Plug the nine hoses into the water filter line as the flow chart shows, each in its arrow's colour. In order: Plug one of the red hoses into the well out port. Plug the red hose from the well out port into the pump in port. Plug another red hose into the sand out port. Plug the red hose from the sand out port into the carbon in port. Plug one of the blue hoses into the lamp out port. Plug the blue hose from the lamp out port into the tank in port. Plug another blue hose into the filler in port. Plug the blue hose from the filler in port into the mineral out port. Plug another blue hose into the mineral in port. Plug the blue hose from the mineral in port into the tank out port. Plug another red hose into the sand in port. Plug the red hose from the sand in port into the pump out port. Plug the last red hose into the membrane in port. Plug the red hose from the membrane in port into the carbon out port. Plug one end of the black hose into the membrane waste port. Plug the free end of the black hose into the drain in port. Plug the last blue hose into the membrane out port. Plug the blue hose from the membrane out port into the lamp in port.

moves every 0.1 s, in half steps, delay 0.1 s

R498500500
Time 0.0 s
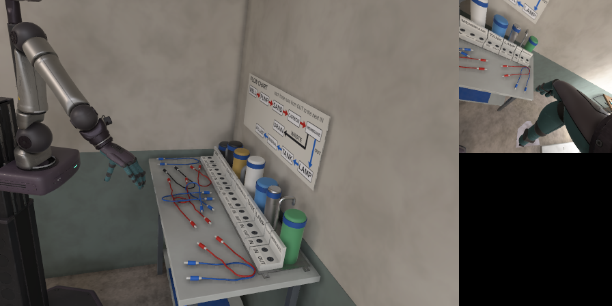C523 R427634487500600500600500492096t515488623i521606624m504606625r487607622l472604602e340535530

Rm500498500
Ri498500500m500481499r500489501l500498501
Ri496500500m500456485r500458494l502476507
Ri495500500m502446462r502437467l506446496
Rm502461457r503451448l507440468
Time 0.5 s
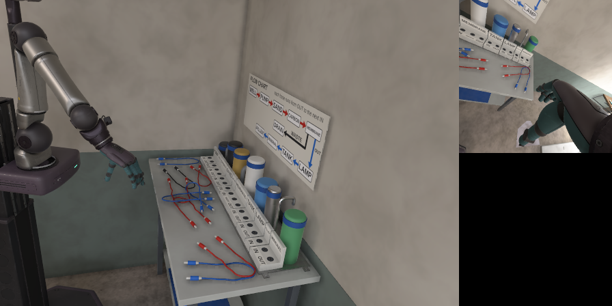C523 R427635487500600500600500492085t515488623i518605624m504571616r487575619l473588608e340535530

Ri498500500m502484470l505463455
Rl501490466
Rm500499494
Rm500500496r500500498l500502495
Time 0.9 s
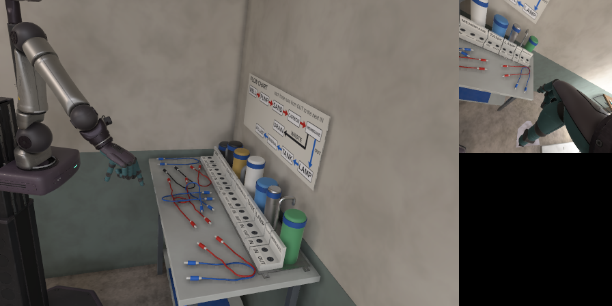C523 R427635487500600500600500492072t515488623i515605624m506544578r490539571l478538564e340535530

R498492498m500500497r500501496l501501497
R498478498r500501496e498482500
R498460498r500500498l500500499e498464500
R498448500r500500499e500450500
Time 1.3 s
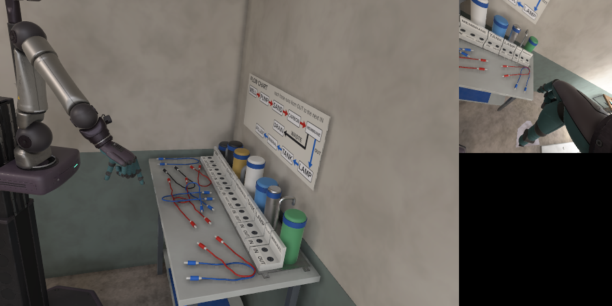C523 R427632487500600500600500492072t515488623i515606624m506544574r490540567l479539560e339534530

R498448500e502446500
R498458500e504454500
Re504472500
hold
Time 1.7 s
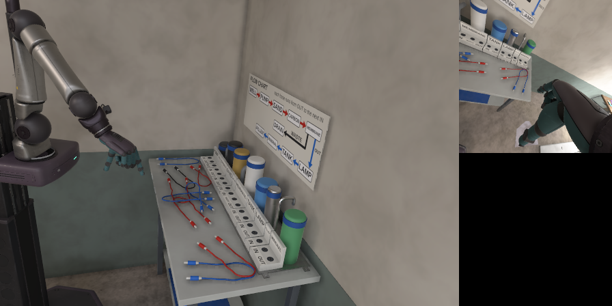C523 R427624487500600500600500492072t515488623i515606624m506544574r490540566l479539560e340526530

hold
hold
B501501501
B506505508
B515513519
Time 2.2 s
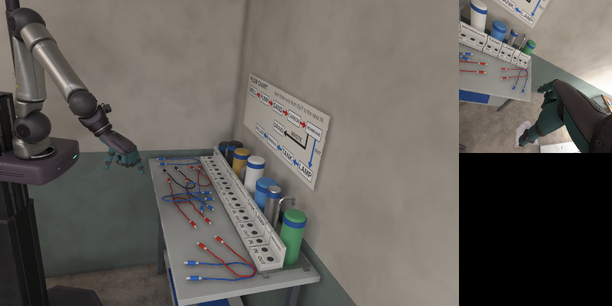C523 R427624488500600500600500492072t515488623i515606624m506544574r490540566l479539560e340524530

B526522532
B535530543
B541537551
B545541556
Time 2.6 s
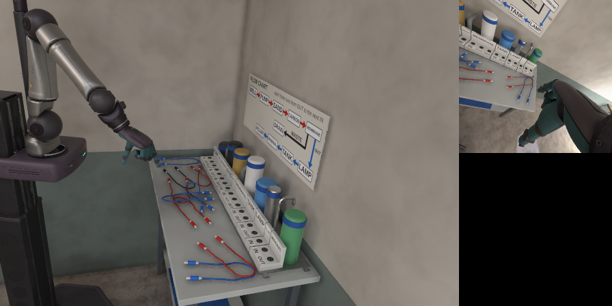C523 R440624505500600500600500501072t515488623i515606624m506544574r490540566l479539560e350524540

B546542559
B545541558
B542539555
B537534548
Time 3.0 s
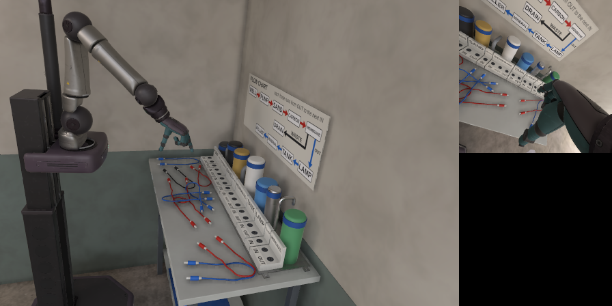C523 R465624544500600500598500518072t515488623i515606624m506544574r490540566l479539560e369524562

B530527539
B522518527
B512510515
hold
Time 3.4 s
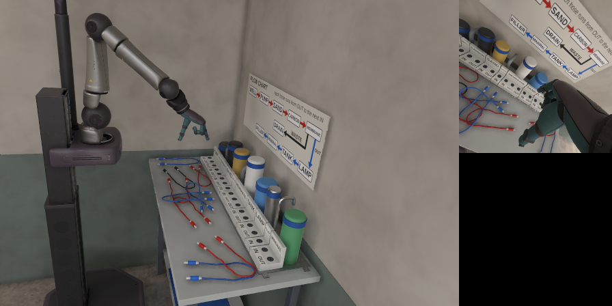C523 R476624574500600499595500530072t515488623i515606624m506544574r490540566l479539560e379524580

hold
hold
hold
hold
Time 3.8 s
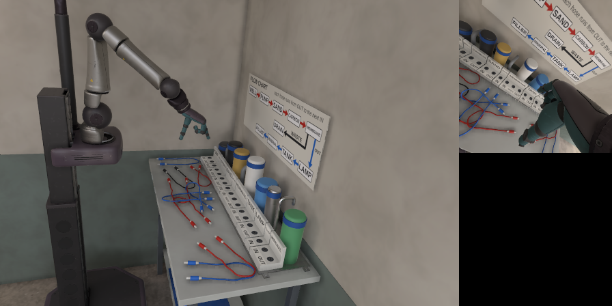C523 R476624574500600500595500531072t515488623i515606624m506544574r490540566l479539560e379524581

hold
hold
hold
E499502
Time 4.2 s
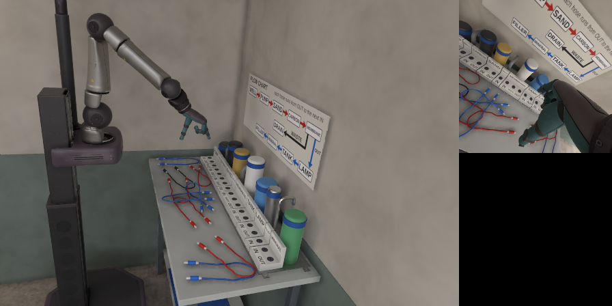C523 R477624575500600500595500531072t515488623i515606624m506544574r490540566l479539560e380524581

E492514
E482530
E477539
E481530
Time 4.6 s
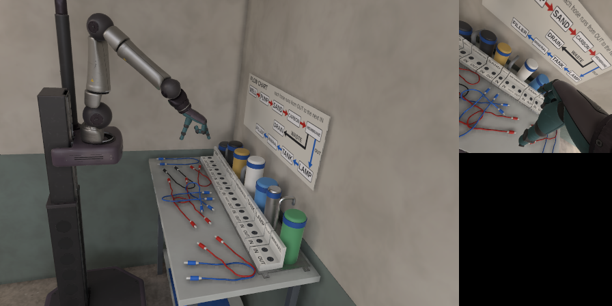C523 R477624575500600500595500531072t515488623i515606624m506544574r490540566l479539560e380524581

hold
hold
hold
hold
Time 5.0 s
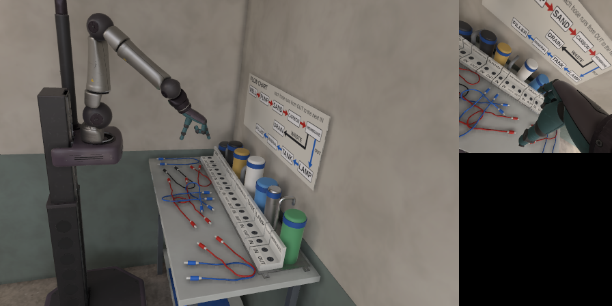C523 R477624575500600500595500531072t515488623i515606624m506544574r490540566l479539560e380524581

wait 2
R496502519t500505501i500495501
R495508542t500512501i500489501
R492518570498500502500t500514501i500487501
R490528588497500503500t500513500i500486500
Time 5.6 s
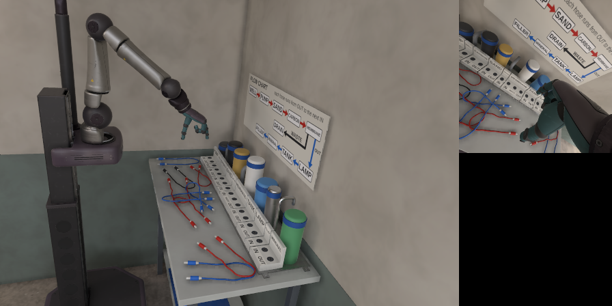C523 R476625579500600500595500531059t515497624i515596625m506544574r490540566l479539560e379524581

R490542606492500508500t500512500i500487500
R489554619489502514500t500513500i500487500
R490564625486502515500t500513500i500487500
R490568625486502517500t500511500i500488500
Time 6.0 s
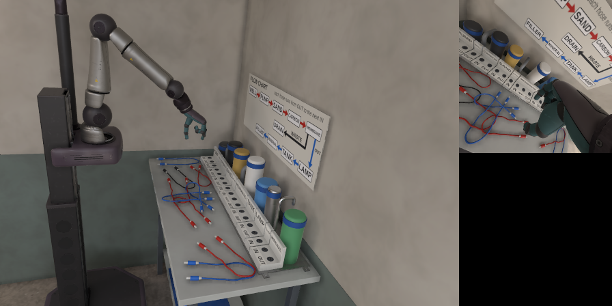C523 R474632597494600495595508530034t515513624i515579625m506544574r490540566l479539560e382525583

R489572621490502518500t500509500i500489500
R489574619494502517500t500508500i500496500
R490576617501502515500t500502500i500496500
R488578614507498514500t500503500
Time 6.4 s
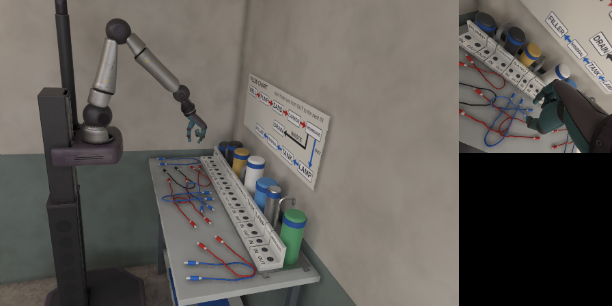C523 R473645618483598489594519529017t515524624i516569625m506544574r490540566l479539560e392528597

R489580612515496514500t500505499i500494499l500500499
R488582608522494511500t502523493i503478492m500500497r500500497l500500498
R488582606528492511500t500508498i500493498m500500499r500500499l501500500
R489584604535488508500t499495501i498508502m500500501r500500501
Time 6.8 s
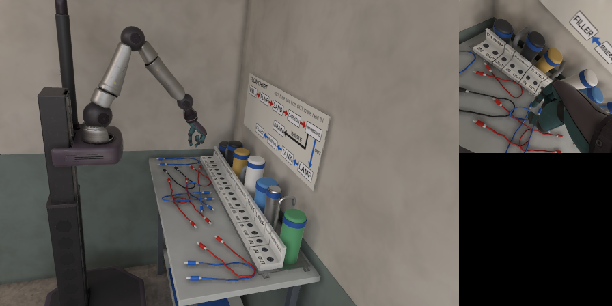C523 R471659638476597496591524533000t516538621i517553621m506544573r490540565l478539559e403534607

R488582596539486507500i498514504l500500501
R490578588542486503500t500493502i499508502
R492574582545484502500
R492570580547484502500
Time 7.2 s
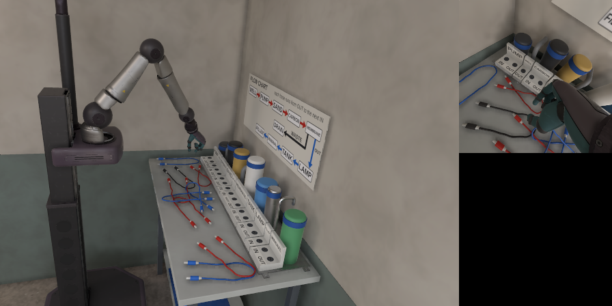C523 R468674655471595514587520545012t515528624i515566625m506544574r490540566l479539560e424544601

R494566579549484501500
R497566577551484499500
R498572580546486498500e603728380
R497580584539488499500e573726424
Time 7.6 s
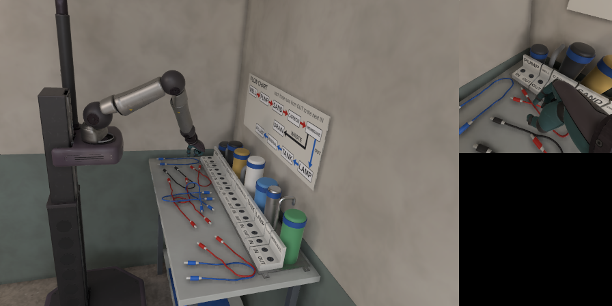C523 R467686670467588535581508558013t515528624i515566625m506544574r490540566l479539560e450570579

R496586581525492498500e545690484
R493588574e526652522
R493580558e513608534
R495570538
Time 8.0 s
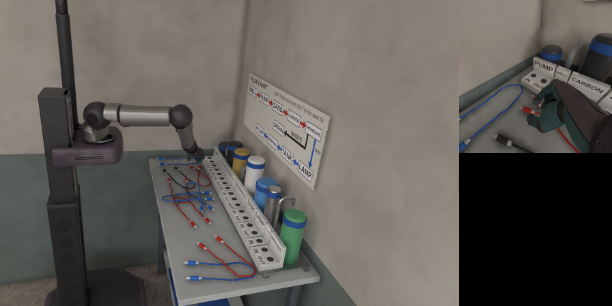C523 R466701684465582545578499562013t515528624i515566625m506544574r490540566l479539560e460602572

R498546520
R498524508
hold
hold
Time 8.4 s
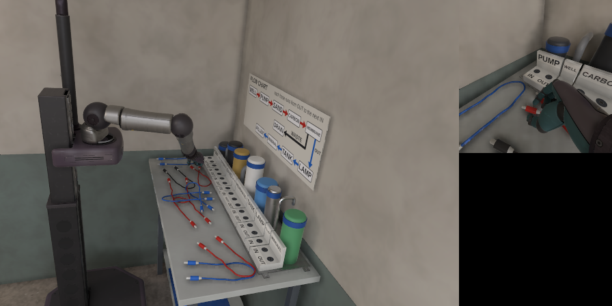C523 R466708688466582545579498562013t515528624i515566625m506544574r490540566l479539560e460613576

hold
hold
hold
R499496496
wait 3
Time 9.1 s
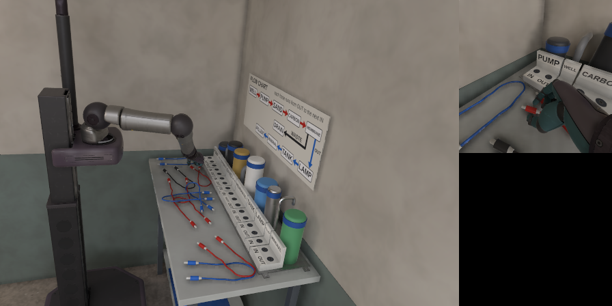C523 R466708688466582546579498562013t515528624i515566625m506544574r490540566l479539560e460613576

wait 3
R506516508502500500500
R513534515
R511542515
R506534510
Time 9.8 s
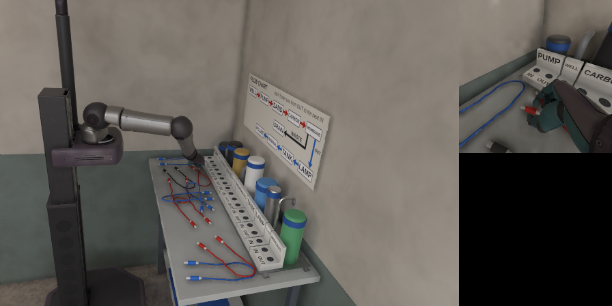C523 R467712690466582546579498562013t515528624i515566625m506544574r490540566l479539560e460616577

R502522502
R498512500
R498506498
hold
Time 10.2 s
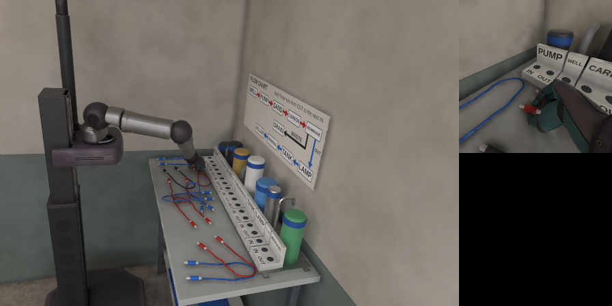C523 R468716690466582546579498562013t515528624i515566625m506544574r490540566l479539560e460621578

hold
Rt499505500i500496500
hold
Ri500496500
Rt499504500i500496500
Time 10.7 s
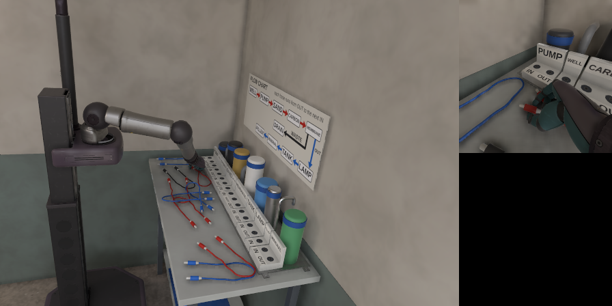C523 R467716690466582546579498562009t516530624i515563625m506544574r490540566l479539560e460621578

Rt499504500i500496500
Rt499504500i501495500
Rt499506498i501494498
Rt501519493i503482493m500500497r500500497l500500498
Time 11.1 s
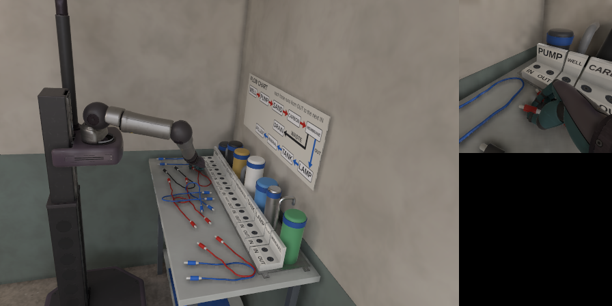C523 R468716690466582546579498562005t516532625i516560626m506544574r490540566l479539560e460621578

Rt502531486i505471486l501500497
Rt503533484i506469484m500500497r500500497
Rt503533484i507468483m500500497r500500497l501501497
Rt502530486i505471485m500500497r500500497
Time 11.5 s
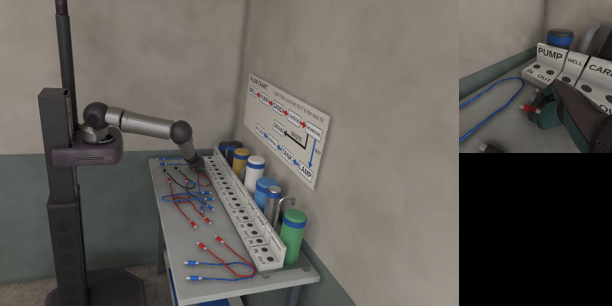C523 R468716690466582546579498562002t517535624i516559625m506544572r490540563l479539557e460621578

Rt501522491i504478490m500500497r500500497l500500498
Rt500516494i503483493m500500497r500500497l500500498
Rt500515495i502485494m500500497l500500498
Rt500519493i503481492m500500497r500501497l500501498
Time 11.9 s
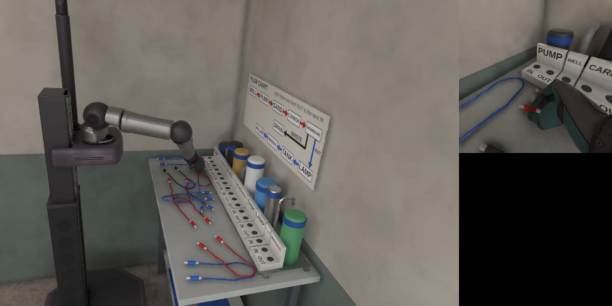C523 R468716690466582546579498562002t516534624i516559625m506544567r491540559l479540554e460622578

Rt501517494i503483493m500500497l500501498
R500492498t501521492i504480492m500500497
R498476498498498498500t501519493i503481493r499501499l500501499
R498452500497494493500t501515495i502485494m500501498l500501499
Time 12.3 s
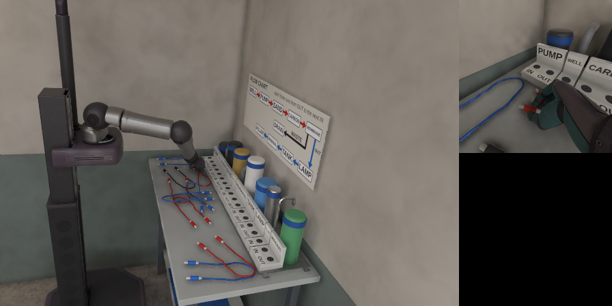C523 R468716690466582546579498562002t516534624i518559625m506544564r491541557l478541552e460621578

R498428502495486485500m500501499r499502499
R494416501493478478500
R488410497492472472500
R481410494491468469500
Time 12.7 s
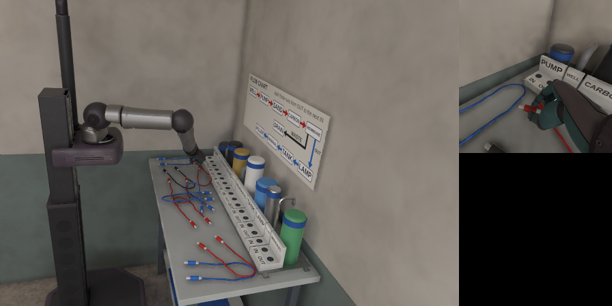C523 R467704690470586541573493568003t516534624i516559625m506545562r490543556l478542551e460609580

R472412489489466467500
R466414488488466464500
R460418485488466464500
R457420482490466465500t502519493i503482493
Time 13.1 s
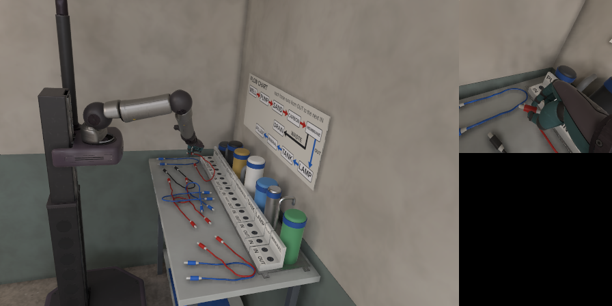C523 R463690689481593530556485582003t516534624i516559625m506545562r490543556l478542551e457590583

R455422482489466467500t503523492i504478491
R453424479489466467500t502519494i502481493
R452426479489466467500t502517494i503483494
R450426478489466467500t502515495i503484494
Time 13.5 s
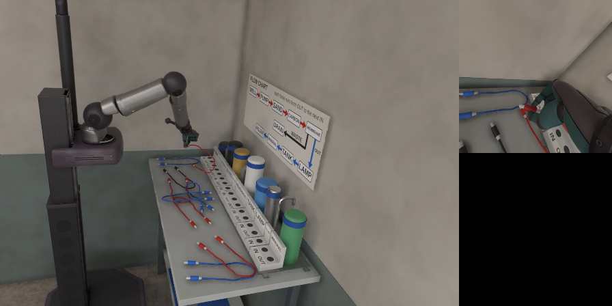C523 R456677685495598522535481592003t516535624i516559625m506545562r490543556l478542551e450572585

R448428478490468465500
R448428478490468465500t501517494i503483493
R448428478488468464500
R448428478487466466500
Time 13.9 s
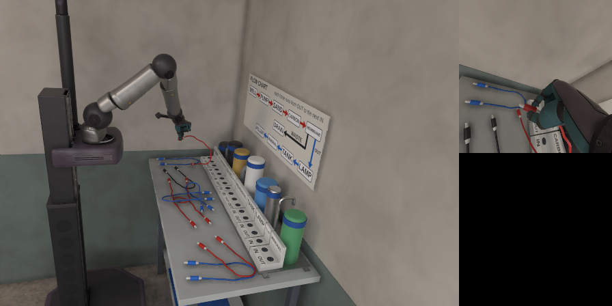C523 R449665682512598516513482598003t517534624i516559625m506545562r490543556l478542551e439556586

R446428477487466466500t500515494i502485494
R446430475489466467500t500515495
R449430474489466467500
R447426473489468467500
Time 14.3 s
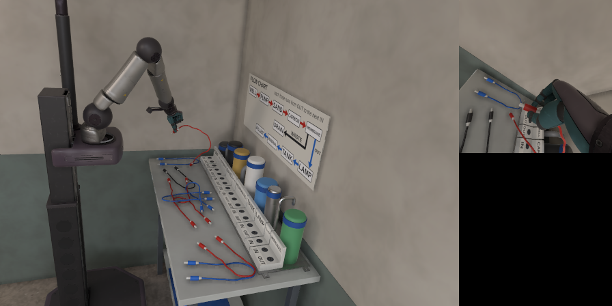C523 R440653678529595513490489599003t517534624i516559625m506545562r490543556l478542551e424542586

R445418471489468467500
R464432477492474472500
R507466487494484480500t501518494i503483494
R551512503499492487500t501521492i504480492
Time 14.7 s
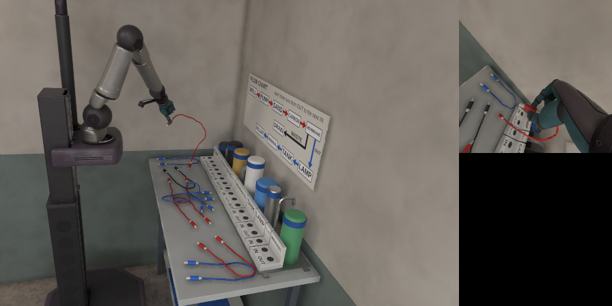C523 R433640674544589514472498596003t517534624i516559625m506545562r490543556l478542551e408532581

R580552518502498490500t501524490i504477490
R593580525505500487500t502527488i504473487
R594594528506500483500t502523491i501476489e600564566
R594598528504500481500t505526489i502473487e600574564
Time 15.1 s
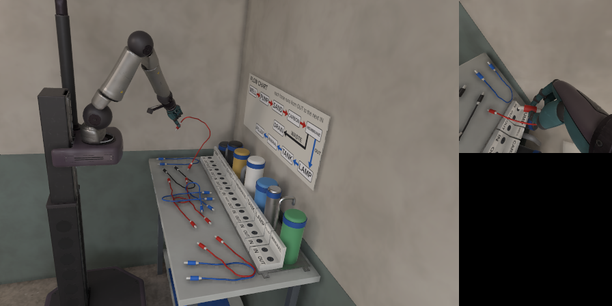C523 R447649678549585516470499595002t515535624i518559625m506545562r490543556l478542551e416536584

R594598528505500479500t506529487i504470485e595584559
R595598526507500479500t507533484i506468483e588592553
R594598528507500479500e584600546
R594596528506500481500i506469483e579606541
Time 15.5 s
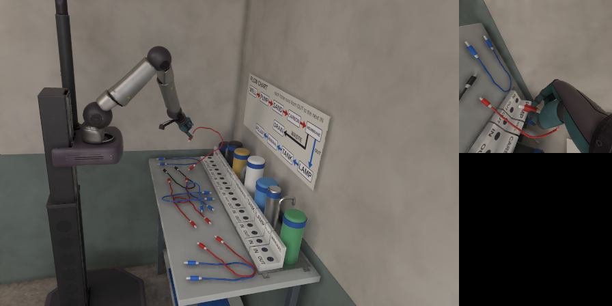C523 R463665683559579519469500595002t516535624i516558625m506545562r490543556l478542551e433550595

R596596528506500481500t504533484
R596596528506500481500
R596594528506500481500
R590588527506500485500
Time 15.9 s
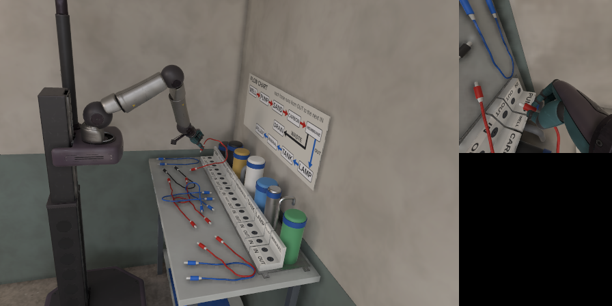C523 R480682689567571521469500595002t519535624i516558625m506545562r490543556l478542551e446568601

R585578523
R572564518503500495500
R560550516
R541534509
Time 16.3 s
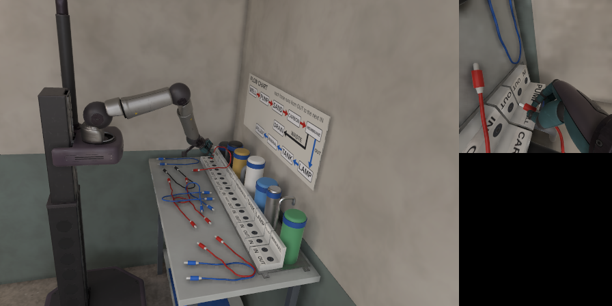C523 R495695693570567523469500595002t519535624i516558625m506545562r490543556l478542551e453587603

Rt501530486i506472485
Rt499522491i504479491r500501499
Rt498515495i502486495
hold
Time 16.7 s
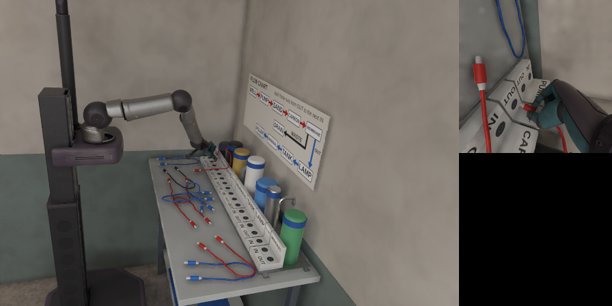C523 R499698694571567523469500595002t518535624i516558625m506545562r490543555l478542551e455594602

hold
hold
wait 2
R499506496
R497514493
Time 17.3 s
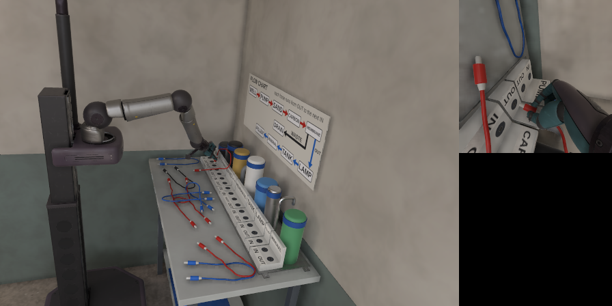C523 R499698694571567523469500595003t517534624i516558625m506545562r490543555l478542551e455594602

R497518493
R499514496
R499510496
R498508498
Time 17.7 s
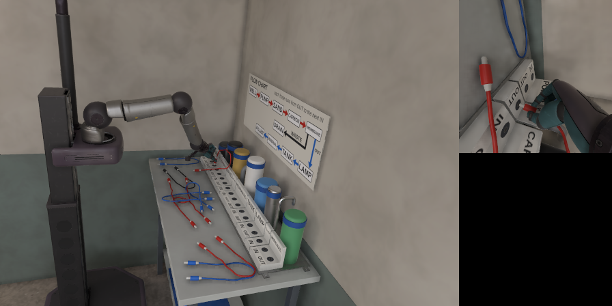C523 R499701694571567523469500595003t517534624i516558625m506545562r490543555l478542551e456596602

hold
hold
hold
hold
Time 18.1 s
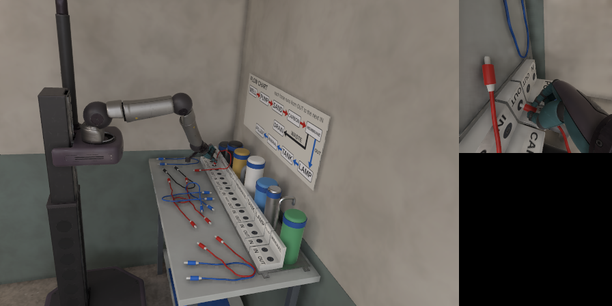C523 R499702694571567523469500595003t517534624i516558625m506545562r490543555l478542551e456597602

hold
hold
R494500499499500494500
R490502500499500485500
R486502499499500479500
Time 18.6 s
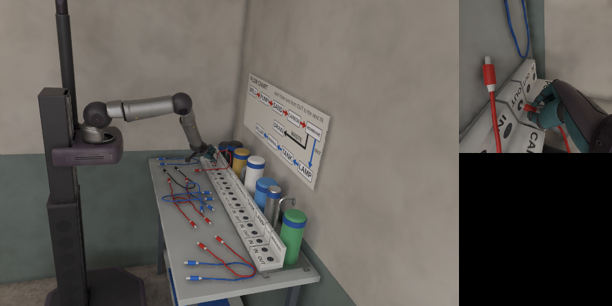C523 R498702694572566523469500595003t517534624i516559625m506545562r490543555l478542551e456597603

R486504497499502479500
R491506496499502485500t501519493i504482493r500500501
R495510495t501523491i504478491
R500512492499500496500t502526489i504475488
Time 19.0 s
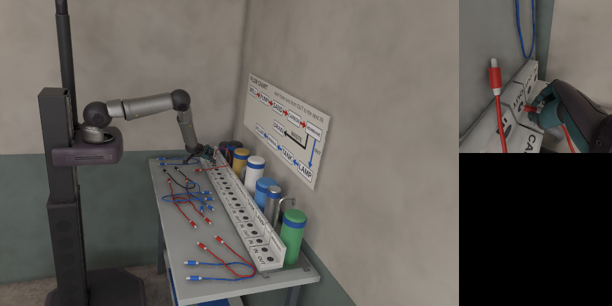C523 R497703694578558522470504595000t515536624i518557625m506545562r490543556l478542551e453595610

R499512494t502517493i501485492
R499510494i501485493
R499512496t501494503i498504503m500498512r500497510l501497509
Rt501493503
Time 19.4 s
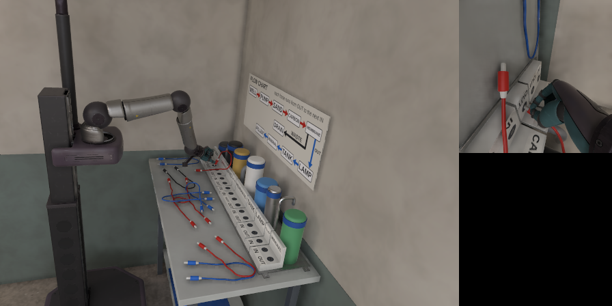C523 R496705693579557522470505595000t514542622i519551623m506545563r490543557l478542551e453597610

Rt501498501
Rt501508498i500496498m500501501r500500501l500500501
Rt501509498i501495498m500501498r500500498l500500499
Rl500501498
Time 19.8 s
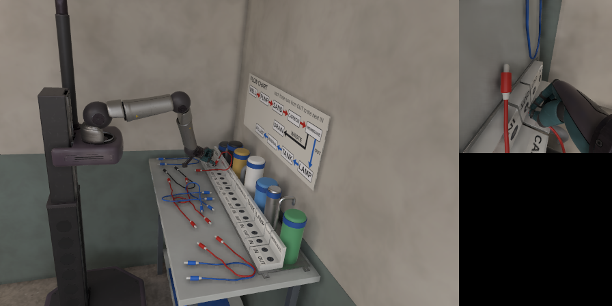C523 R496706693579557522470505595000t515540624i517552625m506544573r490540565l479539559e453598610

Rm500500498r500500498
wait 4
Rt500503499i500497499
R498498498t500499500i500499500
Rt500498500i500502500
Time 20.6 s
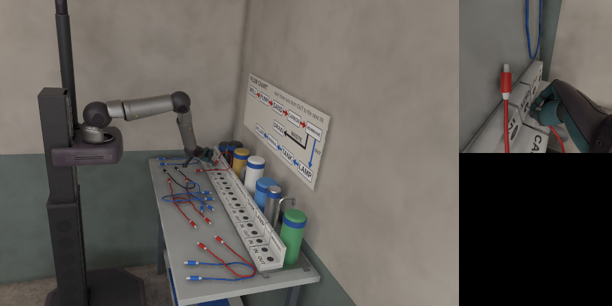C523 R496706693579557522470505595000t515540624i517553625m506544571r490540563l478540557e453598610

Rt500496500i500505500
Rt500489500i499512500m500500501r500500501l500500501
Rt500485500i498515500m500500502r500500502
Rt500486500i499510501
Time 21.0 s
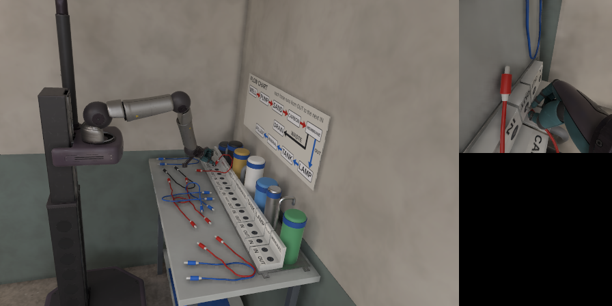C523 R496706693579557522470505595005t515532624i516561625m506544571r490540564l478540558e453597610

Rm500500502r500500502l500500501
Rt500499500
Rt500503500
Rl501499501
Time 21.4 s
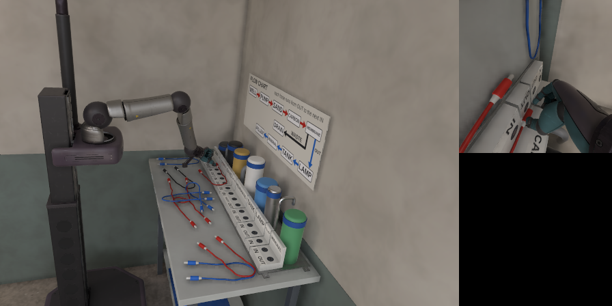C523 R496706693579557522470505595019t515523624i515568626m507544574r490540566l478540559e453597610

hold
Rt500501500
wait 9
R481490494t500495500i500504499e499488494
R462480487500500502500
R442468483501504506500
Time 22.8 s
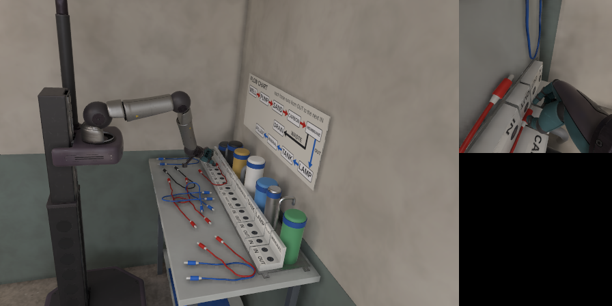C523 R496706693579557522470505595017t515524624i516569626m507544574r490540566l479539560e453597610

R437464479503508513500t500499500
R444466483503512523500
R456472486503516533500
R468474489504520538500
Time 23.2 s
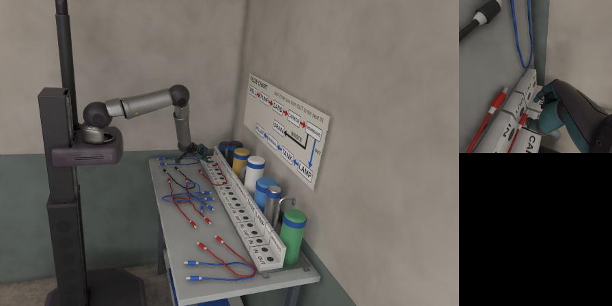C523 R486701690576562520473502596023t515521624i515572625m507544574r490540566l479539560e452589610

R472476489505522540500
R474476488505522540500
R476474488505522540500
R478474487505522542500
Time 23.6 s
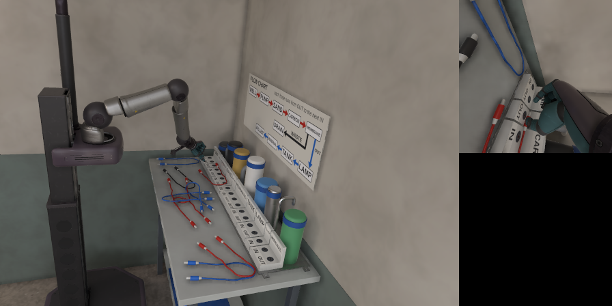C523 R481698688562577513486495599023t515521624i515572625m507544574r490540566l479539560e451582606

R480472487505522542500
R483472484505522542500
R486470482505520540500
R493474476505520540500
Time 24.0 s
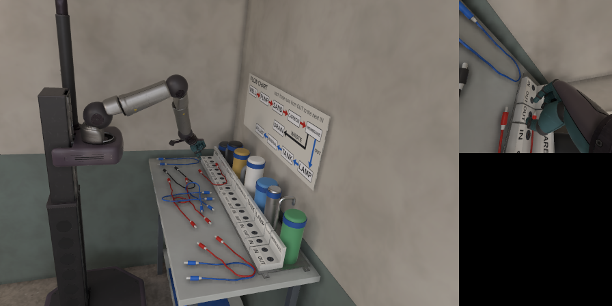C523 R476694686543590509500490600023t515521624i515572625m507544574r490540566l479539560e450577602

R500480473505520540500
R508496475503522540500
R511512478503522540500
R512524484505522540500
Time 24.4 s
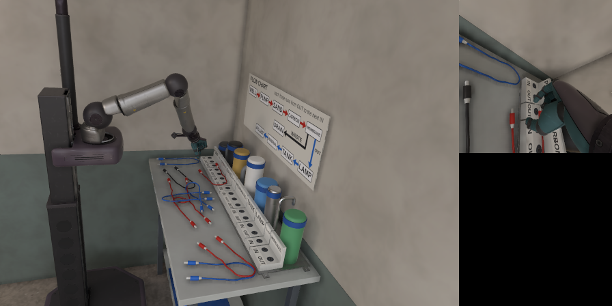C523 R475691682521597507515489598023t515521624i515572625m507544574r490540566l479539560e451575595

R511530486505522542500
R510532490505522540500
R510534492505522540500
R508542494506520538500
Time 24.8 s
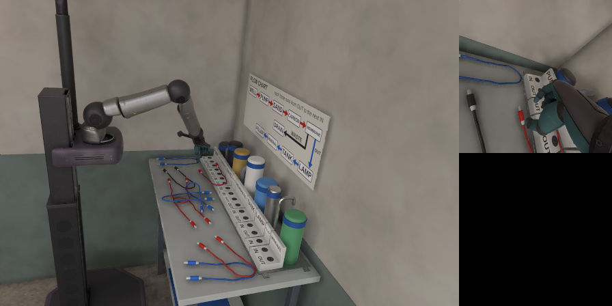C523 R477696680498600508530493595023t515521624i515572625m507544574r490540566l479539560e454582591

R508548494504518536500
R503554495503512523500
R501552496501506513500
R498538498
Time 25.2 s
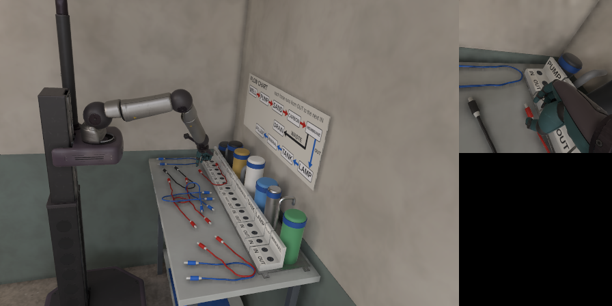C523 R477704679479597512541498591023t515521624i515572625m507544574r490540566l479539560e457591590

hold
hold
hold
hold
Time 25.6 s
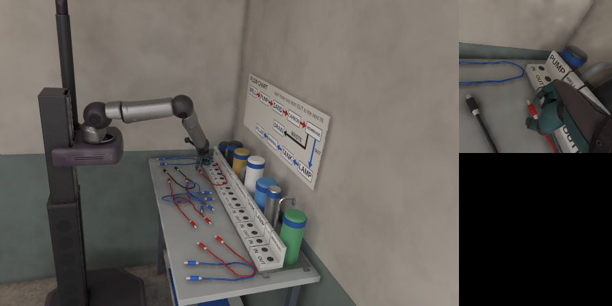C523 R477709679477596512542498591023t515521624i515572625m507544574r490540566l479539560e458596590

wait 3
R507512506500502498500
R516526512500504498500
R516536512
R509532506
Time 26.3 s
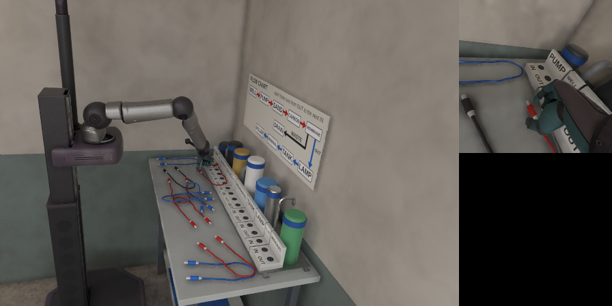C523 R479711681478597513543498590023t515521624i515572625m507544574r490540566l479539560e459598591

R502522500500502500500
R500512498
R498506498
hold
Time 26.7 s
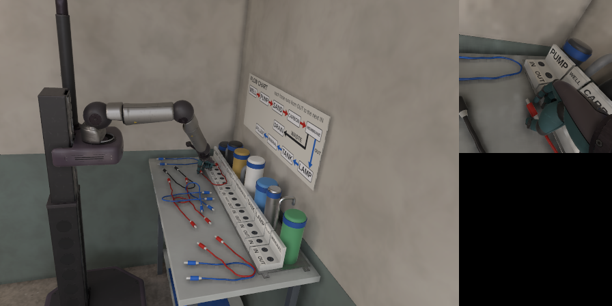C523 R480715681478597513544498590023t515521624i515572625m507544574r490540566l479539560e459603592

hold
Rm500500501
Rt500505500i500497500
hold
Rt500505500
Rt500504500i500497500
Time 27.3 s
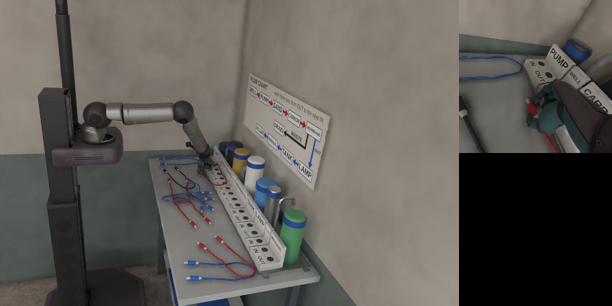C523 R480716681478597513544498590017t515525624i516570625m507544574r490540566l479539560e459603592

Rt500504500
Rt500504500i500497500
Rt500504500i500497500
Rt500504500
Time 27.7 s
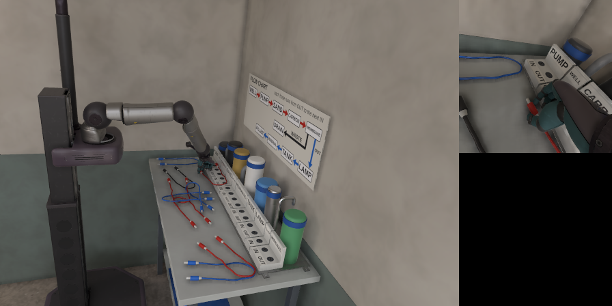C523 R480716681478597513544498590011t515530624i516567625m507544574r490540566l479539560e459603592

Rt500504500i500497500
Rt500501500i499500500
Rt500512496i501488497m500500498r500500498l500500499
Rt502524490i504476491m500500497r500500497l500500497
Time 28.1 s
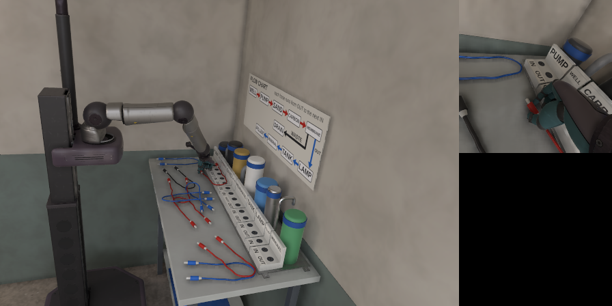C523 R480716681478597513544498590008t516532625i515566625m507544574r490540566l479539560e459603592

Rt504531485i506470486m500500497l501500497
Rt504528486m500500497r500500497
Rt503529486i505471486m500500497r500500497l501501497
Rm500500497
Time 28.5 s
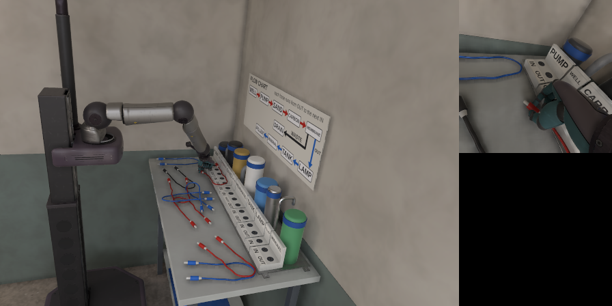C523 R480716681478597513544498590001t516537623i515562624m507544571r490540562l479539557e459603592

Rm500500497r500500497l500500498
Rt504525489i505474489m500500497l500500498
Rt503519492i503480492m500500497r500501497l500500498
Rm500500497l500501498
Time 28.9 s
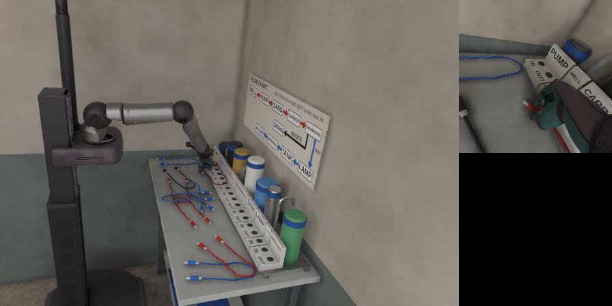C523 R480716681478597513544498590001t515537623i515562624m507544567r490540559l479540553e459603592

R498496498t504524489i505476489m500500497r500501498
R498484500t503517493i503482493m500500497r500501498l500501499
R498464500498498498500t502511497i502488497m500501498l500501499
R498438500500492492500i502488496r499501499
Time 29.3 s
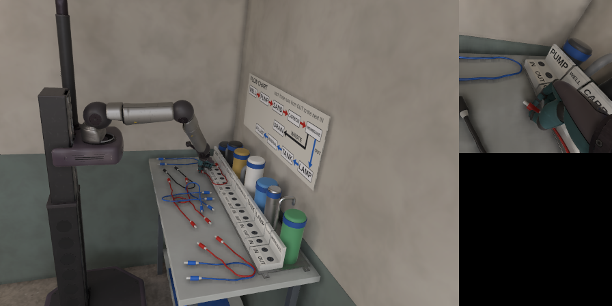C523 R479715681478597513544498590002t515537623i515562624m507544563r490541557l478541552e459602592

R494416499499486485500t502513495i502486495r499501499l500501499
R482396496499480479500t503517493i503483493r500502499
R467384492496474472500t503521491i504480492
R447378490495468466500t503524490i504478491
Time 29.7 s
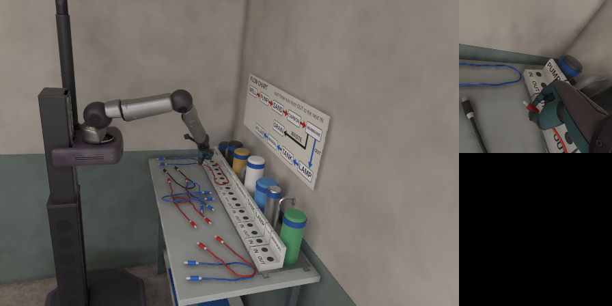C523 R478700681486598511536495593003t515536623i516561624m507545563r490543555l478542550e457591591

R431380486496466464500t504527488i504475489
R420382484496466464500t504529486i504472486
R414386480497466467500t505529486
R410390480495466466500t505530486i505471486
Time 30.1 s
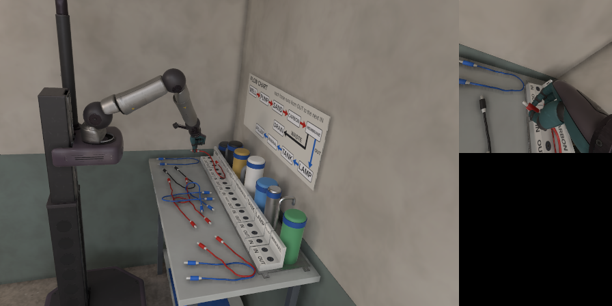C523 R468680679505600507516492598000t515543621i518554622m507545563r490544555l478542550e449570589

R406394479496466464500t503522489i503480490
R404396480496466464500t504523488
R404396480496466464500t500496504i498506504m499498512r500497511l501497509
R406396479495466466500
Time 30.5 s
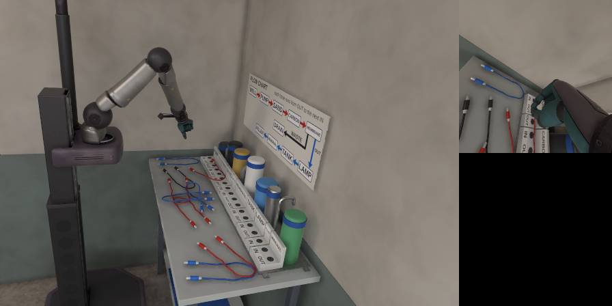C523 R453662676524597508495493600000t514545621i517554622m507545563r490543556l478542551e435550587

R410400480497468469500t501498503i499502502
R438432484499478479500t501501501i501496501
R467466490i501495500
Ri501494499
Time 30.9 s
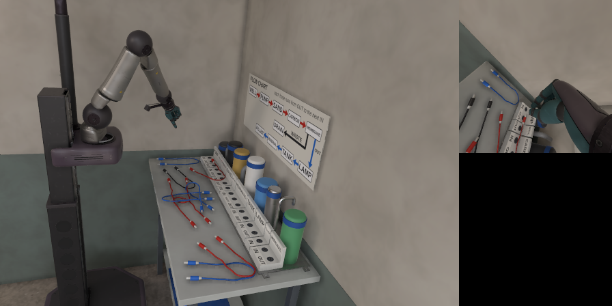C523 R440647674539591512477497597000t515542625i516556626m506543574r490541566l479539559e416536582

Rt501514495i502485494m500500498r500500498l500500499
R500498498500500500500t503523490i504478490m501500497r500500497l500500497
R498498498t501514495i502487495m501500497l501501497
Rt501504498i501497499m500500497r500500497l501501497
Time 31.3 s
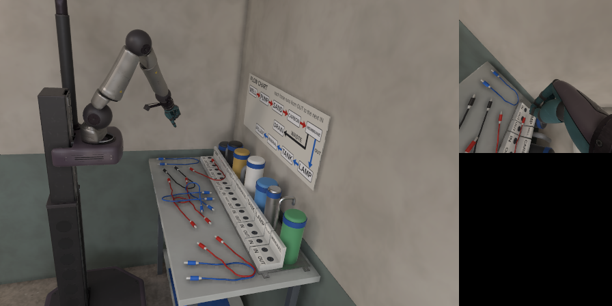C523 R440646674539591512477497597000t515544624i516553625m506543572r490541564l479539557e415535581

Rt501503498i501498499m500500497r500500497l501501498
Rm500500497r500500497l500500498
Rm500500497r500501498l500500499
Rm500501499
hold
Rt500503499
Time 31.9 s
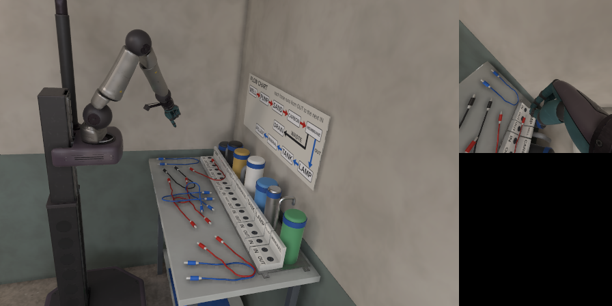C523 R440646674539591512477497597000t515543624i517554626m506544568r491541560l479540554e415535582

Rr499500500
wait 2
Rt500502499i500498499r500500501l500500501
Rt500496500i499503500m500499503r500500502l500500502
Rt500487500i498511500m500499505r500498503
Rt500484500i498513500m500500502r500498504l500500502
Rt500488500m500500502
Rm500500502r500500502l500500502
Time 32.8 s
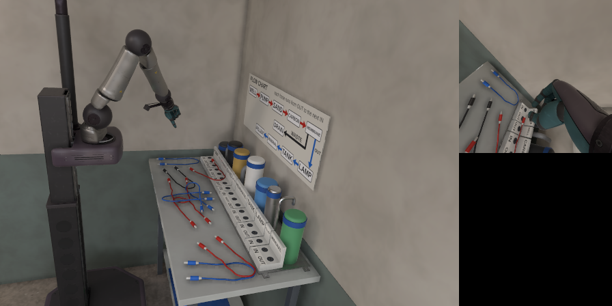C523 R440646674539591512477497597007t515532624i515563625m507543572r490539563l478540556e415535582

Rr500501501
Rt500500501m500500502r500501501
Rl500500501
R498494498
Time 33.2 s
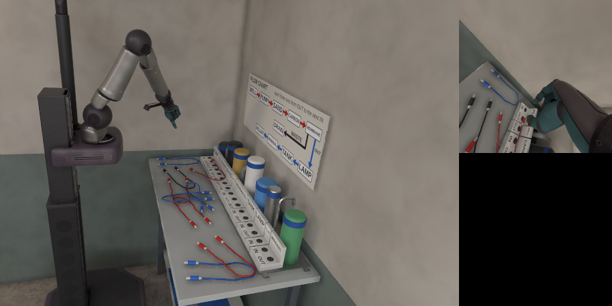C523 R440646674539591512477497597015t515526624i515568625m507543574r490540566l478540558e415535582

R502498498l501499501
R516510502
R528528504501504504500t500501500
R537542508505512513500
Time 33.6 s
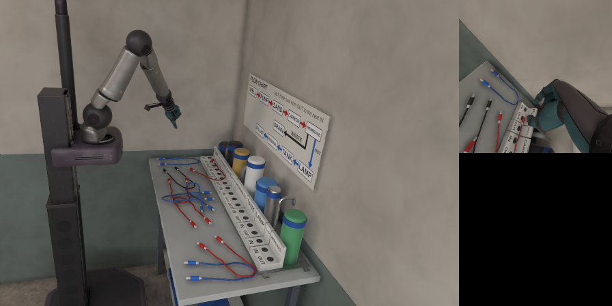C523 R441647674539591512477497597014t515526625i515568625m507543574r490540566l479539559e416535582

R539552507507522522500
R537552506510528529500
R532552503509530533500
R530550505511530533500
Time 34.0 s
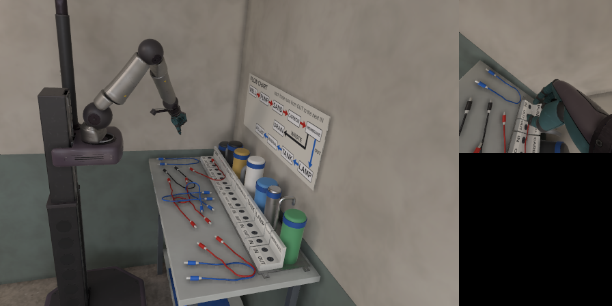C523 R448656676528595511490491599013t515527625i515568625m507543574r490540566l479539559e427543583

R528550504511530533500
R528550504511530533500
R528550502511532533500
R526552502511532531500
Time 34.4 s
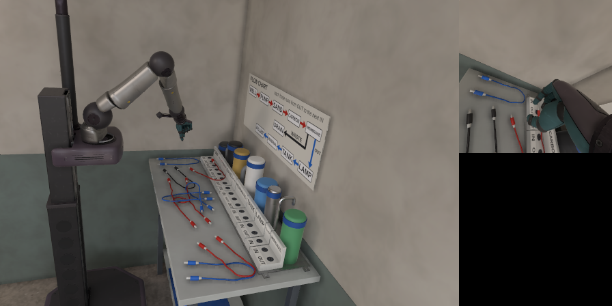C523 R452665677511598514510485598013t515527625i515568625m507543574r490540566l479539559e438553582

R526552502509532531500
R524552503509530533500
R524554501511530533500
R524554501511530533500
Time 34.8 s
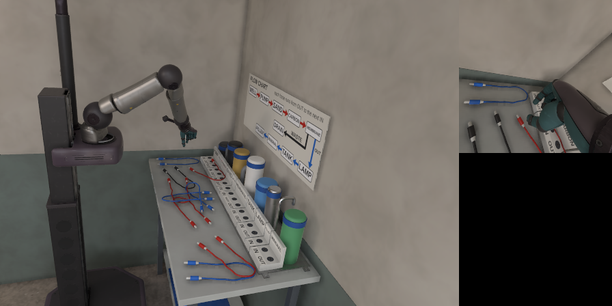C523 R456674678494598519531484594013t515527625i515568625m507543574r490540566l479539559e447564580

R524554501511530531500
R524554501509530531500
R522556501511532533500
R520556501511532533500
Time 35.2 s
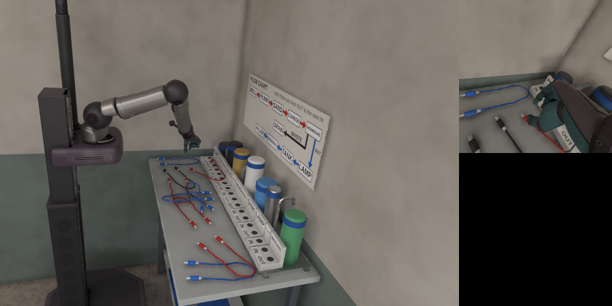C523 R460684679480594527550486586013t515527625i515568625m507543574r490540566l479539559e454578576

R520556501511532533500
R520556501509530531500
R518562500509528531500
R518572500509524525500
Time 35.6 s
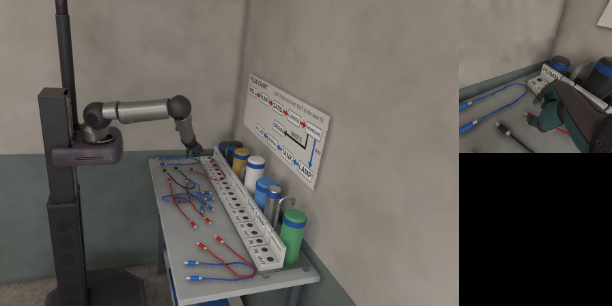C523 R463693680468587537567493574013t515527625i515568625m507543574r490540566l479539559e458593572

R518576500506518518500
R512572501
R508558500
R502534500
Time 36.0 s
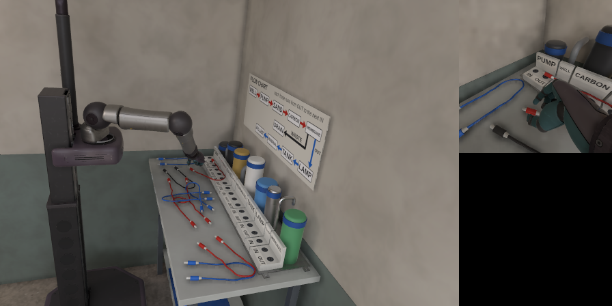C523 R466706681463582544574498567013t515527625i515568625m507543574r490540566l479539559e460609569

R500514500500500500500
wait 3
R498498498
hold
hold
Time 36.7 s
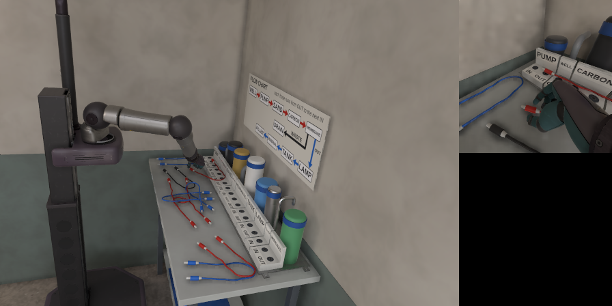C523 R466709681463582544574498567013t515527625i515568625m507543574r490540566l479539559e460613570

R506514510
R512530519
R510538519
R506532510
R502522500
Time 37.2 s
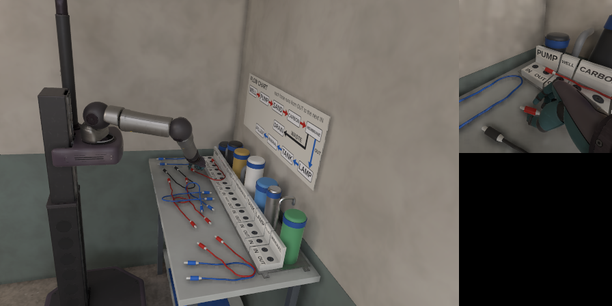C523 R468713683463582543574498567013t515527625i515568625m507543574r490540566l479539559e460617572

R500512498
R498506500
hold
R498502500t500506500i500497501
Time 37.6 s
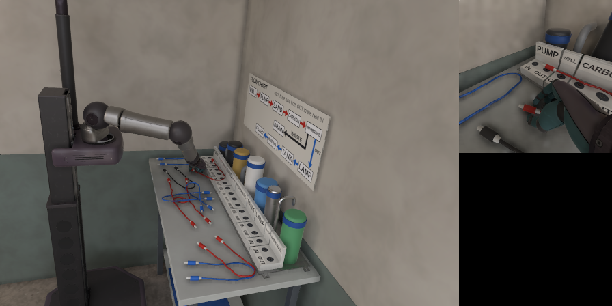C523 R468716683463582544574498567014t515527625i515568625m507543574r490540566l479539559e460620573

hold
Rt500506499i501495500
Rt499506500i501493500
Rt499505500i501493500
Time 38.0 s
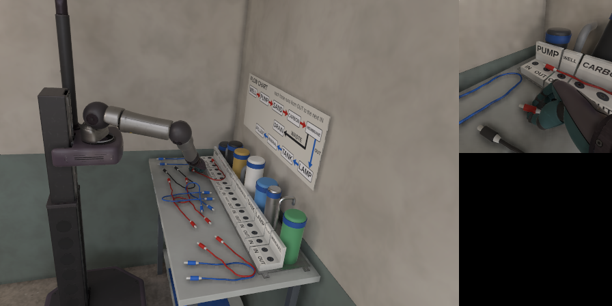C523 R468716683463582543574498567006t516532625i515564626m507543574r490540566l479539559e460620573

Rt499505500i501493500
Rt499508497i501491497m500500499
Rt501521491i504479490m500500497r500500498l500500498
Rt503533484i506469483r500500497
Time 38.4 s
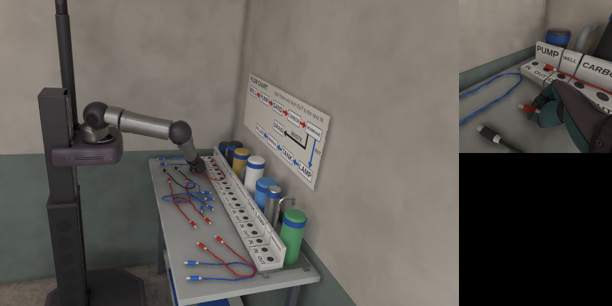C523 R468716684463582543574498567003t516533625i516559626m507543574r490540566l479539559e460620573

Rt503536482i505467482m500500497r500500497l501500497
Rt503535483m500500497r500500497
Rt503534483m500500497r500500497l501501498
Rm500500497r500500497l500500498
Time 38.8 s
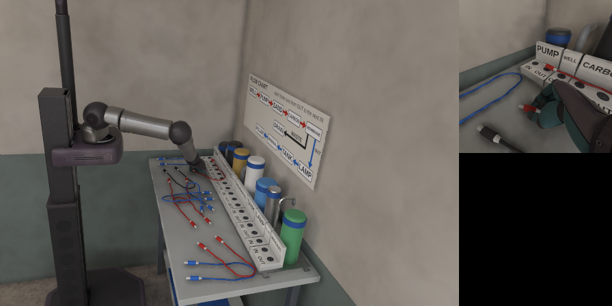C523 R468716684463582543574498567001t516535624i516558625m507544569r490540562l479539556e460620573

Rm500500497r500500497l500500498
hold
Rm500500497r500501497l500501498
hold
R498490498
R498474498498500498500m500501498r500501499l500501499
R498452500497494493500t504531486i505470485
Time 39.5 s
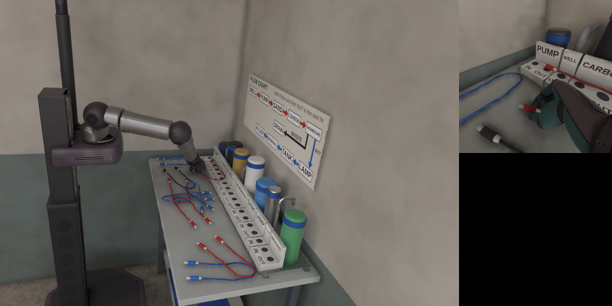C523 R468716684463582543574498567001t516535624i516559625m507544565r490541557l479540552e460620573

R496432501495486485500t503523490i503477490m500501498r500501499l500501498
R494418501495478478500t502516494i502484494r499501499
R486412499492474472500
R478410497491470467500t504518494i499482493r499502499
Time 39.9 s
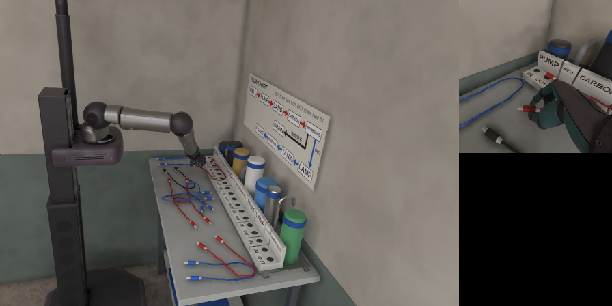C523 R468706684466586539570495571002t515535624i520559626m507545562r490542556l478542551e460609574

R470412495490468465500t504517494i501484494
R465416492490468465500t504519493i502483493r500501500
R461418489490468465500
R458420488490468465500t502522492i504479492l500500501
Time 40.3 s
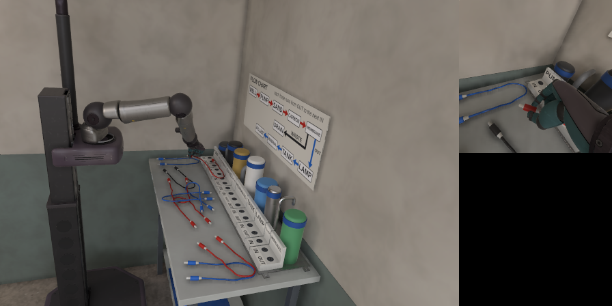C523 R464692683478593529554487583003t517535624i516559626m507545562r490543556l478542550e457589578

R453420489490468465500t501520493i503481493
R449422488489468467500t501522492i503479492
R448424486489468467500t501517494i503481493
R448426484490466465500t501521492i504478491
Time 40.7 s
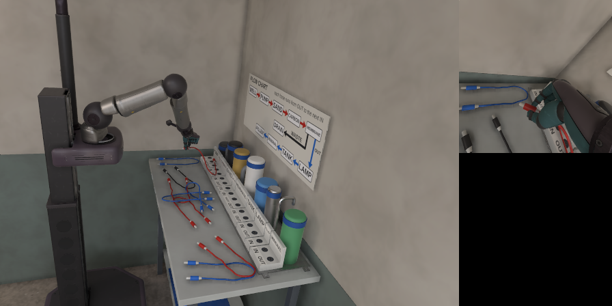C523 R458679681493598521534483592002t518535624i515560626m507545562r490543556l478542551e450571581

R448426484490466465500t501519493i504480492l501500500
R446426484490468465500t501521492i503478491
R446428486490468465500t500517494i503481493
R446428486490468465500
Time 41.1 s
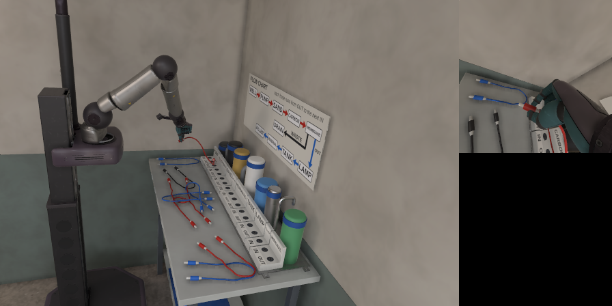C523 R450666678510598515512484598002t518535624i516560626m507545562r490543556l478542551e439554583

R446428484489468467500
R446428484489468467500
R445428481489468467500t500516495i503483494
R445422481491468467500
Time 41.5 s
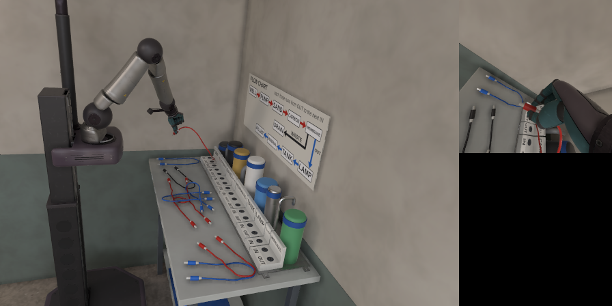C523 R441654676528595512491490599002t518535624i516560626m507545562r490543556l478542551e424541584

R443412481491470467500t500516494
R468432489494478474500
R512476503496486483500t500520493i502480492
R560526518501494488500t501523491i503476490
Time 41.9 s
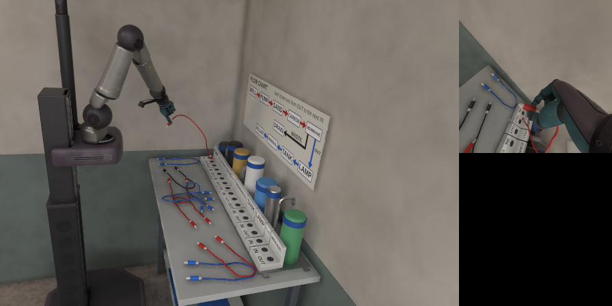C523 R433640673543589514472499596003t517535624i517560626m507545562r490543556l478542551e406531580

R586564526503498488500t501516495i503483494
R596586528503500486500e595556561
R595594526504500482500t501519493i502480492e596568563
R593596525506500481500t502523491i503476490e595576559
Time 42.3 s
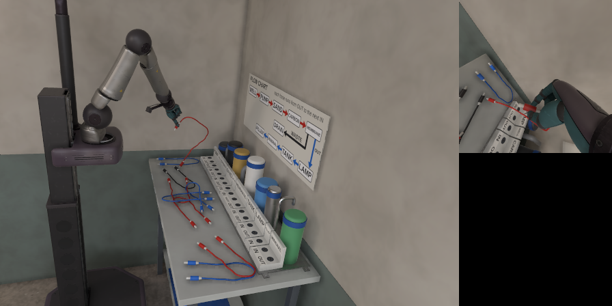C523 R445648678549586515470500595003t517535625i517560626m507545562r490543556l478542551e417536586

R593596525507500479500t503526489i505473488e590584555
R593596525507500479500t504529487i506471486
R595596526506500481500t504532484i507468483
R595594526506500481500t504533483i507467482
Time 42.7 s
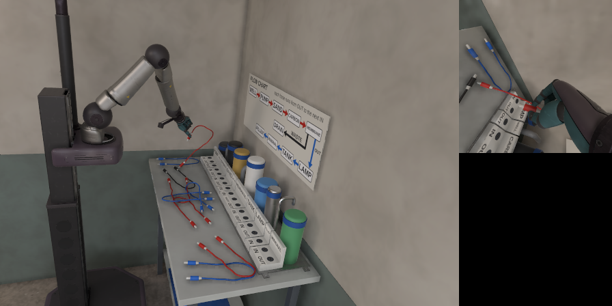C523 R462664683558579518470501595002t516535624i516559626m507545562r490543556l478542551e432550596

R595594526506500481500
R592594527506500481500i507466482
R592592527506500483500
R589586524506500485500
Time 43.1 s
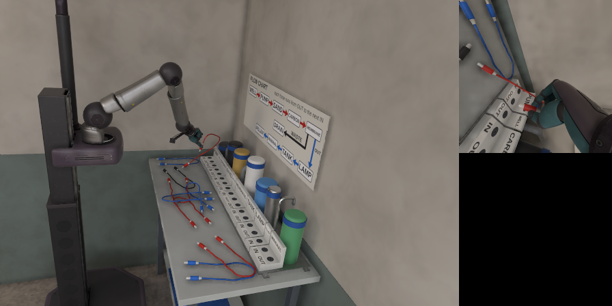C523 R479680688566572520470501595001t516536624i516559626m507545562r490543556l478542551e445568602

R583576523
R572562518
R558548515
R539532509
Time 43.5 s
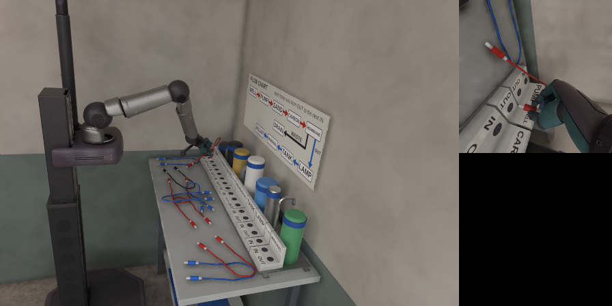C523 R494694692571567522470501595001t516536624i516559626m507545562r490543556l478542551e453586604

R522516503
Rt503530486i506469484
Rt502522491i504476490r500500499l500500499
R498498498t502515495i503483494
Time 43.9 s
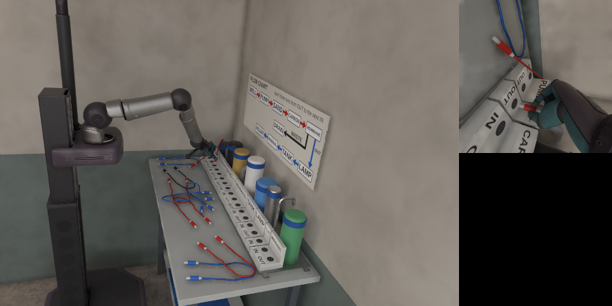C523 R499698694571567522470501595002t516536624i516559626m507545562r490543556l478542551e455593603

hold
hold
Rl500500501
hold
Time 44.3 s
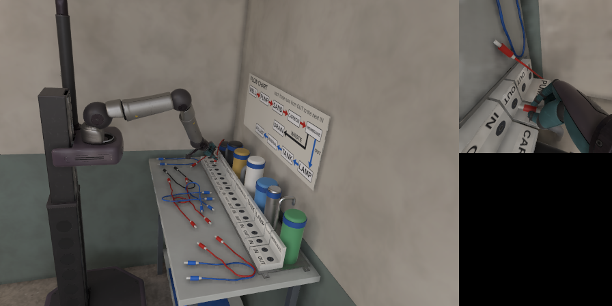C523 R499698694571567522470501595003t516535624i517560626m507545562r490543555l478542550e455593603

hold
R498506502e502510500
R495512505e503518503
R495516505
R496512501
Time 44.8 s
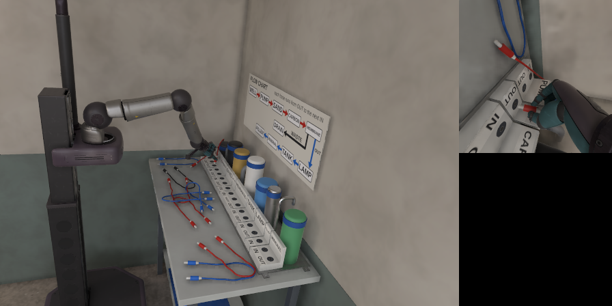C523 R499699694571567522470501595003t516535624i517559626m507545562r490543555l477542551e455594604

R498510500t504516494l501500500
R498508498
hold
hold
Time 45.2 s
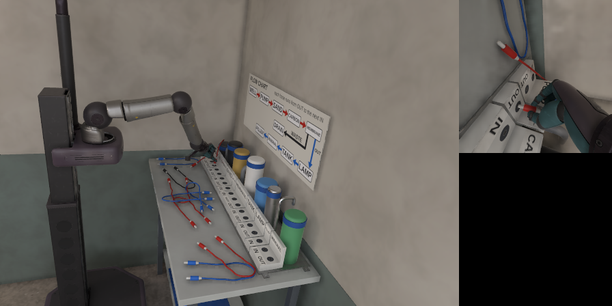C523 R498702695571567522470501595003t516535624i517559626m507545562r490543555l478542551e455596604

hold
hold
hold
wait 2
R495500495510500494500
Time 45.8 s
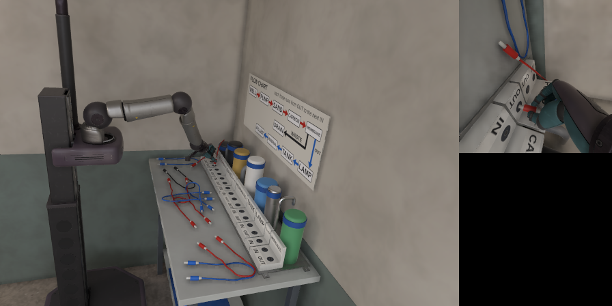C523 R498702695571567522470501595003t516535624i517559626m507545562r490543555l478542551e455596604

R492500490519502490500
R489502487525502487500t505518494i502482493
R489502487527502488500t506522492i503479491
R492506490521500490500t506525490i504476489
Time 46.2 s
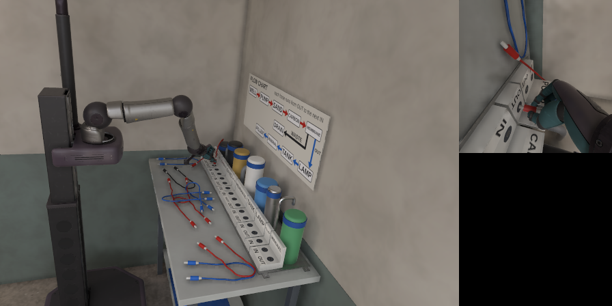C523 R498702694574561528470493595003t516535624i517559626m507545562r490543555l478542551e457599601

R494510490t506528488i503472486
R498514491t506530486i503469484
R497514493t508534483i507467482
R497516493
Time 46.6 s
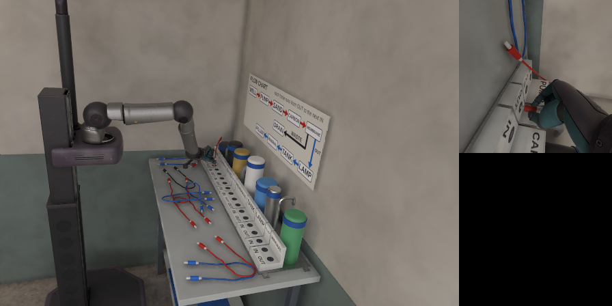C523 R497703693577556532470487595002t515535624i516559626m507545562r490543555l478542551e458604598

R497518493
R497518495
hold
hold
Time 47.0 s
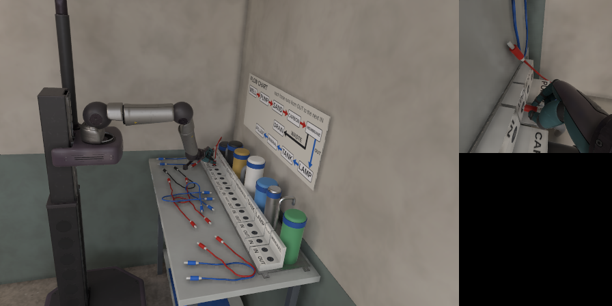C523 R497704693577555532470487594001t515536624i516559626m507545562r490543555l478542551e458606598

hold
hold
hold
hold
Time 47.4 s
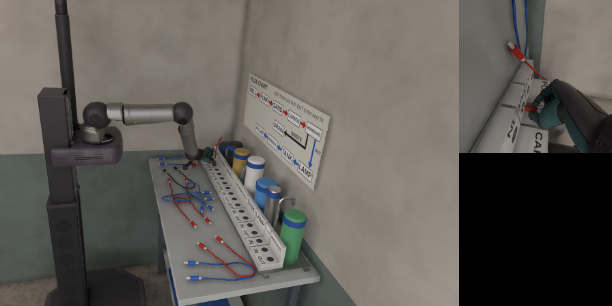C523 R497704693577555532470487594001t515536624i516560626m507545562r490543555l478542551e458606598

R498504498498500502500t505517494i503482493
R498498498t501500500i500499500
R498496500t500498500i500502500
R498496500497500503500t500496500i500503500
R500490500491500514500t501494500i500504499m500500502r500499502l500499501
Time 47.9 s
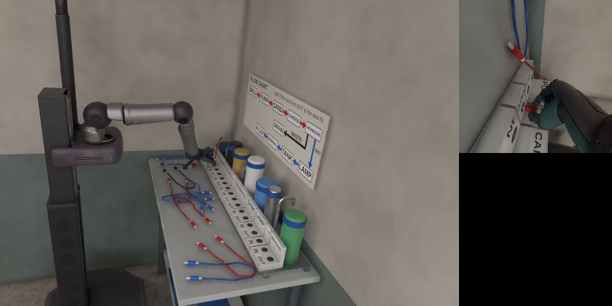C523 R497704693576556532470487595005t515534624i515562626m507545562r490543555l478542551e458605598

R503484503484498525500m500499507r500498506l501497503
R505476503478498534500t500497500m500499505r500499504l500499504
R505474503475498537500i499500500m499499507r500497504l501499503
R505470503473498539500i500499500m499500505r500499505l501499505
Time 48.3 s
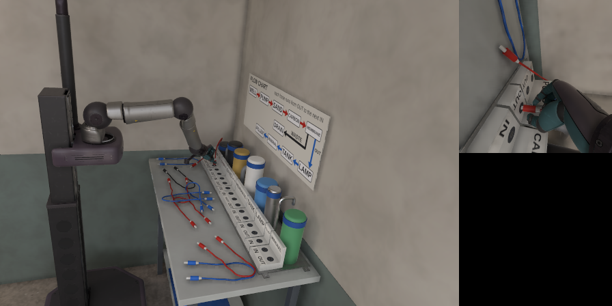C523 R497703693567569526471492595011t515529624i515566625m507544568r490541560l478540554e458601598

R505470503473496537500m500500505
R504476501482498527500r500501503l500500504
Rm500500502r500500502
hold
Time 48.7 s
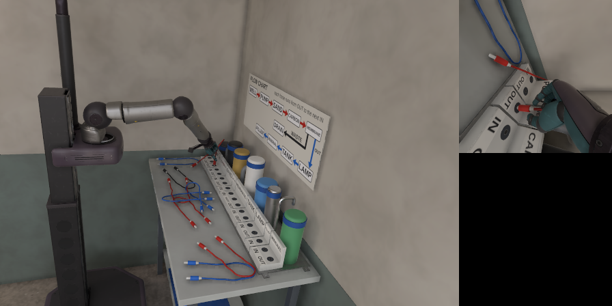C523 R498699694552584517470500595011t515529624i515565625m507543573r490541565l479539559e458599594

Rr500500501
Rr500500501
R498498498
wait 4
R502498502t500504500i500495500
R503498505498498502500
R503500505i500495500
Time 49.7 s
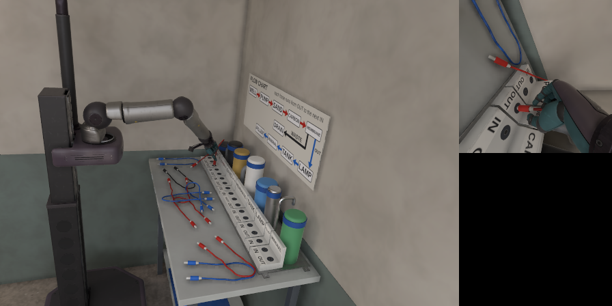C523 R498699694551584516470500595009t515530624i515564625m506543574r490540566l478539560e458600594

Rt500503500i501495500
Rt500503500i501495500
R498498498t500503500i501495500
R497500493t500503500i500496500
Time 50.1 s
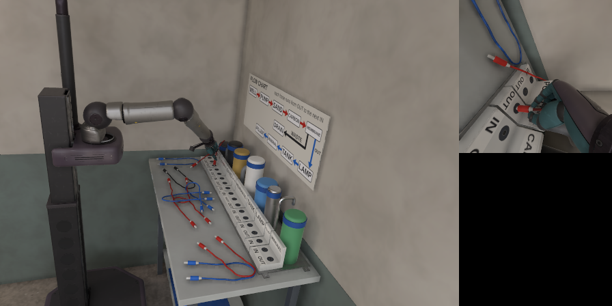C523 R498699695550585516469501595002t515534624i516558626m506543574r490540566l478539560e458601594

R496504491t500503500i500500499
R495512487t500503499i501493498r500500499
R493520484t502513496i503483494m500500498r500500497l501500498
R493522484t503521491i505474489m500500497
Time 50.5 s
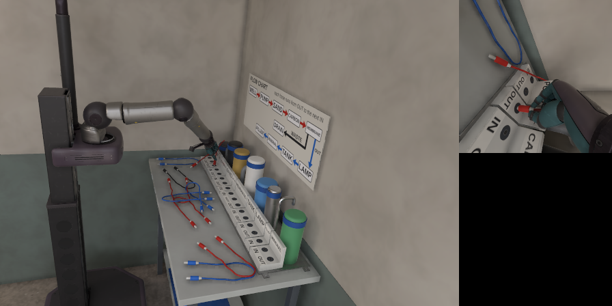C523 R498700694550585516469500595000t515536624i516557626m506543574r490540566l478539560e459601594

R495526485500500500500t503518493i504478491m500500497r500500497l501500497
R497532485t502513496i503484494m500500497r500500497
R497536485t502506498i502490497m500500497r500500497l500500498
R497536485i502491497r500501498l500501498
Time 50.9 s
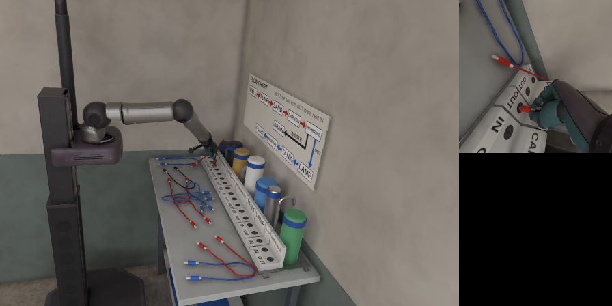C523 R498701693551584517469499595000t514537624i516555626m506543571r490540562l479539557e459602592

Ri502490497l500501499
hold
hold
Rt501505499m500500501r500500501l500500501
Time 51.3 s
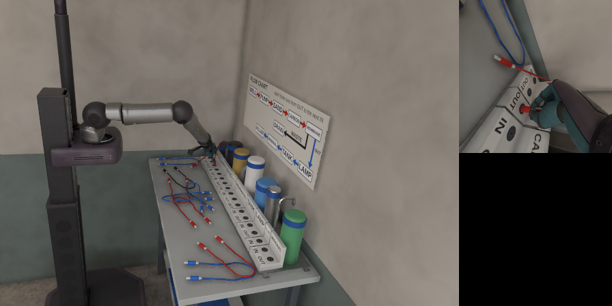C523 R497702693551584518469499595000t515538623i516556626m506543569r490541561l479540555e459603592

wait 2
R502514492t501503499i502491497m500500501r500500501
R498504498t500497500i500498498m500500502r500500502l500500501
R498500498t500491501i499507499m500500502r500499503l500500502
R497494497t500490501i499509499m500500502r500499503
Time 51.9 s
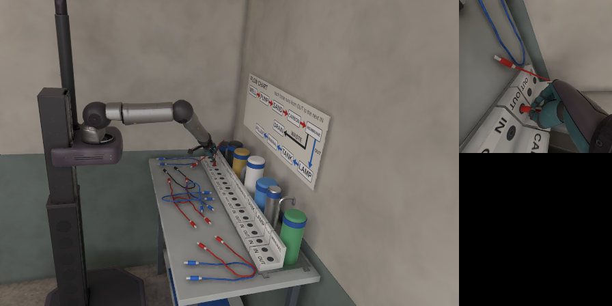C523 R497702693551584517469499595000t515537623i516557626m506543571r490541563l478540557e459603592

R483482492t500492501i499510500m500500502l500500502
R468466489m500500502r500500502
R450450485498498502500i500502500m500500502l501499502
R441442480496494507500l501499501
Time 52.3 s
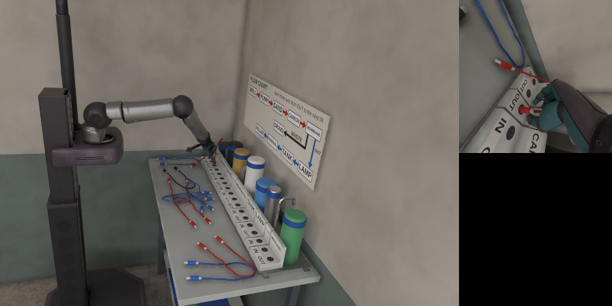C523 R494699692551585516469500595013t515527625i515567625m506544574r490540566l478540559e458598593

R440442482490488516500i500499500
R446446486486482526500
R450450493483476531500
R451456499482474533500
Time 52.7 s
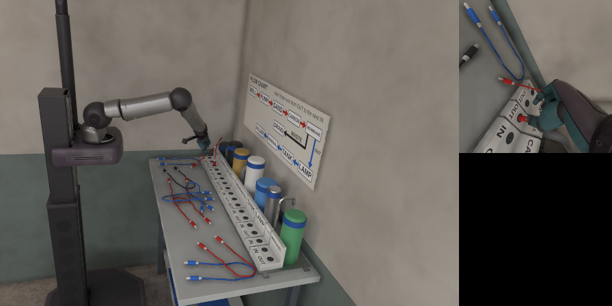C523 R484690689541590514462503593013t515527625i515567625m506543574r490540566l479539560e457589589

R448470511482474533500
R448488523482474533500
R456514529482474533500
R467536529482474533500
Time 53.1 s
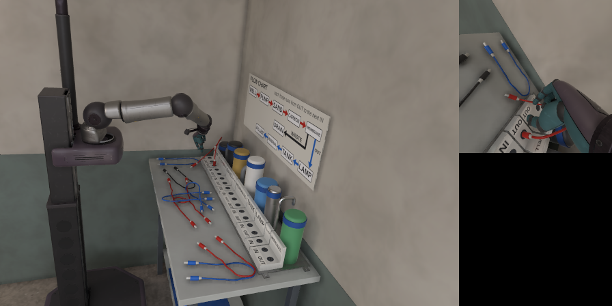C523 R475686692521597509448503585013t515527625i515567625m506543574r490540566l479539560e458594588

R478554524482474533500
R486564517482474533500
R491570512483476529500
R492574506486482524500
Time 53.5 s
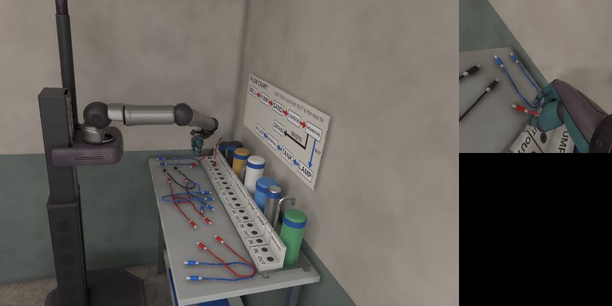C523 R471695696501600500435501576013t515527625i515567625m506543574r490540566l479539560e458608600

R493570503491488514500
R496560499
R498538498
R499518496
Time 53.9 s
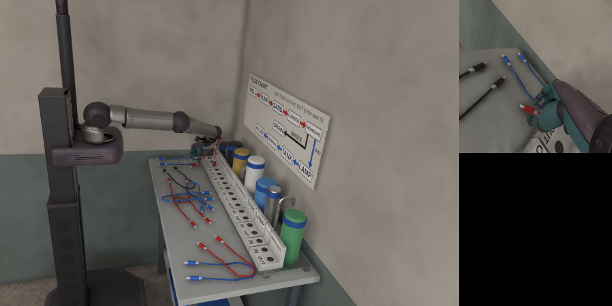C523 R470706697493600495430499571013t515527625i515567625m506543574r490540566l479539560e454621611

hold
hold
R498498498
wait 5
R497510514502502500500
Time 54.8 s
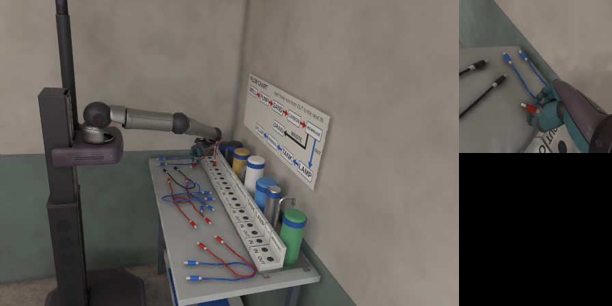C523 R470708696493600495430499571013t515527625i515567625m506543574r490540566l479539560e453623612

R496522528502504500500
R494530527
R496530516
R498520502
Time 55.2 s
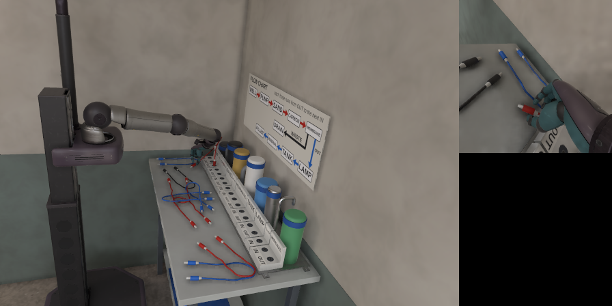C523 R469712700492600495431498573013t515527625i515567625m506543574r490540566l479539560e451626616

R498512498
R498504498
R498502498
hold
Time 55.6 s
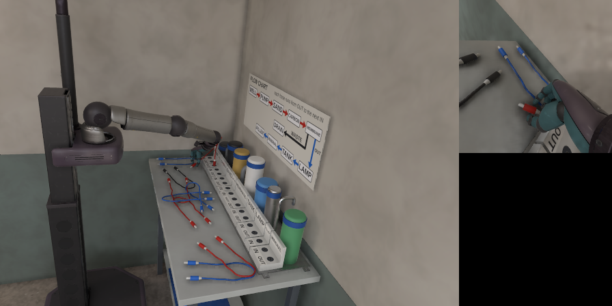C523 R469714701493600495431498573013t515527625i515567625m506543574r490540566l479539560e449629618

hold
Rt500506500i500496500
R498498498
Rt500506500i500495500
Rt500506500i500495500
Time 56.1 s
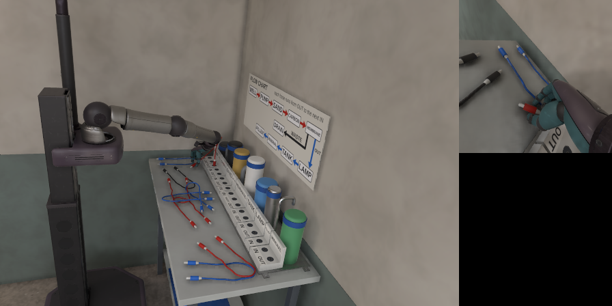C523 R469714701493600495431498573008t515531625i515564625m506543574r490540566l479539560e449629618

Rt500505500i500495500
Rt501507498i501494498r500500499
Rt502519492i503481492m500500497r500500497l500500498
Rt504531485i506471485
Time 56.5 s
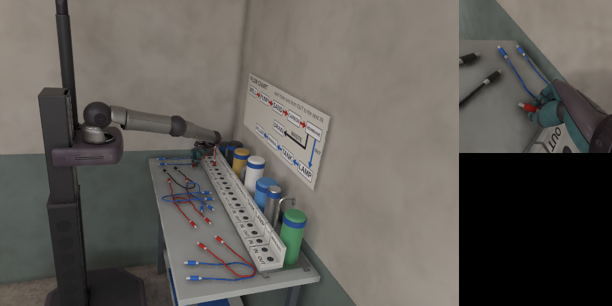C523 R469714701493600495431498573003t515534625i515561626m506544574r490540566l479539560e449629618

Rt504533483i506468483m500500497r500500497l501500497
Rt504533484m500500497r500500497
Rm500500497r500500497l501500498
Rm500500497r500500497l500500498
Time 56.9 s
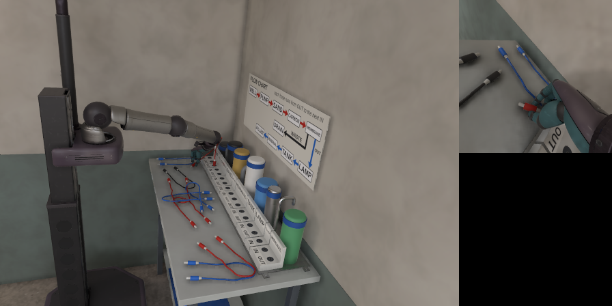C523 R469714701493600495431498573001t515536624i517560625m506544571r491540562l479539557e449629618

Rm500500497r500500497l500500498
hold
R498496498m500500497r500501498l500501498
R498484498503502495500
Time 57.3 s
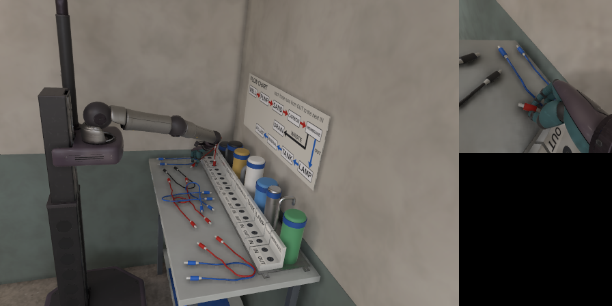C523 R469714701493600495431498573001t515536624i517560625m507544567r491540559l479539554e449629618

R498468498507506487500m500500497r499501498l500501498
R498456498514512476500
R498454500520516468500
R498456502523516464500t505533484m500501499r500502499l500501499
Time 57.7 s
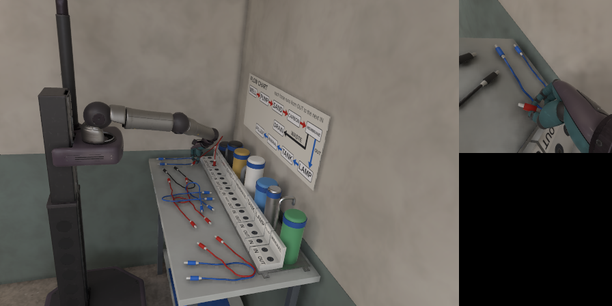C523 R470710701501600500434501575001t515536624i517560625m507544563r490541557l479541552e453623612

R499458504523516462500
R502460509523518462500
R505462513523518462500
R510468519523518462500
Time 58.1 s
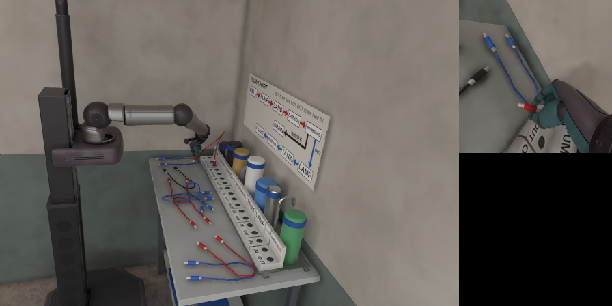C523 R471703703524596512443504582002t515536624i517560625m507545563r490542556l478542551e457609602

R514472522523518460500
R515478524521518460500
R515480526523518460500
R519484527523518462500
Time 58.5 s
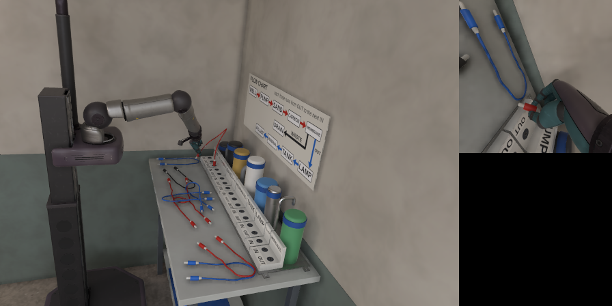C523 R474699707547586519453506588002t515536624i517560625m507545563r490542556l478542551e455596606

R522486528523518462500
R527486527523518460500
R532488530523518460500
R543494535518516465500
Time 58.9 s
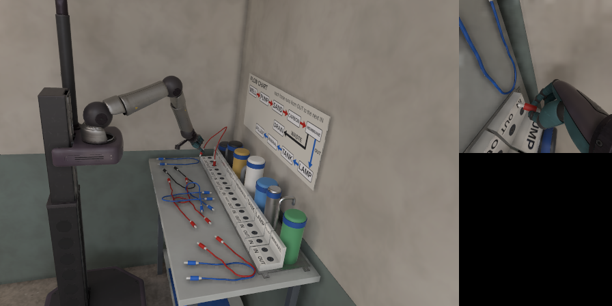C523 R479697712566571524464502593002t515536624i517560625m507545563r490542556l478542551e442584626

R553502539512512474500
R554510535t506533484i505468484
R546516525504502493500
R530514513
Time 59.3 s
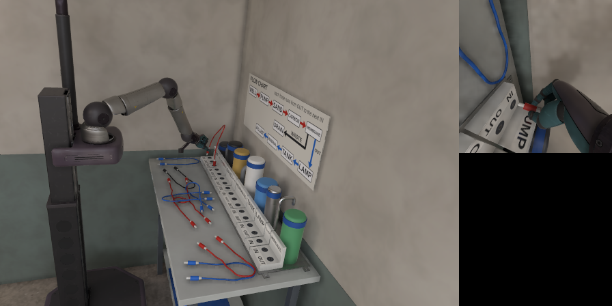C523 R488697719577560524470500595002t516536624i516560625m507545563r490542556l478542551e435589637

hold
hold
hold
hold
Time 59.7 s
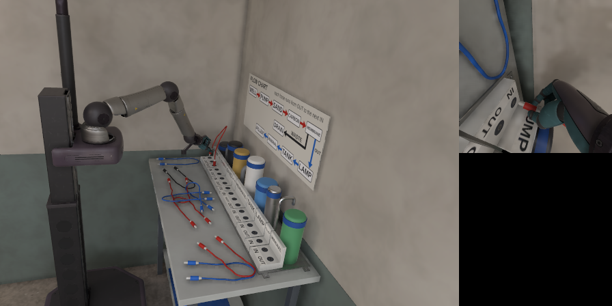C523 R491698720577559525470500595002t517536624i516560625m507545563r490542556l478542551e436593637

hold
hold
hold
R501506496
R503514497
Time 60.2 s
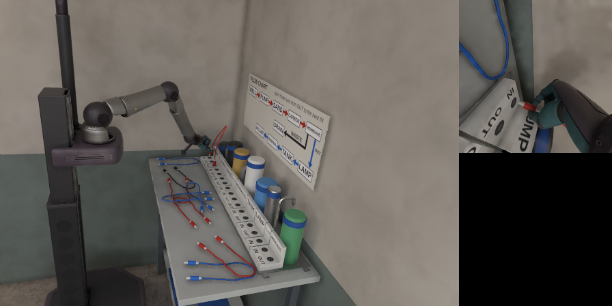C523 R491698720577559525470500595002t517536624i516560625m507545563r490542556l478542551e436593637

R503518497
R502514498
R500508498
R498506498
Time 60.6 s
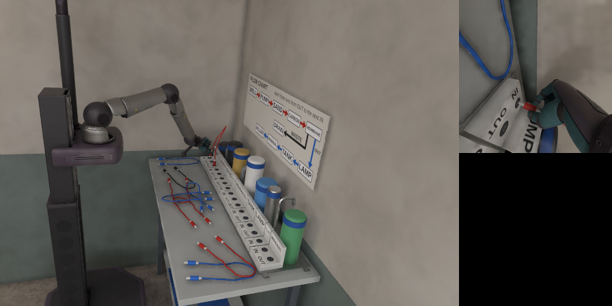C523 R491701720577559525470500595002t517536624i516560625m507545563r490542556l478542551e437596637

hold
R498502498
hold
hold
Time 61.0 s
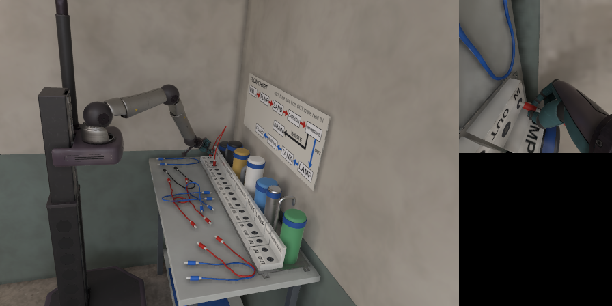C523 R491702720577559525470500595002t517536624i516560625m507545563r490542556l478542551e437597637

Rt503532484i506468483
hold
hold
R495498497
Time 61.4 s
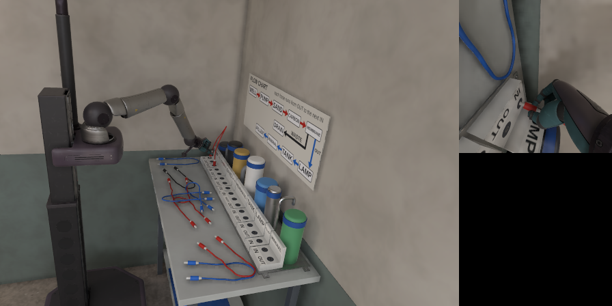C523 R491702720577559525470500595002t516536624i516560625m507545563r490542556l478542551e437597637

R491498494502502498500
R487498493
R487500493503502497500
R489500495
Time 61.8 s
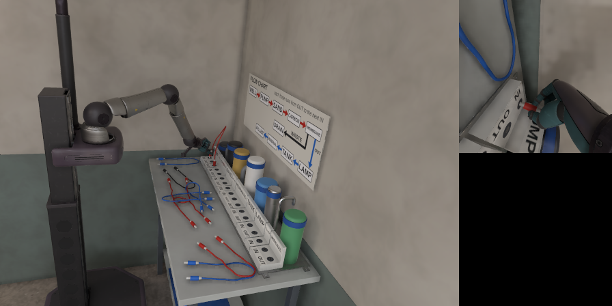C523 R491702720578558525470499595002t516536624i516560625m507545563r490542556l478542551e436597638

hold
hold
hold
hold
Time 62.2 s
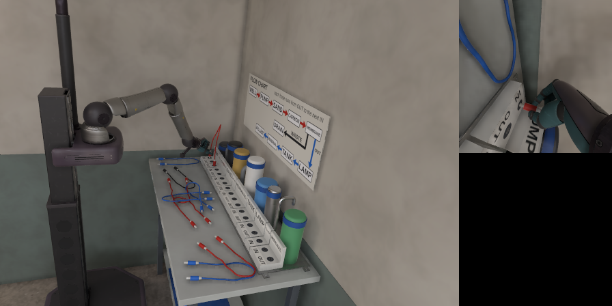C523 R490702720578557525471499596002t515536624i516560625m507545563r490542556l478542551e435596638

hold
hold
hold
hold
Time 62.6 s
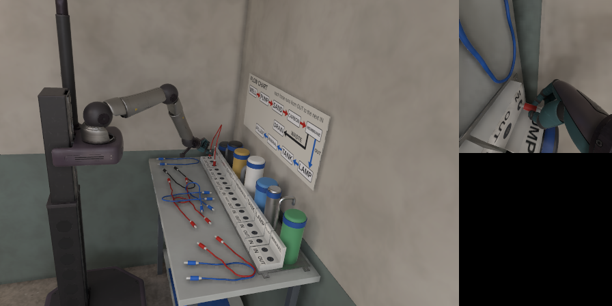C523 R490702720579557525471499596002t515536624i516560625m507545563r490542556l478542551e435596638

hold
hold
hold
R497500495503500503500
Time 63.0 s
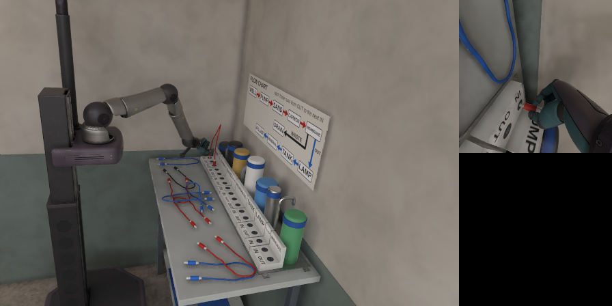C523 R490702720579557525471499596002t515536624i516560625m507545563r490542556l478542551e435596638

R497502495507500504500
R497506493
R495510493
R495512493
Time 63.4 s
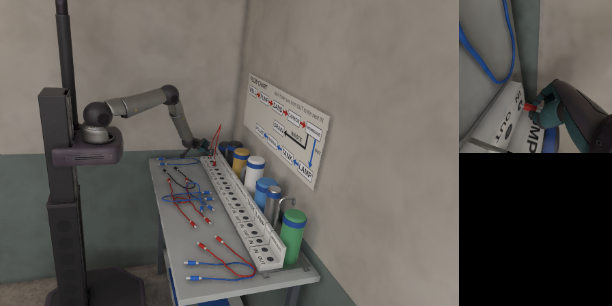C523 R490702719578557527471495596001t515536624i516560625m507545563r490542556l478542551e436597637

R495516493
R498518491
R498520491
R498520489
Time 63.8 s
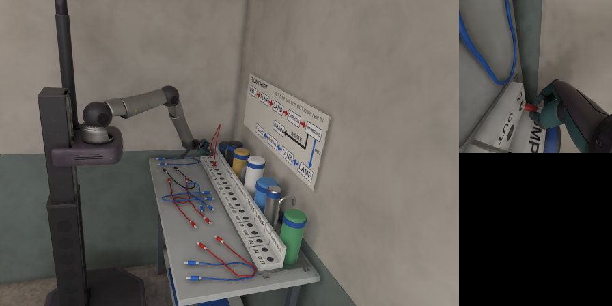C523 R489704719578557527471495595001t513537624i516561625m507545563r490542556l478542551e437598637

Rt509531485
hold
hold
hold
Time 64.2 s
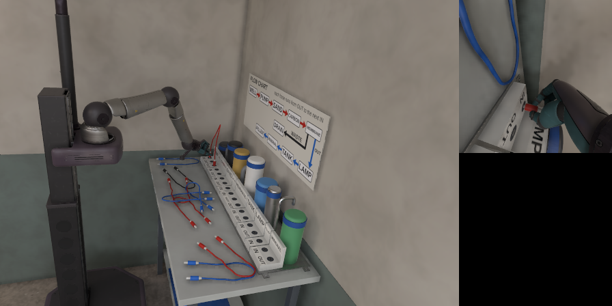C523 R489705719578556527470495595001t513537624i515561625m507545563r490542556l478542551e437600637

hold
hold
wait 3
R497508493497500503500
R498502498494498515500
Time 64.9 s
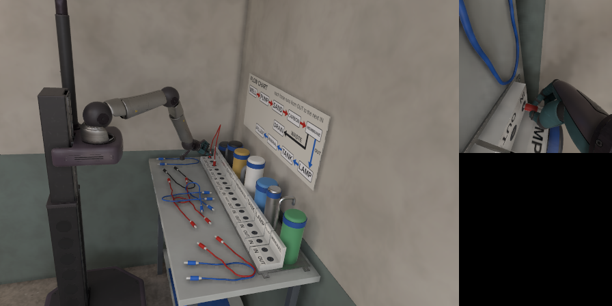C523 R489705719578556527471495595001t513537624i515561625m507545563r490542556l478542551e437600637

R498496500489498530500t510531485
R500496498487498540500
R500498498486498544500
R500500498488496544500
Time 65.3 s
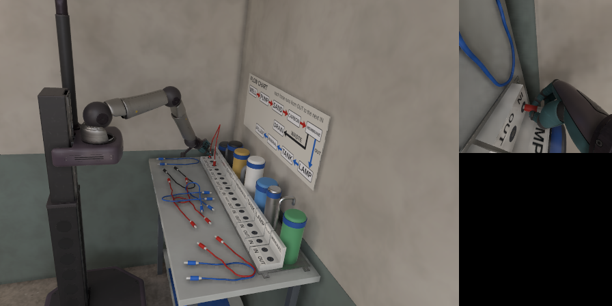C523 R489704719570567525470495595001t513537624i516560625m507545563r490542556l478542551e440598633

R503500495488498542500t506533484i507467483
R507502489491500531500
R505508487
R499516485
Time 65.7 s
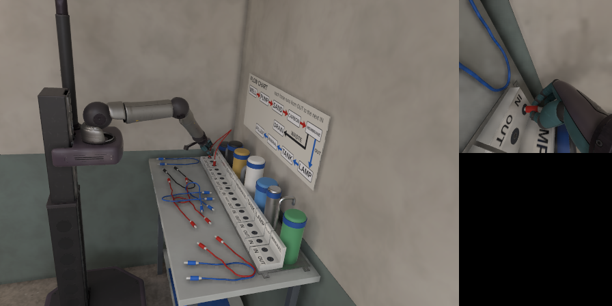C523 R489705720552583521470494595001t511537623i515561625m507545563r490542556l478542551e452608616

R497522485
R496526483
R496530483
hold
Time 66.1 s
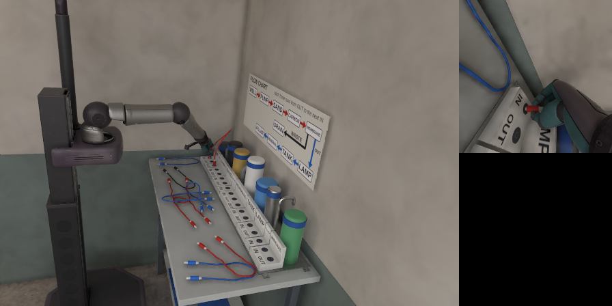C523 R489705719550584521471493595000t509538623i515561625m507545563r490542556l478542551e454611613

R499524485
hold
hold
R501522488
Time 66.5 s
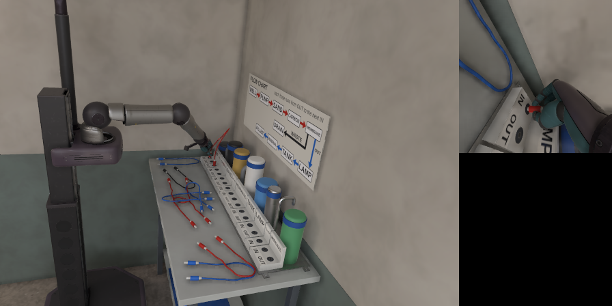C523 R489706719550584522470493595000t506539622i515561625m507545563r490542556l478542551e454612612

hold
hold
R500510492t512527488i506469485m500500501
R499502496t511513496i503482493m500500502r500498502l501498502
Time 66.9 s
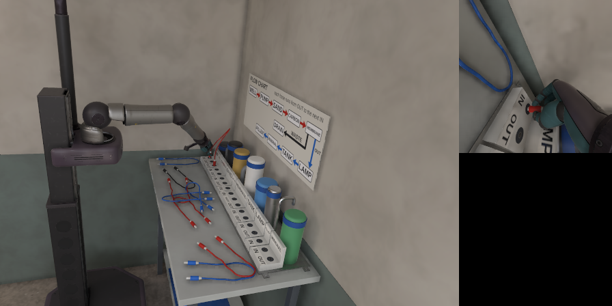C523 R489706719550584522470493595000t506540622i515561625m507545563r490542556l478542551e454612612

R498500498t510496501i501497499m500499506r500498507l501498506
R498498498t509490502i499503500m500499510r500499506l500499505
R502488498496500499500t506489501i500504500r500500504l500499504
R503476503494500499500t501492501i499504500r500500502l500500503
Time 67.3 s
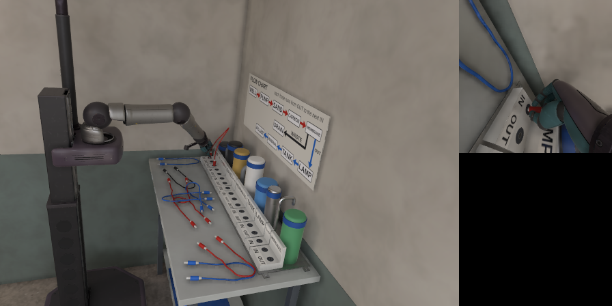C523 R488706719549584521470494595003t514535623i516562625m507544569r490540562l478540556e453611613

R505460507492500498500t500498500m499500502r500500502l501500504
R503454507490500498500r500500502l501500504
R503462505i500499500r500500502l501500504
hold
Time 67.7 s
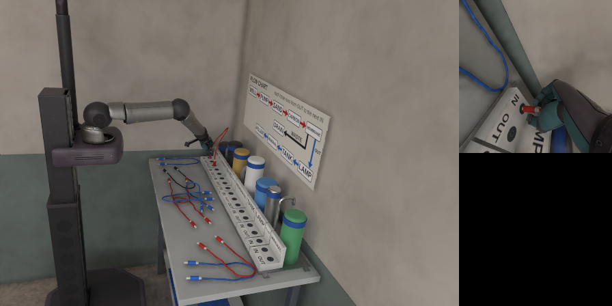C523 R489701720550585517470498595011t515528624i515566625m506543574r490540565l479539560e452606615

Rl500500501
R498496498
hold
Rl500500499
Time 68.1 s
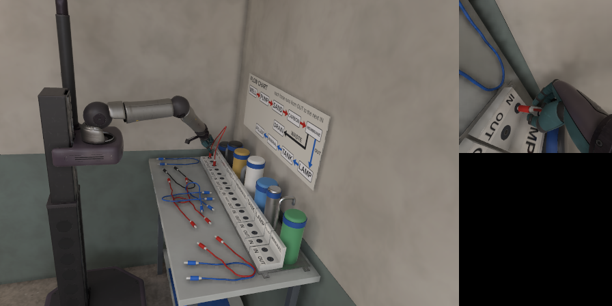C523 R490699720550585516470500595011t515529624i515565625m506543574r490540566l479539562e452604616

Rl500500498
hold
hold
Rl500500499
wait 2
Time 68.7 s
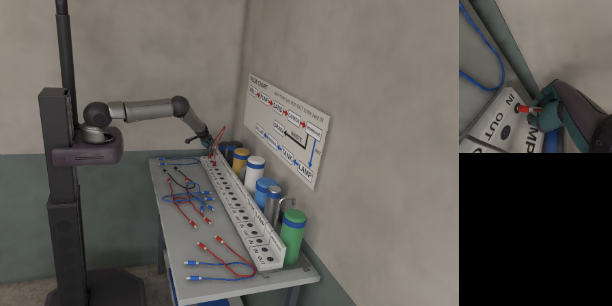C523 R490699720550585516470500595011t515529624i515565625m506543574r490540566l479539560e452604616

R502500500t499504500i500495500
R506500501
R506500501498500498500i501495500
Rt500503500i500495500
Rt500503500i500495500
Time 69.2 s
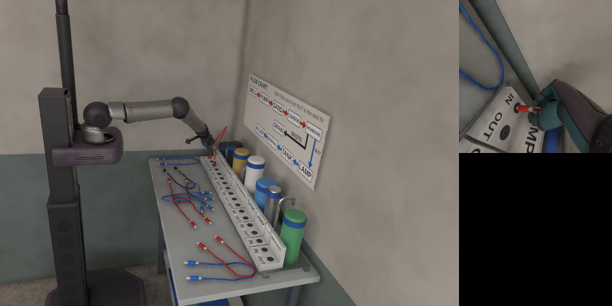C523 R490699721551585516470500595005t515532624i516560625m506543574r490540566l479539560e452606616

R498500498t500503500i500495500
R495502495t500503501i501494500
R494504492t501500500i500498499
R490512490t501510497i502487496m500500499r500500499l500500499
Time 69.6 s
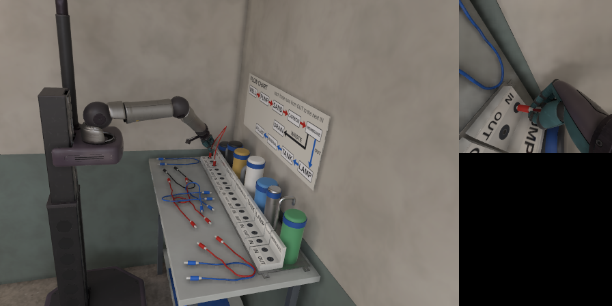C523 R490699721551584515470501595000t514535624i516556626m506543574r490540566l479539560e452605617

R489520487t502522492i504477490m501500497r500500497l500500497
R489524485t504529488i506472486l501500497
R489530483500500502500m500500497r500500497
R493536484t505528489m500500497r500500497l501501498
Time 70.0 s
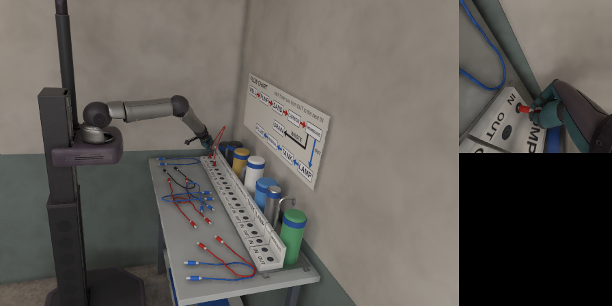C523 R489700720552584516470500595000t513535624i516553626m507544572r490540563l479539557e451604617

R496540483m500500497l500500498
Ri505473487m500500497r500500497l500500498
R497538485t505521492i504478490m500500497l500500498
Rt505515495i503482493m500500497r499501498l500501498
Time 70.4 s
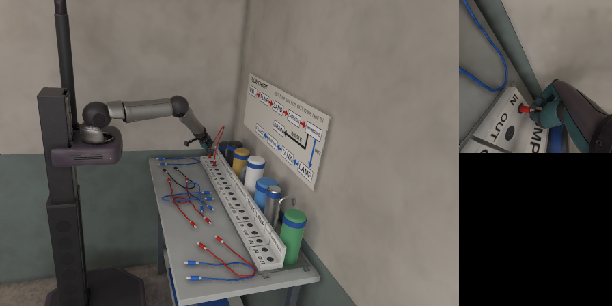C523 R489702719552584518470498595000t511537624i516555626m506544568r491540560l479539555e451605617

Rt505510498i502487496m500501499l500501499
Rt505508498i502489496m500500501r500501501l500501501
Ri502488496m500500503r500500502l500500502
Ri502487496r500500502
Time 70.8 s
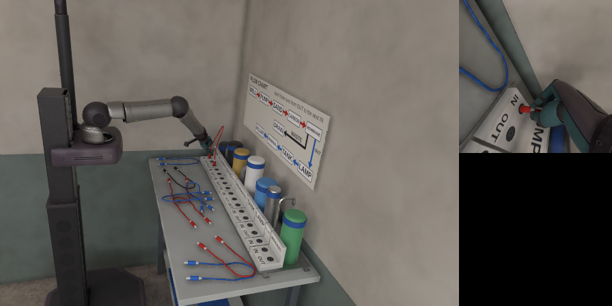C523 R489702719552584518470498595000t511537624i516556627m506544566r490541559l479541553e451605617

Rt505509498m500500502r500500502l501499502
hold
hold
R498516489m500500501
R499504496t504506499i501493498m500500502r500500501l500500501
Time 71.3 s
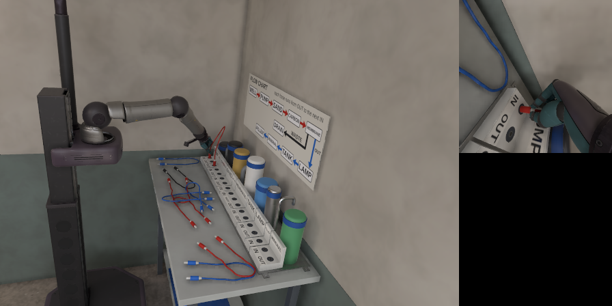C523 R489702720552584518470498595000t511536624i516555626m506544569r490541562l479540556e451605617

R498500498t504498499i500503499m500500503r500500502l500500502
R495496495t504493500i499511500m500500504r500499503l500499503
R482482490t503492500i499511499r500499503
R465466484i499510498r500500502l500500502
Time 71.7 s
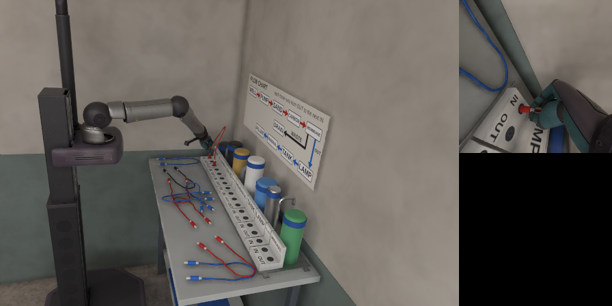C523 R489701719551584516470500596003t514533624i516558626m506544572r490541564l479539558e451604617

R447444472i499504499
R437436453499500504500i500501500
R442432423500504510500
R452438397498506518500
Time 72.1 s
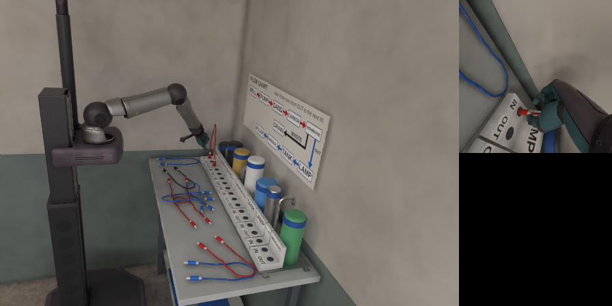C523 R481694716551585516470500595013t515527625i515567625m507544574r490540566l479539560e446588620

R467446376498510526500
R477454368497512532500
R488460364498512536500
R495464361497512538500e545534303
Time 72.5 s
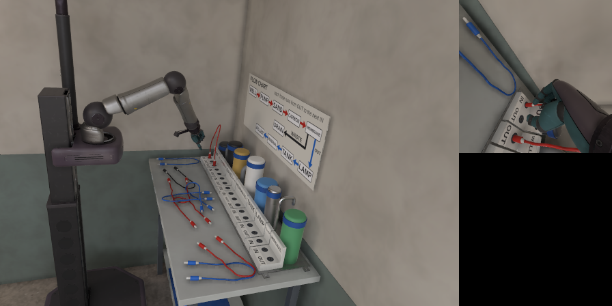C523 R474685697540591513475497597013t515527625i515567625m507544574r490540566l479539560e448575603

R499468360499512539500e530546304
R501470359499512539500e512550314
R501472359499512539500e497552325
R506476358500512537500e482552334
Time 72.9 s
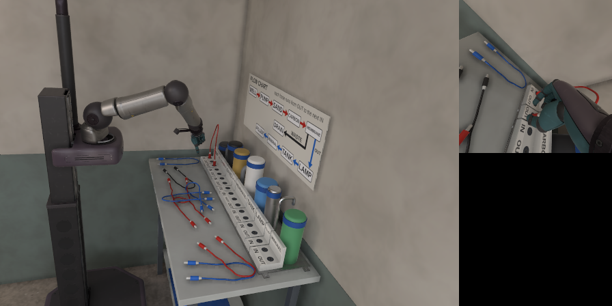C523 R473680673520597509483494598013t515527625i515567625m507544574r490540566l479539560e454580572

R506478356500512537500e471550350
R508482356499512539500e462548362
R508482356497512538500e454542377
R510484359497514538500
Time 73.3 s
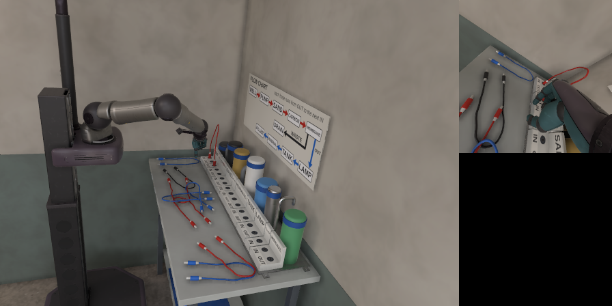C523 R473677649500600508492492599013t515527625i515567625m507544574r490540566l479539560e450587545

R510486359498514536500
R510490357498512536500
R508492356497512538500
R508494356497512538500
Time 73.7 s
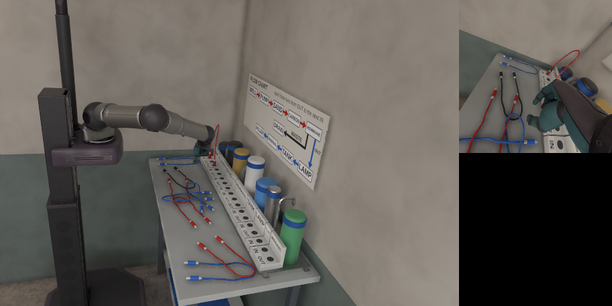C523 R474675625479597508502493600013t515527625i515567625m507544574r490540566l479539560e441592527

R508496358497512538500
R510498359498512536500e461522454
R510500359498512534500e468524462
R508504358499512533500e471524467
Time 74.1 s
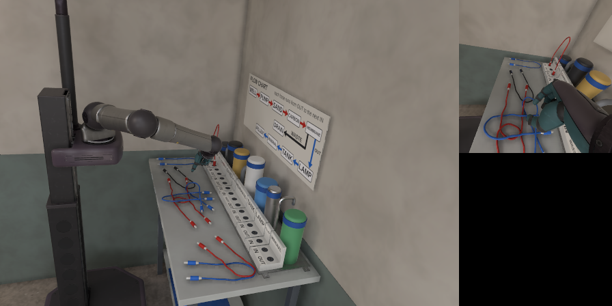C523 R475674601458590509511495599013t515527625i515567625m507544574r490540566l479539560e433595518

R506508358499508524500e472520471
R505512362498504516500e473522473
R505520372
R503526388
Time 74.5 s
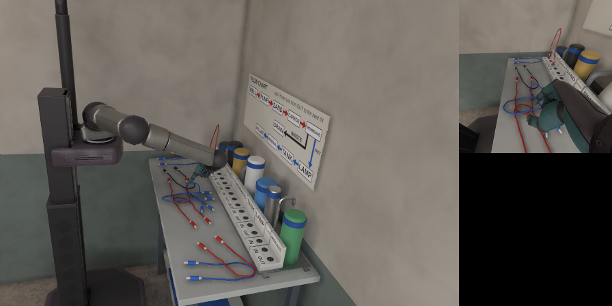C523 R476674576445583512517497599013t515527625i515567625m507544574r490540566l479539560e428599512

R501536416
R498538444
R498530471
hold
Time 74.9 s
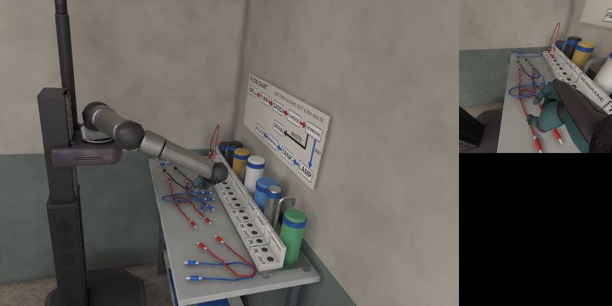C523 R477680560444582512517498599013t515527625i515567625m507544574r490540566l479539560e426604510

hold
hold
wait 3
R497500505
hold
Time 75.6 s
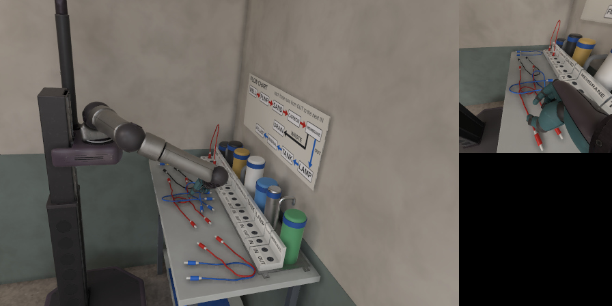C523 R477682558444582511517498599013t515527625i515567625m507544574r490540566l479539560e426605510

hold
hold
R498498502
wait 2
B500496500
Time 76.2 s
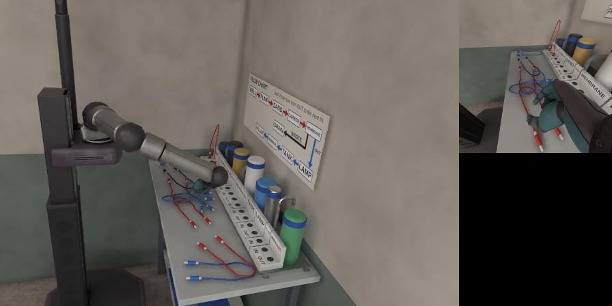C523 R477682559444582511517498599013t515527625i515567625m507544574r490540566l479539560e426605510

B500486500
B500472499
B499458499
B499448499
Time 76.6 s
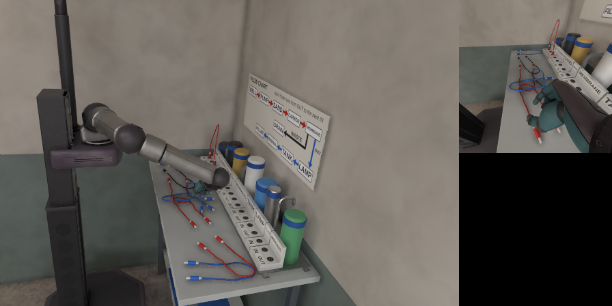C523 R479682552444582511517498599013t515527625i515567625m507544574r490540566l479539560e428605504

B499443499
B500444499
B500449499
B499459499
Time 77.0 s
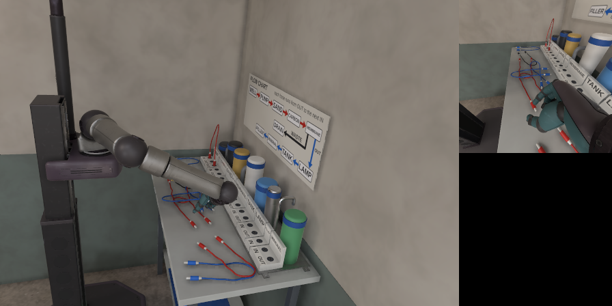C523 R486682527444582511517498598013t515527625i515567625m507544574r490540566l479539560e434605482

B499471499
B500486500
hold
hold
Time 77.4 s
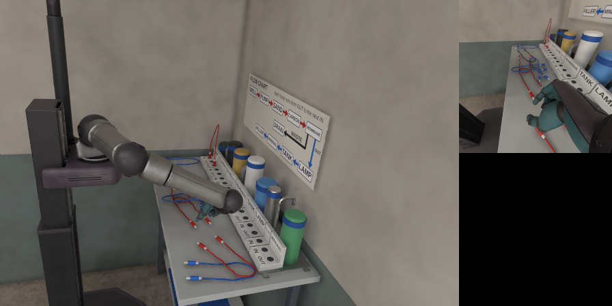C523 R489682517444582512517498598013t515527625i515567625m507544574r490540566l479539560e438604468

hold
hold
hold
hold
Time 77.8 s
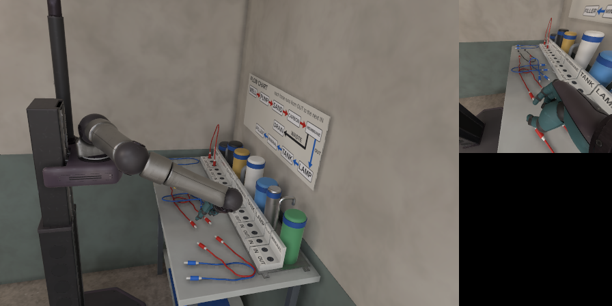C523 R489682518444582511517498598013t515527625i515567625m507544574r490540566l479539560e438605469

hold
hold
R501518494500510500500
R505536489500520500500
R508554481500534500500
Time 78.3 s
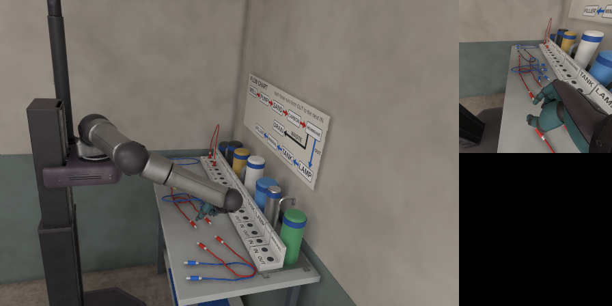C523 R490683518444582512518498598013t515527625i515567625m507544574r490540566l479539560e438605469

R511560478500542500500
R511564478500548500500
R511564478500550500500
R511566480500550500500
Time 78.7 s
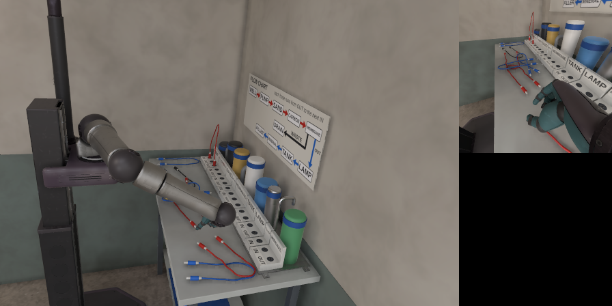C523 R492693515448582524540498592013t515527625i515567625m507544574r490540566l479539560e434611465

R511564480498548500500
R508562483498538498500e465544482
R507554485498528498500e475538490
R504536493e485532495
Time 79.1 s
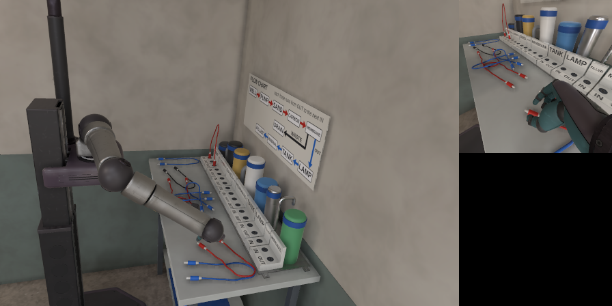C523 R494704511456582537563499578013t515527625i515567625m507544574r490540566l479539560e428617462

Re496514499
R498506500
hold
hold
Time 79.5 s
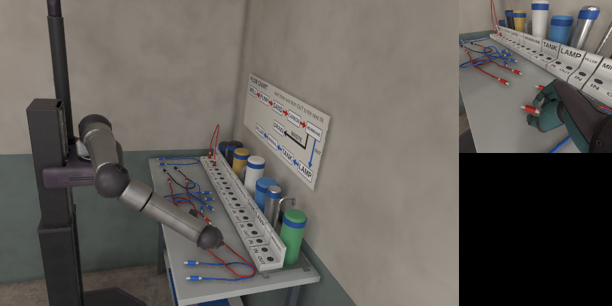C523 R495709511459582540568498573013t515527625i515567625m507544574r490540566l479539560e426621461

R498498502
hold
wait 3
R503514513500502500500
R509528525
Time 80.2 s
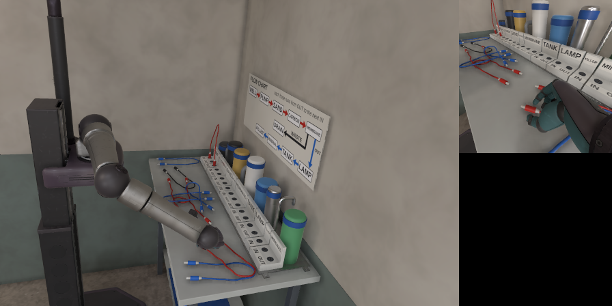C523 R495709510459582540568498573013t515527625i515567625m507544574r490540566l479539560e426621461

R509536525
R505532515
R501522504
R498514502
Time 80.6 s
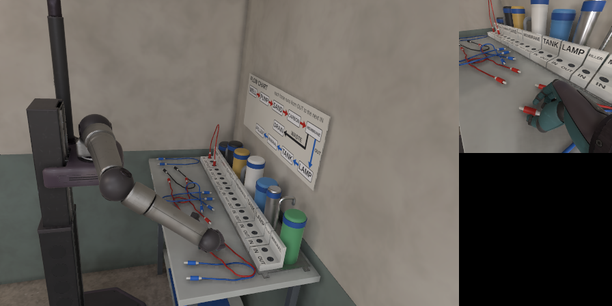C523 R497714514459582540569498573013t515527625i515567625m507544574r490540566l479539560e428624463

hold
R498502502
hold
Rt500506500i500496500
hold
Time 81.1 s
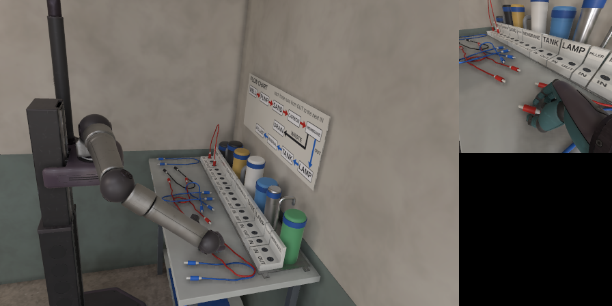C523 R497716514459582540569498573013t516527625i515567625m507544574r490540566l479539560e429626464

Rt499506500i500495500
Rt499506499i500495500
Rt499506499i501495500
R498500502t499502500i500499500
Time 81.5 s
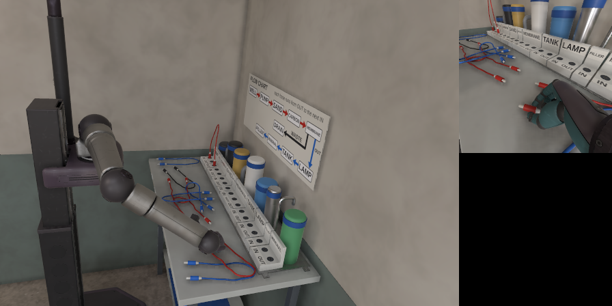C523 R497716513459582540569498573005t516533625i515561626m507544574r490540566l479539560e429626463

Rt500513495i502487495m500500499r500500499l500500499
Rt502526489i505475488m500500497r500500497l501500497
Rt504534483i507468483
Rt502527489i505475489m500500497r500500497l501500497
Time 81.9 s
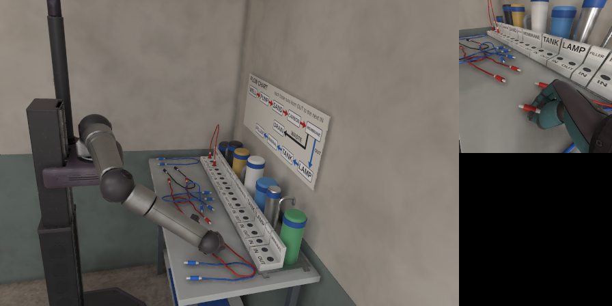C523 R497716514459582540569498573002t516535624i516559625m507544572r490540564l479539558e429626464

Rt501518493i503484494m500500497r500500497
Rt500515495i502486495m500500497l500500498
Rt501515495m500500497r500500497l500500498
Rm500500497l500501498
Rm500500497r499501497l500501498
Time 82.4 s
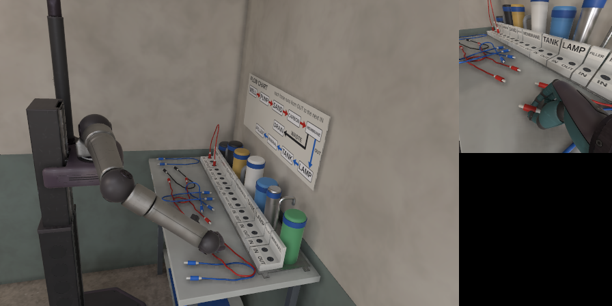C523 R497716514459582540569498573002t516535624i516560625m507544567r491540560l479539554e429626464

hold
R498496502m500500497l500501498
R498484502r500501498
R498464502
R498440502500500498500
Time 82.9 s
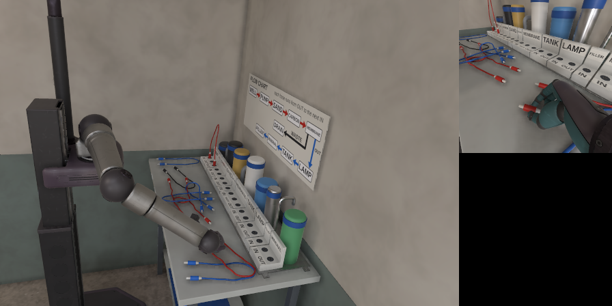C523 R497715514459582540569498573003t516535624i516560625m507544563r490542556l478541552e428625463

R498418502499498496500m500501499r500502499l500501499
R500396500498496491500
R503378497494492489500
R506368493493490484500
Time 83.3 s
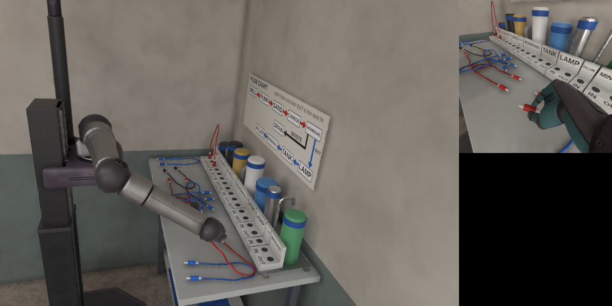C523 R497701513462584539568497573003t516535624i516560625m507545562r490543555l478542551e426616461

R510362490490488479500e473412492
R513360489491486477500
R515360487491486477500
R516362485491486477500t502519493i503483493
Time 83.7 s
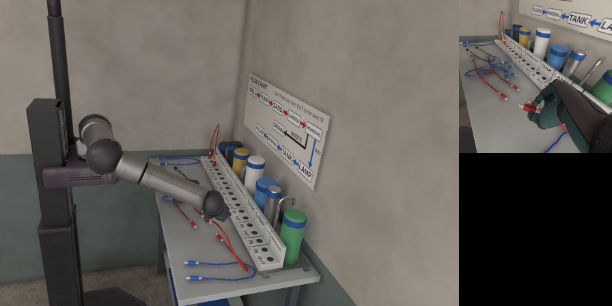C523 R499678511469590532562493578003t516535624i516560625m507545562r490543555l478542550e422601459

R518362485491486477500t502522491i504479491
R517360487491486477500t503526489i505476489e481432510
R517360489491486477500t503529487i505473487e483436513
R510362500491486477500t504531485i506471485e480434516
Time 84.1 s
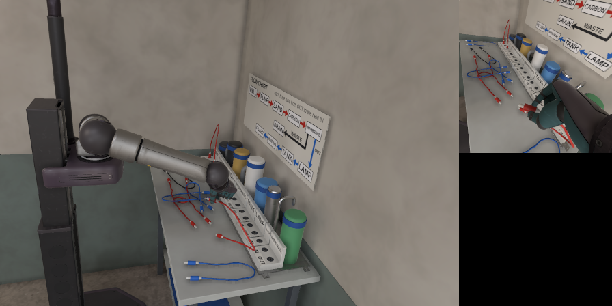C523 R503655508479595524554490584002t516535624i516559625m507545562r490543555l478542550e418587461

R502364517491486477500t504533484i507469484e477432520
R488376544489486477500e469432520
R472392572489486477500
R456420597491486477500
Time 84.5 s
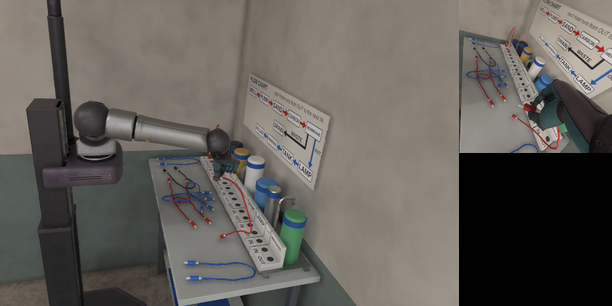C523 R504632511491598517545489588002t516536624i516559625m507545562r490543555l478542550e414576464

R446446615490486479500
R440472624490486479500
R435488627491486477500
R433498628491486477500t503525489i505475489
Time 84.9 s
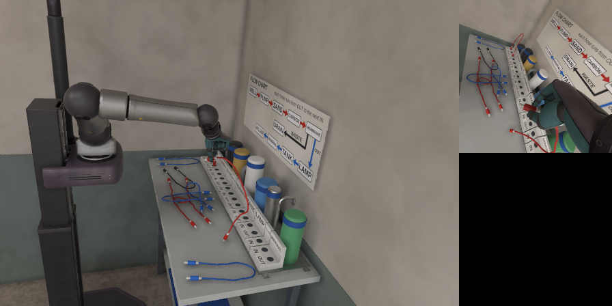C523 R496624530502599510536490593002t516536624i516559625m507545562r490543555l478542550e407565468

R433500628491486477500t503526488
R433500628491486477500t503525489i505476489
R435502627491486475500t502519493i504481492
R433502626491486475500t502522491i504477490
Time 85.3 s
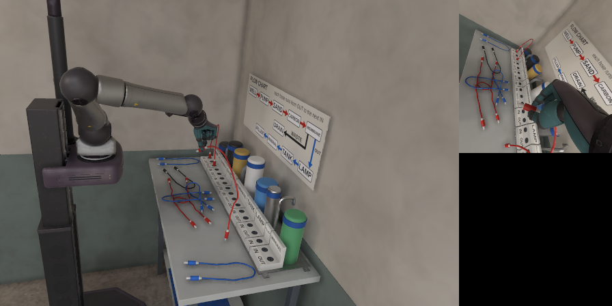C523 R486624552515599505527491596002t517536624i516560625m507545562r490543555l478542550e403556473

R433502626491484477500t502526489i505474488
R433502626491484477500t501519493i500481492
R434502629491486477500t503515494i498483493
R435502627491486477500
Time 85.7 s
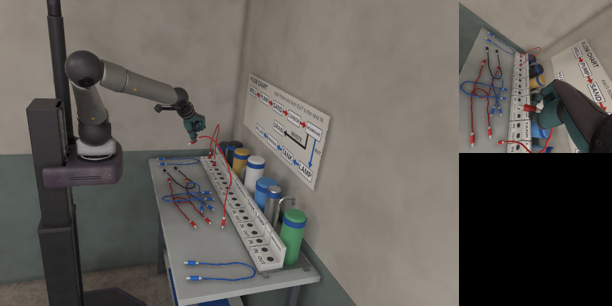C523 R475624573528596501518494598002t515535624i517560625m507545562r490543555l478542550e402546483

R433502626493486478500t504515495i501485495
R435504627493486478500t503519493i503483493
R440508622492486480500t503522491i504479491
R455512601495490485500t503525490i505476489
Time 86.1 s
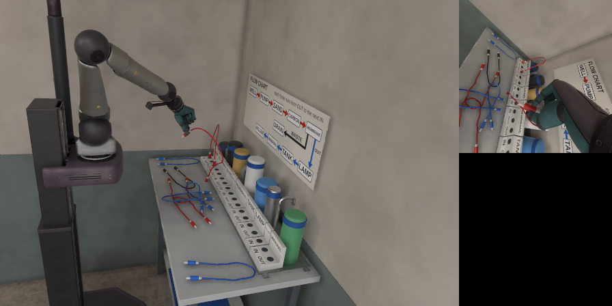C523 R465624595540592498509498600003t517535624i516560625m507545562r490543555l478542550e401533503

R471514575498494491500t503528488i505473487
R484514556499498496500t504531486i506471485
R490514547499498496500t502524490i504477490
R492514547t501516494i502485494
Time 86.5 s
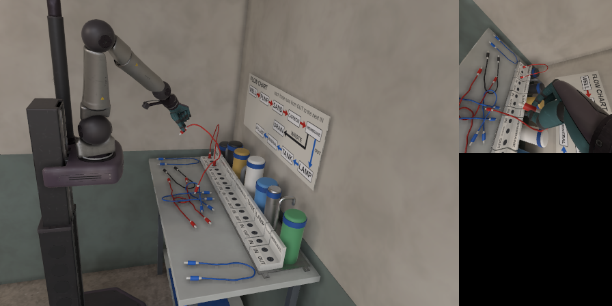C523 R460627608545589497506500600002t517536624i516559625m507545562r490543555l478542550e399527522

R495516542501498496500t501514495i501486494
R500520537i500485494
R506522530
R508524528
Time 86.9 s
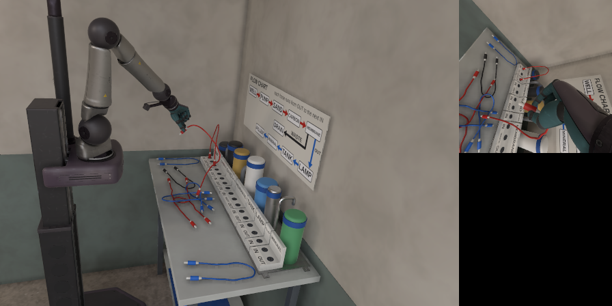C523 R460630616546589498505500600003t517535624i516560625m507545562r490543555l478542550e400526532

R508524526500500498500
R508524526
R508526526
R520538529499500494500
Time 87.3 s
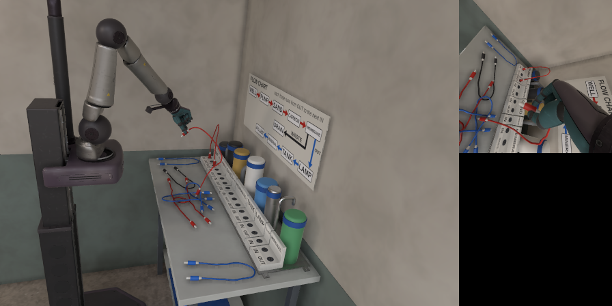C523 R461635621547588498505500600003t517535624i516560625m507545562r490543555l478542550e403526541

R532552530500500492500e533516581
R543564530499498487500
R557578527500500484500
R568592525498500481500
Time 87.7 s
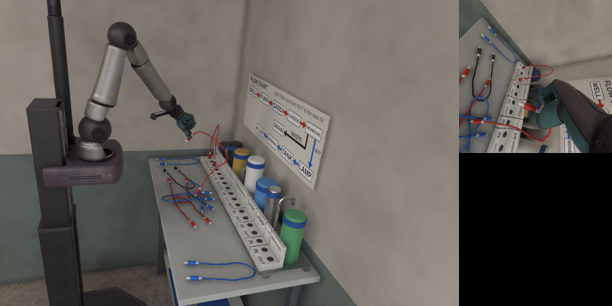C523 R467644627551586498505500600003t517535624i516560625m507545562r490543555l478542550e408528553

R578602526498500479500t501518494i503482493
R581606524498500479500t502521492i504478491
R583606523500500480500t503524490i505475489
R581606522501500478500t503527488i505472487
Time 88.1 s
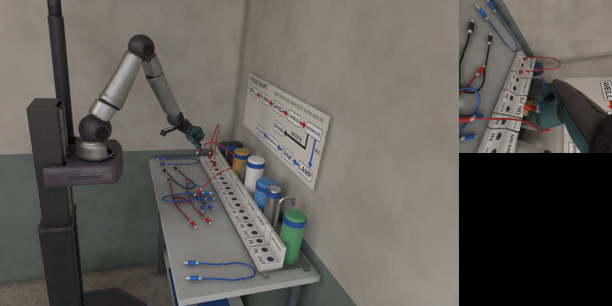C523 R481661631560580496505501600002t517536624i516560625m507545562r490543555l478542550e420538571

R583606523501500478500t503530486i506470485e574606580
R583606525500500480500t503532485i506469484e570612573
R585602525500500482500
R585598523500500484500
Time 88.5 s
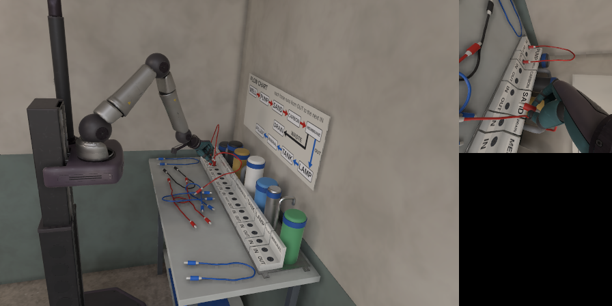C523 R496679636569572496505501600002t517536624i516559625m507545562r490543555l478542550e433556586

R581588522501498486500
R575576521
R564560516
R550544513
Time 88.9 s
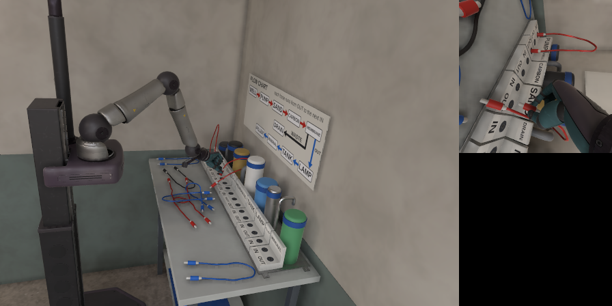C523 R510694640574567496504500600002t517536624i516559625m507545562r490543555l478542550e442574593

R531526507
Rt502531485i505470485
R504502501t501523490i504477490
Rt500515495i502485495
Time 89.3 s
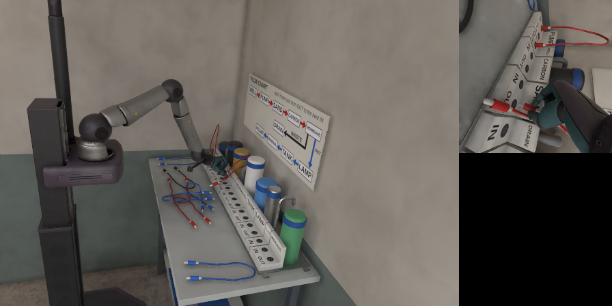C523 R515698642574567497504500600002t517536624i516560625m507545562r490543555l478542550e446582594

hold
hold
Rt500516494
hold
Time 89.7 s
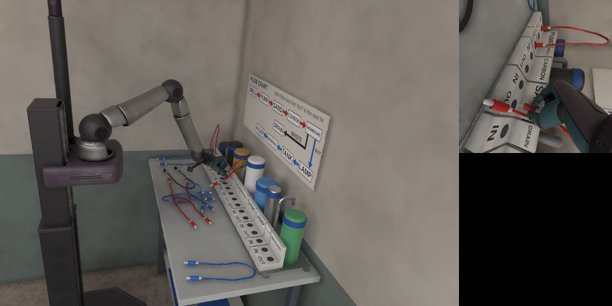C523 R515698642574567497504500600003t517535624i516560625m507545562r490543555l478542550e446582594

R501498494
hold
hold
hold
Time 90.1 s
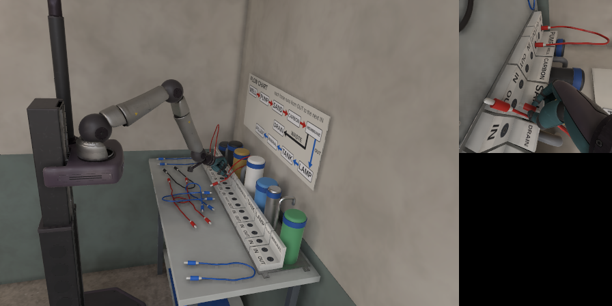C523 R516698642574567497504500600002t517536624i516560625m507545562r490543555l478542550e446582593

hold
hold
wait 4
R499506494
R502514492
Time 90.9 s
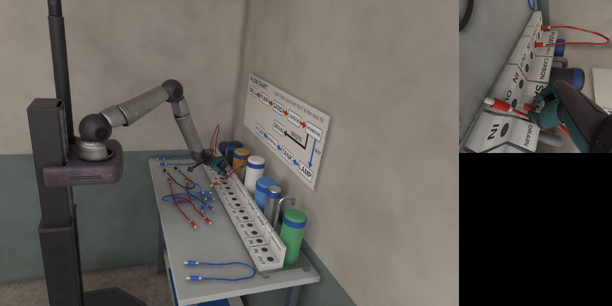C523 R516698642574567497504500600002t517536624i516560625m507545562r490543555l478542550e447582593

R502516492
R501514494
R499512496
R498510498
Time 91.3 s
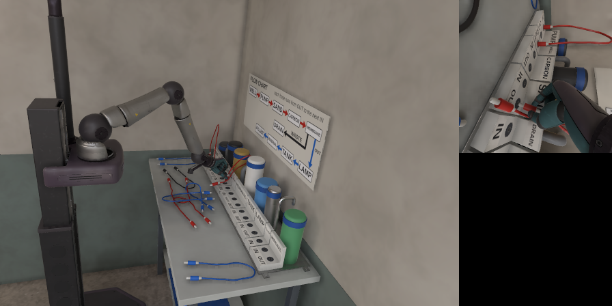C523 R516701641574567497504500600002t516536624i516560625m507545562r490543555l478542550e447584594

hold
hold
hold
hold
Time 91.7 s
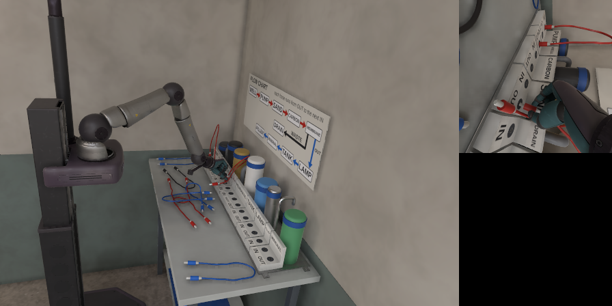C523 R516702641574567497504500600002t516536624i516560625m507545562r490543555l478542550e448585594

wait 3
R494500499500500492500
R488500499499500485500
R484502500500500482500
R484502500500502480500t501518494i503482493
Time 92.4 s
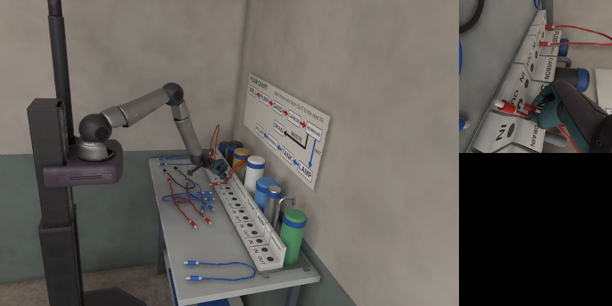C523 R515702641577564497504500600002t516536624i516560625m507545562r490543555l478542550e446586596

R488502497t501521492i503479491
R492500498500500492500t501518494i503482494
Rt502521492i504479492
Rt501516494i503484494
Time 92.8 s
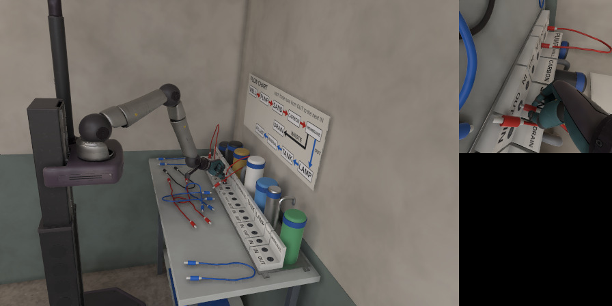C523 R514702641582557496505500600002t516536624i515560625m507545562r490543555l478542550e443588600

hold
Ri502483494
hold
hold
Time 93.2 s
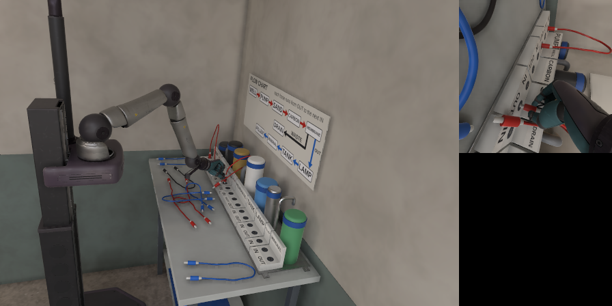C523 R514702641582557497504500600002t516536624i516560625m507545562r490543555l478542550e443588600

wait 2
R499500496504500501500
R497500495508500500500
R497504493
R497510493t502517494i503482493
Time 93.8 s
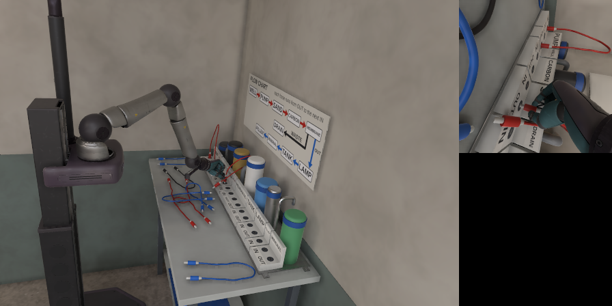C523 R514702641582557497505498600002t515536624i515561626m507545562r490543555l478542550e443588600

R497512495t502521492i504478491
R495514495t503524490i505475489
R495516493t504527488i505472487
R495518493t505530486i506469485
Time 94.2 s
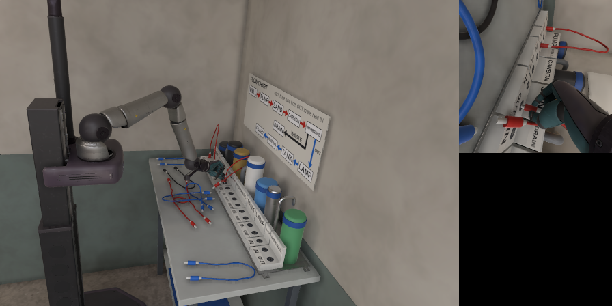C523 R513703641583556499504496600002t515536624i515560625m507545562r490543555l478542550e444590600

R497514493t505533484i507466483
Ri507466482
Rt506532484
hold
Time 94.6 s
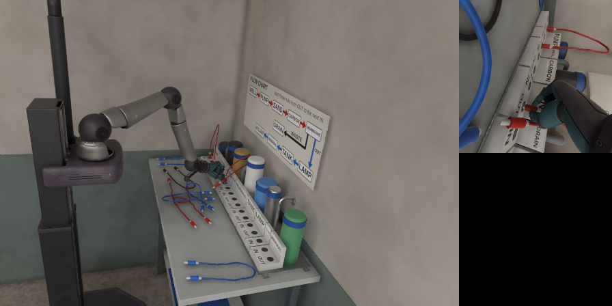C523 R513705641583556499504495600000t513537624i516560625m507545562r490543555l478542550e444591600

hold
hold
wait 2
R499504496t504517494i503482493
R499500496t500499500i500499500
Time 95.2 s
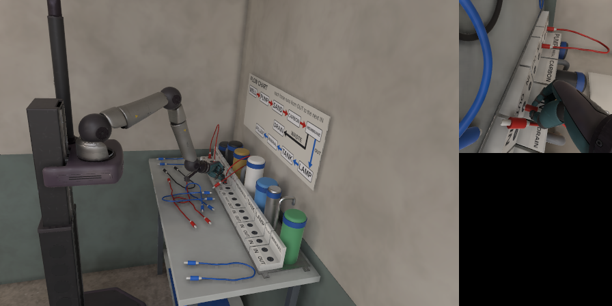C523 R513705641583556499504495600000t513538624i515560625m507545562r490543555l478542550e444591600

R499498496t500498500i500502500
R500496498499500504500t500496500i499504500
R502490498498500516500t501493500i500504500m500500502r500499502l500499501
R504484501500500529500t502494500i500504499m500499507r500498506l501497503
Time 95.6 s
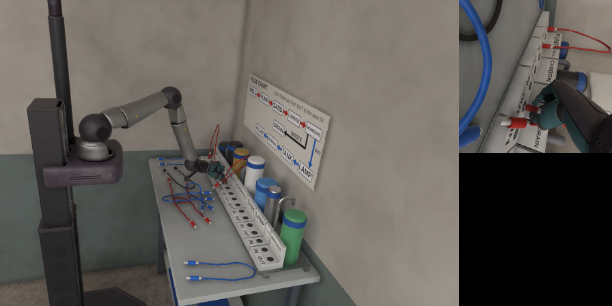C523 R513705641582558499504496600006t512534624i515564626m507545562r490543555l478542551e444591600

R506476501500500539500i500500499m500499505r500499504l500498504
R508472500498500545500i500499500m499499507r500497504l501499506
R508468500498500547500m499500505r500498504
R508466500497498542500m500500505l501500504
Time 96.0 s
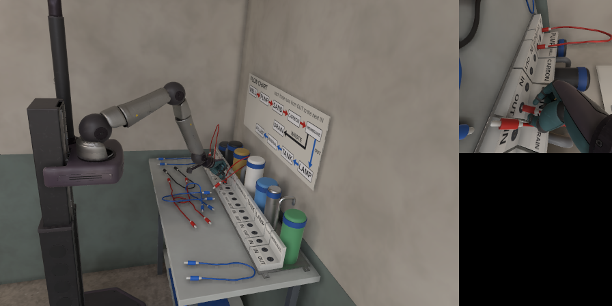C523 R514702641567575498505498600011t514529624i515566625m506543570r490540561l478540556e449584592

R507474497497498530500t501500501i500499500m500500502r500500502l500500502
Rm500500502r500500502
hold
hold
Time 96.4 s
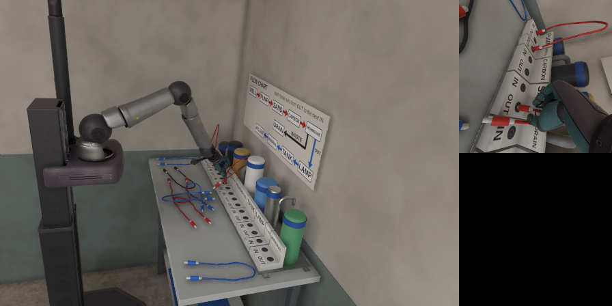C523 R514699641553584497505500600011t515529625i515565625m506543574r490540565l478540559e456580578

Rr500501501
Rl500499501
hold
hold
hold
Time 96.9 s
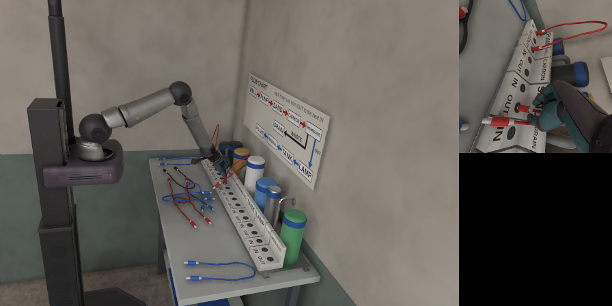C523 R514699641553585497504500600011t515529625i515565625m506543574r490540566l478539560e457580578

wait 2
R502498498t500506500i500495500
R507500497
Rt500506500i501494500
Rt500506500i501494500
R498500498t500505500i501495500
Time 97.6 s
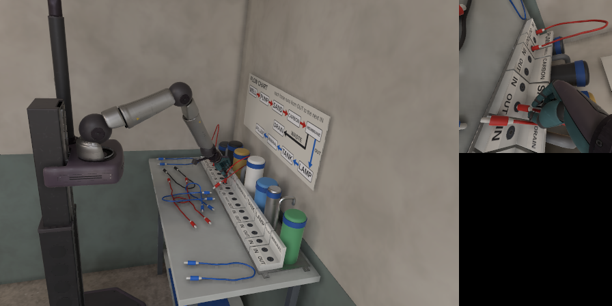C523 R515699641553585497504500600002t515535625i516559626m506544574r490540566l478539560e457580577

Rt500500499i500494500
R496502499t501508498i501493498
R494506499t502518494i503483494m500500497r500500498l501501498
R490512498t503528489i505476488r500500497
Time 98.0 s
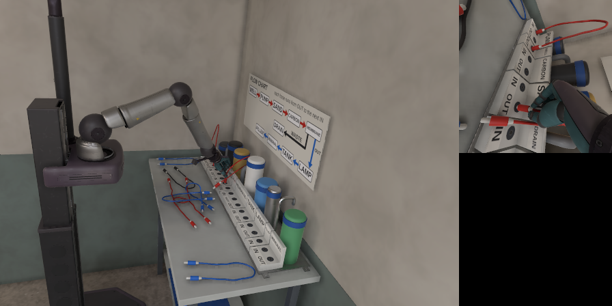C523 R515699641553585497504500600000t515536625i516556626m506544574r490540566l478539560e457580577

R485520495t503528488i505474487m500500497l501501497
R486528491m500500497r500500497
R489532487m500500497r500500497l500500498
R491536484m500500497r500500497l500500498
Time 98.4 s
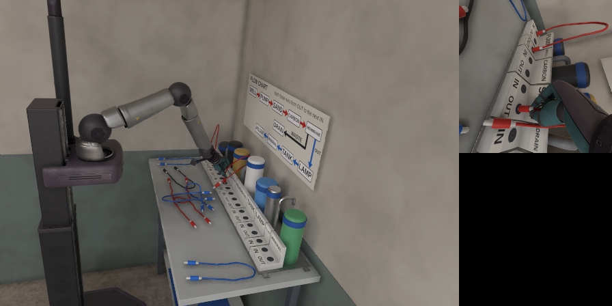C523 R514700642554584498504499600000t512539624i516555626m506544570r490540562l479540556e457581579

R491536484m500500497r500500497l500500498
R490536481497502503500
Rm500500497r500501497l500501498
hold
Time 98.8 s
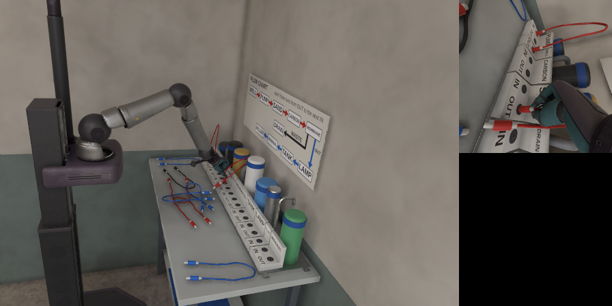C523 R514701642555583500504497600000t509542623i516554625m506544566r491540559l479540554e457582579

Rm500500497l500501498
Rm500501498r499501499l500501498
hold
hold
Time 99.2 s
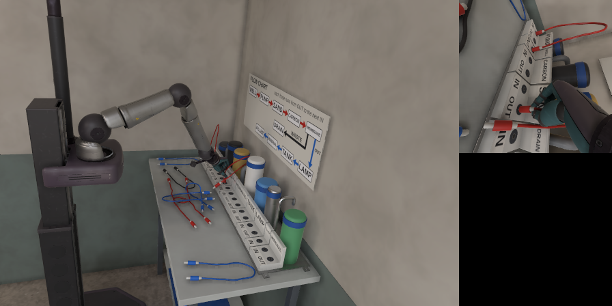C523 R514701642555583500505497600000t509542623i516554625m506545563r490542557l478541551e457582579

Rr500501499
hold
hold
hold
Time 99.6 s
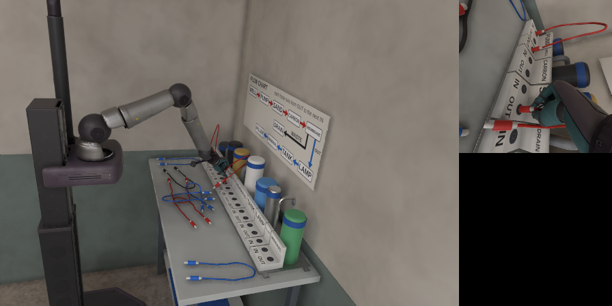C523 R514701642555583500505497600000t509542623i516554625m506545563r490543556l478542551e457582579

R494516490
R498498498t508516493i503483492m500500502r500500502l500499501
R498494500t507501499i501497498m500499505r500497503l501498503
R498496498t506489501i499509500m500500506r500498505l501498507
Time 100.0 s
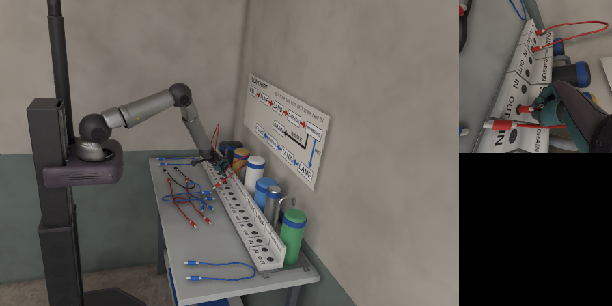C523 R514701642554584498505499600000t510541623i516554625m506545564r490542557l478541552e457582579

Rt505488501i499512501m500499504r500499505l500499504
Rt504488501i498512501m500500502r500500505l500500503
R499496496t501494501i499505501m500500502r500500504l500500502
R499494496t500499500m500500502r500500505
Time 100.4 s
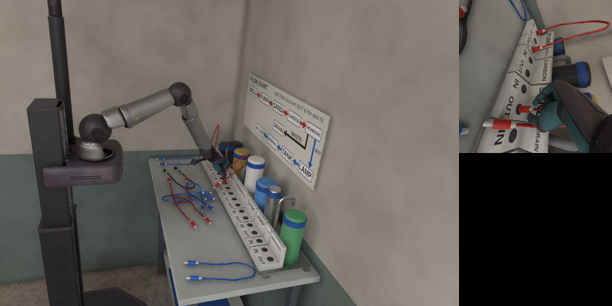C523 R514700642553585498505500600012t516528624i515566625m507544570r490540563l478539557e457581579

R499492494i500499500m500500502r500500505l500500502
R499490494m500500502r500500505
R499492496m500500502l501500501
Ri500499500
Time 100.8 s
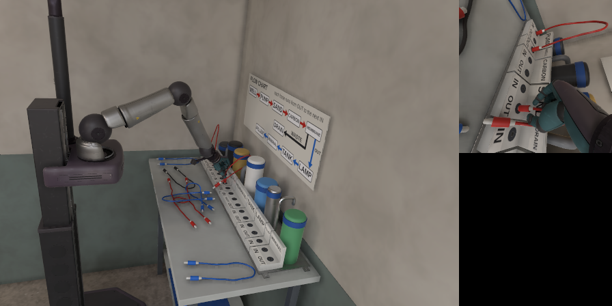C523 R514699642553585497505500600012t515528624i515565625m507544572r490540569l478539559e457580578

Rm500500502r500500499
hold
Rr500500498
Rr500500498
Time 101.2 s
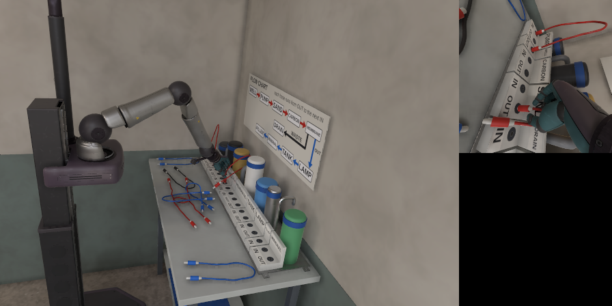C523 R514699642553585497505500600011t515528624i515565626m507544574r490540569l479539560e456580578

Rr500500498
hold
hold
hold
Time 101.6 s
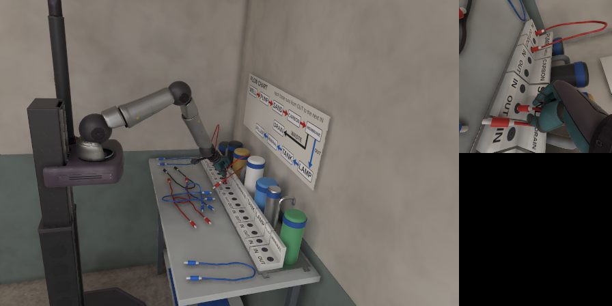C523 R514699642553585497505500600011t515528624i515565626m507544574r490540567l479539560e456580578

R498500500500498500500t500504500i501495500
hold
R498500500i500494500
R498500500t499503500i500495500
Rt499503500i500494500
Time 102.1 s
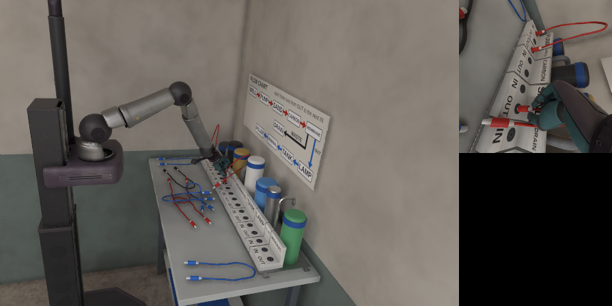C523 R514699642553585498504500600005t516532624i516559626m507544574r490540566l479539560e457580578

R498500498t500503500i501494500
R499502496t500504500i501493499
R498506491t500501500i500497499
R496514489t501511497i502487495m500500498r500500498l500500499
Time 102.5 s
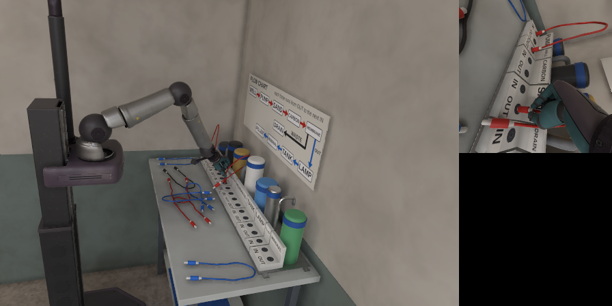C523 R514699642553585498504500600000t515534625i516555626m507544574r490540566l479539560e457580578

R497522485t502521493i504478491m500500497r500500497l500500497
R497526485t504526489i506472487m500500497r500500497
R495532485m500500497r500500497l501500497
R494538482m500500497r500500497
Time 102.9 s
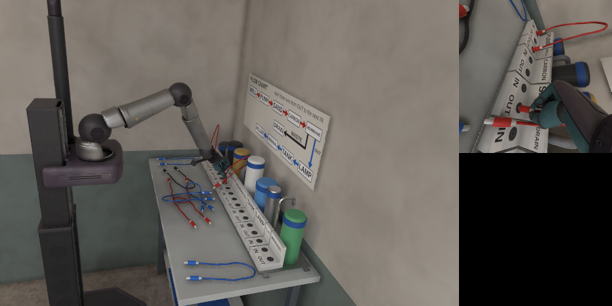C523 R514700641554584499504499600000t513536624i516554626m507544571r490540563l479539557e457581578

R494542482t505525490m500500497r500500497l500500498
R496536483i506471486m500500497r500500497l500500498
R496534481
Rm500500497r500501497l500501498
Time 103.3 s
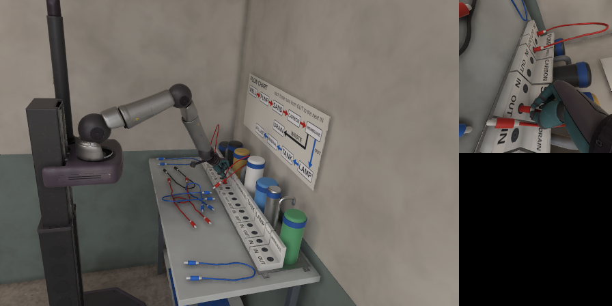C523 R514702641555584500504498600000t512537623i516555626m507544567r491540560l479540554e458582578

hold
Rm500500497l500501498
Rr499501499
hold
Rm500501499r499501499l500501499
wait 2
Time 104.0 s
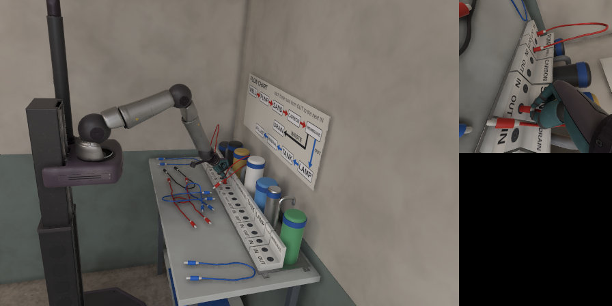C523 R514702641555584500504497600000t512538623i516556627m507545563r490542556l478542551e458583578

R498518489t505521492i505473488m500500501r500501500l500500501
R499504496t504509497i502488495m500499505r500500502l501498502
R499500496t504495500i500504498m500498508r500499505l500499504
R497496495t503496501i500505499m499500506r500499508l500498505
R483482494t503492501i499508499m500500503r500499507
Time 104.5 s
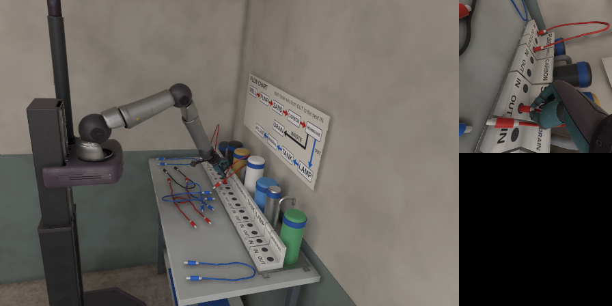C523 R514701641554584499504499600000t513537623i516557626m507544568r490541559l478540553e458582578

R465466492500500502500i499507500m500500502l501500502
R446446492499498504500t500497500m500500502l501500502
R437438488496496509500i500501500m500500502r500500501
R439434489491490521500i500499500m500500502l500500502
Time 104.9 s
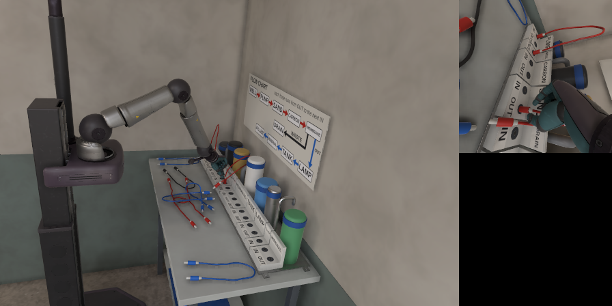C523 R510697640553585498504500600010t516530624i515565625m507544572r490540566l478540557e455576578

R450438485489486532500i500498500
R468438477485484538500
R489438467485482540500e567536337
R510452457485482540500e563566354
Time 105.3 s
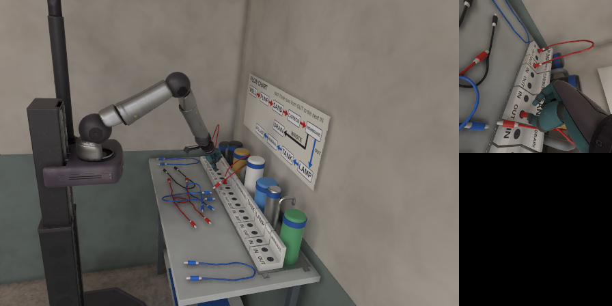C523 R500688638539592496497506600009t515530624i515564625m507544574r490540566l478540559e458569563

R525474450487482542500e556588387
R533510454487482542500
R531538462489482543500
R522560474489482541500
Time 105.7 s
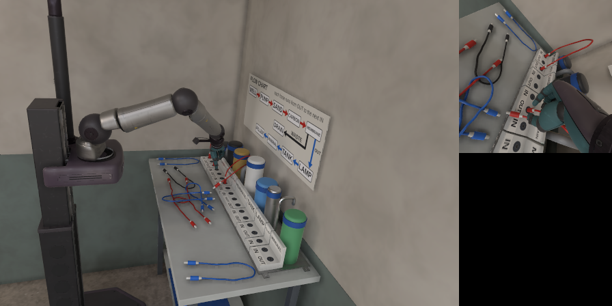C523 R502683631518598490484513598009t515530624i515564625m507544574r490540566l478540559e467581543

R514572483488486534500
R507572489491490523500
R501564494
R499540496
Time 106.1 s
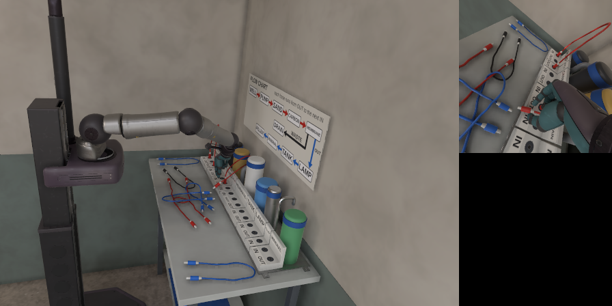C523 R504694628498599484472515595009t515530624i515564625m507544574r490540566l478540559e472599545

R498520498
hold
hold
hold
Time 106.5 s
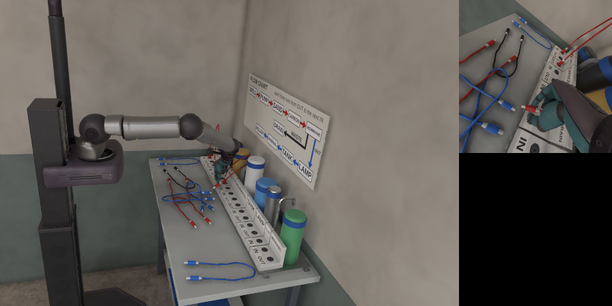C523 R504699627497599483471515595009t515530624i515564625m507544574r490540566l478540559e472603547

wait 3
R506512510
R512526519
R512536519
R506532511
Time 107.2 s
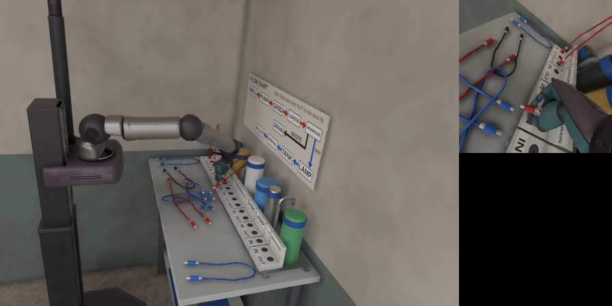C523 R506701629497599483472515595009t515530624i515564625m507544574r490540566l478540559e472605549

R502522502
R498514498l501499501
R498508498500498500500
hold
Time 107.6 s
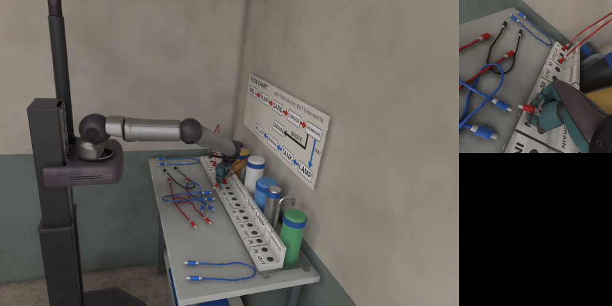C523 R507706630497599484472515595009t515530624i515564625m507544574r490540566l478539559e472609551

hold
hold
Rt500504500i500496500
hold
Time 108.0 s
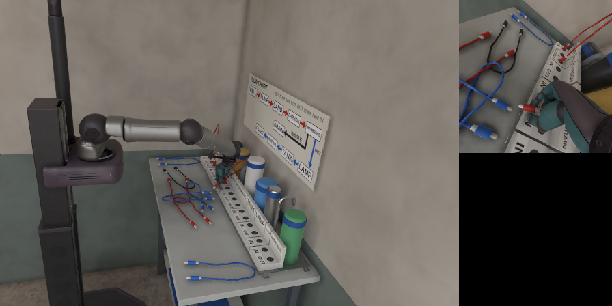C523 R507706630498599484471515595009t515530624i515564625m507544574r490540566l479539560e472610551

Rt500504500i501496500
Rt500501500i500499500
Rt501513496i502486495m500500499r500500498l500501498
Rt503526490i505474489m500500497r500500497l501500497
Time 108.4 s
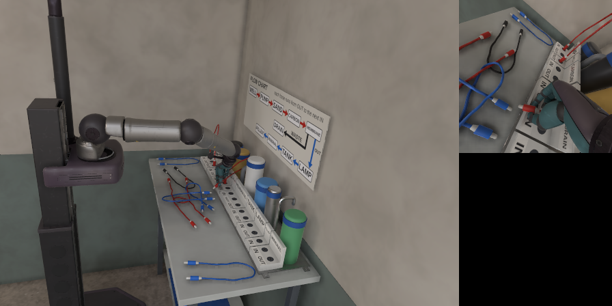C523 R507706630498599484471515595005t515532624i516561626m507544574r490540566l479539560e472610551

Rt504534484i507467483r500500497l501500497
Rm500500497r500500497l501500497
Rm500500497r500500497
Rm500500497r500500497l500500498
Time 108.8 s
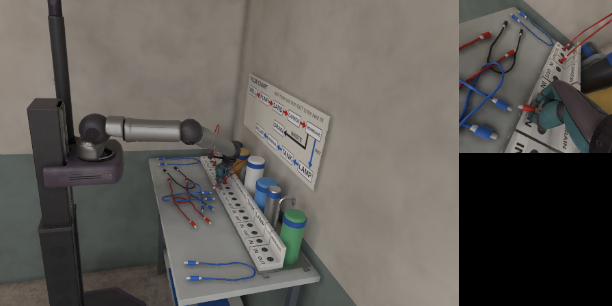C523 R507706630498599484471515595002t515534624i516558625m507544571r490540563l479539556e472610551

Rt504533484i507468483m500500497r500500497l500500498
hold
Ri507467483m500500497r500501497l500501498
R498492500500500498500
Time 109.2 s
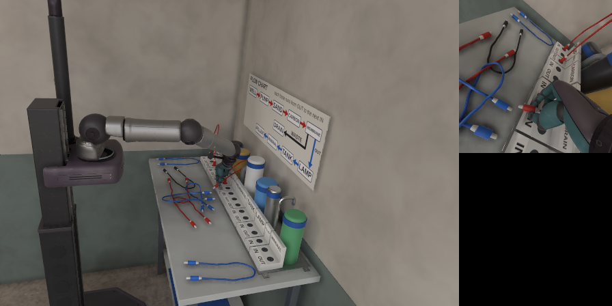C523 R507706630498599484471515594002t515535624i516559625m507544567r490540559l479539554e472610551

R496478501503500495500t504533484m500500497
R494460507507500485500m500500497r500501499l500501499
R491446514514498474500
R486444526518496465500
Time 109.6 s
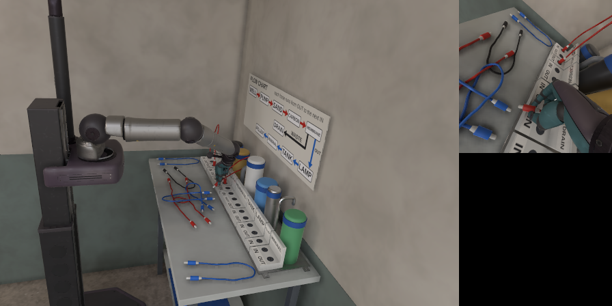C523 R506704631501599485471514595002t515535624i516559625m507544564r490541557l479540552e472607550

R480452534519496459500t504534484m500501500r499501499l500501499
R478460544522496458500
R477470550522496456500
R475478556522496456500
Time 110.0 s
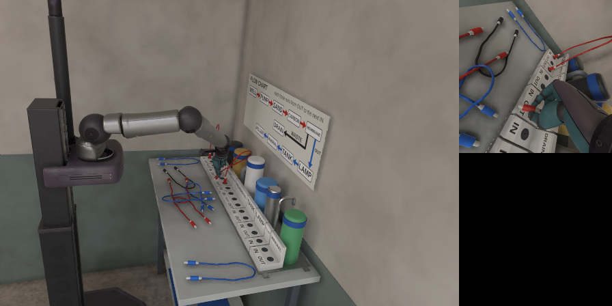C523 R505695637523597496472510595002t515535624i516559625m507545563r490542556l478542551e471595546

R473484557522496456500
R471488559522496458500
R471492559522496458500
R472496559522496458500
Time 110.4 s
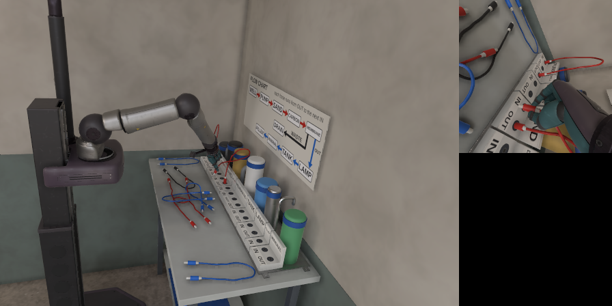C523 R502692647546588508472506596002t515535624i516559625m507545563r490542556l478542551e467584556

R476498562522496456500
R478500573519496461500
R477506593513498470500
R487514604508498481500
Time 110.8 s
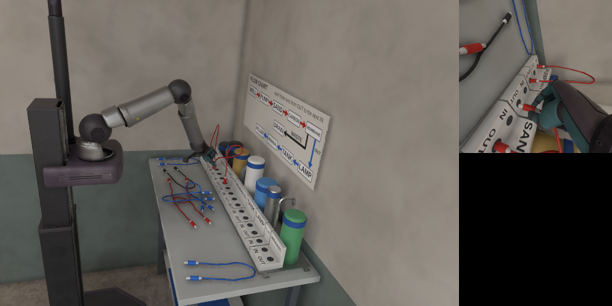C523 R498692659565573520470501596002t516535624i516559625m507545563r490542556l478542551e455578579

R500524602
R517526582
R529526556
R528518531
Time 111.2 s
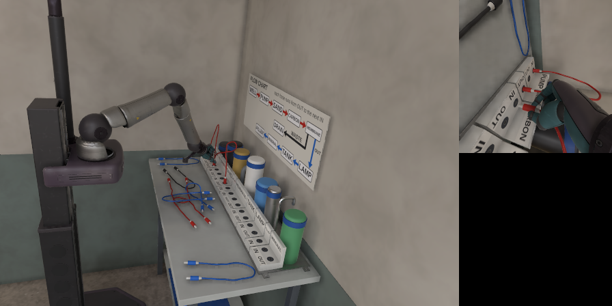C523 R498695676571567523470500595002t516535624i516559625m507545563r490542556l478542551e449586593

R520510513
hold
hold
hold
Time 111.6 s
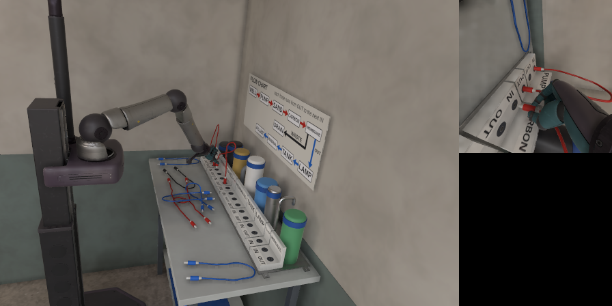C523 R502698680571567523470500595002t516535624i516559625m507545563r490542556l478542551e451592593

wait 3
R497504497
R497512497
R497514497
R498512498
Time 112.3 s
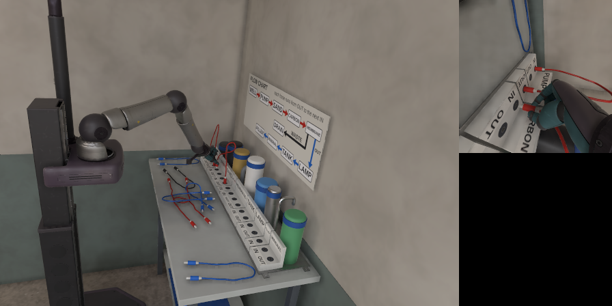C523 R502699680571567523470500595002t516535624i516559625m507545563r490542556l478542551e451593594

R498510498
R498508498
R498504498
Rt502533484i507466482r500501500
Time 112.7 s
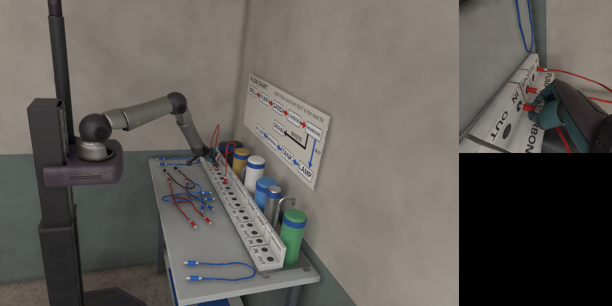C523 R502702680571567523470500595002t516535624i516559625m507545563r490542556l478542551e451595594

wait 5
R498500498
R498500498500502502500
R498504498
R499508496
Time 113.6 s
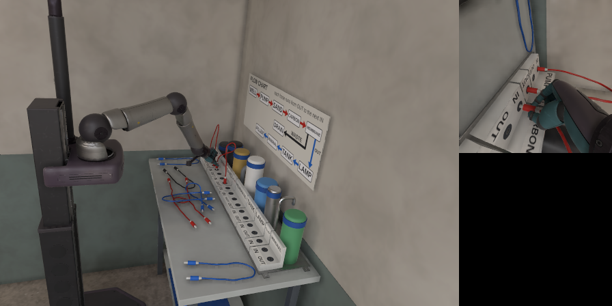C523 R502702680571567522470500595002t516535624i516559625m507545563r490543556l478542551e451595594

R499512494
R499514494
R498518491
R498518491
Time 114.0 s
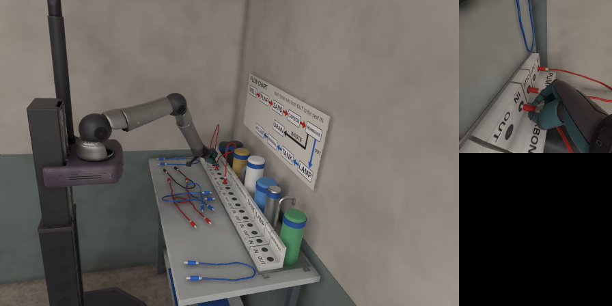C523 R502703680571567522470499596002t515535624i516559625m507545563r490543556l478542551e451596594

R498514491
hold
hold
hold
hold
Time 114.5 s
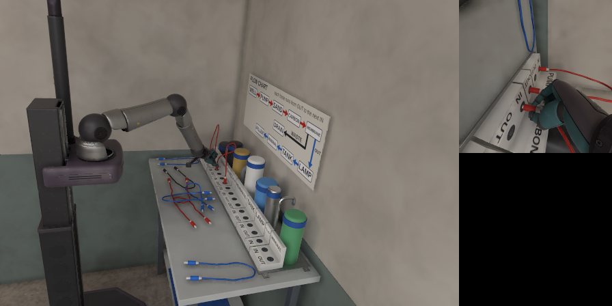C523 R502704680571567523470499596002t514535624i516559625m507545563r490543556l478542551e451597594

hold
R497506495t501517494i503481493
R498500498t501500500i500499500
R498498498t500498500i500502500
R498496498497500503500t500496500i499504500
R498488500495500515500t501496500i500505500m500500502r500499502l500499501
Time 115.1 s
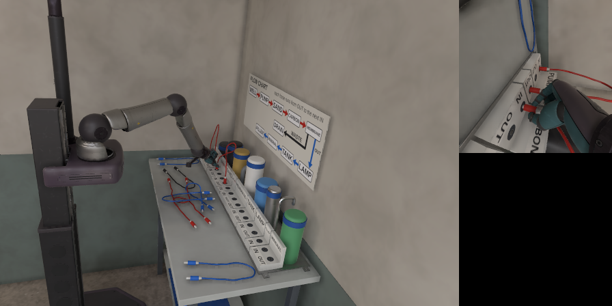C523 R502704680570567522471500596006t514532624i515561626m507545563r490543556l478542551e451597594

R500480502492500529500t501496500i500503500m500498506r500498504l501497503
R503470503487500538500m499499504r500499503l500499504
R506464501487500538500m499498505r500499506l501499503
R509468498492500527500m500498504l500501504
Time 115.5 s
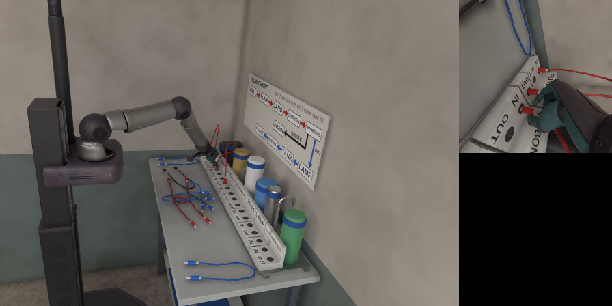C523 R501702681558579518471500596012t515527624i515565626m506544568r490541560l478540554e457598587

Rm500499504r500499505l501499504
R500492498499500506500t500501500r500500502l501499504
Rm500501502r500500502
R497498497
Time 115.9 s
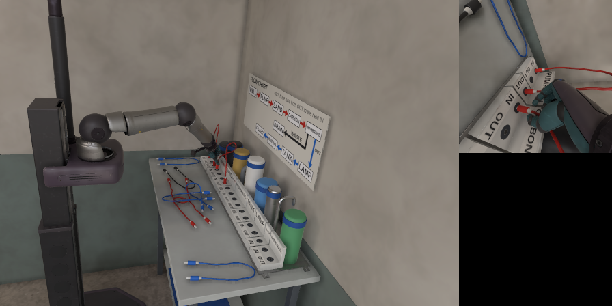C523 R502699681551585515471500596011t515528624i515565626m506542572r490540565l479539559e462601579

Rm500501502
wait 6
R497498497
hold
hold
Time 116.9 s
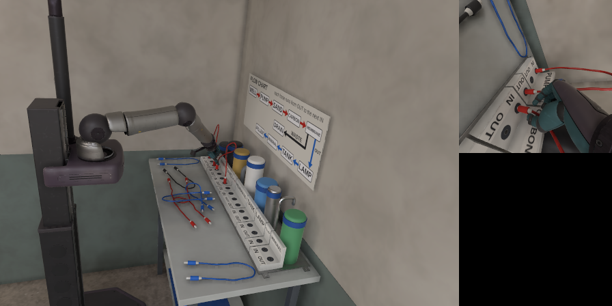C523 R502699681551585515471500596011t515529624i515565626m506543574r490540566l479539560e462601579

hold
R501498496500498500500t500504500i501493499
R502500492
Rt500504500i500494500
R502500492t500503500i500497500
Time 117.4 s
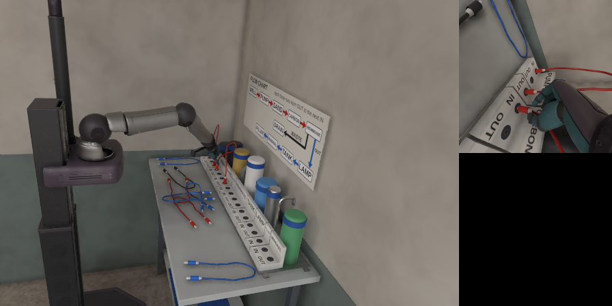C523 R502699680551585516470500595006t515531624i516560625m506543574r490540566l479539560e463602578

R499500496t499503500i500496500
R498500498t499504500i500495500
R496500501t500504500
R495504503t501506498i501494498r500500499
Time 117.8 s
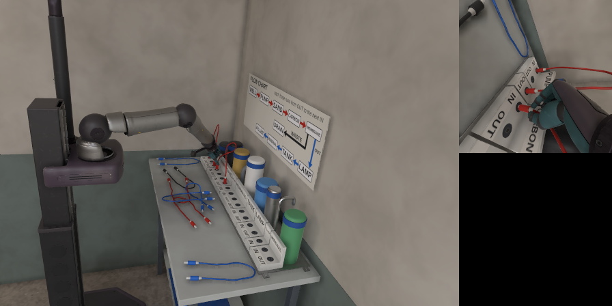C523 R502699680551585516470500595000t515534624i516556626m506543574r490540566l479539560e463602578

R496512501t502517494i503484493m500500497r500500497l500501498
R497520497t503526490i505476489l501500497
R497524493t504527489i505475488m500500497r500500497l501500497
R498530489m500500497r500500497l501500497
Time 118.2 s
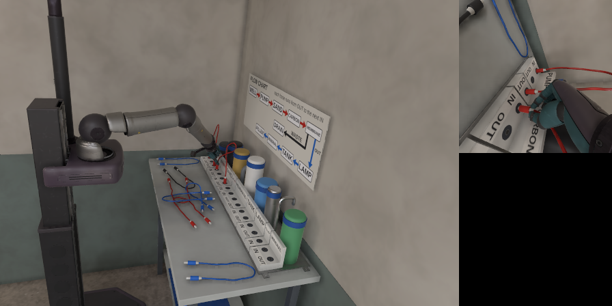C523 R502700681551584516470500595000t514536624i516554625m506543572r490540564l479539558e463603579

R499534487m500500497r500500497
R497538485m500500497r500500497l500500498
Rt506525490m500500497r500500497l500500498
hold
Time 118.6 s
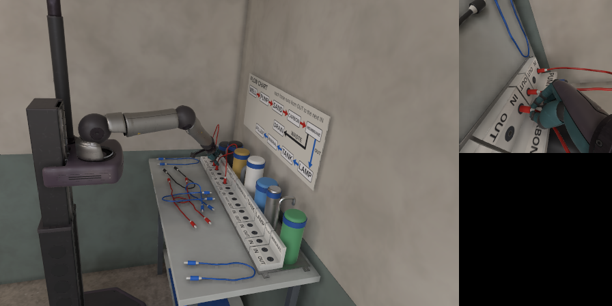C523 R502702680551584517470499595000t512537623i516555626m506543568r490540561l479539555e463605578

R501530488m500500497r500501497l500501498
hold
hold
Rm500501498r500501499l500501499
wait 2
R499516494t506521491i504477489
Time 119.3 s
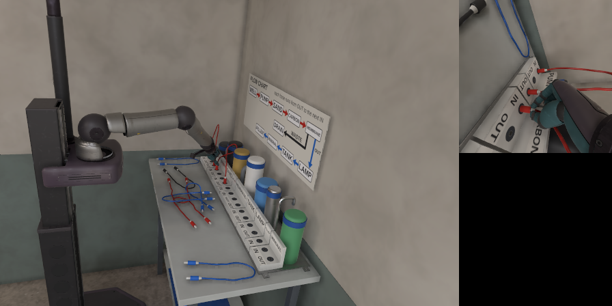C523 R501702680552584518470499595000t511538623i516555626m507545563r490542557l478541551e463605578

R498504498t505509497i502490495m500501503r500499502l501499502
R498500498t504495500i499505499m500497506r500499505l500499505
R495496497t503490501i498511500m500499506l500499507
R481482492t503489501i499512500r500500503l500499506
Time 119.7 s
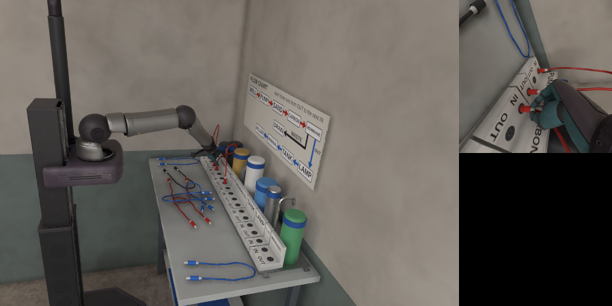C523 R502702680551585516470500595000t514535623i516558625m507543568r490540560l478540555e463604578

R465462484t501493501i499509500m500500502r500500502
R446442474500498500500t500498500i500502500m500500502r500500502
R437436459495494503500m500500502r500500502
R441438442488484508500m500500502r500500502
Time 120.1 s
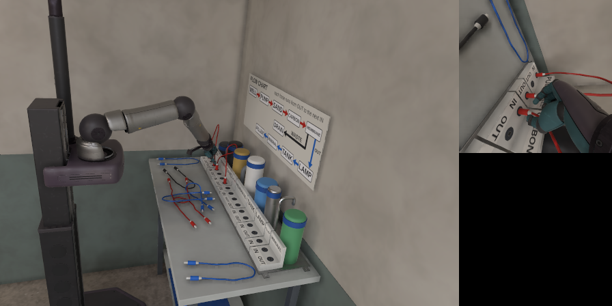C523 R495696678550585516469500595014t515527624i515568625m507543571r490540563l478539559e461595579

R453446426480474514500i500499500m499500502r500500502
R469456417478466518500m499500502r500500502
R482466414475462519500
R492474414475460519500
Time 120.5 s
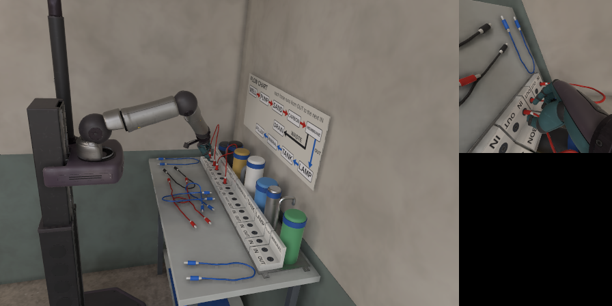C523 R487687666542590513455508589013t515527624i515567625m506543573r490540566l478539559e464586567

R497482413475460519500
R501486412475462519500
R505492411473462519500
R507494411473462519500
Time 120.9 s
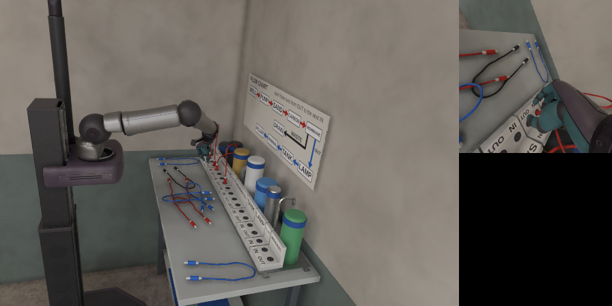C523 R486685651530595508436514575013t515527624i515567625m506543573r490540566l478539559e470592553

R507498411473462519500
R507500411473462521500
R509502412473462521500
R509506412473462519500
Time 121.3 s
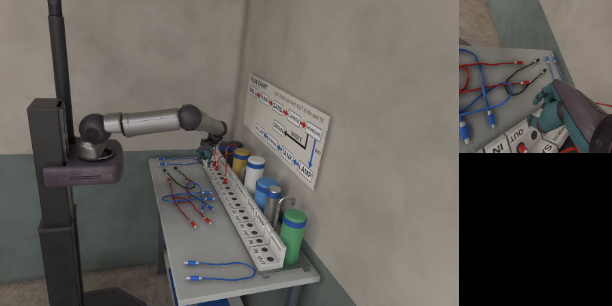C523 R487685636519598498419517556013t515527624i515567625m506543573r490540566l478539559e471595549

R509508414473462519500
R509512414473462519500
R511512414473462519500
R511516414473462519500
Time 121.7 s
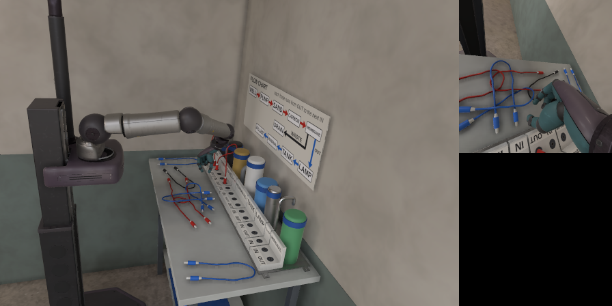C523 R489686622510599487407514534013t515527624i515567625m506543573r490540566l478539559e471598551

R508518416473462519500
R508524416473462519500e500542527
R508528418473462519500
R509538412474464517500
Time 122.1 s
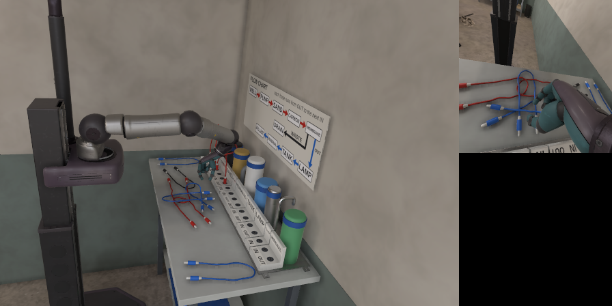C523 R490690607504596473401507511013t515527624i515567625m506543574r490540566l478539559e471603554

R510546410476466515500
R509560414483476511500
R506570426490486506500
R504572446
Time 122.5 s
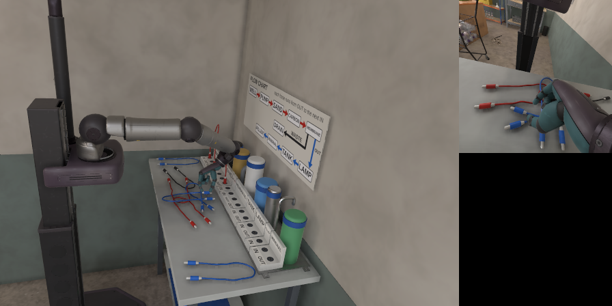C523 R492698592502593462400499493013t515527624i515567625m506543574r490540566l478539559e471610556

R502564466
R502542484
R499520494
R498506498
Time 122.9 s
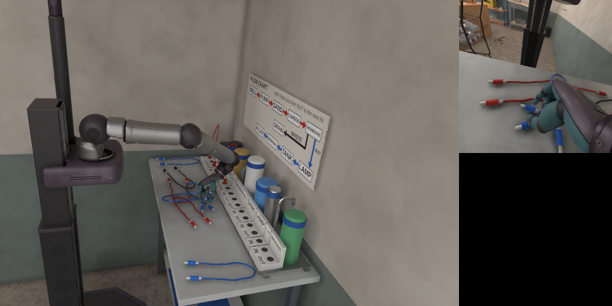C523 R493708587502592461400498491013t515527624i515567625m506543574r490540566l478539559e471616555

hold
hold
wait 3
R484514498
R472528498498498500500
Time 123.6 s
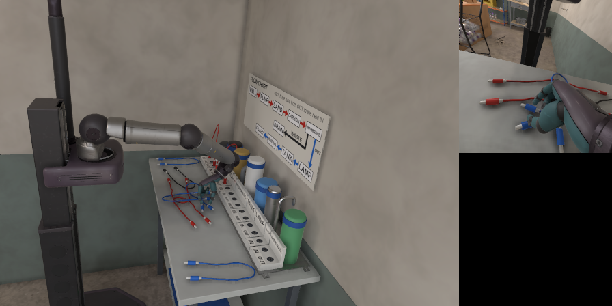C523 R493709587502592461400499491013t515527624i515567625m506543574r490540566l478539559e471616556

R472536498
R484530497
R495522497
R498514498
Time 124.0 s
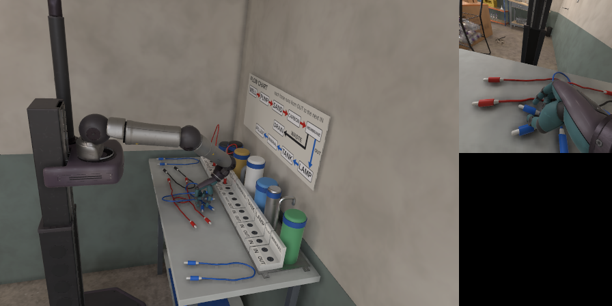C523 R489714587502592460400499491013t515527624i515567625m506543574r490540566l478539559e471619556

hold
R498502500
hold
Rt500504500i500496500
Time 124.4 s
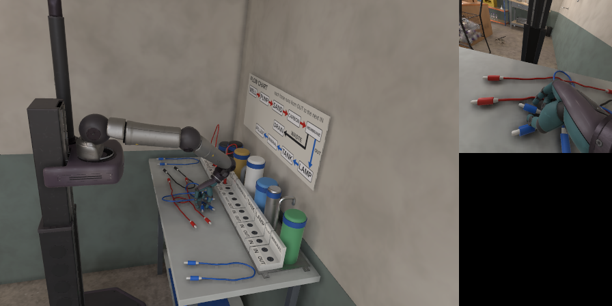C523 R489716587502592460400499491013t515527624i515567625m506543574r490540566l478539559e471620557

R498500498
Ri500496500
Rt499504500i500496500
Ri500496500
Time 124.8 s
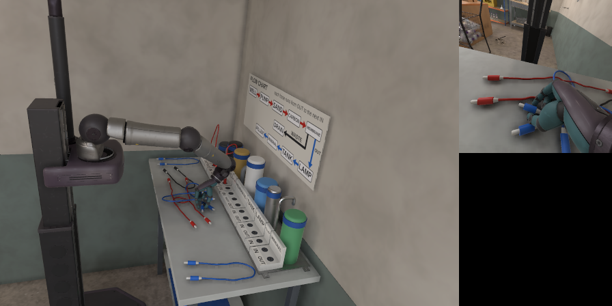C523 R489716587503592460400499490008t516530624i516563625m506543574r490540566l478539559e471620557

Rt499504500i500495500
Rt499505500i500495500
Rt500506498i501494498
Rt501519493i503482492m500500498r500500498l501500498
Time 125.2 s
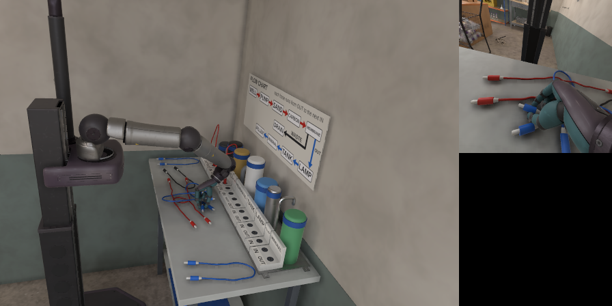C523 R489716587503592460400499490005t516532625i515560626m506543574r490540566l478539559e471620557

Rt503531486i506471485m501500497r500500497
Rt503534484i506470484l501500497
Ri506470484m500500497r500500497
Rt503527489i505476489m500500497l501500497
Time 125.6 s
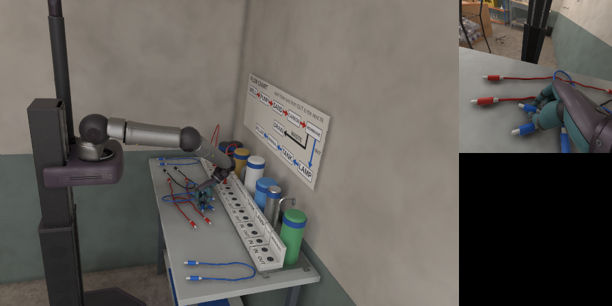C523 R489716587503592460400499490002t516534624i516558625m507543571r491540563l479539557e471620557

Rt502518493i503483493m500500497r499500497
Rt501515495i502486495m500500497r499500497l500500498
Rm500500497l500500498
Rm500500497r500501497l500501498
hold
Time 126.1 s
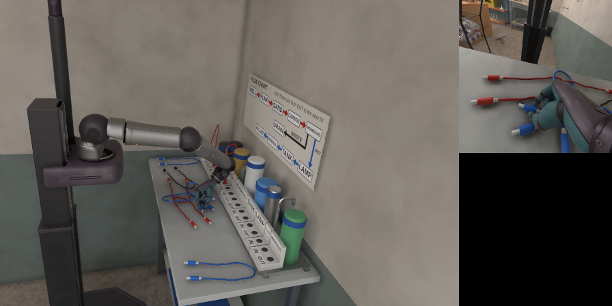C523 R489716587502592460400499490003t516533624i516559625m507544567r490540559l479539554e471620557

R498490498m500501497l500501499
R498474498e503490486
R498452498502504498500r500501499l500501499e506468473
R498430498507508495500
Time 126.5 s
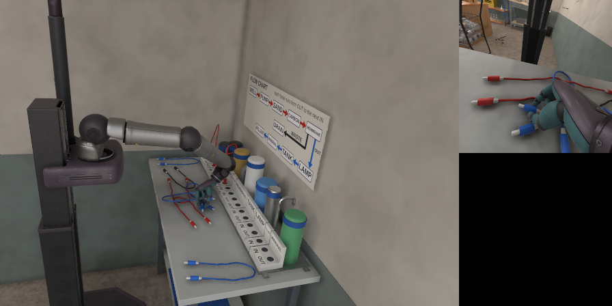C523 R489715587502592460400499490004t515533624i516559625m507545563r490541557l479540552e471619556

R497410497512518492500
R492394500517526489500r499501499
R485386503521534486500t502518494i503484494l500501500
R478382505524538485500t502516495i503485495r500501499e491400402
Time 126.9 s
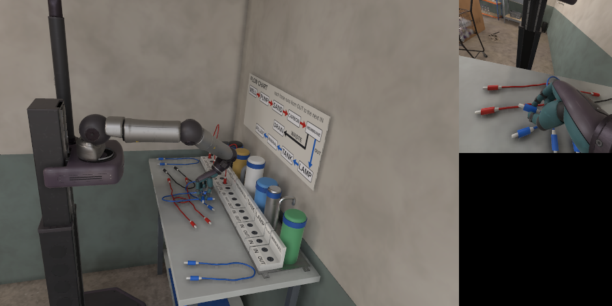C523 R489701587503594466400503499004t515533624i516559625m507545563r490542556l478541551e472607547

R475382509524538485500t502519493i503482493e482404404
R471382512524538485500t503522492i503478491e473408408
R468384513524538485500t504525490i504475489e464408412
R466384515524540485500t504522492i501478490e457410417
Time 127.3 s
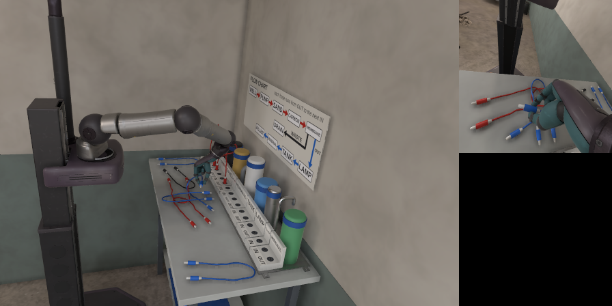C523 R485681589506597478403511521003t514534624i518559626m507545563r490543556l478542551e470590531

R466384517524540485500t507525490i499476488e450412421
R466386517526540483500t509528488i500473486e443416426
R466388517526538483500t511531486i501470483e436418428
R464388516526538483500t512533484e428420435
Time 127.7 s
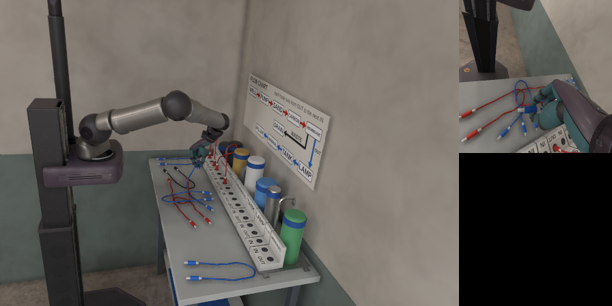C523 R480662593512599489412515545002t511535624i518558625m507545563r490543556l478542551e462574517

R463386518524538485500e423422440
R463386518524540485500i506470484
R463388518524538485500
R463388518526538483500
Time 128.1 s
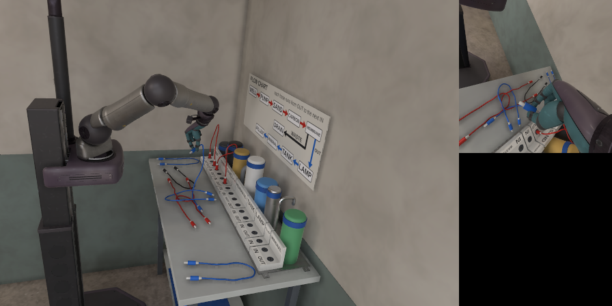C523 R474643596521598500426516566003t518534624i516558625m507545563r490543556l478542551e449560506

R463390518526538483500t502533484
R463388520524538483500
R463390520524538483500
R461388520524538483500
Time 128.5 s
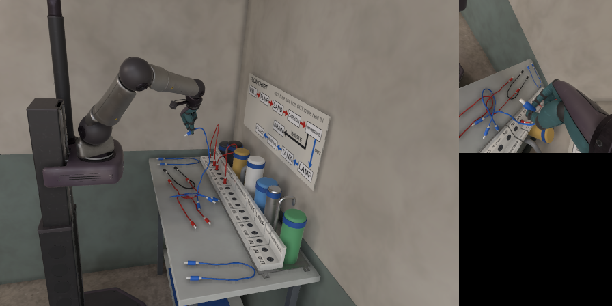C523 R469623600531595508445511583002t521534624i516558625m507545563r490543556l478542551e431548500

R463392518524536485500t499533484
R465398519519530488500
R469408518514522491500
R474422515
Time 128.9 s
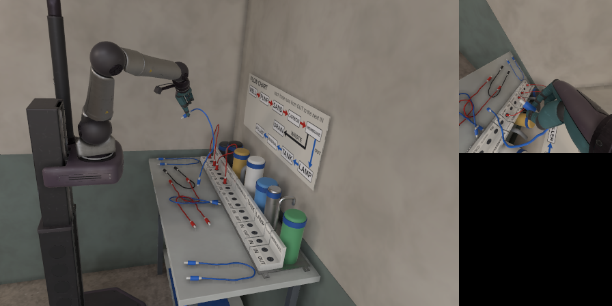C523 R463604604542590513464503593002t520534624i516558625m507545563r490543556l478542551e412539497

R481444510505506497500
R490470506
R496488501
hold
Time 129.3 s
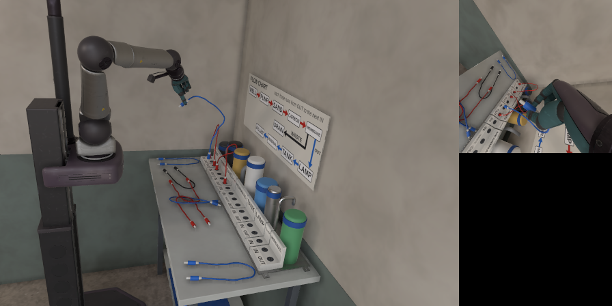C523 R460594606545588513470501595002t519534624i516558625m507545563r490543556l478542551e405537497

Rt499532484i506469483
hold
hold
hold
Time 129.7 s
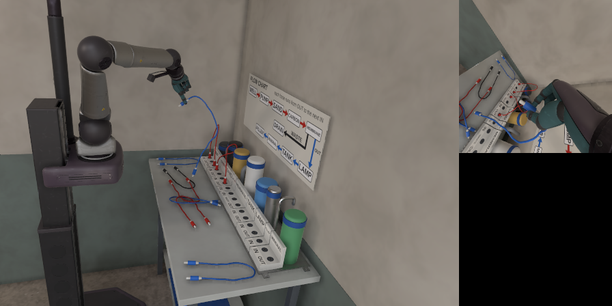C523 R460594606545588514470501595002t518534624i516558625m507545563r490543556l478542551e405537497

hold
R500500500
hold
hold
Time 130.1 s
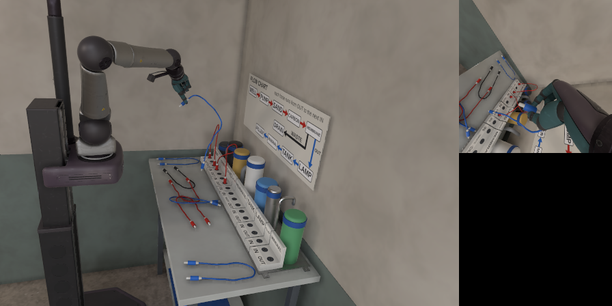C523 R460594606545588514470501595003t515534624i516558625m507545563r490543556l478542551e405537497

hold
hold
Rt508532485
hold
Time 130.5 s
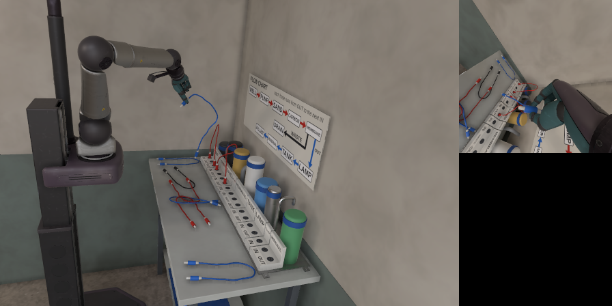C523 R460594606545588514470501595002t511534623i517558625m507545563r490543556l478542551e405537497

hold
hold
Rt510533484
hold
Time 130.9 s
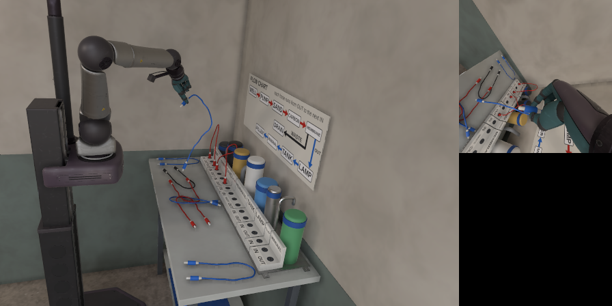C523 R460594606545588514470501595002t512534623i517558625m507545563r490543556l478542551e405537497

hold
hold
hold
hold
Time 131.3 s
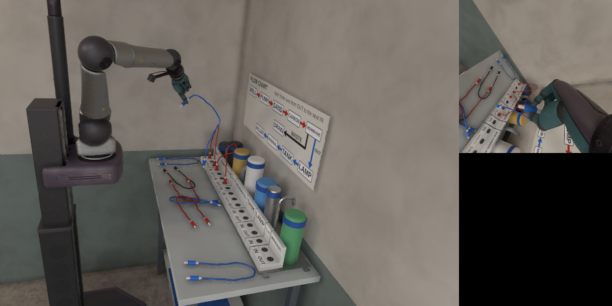C523 R460594606545588514470501595002t514534624i517558625m507545563r490543556l478542551e405537497

hold
hold
hold
hold
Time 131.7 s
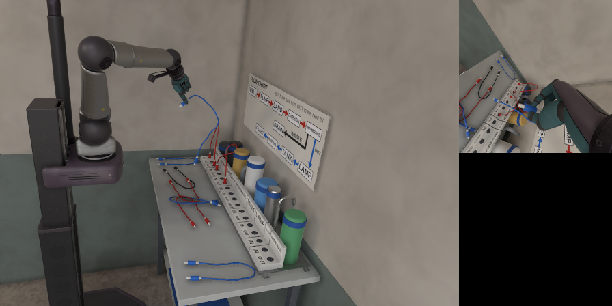C523 R460594606545588514470501595003t515534624i517558625m507545563r490543556l478542551e405537497

hold
hold
hold
Rt508533484
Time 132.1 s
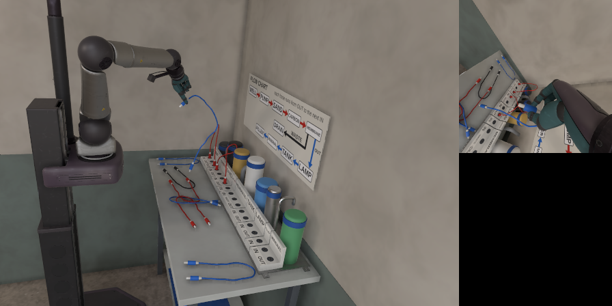C523 R460594606545588514470501595003t515534624i517558625m507545563r490543556l478542551e405537497

hold
hold
hold
Rt502533485i506470484
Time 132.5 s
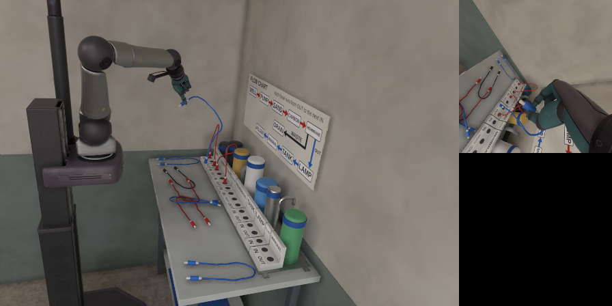C523 R460594606545588514470501595003t520534624i516558625m507545563r490543556l478542551e405537497

hold
Rt499532485
hold
hold
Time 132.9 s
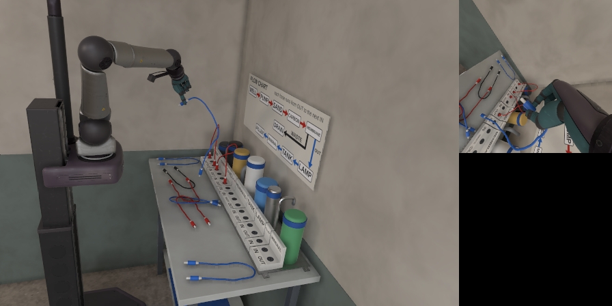C523 R460594606545588514470501595002t522535624i516558625m507545563r490543556l478542551e406537497

R506506491t498532485i507469483
R515518481
R525534469
R536546457t497532485
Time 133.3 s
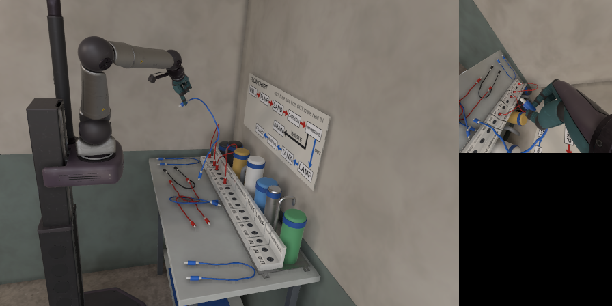C523 R461595605545588514470501595002t522535624i516558625m507545563r490543556l478542551e406537497

R544558440t495527488i505474487
R548564423t494519493i503481492m500501499r500501499l500500499
R541564400t495514495i503485494
R531558386
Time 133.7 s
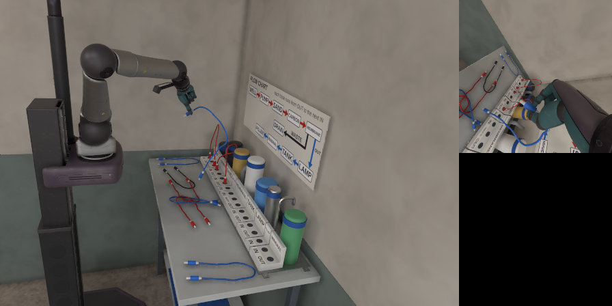C523 R468604596545588514470500595003t517534624i516559625m507545563r490543556l478542551e410542490

R518548375t501515495e461560418
R509538369t503517495i502484494m500499501r499500501l501500501e446562420
R503532366t504515495i501485494
R497526366t505519493i503483493
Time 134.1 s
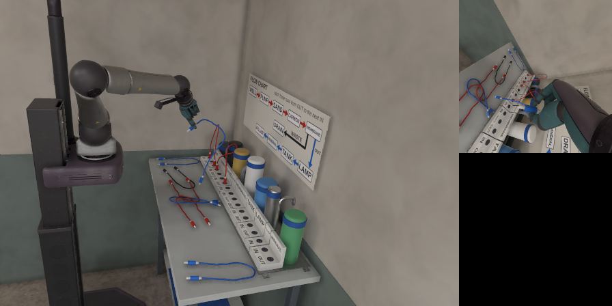C523 R473613576545588514470500595004t513533624i517558625m507545562r490543555l478542550e405553477

R495524366t505523491i504479491
R493522365t504526490i504476489
R495524366t505528488i504473486
R497526366t506531486i505470484
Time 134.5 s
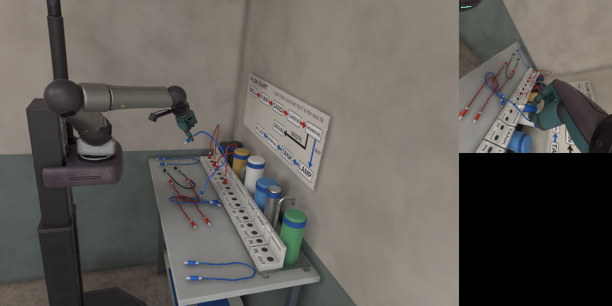C523 R473618553545588514470500595003t514534624i518558625m507545563r489543556l478542551e393565465

R506534370t507533484i506469483
R518544375
R536562391
R554576412500500498500
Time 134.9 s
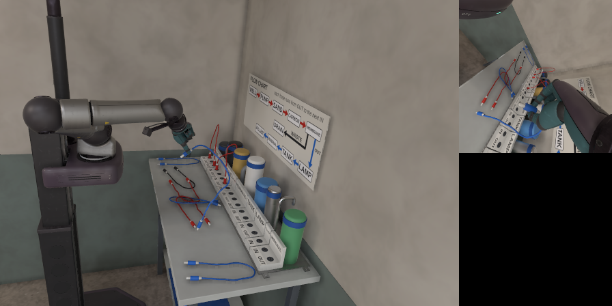C523 R473623530545588514470500595003t515534624i516558625m507545563r489543556l478542551e383576459

R572588444501500494500
R584594474503500488500
R590596500503502484500
R593596516504502480500
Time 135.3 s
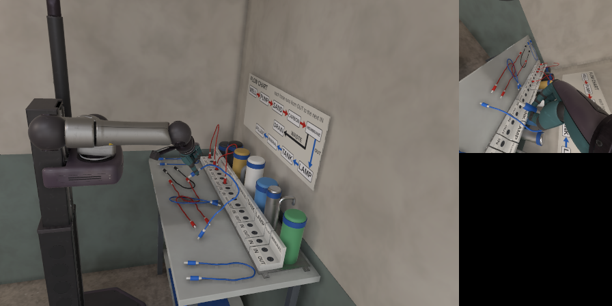C523 R485637518548587516470500595003t516534624i516558625m507545563r489543556l478542551e389586455

R592596527505500479500
R594594531505500477500
R593594533505500477500
R593594533508502475500
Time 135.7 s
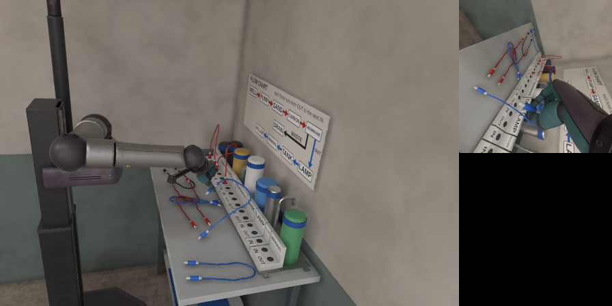C523 R501654521557580518470500595003t516534624i516558625m507545563r489543556l478542551e402599453

R593594533508502475500
R591594533507502477500
R591592533505500477500
R593592533505500477500
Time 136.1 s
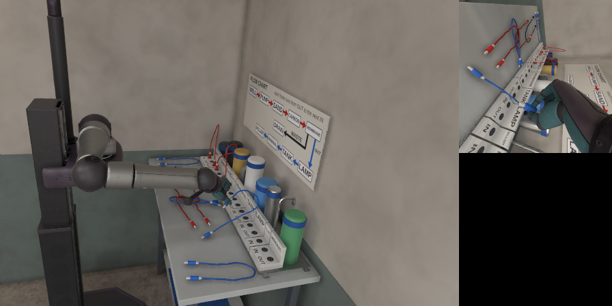C523 R518670526567571521470500595003t516534624i516558625m507545563r489543556l478542551e414615456

R593590533505500479500
R592590531506500481500
R586582529
R578574528502502492500
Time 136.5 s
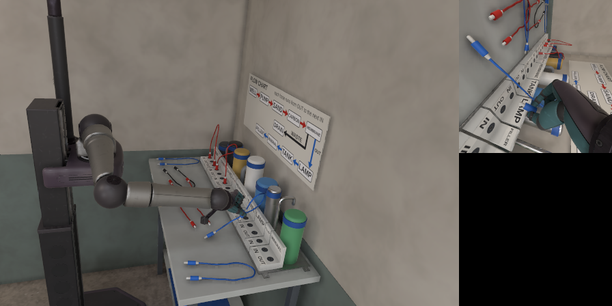C523 R534685532575562524470500595003t516534624i516558625m507545563r489543556l478542551e426633464

R565556523
R549544517
R530526511t502531486i506470485
R515512507t501524491i504477490m500501499r500500499l500500499
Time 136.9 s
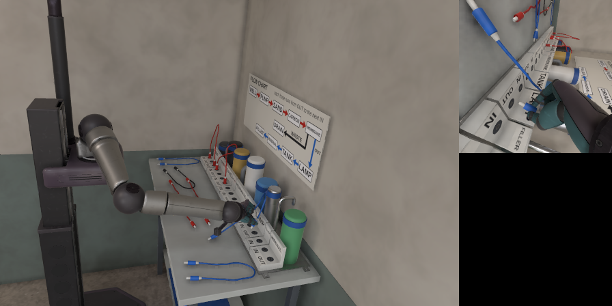C523 R547697536577559524470500595003t517534624i516558625m507545563r489543556l478542551e435642473

Rt500516495i502485495
Rt502515495i502485494
hold
hold
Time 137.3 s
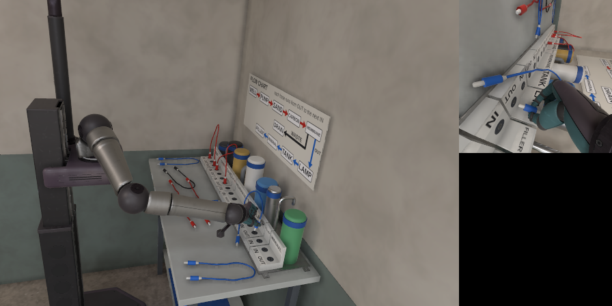C523 R549698536577559524470500596004t514533624i516559625m507546562r490543555l478542550e437643475

hold
hold
R498496502
hold
hold
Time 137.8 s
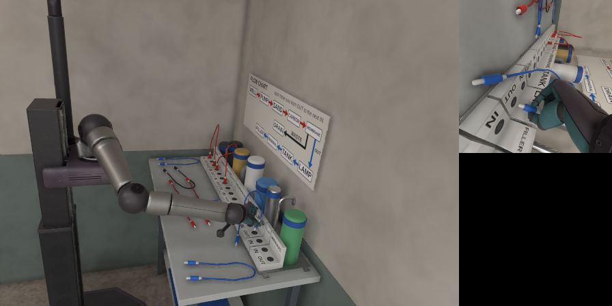C523 R549698537577559524470501596004t515533624i516558625m507546562r490543555l478542550e437643475

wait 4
R499504506
R500510508t505516495i502486495m500499501l500500501
R499514512
R502514511
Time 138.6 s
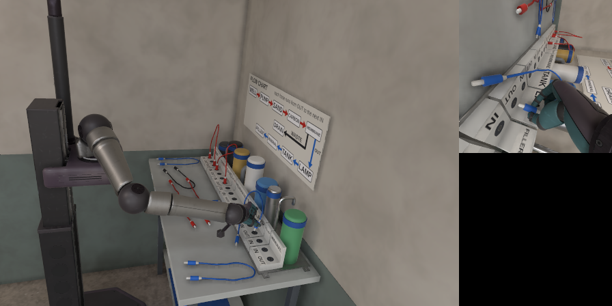C523 R549699537577559524470501595004t516533624i517558625m507545562r490543555l477542551e438643476

R501512506
R499508504
hold
hold
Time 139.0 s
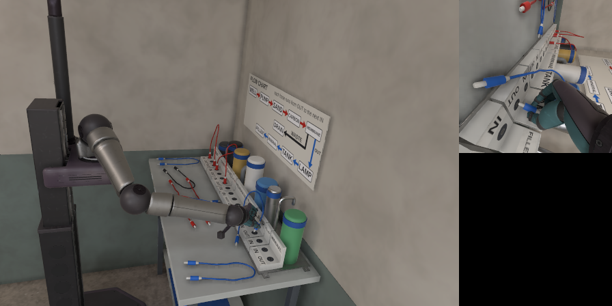C523 R550701538577559524470501596004t517533624i517559625m507545563r490543555l477542551e438645477

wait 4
R500498498
R503498497
R503500497
R500504498
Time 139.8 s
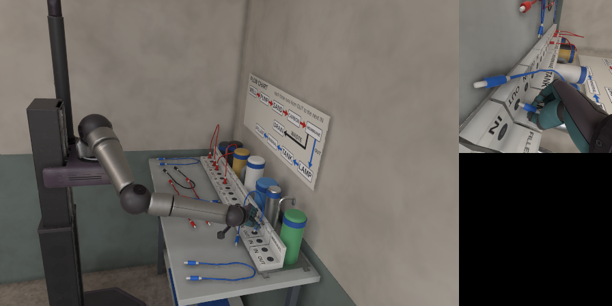C523 R550702538577559524470501596004t517533624i517559625m507545563r490543555l477542551e439645477

R498506500
R498506500e503498503
R498504500e504494501
Re504494501
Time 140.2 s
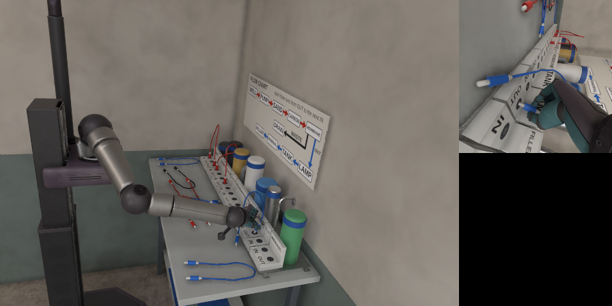C523 R550703538577559524470501595004t517533624i517559625m507545563r490543555l477542551e439645478

Rt502516495l501500500
hold
hold
hold
hold
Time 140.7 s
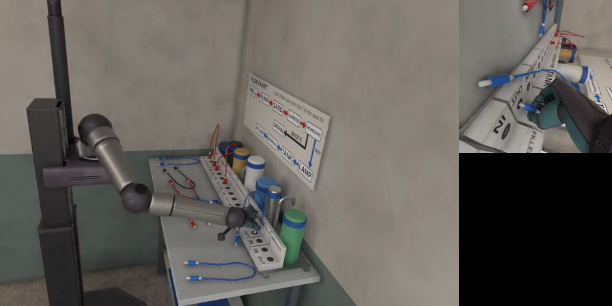C523 R550703538577559524470501596003t516533624i517559625m507545563r490543555l478542551e439644478

hold
R494498499504500499500
R491496496506500499500e495500495
R487496495508500500500
R485496495508500500500
R485498495508498500500
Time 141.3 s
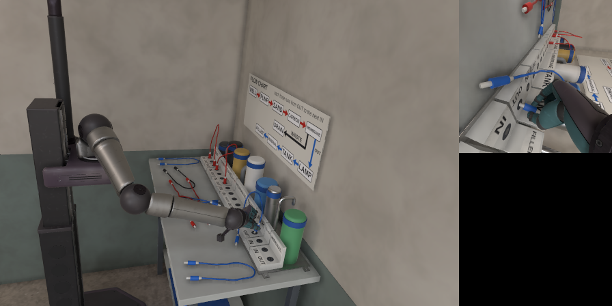C523 R549703537577558525470498596003t516534624i517559625m507545563r490543555l478542551e438645477

R485500495508498500500e491504494
Rt504517494i502484494e495502497
R494500499502500500500t504521492i503480492
Rt505524490i504477490
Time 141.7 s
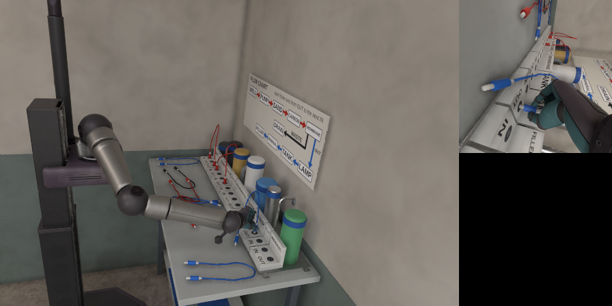C523 R547702536577557529470494595003t516534624i516559625m507545563r490543555l478542551e436646476

Rt505527488i504474487
Rt506530486i506471485
R496498501t506533484i507468483
hold
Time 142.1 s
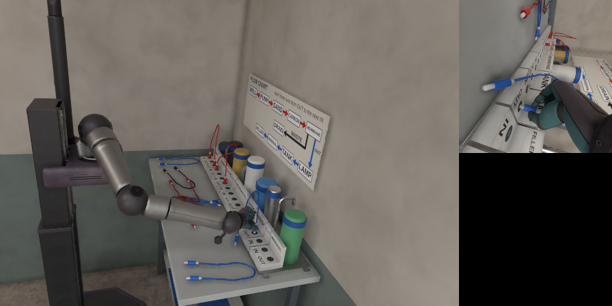C523 R547703536577557528470493595002t516534624i516559625m507545563r490543555l478542551e436646476

hold
hold
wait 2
R498500502502500500500
R496502499504500501500e504498501
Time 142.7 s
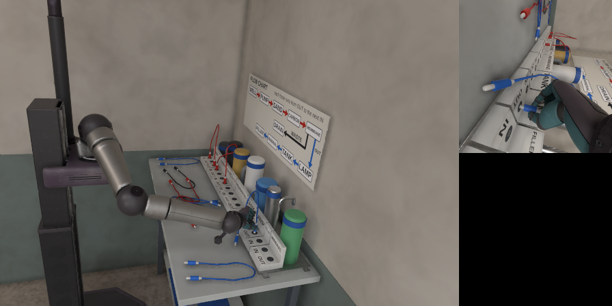C523 R547703536577557528470493595002t515535624i516558625m507545563r490543555l478542551e436645476

R496506499e506494501
R497510497e508492502
R498512498
R499516496
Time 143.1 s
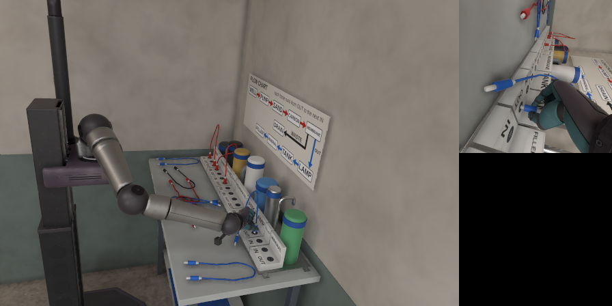C523 R547703536577556530470492595002t515535624i516559625m507545563r490543555l478542551e437645476

R497518495
R497516495
R497514495500500502500e503498503
hold
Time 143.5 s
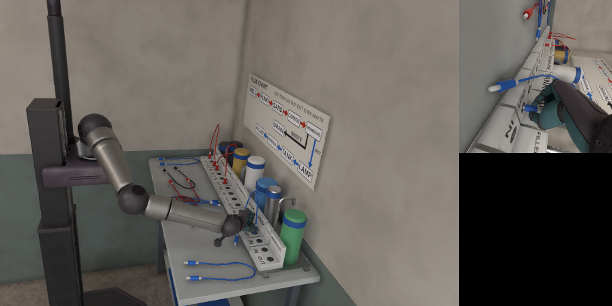C523 R547705536577556530470491595002t514535624i516559625m507545563r490543555l478542551e437645476

Rt509531485i507468483
hold
hold
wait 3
R498506500t505516494i503483493
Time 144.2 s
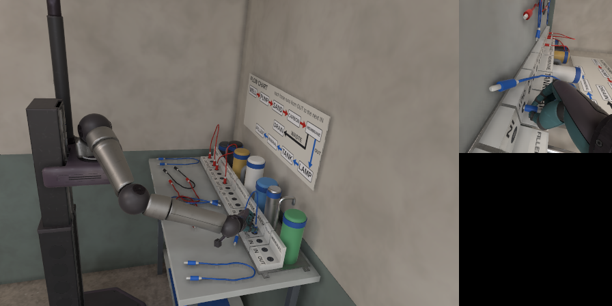C523 R547705536577556530469491595002t514536623i516559625m507545563r490543555l478542551e438645476

R498502500t499500500i500499500
R498498502t500498500i500502500
R500496502498500502500t501496500i500503500
R502490502491500512500t501496500i500503500
R501484504484500525500
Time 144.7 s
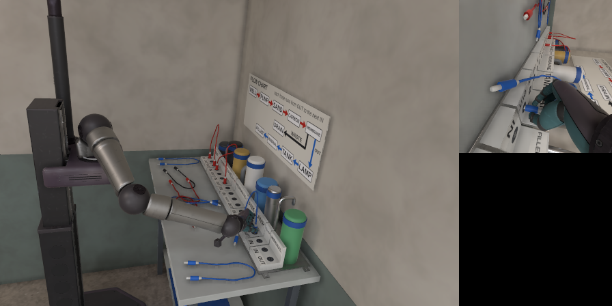C523 R547705536577557530470491595006t513533624i515563626m507545563r490543555l478542551e438644476

R503476505480498535500t501498500m500500502r500499502l500499501
R503472505479498538500m500499507r500498506l501498505
R503468505477498540500t501499501m500500505r500499504l501497505
R503468505477498538500m500500503r500499506l500499504
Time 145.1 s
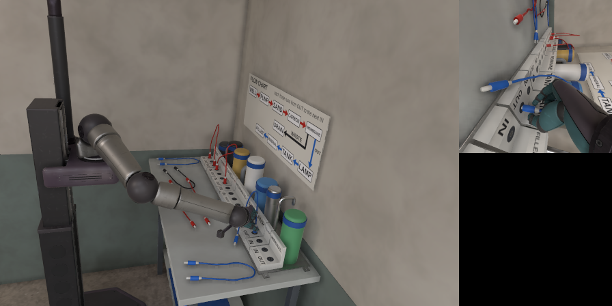C523 R547703536565572524470495595010t514530624i515565626m507544566r490542558l478541553e445632478

R503474505484500527500m499498504r500499505l500500503
R502484502491500514500m499498504r500499506
Rl501500502
Rm500501502r500500503
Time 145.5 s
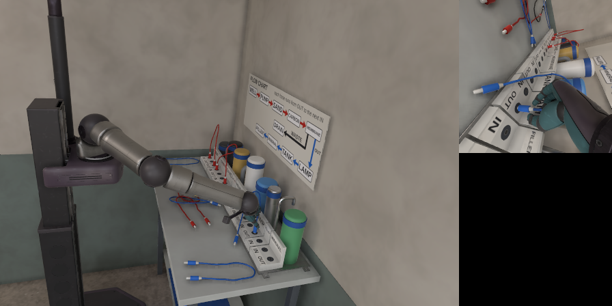C523 R547699536551584516470500595010t514529625i515565626m506542571r490540565l478540558e453621483

hold
Rl500499501
Rm500501502r501500501
Rr501500500
hold
Rr500500499
hold
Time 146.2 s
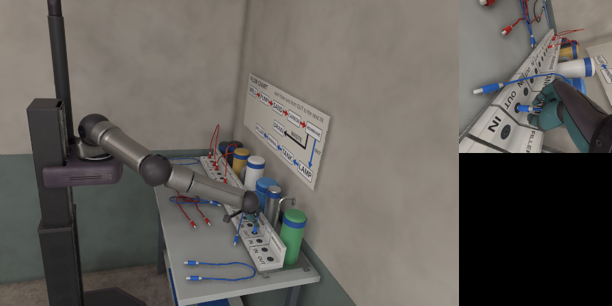C523 R547699536551584516470500595010t514529625i515565626m506544575r490540567l478539560e453620484

Rr499500499
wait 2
R499500504t500506500i500494500r500500499
hold
R499502506t500506500i500493500
Rt501505500i501493500
Rt500505500i501493500
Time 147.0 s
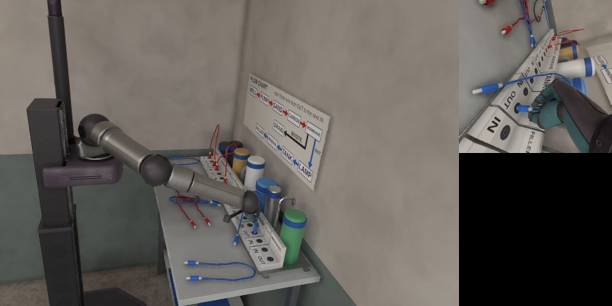C523 R548699537551584516470500595002t515535625i516559626m506544575r490540566l478539560e453621484

R498500502t500501499
R498504500t501512496i502486495m500500498r500500499l501500499
R497506497t503522492i504477491m500500497r500500497l501501497
R495514493t504529488i506471486m500500497
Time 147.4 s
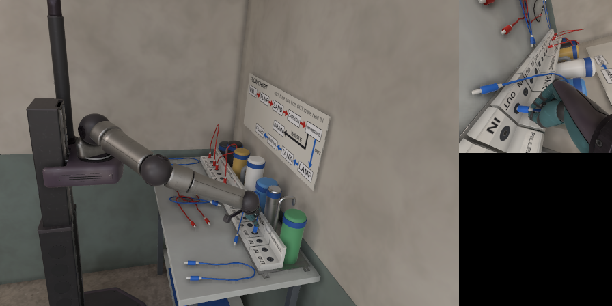C523 R548699537551584516470500595000t514536625i516555626m506544574r490540566l478539559e453621484

R496522491500502502500m500500497r500500497l501500497
R496528491m500500497r500500497l501500498
R498532489m500500497l500500498
R498536489m500500497r500500497l500500498
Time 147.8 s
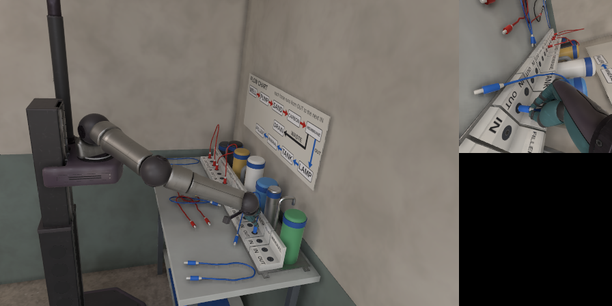C523 R547700536551584516470500595000t513538624i516555627m506544570r490540562l479539556e453622484

R498534489
R500534490t506526489m500500497r500501497l500501498
hold
Rm500500497r500501498l500501498
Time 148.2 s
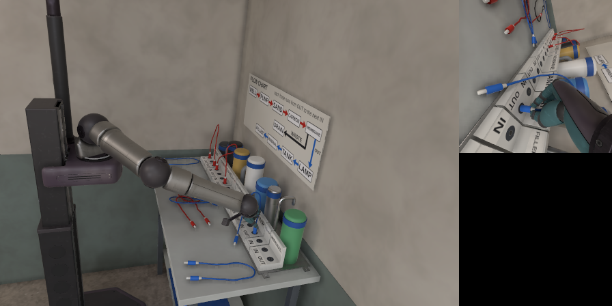C523 R547702536551584517470499595000t511539624i516557627m506544567r490540559l479540553e453623484

R502502498500500500500
Rm500501498r500501498l500501499
hold
R502504498
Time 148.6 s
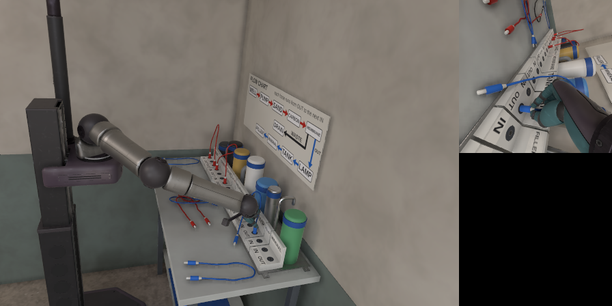C523 R547701536551584518470498595000t511539624i516557627m506544564r490541557l478541551e453623484

Rr499501499
R500504498
R500502498
R498500498
hold
R498498500
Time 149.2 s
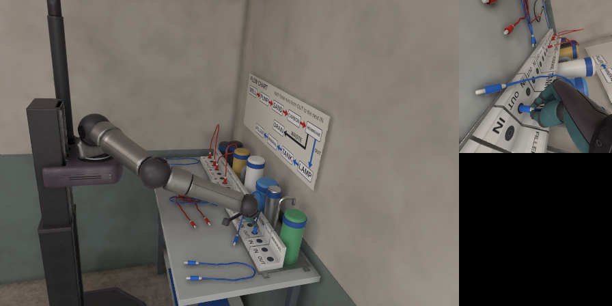C523 R547701536551584518470498595000t512539624i516556627m506545563r489543556l478542551e453623484

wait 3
Ri506471486
Rt505516494i504480492m500500502r500499502l500500501
R498498500t504500499i501498497m500499505r501498506l501498505
Rt502490500i497509498m500500508r501497507l500499505
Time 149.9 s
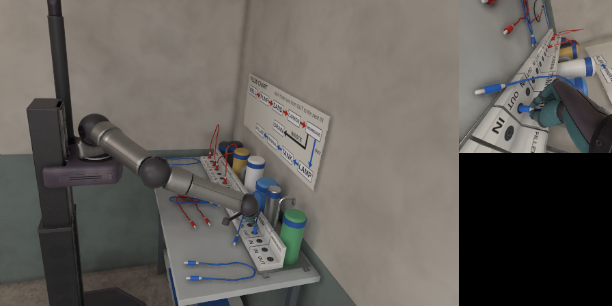C523 R547701536551584517470498595000t513538624i521555627m506545564r490542557l478541552e453622483

Rt502489500i494513499m500500506r500499508l500499503
Rt501490501i496512500m500500506l500500502
Rt500496500i498504500m500500502r500500504
Rm500500502r500501503l501500502
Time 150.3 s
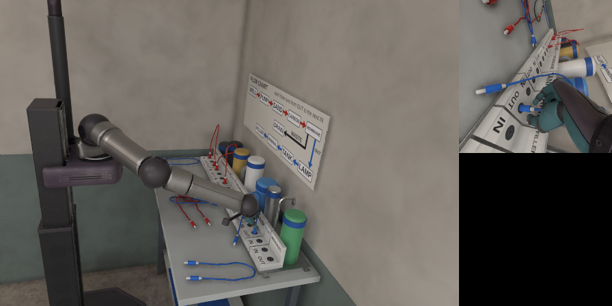C523 R547701536551584517470499596014t515527624i515568625m506544573r490540566l478540557e453622483

Ri500498500m500499501
R498496502
R494490501l500499501
R480476496r500500499
R461462489500500502500
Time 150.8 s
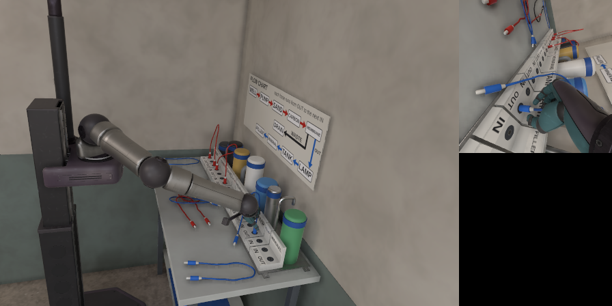C523 R547700536551584517470499595013t515527624i515566625m506543574r490541568l479539559e452622483

R439444487497498505500l500500501
R425434489493496511500r500500499
R422432501487492522500r500500499
R425438514482488533500
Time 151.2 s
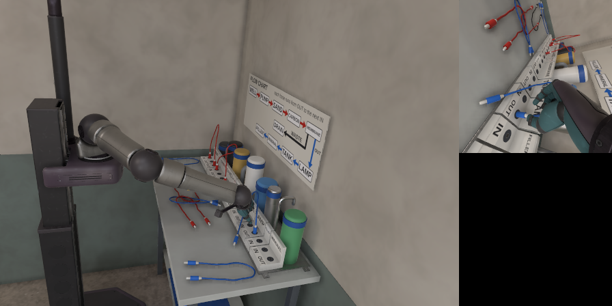C523 R537691533548586516469500595013t515527624i515566625m506543574r490541567l478539560e447613476

R432446530479484538500
R436452541476484542500
R435458551476484542500
R438462556476484542500
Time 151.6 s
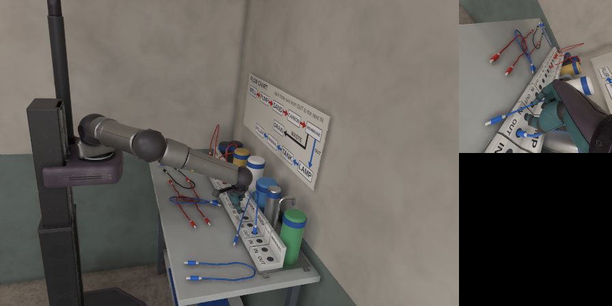C523 R525683538527596508461504592013t515527624i515566625m506543574r490540567l478539560e449598479

R439466560476484542500
R441470563476484542500
R443474565476484542500
R442478567476484542500e544494579
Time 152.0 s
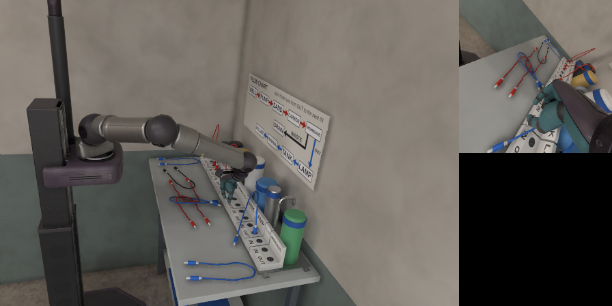C523 R514677548503600496451505587013t515527624i515566625m506543574r490540567l478539560e456589491

R442482569476484542500e545504584
R443484571474484541500e543514585
R443488571475484539500e542520589
R443492573477484540500
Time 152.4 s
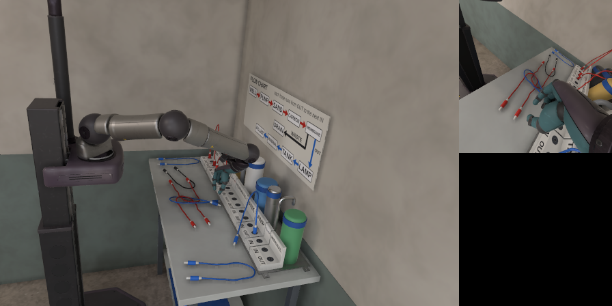C523 R503674559480596481442504581013t515527624i515566625m506543574r490540567l478539560e463589505

R441498573477484540500
R438506574479486540500
R436518576483488529500
R437532572489492520500
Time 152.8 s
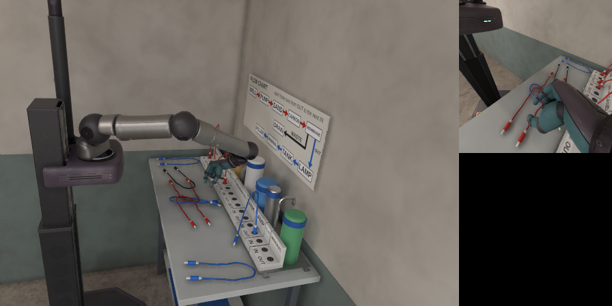C523 R493674571461585466434500575013t515527624i515566625m506543574r490540567l478539560e469594520

R451542555494496509500
R468548534
R484534515
hold
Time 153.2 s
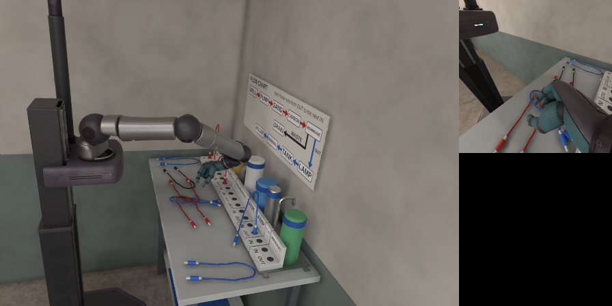C523 R485681580456581461432499574013t515527624i515566625m506543574r490540567l478539560e471599529

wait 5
R498500498
hold
hold
hold
B500499500
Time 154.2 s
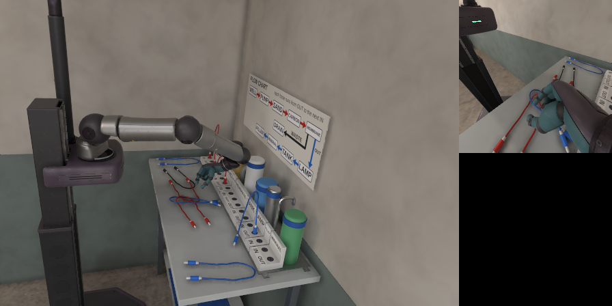C523 R485682580457582462432499574013t515527624i515566625m506543574r490540567l478539560e472600529

B500493500
B500482500
B500469500
B499458500
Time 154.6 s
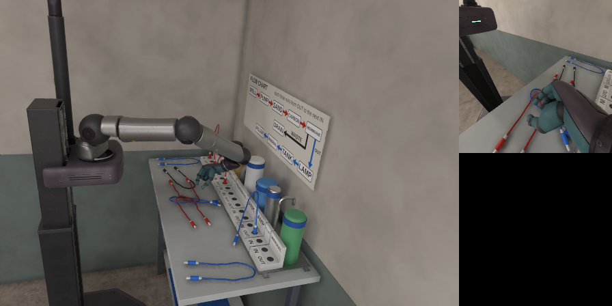C523 R486682578457581461432499574013t515527624i515566625m506543574r490540567l478539560e473600526

B499448499
B499441499
B499437500
B499436500
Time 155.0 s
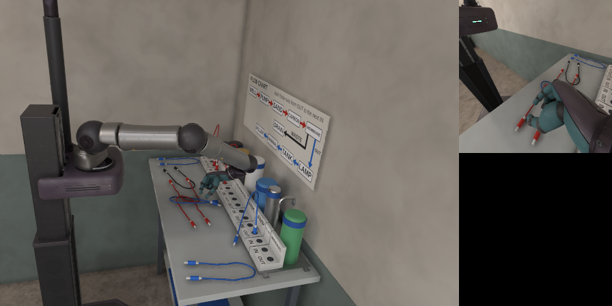C523 R492682556457582462433499574013t515527624i515566625m506543574r490540567l478539560e479600505

B499436499
B500438499
B500442499
B499450500
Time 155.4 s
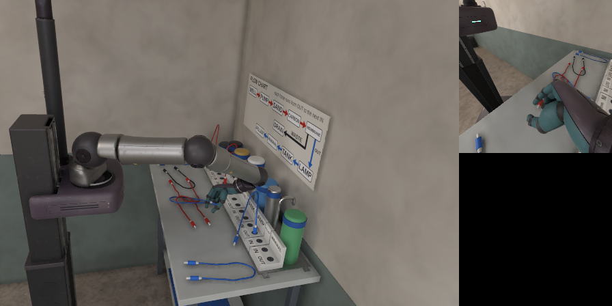C523 R500682530456582462433499574013t515527624i515566625m506543574r490540567l478539560e487600479

B499459500
B500470500
B500481499
hold
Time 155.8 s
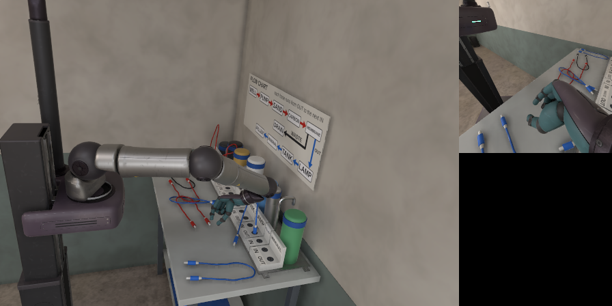C523 R506682511456582462433498574013t515527624i515566625m506543574r490540567l478539560e492600461

hold
hold
hold
hold
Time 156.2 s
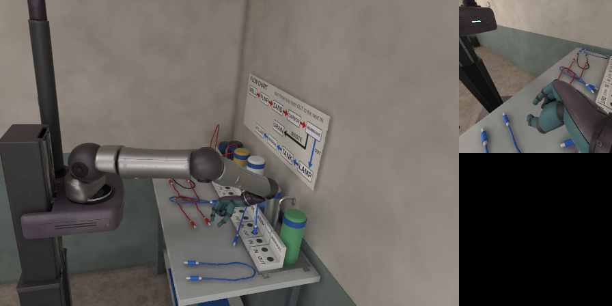C523 R506682510456582462433499574013t515527624i515566625m506543574r490540567l478539560e493600459

hold
hold
hold
R512504509502500498500t500494500i500506500
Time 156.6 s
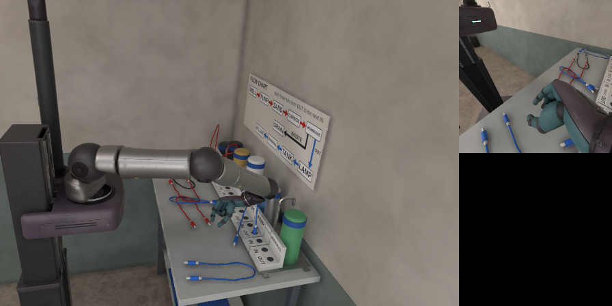C523 R506682510456582462433499574013t515527624i515566625m506543574r490540567l478539560e493600459

R529508519505502495500
R545518528512506484500
R554526534520510476500
R556536535525510469500
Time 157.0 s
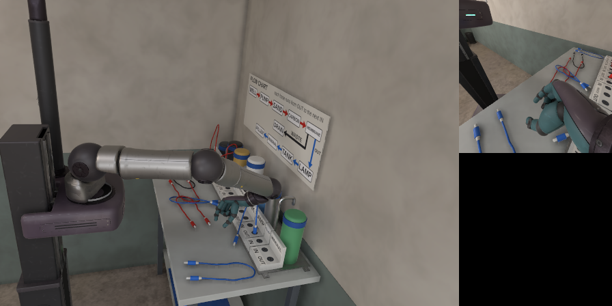C523 R512685513460585466434499575021t515522624i515572625m506543574r490540567l478539560e493602461

R554542532528512465500
R551548529528512463500
R547554527528512463500
R540562525526512465500
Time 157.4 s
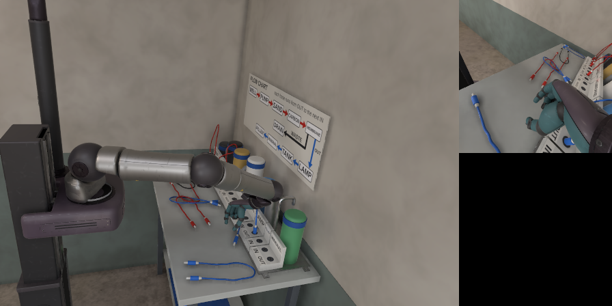C523 R522693520476596483439499580022t515521624i515572625m506543574r490540567l478539560e493605459

R532568521523510468500
R522566513517508479500
R512560509
R505538503
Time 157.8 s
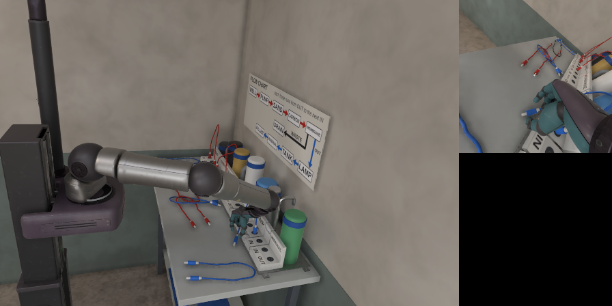C523 R528704524491599496444499583022t515521624i515572625m506543574r490540567l478539560e493610455

hold
R498504500500500498500
hold
hold
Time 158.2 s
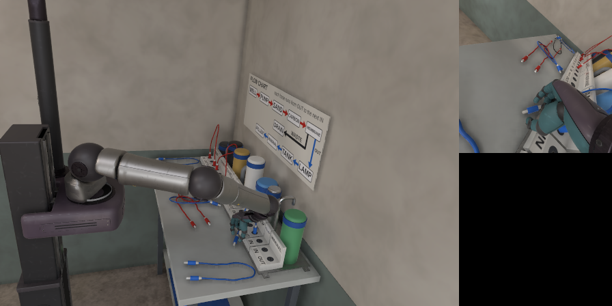C523 R528708524492600497444498583022t515521624i515572625m506543574r490540567l478539560e493613456

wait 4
R501514516
R501528531
R500536531
R500530518
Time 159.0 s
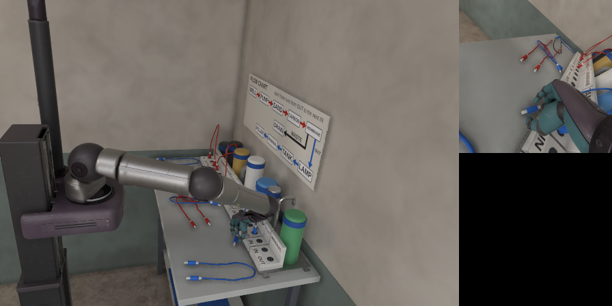C523 R529710526492600497444498583022t515521624i515572625m506543574r490540567l478539560e493615458

R499520506
R498512500
hold
R498504500
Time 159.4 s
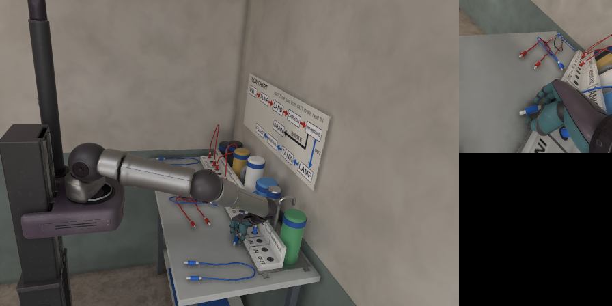C523 R529714529492600496444498583022t515521624i515572625m506543574r490540567l478539560e493619461

hold
Rt500504500i500496500
hold
Rt500504500i500496500
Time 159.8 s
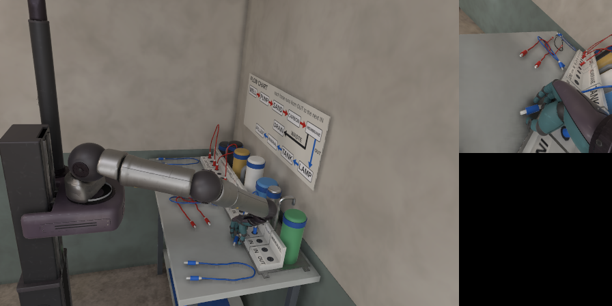C523 R529715529492600497444498583021t515522624i515572625m506543574r490540567l478539560e493619461

Rt500503500i500496500
Rt500503500i500496500
Rt500503500i500495500
R498498498t500503500i500495500
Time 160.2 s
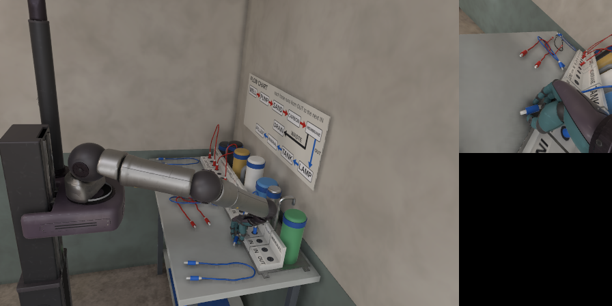C523 R529715529492600497444498583013t515527624i515566625m506543574r490540567l478539560e493619461

Rt500503500i500495500
Rt500499500i500499500
Rt501511497i502488496m500500499r500500498l501500499
Rt503524492i505476490m500500497r500500497l501500497
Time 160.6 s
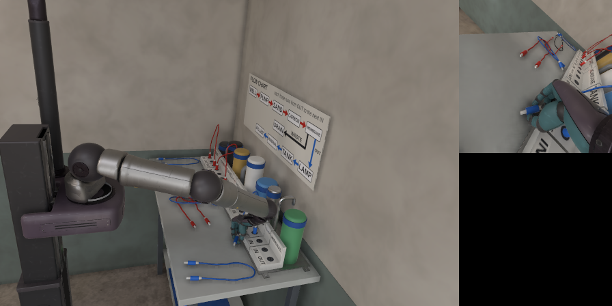C523 R529715529492600497444498583010t515528624i515563626m506543574r490540567l478539560e493619461

Rt504533486i506470485r500500497
Rm500500497r500500497l501500497
Rt504521490i501481489m500500497r500500497
Rt506521490i503480489m500500497r500500497l501500498
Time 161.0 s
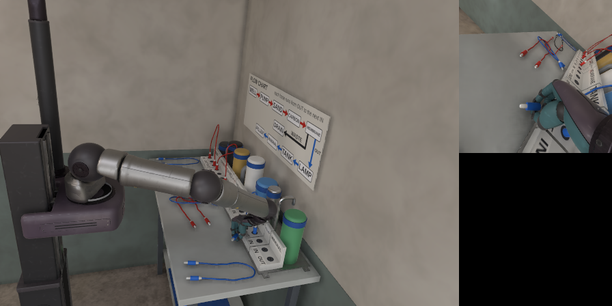C523 R529715529492600497444499583000t513542620i518549621m506543571r490540563l479539557e493619461

Rm500500497r500500497l500500498
Rt507523489i504479488m500500497l500500498
Ri504479488m500500497r500501497l500500498
Rt507523489r500500498
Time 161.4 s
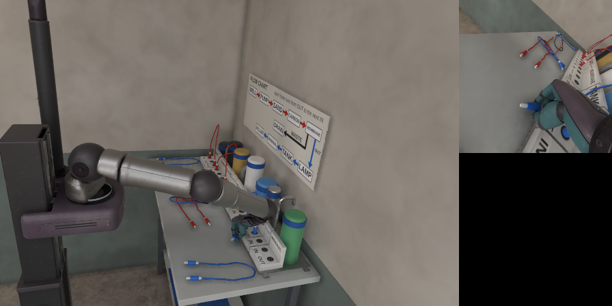C523 R529715529492600497444498583000t512542621i518548621m507543567r490540560l479539554e493619461

Rt506515494i502487494m500500501r500500501l500500501
Rt504499501i499504501m500500502r500499504l500500503
Rt504487503i497516503m500500507
Rt503486503i497518503r499501505l500500505
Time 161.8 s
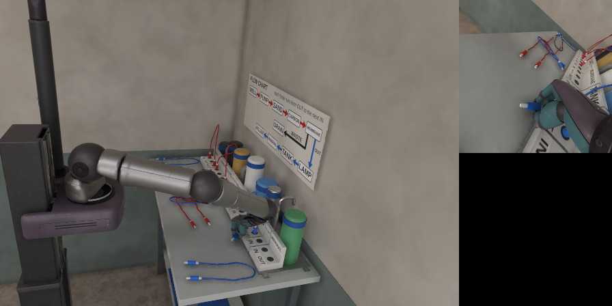C523 R529715529492600497444498583000t512541621i518550622m507543567r490540560l479539554e493619461

Ri498513502m500500505
Rr500500502
Ri500501500m500500502r500500502
R497494497
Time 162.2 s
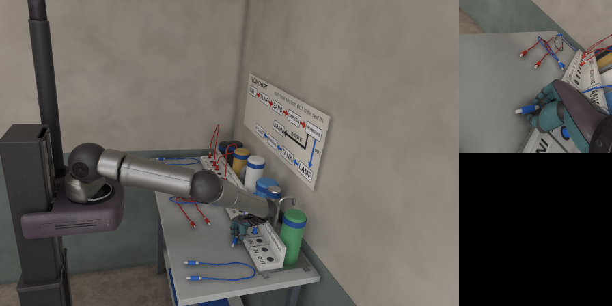C523 R529715529492600497444498583013t515527624i515567625m507543573r490540565l478539559e493619461

R496472483
R495450468e498466461
R497454469
R496472481
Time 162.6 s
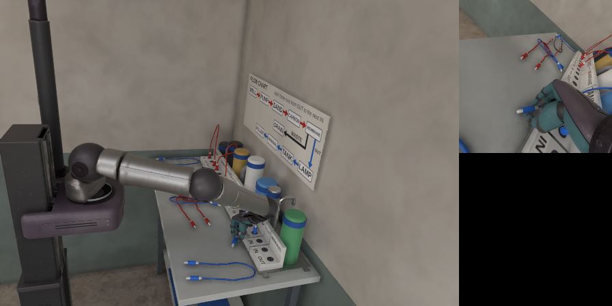C523 R529710526492600497444499583013t515527624i515567625m507543574r490541566l478539559e493616458

hold
hold
hold
hold
hold
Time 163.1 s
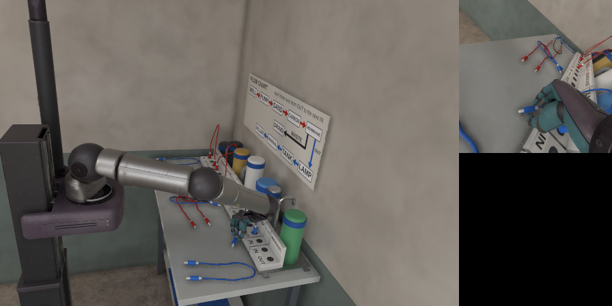C523 R528708524492600497444498583013t515527624i515567625m507543574r490541566l478539559e493614455

hold
R491500492500510500500t500494500i500506500
R487500485500518500500
R487498485500518500500
R490498490
hold
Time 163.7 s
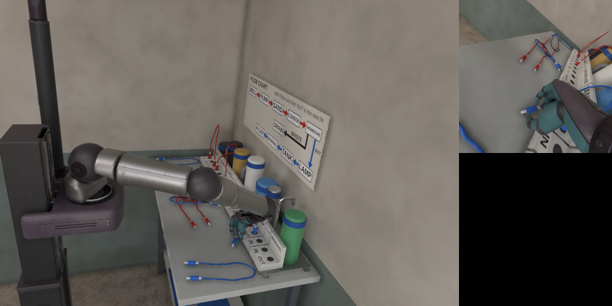C523 R527708523492600497450499587022t515522624i515572625m507543575r490541566l478539559e492612451

hold
hold
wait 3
R502512517500498500500
R506524530
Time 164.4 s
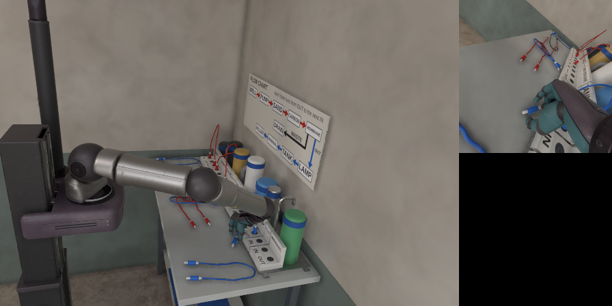C523 R527708522492600497452498588022t515521624i515573625m507543575r490541566l478539559e492612450

R504532529
R501530515
R499522504
R498514500
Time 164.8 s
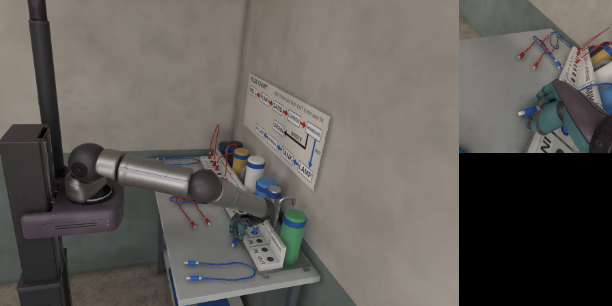C523 R528713527491600497451498587022t515521624i515573625m507543575r490541566l478539559e493616455

hold
R498502500
hold
Rt500505500i500496500
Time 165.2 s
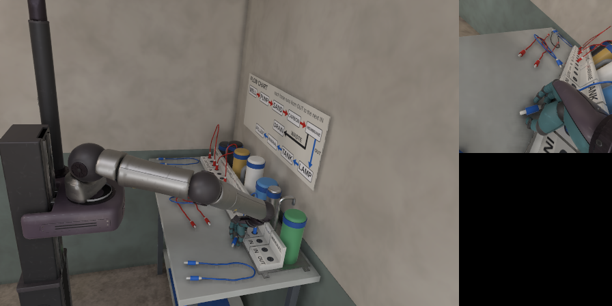C523 R528715527492600497451498587022t515521624i515573625m507543575r490541566l478539559e493618456

hold
Rt500505500i500496500
Rt500504500i500496500
Rt500504500i500496500
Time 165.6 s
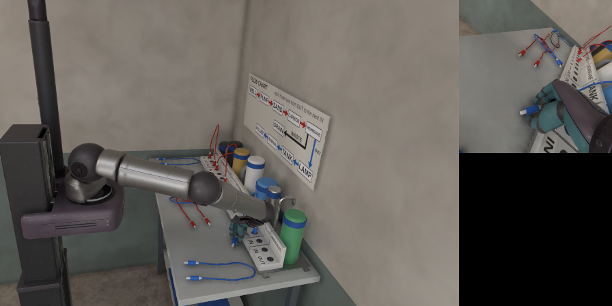C523 R528715527492600497451498587015t515526624i515568625m507543575r490541566l478539559e493618456

Rt500504500i500496500
Rt500504500i500496500
Rt500504500i500495500
Rt500505498i500494498r500500499
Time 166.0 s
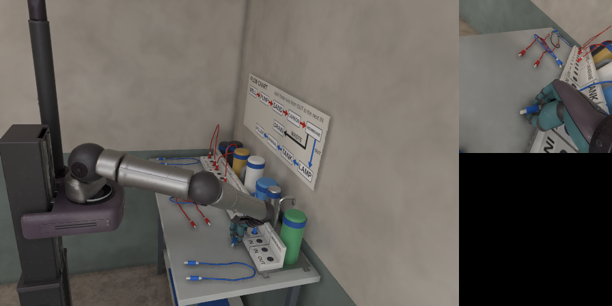C523 R528715527492600497451498587009t515530625i515565626m507543575r490541566l478539559e493618456

Rt502518494i503482494m500500497r500500497l501500498
Rt503529487i505472487
Rt504531486i506471486m500500497r500500497l501500497
Ri505471485m500500497r500500497
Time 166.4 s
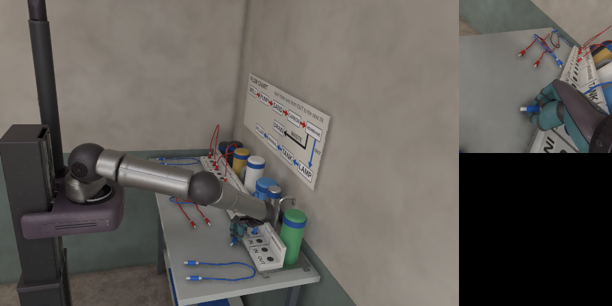C523 R528715527492600497451498587003t515534623i517560624m507543572r490540564l479539557e493618456

Rm500500497r500500497l501500498
Rt504530486m500500497r500500497l500500498
Rm500500497l500500498
Rm500500497r500501497l500501498
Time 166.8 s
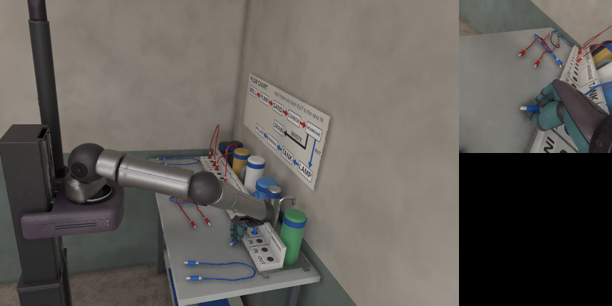C523 R528715527492600497451498587002t516535623i516560624m507544568r490540560l479539554e493618456

hold
R498496500m500500497r500501498l500501498
R498484500501502496500
R497468503504502491500m500501498r500501498l500501499
R496456509509504477500
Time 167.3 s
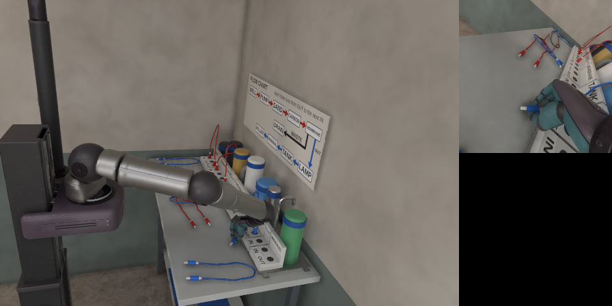C523 R528714527492600497451499587002t516535623i516560624m507544564r490541557l478541552e493617456

R492450517515506468500
R491452525517508461500
R489456532518508457500
R490464539518508457500
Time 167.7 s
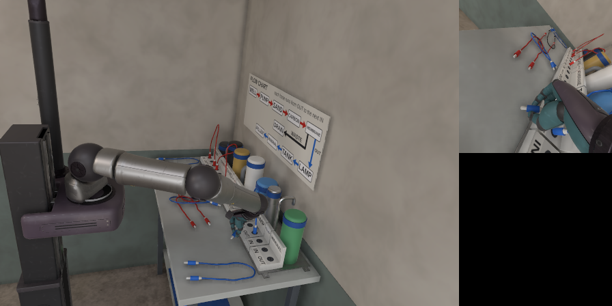C523 R528707530508600504454500589003t516535623i516560624m507545563r490542556l478541551e491608448

R490470545520508457500
R490476547520510457500
R491478549520510457500
R489482551520508457500
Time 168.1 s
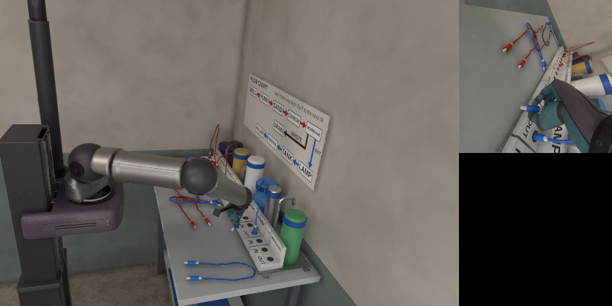C523 R527701537533593513459502591003t516535623i516560624m507545563r490542556l478541551e489601443

R491486553520508457500
R491490553520508457500
R492492554518508457500
R494492556518508457500
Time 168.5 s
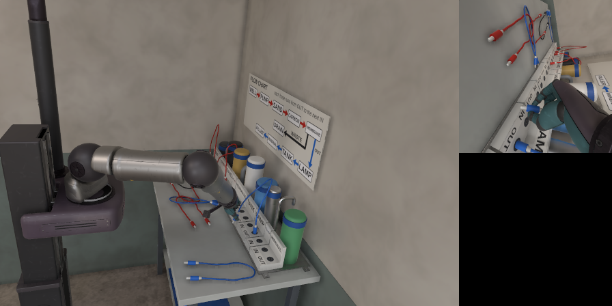C523 R527699546556581520464502593003t517535623i516560624m507545563r490542556l478541551e490597447

R495494560518508457500
R501494580513508466500t501530486m500500499r499501499l500500499
R511496599509506477500
R525500604
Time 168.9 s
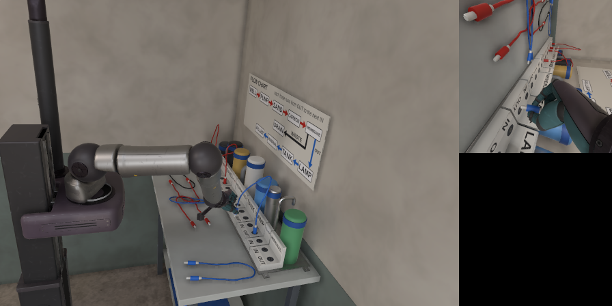C523 R527697557574563524468501595003t517535623i516559624m507545563r490542556l478541551e492596461

R533508591
R539512564
R538514541
R526510520
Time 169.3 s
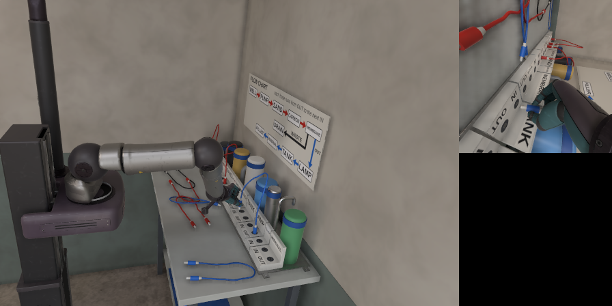C523 R533698573577559524470501595003t517535623i516560624m507545563r489543556l478541551e493600476

hold
hold
hold
R498498498
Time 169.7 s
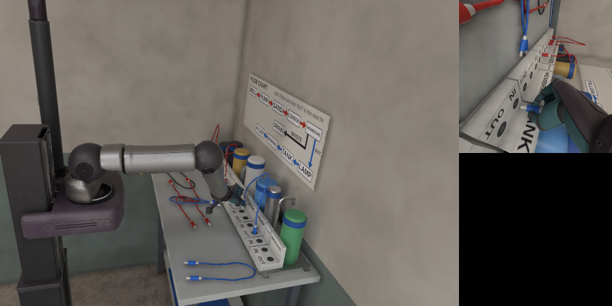C523 R536700576577559524470500595003t517535623i516560624m507545563r489543556l478541550e493603478

hold
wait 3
R498508502
R495518503
R495522503
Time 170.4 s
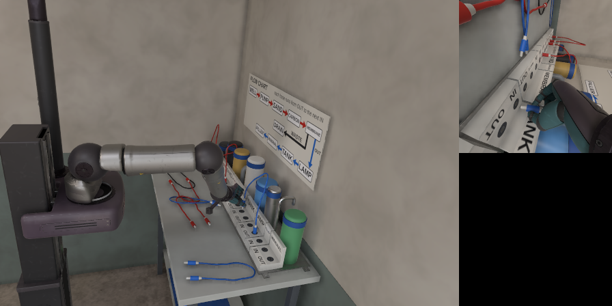C523 R536701576577559524470500595003t517535623i516560624m507545563r489543556l478541550e493603478

R496516501
R498510500
R498508498t500530486
hold
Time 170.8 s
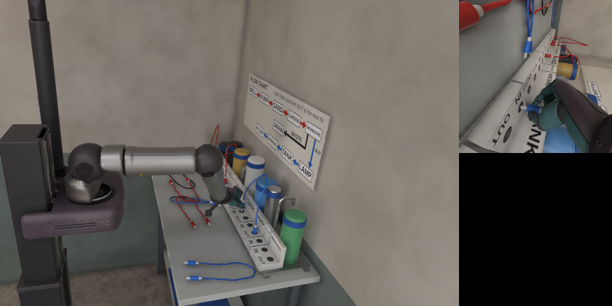C523 R536704577577559524470500595003t517535623i516560624m507545563r489543556l478541550e493606479

hold
hold
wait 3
R497500495510500502500
R496500491518500504500
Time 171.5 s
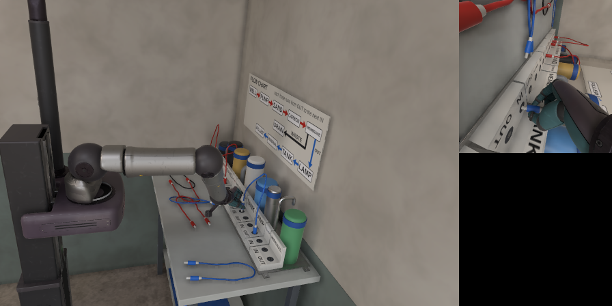C523 R536704577577559524470500595003t516535623i516560624m507545563r489543556l478541550e493607479

R497500487525500506500e503586419
R497500485526500504500e497590418
R499500487520500502500e495568440
Re495538466
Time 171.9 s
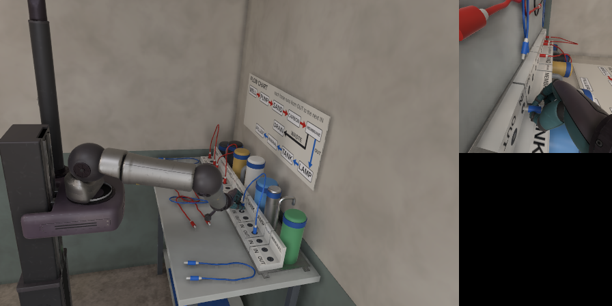C523 R535705576576557532470487595002t512536623i516560624m507545562r489543556l478541550e494617468

hold
Rt507529487
hold
hold
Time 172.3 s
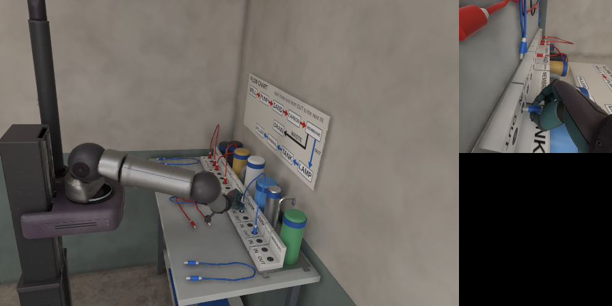C523 R535705575575556534470484594002t512535623i516559624m507545562r489543556l478541550e493622464

hold
hold
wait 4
R498496500t508529486
R498492500
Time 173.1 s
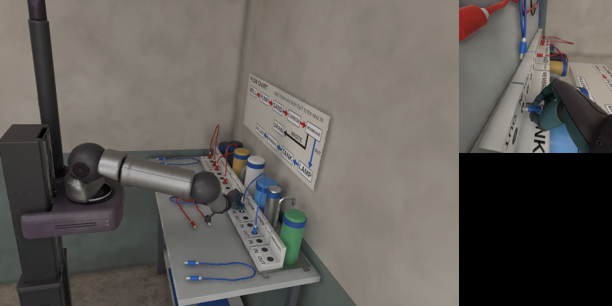C523 R535704575576556534470484594002t512535623i516559624m507545562r489543556l478541550e493622464

R498492502
R495492503
R496498501
R496502501
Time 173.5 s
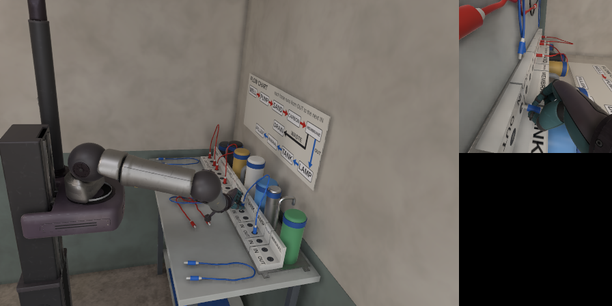C523 R535704576575556534470484594002t516535623i516559624m507545562r489543556l478541550e493621465

R498506500
R498508500
hold
R498506498
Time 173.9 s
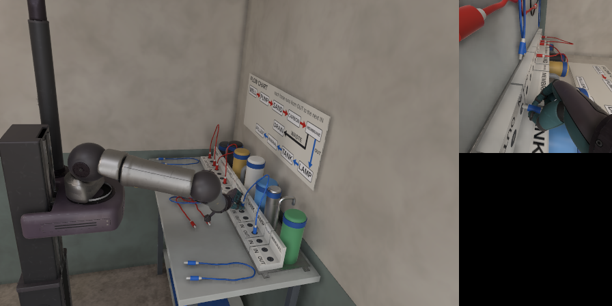C523 R535704576576556534470484594002t515535623i516560624m507545562r489543556l478541550e493621465

hold
hold
hold
hold
hold
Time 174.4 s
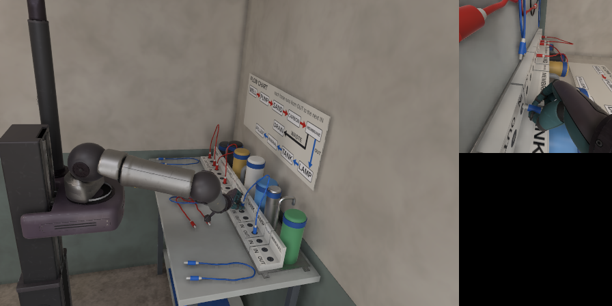C523 R535704576576556534470484594002t515536623i516560624m507545562r489543556l478541550e493622465

R498500498
R498494498
R503492495
R506492493
R506496493
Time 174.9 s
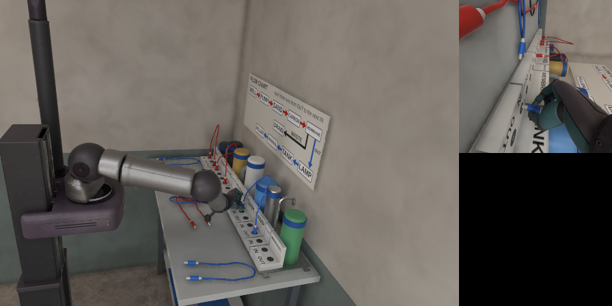C523 R535704576575556534470484594002t516535623i516559624m507545562r489543556l478541550e493621465

R501502494
R499506496
R498508498
hold
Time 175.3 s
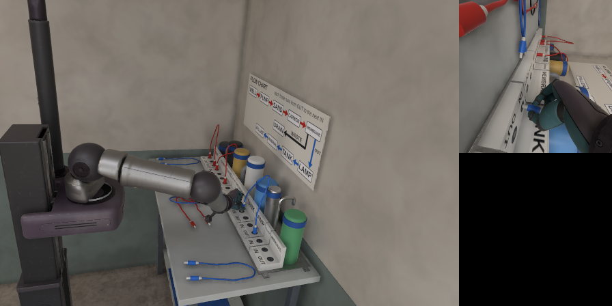C523 R536704575575556534470484594002t516535623i516559624m507545562r489543556l478541550e493622464

hold
hold
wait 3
R496500499496500499500
R494500501492500498500
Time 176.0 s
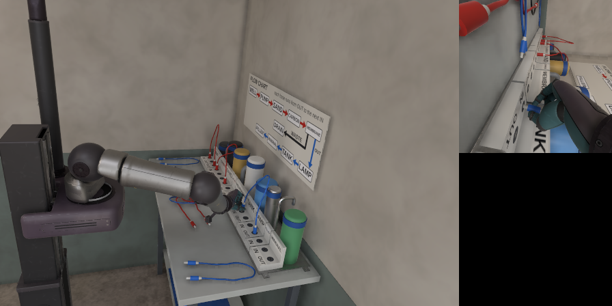C523 R536705575576556534470484594002t516535623i516559624m507545562r489543556l478541550e493622464

R493500503488500497500
R493500503486500497500
R494504499
R495508497
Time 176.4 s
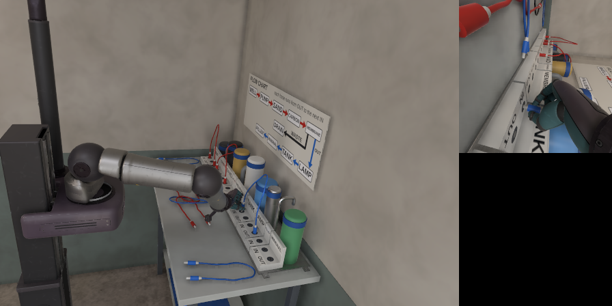C523 R536705575576557531470489595002t516535623i516559624m507545562r489543556l478541550e494617468

R495512495498500500500
R495516493
R495518493
R495520493
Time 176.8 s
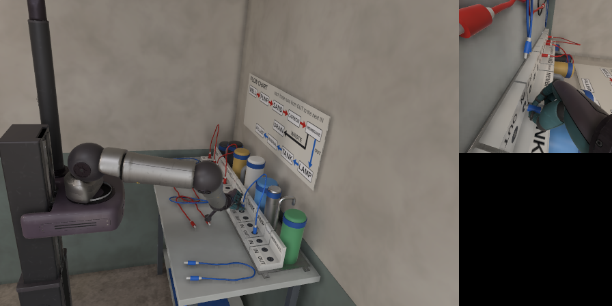C523 R535705575577557529470491595002t515536623i516560624m507545562r489543556l478541550e494616470

R497516493
hold
hold
Rt506527487i506470485
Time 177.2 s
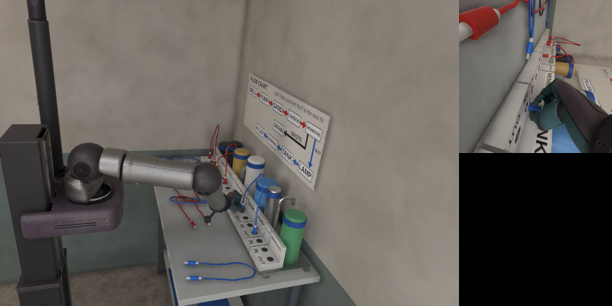C523 R535707575577556530470491595001t514536622i516560624m507545562r489543556l478541550e494617470

hold
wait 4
R498506498t504514495i503484494
R498500500t500499500i500499500
R498498500t500498500i500502500
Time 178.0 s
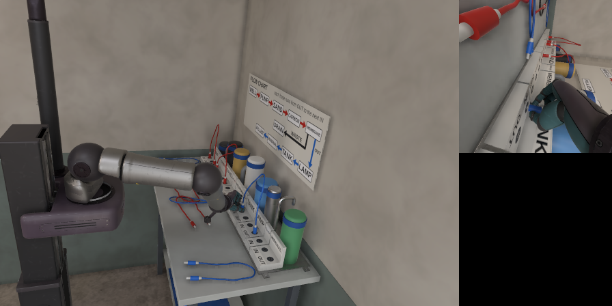C523 R535707575577557530470491595002t513536622i516561624m507545562r489543556l478541550e494617470

R498496500498500502500
R500488500493500513500
R500480500486498526500
R502470502480498535500
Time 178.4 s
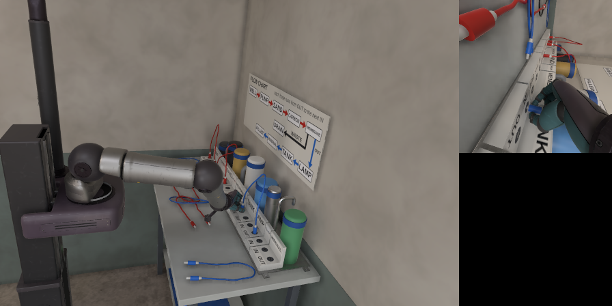C523 R535706575574561528470493595006t513534623i516563624m507545562r489543556l478541550e494615471

R502464502477498538500
R502460502477498540500
R502458502479498539500
R502466502486500528500i500499500
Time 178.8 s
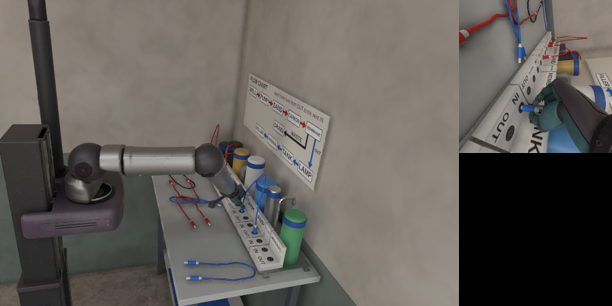C523 R535702575558579520470498595006t513533623i516563624m507545562r489543556l478541550e493604475

R500480500493500515500t500498500i500498500m500500501r500500501l500500501
Rt501497501i500500501m500499506r500499504l501499503
R498498498t501496502i499502501m499499508r501497505l501497504
R498498498500500500500r500498506l500499504
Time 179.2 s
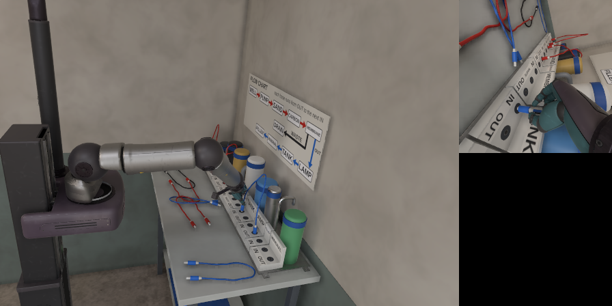C523 R535699576551585516470500595007t514532623i516563625m507544566r490542558l478541553e493600477

Rm499501504r500499503l500499503
Rt501499500m500500502r500500502
Rm500500502r500500502l501500502
Rm500500502r500500502
Rm500500502r500500502l501500502
Rm500500502r500500502
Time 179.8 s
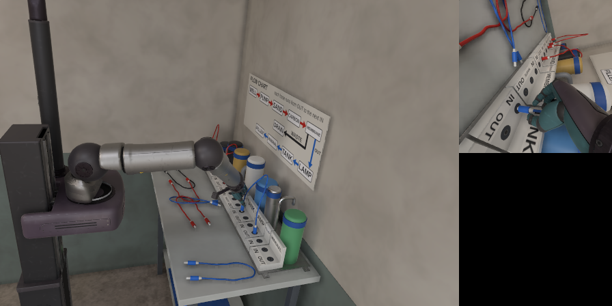C523 R535699576551585516470500595010t515529624i515564626m506543572r490540564l478539557e493600477

Rl500500502
hold
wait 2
R502498498t500504500i501495500
R506500499t500505500
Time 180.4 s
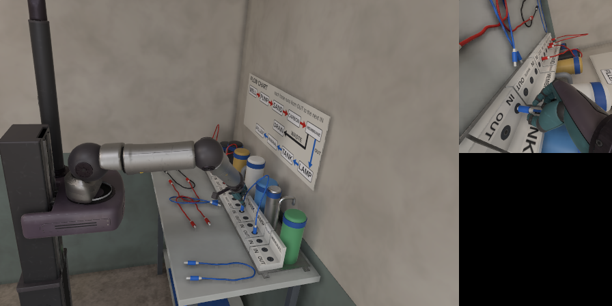C523 R535699576551585516470500595010t515529624i515564626m506543574r490540566l478539560e493600477

R506500499i501494500
Rt500504500i500495500
Rt500504500i500495500
R498500498t500504500i501494500
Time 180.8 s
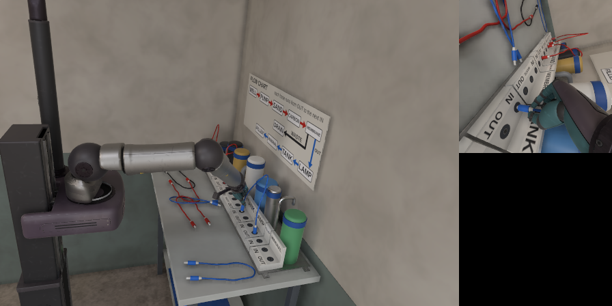C523 R536699576551585516470500595001t515535624i516557626m506543574r490540566l478539560e493601477

R497502497t500501500i501498500
R495506497t501511497i502487496m500500499r500500499l501500499
R491512494t502521492i504478490m500500497r500500497l501500497
R490520490t503527488i505471486
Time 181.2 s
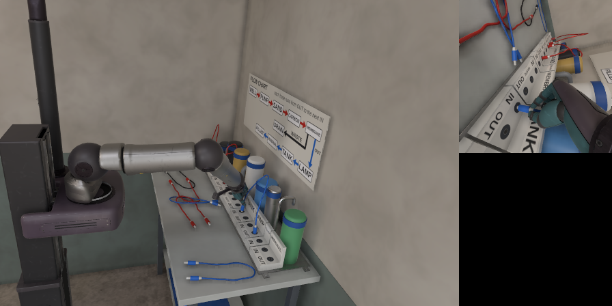C523 R536699576551585516470500595000t514536625i516555626m506543574r490540565l479539559e493601477

R490526488t504527489m500500497r500500497l501500497
R492530488i505473487m500500497r500500497
R495534487m500500497l500500498
R497538487t506522491i505476489m500500497r500500497l500500498
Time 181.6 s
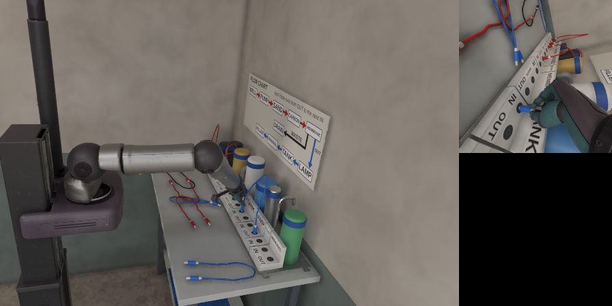C523 R535700575552584517470499595000t511538624i516555626m506544569r490540561l479539555e493602476

R497538487t506517494i504481492m500500497l500500498
Rt505511497i502487495r500501498l500501499
Rt505507498i502490497r500502500
Rm500500502r500501501l500501501
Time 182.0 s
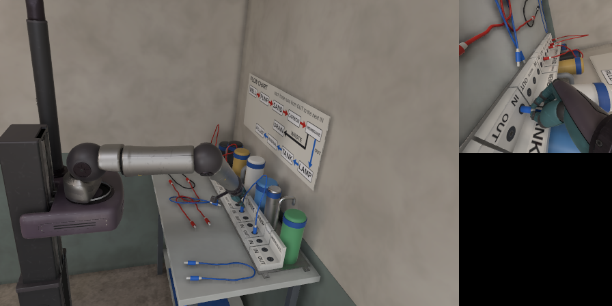C523 R534702575552584518470499595000t510538624i516555626m506544566r490540559l479540553e493604475

Rr500500502l500500502
Rm500500503r500500502
hold
Rl501500501
hold
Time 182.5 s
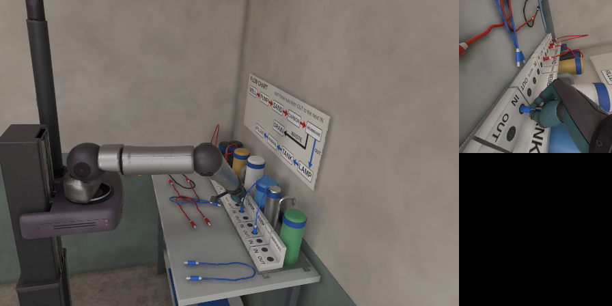C523 R534702575551584518470498595000t513538624i516556626m506544569r490541561l479540556e493604475

hold
R501516494t502505499i501491497m500500501r500500501
R499504496t502499500i501499499m500500502r500500502l500500502
R500500498t501492500i499507499m500500504l500499503
R497496497t501490500i499510499r499500502
R483482492t500491500i499510499r499500502l500500502
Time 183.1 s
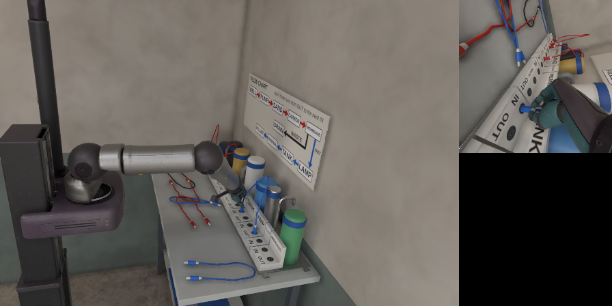C523 R534702575551585516470500595003t515534624i516559625m506543573r490541563l479540558e493602476

R462464486i499508500m500500501r500500502l500500502
R442444475500500502500i500503500
R428436462498502508500i500499500r500499501
R426436443496504520500
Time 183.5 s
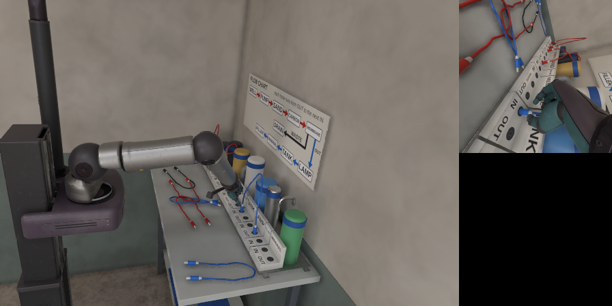C523 R528696572550585516470500595014t515527624i515568625m506544574r490541565l478539560e492594475

R429442423493506533500
R436454406491506543500
R445464396492506547500e484472404
R452476391491506549500e486488405
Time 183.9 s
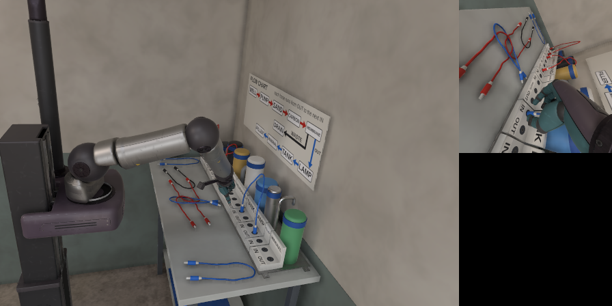C523 R516687559534593511473498596013t515527624i515566625m506544574r490540566l478539560e488581466

R456484390491508551500e485498409
R461492387491508551500e486508413
R463498386491506551500
R466504384491506549500
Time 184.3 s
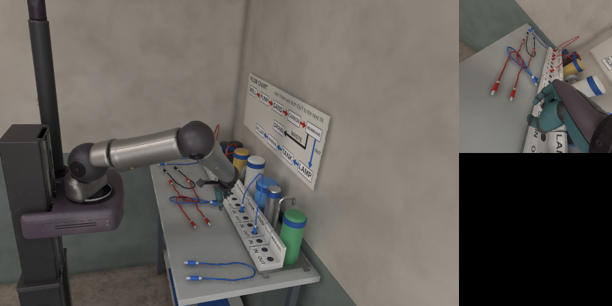C523 R507685541506600505478496598013t515527624i515566625m506544574r490540566l478539560e486579450

R468510385491506549500
R467516386489508549500
R467520386489508551500
R469526387489508549500
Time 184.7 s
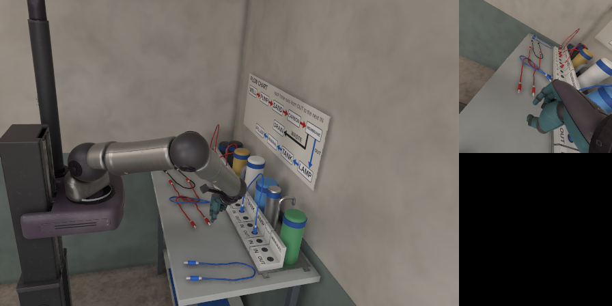C523 R501686521478598500483496599013t515527624i515566625m506544574r490540566l478539560e483582438

R469534387491506549500
R469544387492506547500
R468556391493506541500
R472568404494504529500
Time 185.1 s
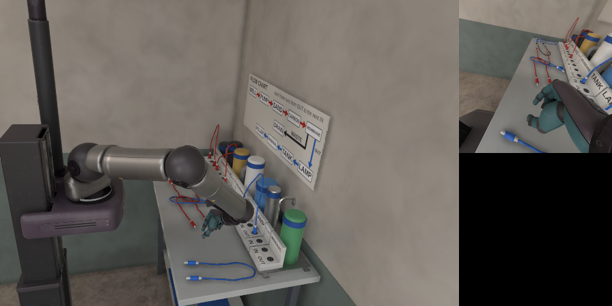C523 R495692502451587497489497599013t515527624i515566625m506544574r490540566l478539560e482589430

R474576421
R481576447
R488568469
R495544487
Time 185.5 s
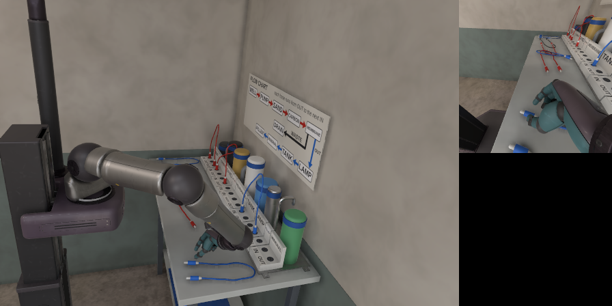C523 R491705489443582496490498599013t515527624i515566625m506544574r490540566l478539560e481598425

hold
R498506500
hold
hold
hold
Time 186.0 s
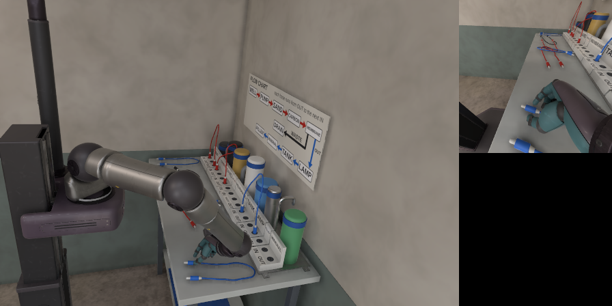C523 R490709488443582496490498599013t515527624i515566625m506544574r490540566l478539560e482603425

hold
hold
R498498502
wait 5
R494514511500504500500
R489530520500506502500
R489536520
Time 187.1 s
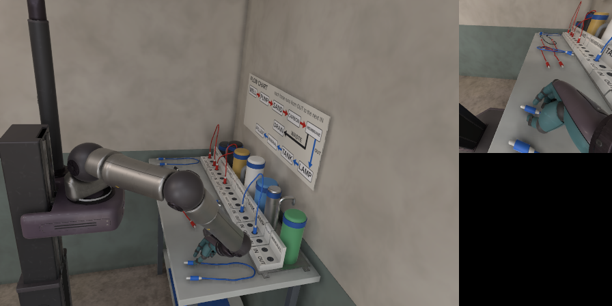C523 R490710489443582496491498600013t515527624i515566625m506544574r490540566l478539560e482603425

R493532513
R497522505
R498514502
R498508500
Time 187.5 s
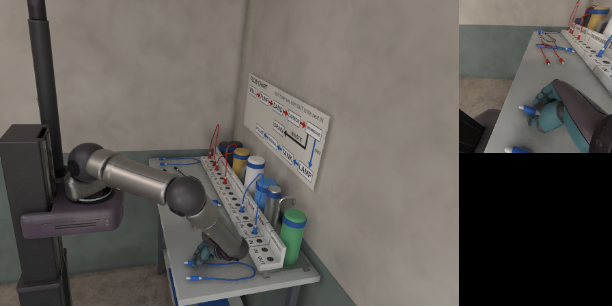C523 R489715491442582497493498600013t515527624i515566625m506544574r490540566l478539560e483608427

hold
hold
Rt500503500i500496500
hold
Rt500503500i500496500
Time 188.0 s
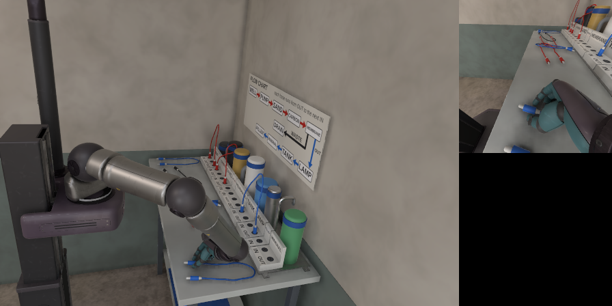C523 R489716491442582497493498600011t515528624i515564625m506544574r490540566l478539560e483608427

Rt499503500i500496500
Rt499503500i500496500
Rt499503500i500496500
Rt499504500i500496500
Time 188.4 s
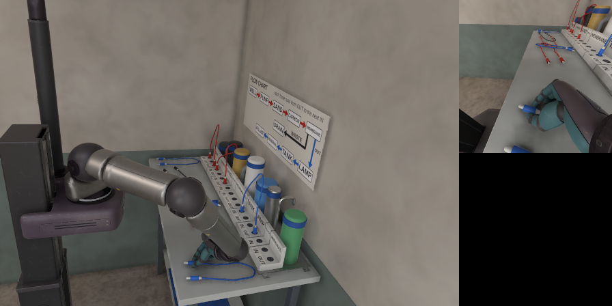C523 R489716491442582497493498600006t516531624i516560625m506544574r490540566l478539560e483608427

Rt500505499i501495499l501500499
Rt501518494i503483493m500500498r500500498l501500498
Rt503528488i506472486m500500497r500500497l501500497
Rt502521492i504480491m500500497r500500497
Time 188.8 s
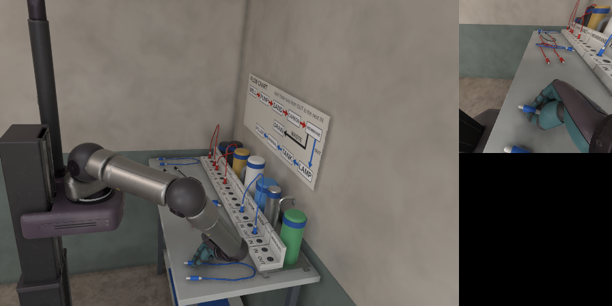C523 R489716491442582497493498600003t516533624i516557625m506544573r490540565l479539559e483608427

Rt500514496i502487495m500500497r500500497l501500497
Ri501486494m500500497r500500497
Rt501513496m500500497r500500497l500500498
Rm500500497r500500497l500500498
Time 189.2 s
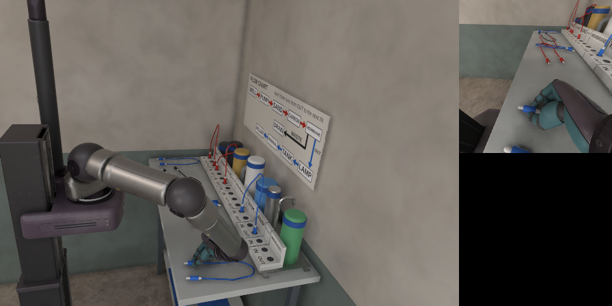C523 R489716491442582497493498600003t515533624i517558625m506544569r490540561l479539555e483608427

hold
Rm500500497r500501498l500501498
R498492500501500494500
R498476502503500486500t502513495m500500497r500501498l500501498
R500462502503498476500
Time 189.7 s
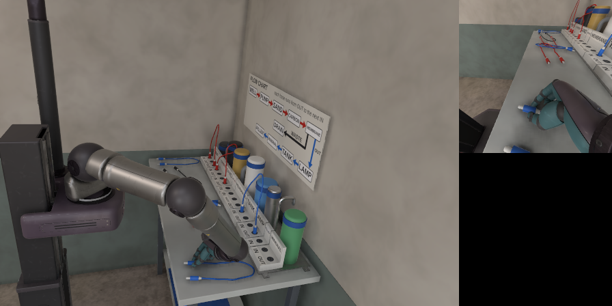C523 R489716491443582497493498600003t515533624i517558625m507544565r490540558l478540553e483608427

R501456506506496464500
R507458508507494457500i501487495m500501499r500502499l500501499
R508462510508494453500
R512466511508494453500
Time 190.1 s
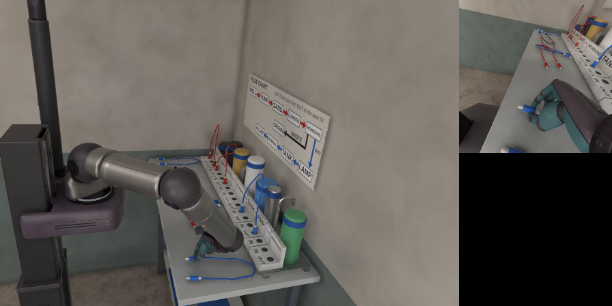C523 R490710492458591499490497599004t516533624i516558625m507544563r490541556l478541551e479599422

R514470513510494453500
R517472516511494451500
R517476516511494451500
R519478516509494451500
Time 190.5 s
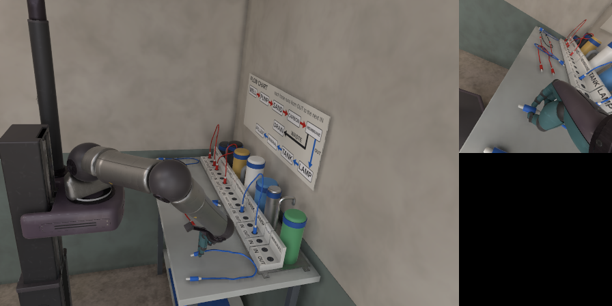C523 R494705494485599503486495599004t516533624i516558625m507545563r490543556l478542551e474592416

R521482517508494453500
R523484517508494453500
R523488517509494451500
R523488517509494451500
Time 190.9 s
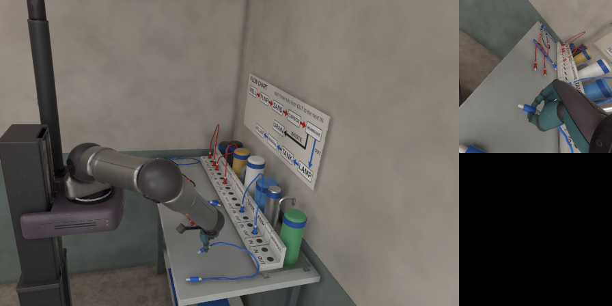C523 R499702497513599508480495598004t516533624i516558625m507545563r490543556l478542551e469590412

R523490517509494451500
R523492515509494451500
R523492517509494451500
R525494518511494451500
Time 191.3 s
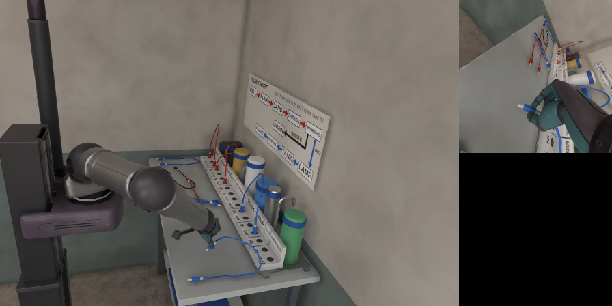C523 R504700500541590513476497597004t517533624i516558625m507545563r490543556l478542551e466594407

R525494518511494451500
R538494523508494455500
R560490534506496464500
R586488547504496474500
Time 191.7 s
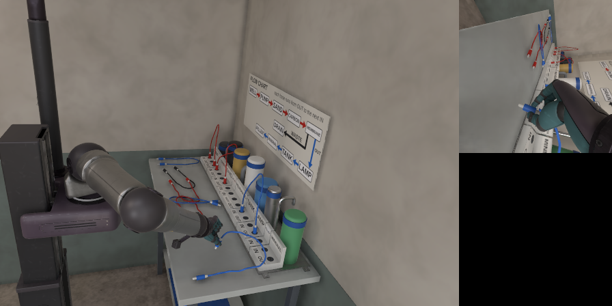C523 R510699503563575520472499596004t517533624i516558625m507545563r490543556l478542551e462605402

R607488556
R616488560
R622490561
R616494558t500516495i503485494r499501500
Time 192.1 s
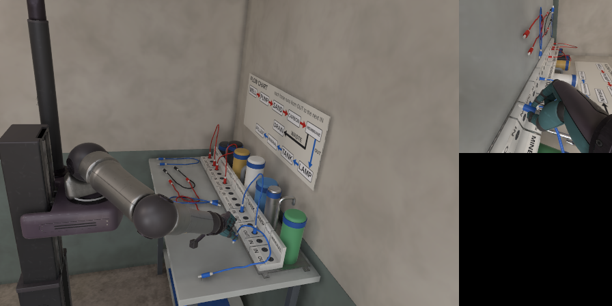C523 R527697512571567522470500595004t517533624i516558625m507545563r490543556l478542551e470611408

R605500552t500519493i503482492
R590508540t500523491i504479490
R571512530t501526490i505476489
R549512519t501524491i504477490
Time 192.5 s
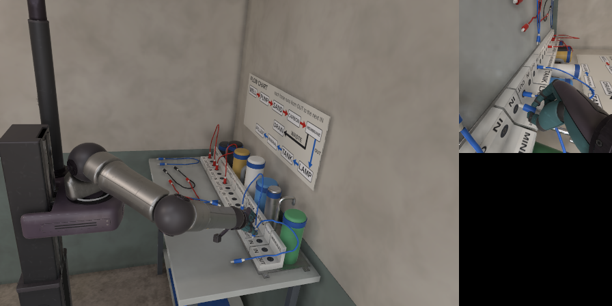C523 R546697521571567522470500595003t517533624i516557625m507545563r490543556l478542551e478617419

Rt500516495i503485494m500501499r500500499
R507502504t499513496i502486495
hold
hold
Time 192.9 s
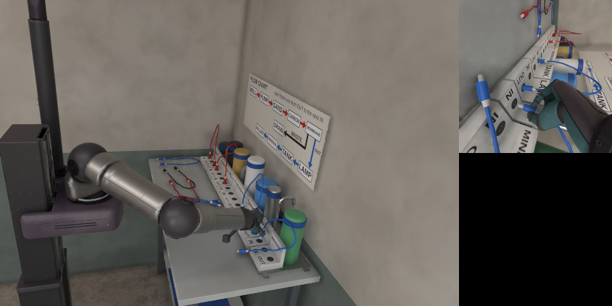C523 R553698523571567522470500595004t517533624i517558625m507546562r490543555l478542551e480622423

hold
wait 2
R496506499
R494512499
R494514499
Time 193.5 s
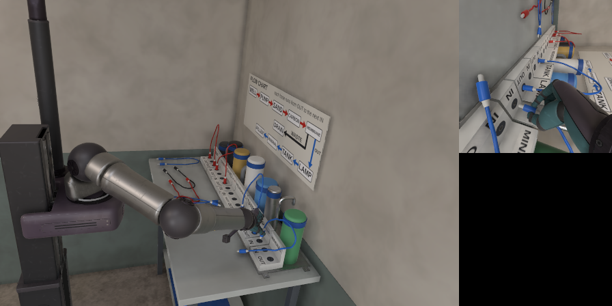C523 R553699524571567522470500595004t516533624i516558625m507546562r490543555l478542551e480622423

R494512499
R496510499
R498508500
R498504500
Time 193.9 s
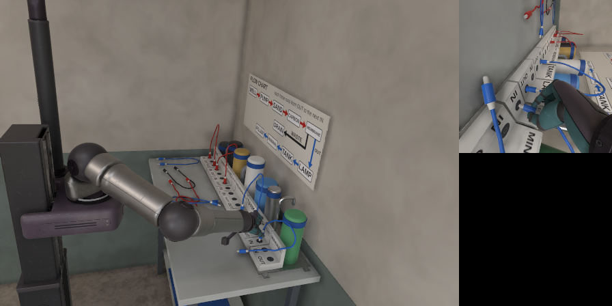C523 R552701523571567522470500595004t516533624i516558625m507546562r490543555l478542551e480624423

hold
R498500500
hold
hold
hold
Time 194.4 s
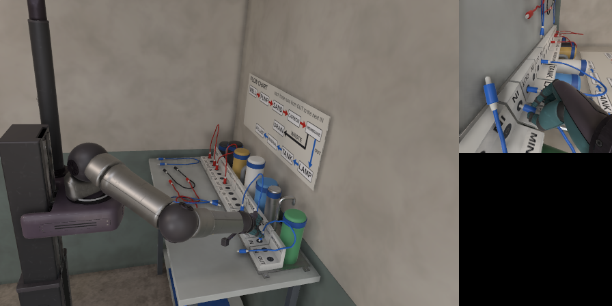C523 R552702523571567522470500595004t516533624i516558625m507546562r490543555l478542551e480625423

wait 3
R494500501501500494500
R492502500501500486500
R488502499502500480500
R488504499500500480500
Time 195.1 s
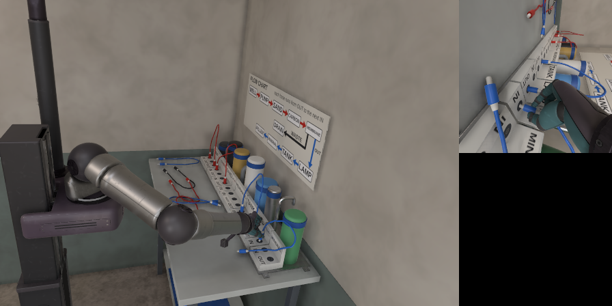C523 R552702523574563523470501595004t516533624i516558625m507546562r490543555l478542551e479626422

R490506498501500486500
R495510497m500499501
R497512495t501516495i503485494
R499516496t502519493i503481492
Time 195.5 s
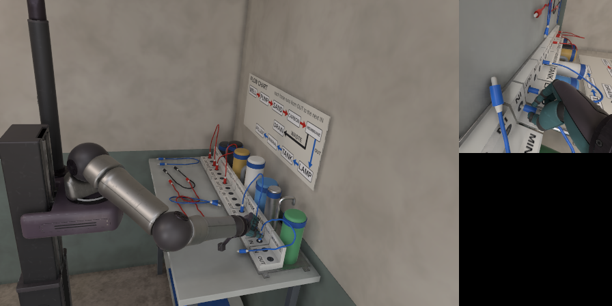C523 R551703523579557523470503595004t515533624i516558625m507545562r490543555l478542551e476630420

R499518496t503522491i504478490
R499518496t504525490i505475488
Rt505528488i506472486
R499510496t506530486i506469483
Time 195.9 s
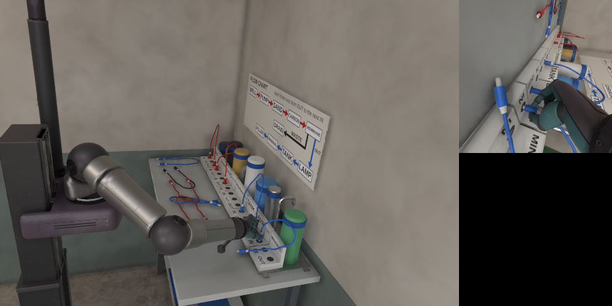C523 R551704523579557523470503595003t514534623i516558625m507545563r490543555l478542551e475633420

hold
hold
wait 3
R500504498t503516494i503483493
R500500500t500499500i500499500
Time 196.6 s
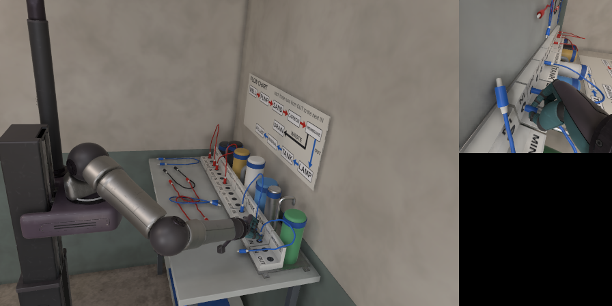C523 R550705523579557523470502595002t514535623i516558625m507545563r490543555l478542551e475634419

R500498500t500498500i500502500
R500496500500500502500t500496500i499504500
R500490502497500514500
R502484502492500527500i500502500
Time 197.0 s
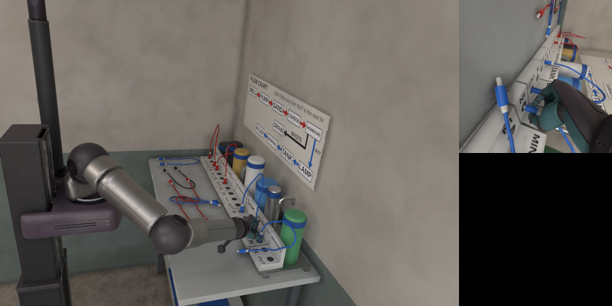C523 R551705523578558523470502595008t513531623i515562625m507545563r490543555l478542551e476633420

R505478503490500539500i500502500m500499504r500498504l500499503
R508474502489502543500t501499501r500499503e546402553
R507470504488502545500e539414556
R507468504489502543500m500500502r500500502l500500502e532430552
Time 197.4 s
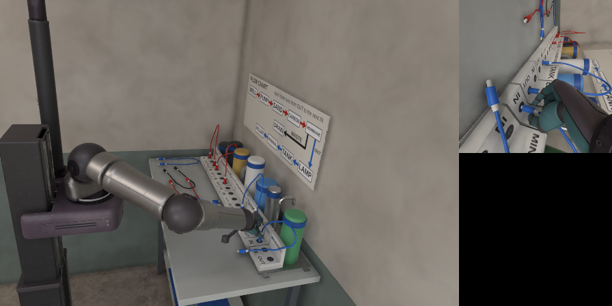C523 R551702523564575519470501595010t514529624i515564625m507544566r490542558l478541553e482619425

R503474503494500529500m500500502r500497504l501498503
R502486500497500516500m500498504l501498504
Rt501500500m500498504r500498503l501499504
Rm500499504r500500502
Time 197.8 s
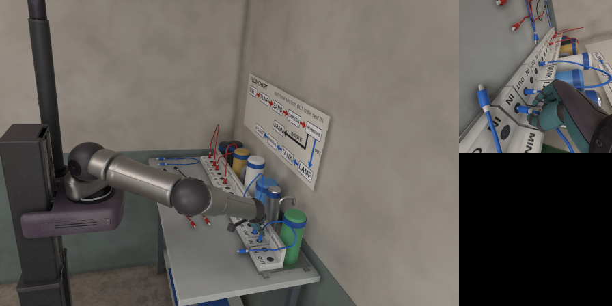C523 R552699523551585516470500595010t514529624i515564625m507542570r490539562l478539557e486611431

Rr500500502
hold
Rm499501501r500501501l500500501
Rr500501501
Rm500501501r500501501
Rm500501501
Rm500501501
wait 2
R500498498t500505500i500495500
R503500497
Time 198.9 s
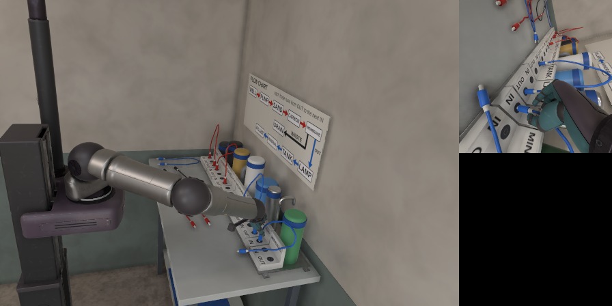C523 R552699523551585516470500595010t515529624i515565625m506543574r490540566l478539560e486611432

Ri501495500
R501500496t500504500i501495500
Rt500504500i501495500
R498500500t500504500i500495500
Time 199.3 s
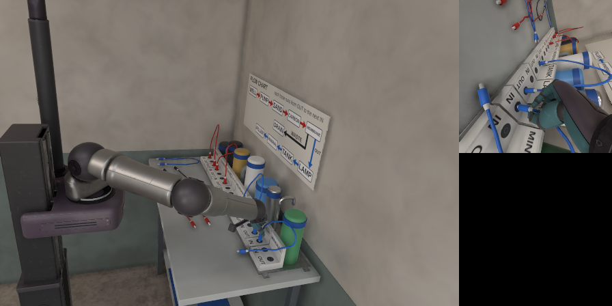C523 R552699523551585516470500595002t515534624i516558626m506543574r490540566l478539560e486611432

R496502501t500501499i500498499
R493506503t501511497i502488496m500500499r500500499l501500499
R492512500t502521492i504479491m500500497r500500497l501500497
R490520498t503527489i505474488
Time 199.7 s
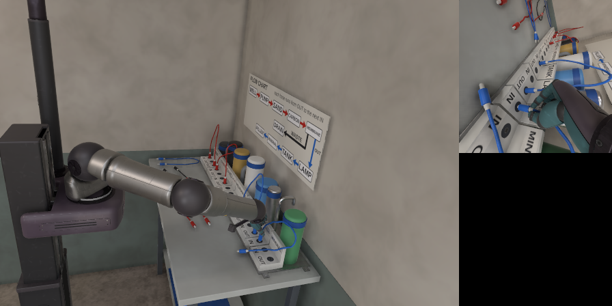C523 R552699523551585516470500595000t515535624i516556625m506544574r490540565l478539560e486611432

R491526494m500500497r500500497l501500497
R493530492m500500497r500500497l501501497
R496534491500500502500m500500497
R498536489m500500497r500500497l500500498
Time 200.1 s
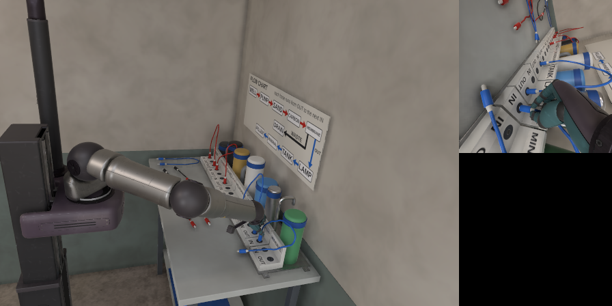C523 R551700523551584516470500595000t511538624i516555626m506544570r490540561l479539556e485613431

R498536489m500500497l500500498
Rt507524491m500500497r500501497l500500498
Rt507521492i504476489m500500497l500501498
Rt507516495i504481493m500501498
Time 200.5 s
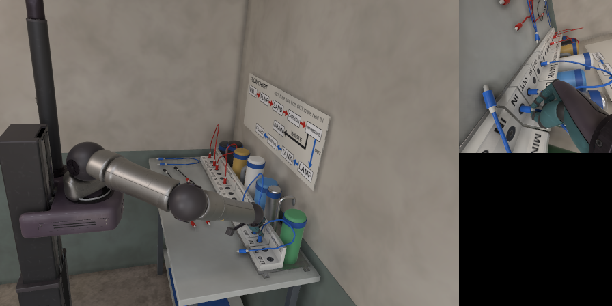C523 R551702523551584517470499595000t510539623i516556626m506544566r490540558l479540553e485615430

Rt506510497i502487495m500501500r499502500l500501500
Rt505506499i498491497m500500502r500501502l500500502
Ri494495498m500499503r500500503l500500503
Rm500499503r500499503l501499503
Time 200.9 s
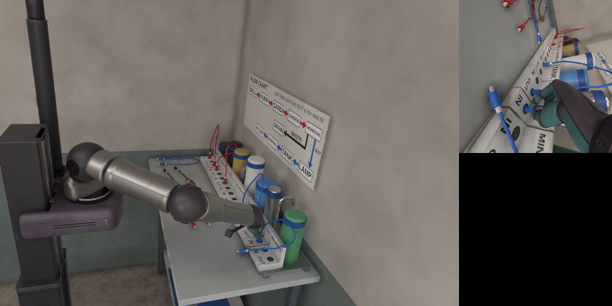C523 R549704521550585517470499595000t509541623i519554626m506545565r490542558l478541553e485615430

Rm500500503r500500502
Rr500500502
hold
hold
R507498497t502502499i500496498m500500501l500500501
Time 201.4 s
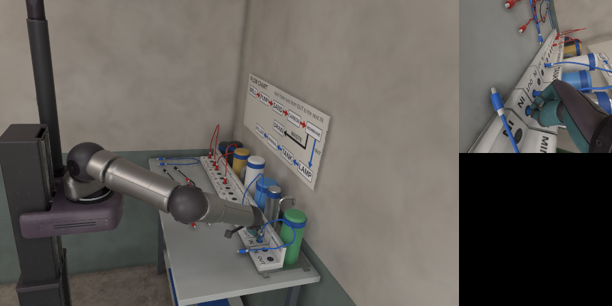C523 R549705522549585517469499595000t514541623i517552625m506544569r490541562l479540556e485616430

R498496500t501496500i499502499m500500503r500500502l500500502
R496494499t501490501i498510500m500500504
Rt501488501i498511500m500500504r500500502l500500502
Ri498511501m500500502r500500502l500500502
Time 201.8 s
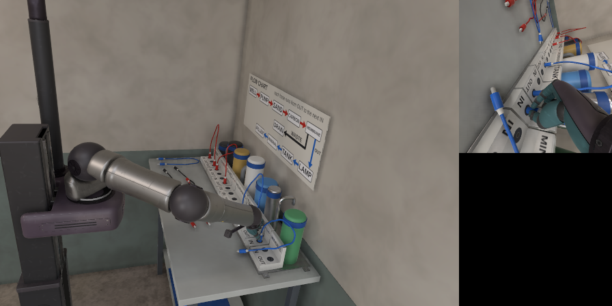C523 R549705522550585516470500595002t515535624i516558625m506544573r490541564l479540557e485615430

Ri499505500
R502490502i500501500
R509482506r500499501l500499501
R512470509
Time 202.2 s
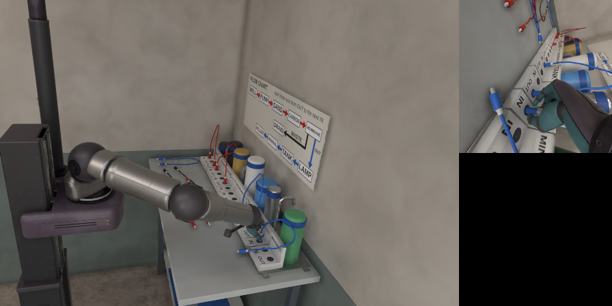C523 R549704522551585516470500595011t515529624i515565625m506544574r490541565l478540559e485614430

R512464509
R507472506
R503484503
R500494500
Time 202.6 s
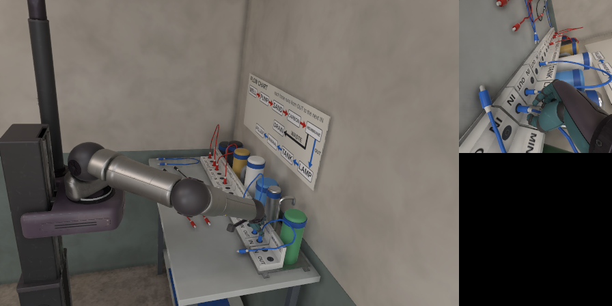C523 R551699523551585516470500595011t515529624i515564625m506544574r490540566l478539560e486611431

hold
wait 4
R483484494t500496500i500504500
R465468490
R447448482501502504500
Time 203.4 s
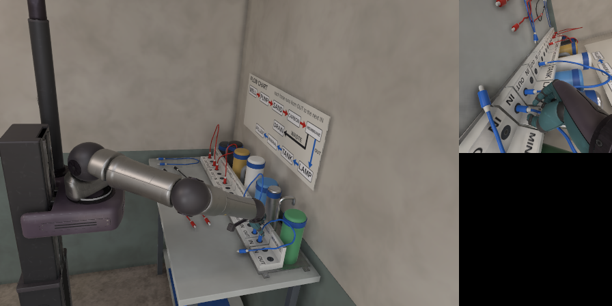C523 R551698523550585516470500595012t515528624i515565625m506544574r490540566l478539560e485610431

R435440478504502511500
R437438472507506522500
R443442469511508533500
R454454459516510540500
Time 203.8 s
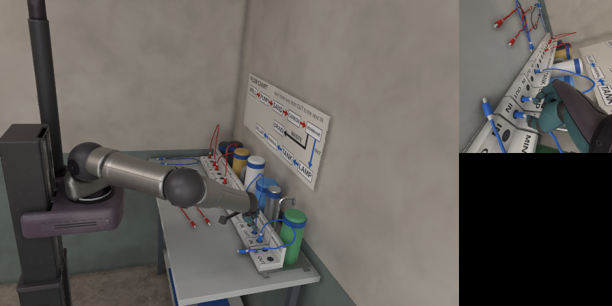C523 R541689520546587517472497596017t515525624i515568625m506544574r490540566l478539560e481600425

R462470449517512545500
R473502443517512545500
R487532446515512544500
R497558456515512544500
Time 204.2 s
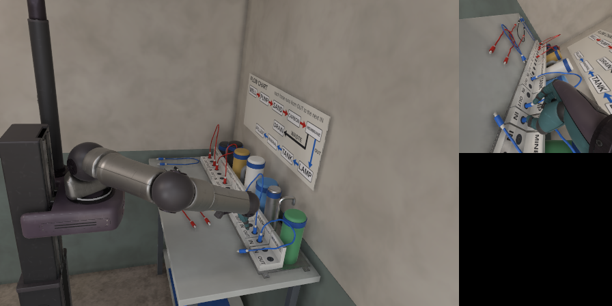C523 R534684512525594523481482597017t515525624i515568625m506544574r490540566l478539560e476600416

R503572466515512542500
R505580477514510538500
R503584484513508534500
R500578490
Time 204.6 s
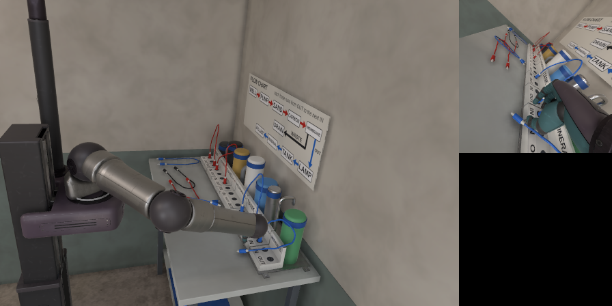C523 R533695506503595530494470595017t515525624i515568625m506544574r490540566l478539560e476614415

R499566496504502511500
R498542498
R498520500
R498506500
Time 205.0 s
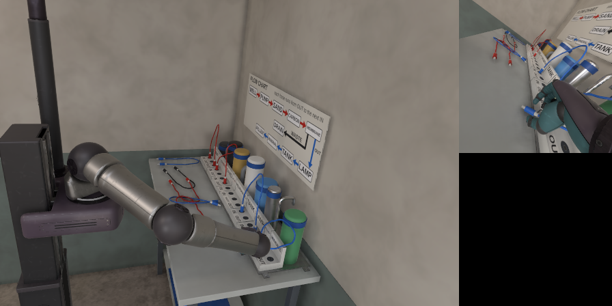C523 R533707505494594534499466594017t515525624i515568625m506544574r490540566l478539560e477624418

hold
hold
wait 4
R510508521500504500500
R521516537
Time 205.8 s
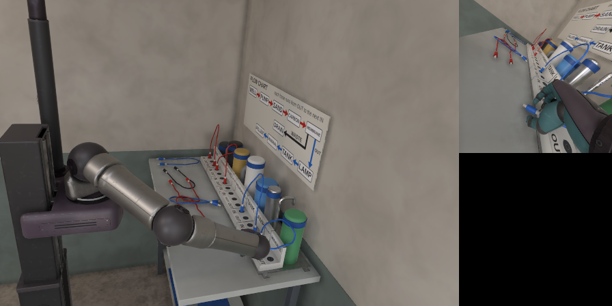C523 R533708504494594534499466594017t515525624i515568625m506544574r490540566l478539560e477625419

R521524537500504500500
R512526521
R503520505
R498512500
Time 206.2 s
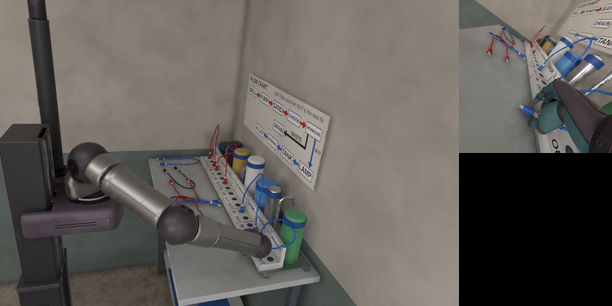C523 R537711510495594534501466594017t515525624i515568625m506544574r490540566l478539560e479628424

R498506500
hold
hold
hold
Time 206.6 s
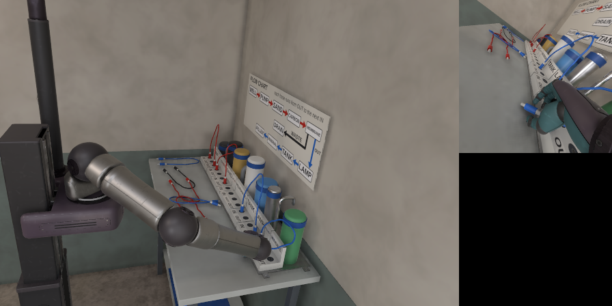C523 R537713510495594534501466594017t515525624i515568625m506544574r490540566l478539560e479629424

Rt500504500i500497500
hold
Rt500504500i500496500
Rt500504500i500496500
Ri500496500
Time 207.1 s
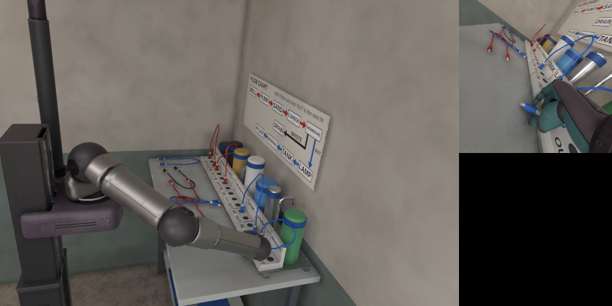C523 R537713510495594534501466594011t515529624i516565625m506544574r490540566l478539560e479629424

Rt500503500i500496500
Rt500503500i500496500
Rt500504500i500496500
Rt500505498i501494498l501500499
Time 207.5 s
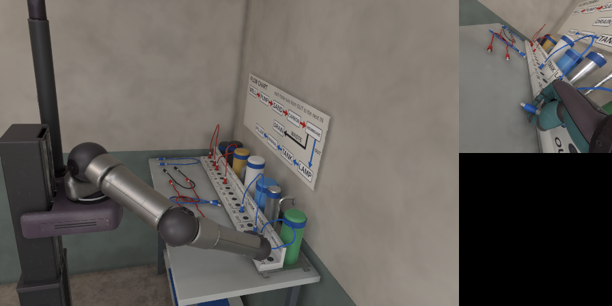C523 R537713510495594534501466594006t515532624i515561625m506544574r490540566l478539560e479629424

Rt501518494i503482493m500500497r500500498l501501498
Rt503529487i506471486r500500497l501500497
Rt504532485i506470484m500500497r500500497l501500497
Rt504532485i506469484m500500497r500500497
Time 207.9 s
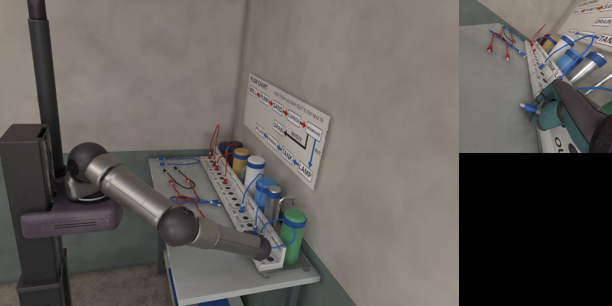C523 R537713510495594534501466594003t515534624i516559625m506544572r490540564l479539558e479629424

Rm500500497r500500497l500500497
Rm500500497r500500497
Ri506468483m500500497r500500497l500500498
Rm500500497r500501497l500501498
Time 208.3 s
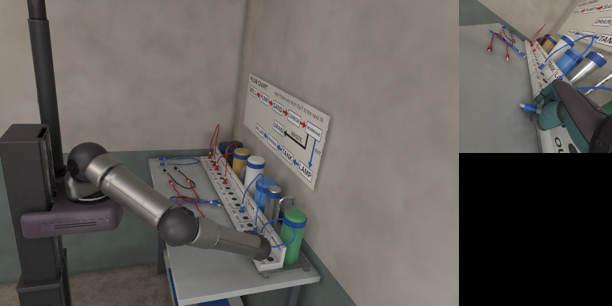C523 R537713510495594534501466594002t515535623i516559625m507544568r491540560l479539555e479629424

hold
R498498500500500498500m500500497l500501498
R498486500499500494500t505531485r499501499
R496470499497498485500
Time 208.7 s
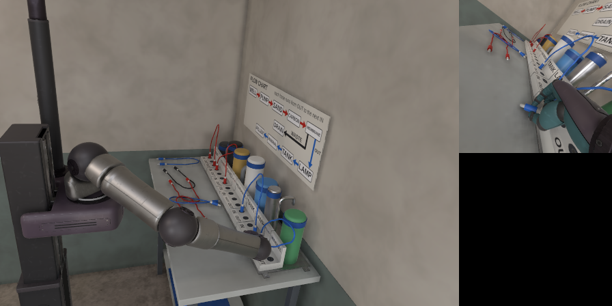C523 R537713510496594534501466594002t515535623i516559625m507544564r491541558l479540552e479629424

R497456497496496472500
R497452495492494463500m500501499r500501499l500501499
R502452492491494457500
R506454491491494455500
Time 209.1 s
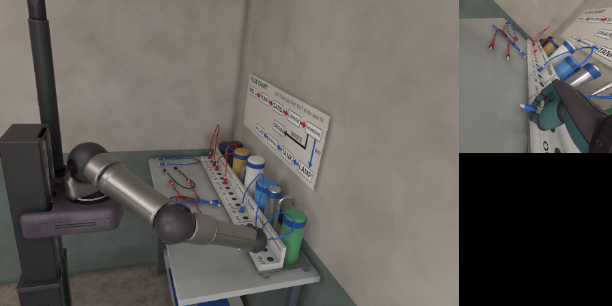C523 R537707509510595531493470595002t515535623i516559625m507545563r490542557l478541551e478624420

R511460488491494455500
R516464483491494455500
R519468478490494453500
R522474476490492453500
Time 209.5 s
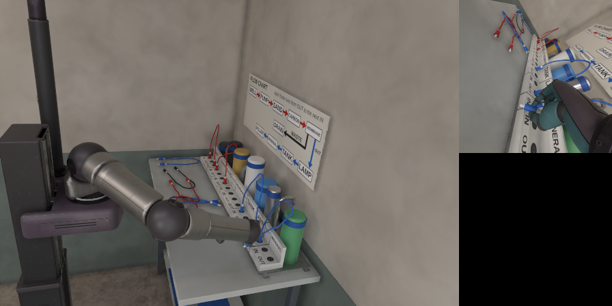C523 R540700506534590527483478596003t515535623i516559625m507545563r490542556l478541551e474618414

R524480474489492455500
R528484475491494455500
R532488476491494455500
R534494477491494455500
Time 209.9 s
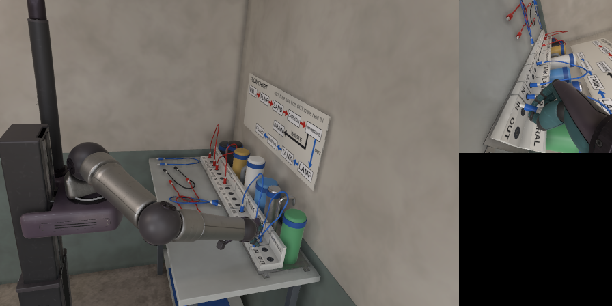C523 R546696502556580523475489596003t515535623i516559625m507545563r490542556l478541551e470617409

R544500475492494461500
R556506475494496472500
R559514482
R551520493499500494500
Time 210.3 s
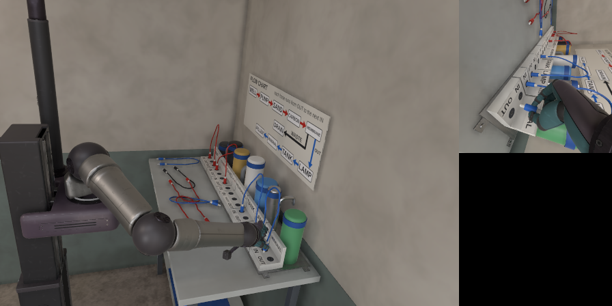C523 R555696498571567522470499596003t515535623i516559625m507545563r490542556l478541551e467623407

R531516499
R512508501500500498500
hold
Rt506530486r500501499
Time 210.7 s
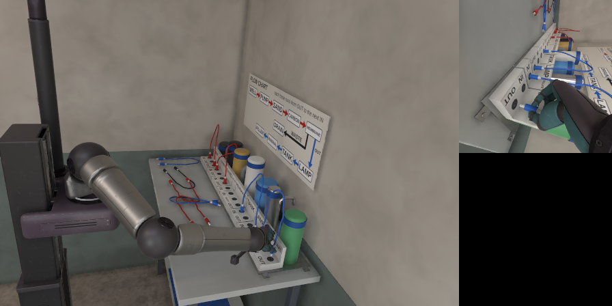C523 R560699497572566522470500595003t515535623i516559625m507545563r490542556l478541551e469629410

hold
hold
hold
hold
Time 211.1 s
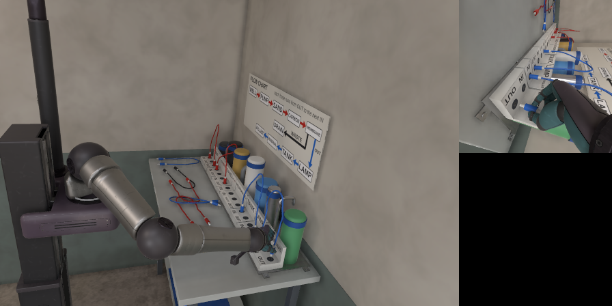C523 R560699497572566522470500596003t516535623i516559625m507545563r490543556l478541551e469629410

hold
hold
R496508499
R497516497
R497518495
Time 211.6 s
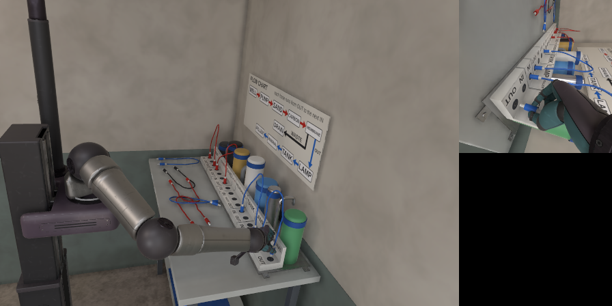C523 R560699497572566522470500596003t516535623i516559625m507545563r490543556l478541551e469629410

R498514498
R498510500
R498508502
hold
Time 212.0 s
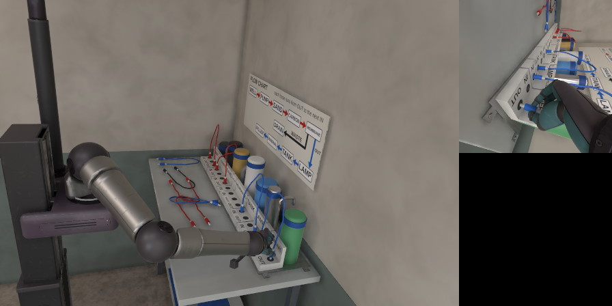C523 R560702496572566522470500596003t516535623i516559625m507545563r490543556l478541551e468632411

hold
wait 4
R493502503495500493500
R491504504491498486500
R491508502493498486500
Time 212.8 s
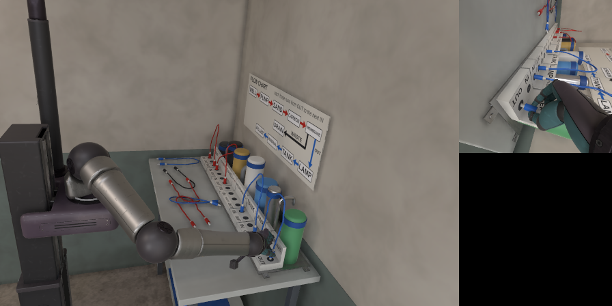C523 R560703497572566522470501596003t516535623i516559625m507545563r490543556l478541551e468632411

R494510499
R497514497499500496500
R499514496
R499516496
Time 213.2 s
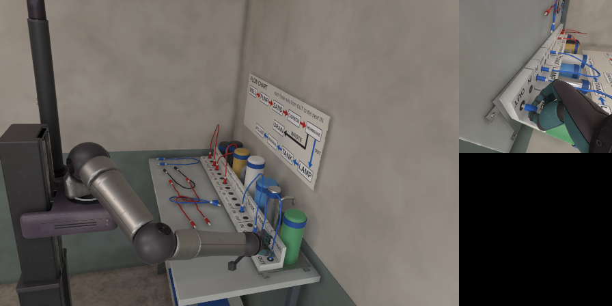C523 R559703497576561520470506595003t515535623i516559625m507545563r490543556l478541551e467633410

R499516496
hold
hold
hold
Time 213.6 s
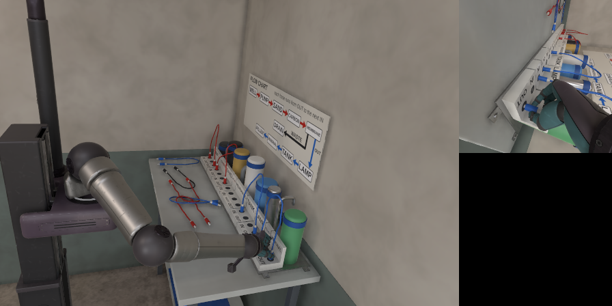C523 R559705496577561521470506595003t514535623i516559625m507545563r490543556l478541551e467635410

hold
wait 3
R500506500t506525490i505474488
R498500500t503510497i502489497
R498498502t500499500i500501500
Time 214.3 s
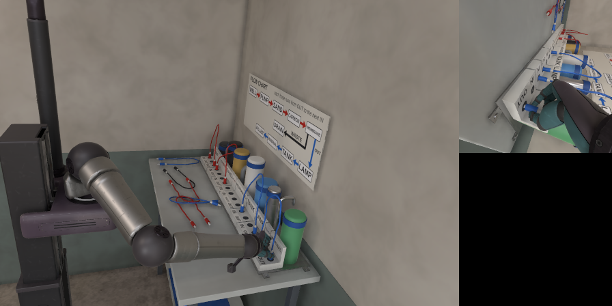C523 R559705496577561521470506595003t514535623i516559625m507545563r490543556l478541551e467635410

R500498502499500504500t500497500i500503500
R502494502497500514500t500497500i500503500
R502486502496502526500t500498500
R503478503495502534500i500500499
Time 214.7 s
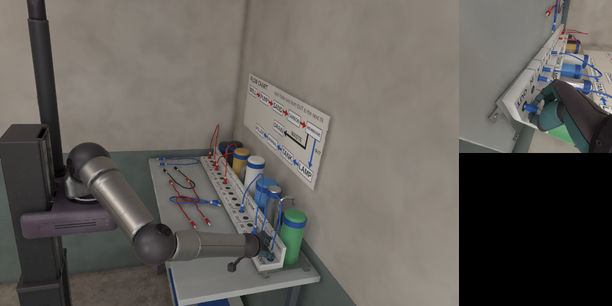C523 R559705496575563520470506595007t514532623i516563625m507545563r490543556l478541551e468632410

R503474503494502538500t500498500m500500502r500499502l500499501
R505468503493502540500i500501500m500498506r500498506l501498505
R503468503494502538500t501498501m500499504r500498506l500499504
R502474502496500526500m500499506r500497504l500499503
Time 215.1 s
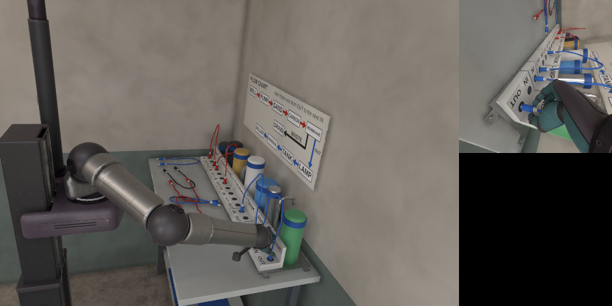C523 R560702497560578517470502595009t514530623i516563625m507545565r490542558l478540552e475620416

R500486502497500514500m499500505r500499504l500499504
Ri499500500m499500505r500501503
Rr500501503l501500503
Rm500500502
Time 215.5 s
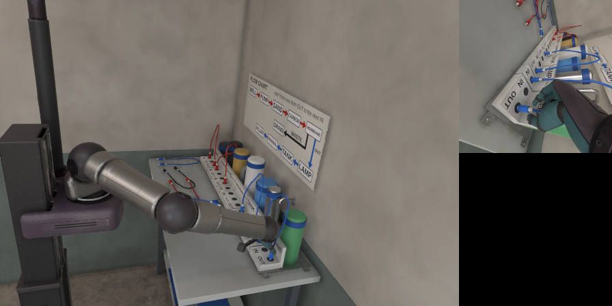C523 R560699497551585515470501595010t515529624i516565625m506543572r490540564l478539558e479615419

Rl500500501
Rl500500501
Rm500500501
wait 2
R500500500502500500500t500504500i500497500
Rt500505500i500495500
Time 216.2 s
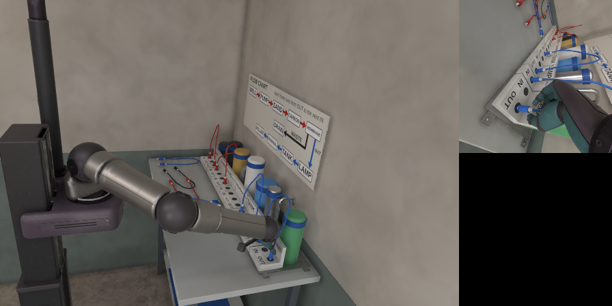C523 R560699497551585515470501595010t515529624i515565625m506543574r490540566l479539560e479615419

R502500500t500505500
R500500500t500505500i501495500
Rt500505500i501495500
Rt500505500i501495500
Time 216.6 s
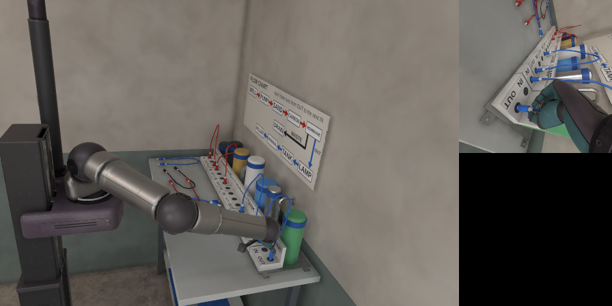C523 R560699497551585516470500595002t515535624i516560625m506543574r490540566l479539560e479616420

R496502501t500500499
R496506499t501510497i501490497m500500499r500500499l500500499
R495514497t502520493i503480492m500500497r500500497l500500497
R495520495t504528489i505474488l501500497
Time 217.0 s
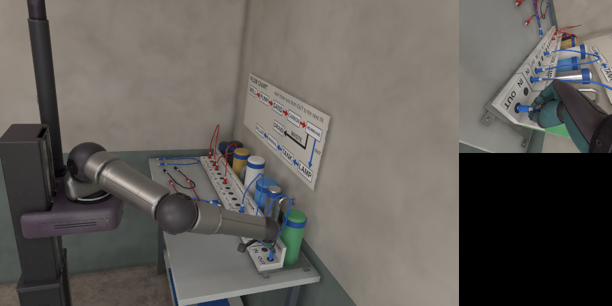C523 R560699497551585516470500595000t514536624i516556626m506543574r490540566l479539559e479616420

R495526493t504526489m500500497r500500497l501501497
R497530493m500500497r500500497l501501497
R498534491m500500497r500500497
R498536489m500500497r500500497l500500498
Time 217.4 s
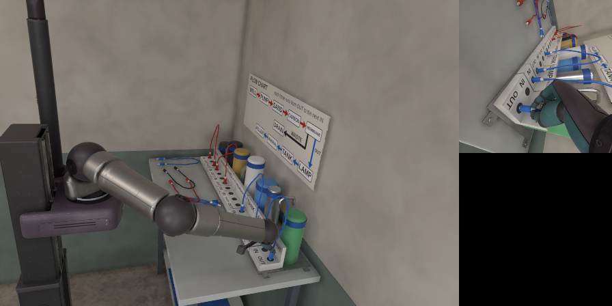C523 R560701497551584517470499595000t510539623i516557626m506544570r490540562l479540555e478618419

R500536490
Rt508523491i505475489m500500497r500501497l500500498
Rt507517494i504480492m500500497l500501498
Rt506512497i502486495m500501498r499502499l500501499
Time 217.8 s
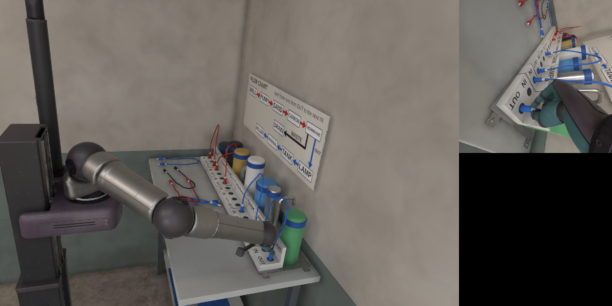C523 R559702496551584517470499595000t510540623i516557626m506544567r491540558l479540553e478619419

Rt505506499i500491497m500501500r499501501l500501501
Rt504507498m500500503r500500503l500500503
hold
Rm500499503r500500503l501499502
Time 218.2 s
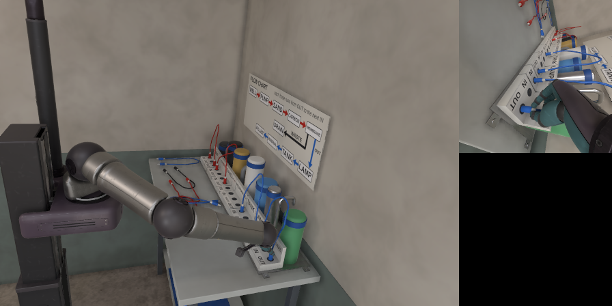C523 R559702496551584518470498595000t511538624i516557626m506544566r490542559l478541553e478619419

Rr500500502
Rl500499501
Rm500500501
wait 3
R501514496
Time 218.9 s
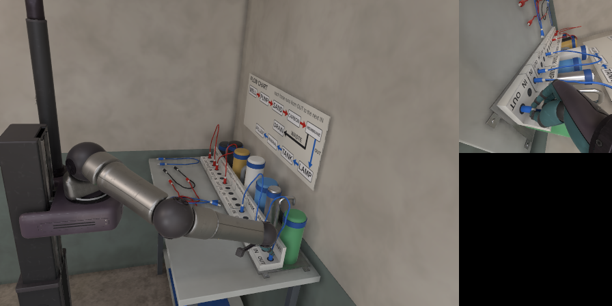C523 R559702496551584518470499595000t512538624i516557626m506543570r490541562l478539556e478619419

R498504500t504503499i501495498m500500501r500499501l501500501
R498500502t503495500i500503499m500500502r500499503l501500502
R496496499t502490500i499508499m500500502r500499503l500500503
R483484494t501489500i499509500m500500502
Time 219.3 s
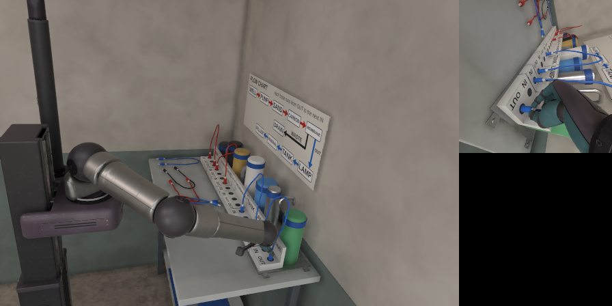C523 R559702496551585516470499595000t515536624i516559625m506543571r490540564l479539557e478618419

R465466490t500493500i499508500m500500502r500500502l500500502
R445446488497496503500i500503500m500500502
R433436488492494507500
R431438495487486514500
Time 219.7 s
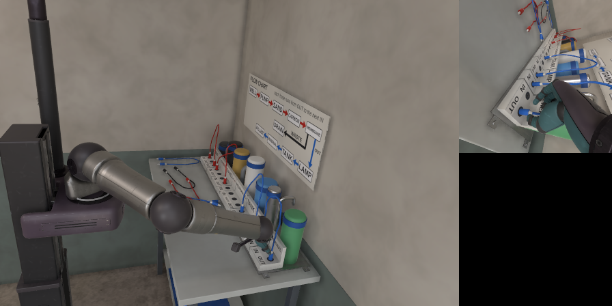C523 R553696495550585516469500595013t515527624i515567625m506543574r490540566l479539560e476613415

R438444505479480520500
R445452517476474526500
R450456524473472529500
R450462530471472529500
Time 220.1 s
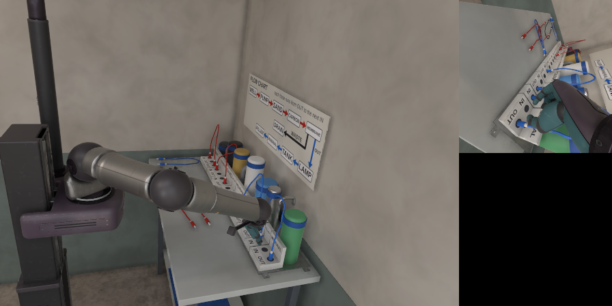C523 R542687495538592511458507590014t515527624i515567625m506543574r490540566l479539560e475598416

R454464535471472529500
R454468541472472527500
R456470544474472527500
R455472548474472527500
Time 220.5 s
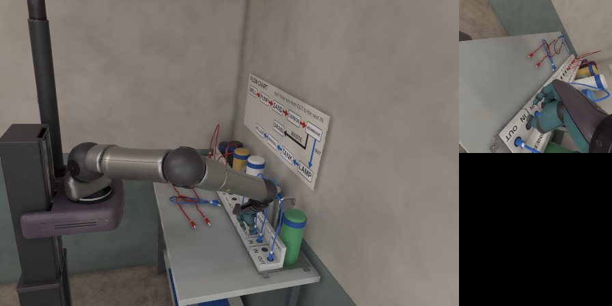C523 R534682501522598500442513580014t515527624i515567625m506543574r490540566l479539560e481589428

R455474548471472529500
R456478550471472529500
R458480552471472529500
R458482554472474527500
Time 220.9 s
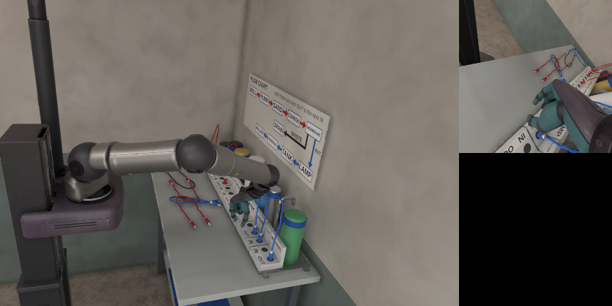C523 R526677509506599487427514567014t515527624i515567625m506543574r490540566l479539560e486586444

R456484554472474527500
R456486554472472527500
R456488554474472527500
R458492554474472527500
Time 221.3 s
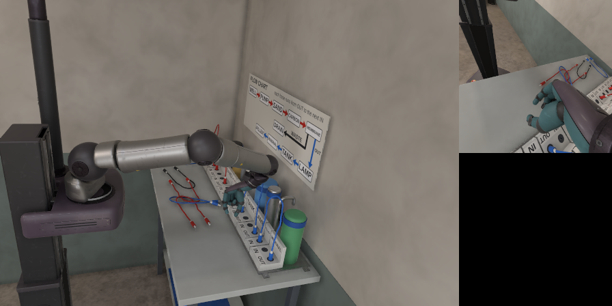C523 R519675517494595470415511552014t515527624i515567625m506543574r490540566l479539560e491588461

R457494556474472527500e506554612
R455498558472472527500
R452504559472474527500
R448514562477480522500
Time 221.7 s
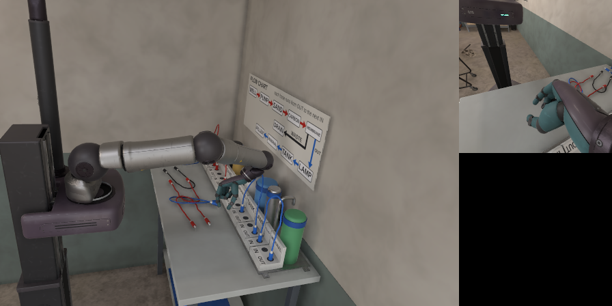C523 R511674527486588454407504536014t515527624i515567625m506543574r490540566l479539560e492595479

R445528564484486515500
R456542550
R471546531
R485534511
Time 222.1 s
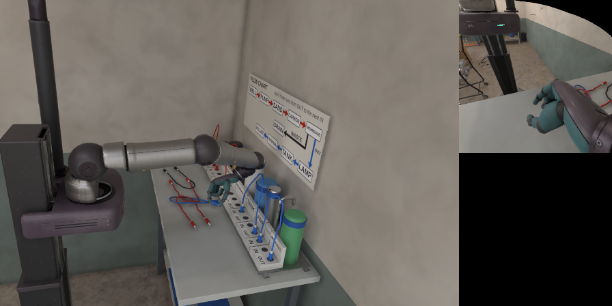C523 R503679537482582445404498529014t515527624i515567625m506543574r490540566l479539560e490604495

R493518503
hold
hold
hold
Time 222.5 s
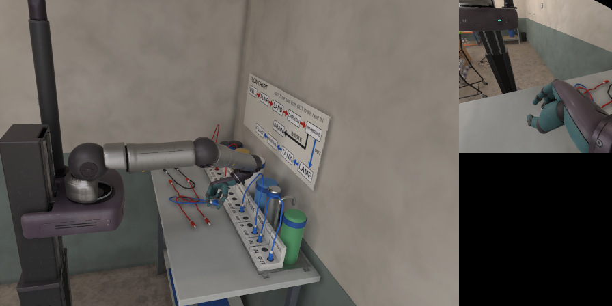C523 R502682538482582445404498529014t515527624i515567625m506543574r490540566l479539560e489607497

hold
hold
R499498496
R499498494
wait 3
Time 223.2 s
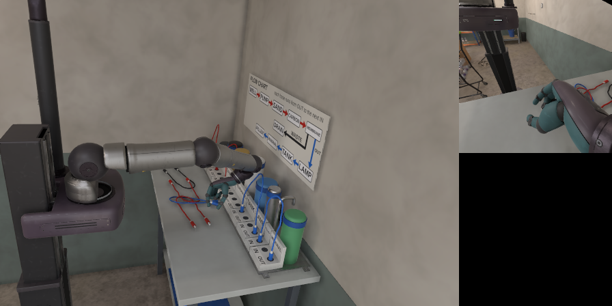C523 R502682537482582445404498529014t515527624i515567625m506543574r490540566l479539560e489607497

hold
B500503500
B500513500
B501526500
B501539501
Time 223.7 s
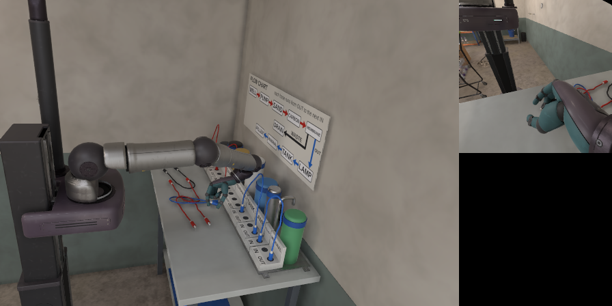C523 R502682540482582446404498529014t515527624i515567625m506543574r490540566l479539560e489607499

B501549501
B501556501
B501559501
B501559501
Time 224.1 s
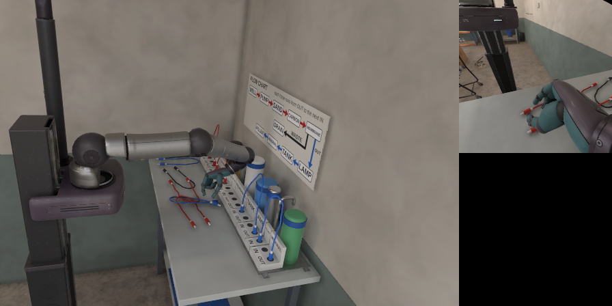C523 R495682562482582445404498528014t515527624i515567625m506543574r490540566l479539560e483607518

B501555501
B501548501
B501538500
B500526500
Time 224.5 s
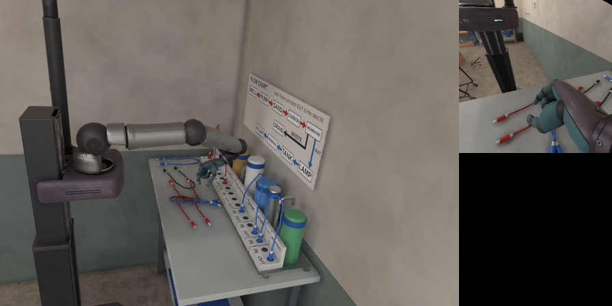C523 R488682584483582445404498528014t515527624i515567625m506543574r490540566l479539560e476607541

B500512500
hold
hold
hold
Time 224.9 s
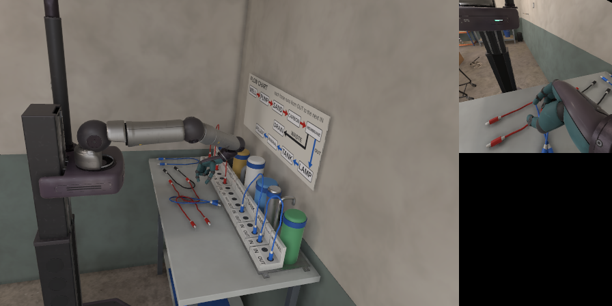C523 R487682588483582445404498528014t515527624i515567625m506543574r490540566l479539560e474607548

hold
hold
hold
hold
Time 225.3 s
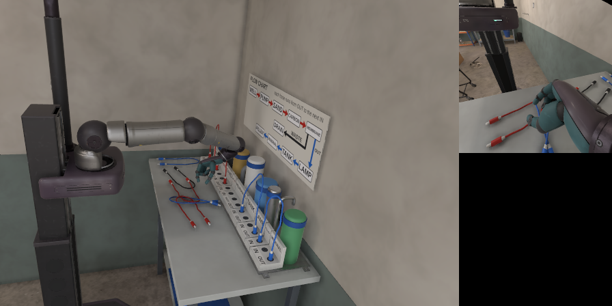C523 R487682589483582445404498528014t515527624i515567625m506543574r490540566l479539560e474607548

R507504504503492497500
R516508512504482493500
R517512516505470489500
R511510513505462485500
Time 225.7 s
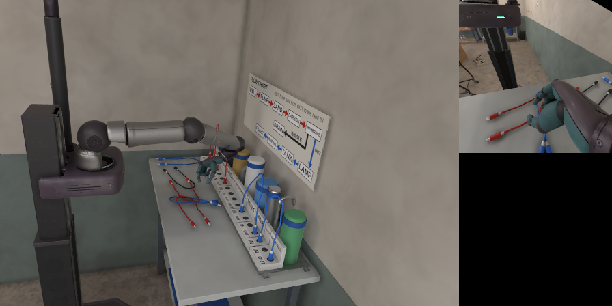C523 R489683590488583445403500522014t515527624i515567625m506543574r490540566l479539560e473608550

R507510508508456483500
R505508505508454481500
R503510503506454481500
R503510503504454480500
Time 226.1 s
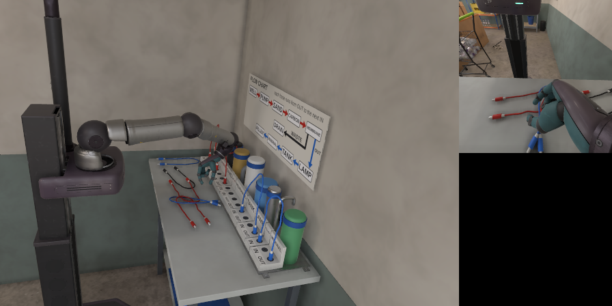C523 R491685592510585448400510497014t515527624i515567625m506543574r490540566l479539560e471605555

R503512505502454480500
R505512505502454482500
R505512503502454482500
R505514503500454484500
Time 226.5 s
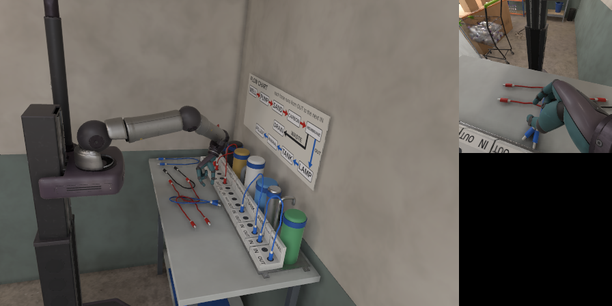C523 R493688593532583455406521471014t515527624i515567625m506543574r490540566l479539560e469599557

R505516503498454483500e488484516
R505518503495454485500e488490518
R505520503492454488500e487498522
R505520505490454490500e486504528
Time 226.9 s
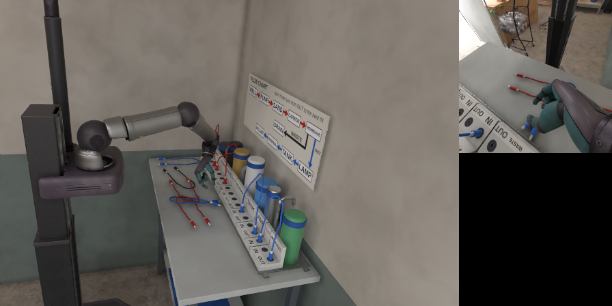C523 R495691595551579465420528447014t515527624i515567625m506543574r490540566l479539560e467595560

R507522506487454493500
R509524506484454497500
R511526505483454502500
R509528504480456506500
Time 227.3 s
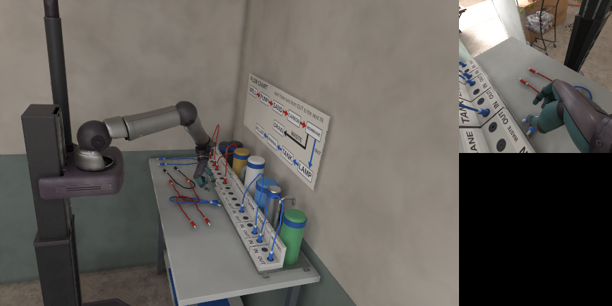C523 R497695596562575475439526425014t515527624i515567625m506543574r490540566l479539560e465596565

R509528504479458512500
R509528504478462518500
R510528502476464523500
R510532502478466524500
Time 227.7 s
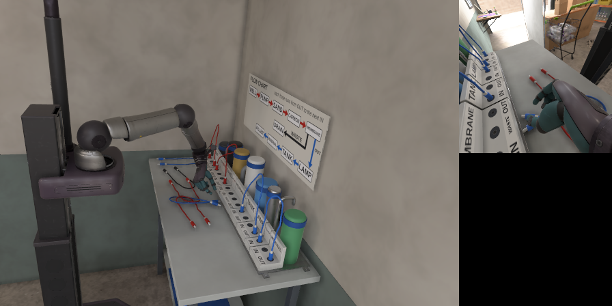C523 R499700598561577481458511410014t515527624i515567625m506543574r490540566l479539560e462600569

R508540502485474521500
R506546501491484512500
R504536501
hold
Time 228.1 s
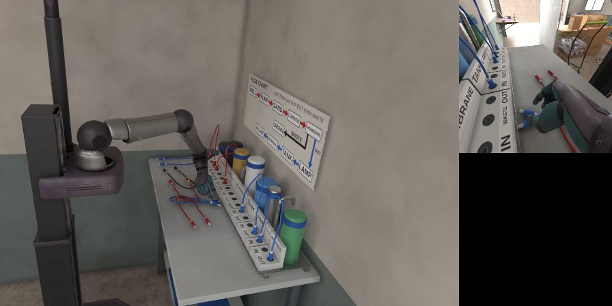C523 R501707598555581482470499405014t515527624i515567625m506543574r490540566l479539560e461607572

R498504498500500500500
hold
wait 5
R500514482500498502500
R501530469e512516484
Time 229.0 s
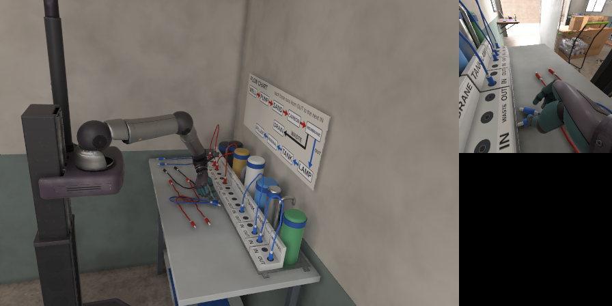C523 R501709598555582482471498404014t515527624i515567625m506543574r490540566l479539560e461609573

R501538469
R500534482
R499522494502500500500
R498514498
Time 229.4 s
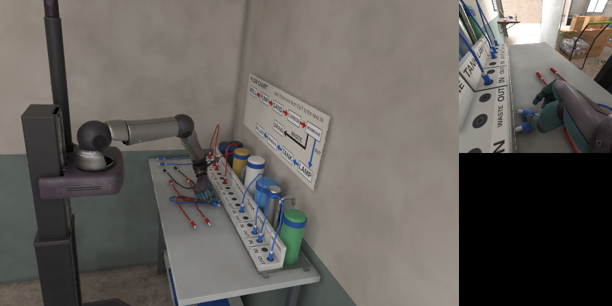C523 R501714595554582482471498404012t517528624i515567625m506543574r490540566l479539560e462612571

R498508498
R498504498t498499501
Rt497498501
Rt498504500i500497500
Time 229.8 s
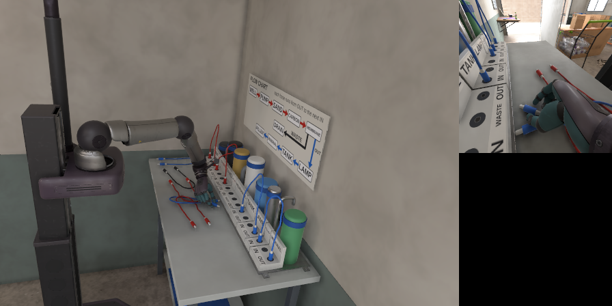C523 R501716594554582482471498404012t516528624i515567625m506543574r490540566l479539560e462614571

Rt499505500
Rt499505500
Rt499505500i500497501
Rt498506500
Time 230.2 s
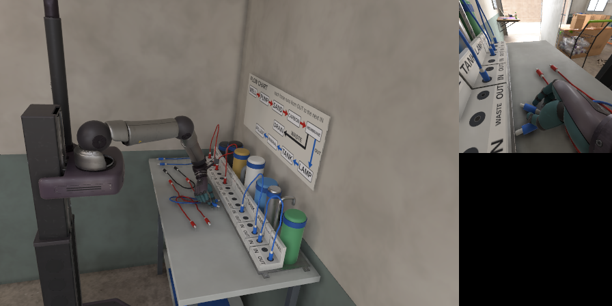C523 R501716595554582483471499404008t517531625i515564625m506543574r490540566l479539560e462614571

Rt498506499i500495500
Rt498502499i500493499
Rt499513495i502486495m500500499r500500499l500500499
Rt502526489i505475489m500500497r500500497l500500497
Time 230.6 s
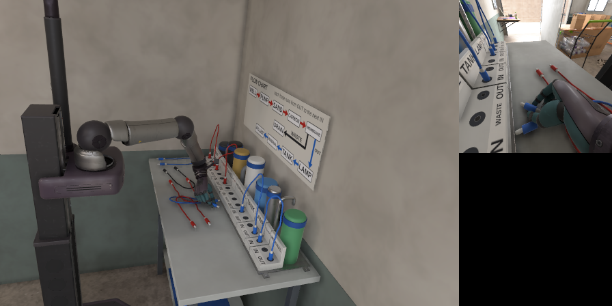C523 R501716595554582483471499404004t517534625i515562626m506543574r490540566l479539560e462614571

Rt503537482i507468483l501500497
Rt503533485i506471486m500500497r500500497
Rt501524490i504478491m500500497r500500497l501501498
Rt500517494i503485495m500500497l501500498
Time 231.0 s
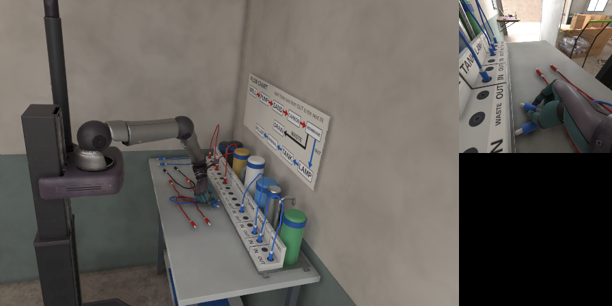C523 R501716595554582483471498404002t517535624i516560625m507544571r491540563l479539557e462614571

Rm500500497r500500497l500500498
Rm500500497l500500498
Ri502484494m500500497r499500497l500500498
R498496498
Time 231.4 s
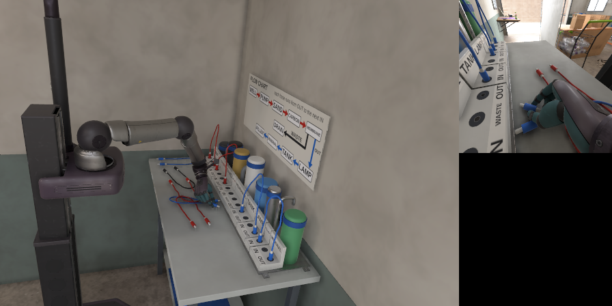C523 R501716595554582482471498404002t517535624i517561626m507544567r491540559l479540554e462614571

R498482498m500500497r500501498l500501498
R498464498504504499500
R499440496511510496500
R499424496520518494500m500501499r499501499l500501499
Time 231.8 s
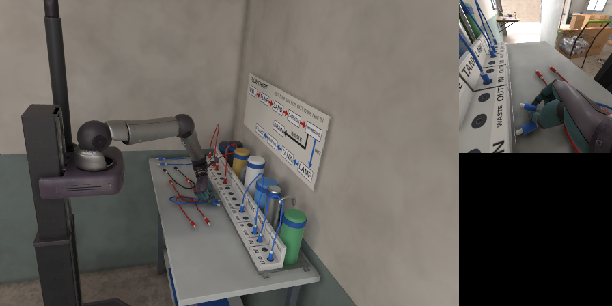C523 R501713595554582483470500405002t516536624i516561626m507544563r490541557l479541552e462612571

R497420497526526493500e522426456
R492424498530530494500e524432448
R487432501534534495500t502516495r500502499
R485436503536534494500
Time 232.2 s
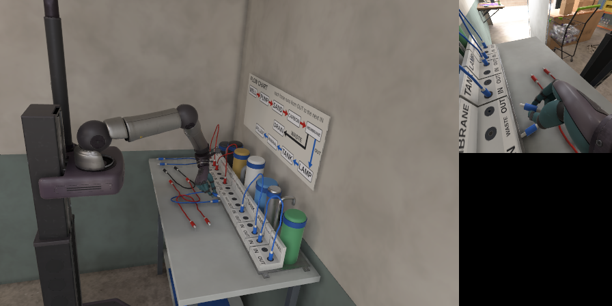C523 R500700595555582487457515411002t515536624i516561626m507545563r490541556l478542551e466599564

R483440504536534494500t503516494
R481440504536534496500
R478440505538532496500
R478440507537532498500t503518494i502482493
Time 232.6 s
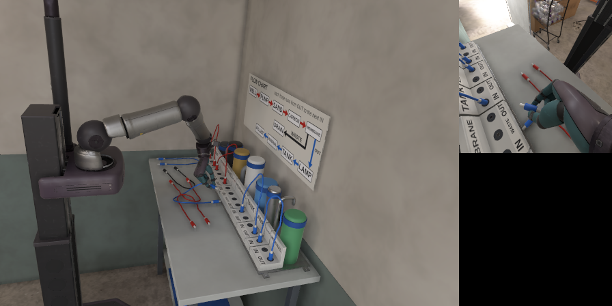C523 R498690596556583494441534427002t516536624i516561626m507545563r490543556l478542551e468588555

R476442507537532498500t503516495i502484494
R476442507537534498500
R474442508537534500500
R472440508539532500500t503518493i503482493e496454434
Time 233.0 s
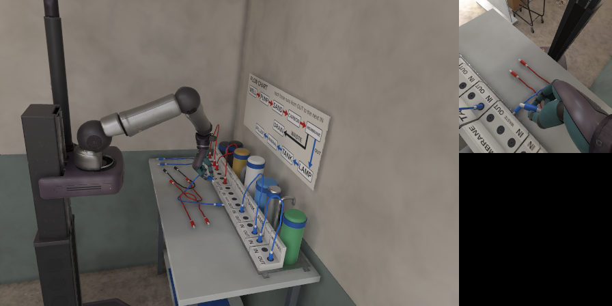C523 R494680598557582501430549448002t516536624i515561626m507545563r490543556l478542551e468577545

R471440510538532502500t504521492i504479492
R469438510538532502500t505525490i505476490
R469438511538532502500t505528488i505472487
R467438511538532504500t505531486i506470485
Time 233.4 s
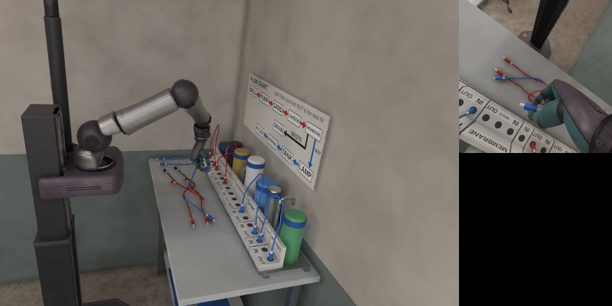C523 R489670600557582508422557475002t516536624i515561626m507545563r490543556l478542551e467569533

R467438511538532504500t505533484i507467483
R467436511538532506500
R466434513535532508500
R466432513535534510500
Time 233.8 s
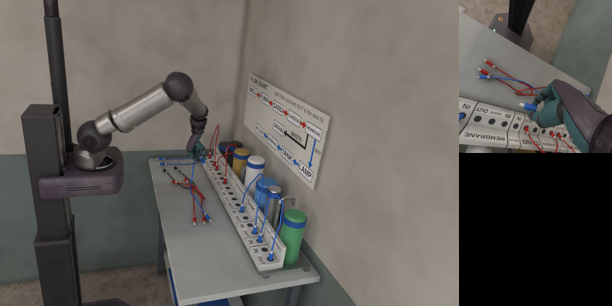C523 R483659603557580515418558503001t516537624i516561625m507545563r490543556l478542551e463561523

R464432513535534510500
R464430513534534512500e472472443
R462428514534534512500e471472446
R462426516534536514500
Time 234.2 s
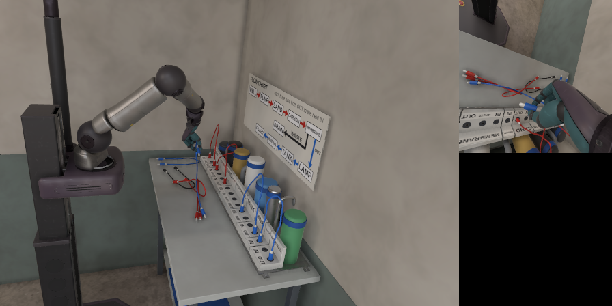C523 R478648606556580520419550530001t516537624i515561626m507545563r490543556l478542551e458554513

R462426516532536513500
R459424518530536515500
R459422518527538516500
R459420520527538518500
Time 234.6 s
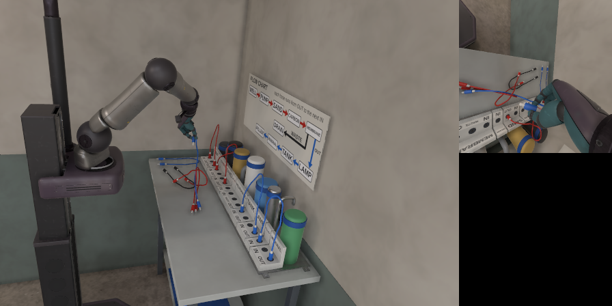C523 R471635609554581522425535555001t516537624i515561626m507545563r490543556l478542551e451549506

R459420520525538518500
R459418520523540517500
R457416519520540519500
R457416519518542518500
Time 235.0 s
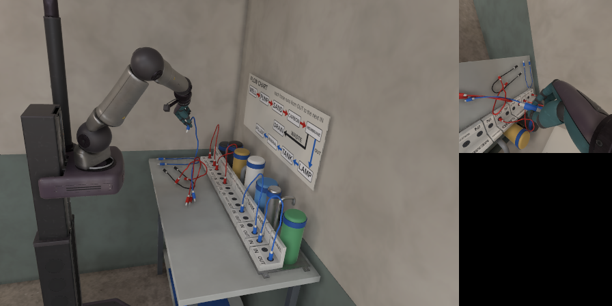C523 R464622613551583521437519576001t517537624i515561626m507545563r490543556l478542551e442541502

R456414521518542518500
R456412521515544518500
R454410523513540515500
R454412523510534512500
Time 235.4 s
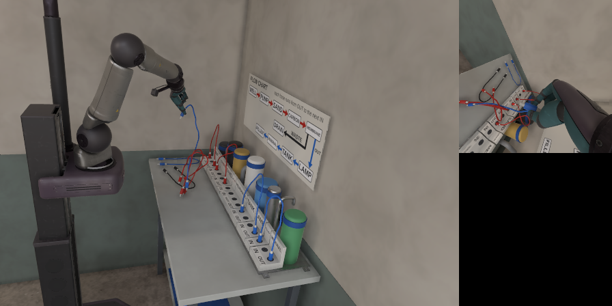C523 R457607617546587517457505590001t517537624i515561625m507545563r490543556l478542551e427533503

R459422520507522508500
R466436515503514505500
R478460507
hold
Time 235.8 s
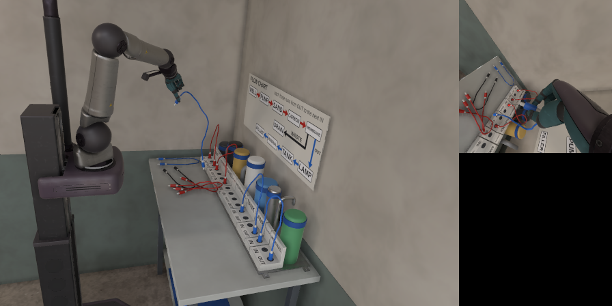C523 R450595620544589514469500595001t518537624i515560625m507545563r490543556l478542551e413528505

hold
hold
R498498498
hold
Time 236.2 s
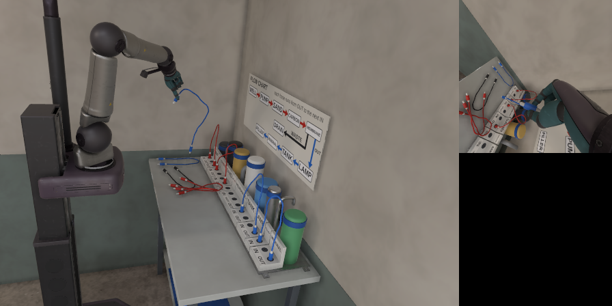C523 R449593620544589514470500595001t518537624i515560625m507545563r490543556l478542551e412527505

hold
hold
hold
hold
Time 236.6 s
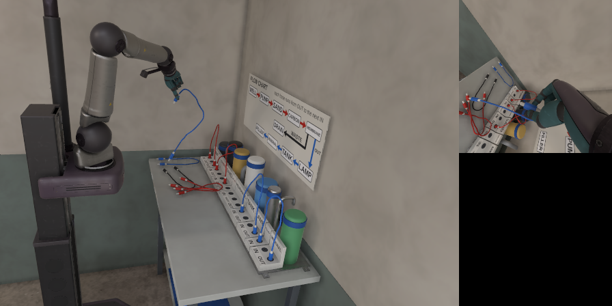C523 R449593620544589514470500595001t518537624i515560625m507545563r490543556l478542551e412527505

hold
hold
hold
hold
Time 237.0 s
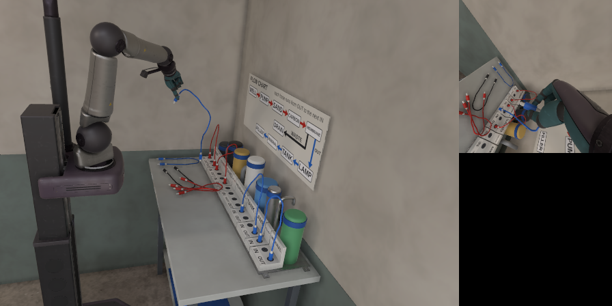C523 R449593620544589514470500595001t518537624i515560625m507545563r490543556l478542551e412527505

hold
hold
hold
hold
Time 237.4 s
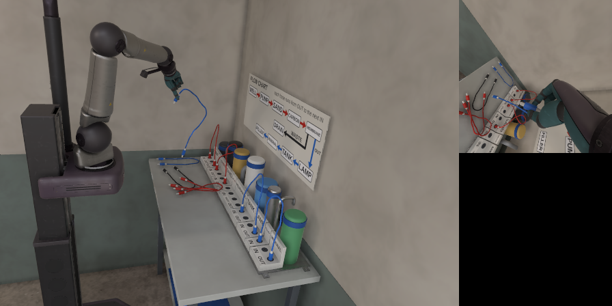C523 R449593620544589514470500595001t518537624i515560625m507545563r490543556l478542551e412527505

hold
hold
hold
hold
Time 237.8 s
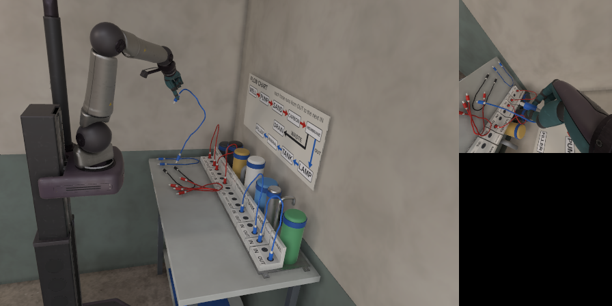C523 R449593620544589514470500595001t518537624i515560625m507545563r490543556l478542551e412527505

Rt502532484i507466482
hold
hold
hold
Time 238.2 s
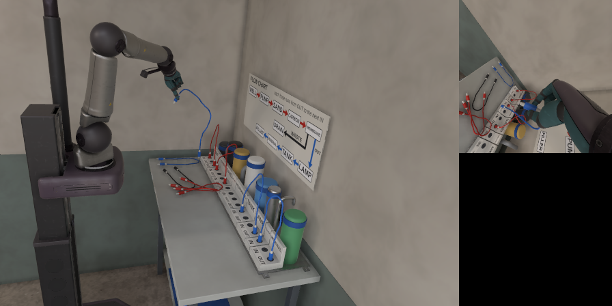C523 R449593620544589514470500595001t517537624i515560625m507545563r490543556l478542551e412527505

hold
hold
hold
hold
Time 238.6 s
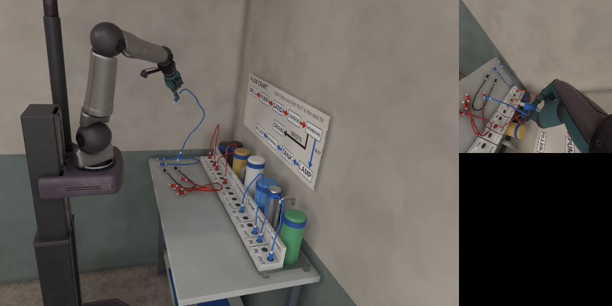C523 R449593620544589514470500595001t517537624i515561625m507545563r490543556l478542551e412527505

hold
R509506488
R521516478
R539530464
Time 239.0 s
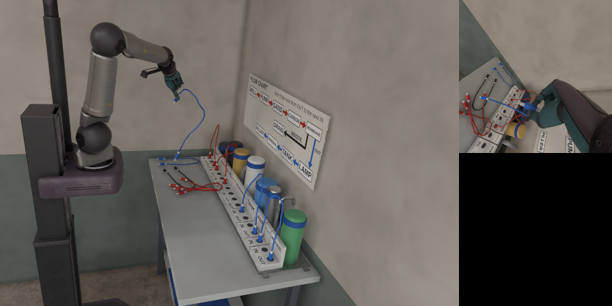C523 R450594620544589514470500595001t517537624i515561625m507545563r490543556l478542551e412527505

R552542452
R565552439
R570560425t502529486i506469484
R566560406t501521491i505476489m500500499
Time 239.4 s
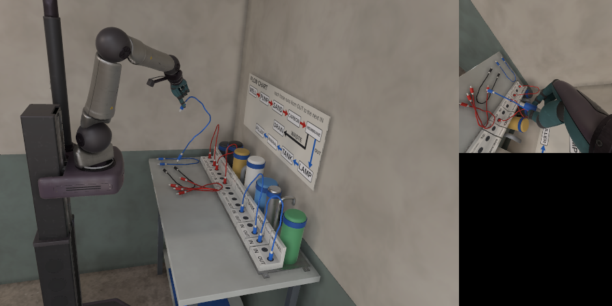C523 R459601612544589514470500595001t517537624i516561625m507545563r490543556l478542551e418530500

R557556390t500514495i503483493l500501499
R542546376i503483494
R531538370500500498500
R518530365m500500501l500499501
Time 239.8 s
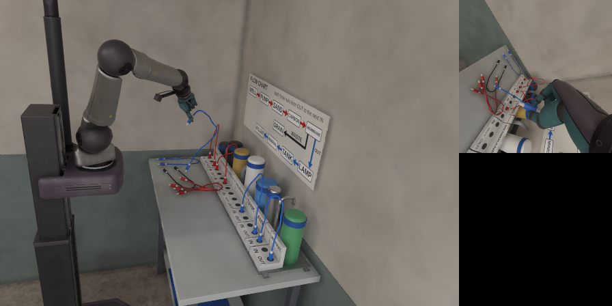C523 R469611594544589514470500595003t517535624i516561625m507545562r490543555l478543550e423537486

R512526363
R506522362t501519493i504480492e445566387
R504520362t501522491i504476490e436570393
R502520361t502525490i504473488e428576400
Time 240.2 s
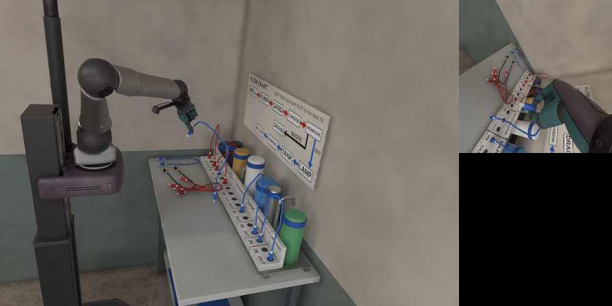C523 R472616570545588515470499595002t517536624i518561626m507545563r490543556l478542551e418547466

R502520361t503528488i501470485e424580409
R500520361t508531485i500468482e419580421
R502520361t511533484i504467481
R504522362t512533484i505467482
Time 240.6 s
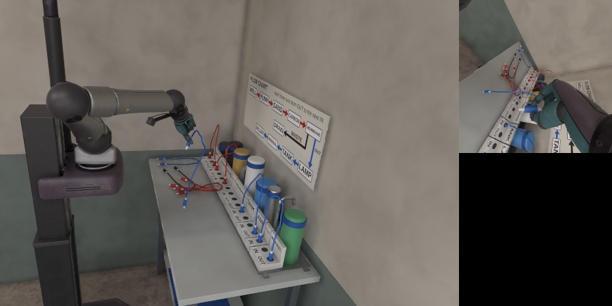C523 R472619547545588515470499595001t511536624i517559625m507545563r490543556l478542551e405561449

R512526365i506468483
R523536370
R535548379
R554562393
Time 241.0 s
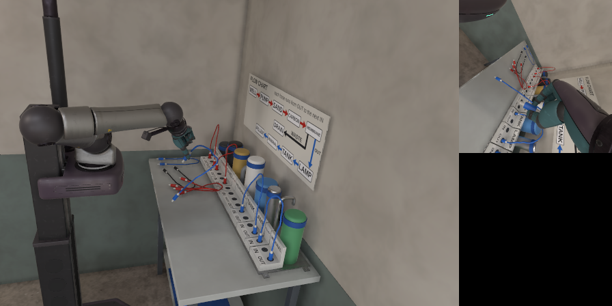C523 R475624524545588515470499595002t520535624i516559625m507545563r490543556l478542551e392575440

R569572411500500500500t502534483
R584584435501500496500t500533484
R592590457502500490500
R595594476501500486500t498533484
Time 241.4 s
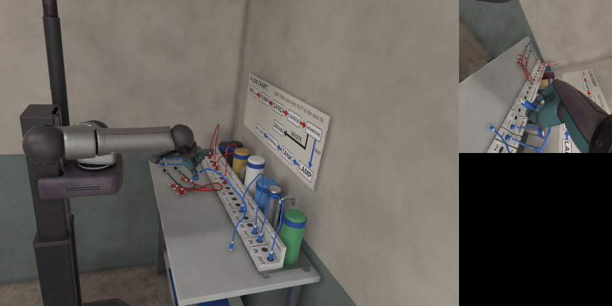C523 R487636509546587516470499595001t523536624i516559625m507545563r490543556l478542551e395585436

R599594489502502484500
R599594495504502482500
R600594500504502482500t497533484
R600592500504500482500
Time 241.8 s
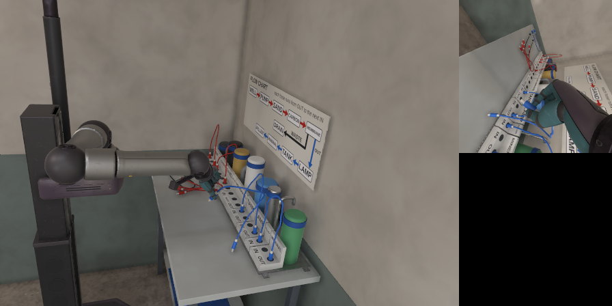C523 R504653506553583518470499595001t522536624i516559625m507545563r490543556l478542551e407597435

R600592502504500482500
R600594502504500482500
R600594502506500481500
R600594502506500481500t498532484i507467482e562600532
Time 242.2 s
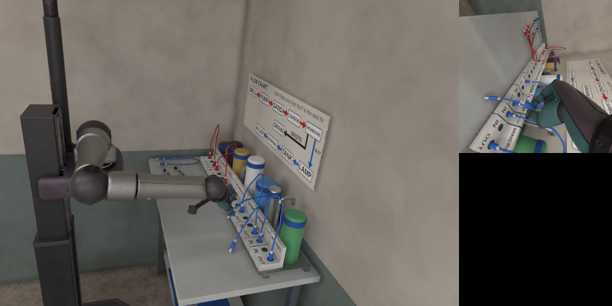C523 R522669506561577520470499595001t521536624i516560625m507545563r490543556l478542551e420611437

R600592502504502482500e561600540
R599592506503502484500
R596588509503502486500
R589582514502500490500
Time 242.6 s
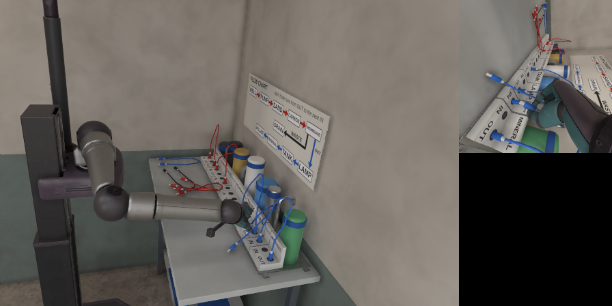C523 R540684506568570522470499595002t520536624i516559625m507545563r490543556l478542551e431628443

R578570517t498532484
R564554518
R548542517
R528524510t499530486i506470484
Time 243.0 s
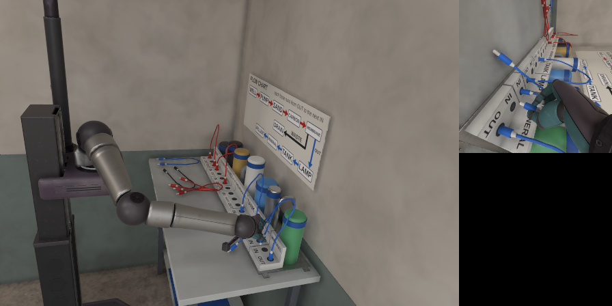C523 R553697509570568523469499595002t517536624i516559625m507545563r490543556l478542551e443638454

Rt499522492i504477490m500500499l501501499
Rt499515495i503484494
R498498502
Rt504516495
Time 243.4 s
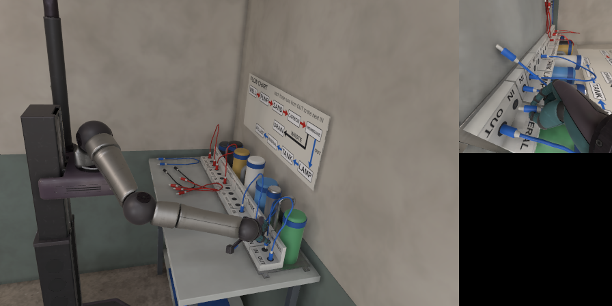C523 R556699510570567523470499595003t513535624i518559625m507545562r490543556l478542550e447640458

Rl500500501
hold
hold
R497498503t504518494m500500501
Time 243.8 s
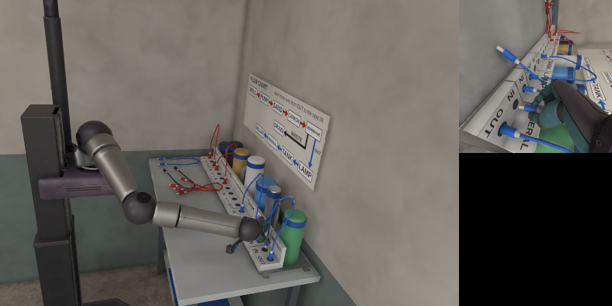C523 R556699510570567523470500595003t514534625i516559625m507545562r490543556l478542551e447640458

hold
hold
hold
hold
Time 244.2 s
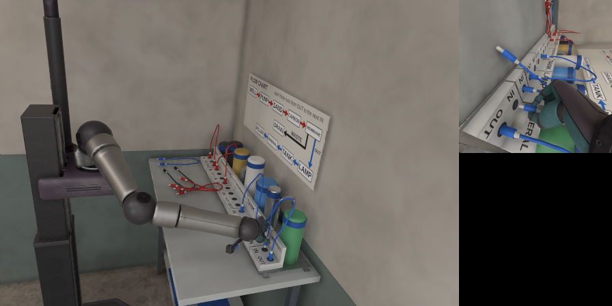C523 R556699510570567523470500595003t515534625i516559625m507545563r490543556l478542551e447640458

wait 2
R499506504t504518494i502485494
R499512504
R499514504
R500512502
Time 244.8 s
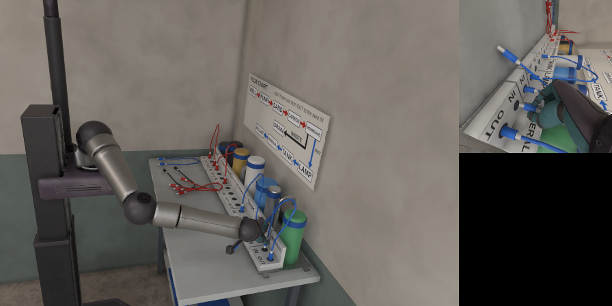C523 R556700510570567523470500595003t517534625i516560625m507545563r490543556l478542551e447640458

R498510502
R498508502
hold
Rt503519493i503483494
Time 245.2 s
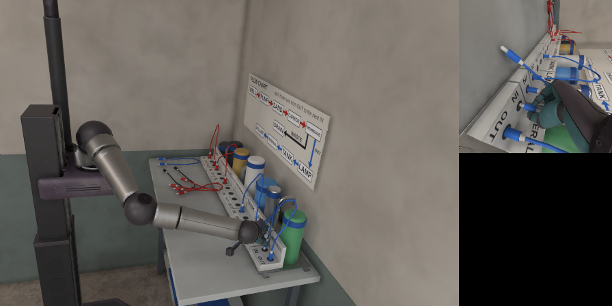C523 R556702510570567523470500595003t517535625i516560625m507545563r490543556l478542551e447642459

Rt503522491i503480492
Rt504526490i504477490
Rt504528488i505473488
Rt505531486i506471486
Rt505534483i507468483
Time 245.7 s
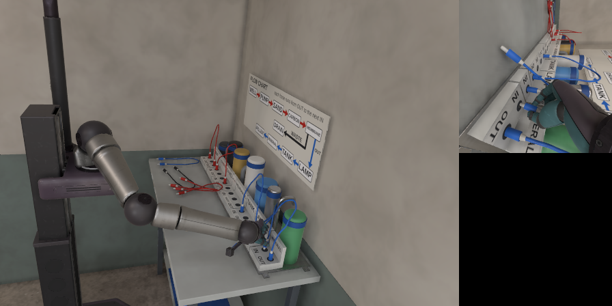C523 R556702510570567523470500595002t517535624i516560625m507545563r490543556l478542551e447642459

hold
hold
hold
R497496503
R498492502
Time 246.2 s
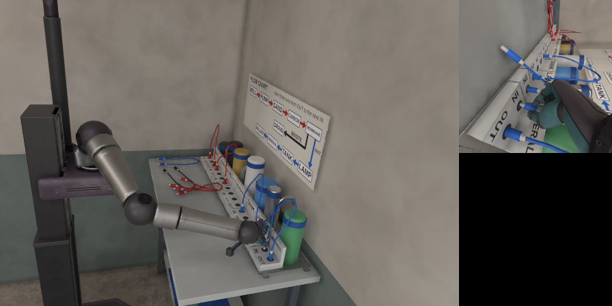C523 R556702510570567523470500595002t517536624i516560625m507545563r490543556l478542551e447642459

R498490500
R501492494t503527488i505474488
R501496496t501519493i503481493m500501499l500500499
R500502498t501515495i503484495
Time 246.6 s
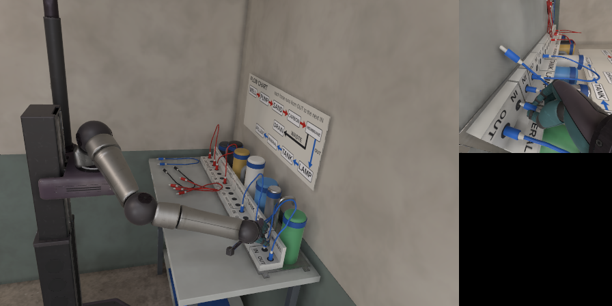C523 R557701510570567523470500595002t518536624i516560625m507545563r490543556l478542551e447641459

R498506502i503484494
R498508500l501500500
hold
hold
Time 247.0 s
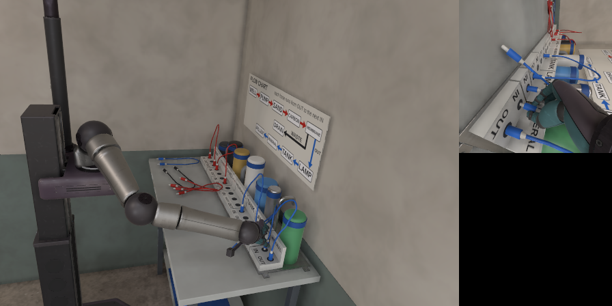C523 R557702510570567523470500595003t518535625i516560625m507546562r490543555l478542550e447641459

R498500502
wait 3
Rt501519493i503483493m500499501
Rt501522492i503480492l500499501
Rt502525490i504476490
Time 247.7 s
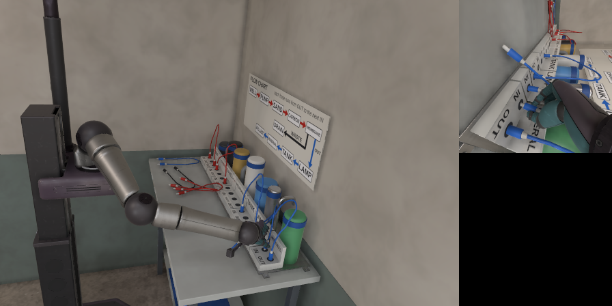C523 R557702510570567523470500595003t518535625i516560625m507546562r490543555l478542550e448642459

Rt502524491i504478491
Rt502516494i503485494
Rt501518494i500482493
Rt503521492i496477490
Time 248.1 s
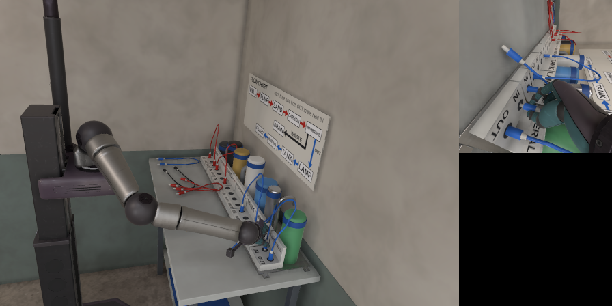C523 R557702510570567523469499595002t517536624i524560626m507545563r490543556l478541551e448642459

Rt504519493i501481492
Rt504516494i500484494
Rt504520493i500480492
Rt504517494i501484494
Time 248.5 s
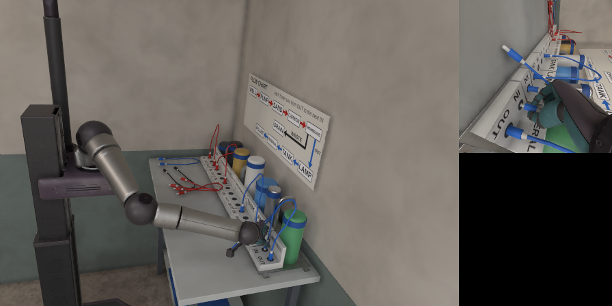C523 R557703510570567523470500595003t517535625i517560625m507545563r490543556l478541551e448642459

Ri502485495
hold
hold
hold
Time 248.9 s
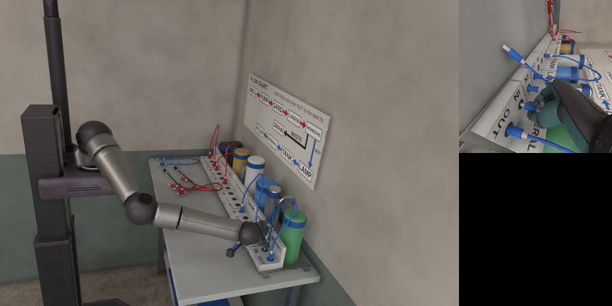C523 R557702509570567523470500595003t518535625i516560625m507545563r490543556l478541551e448642459

hold
hold
Rt502519493i503482493e504490499
Rt503522491i504478491e507480497
R497498503505500497500t504526489i505474489
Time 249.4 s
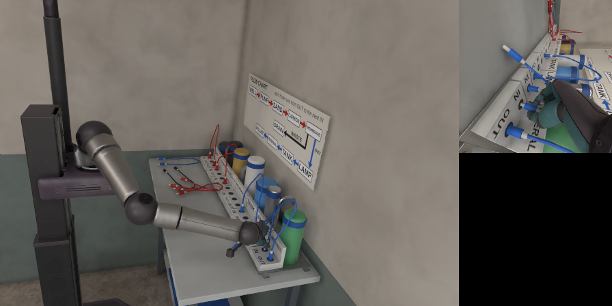C523 R557703509570567523470500595003t518535624i515560625m507545563r490543556l478541551e448641459

R495500503510502494500t503519493i503482493l501501500
R493502503512502492500t502518494
R494506501t503521492i504480492
R496510499505500497500t504525490i505476490
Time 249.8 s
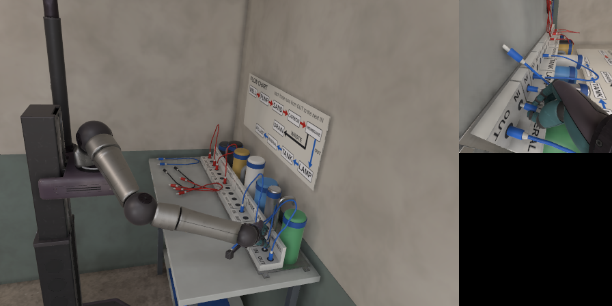C523 R556703510572565525470497595003t517535625i516560625m507545563r490543556l478542551e447641458

R498512498t505529488i505473488
R498514498t506532485i506471485
R498516500t507534483i507468483
R498516500
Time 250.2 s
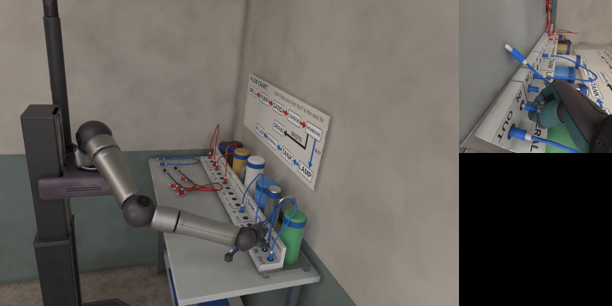C523 R556704509573563526470495595002t516536624i516560625m507545563r490543556l478542551e446644459

R498510500
hold
hold
hold
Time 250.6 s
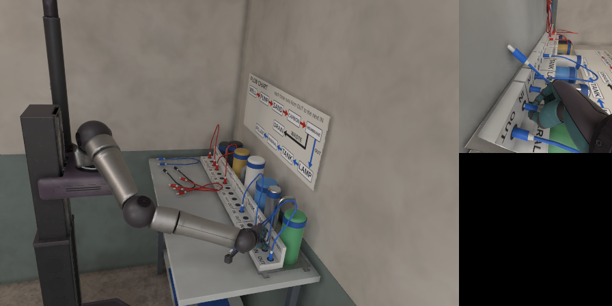C523 R556705509573563526470495595001t516536624i516560625m507545563r490543556l478542551e446644459

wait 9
R498502502t507530486i506470485
R498498502t503514495i502486495
R500498502t500499500i500501500
R500496502500500502500t500498500i500502500
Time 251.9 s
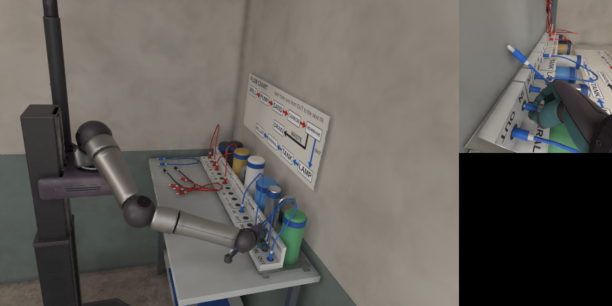C523 R556705509573563526470495595002t515536624i515560625m507545563r490543556l478542551e446644459

R499492504493500511500t500496500i499504500
R499484504489500520500i500504500
R499478506485498530500t500496500i500502500
R499474506485498531500i500499500m500500502r500499502l500499502
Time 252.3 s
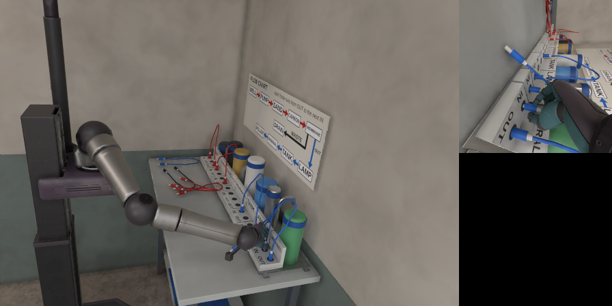C523 R556704510570567525470496595008t515532624i515565625m507545563r490543556l478542551e448641459

R499470506482500533500i500499500m500499506r500497504l501497504
R499468506483500531500r500499505l500498505
R499476506487500522500r500499503l501498508
R499486504m499498504r500500502l500499508
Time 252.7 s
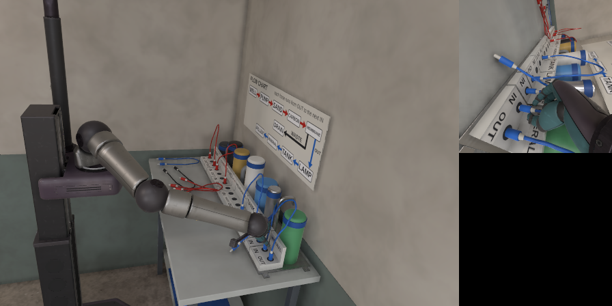C523 R556700510555581518470499595010t515529624i515565626m507544568r490541560l479540554e455630462

Rm499498504r500500502
Rr500500502l500500504
Rm500501502r500500502
Rr500500502l501500502
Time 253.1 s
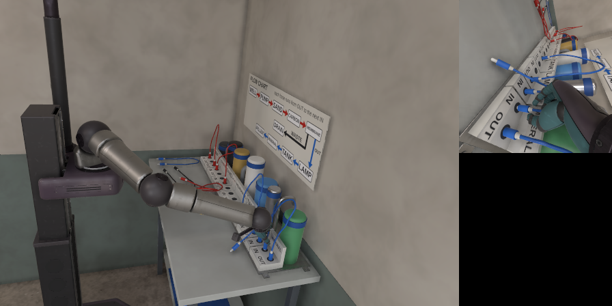C523 R556699510551584516470500595009t515529624i515565626m506542572r490541563l478538562e458627464

Rr500500502l501501501
Rm500501501l501501500
Rm500501502r500499501l500501499
Rr500499501l500501499
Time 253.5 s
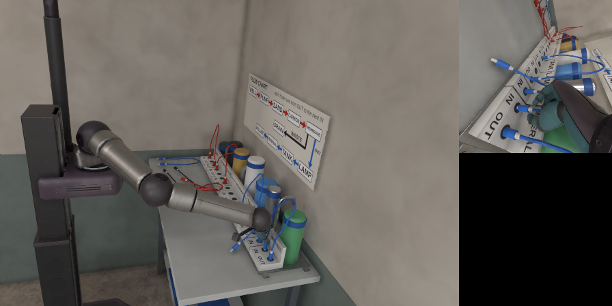C523 R556699510551584516470500595010t515529624i515565626m506543573r490541565l479539564e458627464

Rl500501499
hold
Rl500500499
Rl500500498
Rt500505500i500495500l500499497
R498498502500500502500l500499498
Ri501494500
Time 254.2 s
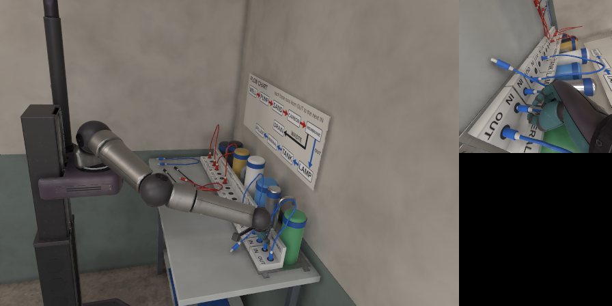C523 R556699510551584516470500595007t515532624i515562626m506544575r490540566l479539560e458627464

Rt500504500i501494500
Rt500504500i501494500
R498500502t500499500i501494500
Rt500501500
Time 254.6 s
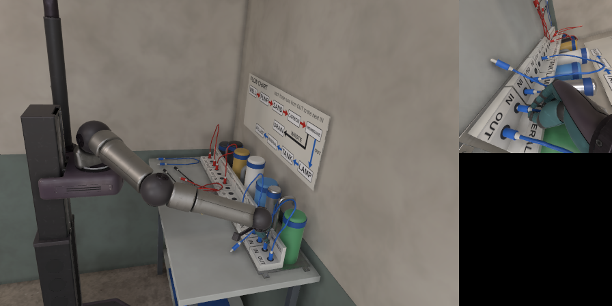C523 R556699510551585516470500595000t515535625i516556626m506544575r490540566l479539559e458627464

R498504502t501511497i502489496m500500498r500500499l500500499
R496506499t502522493i503480491m500500497r500500497l501500497
R497514497t503529488i505473486m500500497
R497520495m500500497r500500497l501501497
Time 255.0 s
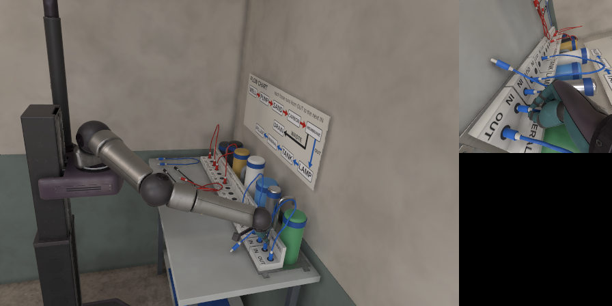C523 R556699510551585516470500595000t515536625i518554626m506544572r490540564l479539558e458627464

R497528493m500500497r500500497
R497532493i505474487m500500497r500500497l500500498
R498536491m500500497r500500497l500500498
R498538491
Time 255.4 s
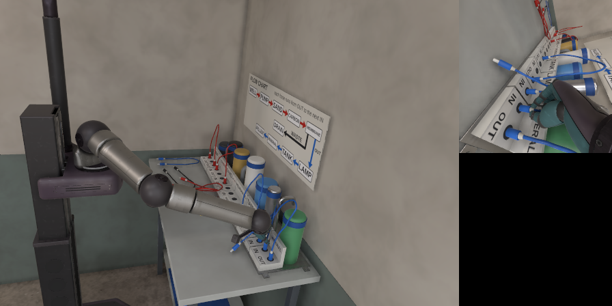C523 R556700510551584516470500595000t511538624i516555626m506544569r490540561l479540555e458628465

Rm500500497r500501497l500501498
R500528492
Rt507524490m500500497l500501498
Rr500501499
hold
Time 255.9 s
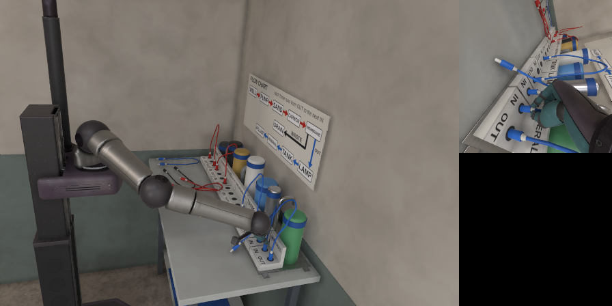C523 R555702510551584517470499595000t510539623i516556626m506544565r490541557l478541552e458629465

Rm500501498r499501499l500501499
hold
hold
Rr500501499
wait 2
R499514496t507521492i505475489m500500501r500500501l500500501
R498502500t506508497i502488495m500500504r500500503l501498502
R498498502t505494500i500504498m500499508r500498508l501499504
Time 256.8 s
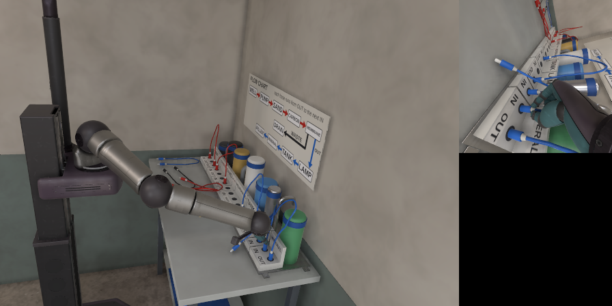C523 R555701510551584517470499595000t510539623i516556626m507545563r490542556l478542551e458629465

R496494499498500502500t504489501i499510499m500499509r500498505l500498504
R481482494t504489501i499511499r500499503l500499504
R465466490i499508500m500499504r500500502l500499503
R448450486497498503500t501498500i500502500m500500502r500500502l501500503
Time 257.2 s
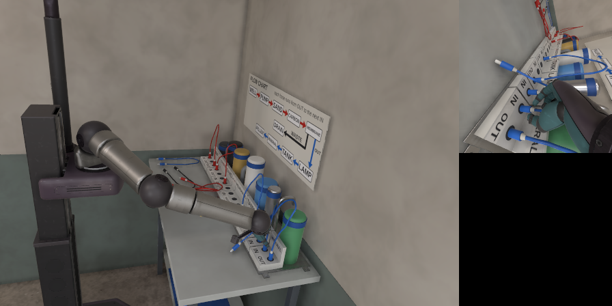C523 R554700509550585516470500595012t515528624i515566625m507544573r490541562l478540556e457628464

R438440484496496509500r500500502
R438436484491492521500r500500502l500500502
R441440489489488532500
R443444498485486538500
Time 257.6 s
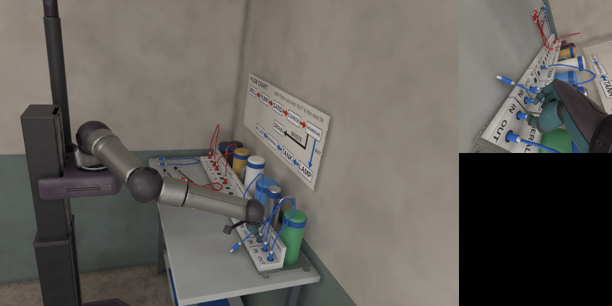C523 R544691506544589514467501595013t516527624i515567625m507544574r490540565l478539559e452619456

R443452506483484541500
R443476518483484541500l501500500
R449506528483484541500
R461538530483484541500
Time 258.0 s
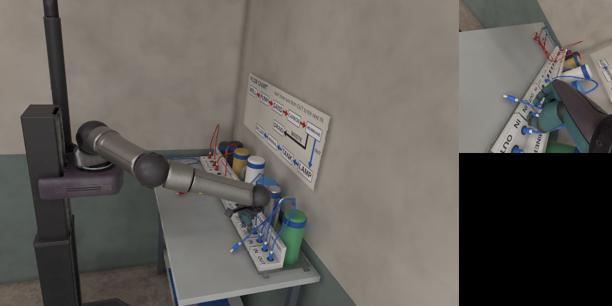C523 R534685507521597508459501591013t516527624i515567625m507544574r490541566l479539560e455608459

R475558527483486541500
R485572519485486538500
R491578512487488530500
R492574507492492519500
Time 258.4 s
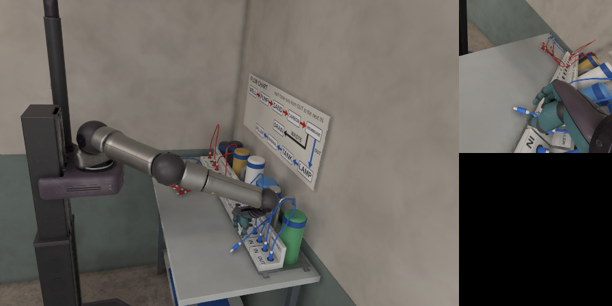C523 R529695511497600500451498587013t516527624i515567625m507544574r490541566l479539559e465612472

R495564505
R496540501
R498520502
hold
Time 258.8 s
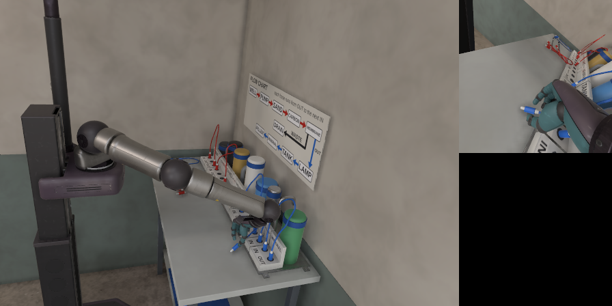C523 R528705512491600497449498586013t516527624i515567625m507544574r490541566l479539559e469621480

hold
hold
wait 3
R500512516
R504526530498502500500e507528524
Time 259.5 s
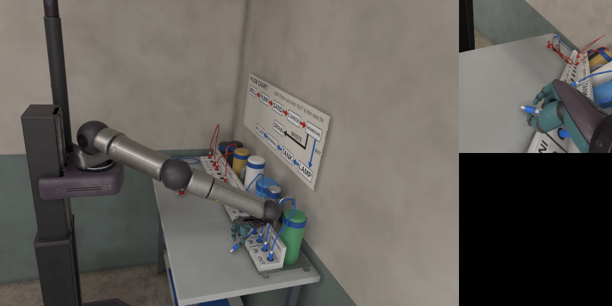C523 R529705512492600497449498586013t516527624i515567625m507544574r490541566l479539559e470621481

R504534530
R502532517
R499522504
R498514502
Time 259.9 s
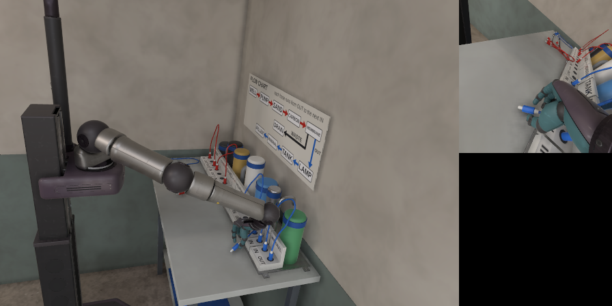C523 R530711516491600497450499586013t516527624i515567625m507544574r490541566l479539559e471626485

hold
hold
R498500500
Rt500504500i500497500
hold
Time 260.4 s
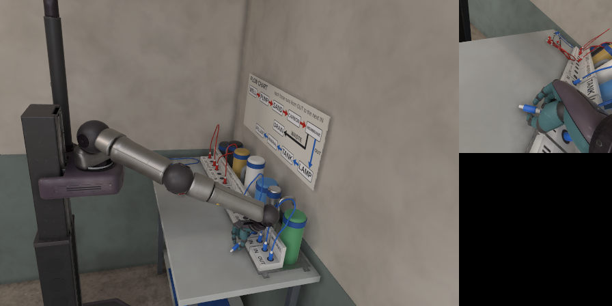C523 R530712516492600497450499586013t516527624i515567625m507544574r490541566l479539559e471627485

Ri500497500
Rt499503500i500497500
Rt499503500i500497500
Rt499503500i500497500
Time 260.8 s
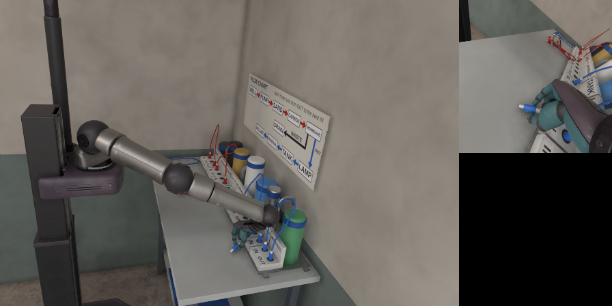C523 R530712515492600497450499586007t515531624i515563625m507544574r490541566l479539559e471627486

Rt500503500i500496500
Rt501504499i501495499
Rt502517494i503483494m500500497r500500498l500500498
Rt503529487i505473487r500500497
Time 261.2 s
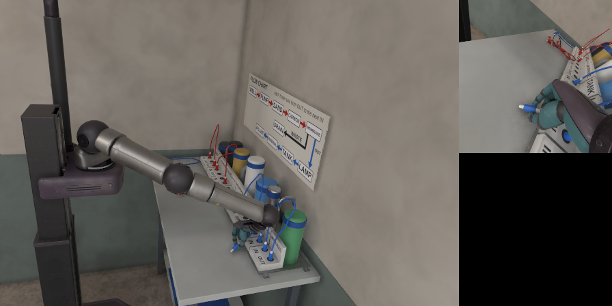C523 R530712515492600497450499586004t515533624i515561625m507544574r490541566l479539559e471627486

Rt504532484i506470484m500500497r500500497l501500497
Rt504532485i506469484m500500497r500500497
Rm500500497r500500497l501500498
Rt504528487i505472486m500500497r500500497l500500498
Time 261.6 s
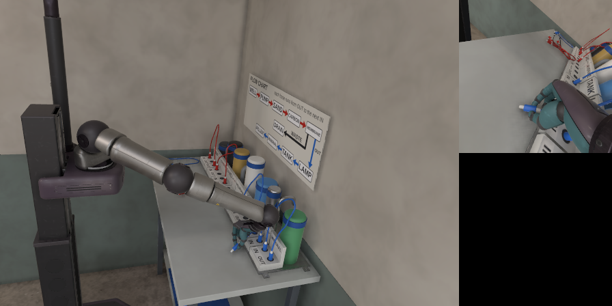C523 R530712515492600497450499586001t515536623i516560625m507544570r490540562l479539556e471627486

Rt503521492i504479492m500500497r500500497l500500498
Rt502514495i502486495m500500497l500500498
Rm500500497r500501497l500501498
R498496502t502515495i500484494m500500497l500501498
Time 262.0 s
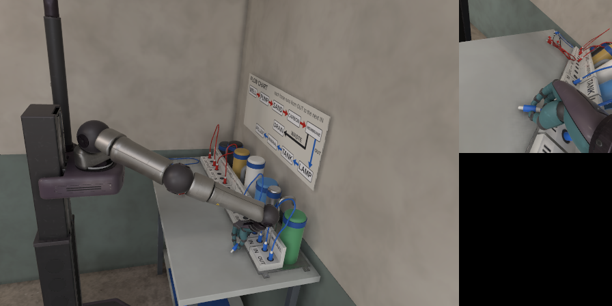C523 R530712515492600497450499586002t515535624i518560625m507544566r490540559l479539554e471627486

R495482503501500496500
R495468505504502491500m500501498r499501499l500501499
R493454511509506477500
R494448519513508468500
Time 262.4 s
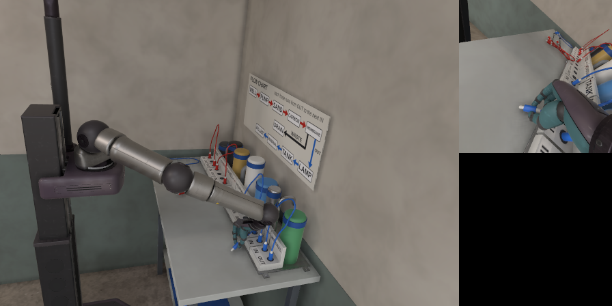C523 R530710516493600497450499587003t514535624i516560625m507544563r490541557l479541552e470625483

R491448531517510461500t502520493i503481493r500502499
R491452541520510457500t503523491i504478491
R489460549520510457500t504526489i505475489
R490468553520510457500t504529488i505472487
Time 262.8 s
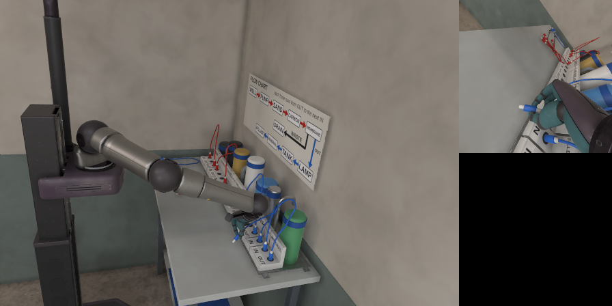C523 R529702521514599505454502589003t514535624i516560625m507545563r490543556l478541551e462616467

R489476557520510457500t504532485i506469484
R491480559518510457500t505533484i507468483
R492484562518510457500e456528459
R494488562520510457500i506468483e460538467
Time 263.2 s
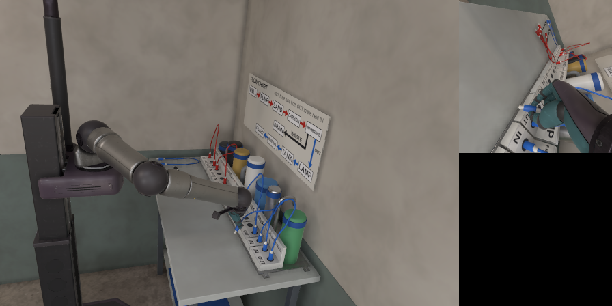C523 R529697530539591514460503592002t514536624i516560625m507545563r490543556l478541551e453614457

R494492562520512455500e465548474
R496494565518510457500
R501496580516508463500
R510500594512506472500
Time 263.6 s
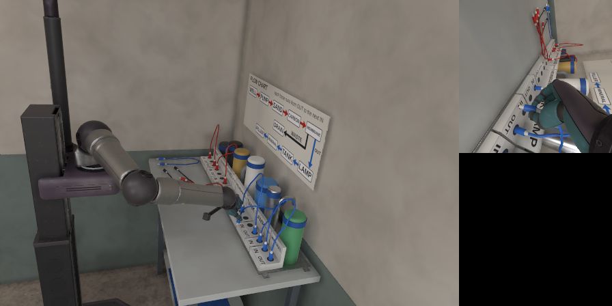C523 R530695541561577520467502594002t514536624i516560625m507545563r490543556l478541551e447621453

R523506599508504483500
R531512591
R538516568
R538518543
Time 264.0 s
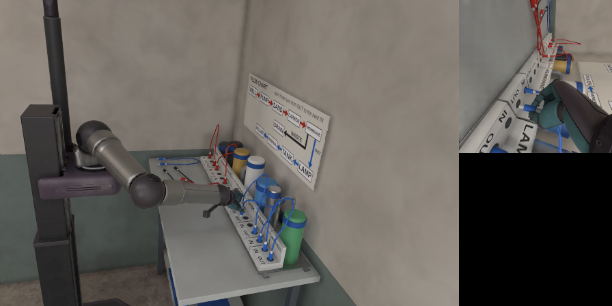C523 R533696557571567522470500595002t515536624i516560625m507545563r490543556l478541551e453625459

R526512522
hold
hold
Rt504526489i505474488l500501499
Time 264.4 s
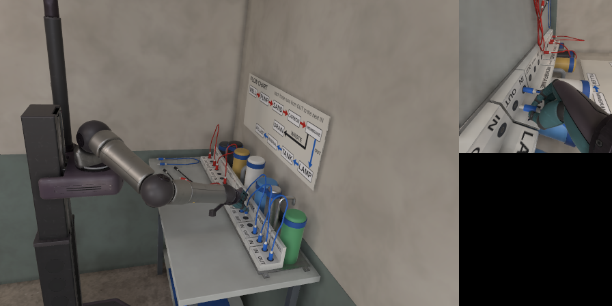C523 R539699562571567522470500595002t515536624i516560625m507545563r490543556l478541551e458628465

Rt503518494i503482493m500500499r500500499
Rt502515495i503485495
hold
hold
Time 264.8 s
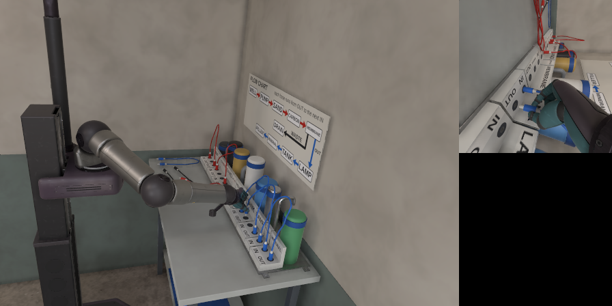C523 R539699562571567522470500595003t515535624i516560625m507545562r490543555l478542550e458628465

hold
hold
hold
hold
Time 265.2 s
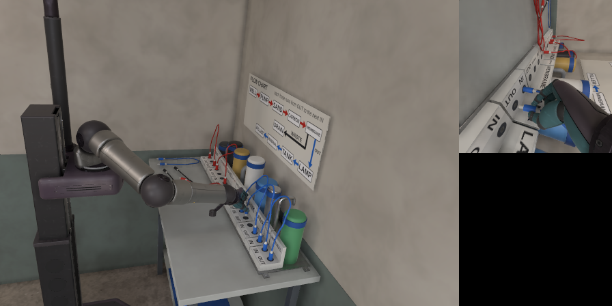C523 R539698562571567522470500595003t515535624i517560625m507545562r490543555l478542550e458628465

R500506502
R500512502
R500516502
R498512502
R498510500
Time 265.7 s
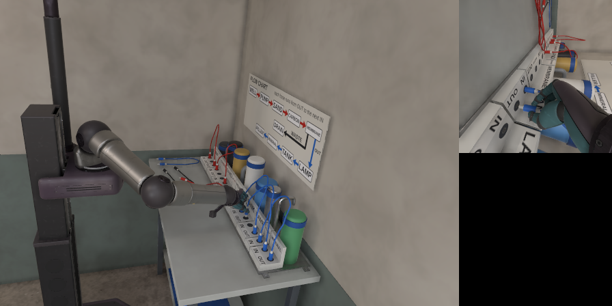C523 R539700563571567522470500595003t515535624i517560625m507545562r490543555l478542550e458630465

R498508500
hold
hold
hold
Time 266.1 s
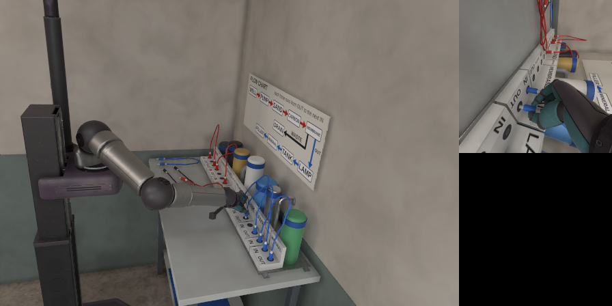C523 R539702563571567522470500595003t515535624i517560625m507545562r490543555l478542550e458631466

hold
hold
R498500500
hold
hold
R498500500
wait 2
R497502497509500498500
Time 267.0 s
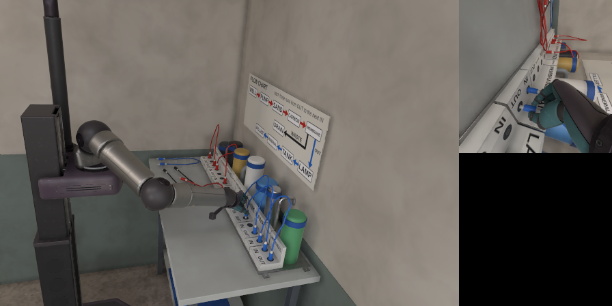C523 R539702563571567522470500595003t515535624i517560625m507545562r490543555l478542550e458631466

R495504493517500496500
R496508491517500496500t504519493i502481492m500500501r500500501
R498510491t505522491i503478490
R499514496t505526489i504475488
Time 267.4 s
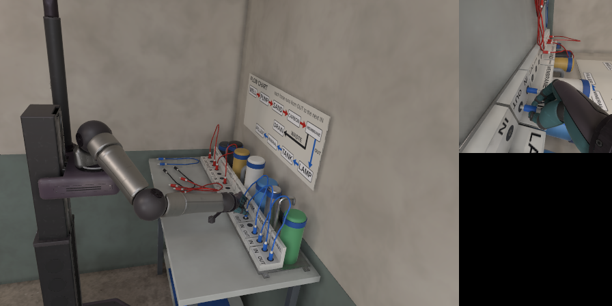C523 R539703562572564527470493595003t514535624i516560625m507545562r490543555l478542550e453640464

R499516496t505529487i505472487
R499518496t506531485i505469484e500504502
R499520494t507532484i505467483e502502502
Re503500503
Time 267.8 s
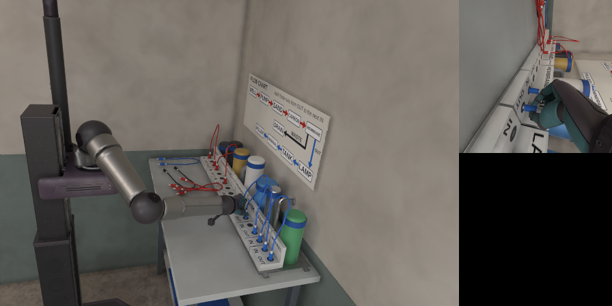C523 R538704561572563528470492595001t514536624i516560625m507545563r490543556l478542550e451644464

Ri507468484
hold
hold
hold
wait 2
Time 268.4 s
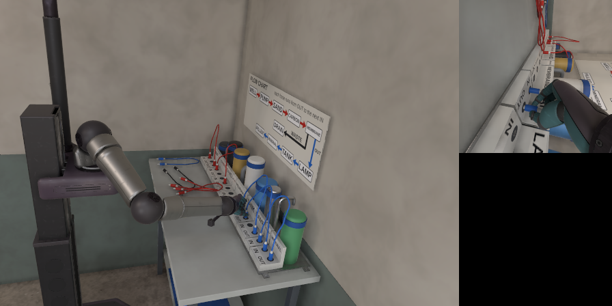C523 R538704561572563528470492595001t513537623i515561625m507545563r490543556l478542550e451643464

R500506498t504516494i503482493
R500502500t499500500i500499500
R498500500t500498500i500502500
R500498500498500502500t501496500i500503500
R500492502493500511500t501497500i500503500
R501486504487500520500i500502500
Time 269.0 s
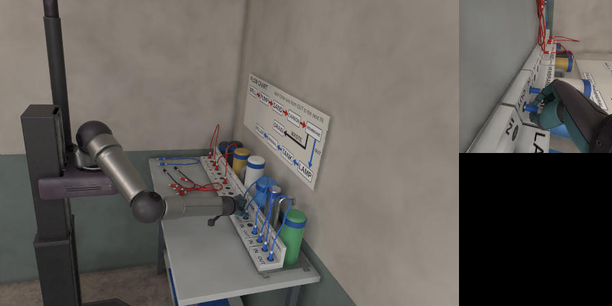C523 R538705561572564528470493595006t513534624i515564625m507545563r490543556l478542550e451642464

R503478507484500527500t501497500i499500500m500500502r500499502l500499501
R505474507481500531500i500499500m500499507r500500504l501498505
R505470507480498533500t501497501r500499505l500498503
R505470507481498531500t501498501m499500503r500499503l501498505
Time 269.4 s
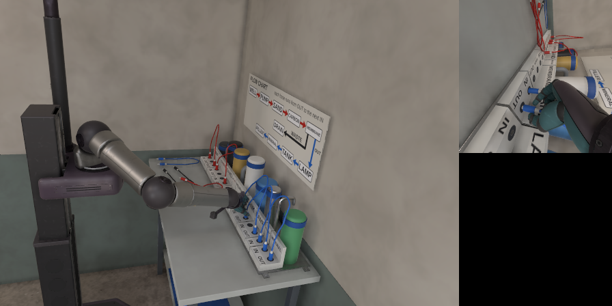C523 R539703562562575522470496595009t514531624i515565626m507544565r490543558l478541552e460628467

R503476507487500522500m499499504r500497504l500500503
Rl500500503
Rm500499504r500499503l500500502
Rr500500502
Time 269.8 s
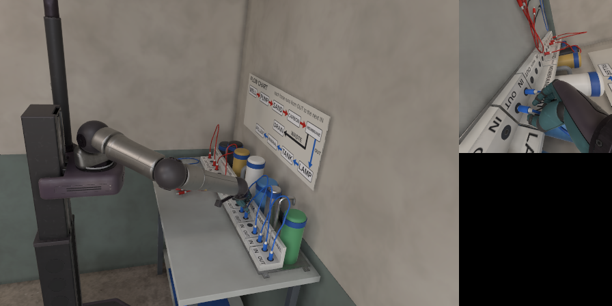C523 R539699563551585516470500595010t515529625i515565626m506543571r490540563l478540557e466617473

Rm500501502r500500502l501500501
Rl501500501
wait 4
R499500496t500506500i500494500
R499500494500498500500
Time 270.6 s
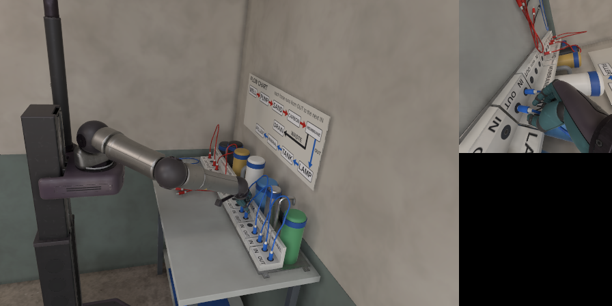C523 R539699563551585516470500596011t515529625i515564626m506544574r490540566l479539559e466616474

Rt500506500i500494500
Rt501505500i501494500
R496500499t500505500i501494500
Rt500502500
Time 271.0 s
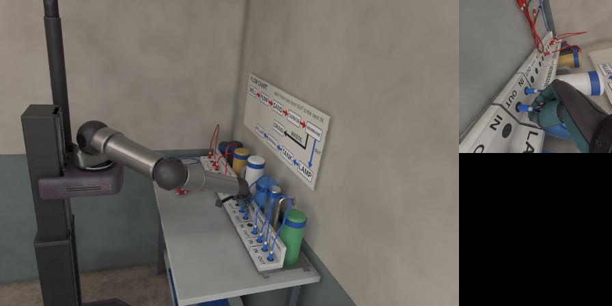C523 R539699562551585516470500595000t515535625i516558626m506544574r490540566l479539559e466617473

R496502501t501512496i502487495m500500499r500501499
R497506503t503522492i504477491m500500497r500500497l500500497
R497514503t503529487i505472486
R498520500t503528488m500500497r500500497
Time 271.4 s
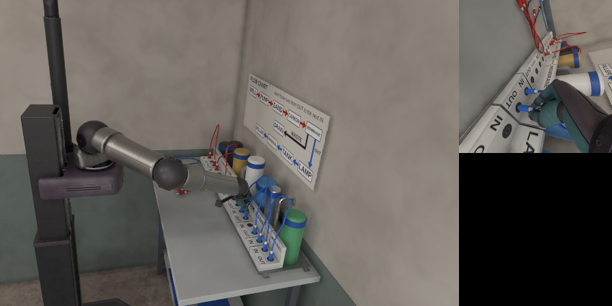C523 R539699562551585516470500595000t515537625i516555626m506544573r490540565l479540558e466617473

R497528495m500500497r500500497l501501498
R497532493m500500497r500500497l501501498
R498536491m500500497r500500497l500501498
R498538489
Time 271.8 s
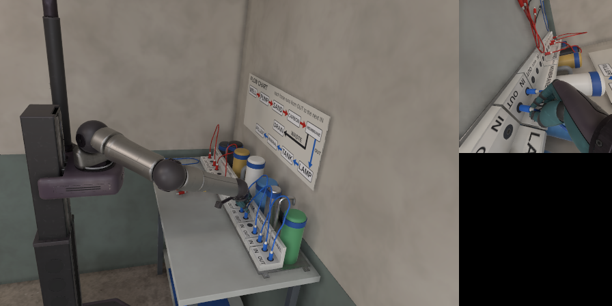C523 R539700562551584517470500595000t512538624i516555626m506544569r490540561l479540555e466619473

Rm500500497r500501497l500500498
hold
R500530490m500500497l500501498
Rr499501499
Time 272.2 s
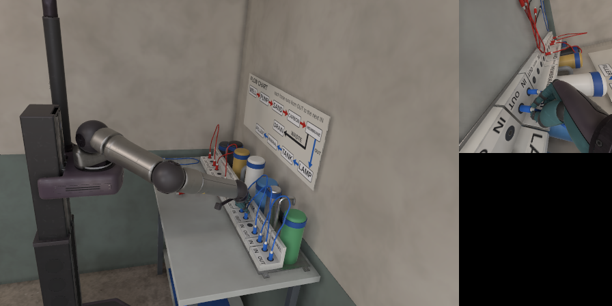C523 R539702562551584518469499595000t510538624i516556626m506544565r490541557l479541552e465620473

hold
Rm500501498r500501499
hold
hold
Rr499502499
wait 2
R499516494t507523491i505475489m500500501r500500501
R498504498t506510496i502488495m500501503r500500503l501498502
R498500500t505494500i500504499m500500506r500499505l501498506
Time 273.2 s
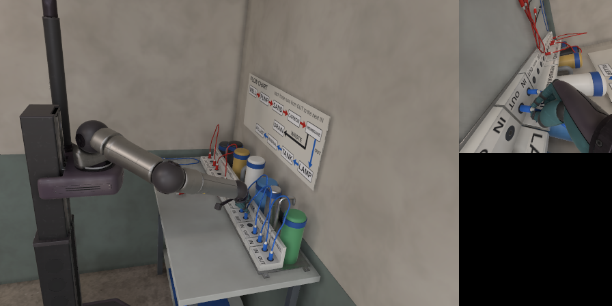C523 R539702562551584518470499595000t510539624i516556626m506545563r490543556l478542551e465620473

R497496497t505489500i499510499m500499506r500498505l501498507
R481484494t504488501i499511500l500499505
R465468490t501493501i499510500m500500502r500500502
R445450490t500498500i500503500m500500502r500500502l500500502
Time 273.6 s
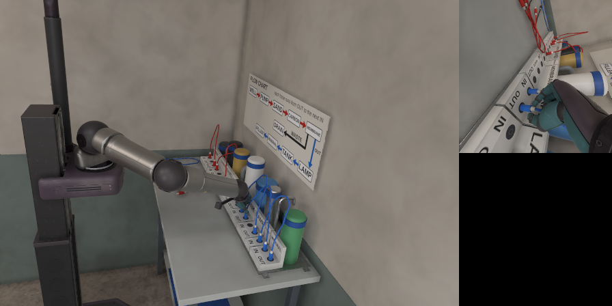C523 R538701562551585516470500595011t515529624i515564625m506544569r490541562l479539558e465618473

R430442493499502504500i500499500m500500502r500500502
R413440505499506514500m500500502r500500502
R403442523501512525500m500500502r500500502
R403454542501516533500
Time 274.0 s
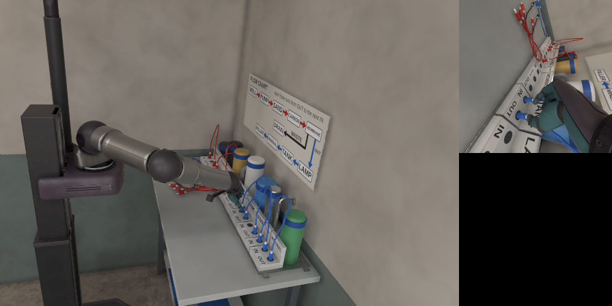C523 R528692561549586515471500596014t515527624i515567625m507544572r490541564l478539560e462606468

R405464557502518539500m500500502r500499501
R410476566501518541500
R412482573501520543500m500499501
R414490575501520543500
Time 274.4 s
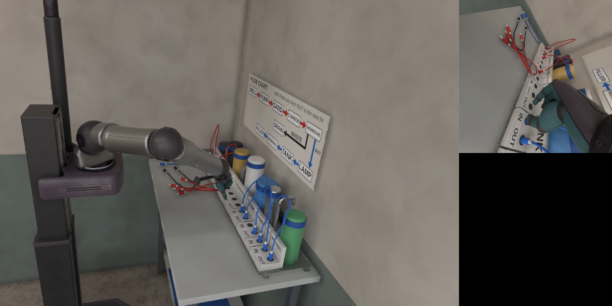C523 R511686569531594512481494598014t515527624i515567625m507544574r490541566l478539560e463591473

R415494577501520543500
R417498578501518543500
R419500580501518541500
R419504580501520541500
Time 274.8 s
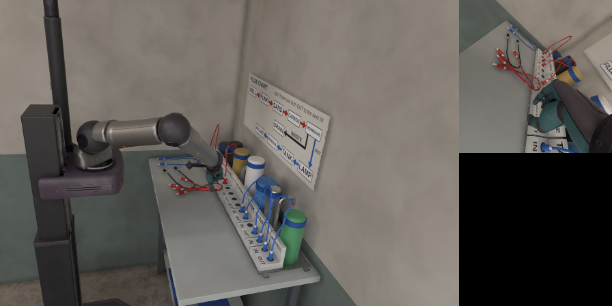C523 R496685582508599510495490599013t515527624i515566625m507543574r490540566l478539560e467584484

R421508581501520541500
R421512581501520543500
R421516579501520543500
R421518579501520541500
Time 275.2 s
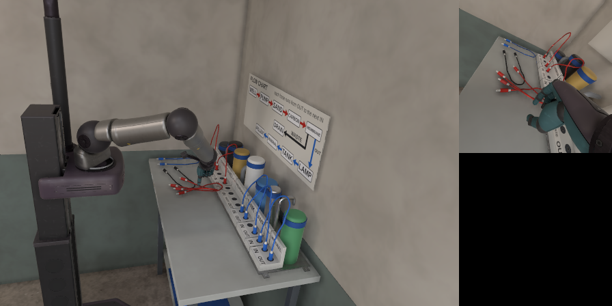C523 R482686596484598511509491599013t515527624i515566625m507543574r490540566l478539560e471584496

R423522579501520541500
R423528577503518542500
R425534578501518541500
R423544577502516535500
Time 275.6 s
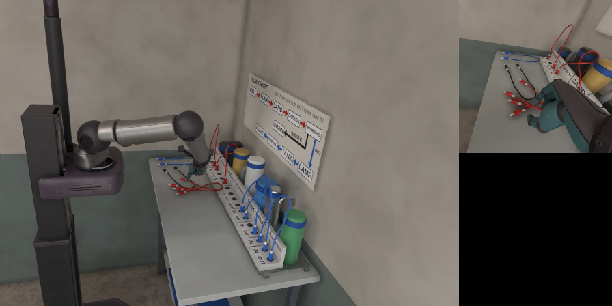C523 R468689610462591514522494597013t515527624i515566625m507543574r490540566l478539560e475590507

R421554577502514527500
R432564567500508516500
R443568553500504508500
R464566535
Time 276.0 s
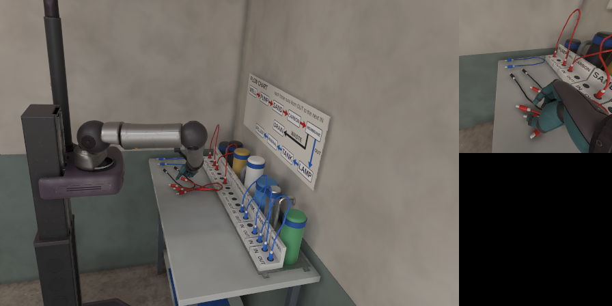C523 R455698623447583519531498595013t515527624i515566625m507543574r490540566l478539560e479602518

R478560518
R490540506
hold
hold
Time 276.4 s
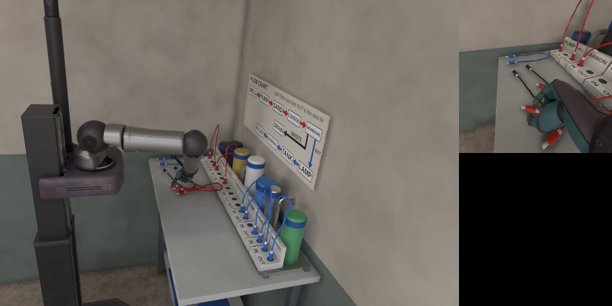C523 R450708628446582519531499595013t515527624i515566625m507543574r490540566l478539560e479612523

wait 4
R499498496
hold
hold
hold
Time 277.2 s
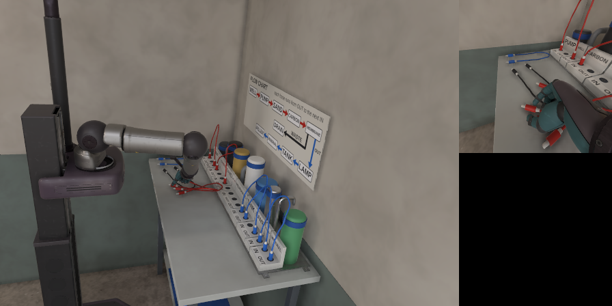C523 R450709628446582519531499595013t515527624i515566625m507543574r490540566l478539560e479613523

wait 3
R499510512
R501524523
R501532523
R501530513
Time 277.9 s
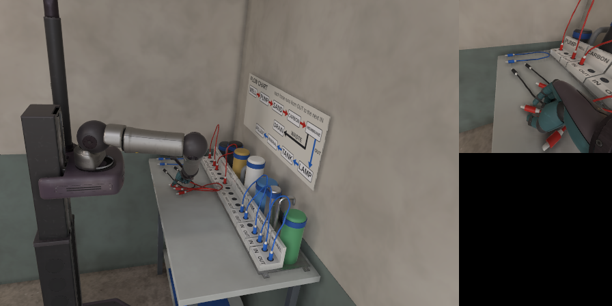C523 R450711629446582519531499595013t515527624i515566625m507543574r490540566l478539560e479614525

R499522504
R498512500
R498506498
hold
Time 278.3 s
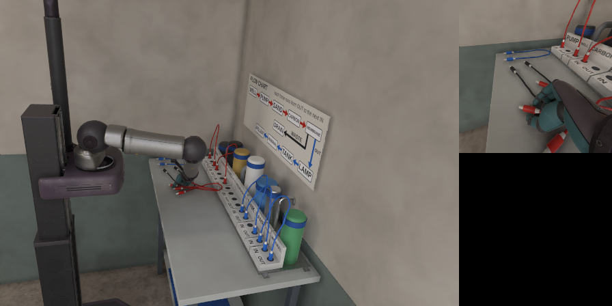C523 R450715631446582519531499595013t517527624i515566625m507543574r490540566l478539560e478618527

R500502498t498500501
hold
Rt498504500i500495500
Rt499506500
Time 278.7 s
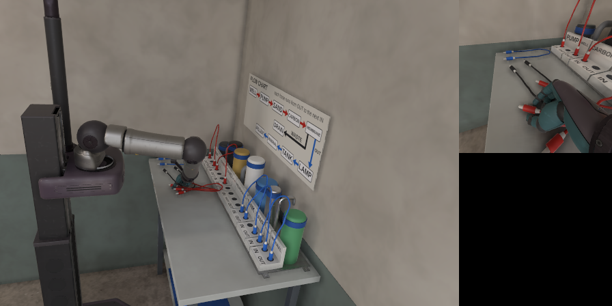C523 R450716631446582519531499595012t516528625i515566625m507543574r490540566l478539560e478619527

Rt499506500i500495500
R498498498t500505500i501494500
hold
Rt500508497i501493497l501500499
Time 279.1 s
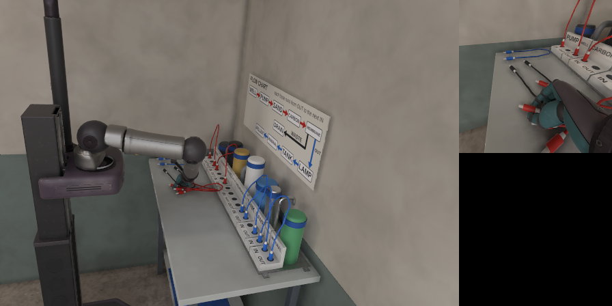C523 R450716631446582519531499595005t515533625i515561626m507543574r490540566l478539560e478619527

Rt502521492i503481492m500500497r500500498l501500497
Rt504531486i506472486r500500497
Rt503523491i504479491m500500497r500500497l501500497
Rt502515495i503485495m500500497r500500497l501500497
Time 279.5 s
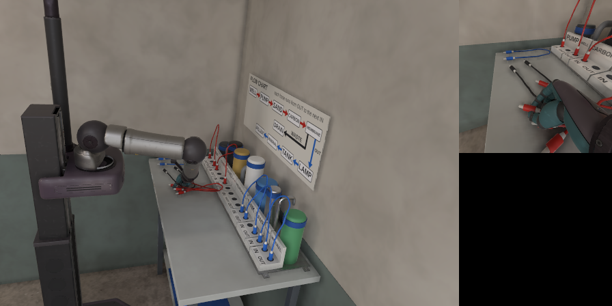C523 R450716631446582519531499595002t515535624i516560625m507543572r490540564l479539558e478619527

Rm500500497r500500497
Rm500500497r500500497l500500498
Rm500500497r500501497l500500498
hold
R498496498m500500497r500501498l500501498
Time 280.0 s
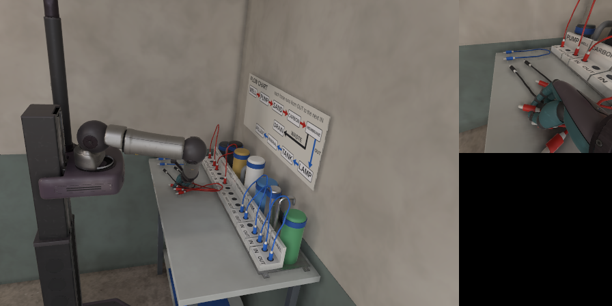C523 R450716631446582519531499595002t515535624i517560626m507544567r490541559l479539554e478619527

R498484498
R498466498500500498500
R498442498501498494500m500501498r500501498l500501499
R497422497500496490500
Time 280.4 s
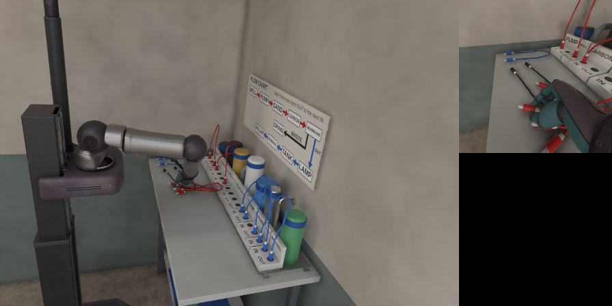C523 R450713631447582519531498595002t515535624i517560626m507544564r490541557l479540552e479617527

R498402491500492482500
R498386483500486473500t503517494i502483493r499501499l500501499
R499376469499482467500t503520492i502479491
R499372459500480463500t503524490i503476489
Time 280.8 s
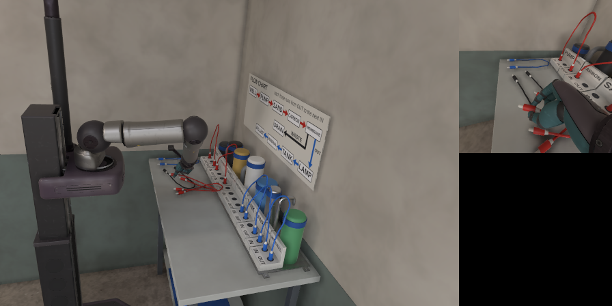C523 R451696630456588516526495596003t516535624i516560625m507545563r490542556l478542551e478600527

R501372449498482463500t504527488i505474488
R502374443498480463500t504530486i506471486
R503378439498480463500t505533484i504468482
R504380437498480461500i506468483
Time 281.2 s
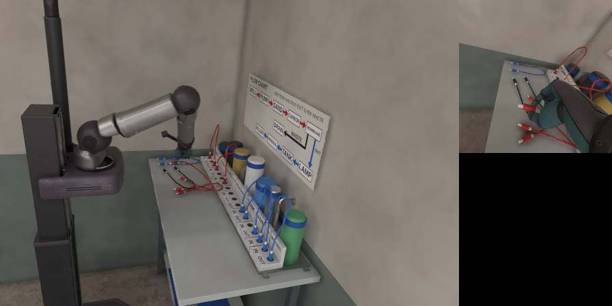C523 R452675622475596512513491599002t516536624i516560625m507545563r490543555l478542551e470572524

R504380435500480461500
R504380435500480461500
R503380433498480463500
R503382433498482463500
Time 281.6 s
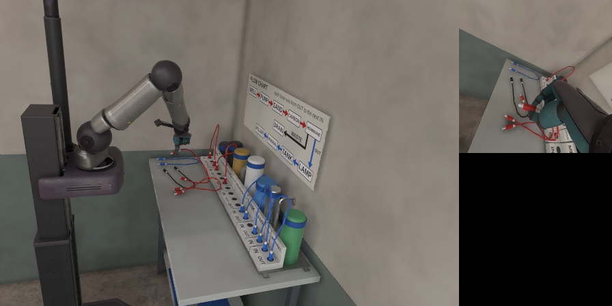C523 R454654611497599510499490599002t516536624i516559625m507545563r490543555l478542551e455551513

R502382435498482463500
R502384435498480463500
R505384433498480463500
R505386433498480463500
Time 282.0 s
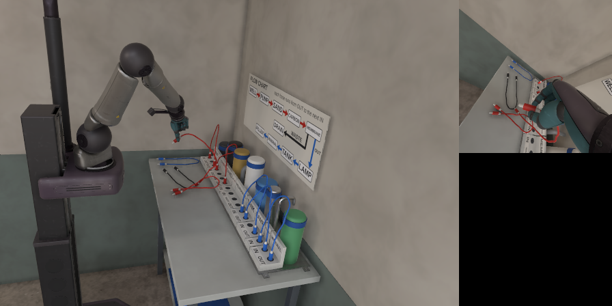C523 R455634600518598510486492599002t516536624i516559625m507545563r490543555l478542551e435539498

R505386433498482463500
R504388435498482463500
R505394440499484469500e425516416
R507404448501488476500
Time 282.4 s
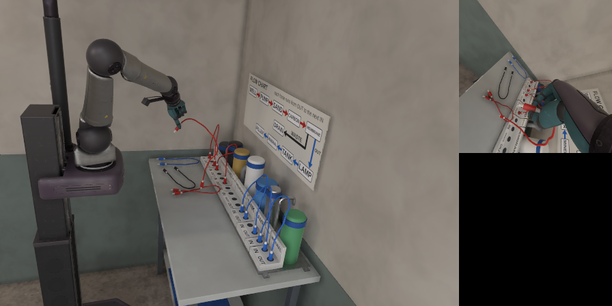C523 R457615589538592512474498597002t516536624i516559625m507545563r490543555l478542551e417537482

R508418457501492486500
R505436466
R503458478
R503480488500500498500
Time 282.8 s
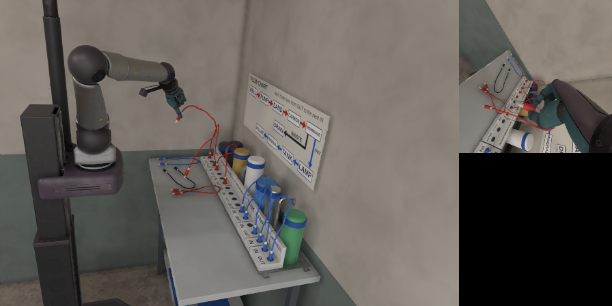C523 R458602582545588514470500595002t516536624i516559625m507545563r490543555l478542551e410540471

hold
R500498500t504529486i506471485r500501500
Rt502522491i504478490m500501499
Rt502514495i503485494
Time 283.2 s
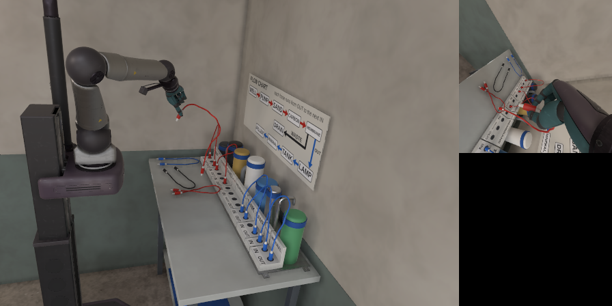C523 R458601581545588514470500595002t516535624i516560625m507545563r490543555l478542551e409541470

hold
Ri499484494
R498500500
hold
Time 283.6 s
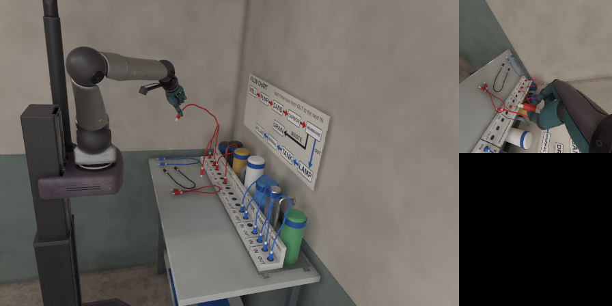C523 R458601582545588514470500595003t516535624i516560625m507545562r490543556l478542550e409541470

hold
hold
hold
hold
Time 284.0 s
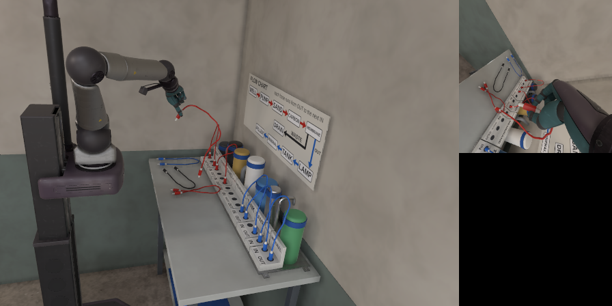C523 R458601582545588514470500595003t516535624i516560625m507545562r490543556l478542550e409541470

hold
hold
hold
hold
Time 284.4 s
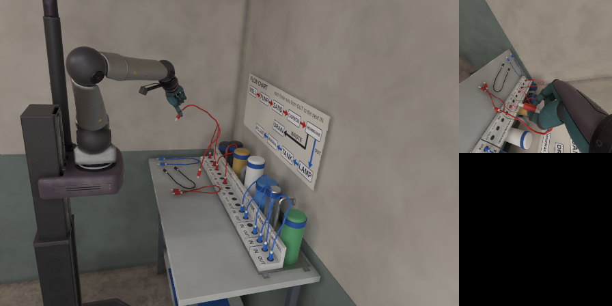C523 R458601582545588514470500595003t516535624i516560625m507545562r490543556l478542550e409541470

hold
hold
hold
hold
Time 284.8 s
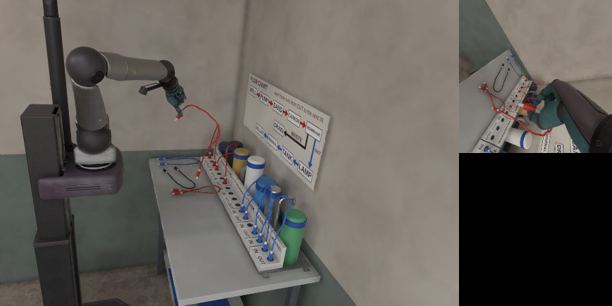C523 R458601582545588514470500595003t516535624i516560625m507545562r490543556l478542550e409541470

hold
hold
hold
hold
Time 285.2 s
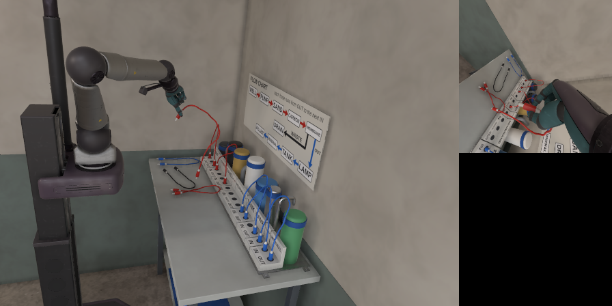C523 R458601582545588514470500595003t516535624i516560625m507545562r490543556l478542550e409541470

hold
hold
hold
hold
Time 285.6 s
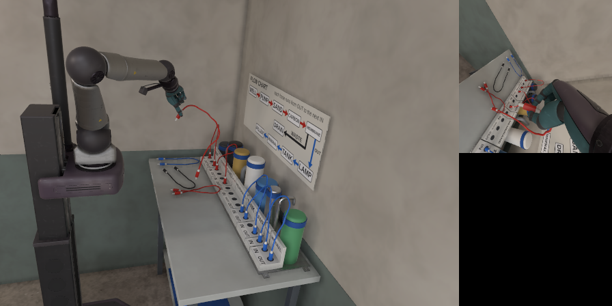C523 R458601582545588514470500595003t516535624i516560625m507545562r490543556l478542550e409541470

hold
hold
hold
R491510512
R482522525
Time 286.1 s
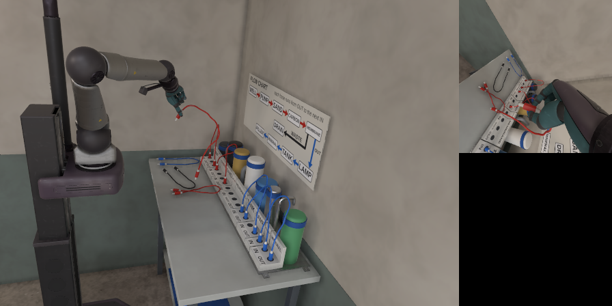C523 R458601582545588514470500595003t516535624i516560625m507545562r490543556l478542550e409541470

R470536543
R463548555
R454560570
R450572579
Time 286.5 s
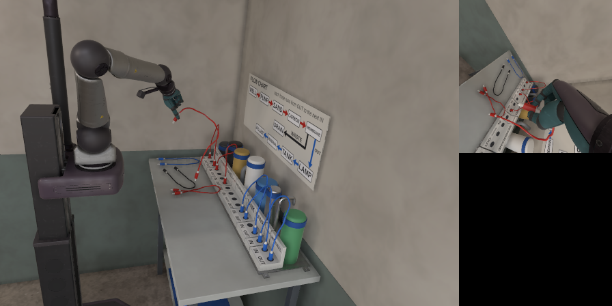C523 R454607589545588514470500595003t516535624i516560625m507545562r490543556l478542550e410538476

R458572577t501518494i503480492m500500501
R473568568t501521492i504477490e504462612
R487562561t502526490i505474488e509472607
R498556553t503529487i506471485
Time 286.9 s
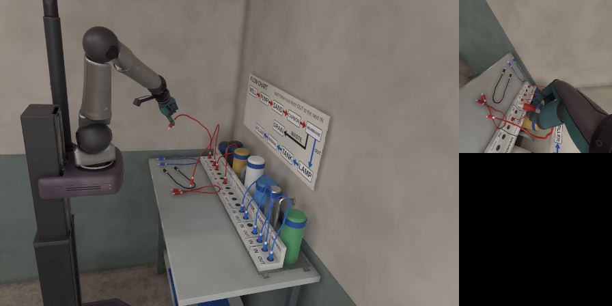C523 R447619602545588514470500595003t516535624i517559625m507545563r490543556l478542550e411530494

R506552546500500498500t504532485i504468483
R513550542i506468483
R516550540
R524552540503500497500
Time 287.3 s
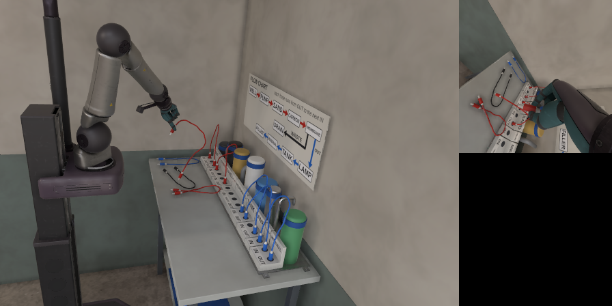C523 R449629611545588514470501595002t515535624i516559625m507545563r490543556l478542550e415528509

R532560542504500493500
R541564546504500491500
R551574548503500488500
R564584553503500484500
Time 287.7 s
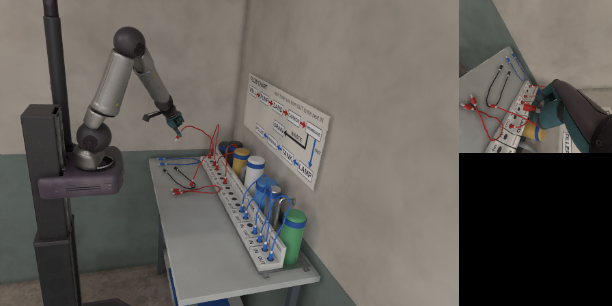C523 R455639619548586515470500595002t515535624i516559625m507545563r490543556l478542550e423530523

R574592555504500482500
R580594557506500483500t506532485
R584594557506500483500
R584594557506500483500e577588587
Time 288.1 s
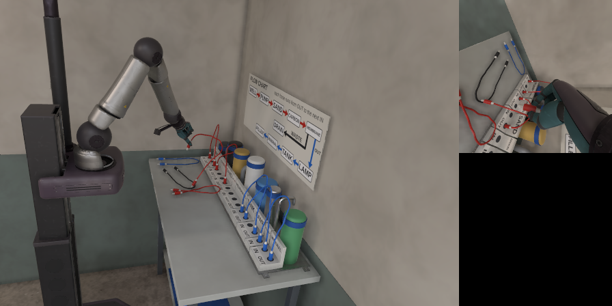C523 R468654629556581517470500595002t515535624i516559625m507545563r490543556l478542550e434538541

R584594557506500481500
R584596557506500481500
R584594557506500483500
R584594557506500483500
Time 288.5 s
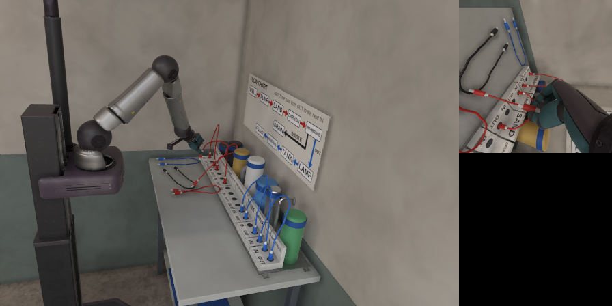C523 R482670639564575519470501595002t515535624i516559625m507545563r490543556l478542550e446553556

R586592554505500485500
R587592550505500485500
R585586543
R580576534504500493500
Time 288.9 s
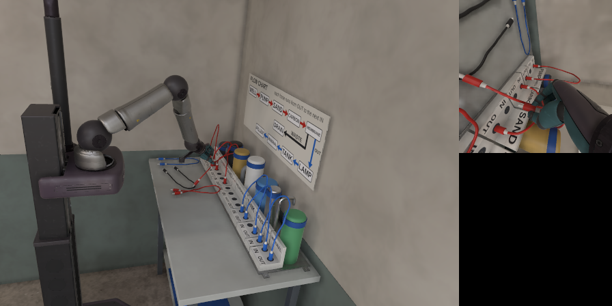C523 R497686649570568521470501595002t516535624i516559625m507545563r490543556l478542550e454572566

R569560523t503534483
R556546515
R537530508t502533484i506469484
Rt502526489i505476489m500500499
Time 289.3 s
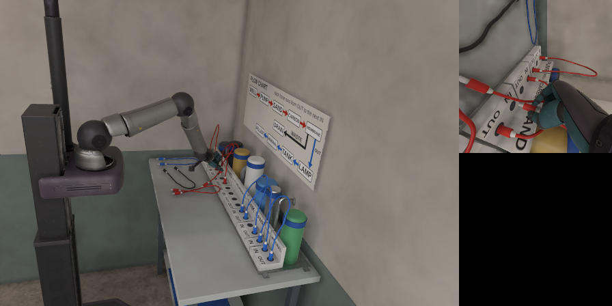C523 R509697654571566522470501595002t516535624i516559625m507545563r490543556l478542550e461588568

Rt501518494i503483494r500500499
Rt502516495i503485495
hold
Ri502484494r500500501
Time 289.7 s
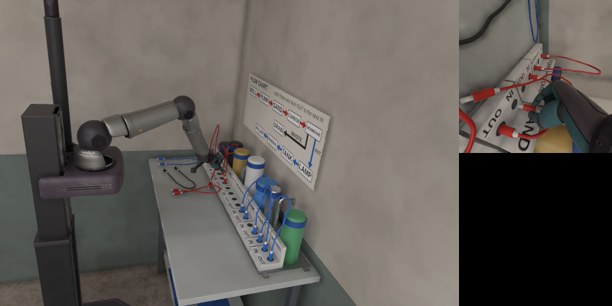C523 R510698654571566522470501595003t515535624i517560625m507545562r490543555l478542550e462591567

hold
hold
R498496498
hold
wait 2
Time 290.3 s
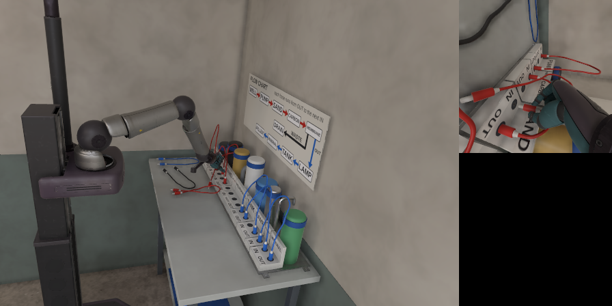C523 R510698654571566522470500595003t515535624i516560625m507545562r490543556l478542550e462591567

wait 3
R497506497
R496514499
R496518499
R498514500
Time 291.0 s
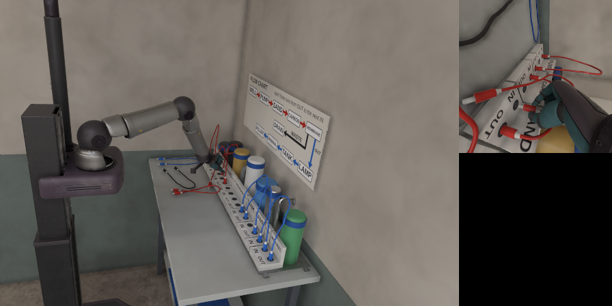C523 R510700654571566522470501595003t515535624i516560625m507545562r490543556l478542550e462592567

R498510498
R498508498
hold
hold
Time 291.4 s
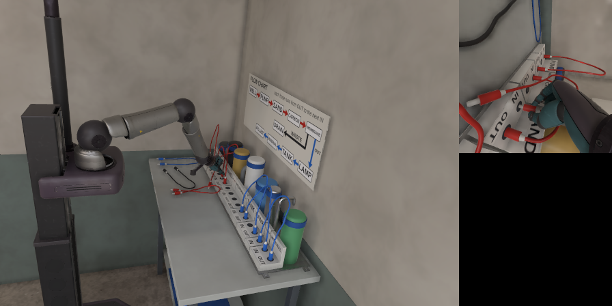C523 R510702655571566522470501595003t515535624i516560625m507545562r490543556l478542550e462594568

hold
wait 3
R497500493511500498500e514514483
R496502491517500496500
R496506489517500496500
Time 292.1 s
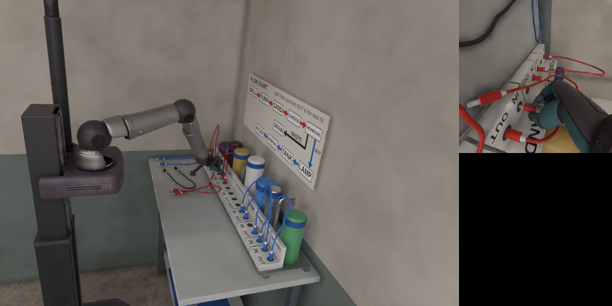C523 R510702654572565524470498595003t514535624i516560625m507545562r490543556l478542550e463595568

R496510491t503520493i503481493m500500501
R498512491t504524491i504477491
R497514493t505527489i505474489
R497518493t506529487i505470486
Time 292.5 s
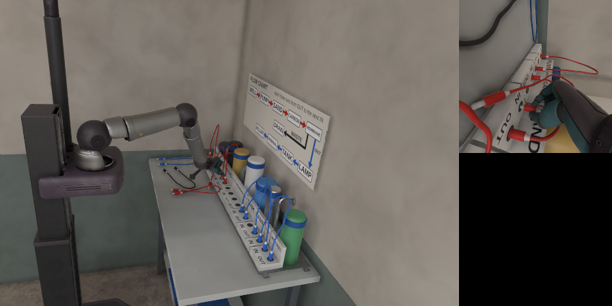C523 R510703654573562528470492595002t513536624i517561626m507545563r490543556l478542550e465598565

R498520491t506530485i505467483
R498518491t508532484i507465482
hold
Ri507466482
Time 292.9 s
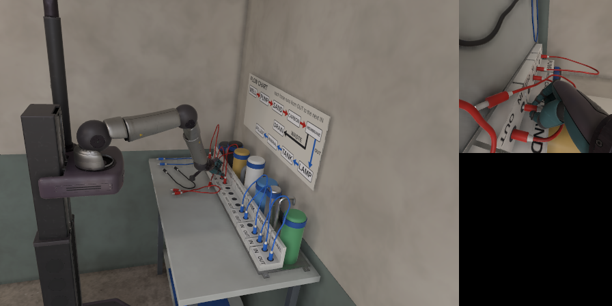C523 R510704654573562529470492595001t512537624i515561626m507545563r490543556l478542550e465599565

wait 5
R499504496t504516494i503482493
R498500498t500499500i500499500
R498498498t500498500i500502500
R498496498498500502500t500496500i500503500
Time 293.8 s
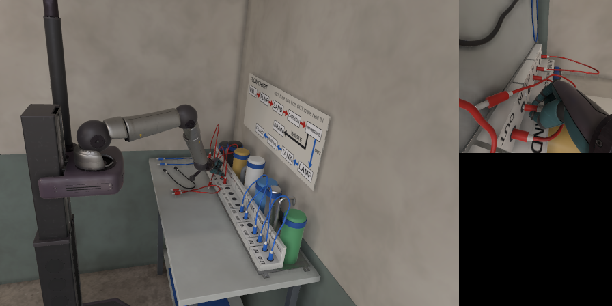C523 R510704654573562528470492595003t512537624i515562626m507545563r490543556l478542550e465599565

R498490500493500511500t501493500i500504499m500500502r500499502l500499501
R500484502487500522500t502494500m500498507r500500504l501498505
R502478502483500529500i500501500m500499504r500499504l500499504
R503476503482498533500t502499500i500498500m499499506l501498504
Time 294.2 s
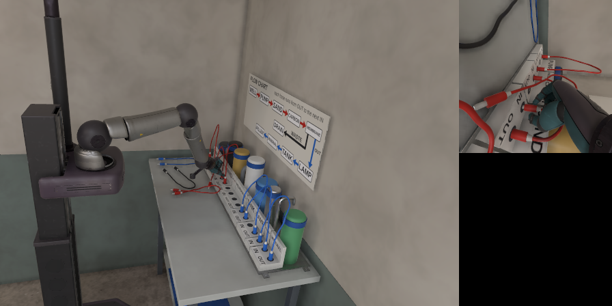C523 R510704654569567526470494595011t513530624i515567625m507545566r490542558l478541552e466598564

R506472501482498533500m499500505r500497504l501499504
R506470501482498533500t501500501m499500505r500498504l501499504
R504474499487500522500m500500502r500499504l500501504
R500486498493500513500m500500502l500500503
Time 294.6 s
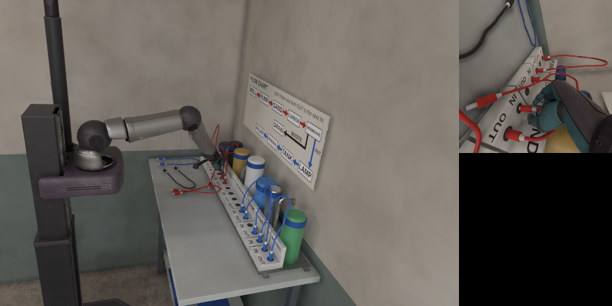C523 R510700654555581518470499595011t515529624i515565625m506544572r490540563l479539558e470599556

R498494498r500500502
Rl501500500
Rl500500499
Rr500501501
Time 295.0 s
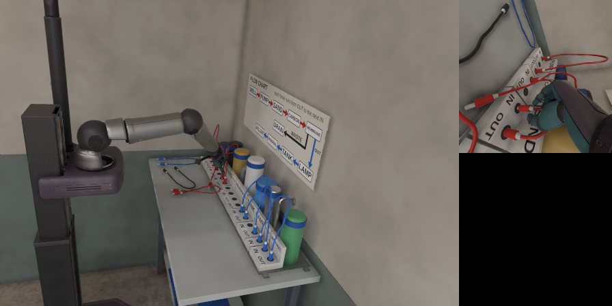C523 R510699654550585516470500595010t515529625i515565625m506543574r490540566l479539560e472600553

hold
hold
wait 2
R500498502t500506500i500496500
R499498506
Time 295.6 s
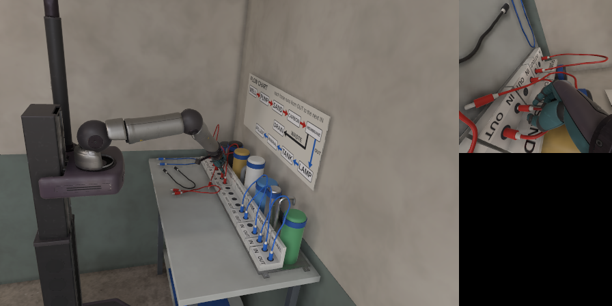C523 R510699654550585516470500595010t515529625i515565625m506543574r490541567l478539560e472600553

Rt500506500i500496500r500500499
R498500502t500506500i500495500
Rt500505500
Rt500501499i501495500
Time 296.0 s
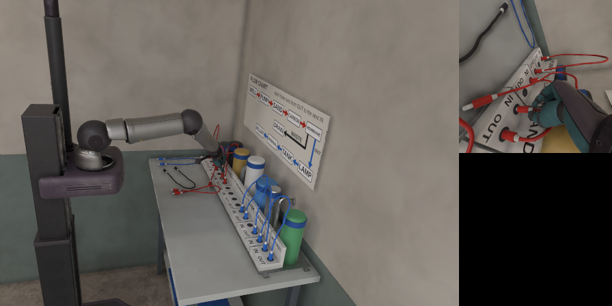C523 R510699655550585516470500595001t515536625i516560625m506543574r490540566l478539559e471601554

R499502494t500500499i501495500
R498506491t501508498i501495498
R499514485t502519494i502486494m500500497r500500498l501501498
R500520484t503527489i504478489r500500497
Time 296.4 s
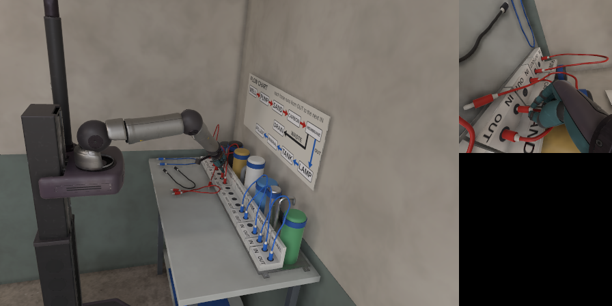C523 R510699655550585516470500595000t514537625i516557626m506543574r490540566l478539559e471601554

R500526484t504527488i505475488m500500497r500500497l501500497
R499530485498500500500m500500497r500500497l501500498
R499534485t506525489m500500497r500500497l500500498
R499536485m500500497r500500497l500500498
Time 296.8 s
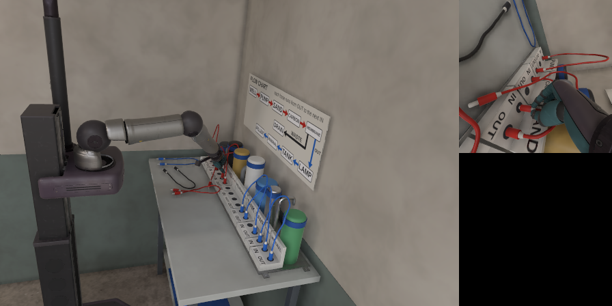C523 R510700654551584517470499595000t510541623i516557625m506544570r490540562l479540556e472602553

R499536485m500500497r500500497l500500498
R499536485
Rm500500497r500501497l500501498
hold
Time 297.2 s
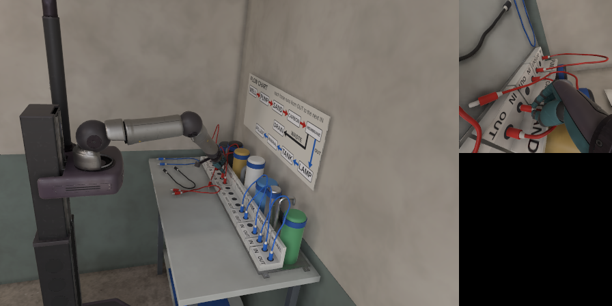C523 R510701654552584518470498595000t509541623i516557625m506544567r490540559l479540554e472603553

Rm500500497l500501498
hold
Rm500501498r499501499l500501499
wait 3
R497518493
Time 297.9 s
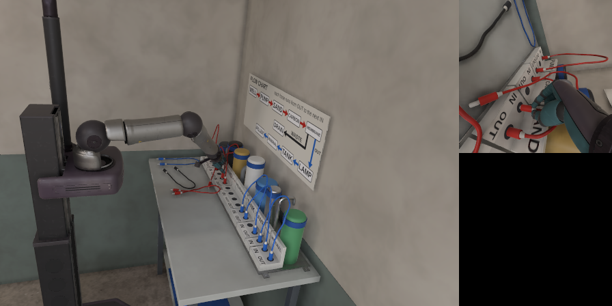C523 R510701654552583518470498595000t509541623i516557625m506545563r490542556l478542551e472603552

R496504501
R493506496
R492512490
R493520486
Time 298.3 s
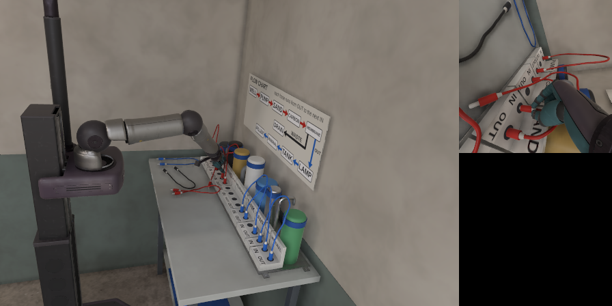C523 R510700654551584517470499595000t509541623i516557625m506545563r490542556l478542551e472602553

R494528482
R496534481
R498540481
R500540482
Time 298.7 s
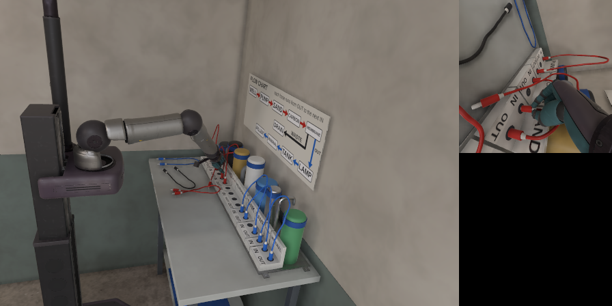C523 R509701653552584518470498595000t508542623i516558625m506545563r490542556l478542551e472601553

hold
hold
hold
hold
hold
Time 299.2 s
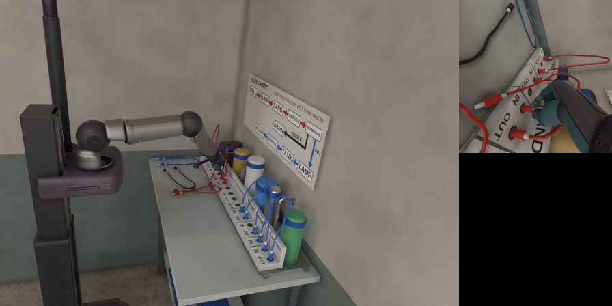C523 R509702653552584518470498595000t508542623i516558625m506545563r490542556l478542551e472603552

hold
R500516492t509520491i504478490m500500501r500501500
R498504498t508507497i502489495m500500502r500500503l501499503
R498500498t507491501i500503499m500499506r500498508l501497505
R495496497t505486501i498508500m500499506l500498504
R482482490t502485502i498509501r500499503l500499503
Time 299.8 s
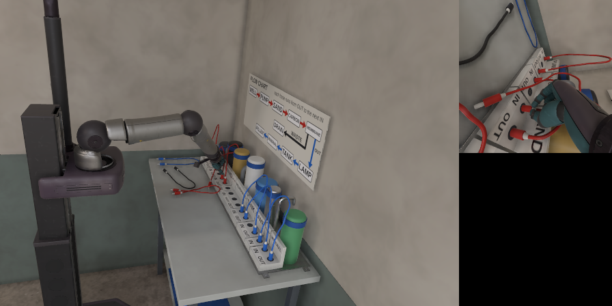C523 R509702653551584516470499595000t515538623i516559624m506544567r490540561l479539555e472602553

R466468486t500491501i498508501m500500502r500500502l501500502
R449448479500498502500t500497500i500503500m500500502r500500502l501500502
R441440469497498505500i501500500m500500502
R440434458490494516500t500501500i500499500m500500502r500500502l500500502
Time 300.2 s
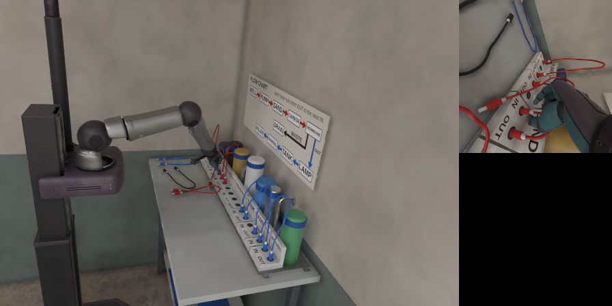C523 R503696651550585516469500595014t515527624i515568625m507544571r490540565l479539558e470593554

R446438447484490527500i500499500m500500502
R458442439480486534500
R470448432480484536500i500499500m500500502e531510408
R477454427479484538500e524514421
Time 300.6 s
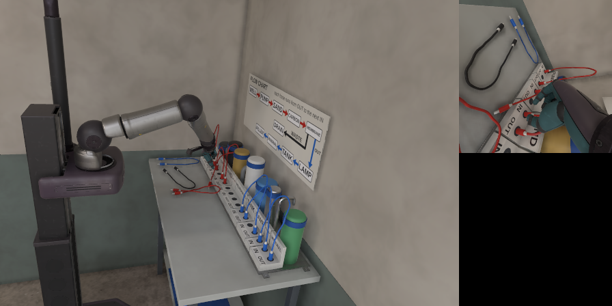C523 R494687642537592510464504593013t515528624i515567625m507544573r490540566l478539559e471584544

R482458424479484538500e519518433
R487462421477484540500
R490466418477484540500
R492472416477484540500
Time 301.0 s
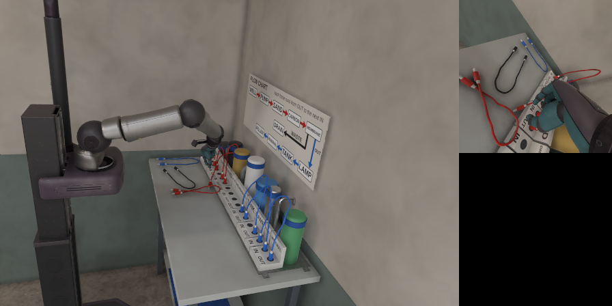C523 R490680629515599500454507589013t515528624i515566625m507544574r490540566l478539559e474586532

R494474415479484540500
R496478415479484538500
R499480414479484538500
R496484415477484538500
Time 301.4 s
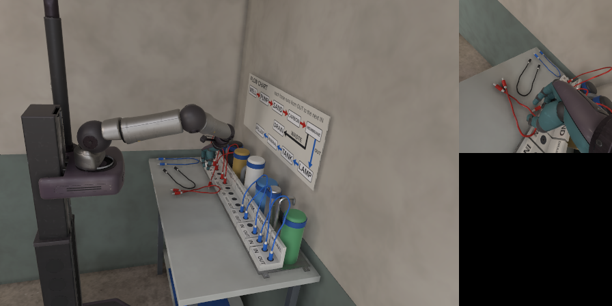C523 R489676615493599488445506583013t515528624i515566625m507544574r490540566l478539559e476589526

R496486415477484540500
R499490414477484540500
R497494413477484540500
R498500407477484538500
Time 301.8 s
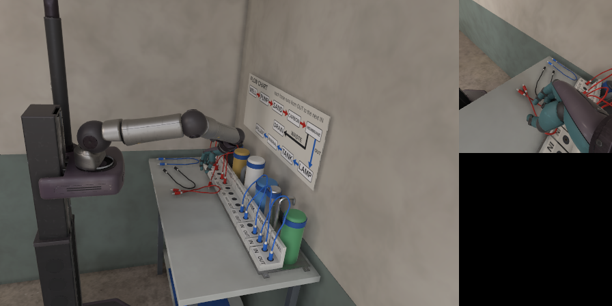C523 R488674600473593474436503577013t515528624i515566625m507544574r490540566l478539559e477593525

R497506405480484534500
R497516405484488525500
R493528410
R495540431e505526460
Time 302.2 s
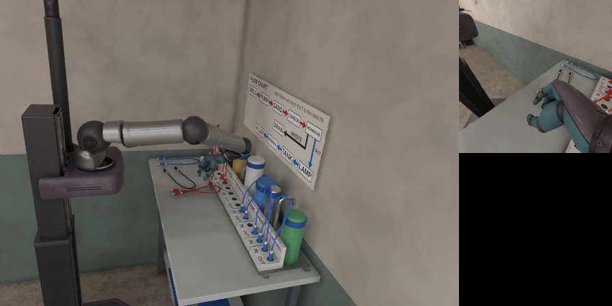C523 R487675584460583462430499571013t515528624i515566625m507544574r490540566l478539559e478598524

R496544454e504528472
R497534479e503524488
R498518491e502512500
R497506497500500500500
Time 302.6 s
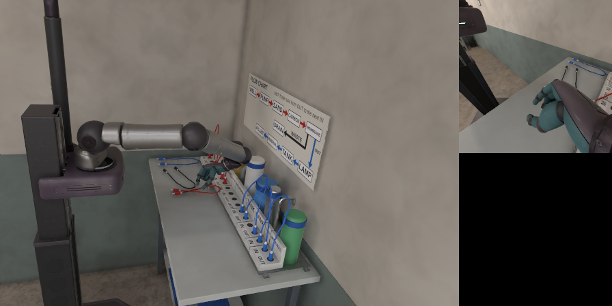C523 R486682576459582461430499571013t515528624i515566625m507544574r490540566l478539559e479602519

hold
hold
hold
B500503500
B500513500
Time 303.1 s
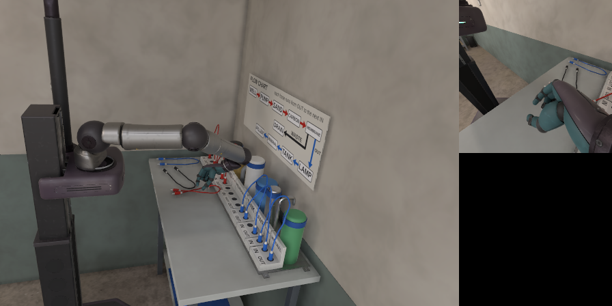C523 R486682576459582461430498571013t515528624i515566625m507544574r490540566l478539559e479602519

B500528499
B500543499
B499553499
B499559499
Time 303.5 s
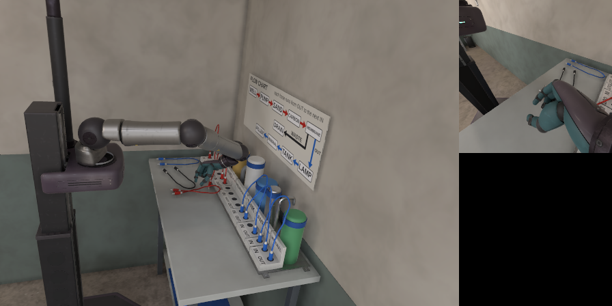C523 R482682589458582461430498571013t515528624i515566625m507544574r490540566l478539559e475602529

B499560498
B500558498
B500551499
B500541500
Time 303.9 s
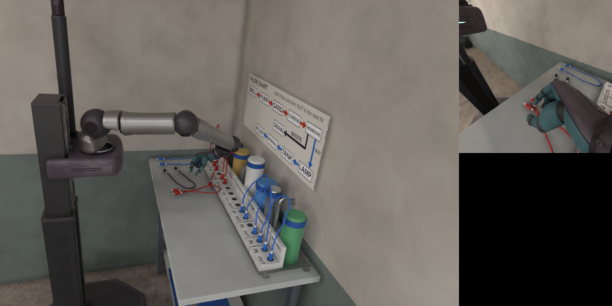C523 R474682613458582461430499572013t515528624i515566625m507544574r490540566l478539559e467602552

B499528500
B499513499
hold
hold
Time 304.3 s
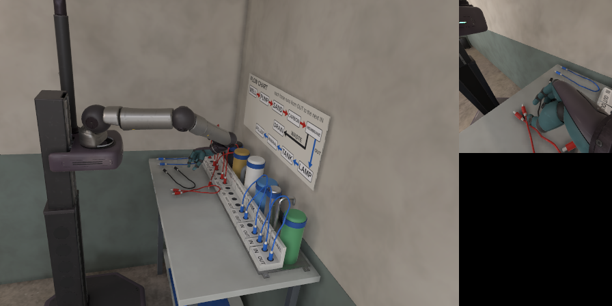C523 R471682623458582461430499572013t515528624i515566625m507544574r490540566l478539559e463602565

hold
hold
hold
R498498500
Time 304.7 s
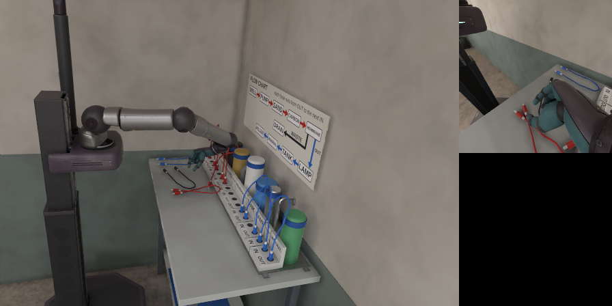C523 R471682622458582461430498572013t515528624i515566625m507544574r490540566l478539559e463602564

hold
hold
R508502510498508500500t500493500i500506500
R518506520496518499500
R522508523492530498500
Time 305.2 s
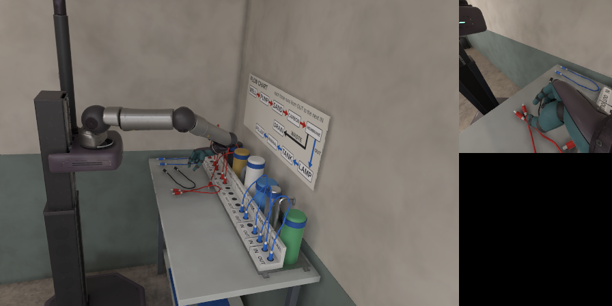C523 R472682622458582461431499572015t515526624i515568625m507544574r490540566l478539559e463603565

R519506518491538496500
R514504511489544496500
R511504506489548494500
R509504506489548494500
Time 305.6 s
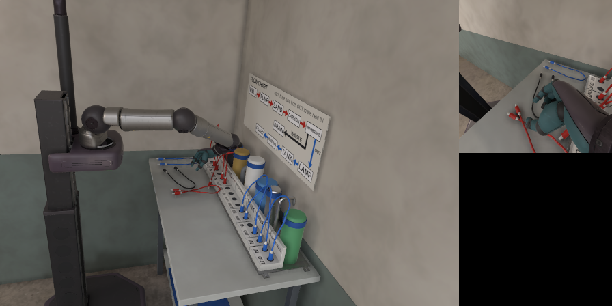C523 R475684626452581466447504584023t515521624i515572625m507544574r490540566l478539559e463603564

R509504506488548491500
R509504508488548489500
R509504506488548489500
R507504506490548488500
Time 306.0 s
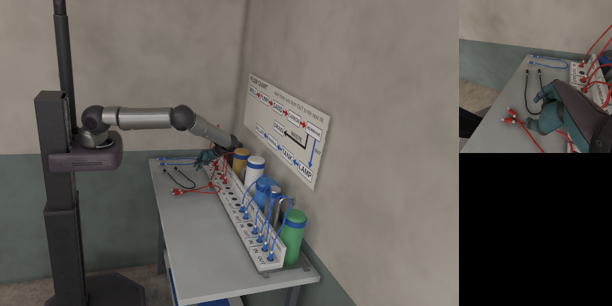C523 R477685628447581474473512595023t515521624i515572625m507544574r490540566l478539559e463598558

R507504506490548488500
R507504508490548488500
R507504508491546486500
R507504508491546486500
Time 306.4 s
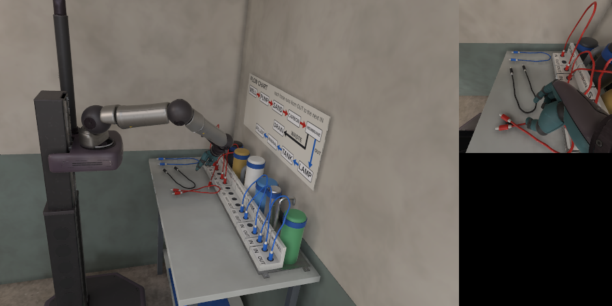C523 R478686630447583484502520598023t515521624i515572625m507544574r490540566l478539559e461591553

R505504505491546484500
R505506505494546482500
R505506505494546482500
R505506507494546482500
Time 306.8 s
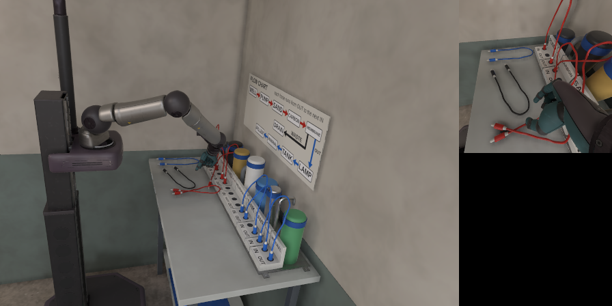C523 R480687632451587494530523593023t515521624i515572625m507544574r490540566l478539559e458582552

R504506509494546480500
R505506507496546481500
R504506509496546479500
R505506507498546479500
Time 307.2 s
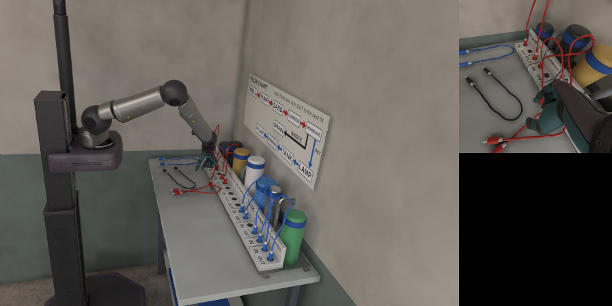C523 R481688633460592503556522580023t515521624i515572625m507544574r490540566l478539559e454573556

R502506509498544479500
R503506507498544479500
R503506507501544478500
R505508507501544478500
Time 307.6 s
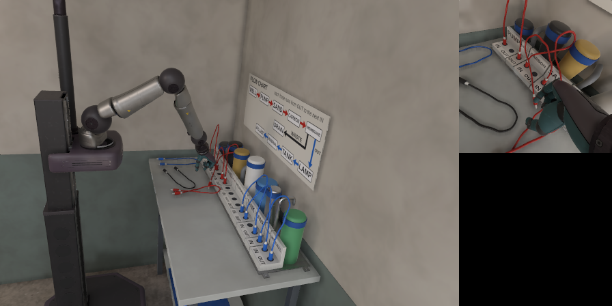C523 R482690635473596511577515562023t515521624i515572625m507544574r490540566l478539559e450564568

R505508507503544476500
R505508507505546477500
R503508507505546477500
R503510507507544479500
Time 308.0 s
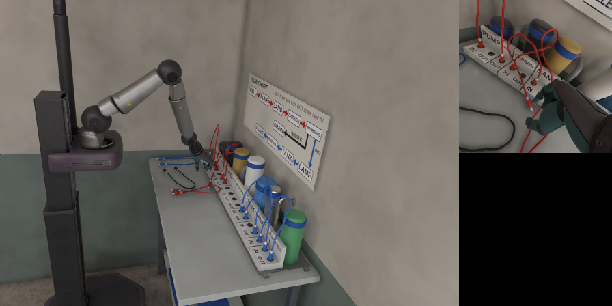C523 R484692637489598517592503539023t515521624i515572625m507544574r490540566l478539559e445560585

R503510507507544479500
R503512505509544479500
R501512504510544480500
R501512504512544480500
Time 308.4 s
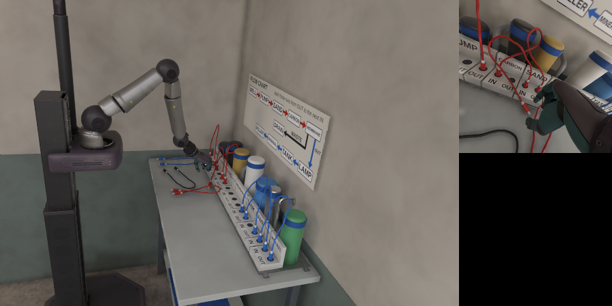C523 R486693639507597522599490514023t515521624i515572625m507544574r490540566l478539559e440563600

R501514506512544480500
R503512507514544481500
R501514506516544483500
R501514504515544485500
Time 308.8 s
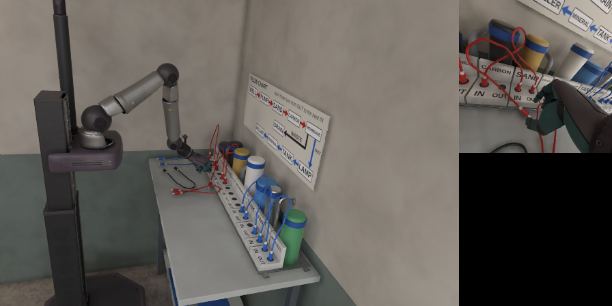C523 R487696640524594526597479487023t515521624i515572625m507544574r490540566l478539559e439569609

R501514506517544485500
R503514507517544485500
R501516506519544488500
R501516506521544488500
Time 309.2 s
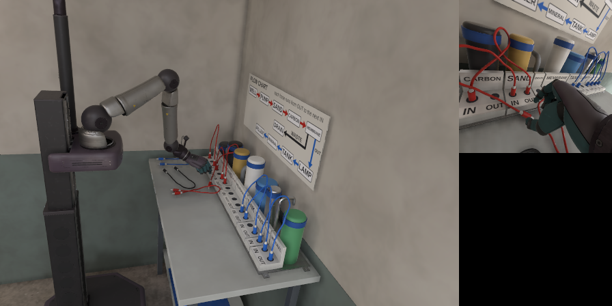C523 R488698642539588526588473460023t515521624i515572625m507544574r490540566l478539559e439576616

R501516504521544490500
R503518507520546492500
R503526507520542494500
R505538507515532495500
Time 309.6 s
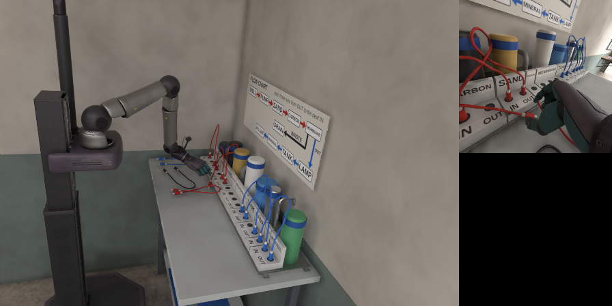C523 R489701643551582525572474436023t515521624i515572625m507544574r490540566l478539559e440584619

R505546505509518496500
R503536505
hold
hold
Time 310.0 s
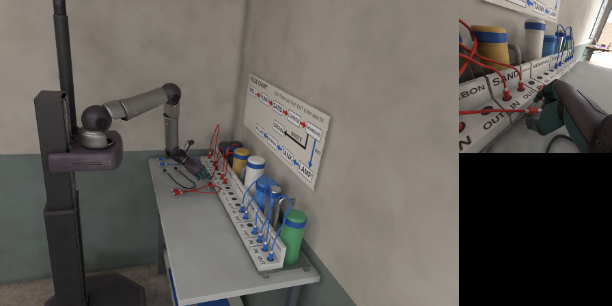C523 R490708645556579522561478424023t515521624i515572625m507544574r490540566l478539559e441592622

hold
hold
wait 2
R516512483502506502500
R529526471503510503500
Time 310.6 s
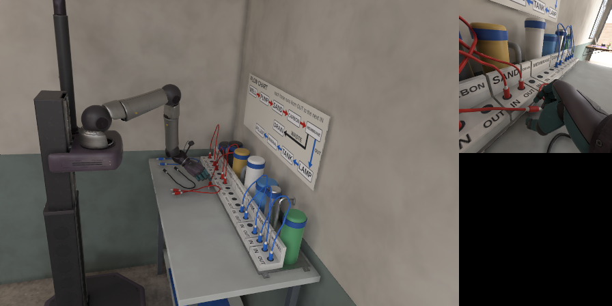C523 R490708645557579522561478424023t515521624i515572625m507544574r490540566l478539559e441593622

R527534471503510503500
R514532484
R503522495
R498514498
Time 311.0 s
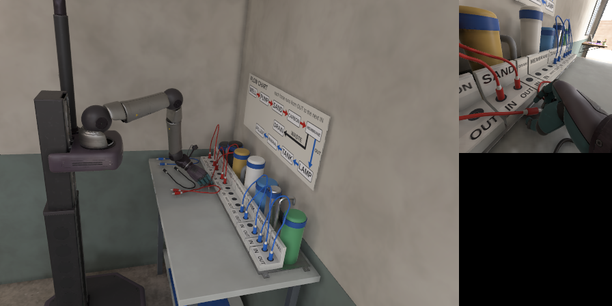C523 R494714641556580521558480421023t515521624i515572625m507544574r490540566l478539559e443597620

R498506498
hold
hold
Rt499504500i500495500
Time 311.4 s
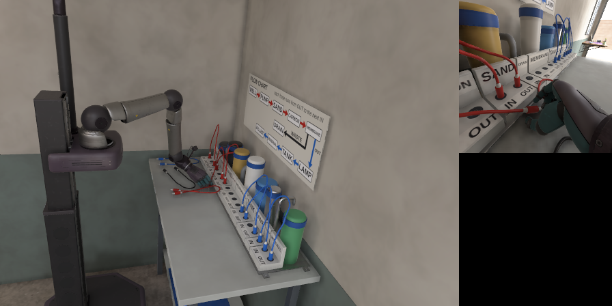C523 R494715641556580521558480421022t516522624i515572625m507544574r490540566l478539559e443599621

hold
Rt499504500i500495500
Rt498503500i499495500
Rt498503500i500495500
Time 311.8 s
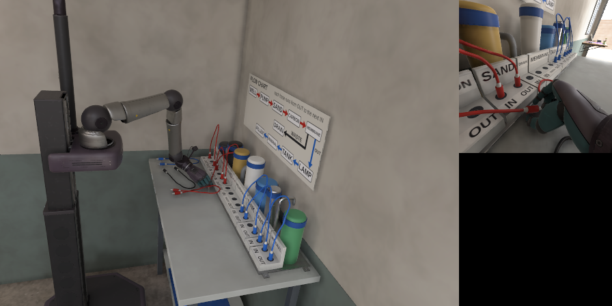C523 R494715641556580521558480421015t517525624i515567625m507544574r490540566l478539559e443599621

Rt498503500i500495500
Rt498504500i501494500
Rt498504500i500499500
Rt499507498i501492497r500500499
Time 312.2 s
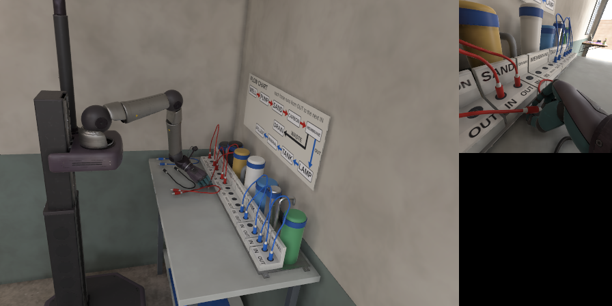C523 R494715641556580521558480421010t517528624i515562626m507544574r490540566l478539559e443599621

Rt500521494i503479492m500500497r500500497l501500498
Rt502531487i506469485
Rt502524491i505476490m500500497r500500497l501501497
Rt501515495i503485494m500500497r500500497
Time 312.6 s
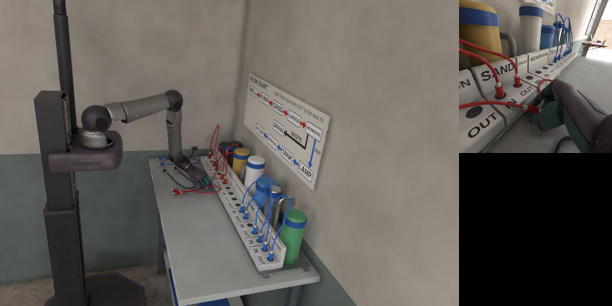C523 R494715641556580521558480421000t516539622i517550622m507544571r490540564l479539558e443599621

Rt501506498i501495498m500500497r500500497l501500498
Rt501507498i501494498m500500497r500500497l500500498
Rm500500497r500500497l500500498
Rt501508497i501492497m500500497l500500498
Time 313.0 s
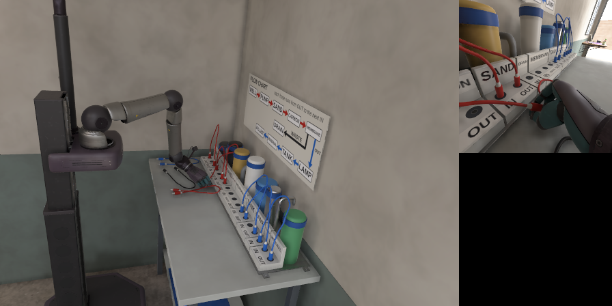C523 R494715641556580521558480421000t515539622i517550622m507544568r490540560l479540555e443599621

Rt501509497m500500497r500501497l500501498
Ri501492497l500500498
Rt501504499i501498499m500500501r500500501l500500501
Rt500495501i499508502r500499504l501498503
Rt500489502i498516503m499499507r500500508l501499506
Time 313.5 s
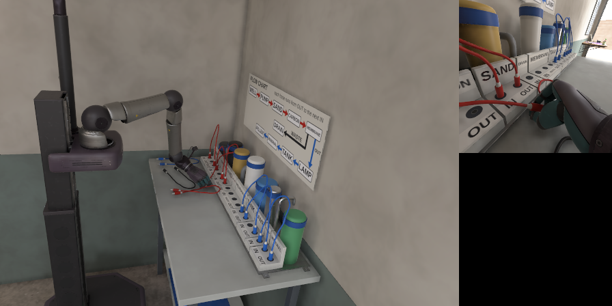C523 R494715641556580521558480421000t515539622i517550623m507544566r490540558l478540553e443599621

Rt500489502m500500504r500500506
hold
Rt499495501m500500502r500500502l500500502
Rm500500502
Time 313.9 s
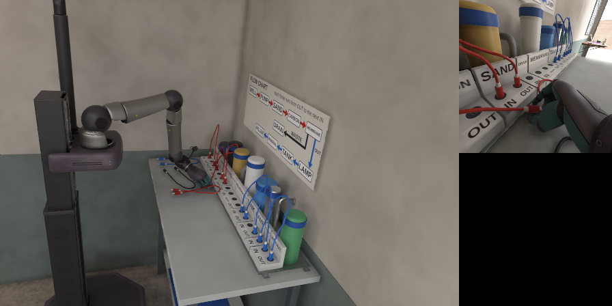C523 R494715641556580521558480421010t516530624i515565626m507544570r490540565l479539558e443599621

Rt499496501m500500502
Rt499495501m500500502
R498496500
R485476511t498495500
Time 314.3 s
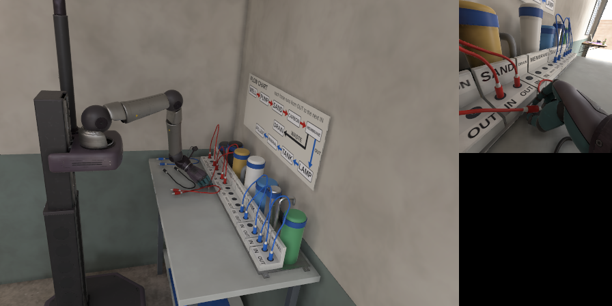C523 R494715641556580521558480421011t516529624i515566626m507544573r490540566l479539560e443599621

R473456521
R475456519t499500500m500500501
Rt501502500
R494490501t501503500
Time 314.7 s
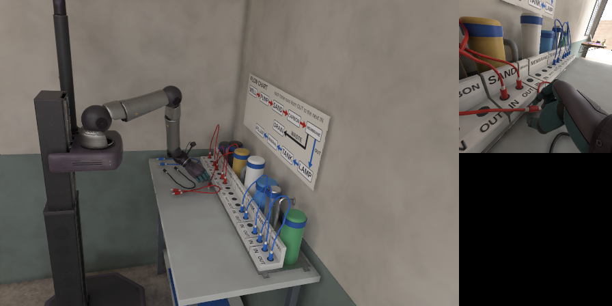C523 R491709644556580521558480421015t514525625i515566626m507544574r490540566l479539560e442595621

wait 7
R501498496
hold
hold
R501490496494490499500t500499500i500502500
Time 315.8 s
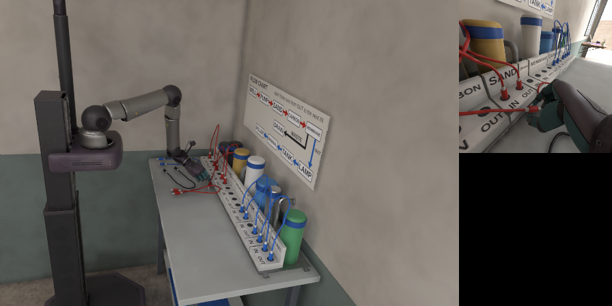C523 R491709644556580521558480421013t515527624i515566626m507544574r490540566l479539560e442594621

R501480494489478496500
R502478492483468494500
R499480494481460494500t500499500
R500486492478458495500
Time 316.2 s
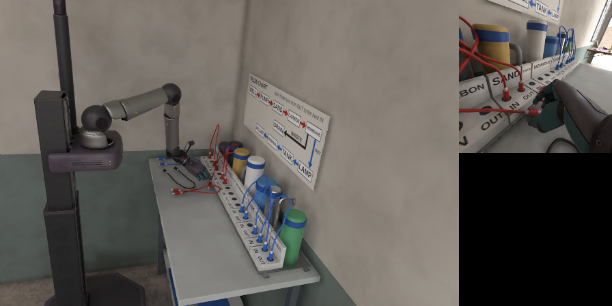C523 R491707644556580522565475428014t515527624i515568626m507544574r490540566l479539560e441591622

R499488494478456495500
R501488494479456493500
R501488494479456493500
R499490494479456493500
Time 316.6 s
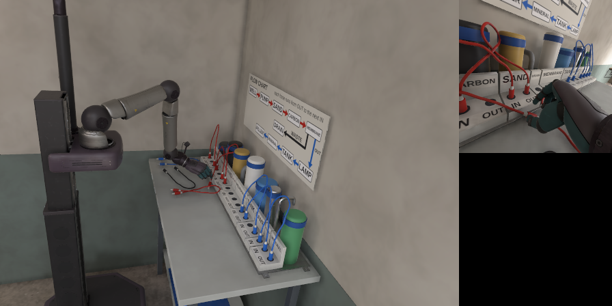C523 R491705643552582525580465451015t515526624i515568626m507544574r490540566l479539560e439588622

R500488492478456495500
R502488492478456495500
R502488492479456493500
R502490492477456493500
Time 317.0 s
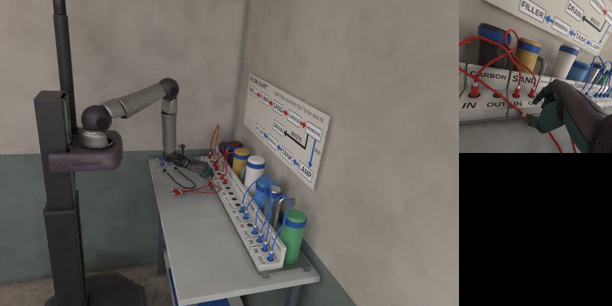C523 R491703642548583528588457478015t515526624i515568626m507544574r490540566l479539560e438586623

R500490492477456493500
R501490494479456493500
R502490492478456495500
R502490492478456495500
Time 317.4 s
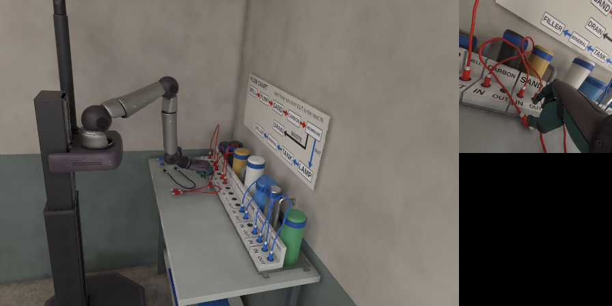C523 R492702642543586528588453508015t515526624i515568626m507544574r490540566l479539560e438584622

R502488492478456495500e499488494
R500490492479456493500
R502490490479456493500
R502492490479456493500
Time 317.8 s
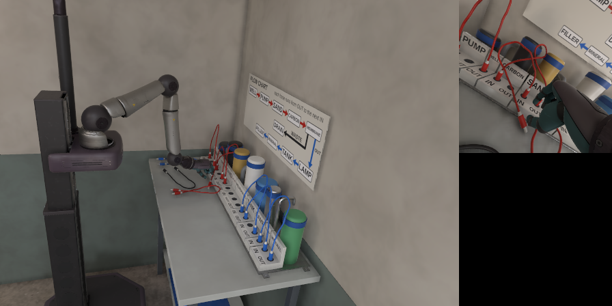C523 R492700641539588528581453536015t515526624i515568626m507544574r490540566l479539560e438582621

R504492491478456495500
R502492490477456495500
R502494490477456495500
R503496488479456493500
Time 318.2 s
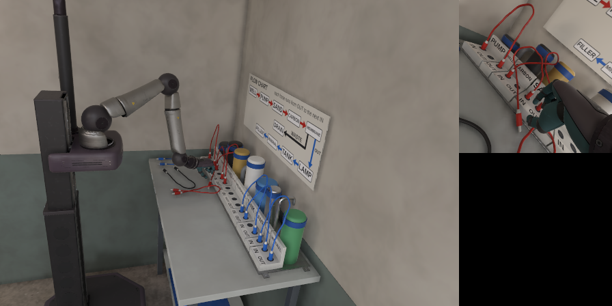C523 R492699640535590526566457561015t515526624i515568626m507544574r490540566l479539560e438580619

R503496488479456493500
R503498488479456493500
R502500490478456495500
R502502490478456495500e499504504
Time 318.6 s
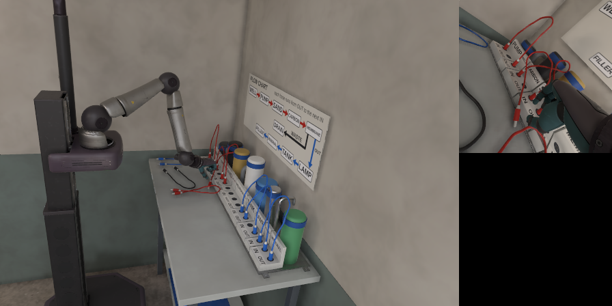C523 R493699638532592522546464581015t515526624i515568626m507544574r490540566l479539560e439579617

R502504492478456495500e499508506
R502506492477454495500
R502506492477456493500
R501506494479456493500
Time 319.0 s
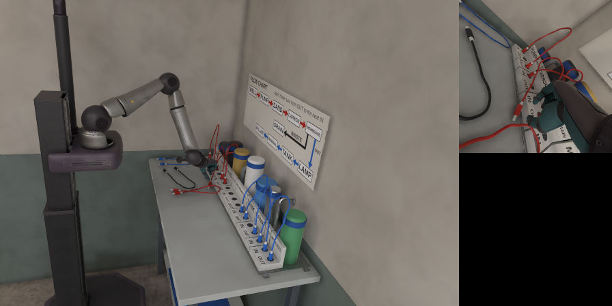C523 R493700637530594518522475594015t515526624i515568626m507544574r490540566l479539560e439580618

R499506496478456495500
R499508496478456495500
R499508496477456495500
R499508496477456493500
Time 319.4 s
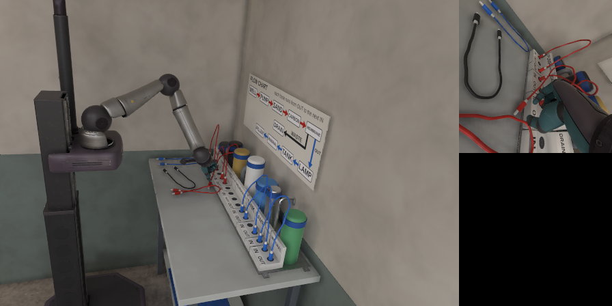C523 R494701636529595513495488599015t515526624i515568626m507544574r490540566l479539560e439581619

R501508496479456493500
R501508496478456495500
R498508498478456495500
R498508498477456495500
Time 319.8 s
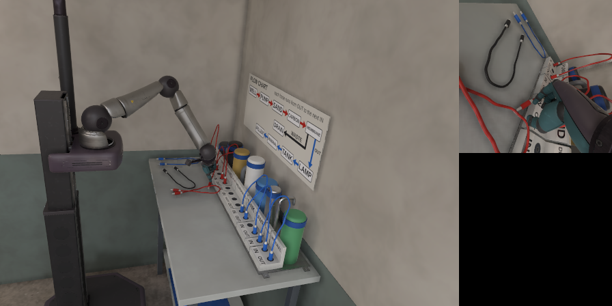C523 R494703635529595508470501595015t515526624i515568626m507544574r490540566l479539560e438584622

R498510498479458493500
R498520498483464494500
R499530496486472497500
R499524496492484498500
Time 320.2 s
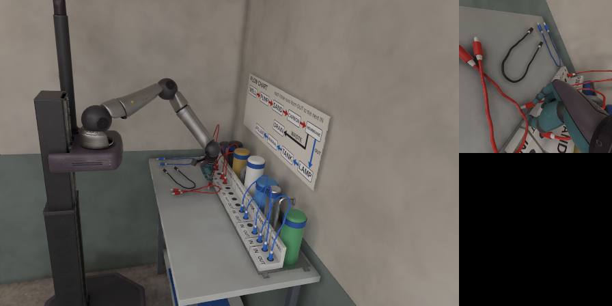C523 R494705635531595504447514584015t515526624i515568626m507544574r490540566l479539560e436588625

hold
R498502498
hold
R498500498500500500500
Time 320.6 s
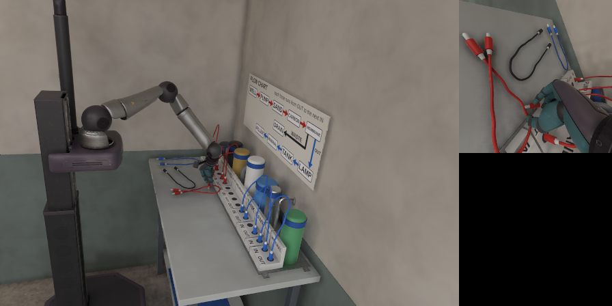C523 R494709635532595502442517579015t515526624i515568626m507544574r490540566l479539560e436591626

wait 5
R508506518
R517516534
R515524534
R508526518
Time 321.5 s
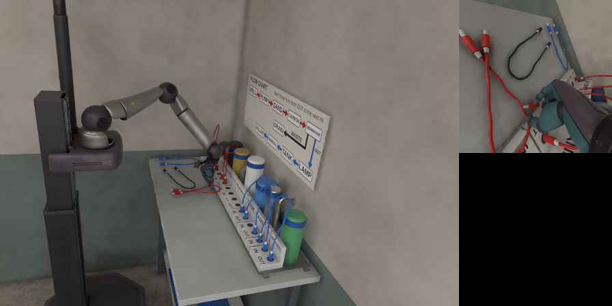C523 R495710637531595502442517579015t515526624i515568626m507544574r490540566l479539560e437593627

R503520505
R502512498
R500508498t498500500
hold
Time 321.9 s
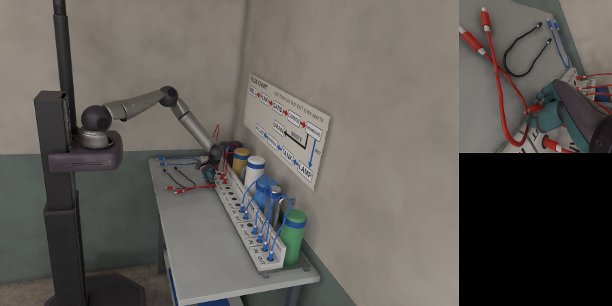C523 R496713640531595502442518579015t516526624i515568626m507544574r490540566l479539560e437597627

hold
Rt497500500
Rt498505500i500493500
hold
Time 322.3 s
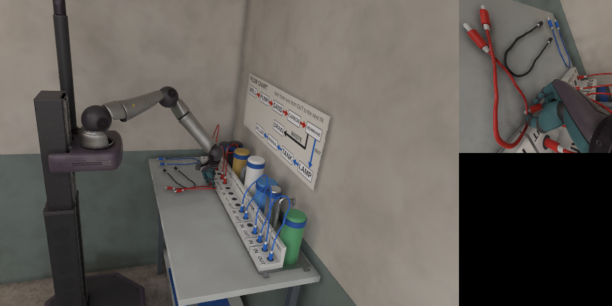C523 R496714640532595502442518579015t516526624i515568626m507544574r490540566l479539560e437597627

Rt499505500i500498499
Rt499506500
Rt499502499i501495499
Rt500509497i501486497m500500498r500500498l500500499
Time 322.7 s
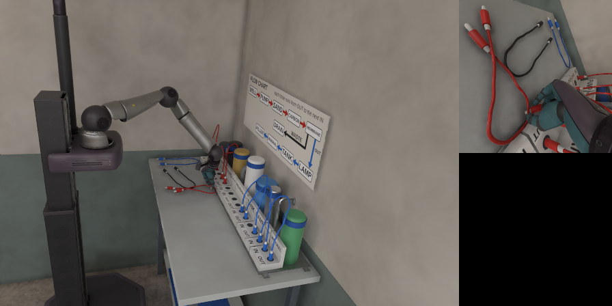C523 R496714640532595502442518579010t516530625i515565625m507544574r490540566l479539560e437597627

Rt502520493i504475492m500500497r500500497l500500498
Rt503532486i506468484m500500497r500500497l501500497
Rt504531486i506470484m500500497r500500497
Ri504475486m500500497r500500497l501501497
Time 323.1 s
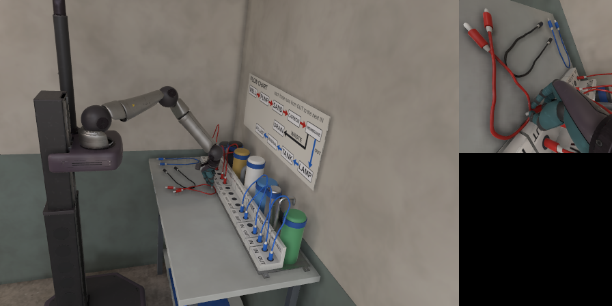C523 R496714640532595502442518579000t515538622i518552623m507544572r490540564l479539558e437597627

Rm500500497r500500497
Rt505526487i505475486m500500497r500500497l500500498
Rt505527487i505475486m500500497r500500497l500500498
Rt505528487i505474485m500500497l500500498
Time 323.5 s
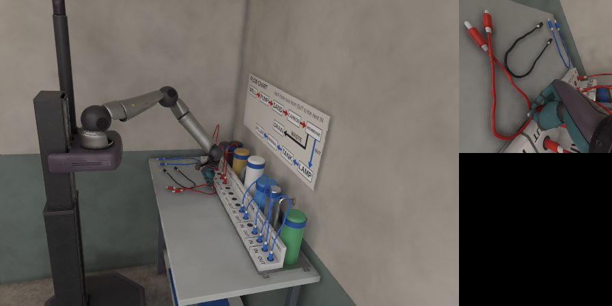C523 R496714640531595502442518579000t514539622i517551623m507544568r491540560l479540554e437597627

Rm500500497r500501498l500501498
Ri505474485m500500497
hold
Rt504520492i503483491m500500501r499500501l500500501
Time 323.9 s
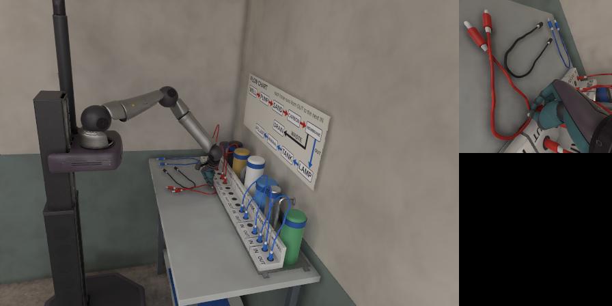C523 R496714640531595502442518579000t514539622i517551623m507544564r491541558l479540552e437597627

Rt502503499i500501499m500499507r500498503l501498503
Rt501490502i498514502m500499506r500500505l500499505
Rt501487502i497516502r500500505
Rt500485503i497515502m499500502l500499503
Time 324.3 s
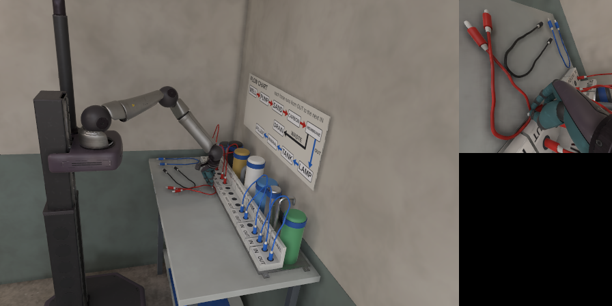C523 R496714640532595502442518579000t515539622i517555624m507543569r491539561l479539555e437597627

Rt499489501i499506500m499500502r500500502l500500502
Rt498492501i500501500m500500502r500500502
R497494493t499500500i500498500m500500502l500500502
R488474479t500504500i500498500m500500502r500500502
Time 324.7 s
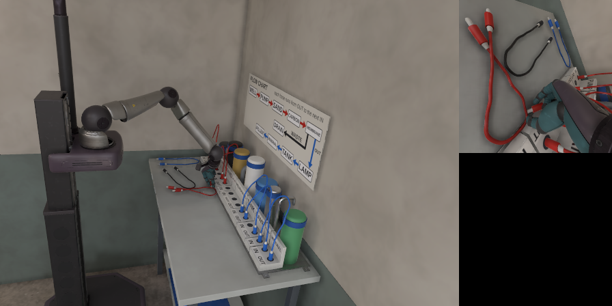C523 R496714640531595502442518579018t515523625i515568625m506543571r490540564l478539558e438597627

R479456465m500500502
R480460467m500501502
R486476479
Re495500505
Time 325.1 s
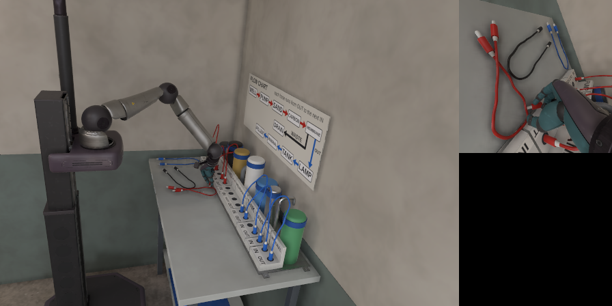C523 R494709636532595502442517579013t515527625i515567625m506543574r490540566l478539560e436592626

hold
hold
hold
hold
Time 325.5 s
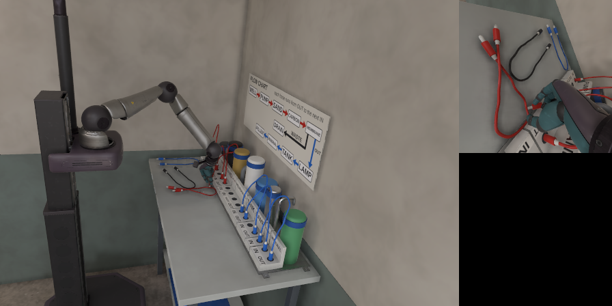C523 R493708635532595502442517579013t515527625i515567625m506544574r490540566l478539560e436591627

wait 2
R502494500511508504500t500506500i501490500
R506492501520514510500
R510488502529520516500t500505500i501494500
R509490504531520517500t500505500i500497500
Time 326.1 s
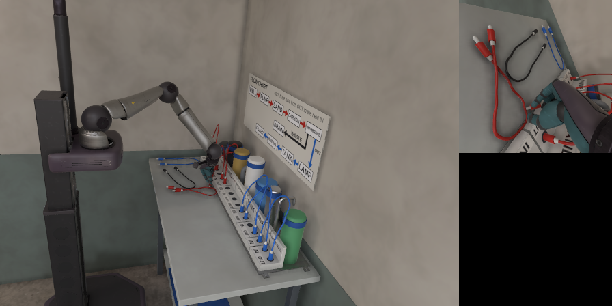C523 R494708636528596507445510583004t515532625i516558626m506544574r490540566l478539560e437591625

R507490504531522517500t500504499i500495499r500500499
R507490504531522517500t501515495i502484494m500500497r500501498l501501498
R507488504531522517500t500502500i500501500m499500500r499500500l501501500
R507488504533522517500i499505502m500500501r500500501
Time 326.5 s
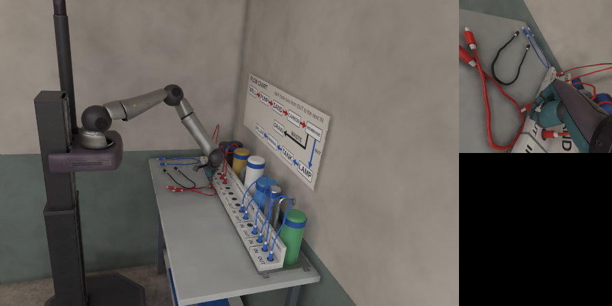C523 R495706638520596521456489589000t515540623i517551624m506544573r490540565l479539559e444592618

R507490504533520517500r500500501l500500501
R507494504531520517500
R513514505520514512500
R517534508511508506500
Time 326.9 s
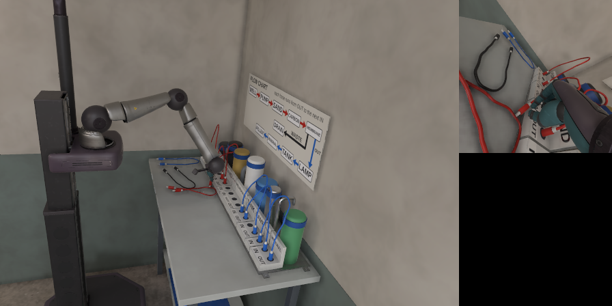C523 R497705639514592537469469590000t515537625i516556626m506544574r490540566l479539560e450595610

R513542507
R505540503
R502532502
R500524500
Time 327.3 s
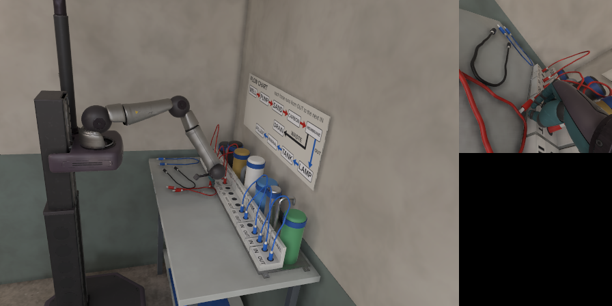C523 R499712641513591539472466590000t515537625i516556626m506544575r490540566l479539560e453602608

R498518500
R496510499
R490504500
R481502504
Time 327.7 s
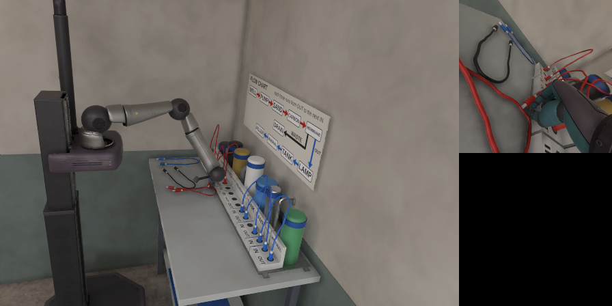C523 R499714641514591539472466590000t515539624i516556626m506544575r490540566l479539560e453605607

R468502507t500498500
R459500510
R455498511
R452498512
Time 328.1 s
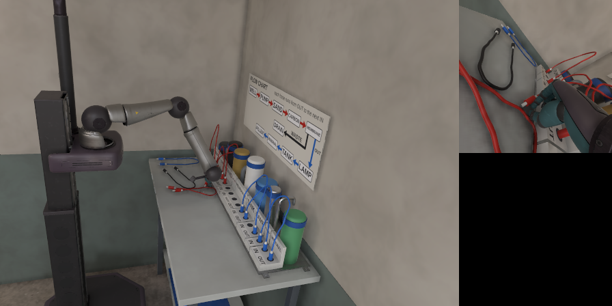C523 R494715642514591539472466590000t515537624i516556626m506544575r490540566l479539560e452603609

R452498512
R455496511t500495500i499506499
R470482508494500499500t500489500i499510499
R485468503489500496500
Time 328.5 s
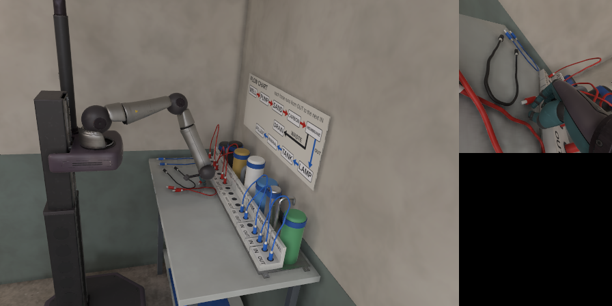C523 R486715645514591539472466590002t515534624i516559625m506544575r490540566l479539560e450600612

R493448503479500493500t500495500
R492436507469500491500
R488428510464500488500
R481426510464500488500
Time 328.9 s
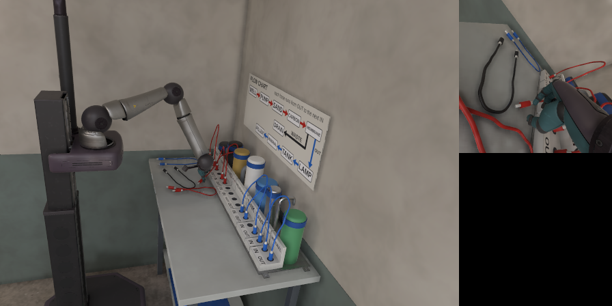C523 R485706645517595526471479593013t515527624i515566625m506544575r490540566l479539560e444590617

R479434510468500489500
R482444508475500493500e433444535
R487464503
R494480501492500498500
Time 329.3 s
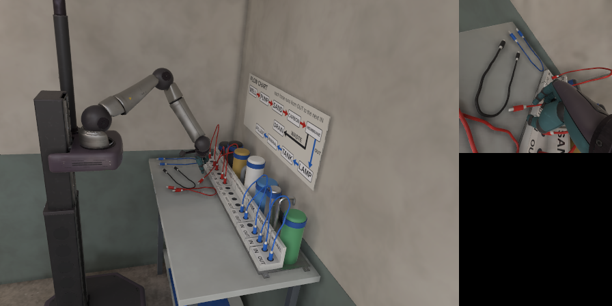C523 R482696647523597509470498595013t515527624i515566625m506544575r490540566l479539560e431576624

hold
hold
hold
hold
hold
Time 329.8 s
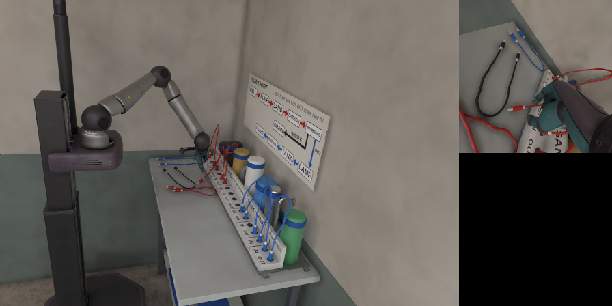C523 R481695647523597507470500595013t515527624i515566625m506544575r490540566l479539560e428574626

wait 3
R500510500493488503500
R502520502486476507500
R503526505479464510500
R503528505477460511500
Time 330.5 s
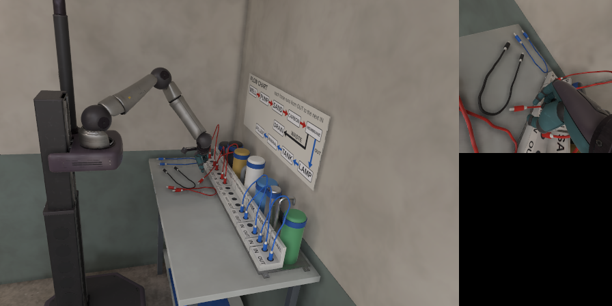C523 R482697647521598504462504592013t515527624i515566625m506544575r490540566l479539560e429576627

R503526503475460511500
R503526503475460513500
R503524503475460513500
R503524505477460513500
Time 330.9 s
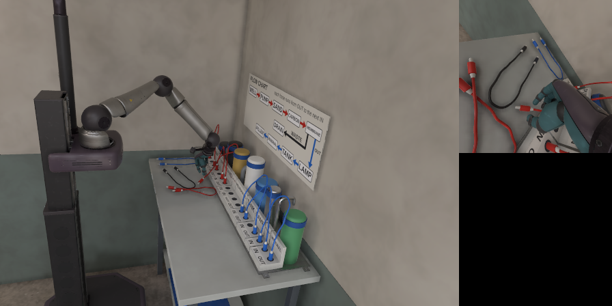C523 R482702648514599494441513579013t515527624i515566625m506544575r490540566l479539560e430586630

R503528505479462510500
R501528504482468508500
R500522502487478505500
R500510500
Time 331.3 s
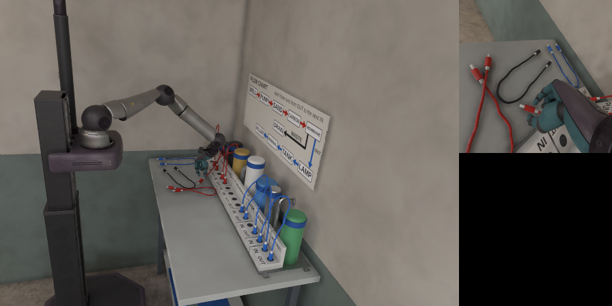C523 R483706649510598484424517563013t515527624i515566625m506544575r490540566l479539560e432597632

hold
hold
hold
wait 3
R500512510
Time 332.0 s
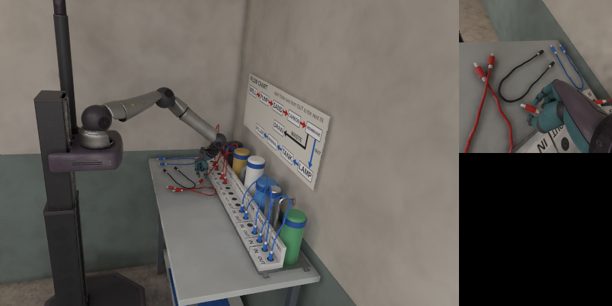C523 R483707649510598483422518560013t515527624i515566625m506544575r490540566l479539560e432600632

R500526520
R500534520
R500532510
R500522502
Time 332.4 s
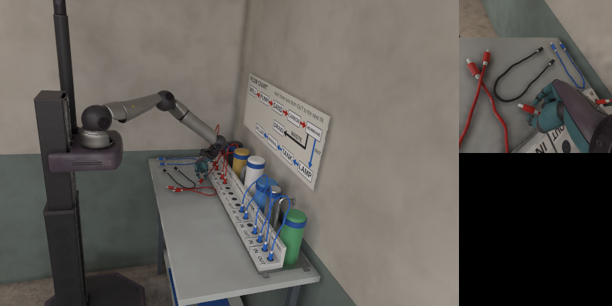C523 R483712652509598483422518560013t515527624i515566625m506544575r490540566l479539560e433603632

R498514498
hold
hold
R498500498
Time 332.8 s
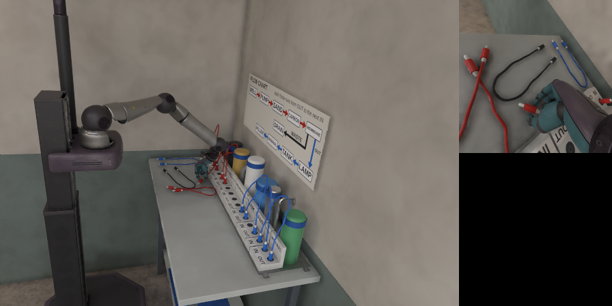C523 R483714652510598483422518560013t515527624i515566625m506544575r490540566l479539560e433606632

Rt500505500i500497500
hold
Rt500505500i500497500
Rt500504500i500496500
Rt500504500
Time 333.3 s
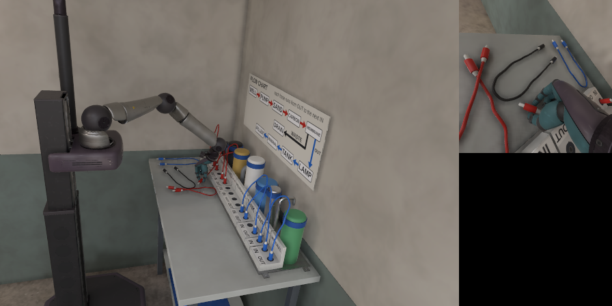C523 R483714652510598483422518560006t515532624i515563625m506544575r490540566l479539560e433606632

Rt500504500i500496500
Rt501506498i501494498m500500499
Rt502519493i503481493m500500497r500500497l500500498
Rt504530486i506471486
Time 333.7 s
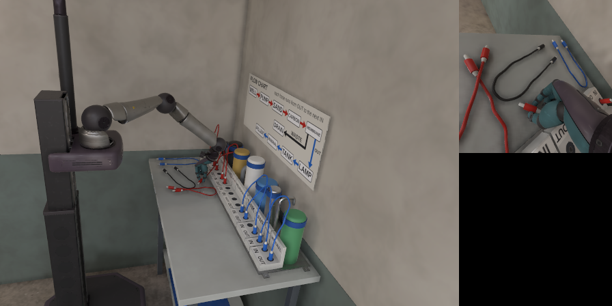C523 R483714652510598483422518560003t515534624i515561625m506544574r490540566l479539560e433606632

Rt504532484i506469484m500500497r500500497l501500497
Rt504532485i507468484m500500497r500500497
Rm500500497r500500497l501501498
Rm500500497r500500497l500500498
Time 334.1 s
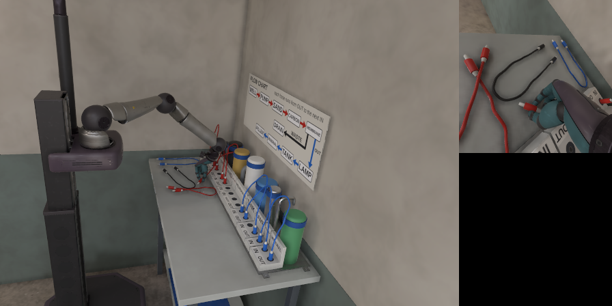C523 R483714652510598483422518560001t515536624i516560625m507544570r490540562l479539556e433606632

Rm500500497r500500497l500500498
hold
Rm500500497r500501497l500501498
R498496500
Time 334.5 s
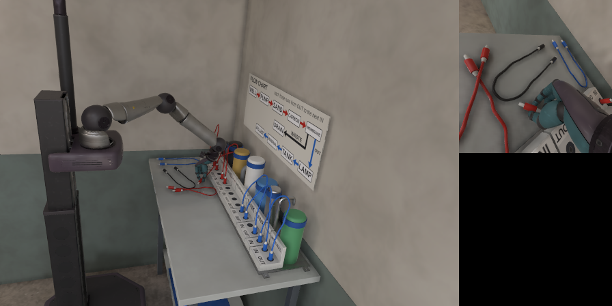C523 R483714652510598483422518560002t515536624i516560625m507544567r490540559l479540554e433606632

R498482500505502497500m500500497l500501498
R498468502510506492500
R496456507518510483500m500501498r499501499l500501499
R495454513523514476500
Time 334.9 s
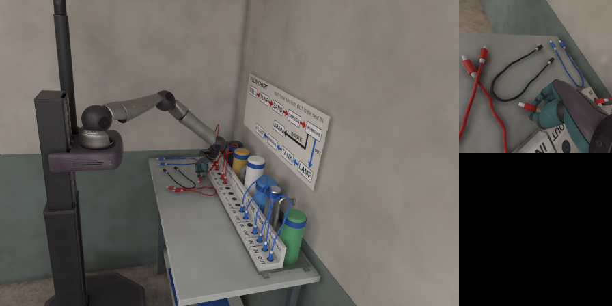C523 R483711653512598486424518563002t515536624i516560625m507544564r490541557l478541552e432603633

R493456521529518471500
R494460527529520469500r500502499
R493466531529520467500
R494470536529518467500
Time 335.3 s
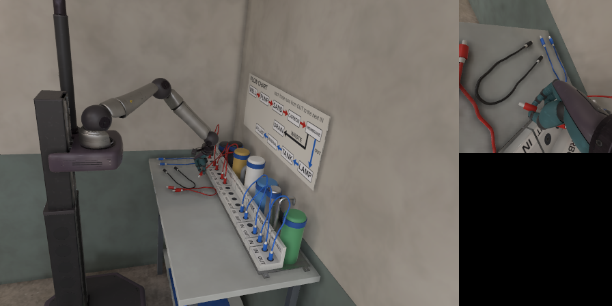C523 R483704658527596500434519573002t515536624i516560625m507545563r490543556l478542551e427589633

R494474540529518467500
R494478540531520468500
R493482541531520470500
R493486541531520470500e483486504
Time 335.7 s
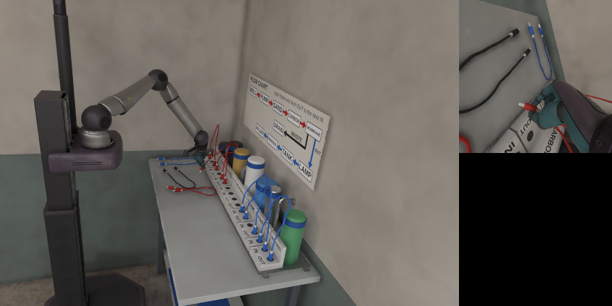C523 R483700665546588512447516583002t515536624i516560625m507545563r490543556l478542551e424580632

R495488544529518467500
R494490546529518467500
R498490547529520467500
R500492549529520467500
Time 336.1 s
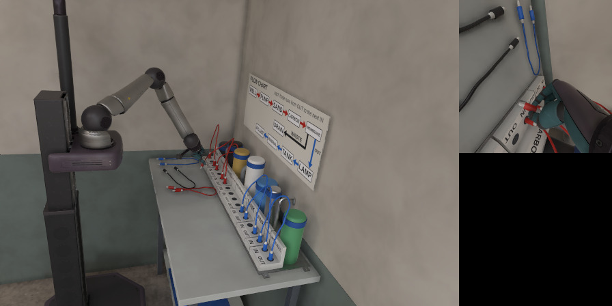C523 R483698674562576521458510590002t515536624i516560625m507545563r490543556l478542551e420578634

R501492562527518471500
R506490577524516474500
R514490599516510483500
R521494611
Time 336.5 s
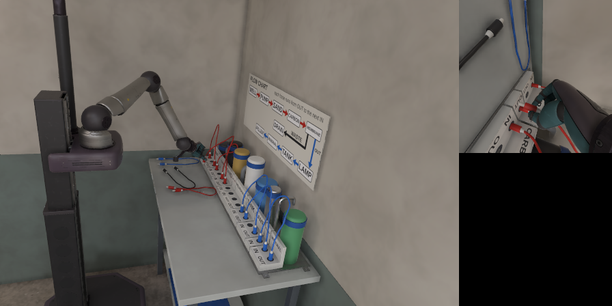C523 R484696685575561524469501595002t515536624i516560625m507545563r490543556l478542551e414584640

R532498607
R542504591502500498500
R546510563
R542512542
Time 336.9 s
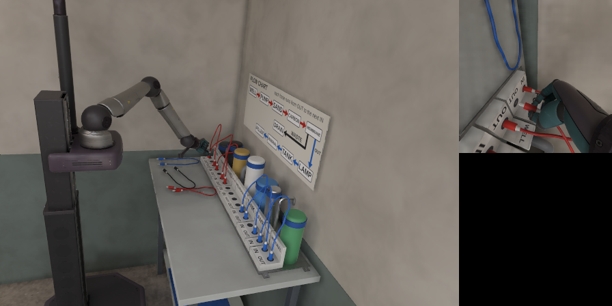C523 R490697703577559524470500595002t515536624i516560625m507545563r490543556l478542551e413591643

R528508520
hold
hold
hold
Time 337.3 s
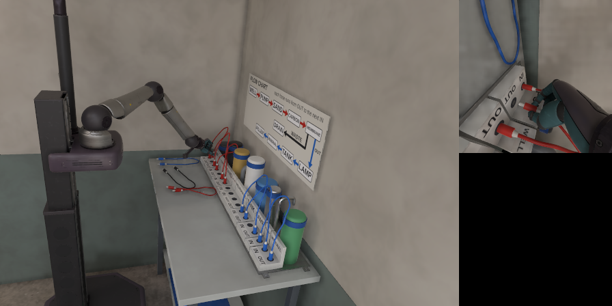C523 R495698707577559524470500595002t515536624i516560625m507545563r490543556l478542551e417596642

hold
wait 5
R500508498
R501518496
R501520496
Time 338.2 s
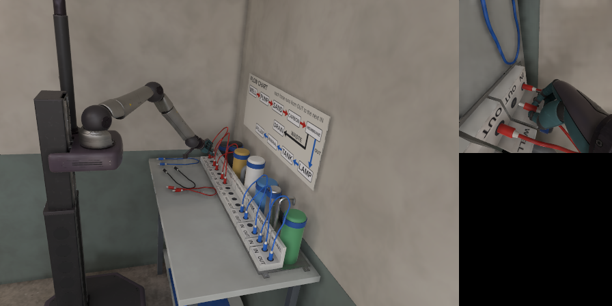C523 R495699707577559524470500595002t515536624i516560625m507545563r490543556l478542551e417597642

R500514498
R500508498
R498508498
hold
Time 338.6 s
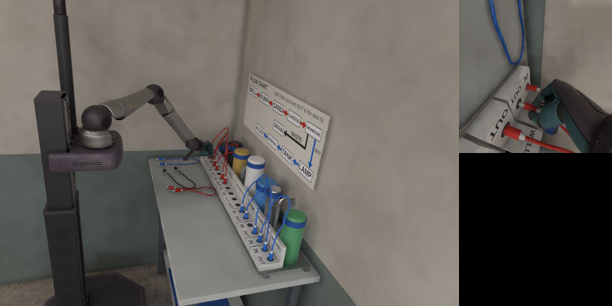C523 R495702707577559524470500595002t515536624i516560625m507545563r490543556l478542551e418599642

hold
hold
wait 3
R497500495502500500500
R493500494504500499500
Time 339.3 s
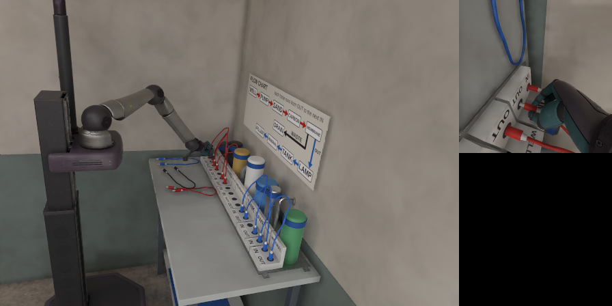C523 R495703707577559524470500595002t515536624i516560625m507545563r490543556l478542551e418600642

R491500494506500499500
R491500494
R493504492504500499500
R495508493
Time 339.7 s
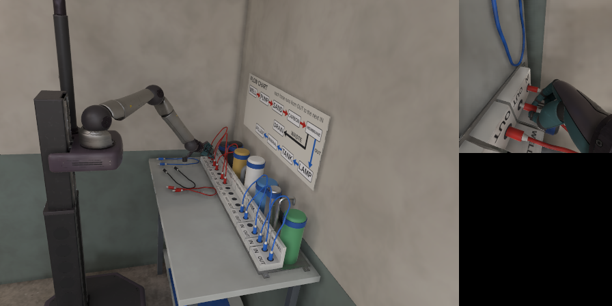C523 R494703707577558526470497595002t515536624i516560625m507545563r490543556l478542551e417600642

R496512491
R498516491
R498518491
R498520491
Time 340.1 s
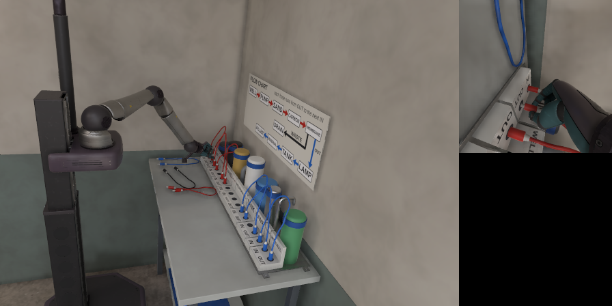C523 R494703706578557527470496595002t514536624i516560625m507545563r490543556l478542551e417602643

R498516491
hold
hold
hold
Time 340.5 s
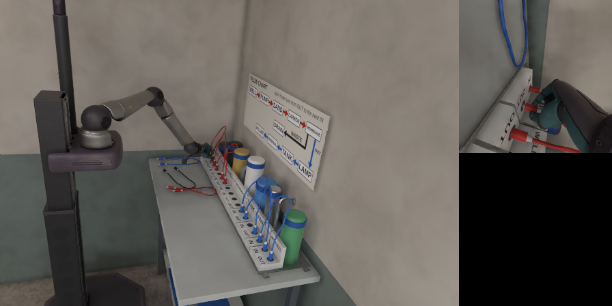C523 R494704706578556528470496595002t513536624i515560625m507545563r490543556l478542551e417603643

hold
hold
Rt508530485i507467483
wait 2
R499506496t504516494i503482493
R498500498t499500500i500499500
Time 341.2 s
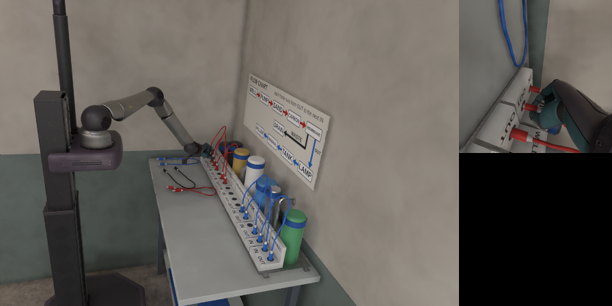C523 R494704706578556528470496595002t513537623i515561625m507545563r490543556l478542551e417603643

R498498498t500498500i500502500
R498496498497500503500t500496500i500504500
R500490500493500515500
R500484500488500528500
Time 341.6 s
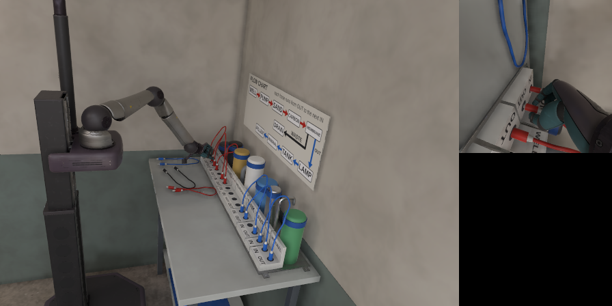C523 R494705706577558526470497595007t513533624i515564625m507545563r490543556l478542551e417602643

R500476500486500538500i500499500e552452460
R502472500485500540500e564456450
R504468501483498539500e555466454
R506466501484498535500e537480469
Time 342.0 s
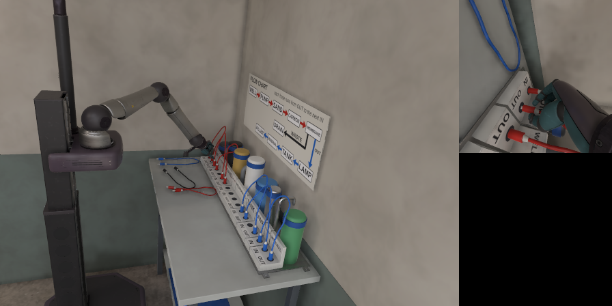C523 R493702707563575521470498595009t513531624i515564625m507545563r490543556l478542551e425595637

R504474499488500528500e514490484
Rt501499500m500500502r500499502l500499501e505500497
Rt501498501m500499507r500498506l500500503
Rt502498501i500501500m500499505r500499504l500499503
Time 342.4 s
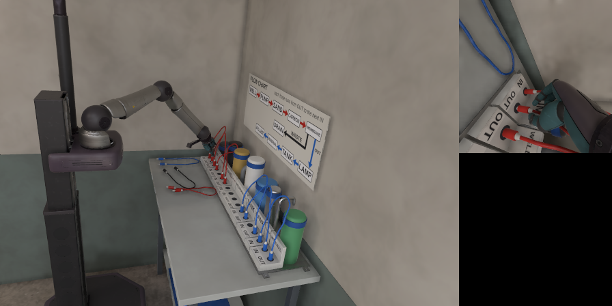C523 R494699707551584516470500595009t513531624i515564625m507545564r490543557l478541552e429592633

Rm499499507r500497504l501497504
Rm499499505r500498504l501498504
Rm500500505l501499503
Rr500500502
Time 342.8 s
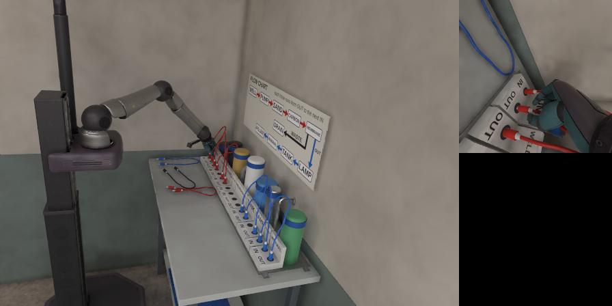C523 R494699707551585516470500595010t515529625i516565625m506543572r490540563l479539557e429592633

R497498495r500500502l500500502
hold
hold
Rr500501501
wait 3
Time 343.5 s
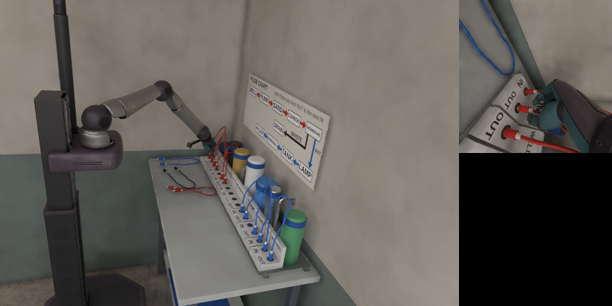C523 R494699707551585516470500595011t515529625i516565625m507544574r490540566l478539559e429592633

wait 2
R500498498498500500500t500506500i500495500
R505498497
Rt500506500i500495500
Rt500505500i500495500
Rt500505500i501495500
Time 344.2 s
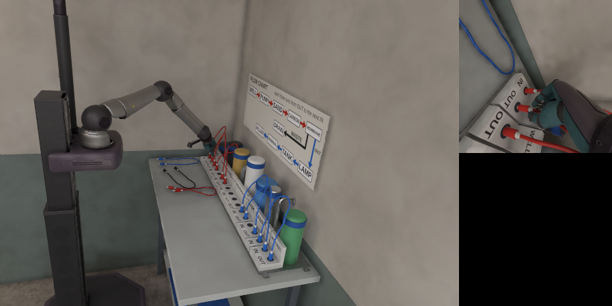C523 R494699707551585515470501595003t515535625i516560626m507544574r490540566l478539559e429592633

R498500498t500500499i501494500
R496502499t501505498i501495498
R492506498t501516494i502485494m500500498r500500498l501501498
R491512496t503526490i504478489m500500497r500500497
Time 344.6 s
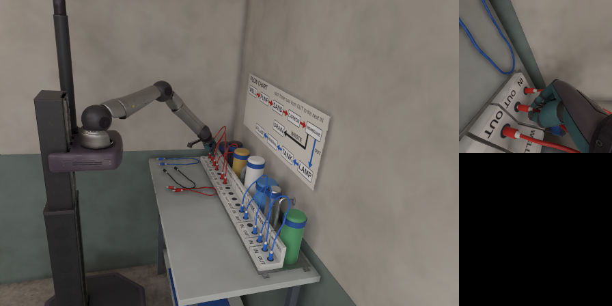C523 R494699707551585515470501595000t515536625i516556626m507544574r490540566l478539559e429593633

R490518492t503528489i505475488m500500497r500500497l501500497
R492526488m500500497r500500497l500500498
R495530487m500500497r500500497l500500498
R497536485m500500497r500500497l500500498
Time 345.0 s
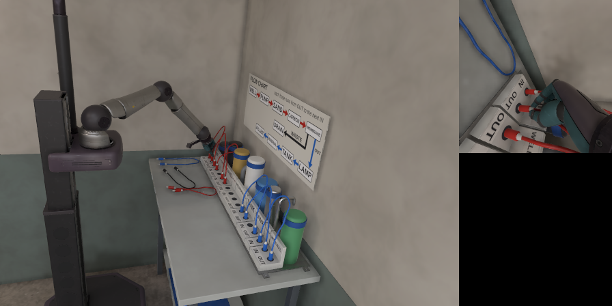C523 R493700707551584516470500595000t513539624i516556625m507544570r490540563l479539556e429593633

R497538483m500500497r500500497l501501498
R499536484
Rm500500497r500501497l500501498
hold
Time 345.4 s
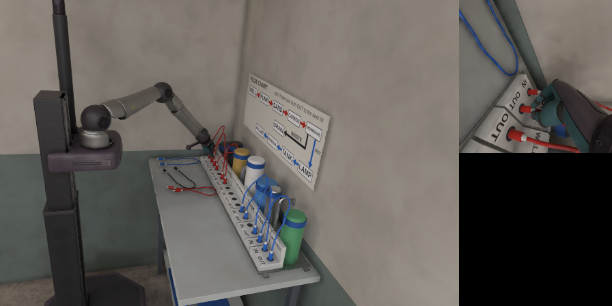C523 R493702706551584517470499595000t509539624i516556625m507544567r490540559l479540554e430594633

Rm500500497l500500498
Rm500501498r499501498l500501498
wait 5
R500514492t508522491i504478490r500501501l500500501
R499502496t507509496i502490495m500500502r500499502l500500503
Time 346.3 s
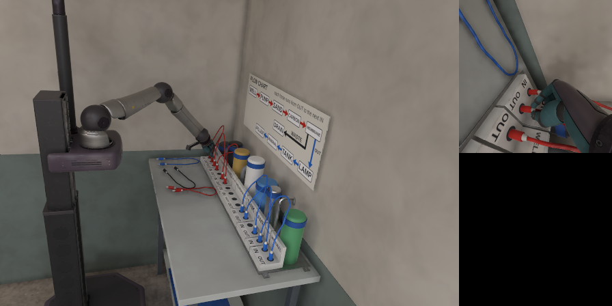C523 R493702706551584517470499595000t509539624i516556625m507545563r490542556l478542551e430594633

R498498498t506494500i499505499m500499506r500499505l501498506
R495496495t505489501i498510500m499499506r500498508l501498505
R480482490t505488501i499511501r500499507l500499503
R464466484t502492501i499509501m500500502l500500502
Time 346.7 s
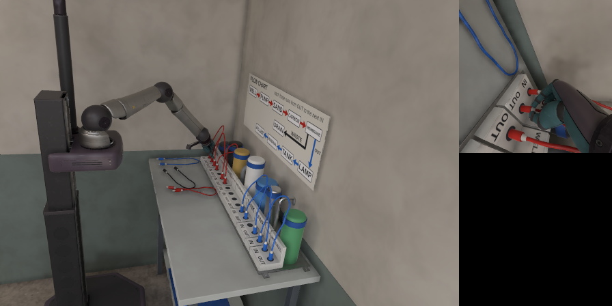C523 R493702706551585516470501595004t514534624i516560624m507544568r490540561l479540556e429593633

R447448479500500502500t501498500i500502500m500500502l500500502
R435440468499502506500m500500502
R430436452499506516500t499501500i500498500m500500502
R430440436498510528500m500500502l501499501
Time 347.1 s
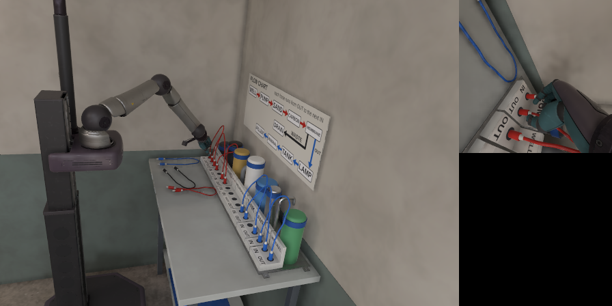C523 R486695703550585515470500595014t516527624i515568625m506544571r490540566l478540558e426583632

R437452421498512538500m500500502
R445464413497514544500
R453476406496514546500m500500501
R457482403496514546500
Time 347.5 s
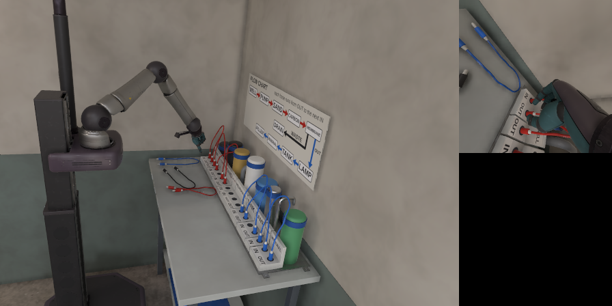C523 R474686692534593512477496597013t515527624i515566625m506544573r490540566l479539559e424568625

R462490400496514546500
R464494398496514546500
R467500397496514546500
R467504397496514546500
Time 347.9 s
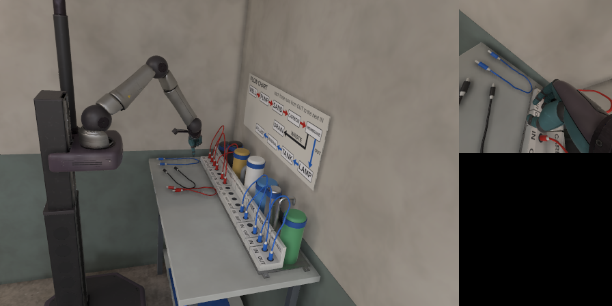C523 R467684675509599508486493599013t515527625i515566625m506544574r490540566l479539559e426562619

R469508397496514546500
R471512398496514546500
R471516398494514546500
R470520400496514546500
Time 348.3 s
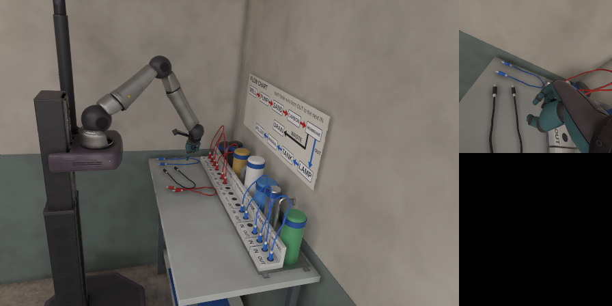C523 R460686658483598507496493600013t515527625i515566625m506544574r490540566l479539559e431562613

R470526400497514544500
R472534400497514544500
R472544400497514542500
R472556402496512538500
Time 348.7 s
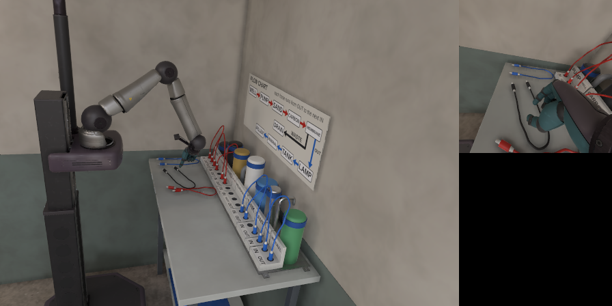C523 R455690641459591507507495600013t515527625i515566625m506544574r490540566l479539559e439567608

R473566415497508526500
R476572429
R483570454
R490562471
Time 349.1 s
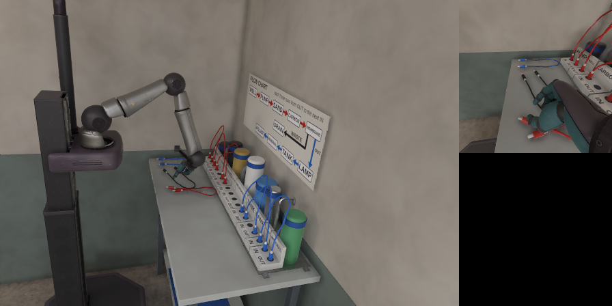C523 R450700627444582508513499599013t515527625i515566625m506544574r490540566l479539559e448578603

R495542487
hold
hold
hold
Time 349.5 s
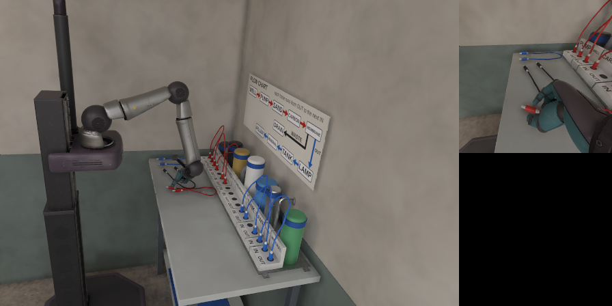C523 R449708623443582508513499599013t515527625i515566625m506544574r490540566l479539559e452585602

hold
hold
hold
R500498500
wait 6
R498516510502502500500
R496532520
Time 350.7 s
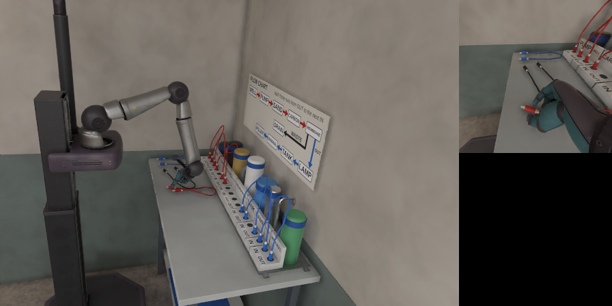C523 R449708624444582508513499599013t515527625i515566625m506544574r490540566l479539559e451585602

R494540519
R496534511502500500500
R498524502
R500514498
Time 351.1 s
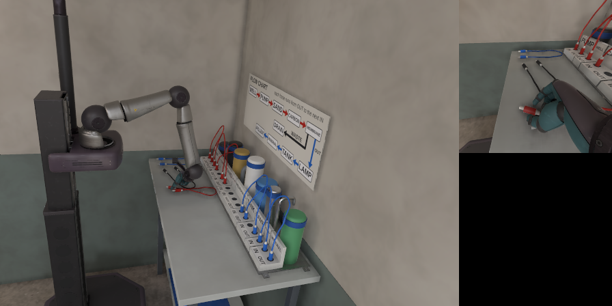C523 R448714627443582509513498599013t515527625i515566625m506544574r490540566l479539559e453590603

R498506498
R498502498
Rt500505500i500495500
hold
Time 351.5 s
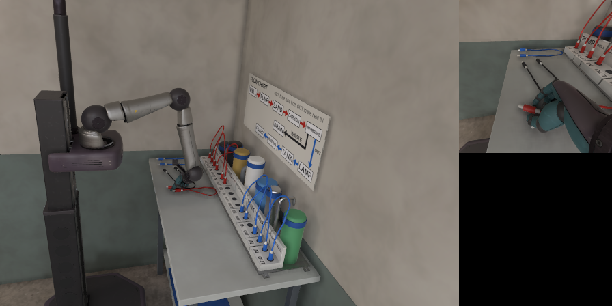C523 R448716627443582509513498599013t515527625i515566625m506544574r490540566l479539559e453592603

Rt499505500i500495500
Rt499506500i501495500
Rt499506500i501495500
Rt498504499i500498500
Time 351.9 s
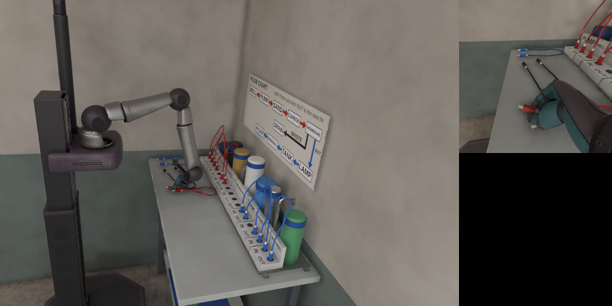C523 R448716626443582509513498599006t517531625i516561626m506544574r490540566l479539559e453592603

Rt500514495i502487495m500500499r500500499l500500499
Rt501526489i504475489m500500497r500500497l500500497
Rt503535483i507467482
Rt502531486i505471485m500500497r500500497l501501497
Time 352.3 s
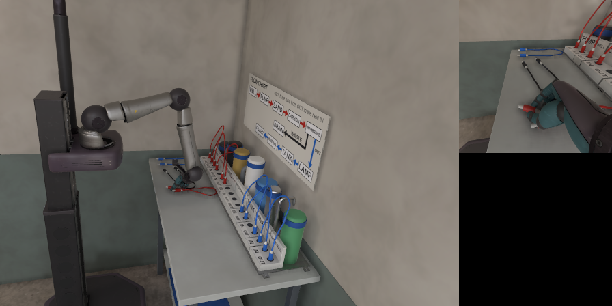C523 R448716626443582509513498599003t517534624i517559625m506544573r490540565l479539558e453592603

Rt501522491i503478490m500500497r500500497
Rt500515495i502485494m500500497l501501498
Rm500500497r500500497l500500498
Rt500515495i503484494m500500497l500500498
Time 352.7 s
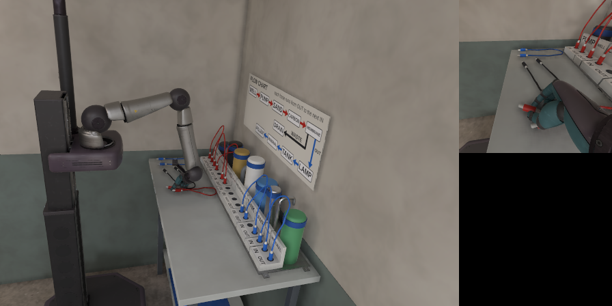C523 R448716627443582509513498599002t517534624i516559625m507544569r490540561l479540555e453592603

Rm500500497r500501497l500500498
R498498498
R498486498499500494500m500500497r500501498l500501498
R500472498499500485500
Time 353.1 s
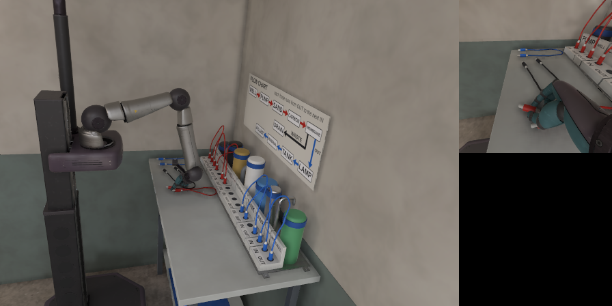C523 R448716627443582509513498599003t516534624i516559625m507544565r490541558l479540552e453592603

R503460497498498473500
R505460495496498462500t501515495m500501499r500502499l500501500
R508462491495498456500
R512466490495498454500
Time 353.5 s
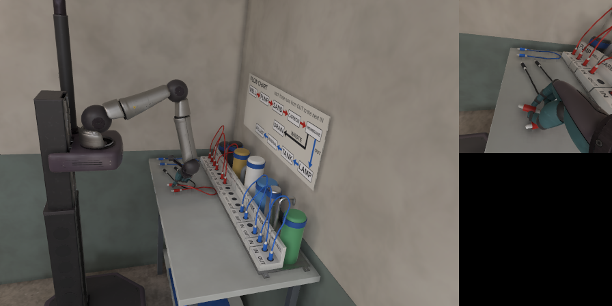C523 R450710626458590508512497599003t516534624i516559625m507545563r490542556l478542551e450583604

R514468491496498452500
R519472490496498452500r499501500
R519476490496498452500
R521478490494498454500
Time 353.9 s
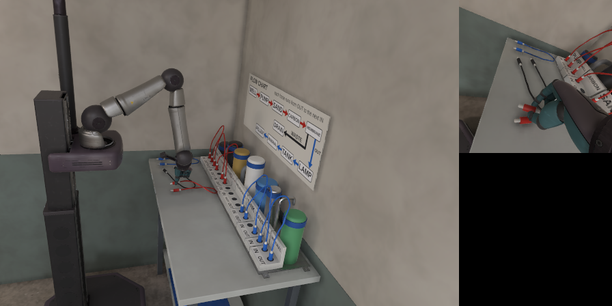C523 R453706625484599505511497599003t516534624i516559625m507545562r490543556l478542551e445572603

R522482490494498454500
R525482489496498452500
R525486489496498452500
R525486489496498452500
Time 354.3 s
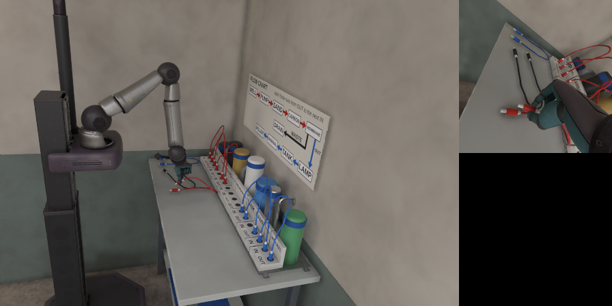C523 R459703623511599502509497600003t516534624i516559625m507545562r490543556l478542551e441566604

R525490489494498452500
R527490489494498452500
R529492490494498452500
R529492490496498452500
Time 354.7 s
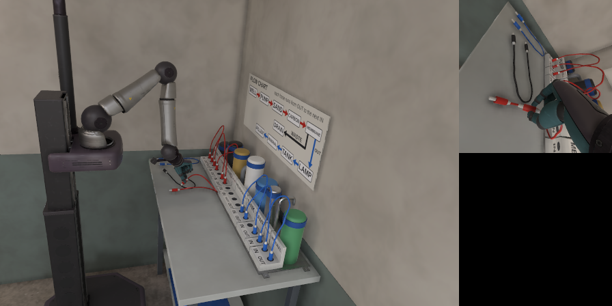C523 R464701622538592499507498600003t516534624i516559625m507545562r490543556l478542551e437567611

R529494490496498452500
R529496490496498452500
R539494490495498454500
R554492487495498456500
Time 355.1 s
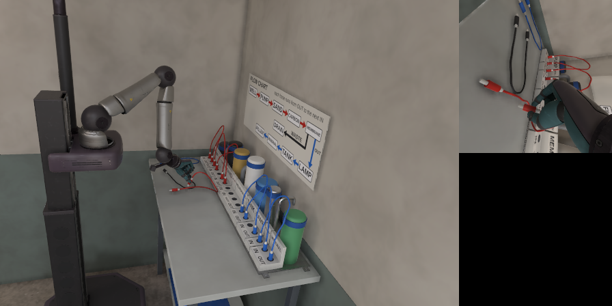C523 R470699621562579498505499600003t516534624i516559625m507545562r490543556l478542551e435572618

R581488485496498469500
R604486481
R625486480e527502469
R631488479
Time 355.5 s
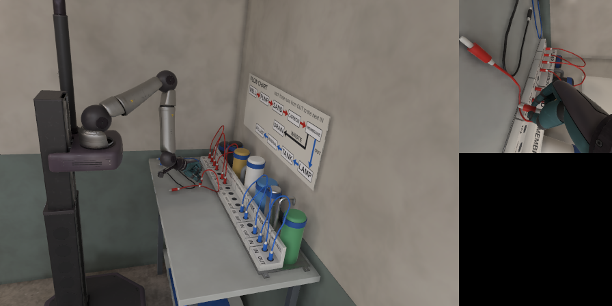C523 R485697618574567497504500600003t516534624i516559625m507545562r490543556l478542551e436578620

R633490481
R628492484
R619498487t502517494i503482493
R604504490
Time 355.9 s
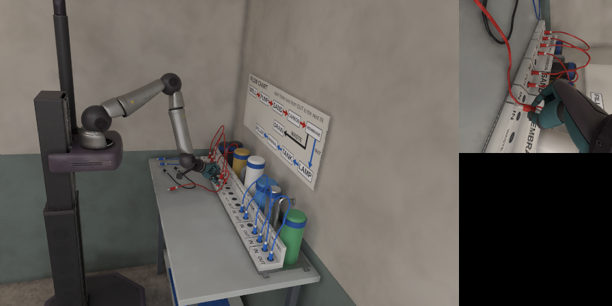C523 R508696616574567497504500600003t516534624i516559625m507545562r490543556l478542551e442579614

R586508492t503520492i504479491
R565512493t503523491i504476489
R540508496t504526489i501472486
Rt507519493i497478490r500500499l500500499
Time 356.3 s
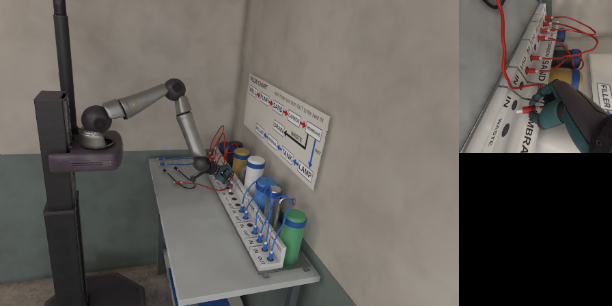C523 R522698615574567497504500600002t513535624i520558625m507545562r490543556l478542551e447584609

R504500499t508514495i500484494
Ri502486495
Rt500517494i503485494
hold
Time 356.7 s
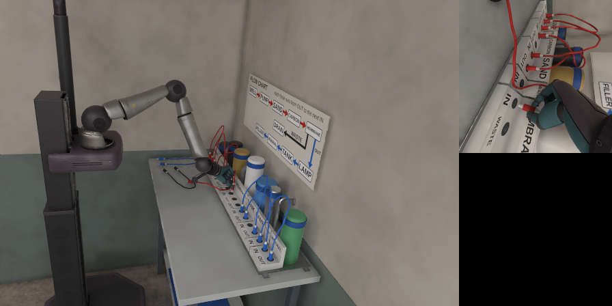C523 R524698615574567497504500600003t519534624i516558625m507545562r490543555l478542550e448585609

hold
hold
hold
hold
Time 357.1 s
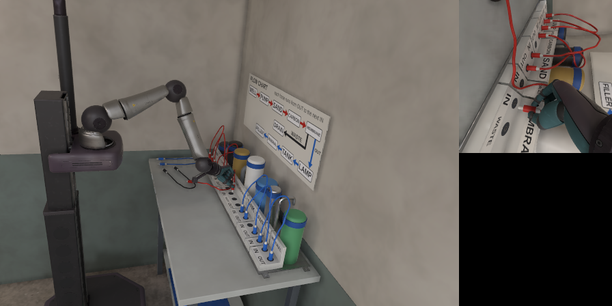C523 R524698615574567497504500600003t515534624i517559625m507545562r490543555l478542550e448585609

R493506503
R491512504
R491516506
R493512503
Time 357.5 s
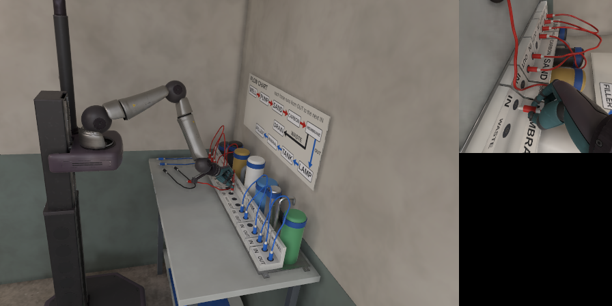C523 R523700615574567497504500600003t515534624i517559625m507545562r490543555l478542550e448586609

R496510499
R498508498
hold
hold
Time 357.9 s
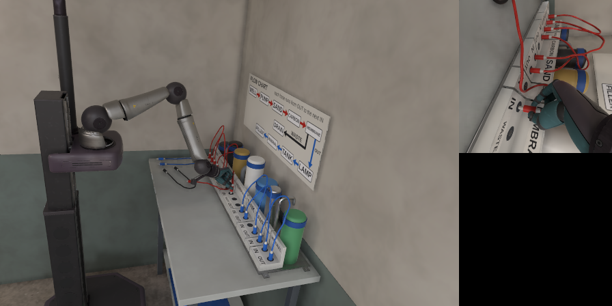C523 R523702616574567497504500600003t515534624i517559625m507545562r490543555l478542550e448587609

R498500498
hold
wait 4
R495502495514502491500
R491506492524504483500
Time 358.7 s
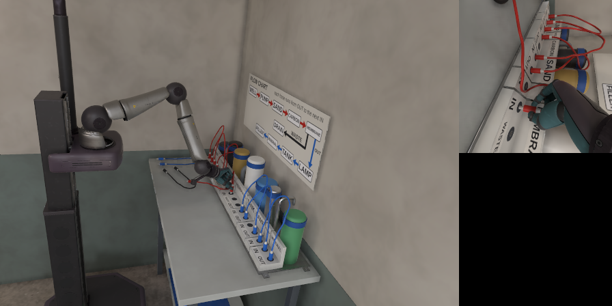C523 R523702616574567497504500600003t515534624i517559625m507545562r490543555l478542550e448588609

R490510490522502482500
R494510491513502488500t503520493i503480492
R496512491t503523491i503477490
R498516491t504526489i503474488
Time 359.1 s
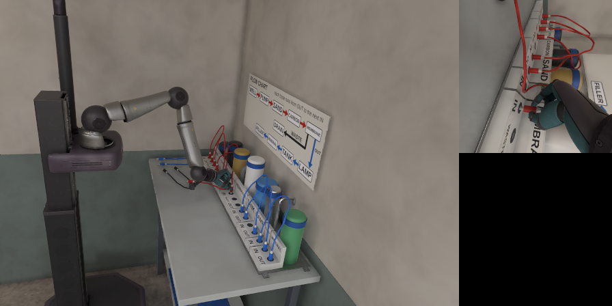C523 R522703615580560503505488599003t514535624i517559625m507545562r490543555l478542550e451592607

R500518492t506528488i502471486
R500518490t508530486i503467483
R500516490t510532485i506466482
hold
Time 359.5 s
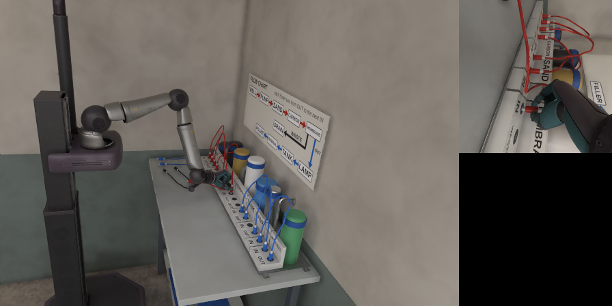C523 R521704615580559504505487599001t510536623i516559625m507545562r490543555l478542550e452594607

hold
hold
hold
hold
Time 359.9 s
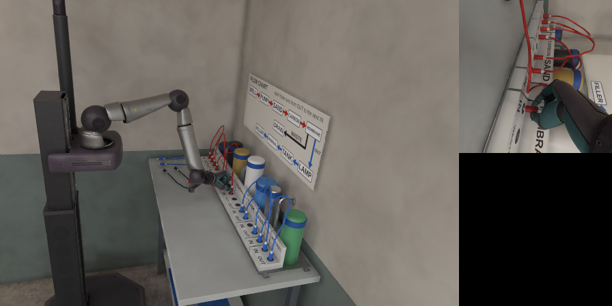C523 R522705615580559504505487599001t511536623i516559625m507545562r490543555l478542550e452595607

hold
R499504496t505517494i503482493
R498500498t499500500i500499500
R498498498t500498500i500502500
R500496498499500504500t501496500i500504500
R502490498497498514500t503494500i500504499m500500502r500499502l500499501
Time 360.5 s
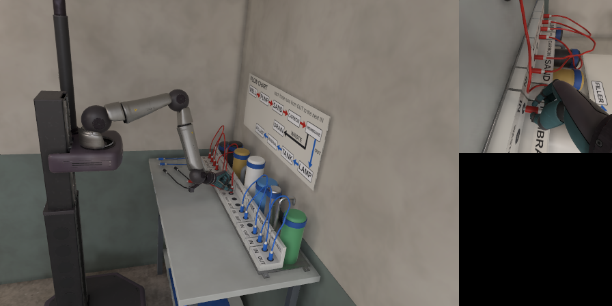C523 R521705615580560503505488599005t510534624i515562626m507545562r490543555l478542550e452595607

R504484501494498527500t504495500i500504499m500497504r500498506l501498505
R504478501490498537500i499501500m500499505r500499504l501499504
R506474499489498541500t502499501m500499507r500497504l501499505
R506470499487498540500m500500503r500499505l501499505
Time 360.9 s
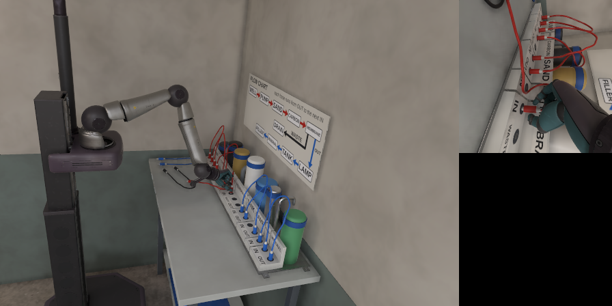C523 R522703615570572502505492600011t514529624i515566625m507544567r490541560l478540554e451589606

R509468498488498538500i500499500m500499504r500500505l501499505
R507474497492498527500t501500500m499499503r500501505l500500502
Rm499501503l500500501
Rm500501502r500500503
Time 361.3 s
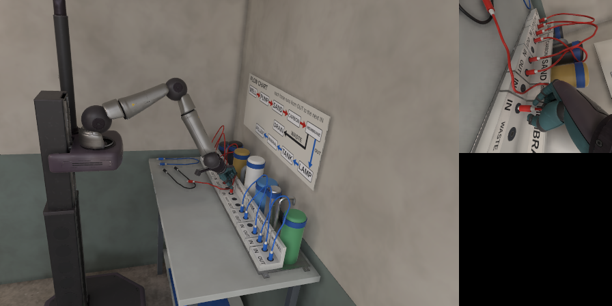C523 R522699615554584498505499600010t515529625i515565625m506542572r490540566l479539559e449582604

hold
R498498500m500500501r500500501
hold
Rr500501499
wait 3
R502498502498500502500t500505500i500495500r500500499
R505498505
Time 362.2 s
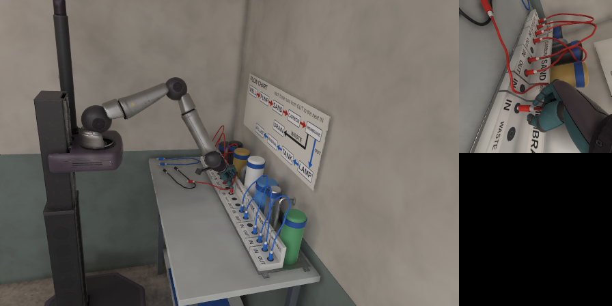C523 R523699615553585498505499600011t515529624i515565625m506543574r490541567l479539560e449581603

R505498505t500505500i501495500
R503500503t500505500i501495500
Rt500504500i501495500
R498500500t500505500i500495500
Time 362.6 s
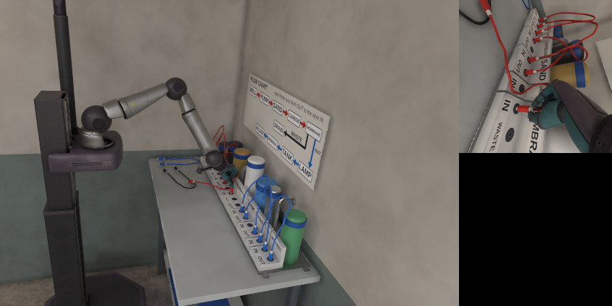C523 R523699616553585497505500600002t515535625i516559626m506543574r490540566l479539560e449581604

R495502495t500501500i500498500
R494506491t501511496i502489496m500500499r500500499l500500499
R490512488t502522492i504479491m500500497r500500497l501500497
R489520485t503527488i505473487
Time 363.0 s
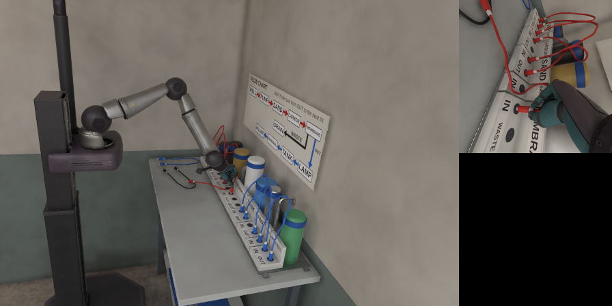C523 R523699616553585497504500600000t515537625i516556626m506543574r490540566l478539559e449581604

R487526485m500500497r500500497l501501497
R489530483m500500497r500500497
R491532484m500500497l500500498e507524504
R494536482t507523491i504477489m500500497r500500497l500500498
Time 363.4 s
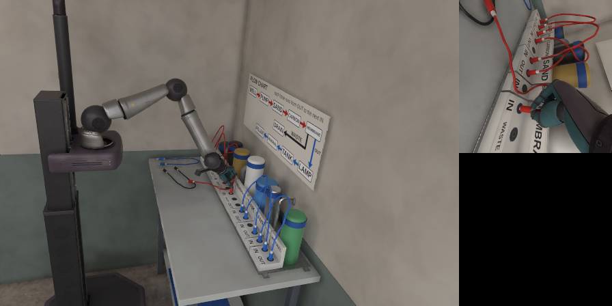C523 R522700615554584498504499600000t510539624i516555625m506543570r490540562l479540556e450583603

Rt508524490i505476488m500500497l500500498
R499528485t508525490i505474488m500500497r500501497l500501498
hold
Rm500501497r500501498l500501498
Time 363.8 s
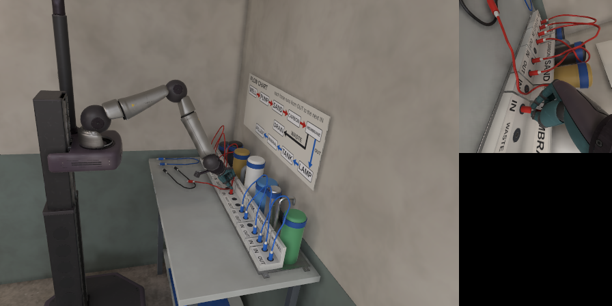C523 R521702615554584499504499600000t510539624i516555625m506544566r490541559l478540553e450584604

hold
hold
Rt508525489m500501499r500501499
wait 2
R500514492t508522491i505477489m500499501
R498504498t507509496i502490495m500499504r500498502l501499502
R498500498t506494500i500506499m500499508r500498507l501498506
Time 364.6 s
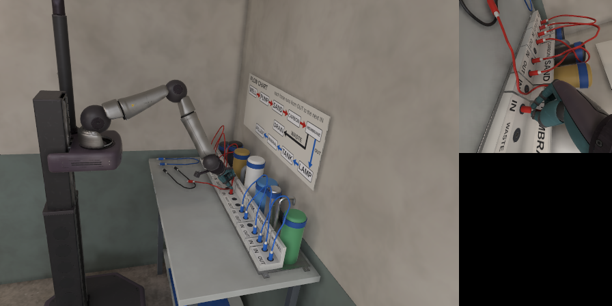C523 R521702615554584499504499600000t510539624i516555626m506545563r490542556l478541552e450584604

R495496497t505489501i499511500m500499509r500498509l500499504
R481484494t503488501i498513501r500500507l500499503
R464466494t501492501m500499503r500501505l500500503
R444448494502502502500t500498500i500502500m500500502r500501503
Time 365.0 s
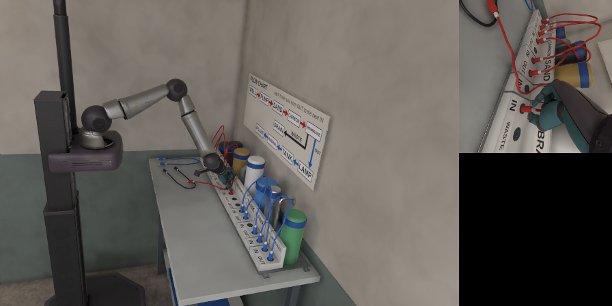C523 R521701614553585497505500600010t515530624i515565625m506544573r490540565l478540557e449582604

R431438498502504509500i500499500
R426438503506510520500l501500501
R427442509510514531500r500499499
R431452518512518537500
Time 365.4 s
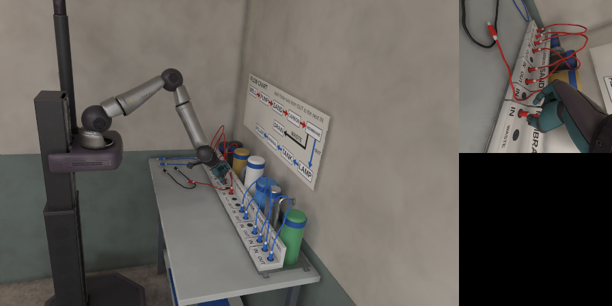C523 R510692615549587497507499600013t515527624i515567626m507543574r490541568l479539559e443571605

R433462527514520542500
R433474537514520542500
R434482541512520541500
R435490547514520542500
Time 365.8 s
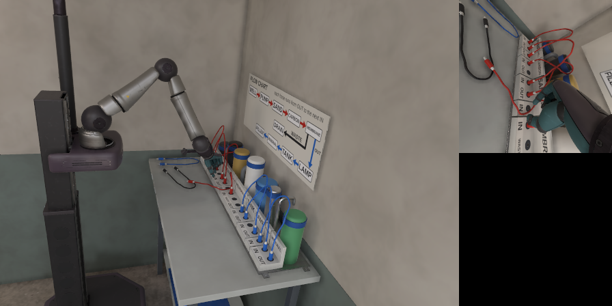C523 R498685619528596500519495598013t515527624i515567626m507543574r490540567l479539560e438561603

R436498550514520542500
R438508550514520542500e495504515
R440514551514520542500
R442522549514520542500
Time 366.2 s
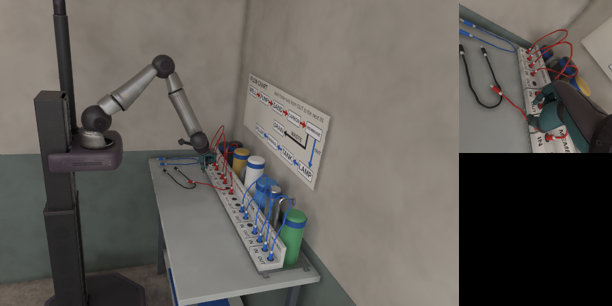C523 R486685628504600506532493595013t515527624i515567626m507543574r490540567l479539560e435559604

R445532548514520542500
R450542544514520542500
R454554541512520539500
R460568536510516531500
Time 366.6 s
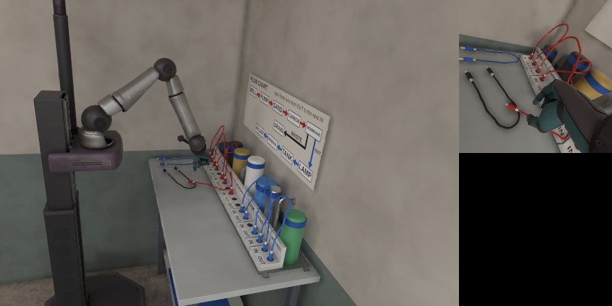C523 R476690637481597514544496590013t515527624i515567626m507543574r490540567l479539560e437563606

R466578527508510522500
R476578517
R486566509503502505500
R493542503
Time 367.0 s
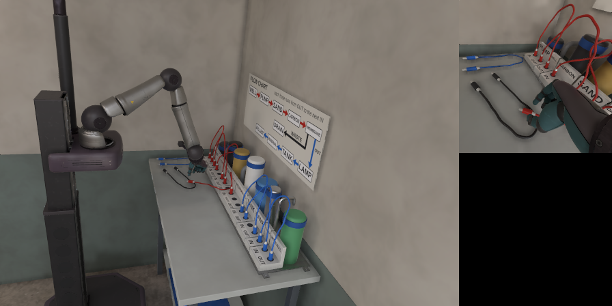C523 R469702643467592520551499586013t515527624i515567626m507543574r490540567l479539560e443574608

R496520499
hold
hold
hold
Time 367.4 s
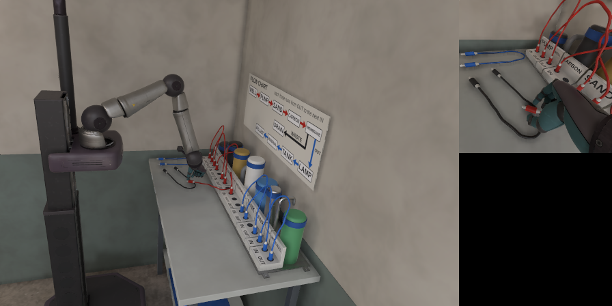C523 R469708643467592521551499586013t515527624i515567626m507543574r490540567l479539560e445579609

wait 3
R507514504500502500500
R514528509500504498500
R515536507
R507534504
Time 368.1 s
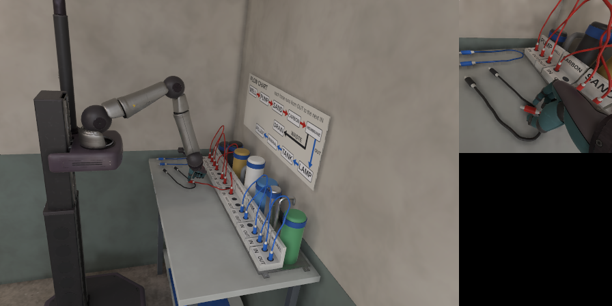C523 R470711645468592521552499585013t515527624i515567626m507543574r490540567l479539560e446581609

R502522498500502500500
R498514498
hold
hold
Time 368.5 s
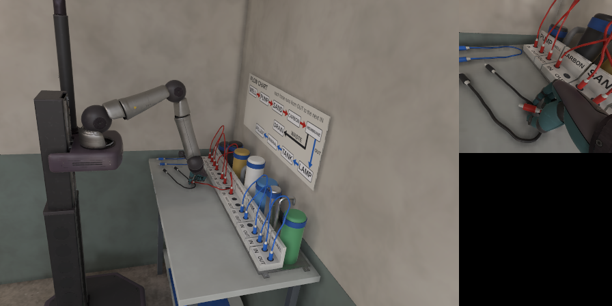C523 R471715645468592522553499585013t515527624i515567626m507543574r490540567l479539560e447585610

R498500498
Rt500505500i501494500
hold
Ri501494500
Rt500504500i500494500
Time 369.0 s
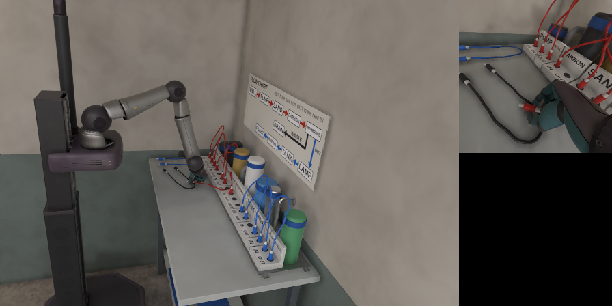C523 R471715645468592522553499585007t515531624i516563626m507543575r490540567l479539560e448586610

Rt500504500i500496500
Rt500507498i501491497m500500499r500500499
Rt502521493i504477491m500500497r500500497l500500498
Rt504533485i507467483
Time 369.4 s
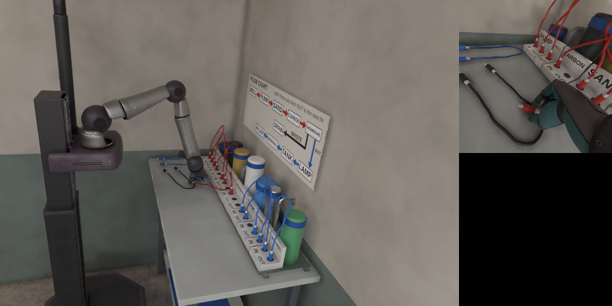C523 R471715645468592522553499585004t515533625i516560626m507544574r490540566l479539560e448586610

Rt505535483i507465481m500500497r500500497l500500497
Rt504535483m500500497r500500497
Rm500500497r500500497l501500498
Rm500500497r500500497l501501498
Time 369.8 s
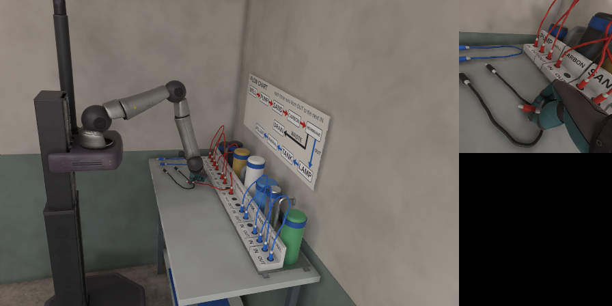C523 R471715645468592522553499585002t515534624i516558626m507544570r491540563l479540557e448586610

Rm500500497r500500497l500501498
hold
Ri507465481m500500497r500501497l500500498
R498490500501498496500
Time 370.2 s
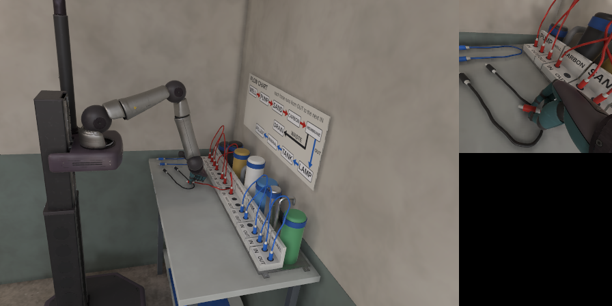C523 R471715645468592522553499585002t514534624i516558626m507544567r491540559l479540554e448586610

R498476500500494492500m500500497l500501498
R500462502497490483500
R501456504496484472500m500501498r499501499l500501499
R503456507495480464500
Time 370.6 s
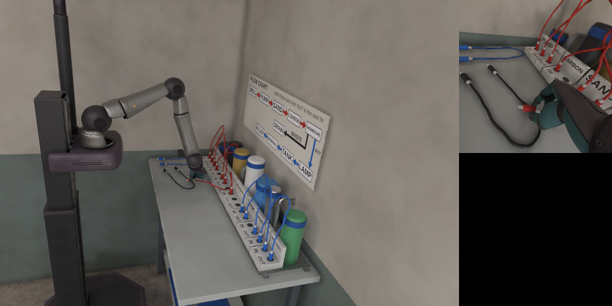C523 R471711645473594520550496587002t514535624i516558626m507544563r491541557l478541552e446583610

R506458509494476460500e462460525
R510460512494476460500r500502499l500500499e462466527
R511464515494476460500
R515468515494476460500
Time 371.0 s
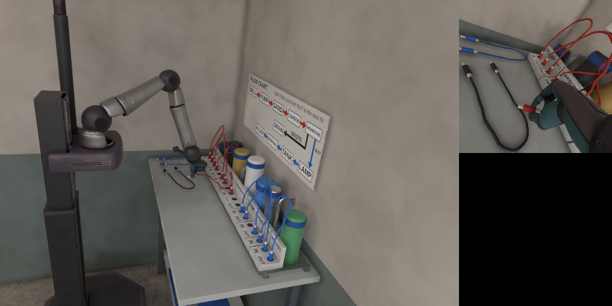C523 R473704647493599514536489593002t514535624i516558626m507545563r490542556l478542551e440575614

R517472518494476460500
R521476519494476460500
R520478521494476460500
R522482521495476458500
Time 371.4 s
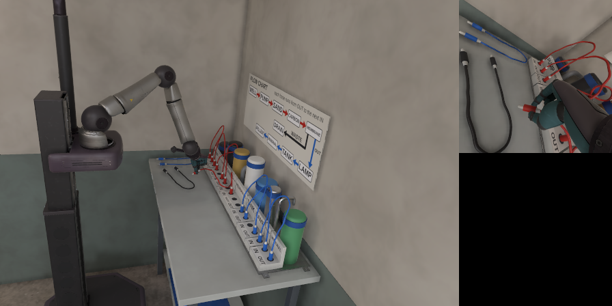C523 R477700650514598511519486597002t514535624i516558626m507545563r490543556l478542551e435572618

R524484521495476458500
R524486520497476458500
R527488518494476460500
R526490520494476460500
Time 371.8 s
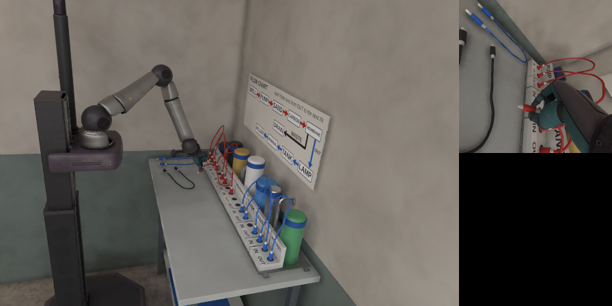C523 R482697654536592512502486599002t514535624i516558626m507545563r490543556l478542551e430572623

R528492520495476458500
R528496520495476458500
R529496518495476458500e480534535
R531498519494478460500
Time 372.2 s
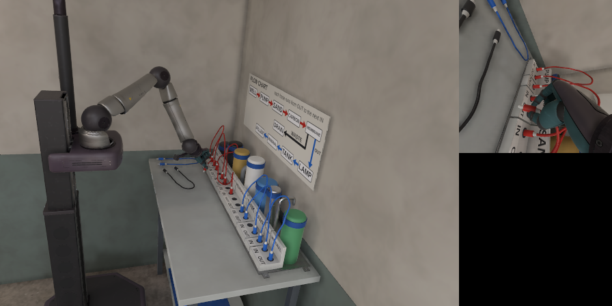C523 R488696658555582515485492599002t514535624i516558626m507545563r490543556l478542551e427575627

R537498520496478460500
R548500525497480467500
R563504532497486477500
R567510531
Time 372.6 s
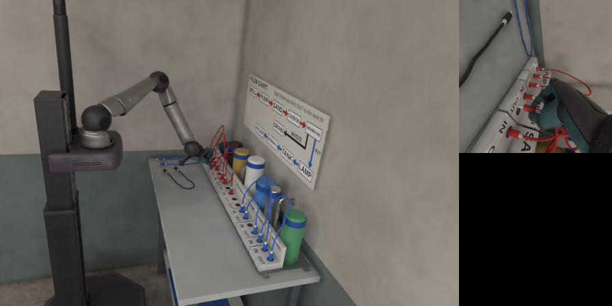C523 R496696663569569521472499596002t514535624i516558626m507545563r490543556l478542551e425582632

R562514526
R543512517
R523506507
R508502502
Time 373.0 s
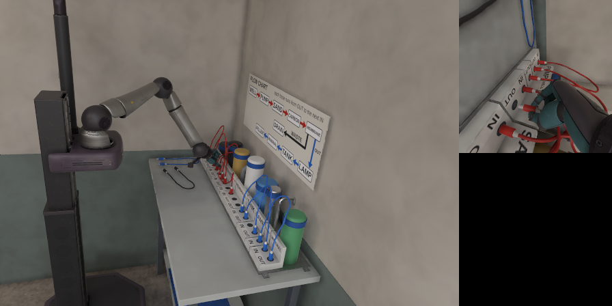C523 R506698667571567522470501595002t514535624i516559626m507545563r490543556l478542551e429588632

hold
hold
R498498498
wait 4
R498506500
R496514501
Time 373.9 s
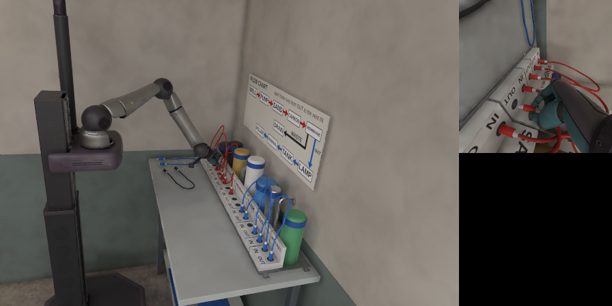C523 R506698667571567522470501595002t514535624i516559626m507545563r490543556l478542551e430589631

R496516501
R498512500
R498508500
R498508498
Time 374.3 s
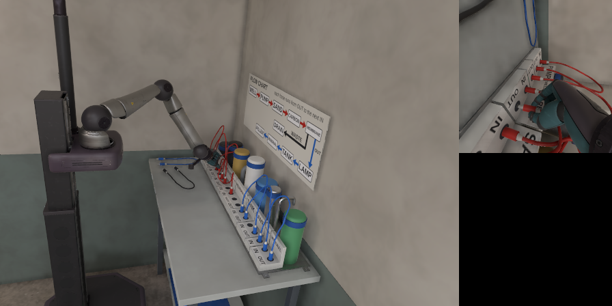C523 R506701668571567522470501595002t514535624i516559626m507545563r490543556l478542551e430591632

hold
hold
hold
hold
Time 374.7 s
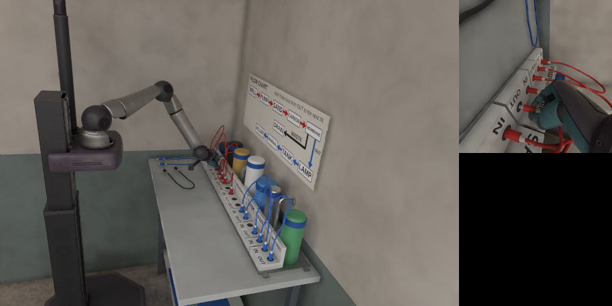C523 R506702668571567522470501595002t514535624i516559626m507545563r490543556l478542551e430592632

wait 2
R497500493513500497500
R494504489522500492500
R495508487522500492500
R498510489
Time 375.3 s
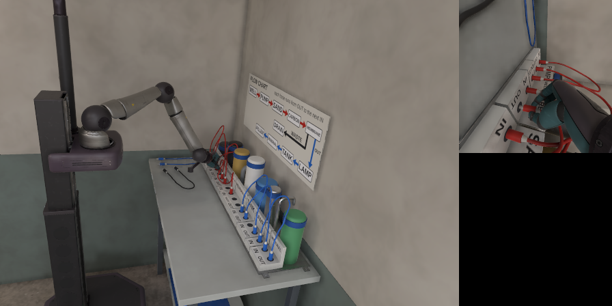C523 R506702667573563527470494595002t514535624i516559626m507545563r490543556l478542551e432593631

R498512491505500497500
R500514492
R500516492
R500516492
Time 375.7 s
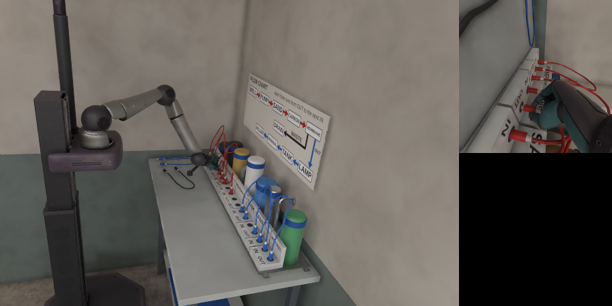C523 R505704667574561529470491595002t514535624i516559626m507545563r490543556l478542551e433596631

R499514494
hold
hold
hold
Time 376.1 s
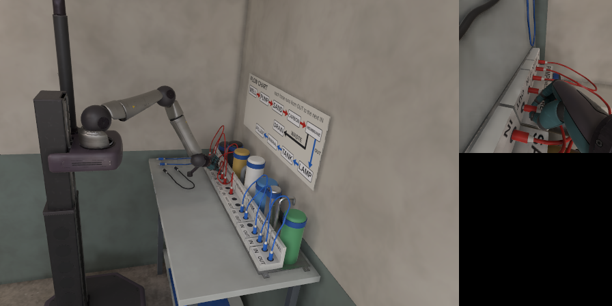C523 R506704667574560530469491595002t513536624i516559626m507545563r490543556l478542551e434597631

hold
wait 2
R499504494t504517494i504480493
R499500496t500499500i500499500
R498498498t500498500i499502500
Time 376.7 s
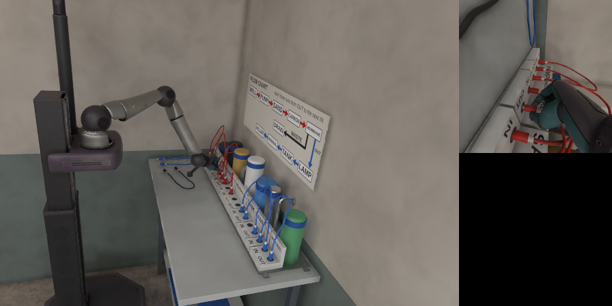C523 R506704667574560530470491595002t513536624i516560626m507545563r490543556l478542551e434597630

R498496498498500502500t500496500i499503499
R500490500494500511500t501494500i499505499m500500502r500499502l500499501
R502484500487500524500t502494501i499504499m500497504r500497503l501497503e497474497
R503478503481498531500t502497501i499502500m500500505r500498506l501498505
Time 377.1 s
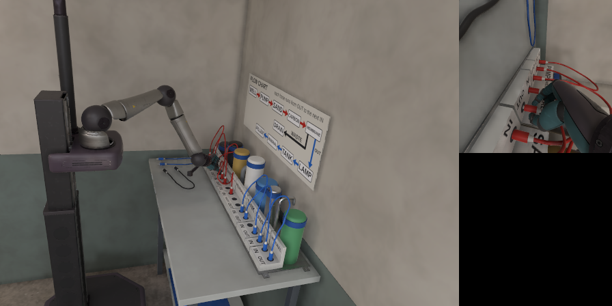C523 R506704667573562529470492595008t513531624i516564626m507545563r490543556l478541551e433596630

R503474503478498534500i500499500m500500504r500499504
R504472501478498534500t501501500m499500507l500500502
R504470499481500533500r500500502l500501503
R505476497485500523500m500500505l500500504
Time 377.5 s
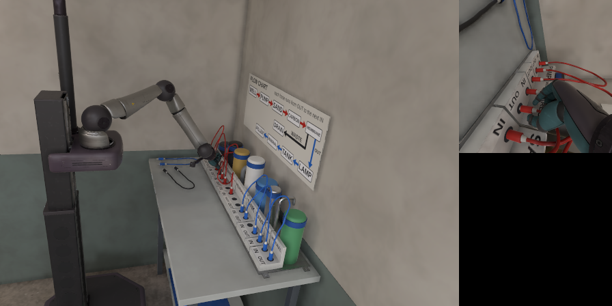C523 R506701668559578521470497595011t514528625i515565626m507544570r490541561l479539556e433590629

Rr500500502
Rr500500502l500500503
R498496500r500500502
Rr500500502l501500502
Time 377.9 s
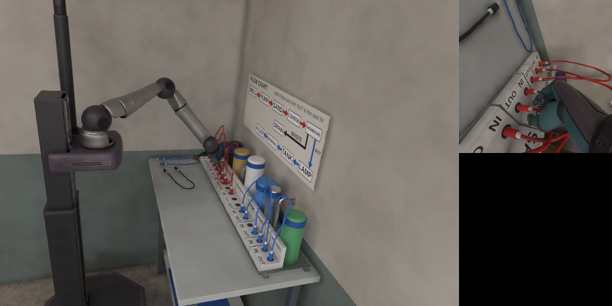C523 R506699667551585516470500595011t515529624i515565626m507543574r490540564l479539559e433587628

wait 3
Rl500500499
hold
Rl499500499
hold
hold
R498500498t500505500i500494500
R500500498
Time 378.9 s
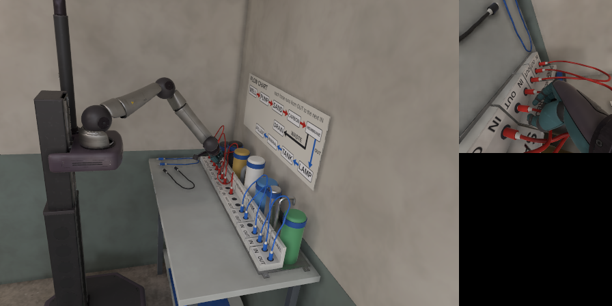C523 R506699667551585516470500595010t515529624i515565626m507543574r490540566l479539560e433587628

Rt500505500i500493500
R498500498t500505500i501493500
Rt500504500i501493500
R498502498t500505500i500496500
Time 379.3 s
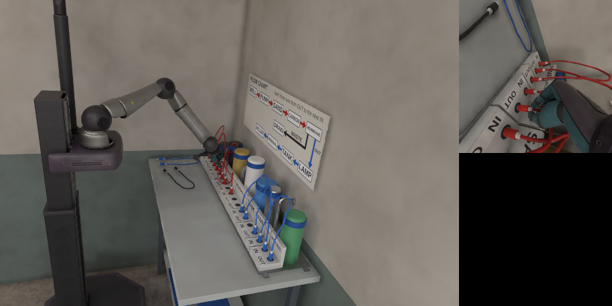C523 R506699667551585516470500595000t515535625i516557626m507543574r490540566l479539560e433588628

R498502498t501506498i502491497
R498506498t502517494i503481493m500500497r500500498l500500498
R497514495t503525490i505472488r500500497l501500497
R497520493t503527488i506470486m500500497
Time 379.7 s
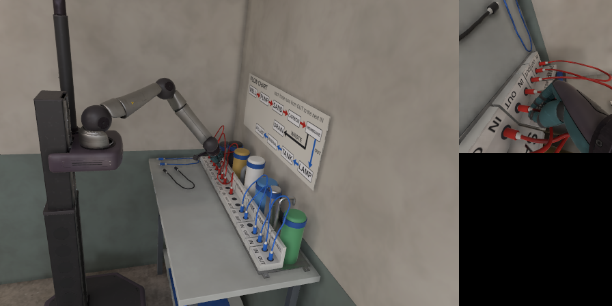C523 R506699667551585516470500595000t515537624i516555626m507544573r490540565l479539559e433588628

R498528489m500500497r500500497l501501497
R499534487m500500497r500500497
R499538485m500500497l500500498
R499534485m500500497r500500497l500500498
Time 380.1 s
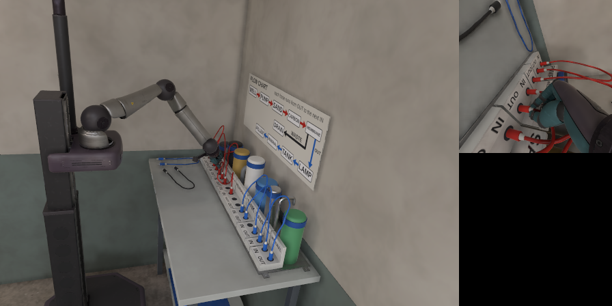C523 R506701667551584517469499595000t512538624i516555627m507544569r491540561l479540555e434589628

R499532484498502502500
Rm500500497r499501497l500501498
hold
Rt507526490m500500497l500501498
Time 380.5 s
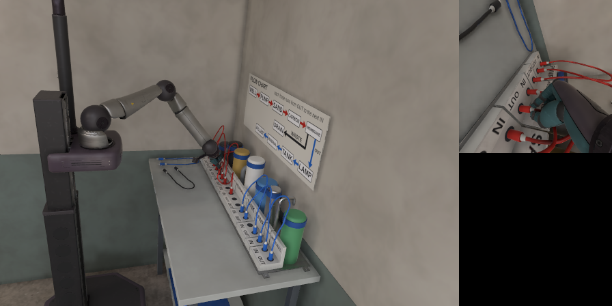C523 R506702667551584518470498595000t511538623i516555627m507544565r490541558l479540553e434590628

hold
Rm500501498r500501499l500501499
hold
hold
Rr500502499
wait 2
R500516490t507523491i505473488m500500501r500500501
R499504496t506510496i502487495m500499505r500499502l500500502
R498500498t505495500i500505499m500499509r500499505l501497505
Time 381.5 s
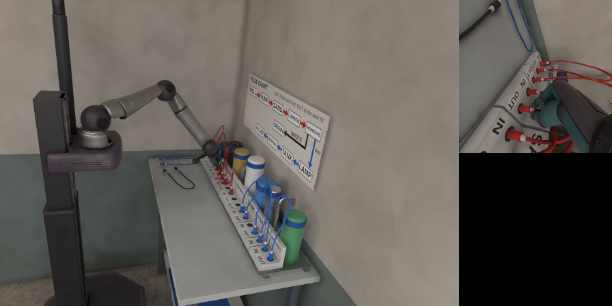C523 R506702667551584518470498595000t510538624i516555627m507545563r490543556l478542551e434590628

R497496495t504490501i499511499m499501508r500498505l501498504
R482482490t504489501i499512499m499501504l500499503
R466466487i499510499m500500502r500500502l500499503
R446448484502504502500t500498500i499503500r500500502l500499504
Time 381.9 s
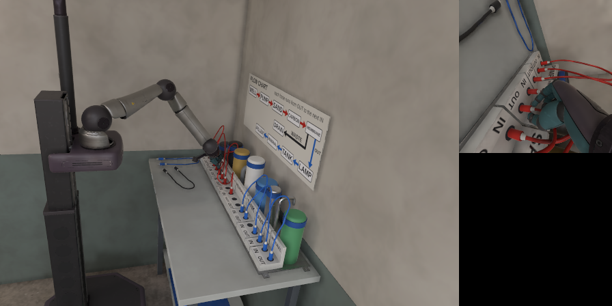C523 R506701667551585516470500596010t515529625i515564625m506545572r490541561l478540556e433589628

R434440482502508509500i500499500m500500501r500500502l501500504
R434444484506516518500m500500501r500500502
R439452489509522526500r500500502l500500501
R446464493511528533500m500499501
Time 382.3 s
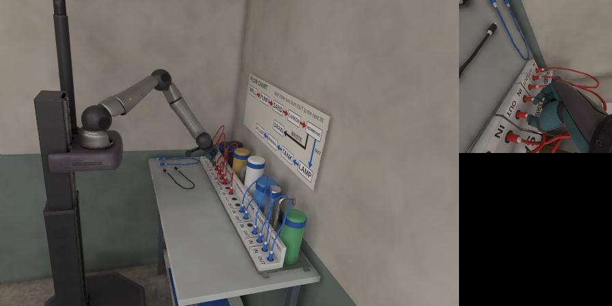C523 R496692665548586515474497597014t515527625i515567625m506544573r490541564l479539560e428577628

R449470499511530535500r500499501l500500499
R449476501511532535500m500500501r500499501
R450478506511532533500
R447482509511530533500
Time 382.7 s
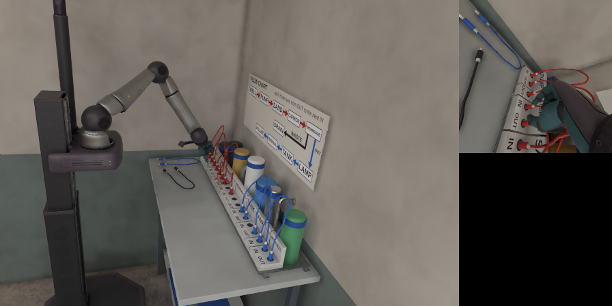C523 R486687664533593514493487599013t515527625i515567625m506543574r490540566l478539560e425569625

R449486510511530533500e487478493
R447492511511530535500e489484496
R448494513513532535500
R448498515513532534500
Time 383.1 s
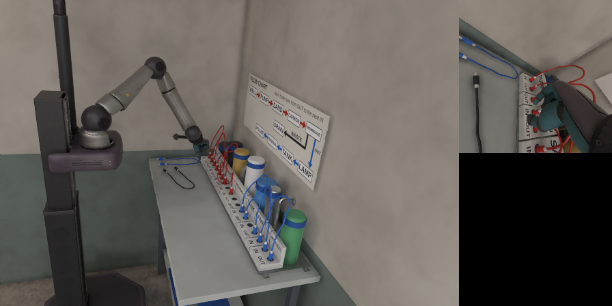C523 R477685666517597516514482597013t515527625i515567625m506544574r490540566l479539559e423564623

R448502513511530533500
R448504515511530533500
R448508515511530533500
R450510516513530534500
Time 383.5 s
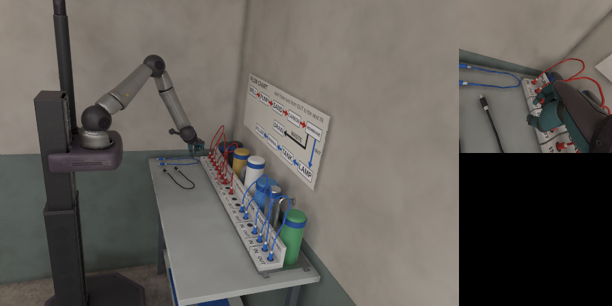C523 R468685669500598521535480591013t515527625i515567625m506544574r490540566l479539559e422562622

R450514514513530535500
R452518514511532535500
R452522514511532533500
R452526514511532533500
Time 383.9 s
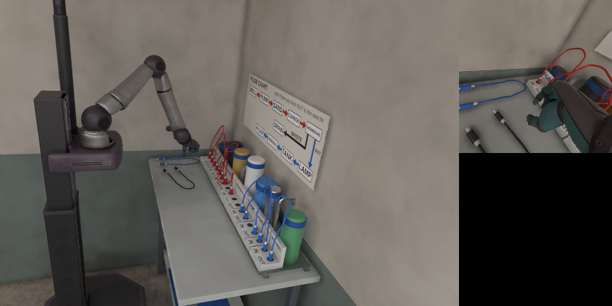C523 R459687673485594530555483582013t515527625i515567625m506544574r490540566l479539559e423563622

R454532513511530533500
R457538511511530533500
R459544512511530533500e517542518
R461560510511524527500e514558530
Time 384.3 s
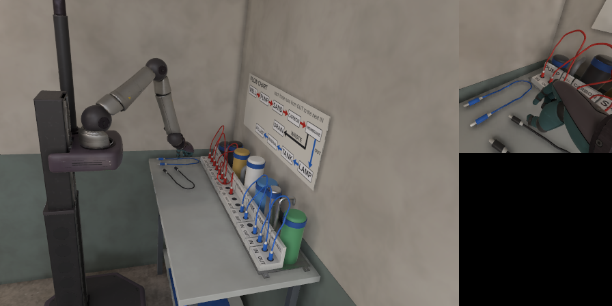C523 R450692676473588539572491569013t515527625i515567625m506544574r490540566l479539559e425567623

R463572511508518518500
R472574508504510509500
R483564504501504504500
R492540500
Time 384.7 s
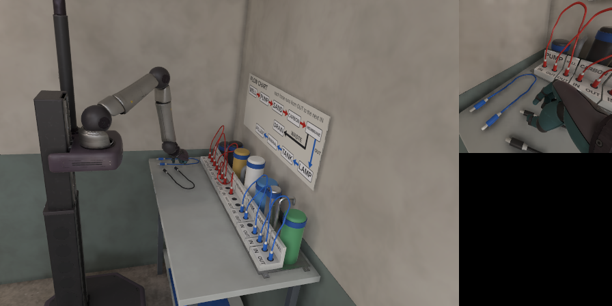C523 R444703678468582547580498559013t515527625i515567625m506544574r490540566l479539559e427577629

R497520497
hold
hold
hold
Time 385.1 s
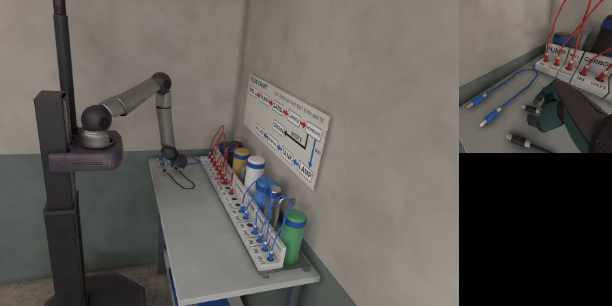C523 R443709679467582547581498559013t515527625i515567625m506544574r490540566l479539559e428582630

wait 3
R509514508
R515528517
R515536515
R509532508
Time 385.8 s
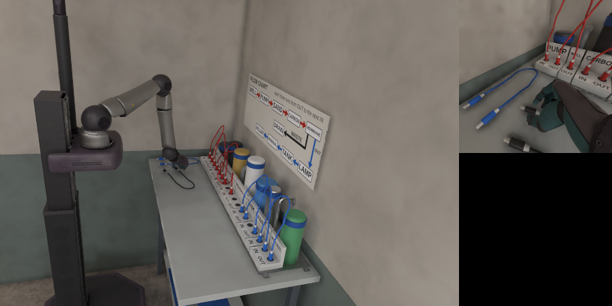C523 R445712681467582547580498559013t515527625i515567625m506544574r490540566l479539559e429585631

R502522500
R498512500
hold
R498502498
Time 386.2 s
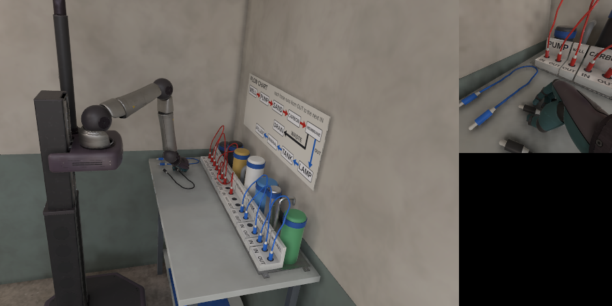C523 R446716681467582547580498559013t515527625i515567625m506544574r490540566l479539559e430589631

Rt500506500i500496500
hold
Ri500496500
Rt499506499i500496500
Rt498506499i500496500
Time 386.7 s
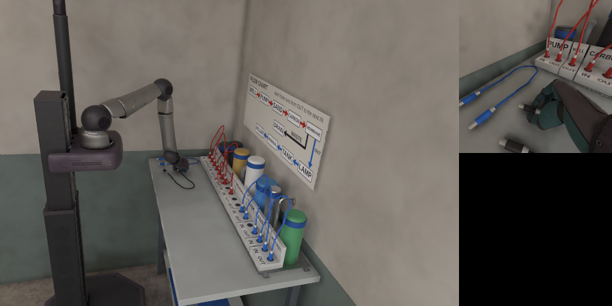C523 R445716681467582547580498559007t516531625i515563625m506544574r490540566l479539559e430589631

Rt499503499i501495500
Rt499507498i501493498m500500499
Rt500520492i503481492m500500497r500500497l500500498
Rt502532485i505471485l501500497
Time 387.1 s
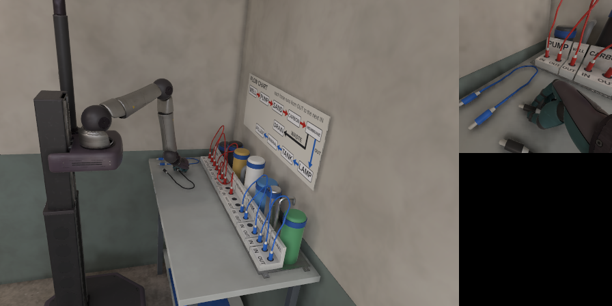C523 R446716681467582547580498559004t517533625i516560626m506544574r490540566l479539559e430590631

Rt503534484i506470484m500500497r500500497
Rt502526489i505476489m500500497r500500497l501501497
Rt500518493i502483493m500500497r500500497
Rt501516494i503485494m500500497r500500497l500500498
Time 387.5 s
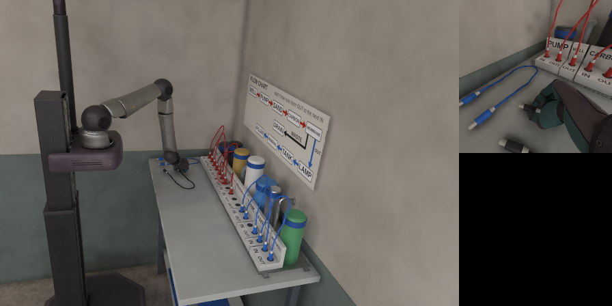C523 R446716681467582547580498559002t517535624i516559625m507544570r490540562l479539556e430590632

Rt500515495i502486495m500500497r500500497l500500498
Rm500500497l500500498
Rm500500497r500501498l500501498
Rt501519493i503483493m500500497
R498490498t500515495i502486495m500500497r499501498l500501499
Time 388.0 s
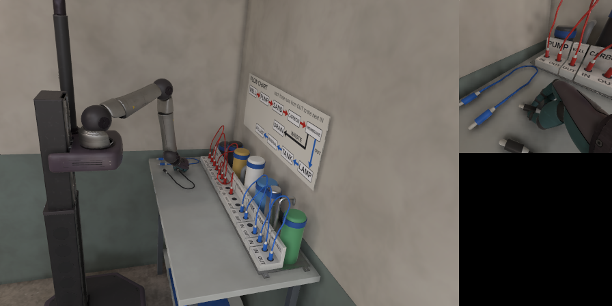C523 R446716681467582547580498559003t516535624i516560625m507544566r491540558l479540553e430590632

R498474498m500501498r499501499l500501499
R498452500500498498500t501515495e484456497
R498430498499494494500r500502499
R497408497498488489500
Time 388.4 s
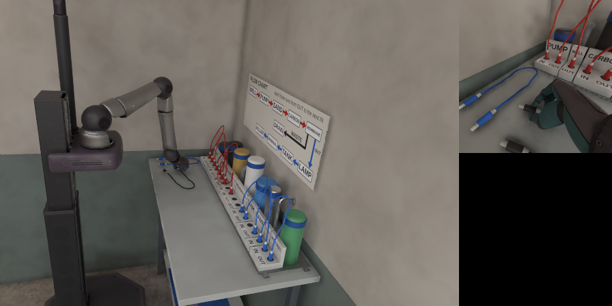C523 R446713681467582547580498559003t516535624i516560625m507545563r490541557l478541551e429586631

R496390491498478481500
R494376482497472477500
R491372474496466472500t502517494i503484494e453386453
R490370469494464470500
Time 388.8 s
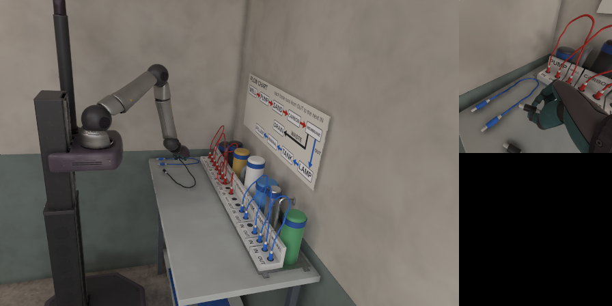C523 R445696680470585543573492567003t516535624i516560625m507545563r490543556l478541551e424571627

R489372465495462468500t502520492i503481492
R488372463495462468500t502524490i504478490
R486374460496464469500t503527488i505475488
R486376458494464470500t503530486i505472486e438408415
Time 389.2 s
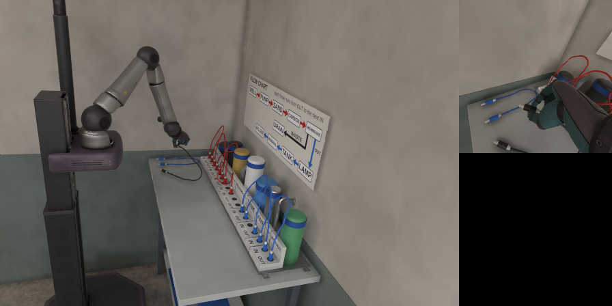C523 R444674675479591534555482582003t516535624i516559625m507545563r490543556l478541551e415551616

R487376456494464470500t503532484i506470484e433416412
R487376454494462470500
R487378448495462468500i505469484
R491384439495462468500t504531485
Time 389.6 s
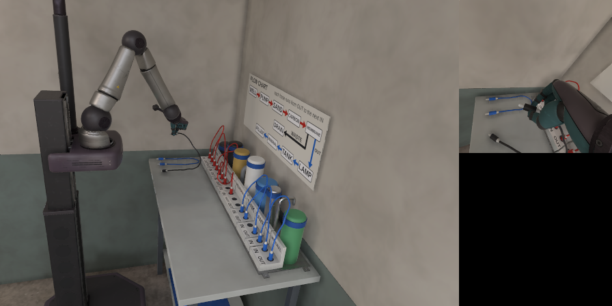C523 R442653668489595528532477592002t517536624i516559625m507545563r490543556l478541551e404536601

R491392428495462468500
R496404415494462470500
R499416402494464470500
R501432390494464470500
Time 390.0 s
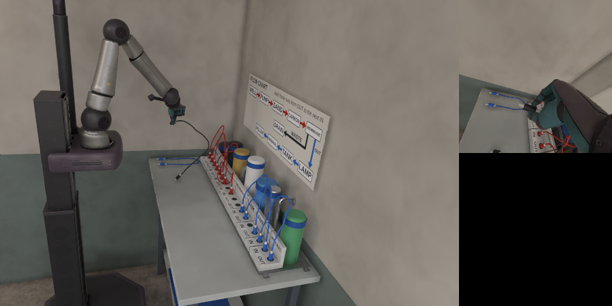C523 R441634657502597524507476597002t517536624i516559625m507545563r490543556l478541551e391527584

R503450380494462470500
R507468373494462470500
R511482370494462470500
R511494370494462470500
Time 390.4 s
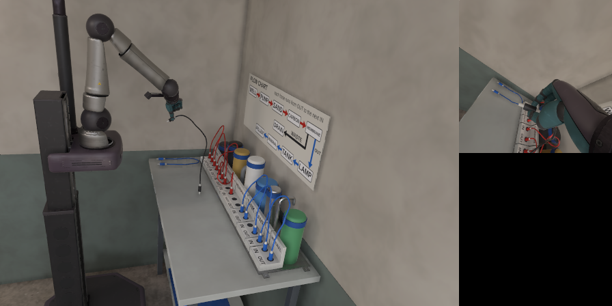C523 R443625637515596523482480596002t517536624i516559625m507545563r490543556l478541551e382524571

R513500370495462468500
R514504368495462468500
R516506366494462470500
R522510368494466472500
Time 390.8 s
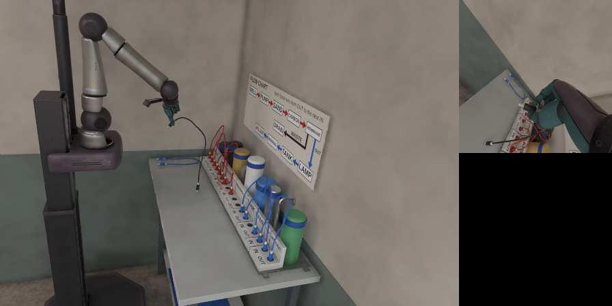C523 R445624615527593525458488590002t517536624i516559625m507545563r490543556l478541551e378524567

R532520370495470476500
R548534379498478481500
R565552395498486489500
R582570421500494492500e650536553
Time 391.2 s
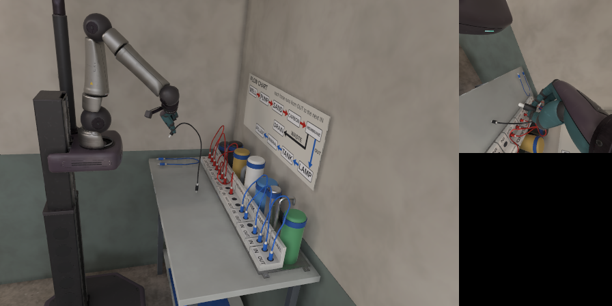C523 R451626594536589528442498581002t517536624i516559625m507545563r490543556l478541551e384524570

R592584452504498493500t502525489i504475488l500501499e660550546
R596592482506500491500t501517494i502483493m500500499r500501499
R597594504509500488500t501513496i501486495
R594596518509500486500t502517494i503482493
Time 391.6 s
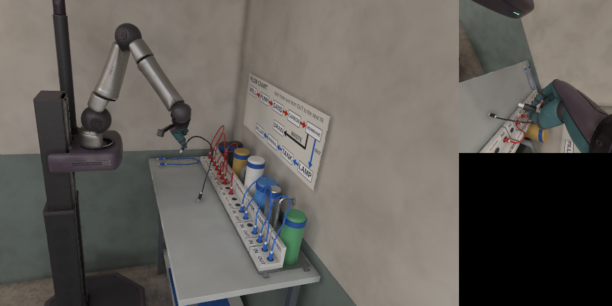C523 R466639584539587531439499579002t517535624i516559625m507545562r490543556l478542550e410532578

R593596526512500484500t502522491i504480491
R592596528512500484500t502525489i504477489m500500501
R594594528512502484500t502528488i504474487
R594594530512502484500t502531486i503471485r500499500
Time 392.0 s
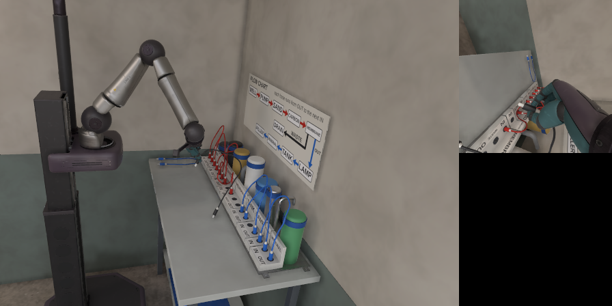C523 R482656588545582536439499579002t518535624i519559625m507545562r490544555l478542550e431545580

R594594530512500484500t503532484i503469483
R594596530512500484500i505470484
R596596531512500484500
R596594531510502484500
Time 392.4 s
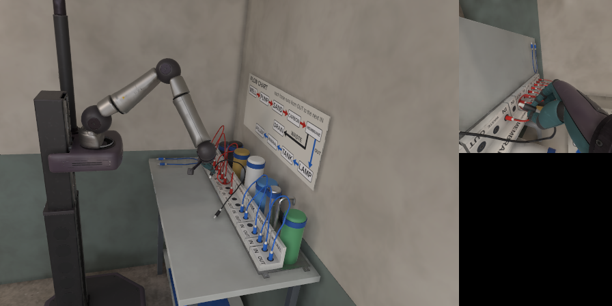C523 R499672593552575541439499579002t517535624i516559625m507545563r490543555l478542550e446561578

R595590533509502486500
R591584532506502489500
R584576528506502493500
R572562526
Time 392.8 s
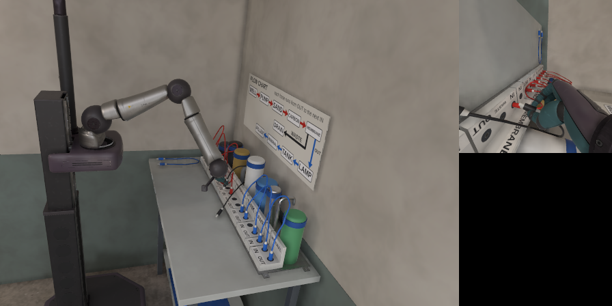C523 R516688598557569545439500579002t517536624i516559625m507545563r490543555l478542550e457579576

R557548518
R538532512
R521516507500500498500t501530486i505471486
Rt500523491i503479491m500500499r499501500
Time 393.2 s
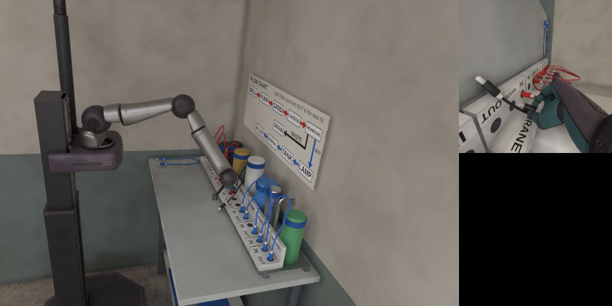C523 R526697602558567545439499579002t517536624i516559625m507545563r490543555l478542550e461593576

Rt500515495i502485495
hold
Rt501518494i503483494
Rt501521492i504479492m500500501
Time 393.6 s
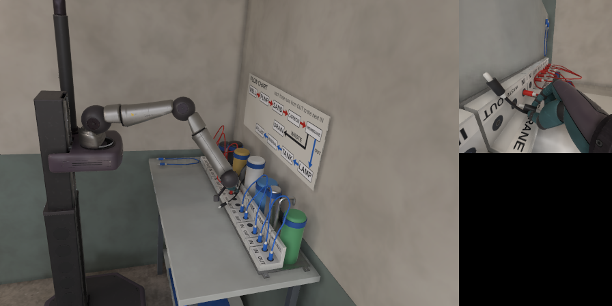C523 R528698602559567545439500579003t516535624i516560625m507545562r489544555l478542550e462594575

Rt502526489i505474489
Rt502529487i505471486
Rt503532485i505468484
Rt504534484i507467483
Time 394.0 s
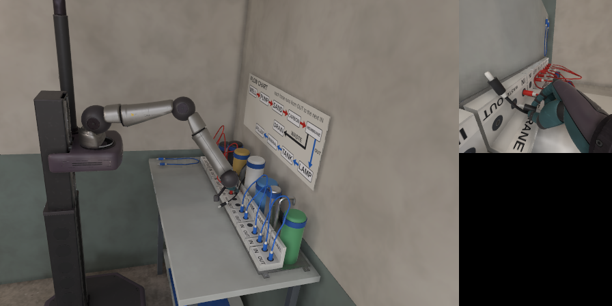C523 R528698602559567545439500579002t516536624i516559625m507545563r489544555l478542550e462594575

Rt504534483
hold
hold
R498510500
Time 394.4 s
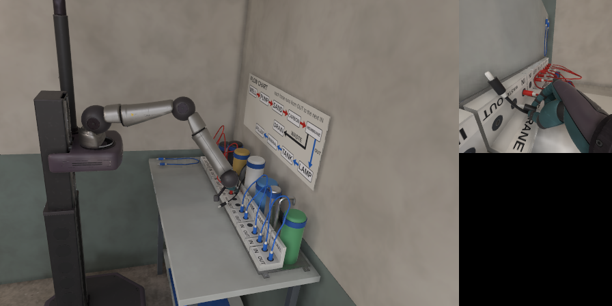C523 R528698602559567545439500579001t516536624i516559625m507545563r489544555l478542550e462594575

R496520499
R496522499
R498516498t503527488i505472487
R498512498t502519493i504480492m500500499
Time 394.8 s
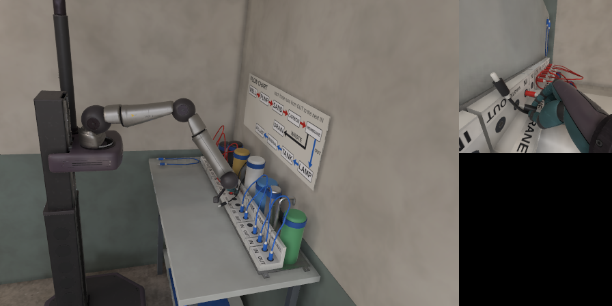C523 R527700602559567546439500579001t515536624i516560625m507545563r489544555l478542550e462596575

R498510498t502516495i503483494
R498506500
Rt504518494i501481493
Rt505522492i502477491m500500501
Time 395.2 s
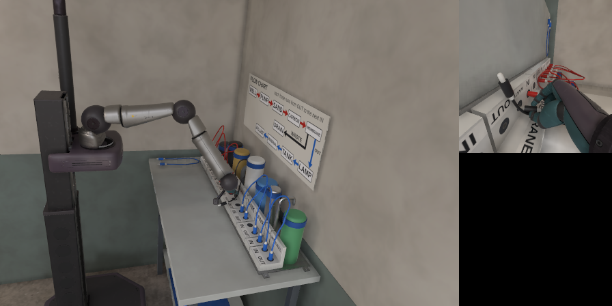C523 R527702602559567546439500579002t512536624i517560626m507545562r489544555l478542550e462598575

Rt506525490i504474489
Rt507529487i506471486
Rt507532485i506468484
Rt508535483i507465482
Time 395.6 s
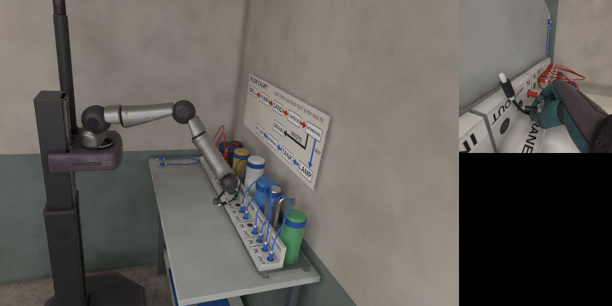C523 R527702602559567546439500579001t511536624i515560626m507545562r489544555l478542550e462598575

hold
Rt508534483
hold
hold
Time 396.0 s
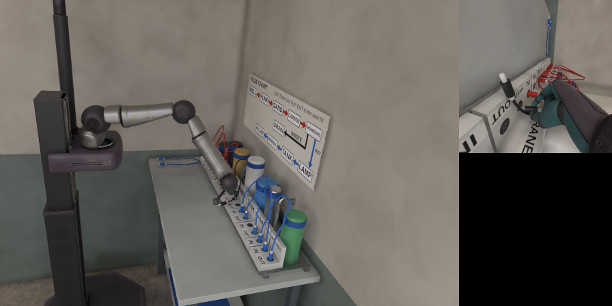C523 R527702602559567546439500579000t511537624i516560626m507545563r489544555l478542550e462598575

hold
hold
R500498500
R498494500
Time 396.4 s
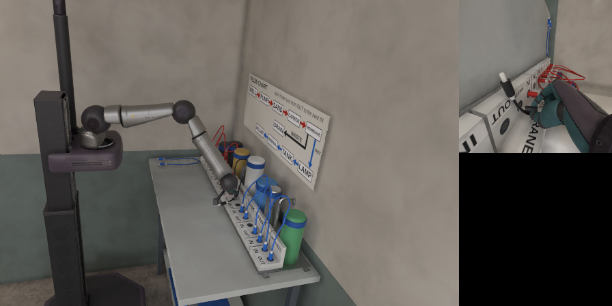C523 R527702602559567546439500579000t511537624i516560626m507545563r489544555l478542550e462598575

R495494503
R490494508t508532485i506468483
R490500508t507524490i504475489m500500499
R493504505t506517494i503482493
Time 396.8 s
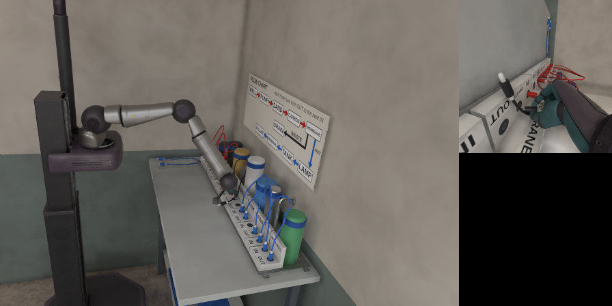C523 R527702602559567545439500579000t511537624i516559626m507545563r489544555l478542550e462597575

R498508502
R498508500i502482493m499500500
Rt506519493i501480492
R498506498t507523491i503477490m500500501
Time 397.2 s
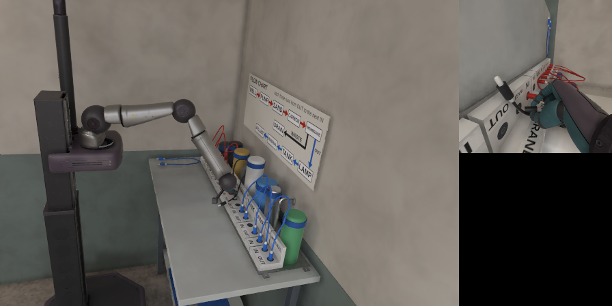C523 R526702603559567546439500579001t510536624i517560626m507545562r489544555l478542550e462597576

Rt508526490i505474489
Rt509529487i506471486
Rt510532485i507468484
Rt510535483i507465481
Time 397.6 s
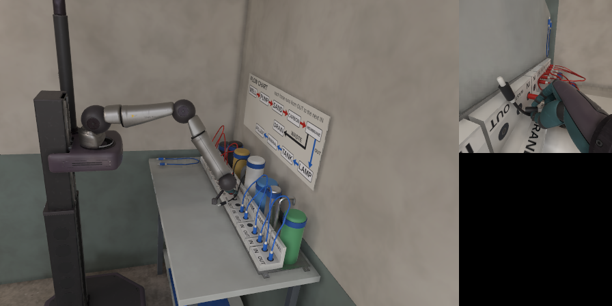C523 R526703603559567546439500579000t509537624i516559626m507545562r489544555l478542550e462597576

hold
hold
hold
hold
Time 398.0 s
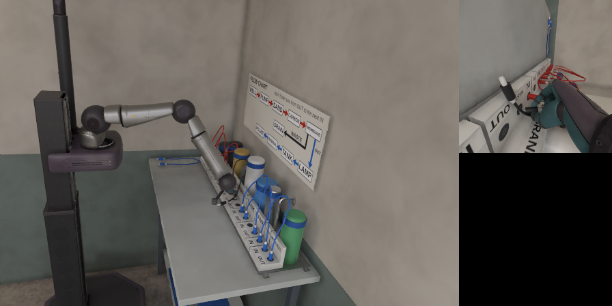C523 R526703603559567546439500579000t508537624i517558626m507545563r489544555l478542550e462597576

R500496498
R500490498
R501490494509500506500
R502490492519500514500t510532485i505469484
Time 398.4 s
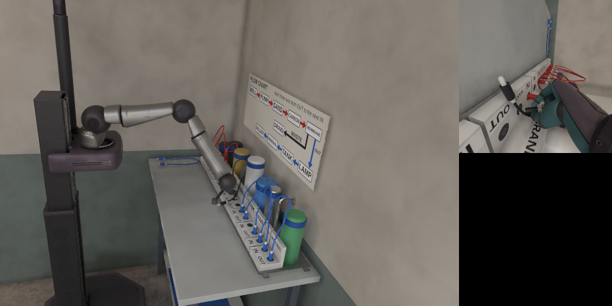C523 R526703603559567545439500579000t508537624i517558626m507545563r489544555l478542550e462597576

R502496490528500520500t511534484i506468483
R504496491530500523500t511532485i505469484
R504498491530500523500t511534484i506468483
R504498491528500520500t511535483i506466481
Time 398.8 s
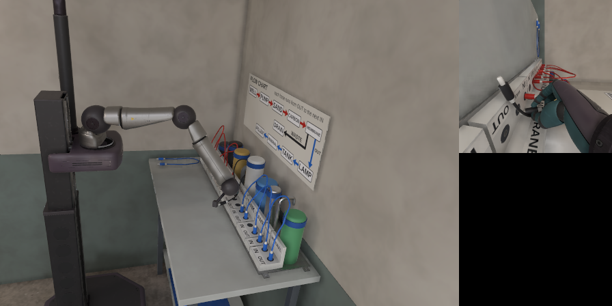C523 R526702602552566554440483578000t507537623i517558625m507545563r489544555l478542550e463603570

R501500494521500515500t512535483
R499502496
hold
hold
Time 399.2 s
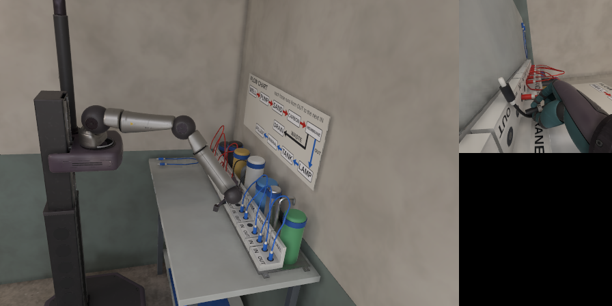C523 R527702601546563563442467575000t505538623i517556625m507545563r489544555l478542550e464611565

hold
hold
hold
hold
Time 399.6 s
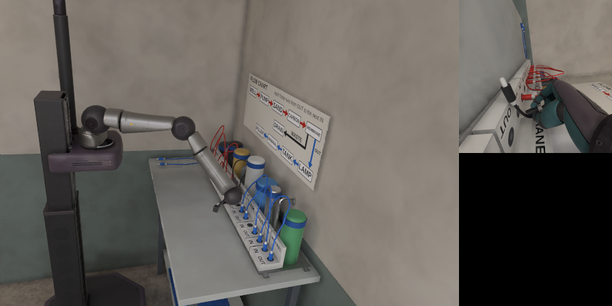C523 R527702601546563563443467575000t504538623i518556625m507545563r489544555l478542550e464612565

hold
R491500502506502499500
R483500504513504499500
R483502504513504499500
R489502502t514528489i504475488
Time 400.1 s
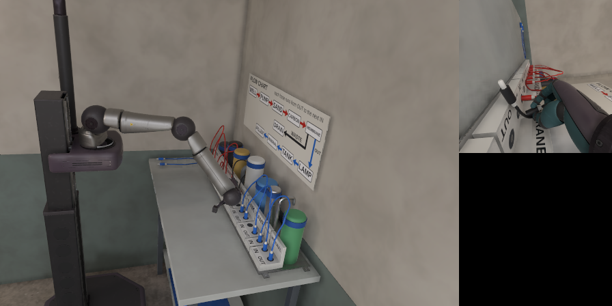C523 R526702602547561564443465574000t503538623i518555625m507545563r489544555l478542550e464612564

Rt508507498i500497499m500500499
Rt508507497i500498499
Rt506490506i497512507m499498512r501497511l501497509
Rt506491506
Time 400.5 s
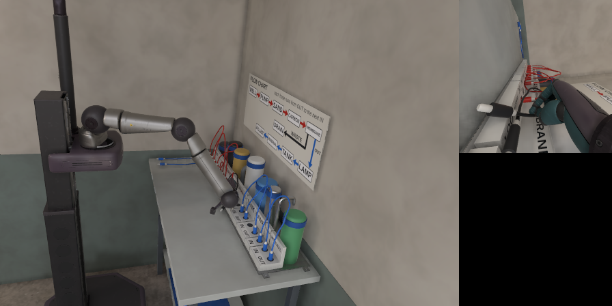C523 R525702602548558566444463574000t509552618i519539618m507545562r489544555l478542550e464613563

Rr500498508l501498507
Rt507496504i499505503
Rt507497503
Ri499504502
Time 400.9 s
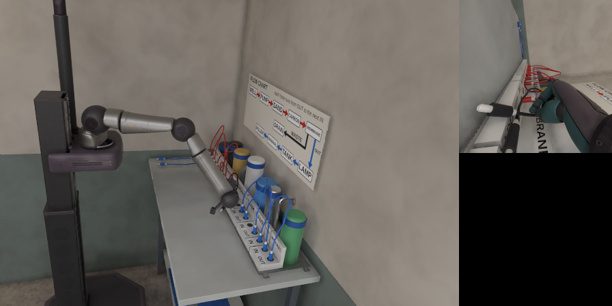C523 R525702602548559566444463574000t507550622i518544623m506544574r490540566l479539559e464613563

Rt508499501
Rt509511496i501491496m501499498r500500498l500500499
Rt510524490i504478488m501500498l500500498
Rt510518493i503484491m500500498r500500498
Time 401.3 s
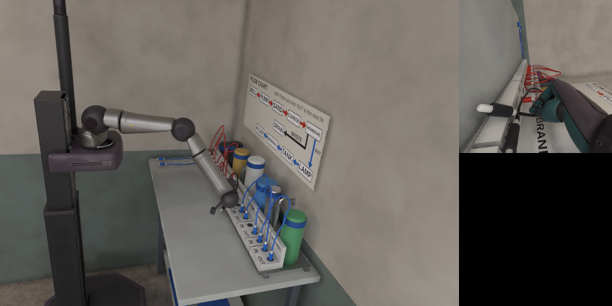C523 R525702602547559566444463574000t507550622i518543623m506544573r490540565l479539559e464613563

Rt509499500i500503500m500499500r501500500l501500500
Rt508480503i497522504r500500502l500500502
Rt507474503i496528504m500499501
hold
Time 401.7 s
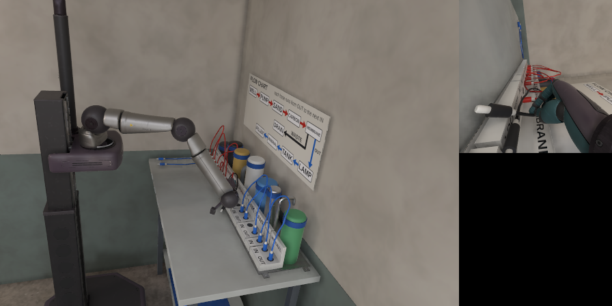C523 R525702602547559566444463574000t508548621i519543620m506544573r490540565l479539559e464613563

Rt508480502m500500501
Rt503488500
Rt502491500i500501500
hold
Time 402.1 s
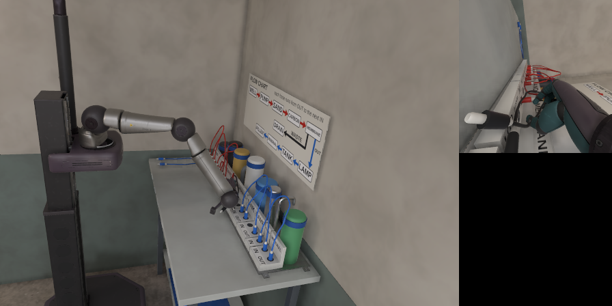C523 R525702602547559566444463574017t516524624i515568625m506544574r490540566l478539559e464613563

hold
Rt500498501
Rt500499501
Rt500500501
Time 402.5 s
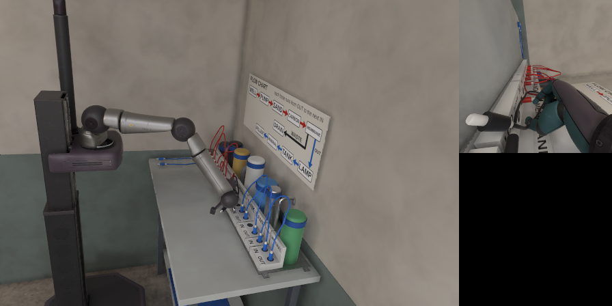C523 R525702602547559566444463574019t516522624i515568625m506544574r490540566l478539559e464613563

Rt500501500
Rt499501500
Rt499501500
Rt499501500
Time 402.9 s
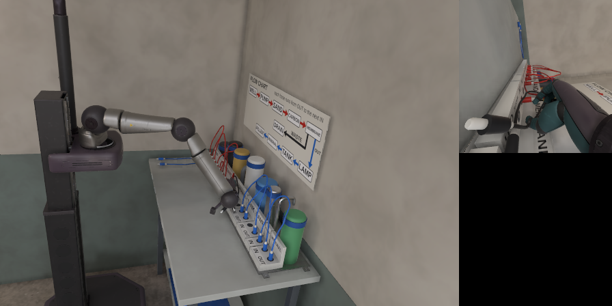C523 R525702602547559566444463574017t516524624i515568625m506544574r490540566l478539559e464613563

Rt499501500
R498498502t499501500
hold
hold
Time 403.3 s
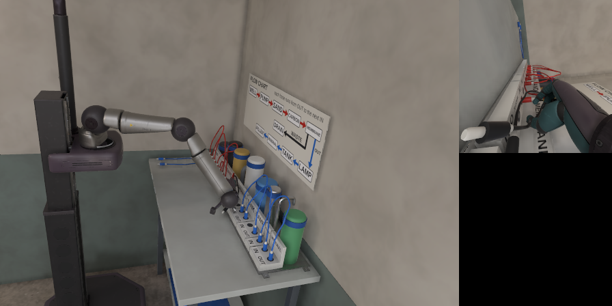C523 R524702602548559566444463574016t515526624i515568625m506544574r490540566l478539559e464613563

hold
hold
hold
hold
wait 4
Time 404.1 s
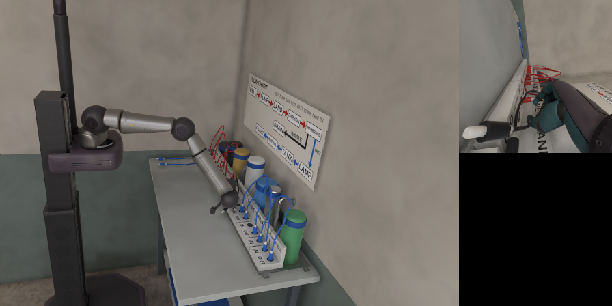C523 R524702602548559566444463574015t515526624i515568625m506544574r490540566l478539559e464612563

R482488488t500504499i500497499
R469478473t502515496i502486496m500500498r500500498l501500498
R453466459494498501500t501507499i501494499m500499500r500500499l501500500
R449462452487496505500t502515496i502486496m500500498r500501498l500500498
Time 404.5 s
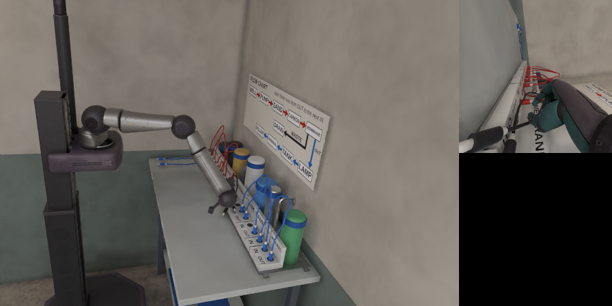C523 R522700600548559566444463574002t516535622i517559623m506544573r490540565l479539559e464610563

R454460457476492509500t499491502i498508502m500500501r500500501l500500501
R462464465465490511500i498509503
R471466473458488514500
R475468474456486513500
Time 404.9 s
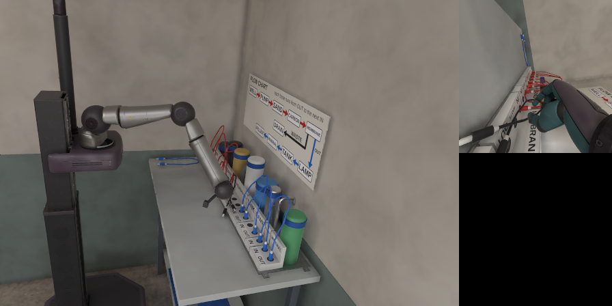C523 R514695593542570558442471576010t515530624i515564625m506544574r490540566l479539559e463597565

R479466473456486515500
R485464472456488515500i500501500
R492464472458488516500
R500464471458488514500
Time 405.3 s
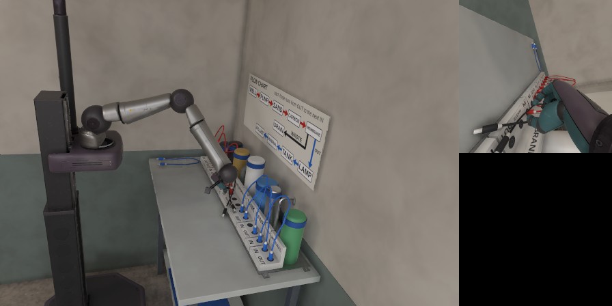C523 R511690587531586540438486577013t515527624i515566626m506544574r490540566l479539559e460586574

R508470471456488513500
R516478471456488513500
R522498474456488513500
R523516478456486513500
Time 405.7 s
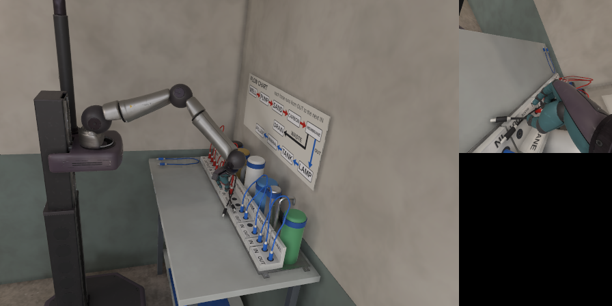C523 R512685582522596519433500574013t515527624i515566626m506544574r490540566l479539559e457583582

R519530486456486513500
R514538493456488513500
R509548498458490514500
R506556499465490511500
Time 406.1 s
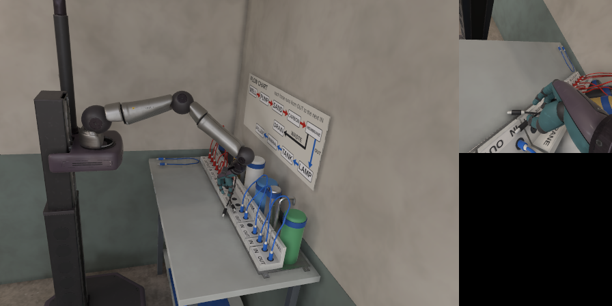C523 R515691578513599496427513567013t515527624i515566626m506544574r490540566l479539559e459591588

R504562499476492507500
R502558498487496503500
R500540498
hold
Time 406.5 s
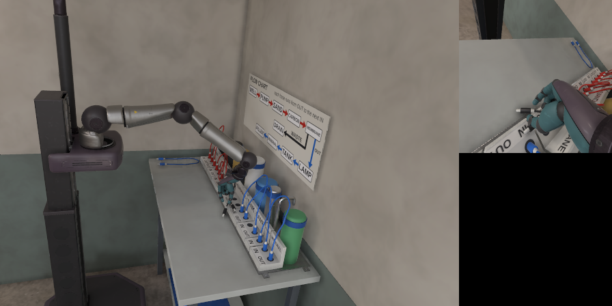C523 R516701578509598482424518562013t515527624i515566626m506544574r490540566l479539559e460603591

hold
hold
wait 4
R497504497502488500500
R495510497502478500500
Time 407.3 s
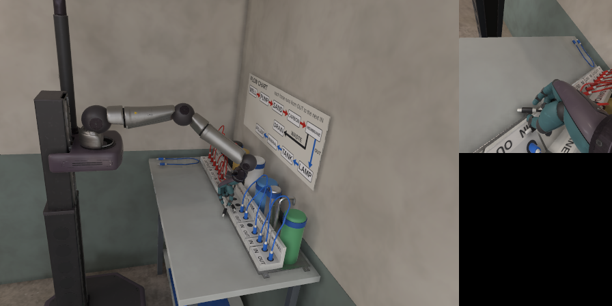C523 R516702578509598482424518562013t515527624i515566626m506544574r490540566l479539559e460605591

R495516497502470502500
R494518499502468502500
R494518499502466502500
R494518501502468502500
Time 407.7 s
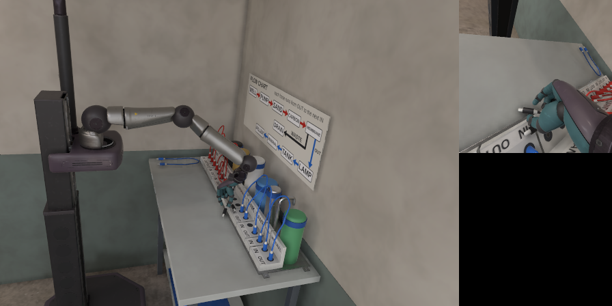C523 R516705578511598485415517551013t515527624i515566626m506544574r490540566l479539559e460608591

R494518509502478500500
R492524517
R493526515
R496526509
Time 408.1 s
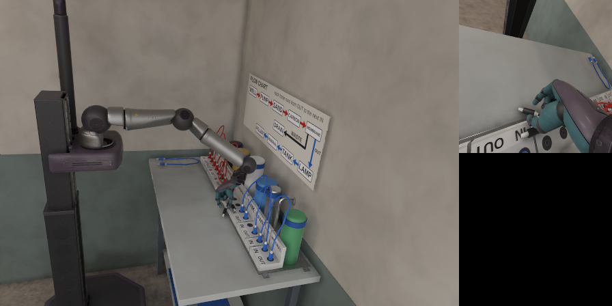C523 R515708579512598487409516538013t515527624i515566626m506544574r490540566l479539559e460611592

R498520502
R498514500
hold
Rt498499501
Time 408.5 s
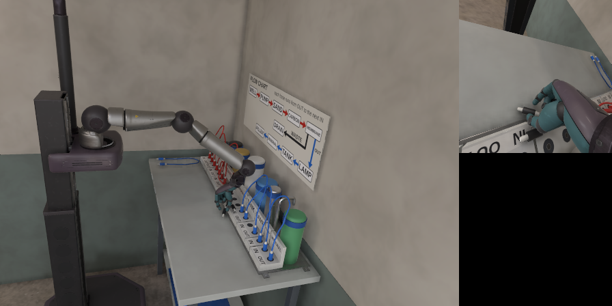C523 R514712580512598487409516538012t516528624i515566626m506544574r490540566l479539559e460614592

hold
Rt498503501i500495500
Rt498505500
R498500500t498506500i500494500
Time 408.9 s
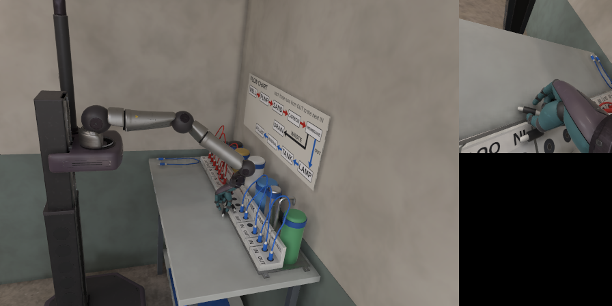C523 R514713580512598487409516538011t516529625i515565626m506544574r490540566l479539559e460614592

Rt500506500i501494500
Rt500501500
Rt501513495i502487495m500500499r500500499l500500499
Rt503526489i505476489m500500497r500500497l500500497
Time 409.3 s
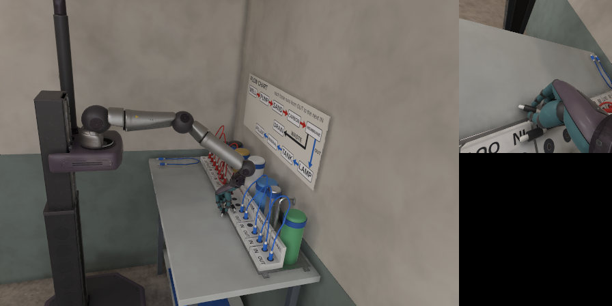C523 R515713580512598487409516538004t515533625i516560626m506544574r490540566l479539559e460615592

Rt504535482i506468482l501500497
Rt504534483m500500497r500500497
Ri507468483m500500497r500500497l501501498
Rm500500497l501501498
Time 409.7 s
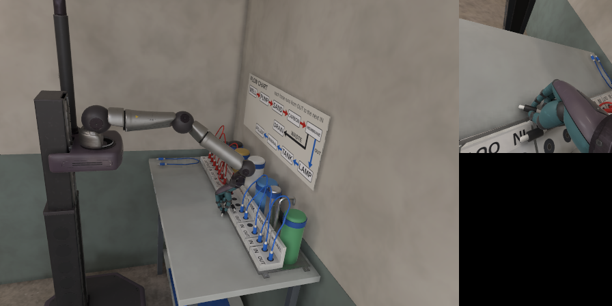C523 R515713580512598487409516538000t515536624i516558625m506544571r490540563l479539556e460615592

Rm500500497r500500497l500500498
Rt505533484m500500497l500500498
Rm500500497r500501497l500500498
Rt504525489i505475488
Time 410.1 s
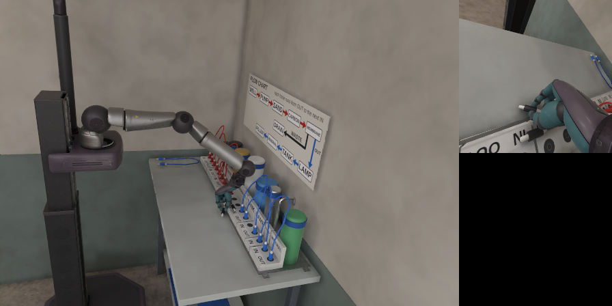C523 R515713580512598487409516538000t515536624i516558625m507544567r490540559l479540554e460615592

Rt501509497i501491497m500500501r500500501l500500501
Rt500499500i500501500m500500502
Rt500497500i500503500
Rt500496500i500504500
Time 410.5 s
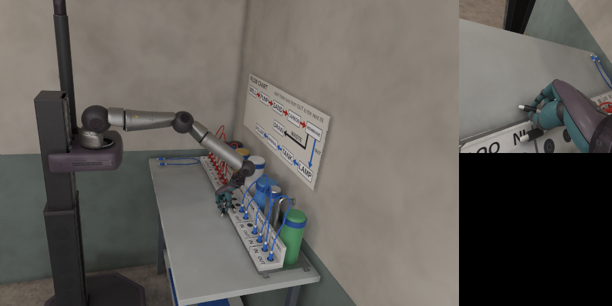C523 R515713580512598487409516538004t515534624i516560626m507544567r490540559l479540554e460615592

Rt500494500i499506500m500500502r500500502l500500502
Ri499504500
Rm500500502r500500502
Rm500500502r500500502l500500502
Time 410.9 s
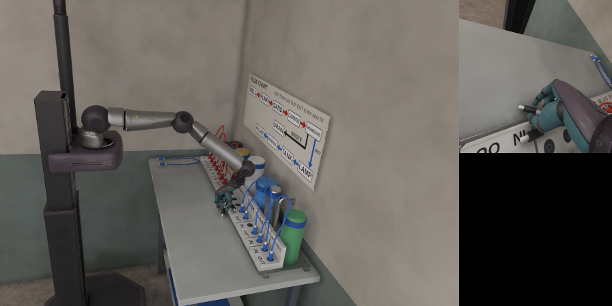C523 R514713580512598487409516538010t515530624i515566626m507544569r490540561l478540556e460615592

R500502498t500497501r500500502
R500504498t500502501i501494500m499500504r500500504l501499503
Rt499503501
Rt499504500i501494500
Rt499505500i500494500m500500501l500500501
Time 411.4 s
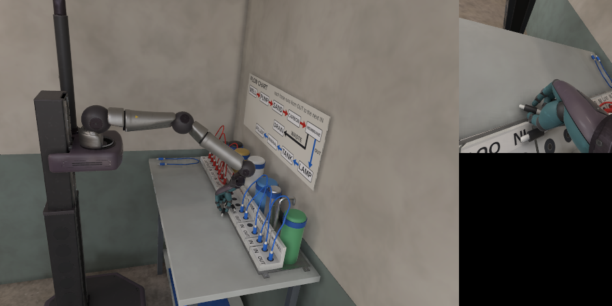C523 R515713580512598487409516538006t516532625i516561626m506544573r490540566l479539559e460615592

Rt501512496i502487496m500500499r500500499l500500499
Rt502522491i504478490m500500497r500500497l500500497
Rt501516494i503484493l501500497
Ri501486494m500500497r500500497l501501497
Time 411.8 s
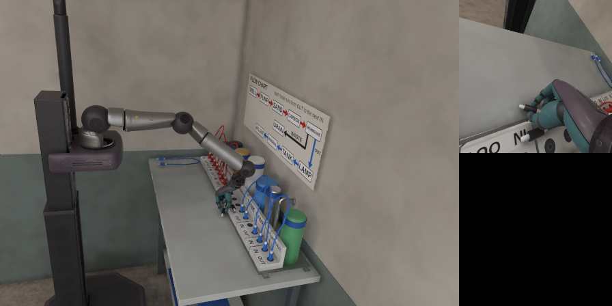C523 R515713580512598487409516538003t516534624i517559626m506544573r490540565l479539558e460615592

Rt502515495m500500497r500500497
Rm500500497l500500498
Rm500500497r500500497l500500498
hold
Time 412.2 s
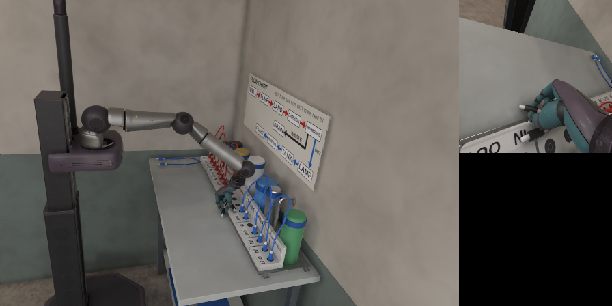C523 R515713580512598487409516538003t515534624i516559625m506544569r491540561l479540555e460615592

Rm500500497r499500497l500501498
R496490499
R496474499m500500497r500501498l500501498
R498452500502502498500
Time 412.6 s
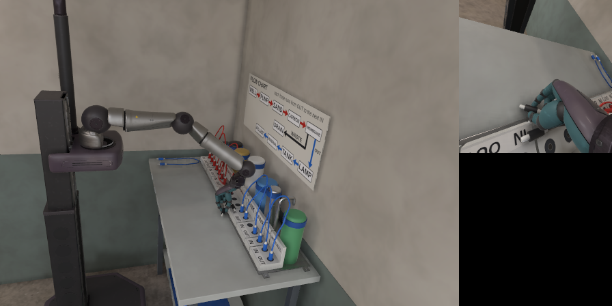C523 R515713580512598487409516538003t515534624i516559625m506544566r490540558l479540552e460615592

R498428498507506497500
R489408496511510494500m500501499r499501499l500501499e495408505
R475390495518514494500
R454382494522518492500
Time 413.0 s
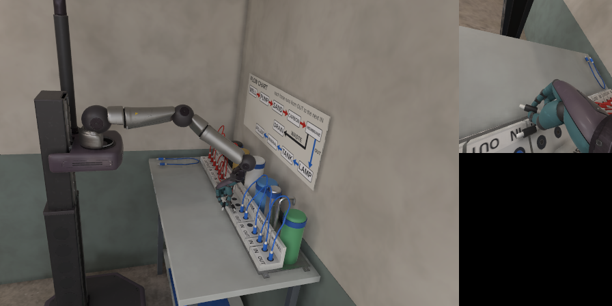C523 R514703580513599490410516541003t515534624i516559625m506545564r490541557l478541551e459605594

R436380494524520491500t503515495r500502500
R420384493526522491500t503517494i503484494
R411388493527522489500t503515495i503486495
R404392492526522491500t503519493i503482493
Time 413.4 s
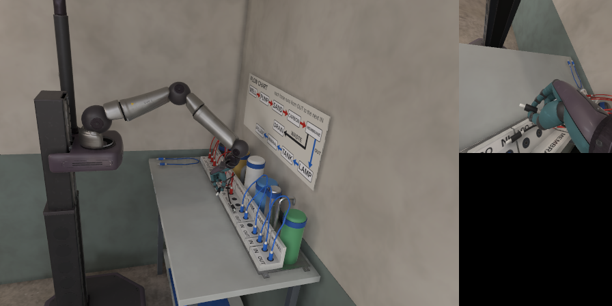C523 R506683580518598502416515553004t516534624i516559625m506545563r490543556l478542551e453581595

R402396491524522491500t503522491i503479491
R399398493526522491500t503525490i504476489
R399400493526522491500t503528488i505473487
R397400492526522491500t504531486i506470485
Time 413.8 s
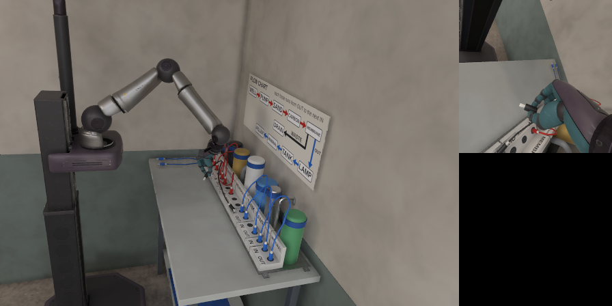C523 R490665579525596513425511565003t516534624i516559625m506545563r490543556l478542551e440558593

R398400490526522491500t504532484i506469483
R399400493524520491500i506469483r500500499
R400400497522518492500
R427426509518512494500
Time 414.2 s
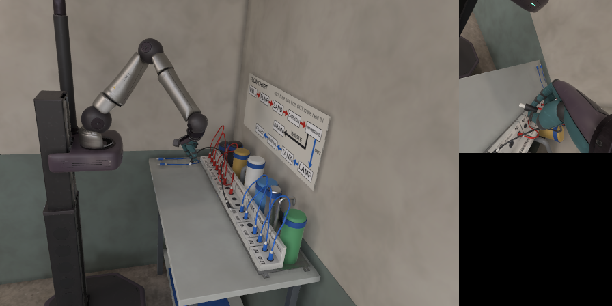C523 R473648579534591524435504575002t516535624i516559625m506545563r490543556l478542551e423541587

R477474524511508496500
R529526535509502496500
R570566537508500493500t503524489i505475488m500500499
R589586533510500490500t502516494i503482493r500501499
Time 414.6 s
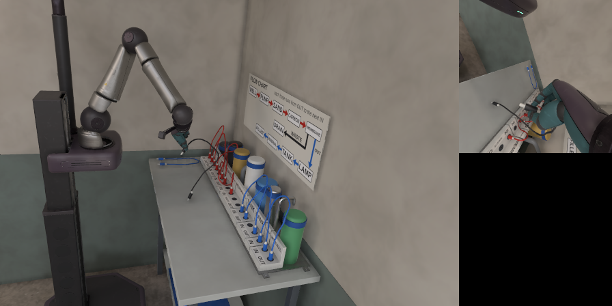C523 R466640582539588529439500579002t516535624i516559625m506545563r490543556l478542550e414534584

R594594530511500486500t502517494
R592596528512500484500t503521492i504479491
R592596528512500482500t503525490i505476489
R594596528512502482500t503528488i504473487r500500501
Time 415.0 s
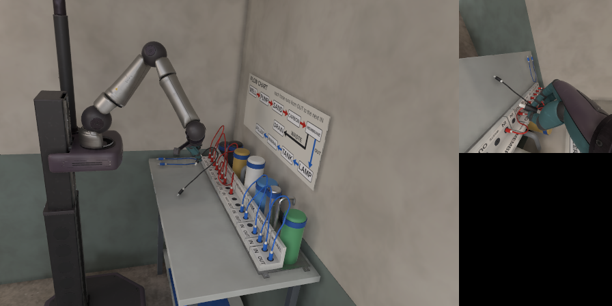C523 R482655588544583534439500579003t516534624i517559625m506545562r490544555l478542550e431547586

R594596528514502483500t504531486i505470485
R594598528514500483500t504532485i506469484
R597598527514500483500i506469483
R597596527512500482500
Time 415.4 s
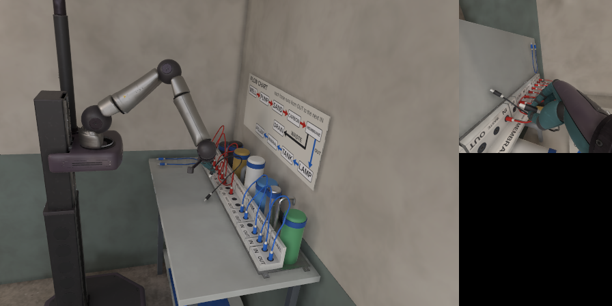C523 R499672593551576540439499579002t516535624i516559625m506545562r490544556l478542550e446562585

R596594529512502484500
R590588527509500488500
R584578526506500491500
R573564522
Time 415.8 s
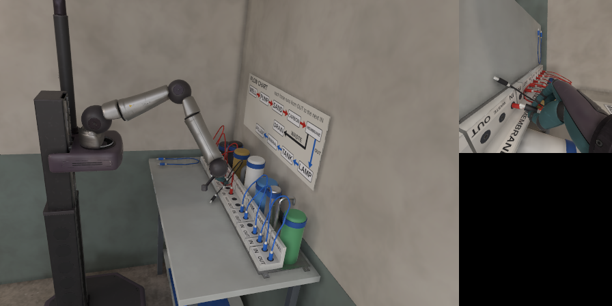C523 R515688599557569545439499579003t516535624i516558625m506545562r490544556l478542550e457581581

R559550519501502496500
R540534513
hold
Rt504529487i506472486
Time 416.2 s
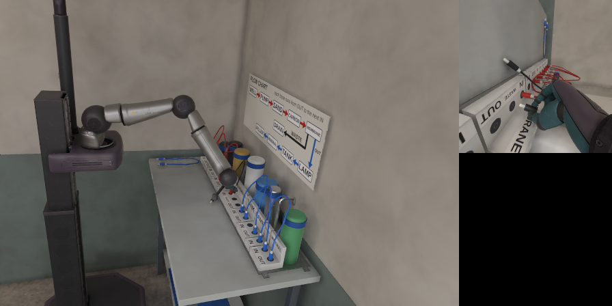C523 R527697602558567545439499579003t516535624i516558625m506545562r490544556l478542550e461595580

R500500500500500498500t503522491i504479491r499500499
Rt502514495i503486495
hold
Ri502486495
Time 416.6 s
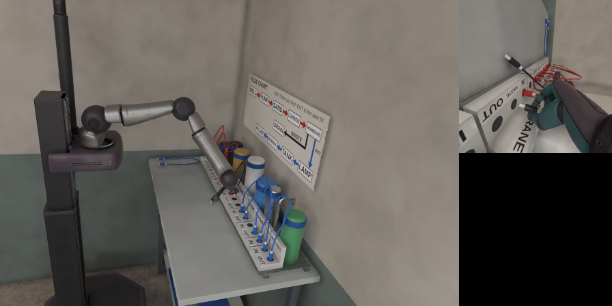C523 R528698602559567545439500579003t516534624i516559625m506545562r490544556l478542550e461596580

hold
hold
hold
R500510500
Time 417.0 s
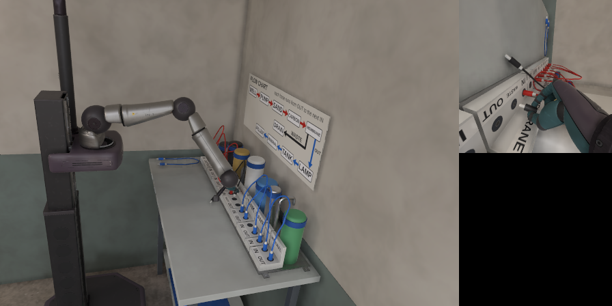C523 R528698602559567545439500579003t517534624i516559625m506545562r489544555l478542550e461596580

R500520502
R500522502
R500516500
R498510500
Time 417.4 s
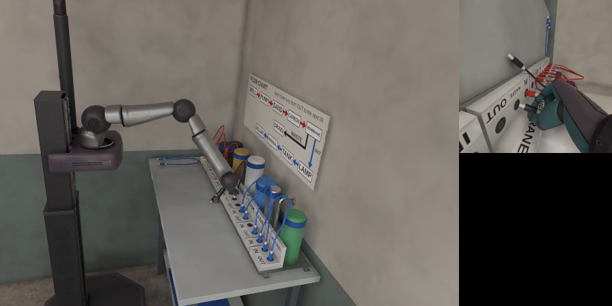C523 R528701603559567545439500579003t517534624i516559625m506545562r489544555l478542550e462598580

R498508500
hold
hold
R498500498
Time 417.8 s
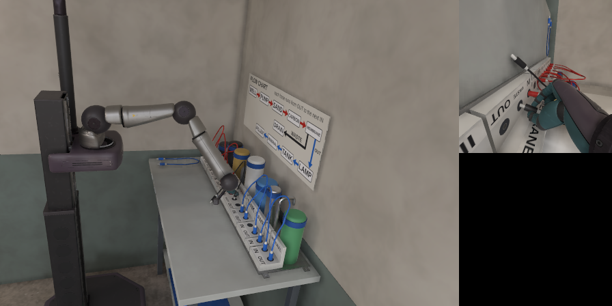C523 R528703603559567545439500579003t517534624i516559625m506545562r489544555l478542550e462600579

hold
hold
hold
R498498500
hold
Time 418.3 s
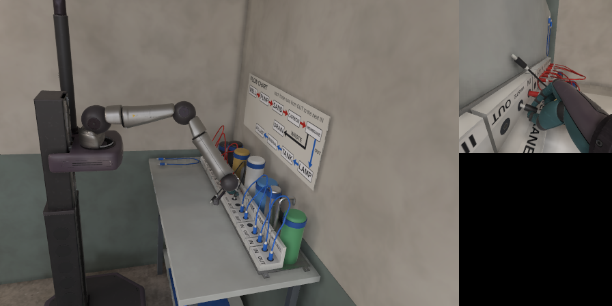C523 R528703603559567545439500579003t517534624i516559625m506545562r489544555l478542550e462600579

hold
R497500497503500497500
R495500495506500493500
R491500492510500492500
R491500492510500490500
R491502492510500490500
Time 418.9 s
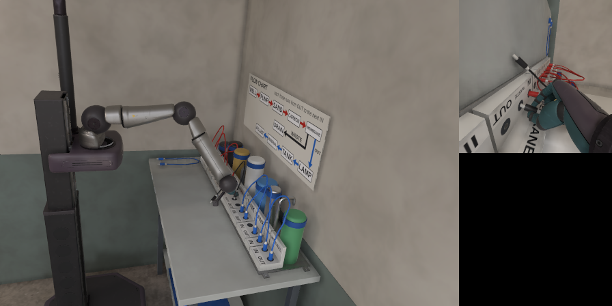C523 R528703602561564547439499579003t516534624i516559625m506545562r489544555l478542550e462600578

R491502494508500491500
R493502494507500495500
R495500497t502518494i503482493
Rt503521492i504479491
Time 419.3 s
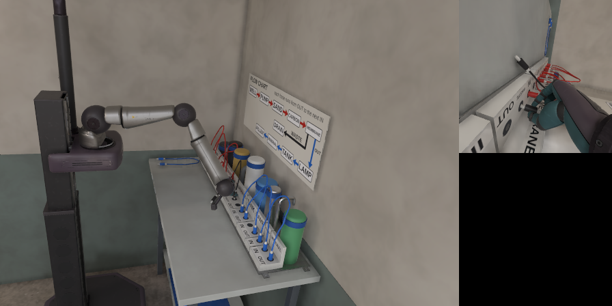C523 R527703601564558550439498579003t516534624i516559625m506545562r489544555l478542550e463601575

Rt503525490i504476489
Rt504527488i504472486
Rt504529486i501469483
Rt506531485i504468482
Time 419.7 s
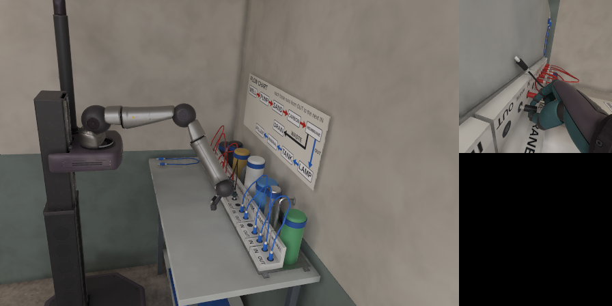C523 R526703602564557551439497579002t515535624i519559625m506545562r489544555l478542550e463601575

Rt505525489i504474487
Rt505517494i503481492
Rt504513496i502485495
Rt504515495i502483494
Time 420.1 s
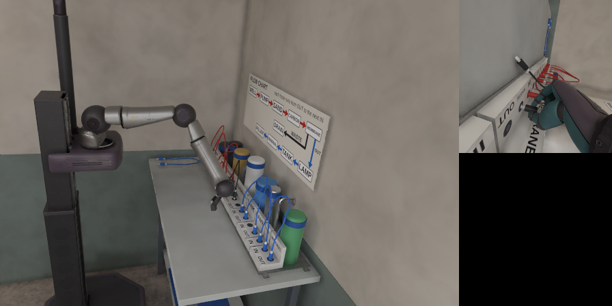C523 R526703601564557551439498579003t515535624i517559625m506545562r489544555l478542550e463601575

Ri502484494
Rt504514495i502485494
Rt504518493i502482492
Rt504517494i502483493
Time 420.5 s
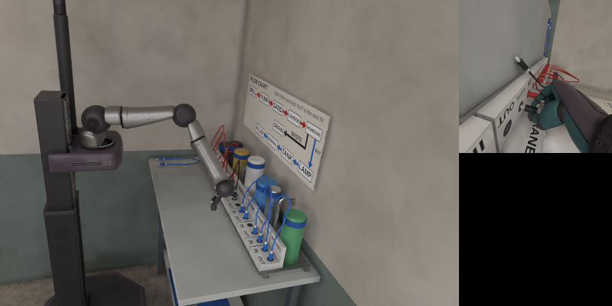C523 R526703601564558551439498579003t516534624i517559625m506545562r489544555l478542550e463601575

R498500498502500500500t504515495i502486495
R497500497505500503500
R497502495509500506500
R497506493t504516495i502484494
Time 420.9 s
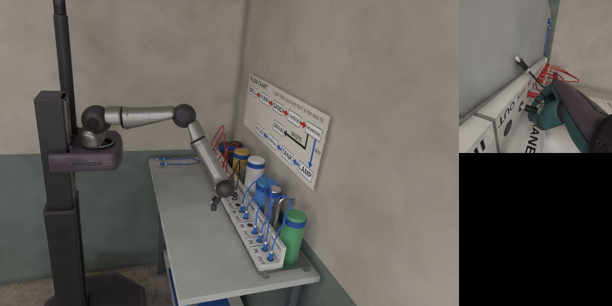C523 R526703601564557552439497579003t516534624i516559625m506545562r489544555l478542550e463602575

R499510494t504520493i503481492
R499512496t505523491i504478490
R499516496t506526489i505474488
R499518496t506529487i505471486
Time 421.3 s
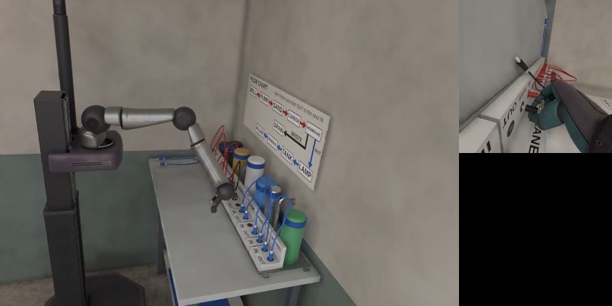C523 R526704601562557554439493579003t515535624i516559625m506545562r489544555l478542550e463604573

R501516494t506531485i504468483
hold
Rt508531485
Ri507468483
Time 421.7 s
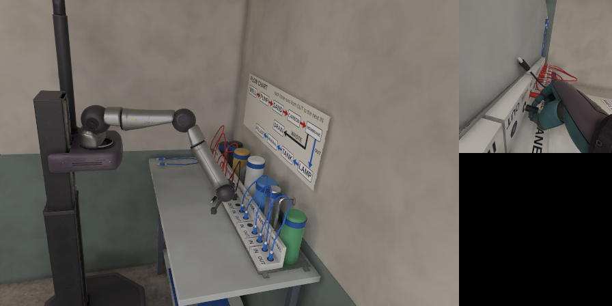C523 R527705600562556554439492579002t514536623i516559625m506545562r489544555l478542550e463606572

hold
hold
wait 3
R498504498t504516494i503483493
R498500498t500499500i500499500
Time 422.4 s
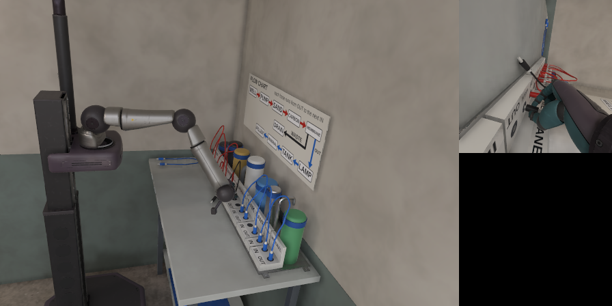C523 R527705600562556554439492579002t515536623i516559625m506545562r489544555l478542550e463606572

R498498500t500498500i500502500
R498496500498500502500t500496500i499503500
R500488502488500510500i500503500
R501482504477500520500t500497500i500502500
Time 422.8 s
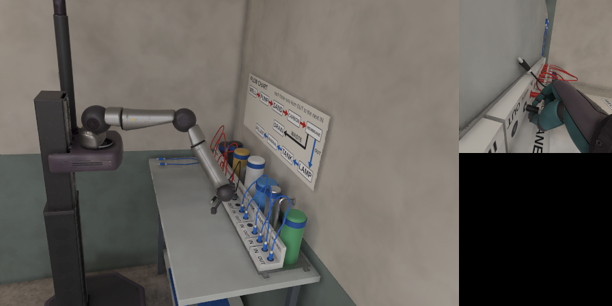C523 R527705600562558553439493579007t514533623i515563626m506545562r489544555l478542550e463606573

R502476509470498526500m500500501r500500501
R502472509467498530500t501498501m500500502r500499502l500499501
R503468507465498529500m500498507r500498506l501498505
R503464507467500528500m500498508r500498507l500498504
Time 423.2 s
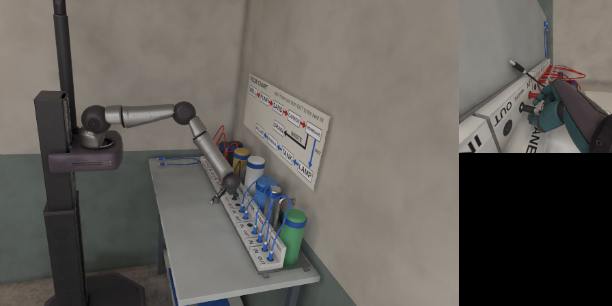C523 R527702601551575542439497579010t515530624i515565626m506545564r490543557l478541551e462600579

R501474504475500521500t500499500m500499504r500499503l501499506
Rm500500502r500500502
Rm500500502r500500502l501500504
Rl500500502
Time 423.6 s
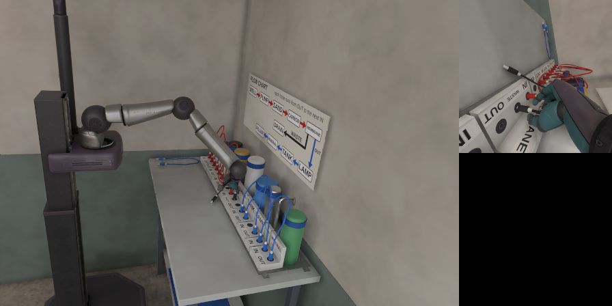C523 R527699602542585532439501579011t515529624i515565626m506543570r490541563l479539558e460597586

Rm500500502r500500502
Rm500500502
Rm500500502r500499501
hold
Rm500501502r500499501
Rm500501501
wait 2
R500500500t500504500i500494500
R502500498502500498500
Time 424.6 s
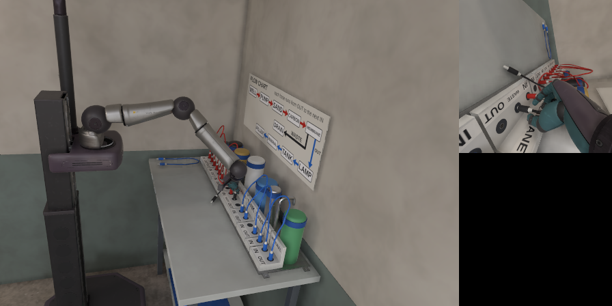C523 R527699602542585532439501579011t515529624i515565626m506544574r490540566l478539559e460597586

R502502498t500504500i500494500
Rt500504500i501494500
Rt500504500i501494500
R496500499t500504500i501493499
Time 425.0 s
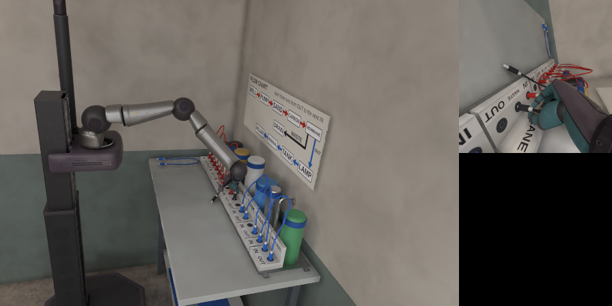C523 R528699602542585532439500579003t515533624i516558626m506544574r490540566l478539559e461598585

R494502499t500502500i500499499
R494506501t501509497i502488496m500500499r500500499
R494512499t502519493i504479491m500500497r500500497l501500497
R497520497t503526489i505472487
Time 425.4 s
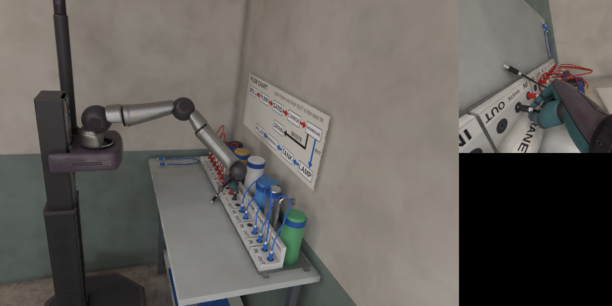C523 R527699602543584533439500579000t514535624i516555626m506544574r490540566l478539559e460598585

R499526494m500500497r500500497
R500530490m500500497r500500497l501501498
R501534488m500500497l501501498
R499538485m500500497r500500497l500500498
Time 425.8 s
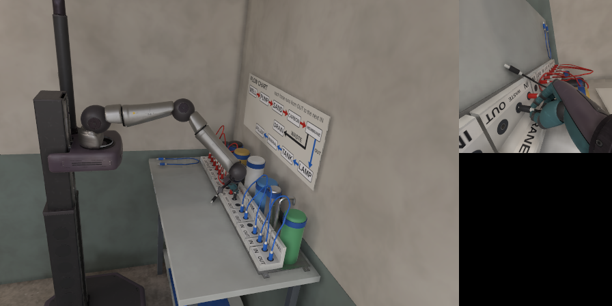C523 R527701602543584533439500579000t511537623i516555626m507544570r490540562l479540556e461599585

Rm500500497l500500498
R502530490m500500497r500501497l500500498
hold
Rm500500497r500501498l500501498
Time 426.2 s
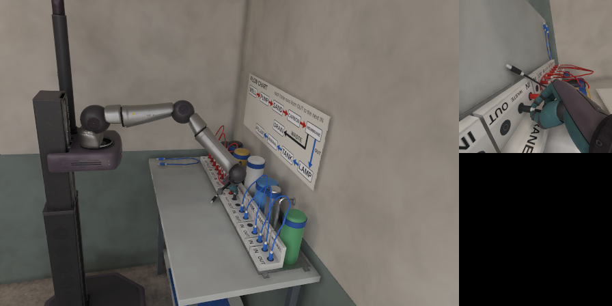C523 R527702601543584534439499579000t511538623i516556626m507544566r490540558l479540553e461601584

hold
hold
Rm500501499r500501499l500501499
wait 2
R501516494t506520492i505475488m500500501r500501500l500500501
R498504498t505508497i502489495m500500502r500500503
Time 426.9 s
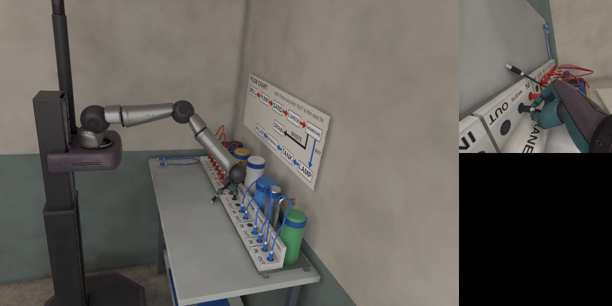C523 R527702601543584534439499579000t511538623i516556626m507545563r490542556l478542551e461601584

R498500500t504495501i500505499m500500506r500499508l501499504
R497496497t503490501i499510499m500499506l501498505
R484484490t503489501i499511500r500499505
R467466483t501493501i499510500m500500502
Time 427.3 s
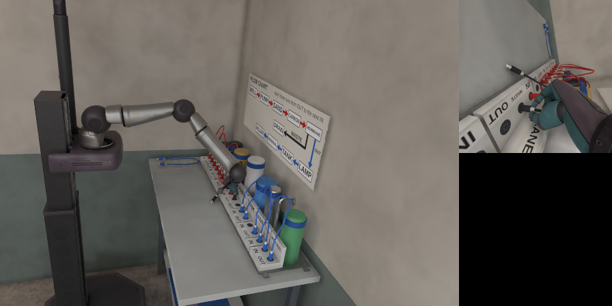C523 R527702601542584533439500579004t514533624i516560625m507545568r490541563l478541555e461599585

R452448475495500503500i500503500m500500502r500500502l500500502
R442440473489498506500t500501500i500499500
R443440478477498511500t500501500m499500502l500500502
R448444485468498516500m499500502
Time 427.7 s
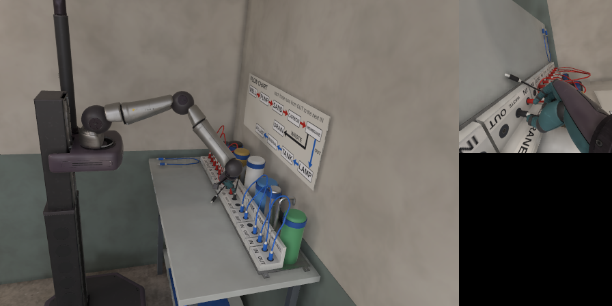C523 R520695598541586531439501579015t515527625i515568625m507544571r490540566l478540558e458590587

R452450496461498518500m500500502
R452456506459498520500m500500502l500499501
R452470523457498521500
R456486536457498521500m500500501
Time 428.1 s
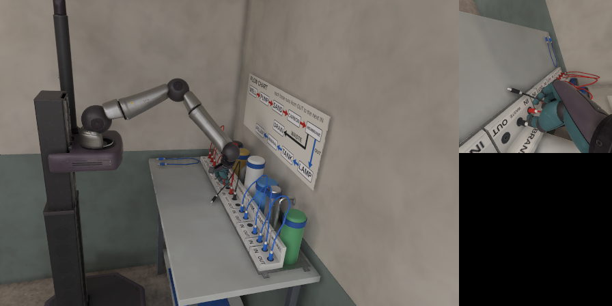C523 R512686596533594513437511577013t515527625i515567625m506544573r490541566l478540559e451580598

R465510542457498519500l501500500
R473532541457498519500
R480550535457498519500
R485560530457498519500
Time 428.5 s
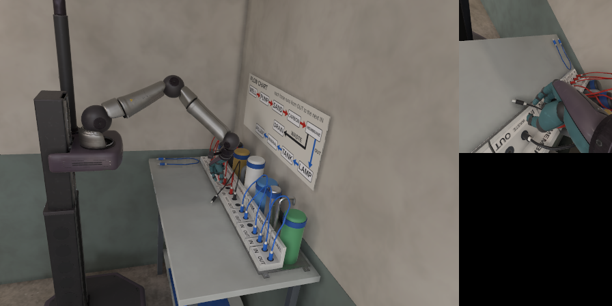C523 R505687602521597489434522572013t515527625i515567625m506544574r490541566l479539560e445581611

R489568522461498518500
R493572515466498515500
R494572509478498510500
R497562503
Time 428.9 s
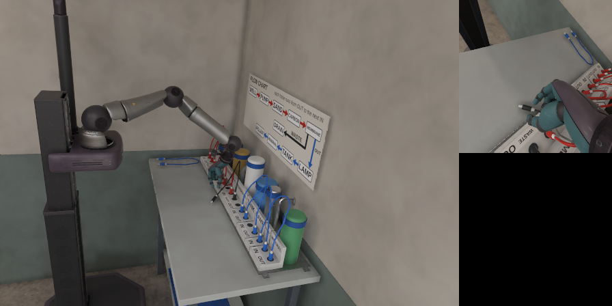C523 R502698605510594466431531565013t515527625i515567625m506544574r490541566l479539560e445596618

R498542500
hold
R498506498502500500500
hold
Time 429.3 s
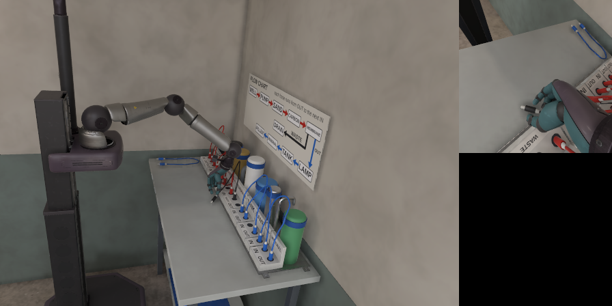C523 R502706606509592461430533563013t515527625i515567625m506544574r490541566l479539560e446604618

hold
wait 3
R499498496
hold
hold
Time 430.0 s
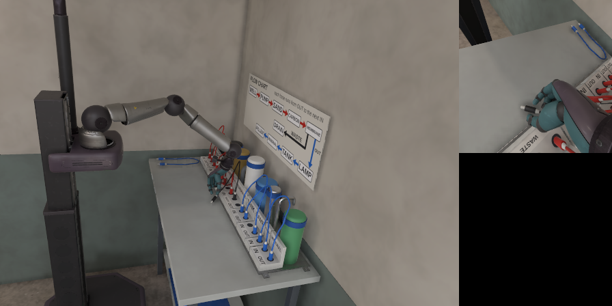C523 R502706606508592462429532563013t515527625i515567625m506544574r490541566l479539560e446604618

hold
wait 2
R503512503
R506524509500502500500
R505532507
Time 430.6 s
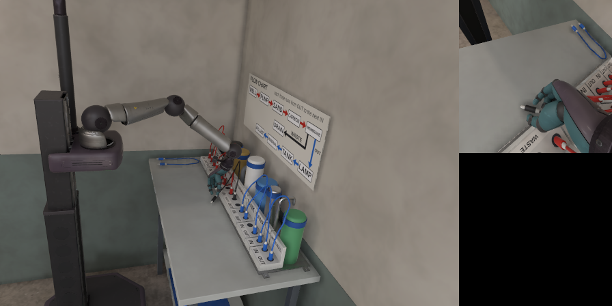C523 R503707606509592462429532563013t515527625i515567625m506544574r490541566l479539560e446604618

R501532504
R500522500
R498514498
R498506498
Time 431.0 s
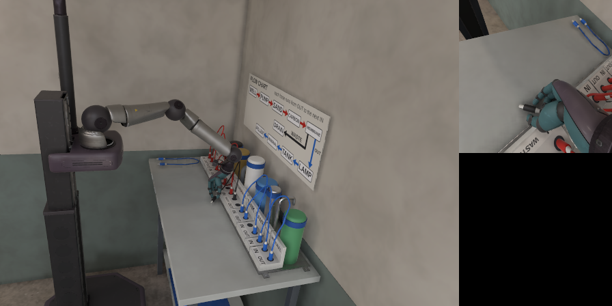C523 R503712607508592462430532563013t515527625i515567625m506544574r490541566l479539560e447609617

hold
hold
Rt500506500i500496500
hold
Rt500506500i500496500
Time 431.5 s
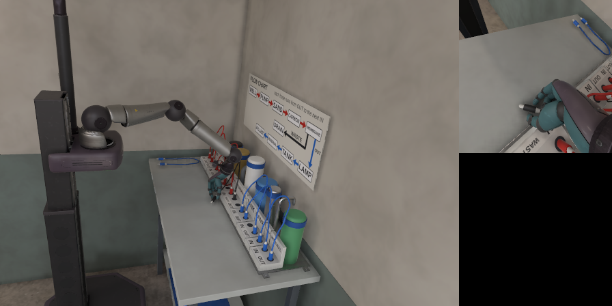C523 R503713607508592462430532564012t515529625i515566625m506544574r490541566l479539560e447610617

Rt500505500i500495500
Rt500505500
Rt500502499i500499499
Rt501514495i502487495m500500499r500500499l500500499
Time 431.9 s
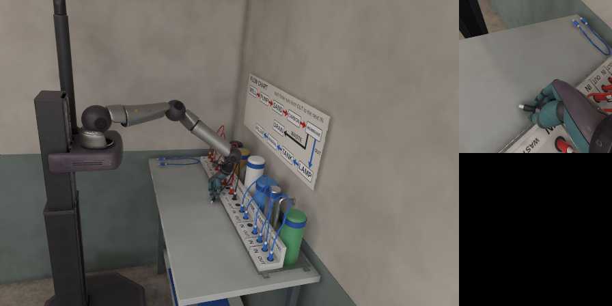C523 R503713607508592462430532564004t515534625i515562626m506544574r490541566l479539560e447610617

Rt503526488i505475489m500500497r500500497l500500497
Rt504534483i506468484
Rt504532484m500500497r500500497l501500497
Rm500500497r500500497
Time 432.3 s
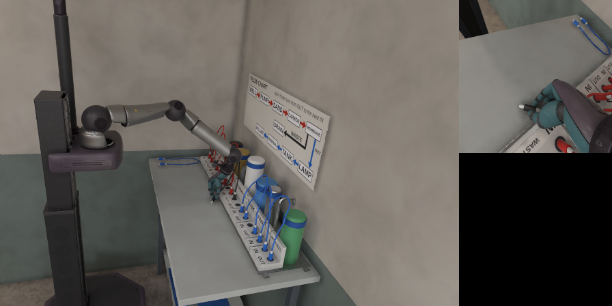C523 R503713607508592462430532564000t515537624i516560625m506544572r490541564l479539557e447610617

Rm500500497l501501498
Rm500500497r500500497l500500498
hold
Rm500500497r500500497l500500498
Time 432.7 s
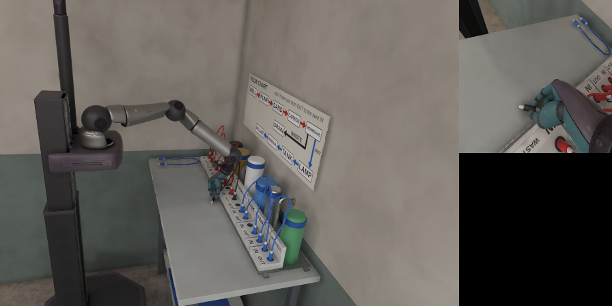C523 R503713607508592462430532564000t515538624i517560625m506544568r491540560l479540554e447610617

R498490498503500497500
R498476498508502491500m500500497r499501498l500501498
R498464498517506485500
R497458497525510477500
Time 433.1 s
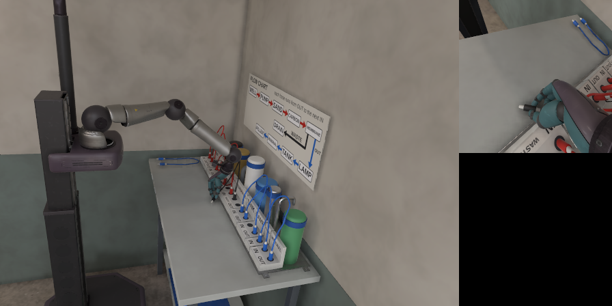C523 R503712607509593463431533564000t515538624i517560625m507544565r490541558l479540552e447607617

R498458500531512472500m500501498r500501499l500501499
R497458503533512470500
R499462506535512471500
R502464509535512469500r500502499l500501500
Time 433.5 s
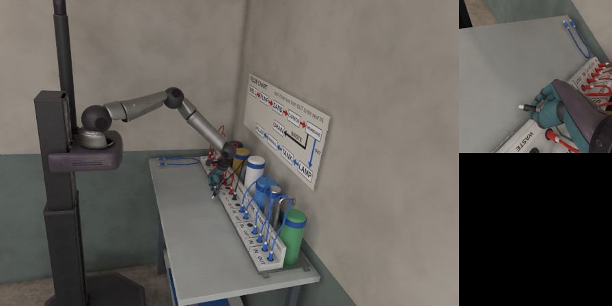C523 R504705608521595478440531574000t515538624i517560625m507545563r490542556l478541551e445593617

R503466513535512469500
R504470517535512469500
R508474520535512469500
R510478522535512469500
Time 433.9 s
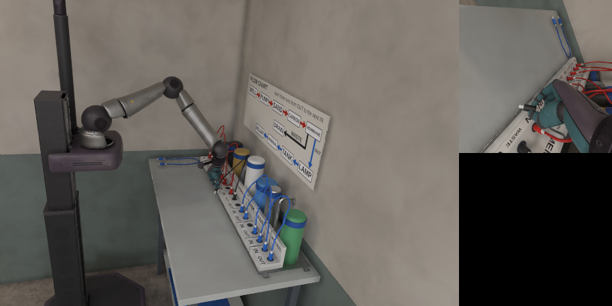C523 R505699611538592495450525583000t515538624i517560625m507545562r490543556l478542551e444581613

R511482523535512469500
R511486525535512469500
R513490527535512469500
R515494528535512469500
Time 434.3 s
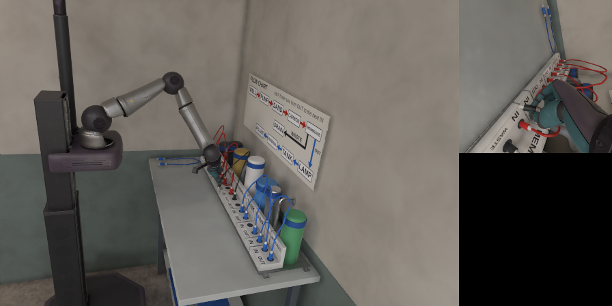C523 R508696616554583510460515591000t515538624i517560625m507545562r490543556l478542551e445576606

R522500533531512472500t505530485
R532504540525510477500
R542510544518506483500
R543518536
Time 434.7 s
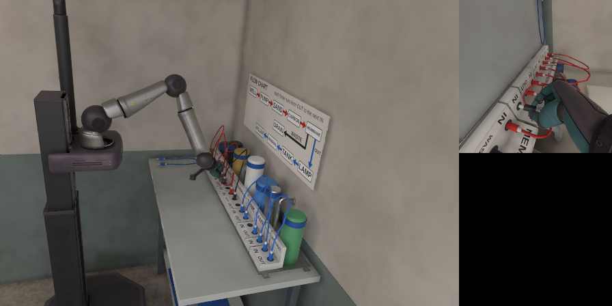C523 R512695623568571520468503595000t516538624i517560625m507545562r490543556l478542551e449578602

R534518524
hold
R505504503
hold
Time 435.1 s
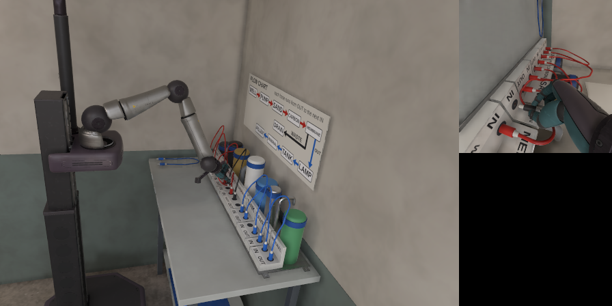C523 R518698628571567522470501595000t516538624i517560625m507545562r490543556l478542551e451584602

hold
hold
hold
hold
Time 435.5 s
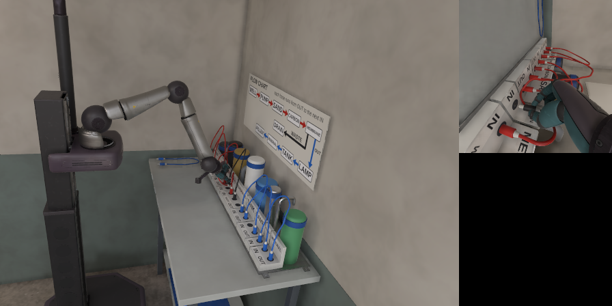C523 R518698628571567522470501595000t516538624i517560625m507545562r490543556l478542551e451584602

hold
hold
R496504499
R496512499
R496514499
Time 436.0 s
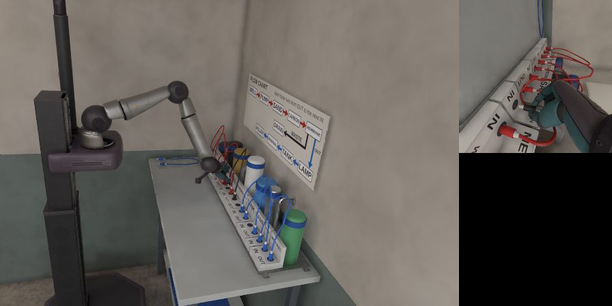C523 R518699628571567522470501595000t516538624i517560625m507545562r490543556l478542551e451584602

R497512497
R497510497
R497508497
R498506498
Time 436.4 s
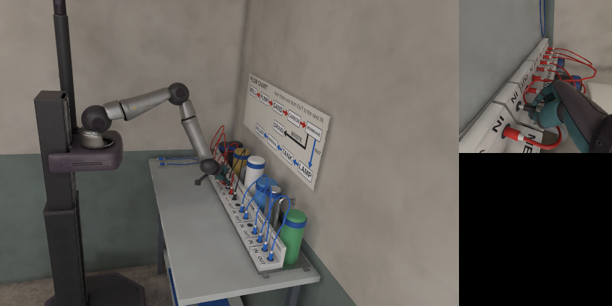C523 R518701628571567522469501595000t516538624i517560625m507545562r490543556l478542551e452586602

hold
hold
hold
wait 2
Rt506530485i506468484
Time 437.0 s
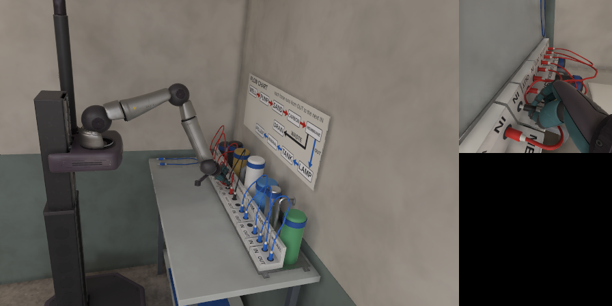C523 R518702628571567522469501595000t516538624i517560625m507545562r490543556l478542551e452587602

hold
hold
hold
R497500495511502494500
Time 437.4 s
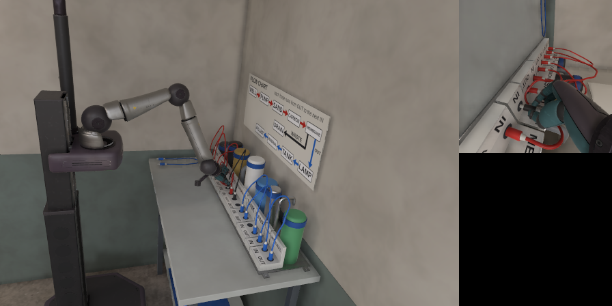C523 R518702628571567522470501595000t517537624i516560625m507545562r490543556l478542551e452587602

R493504492520502492500
R494508489520502492500
R496510491
R499514494
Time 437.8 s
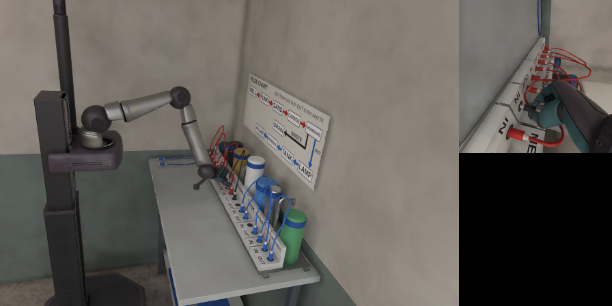C523 R518702627574562527470493595000t516537624i516560625m507545562r490543556l478542551e454590599

R499516496
R499518494
R499518496
hold
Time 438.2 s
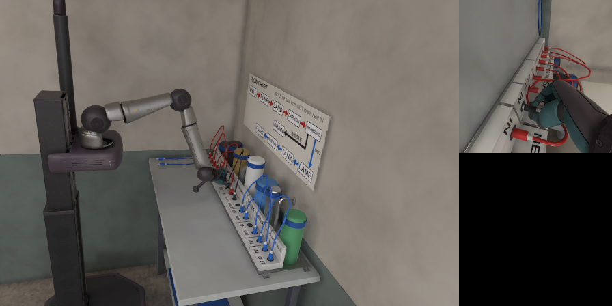C523 R518704627574561528470492595000t516537624i516560625m507545562r490543556l478542551e455592598

R499512496
hold
hold
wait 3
R498504498t503516494i503483493
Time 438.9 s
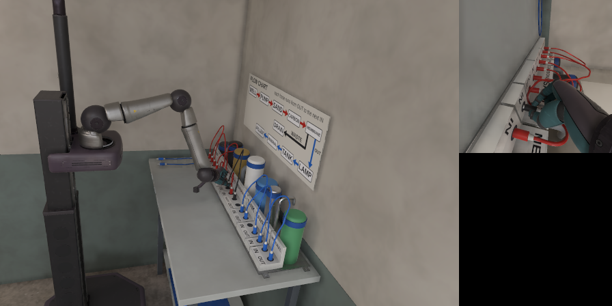C523 R518704627574561529470492595000t515538624i516560625m507545562r490543556l478542551e456593598

R498500498t499500500i500499500
R498498498t500498500i500502500
R500496500498500502500t501496500i500504500
R502490502494500511500
R503484505487498522500
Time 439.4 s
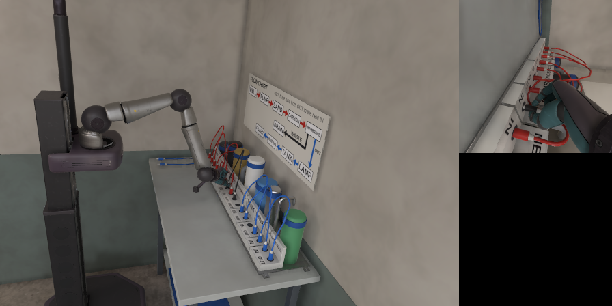C523 R518704626574562528470492595005t514535624i515563625m507545562r490543556l478542551e455592598

R505478505484498529500t500496500i500499500m500499504r500498504l500498503
R505476505481498533500i500499500m500498507r500499504l500499503
R505472505480500535500t500497500m500500502l500500503
R505472505481500533500m500500502r500500502l500500502
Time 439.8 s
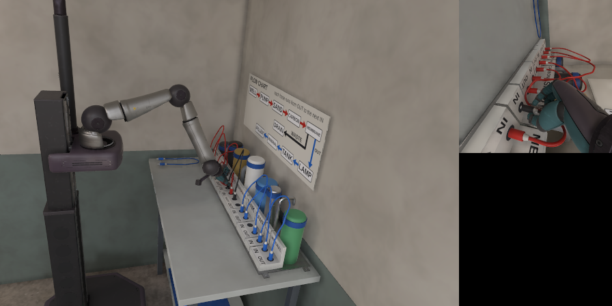C523 R518702627563574523470496595009t515530624i516564625m507544566r490542559l478541553e453587601

R505478503487500524500m500500502r500500502
R502488500l501498503
Rm500500502r500500502l501498503
Ri499500500m500500502l501499503
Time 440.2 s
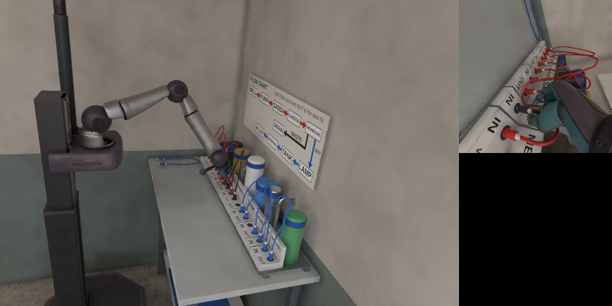C523 R518699628551584516470500595010t515529624i516564625m507543569r490542561l478540556e450584603

Rm500500502r500500502
Rm500500502r500500502l500500502
Rm499500502
Rm499500502r500499501
Rm500500502
Rm500500502r500499501
hold
Rr500499501
hold
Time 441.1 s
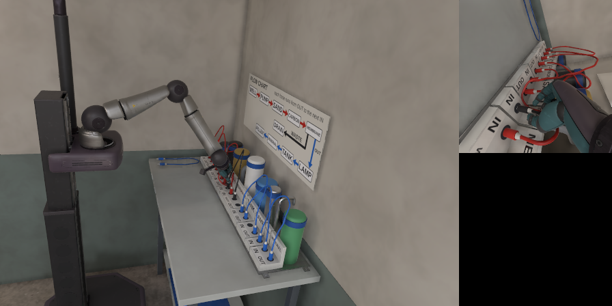C523 R518699628551585516470499595010t515529624i515565625m506543574r490540566l478539560e450584603

hold
R501500496498500500500t500504500i501496500
R501500494
R501502494i501495500
Rt500503500i500496500
Ri500496500
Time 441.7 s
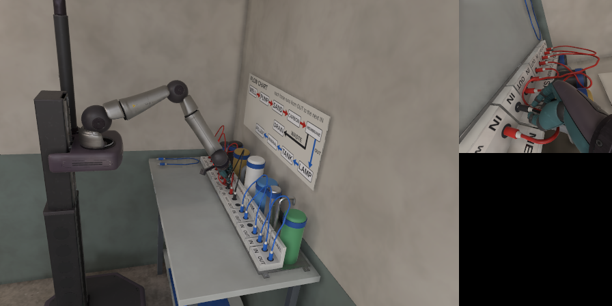C523 R519699628551585516470500595004t515533624i516560625m506543574r490540566l478539560e450584603

R498500498t500503500i500495500
R498502502t500503500i501495500
R495504503t500503500i500499500
R496512501t500505499i501493498
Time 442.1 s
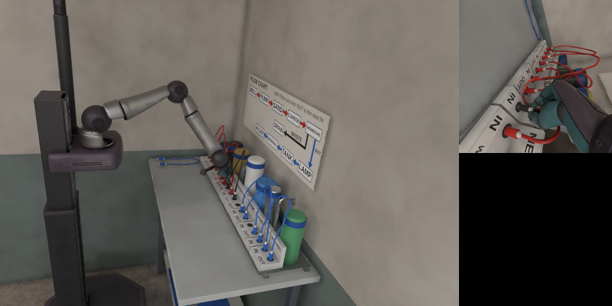C523 R519699628551585516470500595000t515535624i516556626m506543574r490540566l478539560e451584603

R497518497t502515495i503484494m500500498r500500498l501501498
R497522493t503524490i505475488m500500497r500500497
R498528489t504526489i505474487m500500497r500500497l501500497
R499534485498500502500m500500497r500500497l501500498
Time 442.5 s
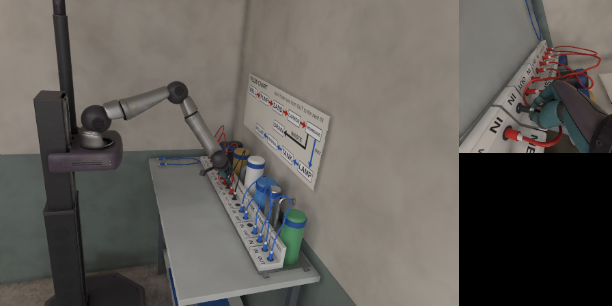C523 R518700628551584516470500595000t513536624i516555625m506543571r490540564l479540558e451585603

R499536484t505524490m500500497r500500497l500500498
Rm500500497r500500497l500500498
R501528486m500500497r500500497l500500498
hold
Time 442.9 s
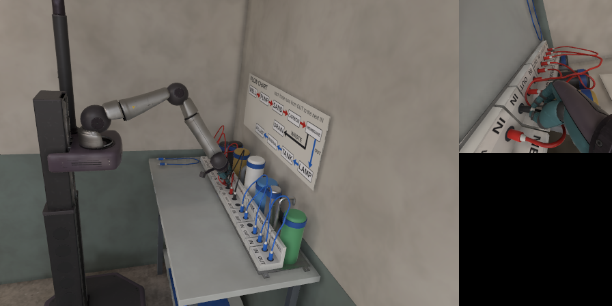C523 R518702628552584517469499595000t513537623i516555626m506543568r490540560l479540555e452587603

R501528486m500500497r500501497l500501498
hold
Rt505523491i505475488m500500497l500501498
Rt504517494i504480492m500501498r499501499
R501528486t504511497i503485495m500501500r499502500
Rt503506499i502491497m500500502r500501502l500500501
Rm500500504r500500503l501499503
Rm500499504r500499503
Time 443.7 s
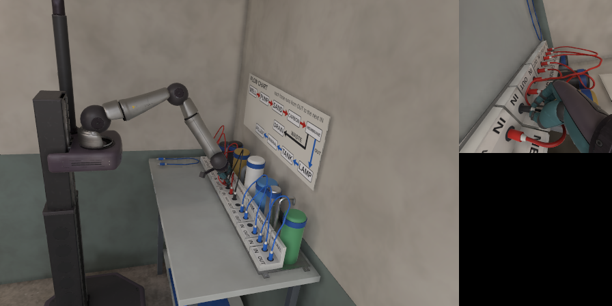C523 R518702628552584517469499595000t513537624i516556626m506544564r490542557l478541552e452587603

Rm500500503r500499503l500499502
Rm500500502l500500502
hold
hold
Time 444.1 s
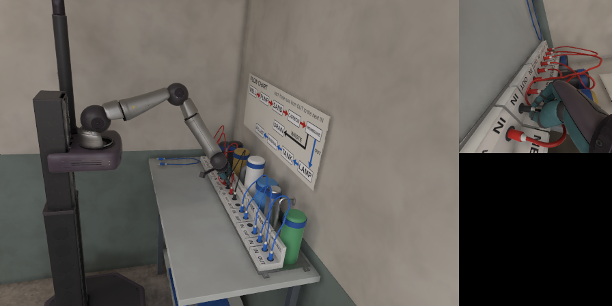C523 R518702628551584517469499595000t513537624i516557626m506544569r490541561l478540556e452587603

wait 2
R500514492m500500501
R499504496t503503499i501494498m500500502r500500501l501500501
R500500498t502496500i500502499m500500502r500500502l500500502
R497496497t502491500i499508499m500500502
R483484492t501491500i499510500m500500502r500500502l500500502
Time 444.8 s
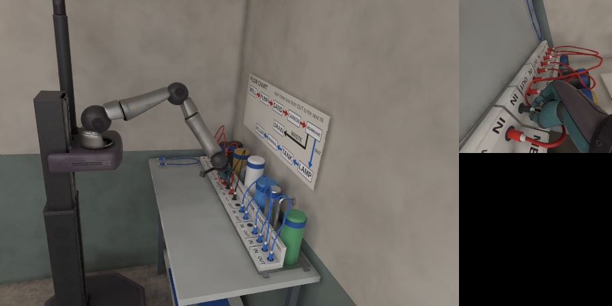C523 R518702628551585516470500595000t514536624i516557625m506544571r490541563l479540557e451586603

R466468489i499509500m500500502r500500502
R444450486t500498500i499504500m500500502
R426440490499500504500i500501500r500499501l500499501
R411438506497500514500i500499500r500499501
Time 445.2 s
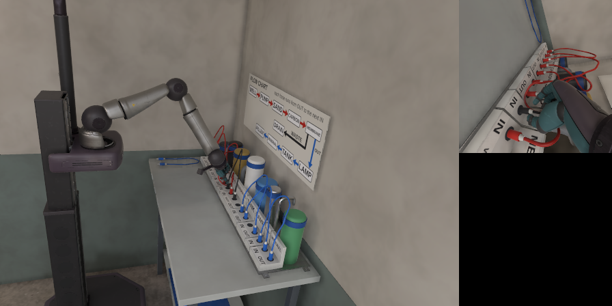C523 R514698626551585515470501595014t515527624i515567625m506544574r490541565l478540559e449580604

R398442525493500525500
R394452547490500537500
R393464563487500542500
R397476572486500546500
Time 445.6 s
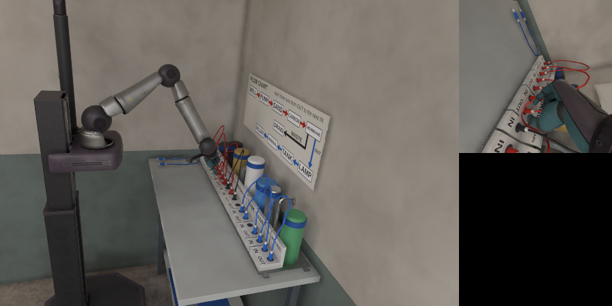C523 R497688630541590513470500595013t515527624i515567625m507544574r490540566l478539560e439567607

R399484579486502546500
R402490583486502546500
R402496587488502547500
R404500588488500547500
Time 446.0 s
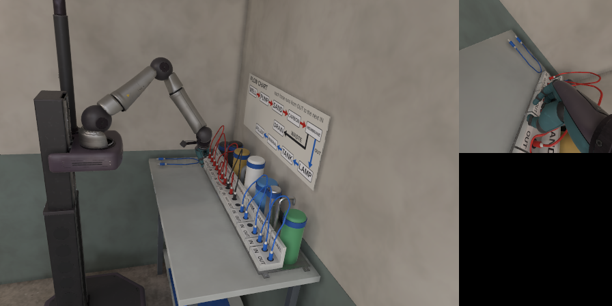C523 R479685643515599505471500596013t515527624i515566625m507544574r490540566l478539560e430563615

R404506588488500547500
R406510588486500546500
R407514591486502546500
R407518591486502546500
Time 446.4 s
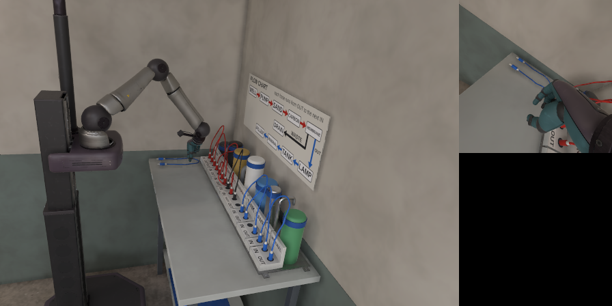C523 R462686658488599497471499596013t515527624i515566625m507544574r490540566l478539560e426567623

R407522589488502545500
R409530589488502545500
R410536587488502545500
R412546586490500539500
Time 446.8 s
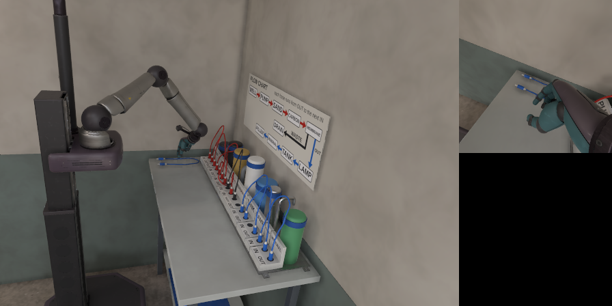C523 R446689674462592490472499596013t515527624i515566625m507544574r490540566l478539560e424576631

R415554580492500529500
R426564568496500518500
R440570553
R460568532
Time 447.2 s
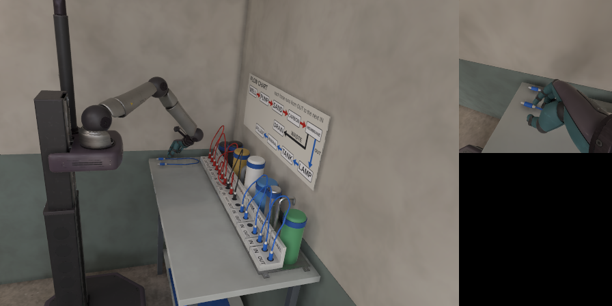C523 R431698688446582484472500596013t515527624i515566625m507544574r490540566l478539560e422591637

R476560517
R488538508
R496518501
hold
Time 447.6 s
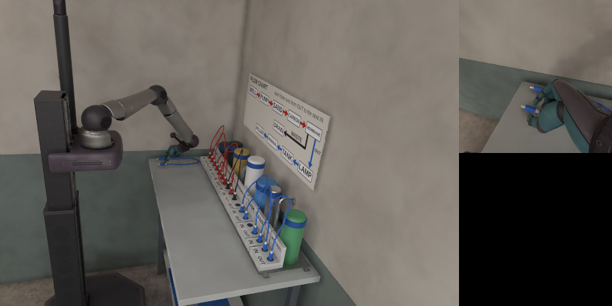C523 R425709693444582485472499596013t515527624i515566625m507544574r490540566l478539560e422600640

hold
hold
R498498498
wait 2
R492512509
R486524517
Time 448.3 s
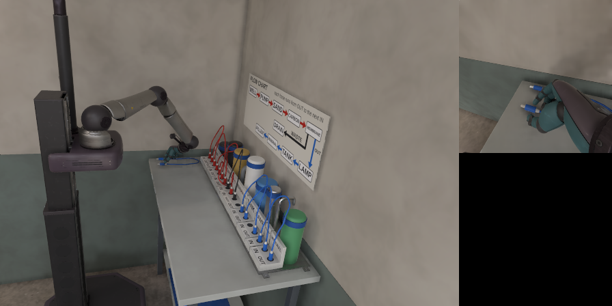C523 R425709693445582485472499596013t515527624i515566625m507544574r490540566l478539560e422601640

R486532517
R490530508
R496520501
R498512498
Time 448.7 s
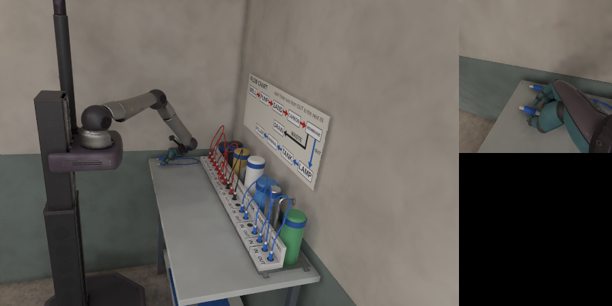C523 R424714696445582485472499596013t515527624i515566625m507544574r490540566l478539560e421606641

R500504498502502498500
R498502498
R498500498
R498500498500500500500
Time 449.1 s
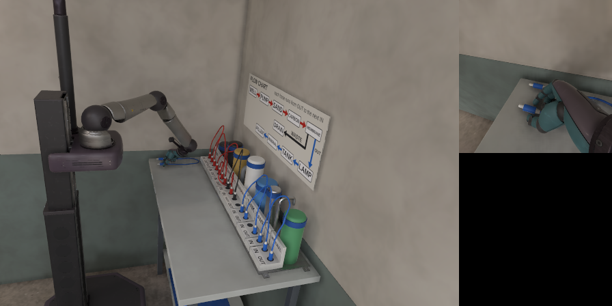C523 R424716696445582486473499596013t515527624i515566625m507544574r490540566l478539560e421607641

hold
Rt500504500i500497500
hold
Ri500497500
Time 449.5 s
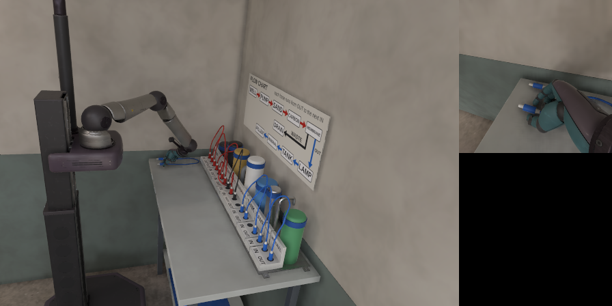C523 R424716696445582485473499596011t516529624i515565625m507544574r490540566l478539560e421607641

Rt499504500i500496500
hold
Rt499504500i500496500
Rt499504500i500496500
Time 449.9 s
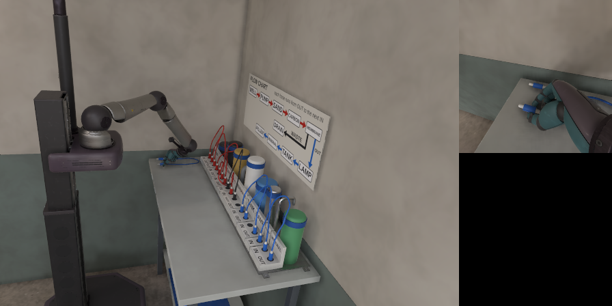C523 R424716696445582485473499596006t516532625i515561625m507544574r490540566l478539560e421607641

Rt499501500i500501500
Rt500513496i502488496m500500499r500500499l501500499
Rt502525489i505476489m500500497r500500497l501500497
Rt502529487i505473487
Rt501520492i504480492m500500497r500500497l501500497
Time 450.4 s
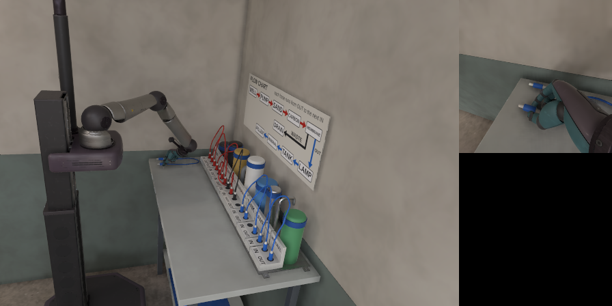C523 R424716696445582485473499596002t516535624i516559625m507544572r490540564l479539558e421607641

Rt500513495i502486495m500500497r500500497l501501497
Rm500500497r500500497
Rm500500497r500500497l500500498
Rm500500497r500500497l500500498
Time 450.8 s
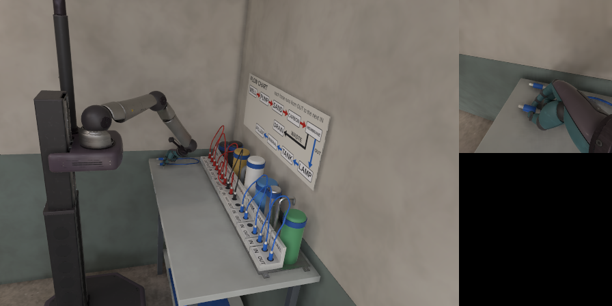C523 R423716696445582486473499596003t516534624i516559625m507544569r490540560l479540554e421607641

hold
Rm500500497r500501498l500501498
R498496498
R498484498t501514496m500500497l500501499
R498464498m500501498r499501499l500501499
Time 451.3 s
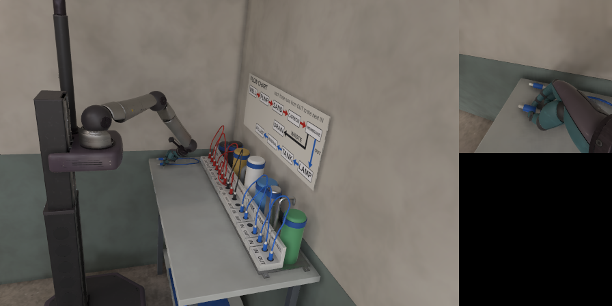C523 R424716696445582486473499596003t516534624i516559625m507544565r491540557l479540552e421607641

R498440498502498500500
R498418498504496499500
R501398494508494500500r500502499
R504380489511492498500
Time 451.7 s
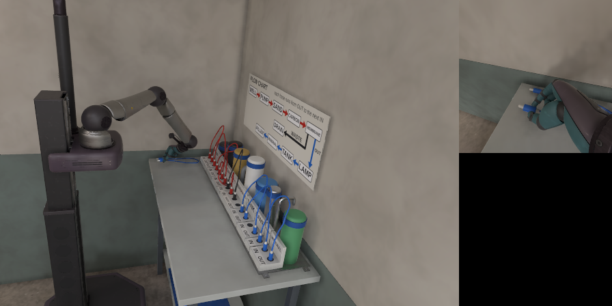C523 R424708696445582486472498596003t516534624i516559625m507545563r490541556l478541551e420600641

R508370481515488499500
R514364474515488497500t502516494i503485494
R517364469517488496500t502520493i503481493
R519364467517490496500t503523491i504478491
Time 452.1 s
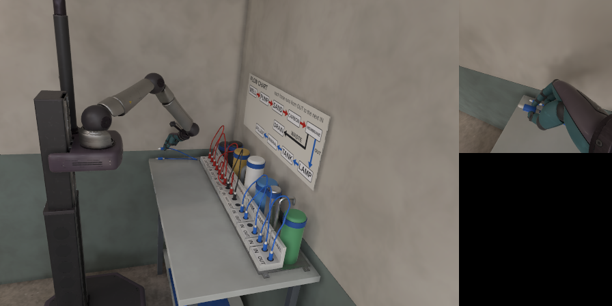C523 R425687694447584489466491594003t516534624i516559625m507545563r490543556l478541551e418583637

R520364465518490494500t503526489i505475488
R522364464518492494500t504528487i506472486
R522364464516494491500t504531485i506469484
R521366459517496487500
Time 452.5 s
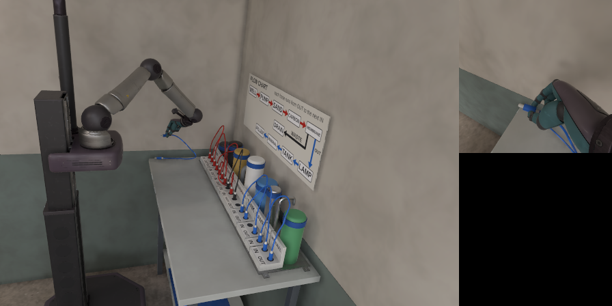C523 R429664688450587495461483590002t516535624i516559625m507545563r490543556l478541551e416566629

R521368451515498485500
R521374441514500483500
R522384425512502480500
R521396410511504478500
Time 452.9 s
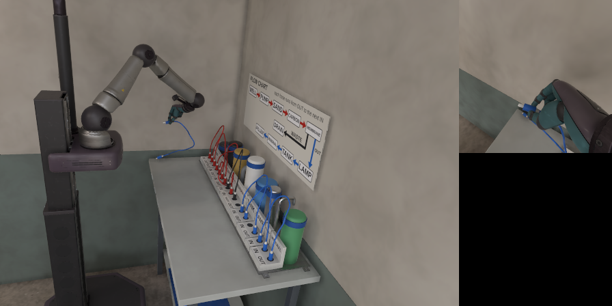C523 R433642681458591503458478588002t516535624i516559625m507545563r490543556l478541551e410550618

R521414392512506474500
R518432379510508471500
R516454368509508467500
R515472364508510465500
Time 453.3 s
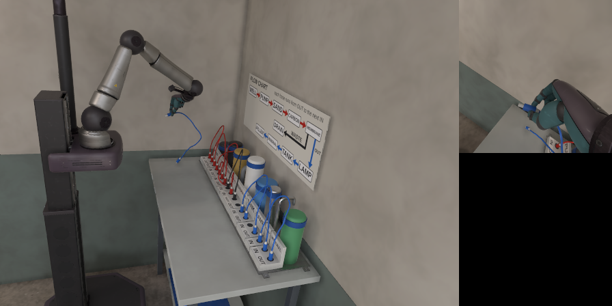C523 R437627665472595511458478588002t516535624i516559625m507545563r490543556l478541551e401536603

R511486361506512462500
R510496359504512460500
R507500360503514458500
R509500363501514455500
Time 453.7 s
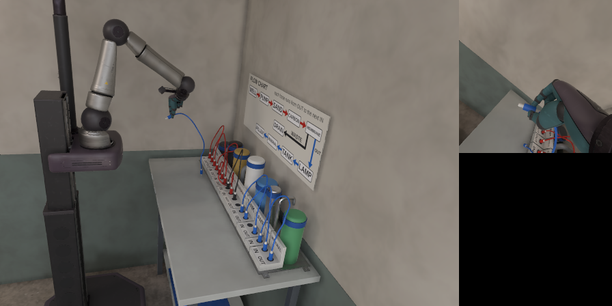C523 R441623642494598516460483590002t516535624i516559625m507545563r490543556l478541551e391527585

R508500367500514453500
R508502369500514453500
R511506370499514455500
R517512371499512459500
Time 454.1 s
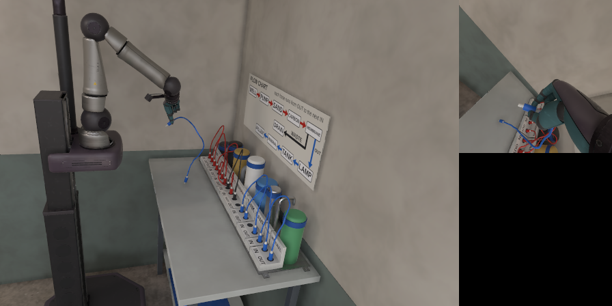C523 R444624619522596517464492593002t516535624i516559625m507545563r490543556l478541551e377524567

R533522374499510467500
R547534383499508477500
R567550398499504485500
R581564417498502489500
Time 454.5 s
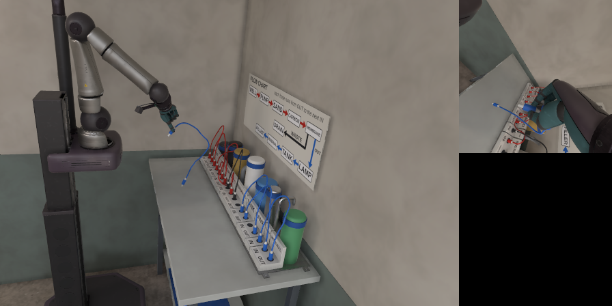C523 R449627598543589515469499595002t516536624i516559625m507545563r490543556l478541551e371524561

R593576438500500490500t503527488i505472486
R599584458503500488500t502520493i503479491m500500499l500501499
R602590475503500484500t502512496i502486495
R601592487506500483500t502515495i503484494
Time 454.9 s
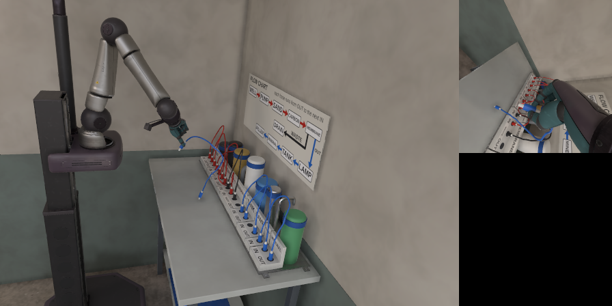C523 R464638586548587515470500595002t516535624i516559625m507545563r490543556l478542551e398528580

R600592493506500483500t502519493i504481492
R599592497506500483500t502523491i504478490m500500501l500500501e635590521
R600592499506500483500t502526489i504475488
R600592501506500481500t503529487i503472485
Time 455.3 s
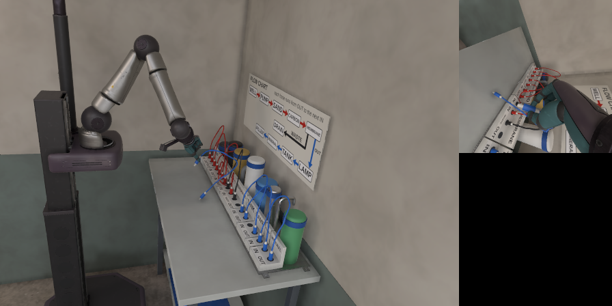C523 R482654585555582517470500595003t517535624i519559625m507545562r490543556l478542550e425542587

R600590501506500481500t504531485i504469483
R600590501506500481500i506470484
R600590501506500483500
R600590503506500483500
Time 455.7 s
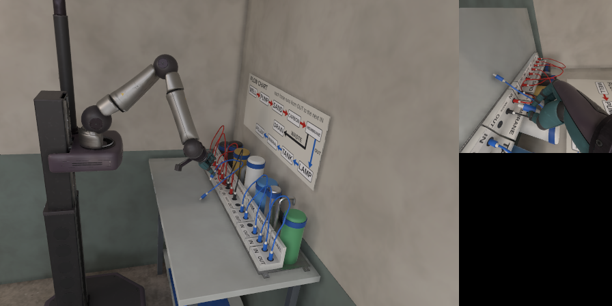C523 R500670585563575520470500595002t516535624i517559625m507545563r490543556l478542551e443558586

R599590507503500484500
R598586511503500486500
R591578515
R580568517501502494500
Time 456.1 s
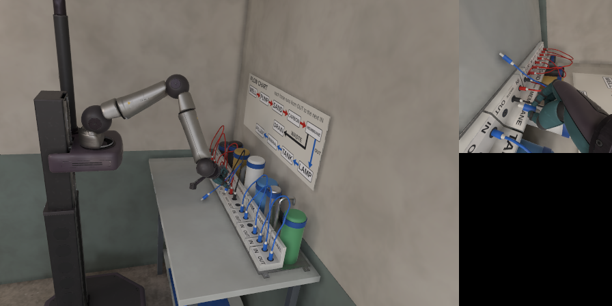C523 R517686585569569522470500595002t516535624i516559625m507545563r490543556l478542551e455576582

R565552520
R550540517
R530522513
Rt504528487i505472486
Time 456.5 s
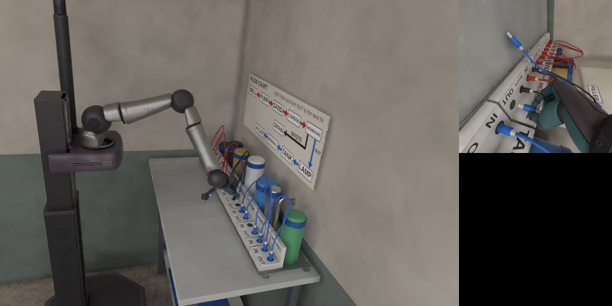C523 R530696588571567522470501595002t516535624i516559625m507545563r490543556l478542551e460589581

Rt503520492i503480491m500500499l501500499
Rt503513496i502487495r500501499
hold
hold
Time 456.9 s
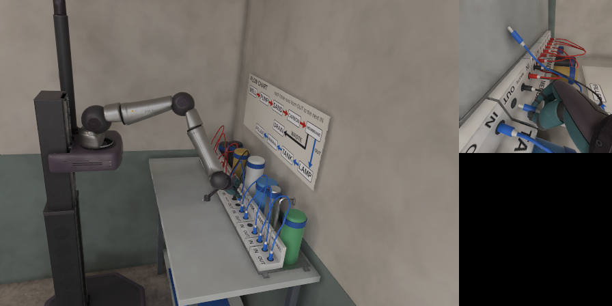C523 R532698589571567522470501596003t517535624i516559625m507545562r490543555l478542550e460591581

Rt502514495l500500501
hold
R498498500
hold
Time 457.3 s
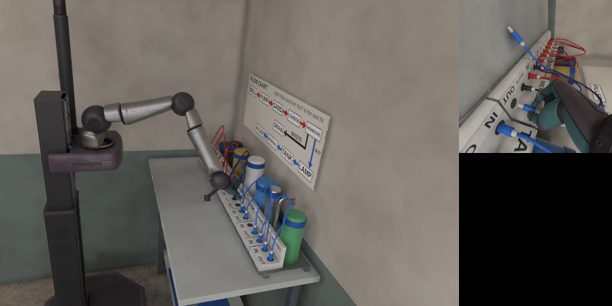C523 R532698589571567522470501596003t517534624i516559625m507545562r490544555l478542551e460591581

hold
Rm500500501r500499501
hold
R498498500
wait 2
R498508502
R497518503
R498522502
R498516500
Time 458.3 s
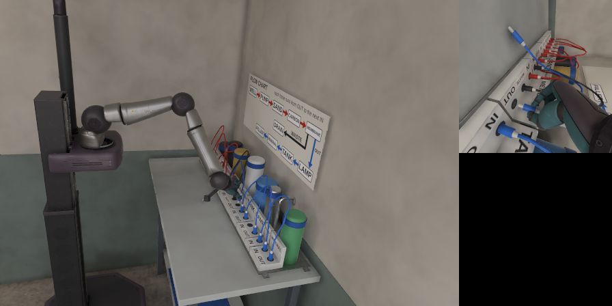C523 R532699589571567522470501596003t517534624i516559625m507545563r490543556l478542551e460592581

R498510500
R498508500
hold
hold
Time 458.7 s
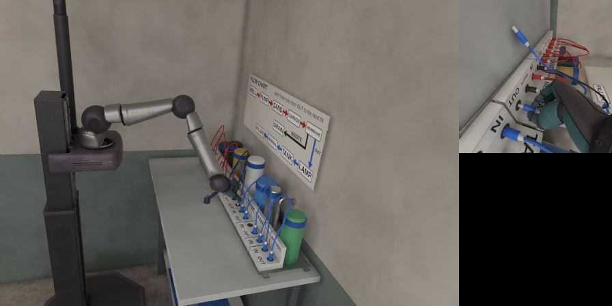C523 R532701589571567522470501596003t517534624i516559625m507545563r490543556l478542551e461594580

hold
hold
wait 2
R494500499505500495500
R491502496509498488500
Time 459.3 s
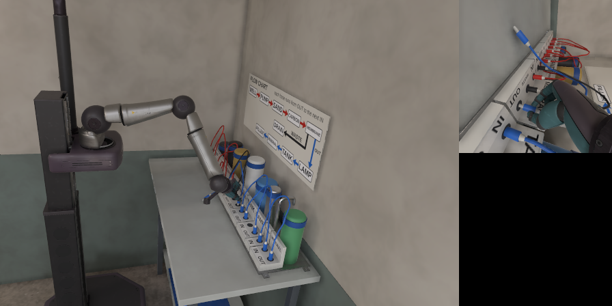C523 R532702589571567522470501595003t517534624i516559625m507545563r490543556l478542551e461594580

R489504496512498484500
R489504494510500482500
R491506494507500487500t502516495i502485494
R495510495t503519493i503481492
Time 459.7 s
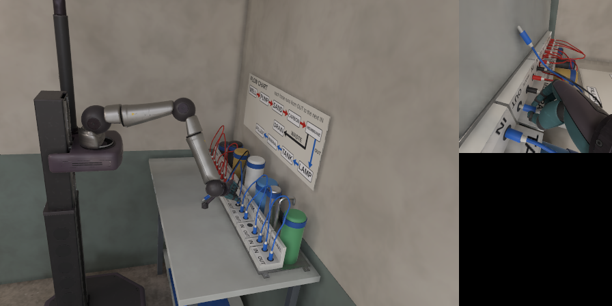C523 R530702589577559526470498595003t516534624i516559625m507545563r490543556l478542551e462596577

R497512495502500498500t504522491i504478490
R497514493t505526489i505475488
R497516493t505529487i505472486
R499518494t506531485i507470484
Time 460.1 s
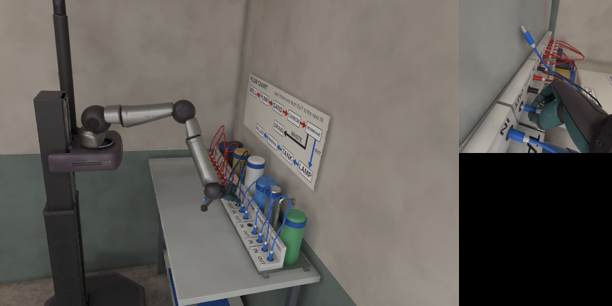C523 R530704588578557527470497595002t516535624i516559625m507545563r490543556l478542551e462598576

R499514496
hold
Rt506530486
hold
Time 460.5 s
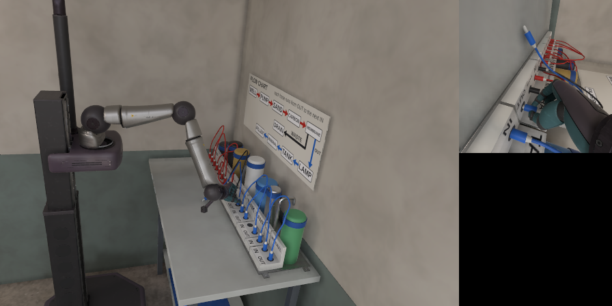C523 R530704588578556527469497595002t515536623i516559625m507545563r490543556l478542551e462599575

hold
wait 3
R498504498t504516495i503483494
R498500500t500499500i500499500
R498498500t500498500i500502500
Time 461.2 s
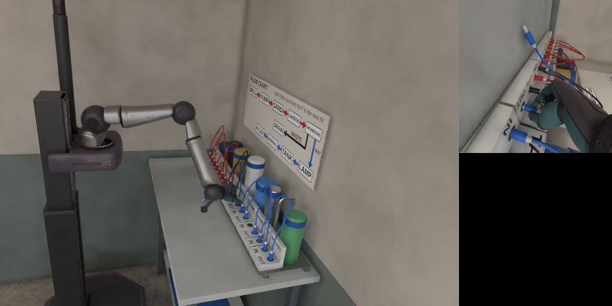C523 R530704588578556527470497595002t515535624i516560625m507545563r490543556l478542551e462599575

R500496500497500503500t500497500i500503500
R502490502493500513500
R502484502490500527500
R503478503486500536500
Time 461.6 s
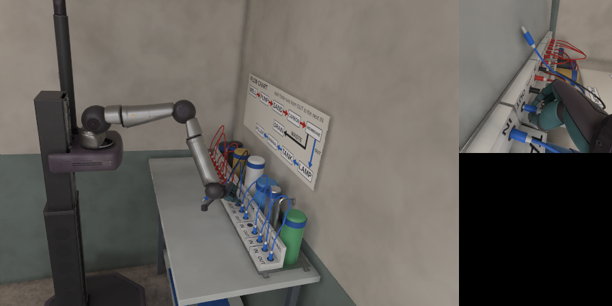C523 R530704588575561525470498595007t515532624i516563625m507545563r490543556l478542551e462598576

R503476503485500542500t500497500m500500503r500499502l500500502
R505472503483498543500i499501500m500499507r500498506l501498505
R505470503483500539500m500497506r500499504l501497506
R504478501488500528500i500501500m499499506l500499503
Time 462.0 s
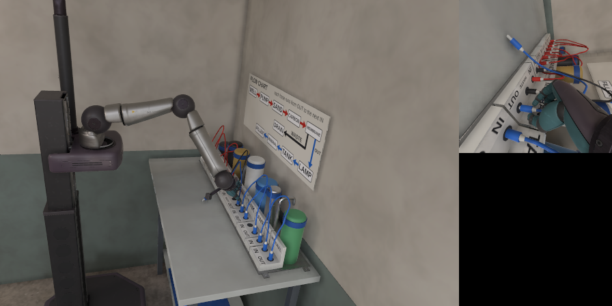C523 R531701589558579520469499595010t514530624i515564625m507544568r490541560l478541554e461594582

Rt501499501m499501504r500500502l500500502
Rm499501503l500500503
Rm500500502r500500503l500500502
R498498500m500500502r499500504
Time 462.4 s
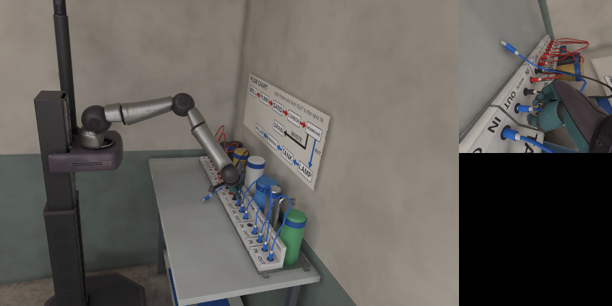C523 R531699589551585516470500595011t515528625i515565625m506544572r490541562l478540558e460593584

Rr499500504l501499501
Rm500500501r500499504l501499501
Rr500499503
hold
hold
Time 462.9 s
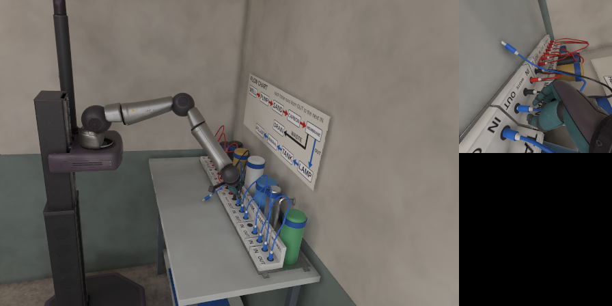C523 R531699589551585516470500595011t515528625i515565625m506544574r490540568l479539560e460593584

R502500502t500506500i500496500r500500499
R503500505498500502500r500500498
Rt500506500i500495500
R500500502t499506500i500495500
Rt500505500i501495500
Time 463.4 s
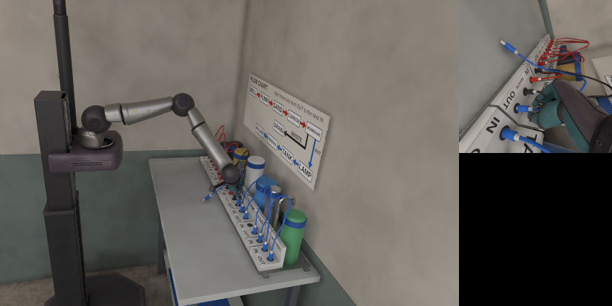C523 R531699590550585516470500595003t515534625i516561625m506544574r490540566l479539559e460593585

R498502498t500506500i501495500
R497504495t501506498i501495498
R495506493t501517494i502484494m500500498r500501498l500500498
R494514491t503526489i504475489m500500497r500500497
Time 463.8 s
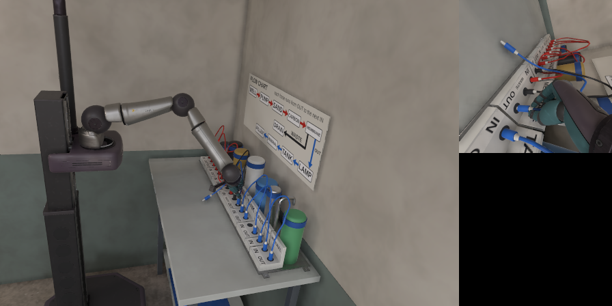C523 R531699589550585516470500595000t515538625i516558626m506544574r490540566l479539559e460593585

R494520489t503528488i505472488m500500497r500500497l501500497
R495526487t504527488m500500497r500500497
R495532485m500500497r500500497l501501498
R497534485i505472487m500500497r500500497l500500498
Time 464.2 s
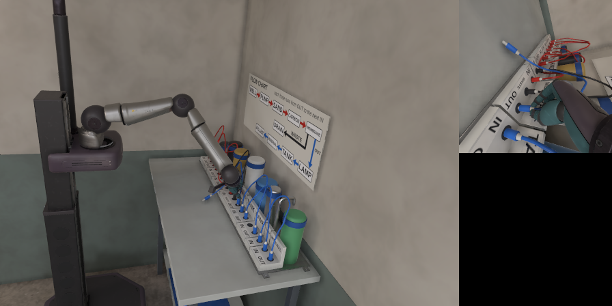C523 R531700589551585516469500595000t511541624i516558626m506544571r490540563l479539556e460594584

R499538484t507522491i504476489m500500497r500500497l500500498
R499538485498502502500t507516495i503481493m500500497l500500498
Rt507510497i502486495r500501498l500501499
Rt507507499i502489497m500500499r500502500l500501500
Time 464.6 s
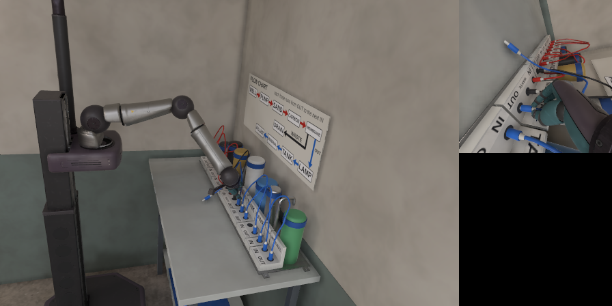C523 R531701588551584518469499595000t509542623i516558626m506544567r490540560l479540554e461595583

Rm500500502r500501501l500500501
Rt506508498r500500502l501500502
Rm500500503r500500502
hold
hold
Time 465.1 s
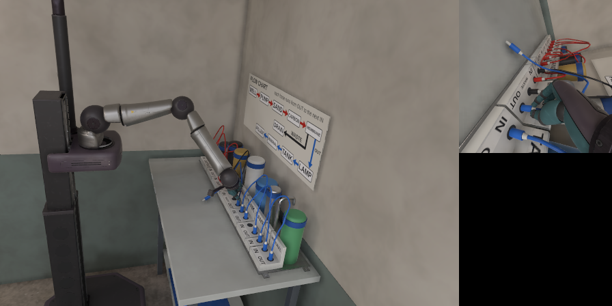C523 R530702588551584518469499595000t511540624i515559626m506544569r490541561l479540555e461596582

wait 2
R501514494t504506498i502490497m500500501r500500501l500500501
R498504498t504499499i501497498m500500502r500500502l500500502
R500500498t504490500i500504499m500500502l500498503
R497496497t502488500i499507499m500500502r500500502l500499503
R483482492t500489500i499507500m500500502r500500503
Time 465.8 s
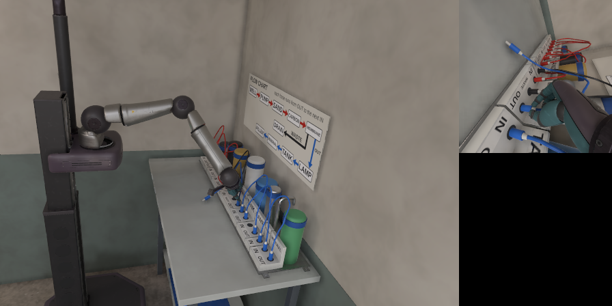C523 R530702588551585517470499595000t515538624i516560625m506544571r490541563l479540557e461595583

R465466491i500506500
R446446486497498503500t500498500i500502500m500500502r500499503
R434436484496498511500r500499501
R431434489491496523500i500499500
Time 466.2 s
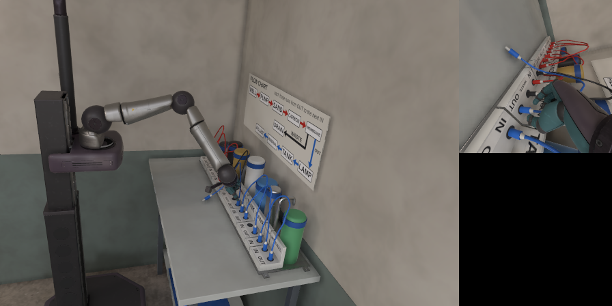C523 R526697586550585516470500595014t515527624i515567625m507544574r490541566l479539559e459589584

R433440498487494534500
R438448513485492542500
R439458526482490545500
R442472543482490545500
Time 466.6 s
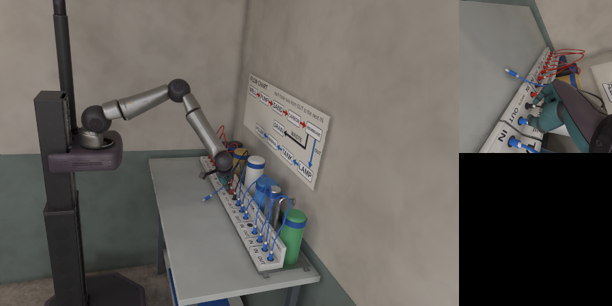C523 R514687585535593511467501594014t515527624i515567625m507544574r490540567l479539559e454579590

R444488551482490545500
R449506559482492545500
R453526557482492545500
R462544553485492544500
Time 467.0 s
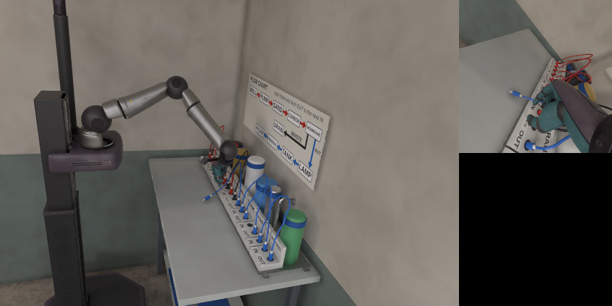C523 R504684593509600503461501592014t515527624i515567625m507544574r490540567l479539559e451579598

R470558547485490544500
R478572536486492538500
R482580527489494530500
R488578516494496517500
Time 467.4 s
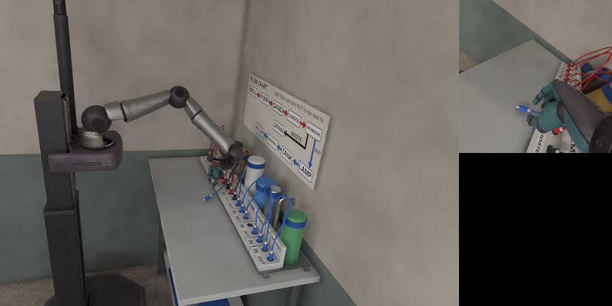C523 R497693601484598493456500590014t515527624i515567625m507544574r490540567l479539559e453592603

R492568509498498508500
R495544503500500502500
hold
hold
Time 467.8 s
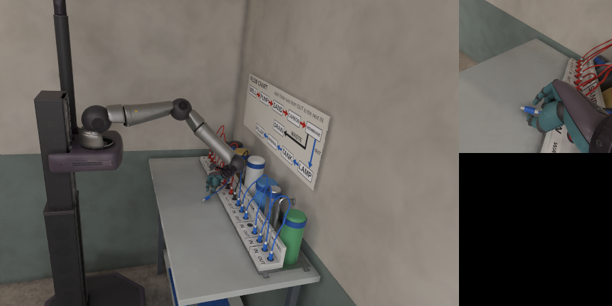C523 R496705604476596489455498589014t515527624i515567625m507544574r490540567l479539559e456604602

hold
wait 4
R498514510
R499528522
R499536522
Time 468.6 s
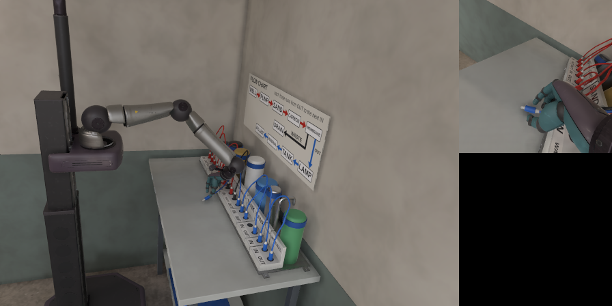C523 R496706604476597490455499589014t515527624i515567625m507544574r490540567l479539559e456605602

R499532512
R498524502
R498514498
R498506498
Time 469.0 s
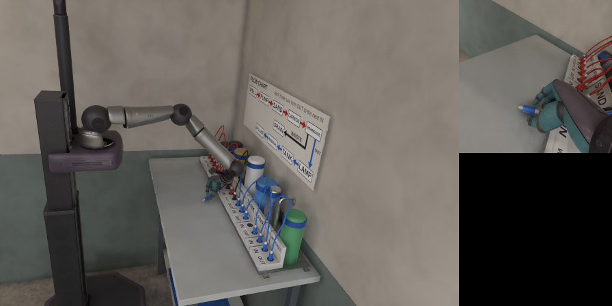C523 R496712607476596489455499589014t515527624i515567625m507544574r490540567l479539559e456610602

hold
hold
Rt500504500i500496500
hold
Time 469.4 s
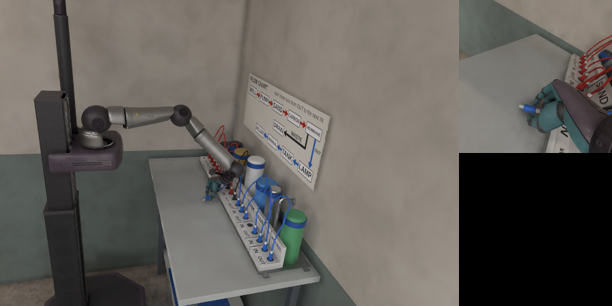C523 R496713607476597490455499589013t515527624i515566625m507544574r490540567l479539559e456610602

Rt500504500i500496500
Rt500504500i500496500
Rt500504500i500496500
Rt500504500i500495500
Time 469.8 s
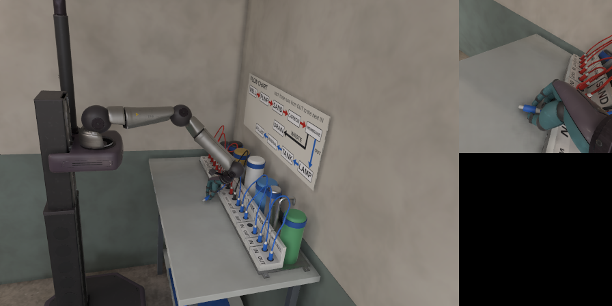C523 R496713607476597490455499589006t515532624i515561625m507544574r490540567l479539559e456610602

Rt501506498i501493498m500500499r500500499
Rt502519493i503481492m500500497r500500497l500500498
Rt504531486i506471485
Rt504534484i506468483m500500497r500500497l501501497
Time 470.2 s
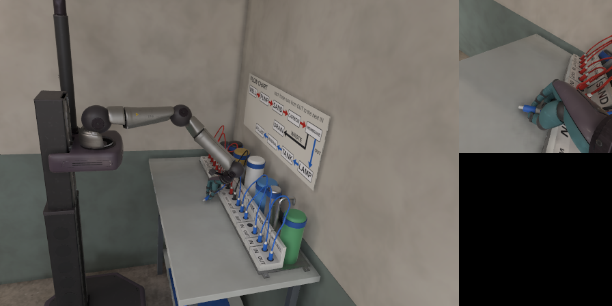C523 R496713607476597490455499589003t515534624i516558625m507544573r490540565l478539558e456610602

Rm500500497r500500497
Ri506469483m500500497r500500497l501501498
Ri506468483m500500497r500500497l500500498
Rt505534484m500500497r500500497l500500498
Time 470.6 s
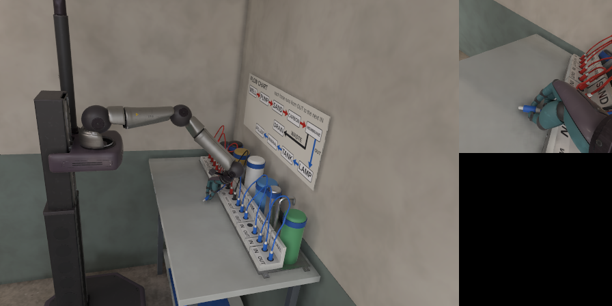C523 R496713607476597490455499589002t514534624i517558625m507544569r490540561l479540555e456610602

hold
Rm500500497r500501497l500501498
R498496498500498498500
R499484496504500493500m500500497l500501498
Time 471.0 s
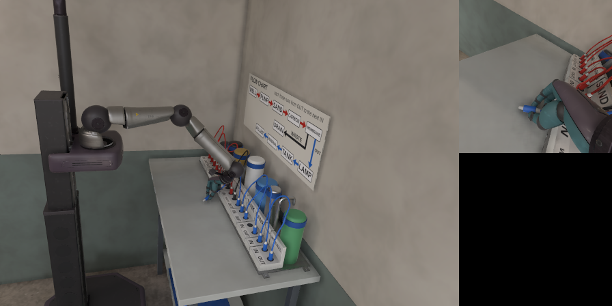C523 R496713607476597490455499589002t514534624i516558625m507544566r491540558l479541553e456610602

R500468492505502485500m500501498r499501499
R501456484510504473500
R503454474514506464500
R507458467517506459500r500502499
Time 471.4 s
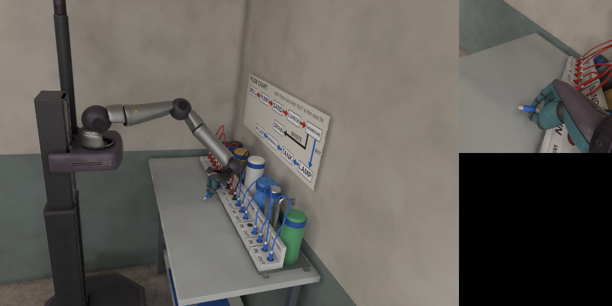C523 R497708606486599494456500590003t514534624i516558625m507545563r490541557l478542551e455603603

R510464461518506455500
R514470456518506455500
R514474454518506455500
R514478452518506455500
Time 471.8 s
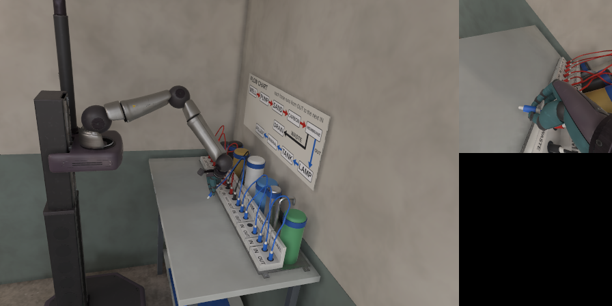C523 R500703600512599504460501591003t514534624i516558625m507545563r490543556l478542551e453589602

R514482452518506455500
R515484450518508455500
R515486450518508455500
R517488450518508453500
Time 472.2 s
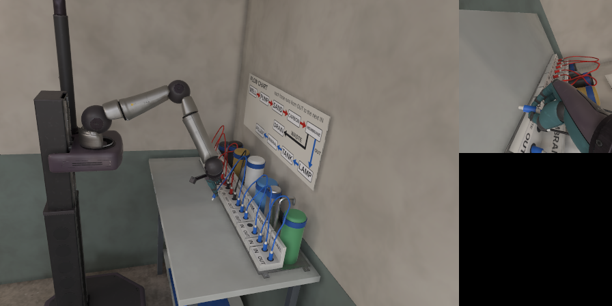C523 R503699592538591513464502593003t514534624i516558625m507545563r490543556l478542551e454582594

R517492450518506453500e518504445
R519494449518506453500
R523494441516506454500
R535492422513504466500
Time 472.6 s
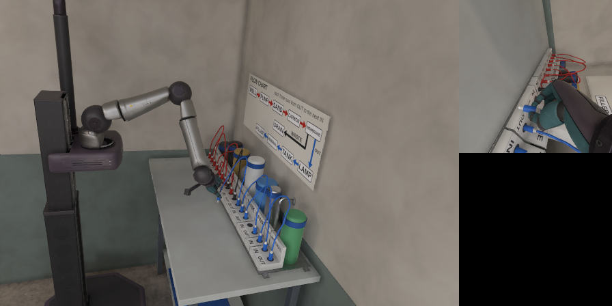C523 R508698584562576520468501595003t514534624i516558625m507545563r490543556l478542551e456581584

R552486401509502479500
R565488385
R573490381
R580494386
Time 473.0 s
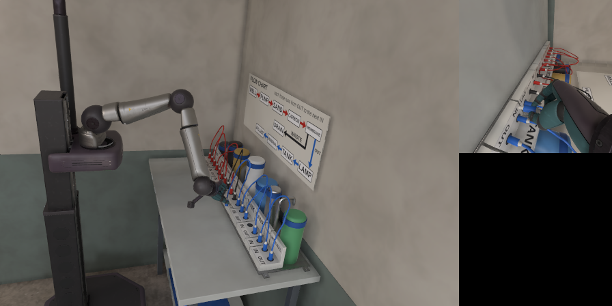C523 R517696568571567523469500595003t514534624i516558625m507545563r490543556l478542551e460586572

R586498396
R591504419
R590510443
R580512472
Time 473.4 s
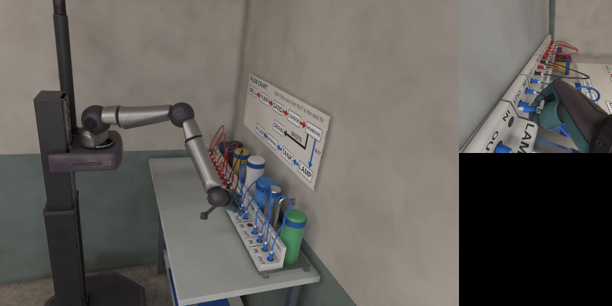C523 R532696551570567523469500595003t513534624i516558625m507545563r490543556l478542551e462596559

R563512493
R538508504500502498500
R518504504
hold
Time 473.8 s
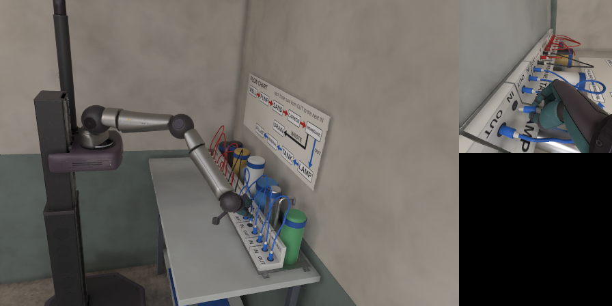C523 R543698549571567523469500595003t512535624i516558625m507545563r490543556l478542551e463606554

hold
hold
hold
Rt509534484
hold
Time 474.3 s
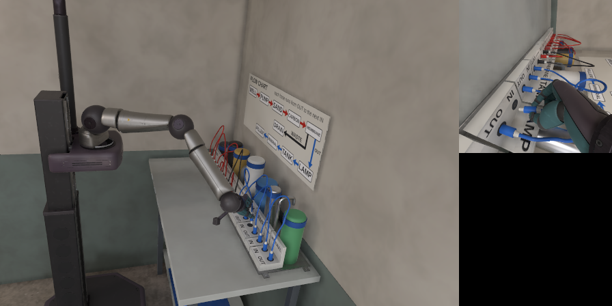C523 R543698549571567523470500595002t512535624i516558625m507545563r490543556l478542551e463607554

hold
R495502503
R495506505
R492512509
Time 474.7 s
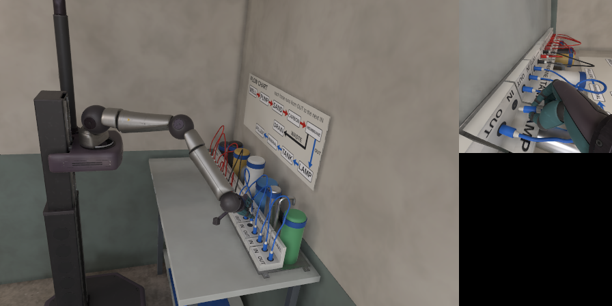C523 R543698549571567523470500595003t513534624i516558625m507545563r490543556l478542551e463607554

R492512509
R492510507
R495506503
hold
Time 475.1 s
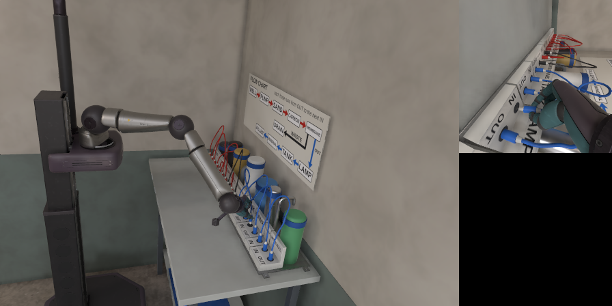C523 R542700550571567523470500595003t513534624i516558625m507545563r490543556l478542551e463607555

hold
R498500500
hold
hold
hold
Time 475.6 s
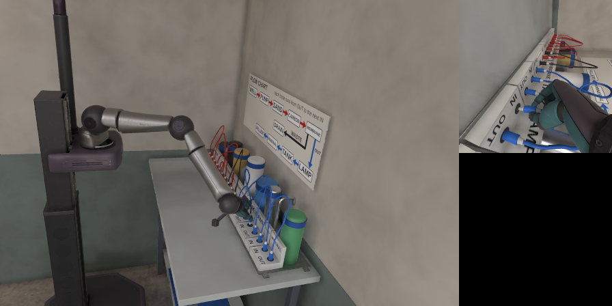C523 R542701551571567523470500595003t513534624i516558625m507545563r490543556l478542551e463608555

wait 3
R498500500
R498502500
R498504500t510534483
R498506500
hold
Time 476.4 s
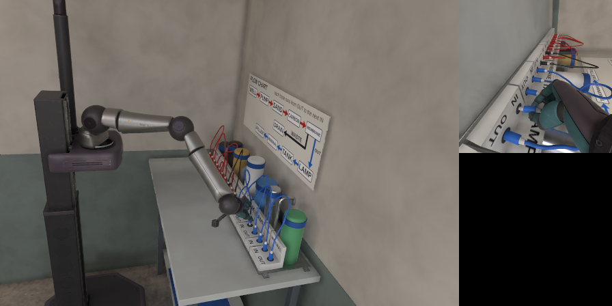C523 R542702550571567523470500595003t514534624i516558625m507545563r490543556l478542551e463608554

hold
hold
hold
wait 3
R503500495512500509500
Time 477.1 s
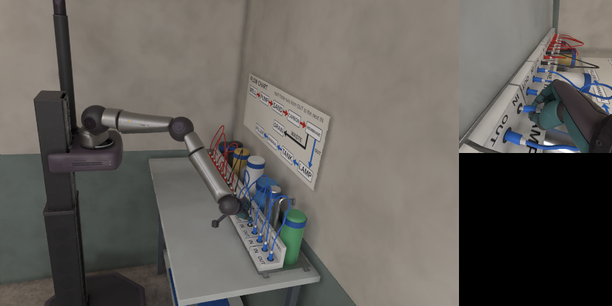C523 R542702550571567523470500595003t514535624i516558625m507545563r490543556l478542551e463609554

R504500491523500515500
R504504489524500513500
R500508492
R499512496505500503500
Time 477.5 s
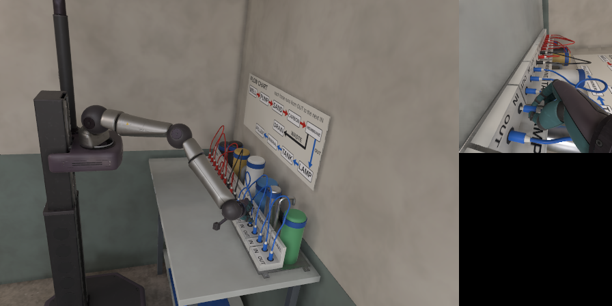C523 R543702549567568530470488595002t514535624i516559625m507545563r490543556l478542551e462615549

R497514497
R497518495
R497520495
hold
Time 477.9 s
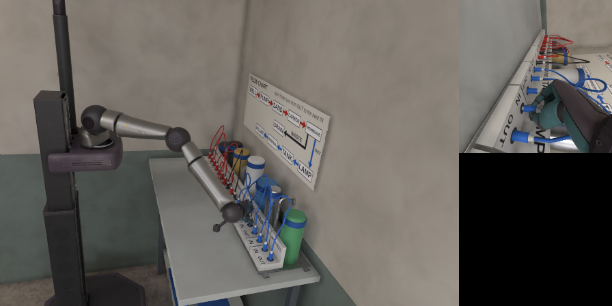C523 R543704549566568531470487594002t514535624i516559625m507545563r490543556l478542551e462618547

Rt508533484
hold
hold
hold
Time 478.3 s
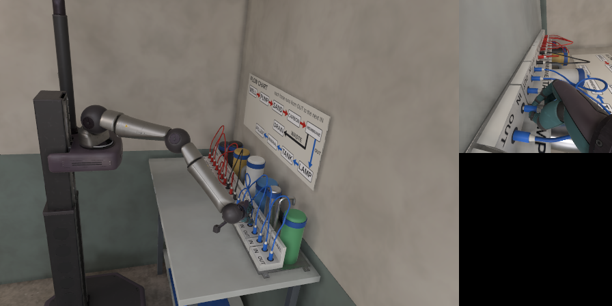C523 R543704549566568531470486594002t513536623i516559625m507545563r490543556l478542551e461619546

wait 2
R498506500t505517494i503482493
R498500500t500499500i500499500
R498498502t500498500i500502500
R498494502498500502500t500496500i499503500
R499486504488500510500t501496500i500503500
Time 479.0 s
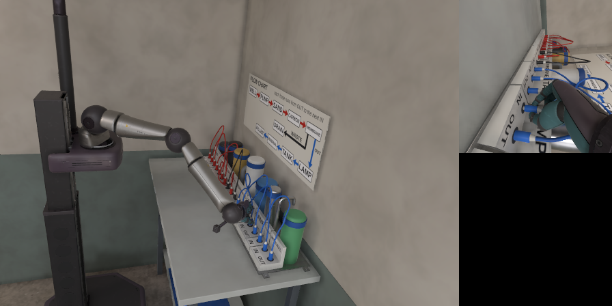C523 R543704549566569531470487595006t513533624i515562626m507545563r490543556l478542551e461618547

R501476504477498520500
R502466509469498528500i500501499
R502464509467498530500
R503470507477498522500
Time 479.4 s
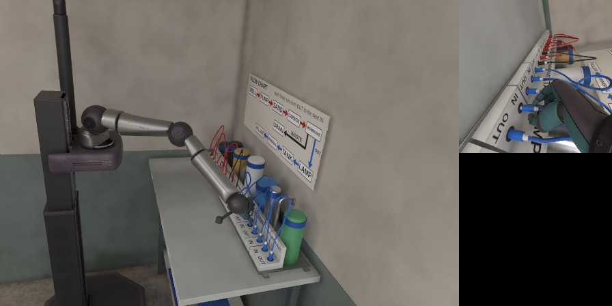C523 R543701549557579522470495595010t514530624i515565625m507545563r490543556l478542551e463613552

R499482504487500512500t500499500i500499500m500500502r500499502l500499502
Rt501499500m500498506r500498508l500499503
Rt501499501m500499504r500499507l501497504
Rm499499506r500499506l501499505
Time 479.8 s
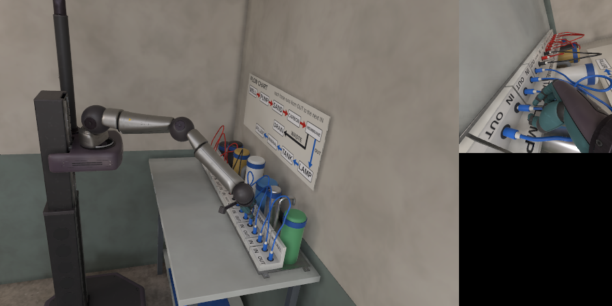C523 R543698549551585515470500596010t514529624i515564625m507544567r490541561l478541554e463610556

Rm499500505r500500506
Ri500500501m500500505r500500507l500500503
Rr500500506
Rm500500502l500500501
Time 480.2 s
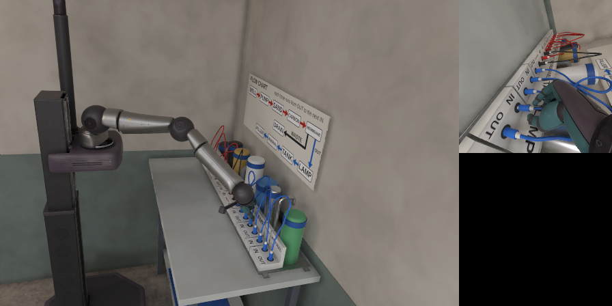C523 R543699549551585515470500596011t514529624i515565626m506543573r490540568l479539558e463610556

Rr499500503l500500501
Ri500500499r499501501
Rr500500501
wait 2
R503500507500498500500t501505500i500497500r500501497
R505502513r500501496
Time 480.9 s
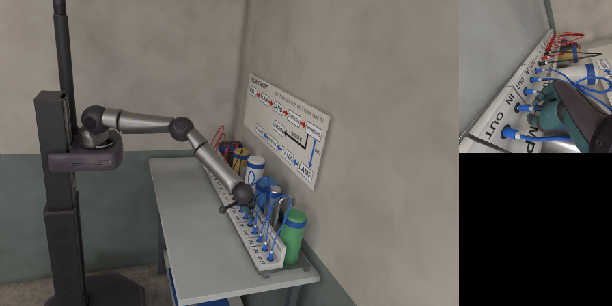C523 R543699549551585516470500595010t515529625i515564625m506544574r490539570l479539560e463610556

Rt500505500i500496500
Rt500505500i500496500
Rt500505500i500496500
R498500502t500505500i500496500
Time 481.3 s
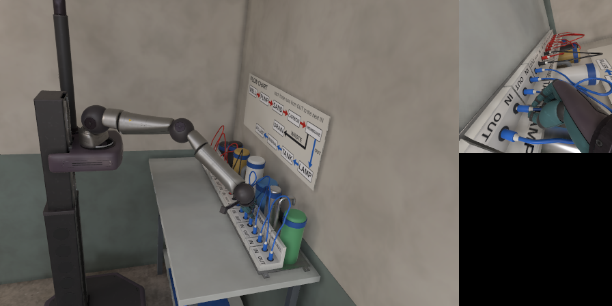C523 R544699551551585516470500595001t515536625i516559625m506543574r490540566l479539560e463611556

R497502497t500500499i501496500
R495506493t501506498i501495499r500500499
R493512486t502516495i503486495m500500498r500500497l500500498
R489520483t503525490i504477489m500500497l501500497
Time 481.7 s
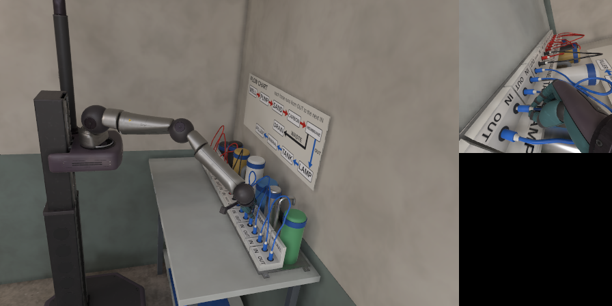C523 R544699551551584516469500595000t515538624i516558626m506543574r490540566l479539559e463611556

R490526481t503526489i504475488m500500497r500500497
R491530484m500500497r500500497l501501497
R495534485m500500497r500500497
R495538485m500500497r500500497l500500498
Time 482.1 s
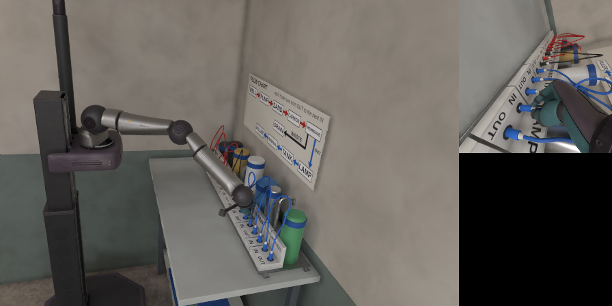C523 R543700549552584517469500595000t511541623i517559626m506544570r490540562l479540556e463613555

R495536485m500500497r500500497l500500498
Rt507517493i504478491m500500497l500500498
Rt506511496i502484494m500500497r500501498l500501498
Rt505507498i500489496m500501499r500502500l500501500
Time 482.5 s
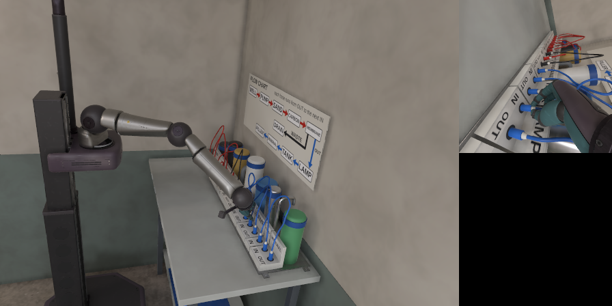C523 R543701549552584518469499595000t512541623i519559626m506544566r490540559l479540553e463615553

Rt503505499i498491498m500500501l500500501
Ri501491498m500500503r500501502l500499502
Rr500500502l500499502
Rm500500503r500500502
Rl501500501
R500526492t503506498l501500501
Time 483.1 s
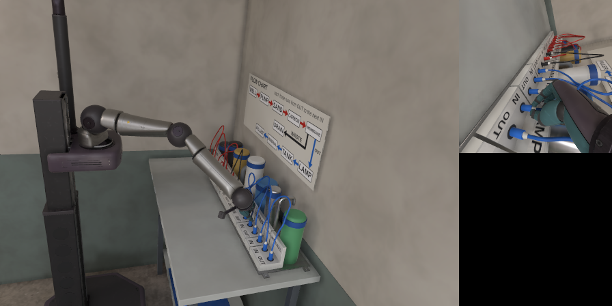C523 R543702548551584518469499595000t512541624i515560626m506544569r490541561l478540555e463615553

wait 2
R499514496t503504499i501491498r499500501l500500501
R498504500t503497500i501497499m500500502r499500502l500500502
R500500502t502489500i500504499r500500503
R496496499t501491501i500502500m500500502r500500502l500500502
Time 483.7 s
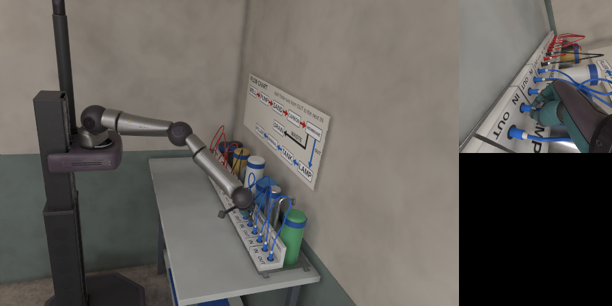C523 R543702548551584517469499595000t515539624i516560626m506544571r490541562l479540557e463614554

R483484494t500481501i499516500m500500502r500500503l500500502
R466468489i500518499m500500502r500500503
R448450485i500513499r500499503
R432438483500502500500i500503500m500500501r500499501
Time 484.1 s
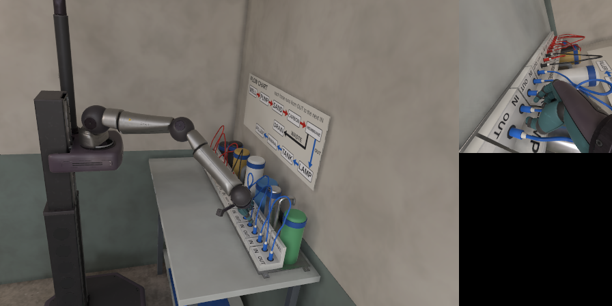C523 R540699547551585516470500595025t515520625i515576625m507544573r490541566l478540559e463610556

R416434482499512496500i500498501
R402434487500522490500
R393444496499532485500i500498500
R387456504499538484500
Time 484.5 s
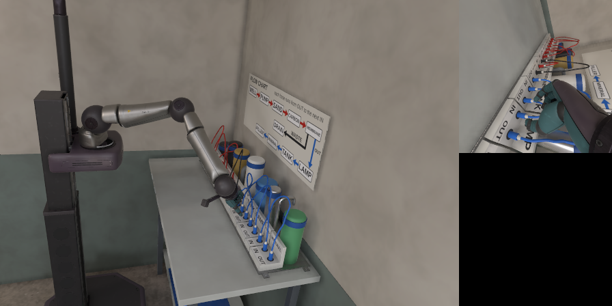C523 R526688544556582512477501597027t515518625i515576626m507544574r490540567l478540559e462592562

R383470514500540482500
R380480517500542482500
R379486521502542482500
R381488522501542484500
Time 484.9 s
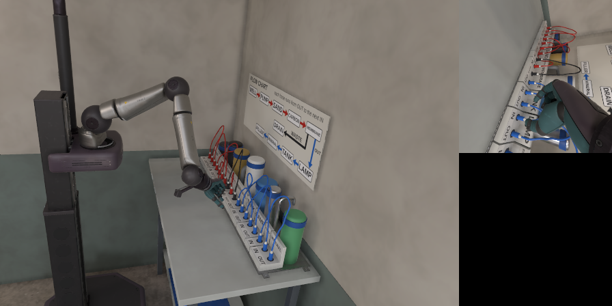C523 R507682545566575497501503600027t515518625i515575625m507544574r490540567l478540559e455574569

R387490523499540484500
R395492521499536484500e485476515
R410494518501526488500
R428496513500518492500
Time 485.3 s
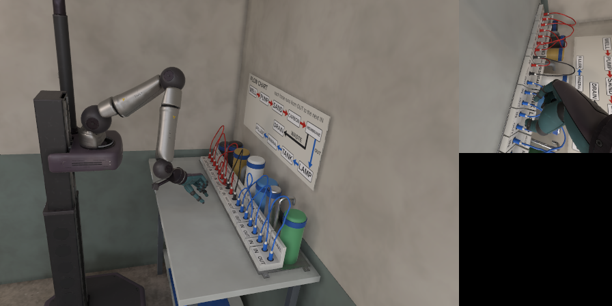C523 R489680549571568482524501597027t515518625i515575625m507544574r490540567l478540559e450565572

R456496507
hold
hold
hold
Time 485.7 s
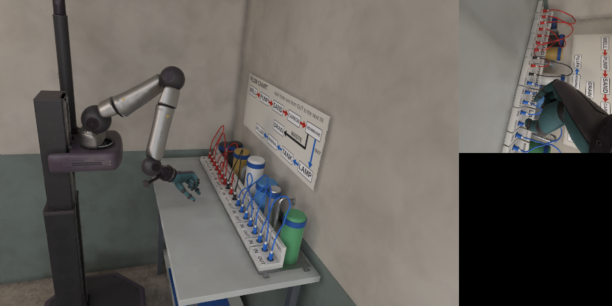C523 R482680550571566477530501595027t515518625i515575625m507544574r490540567l478540559e450565572

hold
hold
hold
hold
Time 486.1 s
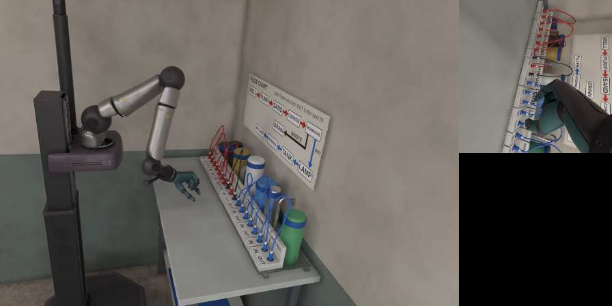C523 R482680550571567478530500595027t515518625i515575625m507544574r490540567l478540559e450565572

hold
hold
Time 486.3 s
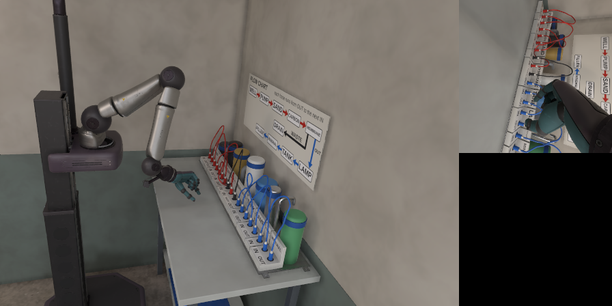C523 R482680550571567478530500595027t515518625i515575625m507544574r490540567l478540559e450565572

hold
hold
hold
hold
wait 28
done
